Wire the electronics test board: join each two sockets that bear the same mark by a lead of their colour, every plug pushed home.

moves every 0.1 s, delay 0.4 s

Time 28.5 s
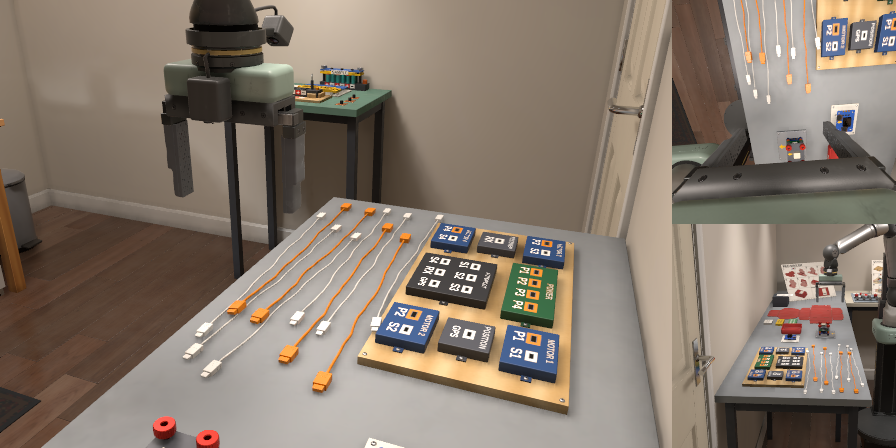C523 R477550384500600500594500466110e392464368

hold
B503500500
B512500500
B524500500
B535500500
B545499500
B553499499
B558500499
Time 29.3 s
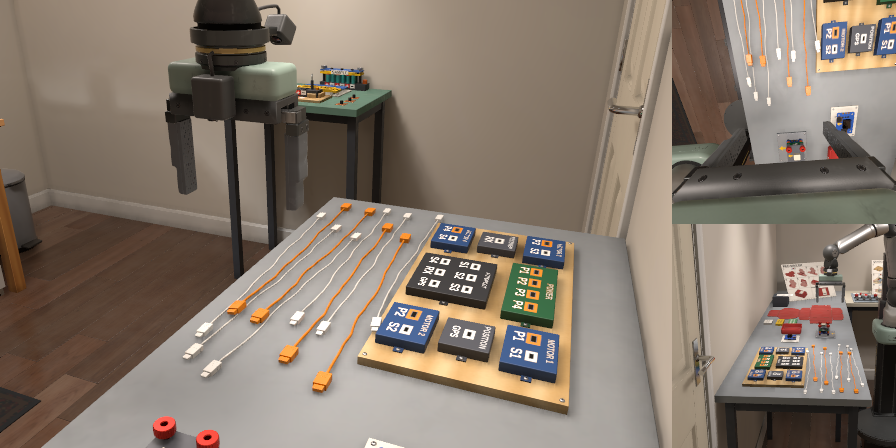C523 R478550389500600500594500466110e394464373

B561500500
B563499500
B563499499
B560500499
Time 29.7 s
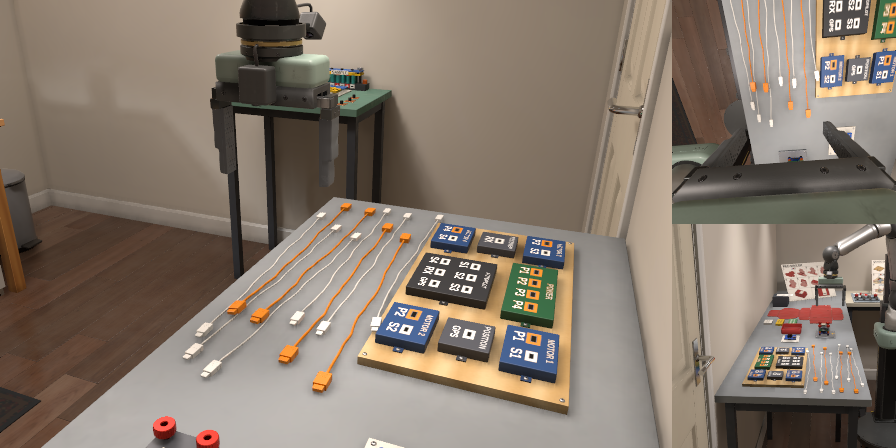C523 R487550413500600500594500465110e402464394

B555500500
B547500500
B538499500
B528499500
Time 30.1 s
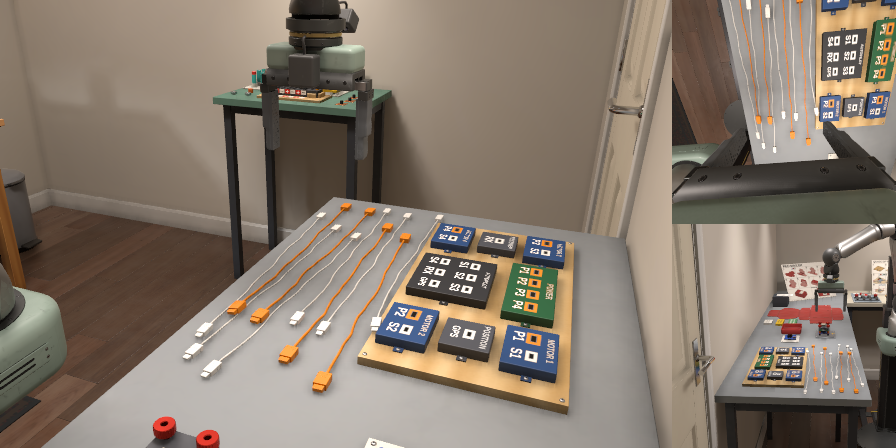C523 R496550436500600500594500465110e411464420

B517500500
hold
hold
hold
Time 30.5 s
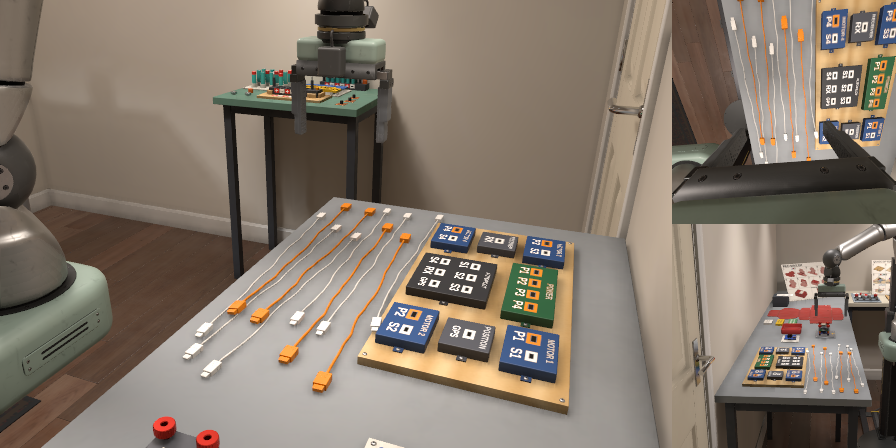C523 R503550453500600500594500465110e418464437

hold
hold
hold
R500502500
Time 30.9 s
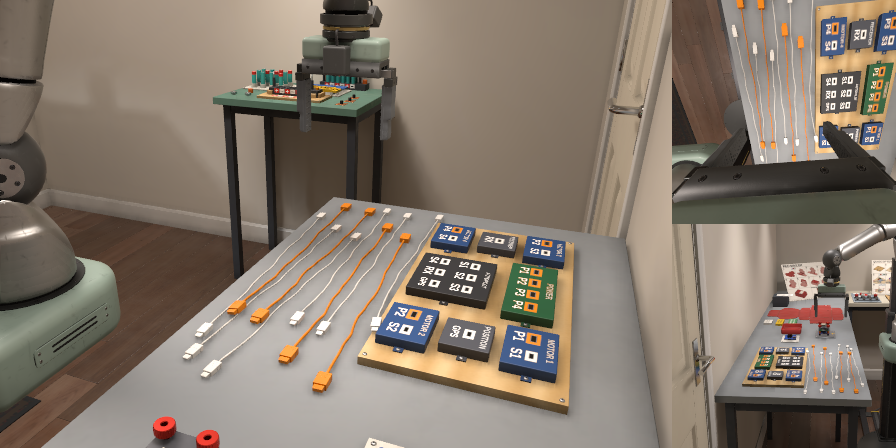C523 R503550454500600500594500465110e418464438

R500507500e500507500
R500513500e500514500
R500518500e500519500
R500522500e501520500
R500526500e501521501
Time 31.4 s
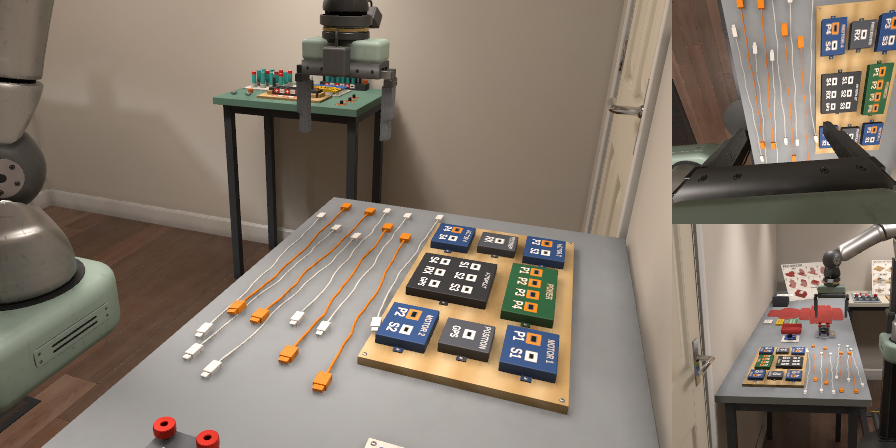C523 R503552454500600500594500465110e419465438

R500523500e501521501
R500520500e500520500
R500519500e500519500
R500518500e500519500
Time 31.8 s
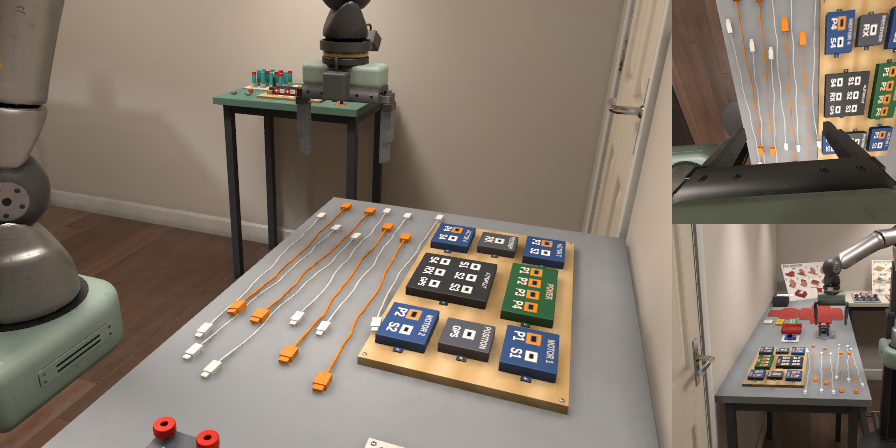C523 R503562454500600500594500465110e419474439

R500518500e500519500
R500519500e500519500
R500519500e500519500
R500519500e500519500
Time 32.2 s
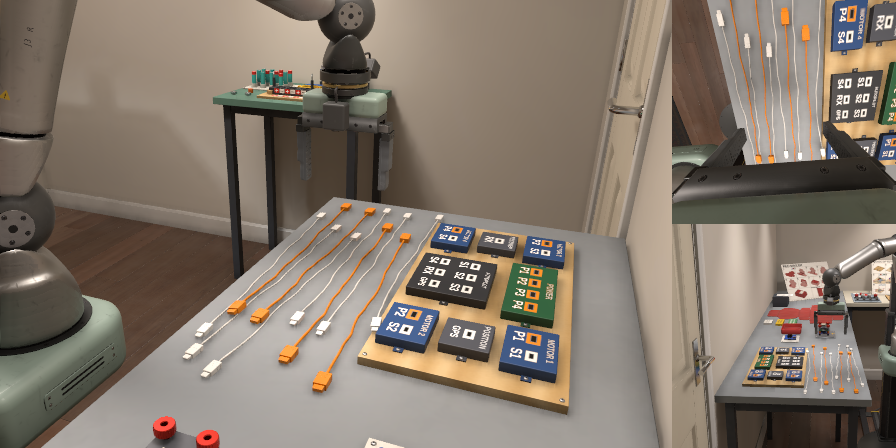C523 R503572454500600500594500465110e419483439

R500519500e500519500
R500518500e500519499
R500518500e500519499
R500517500e499519500
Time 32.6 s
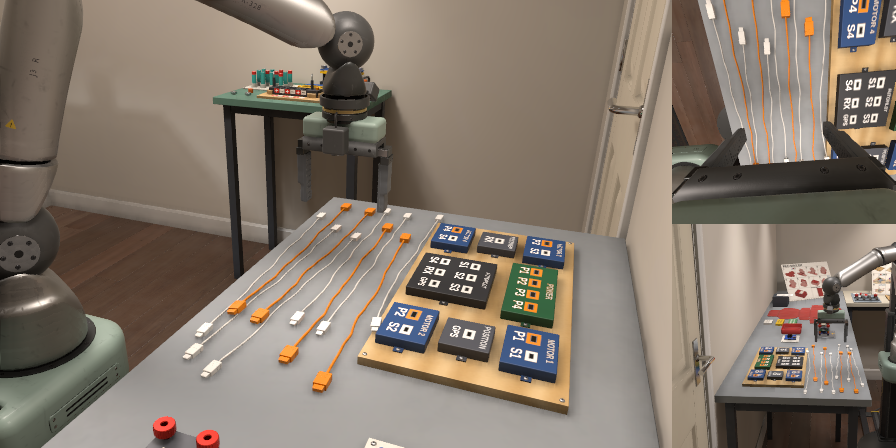C523 R503580454500600500594500465110e419491439

R500513500e498519499
R500507500e499512499
hold
hold
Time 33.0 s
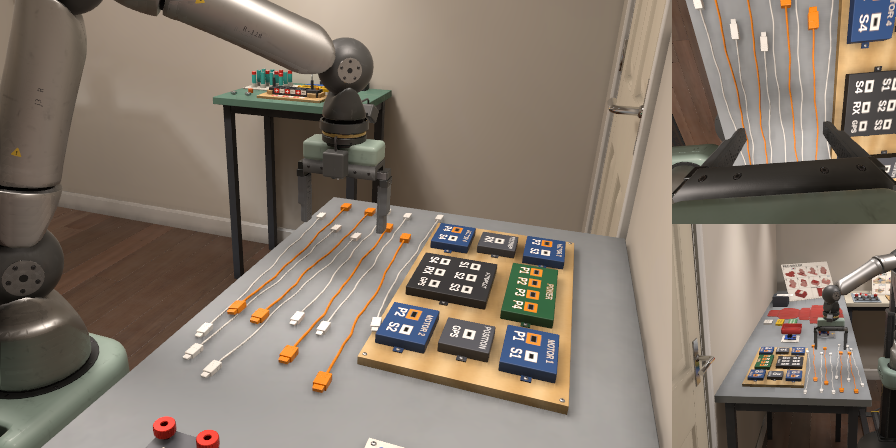C523 R503587454500600500594500465110e419500439

R502501493493500500500
R504501486486500500466
R505501482483500499500
R506501478483501499460
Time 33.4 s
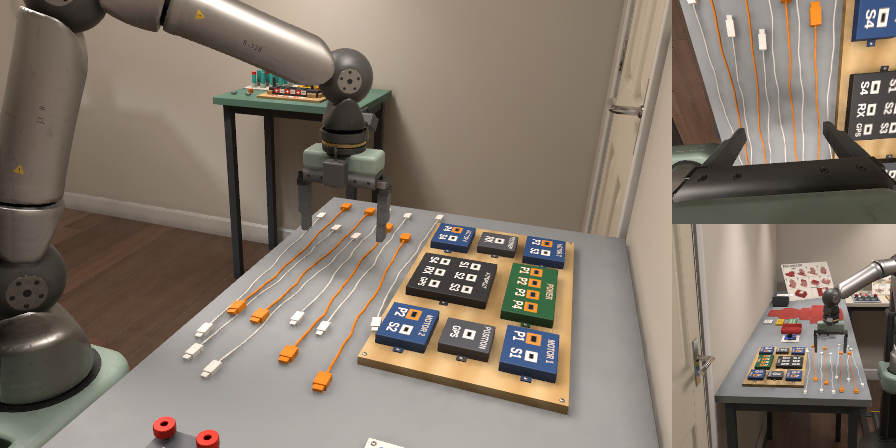C523 R503589454500600500594500465110e418503438

R506500477483501500466
R506500477483500500460
R506501477483500499467
R507500477483500499500
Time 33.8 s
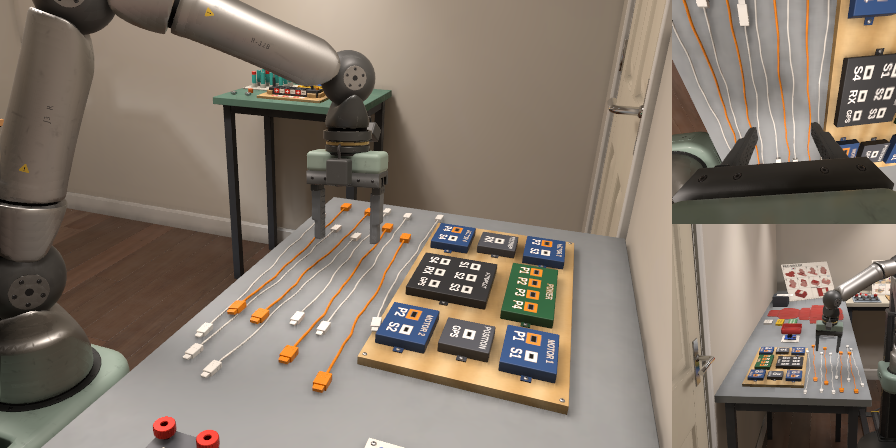C523 R505589446501597477594491466065e421504442

R506500477483500499500
R506501477483500499500
R506502477483500500500
R506503478483501500500
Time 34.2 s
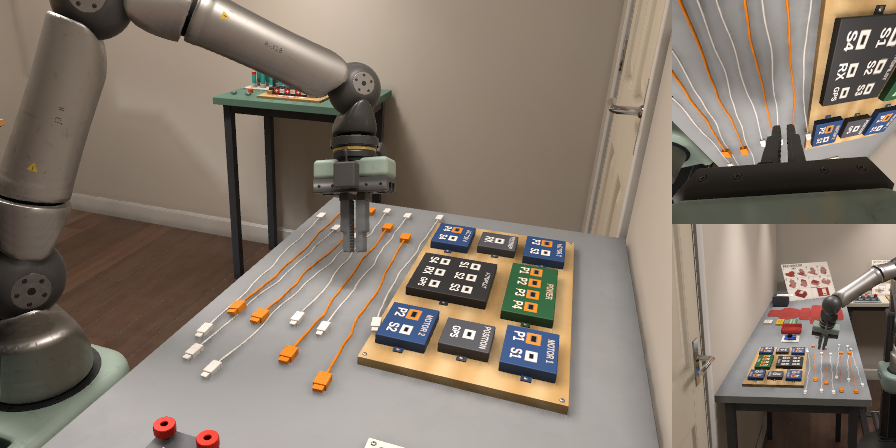C523 R508589436502588452593481469008e424506447

R506508479483501499500
R505512481483500499500
R504512485485500499500
R503511489488500499500
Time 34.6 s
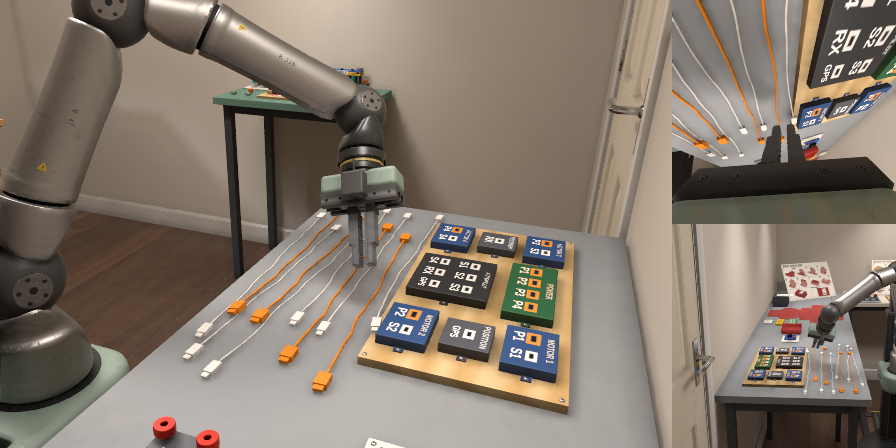C523 R511590426503573431593473475008e428510453

R501507494
R500502499498500500500
hold
hold
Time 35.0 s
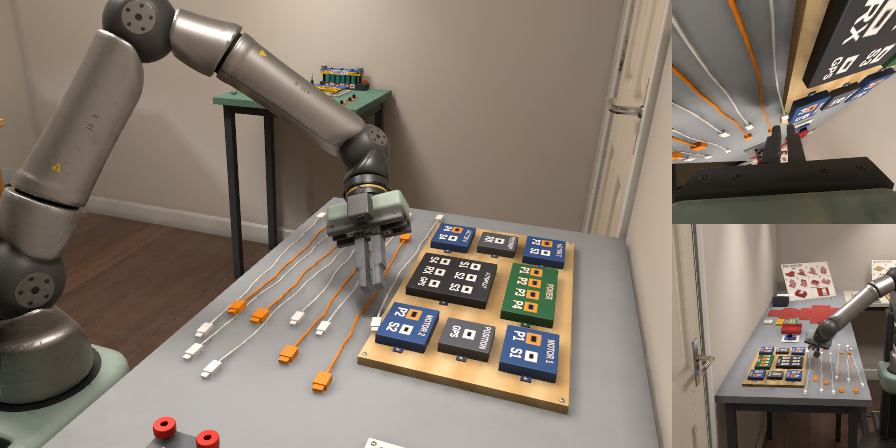C523 R513595419504555417592466481008e434516461

R500504495
R500509491501500501500
R501509490
R501508492500500500500
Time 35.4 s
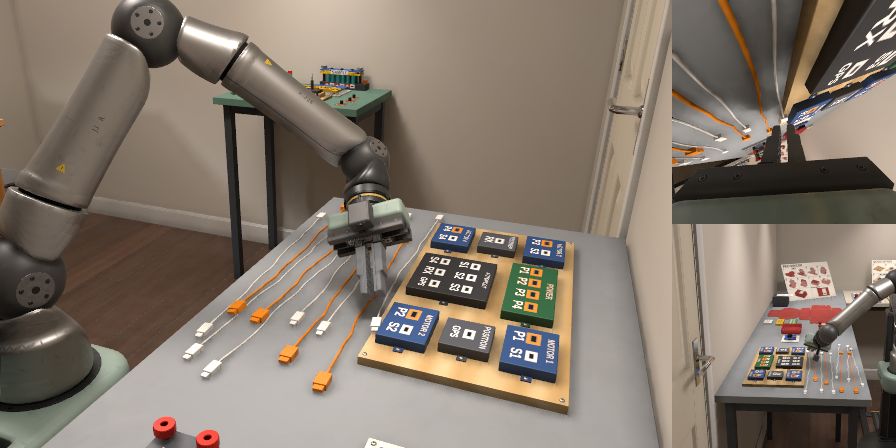C523 R513595418504554416592466482008e435516462

R501506496
R501504499
R501502500
hold
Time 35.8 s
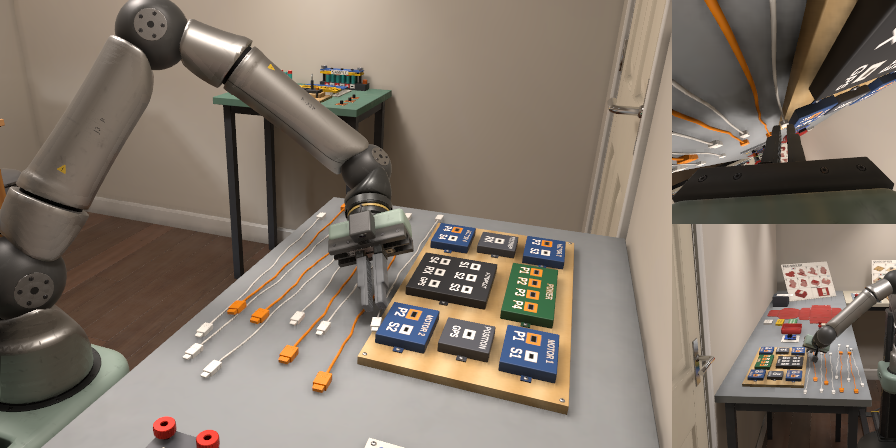C523 R514599414503554416592466482008e437517462

R500500500500500500492
hold
hold
hold
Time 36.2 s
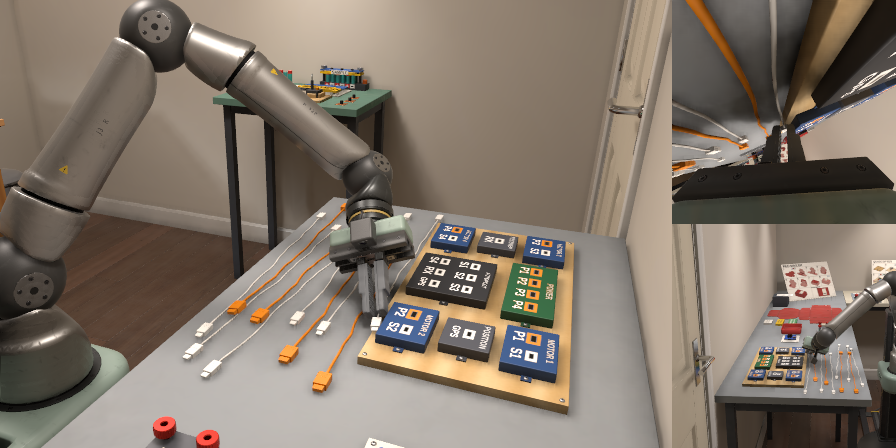C523 R514600414503554416592466482008e437518462

hold
hold
hold
R498498501501501503500
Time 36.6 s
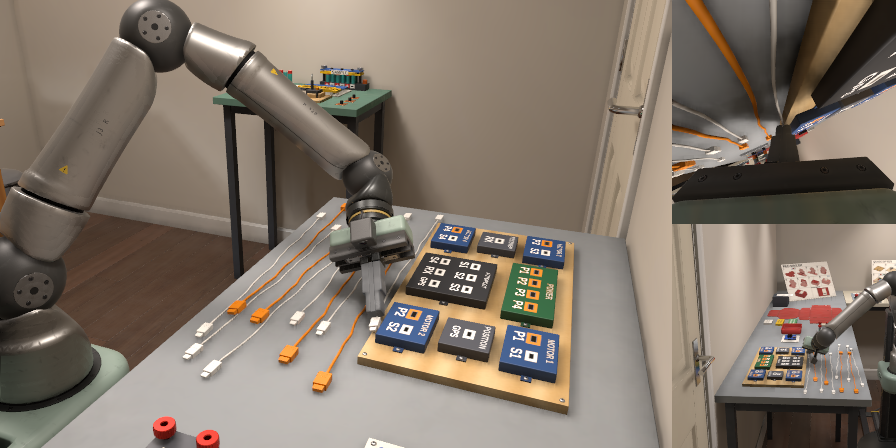C523 R514600414503554416592466482000e437518462

R495495503502503506500
R490495506503505510500
R486498509504507514500
R484503510505508515500
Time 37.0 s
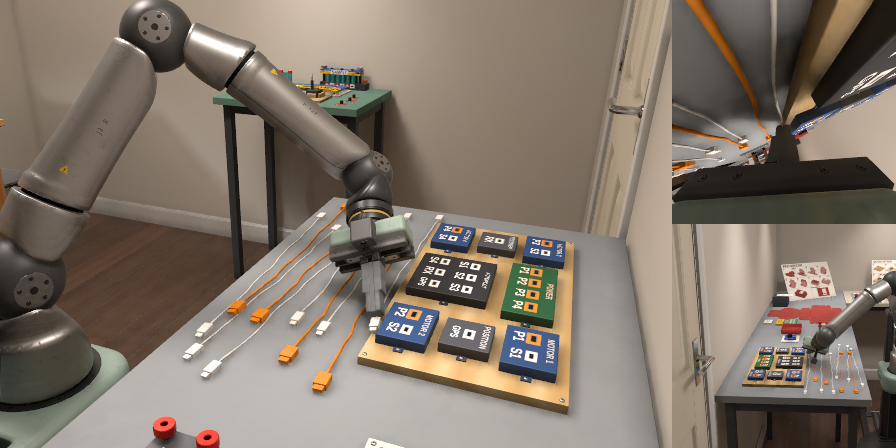C523 R514600414502555416593468481000e437518462

R484507510505508514500
R488508507503506511500
R494508504502504508500
R498507502
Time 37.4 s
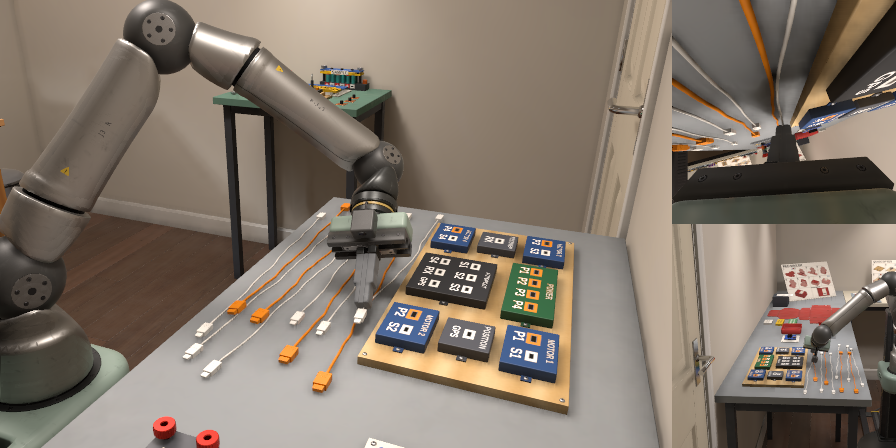C523 R508599418483558420595487471000e440519460

R500504500500501501510
hold
hold
hold
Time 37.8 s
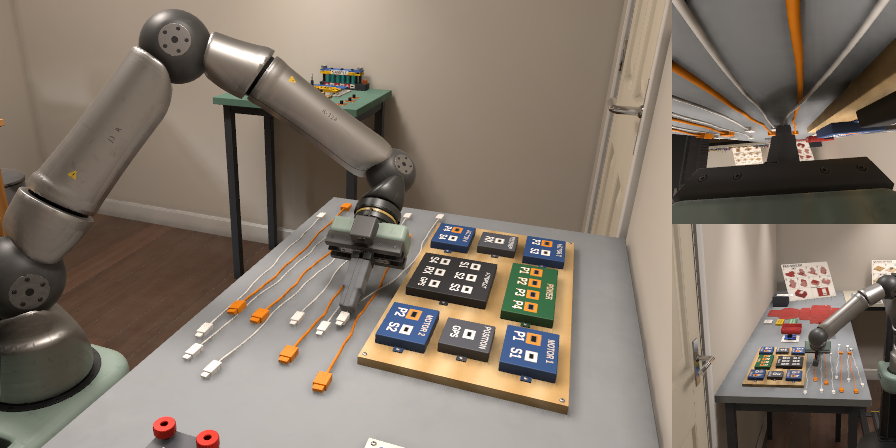C523 R505603420471558424593500464000e444522461

R500500500500500500509
R500496501
R501492502
R502491504
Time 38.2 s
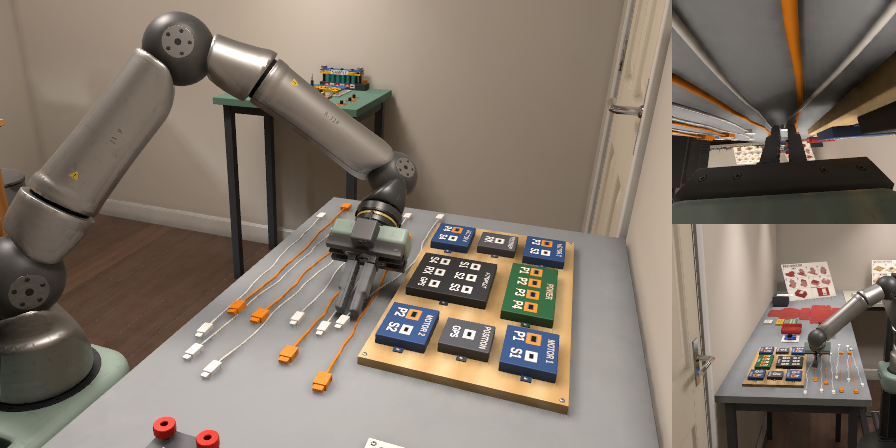C523 R505603420470557424593500464010e445522461

R502493506500501500500
R501496505
hold
hold
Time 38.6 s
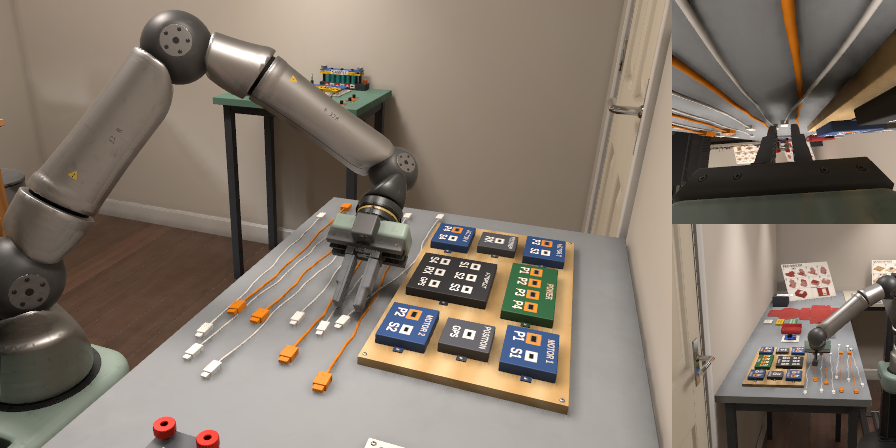C523 R505600421470557424593500464019e444522461

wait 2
R499501493500505500497
R497502486500509500500
R496506485500506500500
R495508490
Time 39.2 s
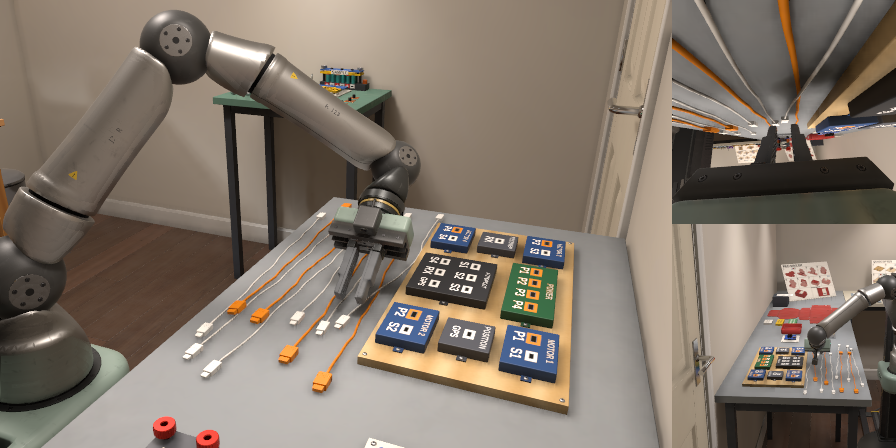C523 R505599422470557424593500463019e444522461

R497509495
R499507498
R500504500
hold
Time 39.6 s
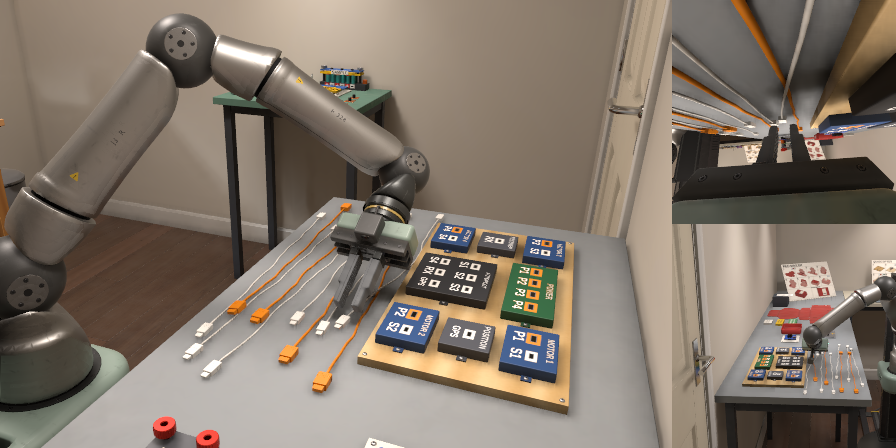C523 R504601417463557427589500455016e447523459

hold
R500502500501500500484
hold
hold
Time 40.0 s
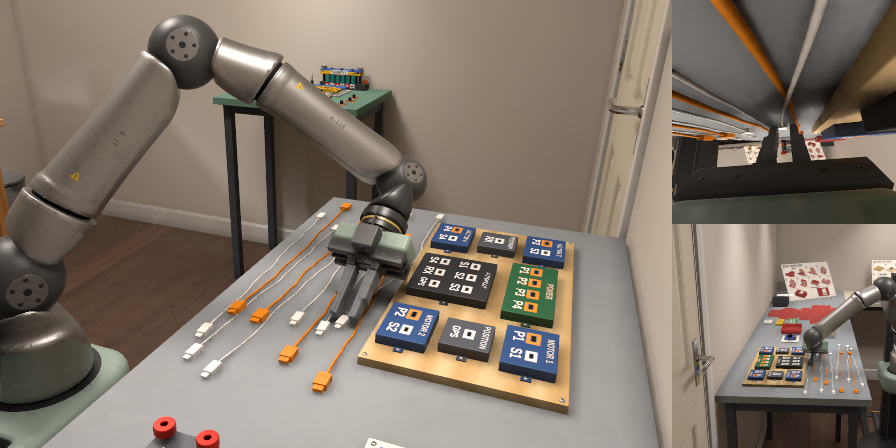C523 R504603416464557426590500455016e447523460

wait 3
R501495501502502497500
R504489502503505494500
R506485502504508490500
R508485503504509487500
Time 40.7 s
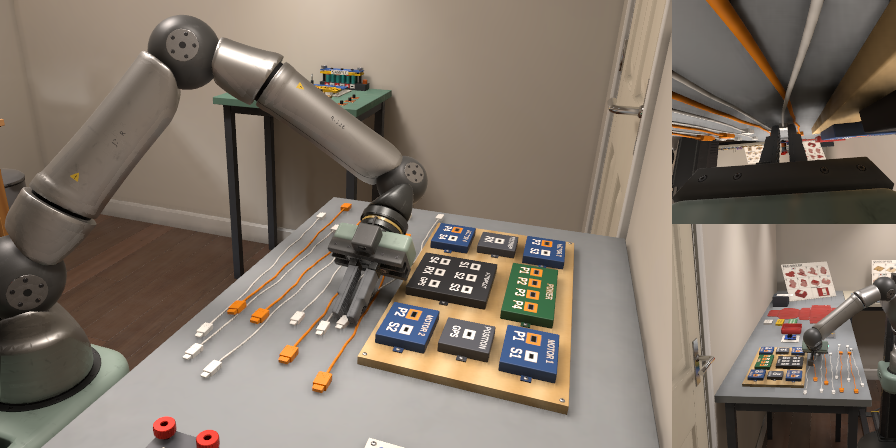C523 R504603416464557427590500455011e447523460

R509485503505510486500
R510487504505510486500
R510487504505510486500
R511487504505510486500
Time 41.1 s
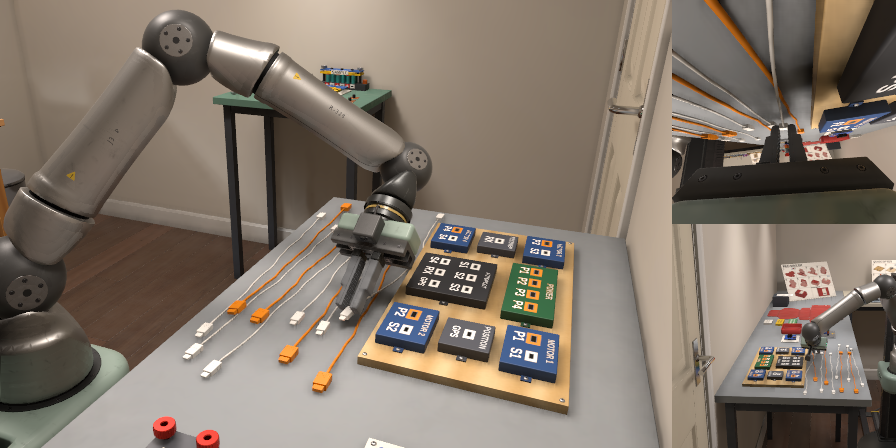C523 R506598417464565433585492447011e445520456

R511487503506510486500
R511487504506510486500
R511487505505510486500
R512488505505510486500
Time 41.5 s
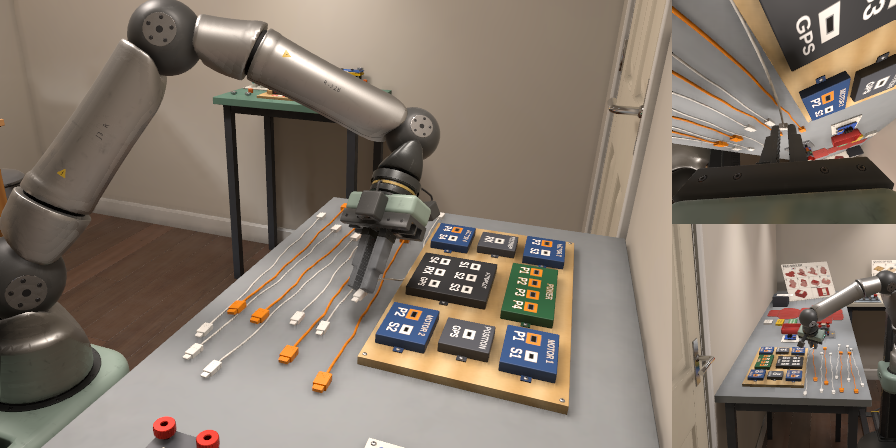C523 R510592419470577444572480434011e442517453

R512489504505510486500
R512489504505510486500
R514491506505510486500
R515494506506510486500
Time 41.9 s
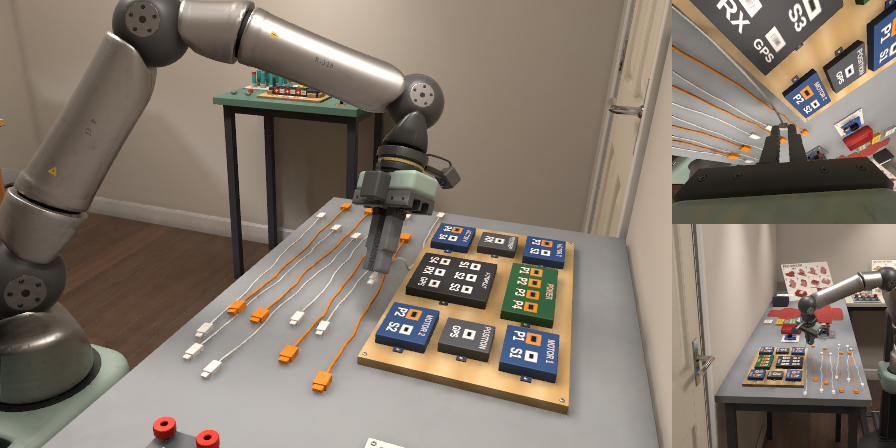C523 R515586421480587455556472422011e438514449

R516497506505510486500
R516498506505510486500
R516499507505509486500
R516499505505510486500
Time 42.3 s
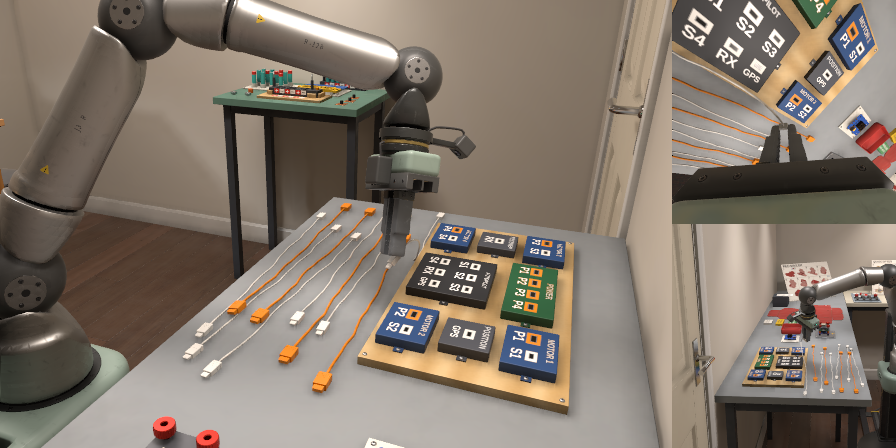C523 R521582423493593465536469412011e436511447

R516500506505510486500
R516501506505510486500
R516503506506510485500
R515504506506510485500
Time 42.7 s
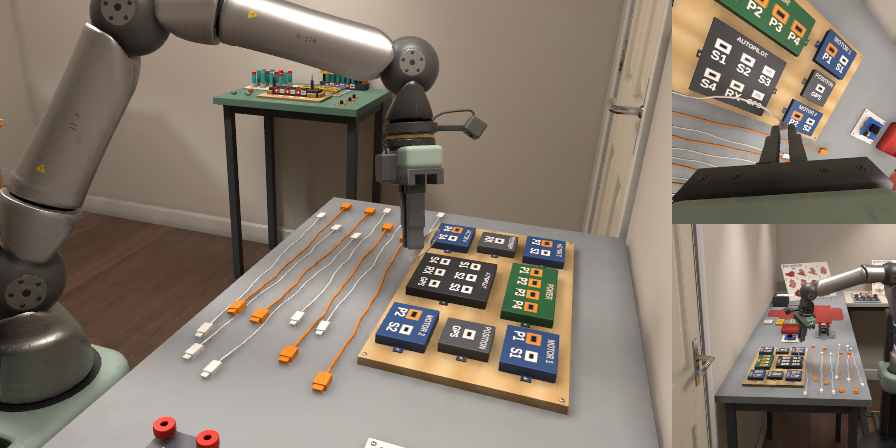C523 R528581426509596472515471405011e433510447

R514506506505509486500
R514509505505509486500
R513511502505510486500
R511512501505510486500
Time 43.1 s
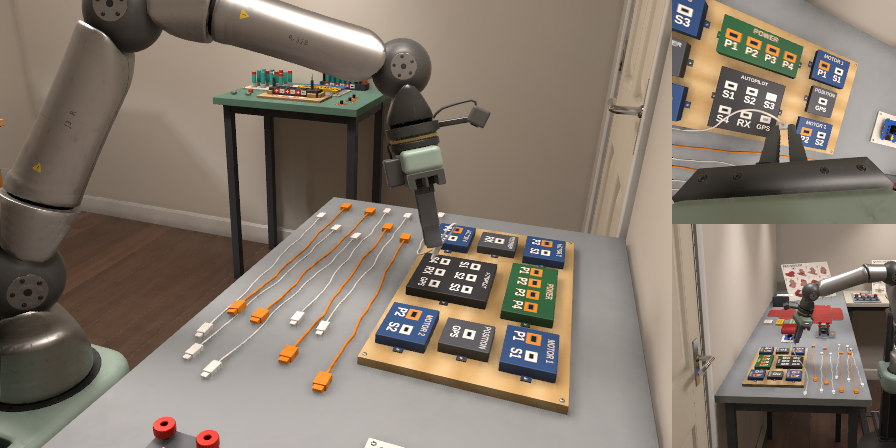C523 R535582429526594478494479402011e431509447

R510514501505510486500
R509514498505510487500
R508511498503506492500
R506508498
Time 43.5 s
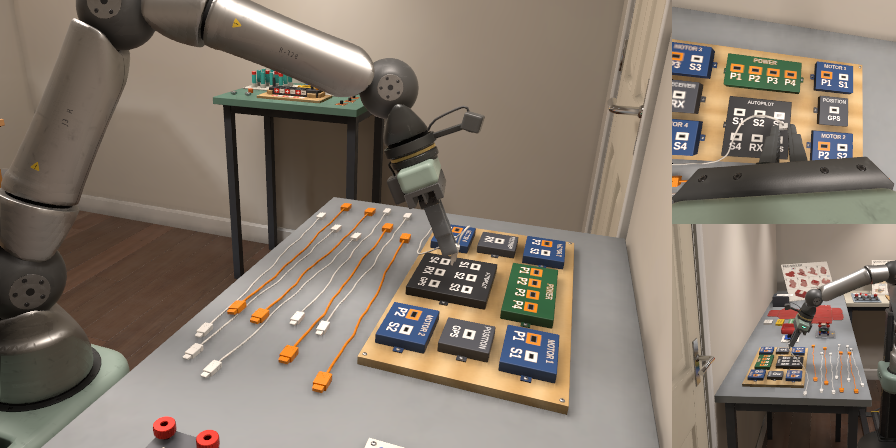C523 R541586430543588480476490403011e429509449

R503505499
hold
hold
hold
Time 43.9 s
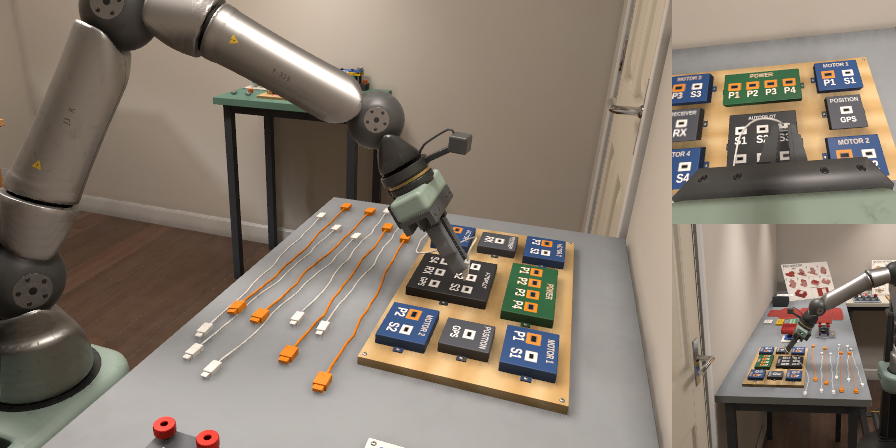C523 R545591430553582480464500407011e431510451

hold
R500503500
R499505501
R499506501
R500505500
R501506500
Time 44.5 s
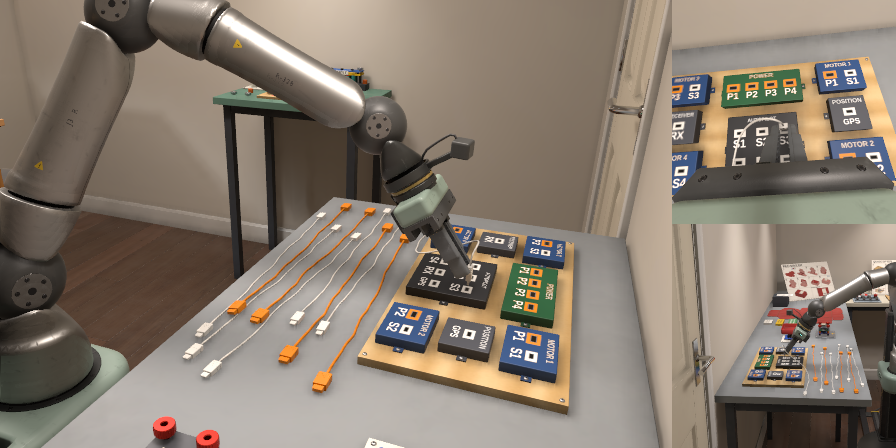C523 R546592430553582480465500406011e431510451

R501508499
R501512500
R500515500
R500514500500500501500
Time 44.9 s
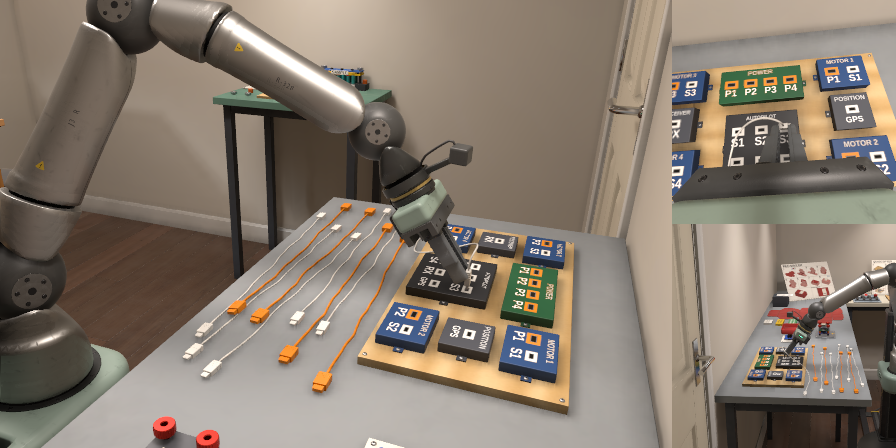C523 R545595430554582480465500406011e432511451

hold
hold
R500505500
R499501500500500503510
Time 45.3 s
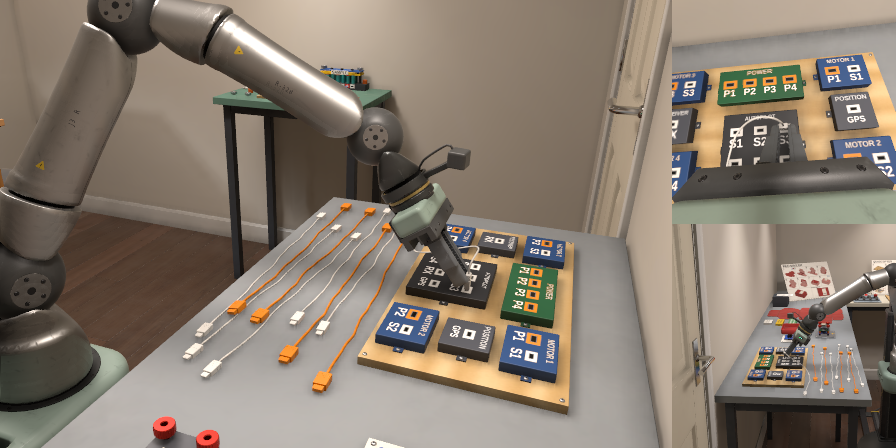C523 R545596430555581480465501406011e432511452

R499501500500500502509
R500500500
hold
R499499501
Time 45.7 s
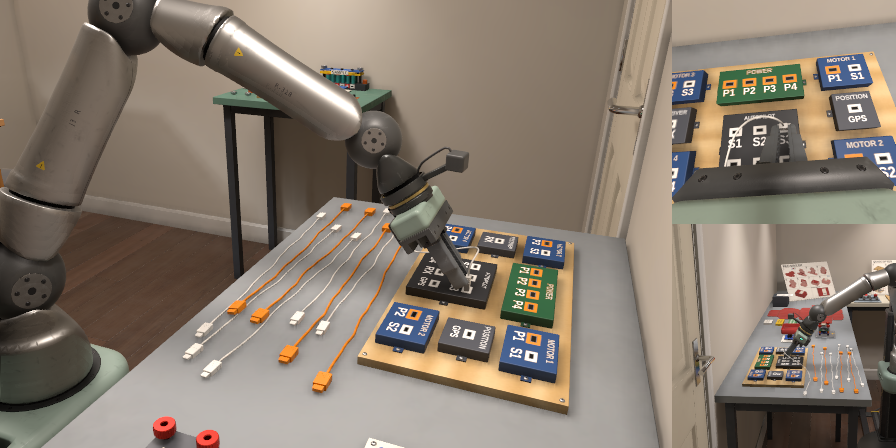C523 R545596430555581480465500406011e432511452

R496494502
R493489503501500500500
R490484504503502501500
R488481505506505503500
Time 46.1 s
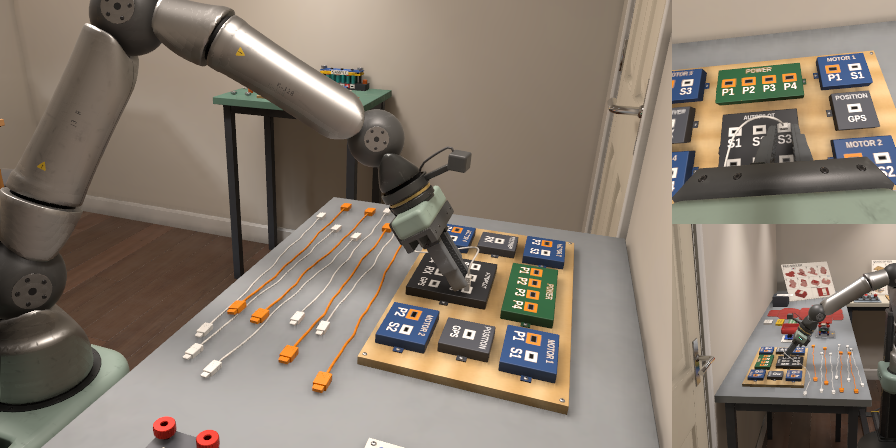C523 R545596430554582480465500406020e432511452

R488480506510508504500
R489480506513510505500
R491480509513510506500
R493481513513510506500
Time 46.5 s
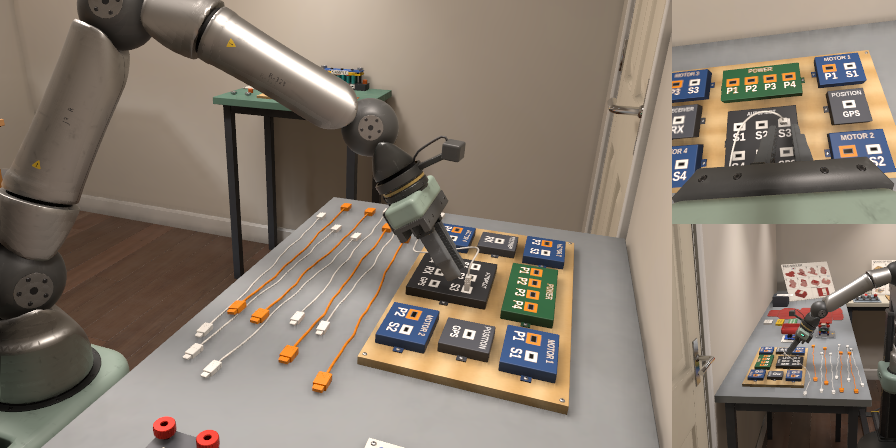C523 R542591431552583481462503407020e427508450

R497485517514510506500
R501489519514511506500
R503494522513511506500
R503497524513510505500
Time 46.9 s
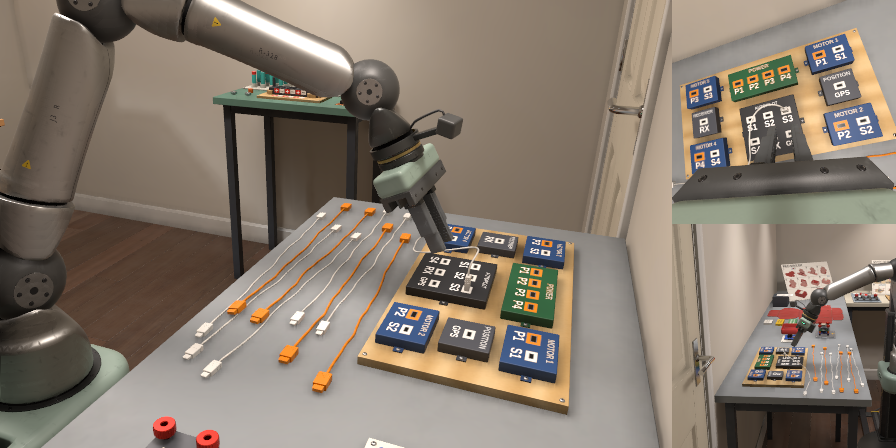C523 R537582435543590490449516416020e424506446

R504499524514510505500
R504500524514510505500
R503501524513510505500
R503500524513510505500
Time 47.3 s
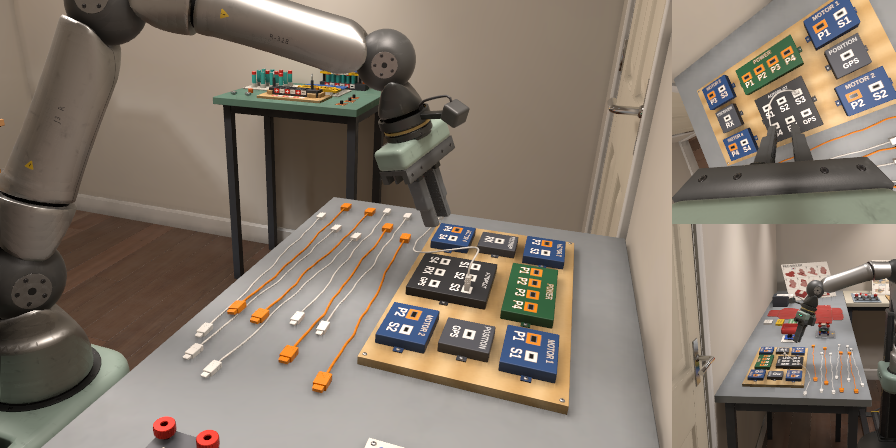C523 R537577444534594503434526430020e429508447

R503500524514511506500
R503500524514511506500
R504500524513510505500
R504501523513510505500
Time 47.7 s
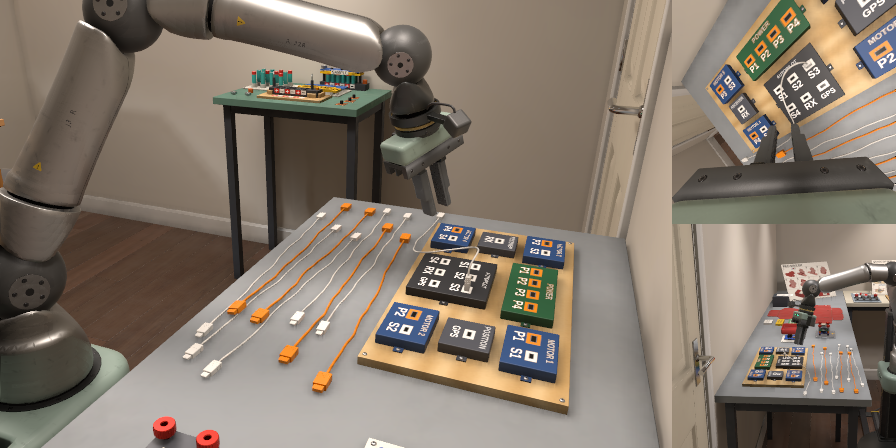C523 R538577455528594518421533448020e433511449

R503500524514510505500
R503499524514510505500
R503500524514510506500
R503502524514510506500
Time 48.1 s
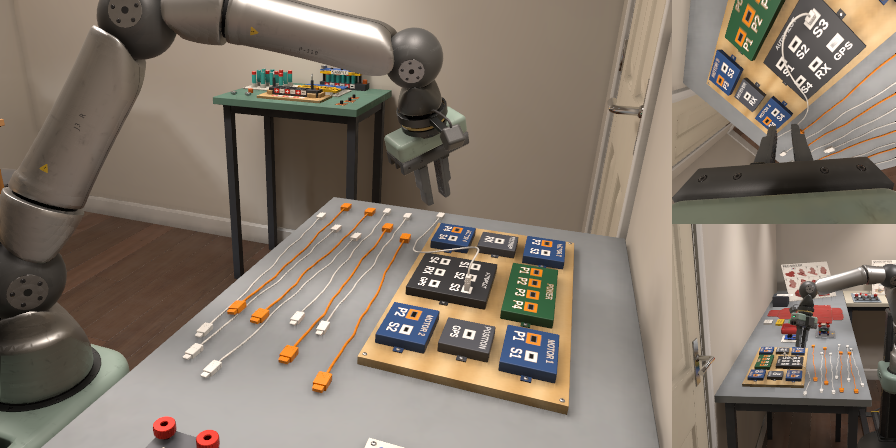C523 R540577466523592533411534469020e437513450

R503504523513511505500
R503507523513511505500
R503511521513510505500e503504505
R503515518514510505500
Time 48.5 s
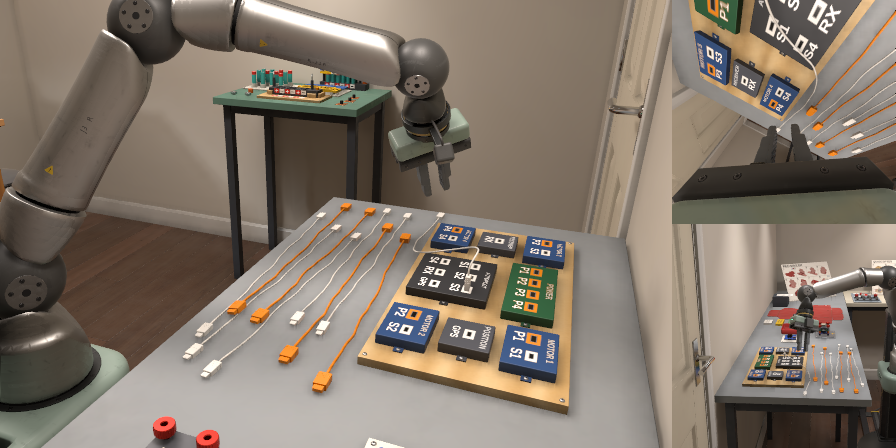C523 R541578478522584550404529493020e439514450

R502517517514511505500
R502517515513511505500
R502518516513510505500
R503518515513510505500
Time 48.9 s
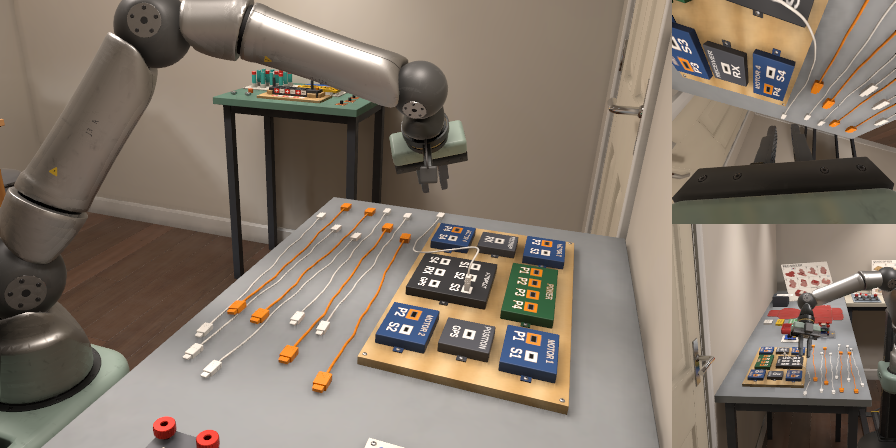C523 R542581486524576561403521511020e441516452

R503517511512509505500
R502514508510507504500
R502507505506504502500
hold
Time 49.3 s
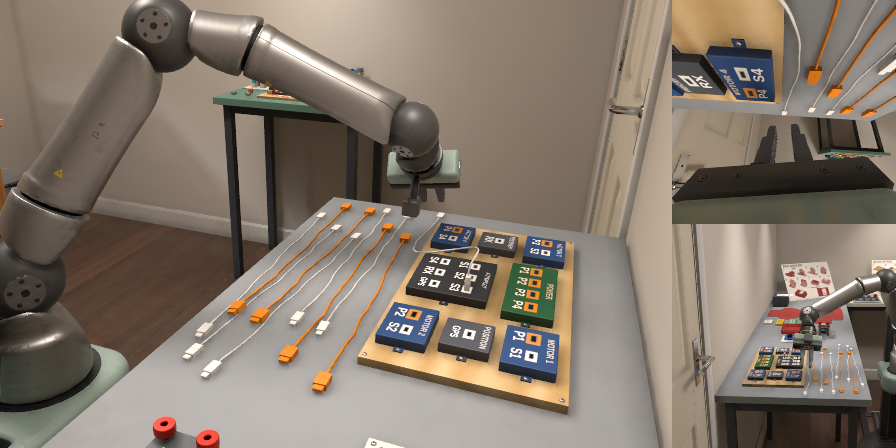C523 R543589494529564571405509530020e443517452

hold
R506506514
R512511528499501500500
R514514533
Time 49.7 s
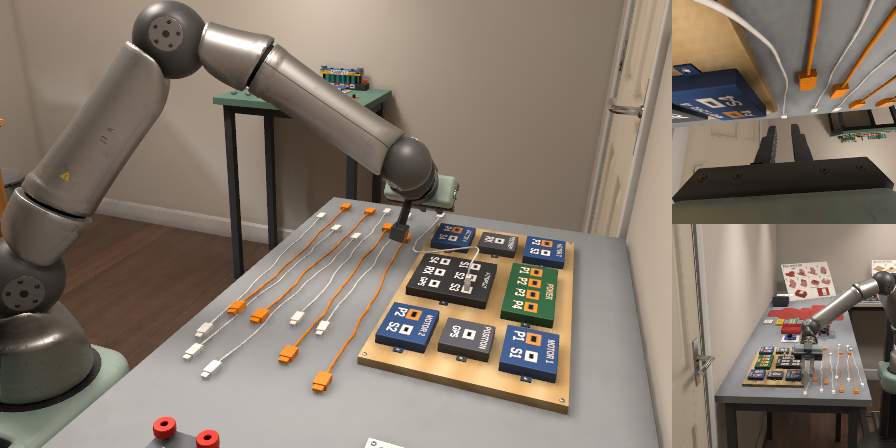C523 R544594497532557576408499539020e445519452

R514511530500501499500
R511511522
R505510513
R503508506
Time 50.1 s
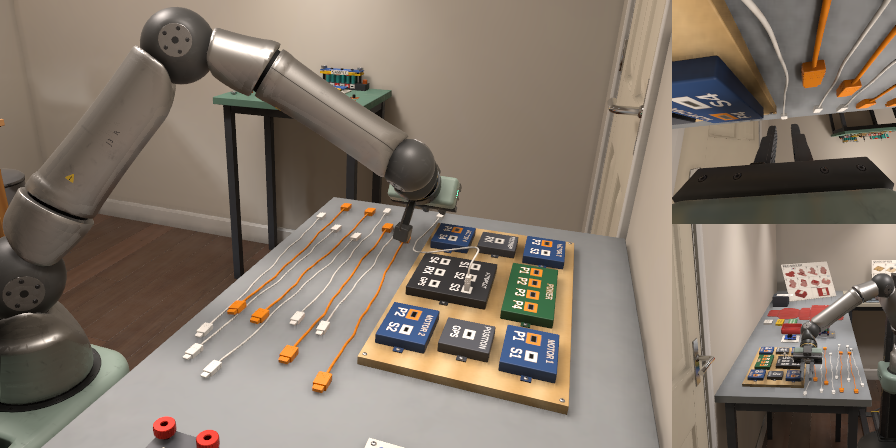C523 R547597505532558575408500540020e448523457

R501507502
hold
R500501499
hold
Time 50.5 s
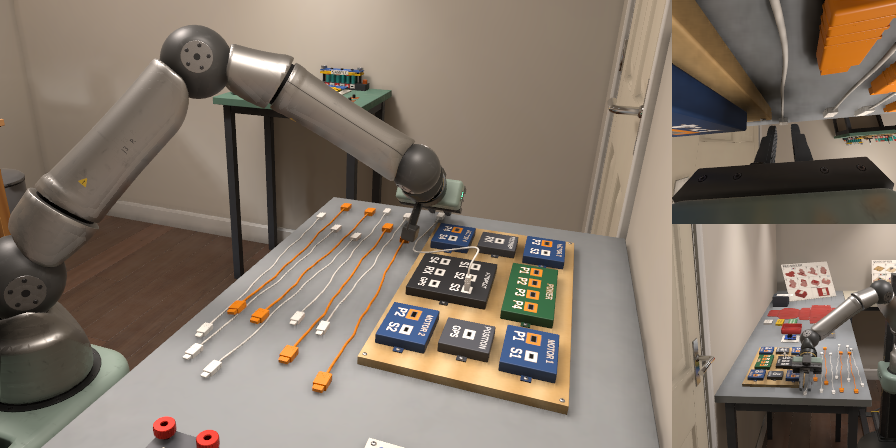C523 R551602513533557575409500540020e452527460

R500501500500500500480
hold
hold
hold
hold
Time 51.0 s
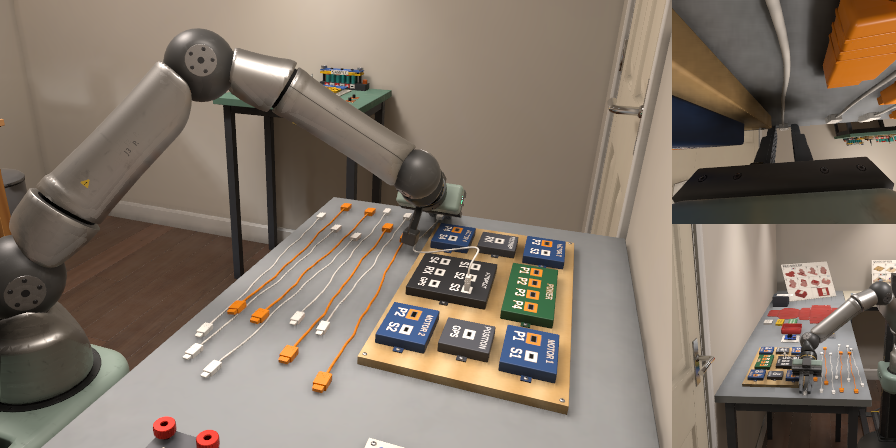C523 R551603513533557575409500540020e452528460

hold
R501494498497498499500
R502488495493495498500
R504482493490492496500
R506481490487490495500
R506481488486489495500
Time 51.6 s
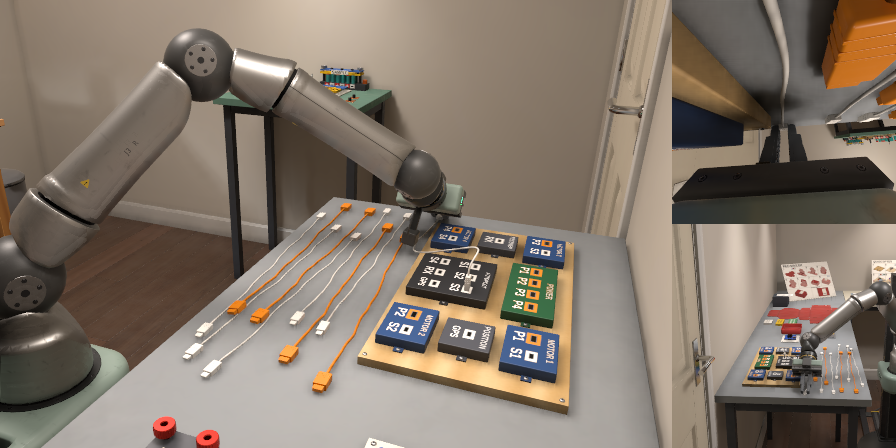C523 R551603513533558575408501540011e452528460

R507482487486489494500
R508483486486489494500
R507482486486489494500
R507483486486489495500
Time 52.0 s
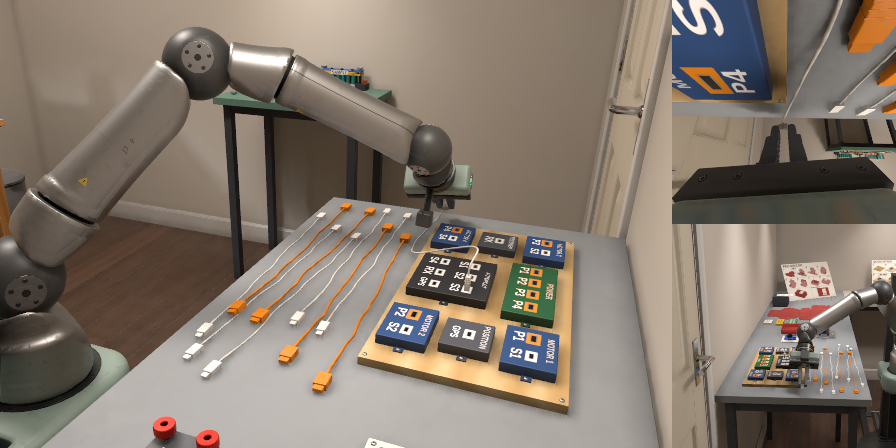C523 R553595509528568568404513527011e451528461

R508483486486489495500
R509484485486489494500
R508485485486489494500
R509490482486489494500
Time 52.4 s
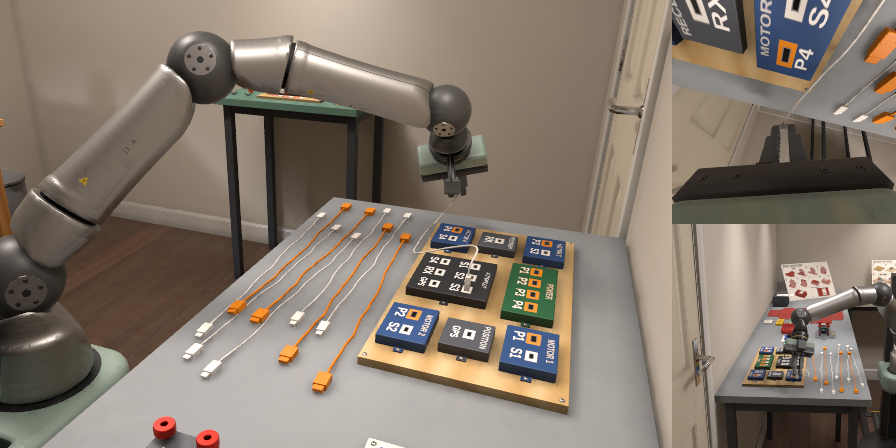C523 R556587503524579557403525506011e454530461

R510493481486489494500
R511496480486489495500
R511499480486489495500
R511501479486489494500
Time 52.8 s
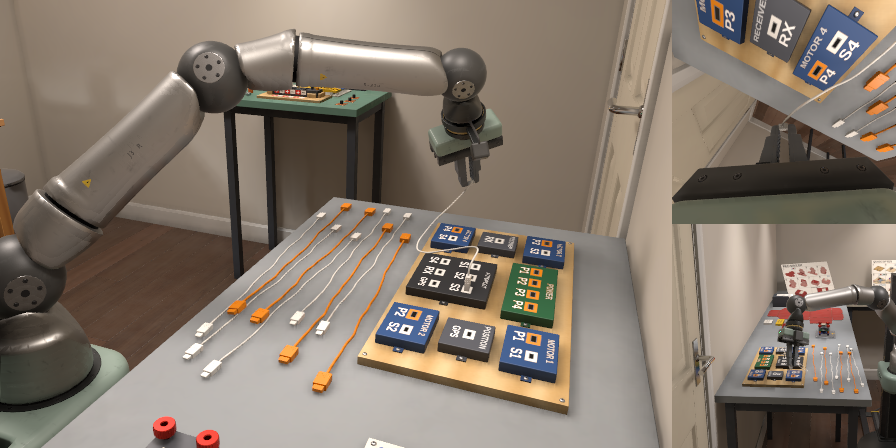C523 R560580497523588542407533483011e458533460

R511500480486489494500
R511500479486489494500
R511500479486489494500
R511500479486489494500
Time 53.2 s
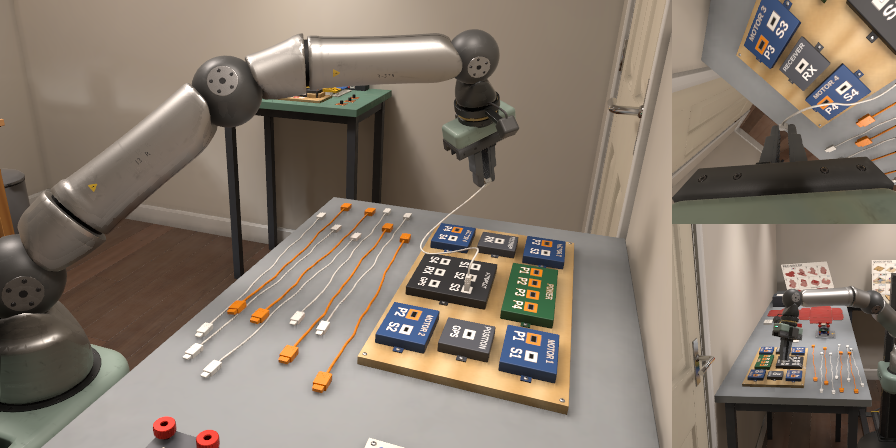C523 R565579487525593527415534460011e462538459

R512501479486489495500
R511502479486489495500
R510504480485490494500e497501509
R509508482485490494500e493500513
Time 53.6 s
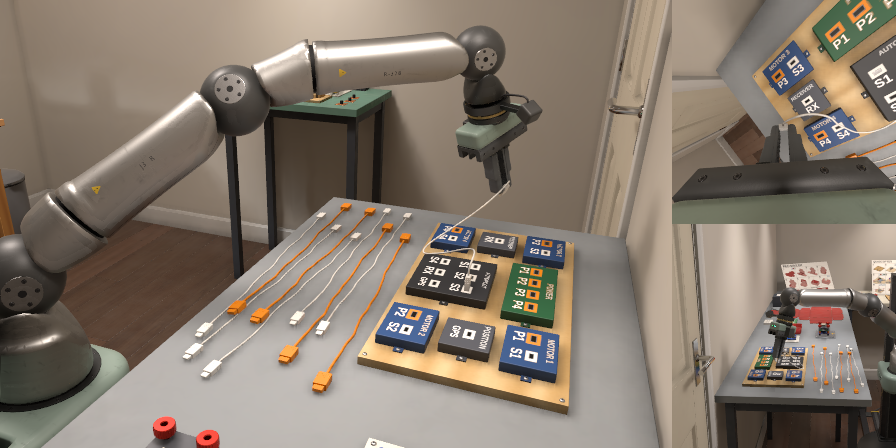C523 R570579478531594511427531439011e464541459

R509512484486489494500
R509515485486489494500
R509517488486489494500
R510518490486489494500
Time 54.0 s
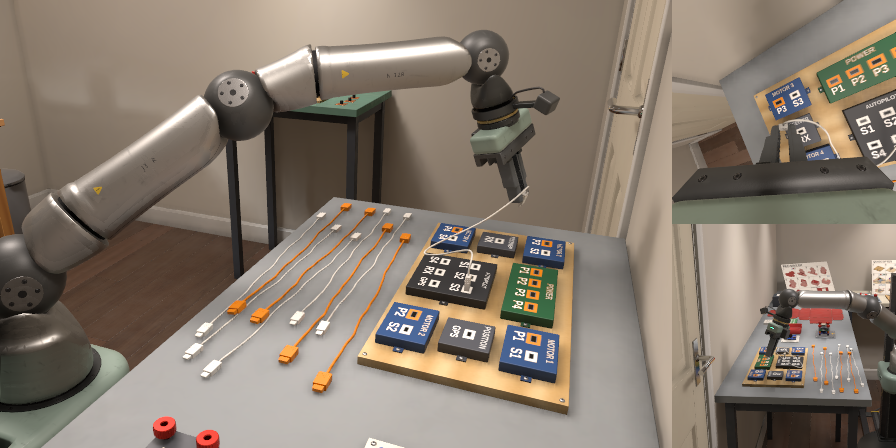C523 R575580469538592496441521422011e464542462

R510518491487490495500
R508514495492494497500
R506510497497498499500
R503504499
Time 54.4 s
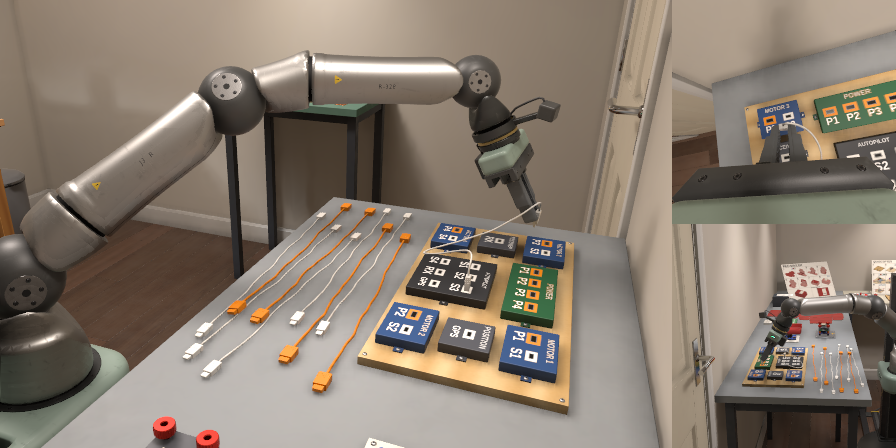C523 R580588463549586484458508410011e461541467

R501502500
R500500500
hold
hold
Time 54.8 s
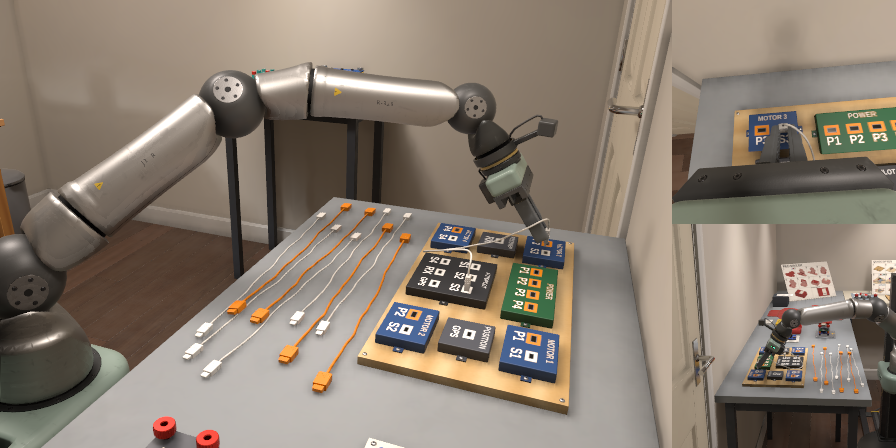C523 R583593461553582480465500406011e461543468

R500502500
R500505500
R500506500
R500506500
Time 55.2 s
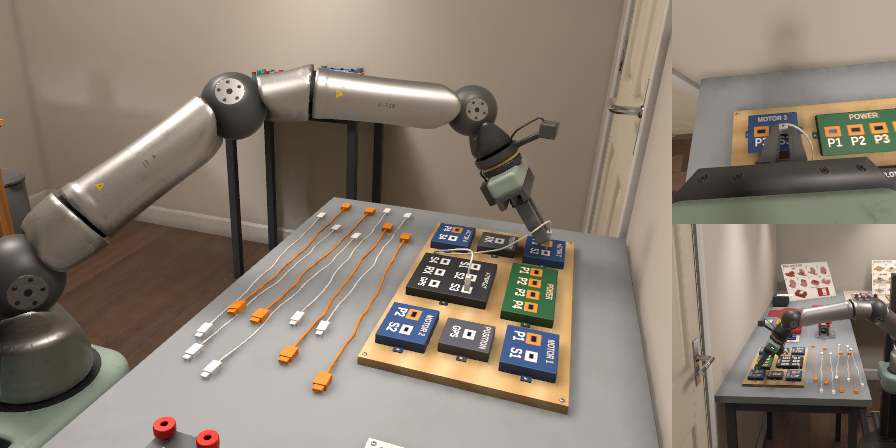C523 R583593461553582480465500406011e461544468

R500507500
R500508500
R500511500
R500513500
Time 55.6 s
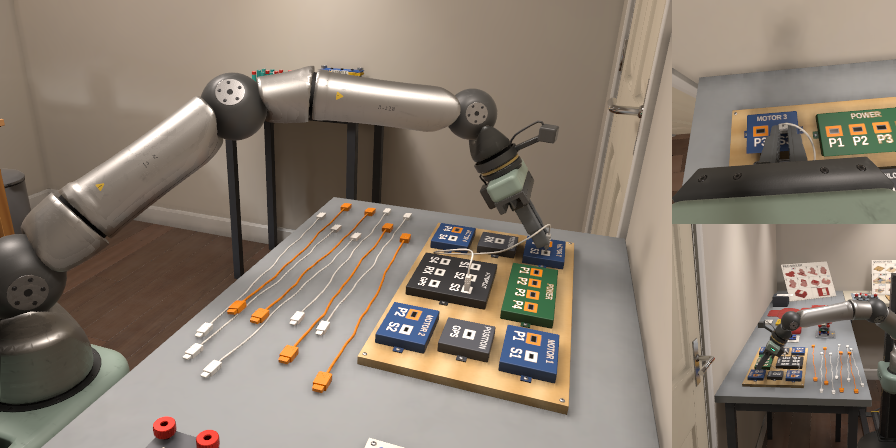C523 R583595461553582480465500406011e461544469

R500512500
hold
hold
R500505500
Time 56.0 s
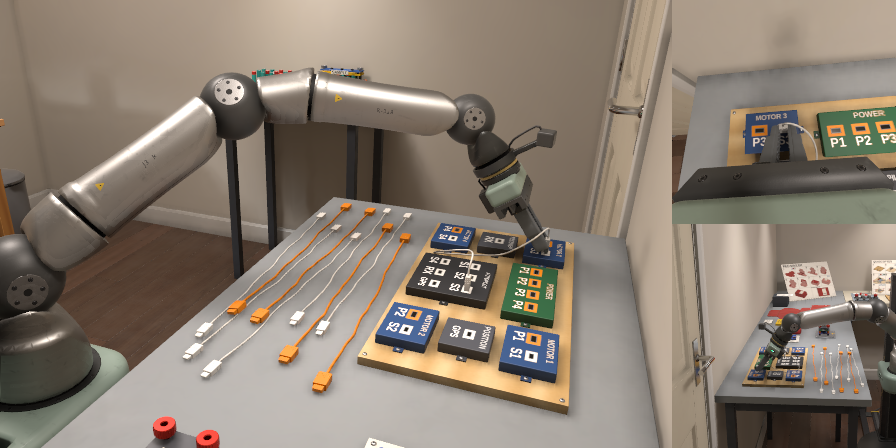C523 R583597461554582480465500406011e461544470

R500501500501500502510
R499500500501500501509
R500499500
hold
R500499500
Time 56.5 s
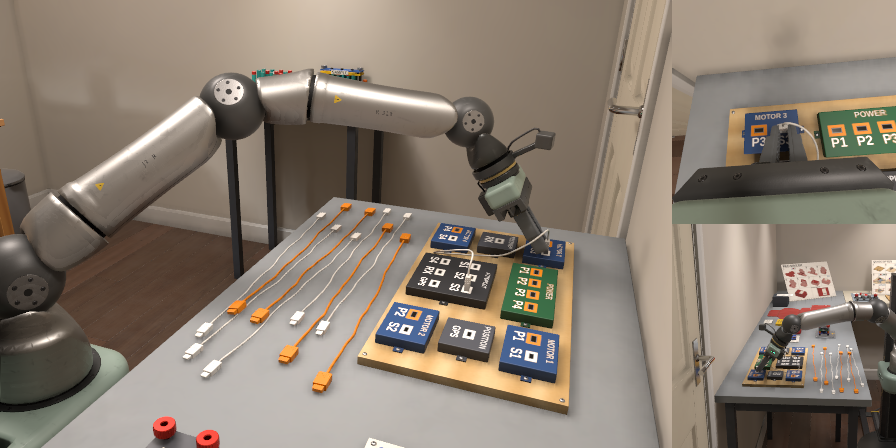C523 R583597461554582480465500406011e461544469

R496494501
R492488503499500501500
R487480505498498503500
R483474507497495506500
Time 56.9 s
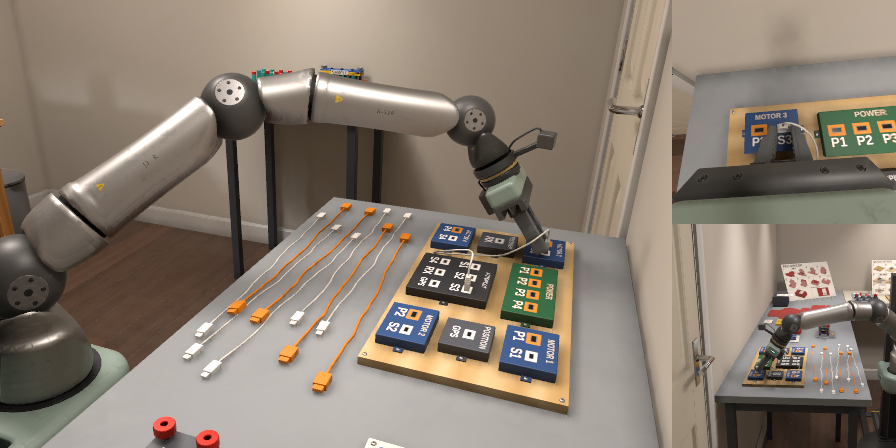C523 R583597461554582480465500406020e461544469

R478470506496492510500
R475470505495490512500
R470476501494490513500
R465484498494490514503
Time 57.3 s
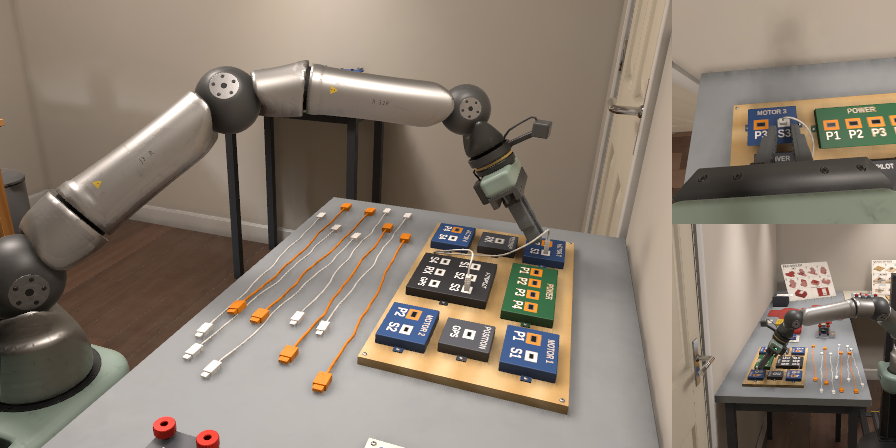C523 R577588463550584480468496405020e457539469

R462492497494490514500
R460497497494489513500
R459500497494489513500e479484504
R459501494494490514500
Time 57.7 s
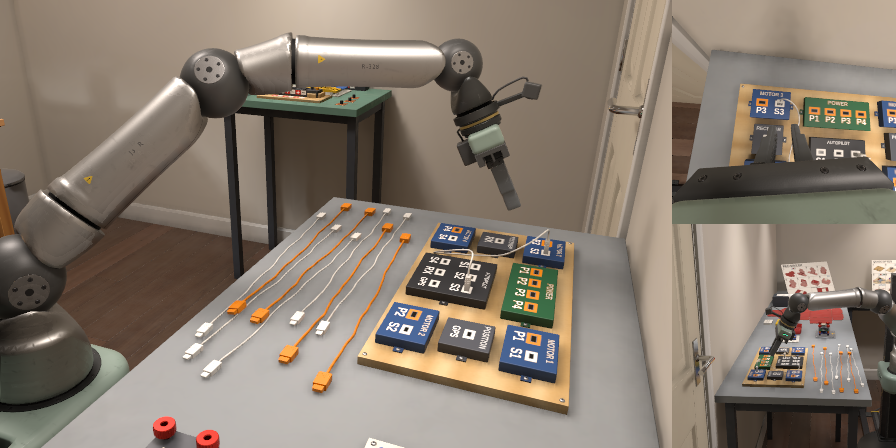C523 R566579464539590479483485403020e453532466

R463501489493490514500
R466500481493490514500
R472500474494490514500
R476500468494490513500
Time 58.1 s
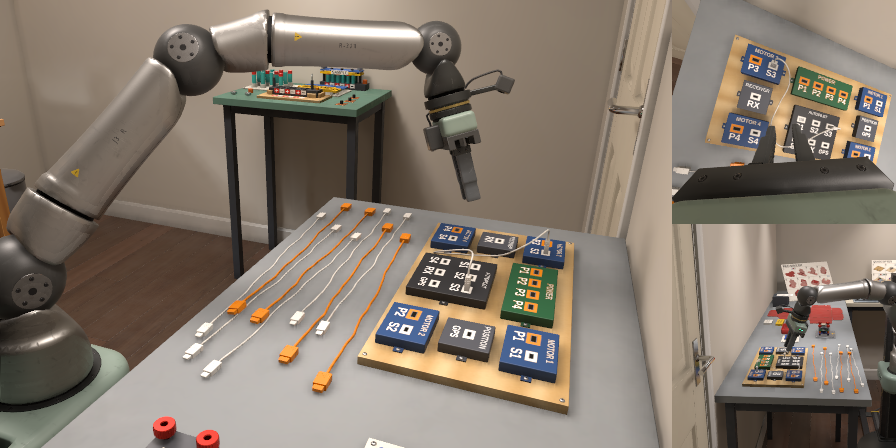C523 R548577462524594476504474404023e443525467

R479501465494490513500
R479500465494490514500
R480500465494489514500
R479500466494489513500
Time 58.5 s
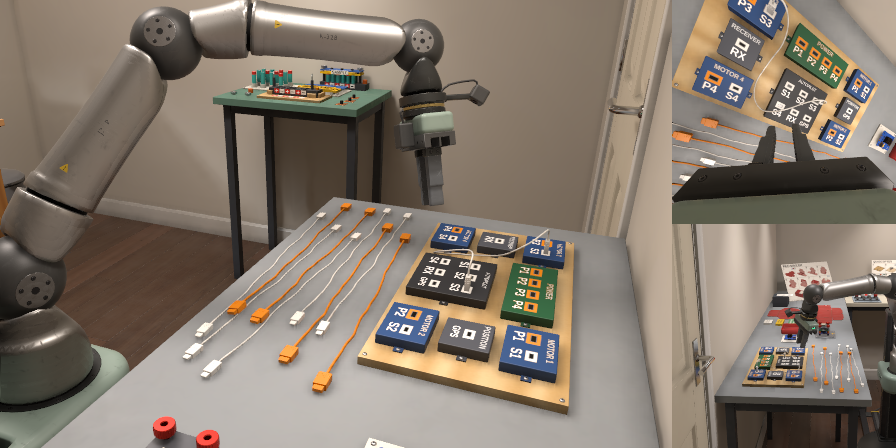C523 R533577450507594467528467410023e439519463

R479500465493490513500
R479500465493490513500
R479500466494490513500
R479500465494490513500
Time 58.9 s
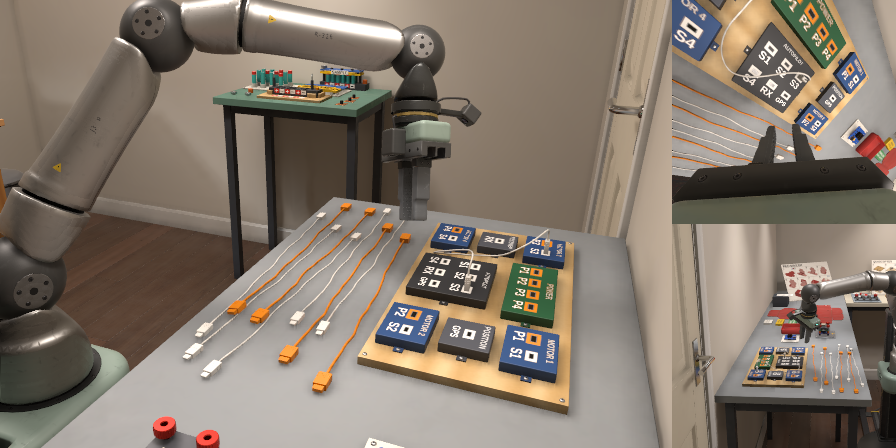C523 R525577436496592460547466418023e437516458

R480501465494490513500
R480503466494490513500e496497497
R481510468493489513500
R482519472493489513500
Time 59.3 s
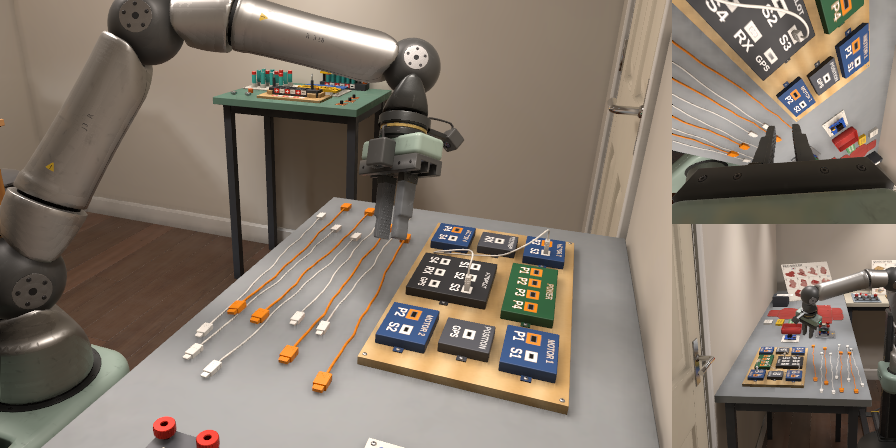C523 R516577420485585450565470430023e435514454

R484525474494490513500
R486529477494490513500
R488529479494490513500
R489526481494490513500
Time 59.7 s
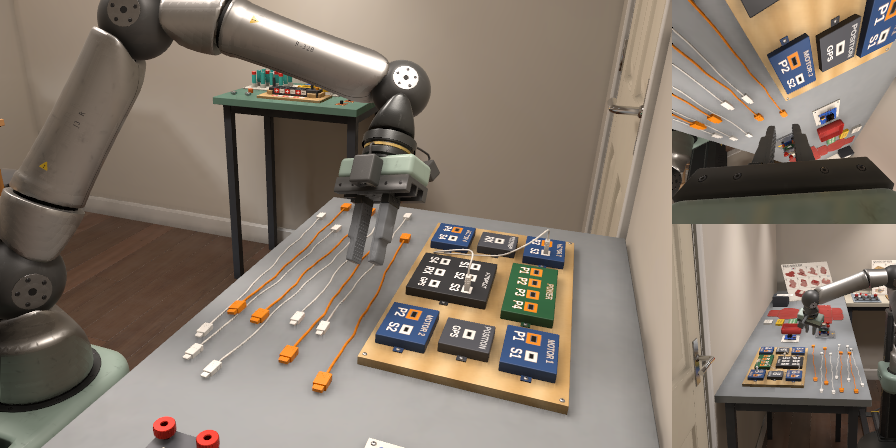C523 R508581405479576438581478445023e434513453

R492521486494491512500
R496515491496492509500
R498508496498495505500
hold
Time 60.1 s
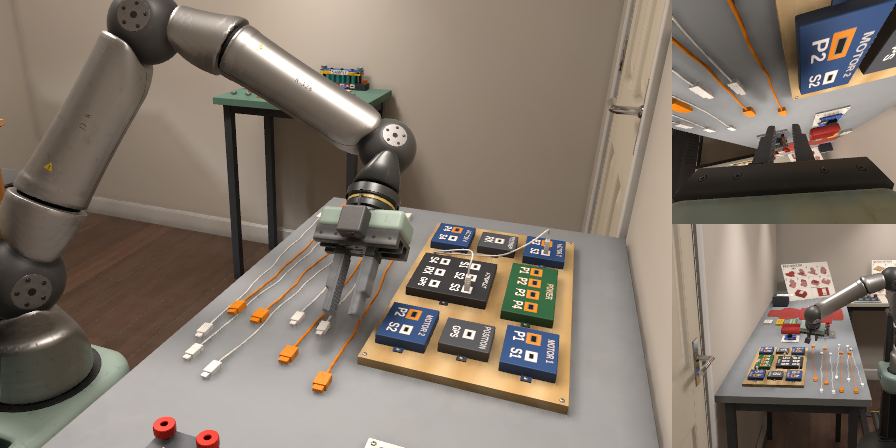C523 R502593395474565428591492460023e438516456

hold
hold
R498501491500501500500
R495504482
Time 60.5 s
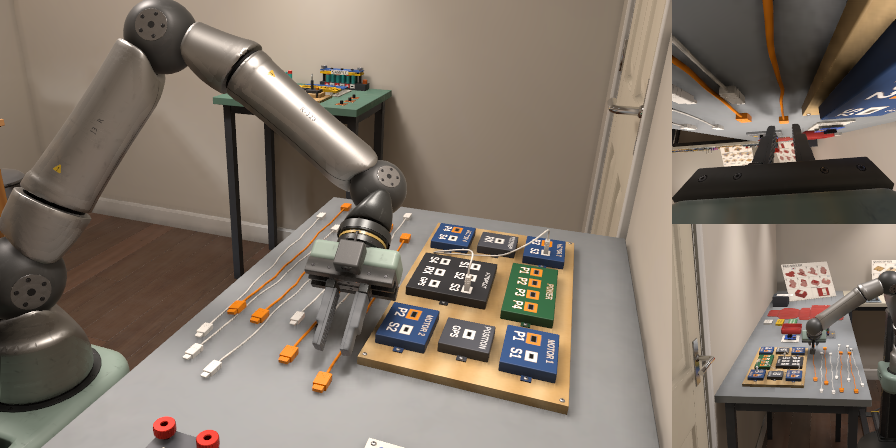C523 R500599391475557422595500469023e440518458

R494507483
R496509489
R498509494
R499507498
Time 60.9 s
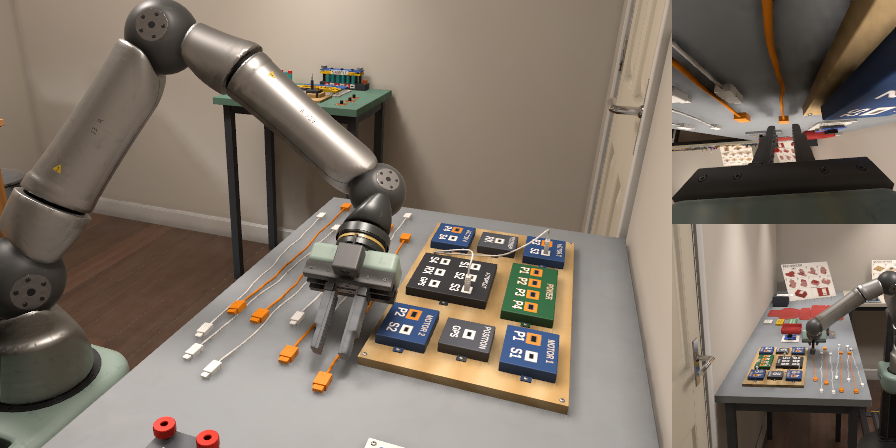C523 R499600387474557422595500469023e441518457

hold
R500501500
R500501500500500499477
hold
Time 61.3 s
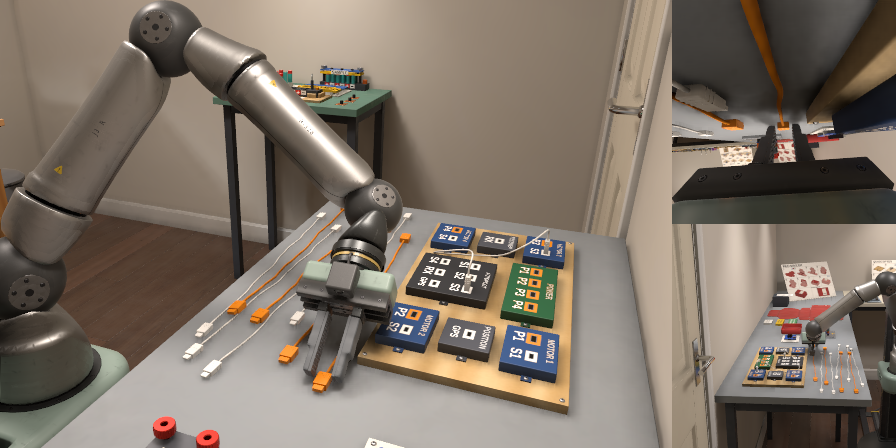C523 R498603384474557422595500469023e443519456

hold
hold
hold
hold
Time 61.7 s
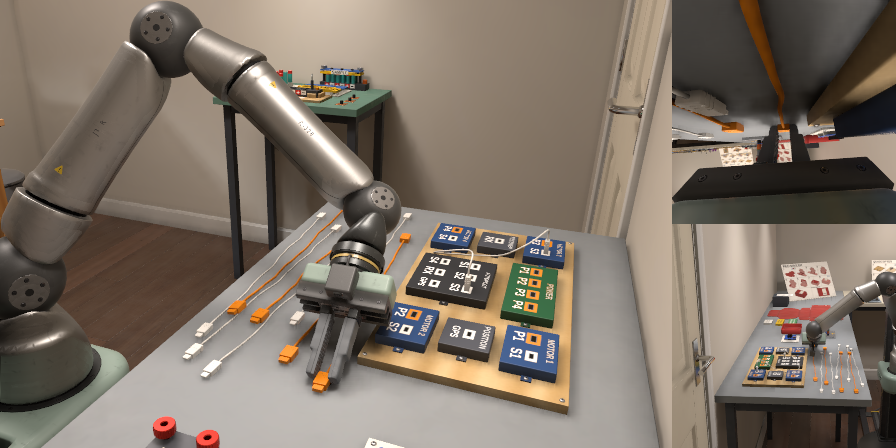C523 R498603384475557422595500469015e443519456

R502494502502503497500
R503488503503506494500
R504485504504508490500
R505485506506510487500
R506485507507511486500
R506486507506511487500
R506487508506511487500
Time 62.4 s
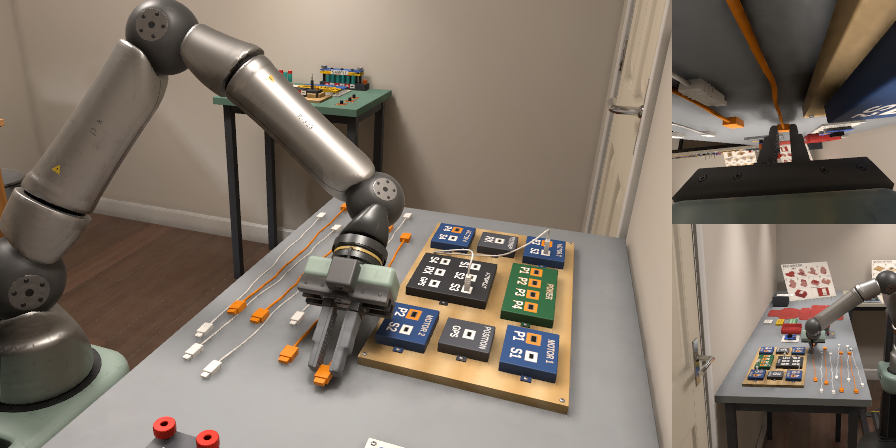C523 R499600385474561426593495463015e440516454

R507487508506511486500
R507487508506511486500
R507487509507511486500
R507487509507511486500
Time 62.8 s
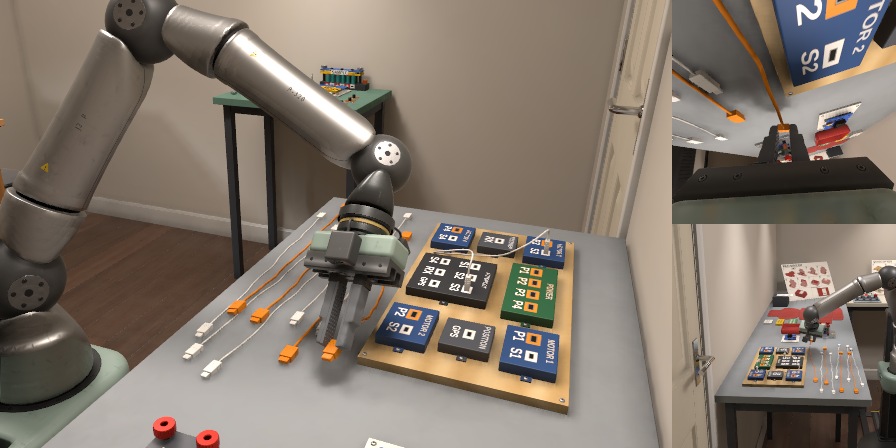C523 R501593388476574436583481447015e436512449

R507487508506511486500
R508487509506510486500
R508488509506510487500
R508489510507511487500
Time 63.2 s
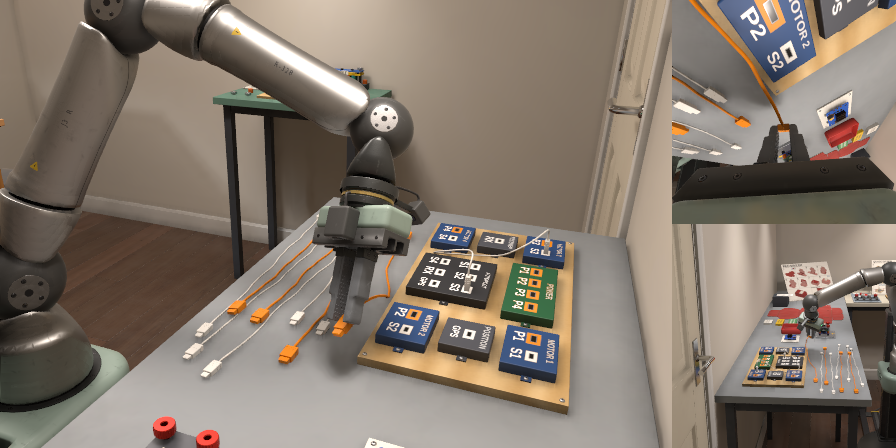C523 R504587392484584448567471431015e431509445

R509491511507511486500
R509494511506511486500
R510496512506511486500
R511498513506511486500
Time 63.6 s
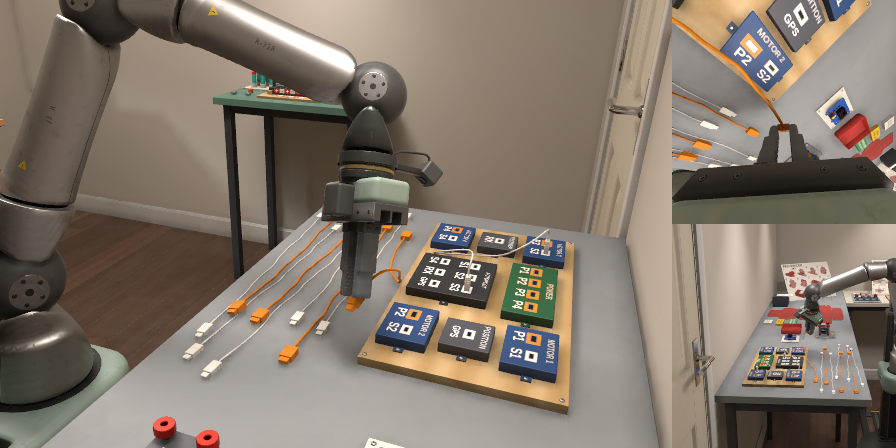C523 R508581397496592460545466417015e425506442

R511499513506511486500
R511501513507511486500
R510503513507510486500
R510505513506510486500
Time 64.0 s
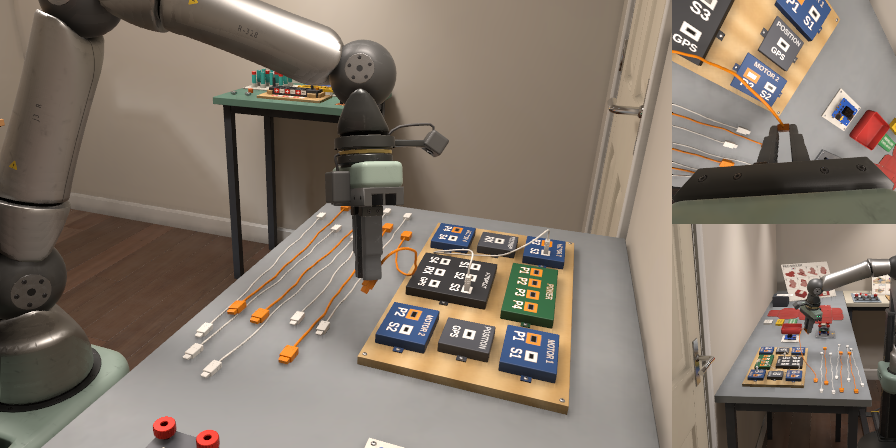C523 R512579402508594468525467409015e420504440

R510507512506511486500
R510509510506511486500
R509511508506510486500
R508512507507510486500
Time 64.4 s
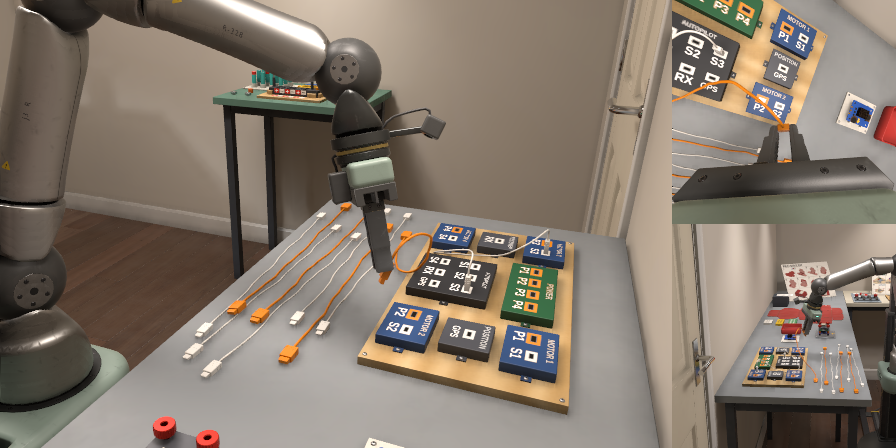C523 R517580408524594475503474403015e416502438

R508513505507511486500
R509514502506511487500e501501508
R509514499505510488500
R507511499503506492500
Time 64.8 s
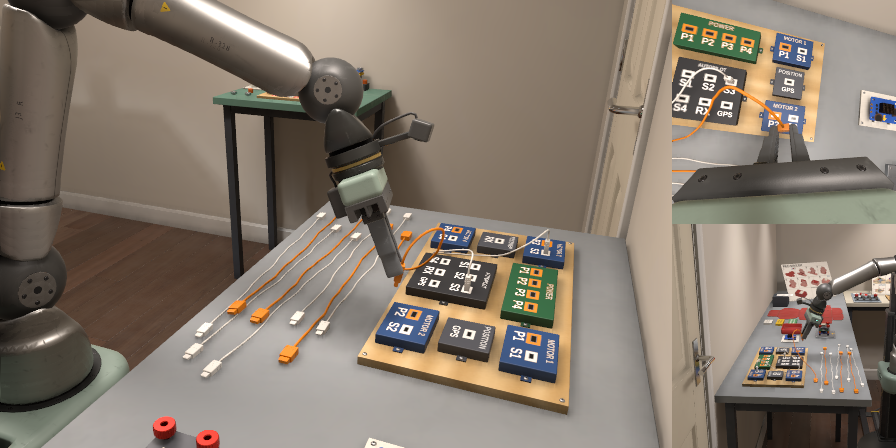C523 R521585412540589479482485403015e413501437

R505509498
R503505499
R501502500500500500500
hold
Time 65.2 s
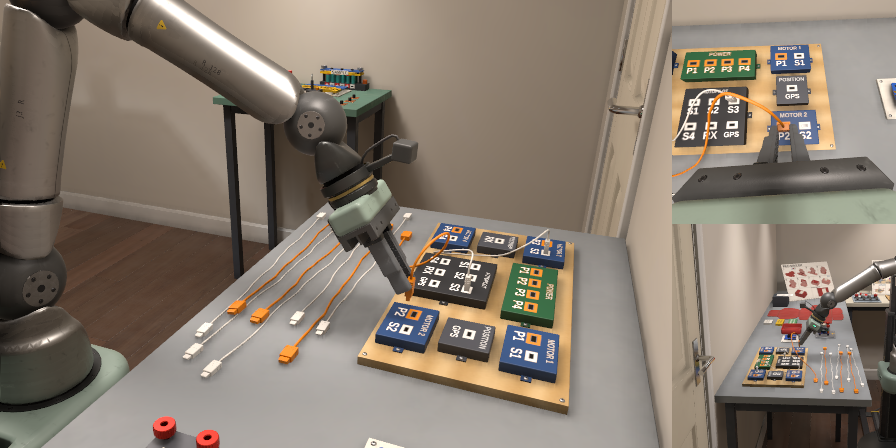C523 R524591413553583480466499406015e414502440

R500500500
hold
hold
R500502500
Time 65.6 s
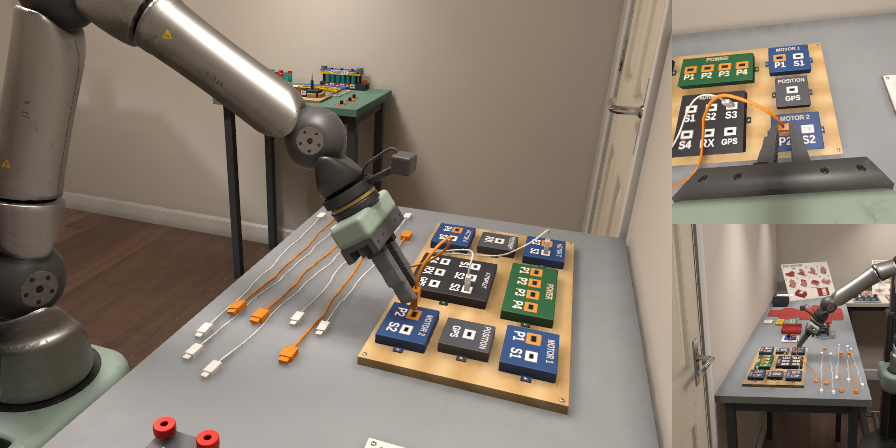C523 R526592413554582480465500406015e416502441

R500505500500500499500
R500506500
R500506500
R500507500
R500509500
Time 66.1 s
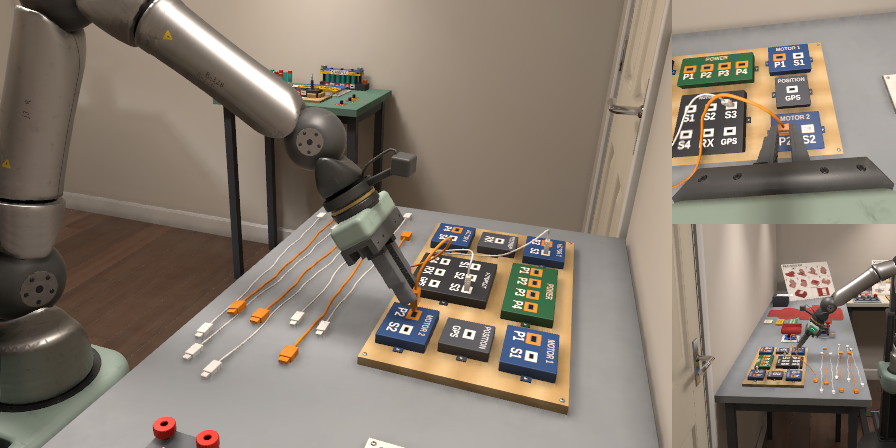C523 R526593413554582480465500406015e416503441

R500512500
R500514500
R500512500
hold
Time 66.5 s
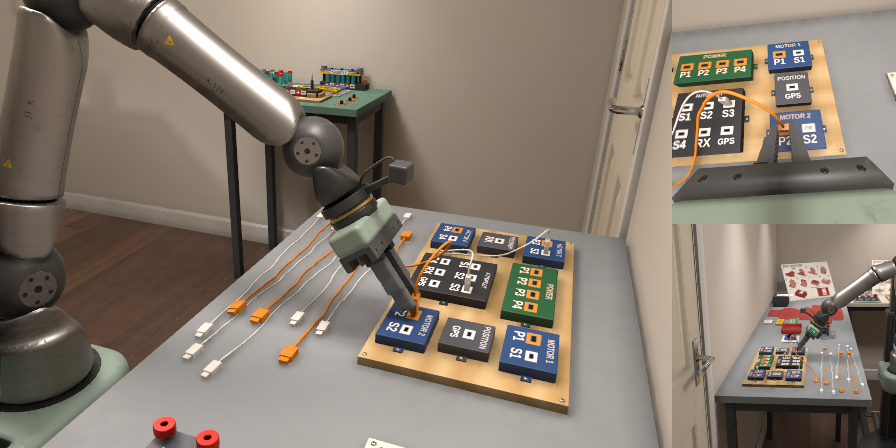C523 R525596412555581480465500406015e417503441

hold
R499506500
R499502500501500503510
R499501500501500502509
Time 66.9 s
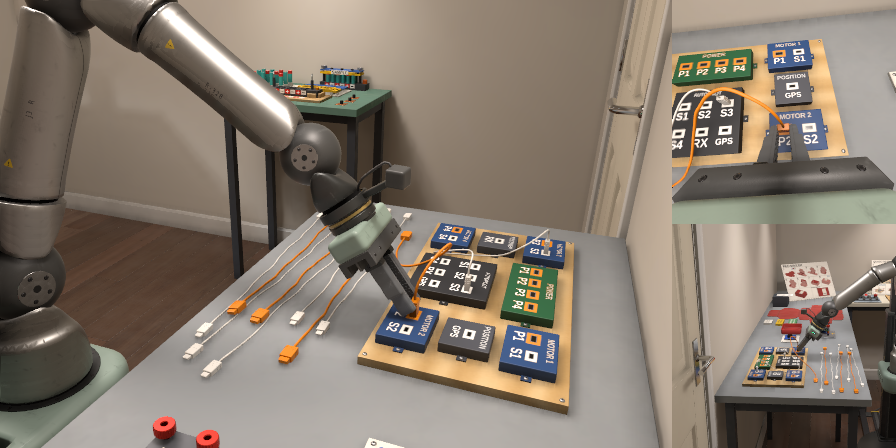C523 R526596412556580479465500406015e417503442

hold
R500499500
R499498500
R496494502
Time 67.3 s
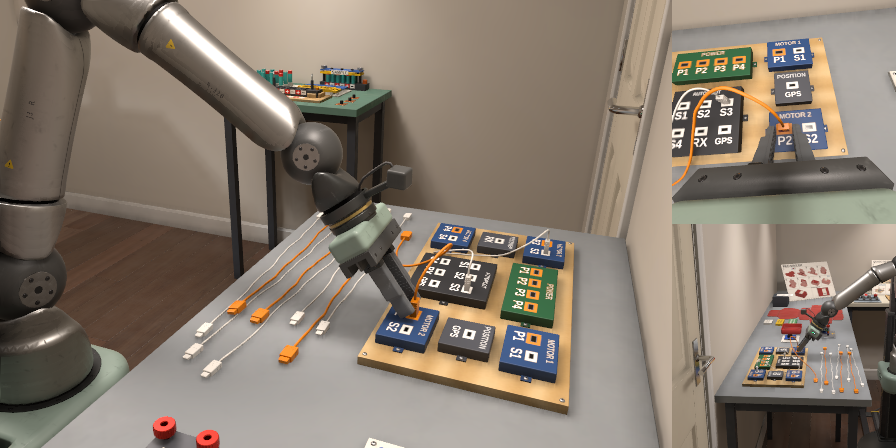C523 R525597412555581480465500406024e417503442

R493489503500501501500
R490484505503503502500
R488481506507505503500
R487480505510508505500
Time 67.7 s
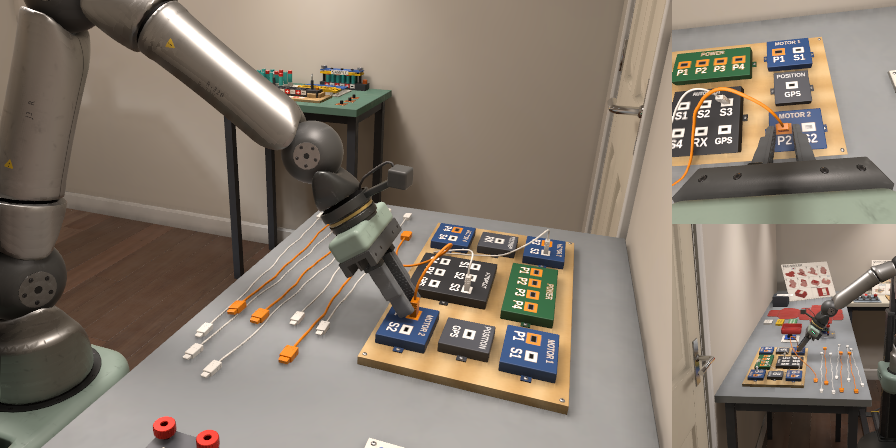C523 R525595413555581480465500406024e416503441

R488480506513510506500
R491480509514510506500
R494479511514510506500
R498481515514511507500
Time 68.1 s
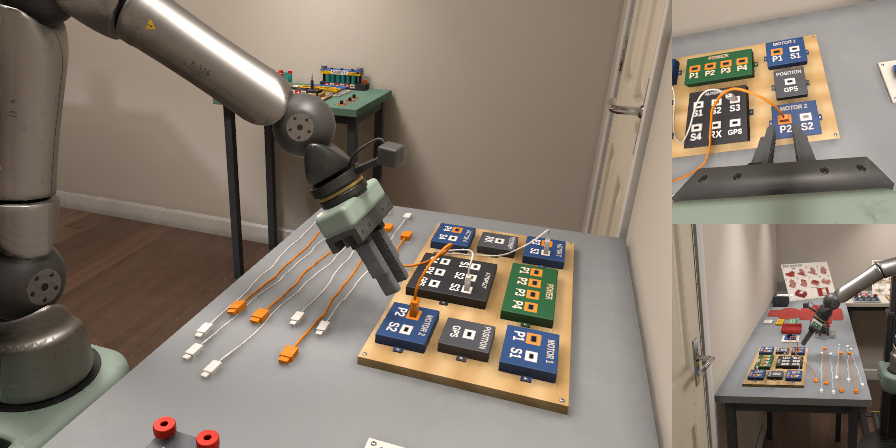C523 R520587415549586484458507410024e409500436

R501483517514511507500
R504487520514510507500
R505490522514510506500
R505495523514510506500
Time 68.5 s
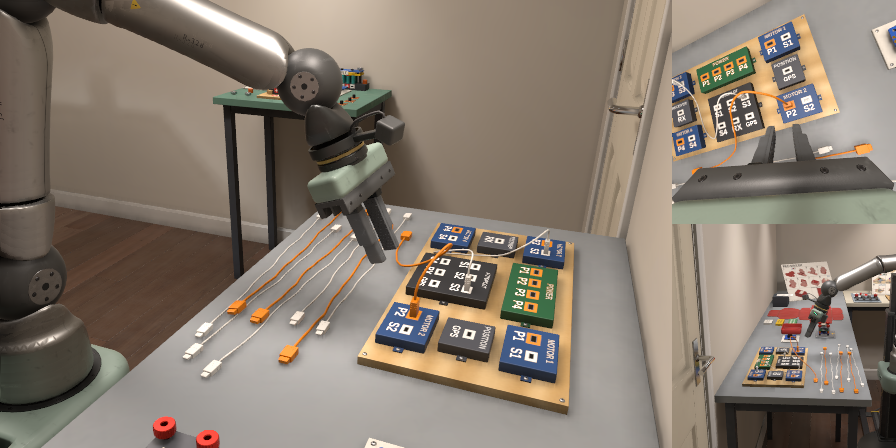C523 R517578420538592496442520421024e408500433

R505498524514510507500
R506500524514511507500
R505500524514511506500
R505500524514510506500
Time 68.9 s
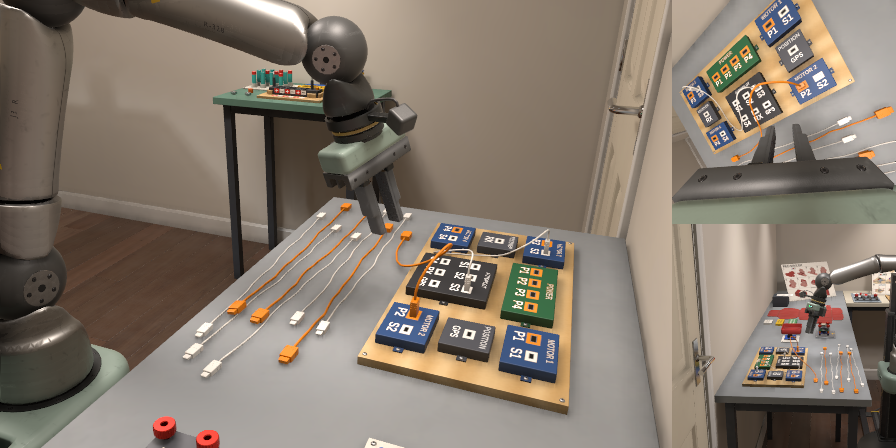C523 R518574429529595511428529437024e414502439

R505500524515510506500
R505501524515511506500
R504501523514511506500
R505503524514510506500
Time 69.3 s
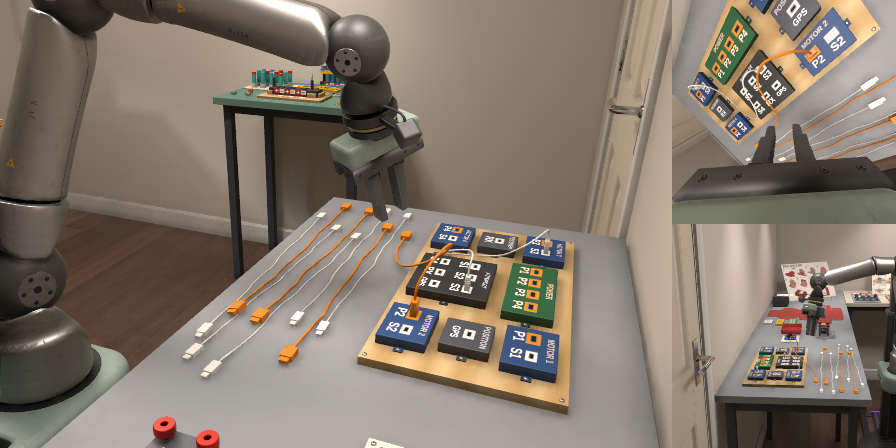C523 R520573440522594527416532456024e420504443

R505506523514510506500
R504510522514510507500
R504514519514511507500
R504517518514511506500
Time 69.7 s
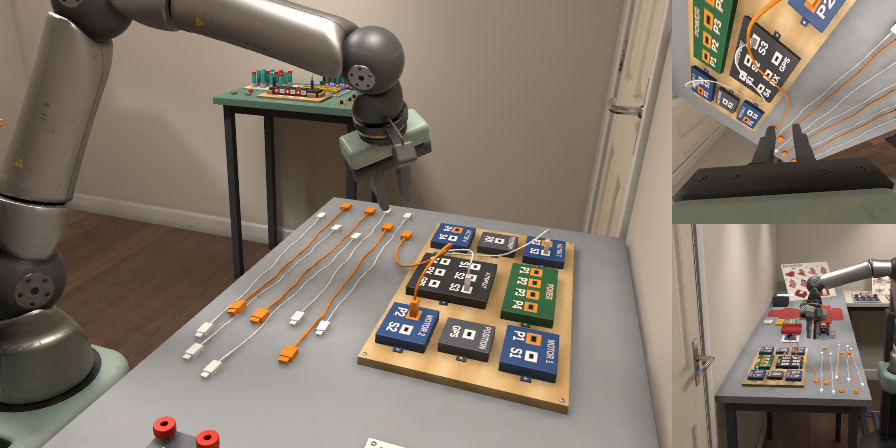C523 R522574451519588544407531478024e425506445

R503518516514510506500
R503518516514510506500e511507506
R504518516514511506500
R503519516514511506500
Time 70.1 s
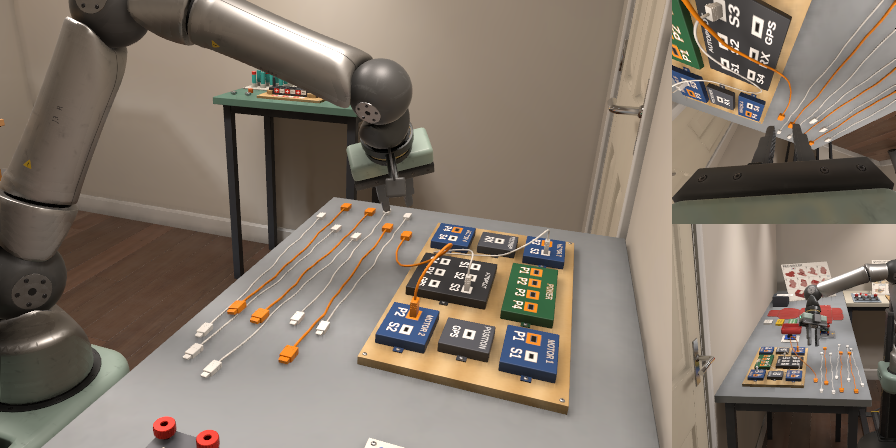C523 R524580460518579559403523500024e429508447

R503519514514510506500
R503516512512509505500
R503513508510508504500
R501507504506504503500
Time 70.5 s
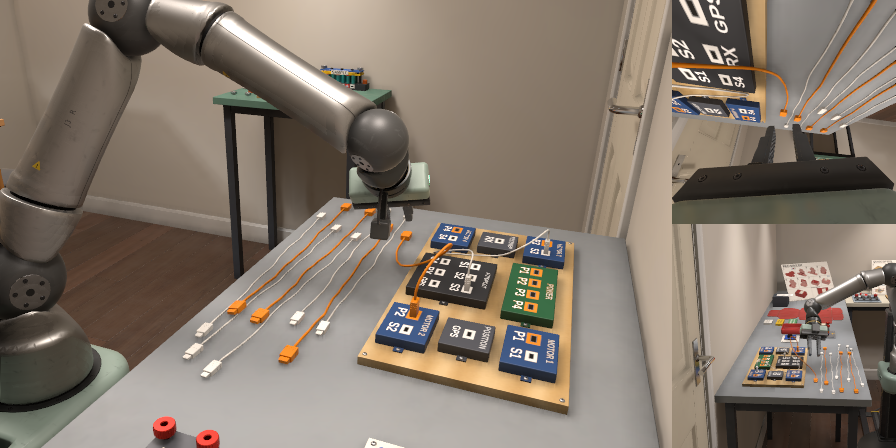C523 R526589468522565573403509522024e434511449

hold
hold
hold
R504506514500501500500
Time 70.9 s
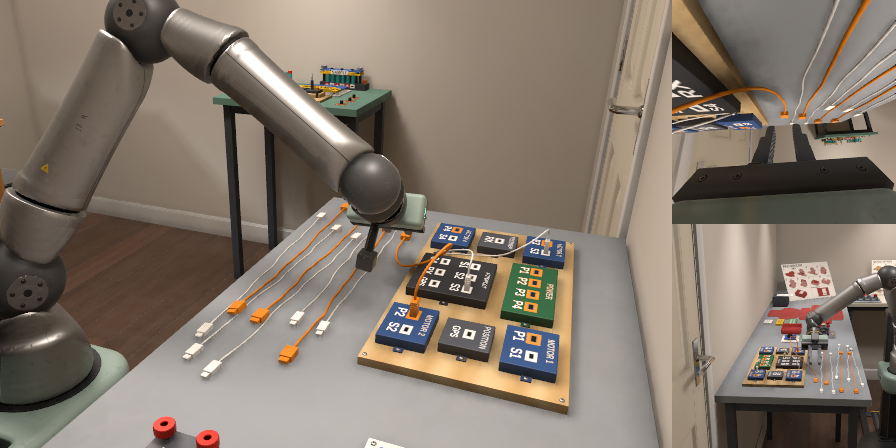C523 R527594471525557578405500531024e438514450

R509511528500503500500
R510513533500503500500
R509512530500503500500
R507511523
R505510513
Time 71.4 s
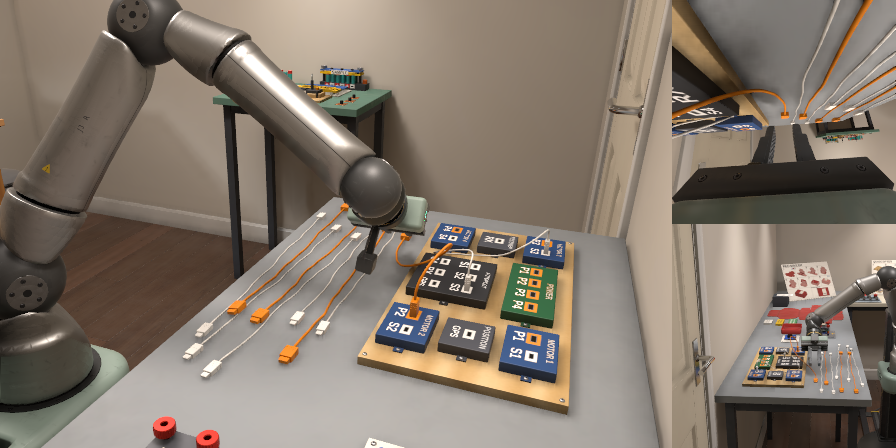C523 R528596476526557578405500532024e439515453

R503509505
R501507502
R500504500
hold
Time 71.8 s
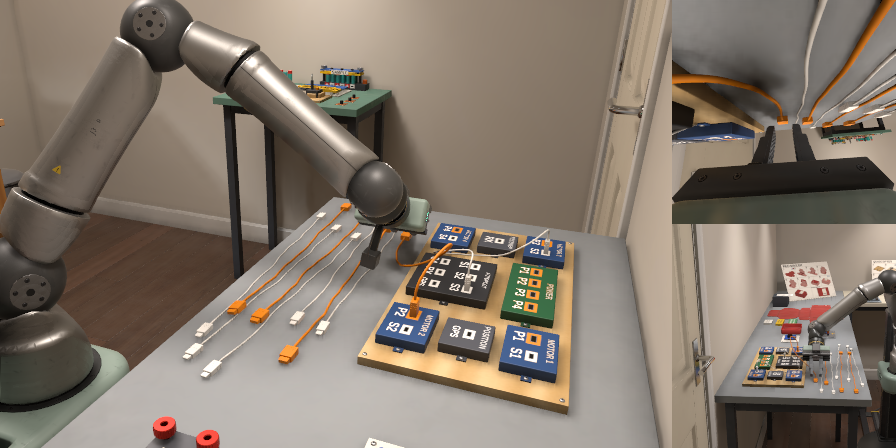C523 R531601487528557577406499535024e441518457

hold
R500501500499500500476
hold
R499501500500500500500
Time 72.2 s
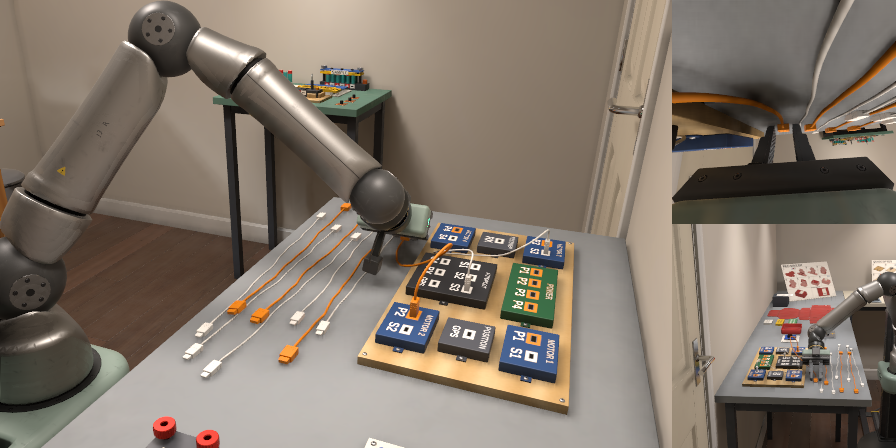C523 R532603488529557577406500535024e442519458

hold
hold
hold
R501494498497498499500
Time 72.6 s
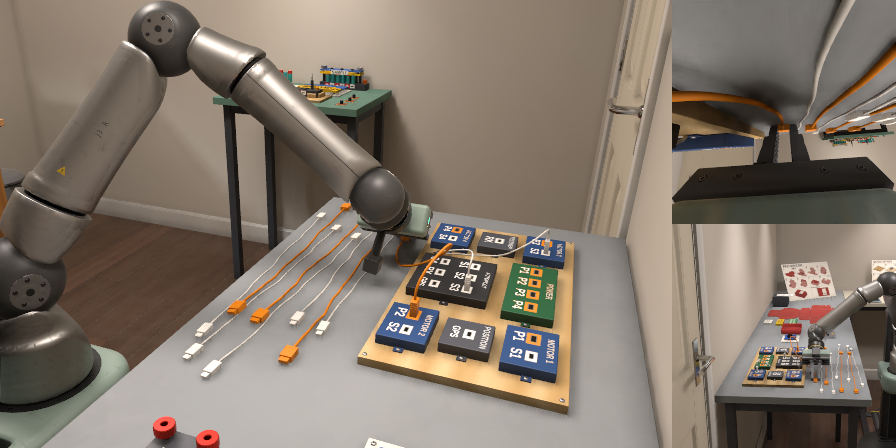C523 R532603488529557577406500535015e441519458

R502487496493495497500e495497503
R505482493490492495500
R508480490487490495500
R509479487486490494500
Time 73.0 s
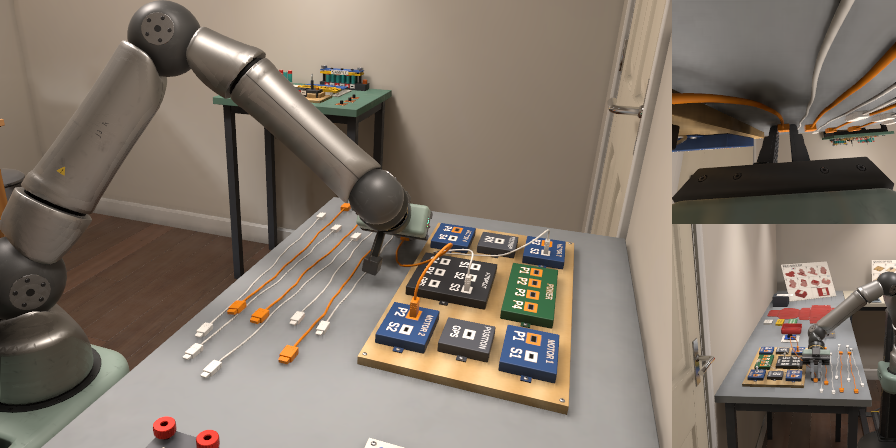C523 R532602488528558576406501534015e441518458

R509479486486489494500
R510480485486489494500
R510481485487490494500
R509481486487490494500
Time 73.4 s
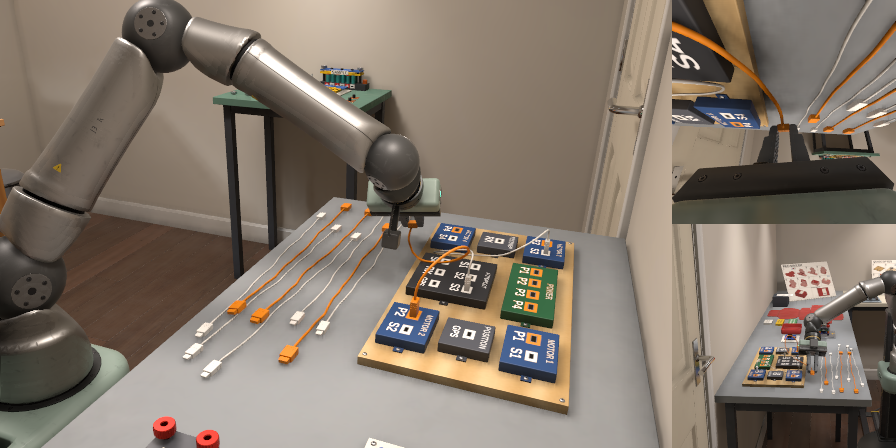C523 R535594483524570568403514519015e439517458

R510481486486489494500
R510482485486489494500
R511483485486489494500
R512485483486490494500
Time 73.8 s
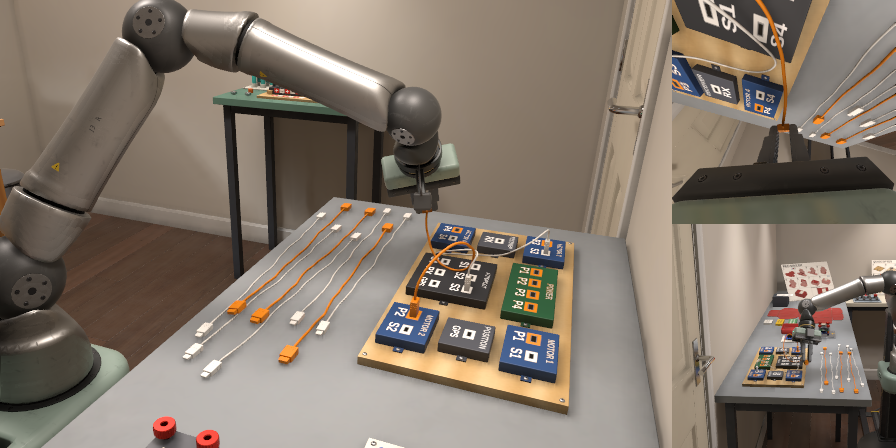C523 R539585477521580556403526499015e440518458

R513489482486490494500
R513493480486489494500
R514497478486489494500
R515499478486489494500
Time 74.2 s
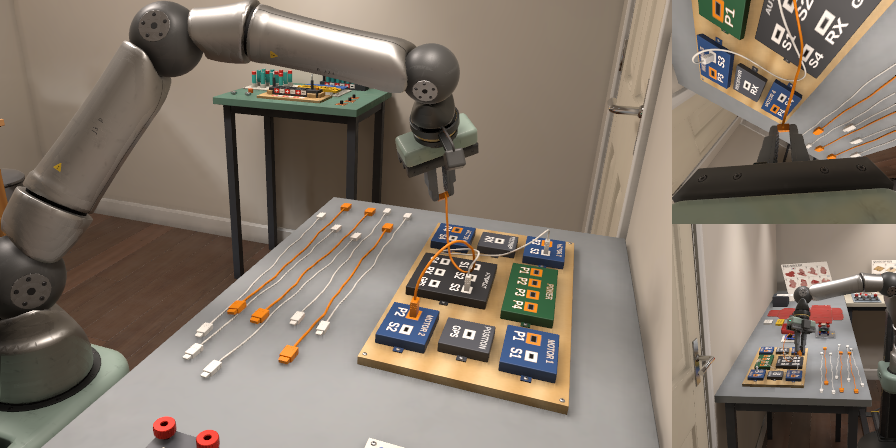C523 R544577470521589541408532477015e443520459

R515500479486490494500e509509503
R514500478486490494500e507508504
R514501479487489494500e506506502
R514500478486489494500
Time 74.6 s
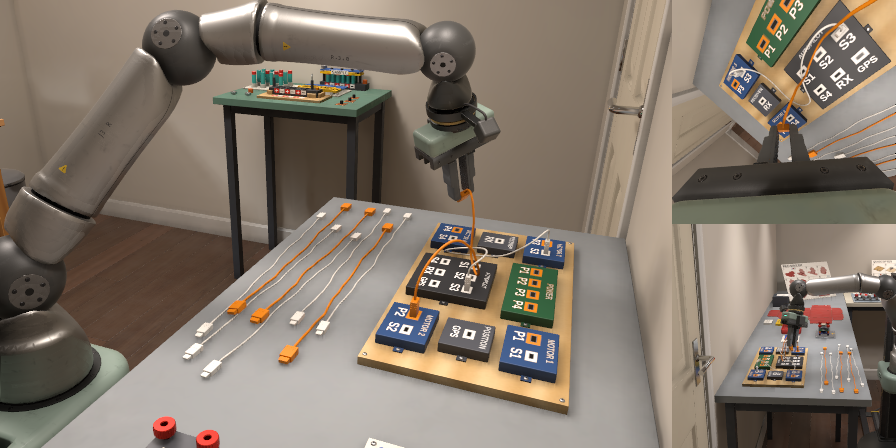C523 R551575461524594525417533454015e447523458

R515502479486490494500
R514505480486490493500
R513508479486489493500
R512513482486489494500
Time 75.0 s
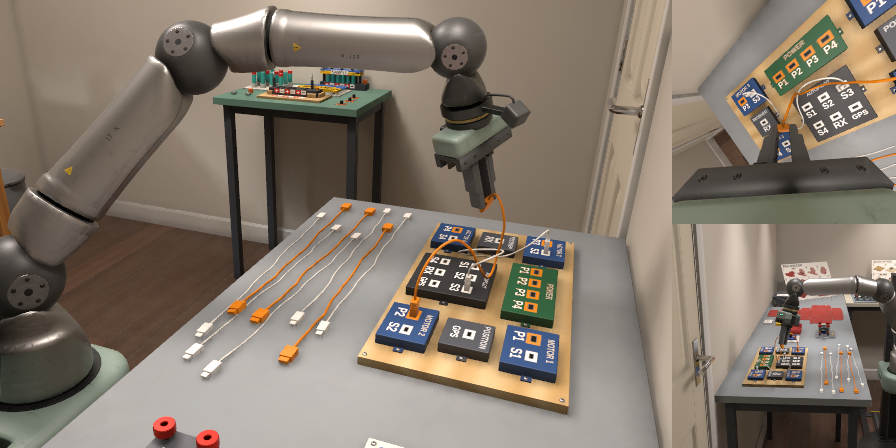C523 R557575451530595509430528435015e450526459

R511517484486490494500
R511519487486490494500
R510519487486489494500
R511520490486489494500
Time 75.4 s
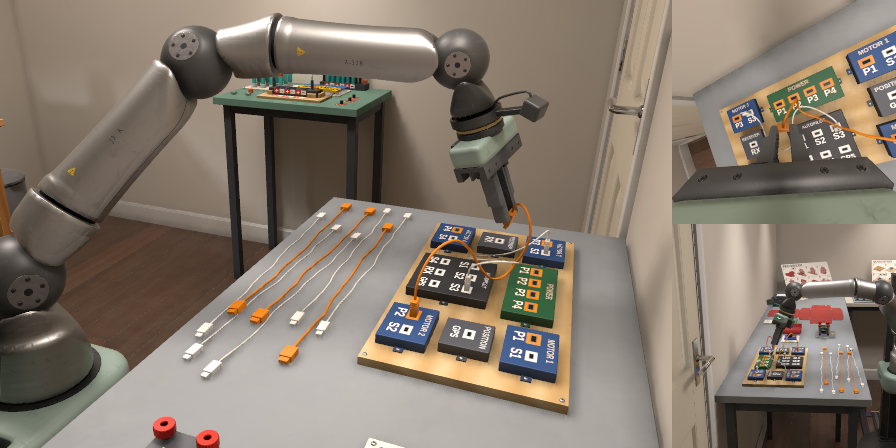C523 R563579442539592495444519419015e451527461

R511519492487490494500
R509515495492494496500
R506509497
R503505498
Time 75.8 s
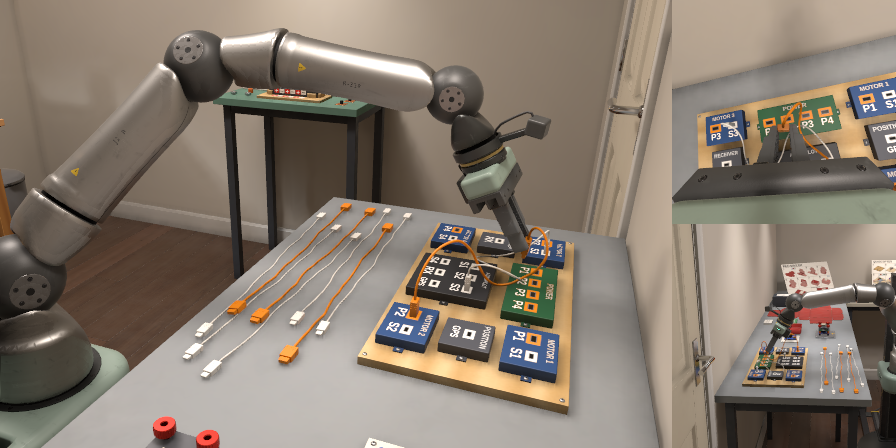C523 R568588437550585483460505408015e451529465

R501502499
hold
hold
R499502501
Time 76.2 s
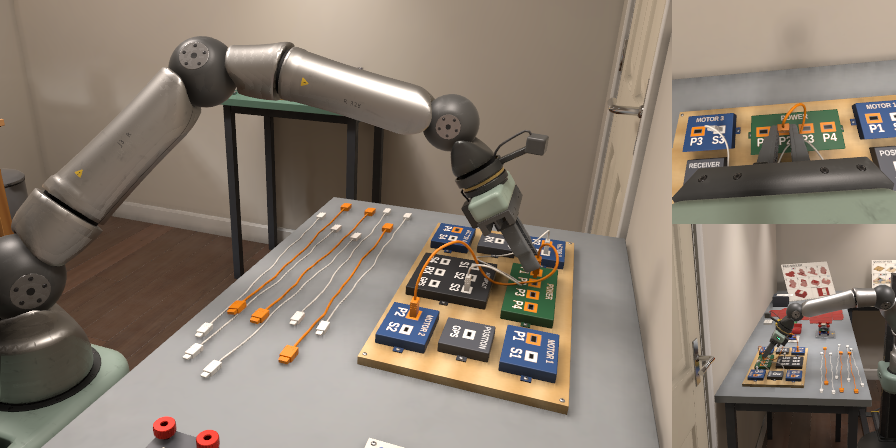C523 R571593435554582480465500406015e452531466

R499504501
R500505501
R500506500
R500508500
R500509500
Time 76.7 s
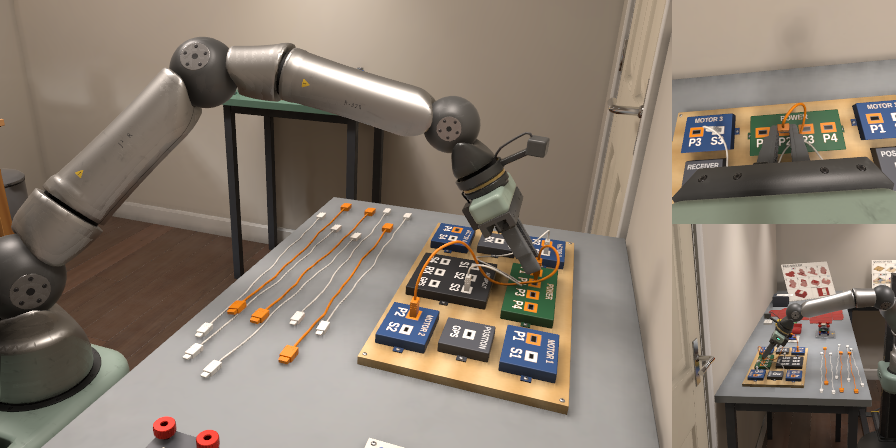C523 R571593435554582480465500406015e452531466

R500512500
R500516500500500501500
R500515500
hold
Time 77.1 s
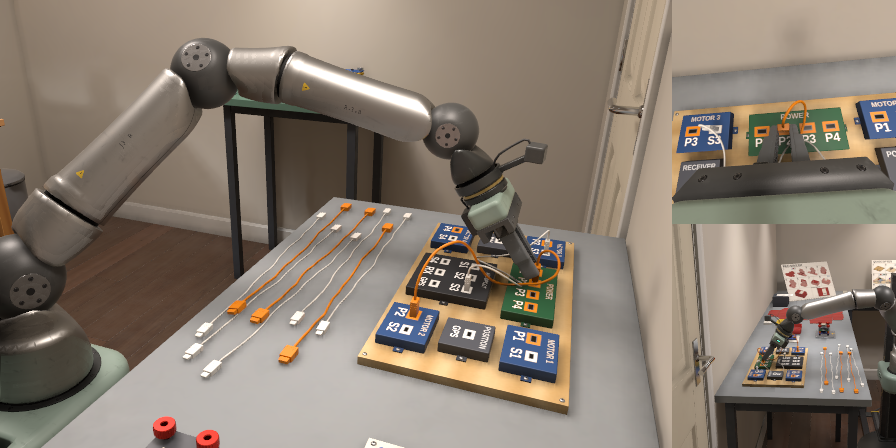C523 R571595435555581480465500406015e452531466

hold
R499506500
R499501500501500503510
R499500500500500502509
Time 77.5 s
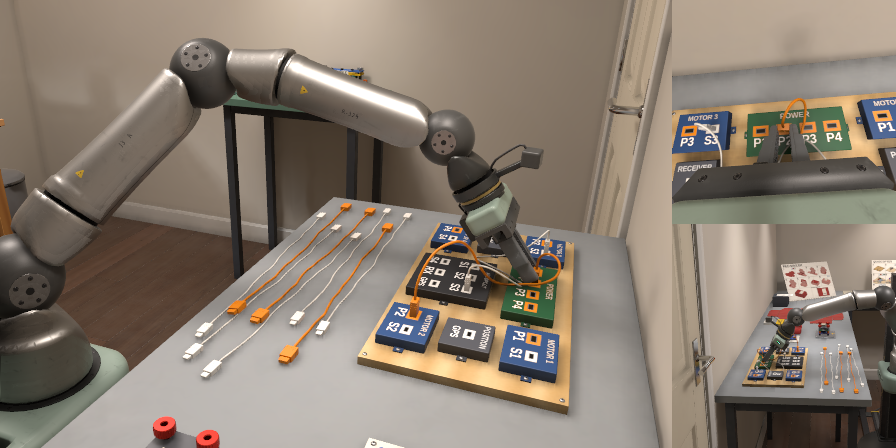C523 R571597435556580480465500406015e452532467

hold
hold
R500499500
R497494501
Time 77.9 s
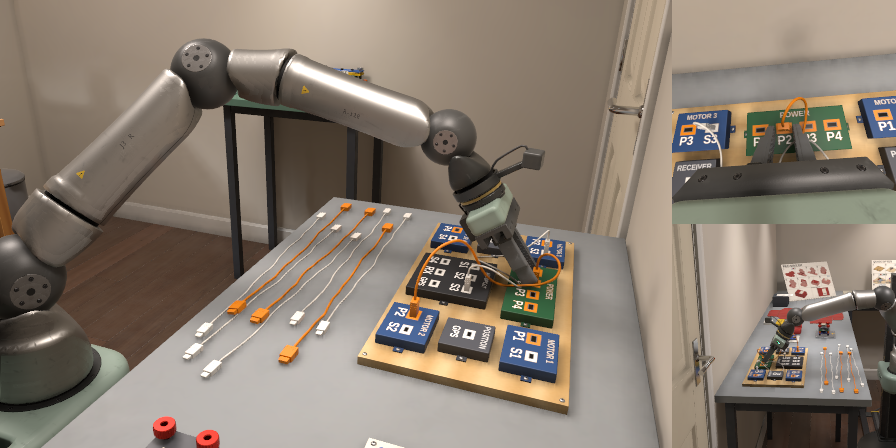C523 R571597435554581480465500406024e452532466

R492488503
R487482505e487492505
R485477507501501500500
R484475507502502501500
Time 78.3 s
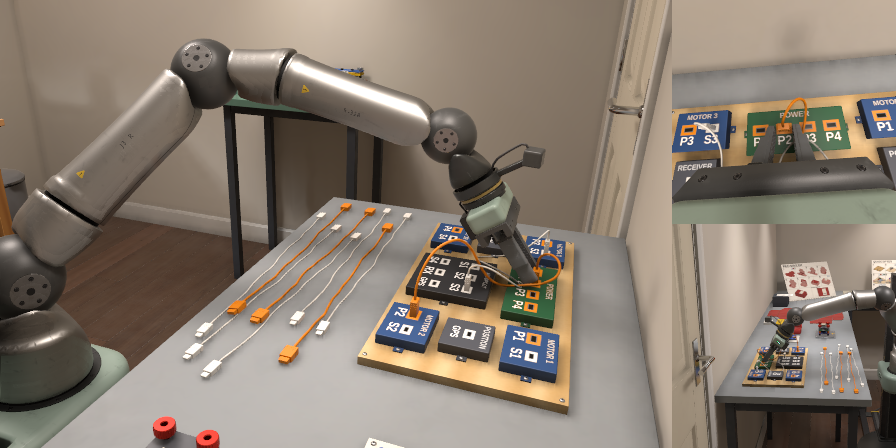C523 R570596435554581480465500406024e452531466

R484475506504503502500
R484476506508506504500
R484475507512509505500
R484476509513510506500
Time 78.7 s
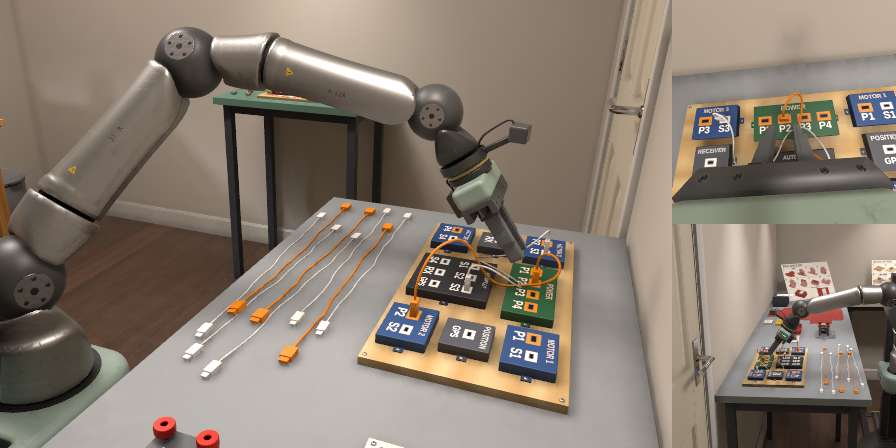C523 R564586438554582480464501407024e445526468

R484476510514510506497
R484479513514511506500
R483482516513511506500
R482489520513510506500
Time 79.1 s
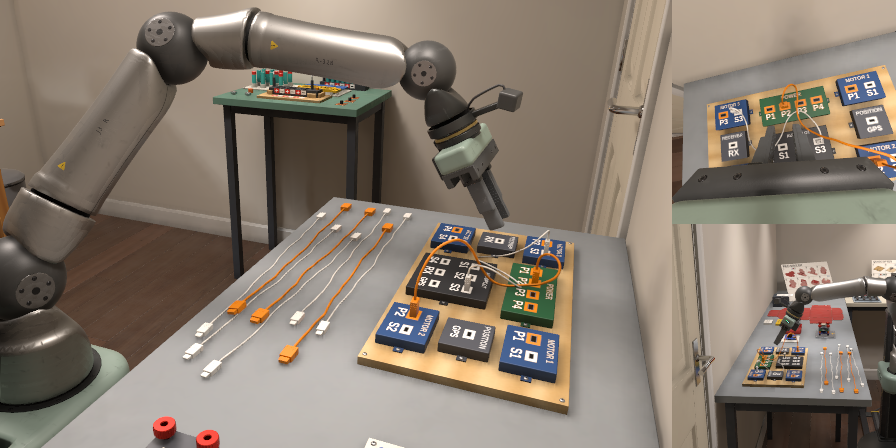C523 R557575441545588488452512413024e441522464

R481494522514510506500
R480498524514510506500
R481500524514510506500
R483500525514510506500e492496502
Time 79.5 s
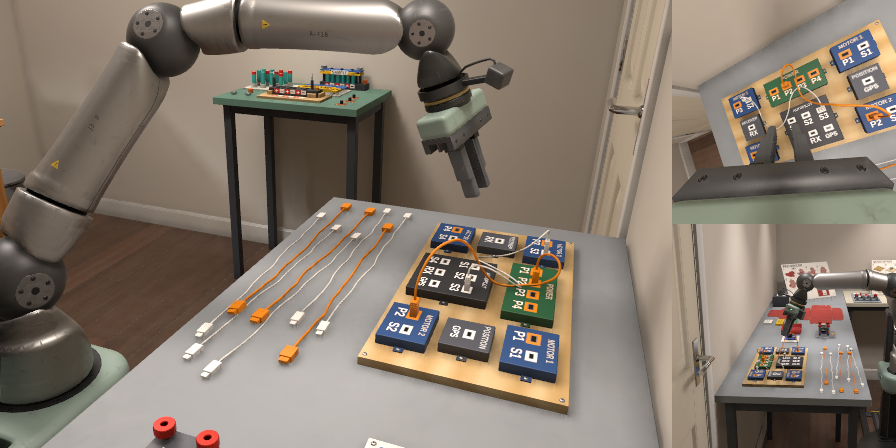C523 R549567448536593500437524426021e438519462

R487501527513510506500
R490500529513510506500
R493500529514510506500
R495500530514511506500
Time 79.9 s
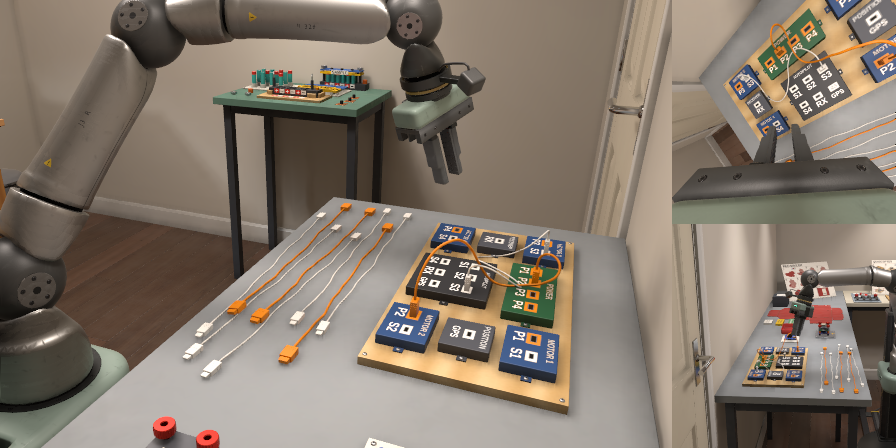C523 R540566459528595515424532443021e434516461

R495501530513511506500
R495503530513510505500
R496506529514510505500
R496513525514510506500
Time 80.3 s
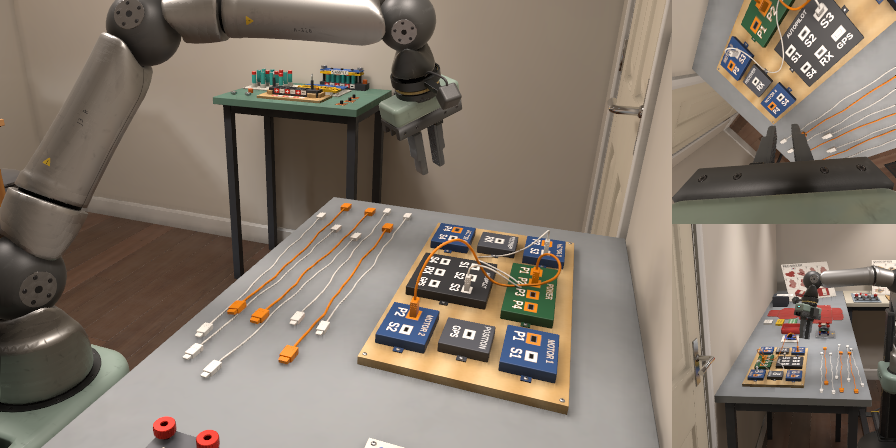C523 R537567472523592530413534464021e433516462

R496520522514510506500
R497523519514510505500
R497524518513510505500e500502504
R497525517513511506500e501503505
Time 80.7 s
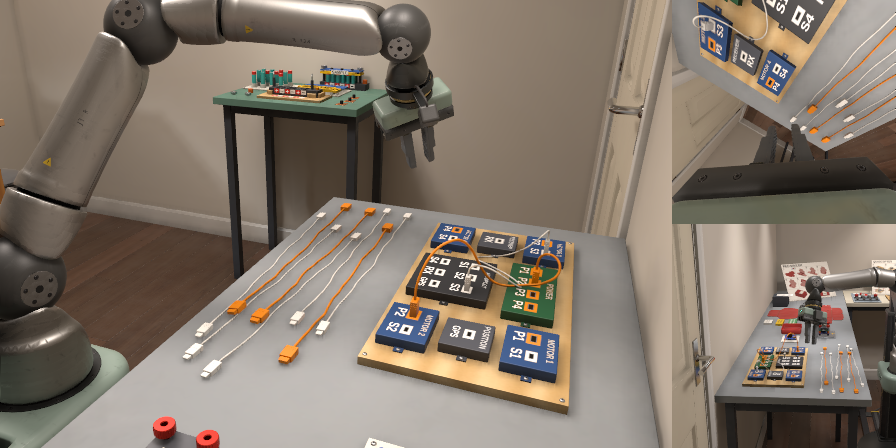C523 R534571485521586547405530488021e432515463

R497525518514511506500e502503503
R497524517514510505500e503503502
R497525516513510505500
R498525516513510506500
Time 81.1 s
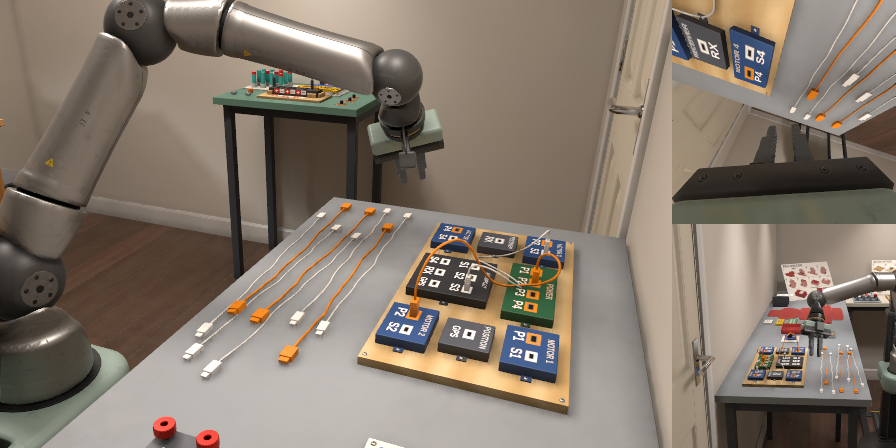C523 R533581493522578559403523506021e432516464

R499524516513510506500
R501521513512509505500
R501515509510507504500
R501507504505504502500
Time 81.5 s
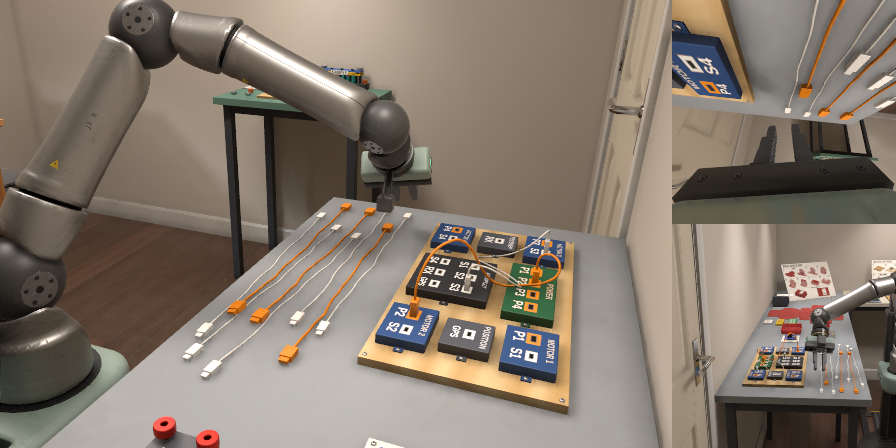C523 R531592500526566571404510525021e433518465

hold
hold
R504502509
R507504518500499500500
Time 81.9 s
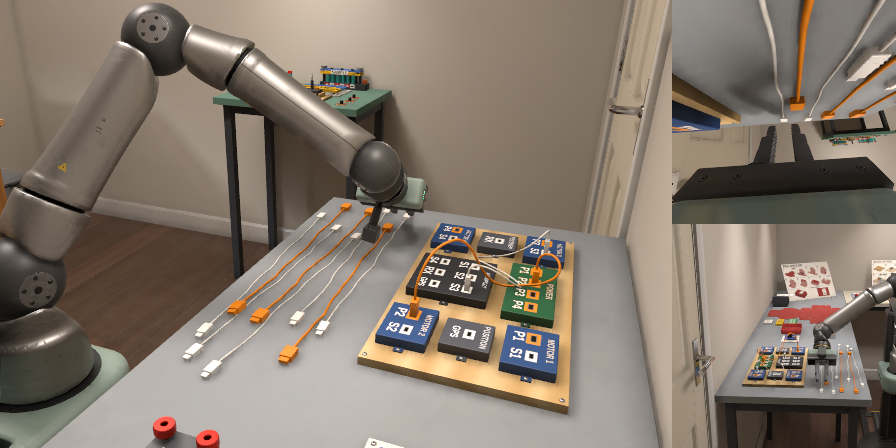C523 R532598504530558576407500536021e436520466

R507508518
R505509511
R503509505
R501507502
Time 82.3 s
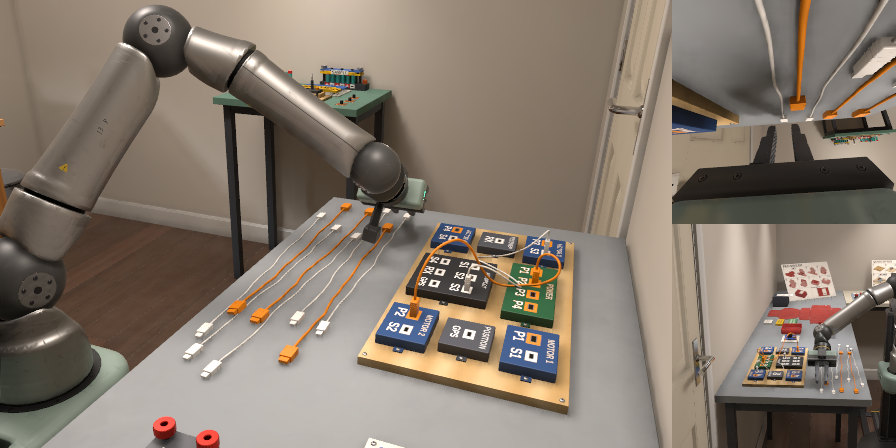C523 R533599509529558576407500536021e437522468

R500504500
hold
hold
R500501500500500500479
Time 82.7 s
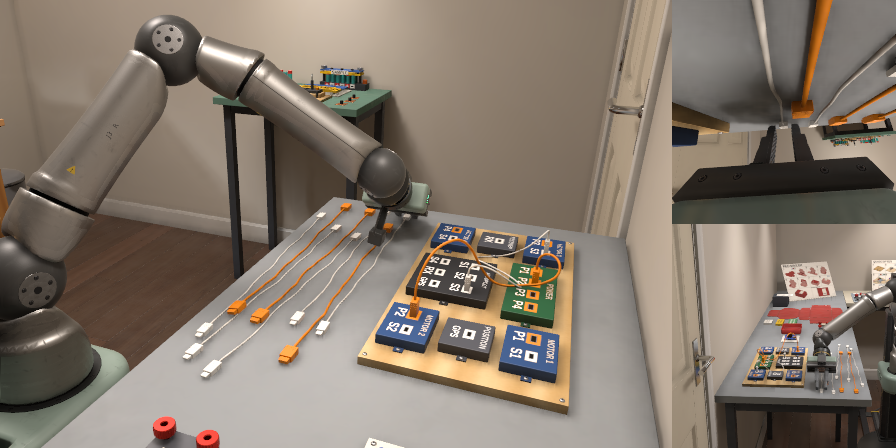C523 R535603512529558576406500535021e439524470

hold
hold
hold
hold
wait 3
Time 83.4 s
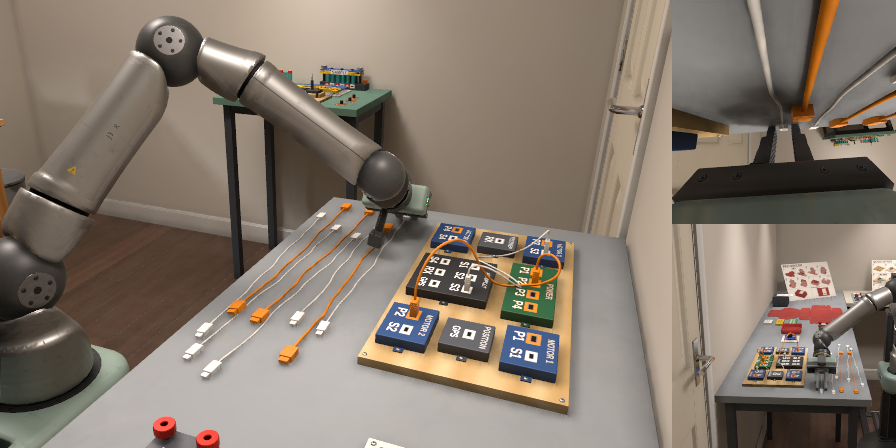C523 R535603512529557577406500535021e439524470

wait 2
R500495497497498499500
R500488494493495497500e494496501
R499479490490492496500e492494500
R498476486487490495500
R499474480486490494500
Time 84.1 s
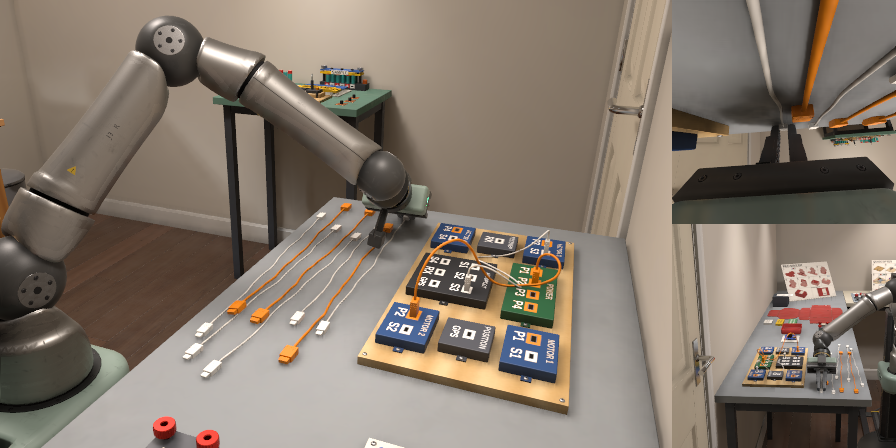C523 R535603512529558576406500535011e439524470

R499475479486489494500
R499475479486489494500
R498475478486489494500
R498476478486489494500
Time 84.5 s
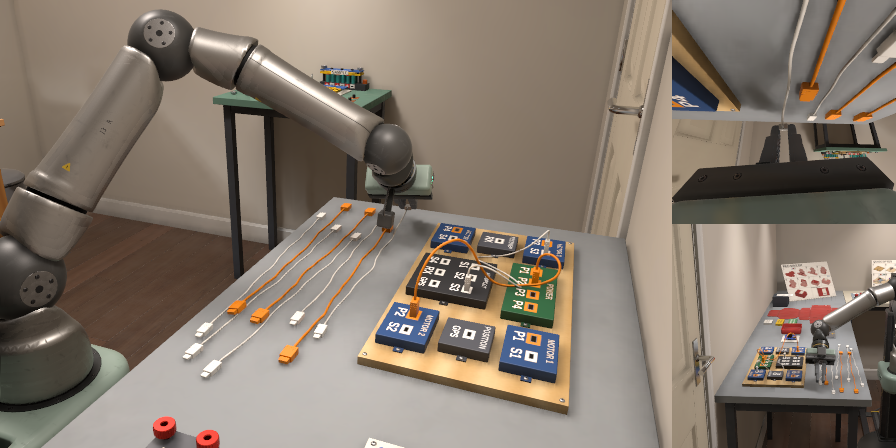C523 R534594506524568569403513522011e435521469

R499476478487489494500
R499476478486490495500
R499477477486490495500
R498479476486489494500e496497499
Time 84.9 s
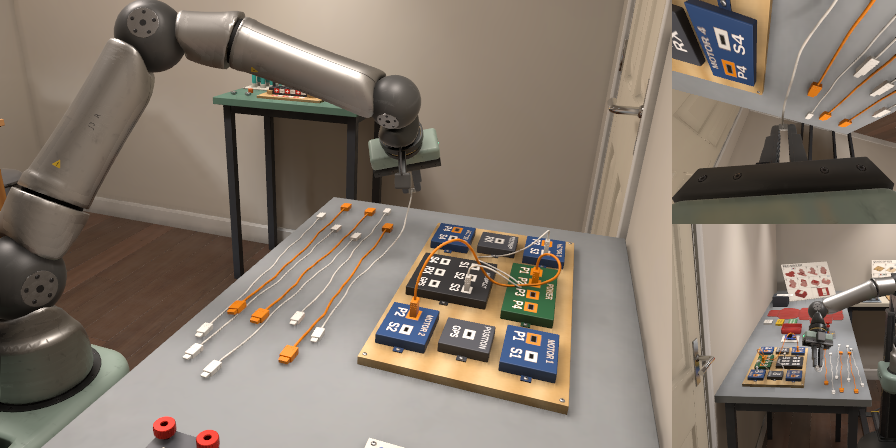C523 R534583496521579557403525501011e433518466

R498483473486489494500e495497499
R498490471486489494500e495497497
R499496468486490494500e495496496
R498499468486490494500e494495497
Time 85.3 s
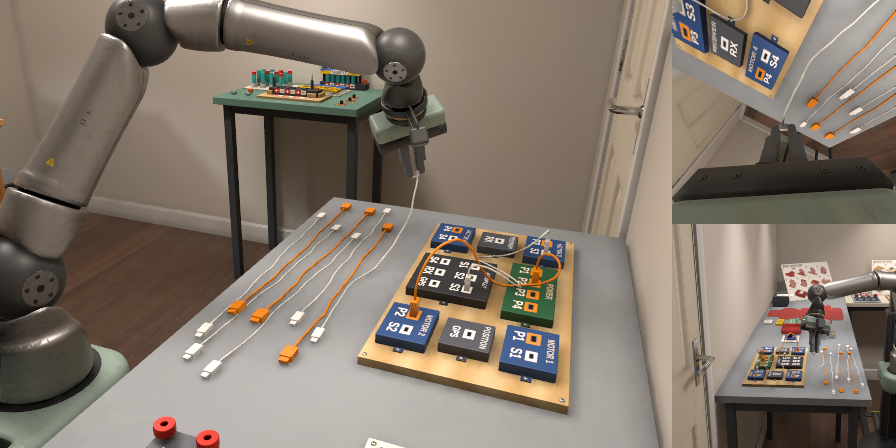C523 R533572486520588543407531479011e431516464

R498500467486489494500e492495497
R497501467486489494500
R498501467486490494500
R498503468486490494500
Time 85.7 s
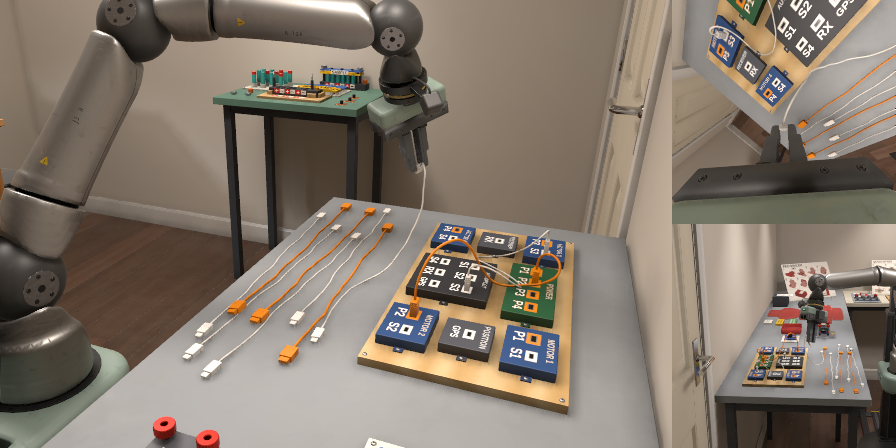C523 R533568472524593527416534458011e428514463

R498507469486489495500
R498513472486489494500
R498519474486490494500
R498523477486490494500
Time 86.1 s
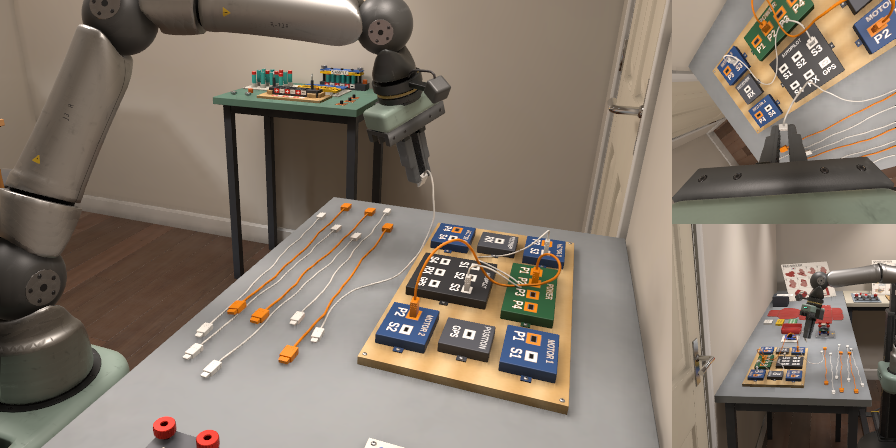C523 R532569458530595511428530438011e424511460

R499524478486489494500
R500525479486489494500
R502525480486490494500
R505524485486490494500
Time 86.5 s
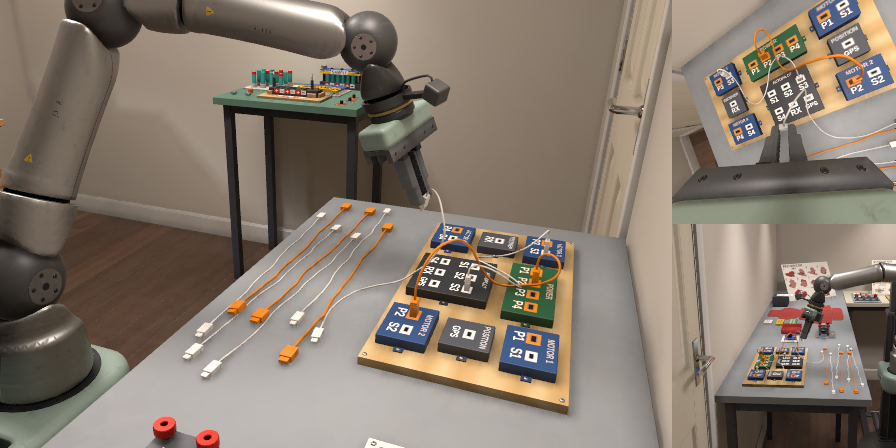C523 R531577444539592495444520419011e420509459

R507520490487490494500
R507515494492494496500
R505510497
R503505499
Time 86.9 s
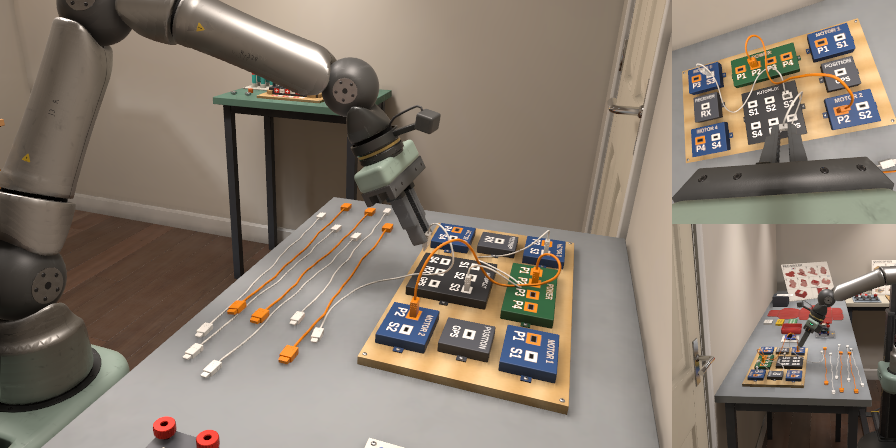C523 R532587436548586485458508410011e419509461

hold
R500500500
hold
hold
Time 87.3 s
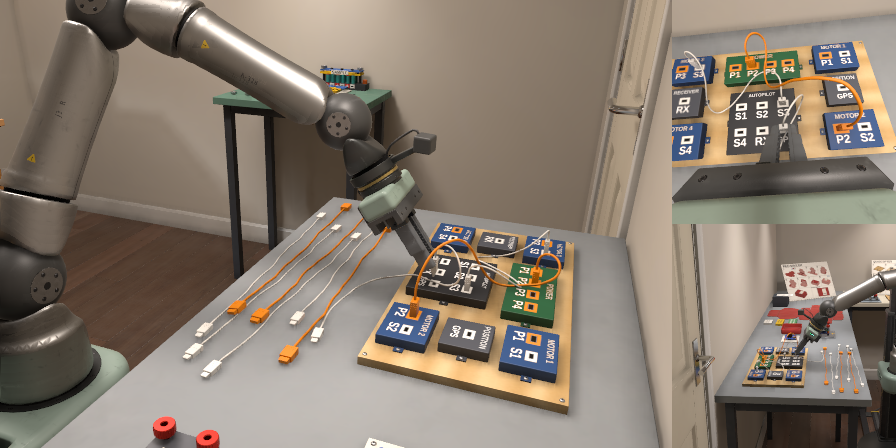C523 R535593434554582480465500406011e421511462

R500501501499500500500
R501502502499500499500
R501504501
R500504500
R499503499
hold
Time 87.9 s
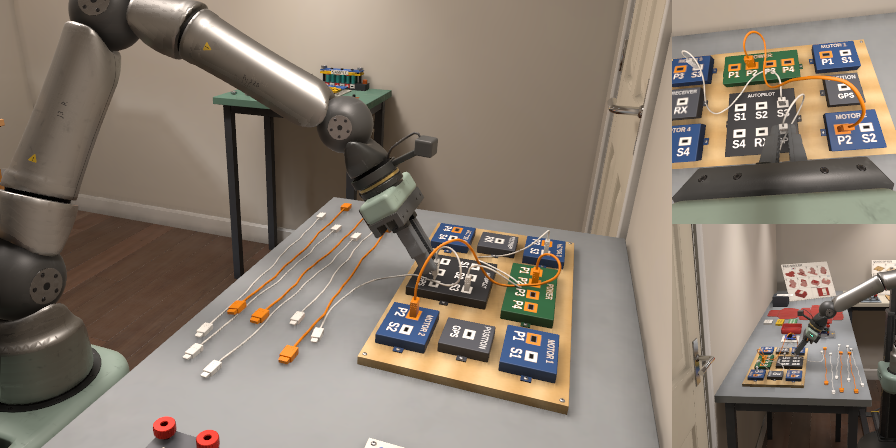C523 R535593434554581480465500406011e421511463

R499500499
hold
hold
hold
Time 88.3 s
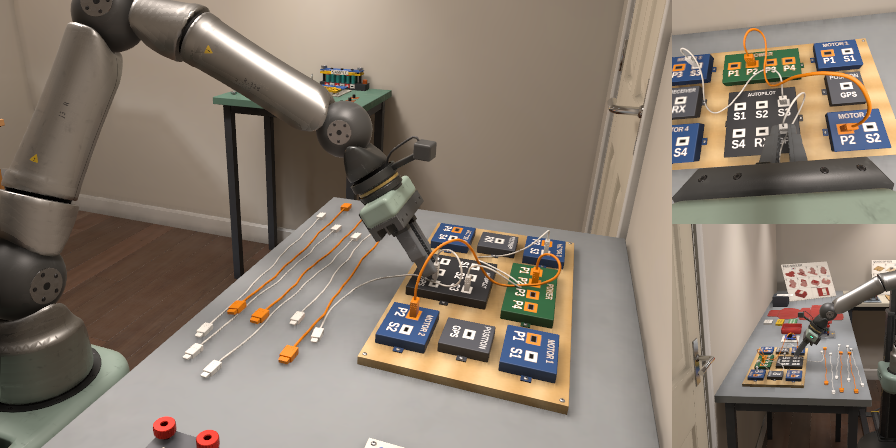C523 R535594434555581480465500406011e421511463

R498500498
R495500497
R494500496
R495500496
R498500499
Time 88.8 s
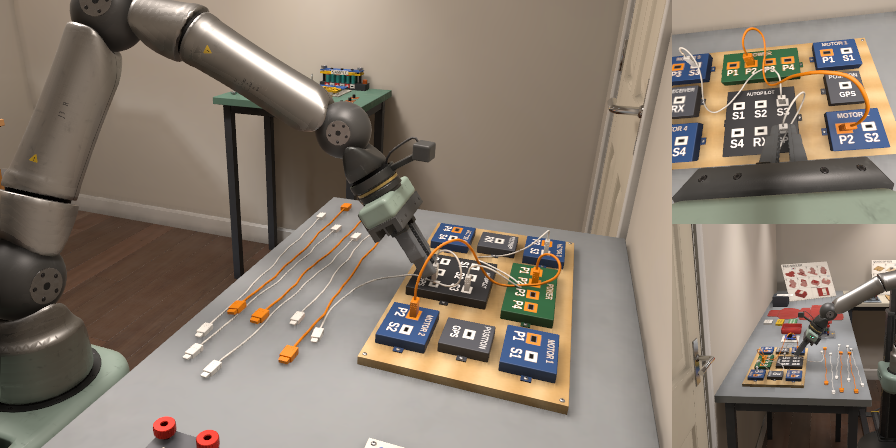C523 R534594434555581480465500406011e421511462

R502500502
R506500504
R507500504
R504500503
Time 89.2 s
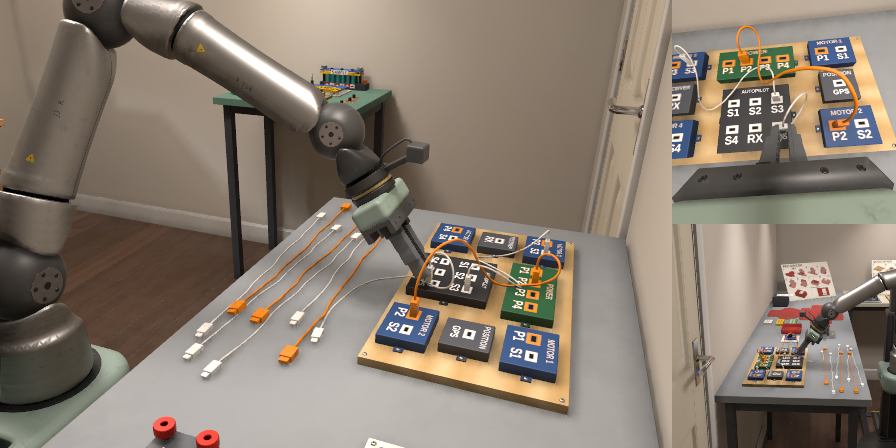C523 R532594432555581480465500406011e419510461

hold
hold
hold
hold
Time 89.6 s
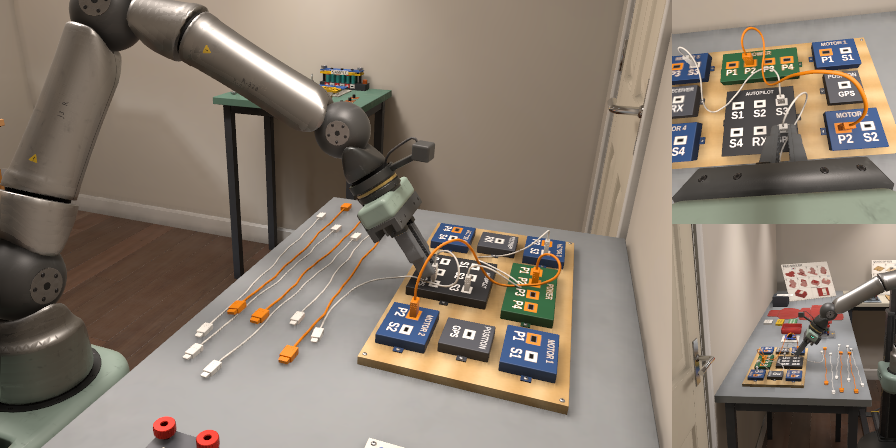C523 R535594434554581480465500406011e421511463

R500501500
R500503500
R500506500
R500508500
R500511500500500501500
R500514500
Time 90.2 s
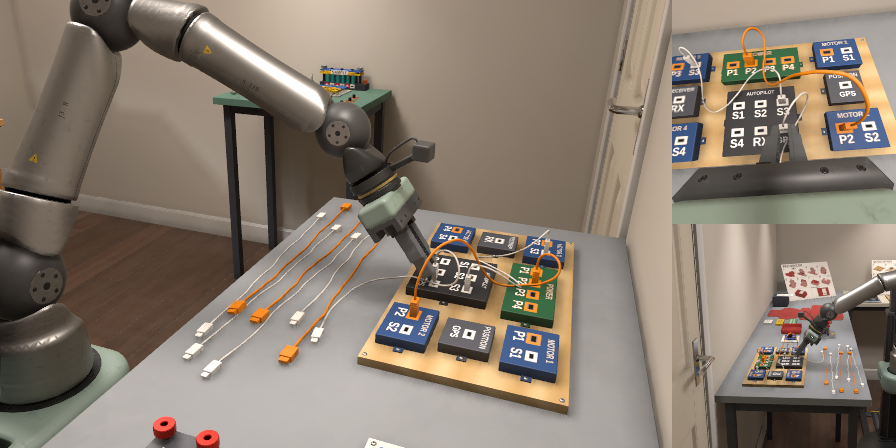C523 R535595434555581480465500406011e421511463

hold
R500510500
hold
hold
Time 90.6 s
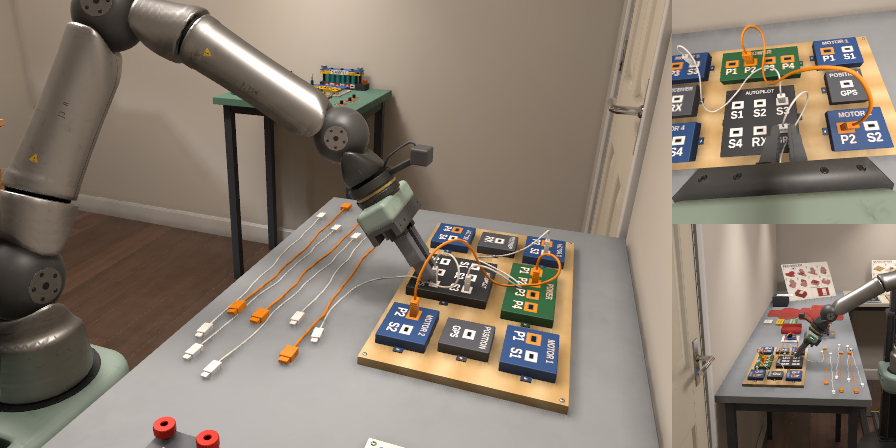C523 R535597434556580479465500406011e422511463

R500505500
R499501500501500502510
R499500500501500502509
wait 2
R500499500
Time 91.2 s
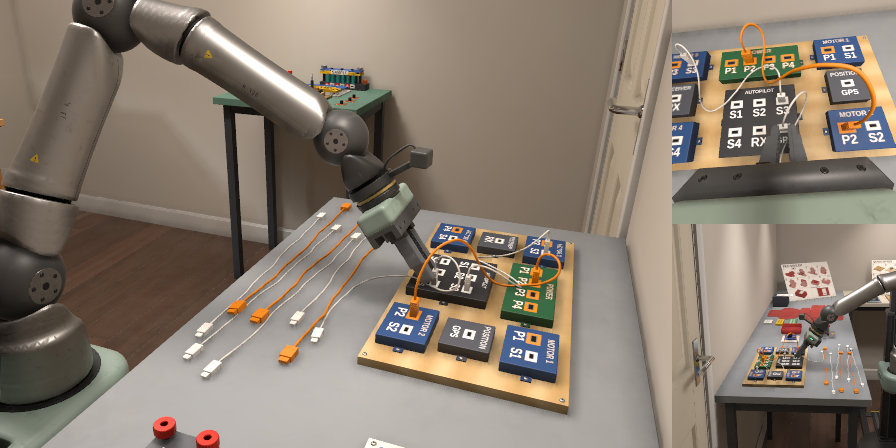C523 R535597434555581479465500406014e422511463

R497494502e495500504
R493489503
R490486505
R489484504
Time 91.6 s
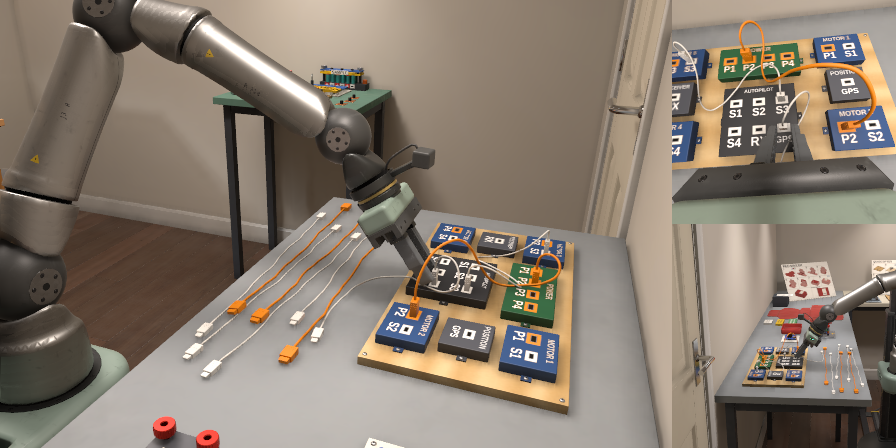C523 R535597434554582480465500406020e422511462

R489483504499499502500
R489483504498497504500
R489483505496493508500
R489483504494490512500
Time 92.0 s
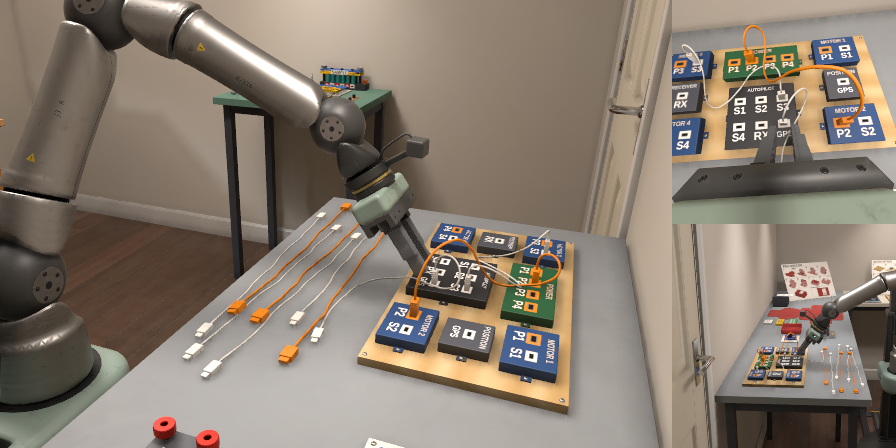C523 R531591435554582480465500406020e416510463

R489484504493489513500
R489483504493489513500
R489483504493489513500
R489484502493489514500
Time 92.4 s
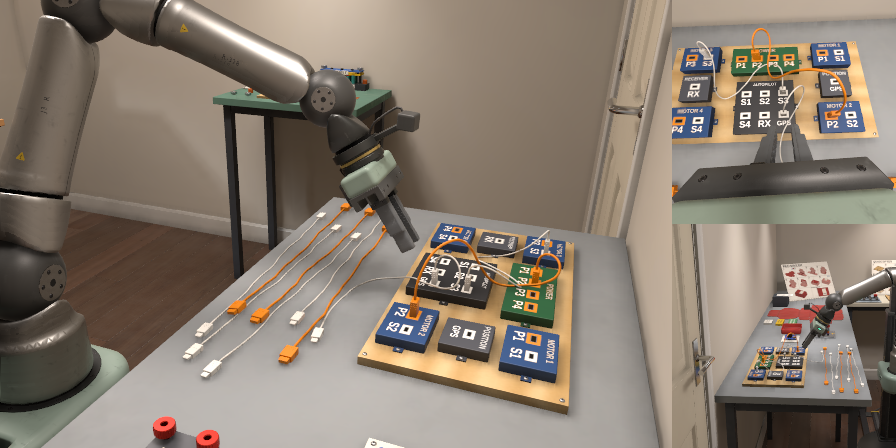C523 R526584437548585480473493404020e412507460

R488483499493489514500
R489484496493489513500
R489485493493489513500
R488487490493489514500
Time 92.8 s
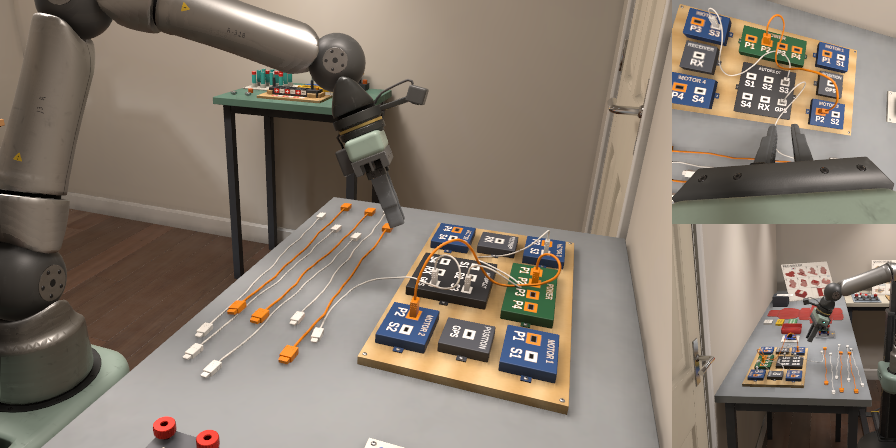C523 R521576439534591477493478403020e413507458

R487491488493489514500
R486495487493489513500
R486499486494489513500
R486502486494489513500
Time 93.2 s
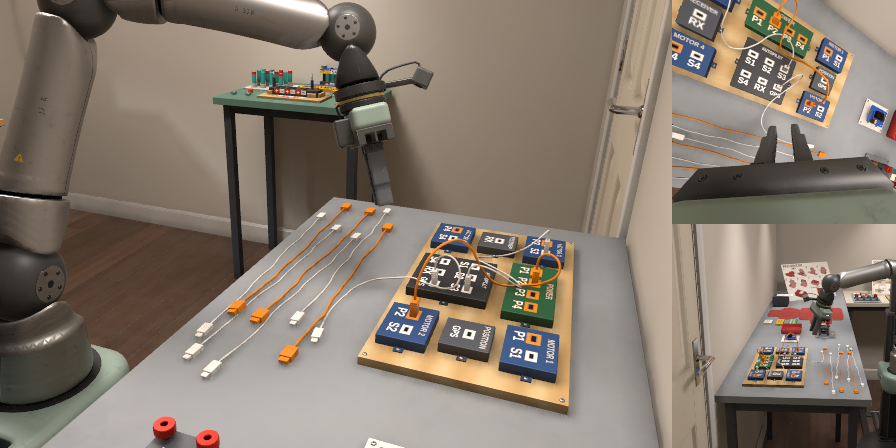C523 R516569436519594471515468406020e415507456

R487508487493490513500
R488512489493489514500
R491515491493489514500
R492517491493489513500
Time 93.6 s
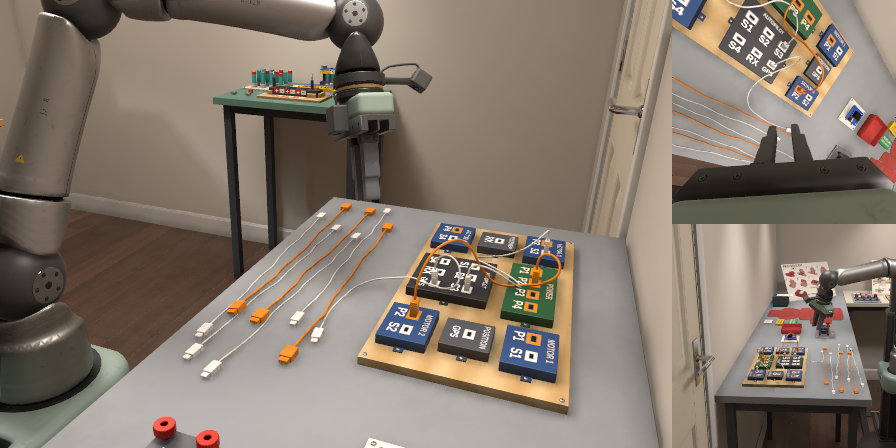C523 R510567430506593464538464415020e416506455

R493519493493489513500
R493519493493489513500
R493519494493489513500e508509514
R494518494493489513500
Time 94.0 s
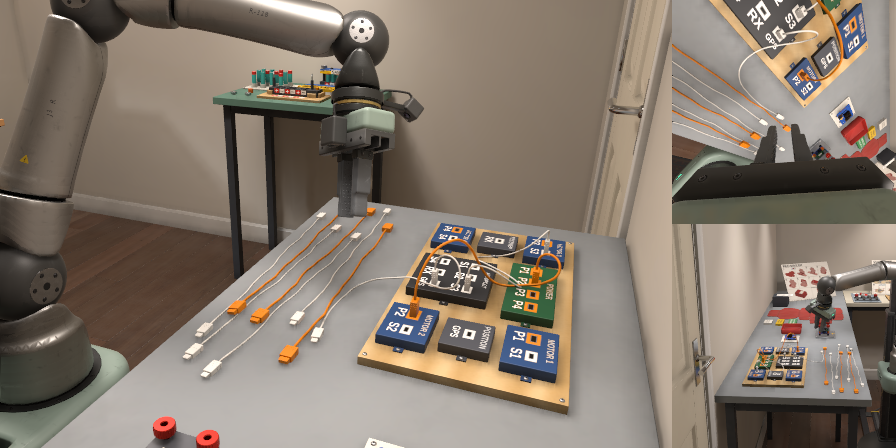C523 R505573425494588453559465427020e419508458

R494519494493489513500
R494518493493489513500
R493518493493489513500
R493519494493489513500
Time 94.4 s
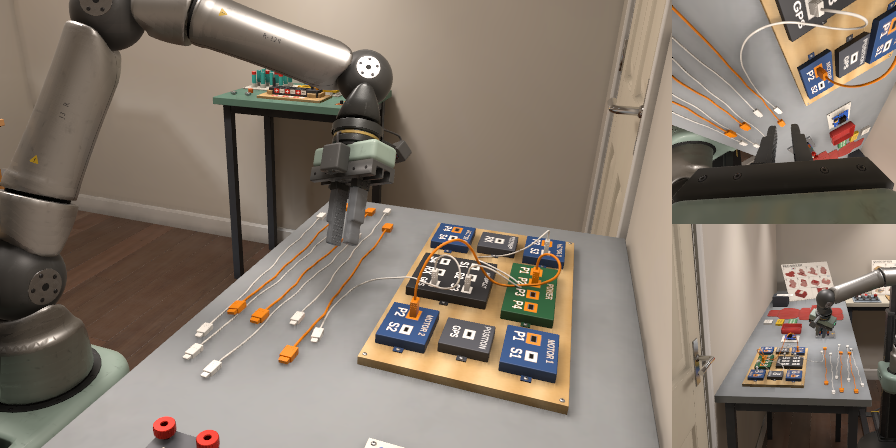C523 R502581422486580442577472442020e423512463

R494519493494489513500
R495518493494489513500
R496516493494490511500
R497514494495492509500
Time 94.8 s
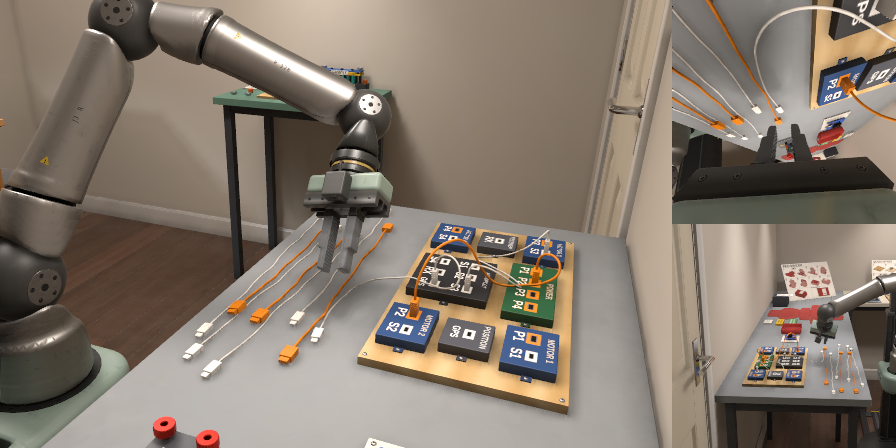C523 R499591419481568429591485461020e426516468

R498507496497496505500
hold
hold
R498502490500499500500
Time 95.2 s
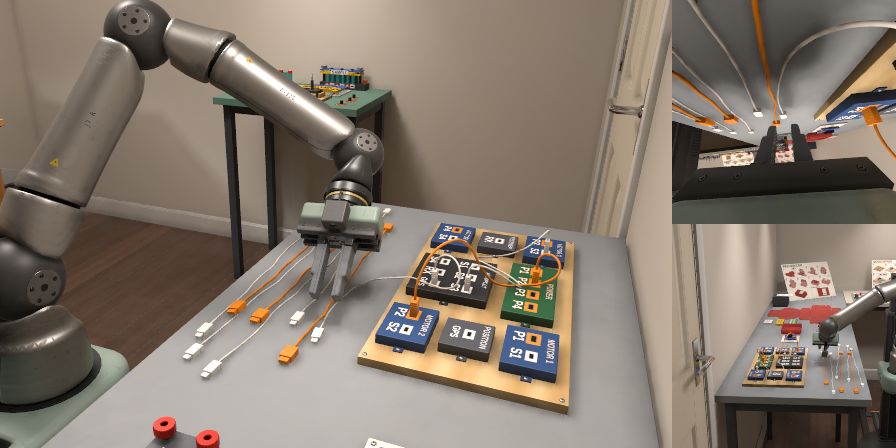C523 R497597416481559422597498475020e429520472

R495505481
R495507482
R497508488
R499507494
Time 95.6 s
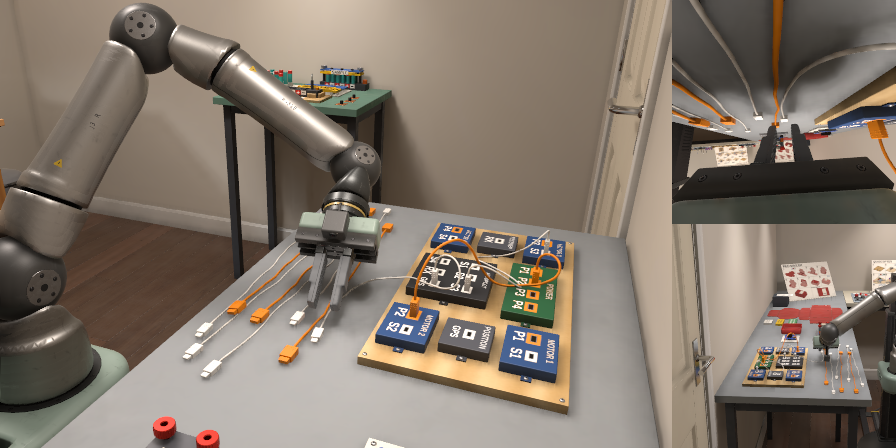C523 R497598415482557420597500478020e430520472

R500504498
R500502500
hold
hold
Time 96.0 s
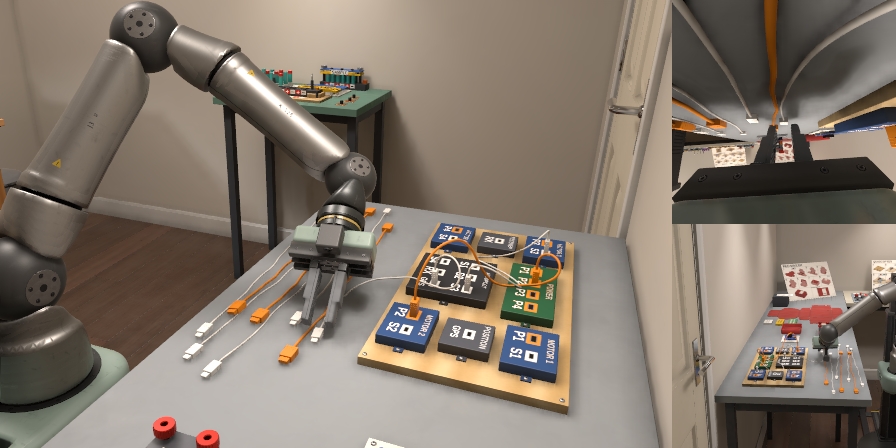C523 R495602408482557420598500478020e431520471

R500500500500500500480
hold
hold
hold
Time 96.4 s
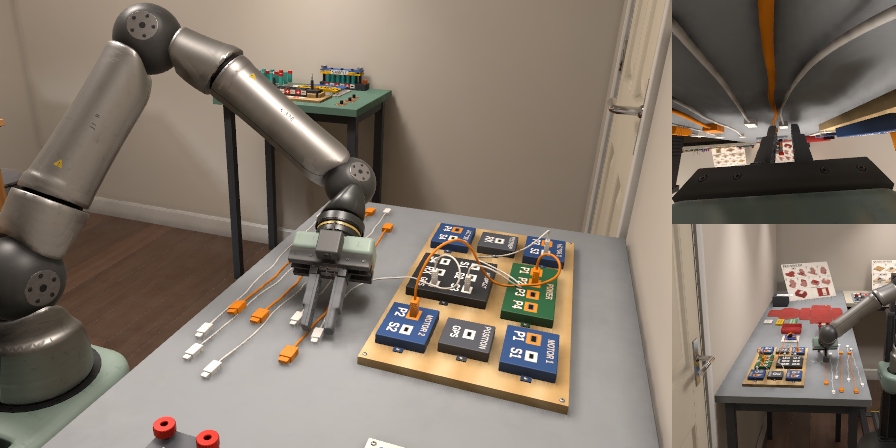C523 R495602408482557420598500478020e431520471

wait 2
R502494500502502497500
R504487500504505494500
R505483499505508491500
R507481499506510489500
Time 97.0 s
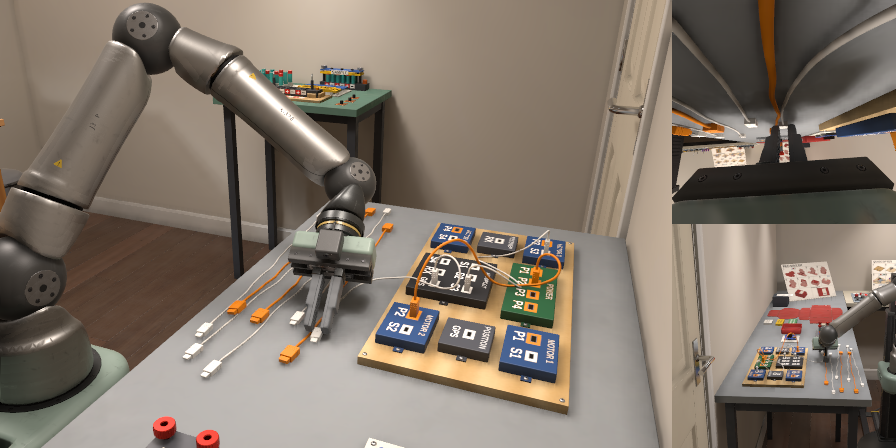C523 R495602408482557420598500478011e431520471

R509481498506511487500
R510482498506511487500e497493491
R510483499507511488500e497494491
R511482499507510487500
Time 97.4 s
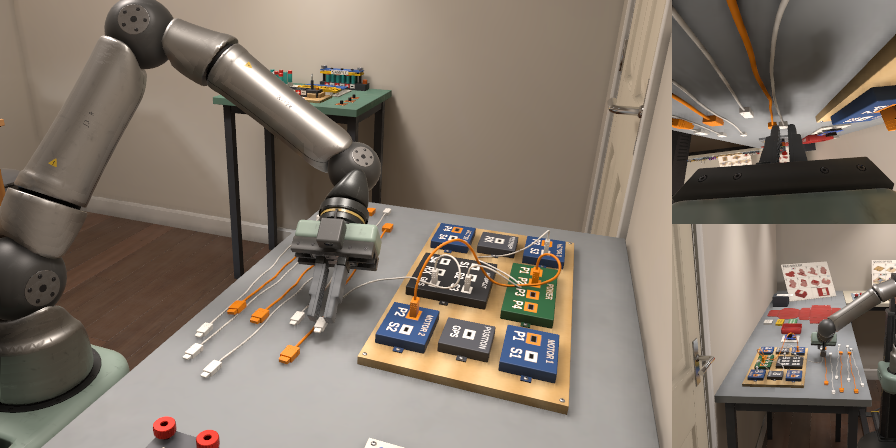C523 R497597408482564425595491469011e429516466

R511482498506510487500
R510482498506511487500
R511483498507511488500
R511483499507511488500
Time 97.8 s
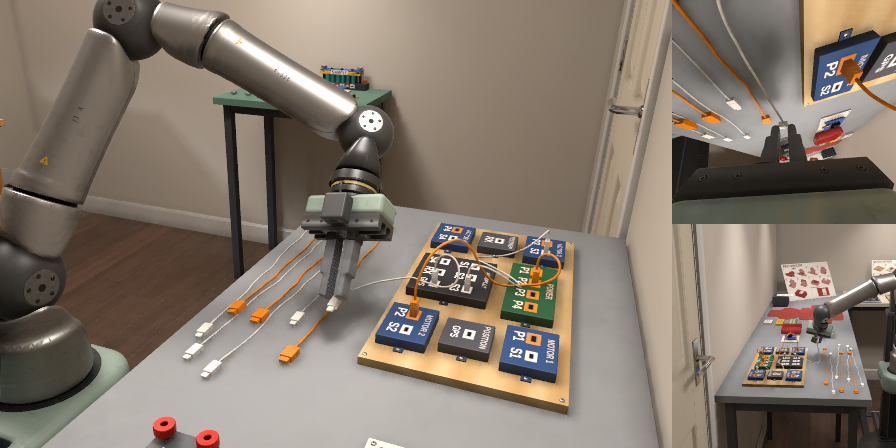C523 R501588407483575436585478452011e428513461

R511483499506511487500
R510483498506511487500
R511483498507511487500
R513484499507511487500
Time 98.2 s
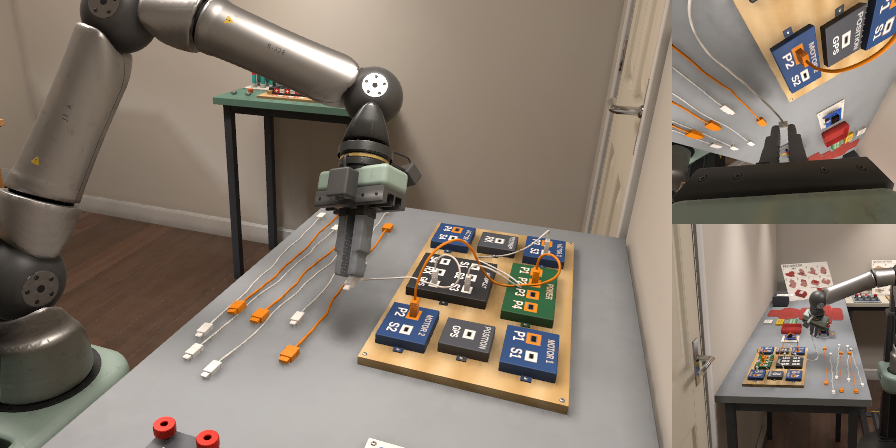C523 R506580407489584447570469436011e427510456

R515486499507510487500
R517490498507510487500
R518497497506511487500
R519504498506511488500
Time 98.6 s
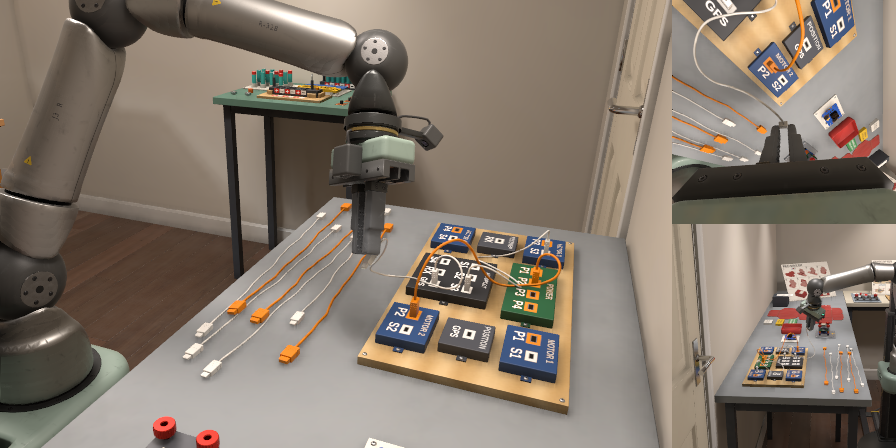C523 R512572406499591458548464420011e425508452

R518509498507511487500
R516512498507511487500
R514514498507511487500
R514515498506510487500
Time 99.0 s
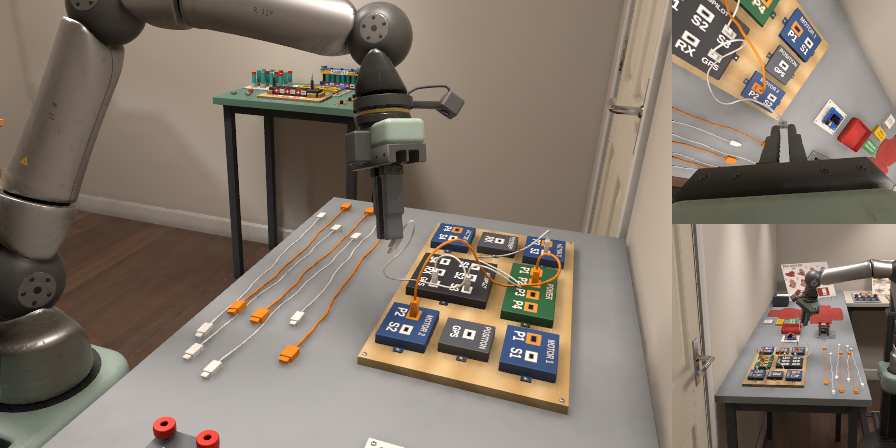C523 R519570405510593466530464411011e427508450

R514515498506510487500
R514515498507511487500
R513515498507511487500
R513515498506511487500e503502503
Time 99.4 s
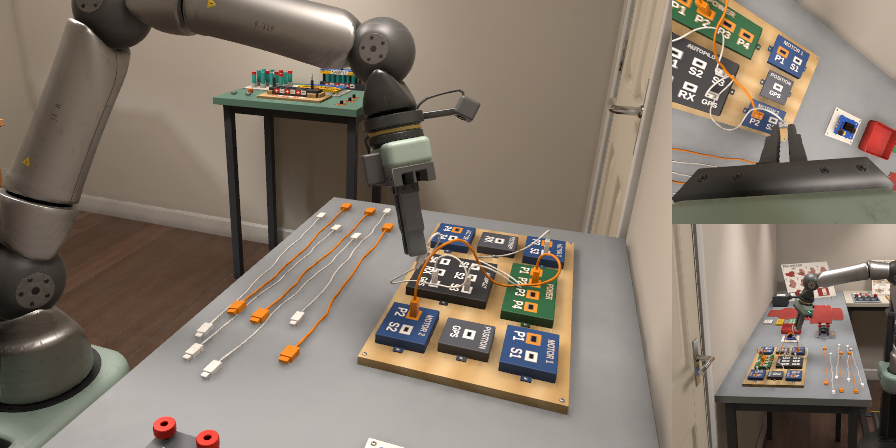C523 R526575404523594473508471405011e428509449

R513516498506511487500e504502504
R513516498507510487500e504502501
R512516497507510487500e503501498
R511516497506510488500e504501496
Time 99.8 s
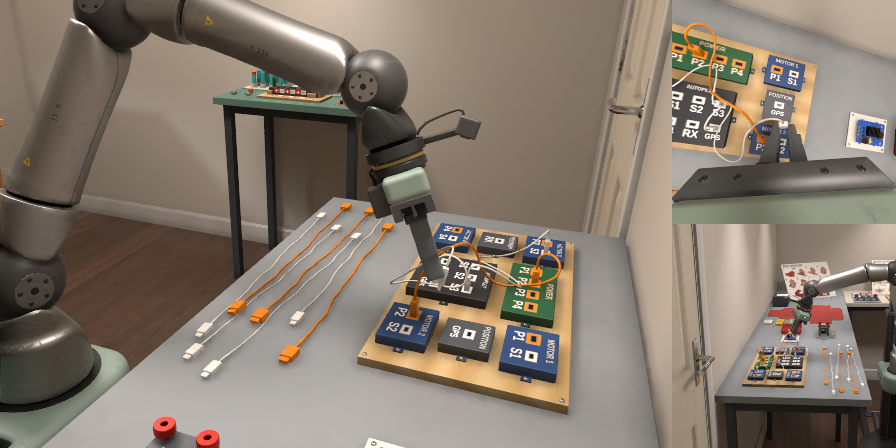C523 R532582404537590478486482403011e429509450

R508513497504506493500
R505509498501502498500
R503505499
hold
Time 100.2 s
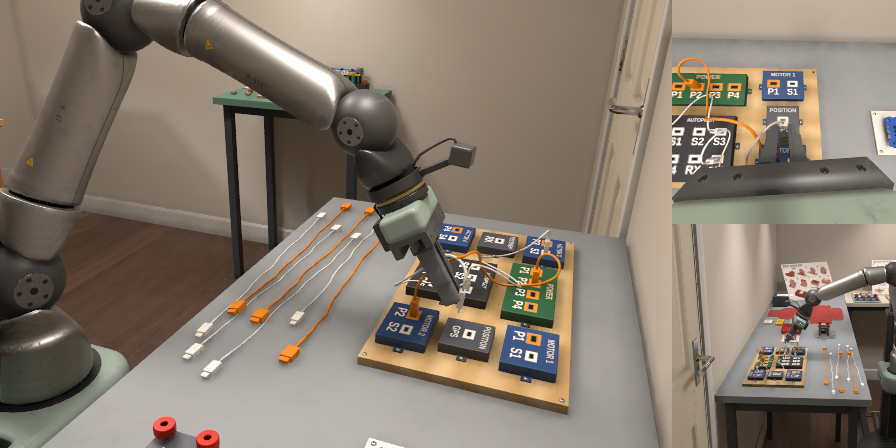C523 R538589403551584480468497405011e431510450

hold
hold
R500502500
R500505500
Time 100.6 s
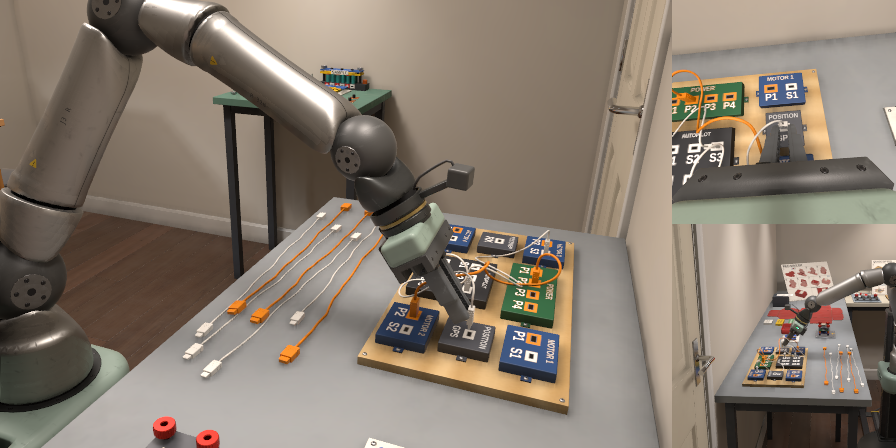C523 R540593402553582480465500406011e433511449

R500506500
R500506499
R500506500
R500508500
R500511500500500500500
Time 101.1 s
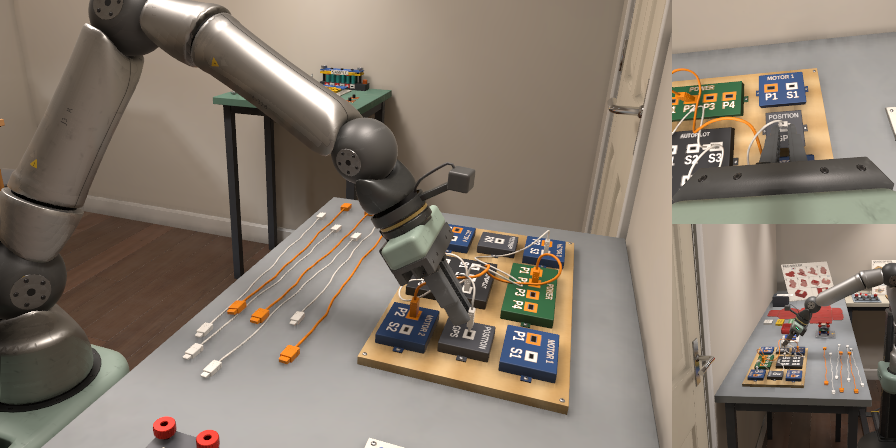C523 R540594402553582480465500406011e433511449

R500513500
R500513500
hold
hold
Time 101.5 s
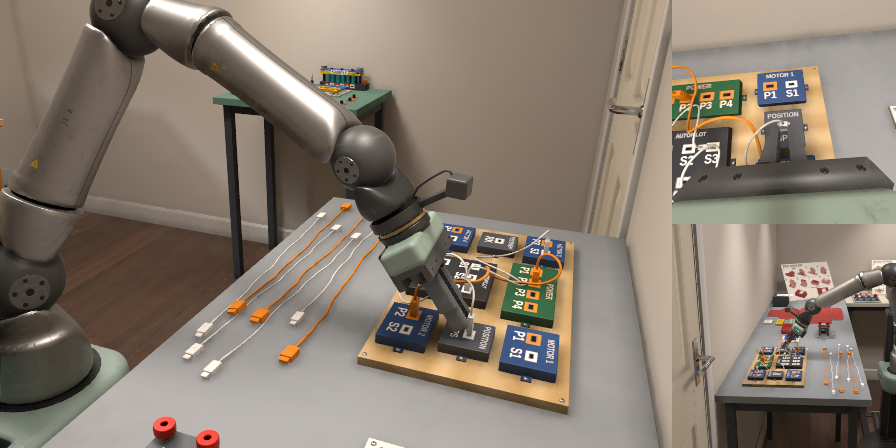C523 R540596402554581480465500406011e434511448

R499505500
R499501500501500503510
R499500500
R499498500
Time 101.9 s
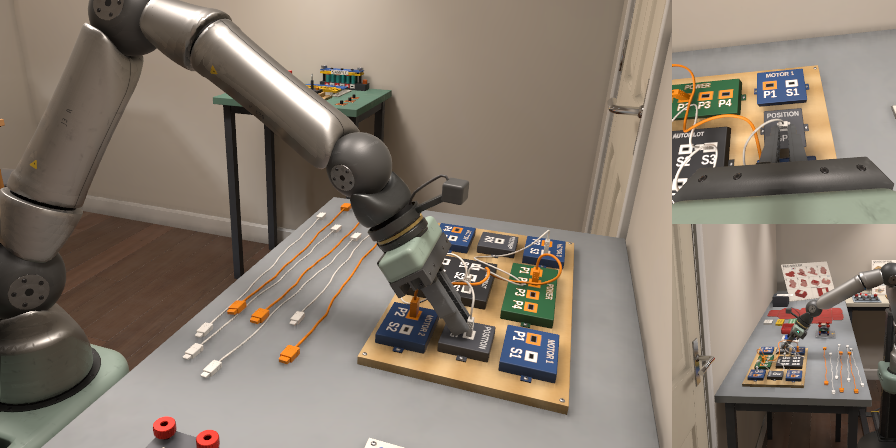C523 R540597402556580479465500406011e434511448

R496494502
R493488503
R487480505
R483473507
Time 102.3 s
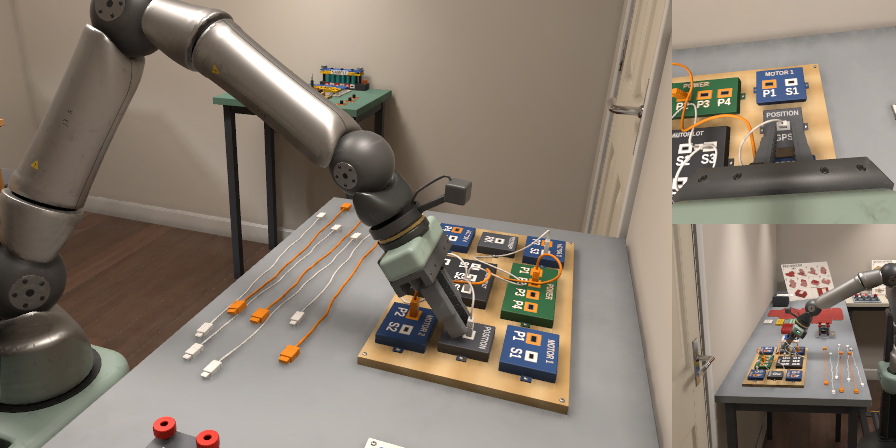C523 R540597402554582480465500406021e434511448

R480469509501501501500
R479468509504503502500
R480467508508506503500e477493499
R481467509512509505500e484495499
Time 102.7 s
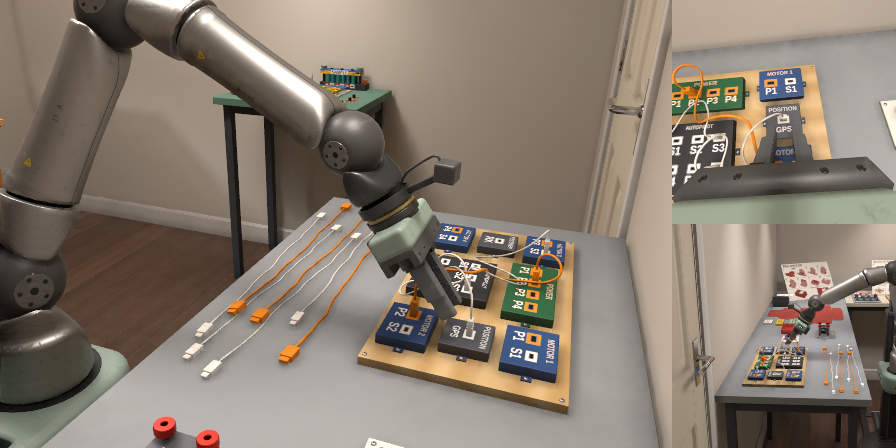C523 R534588404554582480465500406021e425507449

R484470517513511506500e488497500
R487475523514511506500e493499502
R492486532514510507500e500502507
R497495538514510507500
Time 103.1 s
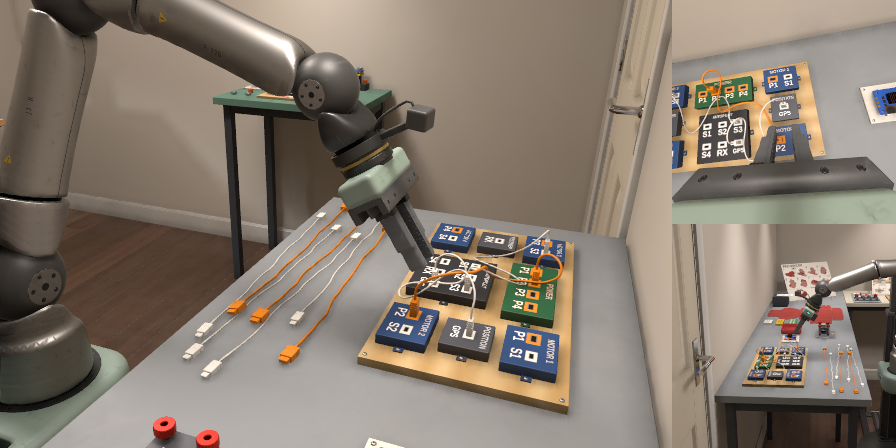C523 R524572409547587487454511412021e414504448

R501500541513510506500
R501500541513510506500
R501500540514511506500
R501501540514511506500
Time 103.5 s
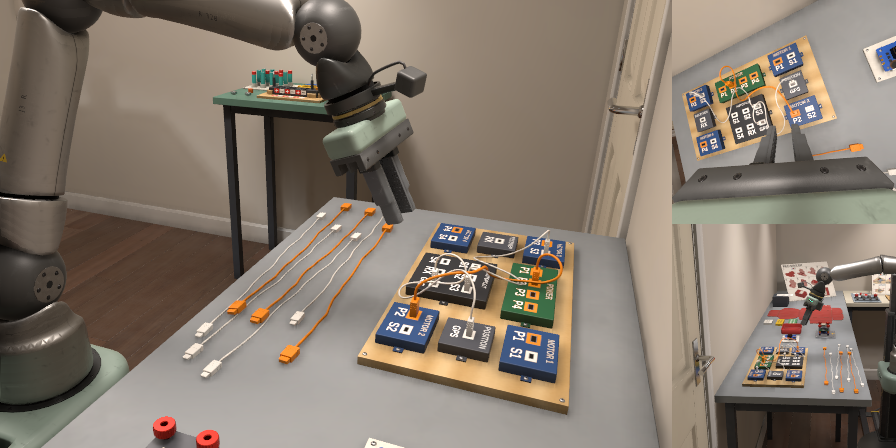C523 R521566421537593497441521422021e413504450

R501500540514510505500
R501500540514510505500
R502500540514510506500e507506510
R502500540513510506500e507506511
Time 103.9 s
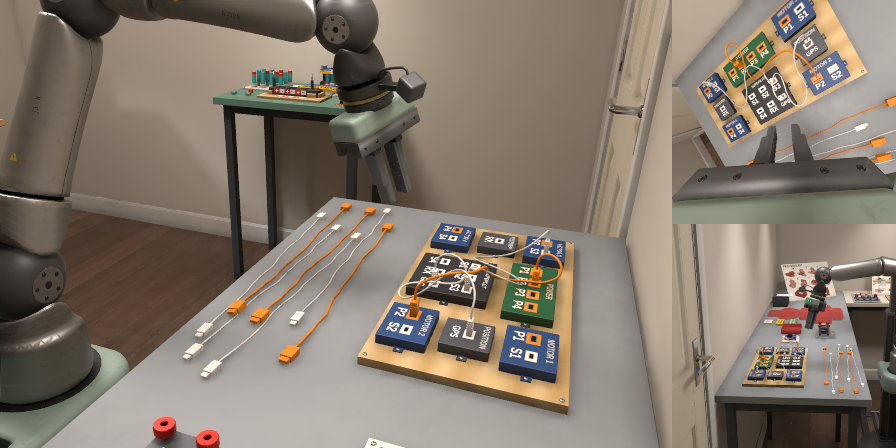C523 R521567439529595511427529439021e417507455

R501500540513510506500e504504508
R500500541514510506500e503504506
R501501541514510505500e502504506
R501501540514510505500e501503506
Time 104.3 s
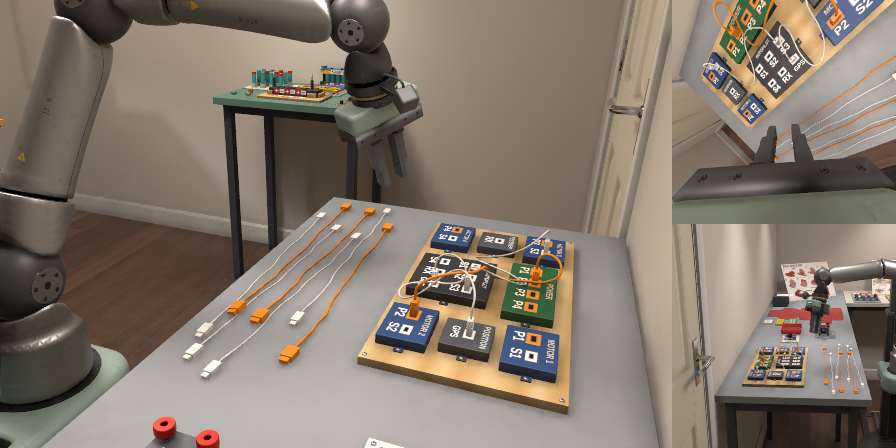C523 R522566457523594526416533458021e419509459

R501505538514510506500e502503507
R501512536513510506500
R501520534513510505500
R501526530514510505500
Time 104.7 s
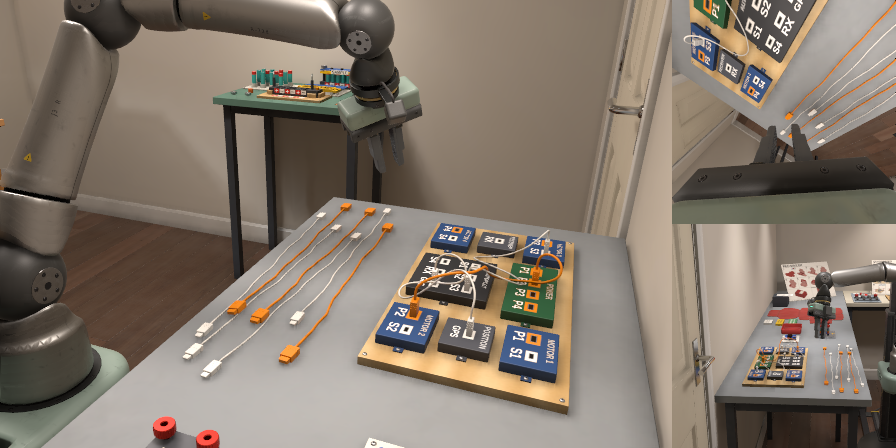C523 R521567476520588542408531479021e420511462

R501529527514511506500
R501530526514511506500
R500530526513510505500
R501530526513510505500e507509511
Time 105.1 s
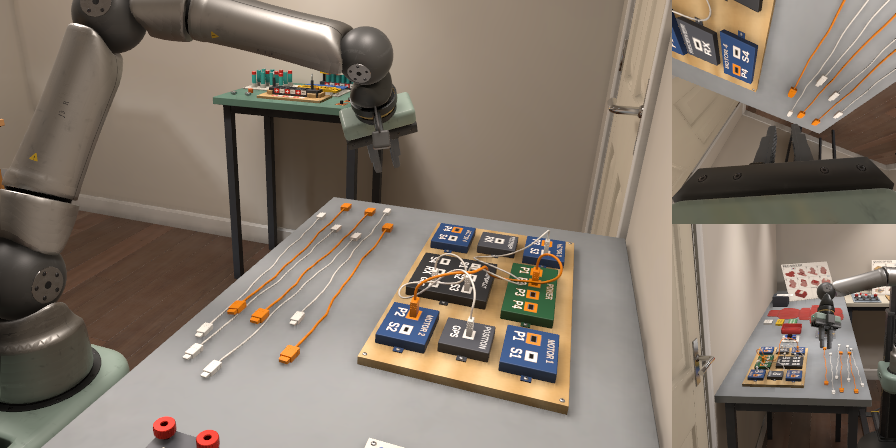C523 R522575491520580556403525499021e421512466

R501528524514510506500e508511512
R502527522513510506500
R502521516511509505500
R501515510509507503500
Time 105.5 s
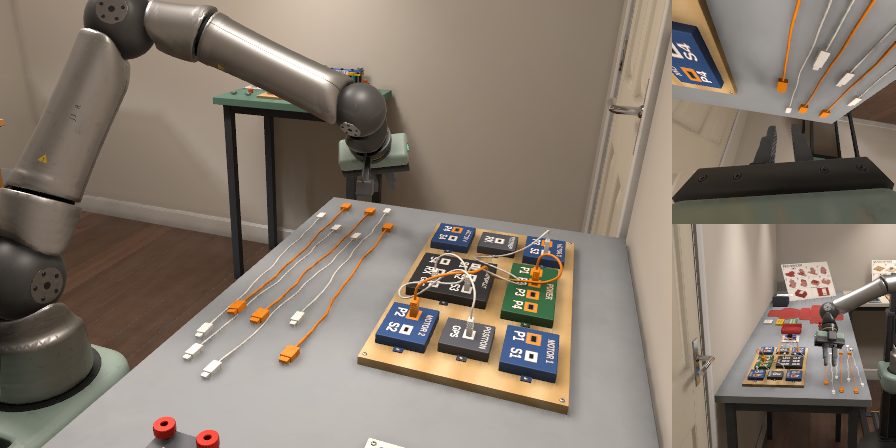C523 R522588503523569568403514520021e424516470

R501507504506504502500
hold
hold
hold
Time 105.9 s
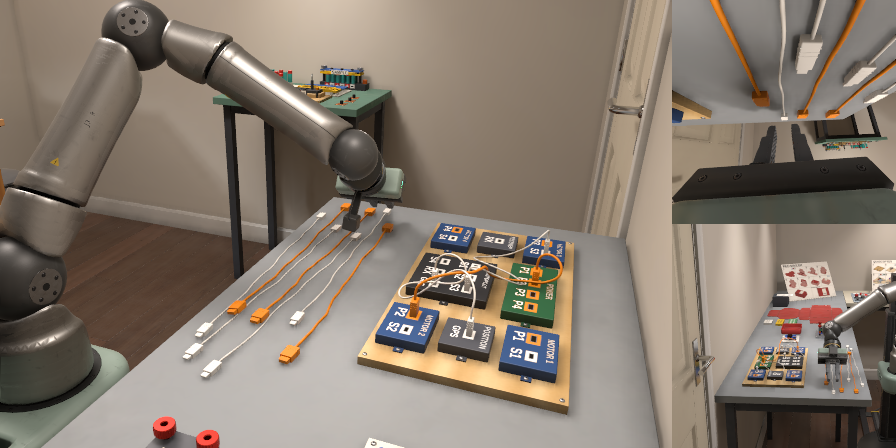C523 R523598510528558576406501534021e427519473

hold
R503502509
R506504518
R506507518
R505508512
R503508506
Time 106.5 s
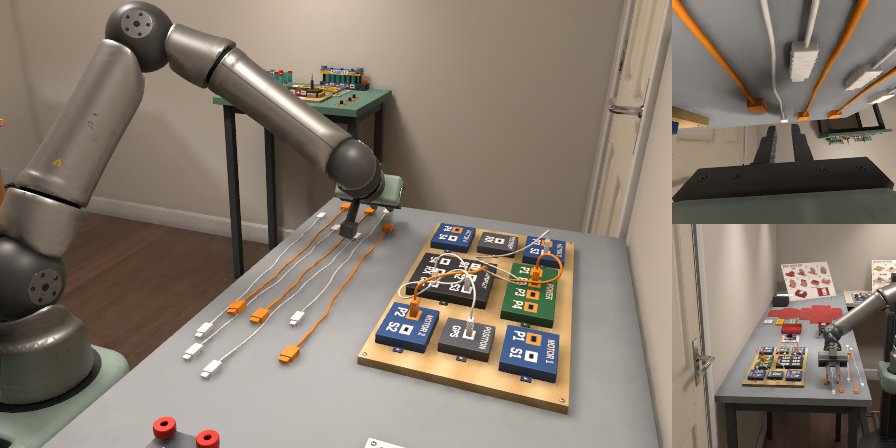C523 R523598511529557577406500535021e428520474

R501505501
hold
hold
R500500500500500500479
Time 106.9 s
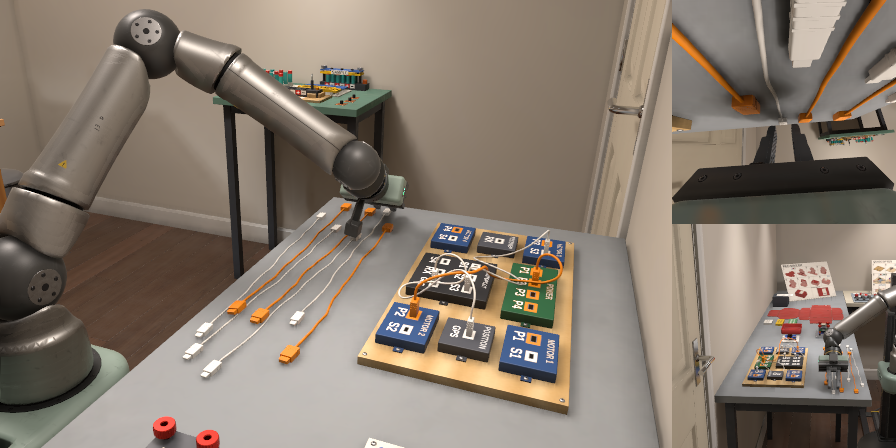C523 R525602518528557577406500535021e430523477

hold
hold
hold
hold
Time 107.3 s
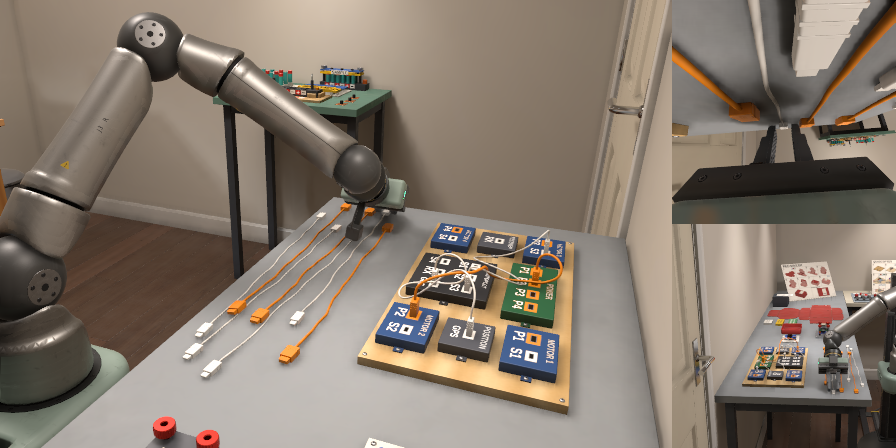C523 R525603518528557577406500535020e430523477

hold
R500494498497497498500
R501486495493495497500e496497500
R503480490490493496500
R505477486488490495500
R506475482486489494500
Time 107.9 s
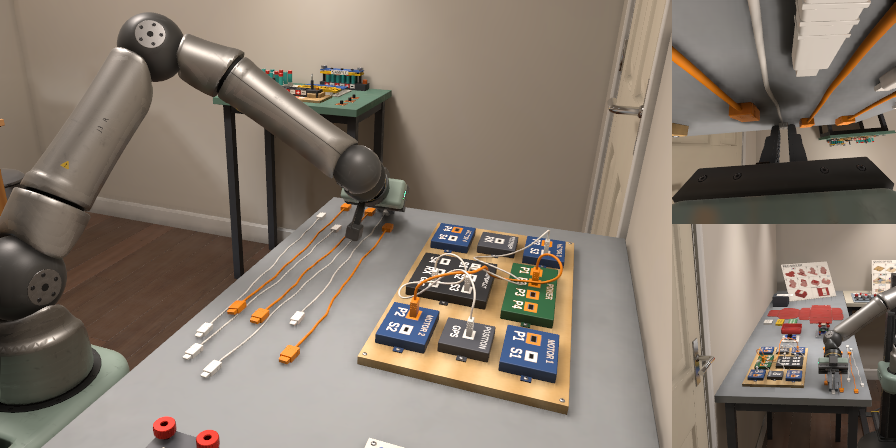C523 R525601517527559576405503532011e430523477

R506476480486489494500
R506477480486489494500
R507477480486490494500
R506477481486490494500e501501500
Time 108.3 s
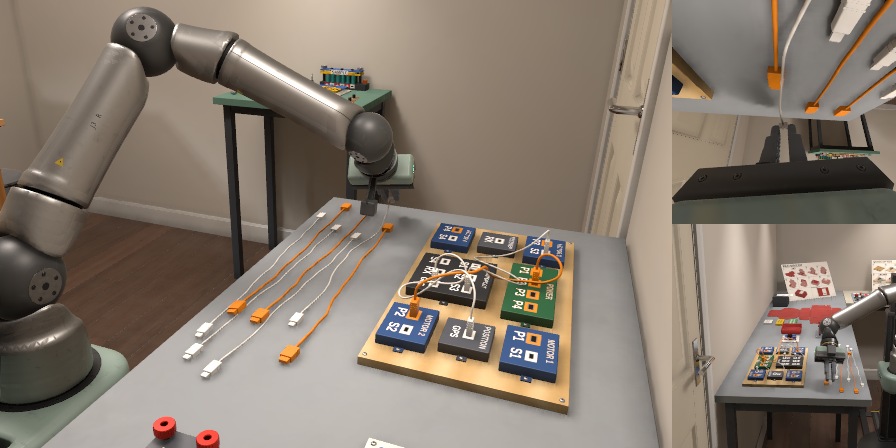C523 R527592511523570568403514518011e429521475

R506477480486489494500e503502500
R506477481486489494500e504501499
R507477480487489494500e504501498
R507480478487489494500
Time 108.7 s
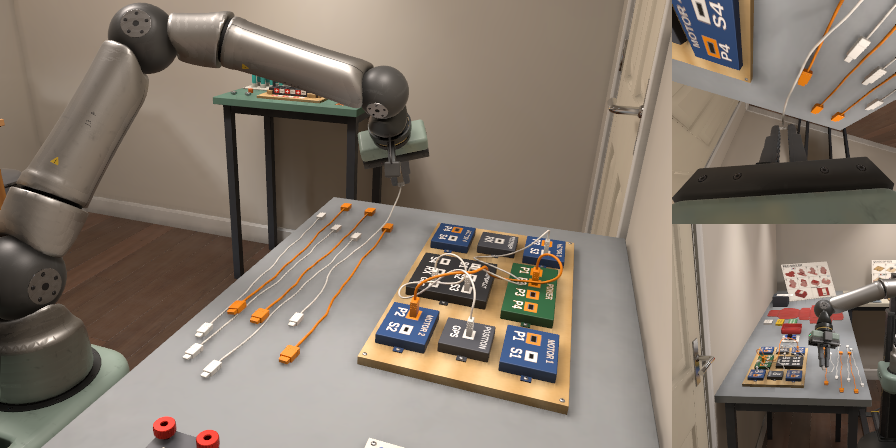C523 R530581502520581555403525498011e429520474

R508484475486490494500
R508489474486490494500
R509495471486490494500
R509499470486489494500
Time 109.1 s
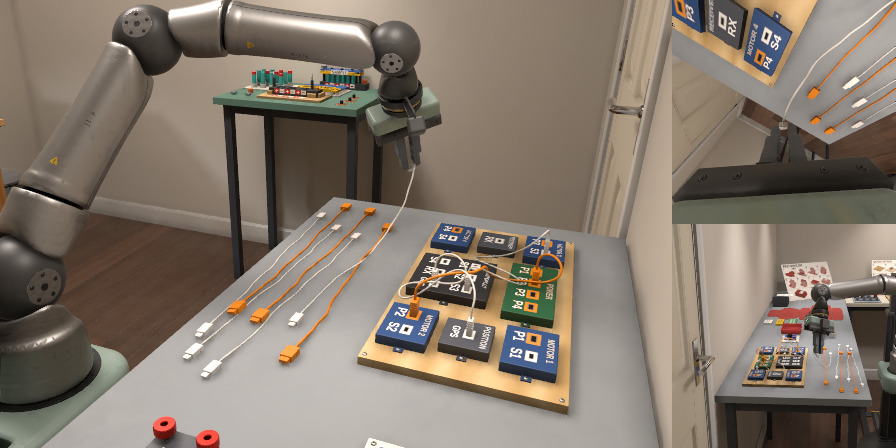C523 R533571493520589541408532476011e431521473

R509500471486489494500
R510500470486490494500
R510501470486490494500
R509505471486489494500
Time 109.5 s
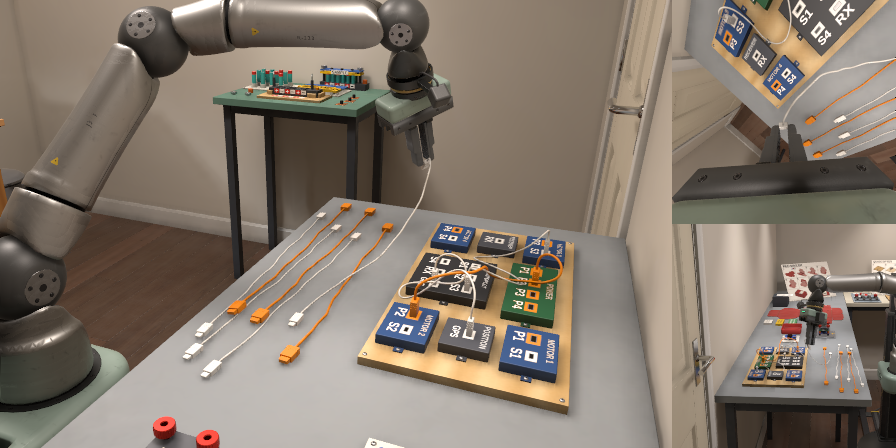C523 R537568480524594525417533454011e433521471

R509509473486489494500e499503506
R508515476486490494500
R507520478486490494500
R506522478486490493500
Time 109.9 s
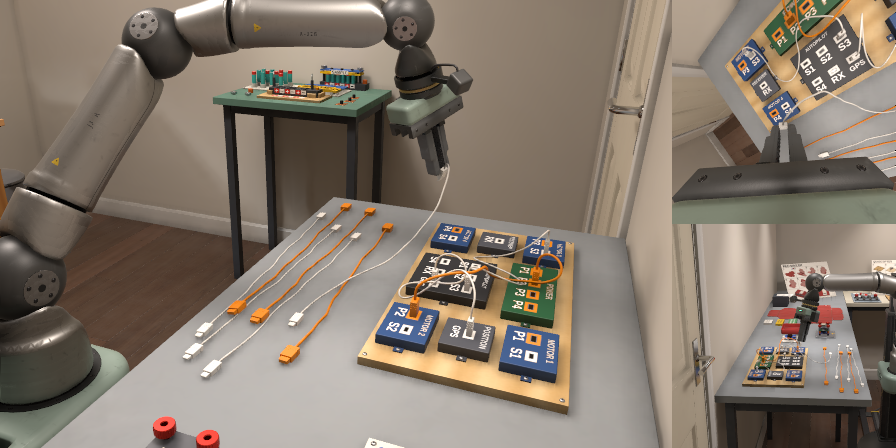C523 R542569467530595509430528435011e434522471

R506523480486489493500
R507523482486489494500
R508524483486490494500
R509523487486490494500
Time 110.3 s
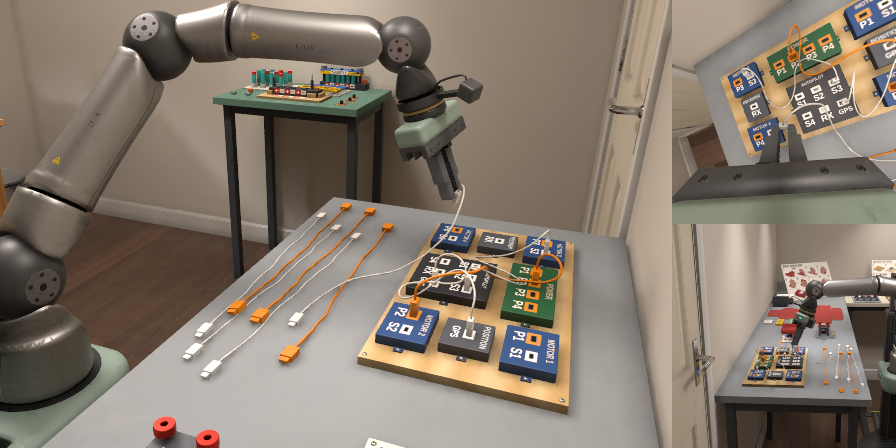C523 R546579456541591493446518418011e433523474

R510520490487490494500
R508514494492494496500
R505510497
R503505498
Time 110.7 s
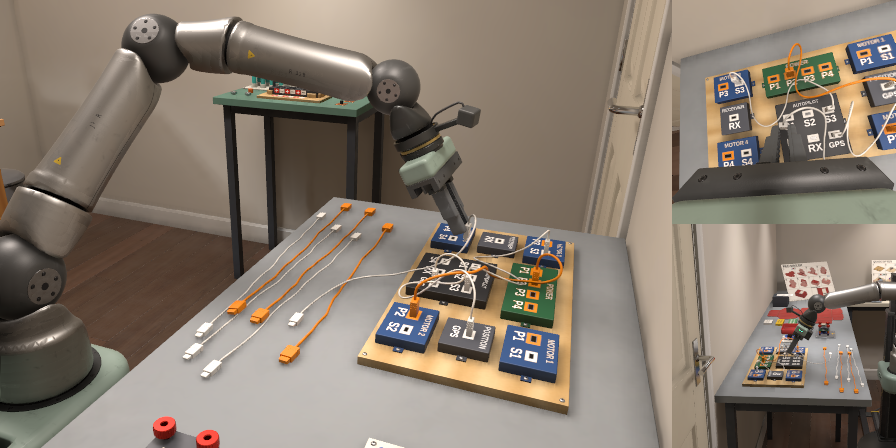C523 R549588449550585483460505409011e432525478

hold
hold
hold
R500502501
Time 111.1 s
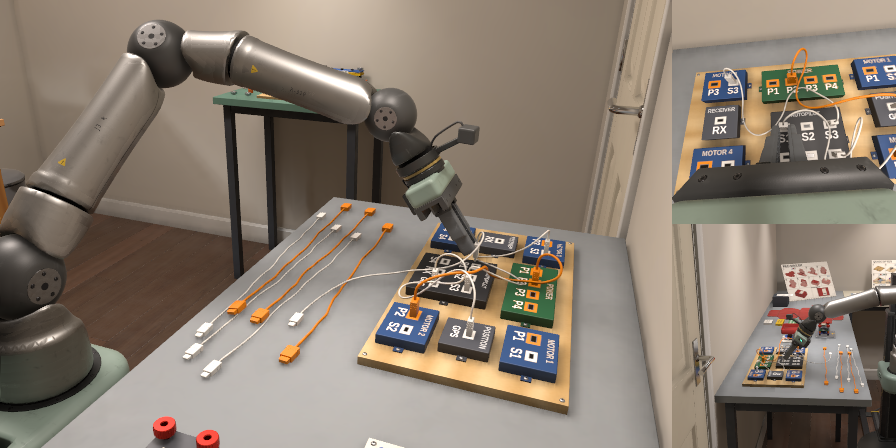C523 R552593448554582480465500406011e434526479

R500504501
R500506500
R500506500
R500507500
R500508500
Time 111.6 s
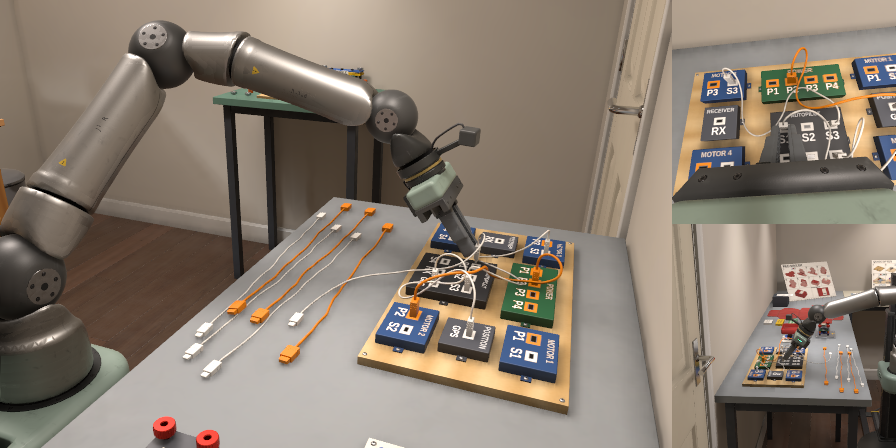C523 R552593448554582480465500406011e434527479

R500510500
R500512500e503506504
R500510500
hold
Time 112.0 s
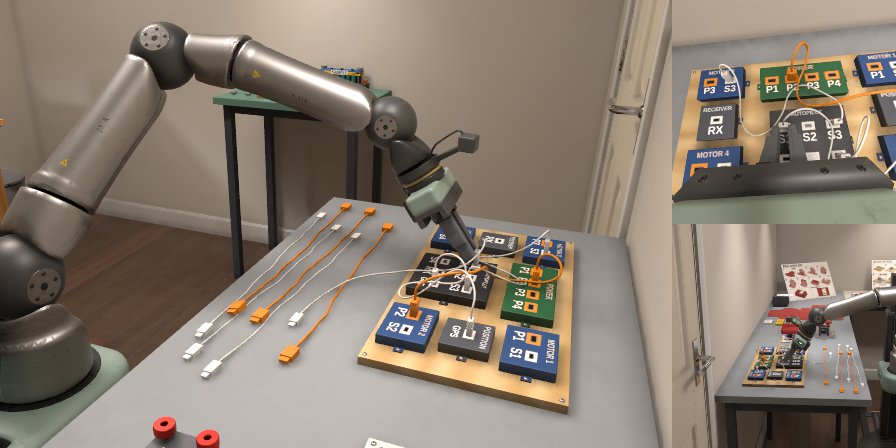C523 R552596448555581480465501406011e434527479

hold
R500505500
R499501500500500502510
R499500500
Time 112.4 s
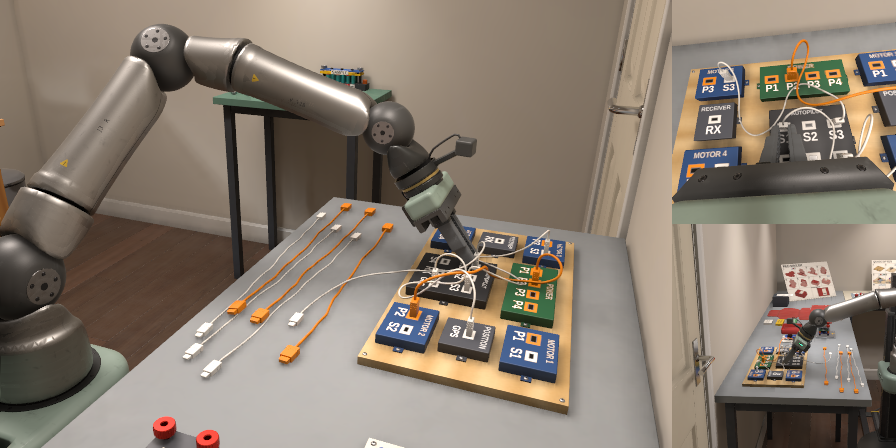C523 R552596448556581480465501406011e434528480

hold
hold
R500499500
R497494501
R493489503
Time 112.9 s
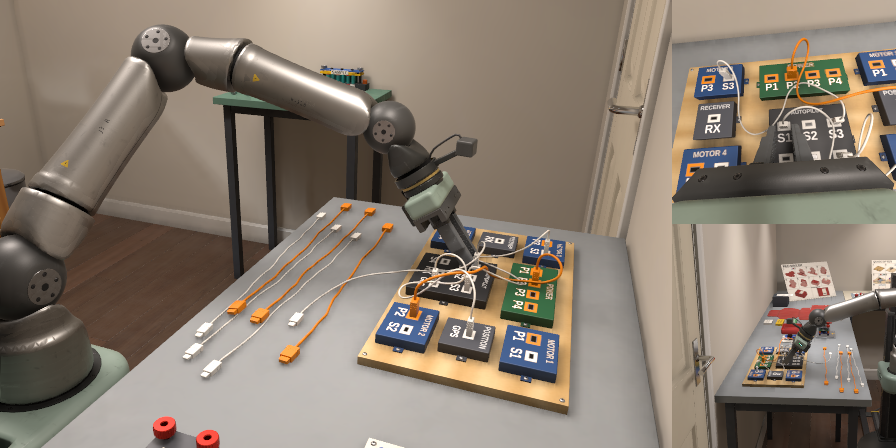C523 R552597448554581479465500406021e434528480

R489484505
R487480505
R486479505499499502500
R486479506498497504500
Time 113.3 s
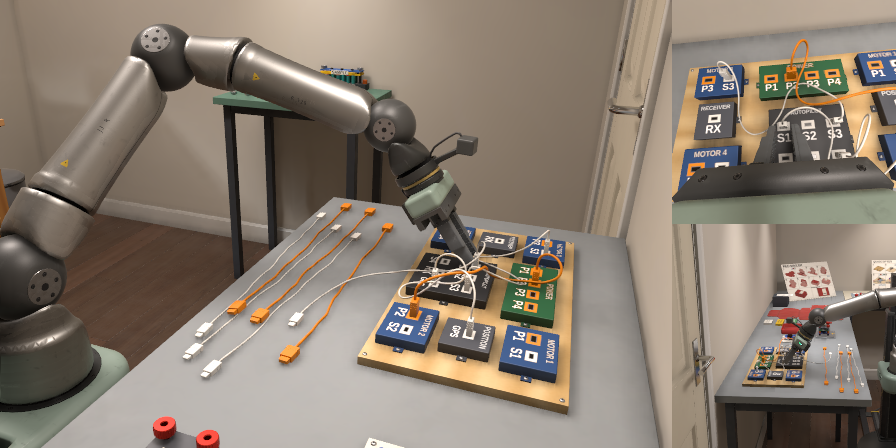C523 R551595448554581480465500406021e432527480

R486479506497494508500
R486479505495491512500
R487479504494490514500
R486480504494490514500
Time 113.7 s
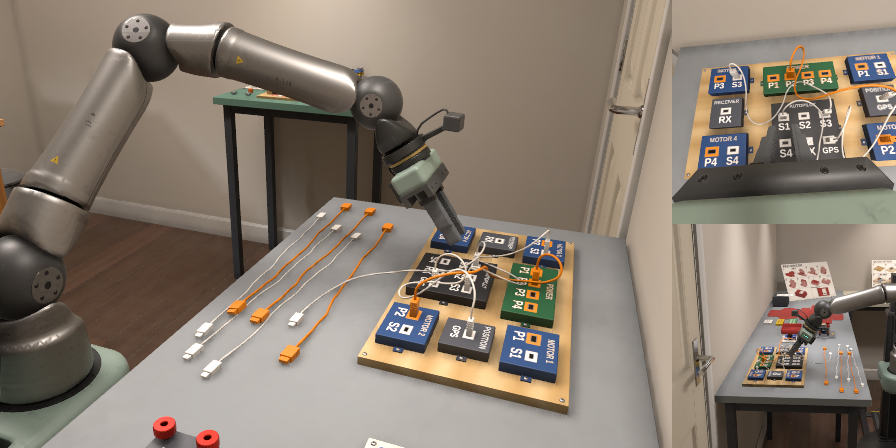C523 R545586450553582480466498406021e425523479

R486480501494490514500
R485480497495490514500
R483483493495490513500
R481487490494490513500e501497494
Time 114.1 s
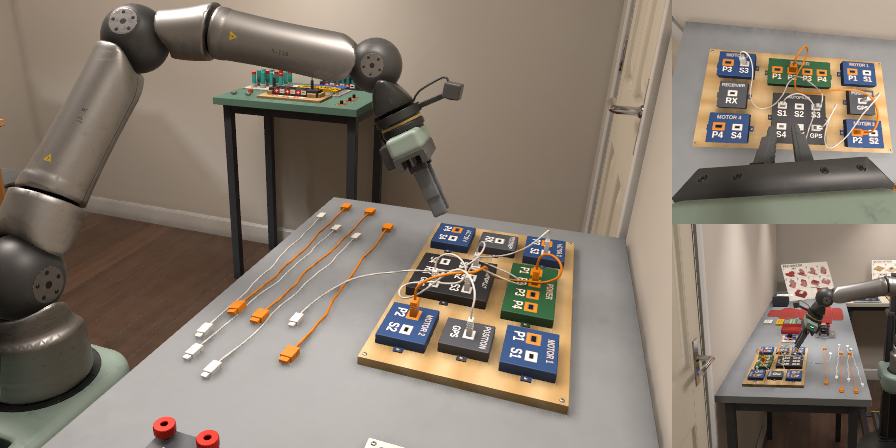C523 R538576453540589479481486403021e425520475

R480492489494489514500e501498495
R479497488494489514500
R478498487494490514500
R478500487494490514500
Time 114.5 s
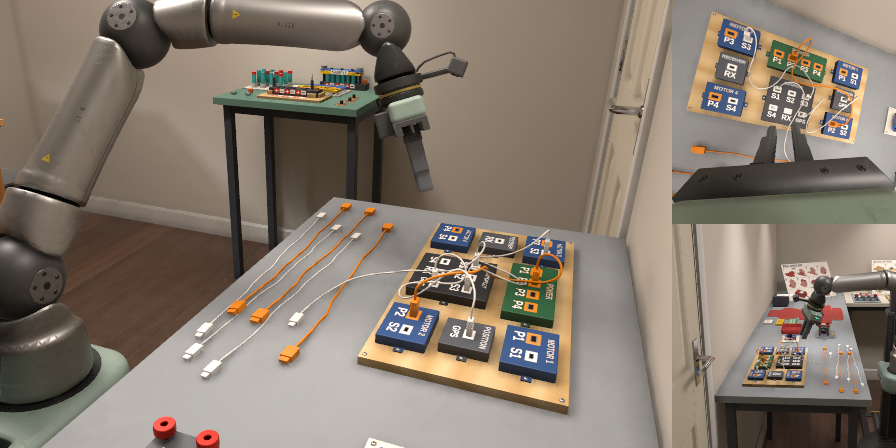C523 R531568450525594476500475403021e426518471

R478501486494490513500
R477502487494490513500
R478505488494490514500
R480508488494490514500
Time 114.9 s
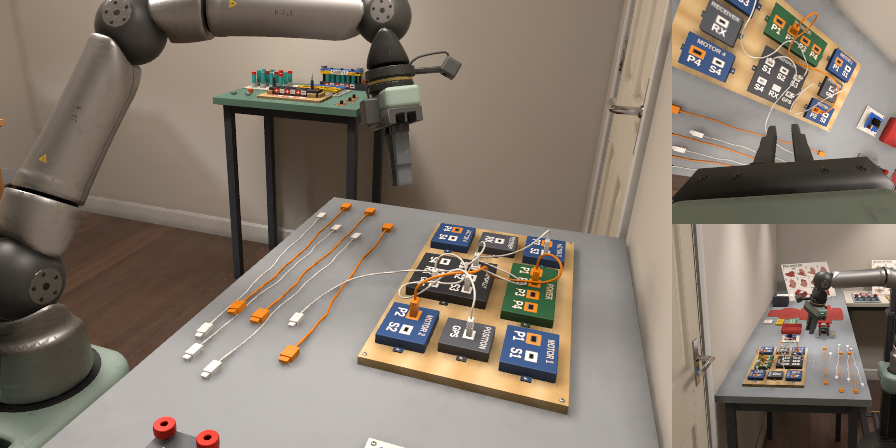C523 R522566445510595470522468408021e426516469

R482513490494490514500
R484517491494490514500
R485519491494490514500e502505508
R485520491494490513500e502506509
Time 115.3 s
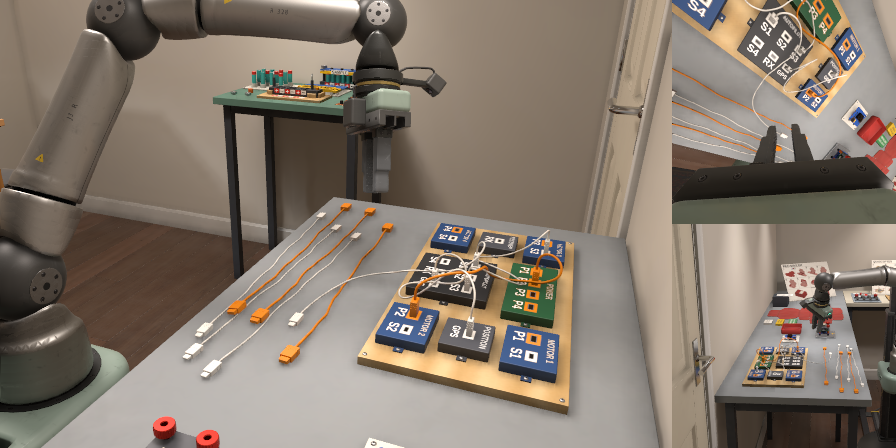C523 R511569438494591460546467417021e424514467

R486520492494490513500
R486519492494490514500
R486520492494490514500
R486520491494490513500
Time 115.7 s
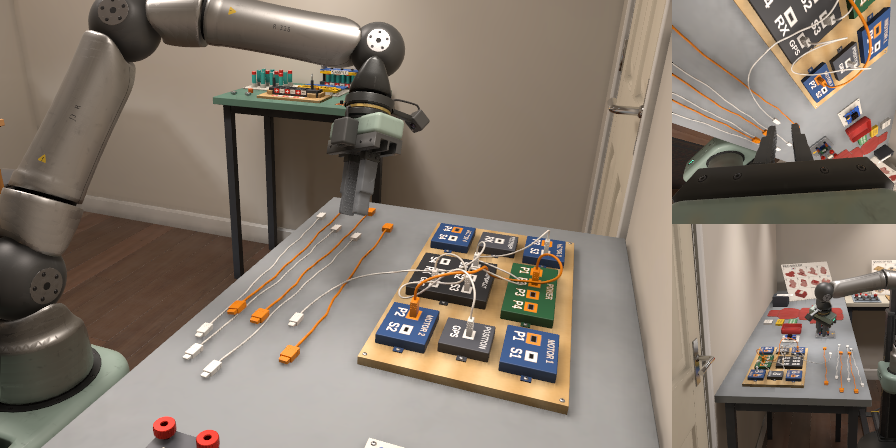C523 R505576434484586451562470428021e424516470

R486519491494489513500
R486519492494489513500
R487520492495490513500
R488520491495490513500
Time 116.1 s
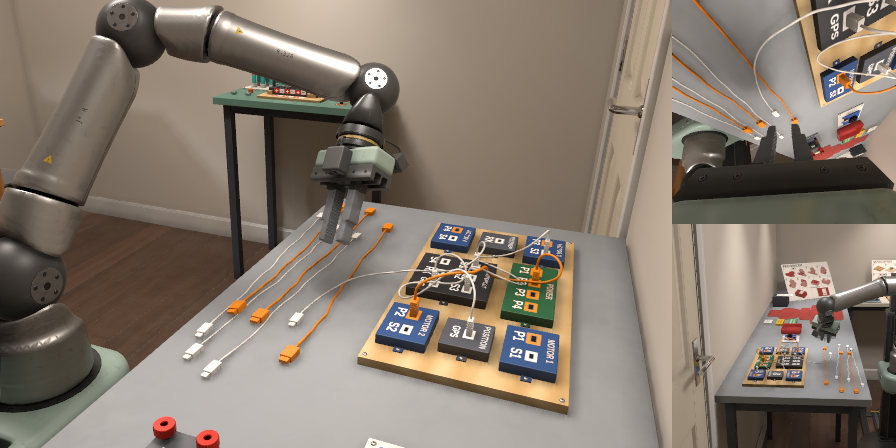C523 R498585430476576440578479441021e425519473

R491518492495491512500
R494514494496493510500
R498507496498496505500e502507508
R499502499499499501500e500503505
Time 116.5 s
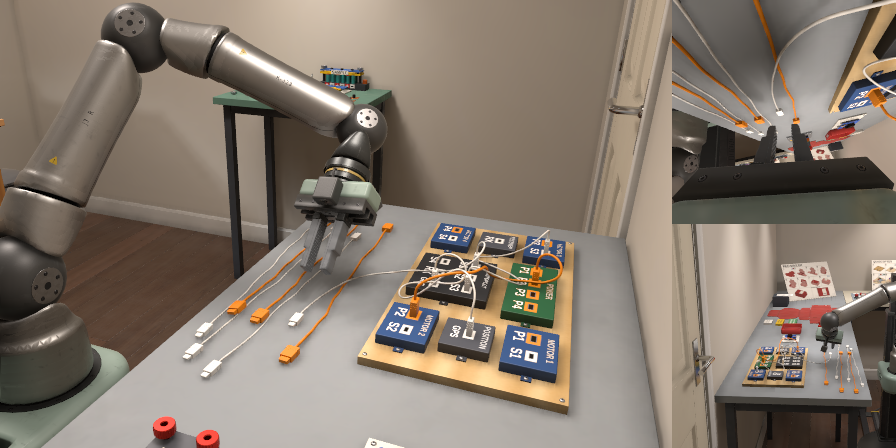C523 R492594426472565429590491457021e426521477

hold
R500500500
R500500499
R497502491
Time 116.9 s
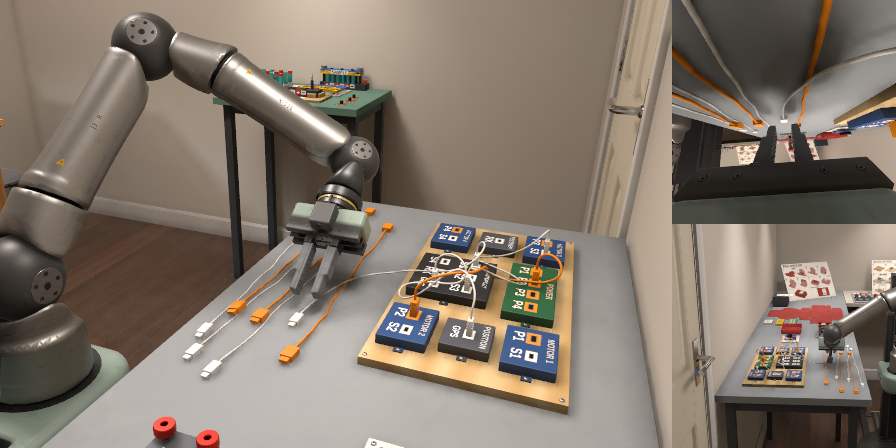C523 R490598424471558423594500465021e427524480

R493504484
R493506484
R495508489
R498509494
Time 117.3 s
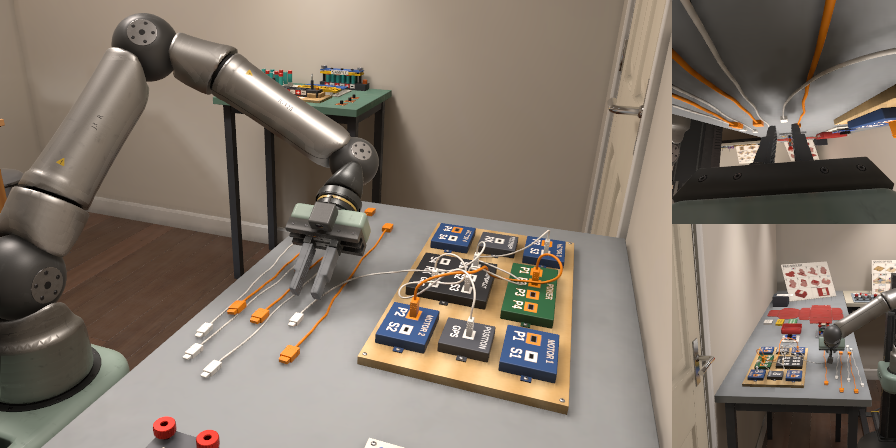C523 R490599422471557423594500465021e427524479

R500508498
R500505500
hold
R500501501500500500479
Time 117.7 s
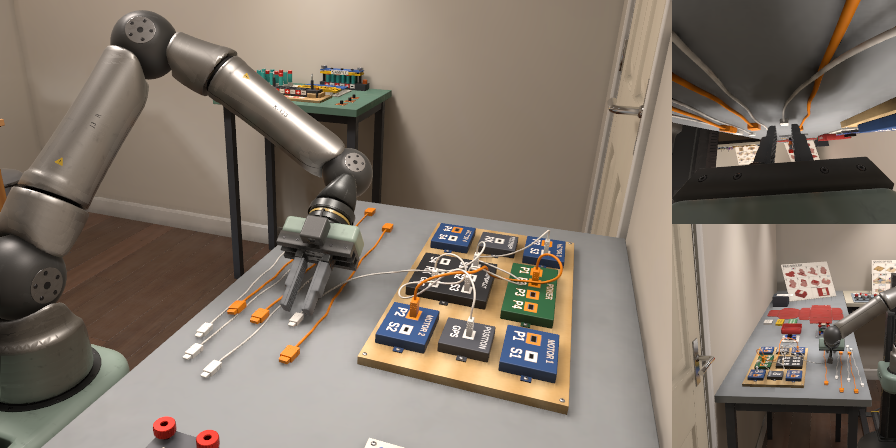C523 R488602417471557423594500465021e428523479

hold
hold
hold
hold
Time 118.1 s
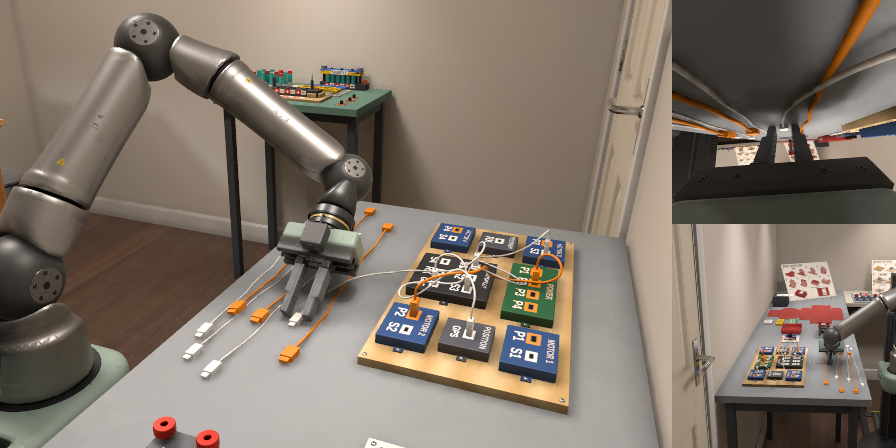C523 R488603417471557423594500465016e428524479

hold
R502495499502502497500
R505488498503505493500
R510480496504508490500
R514476495505510488500
R517476493506511486500
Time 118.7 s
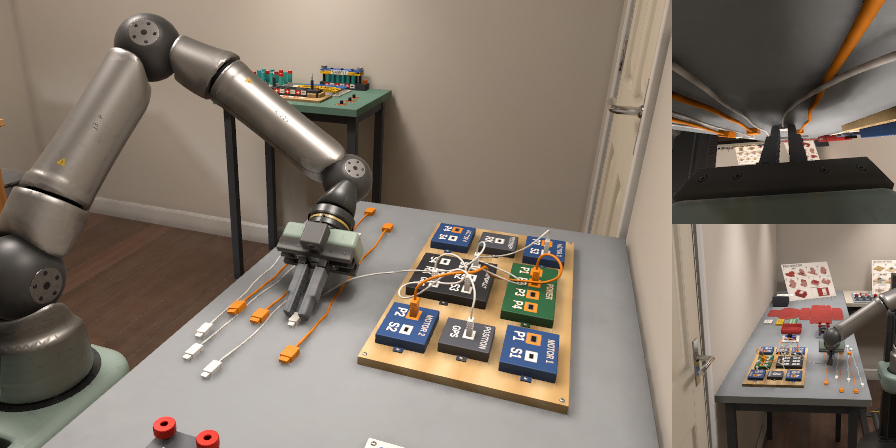C523 R488602417471559425593497463011e428523478

R518476492506511486500e501492486
R519477492506510486500e502494487
R519477492506510486500e503494486
R519477492506511486500
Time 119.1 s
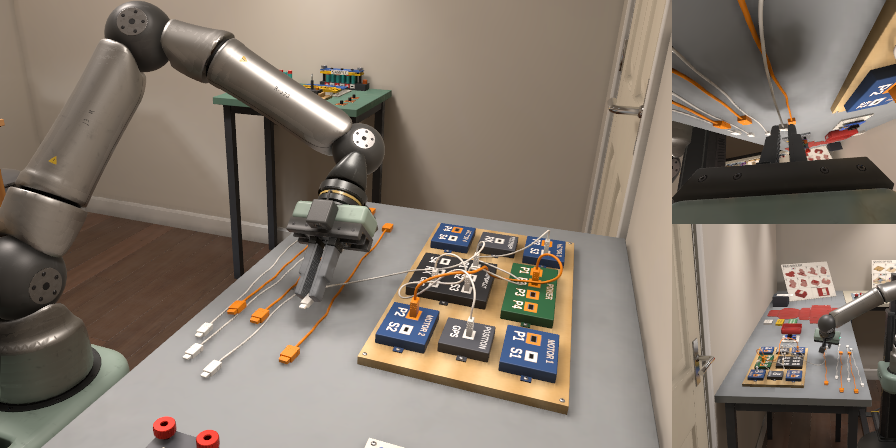C523 R494593415472569433585486450011e428518471

R519478492506511486500
R519478492506510486500
R519478492506510486500
R520479492506511486500
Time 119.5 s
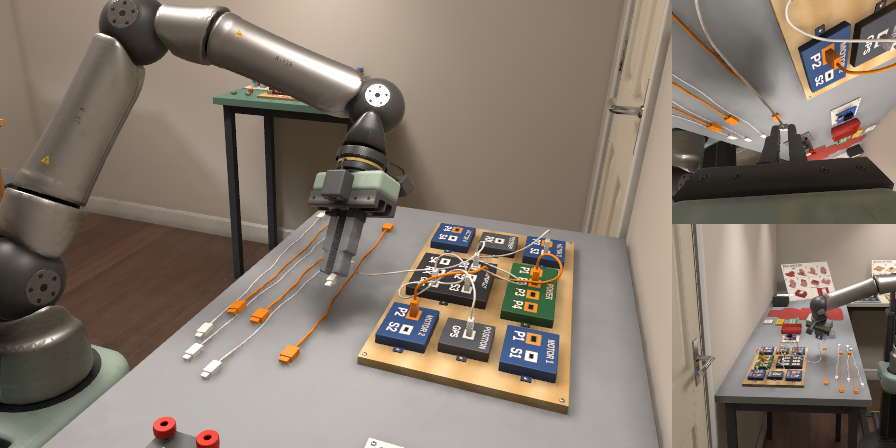C523 R502582412478581445571475435011e429516465

R522481491506511486500
R525487490506510486500
R527493489506510486500
R528497489506511486500
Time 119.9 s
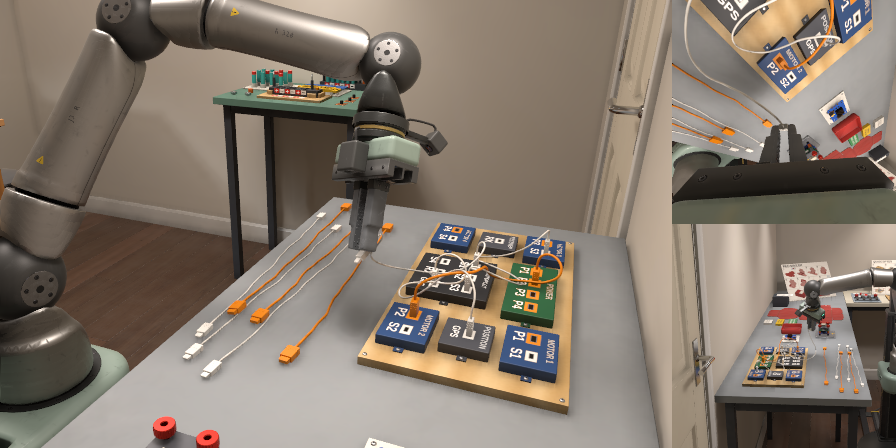C523 R512571408490590457551468420011e431514459

R528499488506511486500
R529500488506510486500e515506494
R528502489506510486500
R527506489506511486500
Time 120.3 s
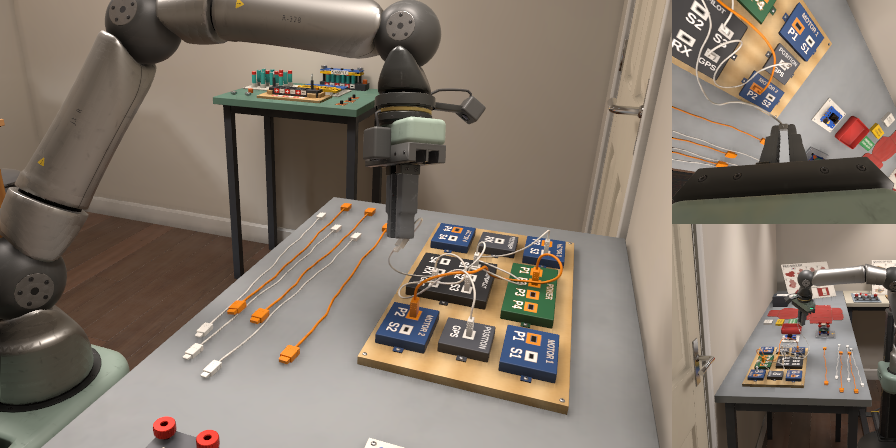C523 R523568404502594466532467411011e437515455

R526510489506511486500
R524515491505510486500
R521520492505510486500
R519522492506511485500
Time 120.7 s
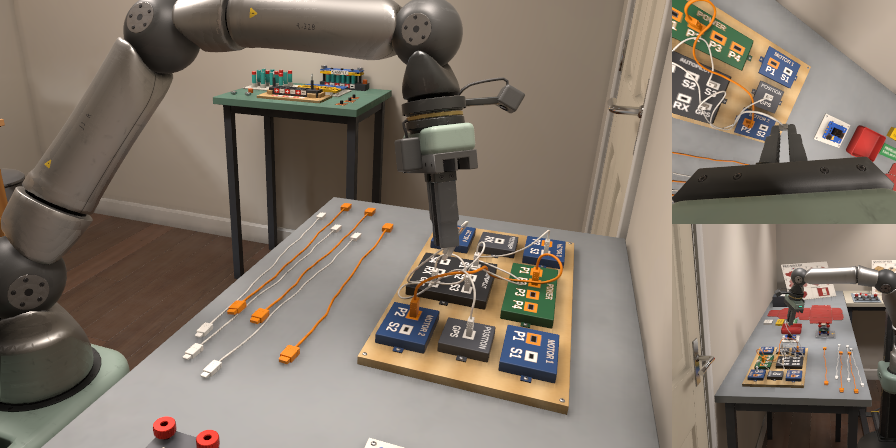C523 R535570399516595474510472405011e444517452

R519522492506511485500
R518523492506510486500
R518523493506510486500
R516521494506511486500
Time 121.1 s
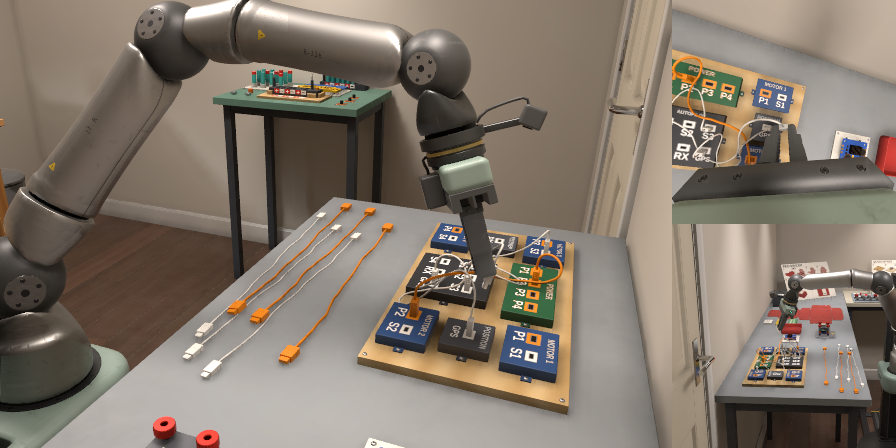C523 R545578395533592478489481402011e446519450

R513519495505510487500
R509515496503506492500e505504500
R506510497e506506500
R503505499e504504499
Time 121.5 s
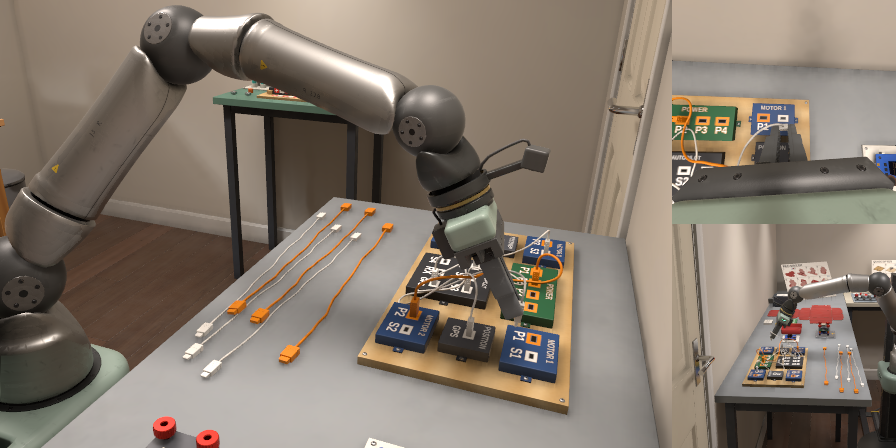C523 R554588392548585480470495405011e449520449

Re501500500
R500499500
hold
hold
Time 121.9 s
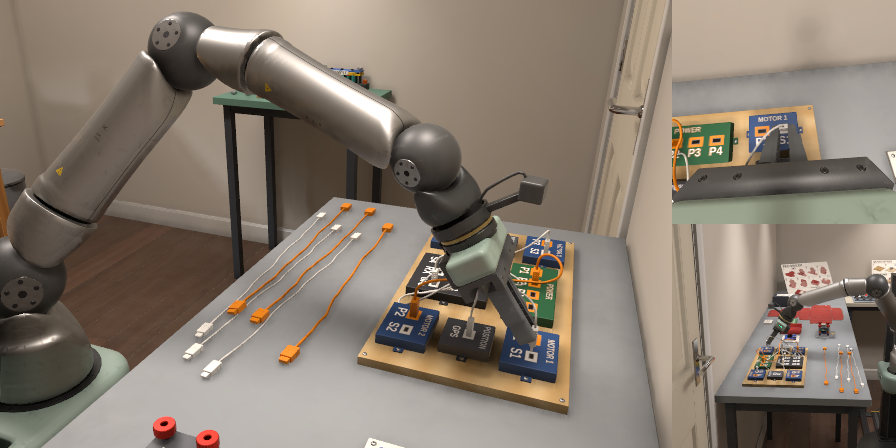C523 R557593391553582480464500407011e451522449

hold
R500502500
R500505500
R500506500
R500506500
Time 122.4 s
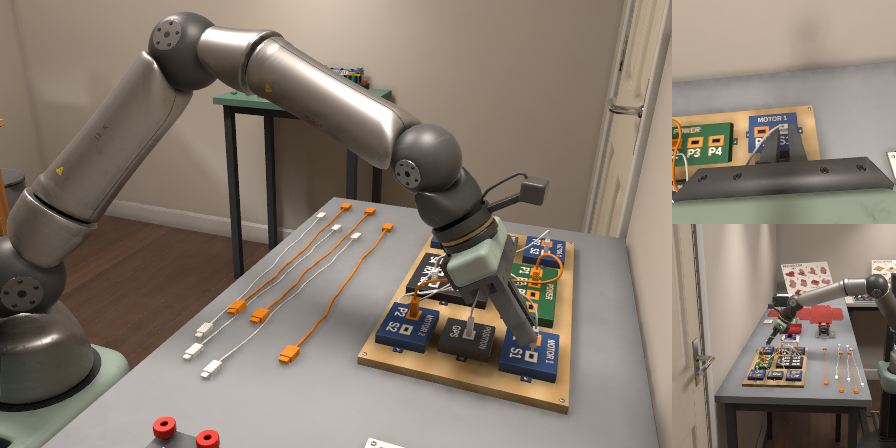C523 R557592391553582480465500406011e451522449

R500507500
R500508500
R500511501
R500515500
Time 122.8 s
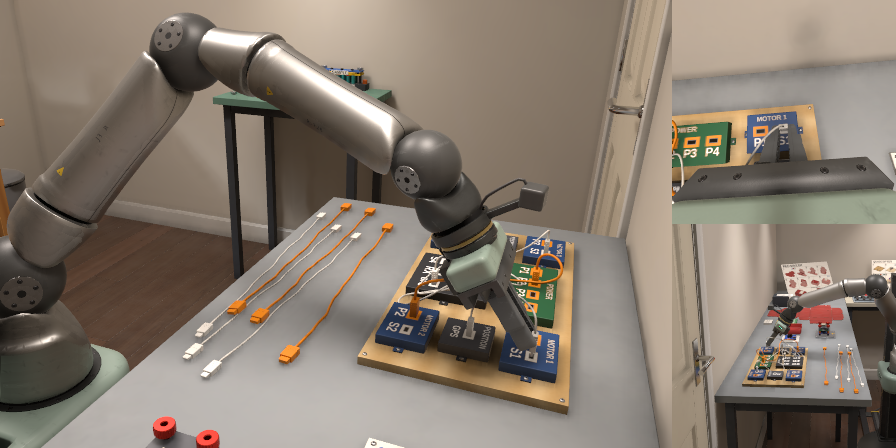C523 R557595391553582480465500406011e451522449

R500513500
hold
hold
R499505500
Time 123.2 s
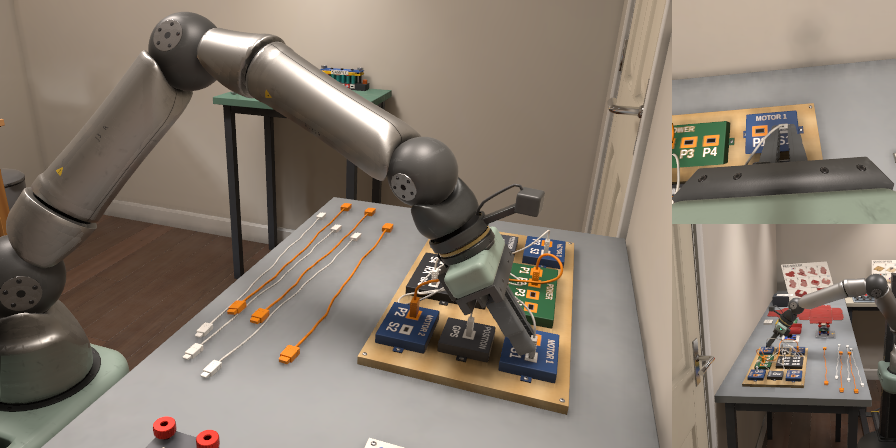C523 R557596391555581479465500406011e451522448

R499501500501500502510
R499500500
hold
hold
R500499500
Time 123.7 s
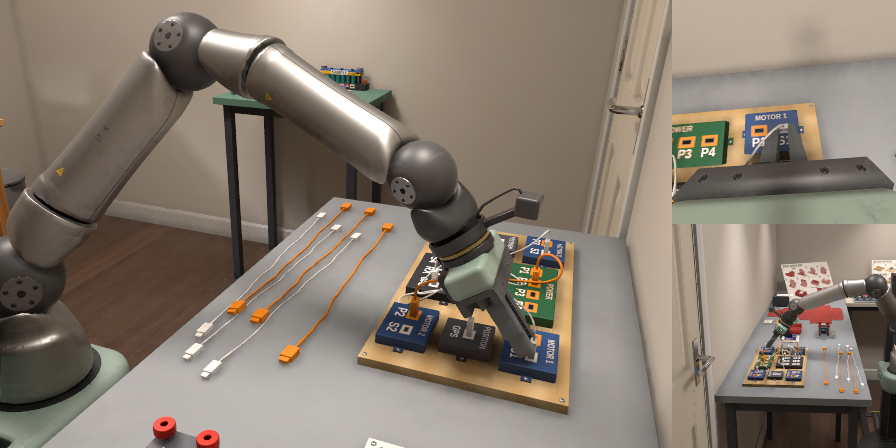C523 R556597391554582480465500406021e451522448

R497494502
R492488504
R487481505
R484476506
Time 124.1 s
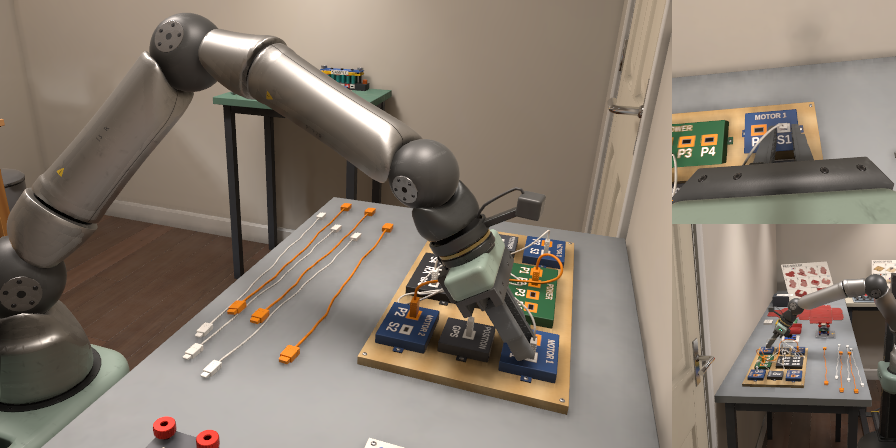C523 R556596390553582480465500406021e451522448

R483473507499499502500
R483473507498497505500e483492507
R483473507497493509500e488495505
R482473506495491513500
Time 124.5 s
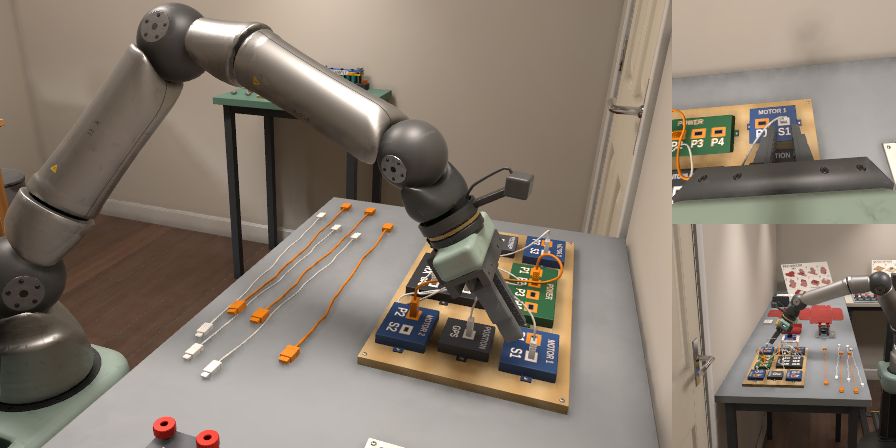C523 R551588393554582480465500406021e445517450

R481475504494490515500
R479476504494489515500
R475480503495489514500
R472486502495489515500
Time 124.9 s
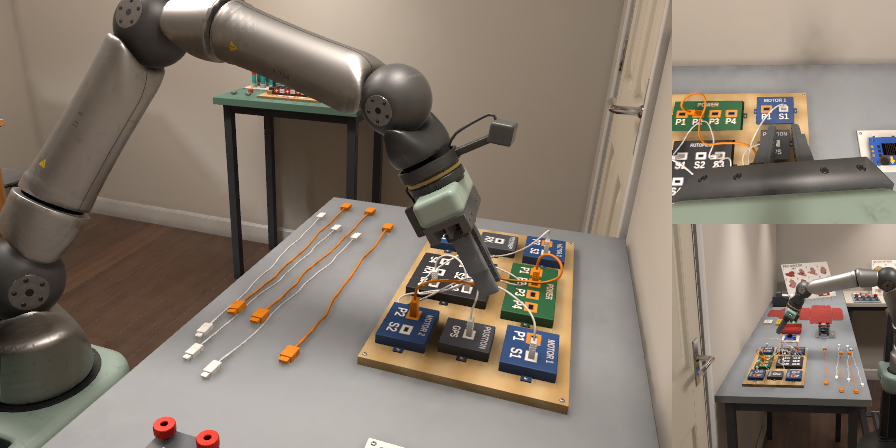C523 R543576395545587480474491404021e439515452

R470493501494489515500
R468498502494489515500
R467499502494490515500
R468500501494490515500e488496505
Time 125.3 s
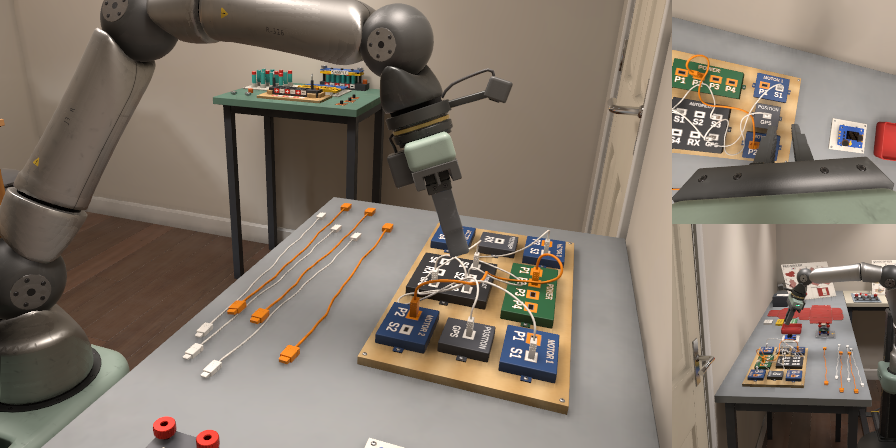C523 R532567397528594478494479402021e435512450

R467500502494489515500e487496505
R467501502494489515500e485495503
R467501501495490514500e484494501
R467501501495490514500
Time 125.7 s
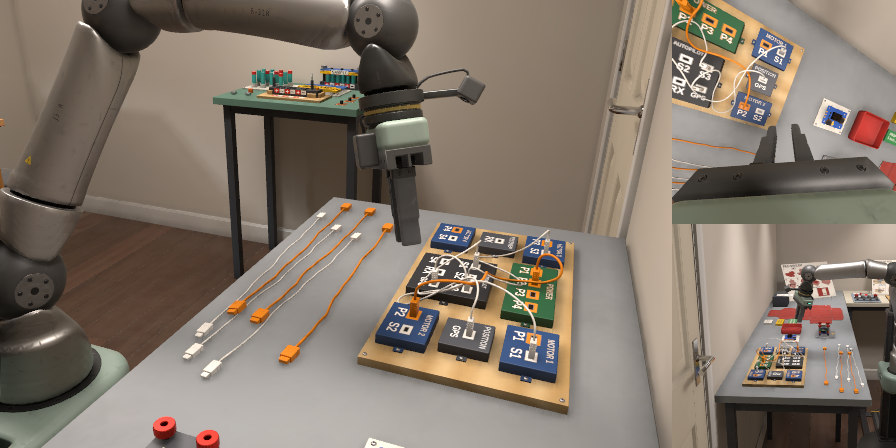C523 R518566397511595472516470406021e429510451

R468503502494489515500
R469507502494489515500
R471513501494490515500
R474519501494490515500
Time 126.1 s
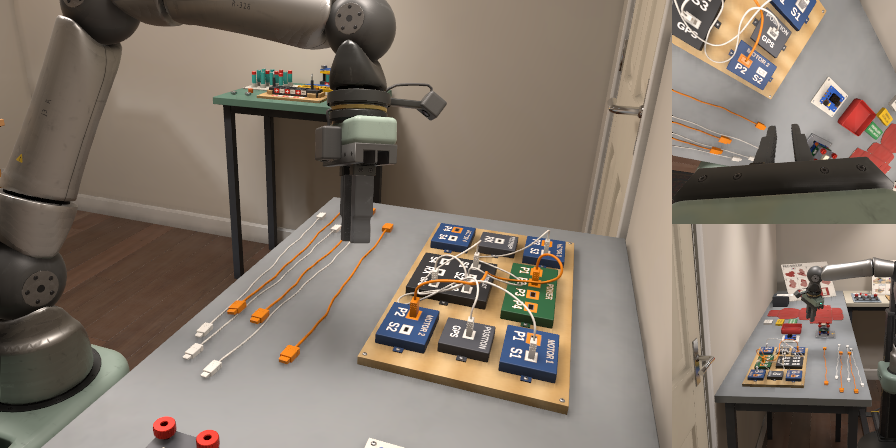C523 R503567397496593464538468413021e421507451

R477523502494490515500
R477524501494490515500e499504512
R478524501494489514500e499505513
R479524502495489514500e499505513
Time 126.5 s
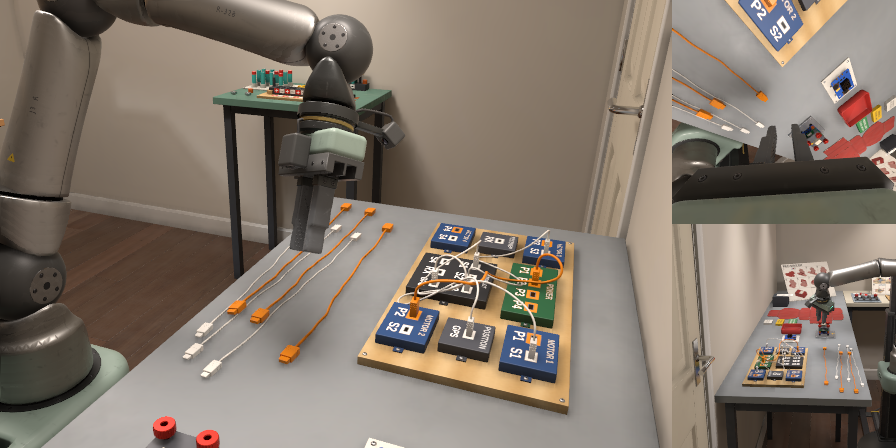C523 R488574398480585452561472426021e416505452

R478524501495490515500
R478525501494490515500
R479525500494489514500
R482525498495489514500
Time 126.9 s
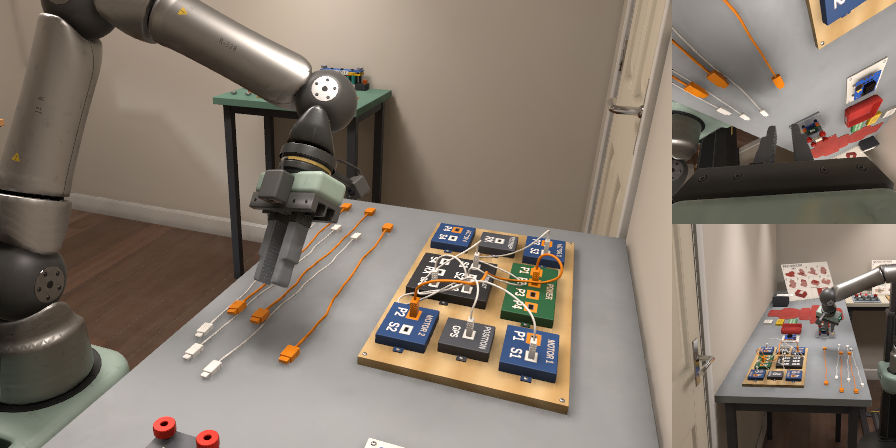C523 R480583398472576442576480438021e415507458

R487521497496491512500
R492515496496493510500
R496507497498496506500
R499502499
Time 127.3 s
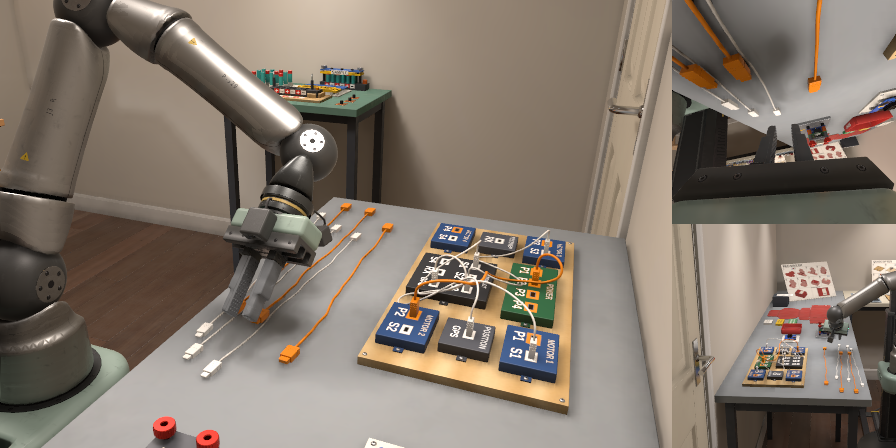C523 R471595397467563430588493453021e417511464

hold
R500500501
R500500499
R496502492
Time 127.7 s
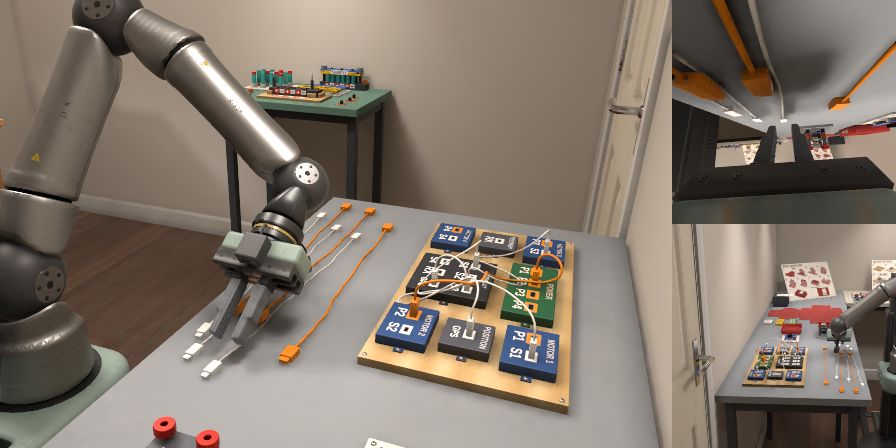C523 R468599396466558425591500459021e419513468

R492504484
R492506484
R495509489
R497509495
R499507498
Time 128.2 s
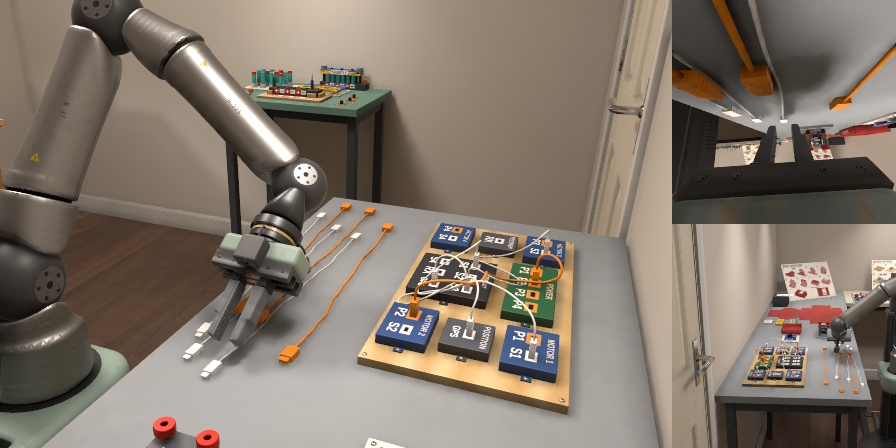C523 R467599394466558426591500459021e420513466

R500504500
hold
R500501500500500500479
hold
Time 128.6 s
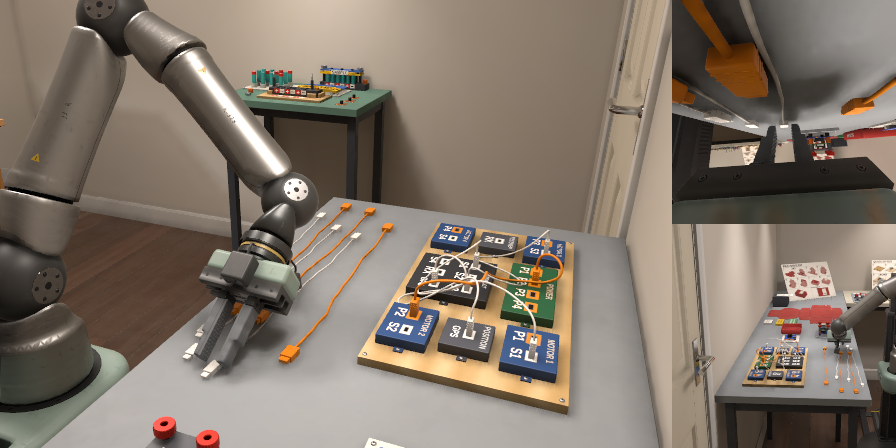C523 R465603390466558426591500459021e422514467

hold
hold
hold
hold
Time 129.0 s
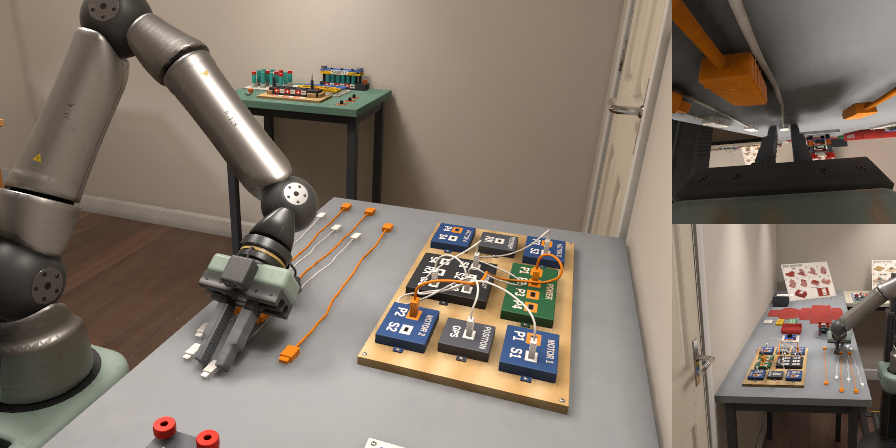C523 R465603389466557425591500459011e422514467

R501495501501502497500
R504488502503505493500
R508481502504507490500e487488486
R512478503505509488500e487488485
R514478504506510486500
R514479504505511486500
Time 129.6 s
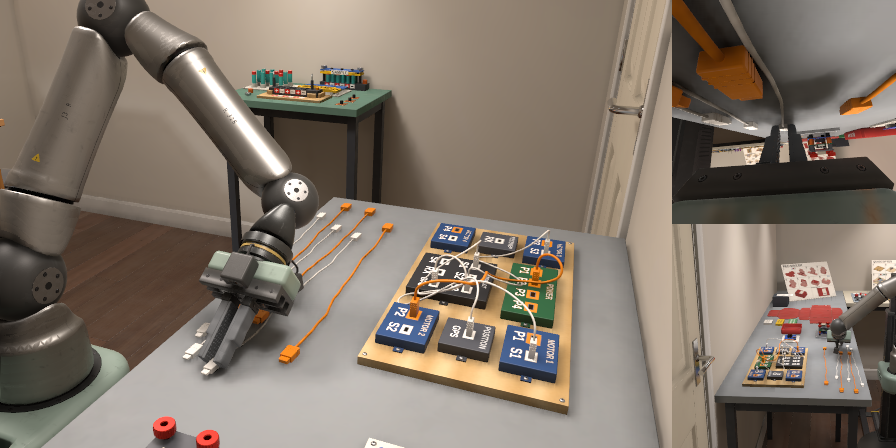C523 R466601390467561428589496456011e420512465

R515480504505511486500
R516480504506510486500
R515480504506510486500
R515480504505510487500
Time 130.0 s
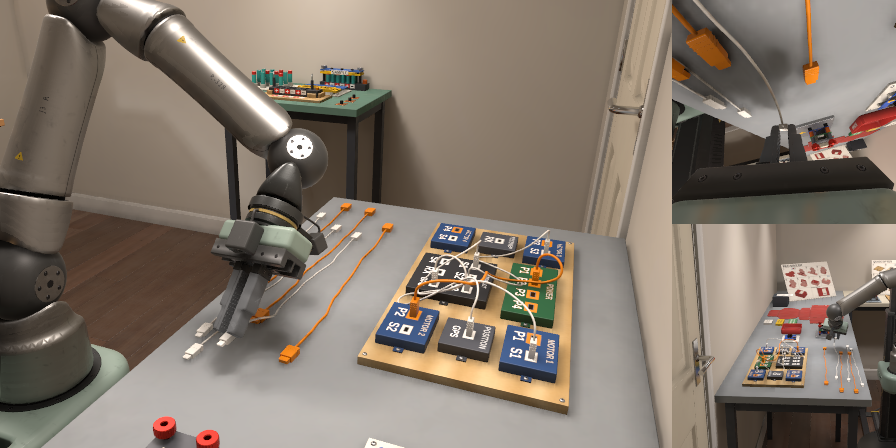C523 R472591392470573438579483442011e414507457

R516480504505510487500
R516480504505510486500
R515480504506511486500e492497493
R516480505506511486500
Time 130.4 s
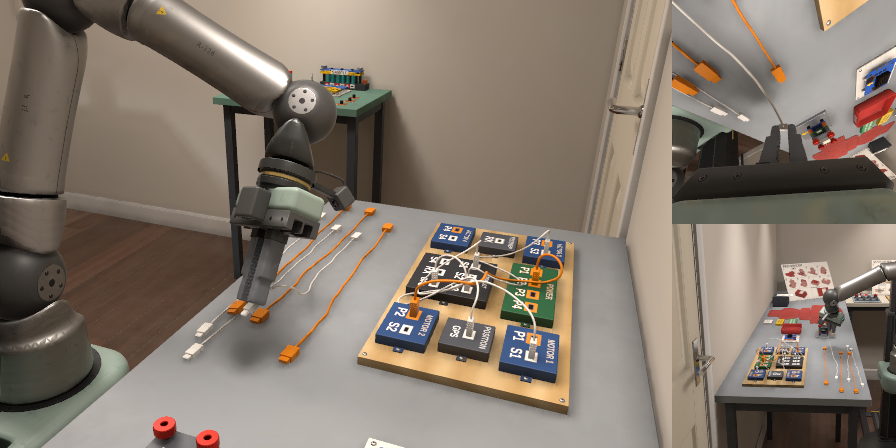C523 R479582394478584450565474428011e410504450

R518483505505510486500
R520486505505510486500
R523491506505510486500
R524496506506510486500
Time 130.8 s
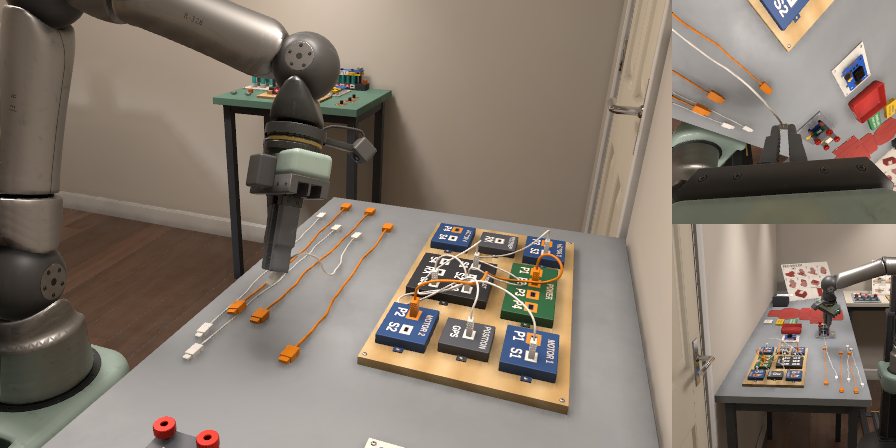C523 R486573396490591460545469416011e407502447

R525501507506510486500
R525505507505510486500
R523510506505510486500
R520514505506510485500
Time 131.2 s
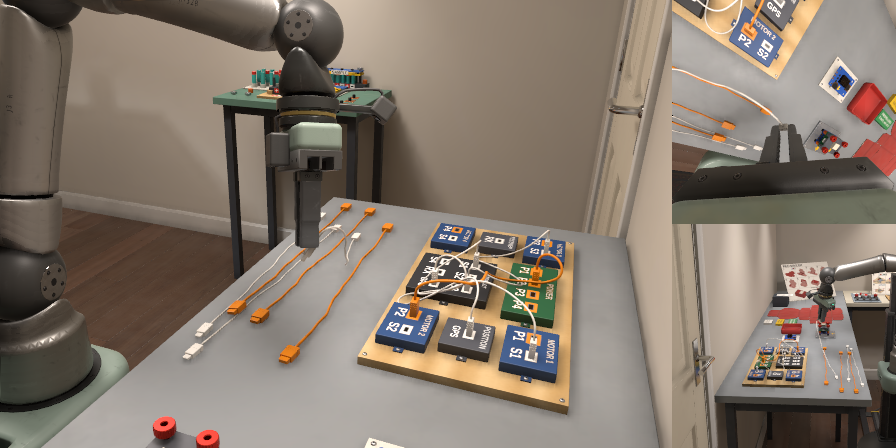C523 R497568399506595470522470407011e408502446

R518517505506510485500
R517519505505510486500
R517519505505510486500
R517519505506510486500
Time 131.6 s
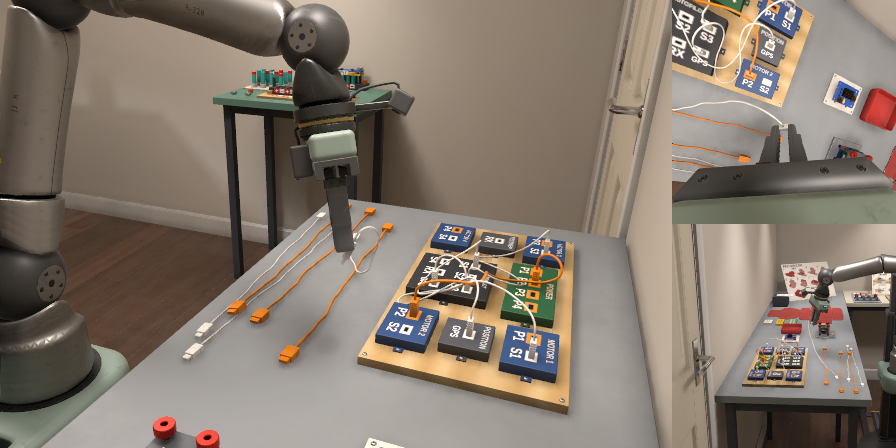C523 R506573401520595476503474403011e410503447

R516520504506510486500
R516520502505510486500
R515519500505510486500
R513519498505509487500
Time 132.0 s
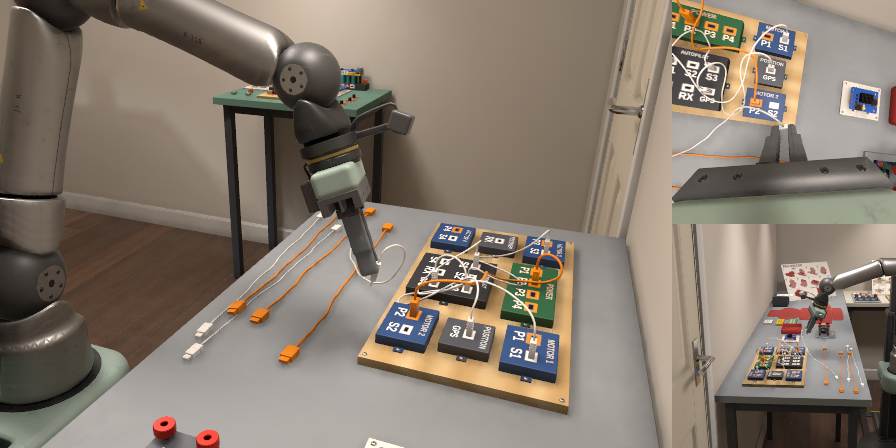C523 R513581404537591479483485403011e411503448

R510515498503506492500
R507510498501502497500
hold
hold
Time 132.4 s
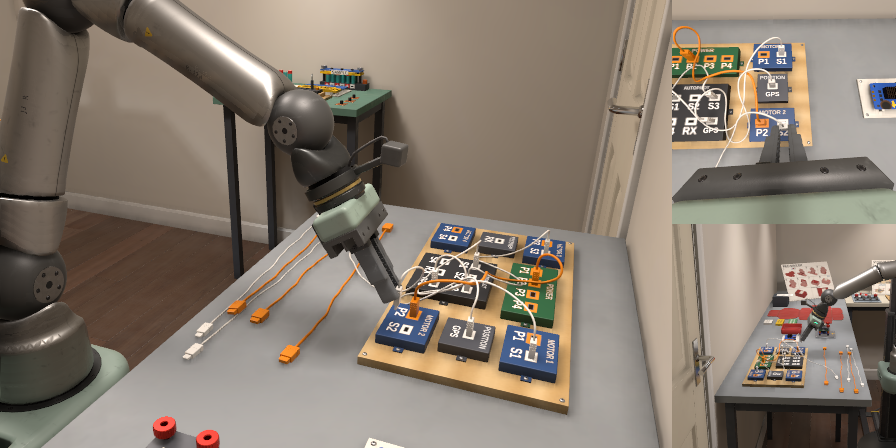C523 R520590404552583480466498406011e414504448

hold
hold
R500502500
R500505501500500499500
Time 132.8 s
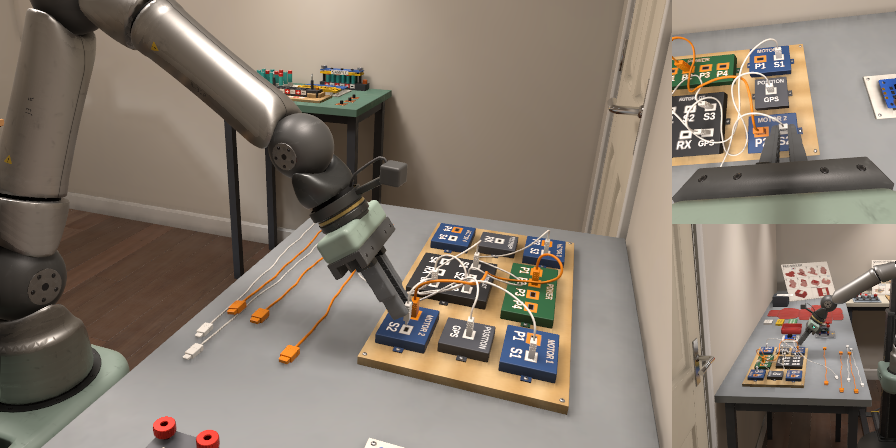C523 R522593404554582480465500406011e416504447

R500506500
R500506500
R500507500
R499508500
R500511500
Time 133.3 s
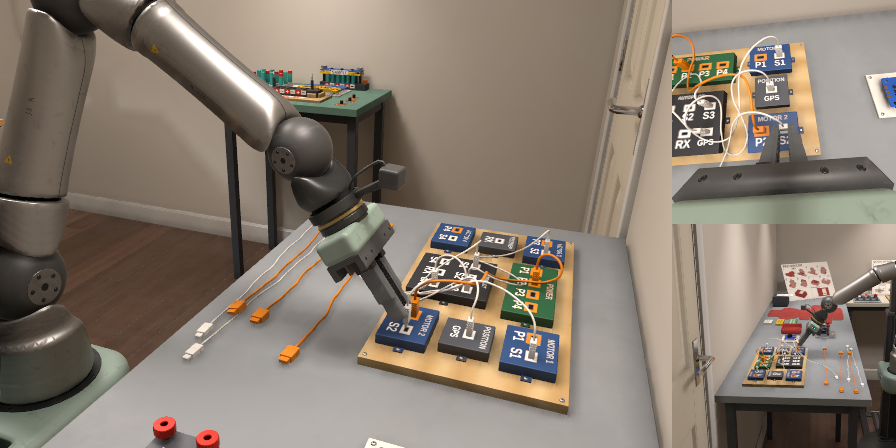C523 R522594404554581480465500406011e416504447

R500514501
R500512501
R499509501
hold
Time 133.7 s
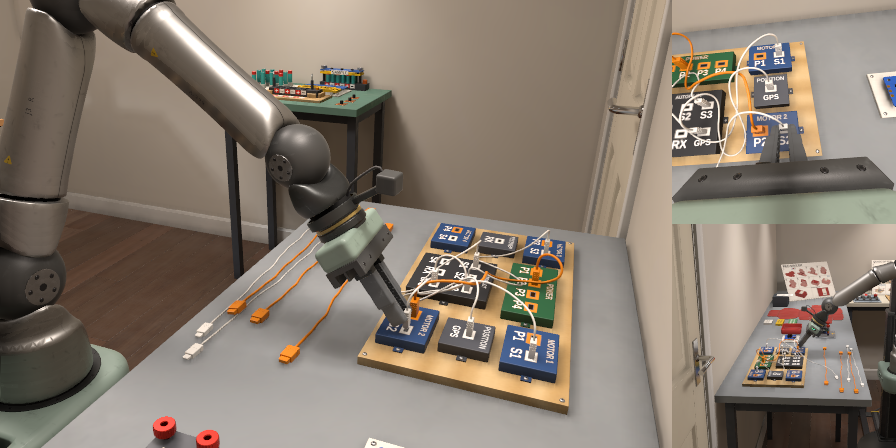C523 R522596404556580479465501406011e417504446

hold
R499505501
R499501500501500503510
R499500500501500502509
hold
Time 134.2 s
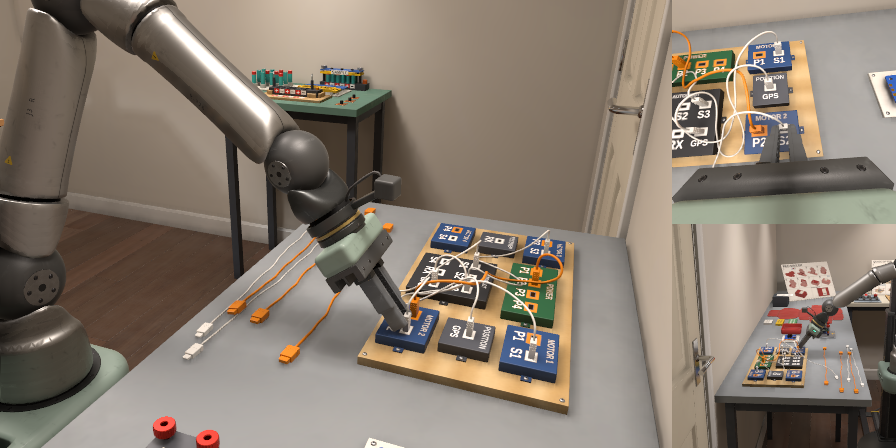C523 R522597404556580479465500406011e417504446

hold
R499499501
R496495502
R493489503
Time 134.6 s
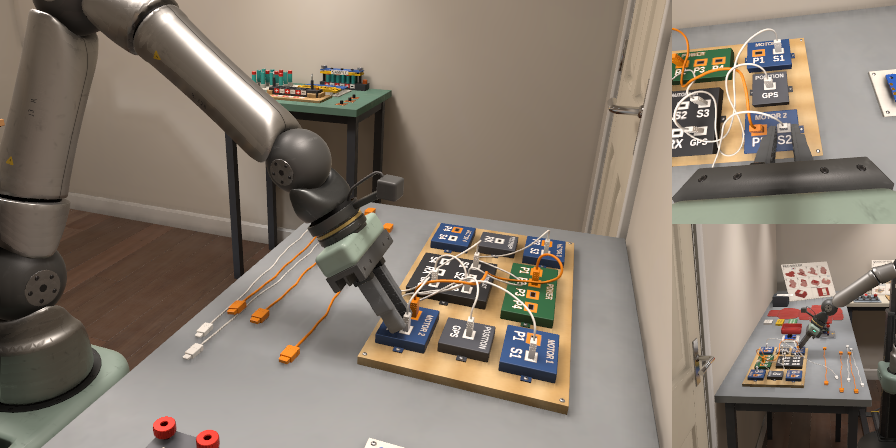C523 R522597404555581480465500406020e417504446

R489483505
R487479506e478497507
R485478506502501501500
R485478506504503502500
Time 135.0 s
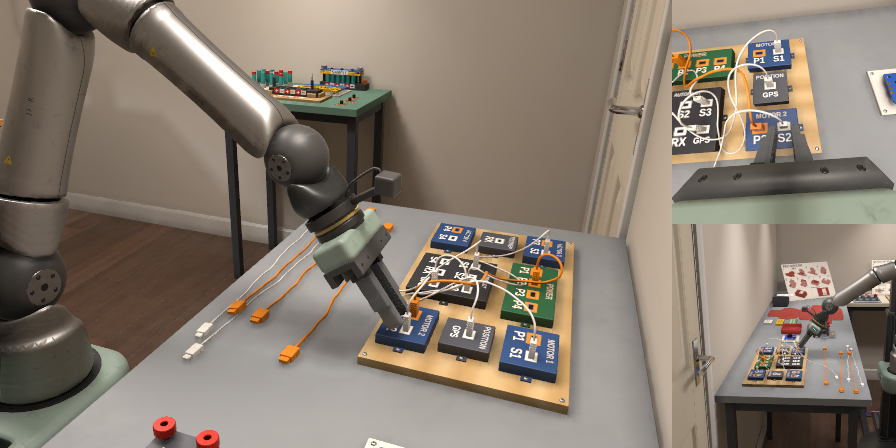C523 R520594404554581480465500406020e414503446

R485478505508507503500
R486478506512510505500
R487478507513511506500
R488478509514510506500
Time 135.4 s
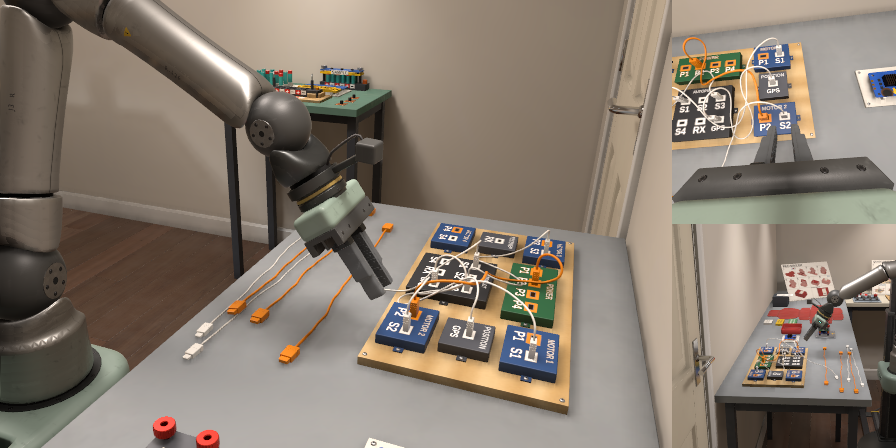C523 R514584407553583481463503407020e404502449

R491478513514510506500
R495480516514511506500
R497485521514511506500
R498490523514511505500
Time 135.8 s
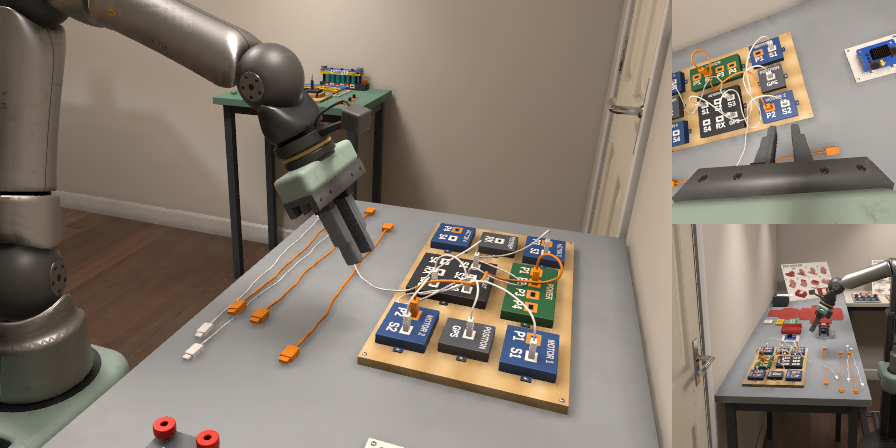C523 R507574410543590491448516416020e401503452

R499495526514511505500
R499498528514510505500
R499499527514510506500
R499500528514510506500
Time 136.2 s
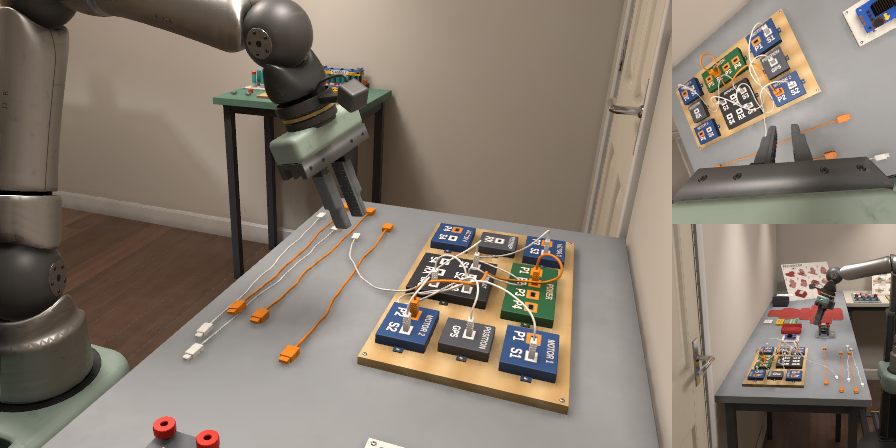C523 R505567419535594504433527431020e403503453

R499501527514511505500
R499500527514511505500
R499500528514510505500
R499501527514510505500
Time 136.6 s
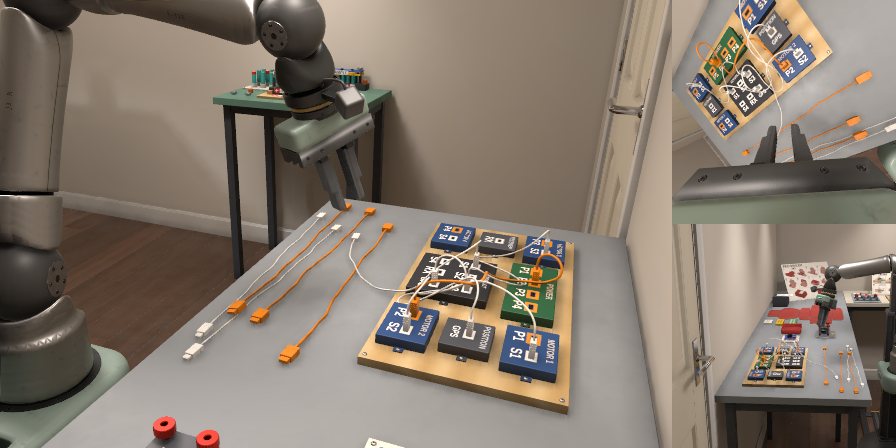C523 R505567431528594519420533450020e404503453

R498504527514511506500
R499507526514511506500
R499512524514510505500
R499516521514510505500
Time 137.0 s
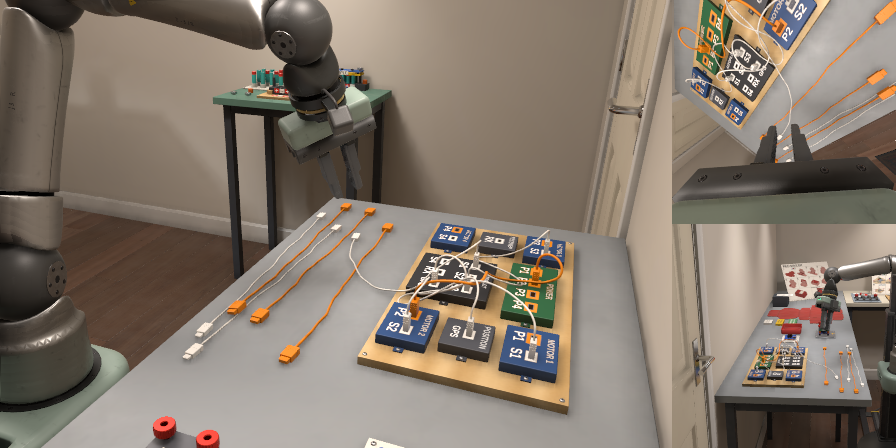C523 R504567444525591534411535471020e405504453

R499519519513511505500
R499520519513511505500
R499520519514510505500
R499520517514510505500e507501498
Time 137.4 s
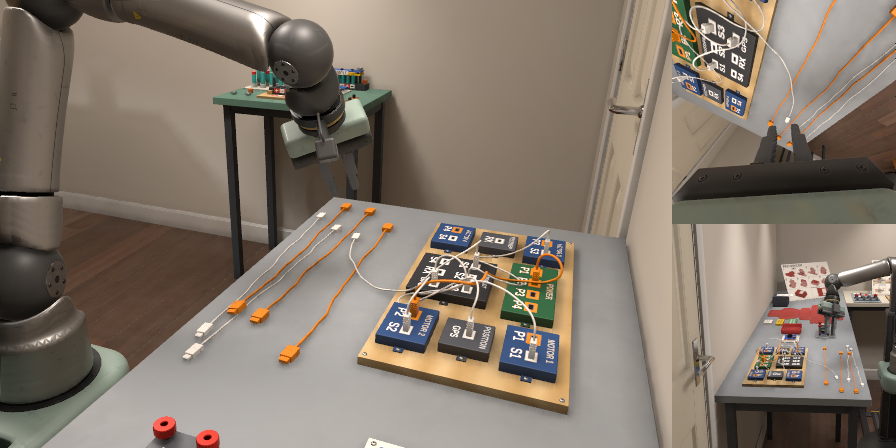C523 R503572454523584549405530494020e405503452

R499520517514511505500
R499521519514511506500
R500521517514511506500
R501521516513510505500
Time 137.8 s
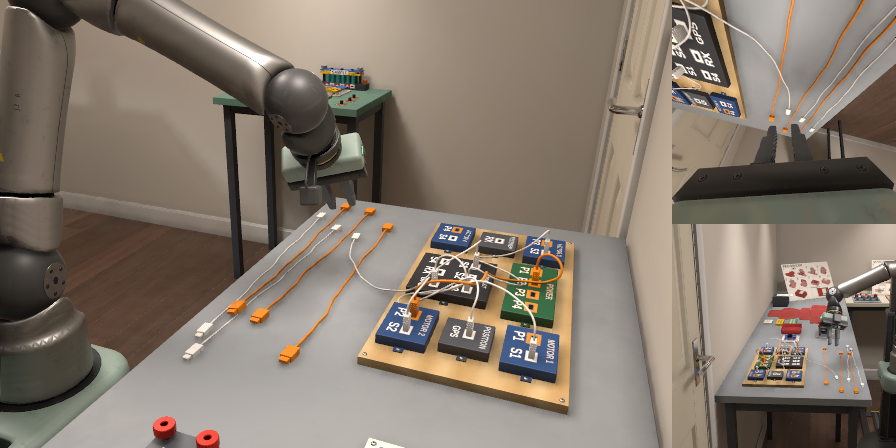C523 R503582464526573563403519518020e408503451

R501517513512509504500
R502513509509508504500
R501507504505504502500
hold
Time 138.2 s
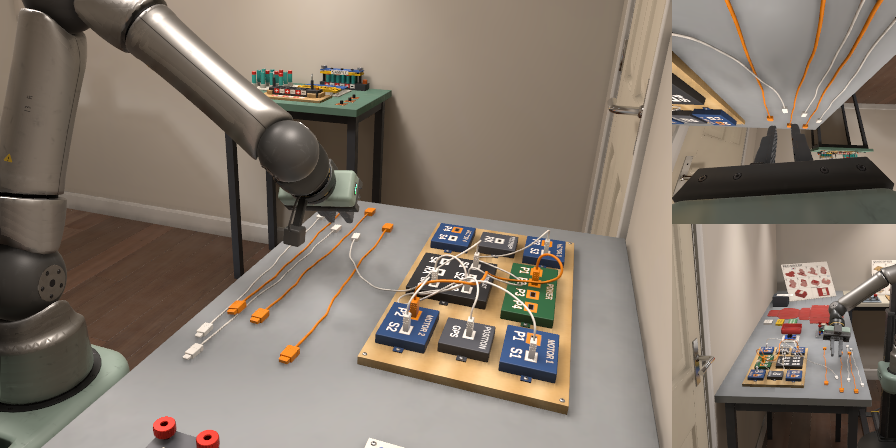C523 R503590471531563572406507534020e412505453

R500500500
R500500500500500500500
R501501502
R505505511500495500500
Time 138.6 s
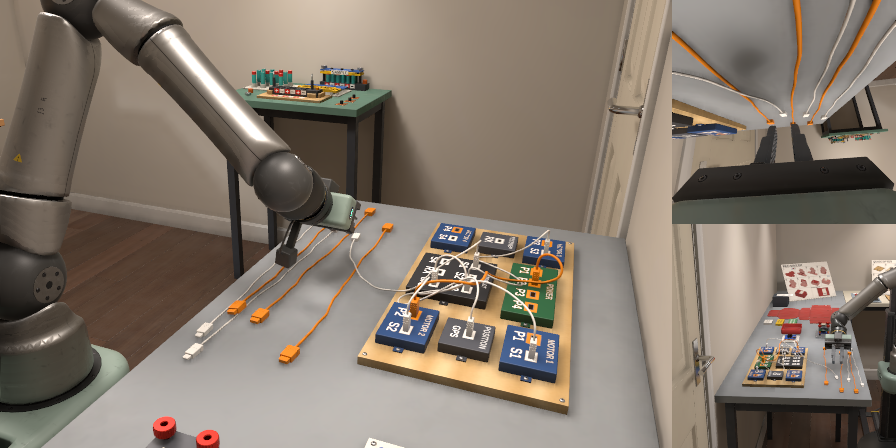C523 R503594473534557575409500541020e416506455

R510510520500490500500
R513513523500489500500e528520525
R512512522500490500500
R508512518500494500500
R504510512
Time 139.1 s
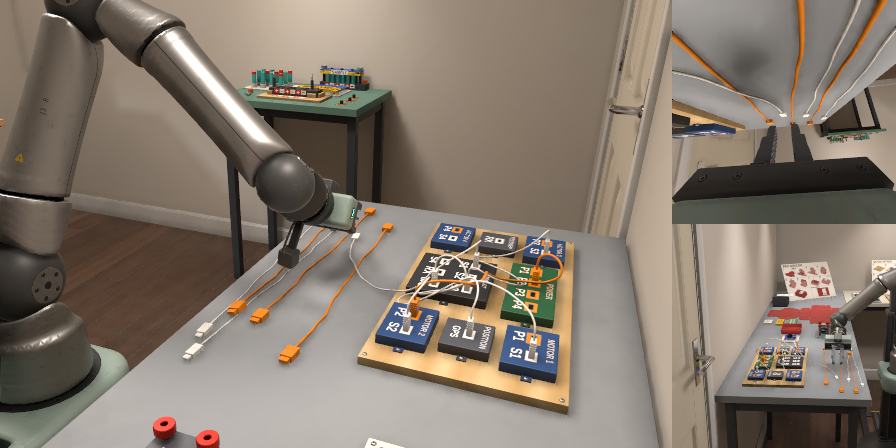C523 R505596476530557576407500536020e421510460

R501507506
R501505501
hold
hold
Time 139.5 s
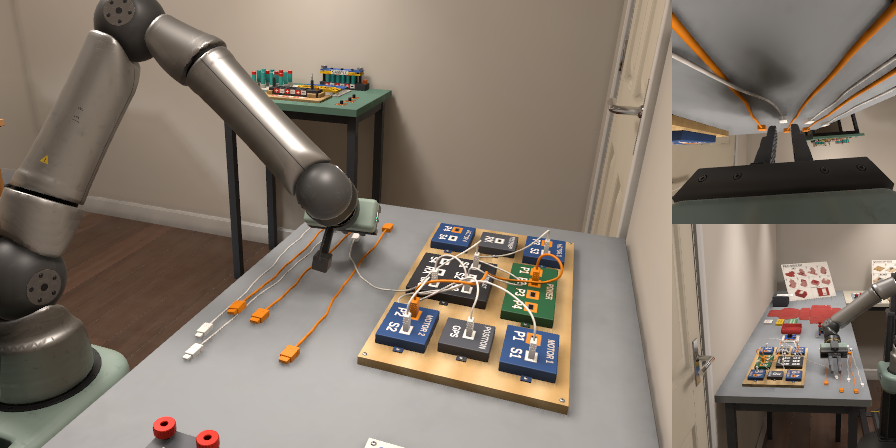C523 R509601486520557579403500525020e428516467

R500500500500500500480
hold
hold
hold
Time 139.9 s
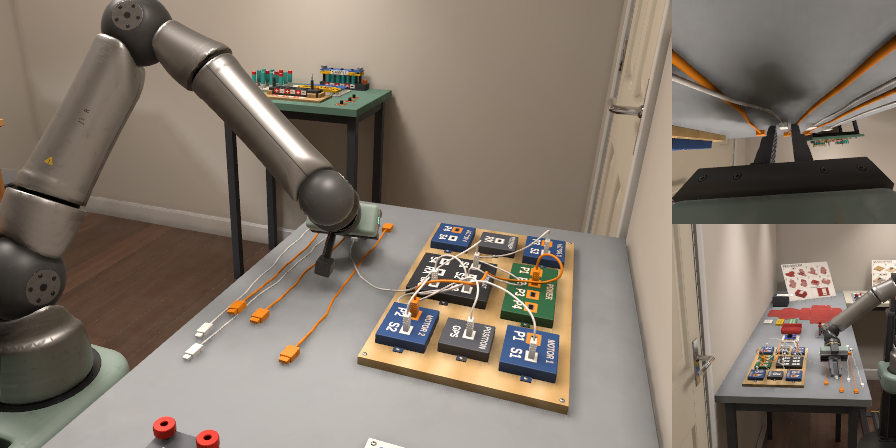C523 R509603486520557579403500525020e429517468

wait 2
R501494498497498499500
R503487496494495497500
R505481493490493495500
R508479490488491494500e491496499
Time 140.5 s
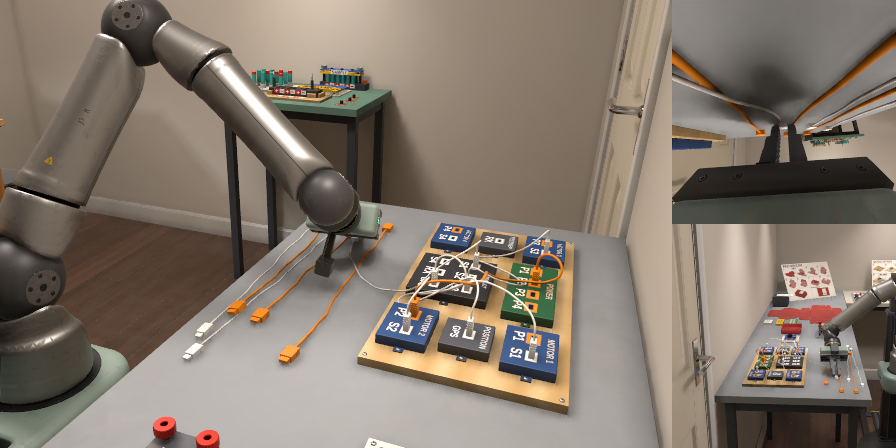C523 R509603486520557579403500525011e429517467

R509478488487490493500e495499501
R510479487486490493500
R510479487486490493500
R511480486487490494500
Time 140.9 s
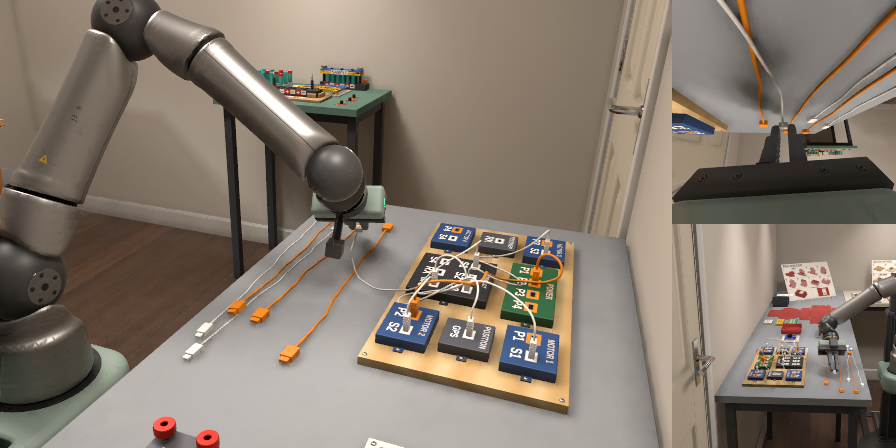C523 R512594482516568571401511512011e425514466

R510480486487490494500
R510480486487490493500
R510480487487490493500
R511480486487490493500
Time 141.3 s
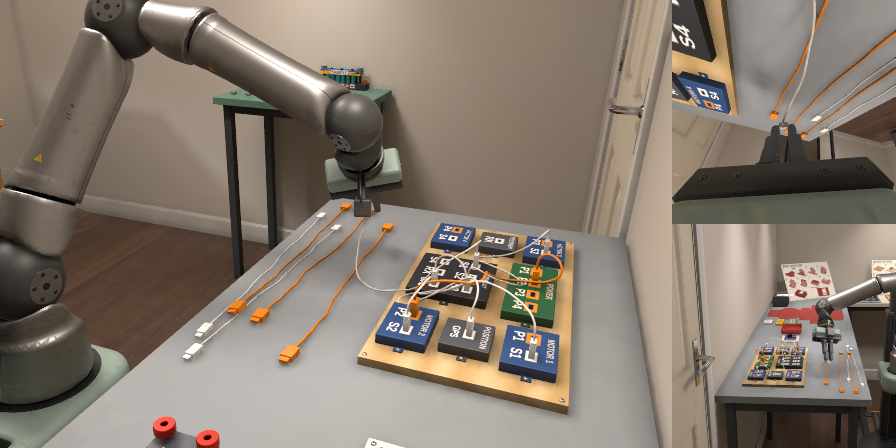C523 R516586477514579560402521495011e424514466

R511480486487490493500e503504505
R511481486486491494500e504504506
R512484485486490494500e505504503
R513488481487490493500e507504501
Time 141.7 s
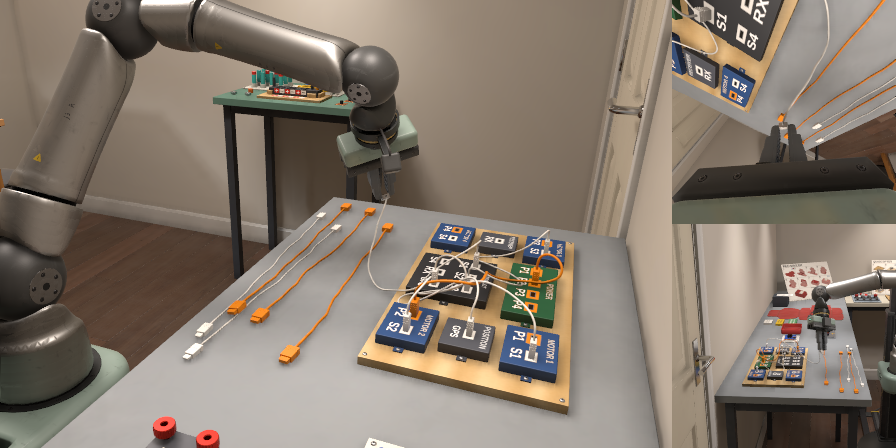C523 R521576471515588545408529475011e425514466

R515493480487490493500
R515497480487490493500
R516501479487490493500
R516504479486490493500
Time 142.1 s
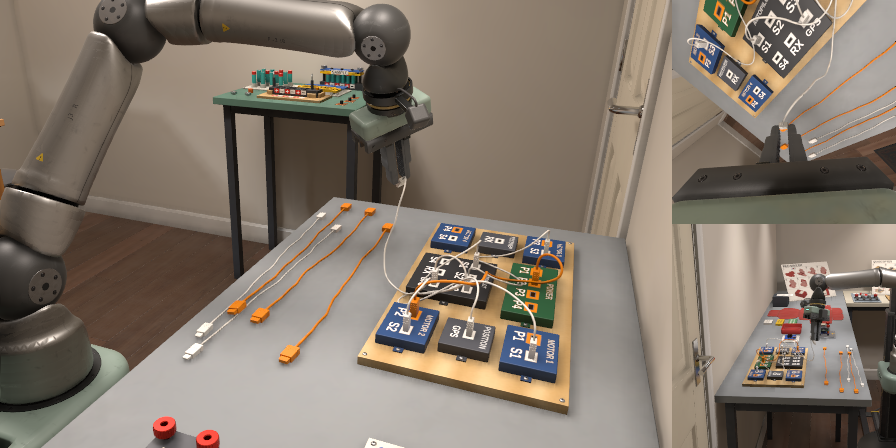C523 R526569464519594529416531455011e427516468

R515509481486491493500
R513513483487491493500
R512517484487490493500
R511519485486490493500e500507512
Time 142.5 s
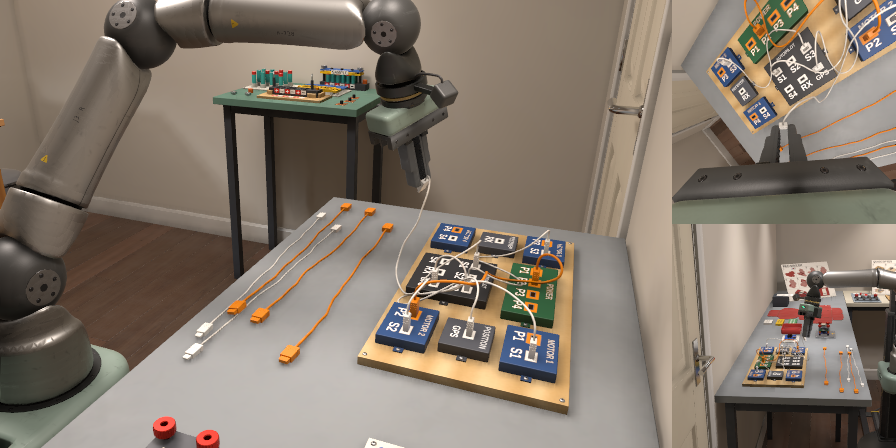C523 R533569455526596513428528436011e430518469

R510519485486490493500e500508513
R510520486487490494500e500506510
R511520486487491493500
R512520488486491493500
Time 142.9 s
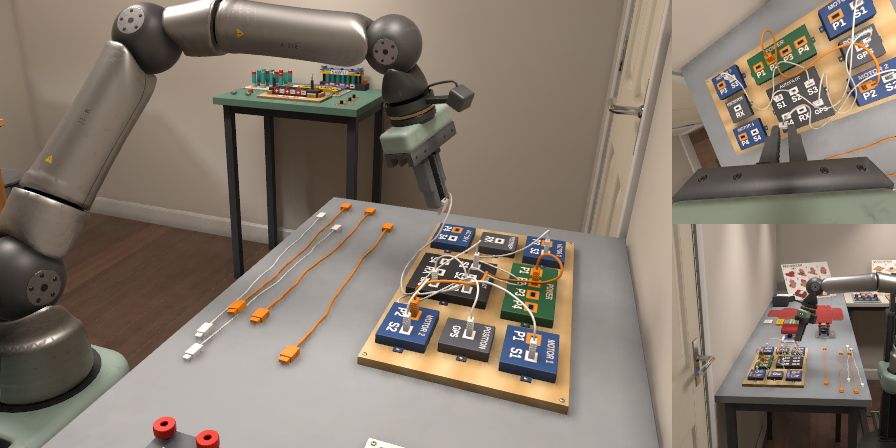C523 R539576447536593498442521421011e431521473

R511520491486490493500
R511519492488491494500
R508515495493494496500
R506510497
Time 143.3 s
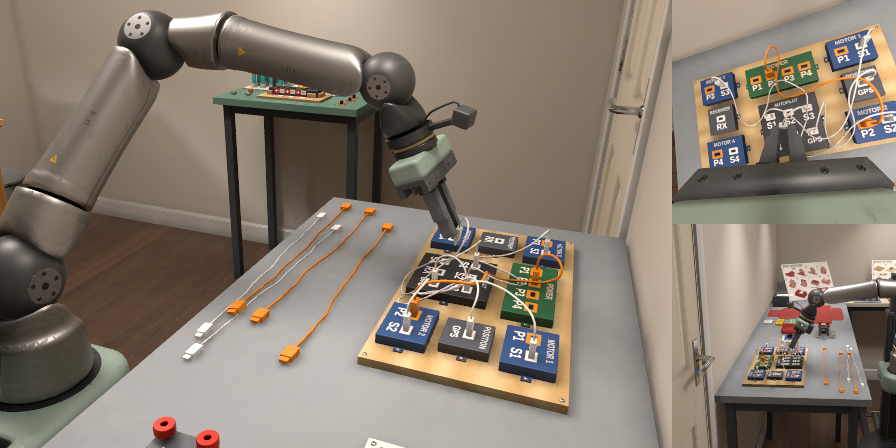C523 R544585441547587485456508411011e431524477

R503505499
hold
hold
hold
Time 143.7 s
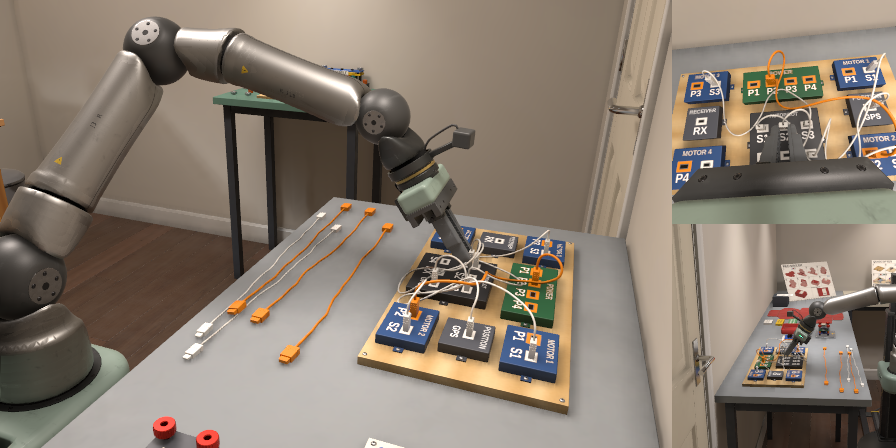C523 R548592439554582480465500406011e432525478

hold
R500502500
R500504500
R500506500
R500506500
R500506500
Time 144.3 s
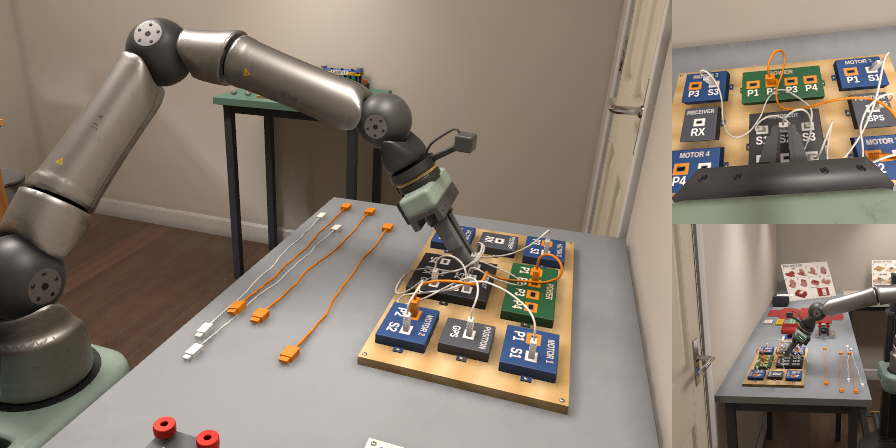C523 R548593439554582480465500406011e433525478

R500508500
R500511500
R500513500
R500511500
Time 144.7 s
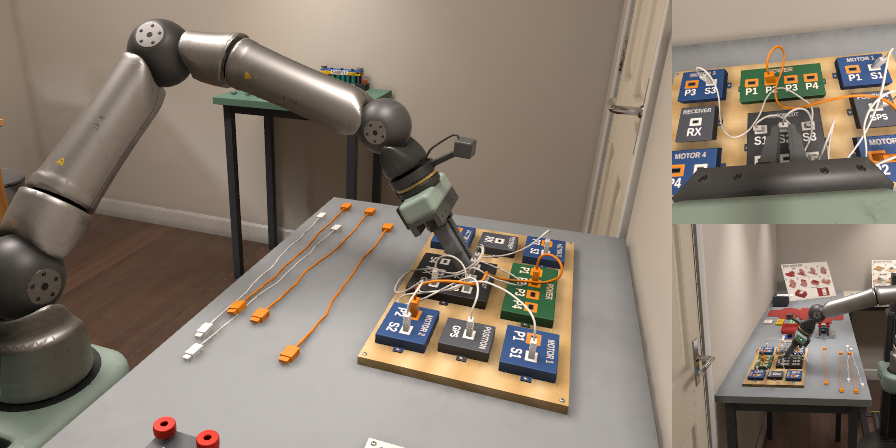C523 R548595439554582480465500406011e433526478

hold
hold
R500505500
R499501500500500502510
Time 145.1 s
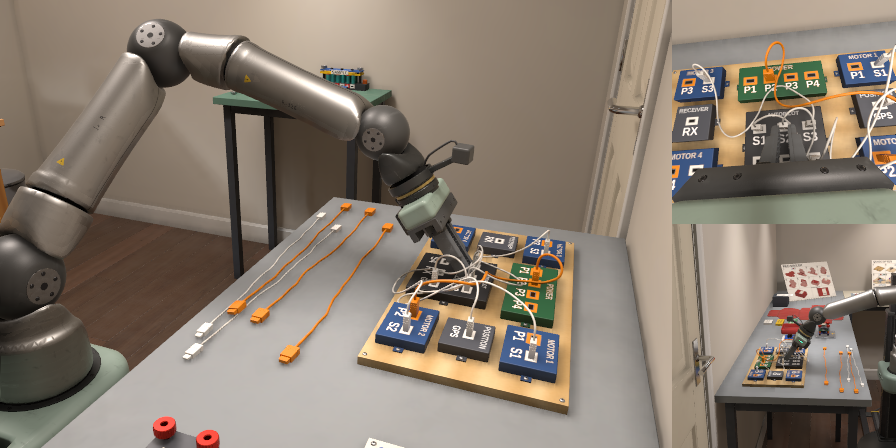C523 R548596439555581480465501406011e433526478

R499500500
hold
hold
R500499500
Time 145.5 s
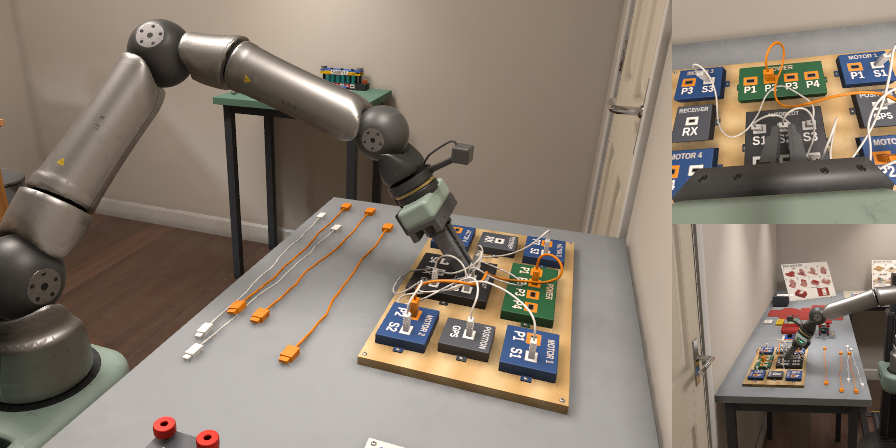C523 R548597439555581480465500406016e433526478

R497494501
R493488503
R488483505
R486479506e482495504
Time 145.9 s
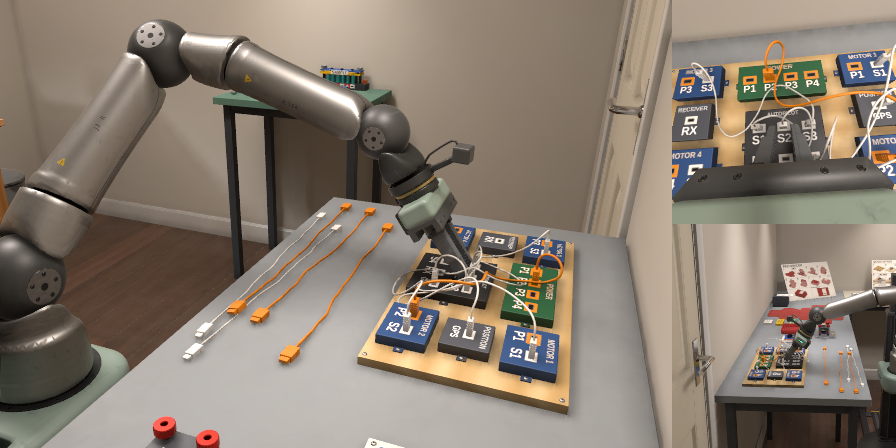C523 R548596439554582480465500406021e433526478

R485476506499499502500
R485477506498497505500
R485477506497494509500
R485477506495491513500
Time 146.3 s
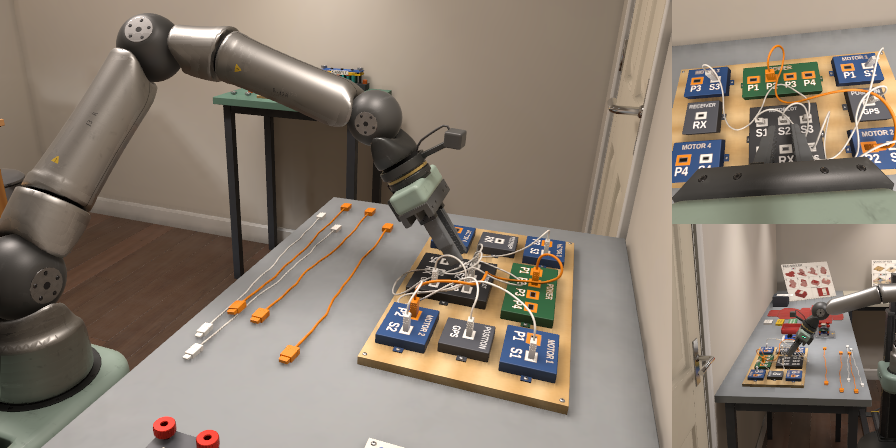C523 R544589441554582480465500406021e427523479

R485476504494489514500
R484477500494489515500
R484479495494490515500
R484482490494490515503
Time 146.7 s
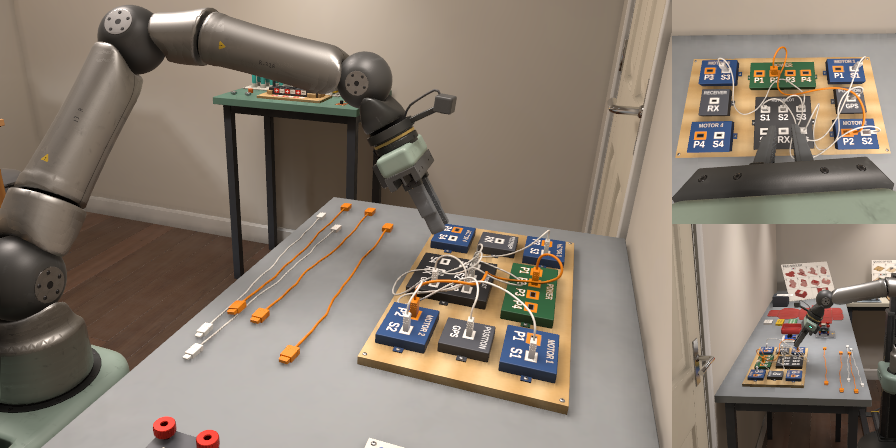C523 R536577443543588480477489403021e423520477

R482486486495489515500
R480492482495489514500e504496491
R479497482494489514500e503497495
R479499481494489515500
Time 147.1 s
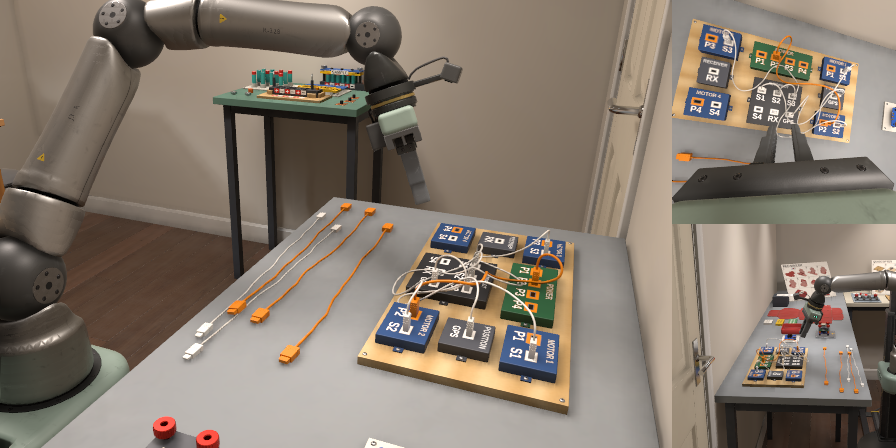C523 R529569441528593477494478403024e424517472

R479500481494490515500
R479500481494490515500
R479502481494489514500
R479505481494489514500
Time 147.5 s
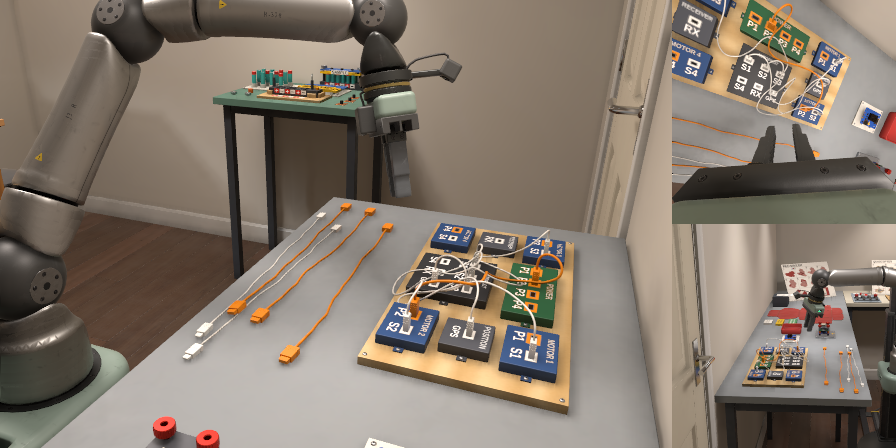C523 R520567433511595472517470406024e425515468

R481510484494490515500
R483516485494490515500
R484520486494489515500e505506507
R485520486494489514500
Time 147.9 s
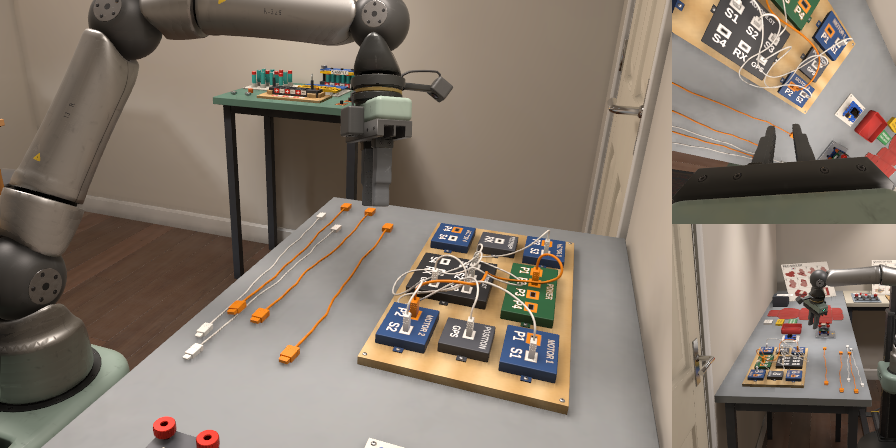C523 R511568424496593463539468414024e425514466

R486521487494490514500
R486521487494490514500
R486521488494489515500
R485521488494489515500
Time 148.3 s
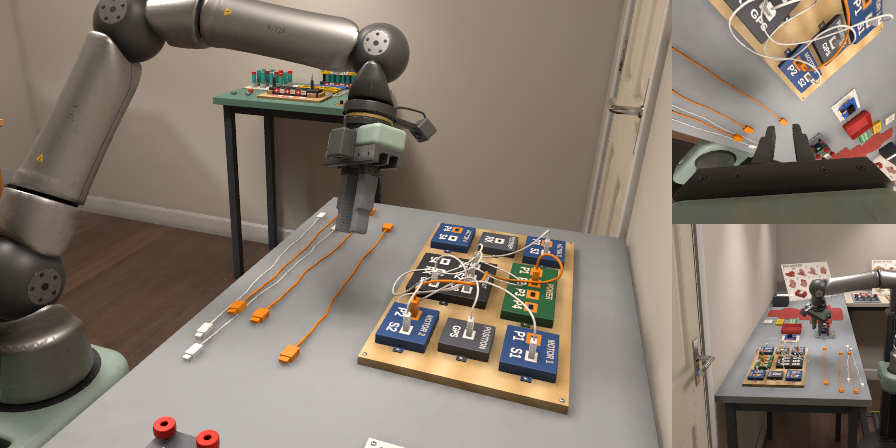C523 R504576418482586453559471425024e427516468

R486521487494489514500
R487521487494489514500
R487521488494489514500
R488521488494490514500e507513513
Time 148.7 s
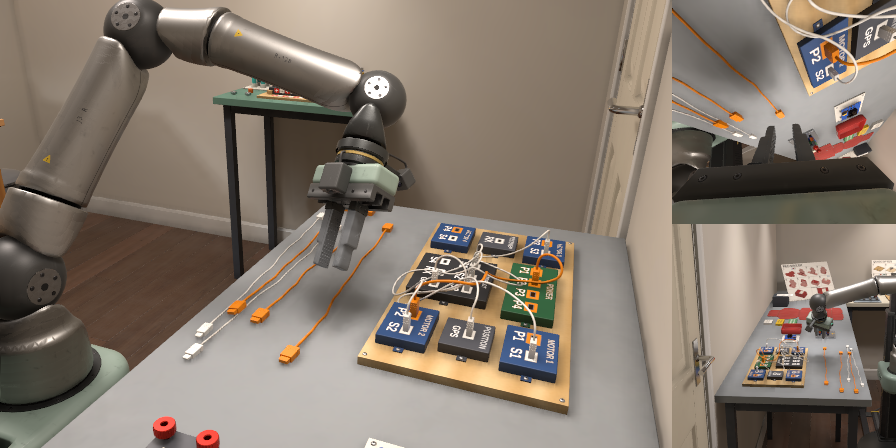C523 R497586411472575440578482440024e429519471

R491518490495491512500
R494514493496492510500
R497507496498496506500
R500502499
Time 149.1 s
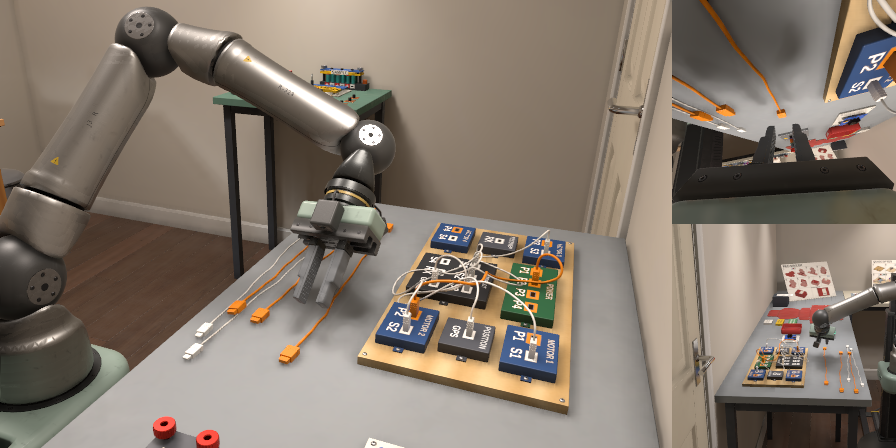C523 R492595406468563430588493454024e432523475

R500500500500500500500
hold
R499500499
R496502491
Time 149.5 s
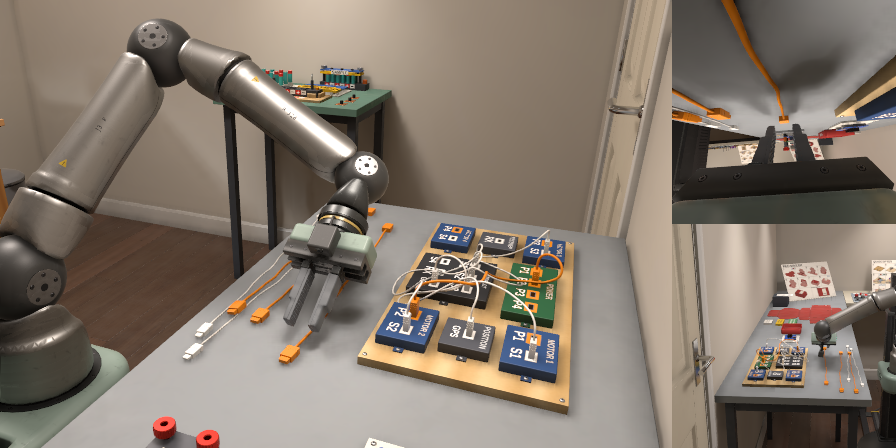C523 R490598404467557425592500460024e434526478

R493504484500501500500
R493507484
R495509489
R497509494
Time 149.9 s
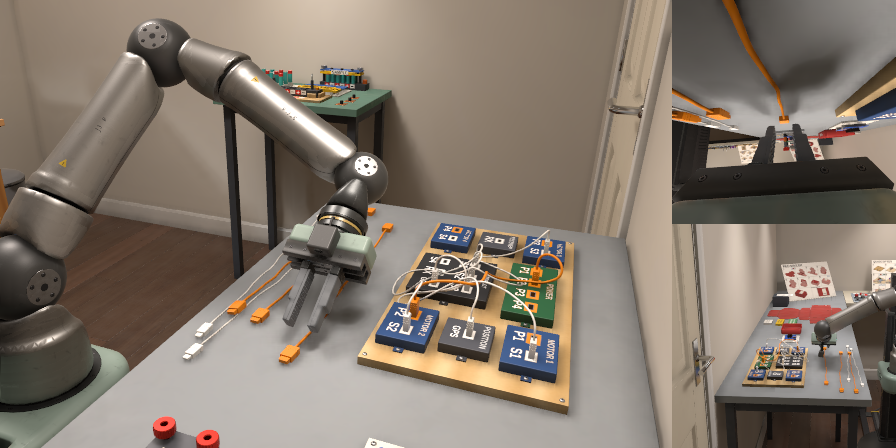C523 R490599402467557425592500460024e434525477

R499507498
R500504500
hold
R500501500500500500476
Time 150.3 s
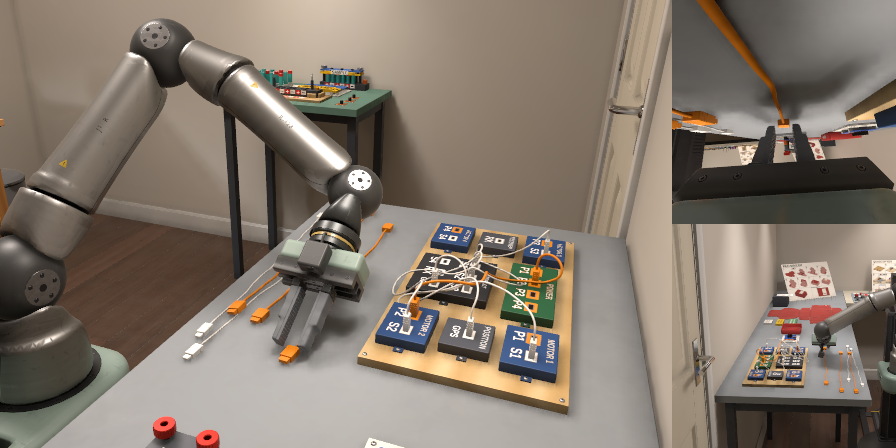C523 R487602397467557425591500459024e435526476

hold
hold
hold
hold
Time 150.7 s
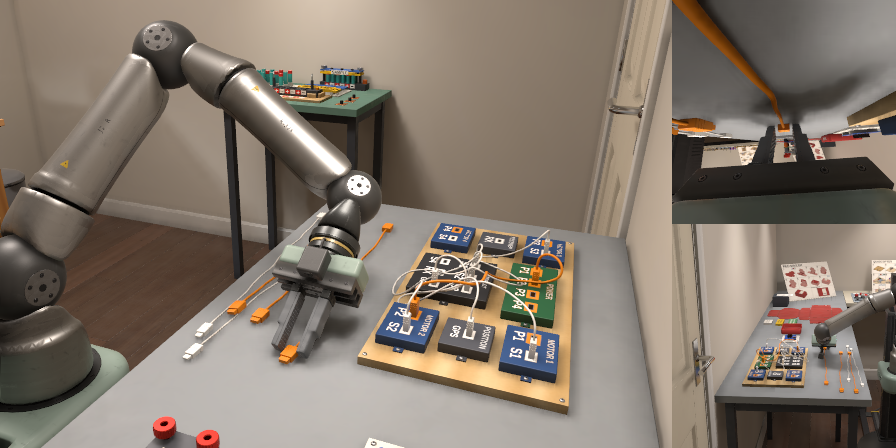C523 R487603397467557425591500459015e436526476

hold
R502495501502502497500
R504488502503505493500
R509480504504508490500
R515476506505509488500
R519474507505510486500e497491490
R521473508505511486500e499494491
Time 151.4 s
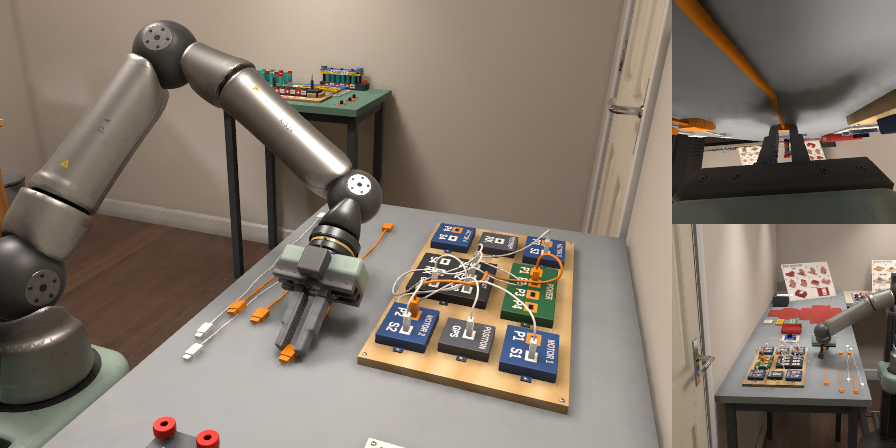C523 R488602397467560427590498457015e435524475

R522474509506510486500e501494489
R522474508506510486500
R522474508505510486500
R522474508505510486500
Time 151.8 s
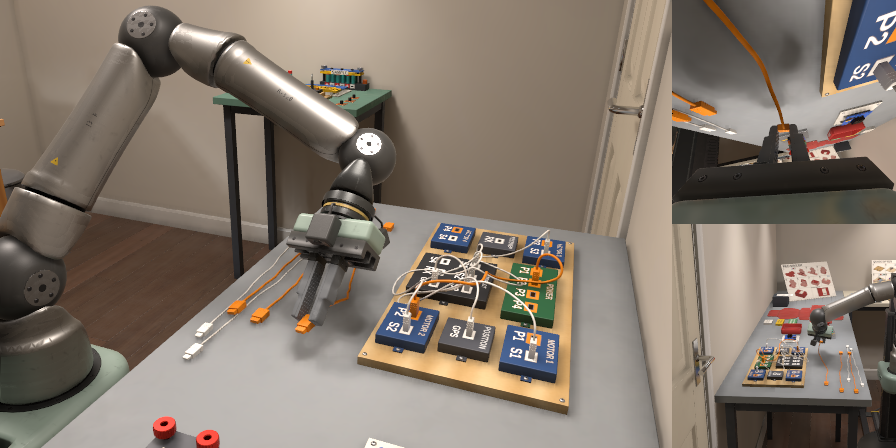C523 R495591400470571436581485444015e433520470

R522474508506511486500
R524476508506511486500
R527482510506510486500
R530487512506510486500
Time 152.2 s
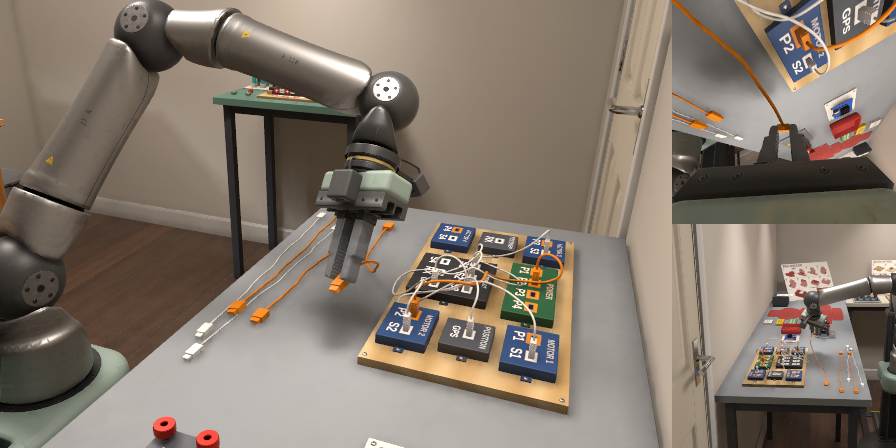C523 R506577405478583449565473429015e434518465

R532493512505510486500
R533498512505510486500
R533501513506510486500e514509500
R533501512506510486500
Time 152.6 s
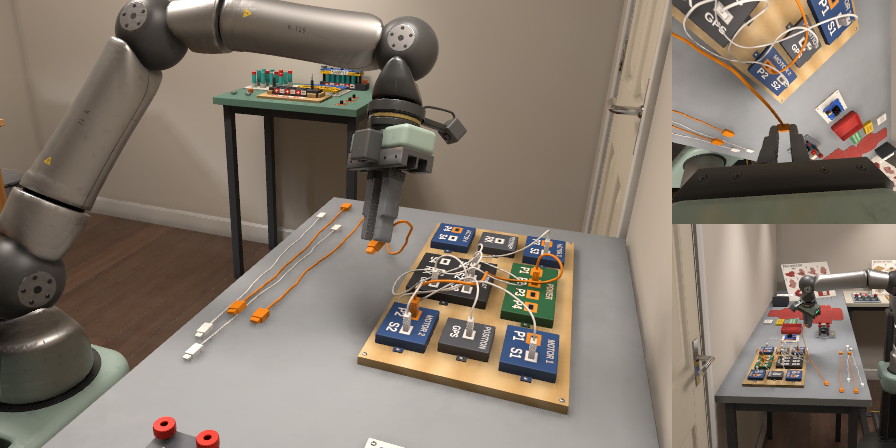C523 R516569409488590459548469418015e438518461

R533500513505510486500
R533500513506510486500
R533502513506510485500
R532505512505510485500
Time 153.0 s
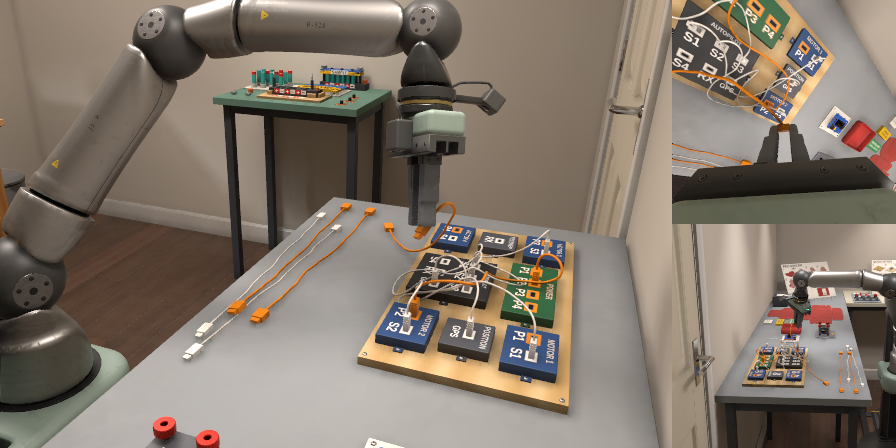C523 R532568415504595469525469408015e444522461

R529512511505510486500
R526519510506510486500
R524524509506510486500
R523525509506510485500e501509513
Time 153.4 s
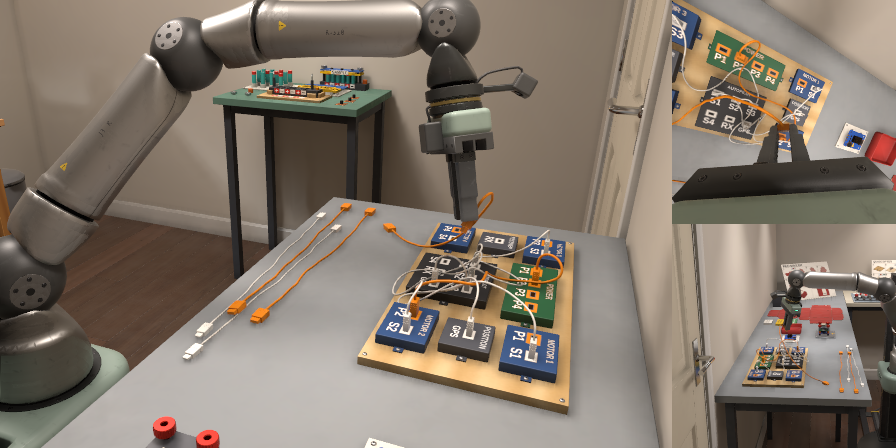C523 R545569421518595475506473404015e449525461

R522526507505510485500
R521526506505510486500
R518524503506511486500
R514521499505510487500
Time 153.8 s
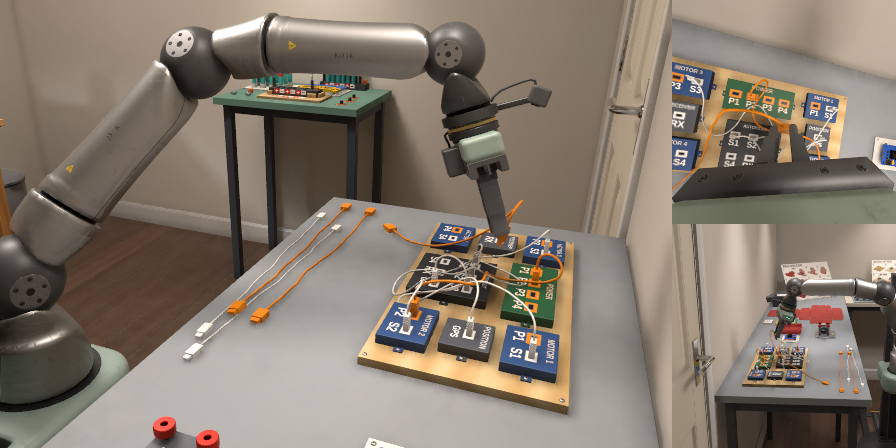C523 R558579426537591480483485403015e450529465

R509514498503505492500
R507510499
R503505499
R501501500500500500500
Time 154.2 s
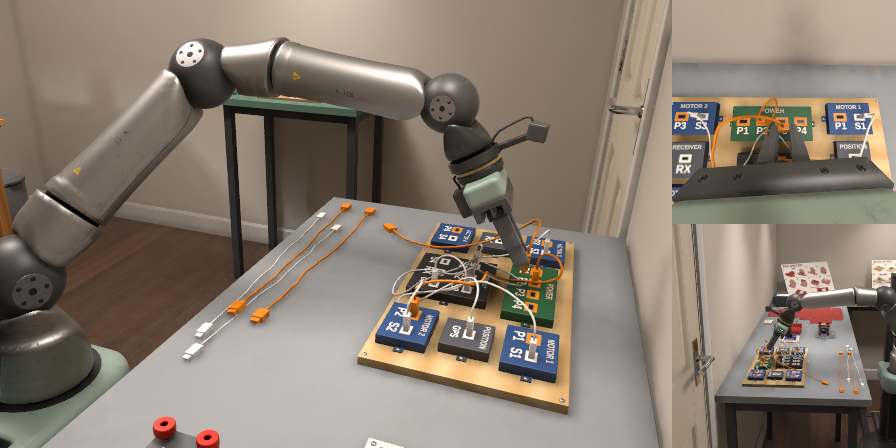C523 R566589427550584480468497405015e451533469

hold
hold
R500502500
R500504500
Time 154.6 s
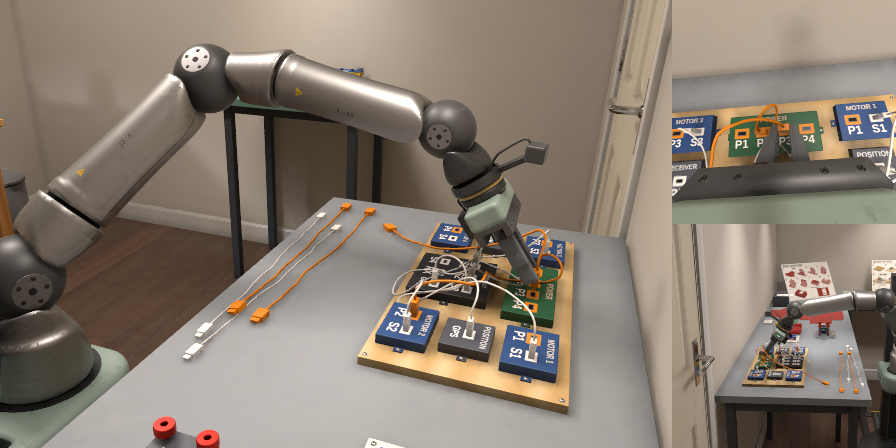C523 R568593427553582480465500406015e452534469

R500506500
R500506500
R500507500
R500508500
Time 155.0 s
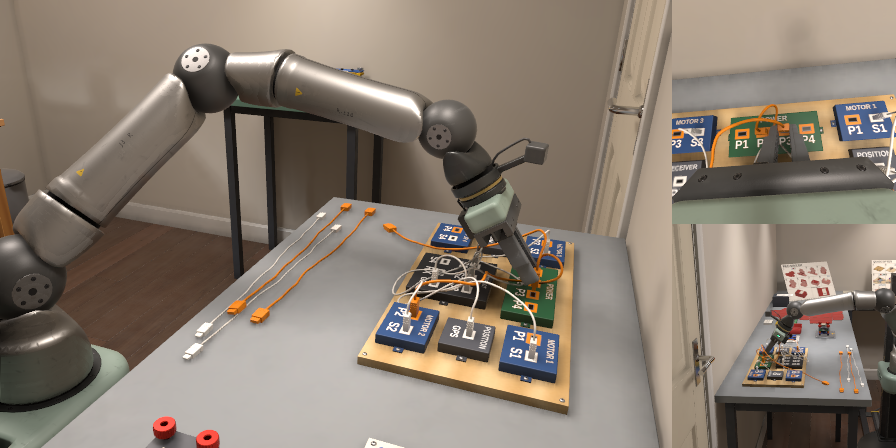C523 R568593427553582480465500406015e452534469

R500512500500500501500
R500515500
R500514500
hold
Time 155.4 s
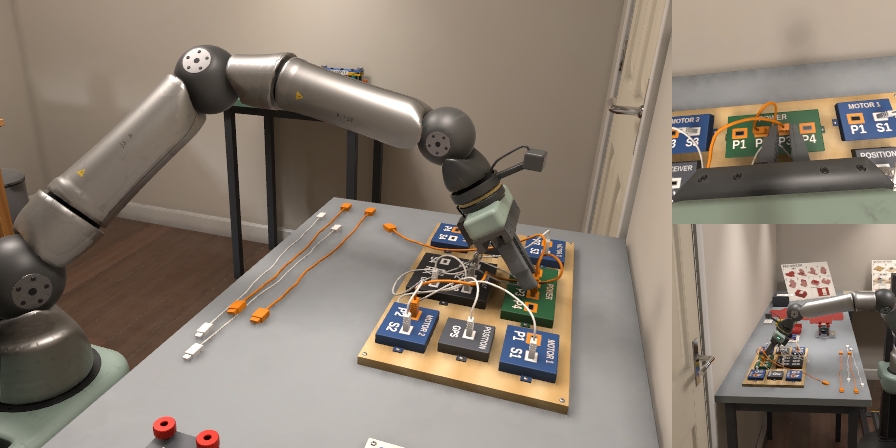C523 R568595427554582480465500406015e452534469

hold
R500505500
R499501500501500502510
R499500500501500502509
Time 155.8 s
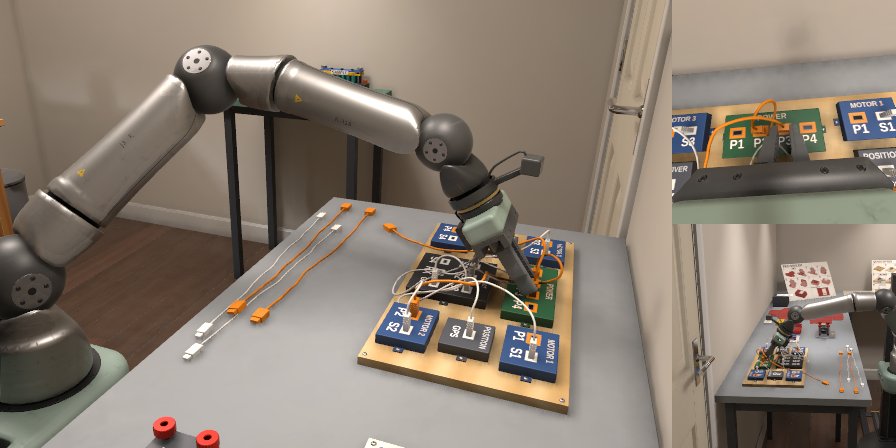C523 R568597427555581480465500406015e452534470

hold
hold
R499499500
R497494501
R493488503e492496506
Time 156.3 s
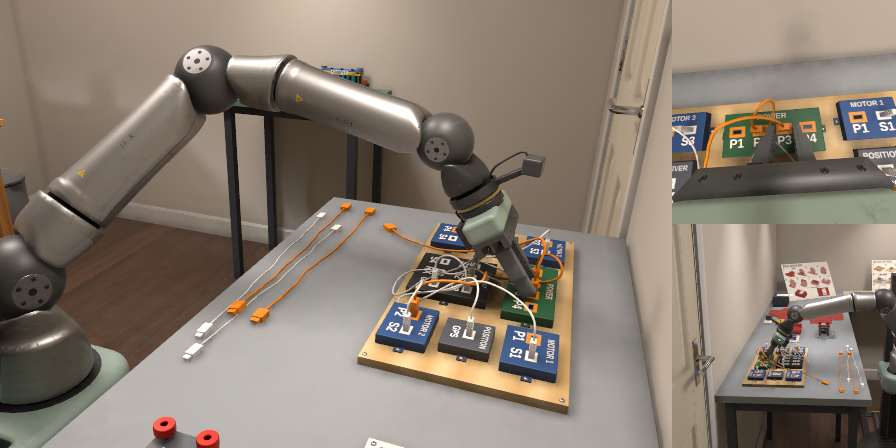C523 R568597427553582480465500406024e453534469

R487480506e485491507
R483474508
R481470507501501501500
R481471508503502504500
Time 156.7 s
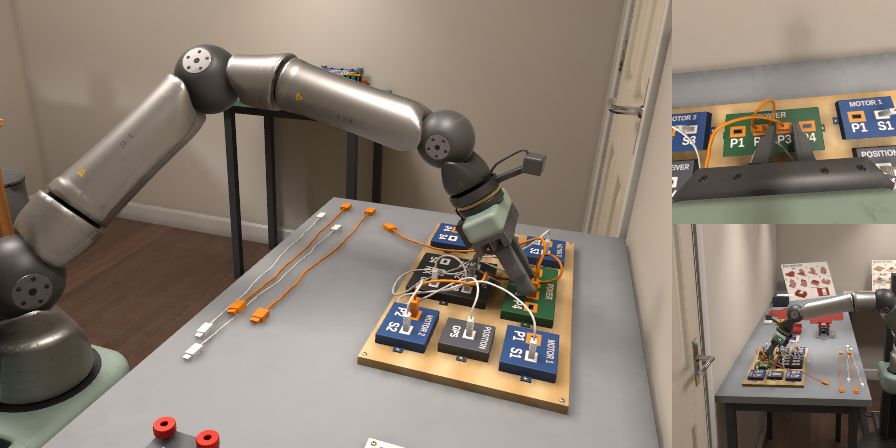C523 R567595427553583480465500406024e451533470

R481471508507505508500
R482471509511506511500
R482473512512507512500
R481476516512507512500
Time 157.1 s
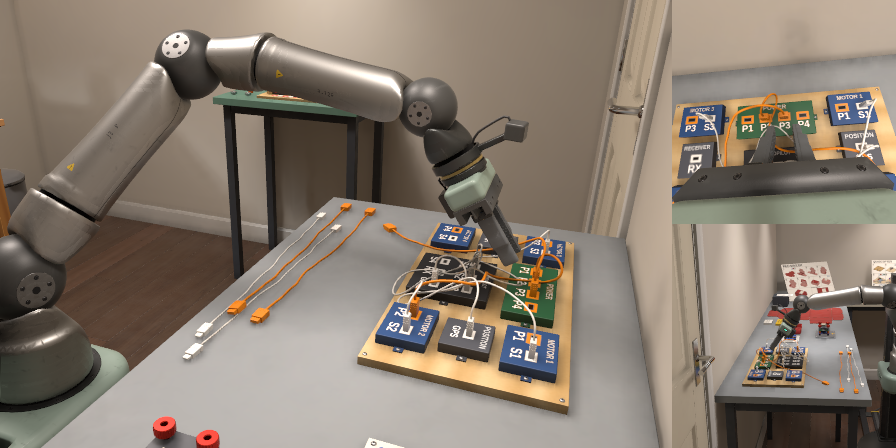C523 R559583430552584481464501407024e443527471

R480483521512507513500
R478490524513507513500e504499494
R477497527513506512500e501500498
R477500529512506512500e500499498
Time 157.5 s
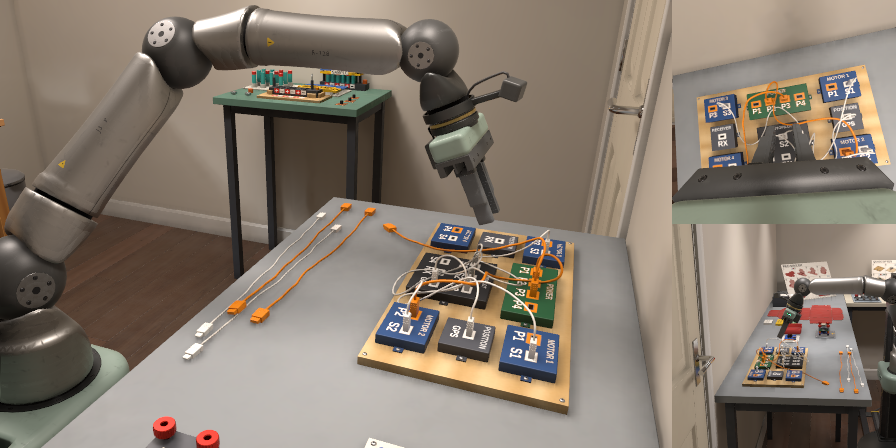C523 R551570435536593490455508411024e443524465

R481500531512507513500e503500497
R485500532513507513500e507502496
R489501533513506512500e509505496
R492501535512506512500
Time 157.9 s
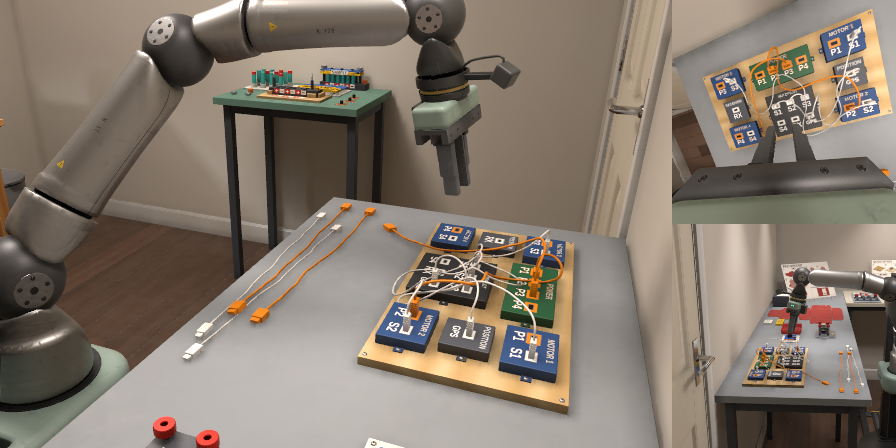C523 R540567446517598506444515419024e443523464

R494504535512507513500
R494509533513507513500
R495517528513507512500
R496525524512507512500
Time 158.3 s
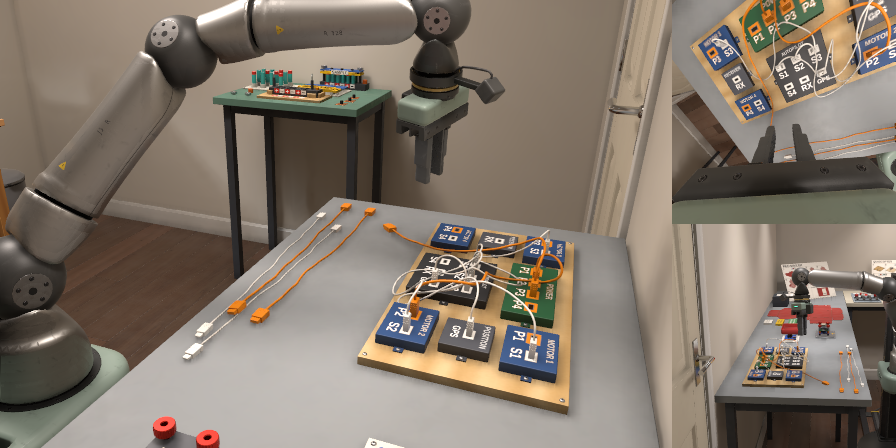C523 R534566460500597523433517428024e447525462

R497529521512507512500e510506495
R497530518513506512500
R497531517513506512500
R497532518512507512500
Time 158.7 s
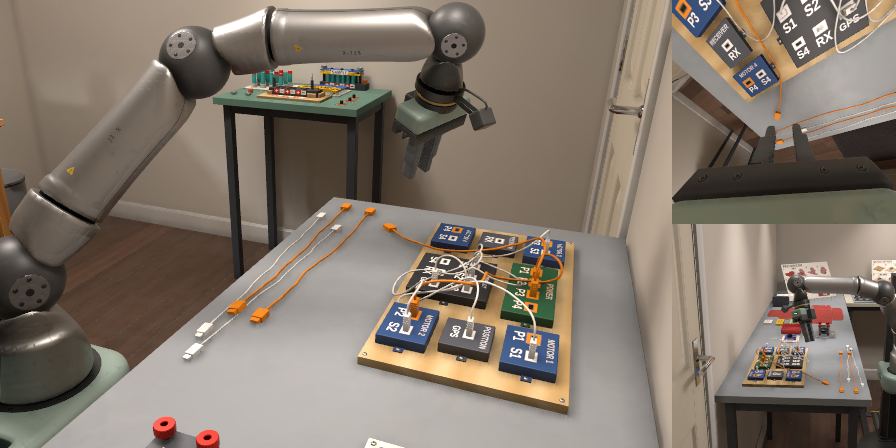C523 R531572474485590541422515439024e452529462

R496530518512507512500e511508495
R496529517512507511500e512508493
R497523513510506510500e510509495
R498515509508505508500
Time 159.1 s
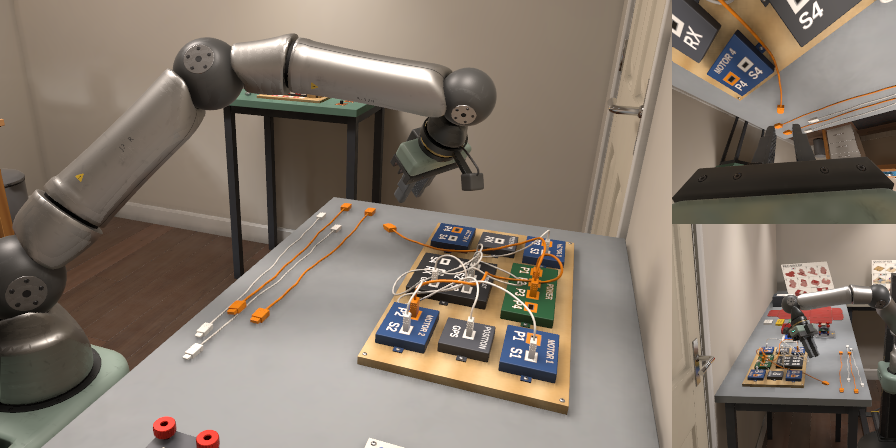C523 R529588483472574561413508451024e457533461

R499508503505503505500
hold
R500500500
hold
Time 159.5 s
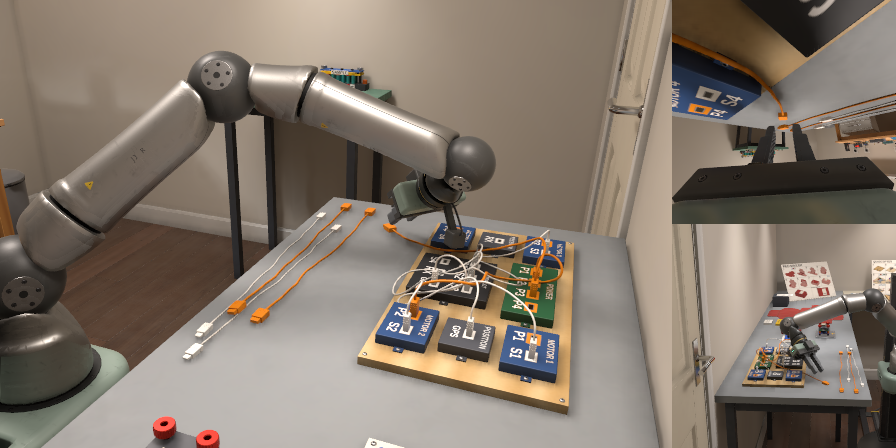C523 R528597489468560573409502459024e461536458

R500500501
R496502509500499500500
R493504517500498500500
R493507517
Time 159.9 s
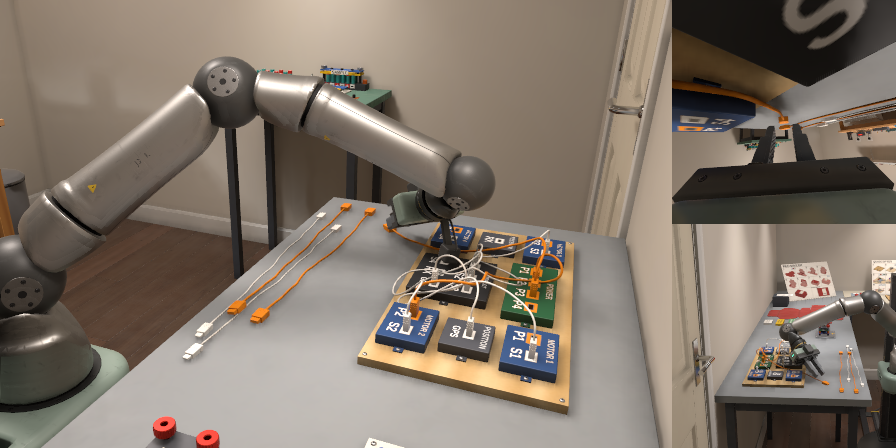C523 R528599490468557575408500461024e462537458

R495509512
R498508506
R500507502
R500505500
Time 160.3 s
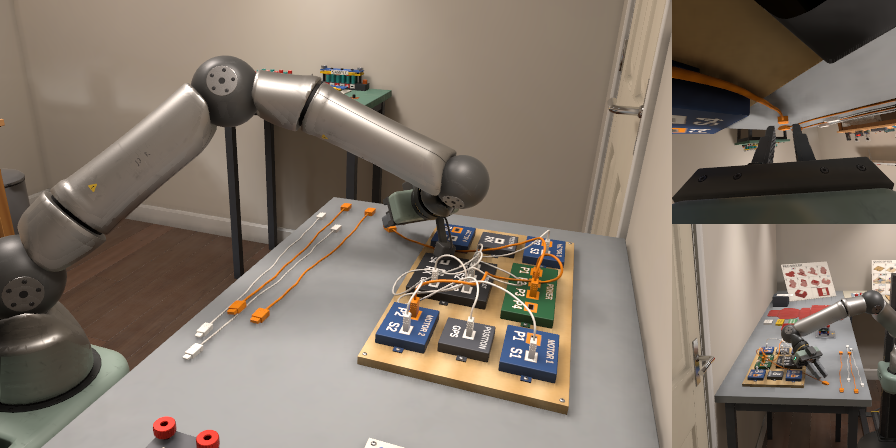C523 R525601496466557575409500459024e460537461

hold
R500501500500500500476
hold
hold
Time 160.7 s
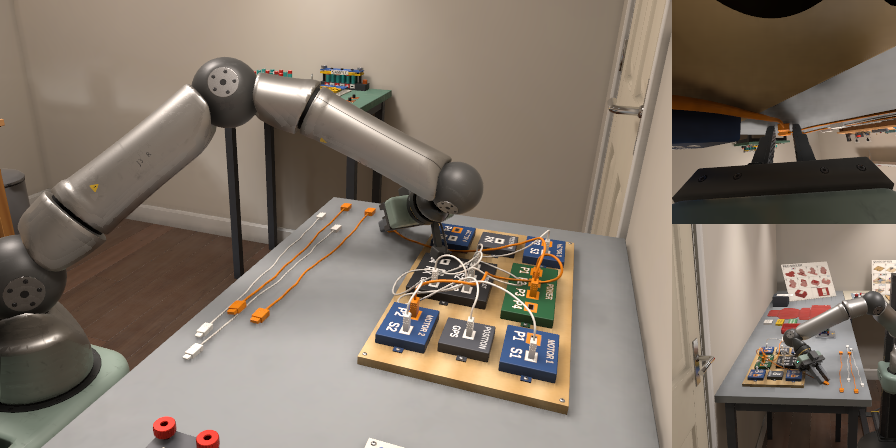C523 R525603497466557575409500459024e460538462

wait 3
R502495499497499497500
R504488498494497494500
R508481497492495492500
R512479495490494490500
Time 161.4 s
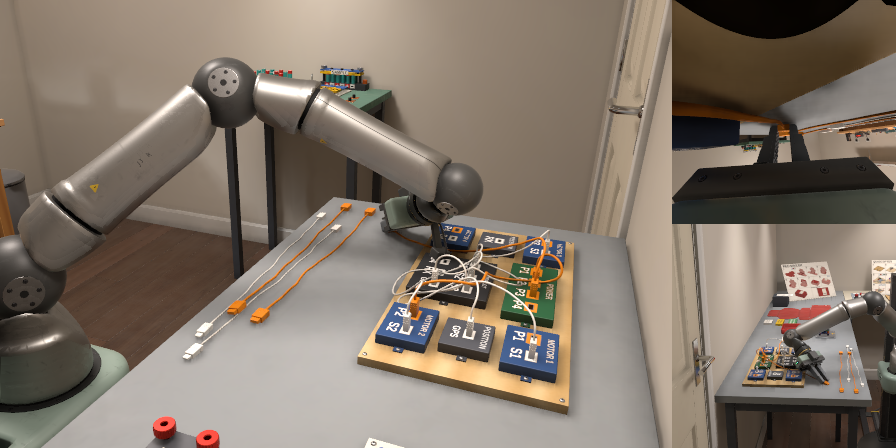C523 R525603497466557575409500459015e461538461

R514479493488494488500
R515479493488494488500
R516480493489494488500
R517481492489494488500
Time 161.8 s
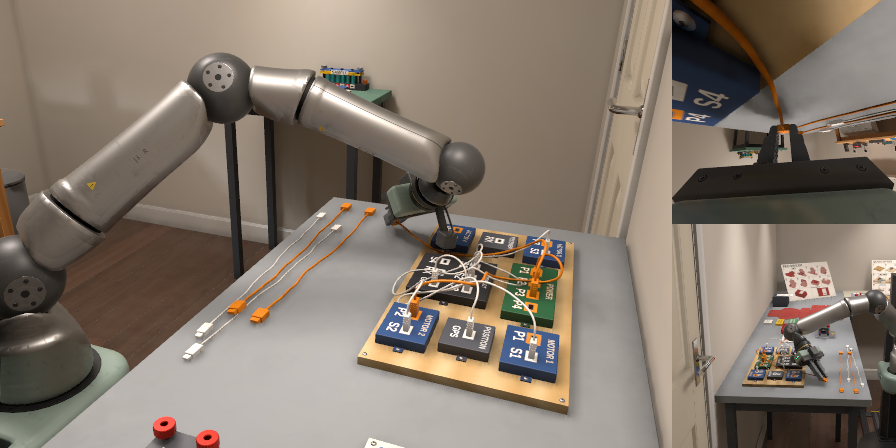C523 R528596495469569565412506452015e458535462

R516481493488494488500
R516481493488494488500e501504505
R516480493489493488500
R516481493489493488500
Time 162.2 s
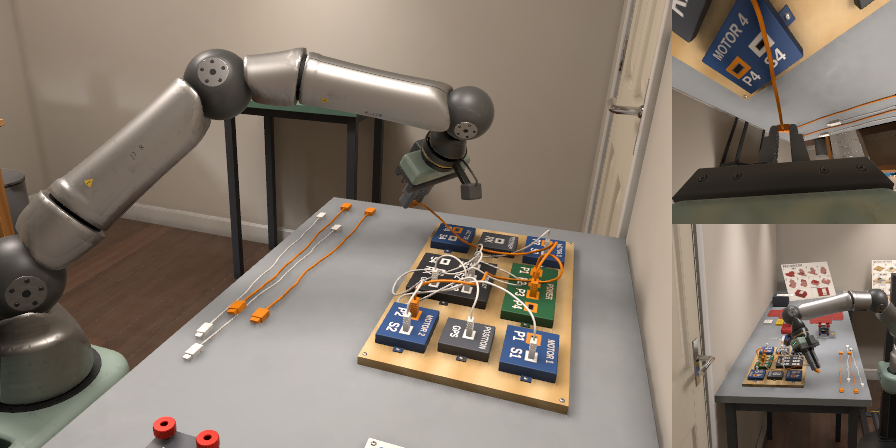C523 R535587492479584549419513443015e458535463

R516481492489494488500
R516481493489494488500
R518482492488494489500
R519484491488494488500
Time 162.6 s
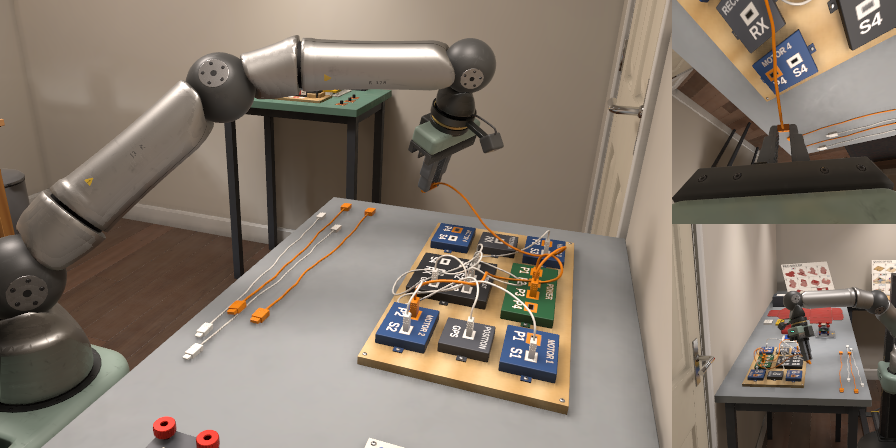C523 R543578489491594532428516432015e458537464

R521490490489494488500
R522493490489493488500
R524497489488494488500
R524499489489494488500
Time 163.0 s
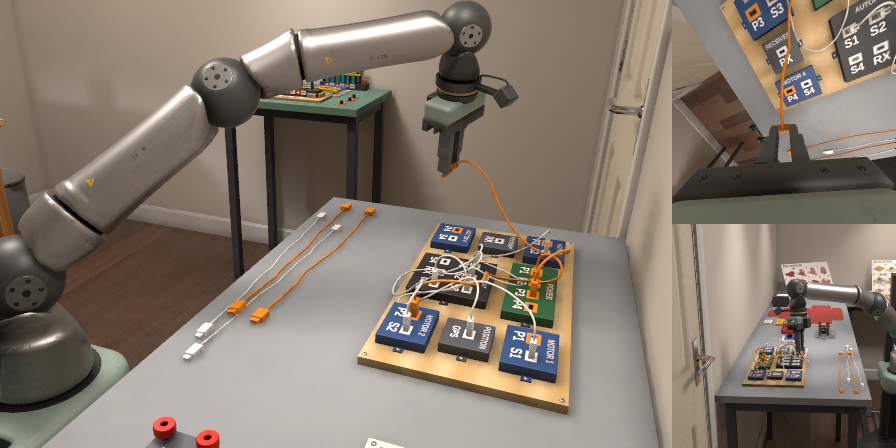C523 R551570485507599514438516423015e461539463

R525503490489494488500
R524505490488494488500
R521509491488494488500
R520514490489494488500
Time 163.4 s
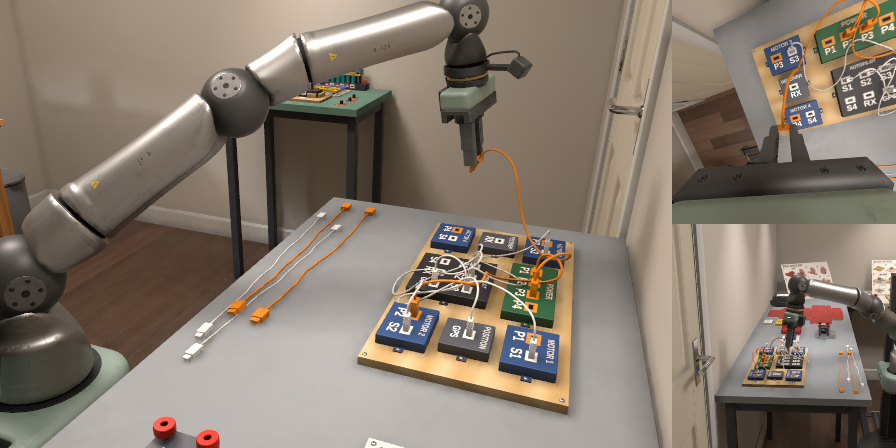C523 R559568481523597501447513416015e463542463

R518517492489493488500e483502527
R517519492489494488500
R516520493493497493500
R515520492
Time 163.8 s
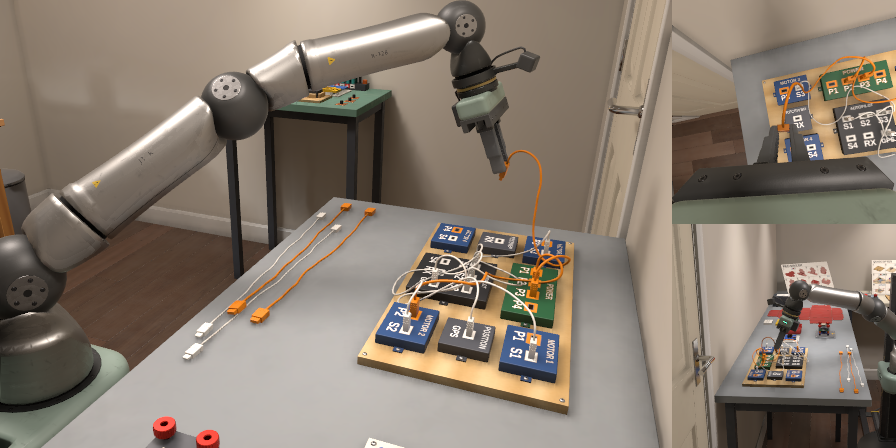C523 R570572477540591487458506410015e460543470

R516521492
R515520494500500499500
R514520494
R513519494
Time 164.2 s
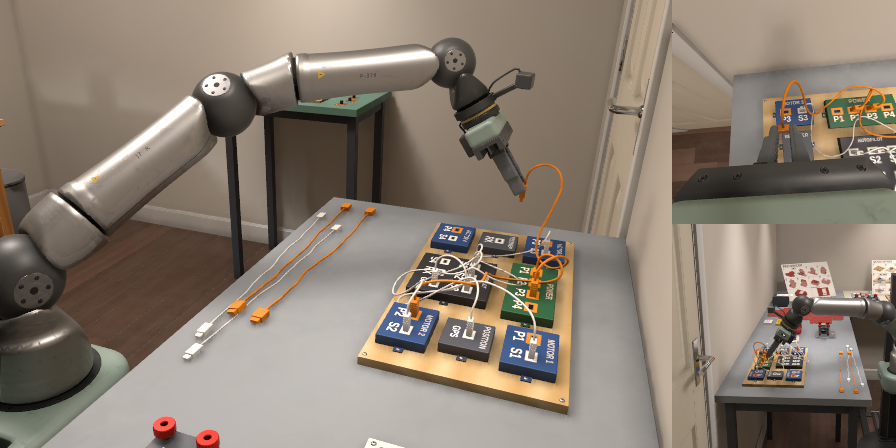C523 R577580474553582480465500406015e458547476

R511515495
R506510498
R502504499
hold
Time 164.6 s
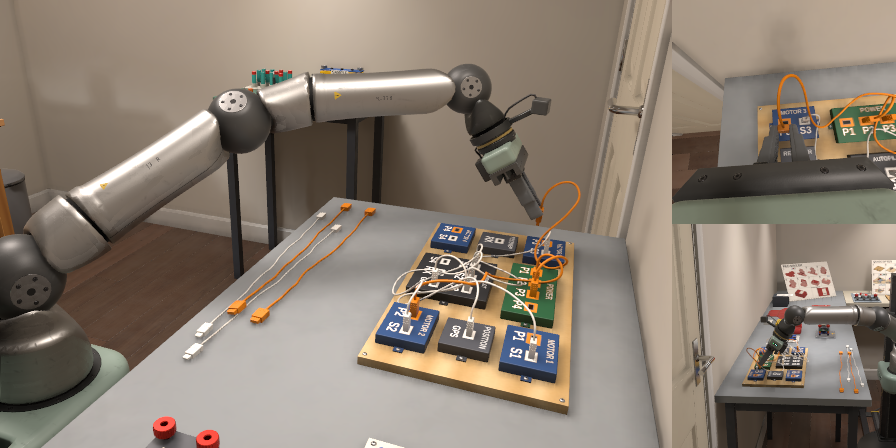C523 R584589471553582480464500407015e464553473

hold
hold
R500502500499500498500
R500504500498500496500
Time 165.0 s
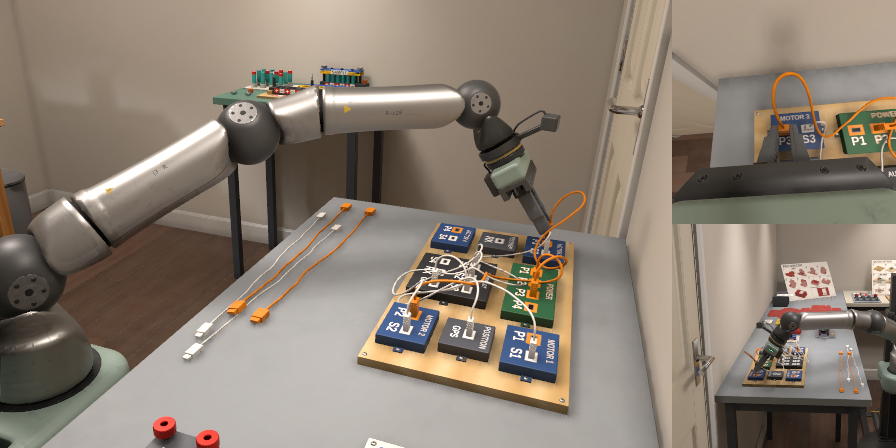C523 R587593470554582480464500407015e466555472

R500504501
R500505500500500498500
R500507499500500499500
R500509500
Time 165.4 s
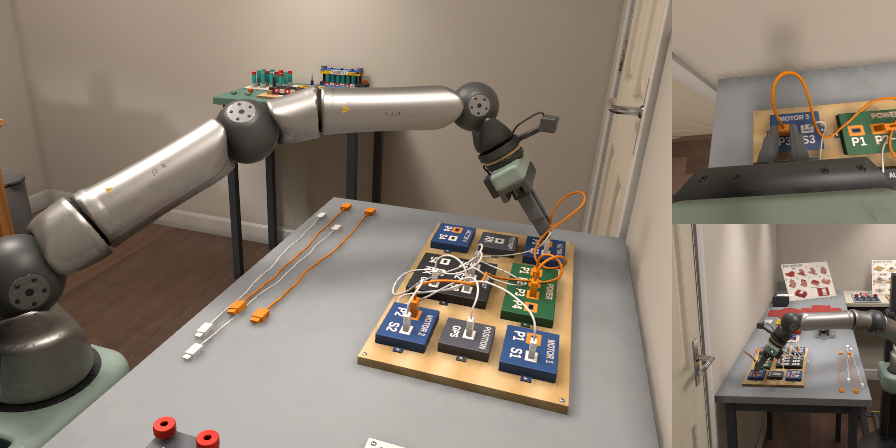C523 R587593470556580479465500406015e464554475

R500512501
R500516500
hold
R500512500
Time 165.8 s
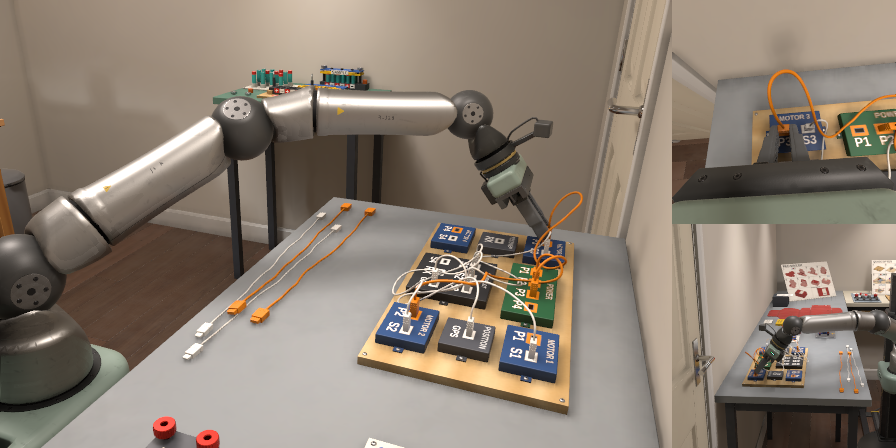C523 R587595470558578478465500406015e463554477

hold
hold
R500506500
R500501500501500503510
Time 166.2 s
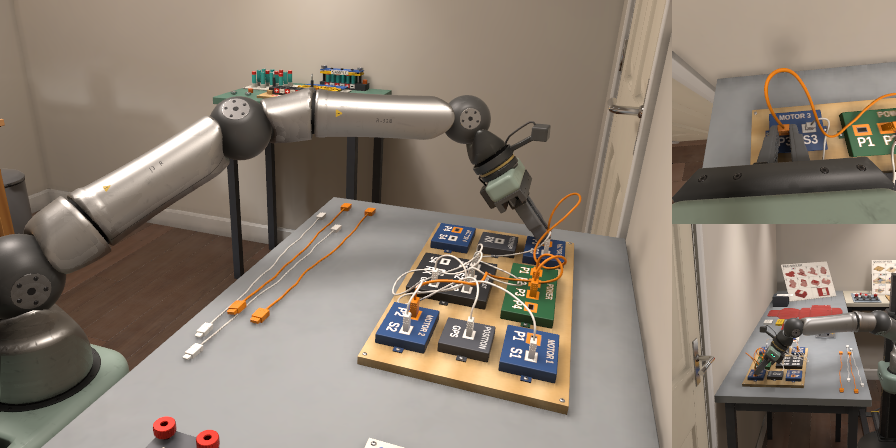C523 R587596470559578478465500406015e462554477

R499500500501500502509
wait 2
R500499500
R497494501
R492489503
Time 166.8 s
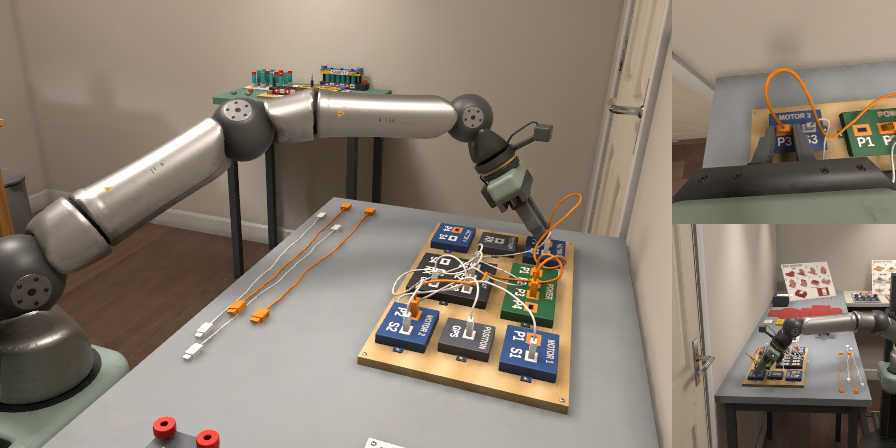C523 R586596470557579479465500406024e462554477

R486482506
R483477507
R482474507501501501500
R482474507504503502500
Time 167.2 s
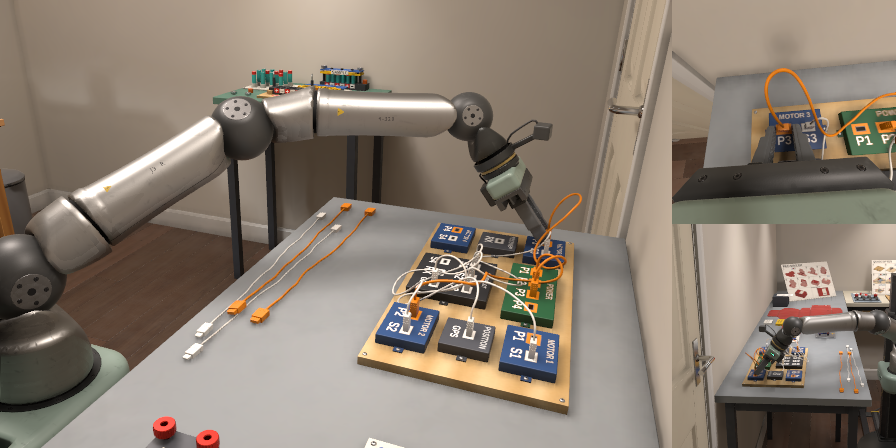C523 R585594470557579479465500406024e461552477

R481474507509506504500e493488497
R481474508512509506500e498490492
R482475509513510506500
R481476509514510506500
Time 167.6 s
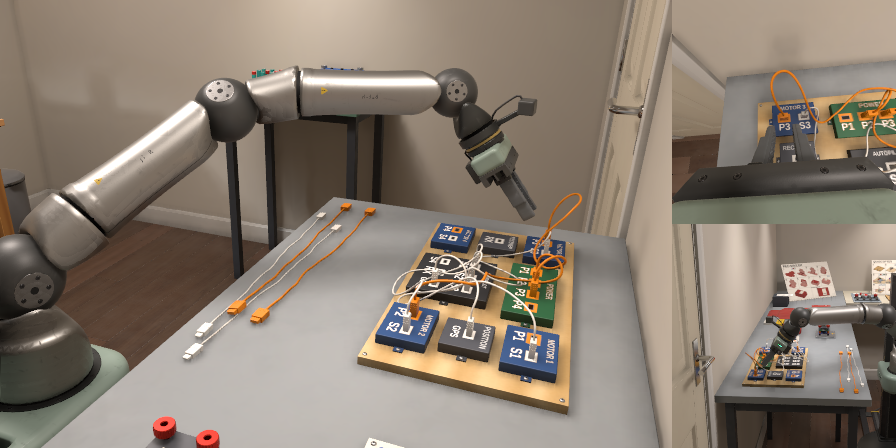C523 R577583473556581480463503407024e454545479

R478480511514510506500
R476484514514510506500
R474491516514510507500
R473497516514510507500
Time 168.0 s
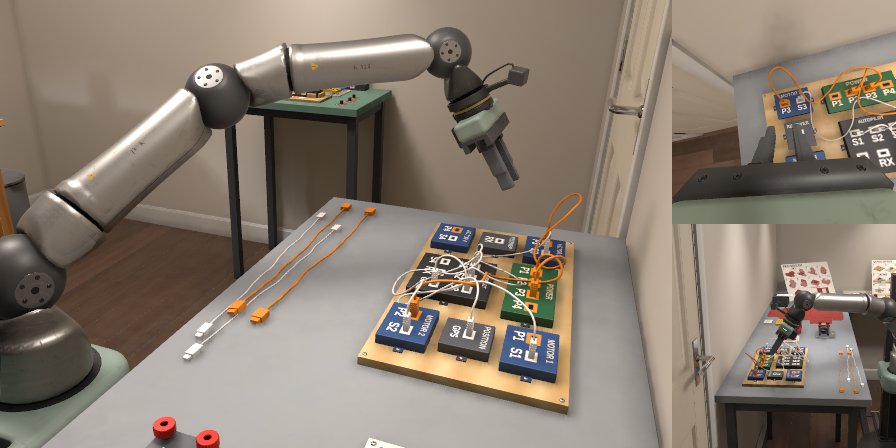C523 R569572476547587488451514414024e453539474

R472499516514510506500
R471499516514510506500
R471500516513510506500
R471500517513510506500e478487503
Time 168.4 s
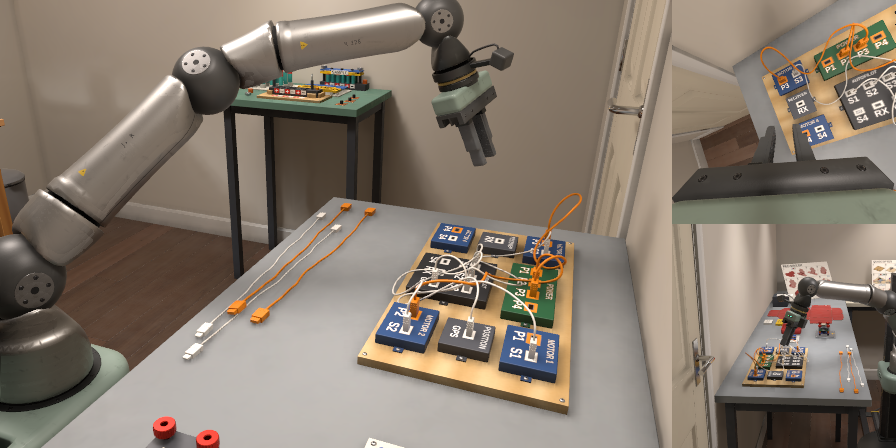C523 R558567482537593501436526427024e448533473

R472500517514510507500e479488502
R472501516514510507500
R472500516514510506500
R471500516514510506500
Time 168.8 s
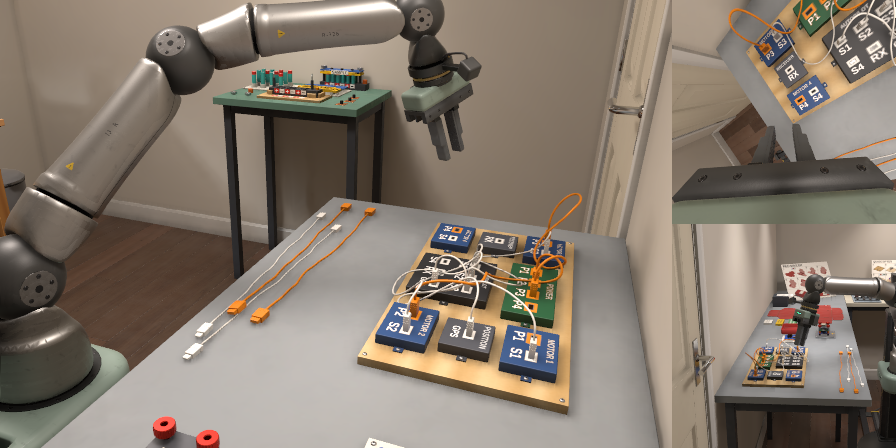C523 R543566490529594517422533447024e437526474

R472503515513510506500
R473507516513510506500
R476513515514510506500
R478519512514510506500e482491494
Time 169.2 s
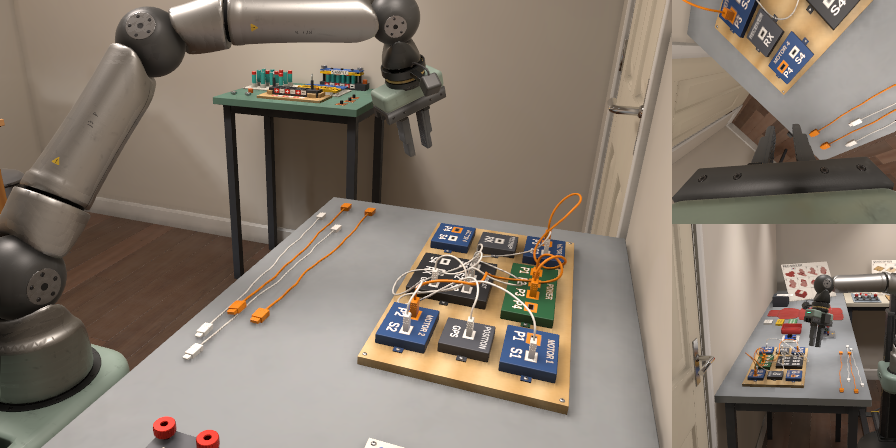C523 R531567497523591533412534468024e427518472

R480523511513510506500
R480524511513510506500
R481524511514510506500
R481524511514510506500
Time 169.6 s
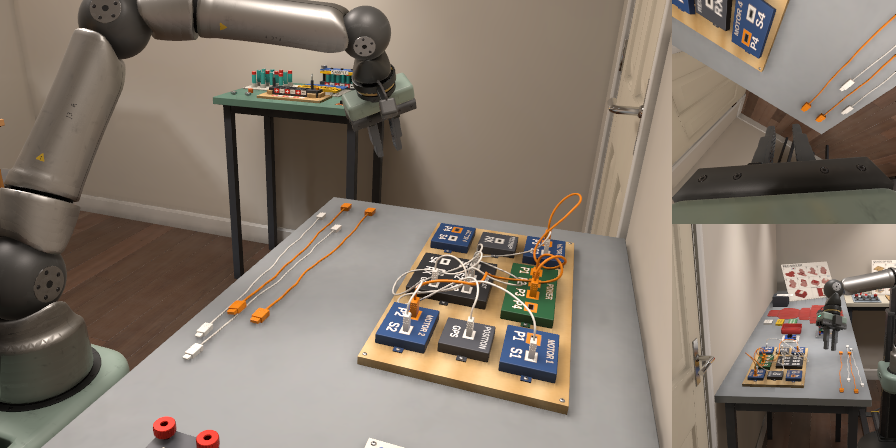C523 R521571503522586547406531487024e417513469

R481524511514510506500
R482524510514510506500
R483525511514510506500
R485525512513509506500e501503505
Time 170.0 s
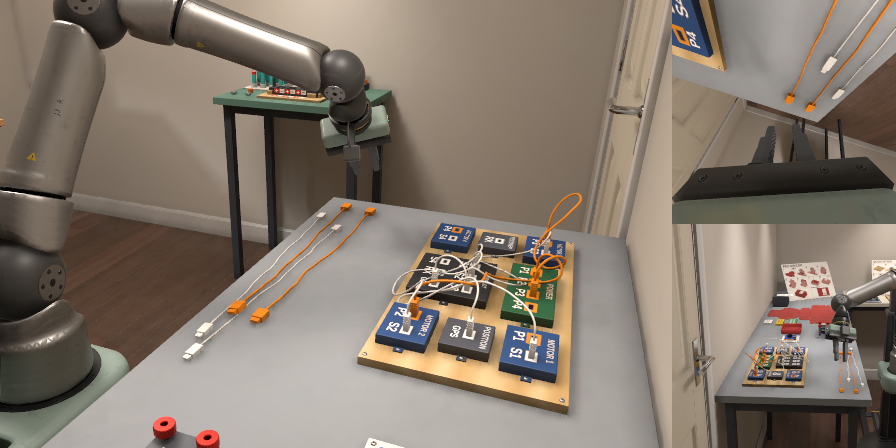C523 R512582508522576561403522508024e412510465

R491521510511508506500
R496515508510507504500
R499508503506504502500
hold
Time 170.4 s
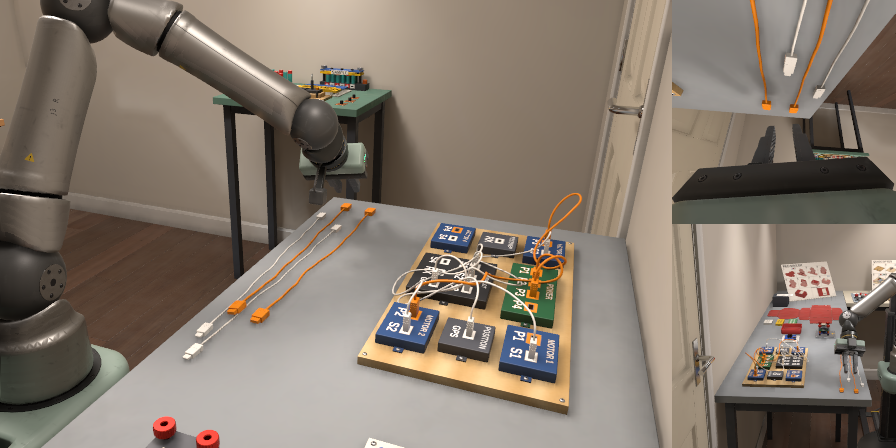C523 R504593513526564572404509527024e412509464

hold
hold
R504502510
R508504518
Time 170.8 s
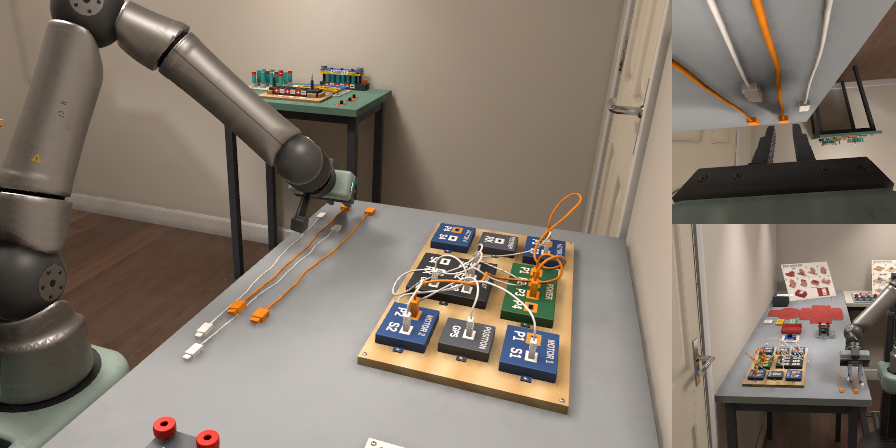C523 R502599515529557577406500535024e413511466

R507508517
R505508511
R502509506
R501507502
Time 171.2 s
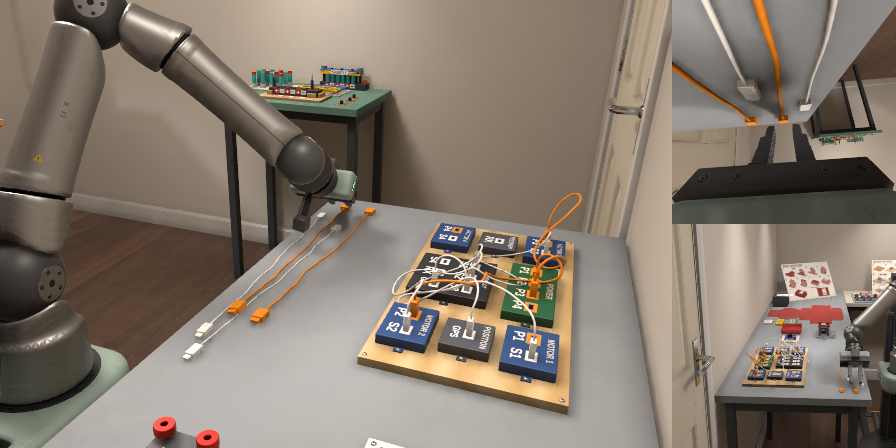C523 R504600520528557577406500534024e414512469

R500504500
R500501500
R500501500500500500476
hold
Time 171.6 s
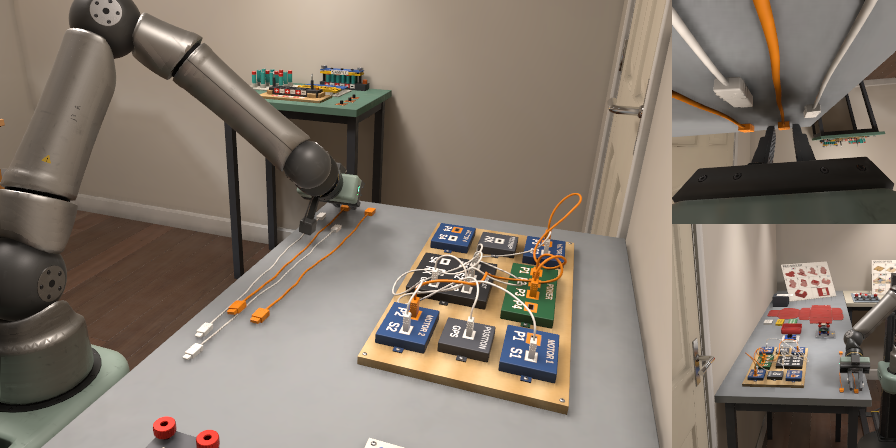C523 R505603523528557577406500535024e416515473

hold
hold
hold
hold
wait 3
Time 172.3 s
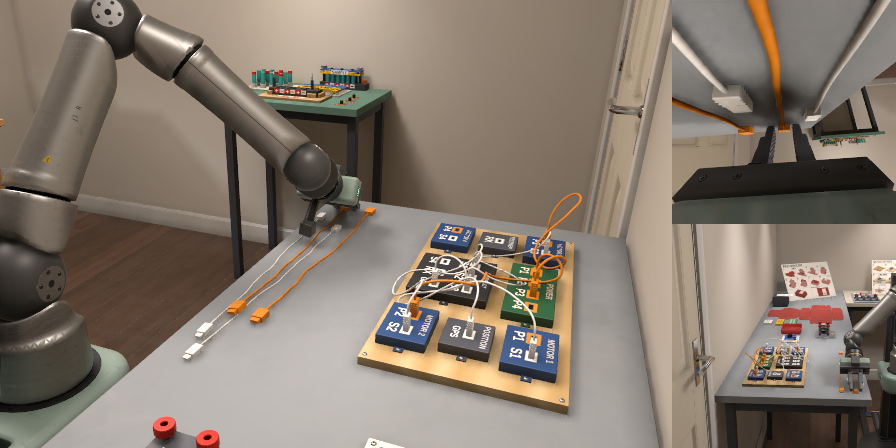C523 R505603523528557577406500535022e416515473

hold
R501495499497498499500
R503487497493495497500
R506480492490492496500
R510476487487490495500e496496495
R514472482486489494500e498497497
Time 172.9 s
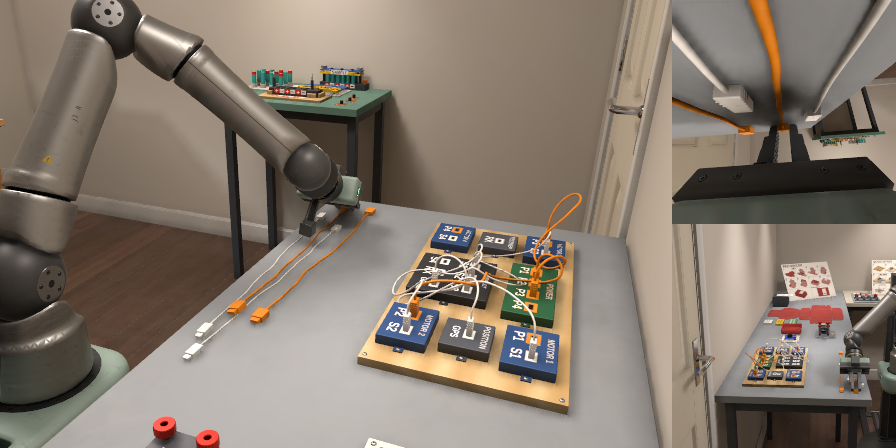C523 R505602522528558576406501533015e416515472

R517469480486489494500e502498497
R519468478487490494500e505500498
R518469478486490494500
R518469478486489494500
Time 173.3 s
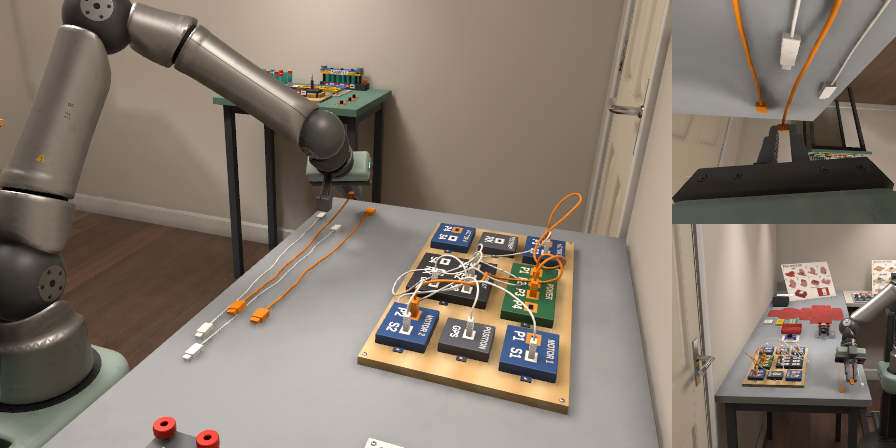C523 R509592517523570568403514518015e415513470

R518470478486489494500
R520474475486490494500
R522479473487490494500
R525488470487489494500
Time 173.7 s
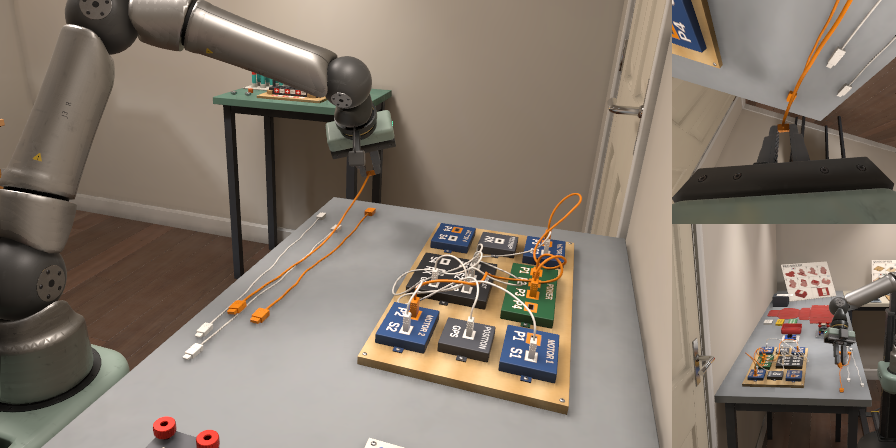C523 R518578507520581556403525498015e418513469

R526496469486489494500
R527500468486489494500e524514503
R527500467486489494500
R527500467486490494500
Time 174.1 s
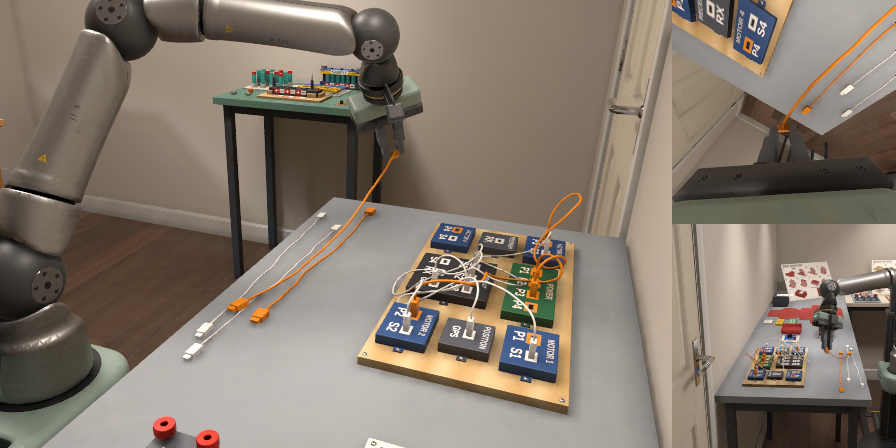C523 R528568495520589541408532476015e426516469

R527500467487490494500
R527501468487489494500
R527501467486489493500
R526500467486490493500
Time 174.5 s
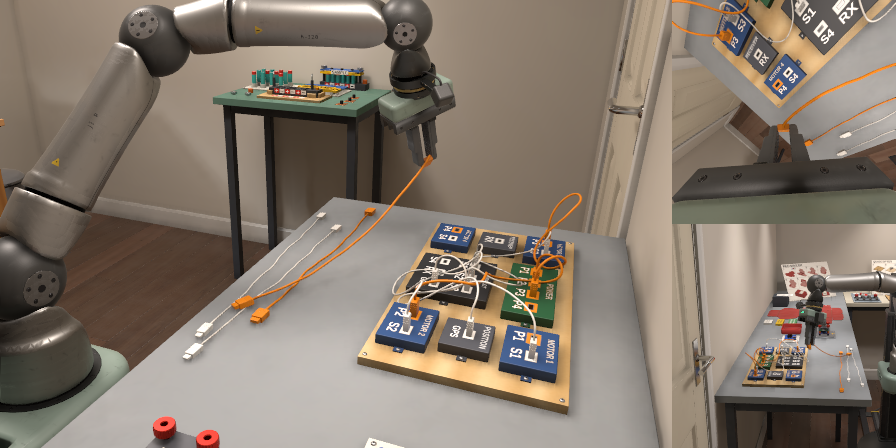C523 R540568481523594524417532454015e436522469

R526501468486490494500
R526507469486489494500e516513499
R525514470486489493500
R522522474486490493500
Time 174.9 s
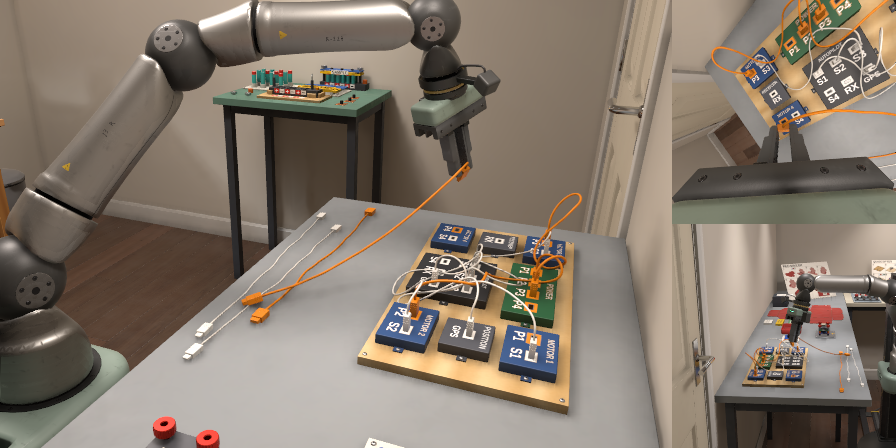C523 R552568466530595509430528435015e445526467

R519528476486490494500
R518532479486489494500
R518531480486490494500
R516527486486490493500
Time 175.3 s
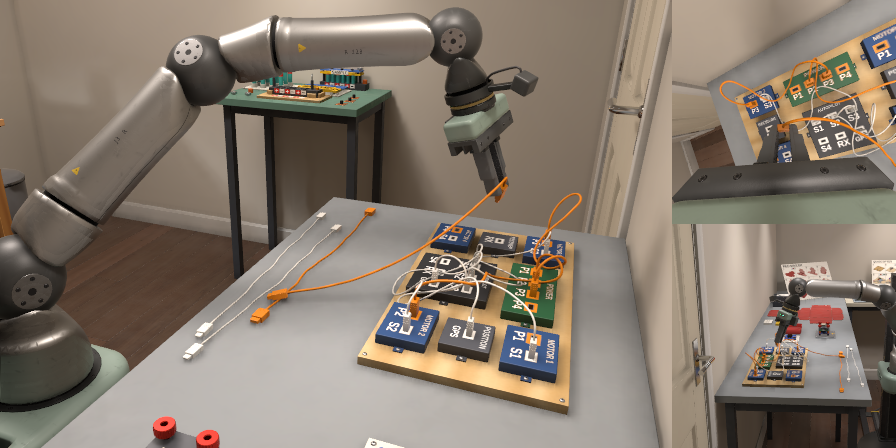C523 R563574453539592495444519419015e451531467

R512521491487490494500
R508514496492494496500
R506509498
R503505499500500500500
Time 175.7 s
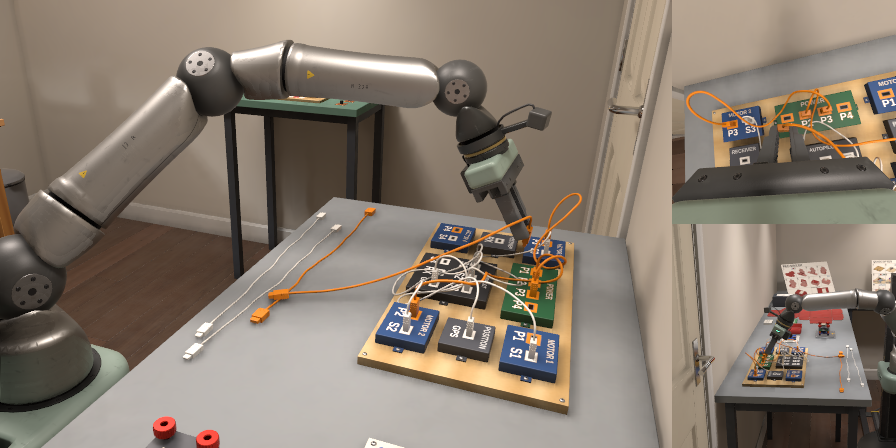C523 R572588445550585483460505409015e453536470

hold
hold
hold
hold
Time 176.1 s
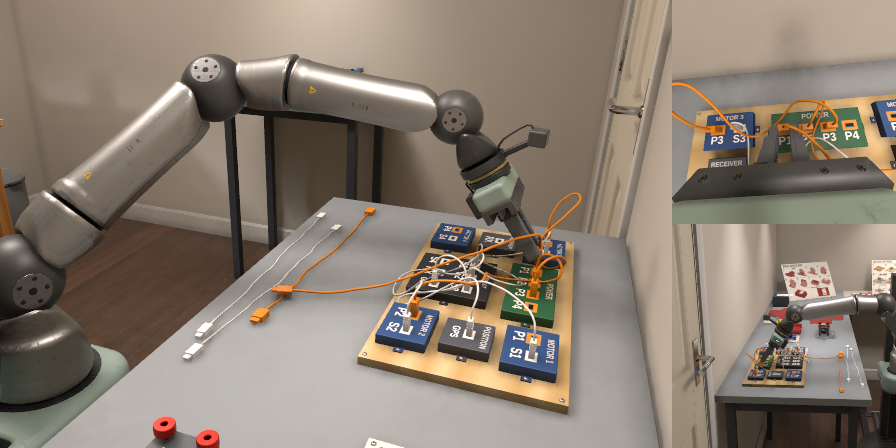C523 R574592443554582480465500406015e454538472

hold
hold
hold
hold
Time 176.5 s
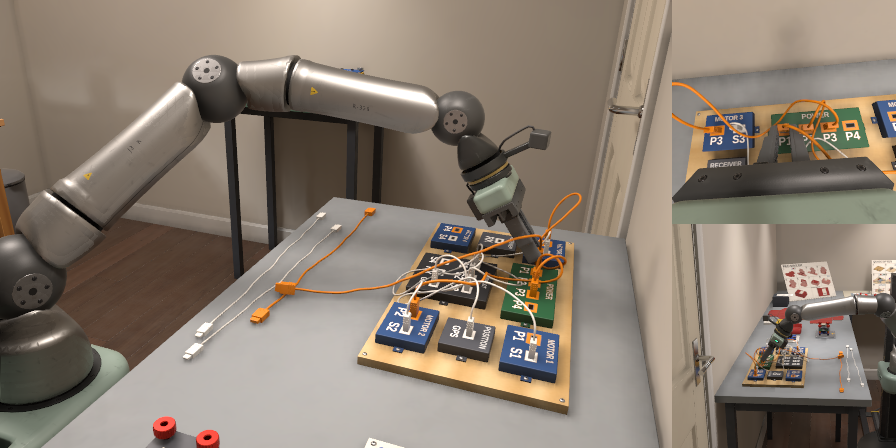C523 R574592444553582480465500406015e454538472

hold
R500502500
R500504500500500501500
R500506500
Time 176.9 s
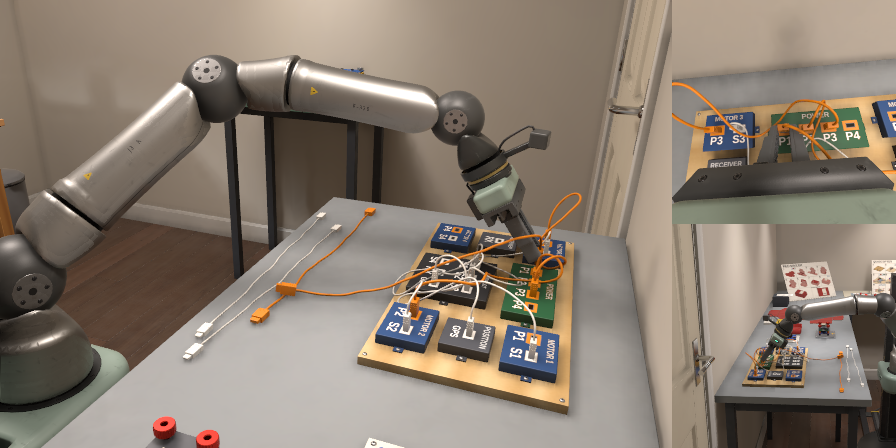C523 R574592444553582480465500406015e454538472

R500506500
R500507500
R500509500
R500512500
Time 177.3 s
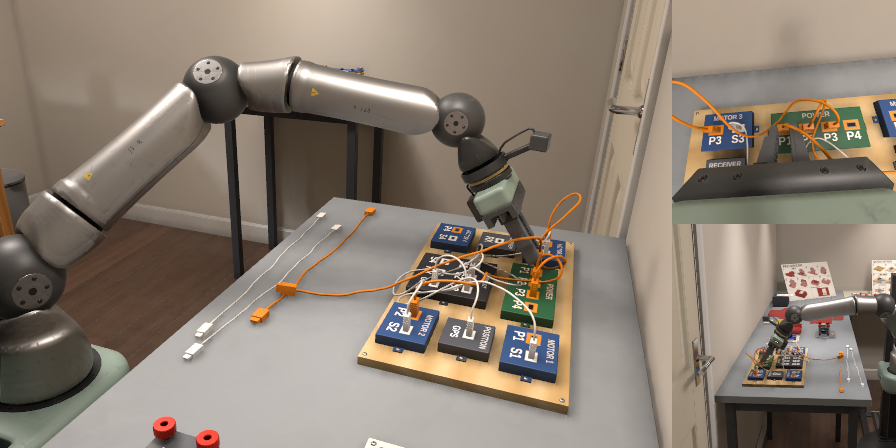C523 R574594444553583480465500406015e455538472

R500515500e502506504
Re502506503
R500512500501500502500
hold
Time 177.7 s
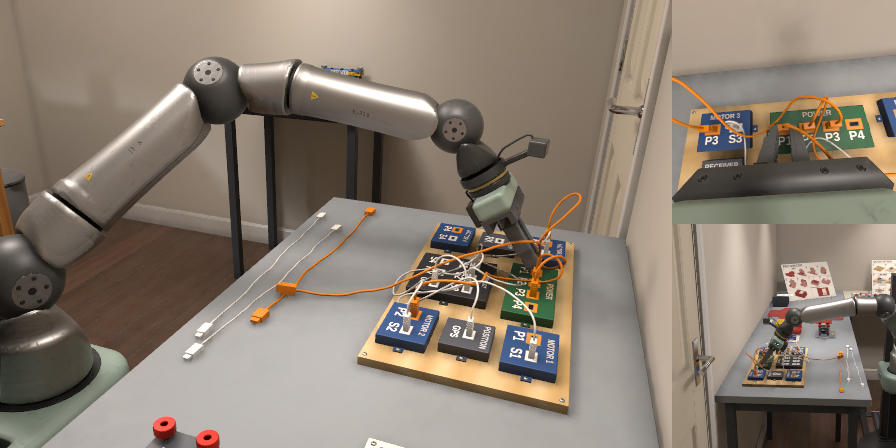C523 R574596444554582480465500406015e455539472

hold
R500506500
R500501500501500503510
R499500500501500502509
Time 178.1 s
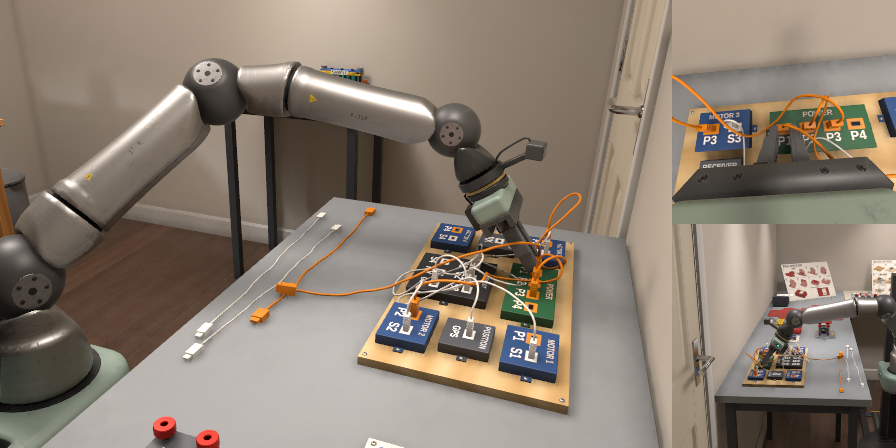C523 R574596444555581480465500406015e454539473

hold
hold
R500499500
R497494502
R493488503
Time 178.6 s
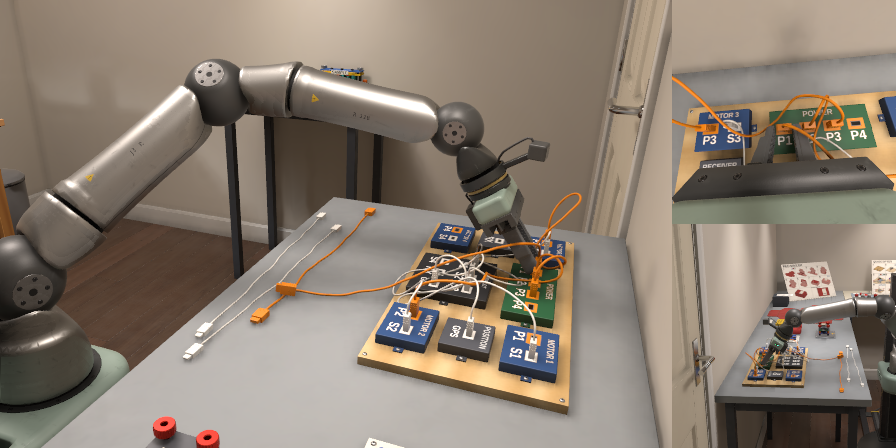C523 R574596443553583480465500406024e455539472

R487480505
R482473506500500500497
R479467508500500502497
R477464509501499506500
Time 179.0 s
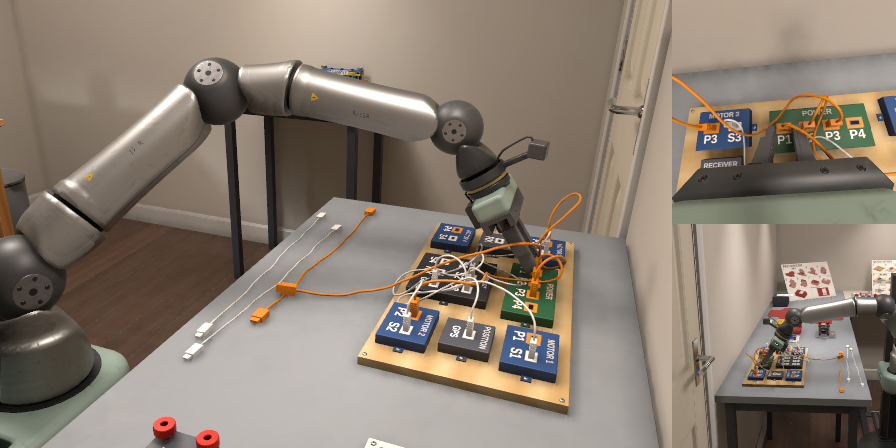C523 R573595444553583480465500406024e453537473

R475463507502498511500
R473465504503497516500e501490485
R468473499504496518500e503491484
R462481494504496519497
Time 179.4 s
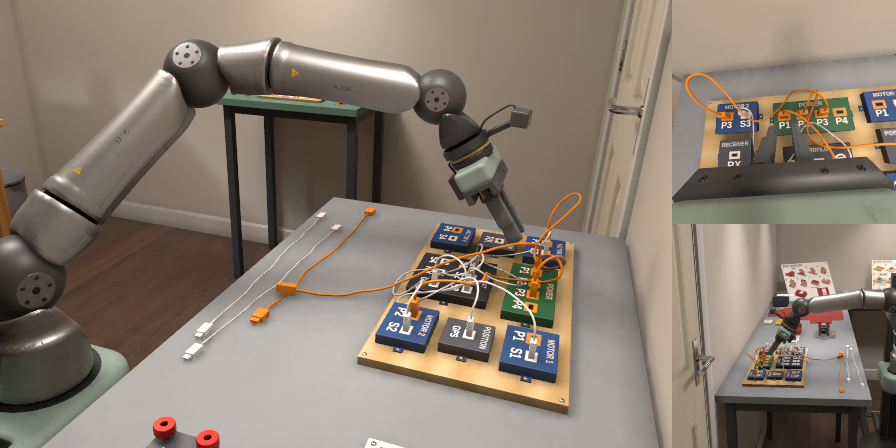C523 R565582447551584481465500406021e445530472

R458490492504496519500
R457498491504496519500
R455501491504496519500
R455501491503496519500
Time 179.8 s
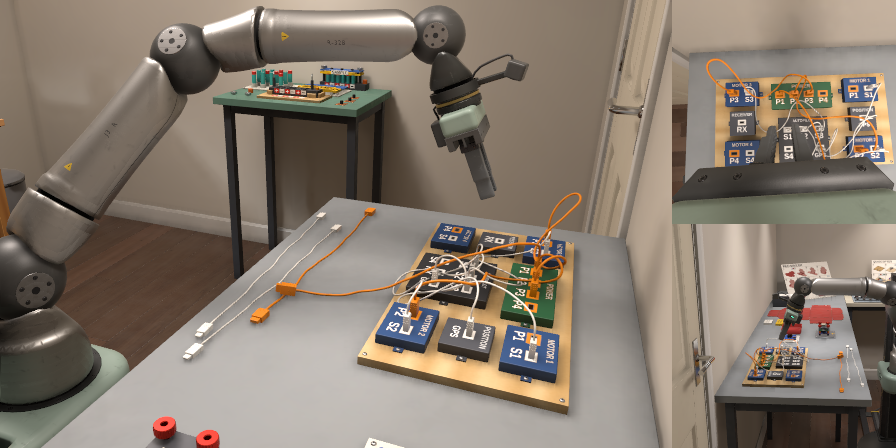C523 R551568448531594487471496404018e444525466

R455502491503496519500
R456505491504496519500
R459514492504496519500e498498498
R463523492504497519500e502502502
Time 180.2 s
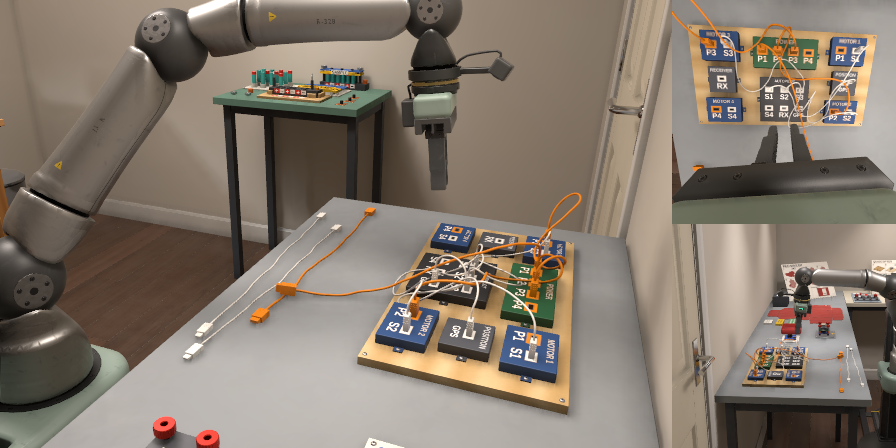C523 R532566443504600493478494403018e441520461

R466530494504497519500
R469533493504496519500
R470535494503496519500
R471534494503496518500
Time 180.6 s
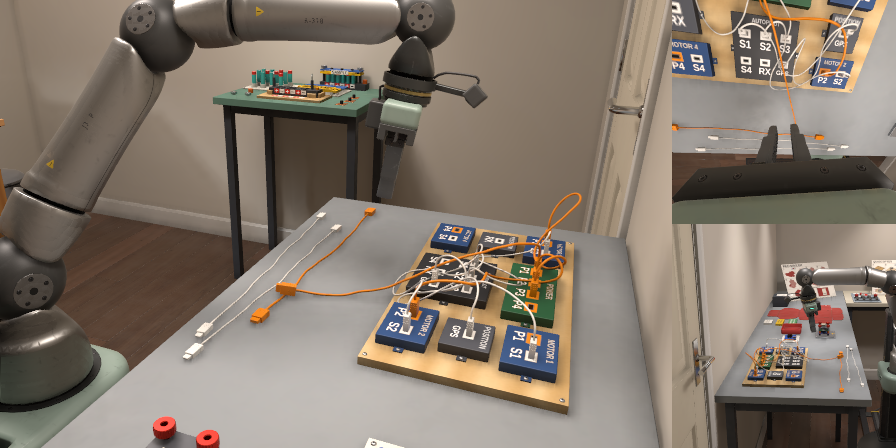C523 R513570439477597497485494401018e439518459

R473531496504496518500
R478528496504496518500
R484521498503497516500
R490514499502497512500
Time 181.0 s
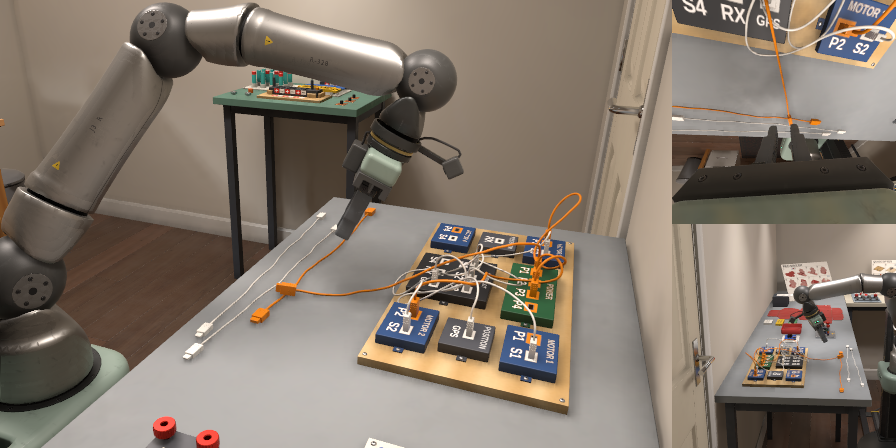C523 R498587436447585500494496400018e443521460

R495507499501498507500
hold
R500500500
hold
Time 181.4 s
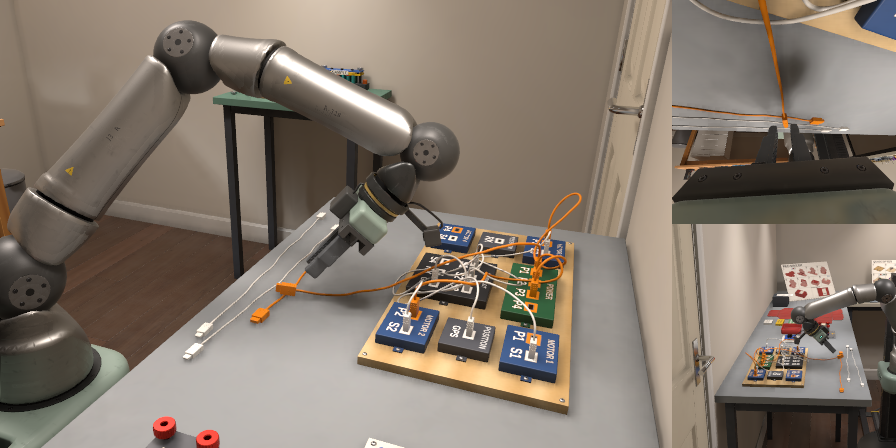C523 R491596435430571501499499400018e451527461

R499501500500500501500
R492505500500499506500
R485508500500497510500
R485509500500498507500e501506507
R488508501
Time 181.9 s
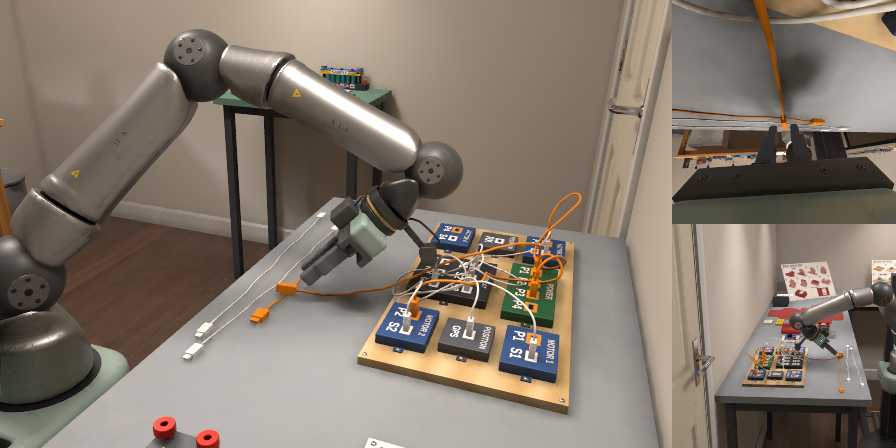C523 R490597435426568500500500400018e452528462

R493506501
R498503500500500500500
hold
hold
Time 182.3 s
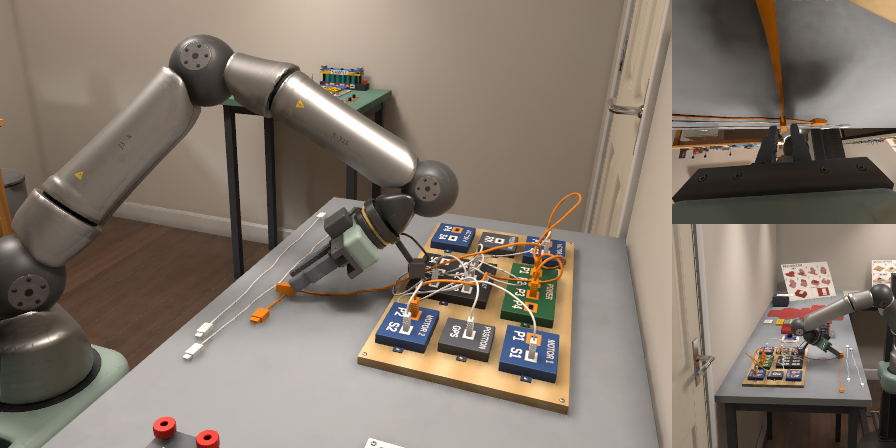C523 R484601435420560498502500400018e452530464

R500500499500500500482
hold
hold
hold
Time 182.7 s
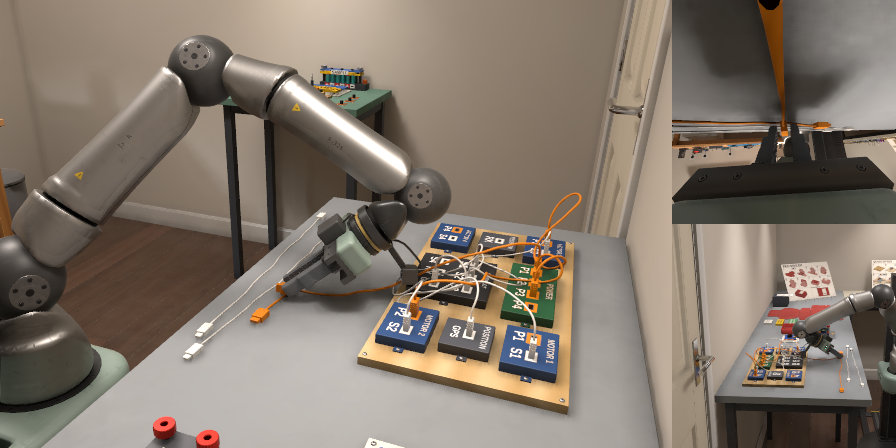C523 R483602435420560498502500400018e452530464

hold
hold
R502494499502498497500
R505487498504496494500
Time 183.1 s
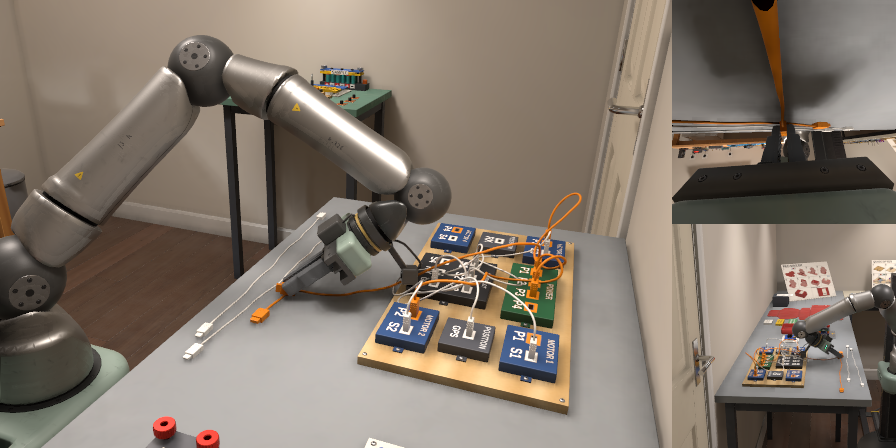C523 R483602435420560498502500400008e452530464

R509480495507495490500
R514476492509493488500
R518473490509492487500
R520473489509493487500
R521473488509493486500
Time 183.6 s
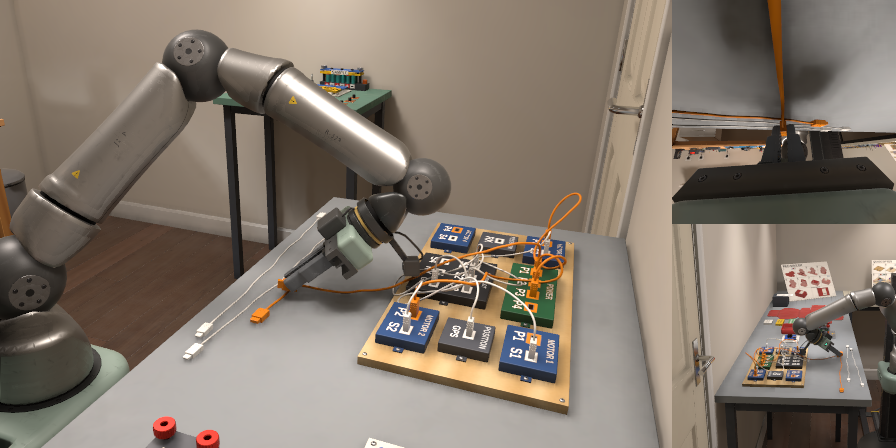C523 R485598434424565498506504400008e448525461

R521474488509492486500
R521474489509492487500
R522474489509493487500
R523475488509493487500
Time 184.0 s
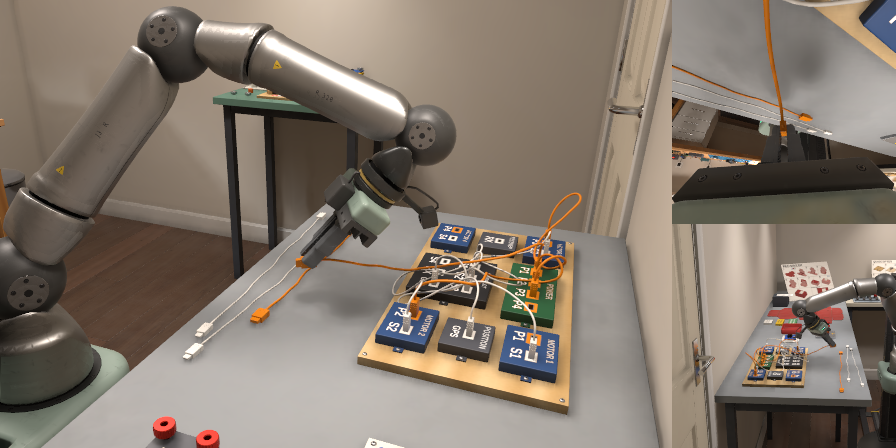C523 R493586429439579501520516403008e444518453

R524477487509492486500
R526485485509492486500
R529492484509493487500e512504487
R532497483509493487500e515507486
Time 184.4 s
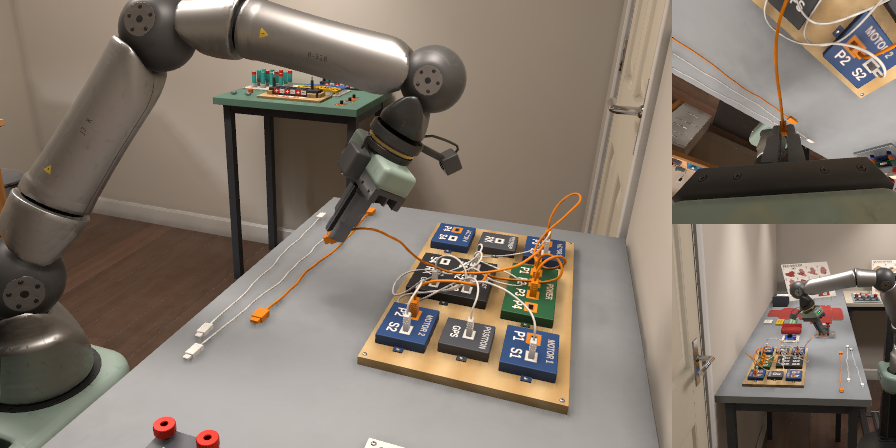C523 R503574425456590507535524409008e442515445

R532500483509493486500e515507483
R531501482510493486500e514508481
R532501482510492486500
R532500482509492486500
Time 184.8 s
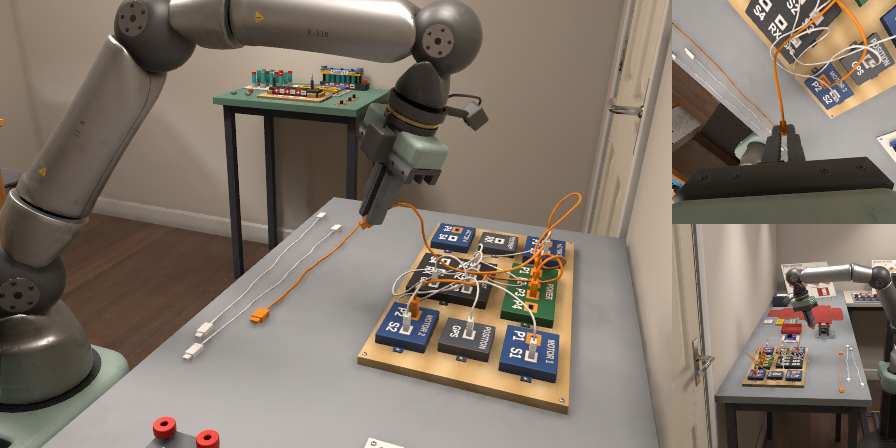C523 R515568418473595516550528418008e447516439

R532500483509493486500
R532502483509493486500
R531504483509493487500
R529511484509493487500
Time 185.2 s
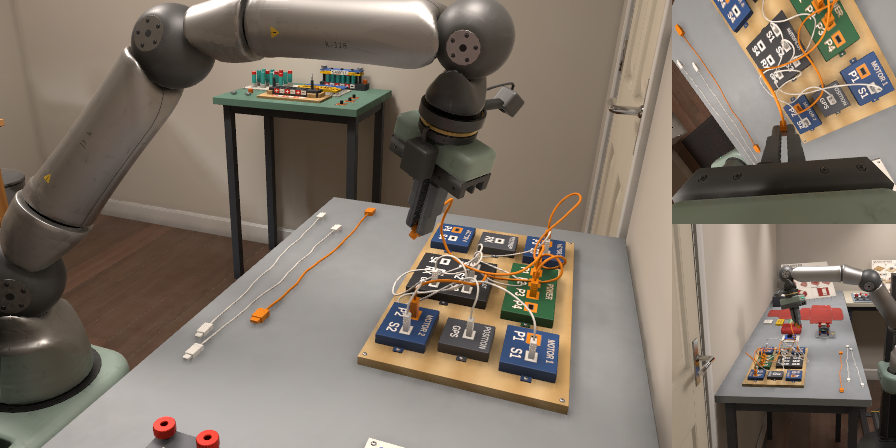C523 R531568409493595530567527431008e454520429

R526518486510493486500
R524523487510493486500
R522526488509493486500
R521528490509493486500
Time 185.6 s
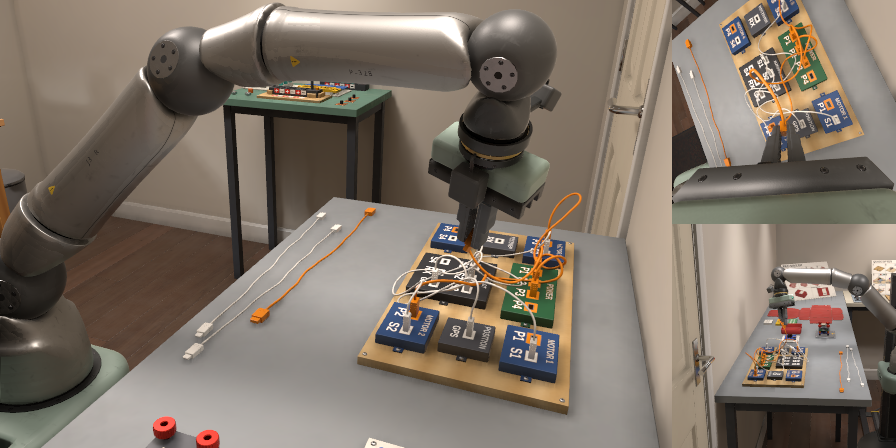C523 R544570403505591541578522442008e461527418

R519528493509493487500
R515526499509493487500
R510522505508493487500e506509494
R505515506505496492500
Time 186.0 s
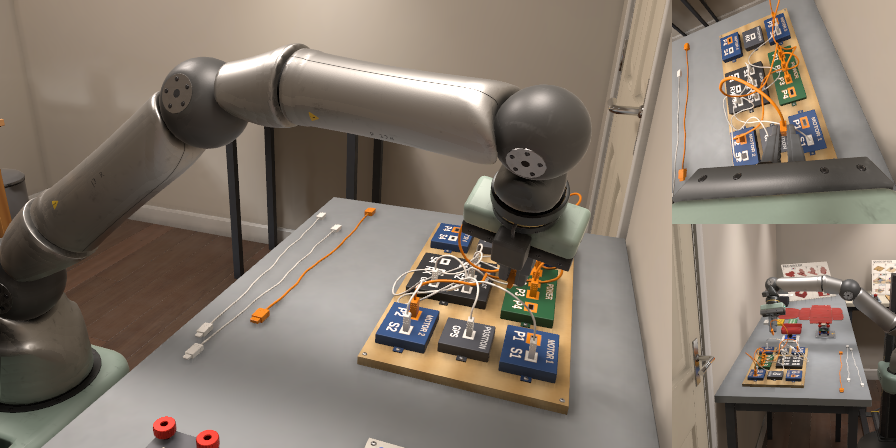C523 R554580397518581556588512454008e466534409

R503511505
R501505503
hold
hold
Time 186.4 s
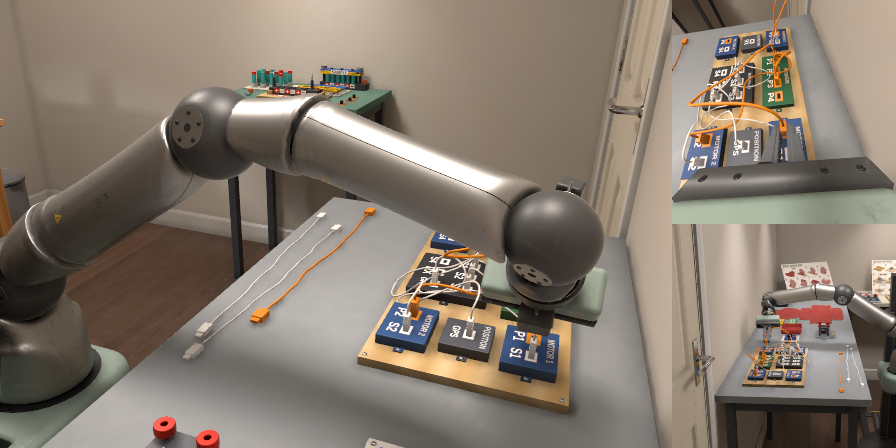C523 R560591398526569568593501464008e469539405

hold
hold
hold
hold
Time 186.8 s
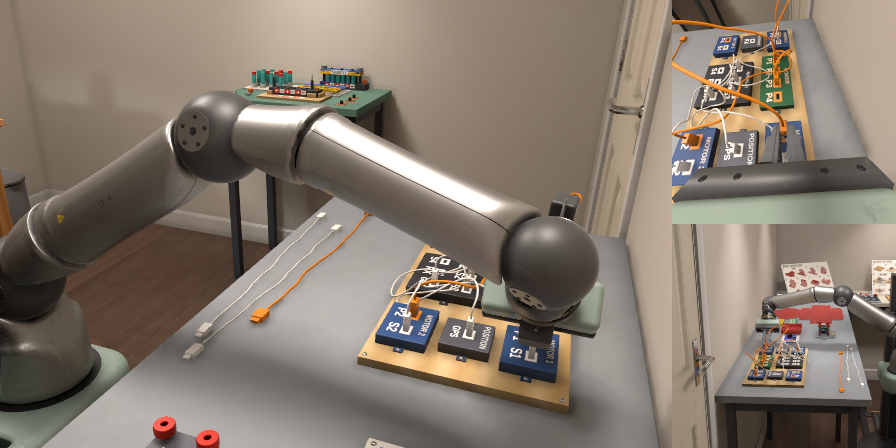C523 R561593399526568569593500464008e469539405

hold
hold
hold
hold
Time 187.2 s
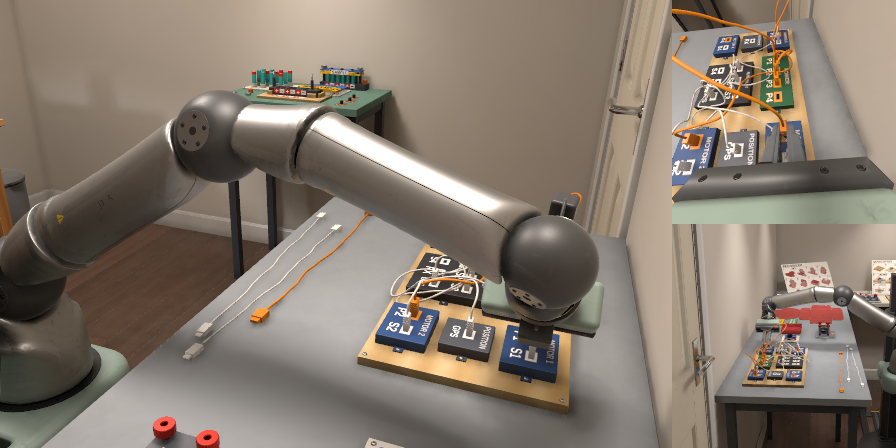C523 R561593399526568569593500464008e469539405

R501500500
R504500498
R507499496
R509499496
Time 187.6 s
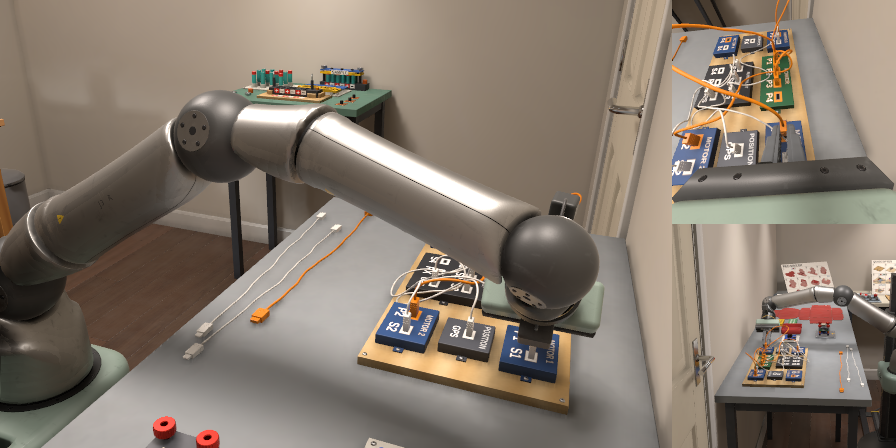C523 R561593399526568568593500464008e469539405

R511501496
R510502496
R507503497
R504503499
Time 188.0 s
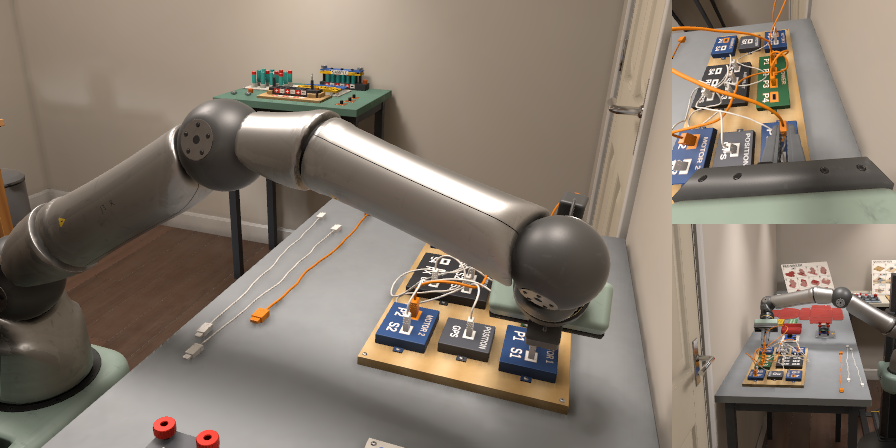C523 R564593397526568568594500465008e471543403

R502504499
hold
hold
hold
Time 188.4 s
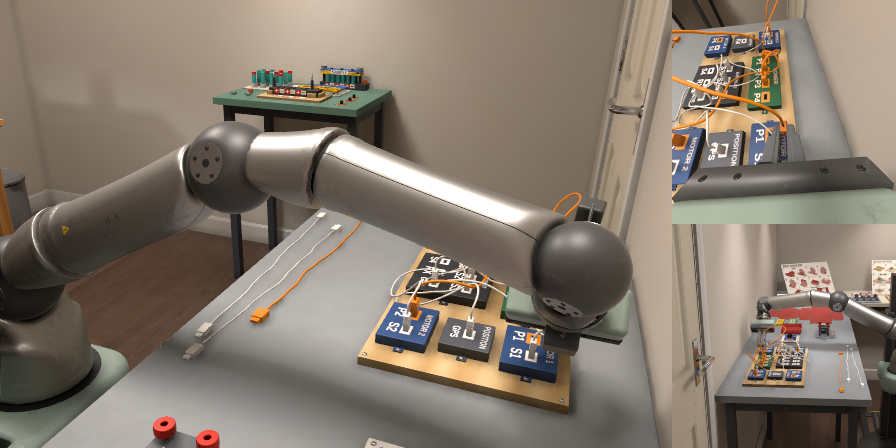C523 R567594396526568569593500465008e473547401

R497500498
R493501497
R489501499
R486501503
R483501506
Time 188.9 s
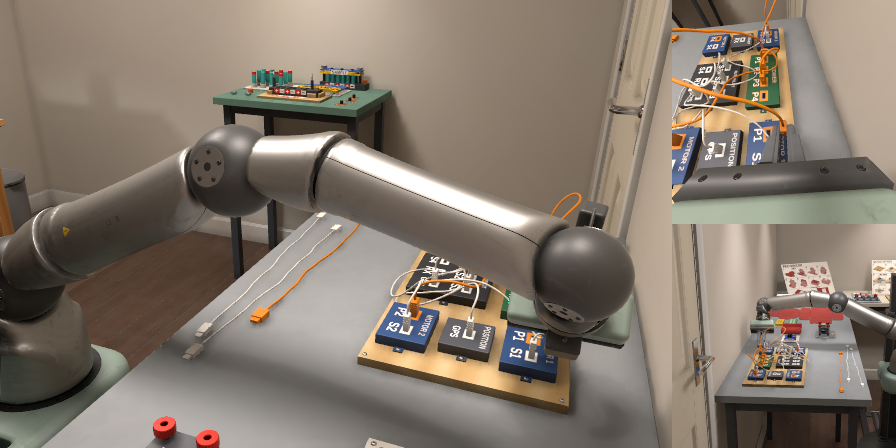C523 R567594396526568569593500464008e473547401

R482501508
R483500507
R487500505
R495500503
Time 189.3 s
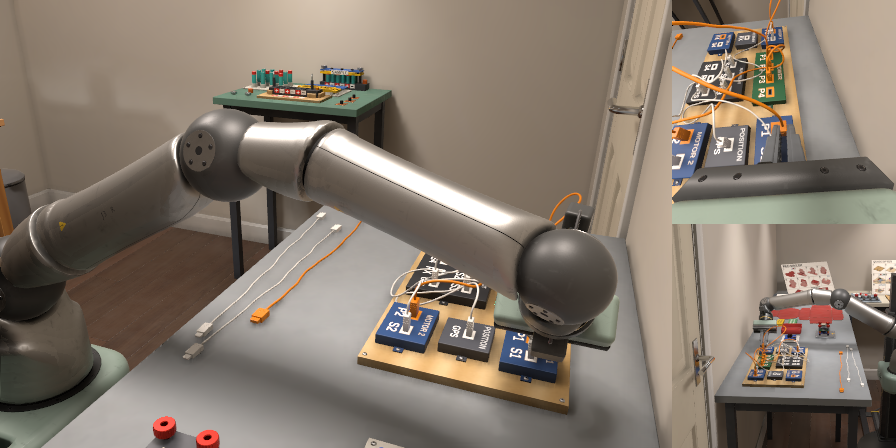C523 R562595396526568569593500464008e469540404

R503499502
R509498501
R512498499
R510500498
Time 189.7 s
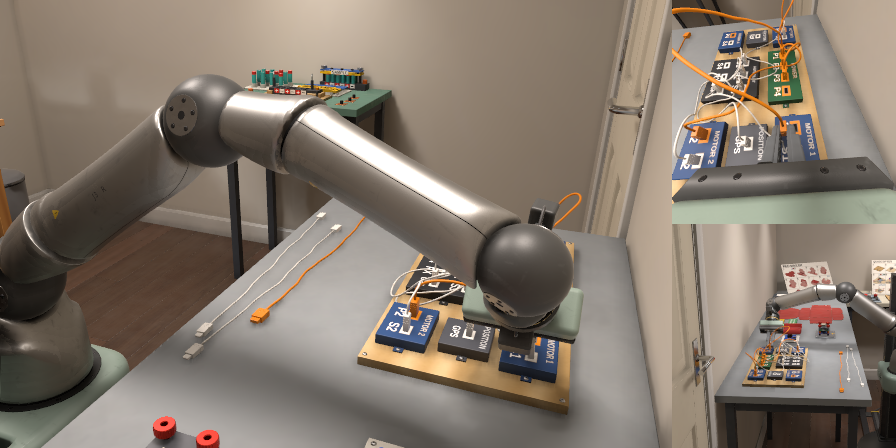C523 R555595399526568569593500464008e466535407

R507500498
R504500498
hold
hold
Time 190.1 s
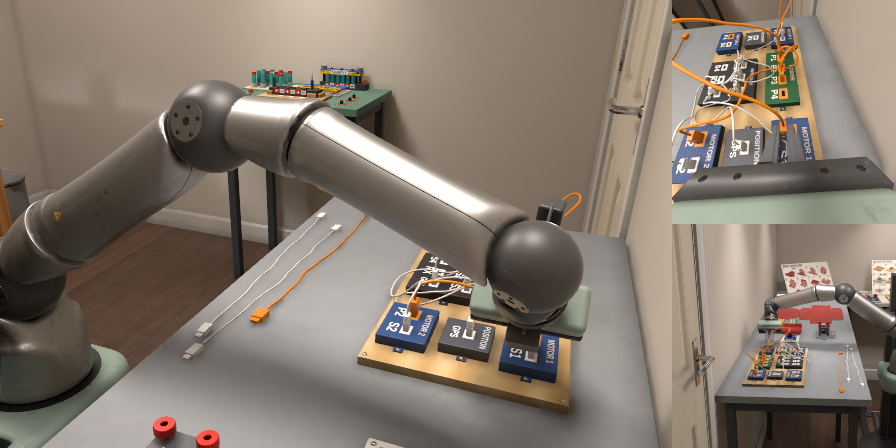C523 R559595399526568568594500465008e469538405

hold
R501500500
R501501500
R500502500
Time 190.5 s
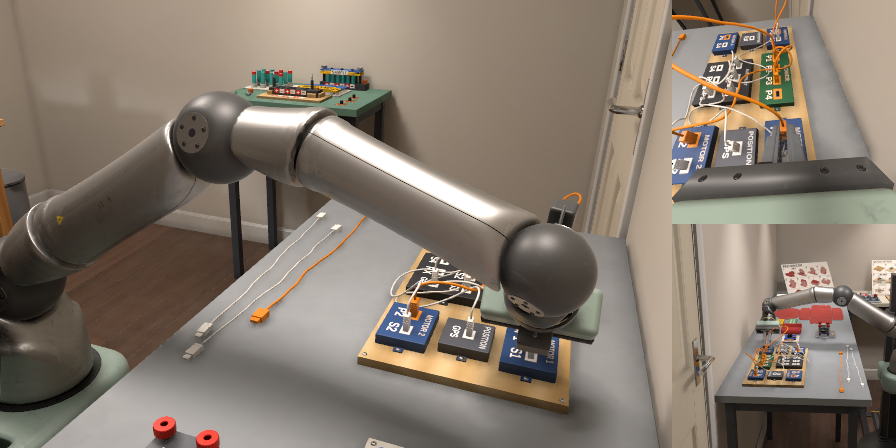C523 R561595398526568569593500464008e469540405

R500503500
R500506500
R500510500
R500513500
R500517500
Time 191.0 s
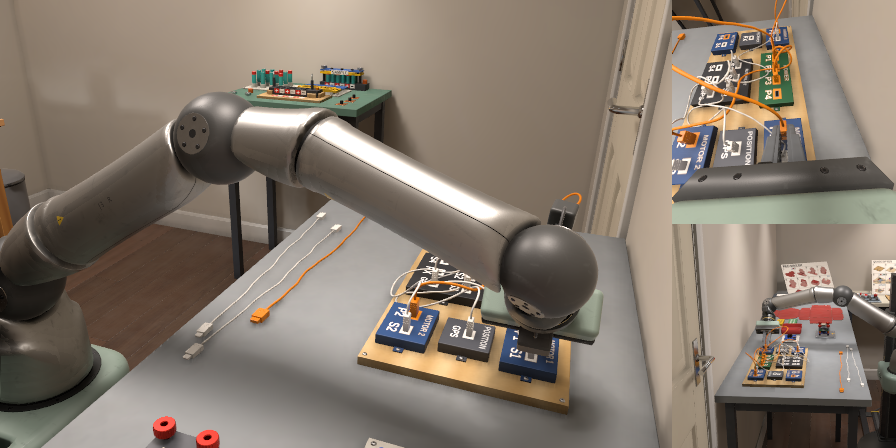C523 R561595398526568569593500464008e469540405

R500517500
hold
hold
R499506500
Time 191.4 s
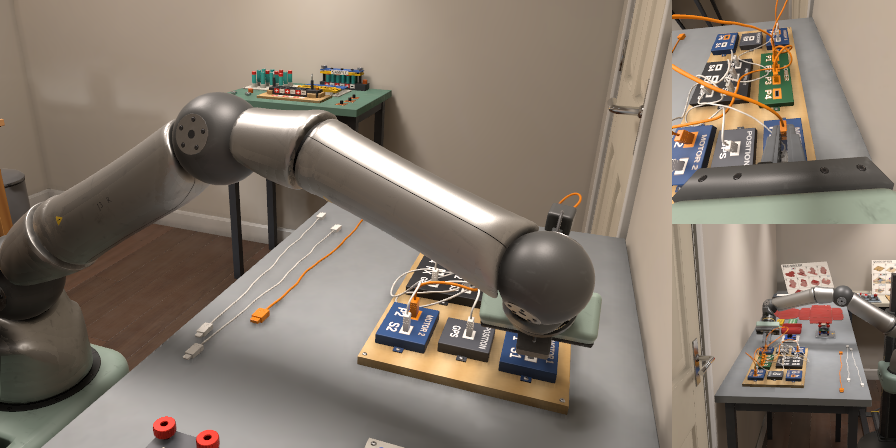C523 R561596399527567569594499465008e470540404

R499501500499500502510
R499500500499500501509
hold
hold
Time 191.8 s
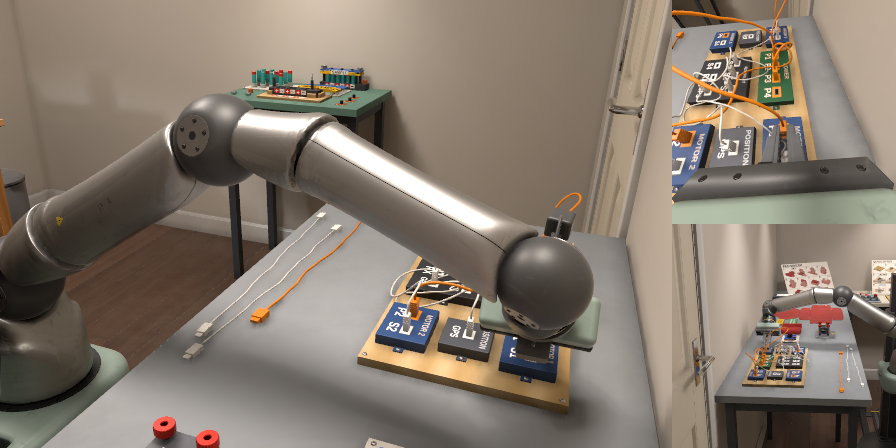C523 R561597399527567569593500464008e469540404

R500499500
R499494497
R498487494
R496478490
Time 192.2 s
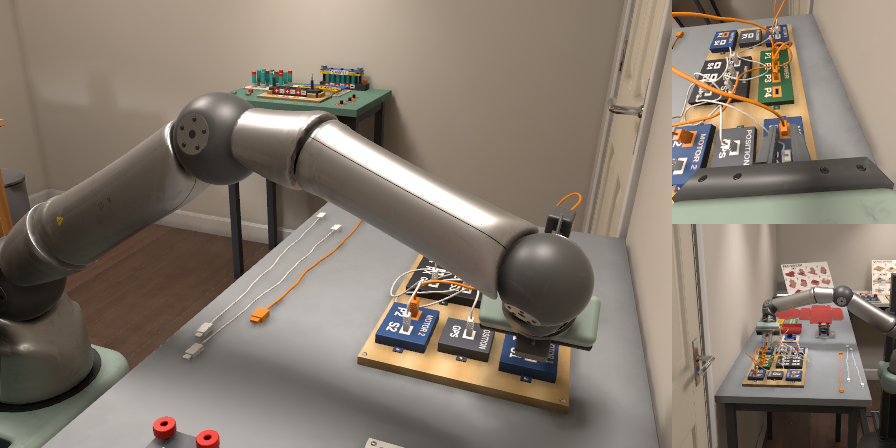C523 R561597398526568569593500464017e469540405

R495470487499500500500e497497495
R492464484495500502500e497496497
R490460485490500504500
R483460490486500506500
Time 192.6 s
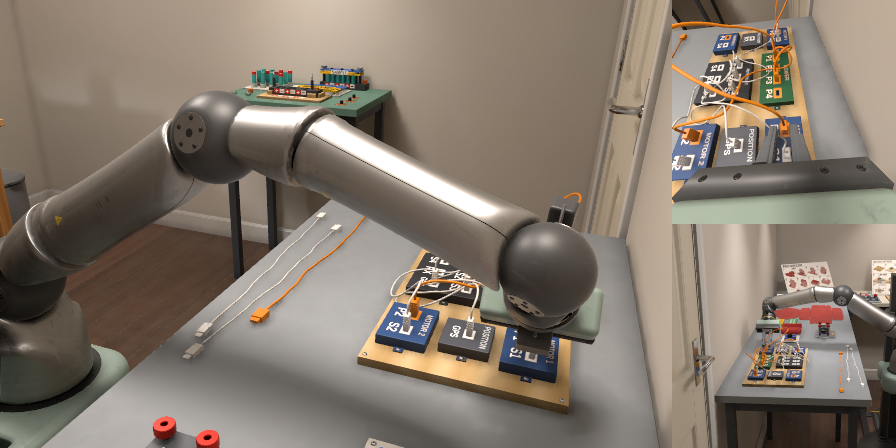C523 R559589395526568568593500464017e468539403

R475465498484500507503
R466475505483500507500
R458486508483500508500
R454495510483500508500
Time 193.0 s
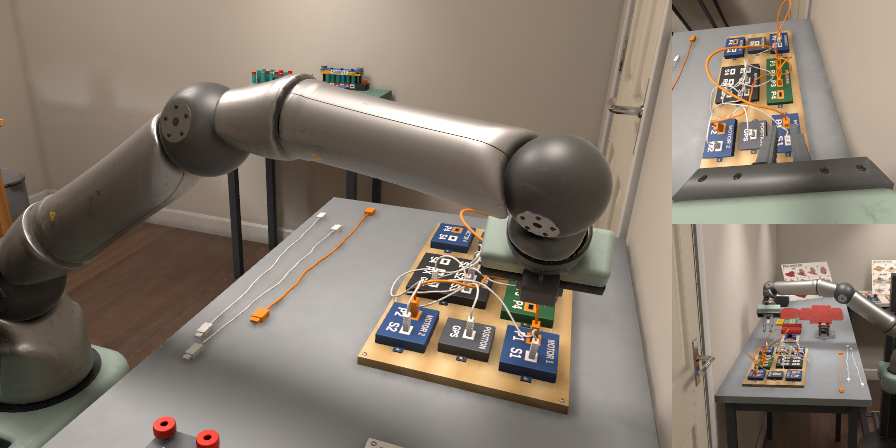C523 R555574390522578558593500464017e465535404

R454500510483500508500
R454500510483500508500
R454501509482500508500e459475530
R453501510482500508500e457478525
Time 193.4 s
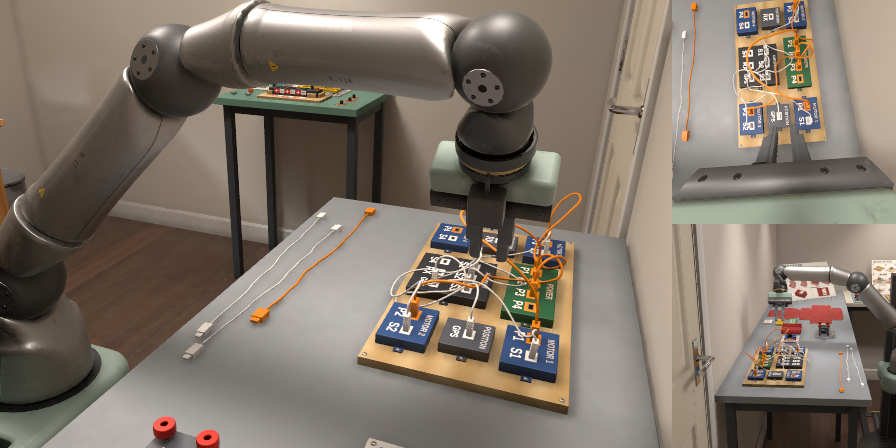C523 R537566392513592536593501464020e452519419

R453501511483500508500
R454501510483500508500
R454501510482500508500
R454502510482500508500
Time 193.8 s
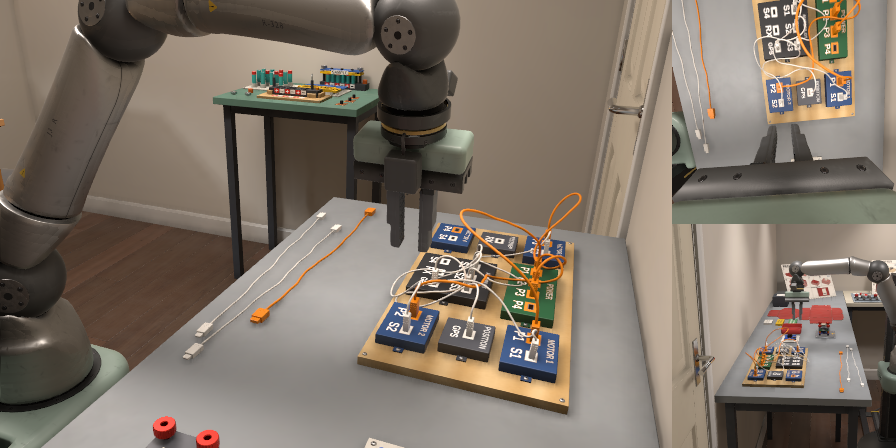C523 R516566396503599510593501463020e434508431

R455504510483500508500
R458514510483501508500
R462524509482501508500
R466531508482500508500
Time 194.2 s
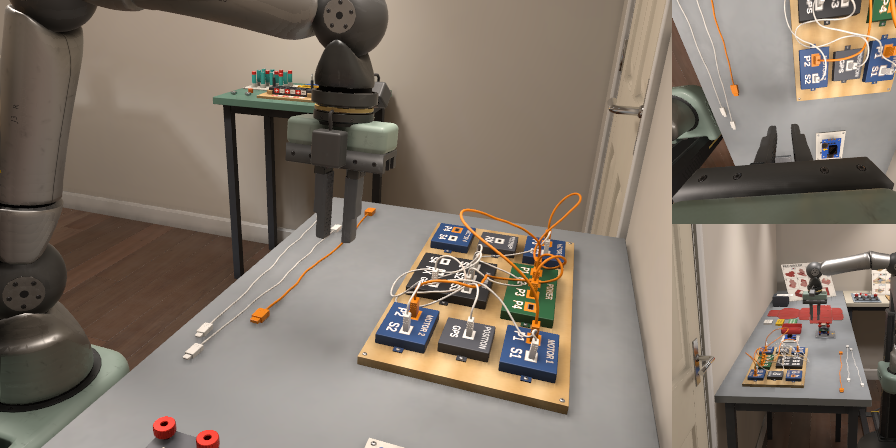C523 R496567400492598483593501462020e412501430

R468534507483500508500
R469535507483500508500
R470535507483500508500
R474532504483501507500
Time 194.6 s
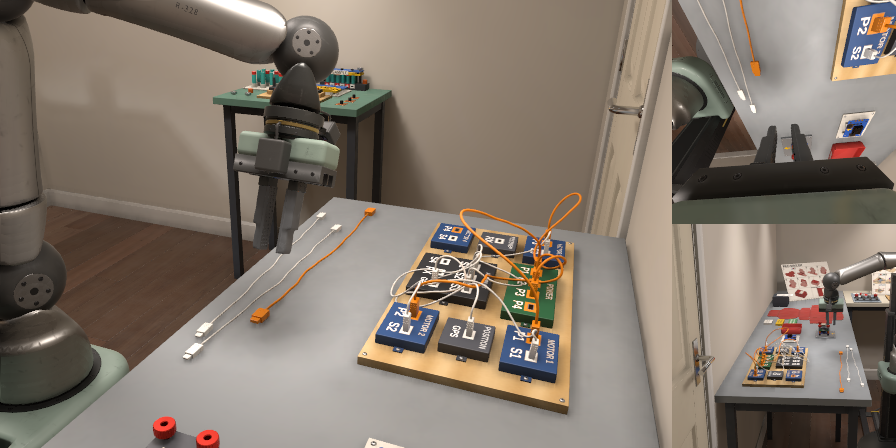C523 R479576404482589458592500461020e402499425

R478528501484501507500
R485522499486500507500
R492515498489500505500
R497508498494500503500
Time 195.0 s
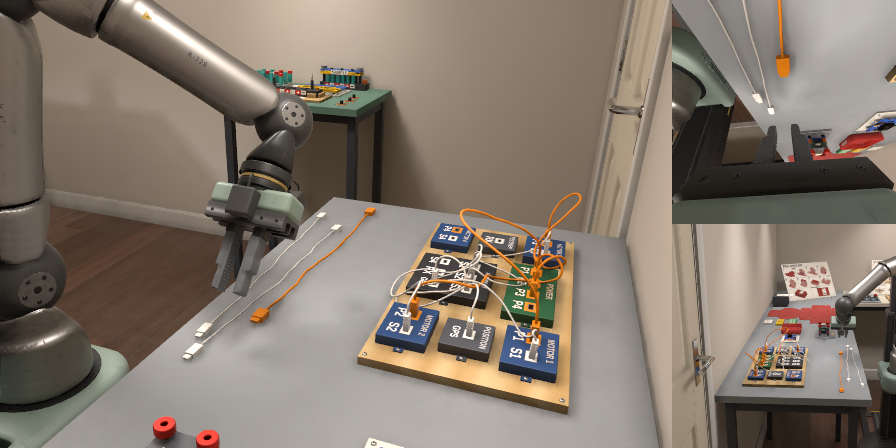C523 R465591406473572436592500460020e407500432

R499502499498500501500
hold
hold
R496502492
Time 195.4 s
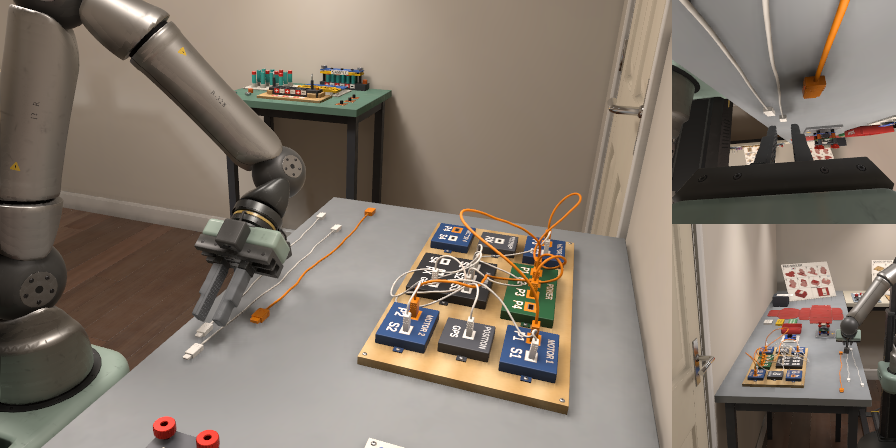C523 R461599405468558425592500461020e415503442

R492505483
R492507483
R495508489
R498507495
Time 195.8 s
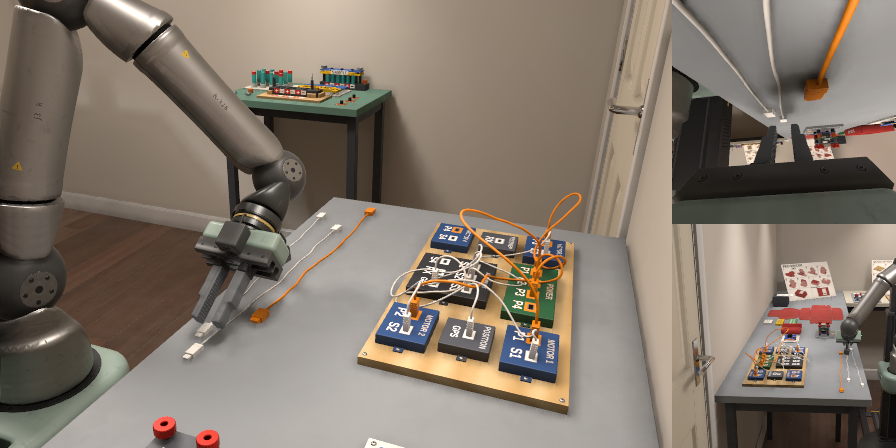C523 R460599404468557425592500461020e414502442

R499504498
hold
hold
R501500500500500500480
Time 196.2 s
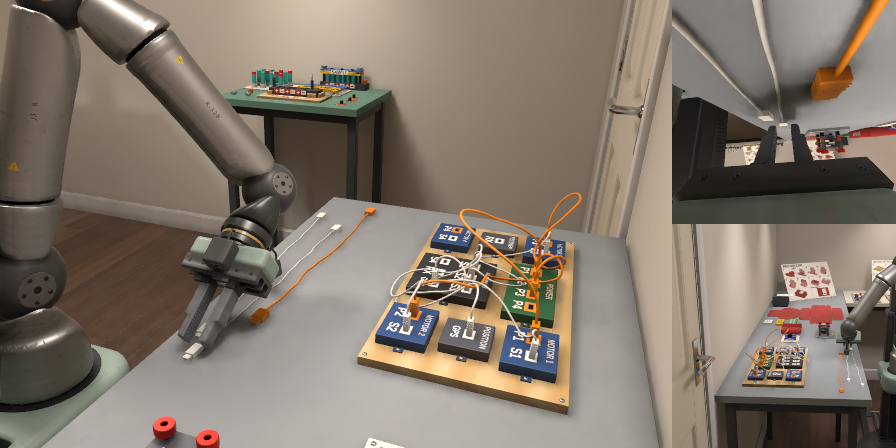C523 R458602398468557425592500460020e415502441

hold
hold
hold
hold
hold
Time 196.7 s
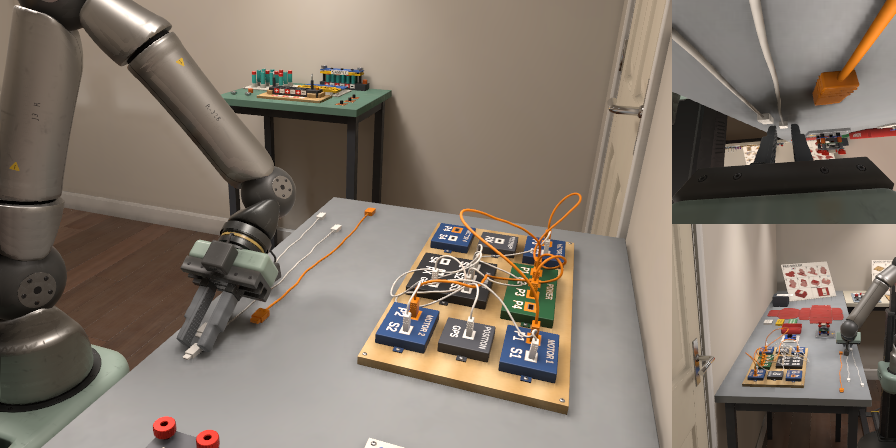C523 R458602398468557425592500460011e415503441

R501494502501502497500
R504487503503505493500
R508480505504508490500
R513476509505510488500
R518473512505510487500
R521471514505510486500
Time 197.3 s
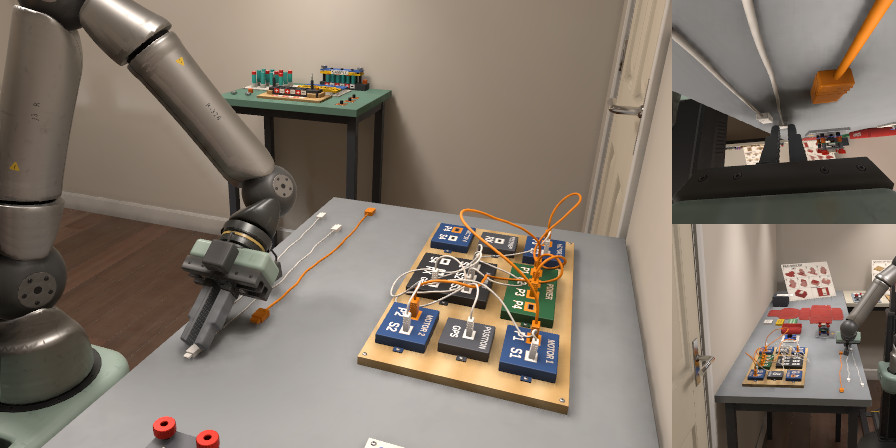C523 R459600399468561427590496457011e412501438

R522470515506511486500
R522470515506511486500
R522471515505510486500
R523472515505510486500
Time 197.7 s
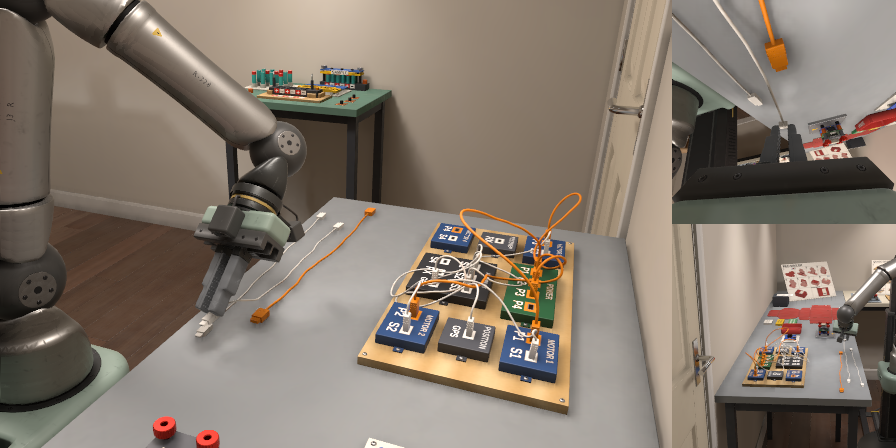C523 R465589403470571436582485445011e406499430

R525475517506510486500
R528480518506510486500
R530488520505510486500
R533495522505510486500
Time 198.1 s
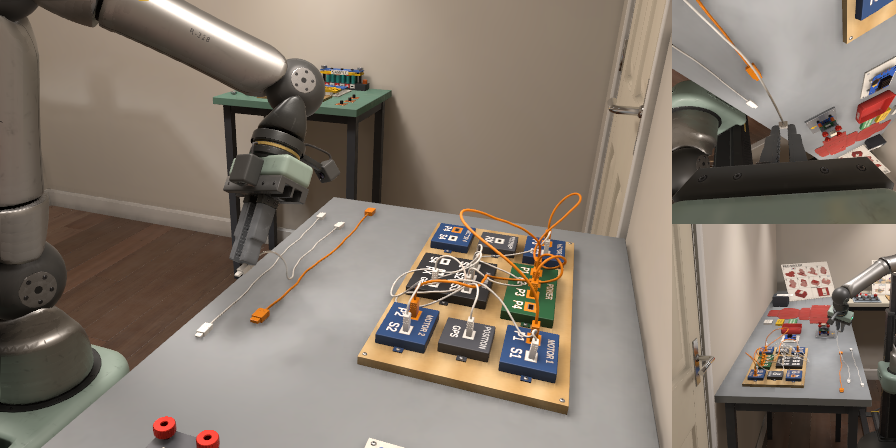C523 R475576410478582448567474431011e403499427

R533499522506510486500
R533501522506511486500
R533501522506511486500
R534500523506510486500
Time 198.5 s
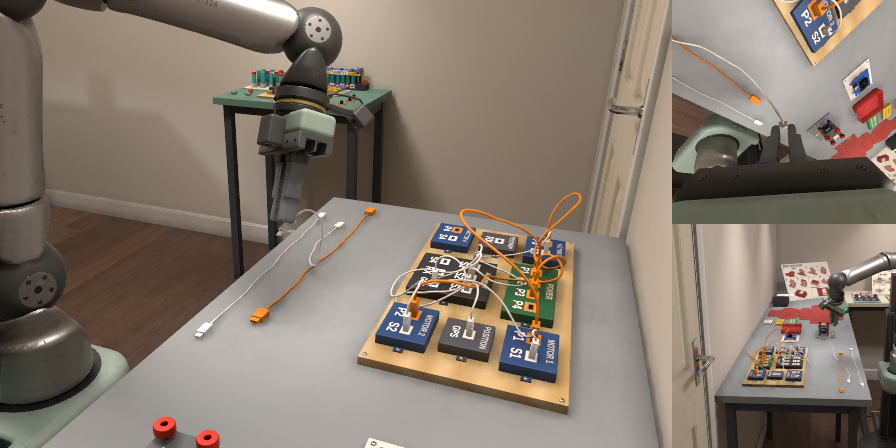C523 R488568419489590458549468419011e407500431

R534500522506510486500
R533500523506510485500
R533501523506510485500
R533502522506510486500
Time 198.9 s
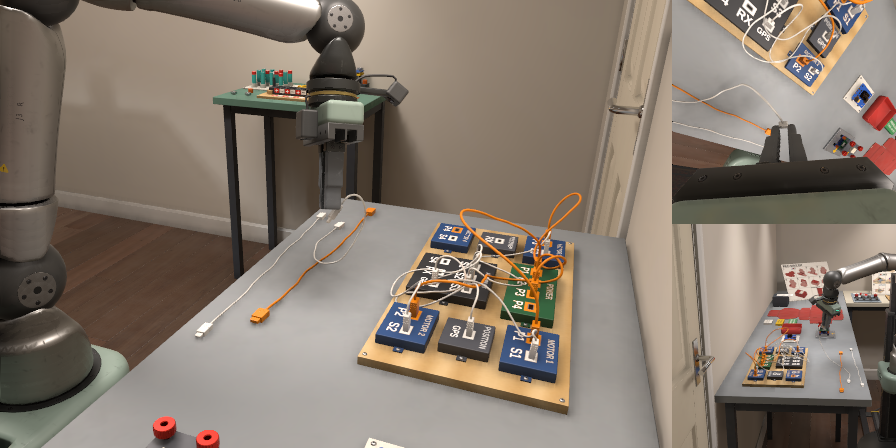C523 R502568429502595468528468409011e413502438

R532509521505510486500
R529516520505510485500
R526523518506510486500
R523528515506510486500
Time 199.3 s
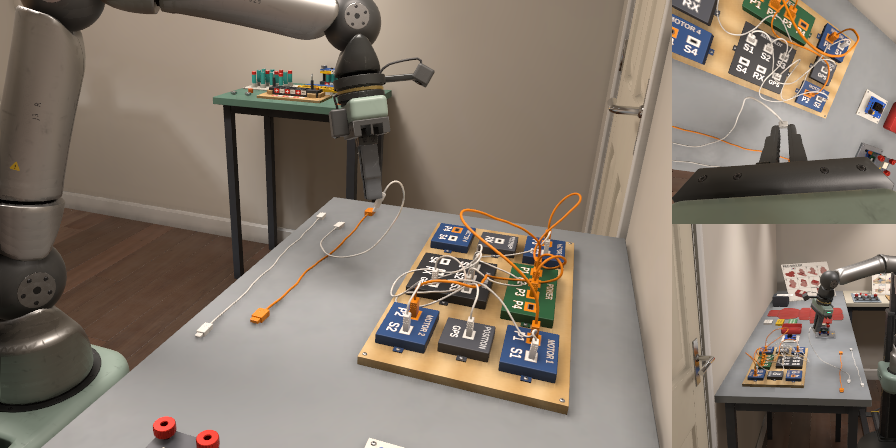C523 R519569441520595476503474403011e418504444

R522531513506510485500
R521530512506510485500e506508521
R518526506505510486500e505508520
R514522501505509487500e503507516
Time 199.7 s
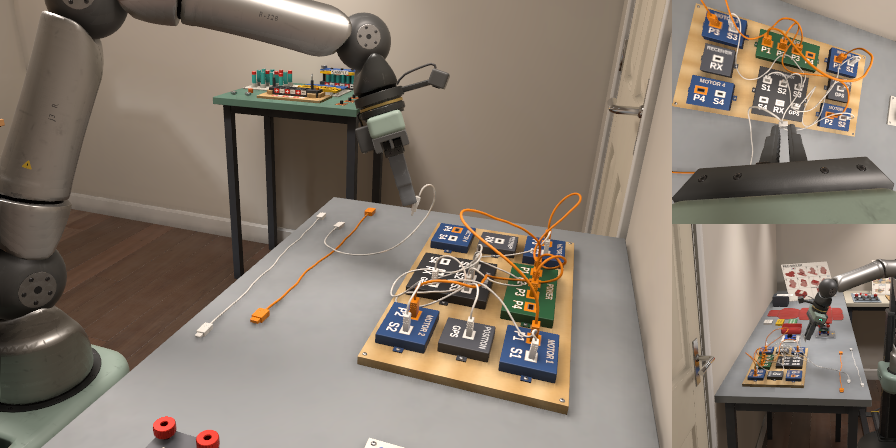C523 R530576448534591479485483403011e422507450

R509516498503506492500e503506510
R506510499501502497500e505504505
R503504498
R500502499
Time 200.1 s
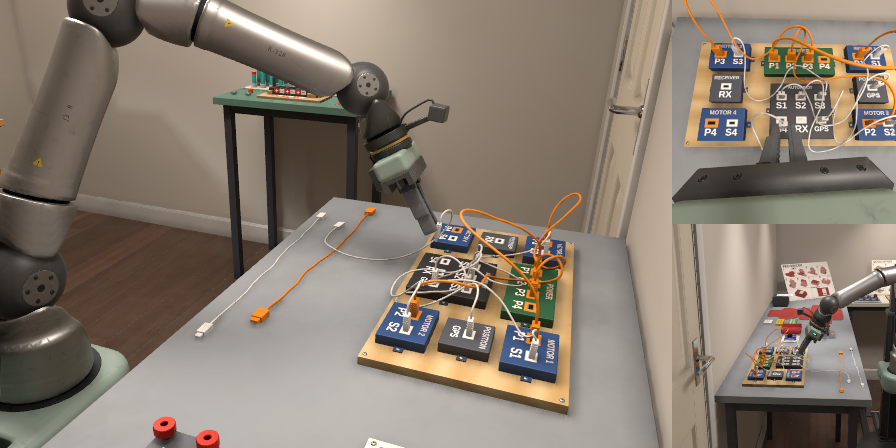C523 R539589453550584480468497405011e424510458

hold
R500500500
hold
hold
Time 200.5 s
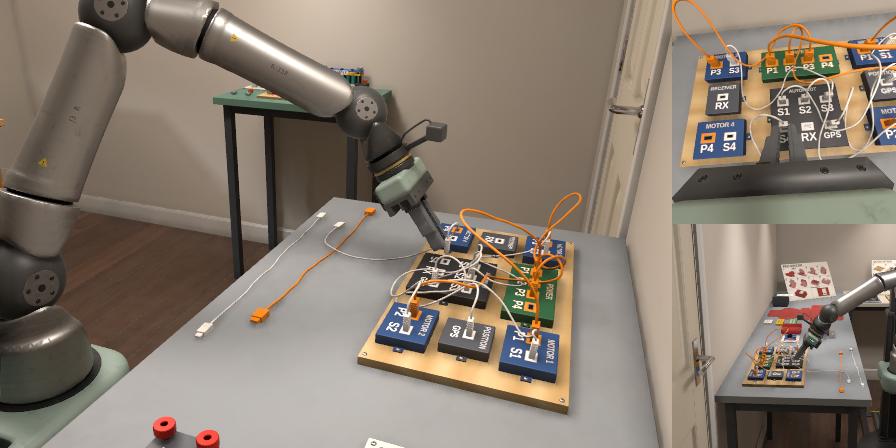C523 R541593452554582480465500406011e425511460

R500502500
R500504500
R500506500
R500506500
R500507500
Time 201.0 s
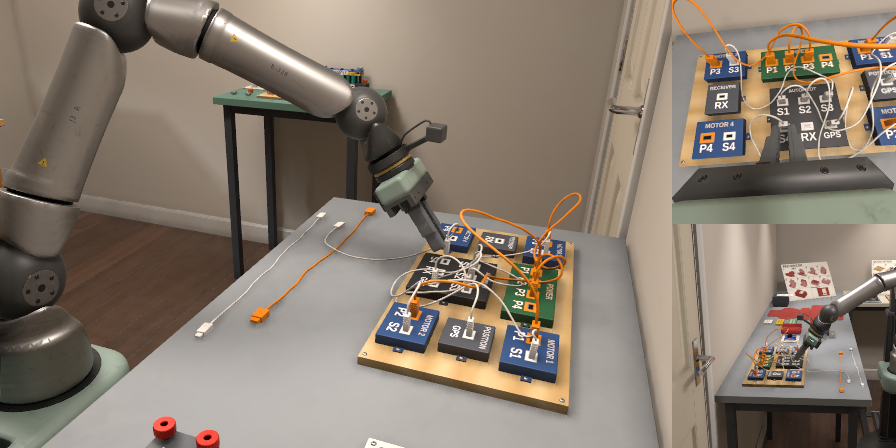C523 R541593452554582480465500406011e425511460

R500508500
R500510500
R500512500
hold
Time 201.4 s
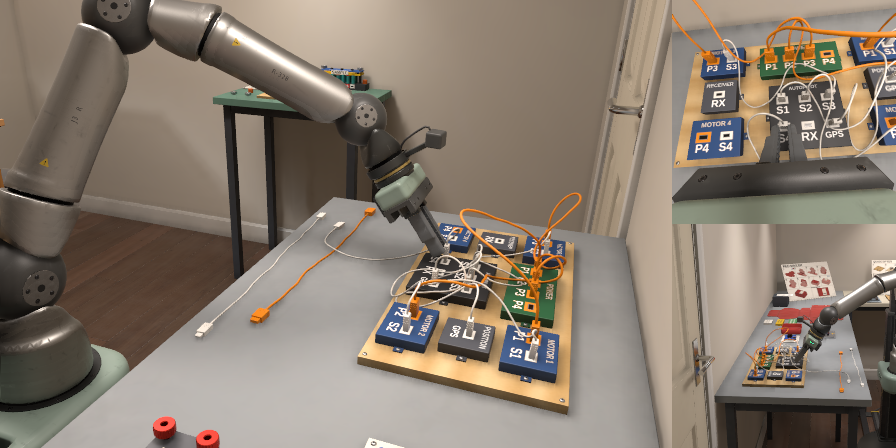C523 R541595452554582480465500406011e426512460

hold
R500505500
R500501500500500502510
R500500500
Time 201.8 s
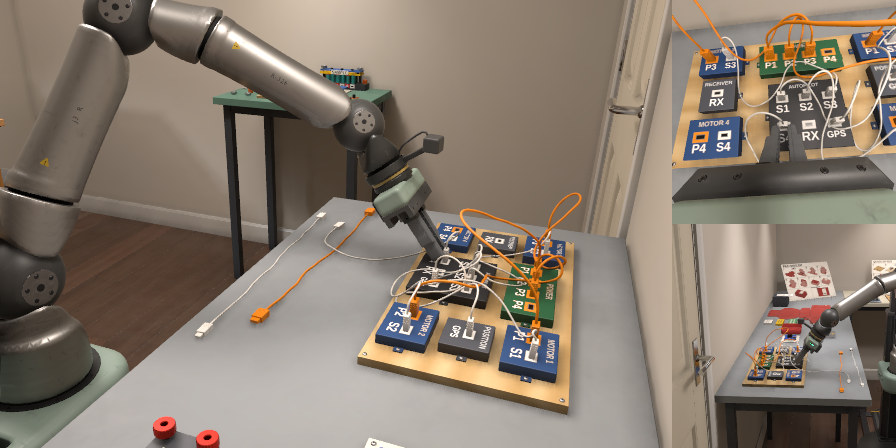C523 R541597452555581480465501406011e426512461

hold
hold
R499499500
R496494502
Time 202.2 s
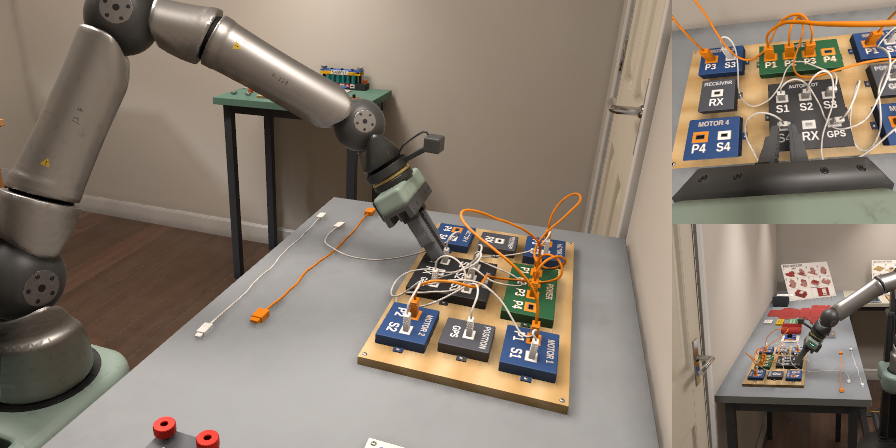C523 R541597452554581480465500406021e426512461

R493489503
R490484504
R488482504
R487481505502501501500
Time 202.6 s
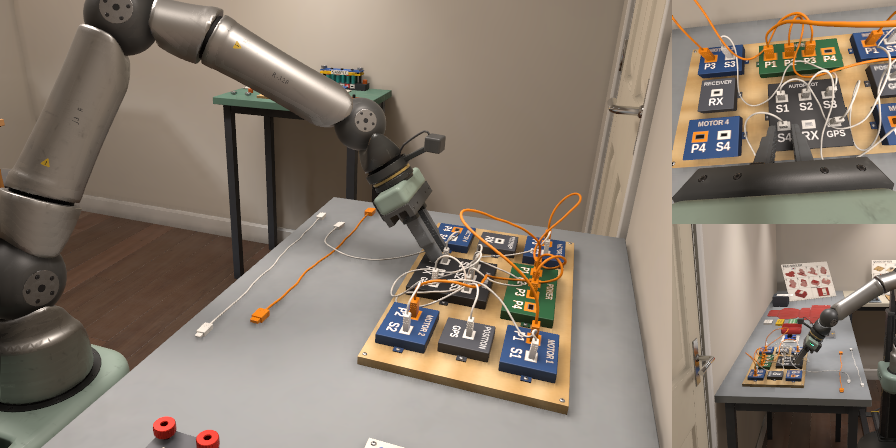C523 R540596452554582480465500406021e425512461

R487481505504504502500
R488481505508507503500
R488481506512509504500
R488481505514511505500
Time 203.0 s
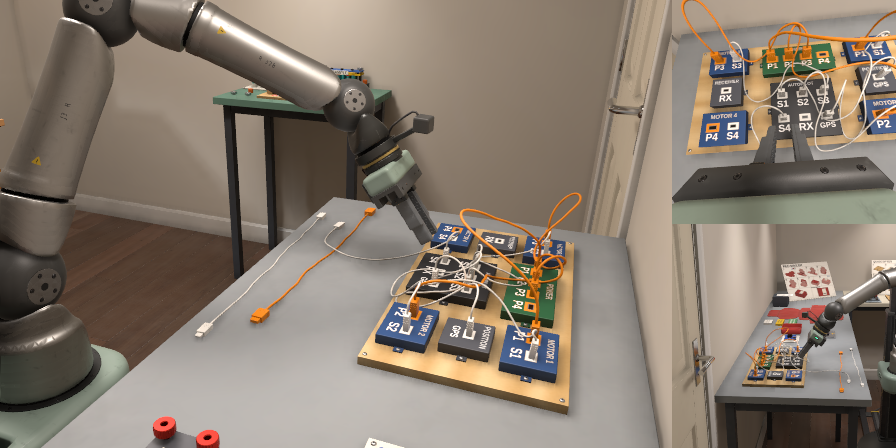C523 R535588454553582480464501407021e419508458

R487481506514511506500
R488481506514511506500
R488482507514511505500
R488483510514511505500
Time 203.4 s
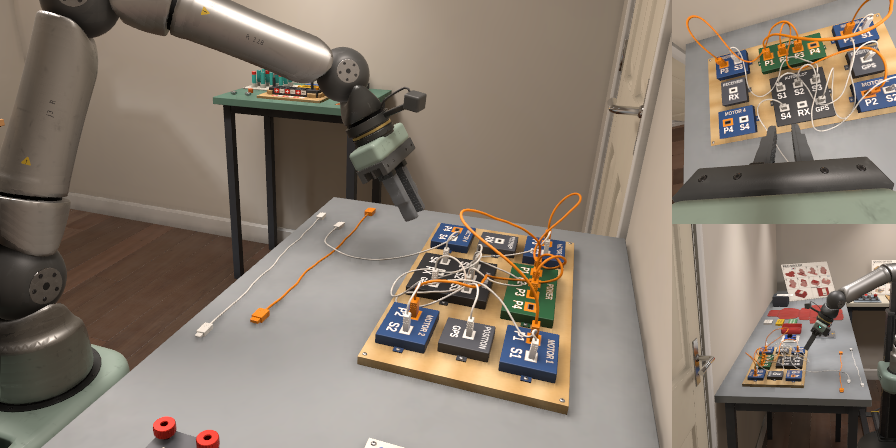C523 R529579456546588488452513414021e415505452

R488484512514511505500
R488487514514511505500
R487491516514511506500
R486495518514510506500
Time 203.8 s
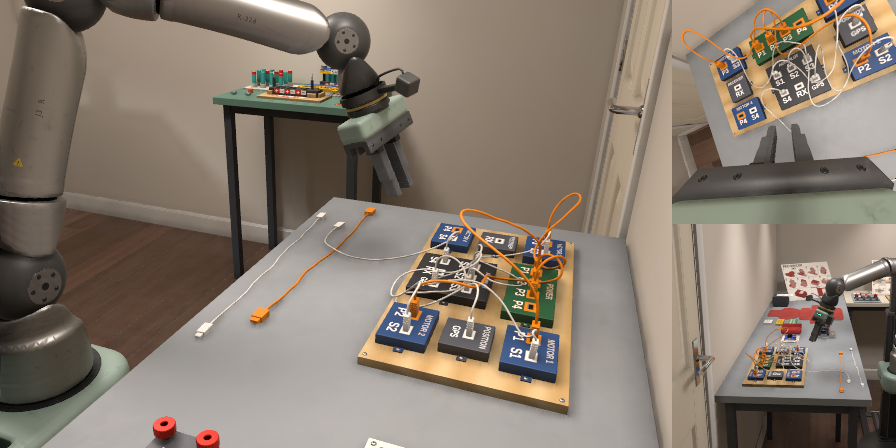C523 R524571460537593500436526427021e413503446

R485498518514510505500
R485500518514511505500
R485502518514511505500
R485506517514511505500
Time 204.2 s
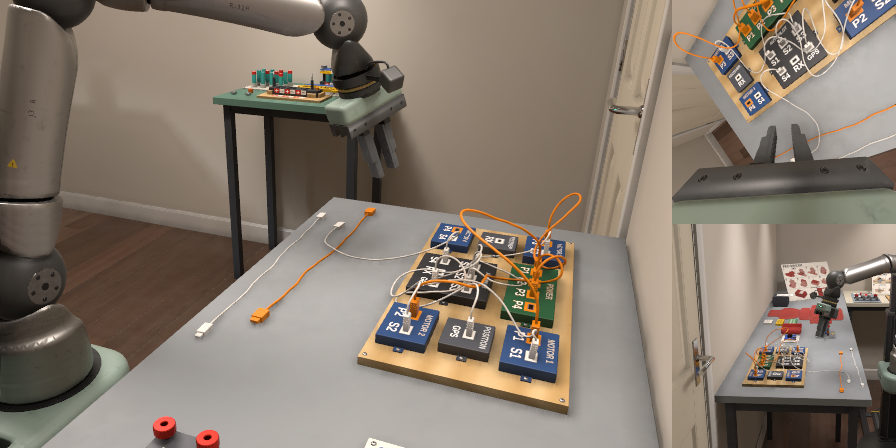C523 R518567467530594515423533446021e411502443

R486510515514511505500
R489514514514510506500
R490516512514511506500
R491519510514511505500
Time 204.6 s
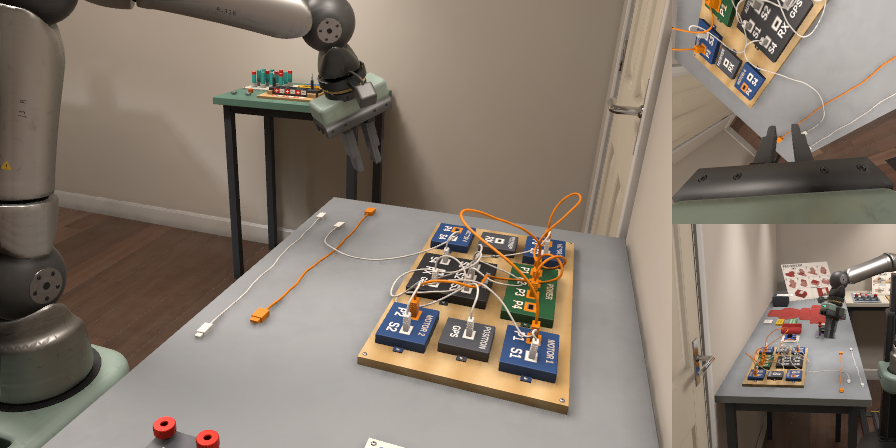C523 R510568475526591532411536471021e408500438

R491519510514511505500
R492519510514511505500
R491519510514511505500
R492519509513511505500
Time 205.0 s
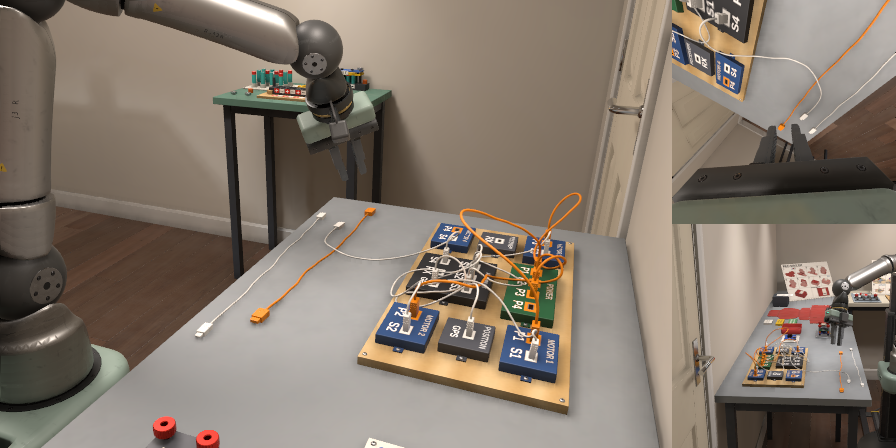C523 R506575480525586545406532491021e406500435

R492519510513510505500
R492520510514510505500
R492520510514511505500
R493520511514511505500
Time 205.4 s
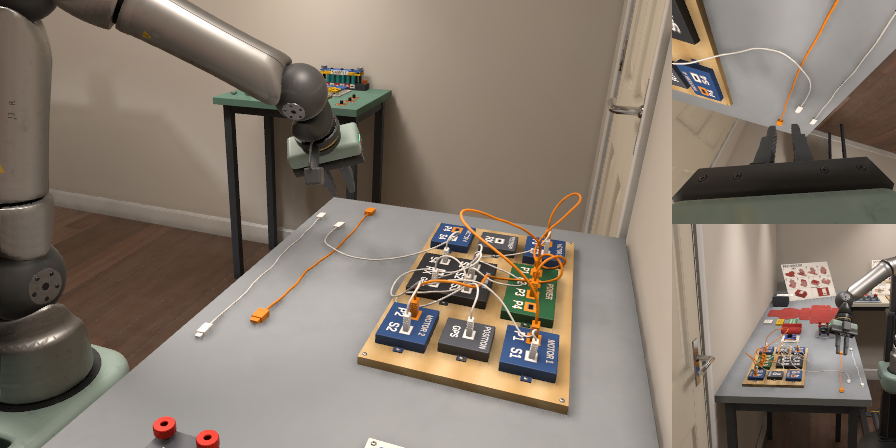C523 R502583484527577558404524514021e406500434

R494519511514511505500
R498517509512510505500
R500514507510508504500
R501508504506504502500
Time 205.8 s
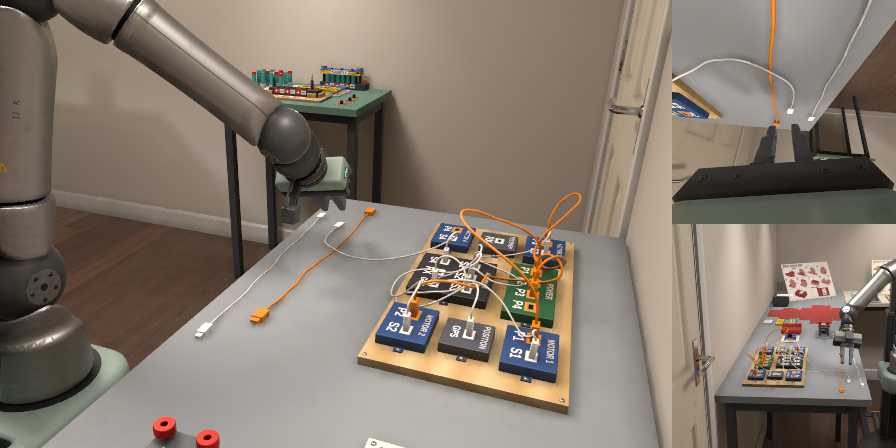C523 R499593489532566568406511533021e408500436

R500502501502501500500
hold
hold
R505502509
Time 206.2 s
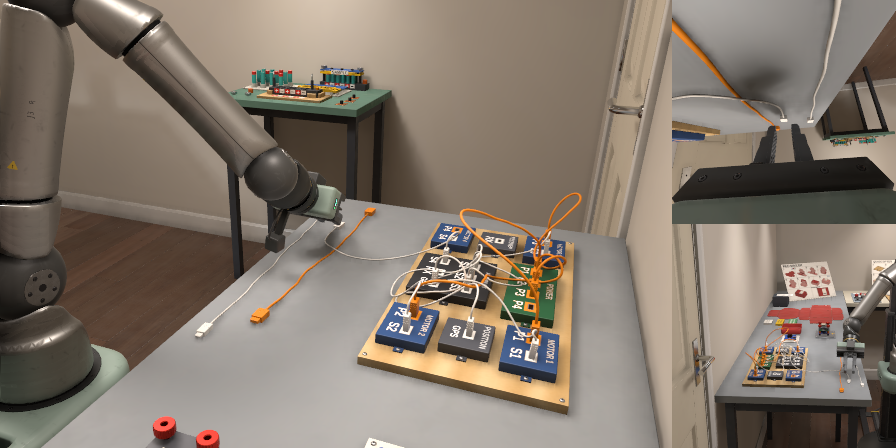C523 R498599492536557573410500545021e412502442

R509504518500499500500
R509507517
R506508511
R503509506
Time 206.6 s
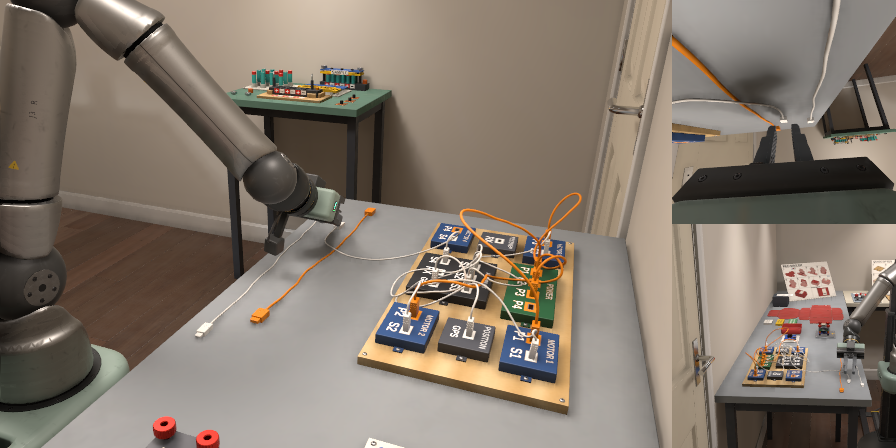C523 R499599493536557574410500544021e413502443

R501508501
R500504499
hold
hold
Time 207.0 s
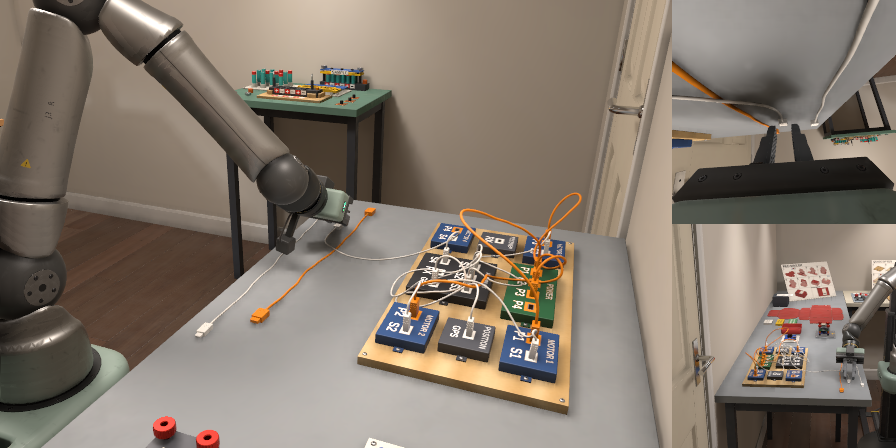C523 R502602499536557574410500544021e417505450

R500501500500500500479
hold
R500501500
hold
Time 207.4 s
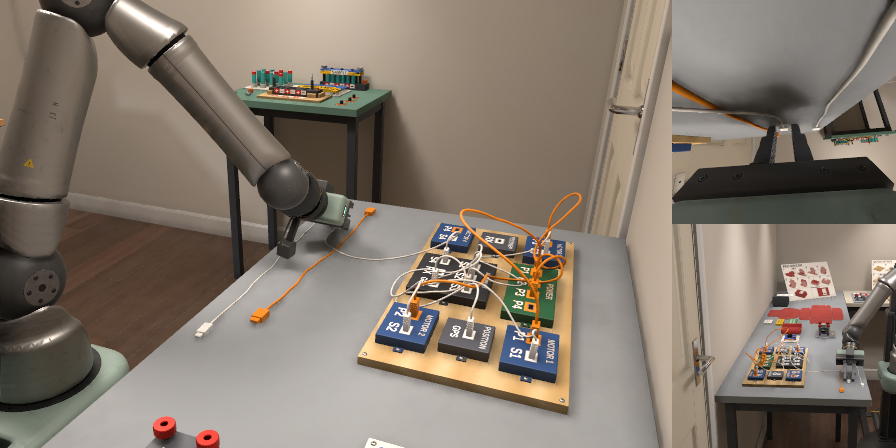C523 R502603499536557574410500544021e417505450

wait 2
R502495499496498499500
R504488498493495498500
R506481497490491496500
R508479496487489495500
R511479494486489495500
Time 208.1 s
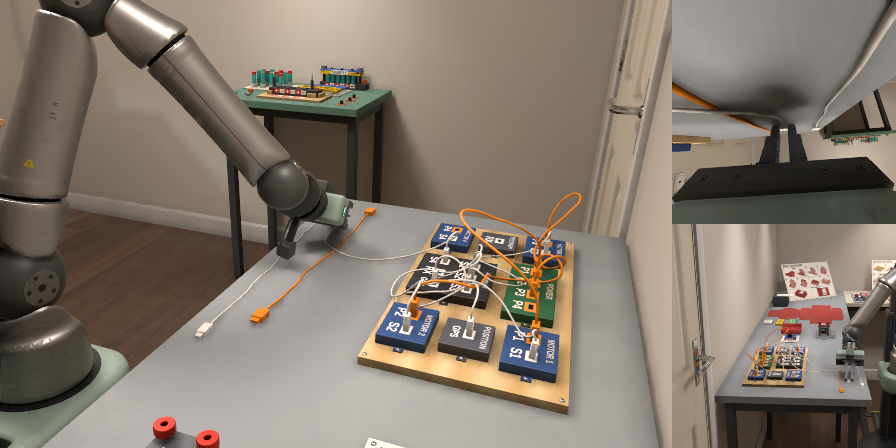C523 R502603499536558574410501543011e417505450

R512479493486489495500
R512480493485489495500
R512480493485489494500e498502507
R512480493486489494500
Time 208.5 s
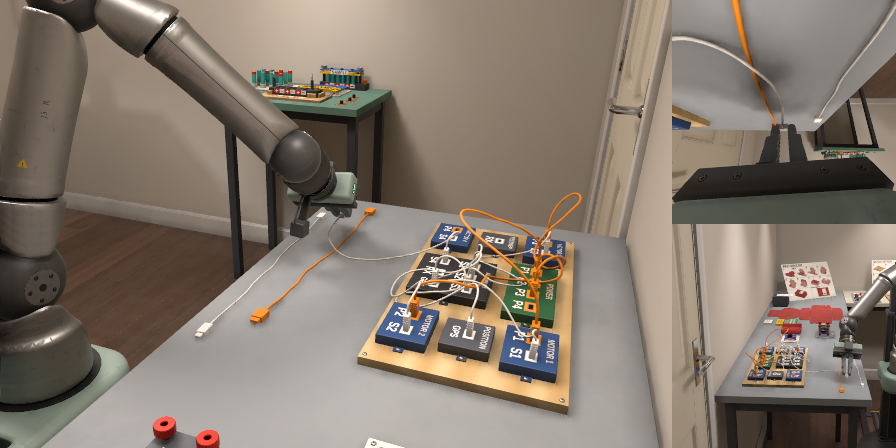C523 R505595497530567568405513529011e414503446

R512480493486489495500
R512481493486489495500
R512481494486488494500
R512480493486488494500
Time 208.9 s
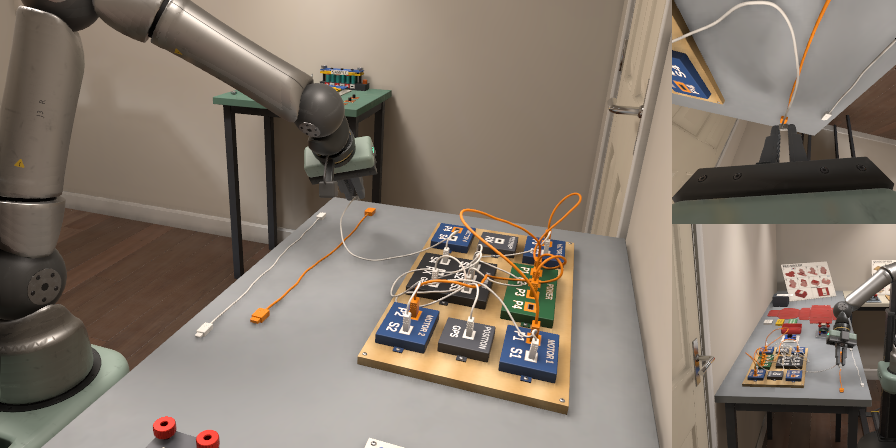C523 R510586494526579556404526508011e413504448

R512481493486489495500
R514483492486489495500
R516485491485489495500
R518490490485489495500
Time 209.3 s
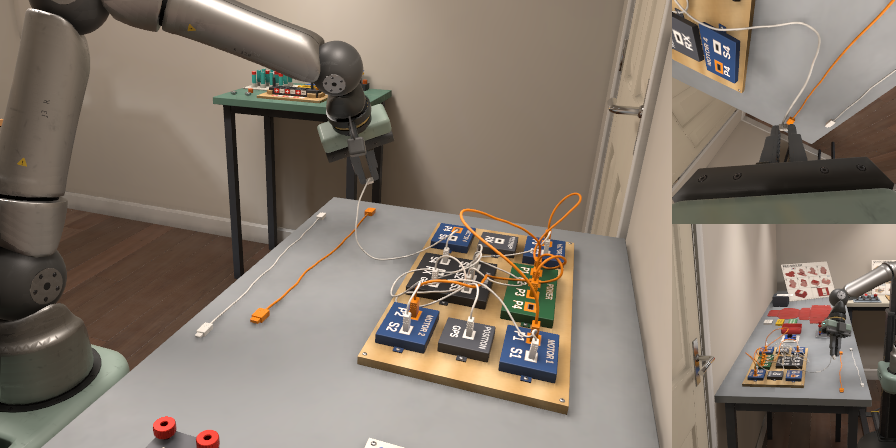C523 R516577491525587542407534485011e415505452

R520496489486489494500
R521502488486488494500
R520506489486488494500
R518511490486489495500
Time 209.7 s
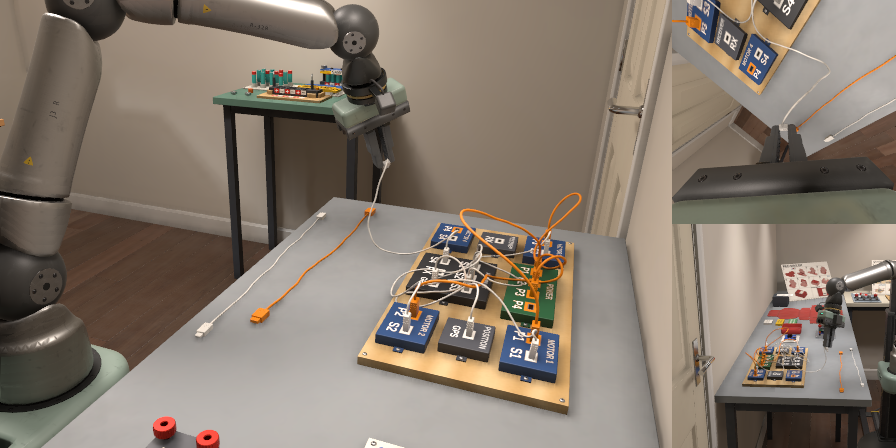C523 R523569487526593524416534459011e419508457

R516515490486489494500
R515518491486489494500
R514518492486489494500
R515518492485489495500
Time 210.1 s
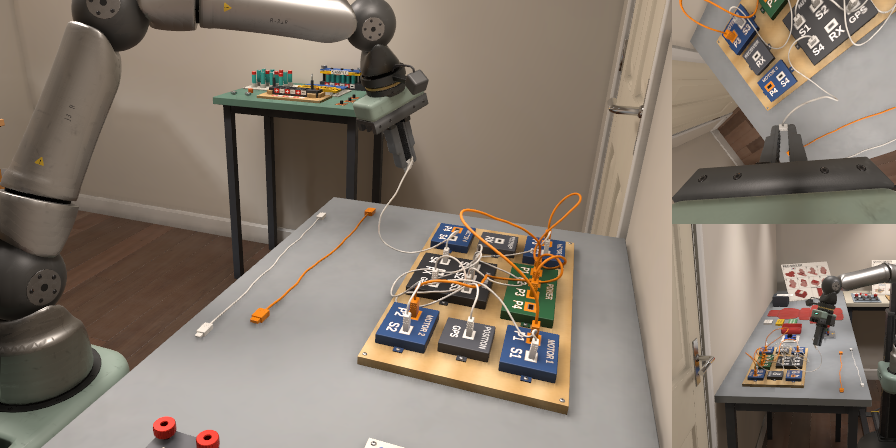C523 R531571483531594511427531440011e424512463

R514518492485489495500
R514518492486489494500
R513518492486489494500
R513519493486489494500
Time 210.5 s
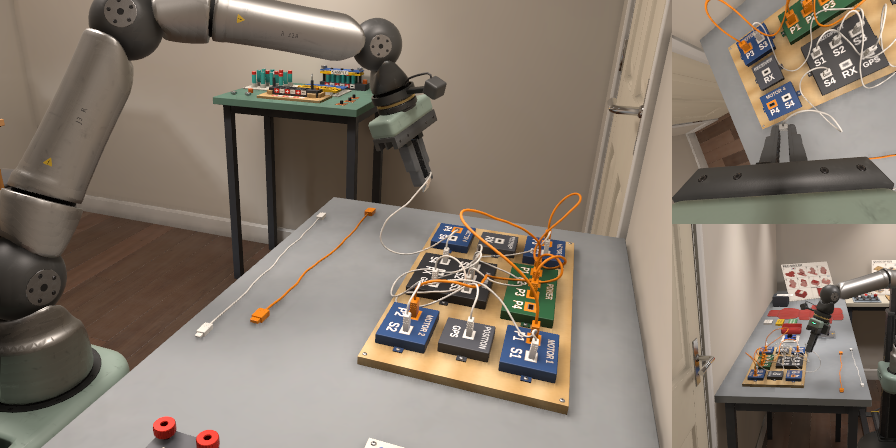C523 R538578479539592497441522422011e427516468

R512519495487489495500
R510514496492493497500
R507509497
R503505498
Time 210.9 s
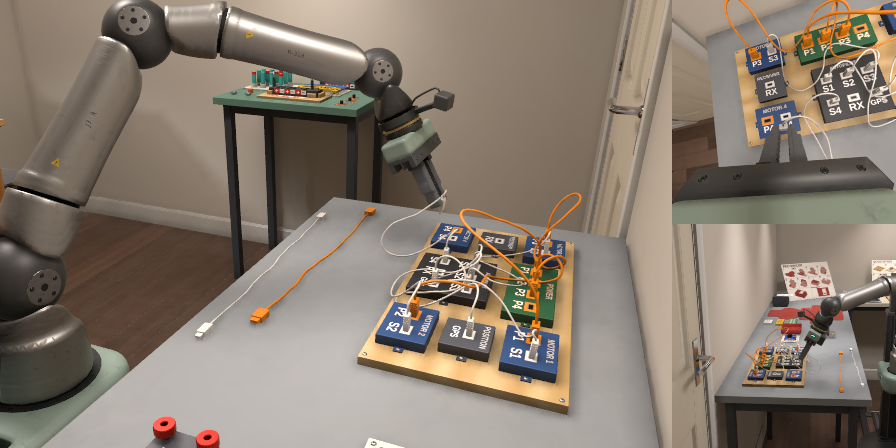C523 R544587475548586484457507410011e428520473

hold
hold
hold
hold
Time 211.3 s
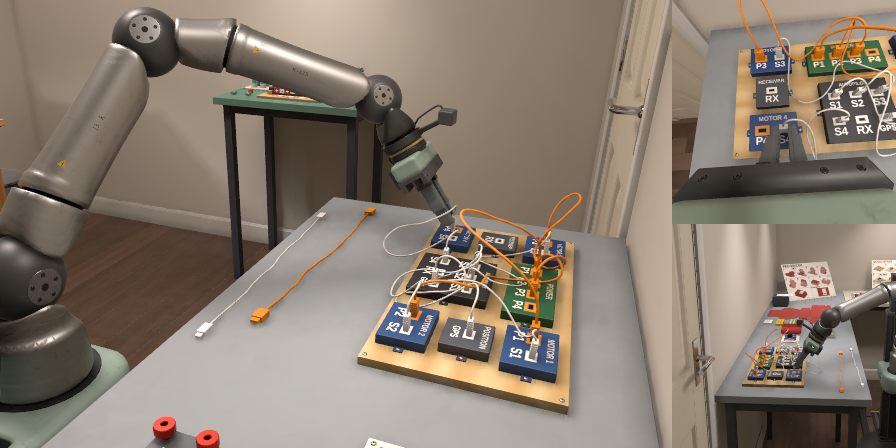C523 R548592474553582480465500406011e430522475

hold
R500502500
R500504501
R500506501
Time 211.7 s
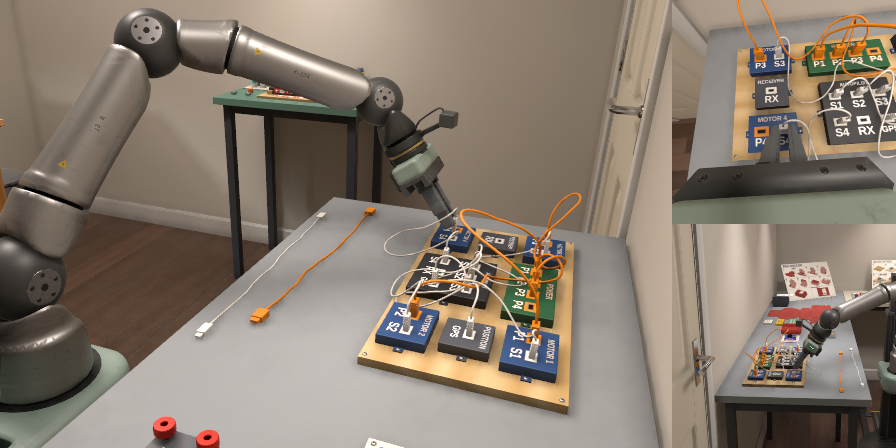C523 R548593474553582480465500406011e430522475

R500506500
R500507500
R500508500
R500511500
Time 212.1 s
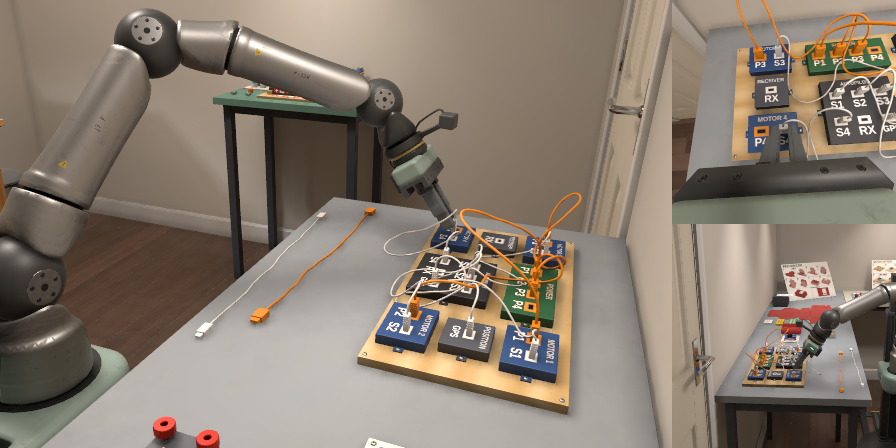C523 R548594474553582480465500406011e430522475

R500514500
R500514500
hold
hold
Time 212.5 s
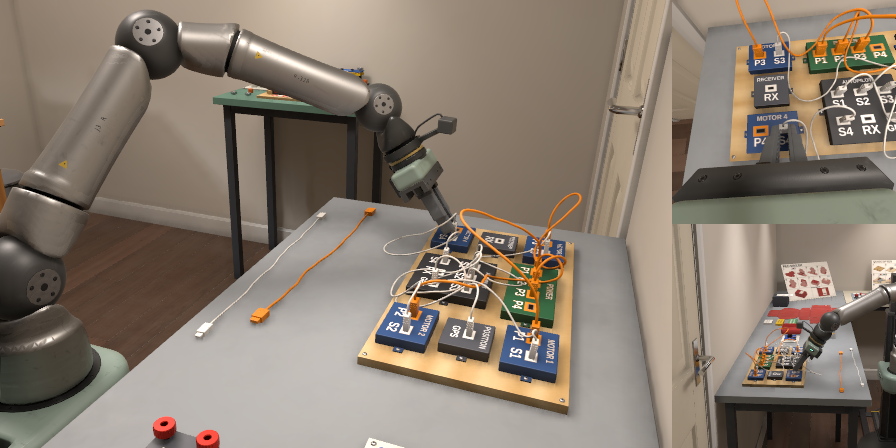C523 R548595474554582480465501406011e430523476

R500505500
R500501500500500502510
R500500500500500501509
hold
hold
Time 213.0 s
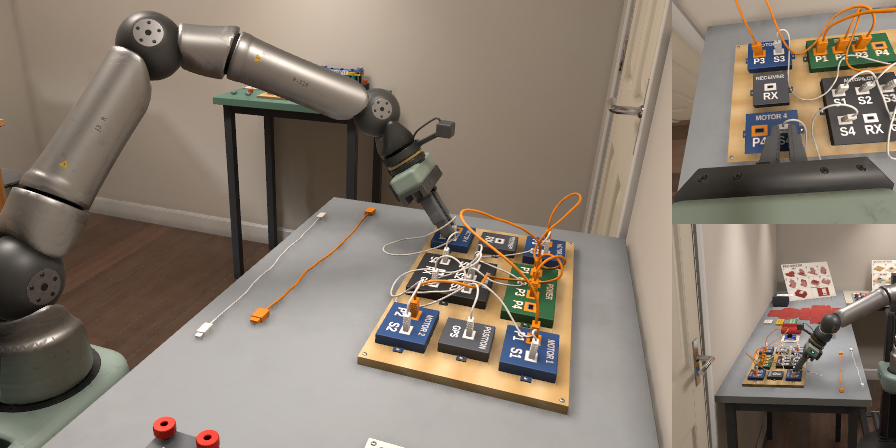C523 R548596474555581480465501406011e430523476

R499499500
R496494501
R492488503
R487480505
R483473507500500501500
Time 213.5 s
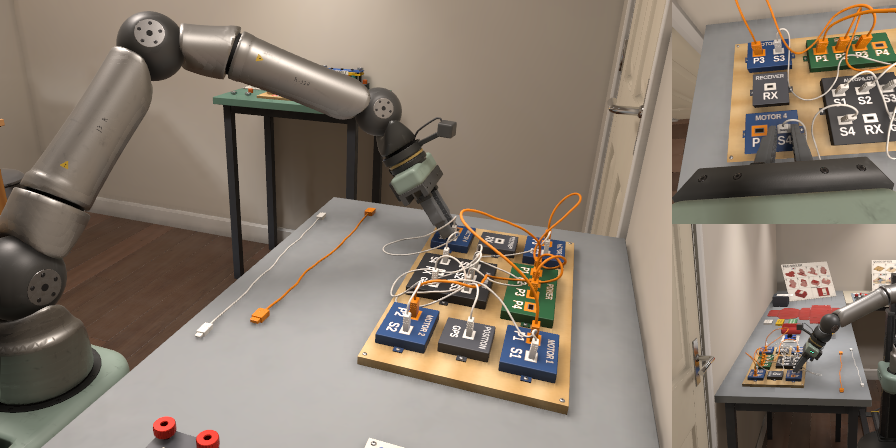C523 R548596474554582480465500406020e430523476

R481470508499499502500
R481470508498497504500
R480470506496494508500e490490491
R480470503495491512500e495492489
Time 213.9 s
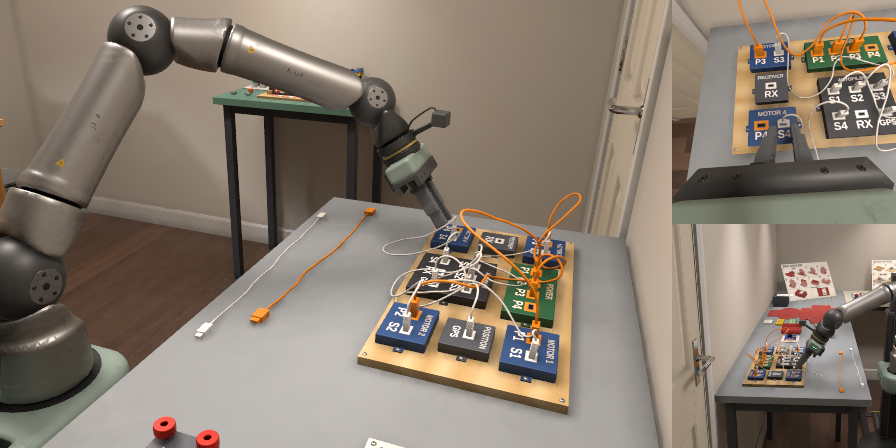C523 R544590475554582480465500406020e424519474

R479472497494489514500
R478476488494489514500
R475484482494490513500
R473493479494490513500
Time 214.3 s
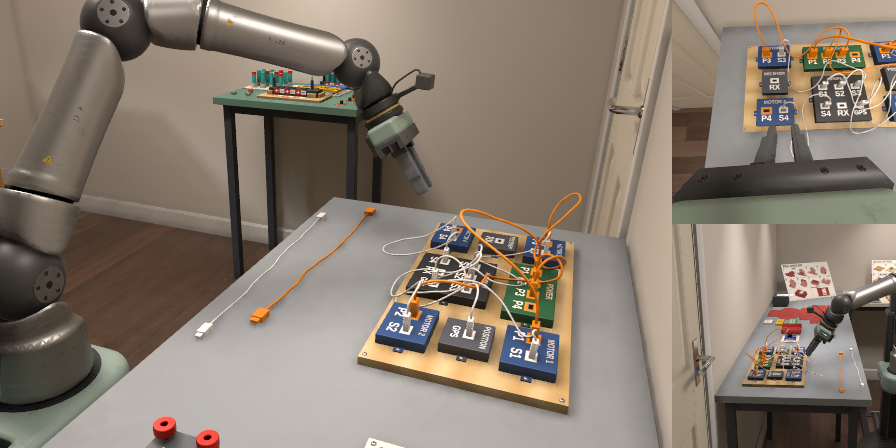C523 R535576478547586480472493404020e419514470

R472497477494490514500
R471499476494490514500
R471500476493489514500
R471501476493489514500
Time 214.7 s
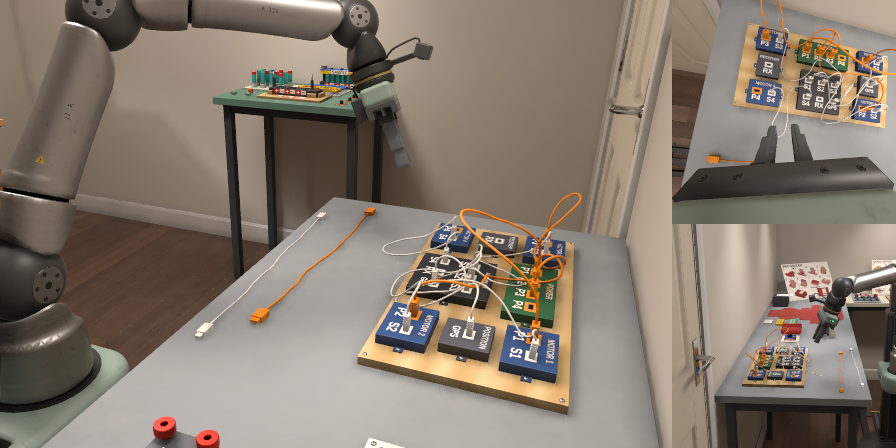C523 R524567472533592478491480402020e417509461

R472501477494490514500
R471500477494490513500
R472500477494490513500
R471500476494490514500
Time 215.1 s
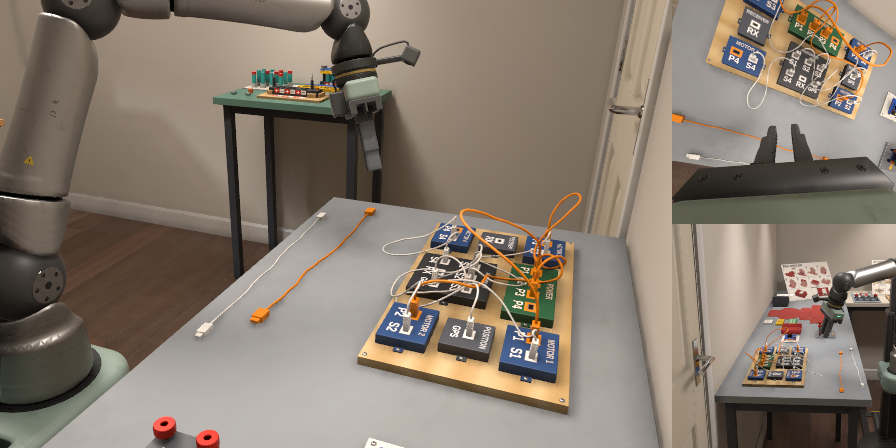C523 R510567460515595472515469406020e414506454

R471500476494490514500
R471500477494489513500
R472501477493489513500
R472502477493490514500
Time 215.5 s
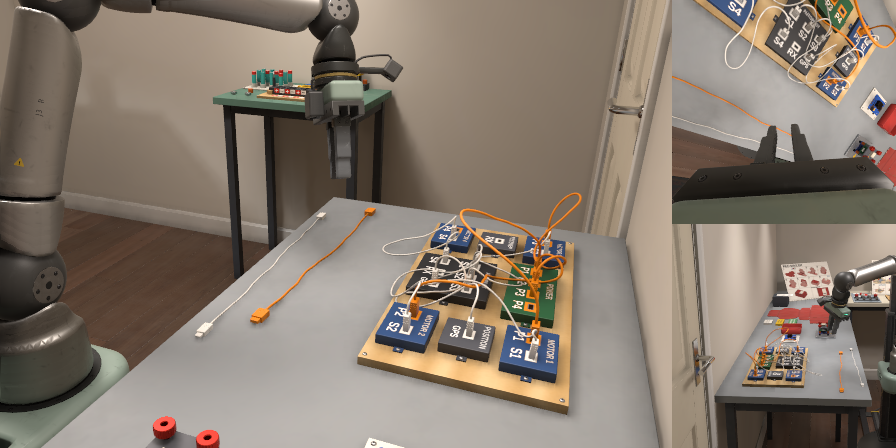C523 R497567449501593464537466413020e410503446

R473508478494490514500
R475515480494490514500
R478522482494490514500
R480526484494490513500
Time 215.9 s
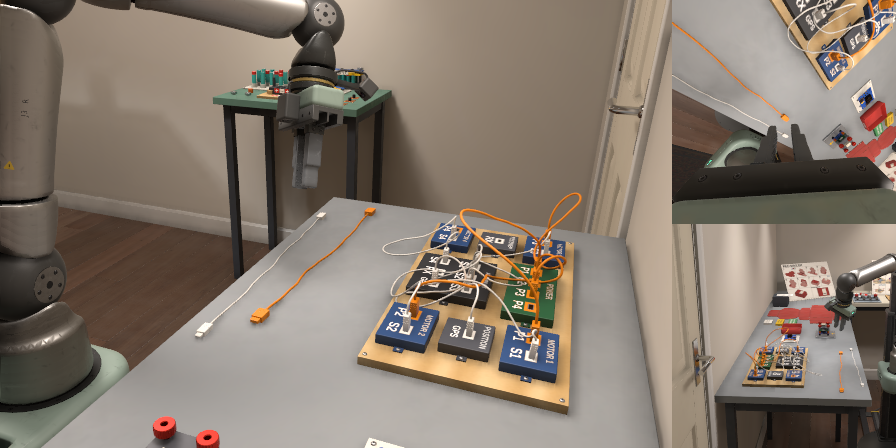C523 R486567440491589455555467423020e406500438

R481527484494489513500
R481527484494489514500
R481527484494490513500
R481527485494490513500
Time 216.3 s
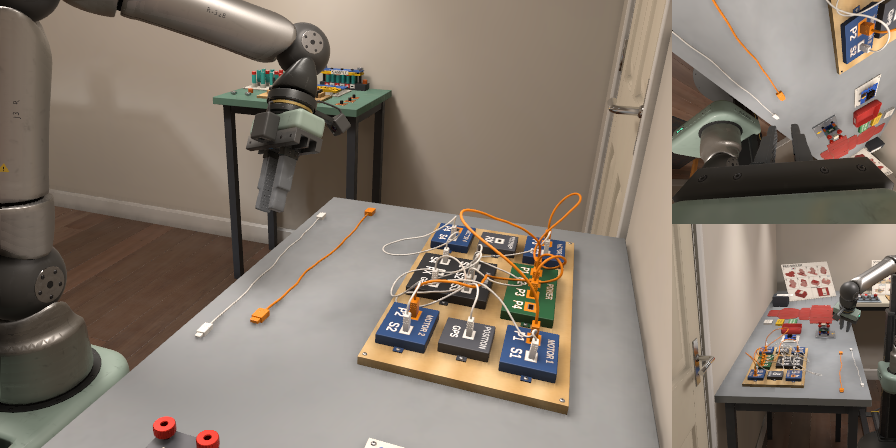C523 R476575431481581445572474436020e405500436

R482527485494489513500
R484527485494490513500
R489521488495491512500
R494514492496492509500e507506521
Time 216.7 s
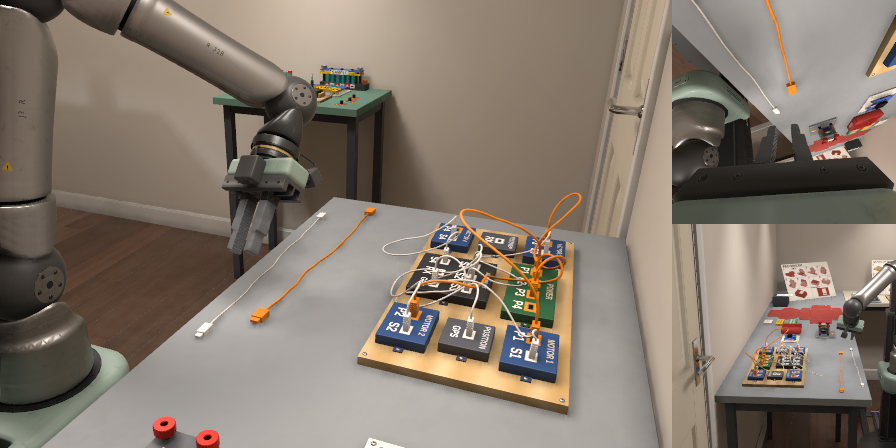C523 R467587424475571434586484451020e407501440

R497508496498496505500e504504514
hold
hold
hold
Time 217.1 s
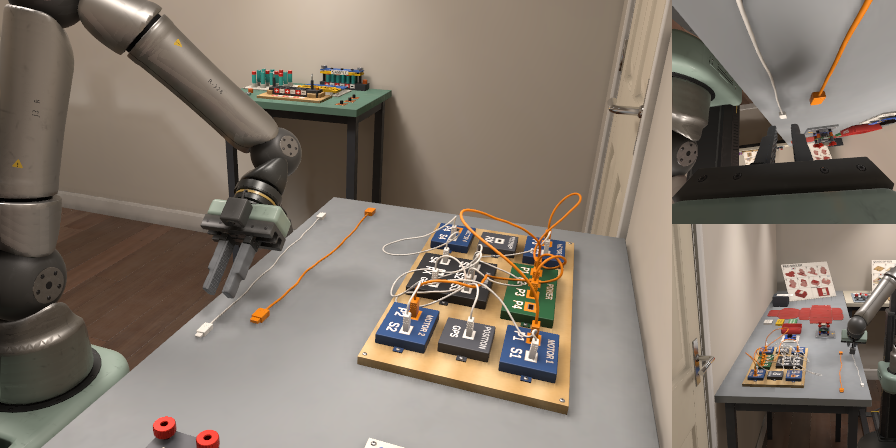C523 R461598417474558423594499467020e410503449

R497502491500500500497
R495504483
R495506483
R496508489
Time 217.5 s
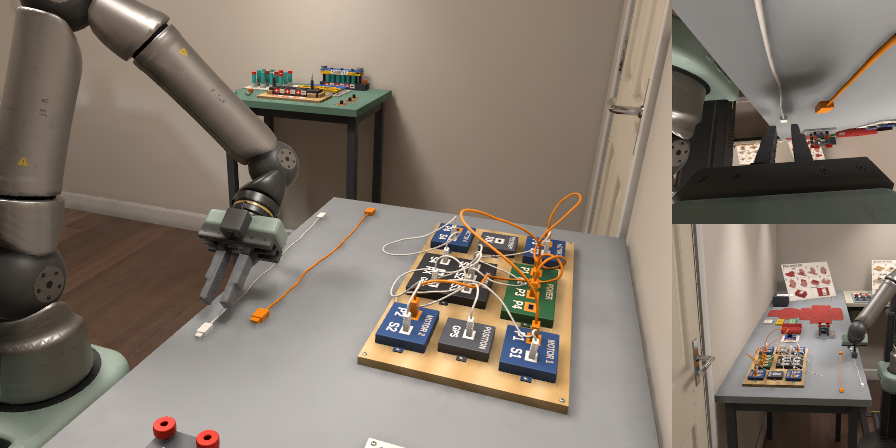C523 R461599417474557423595500468020e411504450

R498507494
R500505498
hold
R500501500
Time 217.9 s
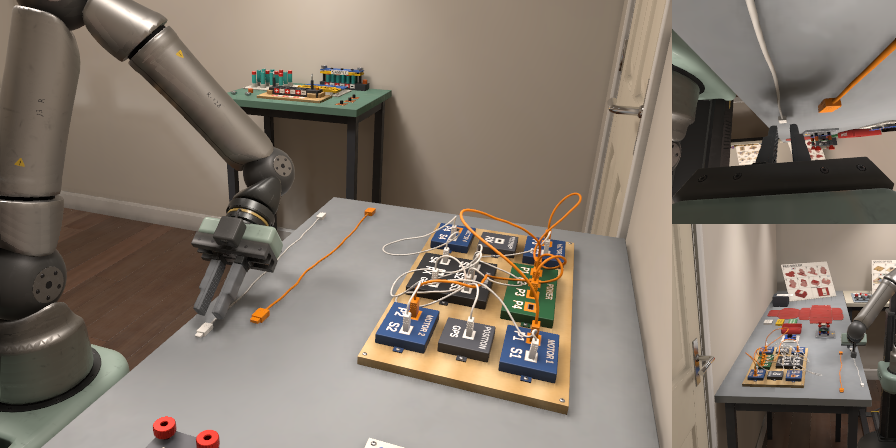C523 R459601411473557423595500468017e411503449

R500501500500500500483
hold
hold
hold
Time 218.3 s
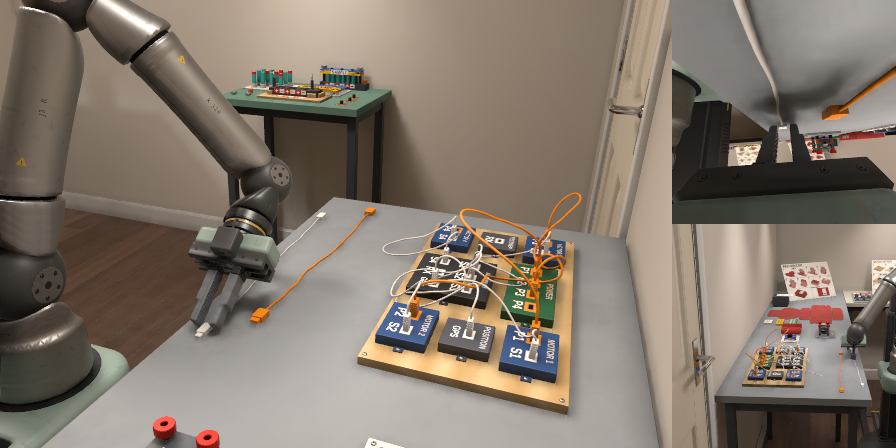C523 R459603410474557423595500468017e412504450

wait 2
R501493501501502497500
R504486502503505493500
R509480504505508490500
R515476507506510488500
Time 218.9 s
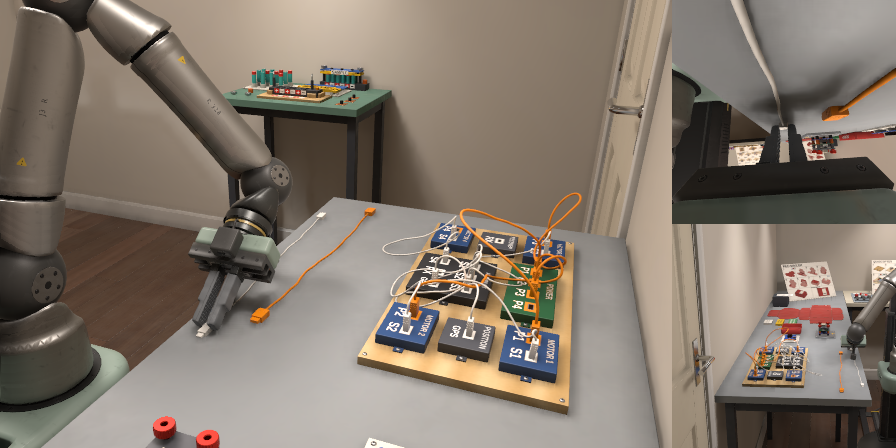C523 R459603410474557422595500468011e412504450

R519474508506511486500
R521474508506511486500
R521474509506511487500
R521474510506511486500
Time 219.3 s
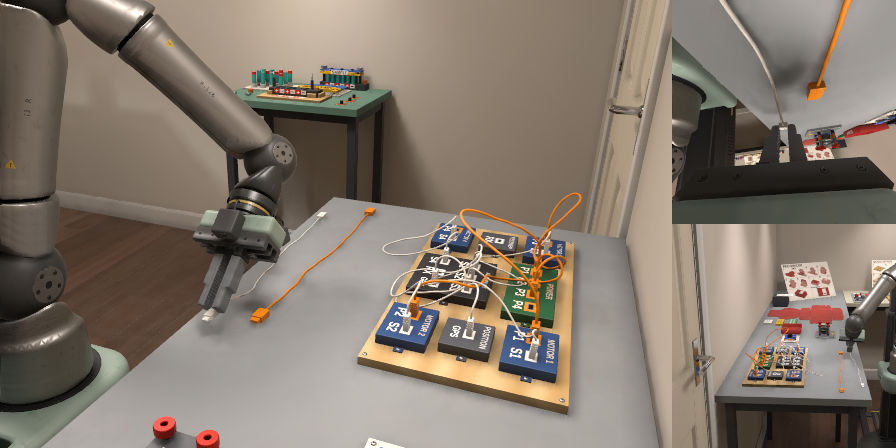C523 R463594412474567430590490457011e407501439

R522474509506511486500
R522475509506511487500
R522476510506511486500
R523477510506511486500
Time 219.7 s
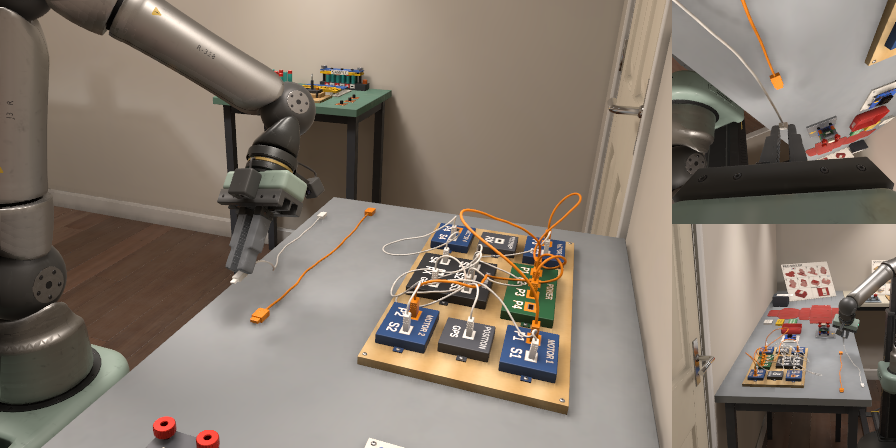C523 R472582416479578441577476441011e404499432

R526482511506511486500
R530489513506510486500
R532495513506510486500
R532499514506511486500
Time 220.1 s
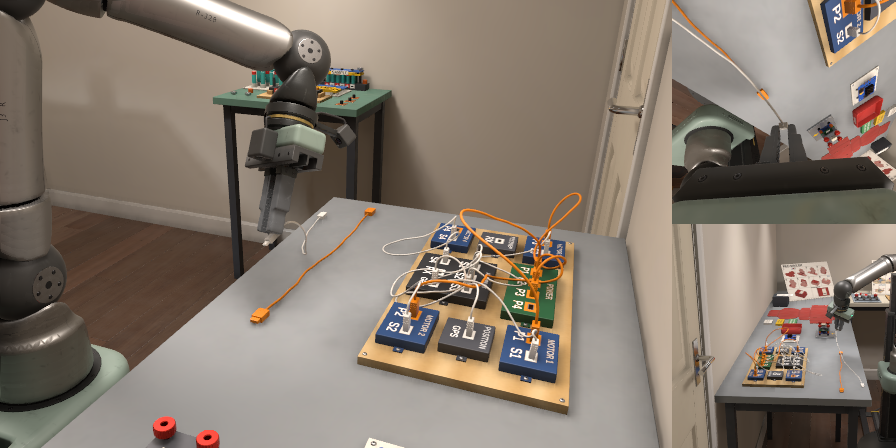C523 R482571421487587453560469426011e404499430

R532500514506511486500
R532500514506511486500
R532500514507511486500
R533501514507510486500
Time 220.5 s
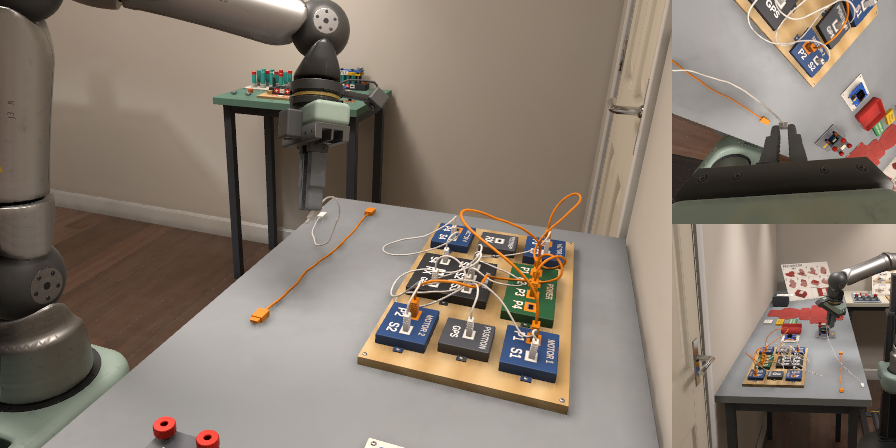C523 R496568427499593463539466414011e408500437

R532502514506510486500
R531505514506511486500
R529512513506511485500
R526519511506510485500
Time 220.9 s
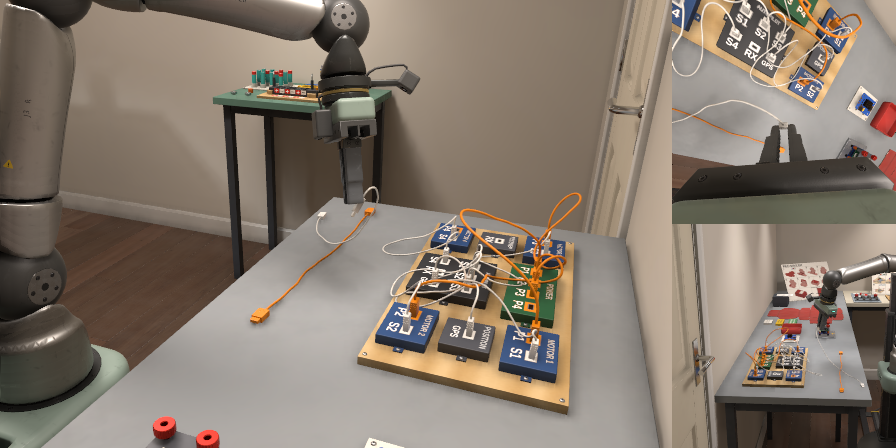C523 R510568433513595471517469406011e413502444

R523523510506510486500e505505514
R522526509507511486500e506507516
R521527509507511486500
R520526506506511486500
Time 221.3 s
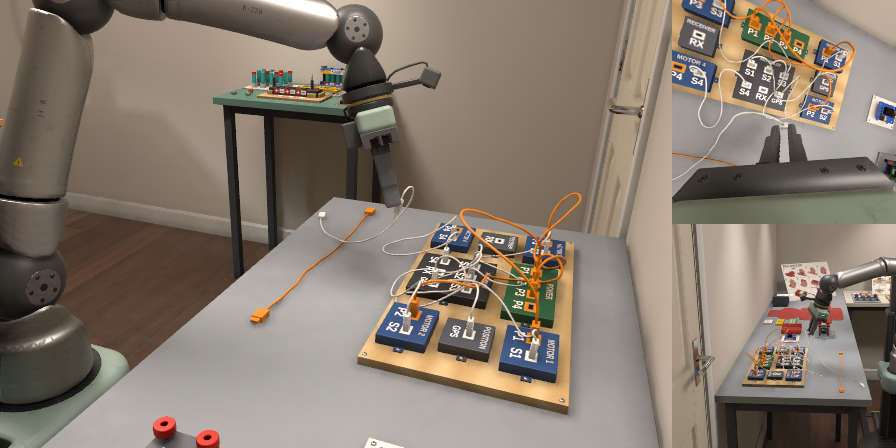C523 R523573439529593477495477403011e417505449

R518524503506511486500
R514521500506510487500
R509515498503505492500
R506510498501501497500
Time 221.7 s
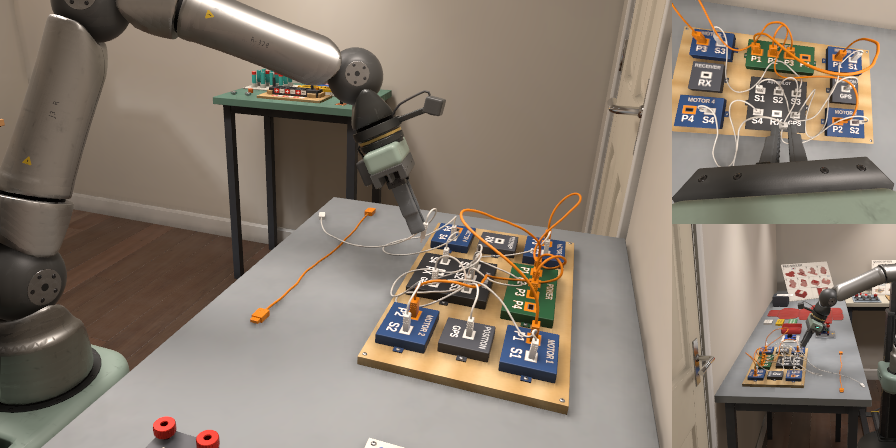C523 R533585443545587480474491404011e420508457

R503505499
R501501500500500500500
hold
R500500500
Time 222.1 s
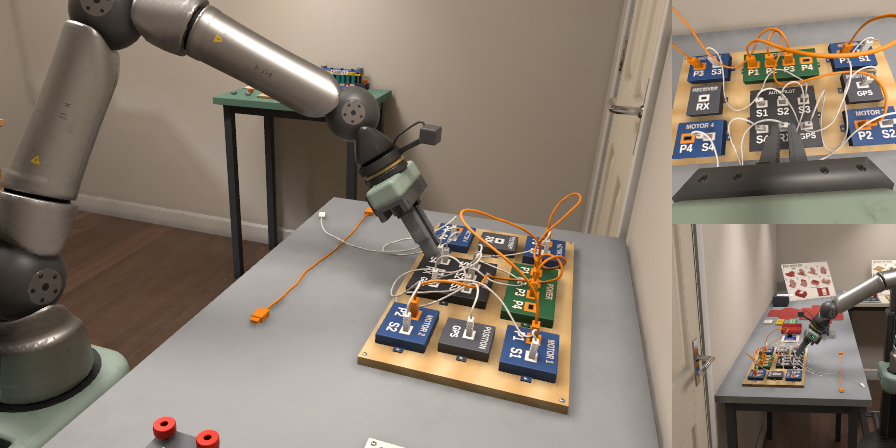C523 R538592443554582480465500406011e422511460

hold
R500502500
R499504500
R499505501500500499500
R500506501
R500507500
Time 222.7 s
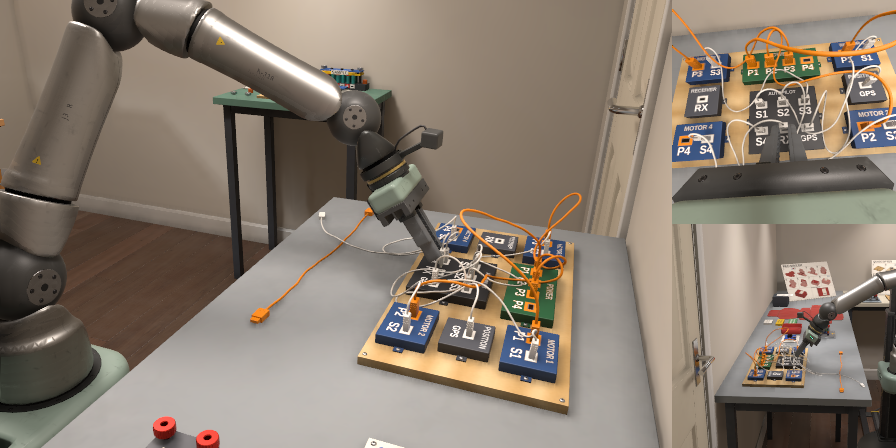C523 R538593443554582480465500406011e423511461

R500508499
R500511500
R500512500
R500509500
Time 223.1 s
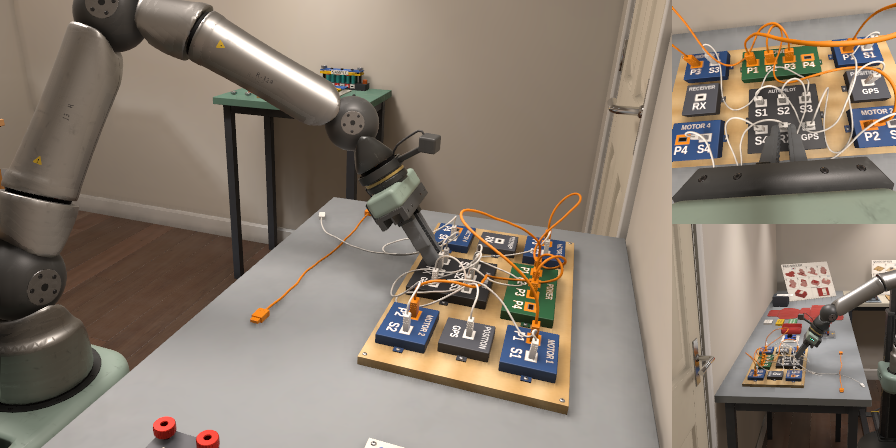C523 R538595443555581480465500406011e423511461

R500509500500500502500
hold
hold
R500504500
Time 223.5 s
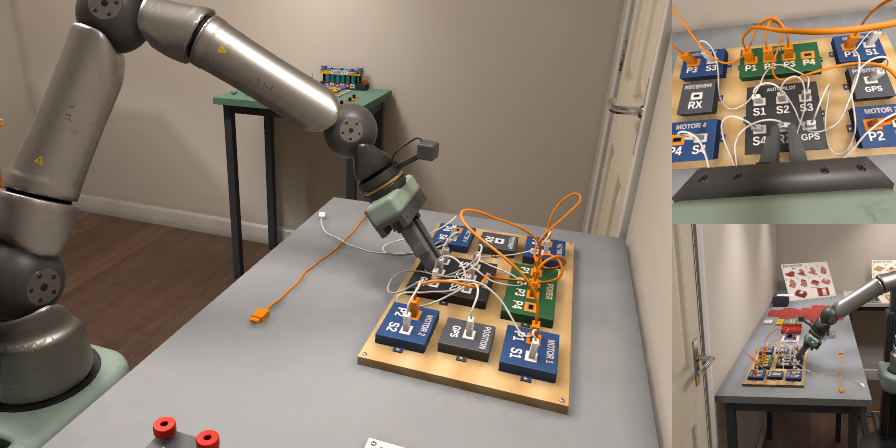C523 R538597443556580480465501406011e423512462

R500501500500500502510
R500500500
hold
hold
R499499501
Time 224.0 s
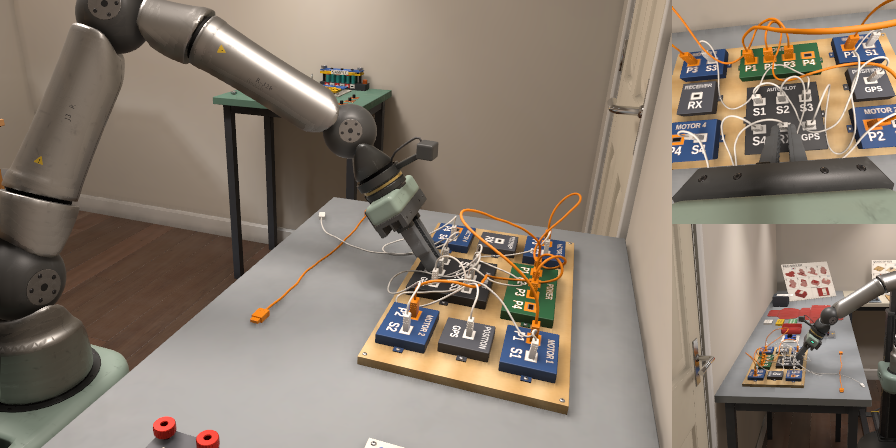C523 R538597443555581479465500406011e423512462

R496494502
R492488503
R488482504
R485477506
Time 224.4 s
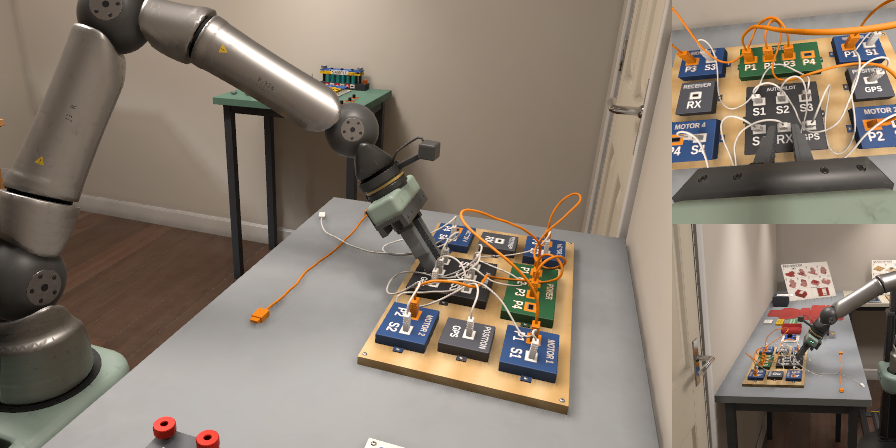C523 R538597443555581479465500406021e423512462

R483474507502501502500
R483474507505503503500
R483474506508506506500
R483474508512509508500
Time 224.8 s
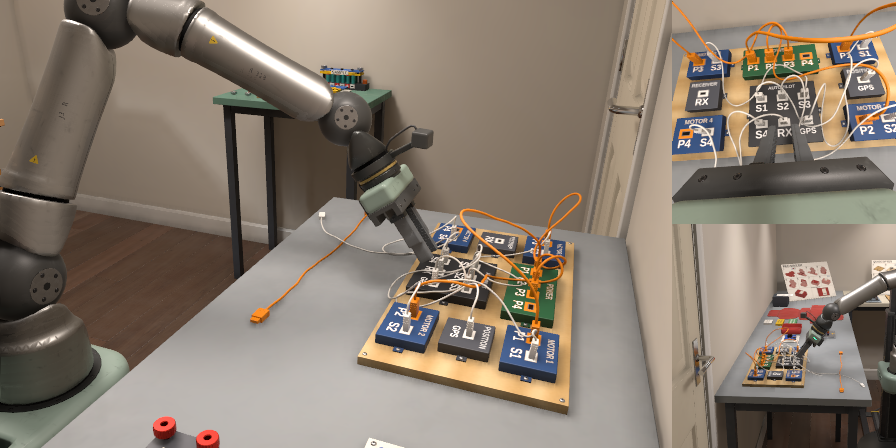C523 R534590445555581480465500406021e416508460

R485475510514510509500
R485476513514509509500
R486480518513509509500
R487484522513509509500
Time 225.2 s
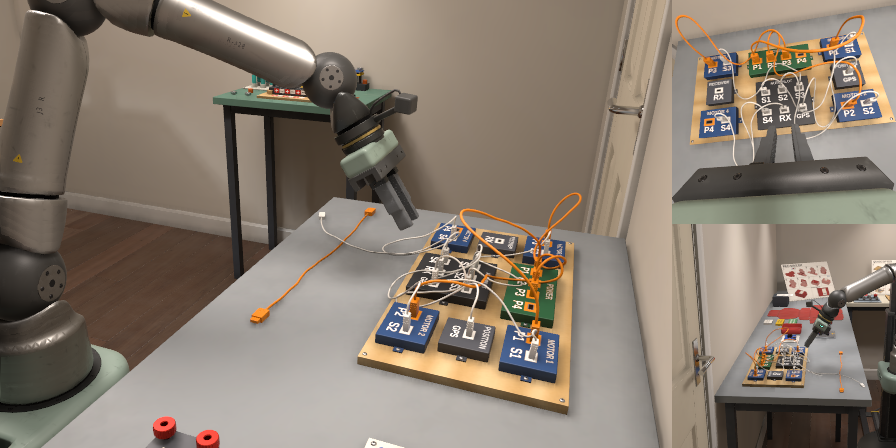C523 R526578448548587484459506409021e410504452

R487491526514509510500
R486496527514510510500
R486499528514510509500
R485500528514509509500
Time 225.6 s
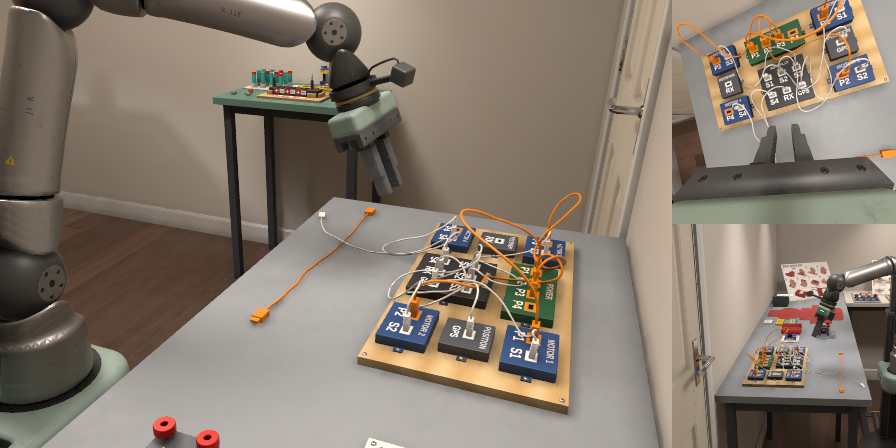C523 R519568454534594497444518419021e410503449

R485500527514509509500
R485502528514509509500
R485505527514509509500
R487510525514509509500
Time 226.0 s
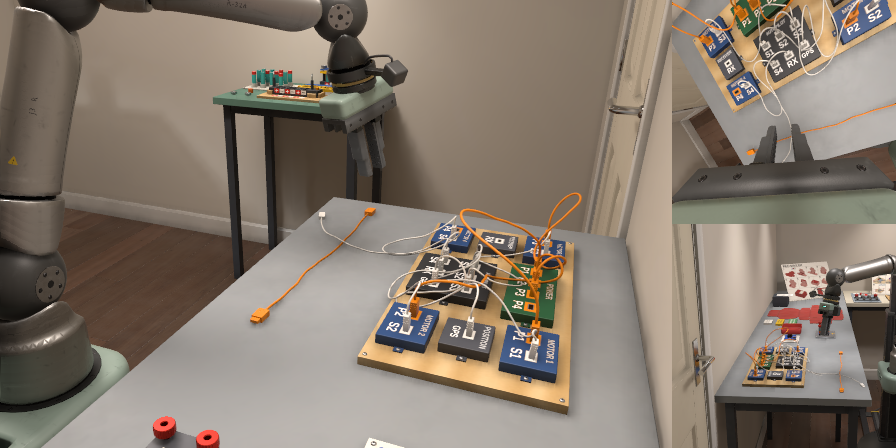C523 R513567466520597514430524433021e411503449

R488516523514509509500
R489520521514509509500
R490522520514510509500
R490524519514510509500
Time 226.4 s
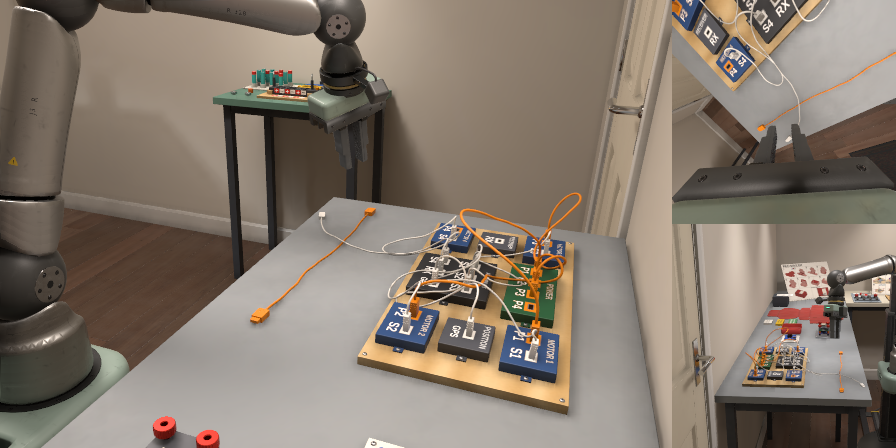C523 R505569480509593535416526451021e411503448

R490524518513509509500
R490523518513509509500e505503508
R490523519514509508500
R490524519514509508500
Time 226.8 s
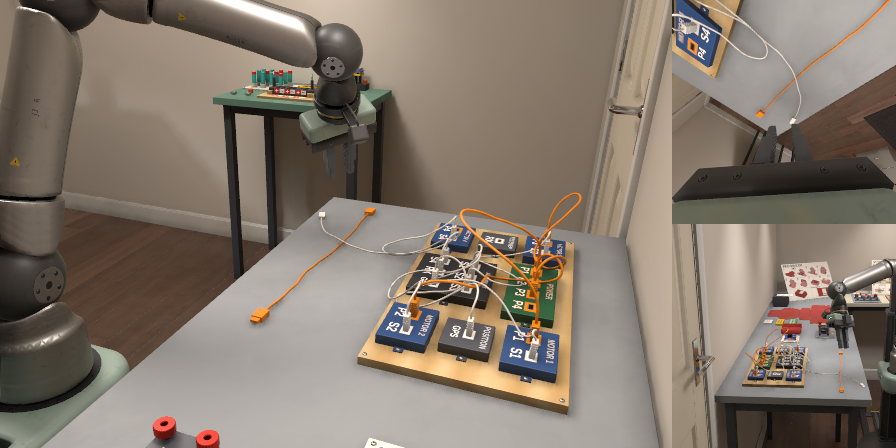C523 R501577488503586551408522468021e412504449

R491524518514509509500
R492523517514509509500
R495520513512509508500
R498514509509507506500
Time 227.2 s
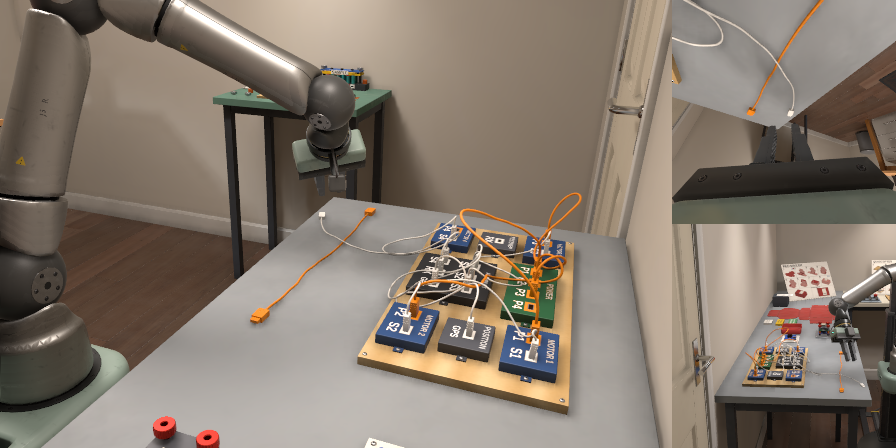C523 R496589497500572569402512487021e415505452

R499507505505504503500
R500502501502501501500
hold
hold
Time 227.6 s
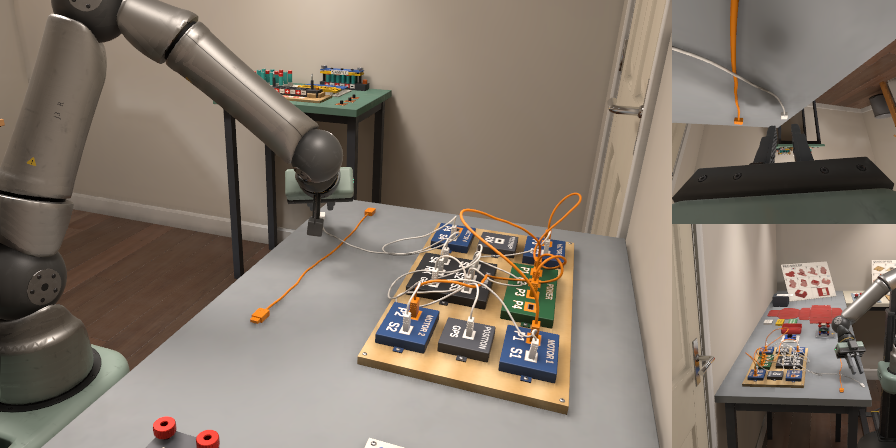C523 R493597503501560580400502500021e420508457

R500502510
R501504519500501500500
R501507518
R501509512
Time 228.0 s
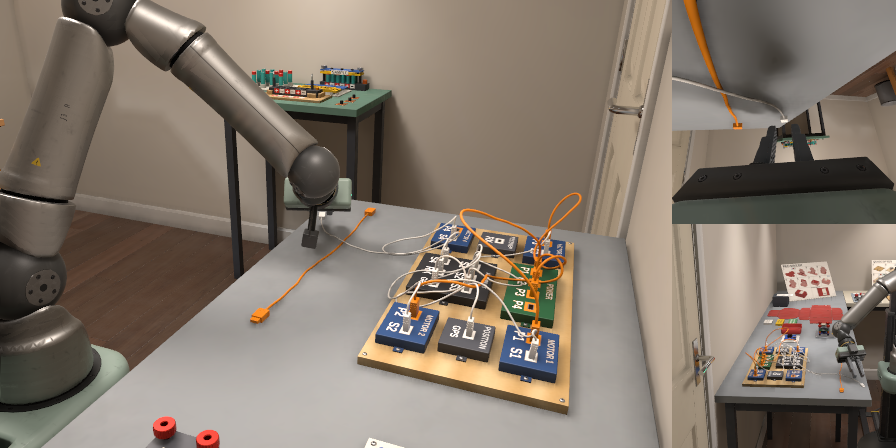C523 R493598504502557582400500502021e421509457

R501509506
R500507502
R500504500
hold
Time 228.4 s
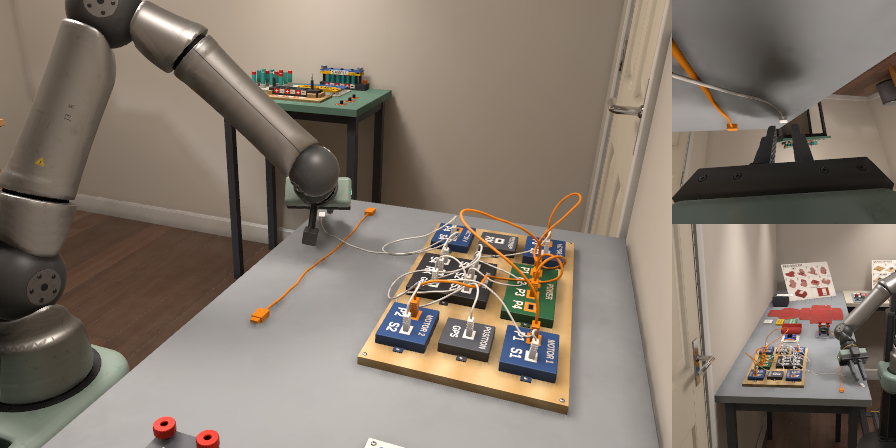C523 R493601510502557582400500503021e422511461

R500501500
R500501500500500500479
hold
hold
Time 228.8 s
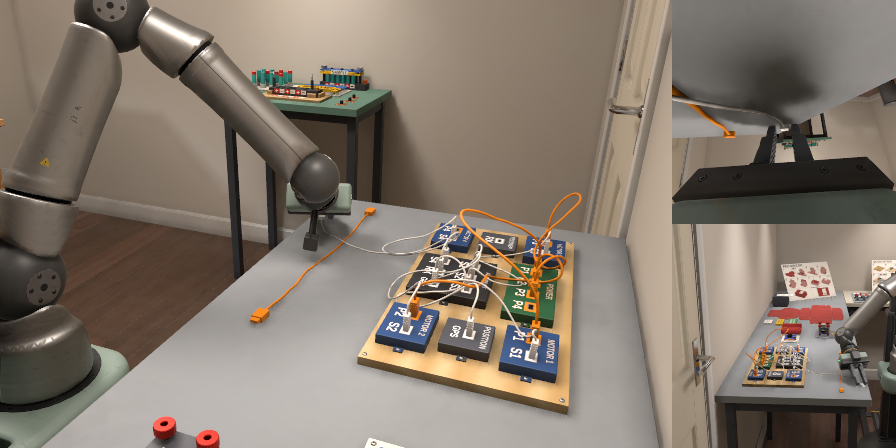C523 R493603511502557582400500503021e423511462

hold
hold
hold
R502495499497498498500
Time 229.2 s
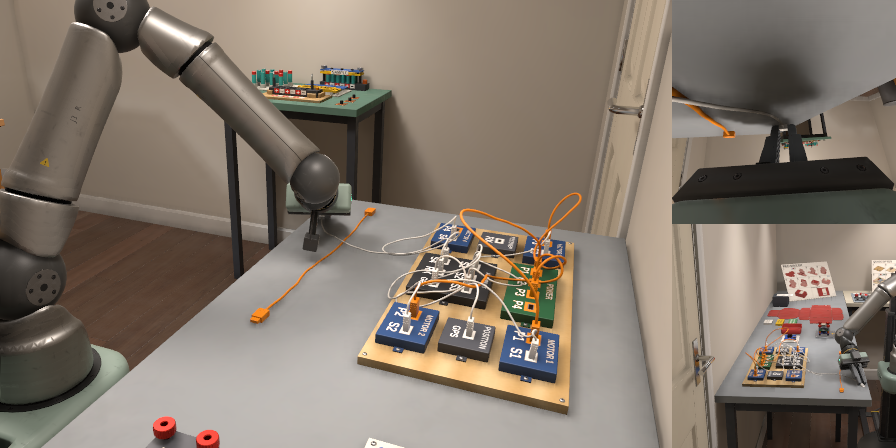C523 R493603511502557582400500503011e423511462

R505487497493496496500
R509480495490494494500e490495497
R514476492488492492500
R518474490487491492500
R521472488487491492500
R522472488487491491500
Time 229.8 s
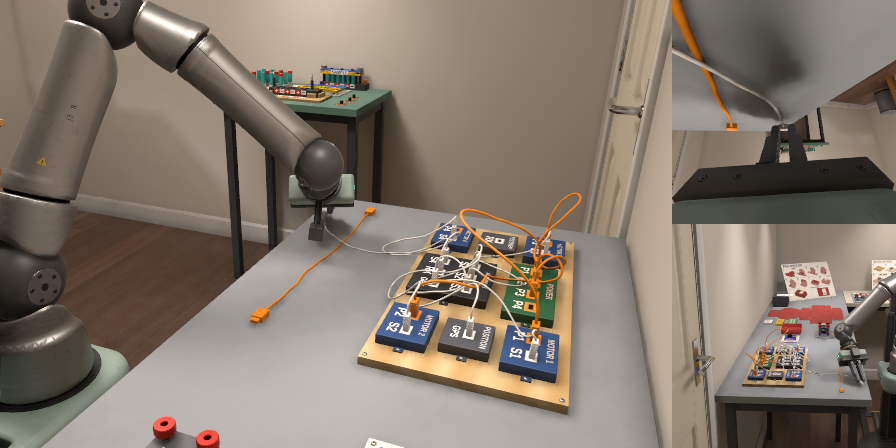C523 R496598510501564577400506497011e420510461

R522472488487491491500
R521473488487491492500
R522473488487491492500
R523473488487491491500
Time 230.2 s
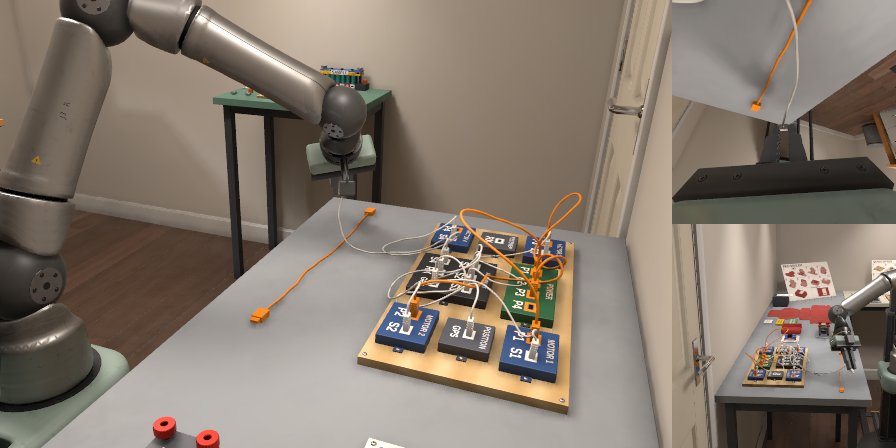C523 R505586505501578562403517480011e419509460

R524476487487491491500
R527483485487491492500
R531491483487491492500e521516513
R532497483487491491500
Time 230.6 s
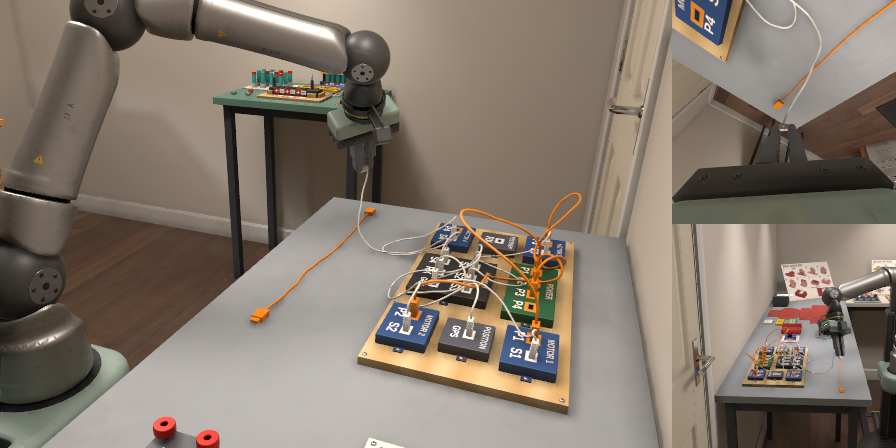C523 R516572499505590544411525461011e422512463

R532499483486490491500
R533500481487491491500
R533501482487491491500
R533501482487491491500
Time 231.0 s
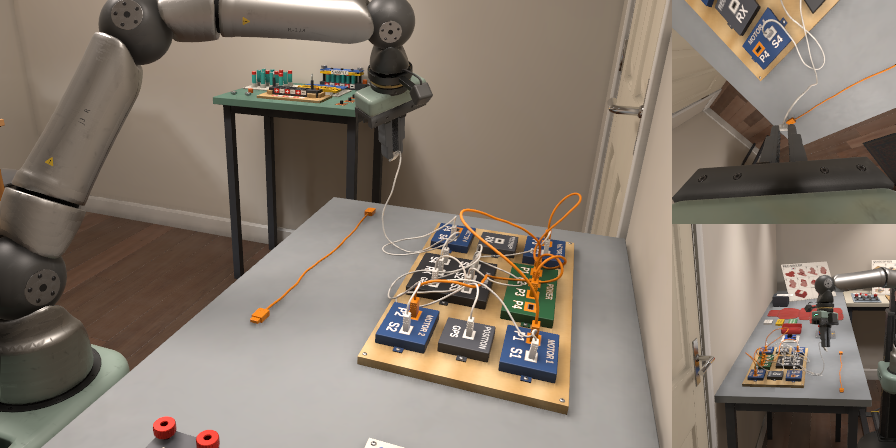C523 R528568493512595528420526445011e431518468

R532504482487491491500
R530510483487491491500
R528517485487491491500
R525524486487491491500
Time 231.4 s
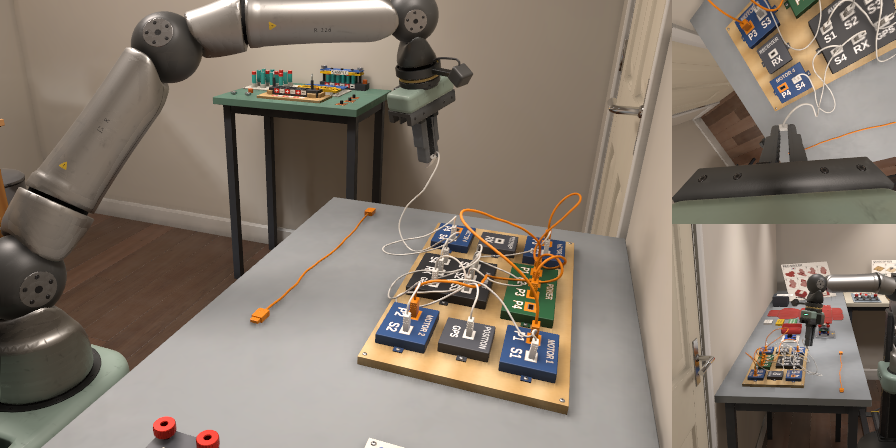C523 R543568485522597511433523430011e441525470

R522527486487491491500
R521527488487491491500e501513516
R520527490486491491500
R518525492486491491500
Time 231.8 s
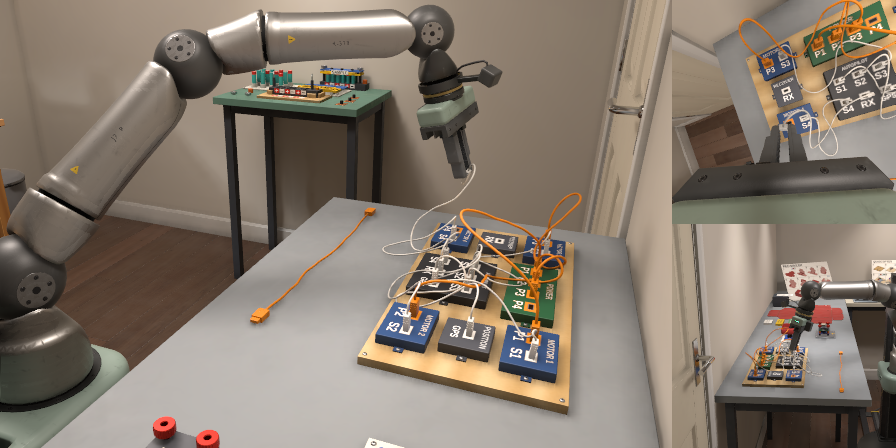C523 R555576478535594496447516417011e445530473

R514520494488492492500
R509515495493495495500
R506510497
hold
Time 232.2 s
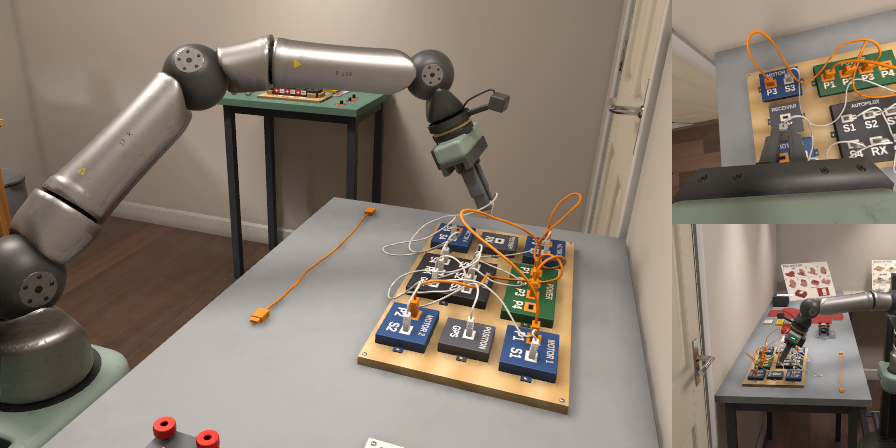C523 R564588473549586483461504408011e445536479

hold
R500500501
hold
hold
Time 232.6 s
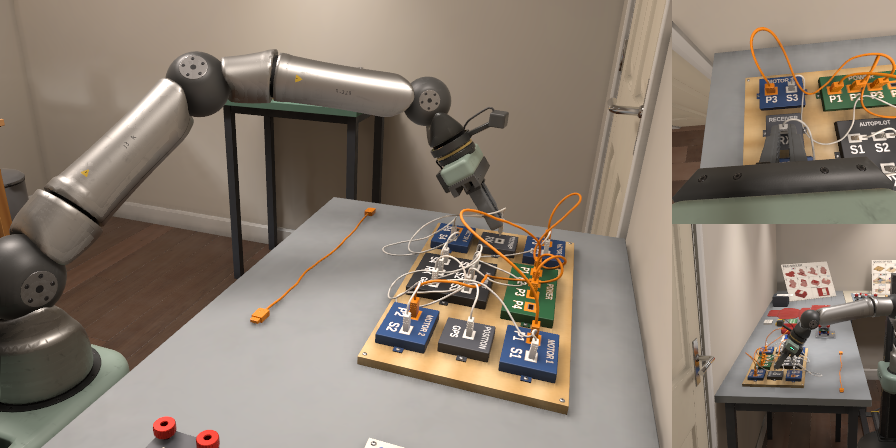C523 R567592472553582480465500406011e446538481

R500502500
R500504501
R500506501
R500506500
R500507500
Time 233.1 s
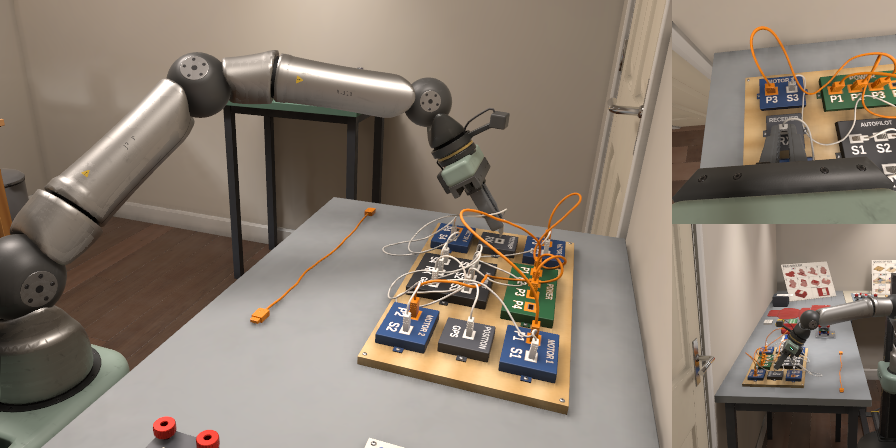C523 R568593472553582480465500406011e446538481

R500508500
R500512500
R500515500
R500515500
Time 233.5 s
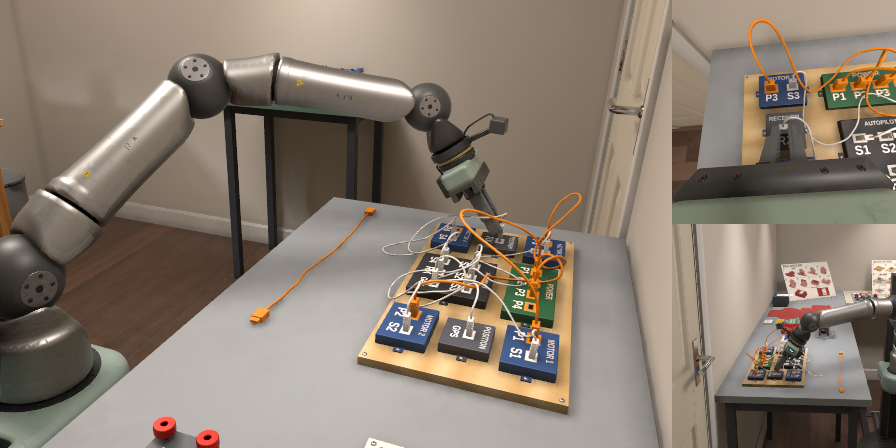C523 R567595472554582480465500406011e446539482

hold
hold
hold
R500505500
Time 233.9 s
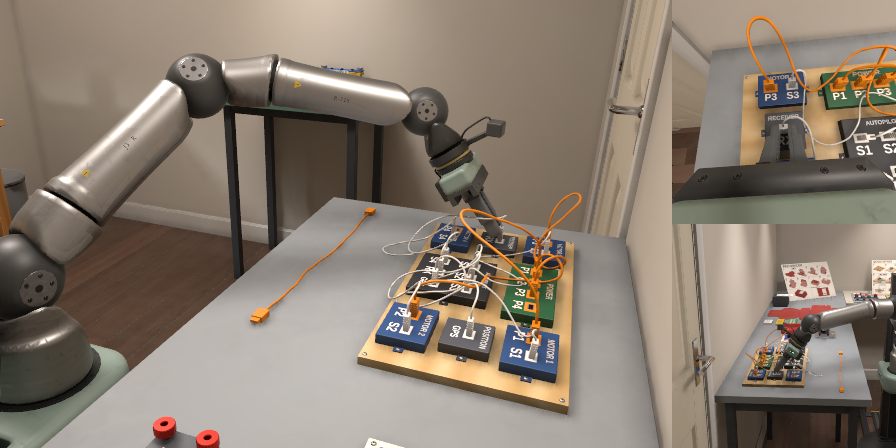C523 R567596472555581480465501406011e445539482

R500501500500500502510
R500500500
hold
hold
R499498500
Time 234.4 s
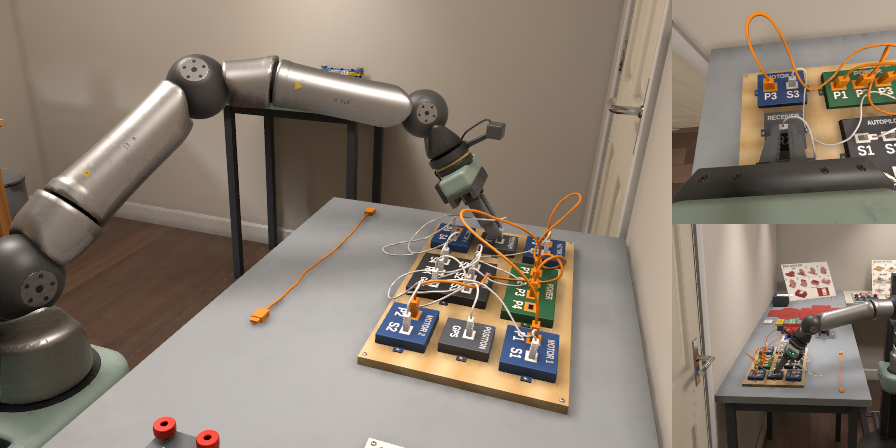C523 R567596472554581480465500406011e446539482

R496494501
R493489503
R490484504
R487481505
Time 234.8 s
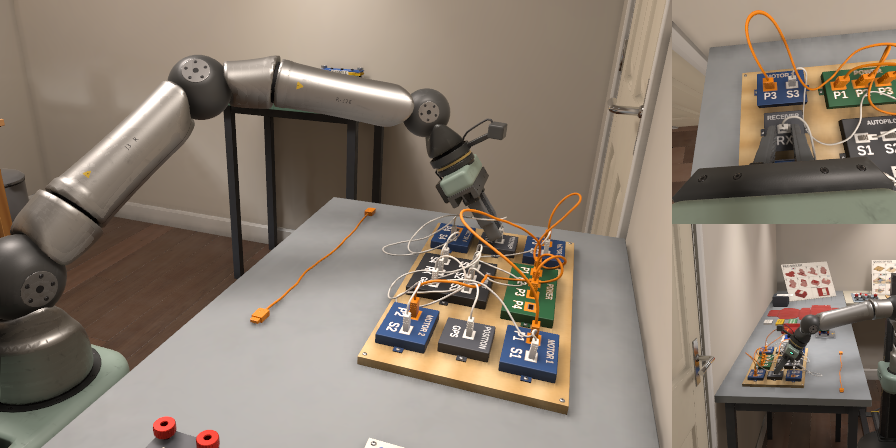C523 R567596472554582480465500406021e446539482

R486479505502502501500
R487480505504504502500
R487480505508506504500
R487480506512509505500
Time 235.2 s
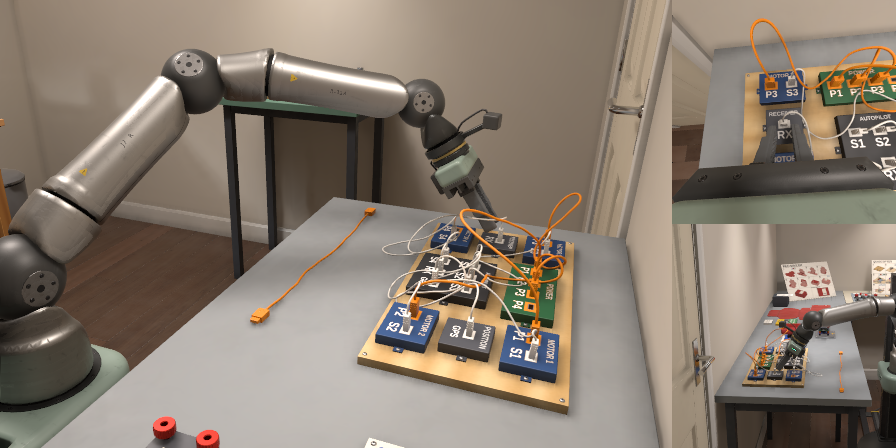C523 R564591473554582480465500406021e441535482

R488479505514511505500
R487480507514511506500
R487480507514510506500
R486482507513510506503
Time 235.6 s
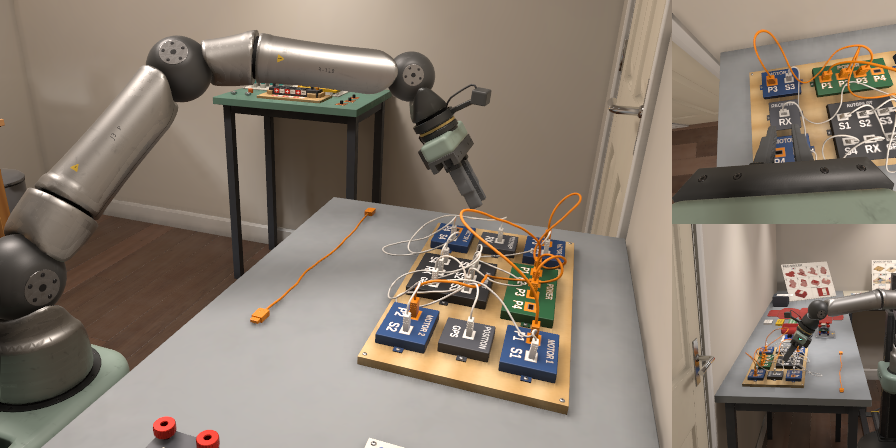C523 R558581475549586484458507410021e439530479

R485483510513510506500
R485486512514511506500
R483490513514511506500e494493496
R481495515514510505500e490492498
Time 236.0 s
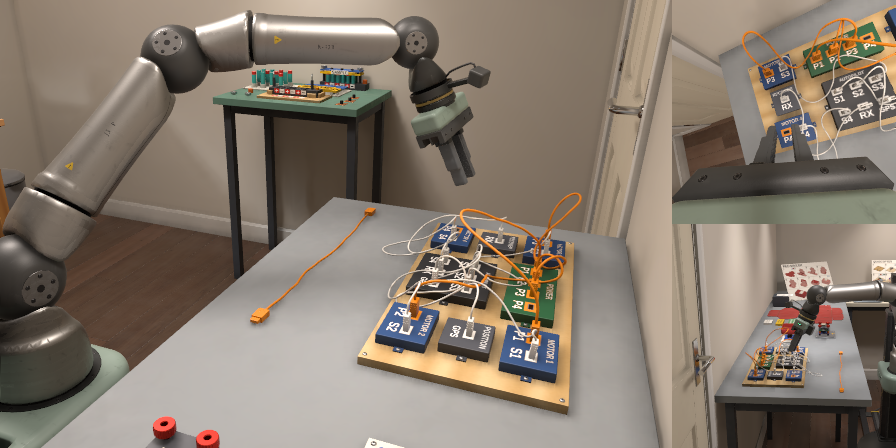C523 R552572478539592496443521421023e439526474

R481498516513510505500
R481499515513510506500
R481501516514511506500
R480502515514511506500
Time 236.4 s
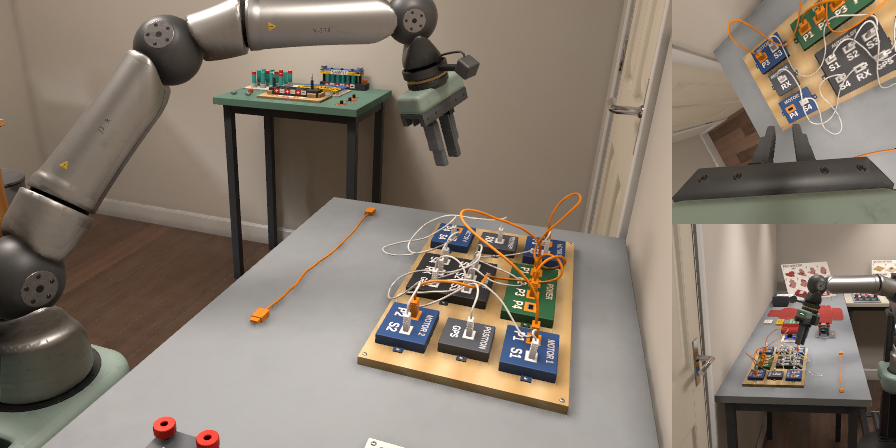C523 R544567484531595510428530437024e436523471

R481505515513510506500
R483509514513510506500
R484513513514511506500
R486516511514511505500
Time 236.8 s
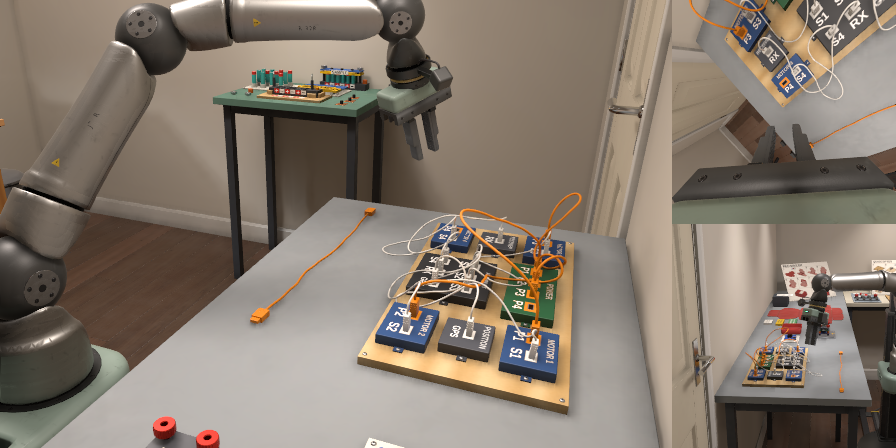C523 R535567490525594525416534457024e430518469

R487518510513510505500
R488519510513510505500
R488520509514510506500e493496497
R488519509514510506500
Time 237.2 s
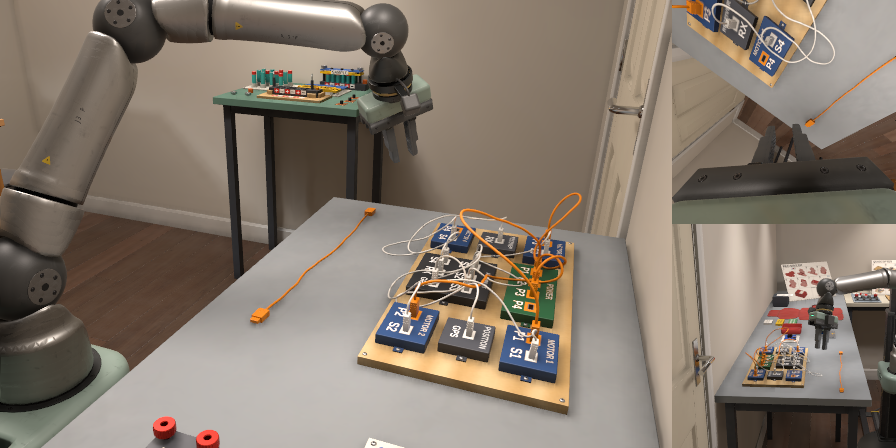C523 R528571496522589540408533478024e424514467

R488519510513511505500
R488520509513511505500
R488520509513510506500
R489520509514510506500
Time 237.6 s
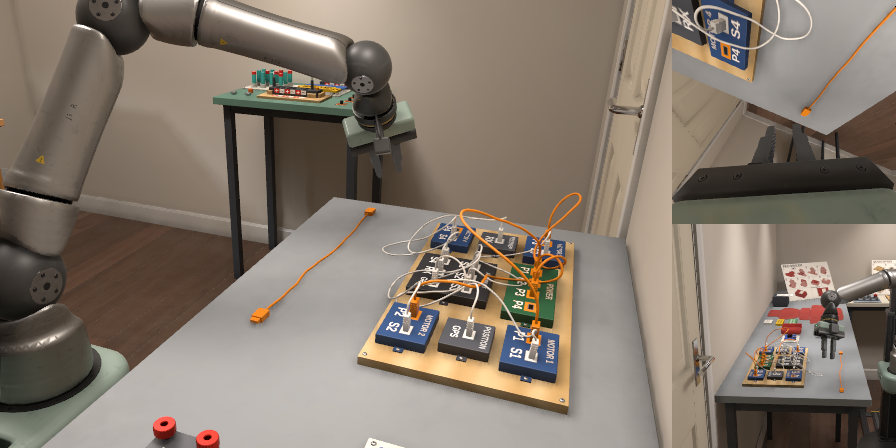C523 R522580501522581555404526500024e421512465

R490520510514511505500
R492520510513510505500
R495518509511509505500
R499514507509507504500
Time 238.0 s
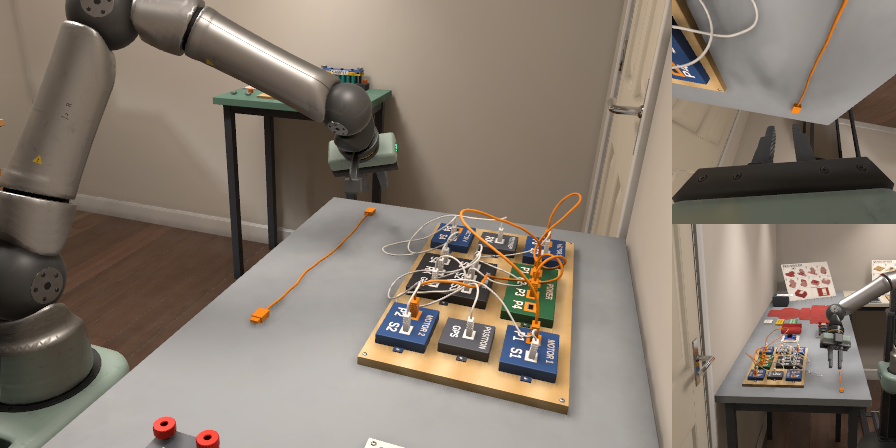C523 R517589505525570566403515520024e420510462

R500507504506504502500
R500503501
hold
hold
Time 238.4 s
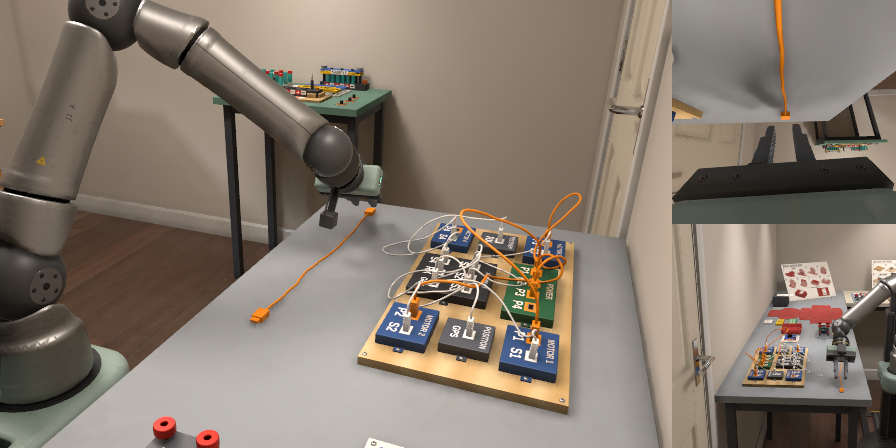C523 R514597509531559574407503536024e422512463

R504501510500499500500
R508504518
R507508517
R505509511500499500500
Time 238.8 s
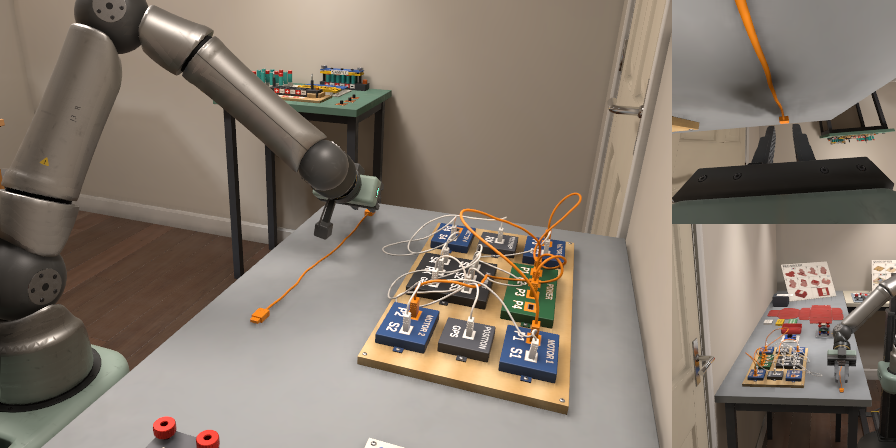C523 R514599509532557576408500538024e422512464

R503509506
R501507502500500500500
R499504500
hold
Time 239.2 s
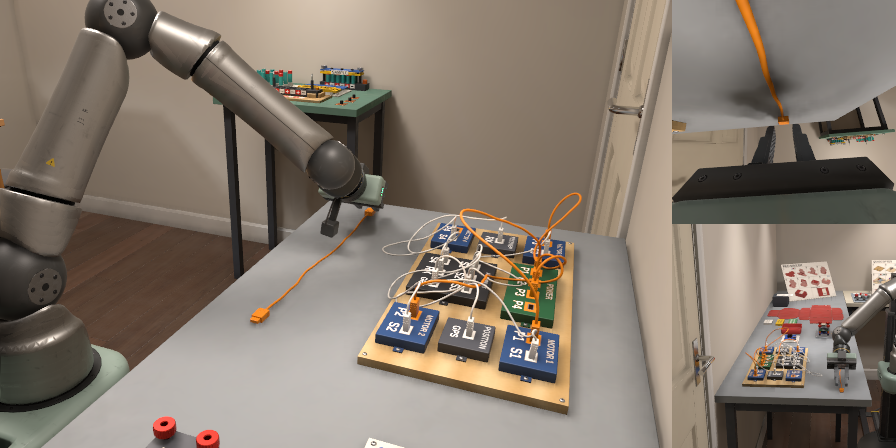C523 R516601516531557576407500537024e425516468

hold
R500501500500500500476
hold
hold
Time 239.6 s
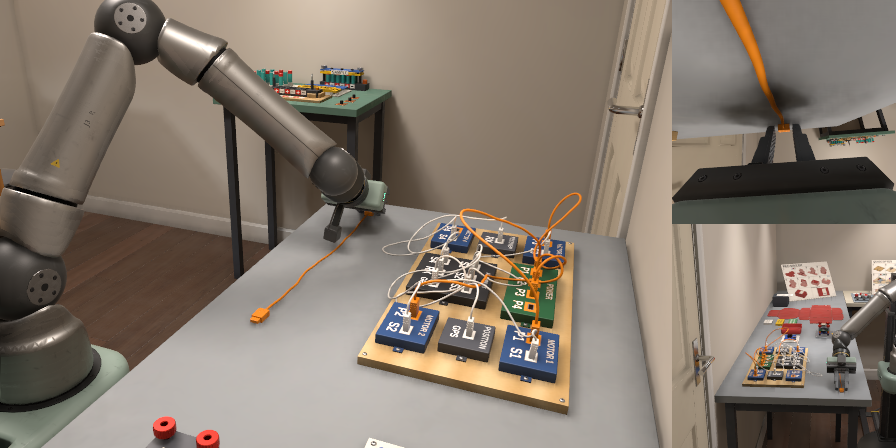C523 R517603517530557576407500537024e426516469

hold
hold
hold
R501495498496498499500e496499502
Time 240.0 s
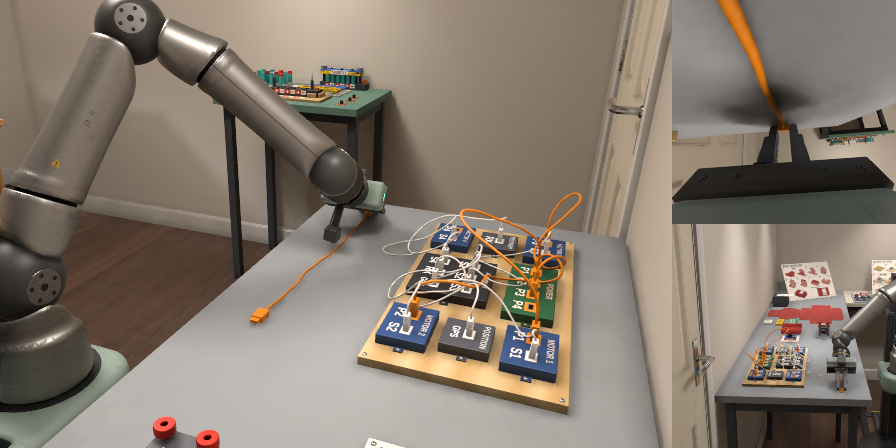C523 R517603517530557577407500537015e426516469

R502488497493495498500
R504482496490492496500
R507479493487490494500
R508478492486489494500
R508479491486490495500
R508481491486490494500
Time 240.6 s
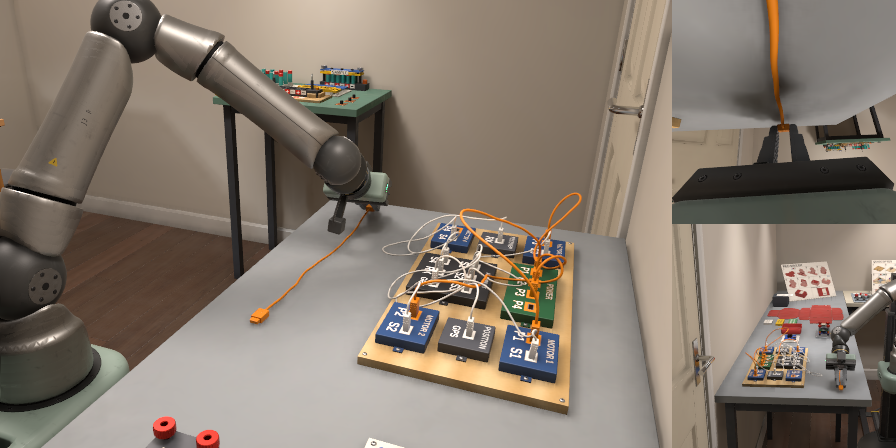C523 R518599516527563573405507530015e424515469

R508481491486489494500
R509481491486489494500
R509480491486489494500
R509480491486489494500
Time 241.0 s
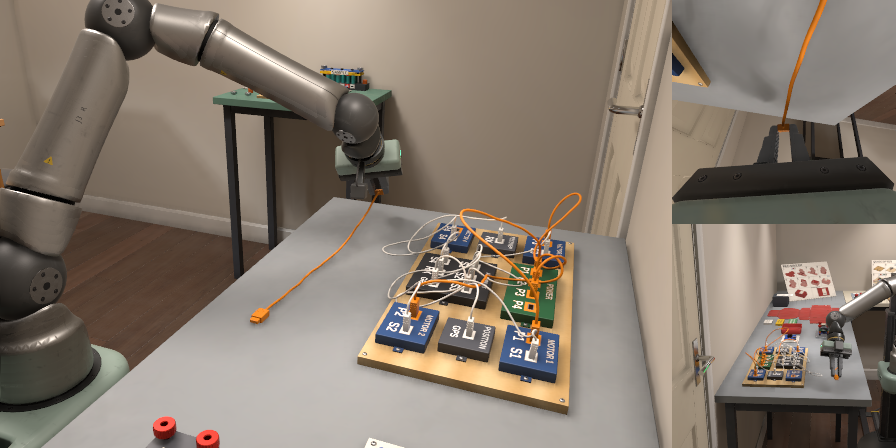C523 R521589512523575562403521511015e423515469

R509481491487489495500
R509481491487489495500e505507507
R509481491486489494500
R509483490486489494500
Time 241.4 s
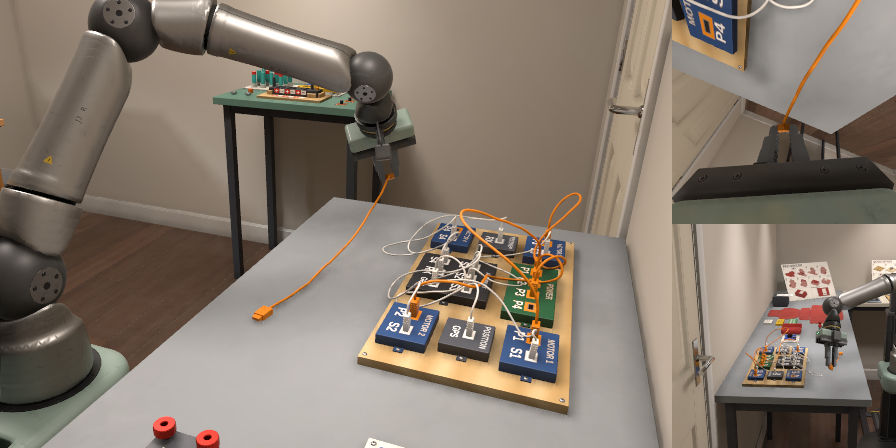C523 R525580508521585548405530489015e424516470

R511484488486490494500
R514489486486490494500
R515495485486489494500
R515503484486489494500
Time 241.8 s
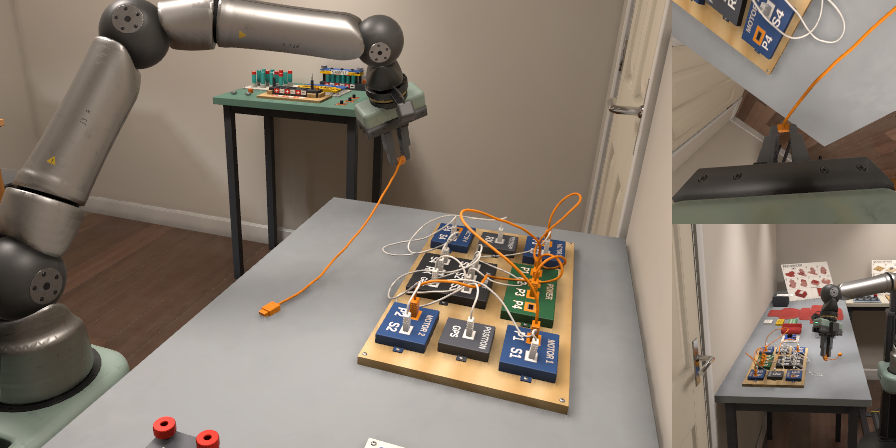C523 R529572503522592533412533466015e427519473

R514508485486489494500
R513512486486489494500
R512515487486489494500
R511517488486489494500
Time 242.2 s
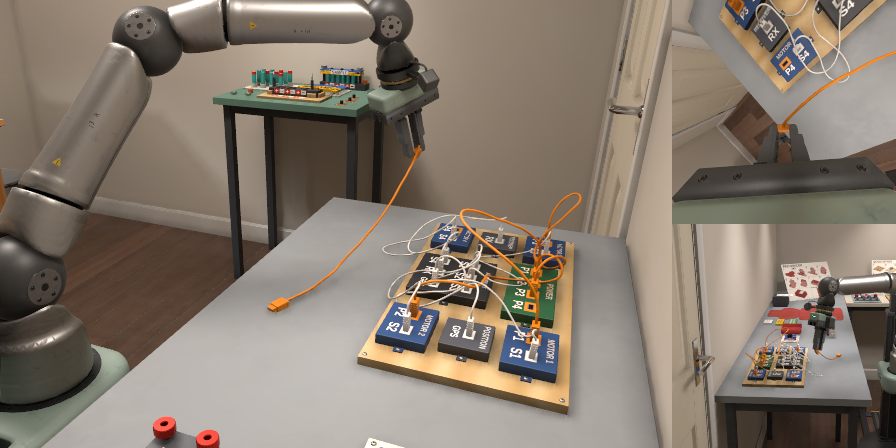C523 R536570497527595517423532445015e431522475

R511517488486490494500
R510518489486490494500
R510518489486489494500
R511517489486489494500
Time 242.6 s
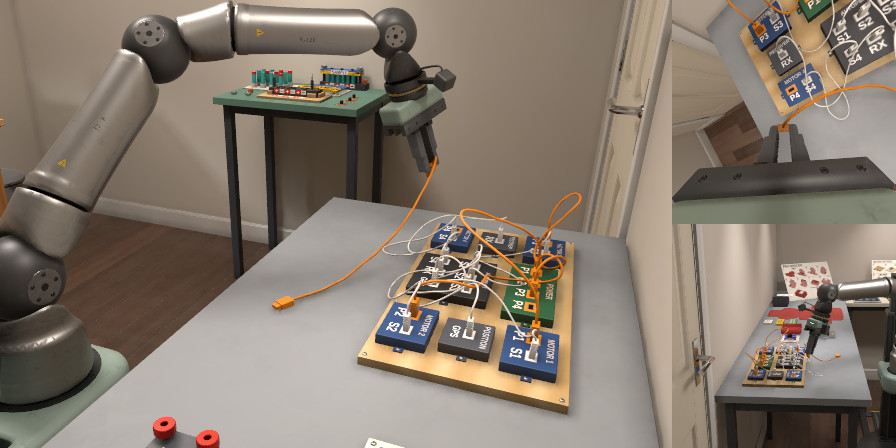C523 R542576491534594502437525427015e432525478

R511517490486489494500
R511518492486489494500e497511514
R511518494487490494500
R509515495492494496500
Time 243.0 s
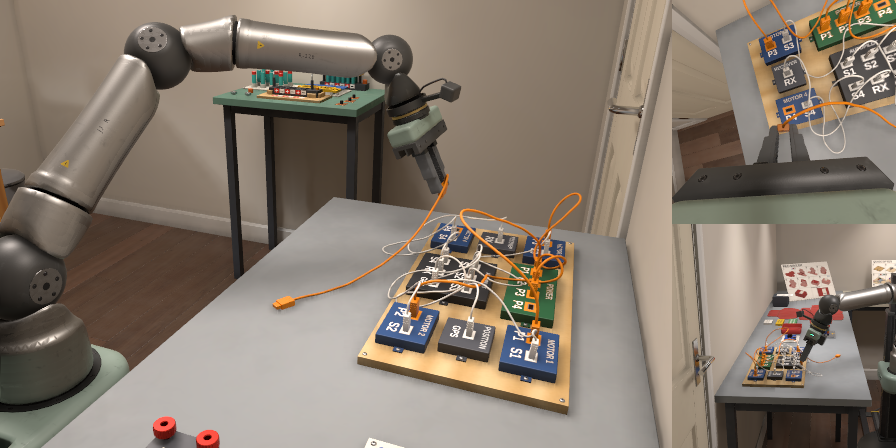C523 R547584486544589488452513413015e431528482

R506510497
hold
R501501500
hold
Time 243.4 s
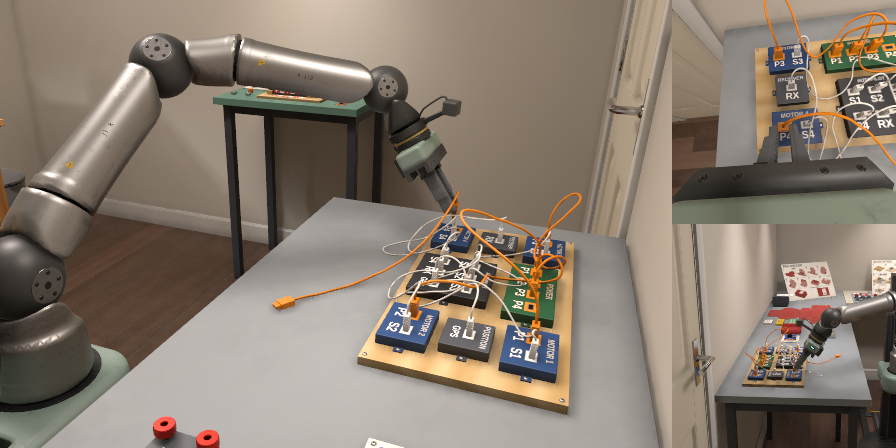C523 R551591483553582480465500406015e430532487

hold
R500502500
R500505500500500501500
R500506500
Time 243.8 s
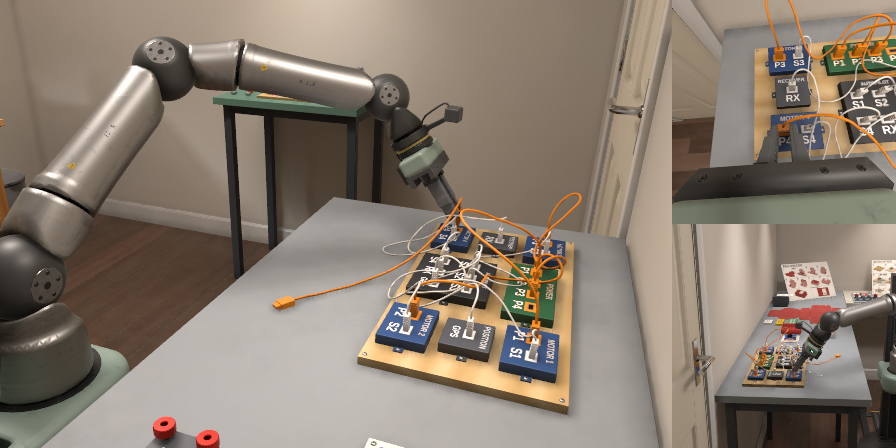C523 R552592483553582480465500406015e431533487

R500506500
R500507500
R501509500
R501513500
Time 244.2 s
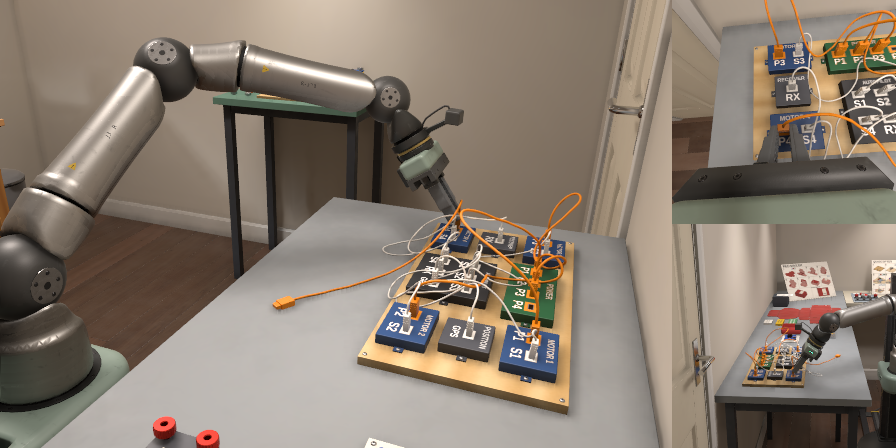C523 R552594483553583480465500406015e432533487

R501516500
R501515500
hold
hold
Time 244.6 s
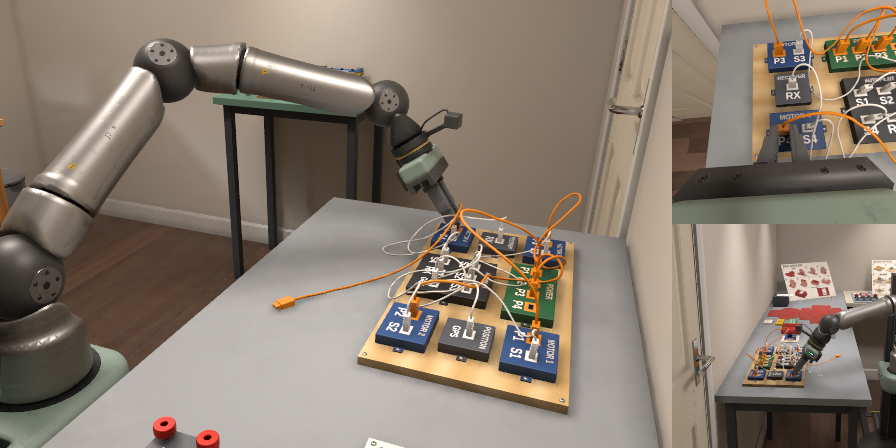C523 R552596483554582480465500406015e432534488

R500506500
R500501500501500502510
R500500500501500502509
hold
R500499500
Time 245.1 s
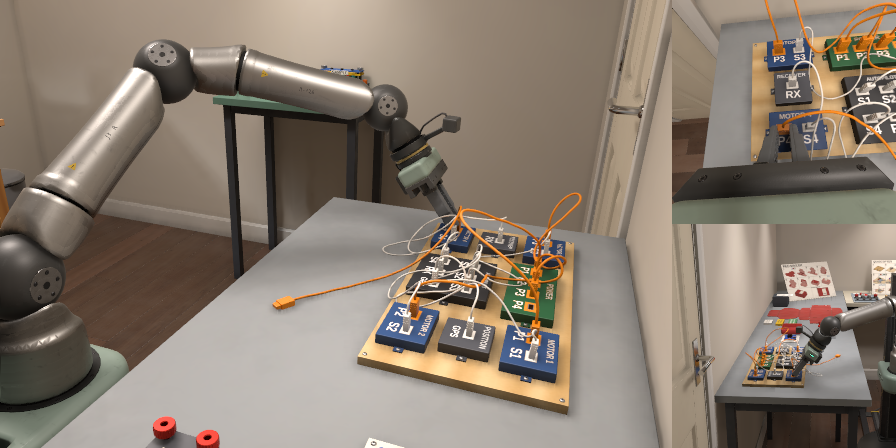C523 R552596483554582480465500406015e431534488

R499498500
R496494502
R493488503
R488480505
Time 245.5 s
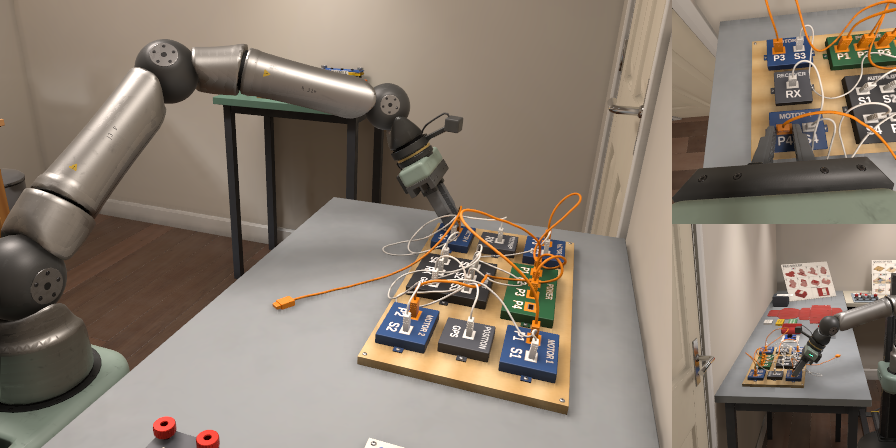C523 R552597483553583480465500406024e432534488

R483474507
R481471508500499502500
R481471507499498505500
R482471506499496510500
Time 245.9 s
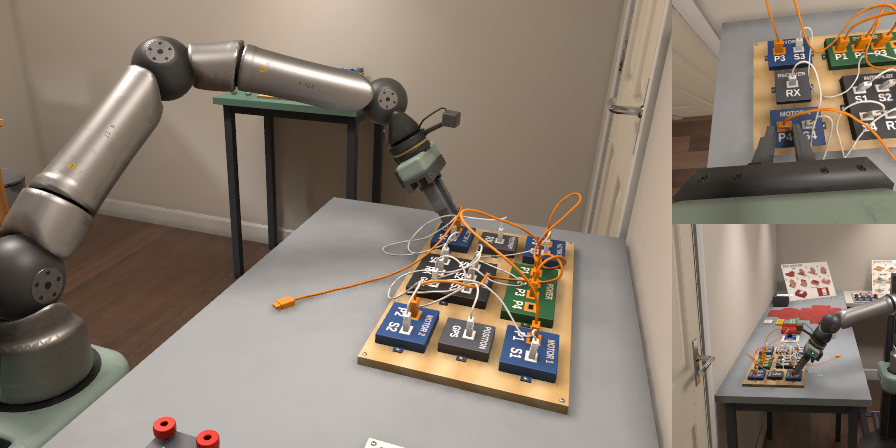C523 R550593484553583480465500406024e428531487

R482471503498494514500e505492487
R482473495498492516500e509492485
R481476489498492516500
R480483481498492516500
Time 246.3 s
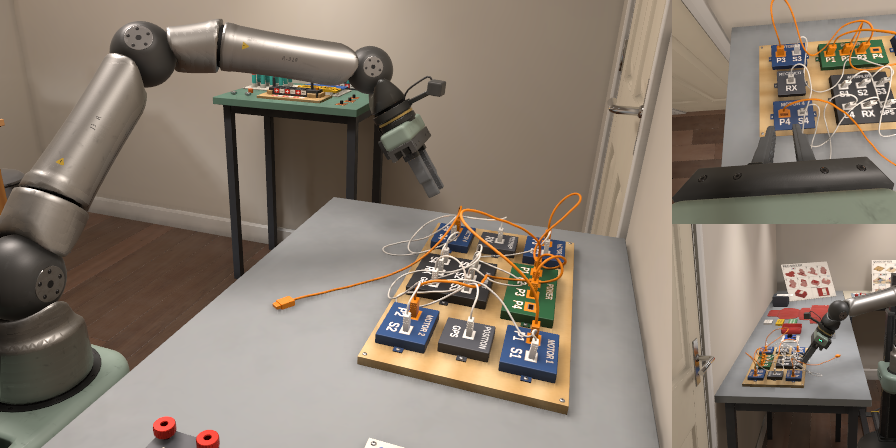C523 R541580487548585481468497405024e424525483

R478491476498492516500
R478496473498492516500
R477499473498492516500
R477500474498493516500
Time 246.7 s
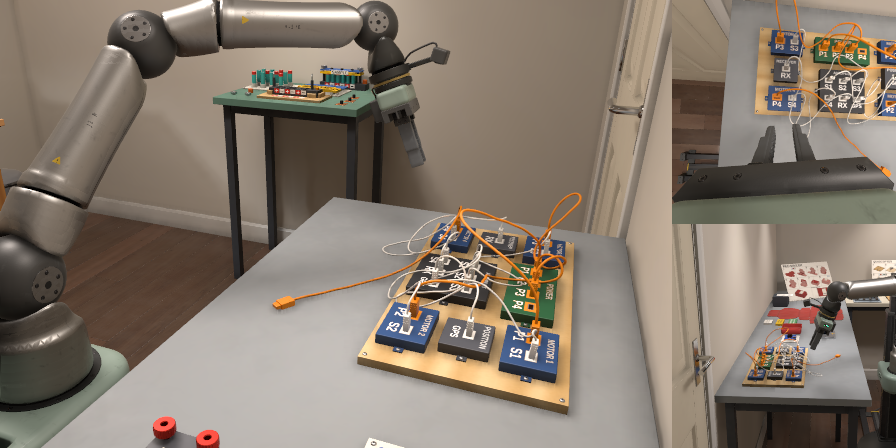C523 R533568484530594482480488403024e427521476

R477500473498493517500
R477500473498492517500
R477500473498492516500
R477502474498493516500
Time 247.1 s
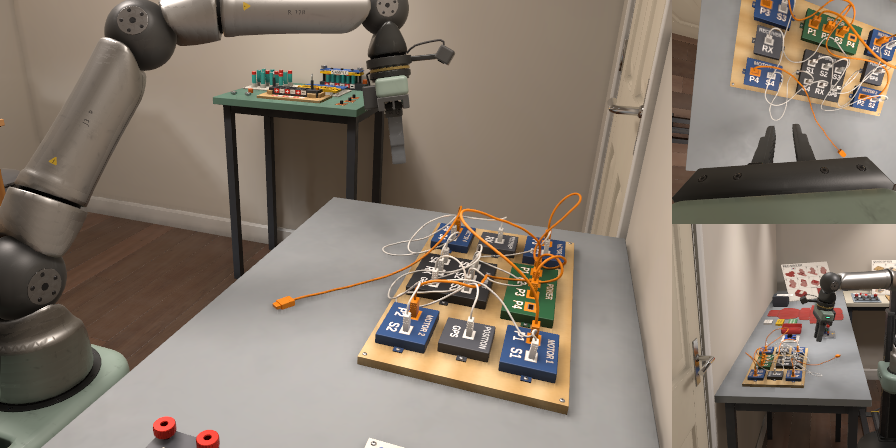C523 R523566472508598481497482402024e429518469

R477504474498493516500e504500497
R479511476497492516500e504502499
R481518478497492516500e506504500
R483522479498492516500
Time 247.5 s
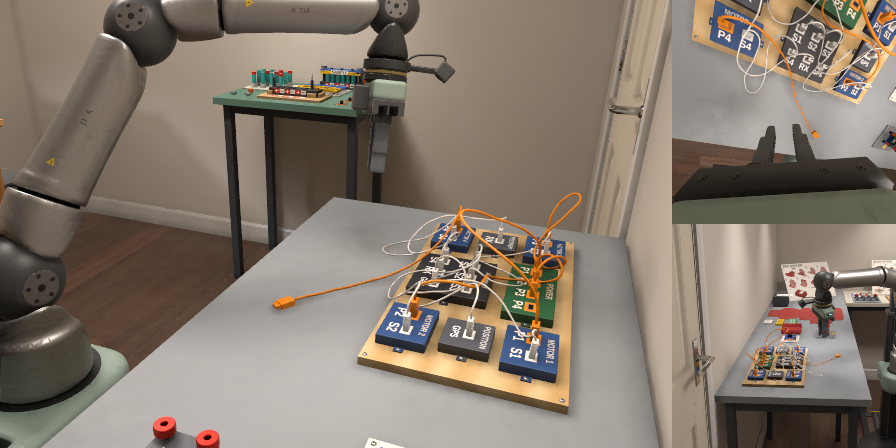C523 R511567458484596477515480403024e431516465

R484525482498492516500
R485526483498493516500
R485526482498493515500
R485526482498492515500
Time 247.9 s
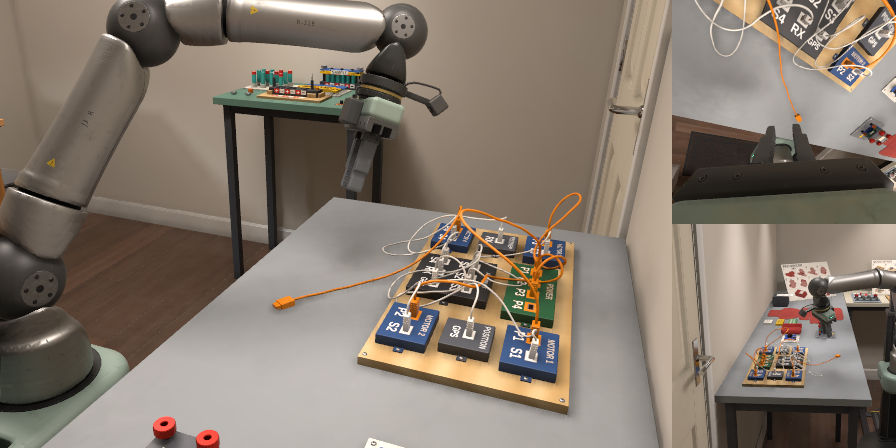C523 R504572449466590471530481406024e433517464

R485527483498492516500
R485527483497492516500
R485526484497492515500
R489520488498493513500
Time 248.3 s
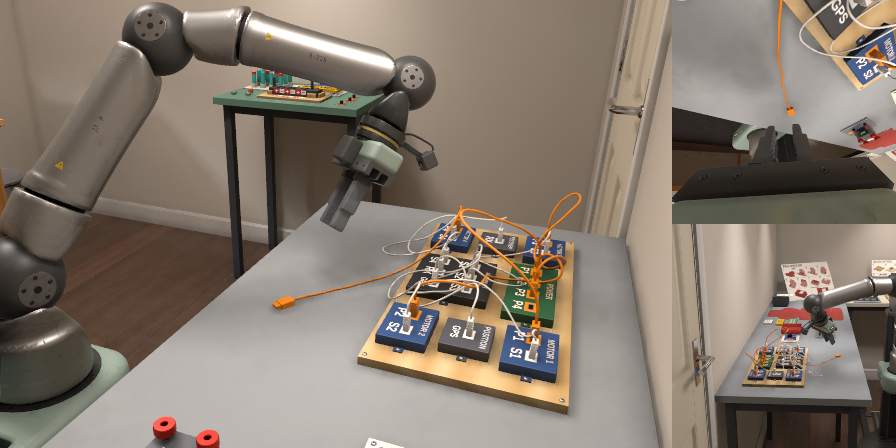C523 R497584441450578464545487411024e438521466

R493514493499495511500
R496508497499497507500
hold
hold
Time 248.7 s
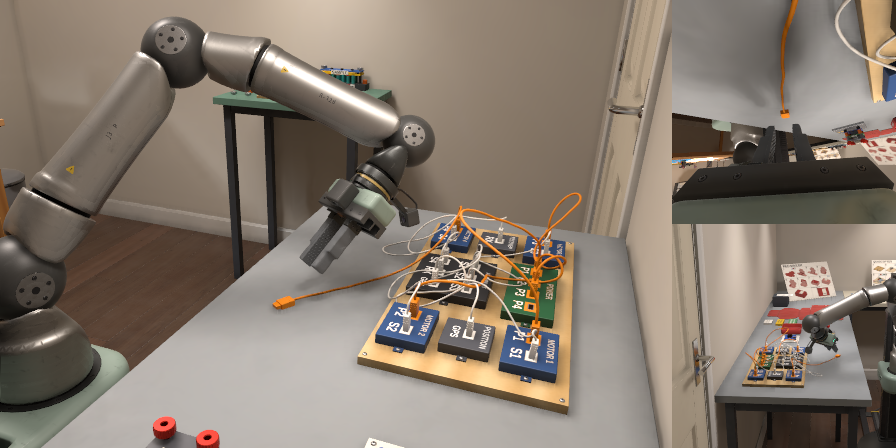C523 R490596433438563454557496418024e444526469

hold
R492502494500500499497
R485504489
R486506489e493495500
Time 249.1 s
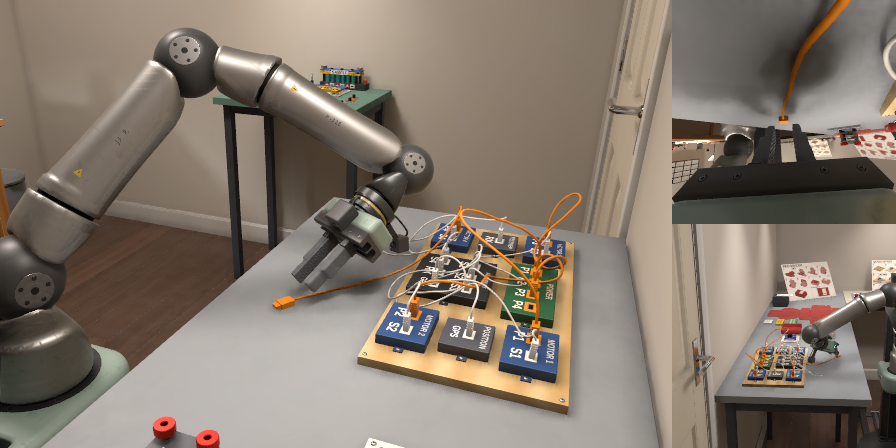C523 R489599432434557450560500420024e445528470

R490508493
R495508497
R499505498
hold
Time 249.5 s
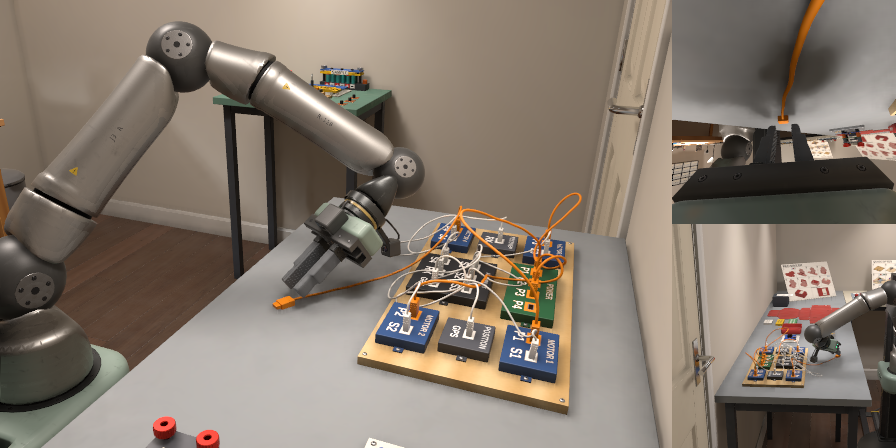C523 R484600428435558450560500420021e443526469

hold
R500500500500500500479
hold
hold
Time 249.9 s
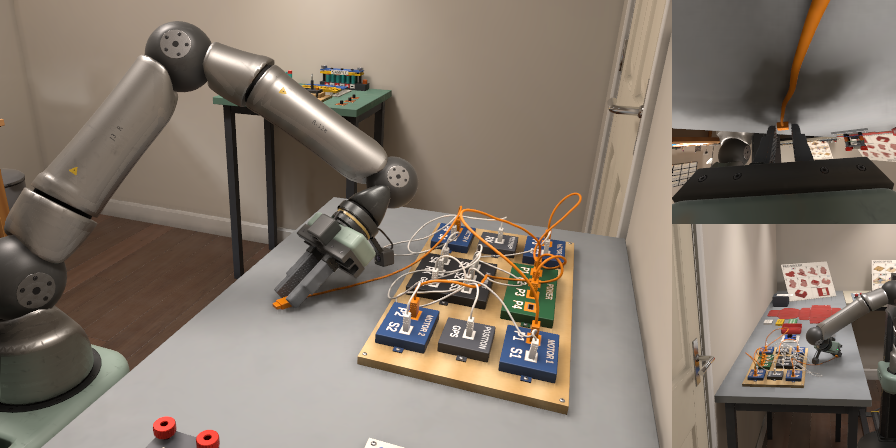C523 R483603427435557450560500420021e443526470

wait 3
R502494500501501497500
R505486500501504493500
R509480499502506488500
R515475499502507485500
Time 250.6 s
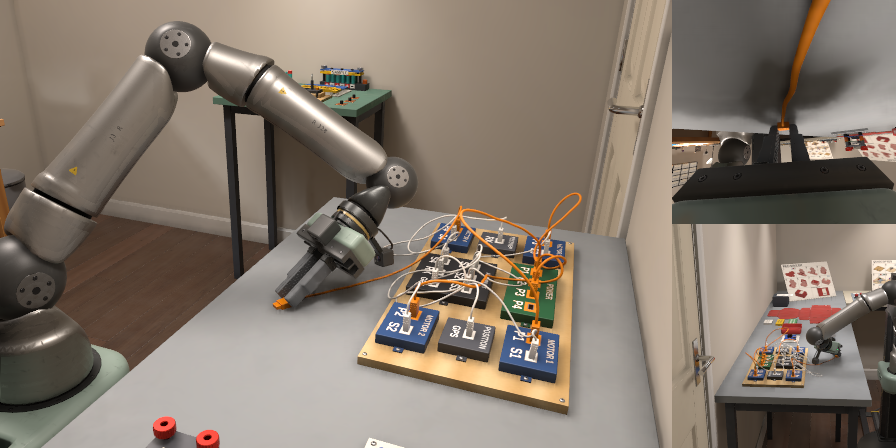C523 R483603427435557450560500420015e443526470

R522469497502508483500
R527465497502508483500
R528463496502508484500
R529464497502508484500
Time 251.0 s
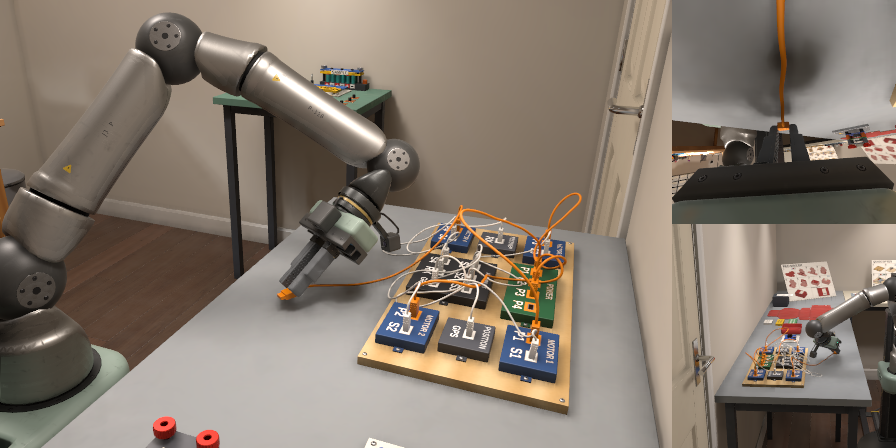C523 R486596427440567456555494416015e438520465

R529464497502508483500
R529464497502508483500
R530466496502508484500
R533470496502508484500e510503494
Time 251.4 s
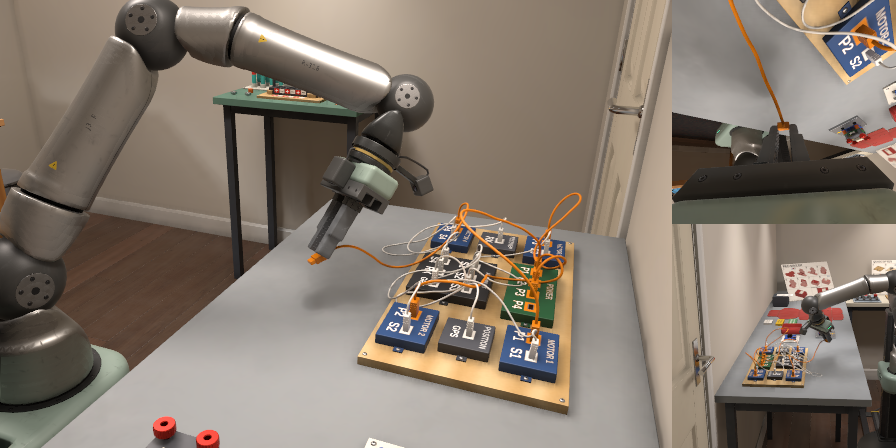C523 R498580426455582465541485410015e436516459

R539480496503508483500e515507496
R544490496502508483500
R547496495502508483500
R547499496502508483500
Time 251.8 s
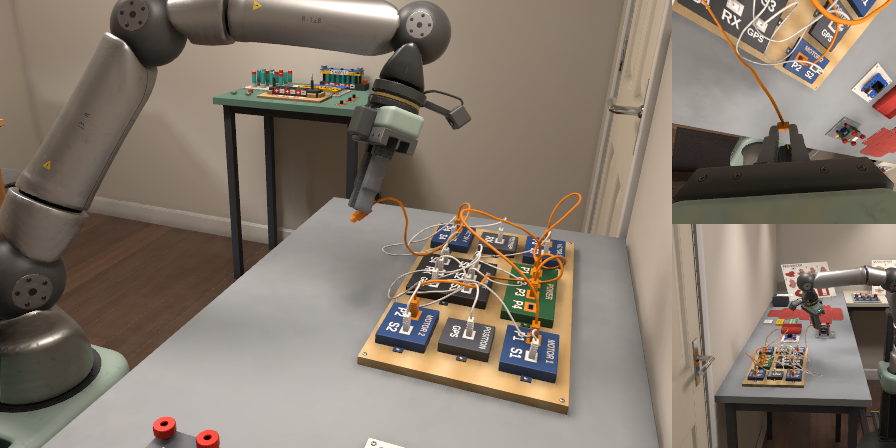C523 R512564424473593473524480405015e439516454

R547501496502508483500
R545504496502508483500
R539517496502508483500
R532531496502508483500
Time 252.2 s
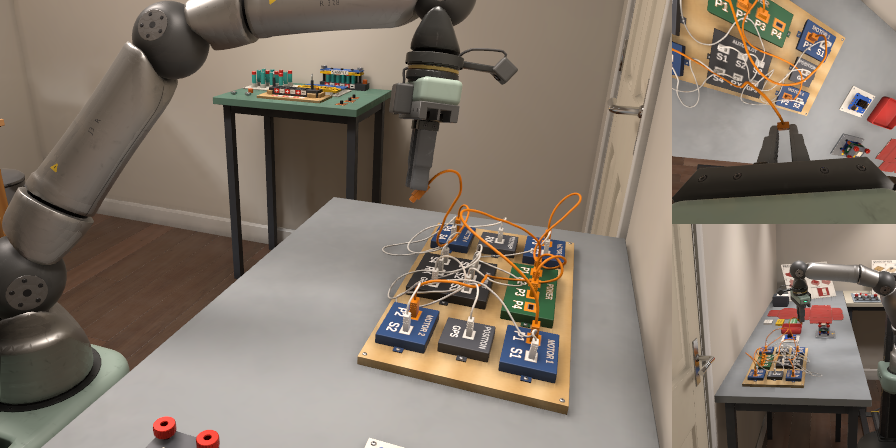C523 R531559423495598479507479402015e448521452

R525539497502508482500
R521542497502508482500e490498516
R518542497502508483500e493501516
R517540496502508483500e495502513
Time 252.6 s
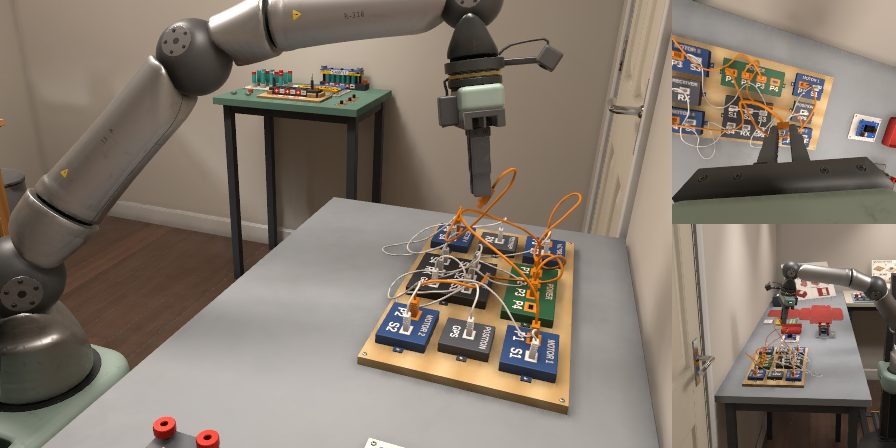C523 R551566421520596482487484402015e452524451

R514533496502508483500e495501511
R511525497502507484500
R507518498501504490500
R504512498
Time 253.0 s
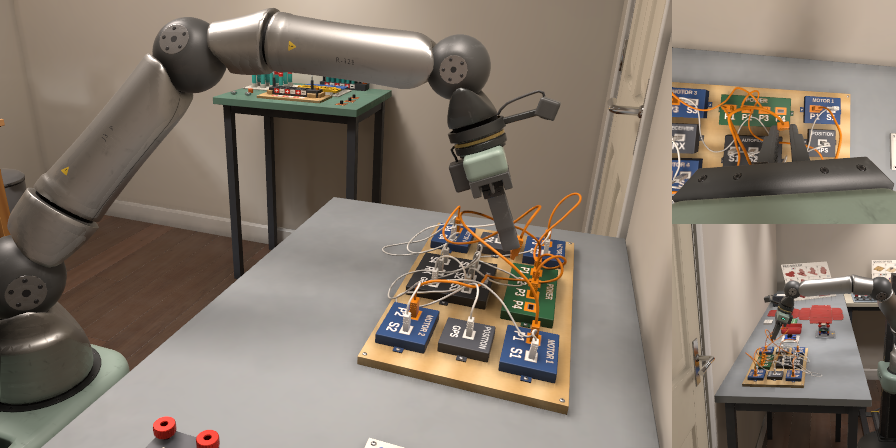C523 R559582420539590482474492404015e449524457

R502506498
hold
hold
hold
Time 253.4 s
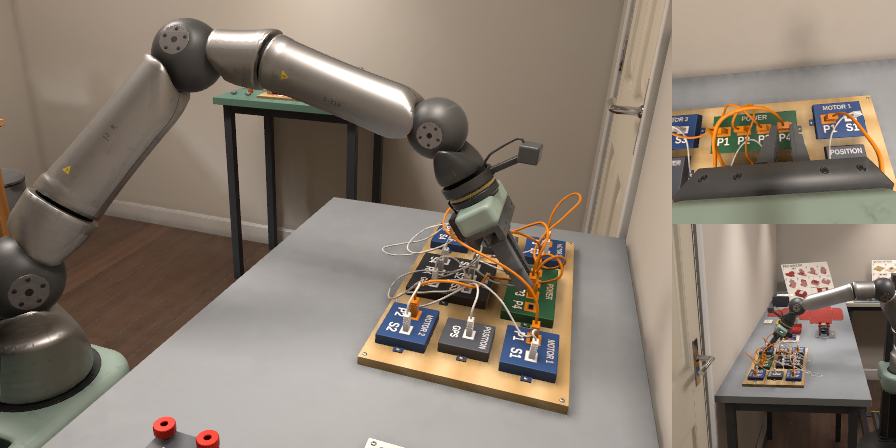C523 R564592419554582480465500406015e449525459

hold
hold
R500502501
R500505501
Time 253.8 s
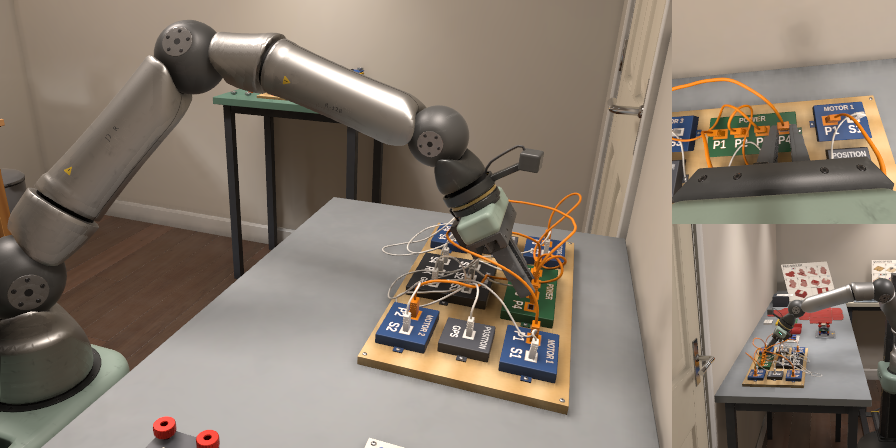C523 R564593418554582480465500406015e449525459

R500506501
R500506500
R500507500
R500509500
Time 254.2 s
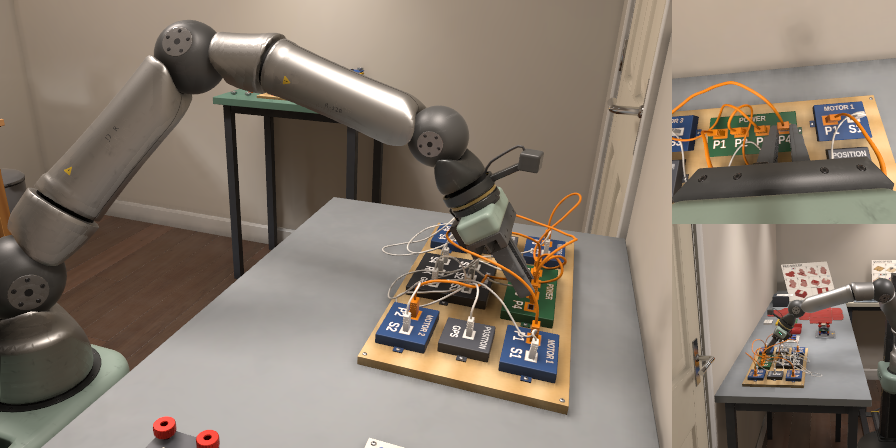C523 R564594419554582480465500406015e449525459

R500513500
R500516500
R501515500
R500512500501500503500
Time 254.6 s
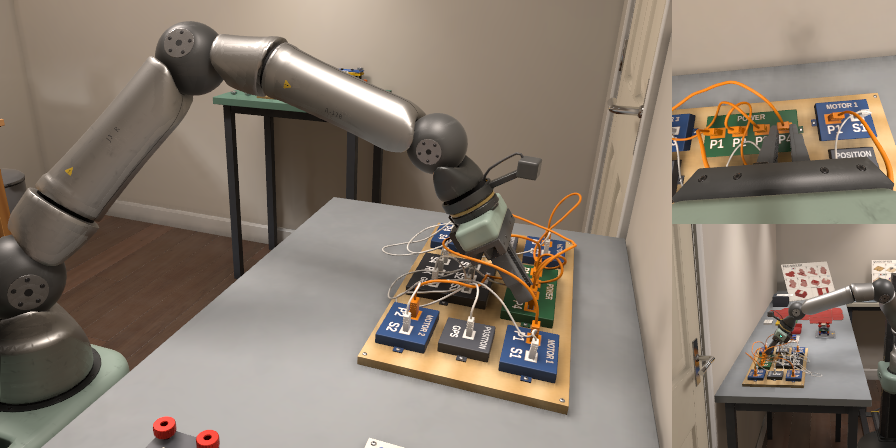C523 R564595419555581480465500406015e450525460

hold
hold
R500506500
R499501500500500503510
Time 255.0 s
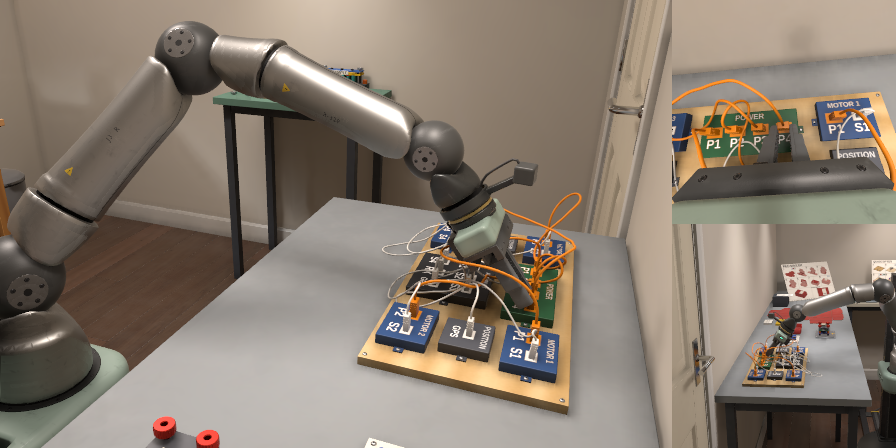C523 R564597419556581480465501406015e450525460

R499500500500500502509
hold
hold
R500499501
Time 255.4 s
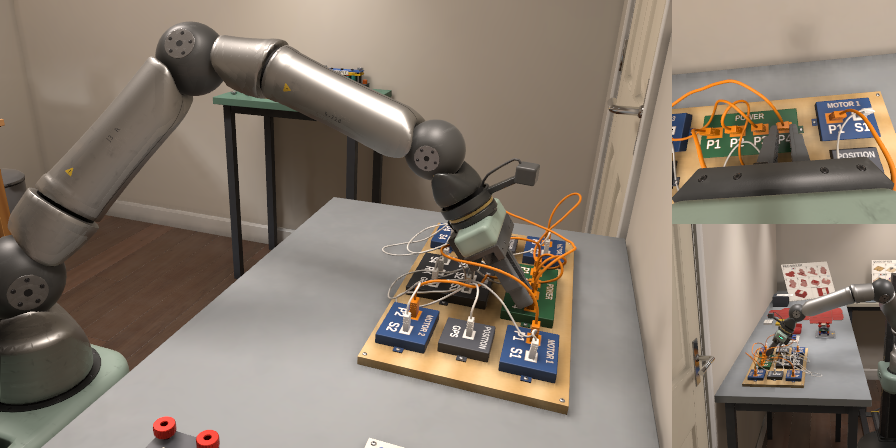C523 R564597419554582480465500406025e450526460

R497494502
R492488503
R487481505
R484475506500500500540
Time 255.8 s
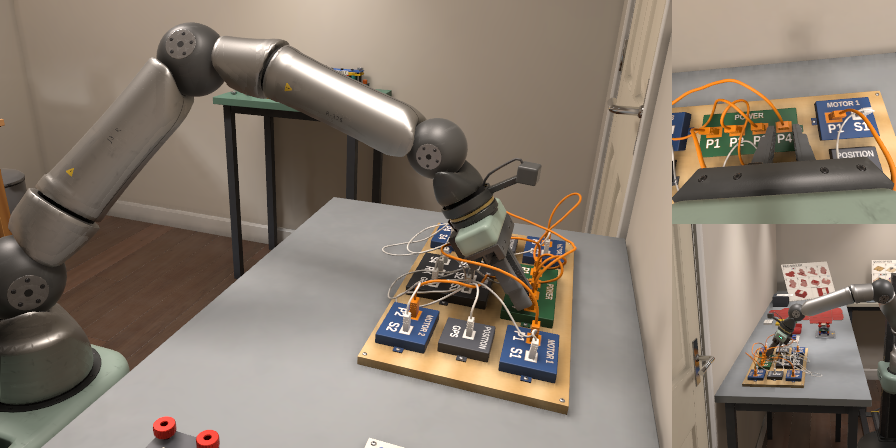C523 R564597419554582480465500406024e450526460

R479467508500500500540
R476463510500500500532
R474463511e469485505
R472464511
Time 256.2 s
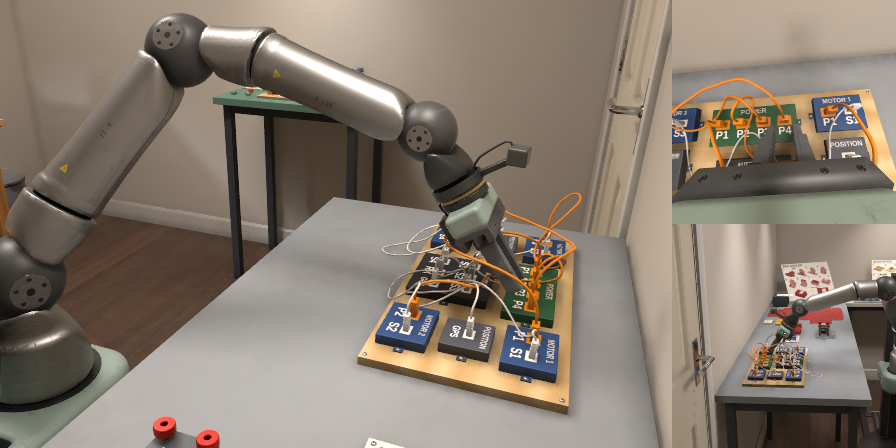C523 R559588421554582480465500406039e443521460

R469466512
R468468512
R468470513
R468470513
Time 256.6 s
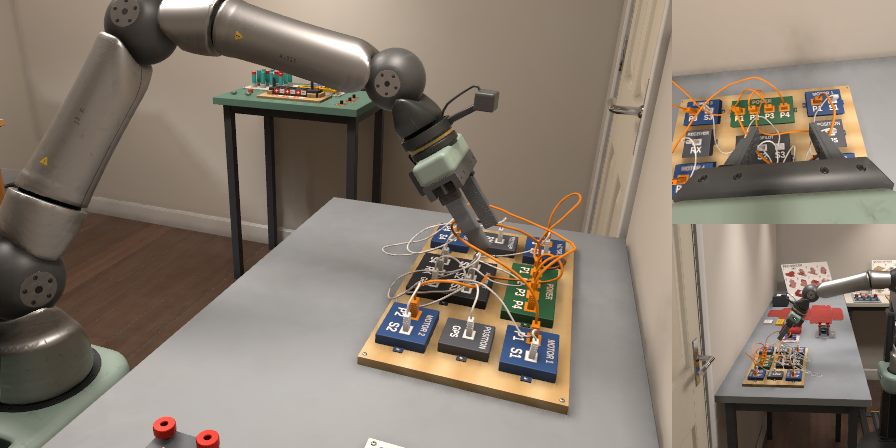C523 R547572425554582480465500406071e429513461

R470473512
R474477510e474495501
R481482508e482498503
R488488506
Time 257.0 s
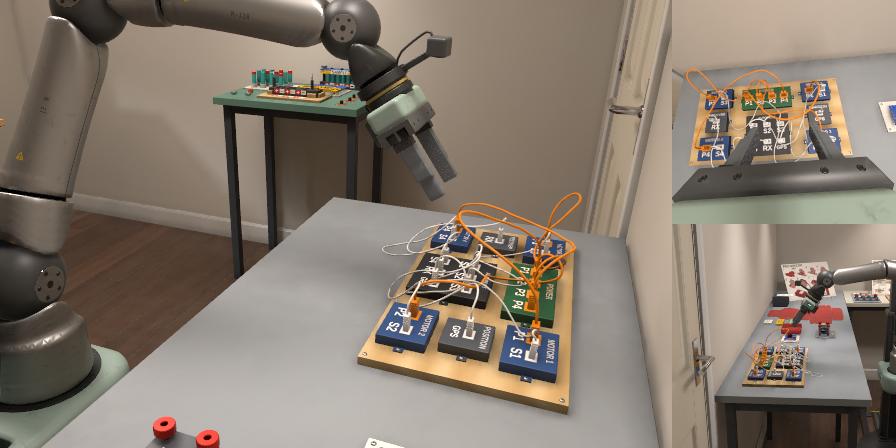C523 R532558430554582480465500406071e412507459

R494494502
hold
hold
hold
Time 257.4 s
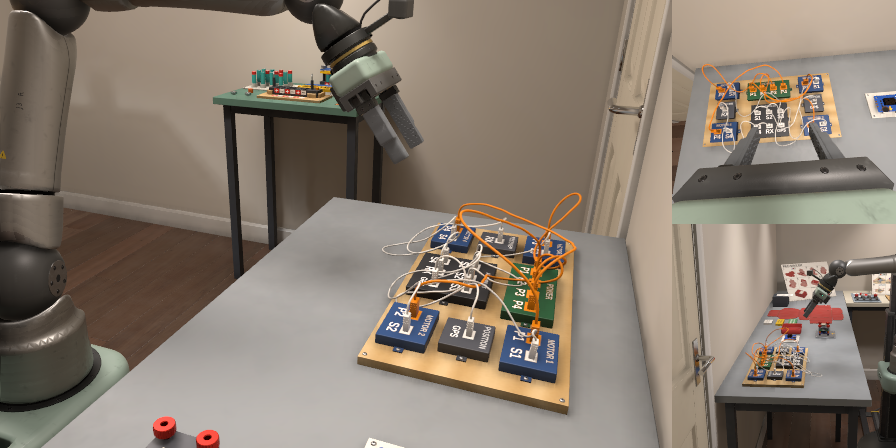C523 R524550434554582480465500406071e402505459

R503502495
R506505488500500500487
R510508479
R512511474500500500479
R515513468
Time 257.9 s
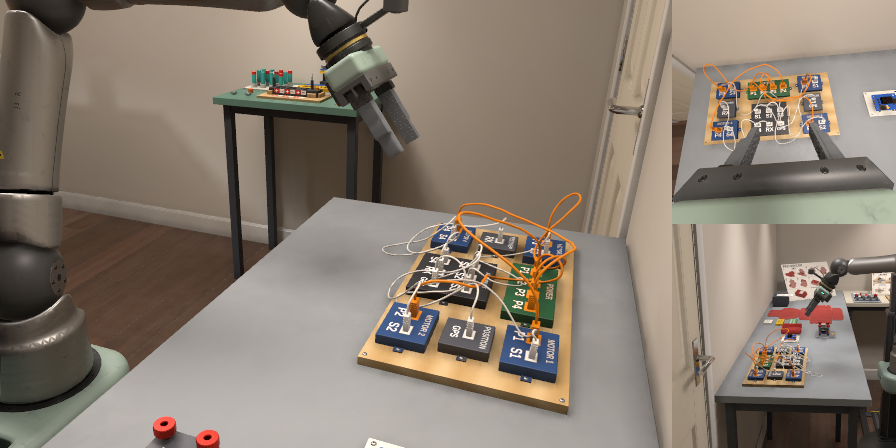C523 R523549434554582480465500406071e403505459

R516513465500500500487
R517513462
R517514463500500500487
R517514463
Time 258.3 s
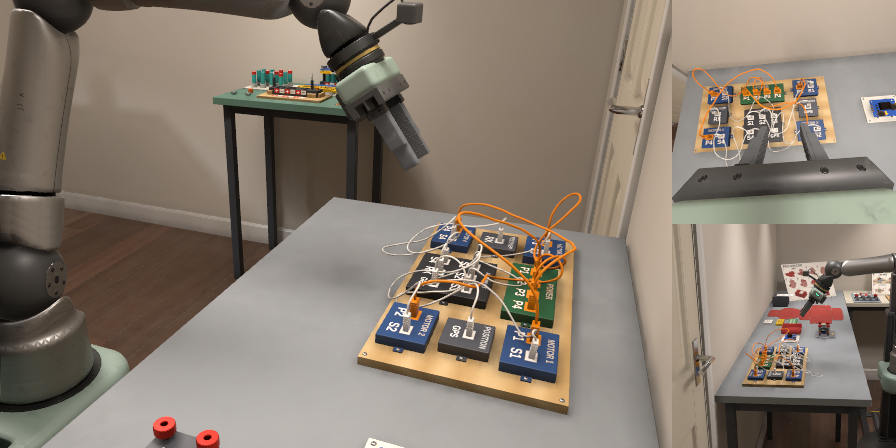C523 R528554424554582480465500406044e409504453

R517515464
R519519468
R521524475
R523529483
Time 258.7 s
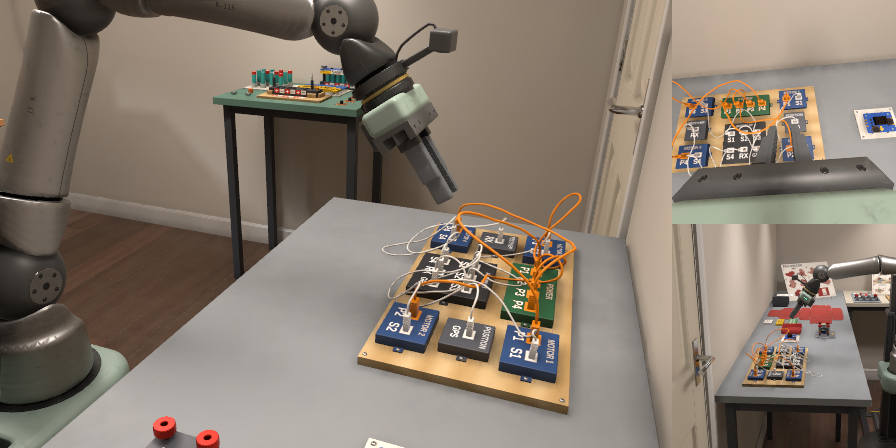C523 R537561405553582480465500406018e421506448

R524533491
R524535495e530518502
R523533495e529518501
R519528496
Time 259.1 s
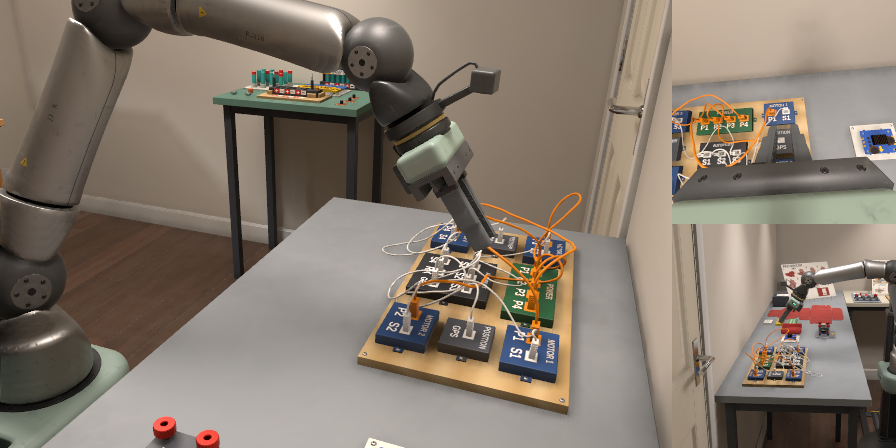C523 R545569395553582480465500406018e435511445

R515521496
R510514498
R506510498
R503504499
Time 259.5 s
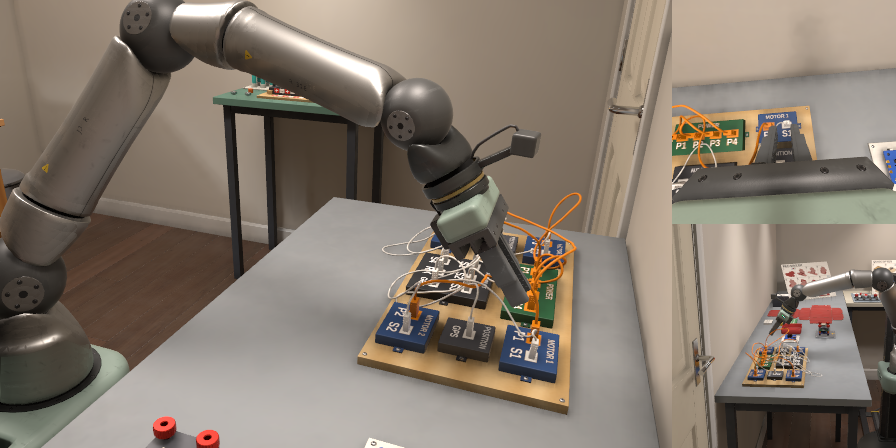C523 R556584392553582480465500406018e447518446

R501501500
hold
hold
hold
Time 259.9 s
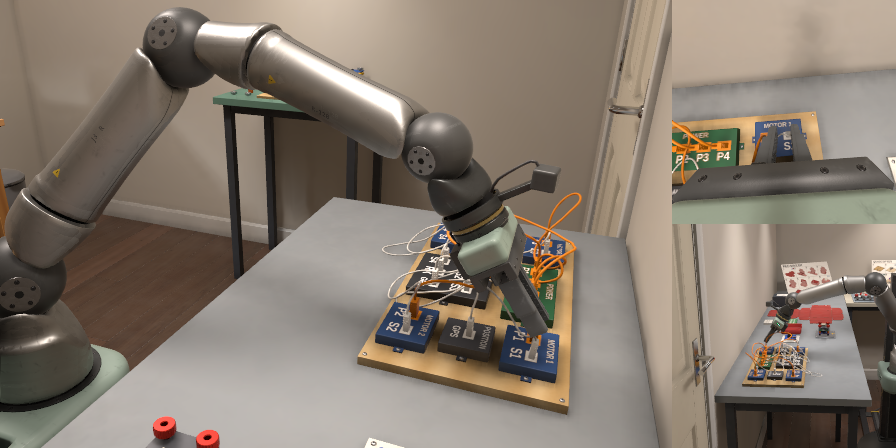C523 R560590391553582480465500406018e451521445

R499502500
R499504501
R500504501
R500504500
R500505499
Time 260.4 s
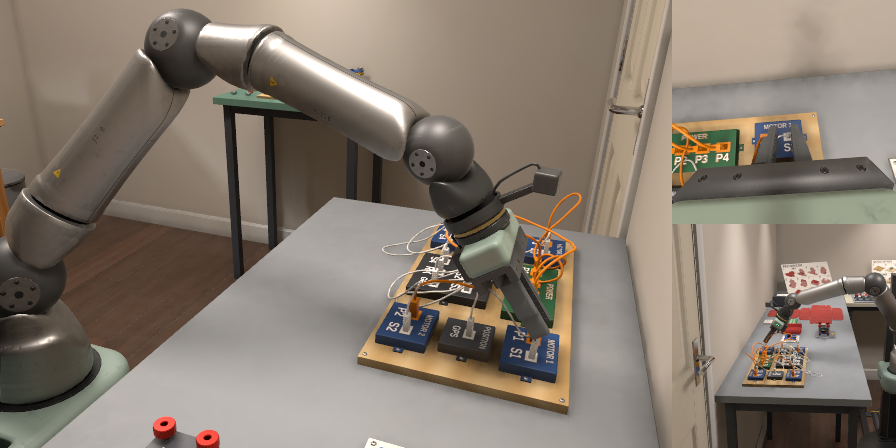C523 R560590391553582480465500406018e451521445

R501504499
R501506500
R501508501
hold
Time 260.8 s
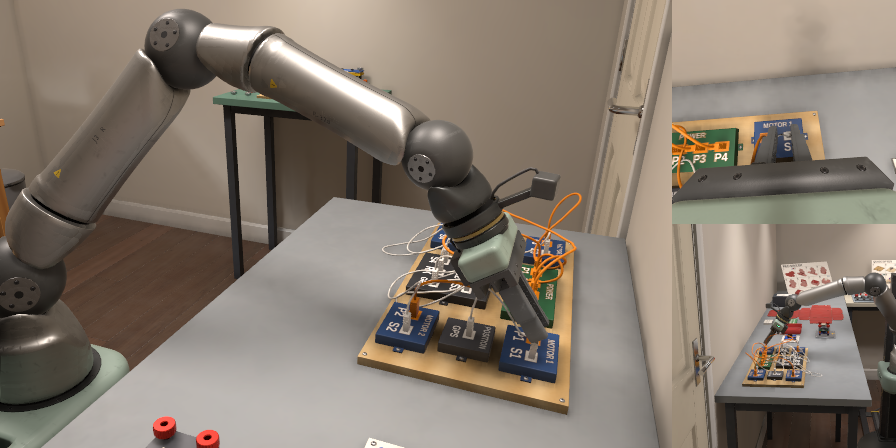C523 R560592391554582480465500406018e451521445

hold
R501504501
R501500501
R501498501
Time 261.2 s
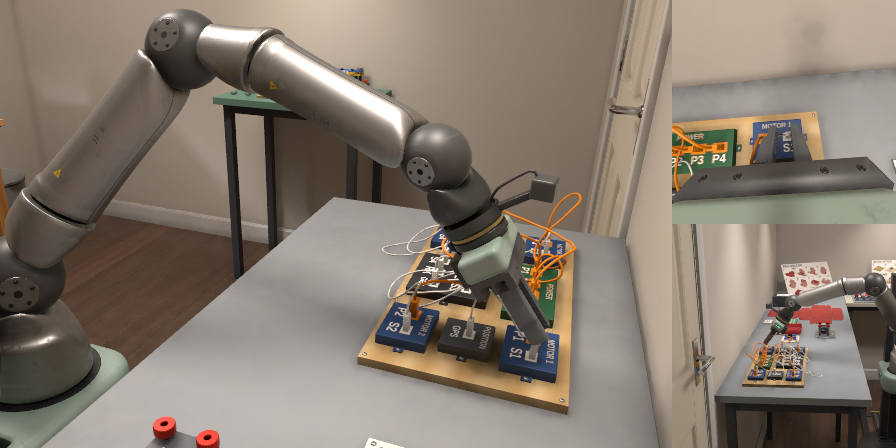C523 R560592391554581479465500406019e451521445

R500497501
R499498501
R498499501
R498500500
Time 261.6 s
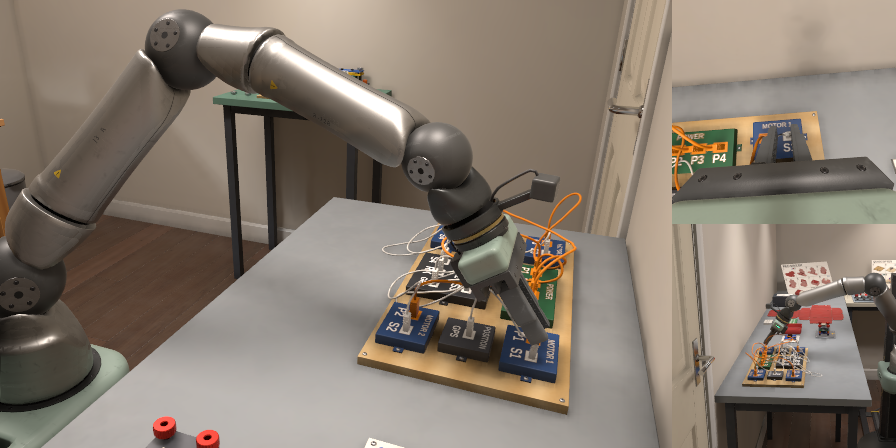C523 R560592392553582480465500406018e451521445

hold
R500501500
hold
R500500500
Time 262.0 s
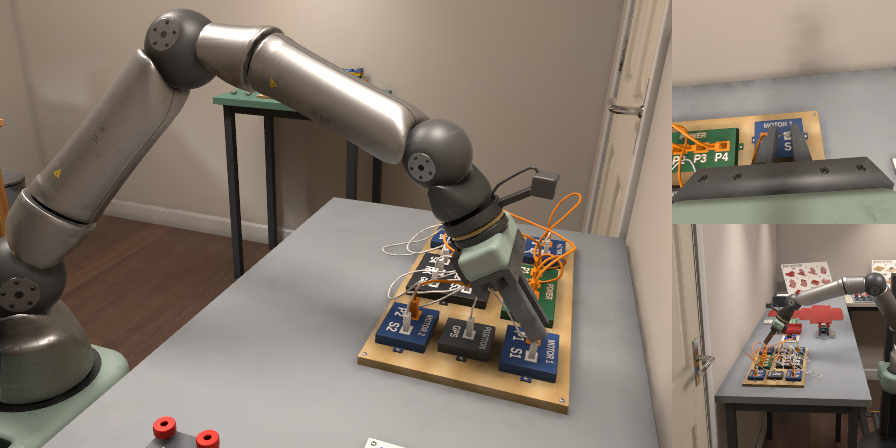C523 R559591392553582480465500406018e451520445

hold
hold
R502500499
R504500498
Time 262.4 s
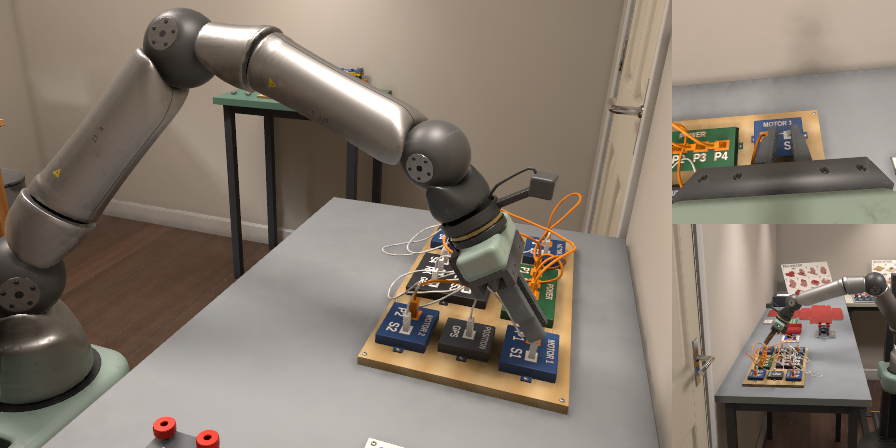C523 R559591392553582480465500406018e451520445

R504502499
R501503500
R500503500
R500504501
R500505501
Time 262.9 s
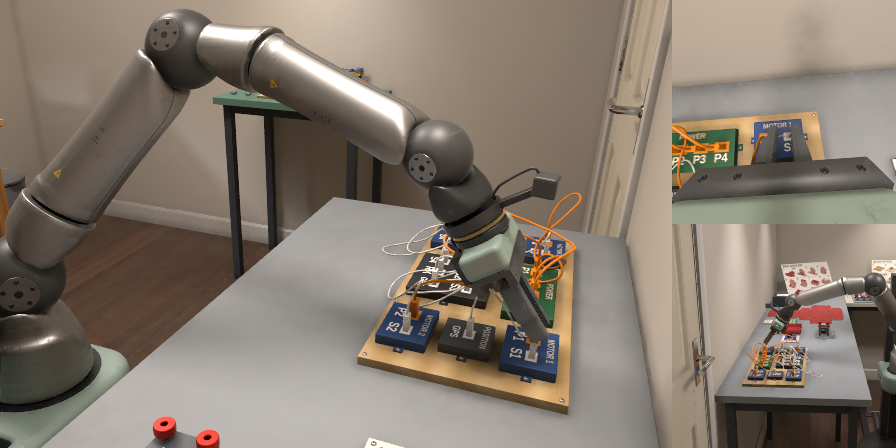C523 R560591391553582480465500406018e452521445

R499506501
R499505501
R499502501
R500500501
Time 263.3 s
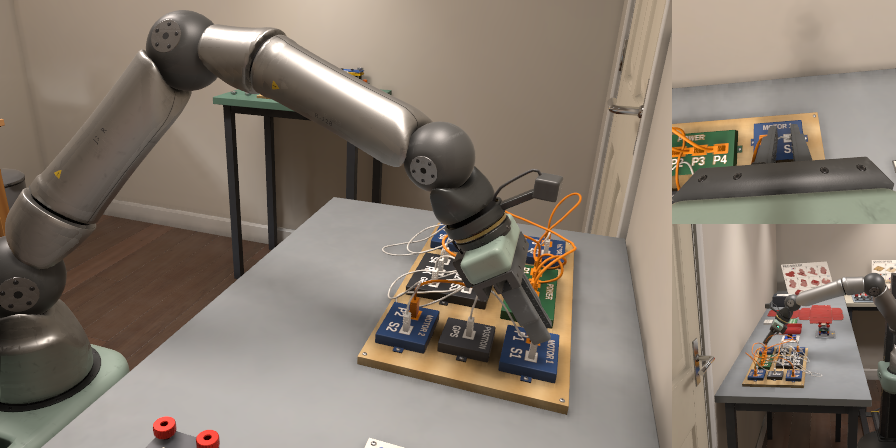C523 R560592391554582480465500406019e452521445

R500498500
R500498500
R500498500
hold
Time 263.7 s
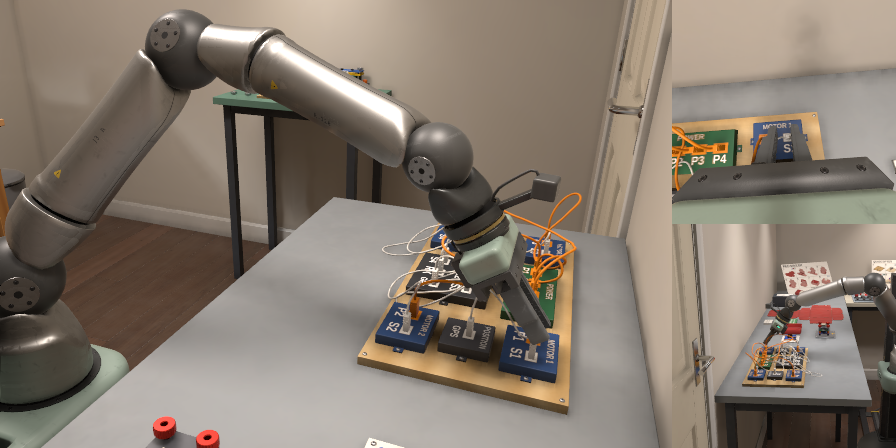C523 R560592391554582480465500406018e451521445

hold
R498495501
R494489502
R489481505
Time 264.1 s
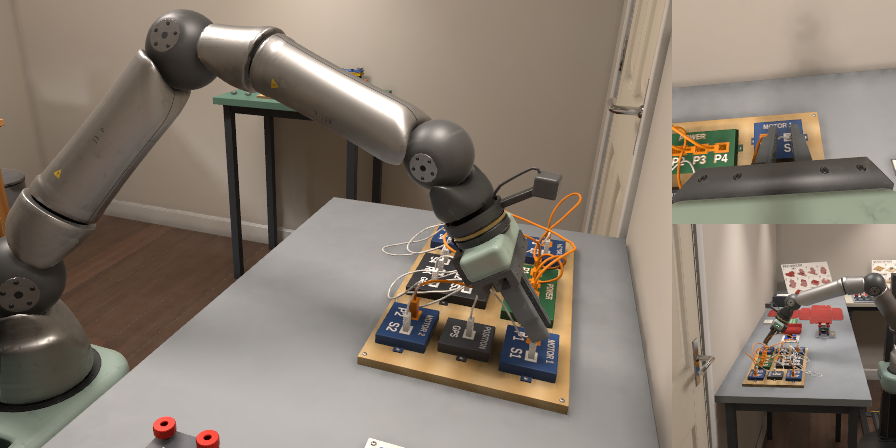C523 R560591391553582480465500406018e451521445

R484474507
R480469508
R477467509e472485506
R476467510e470485506
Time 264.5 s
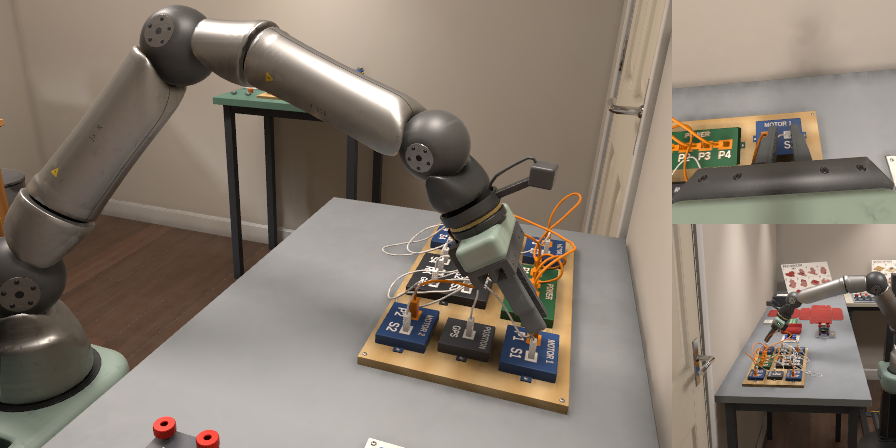C523 R557586392554582480465500406018e448518445

R476467512500500500540e469485504
R476469515500500500540
R476470518500500500540
R476471520500500500516
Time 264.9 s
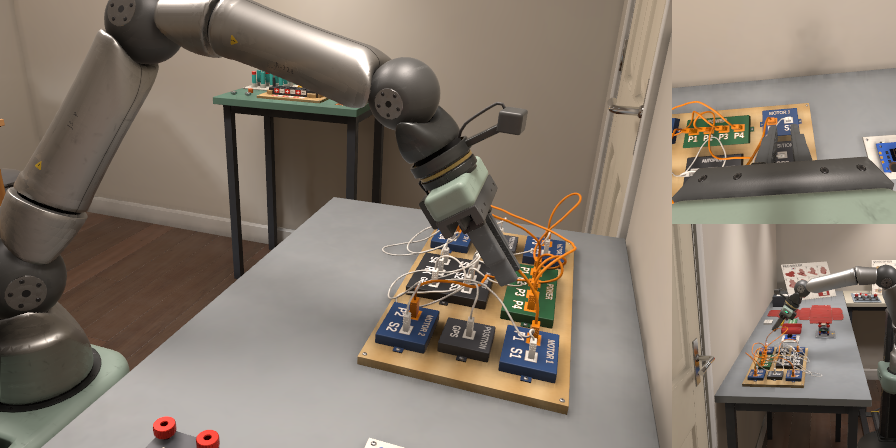C523 R547572396554582480465500406018e435511447

R476472520
R478474519
R480477517e475495500
R485482513e482497502
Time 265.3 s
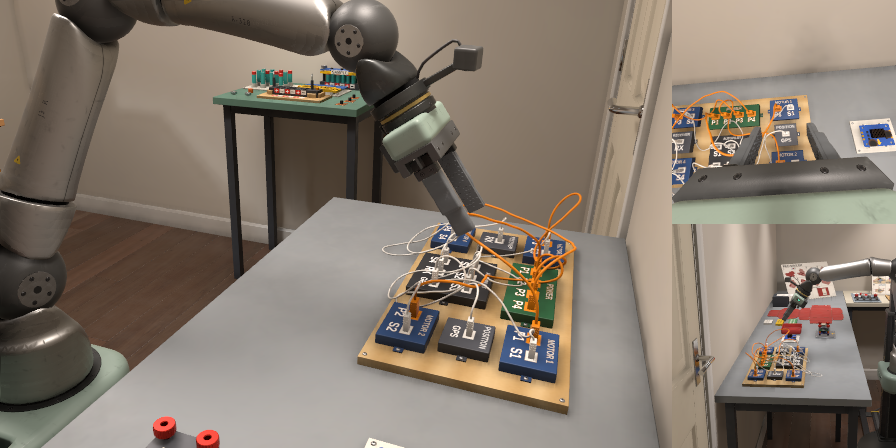C523 R536558404554582480465500406070e420505447

R490488509e489498501
R495494504e495499501
Re499500500
hold
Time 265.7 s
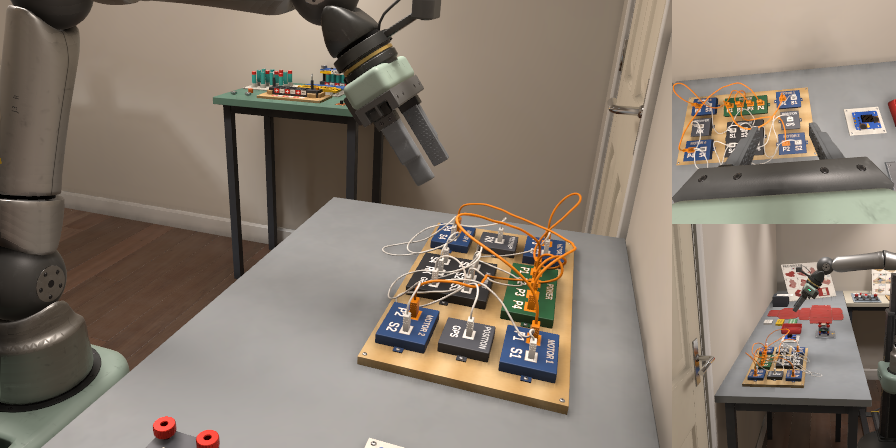C523 R528548411554582480465500406070e408502446

hold
hold
hold
hold
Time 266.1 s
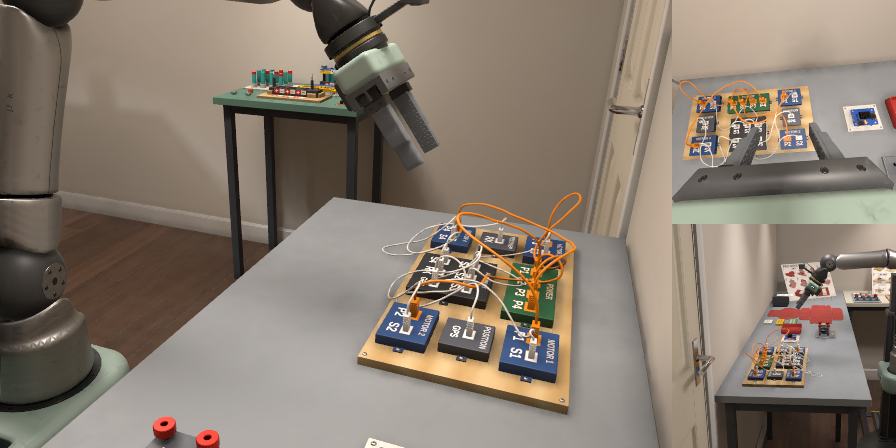C523 R526546412554582480465500406070e407502446

hold
hold
hold
hold
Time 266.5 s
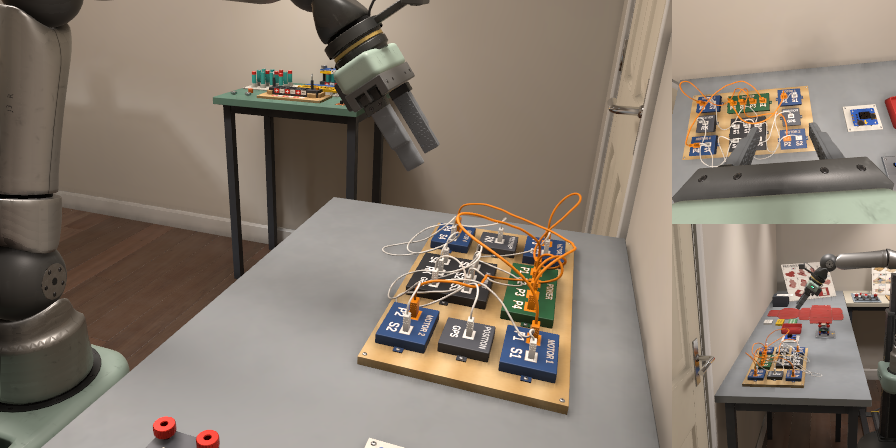C523 R526546412554582480465500406070e407502446

hold
hold
hold
hold
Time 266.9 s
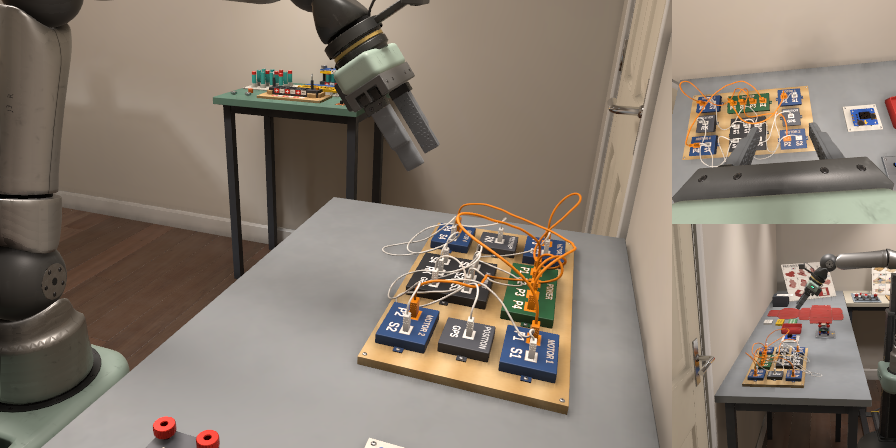C523 R526546412554582480465500406070e407502446

done
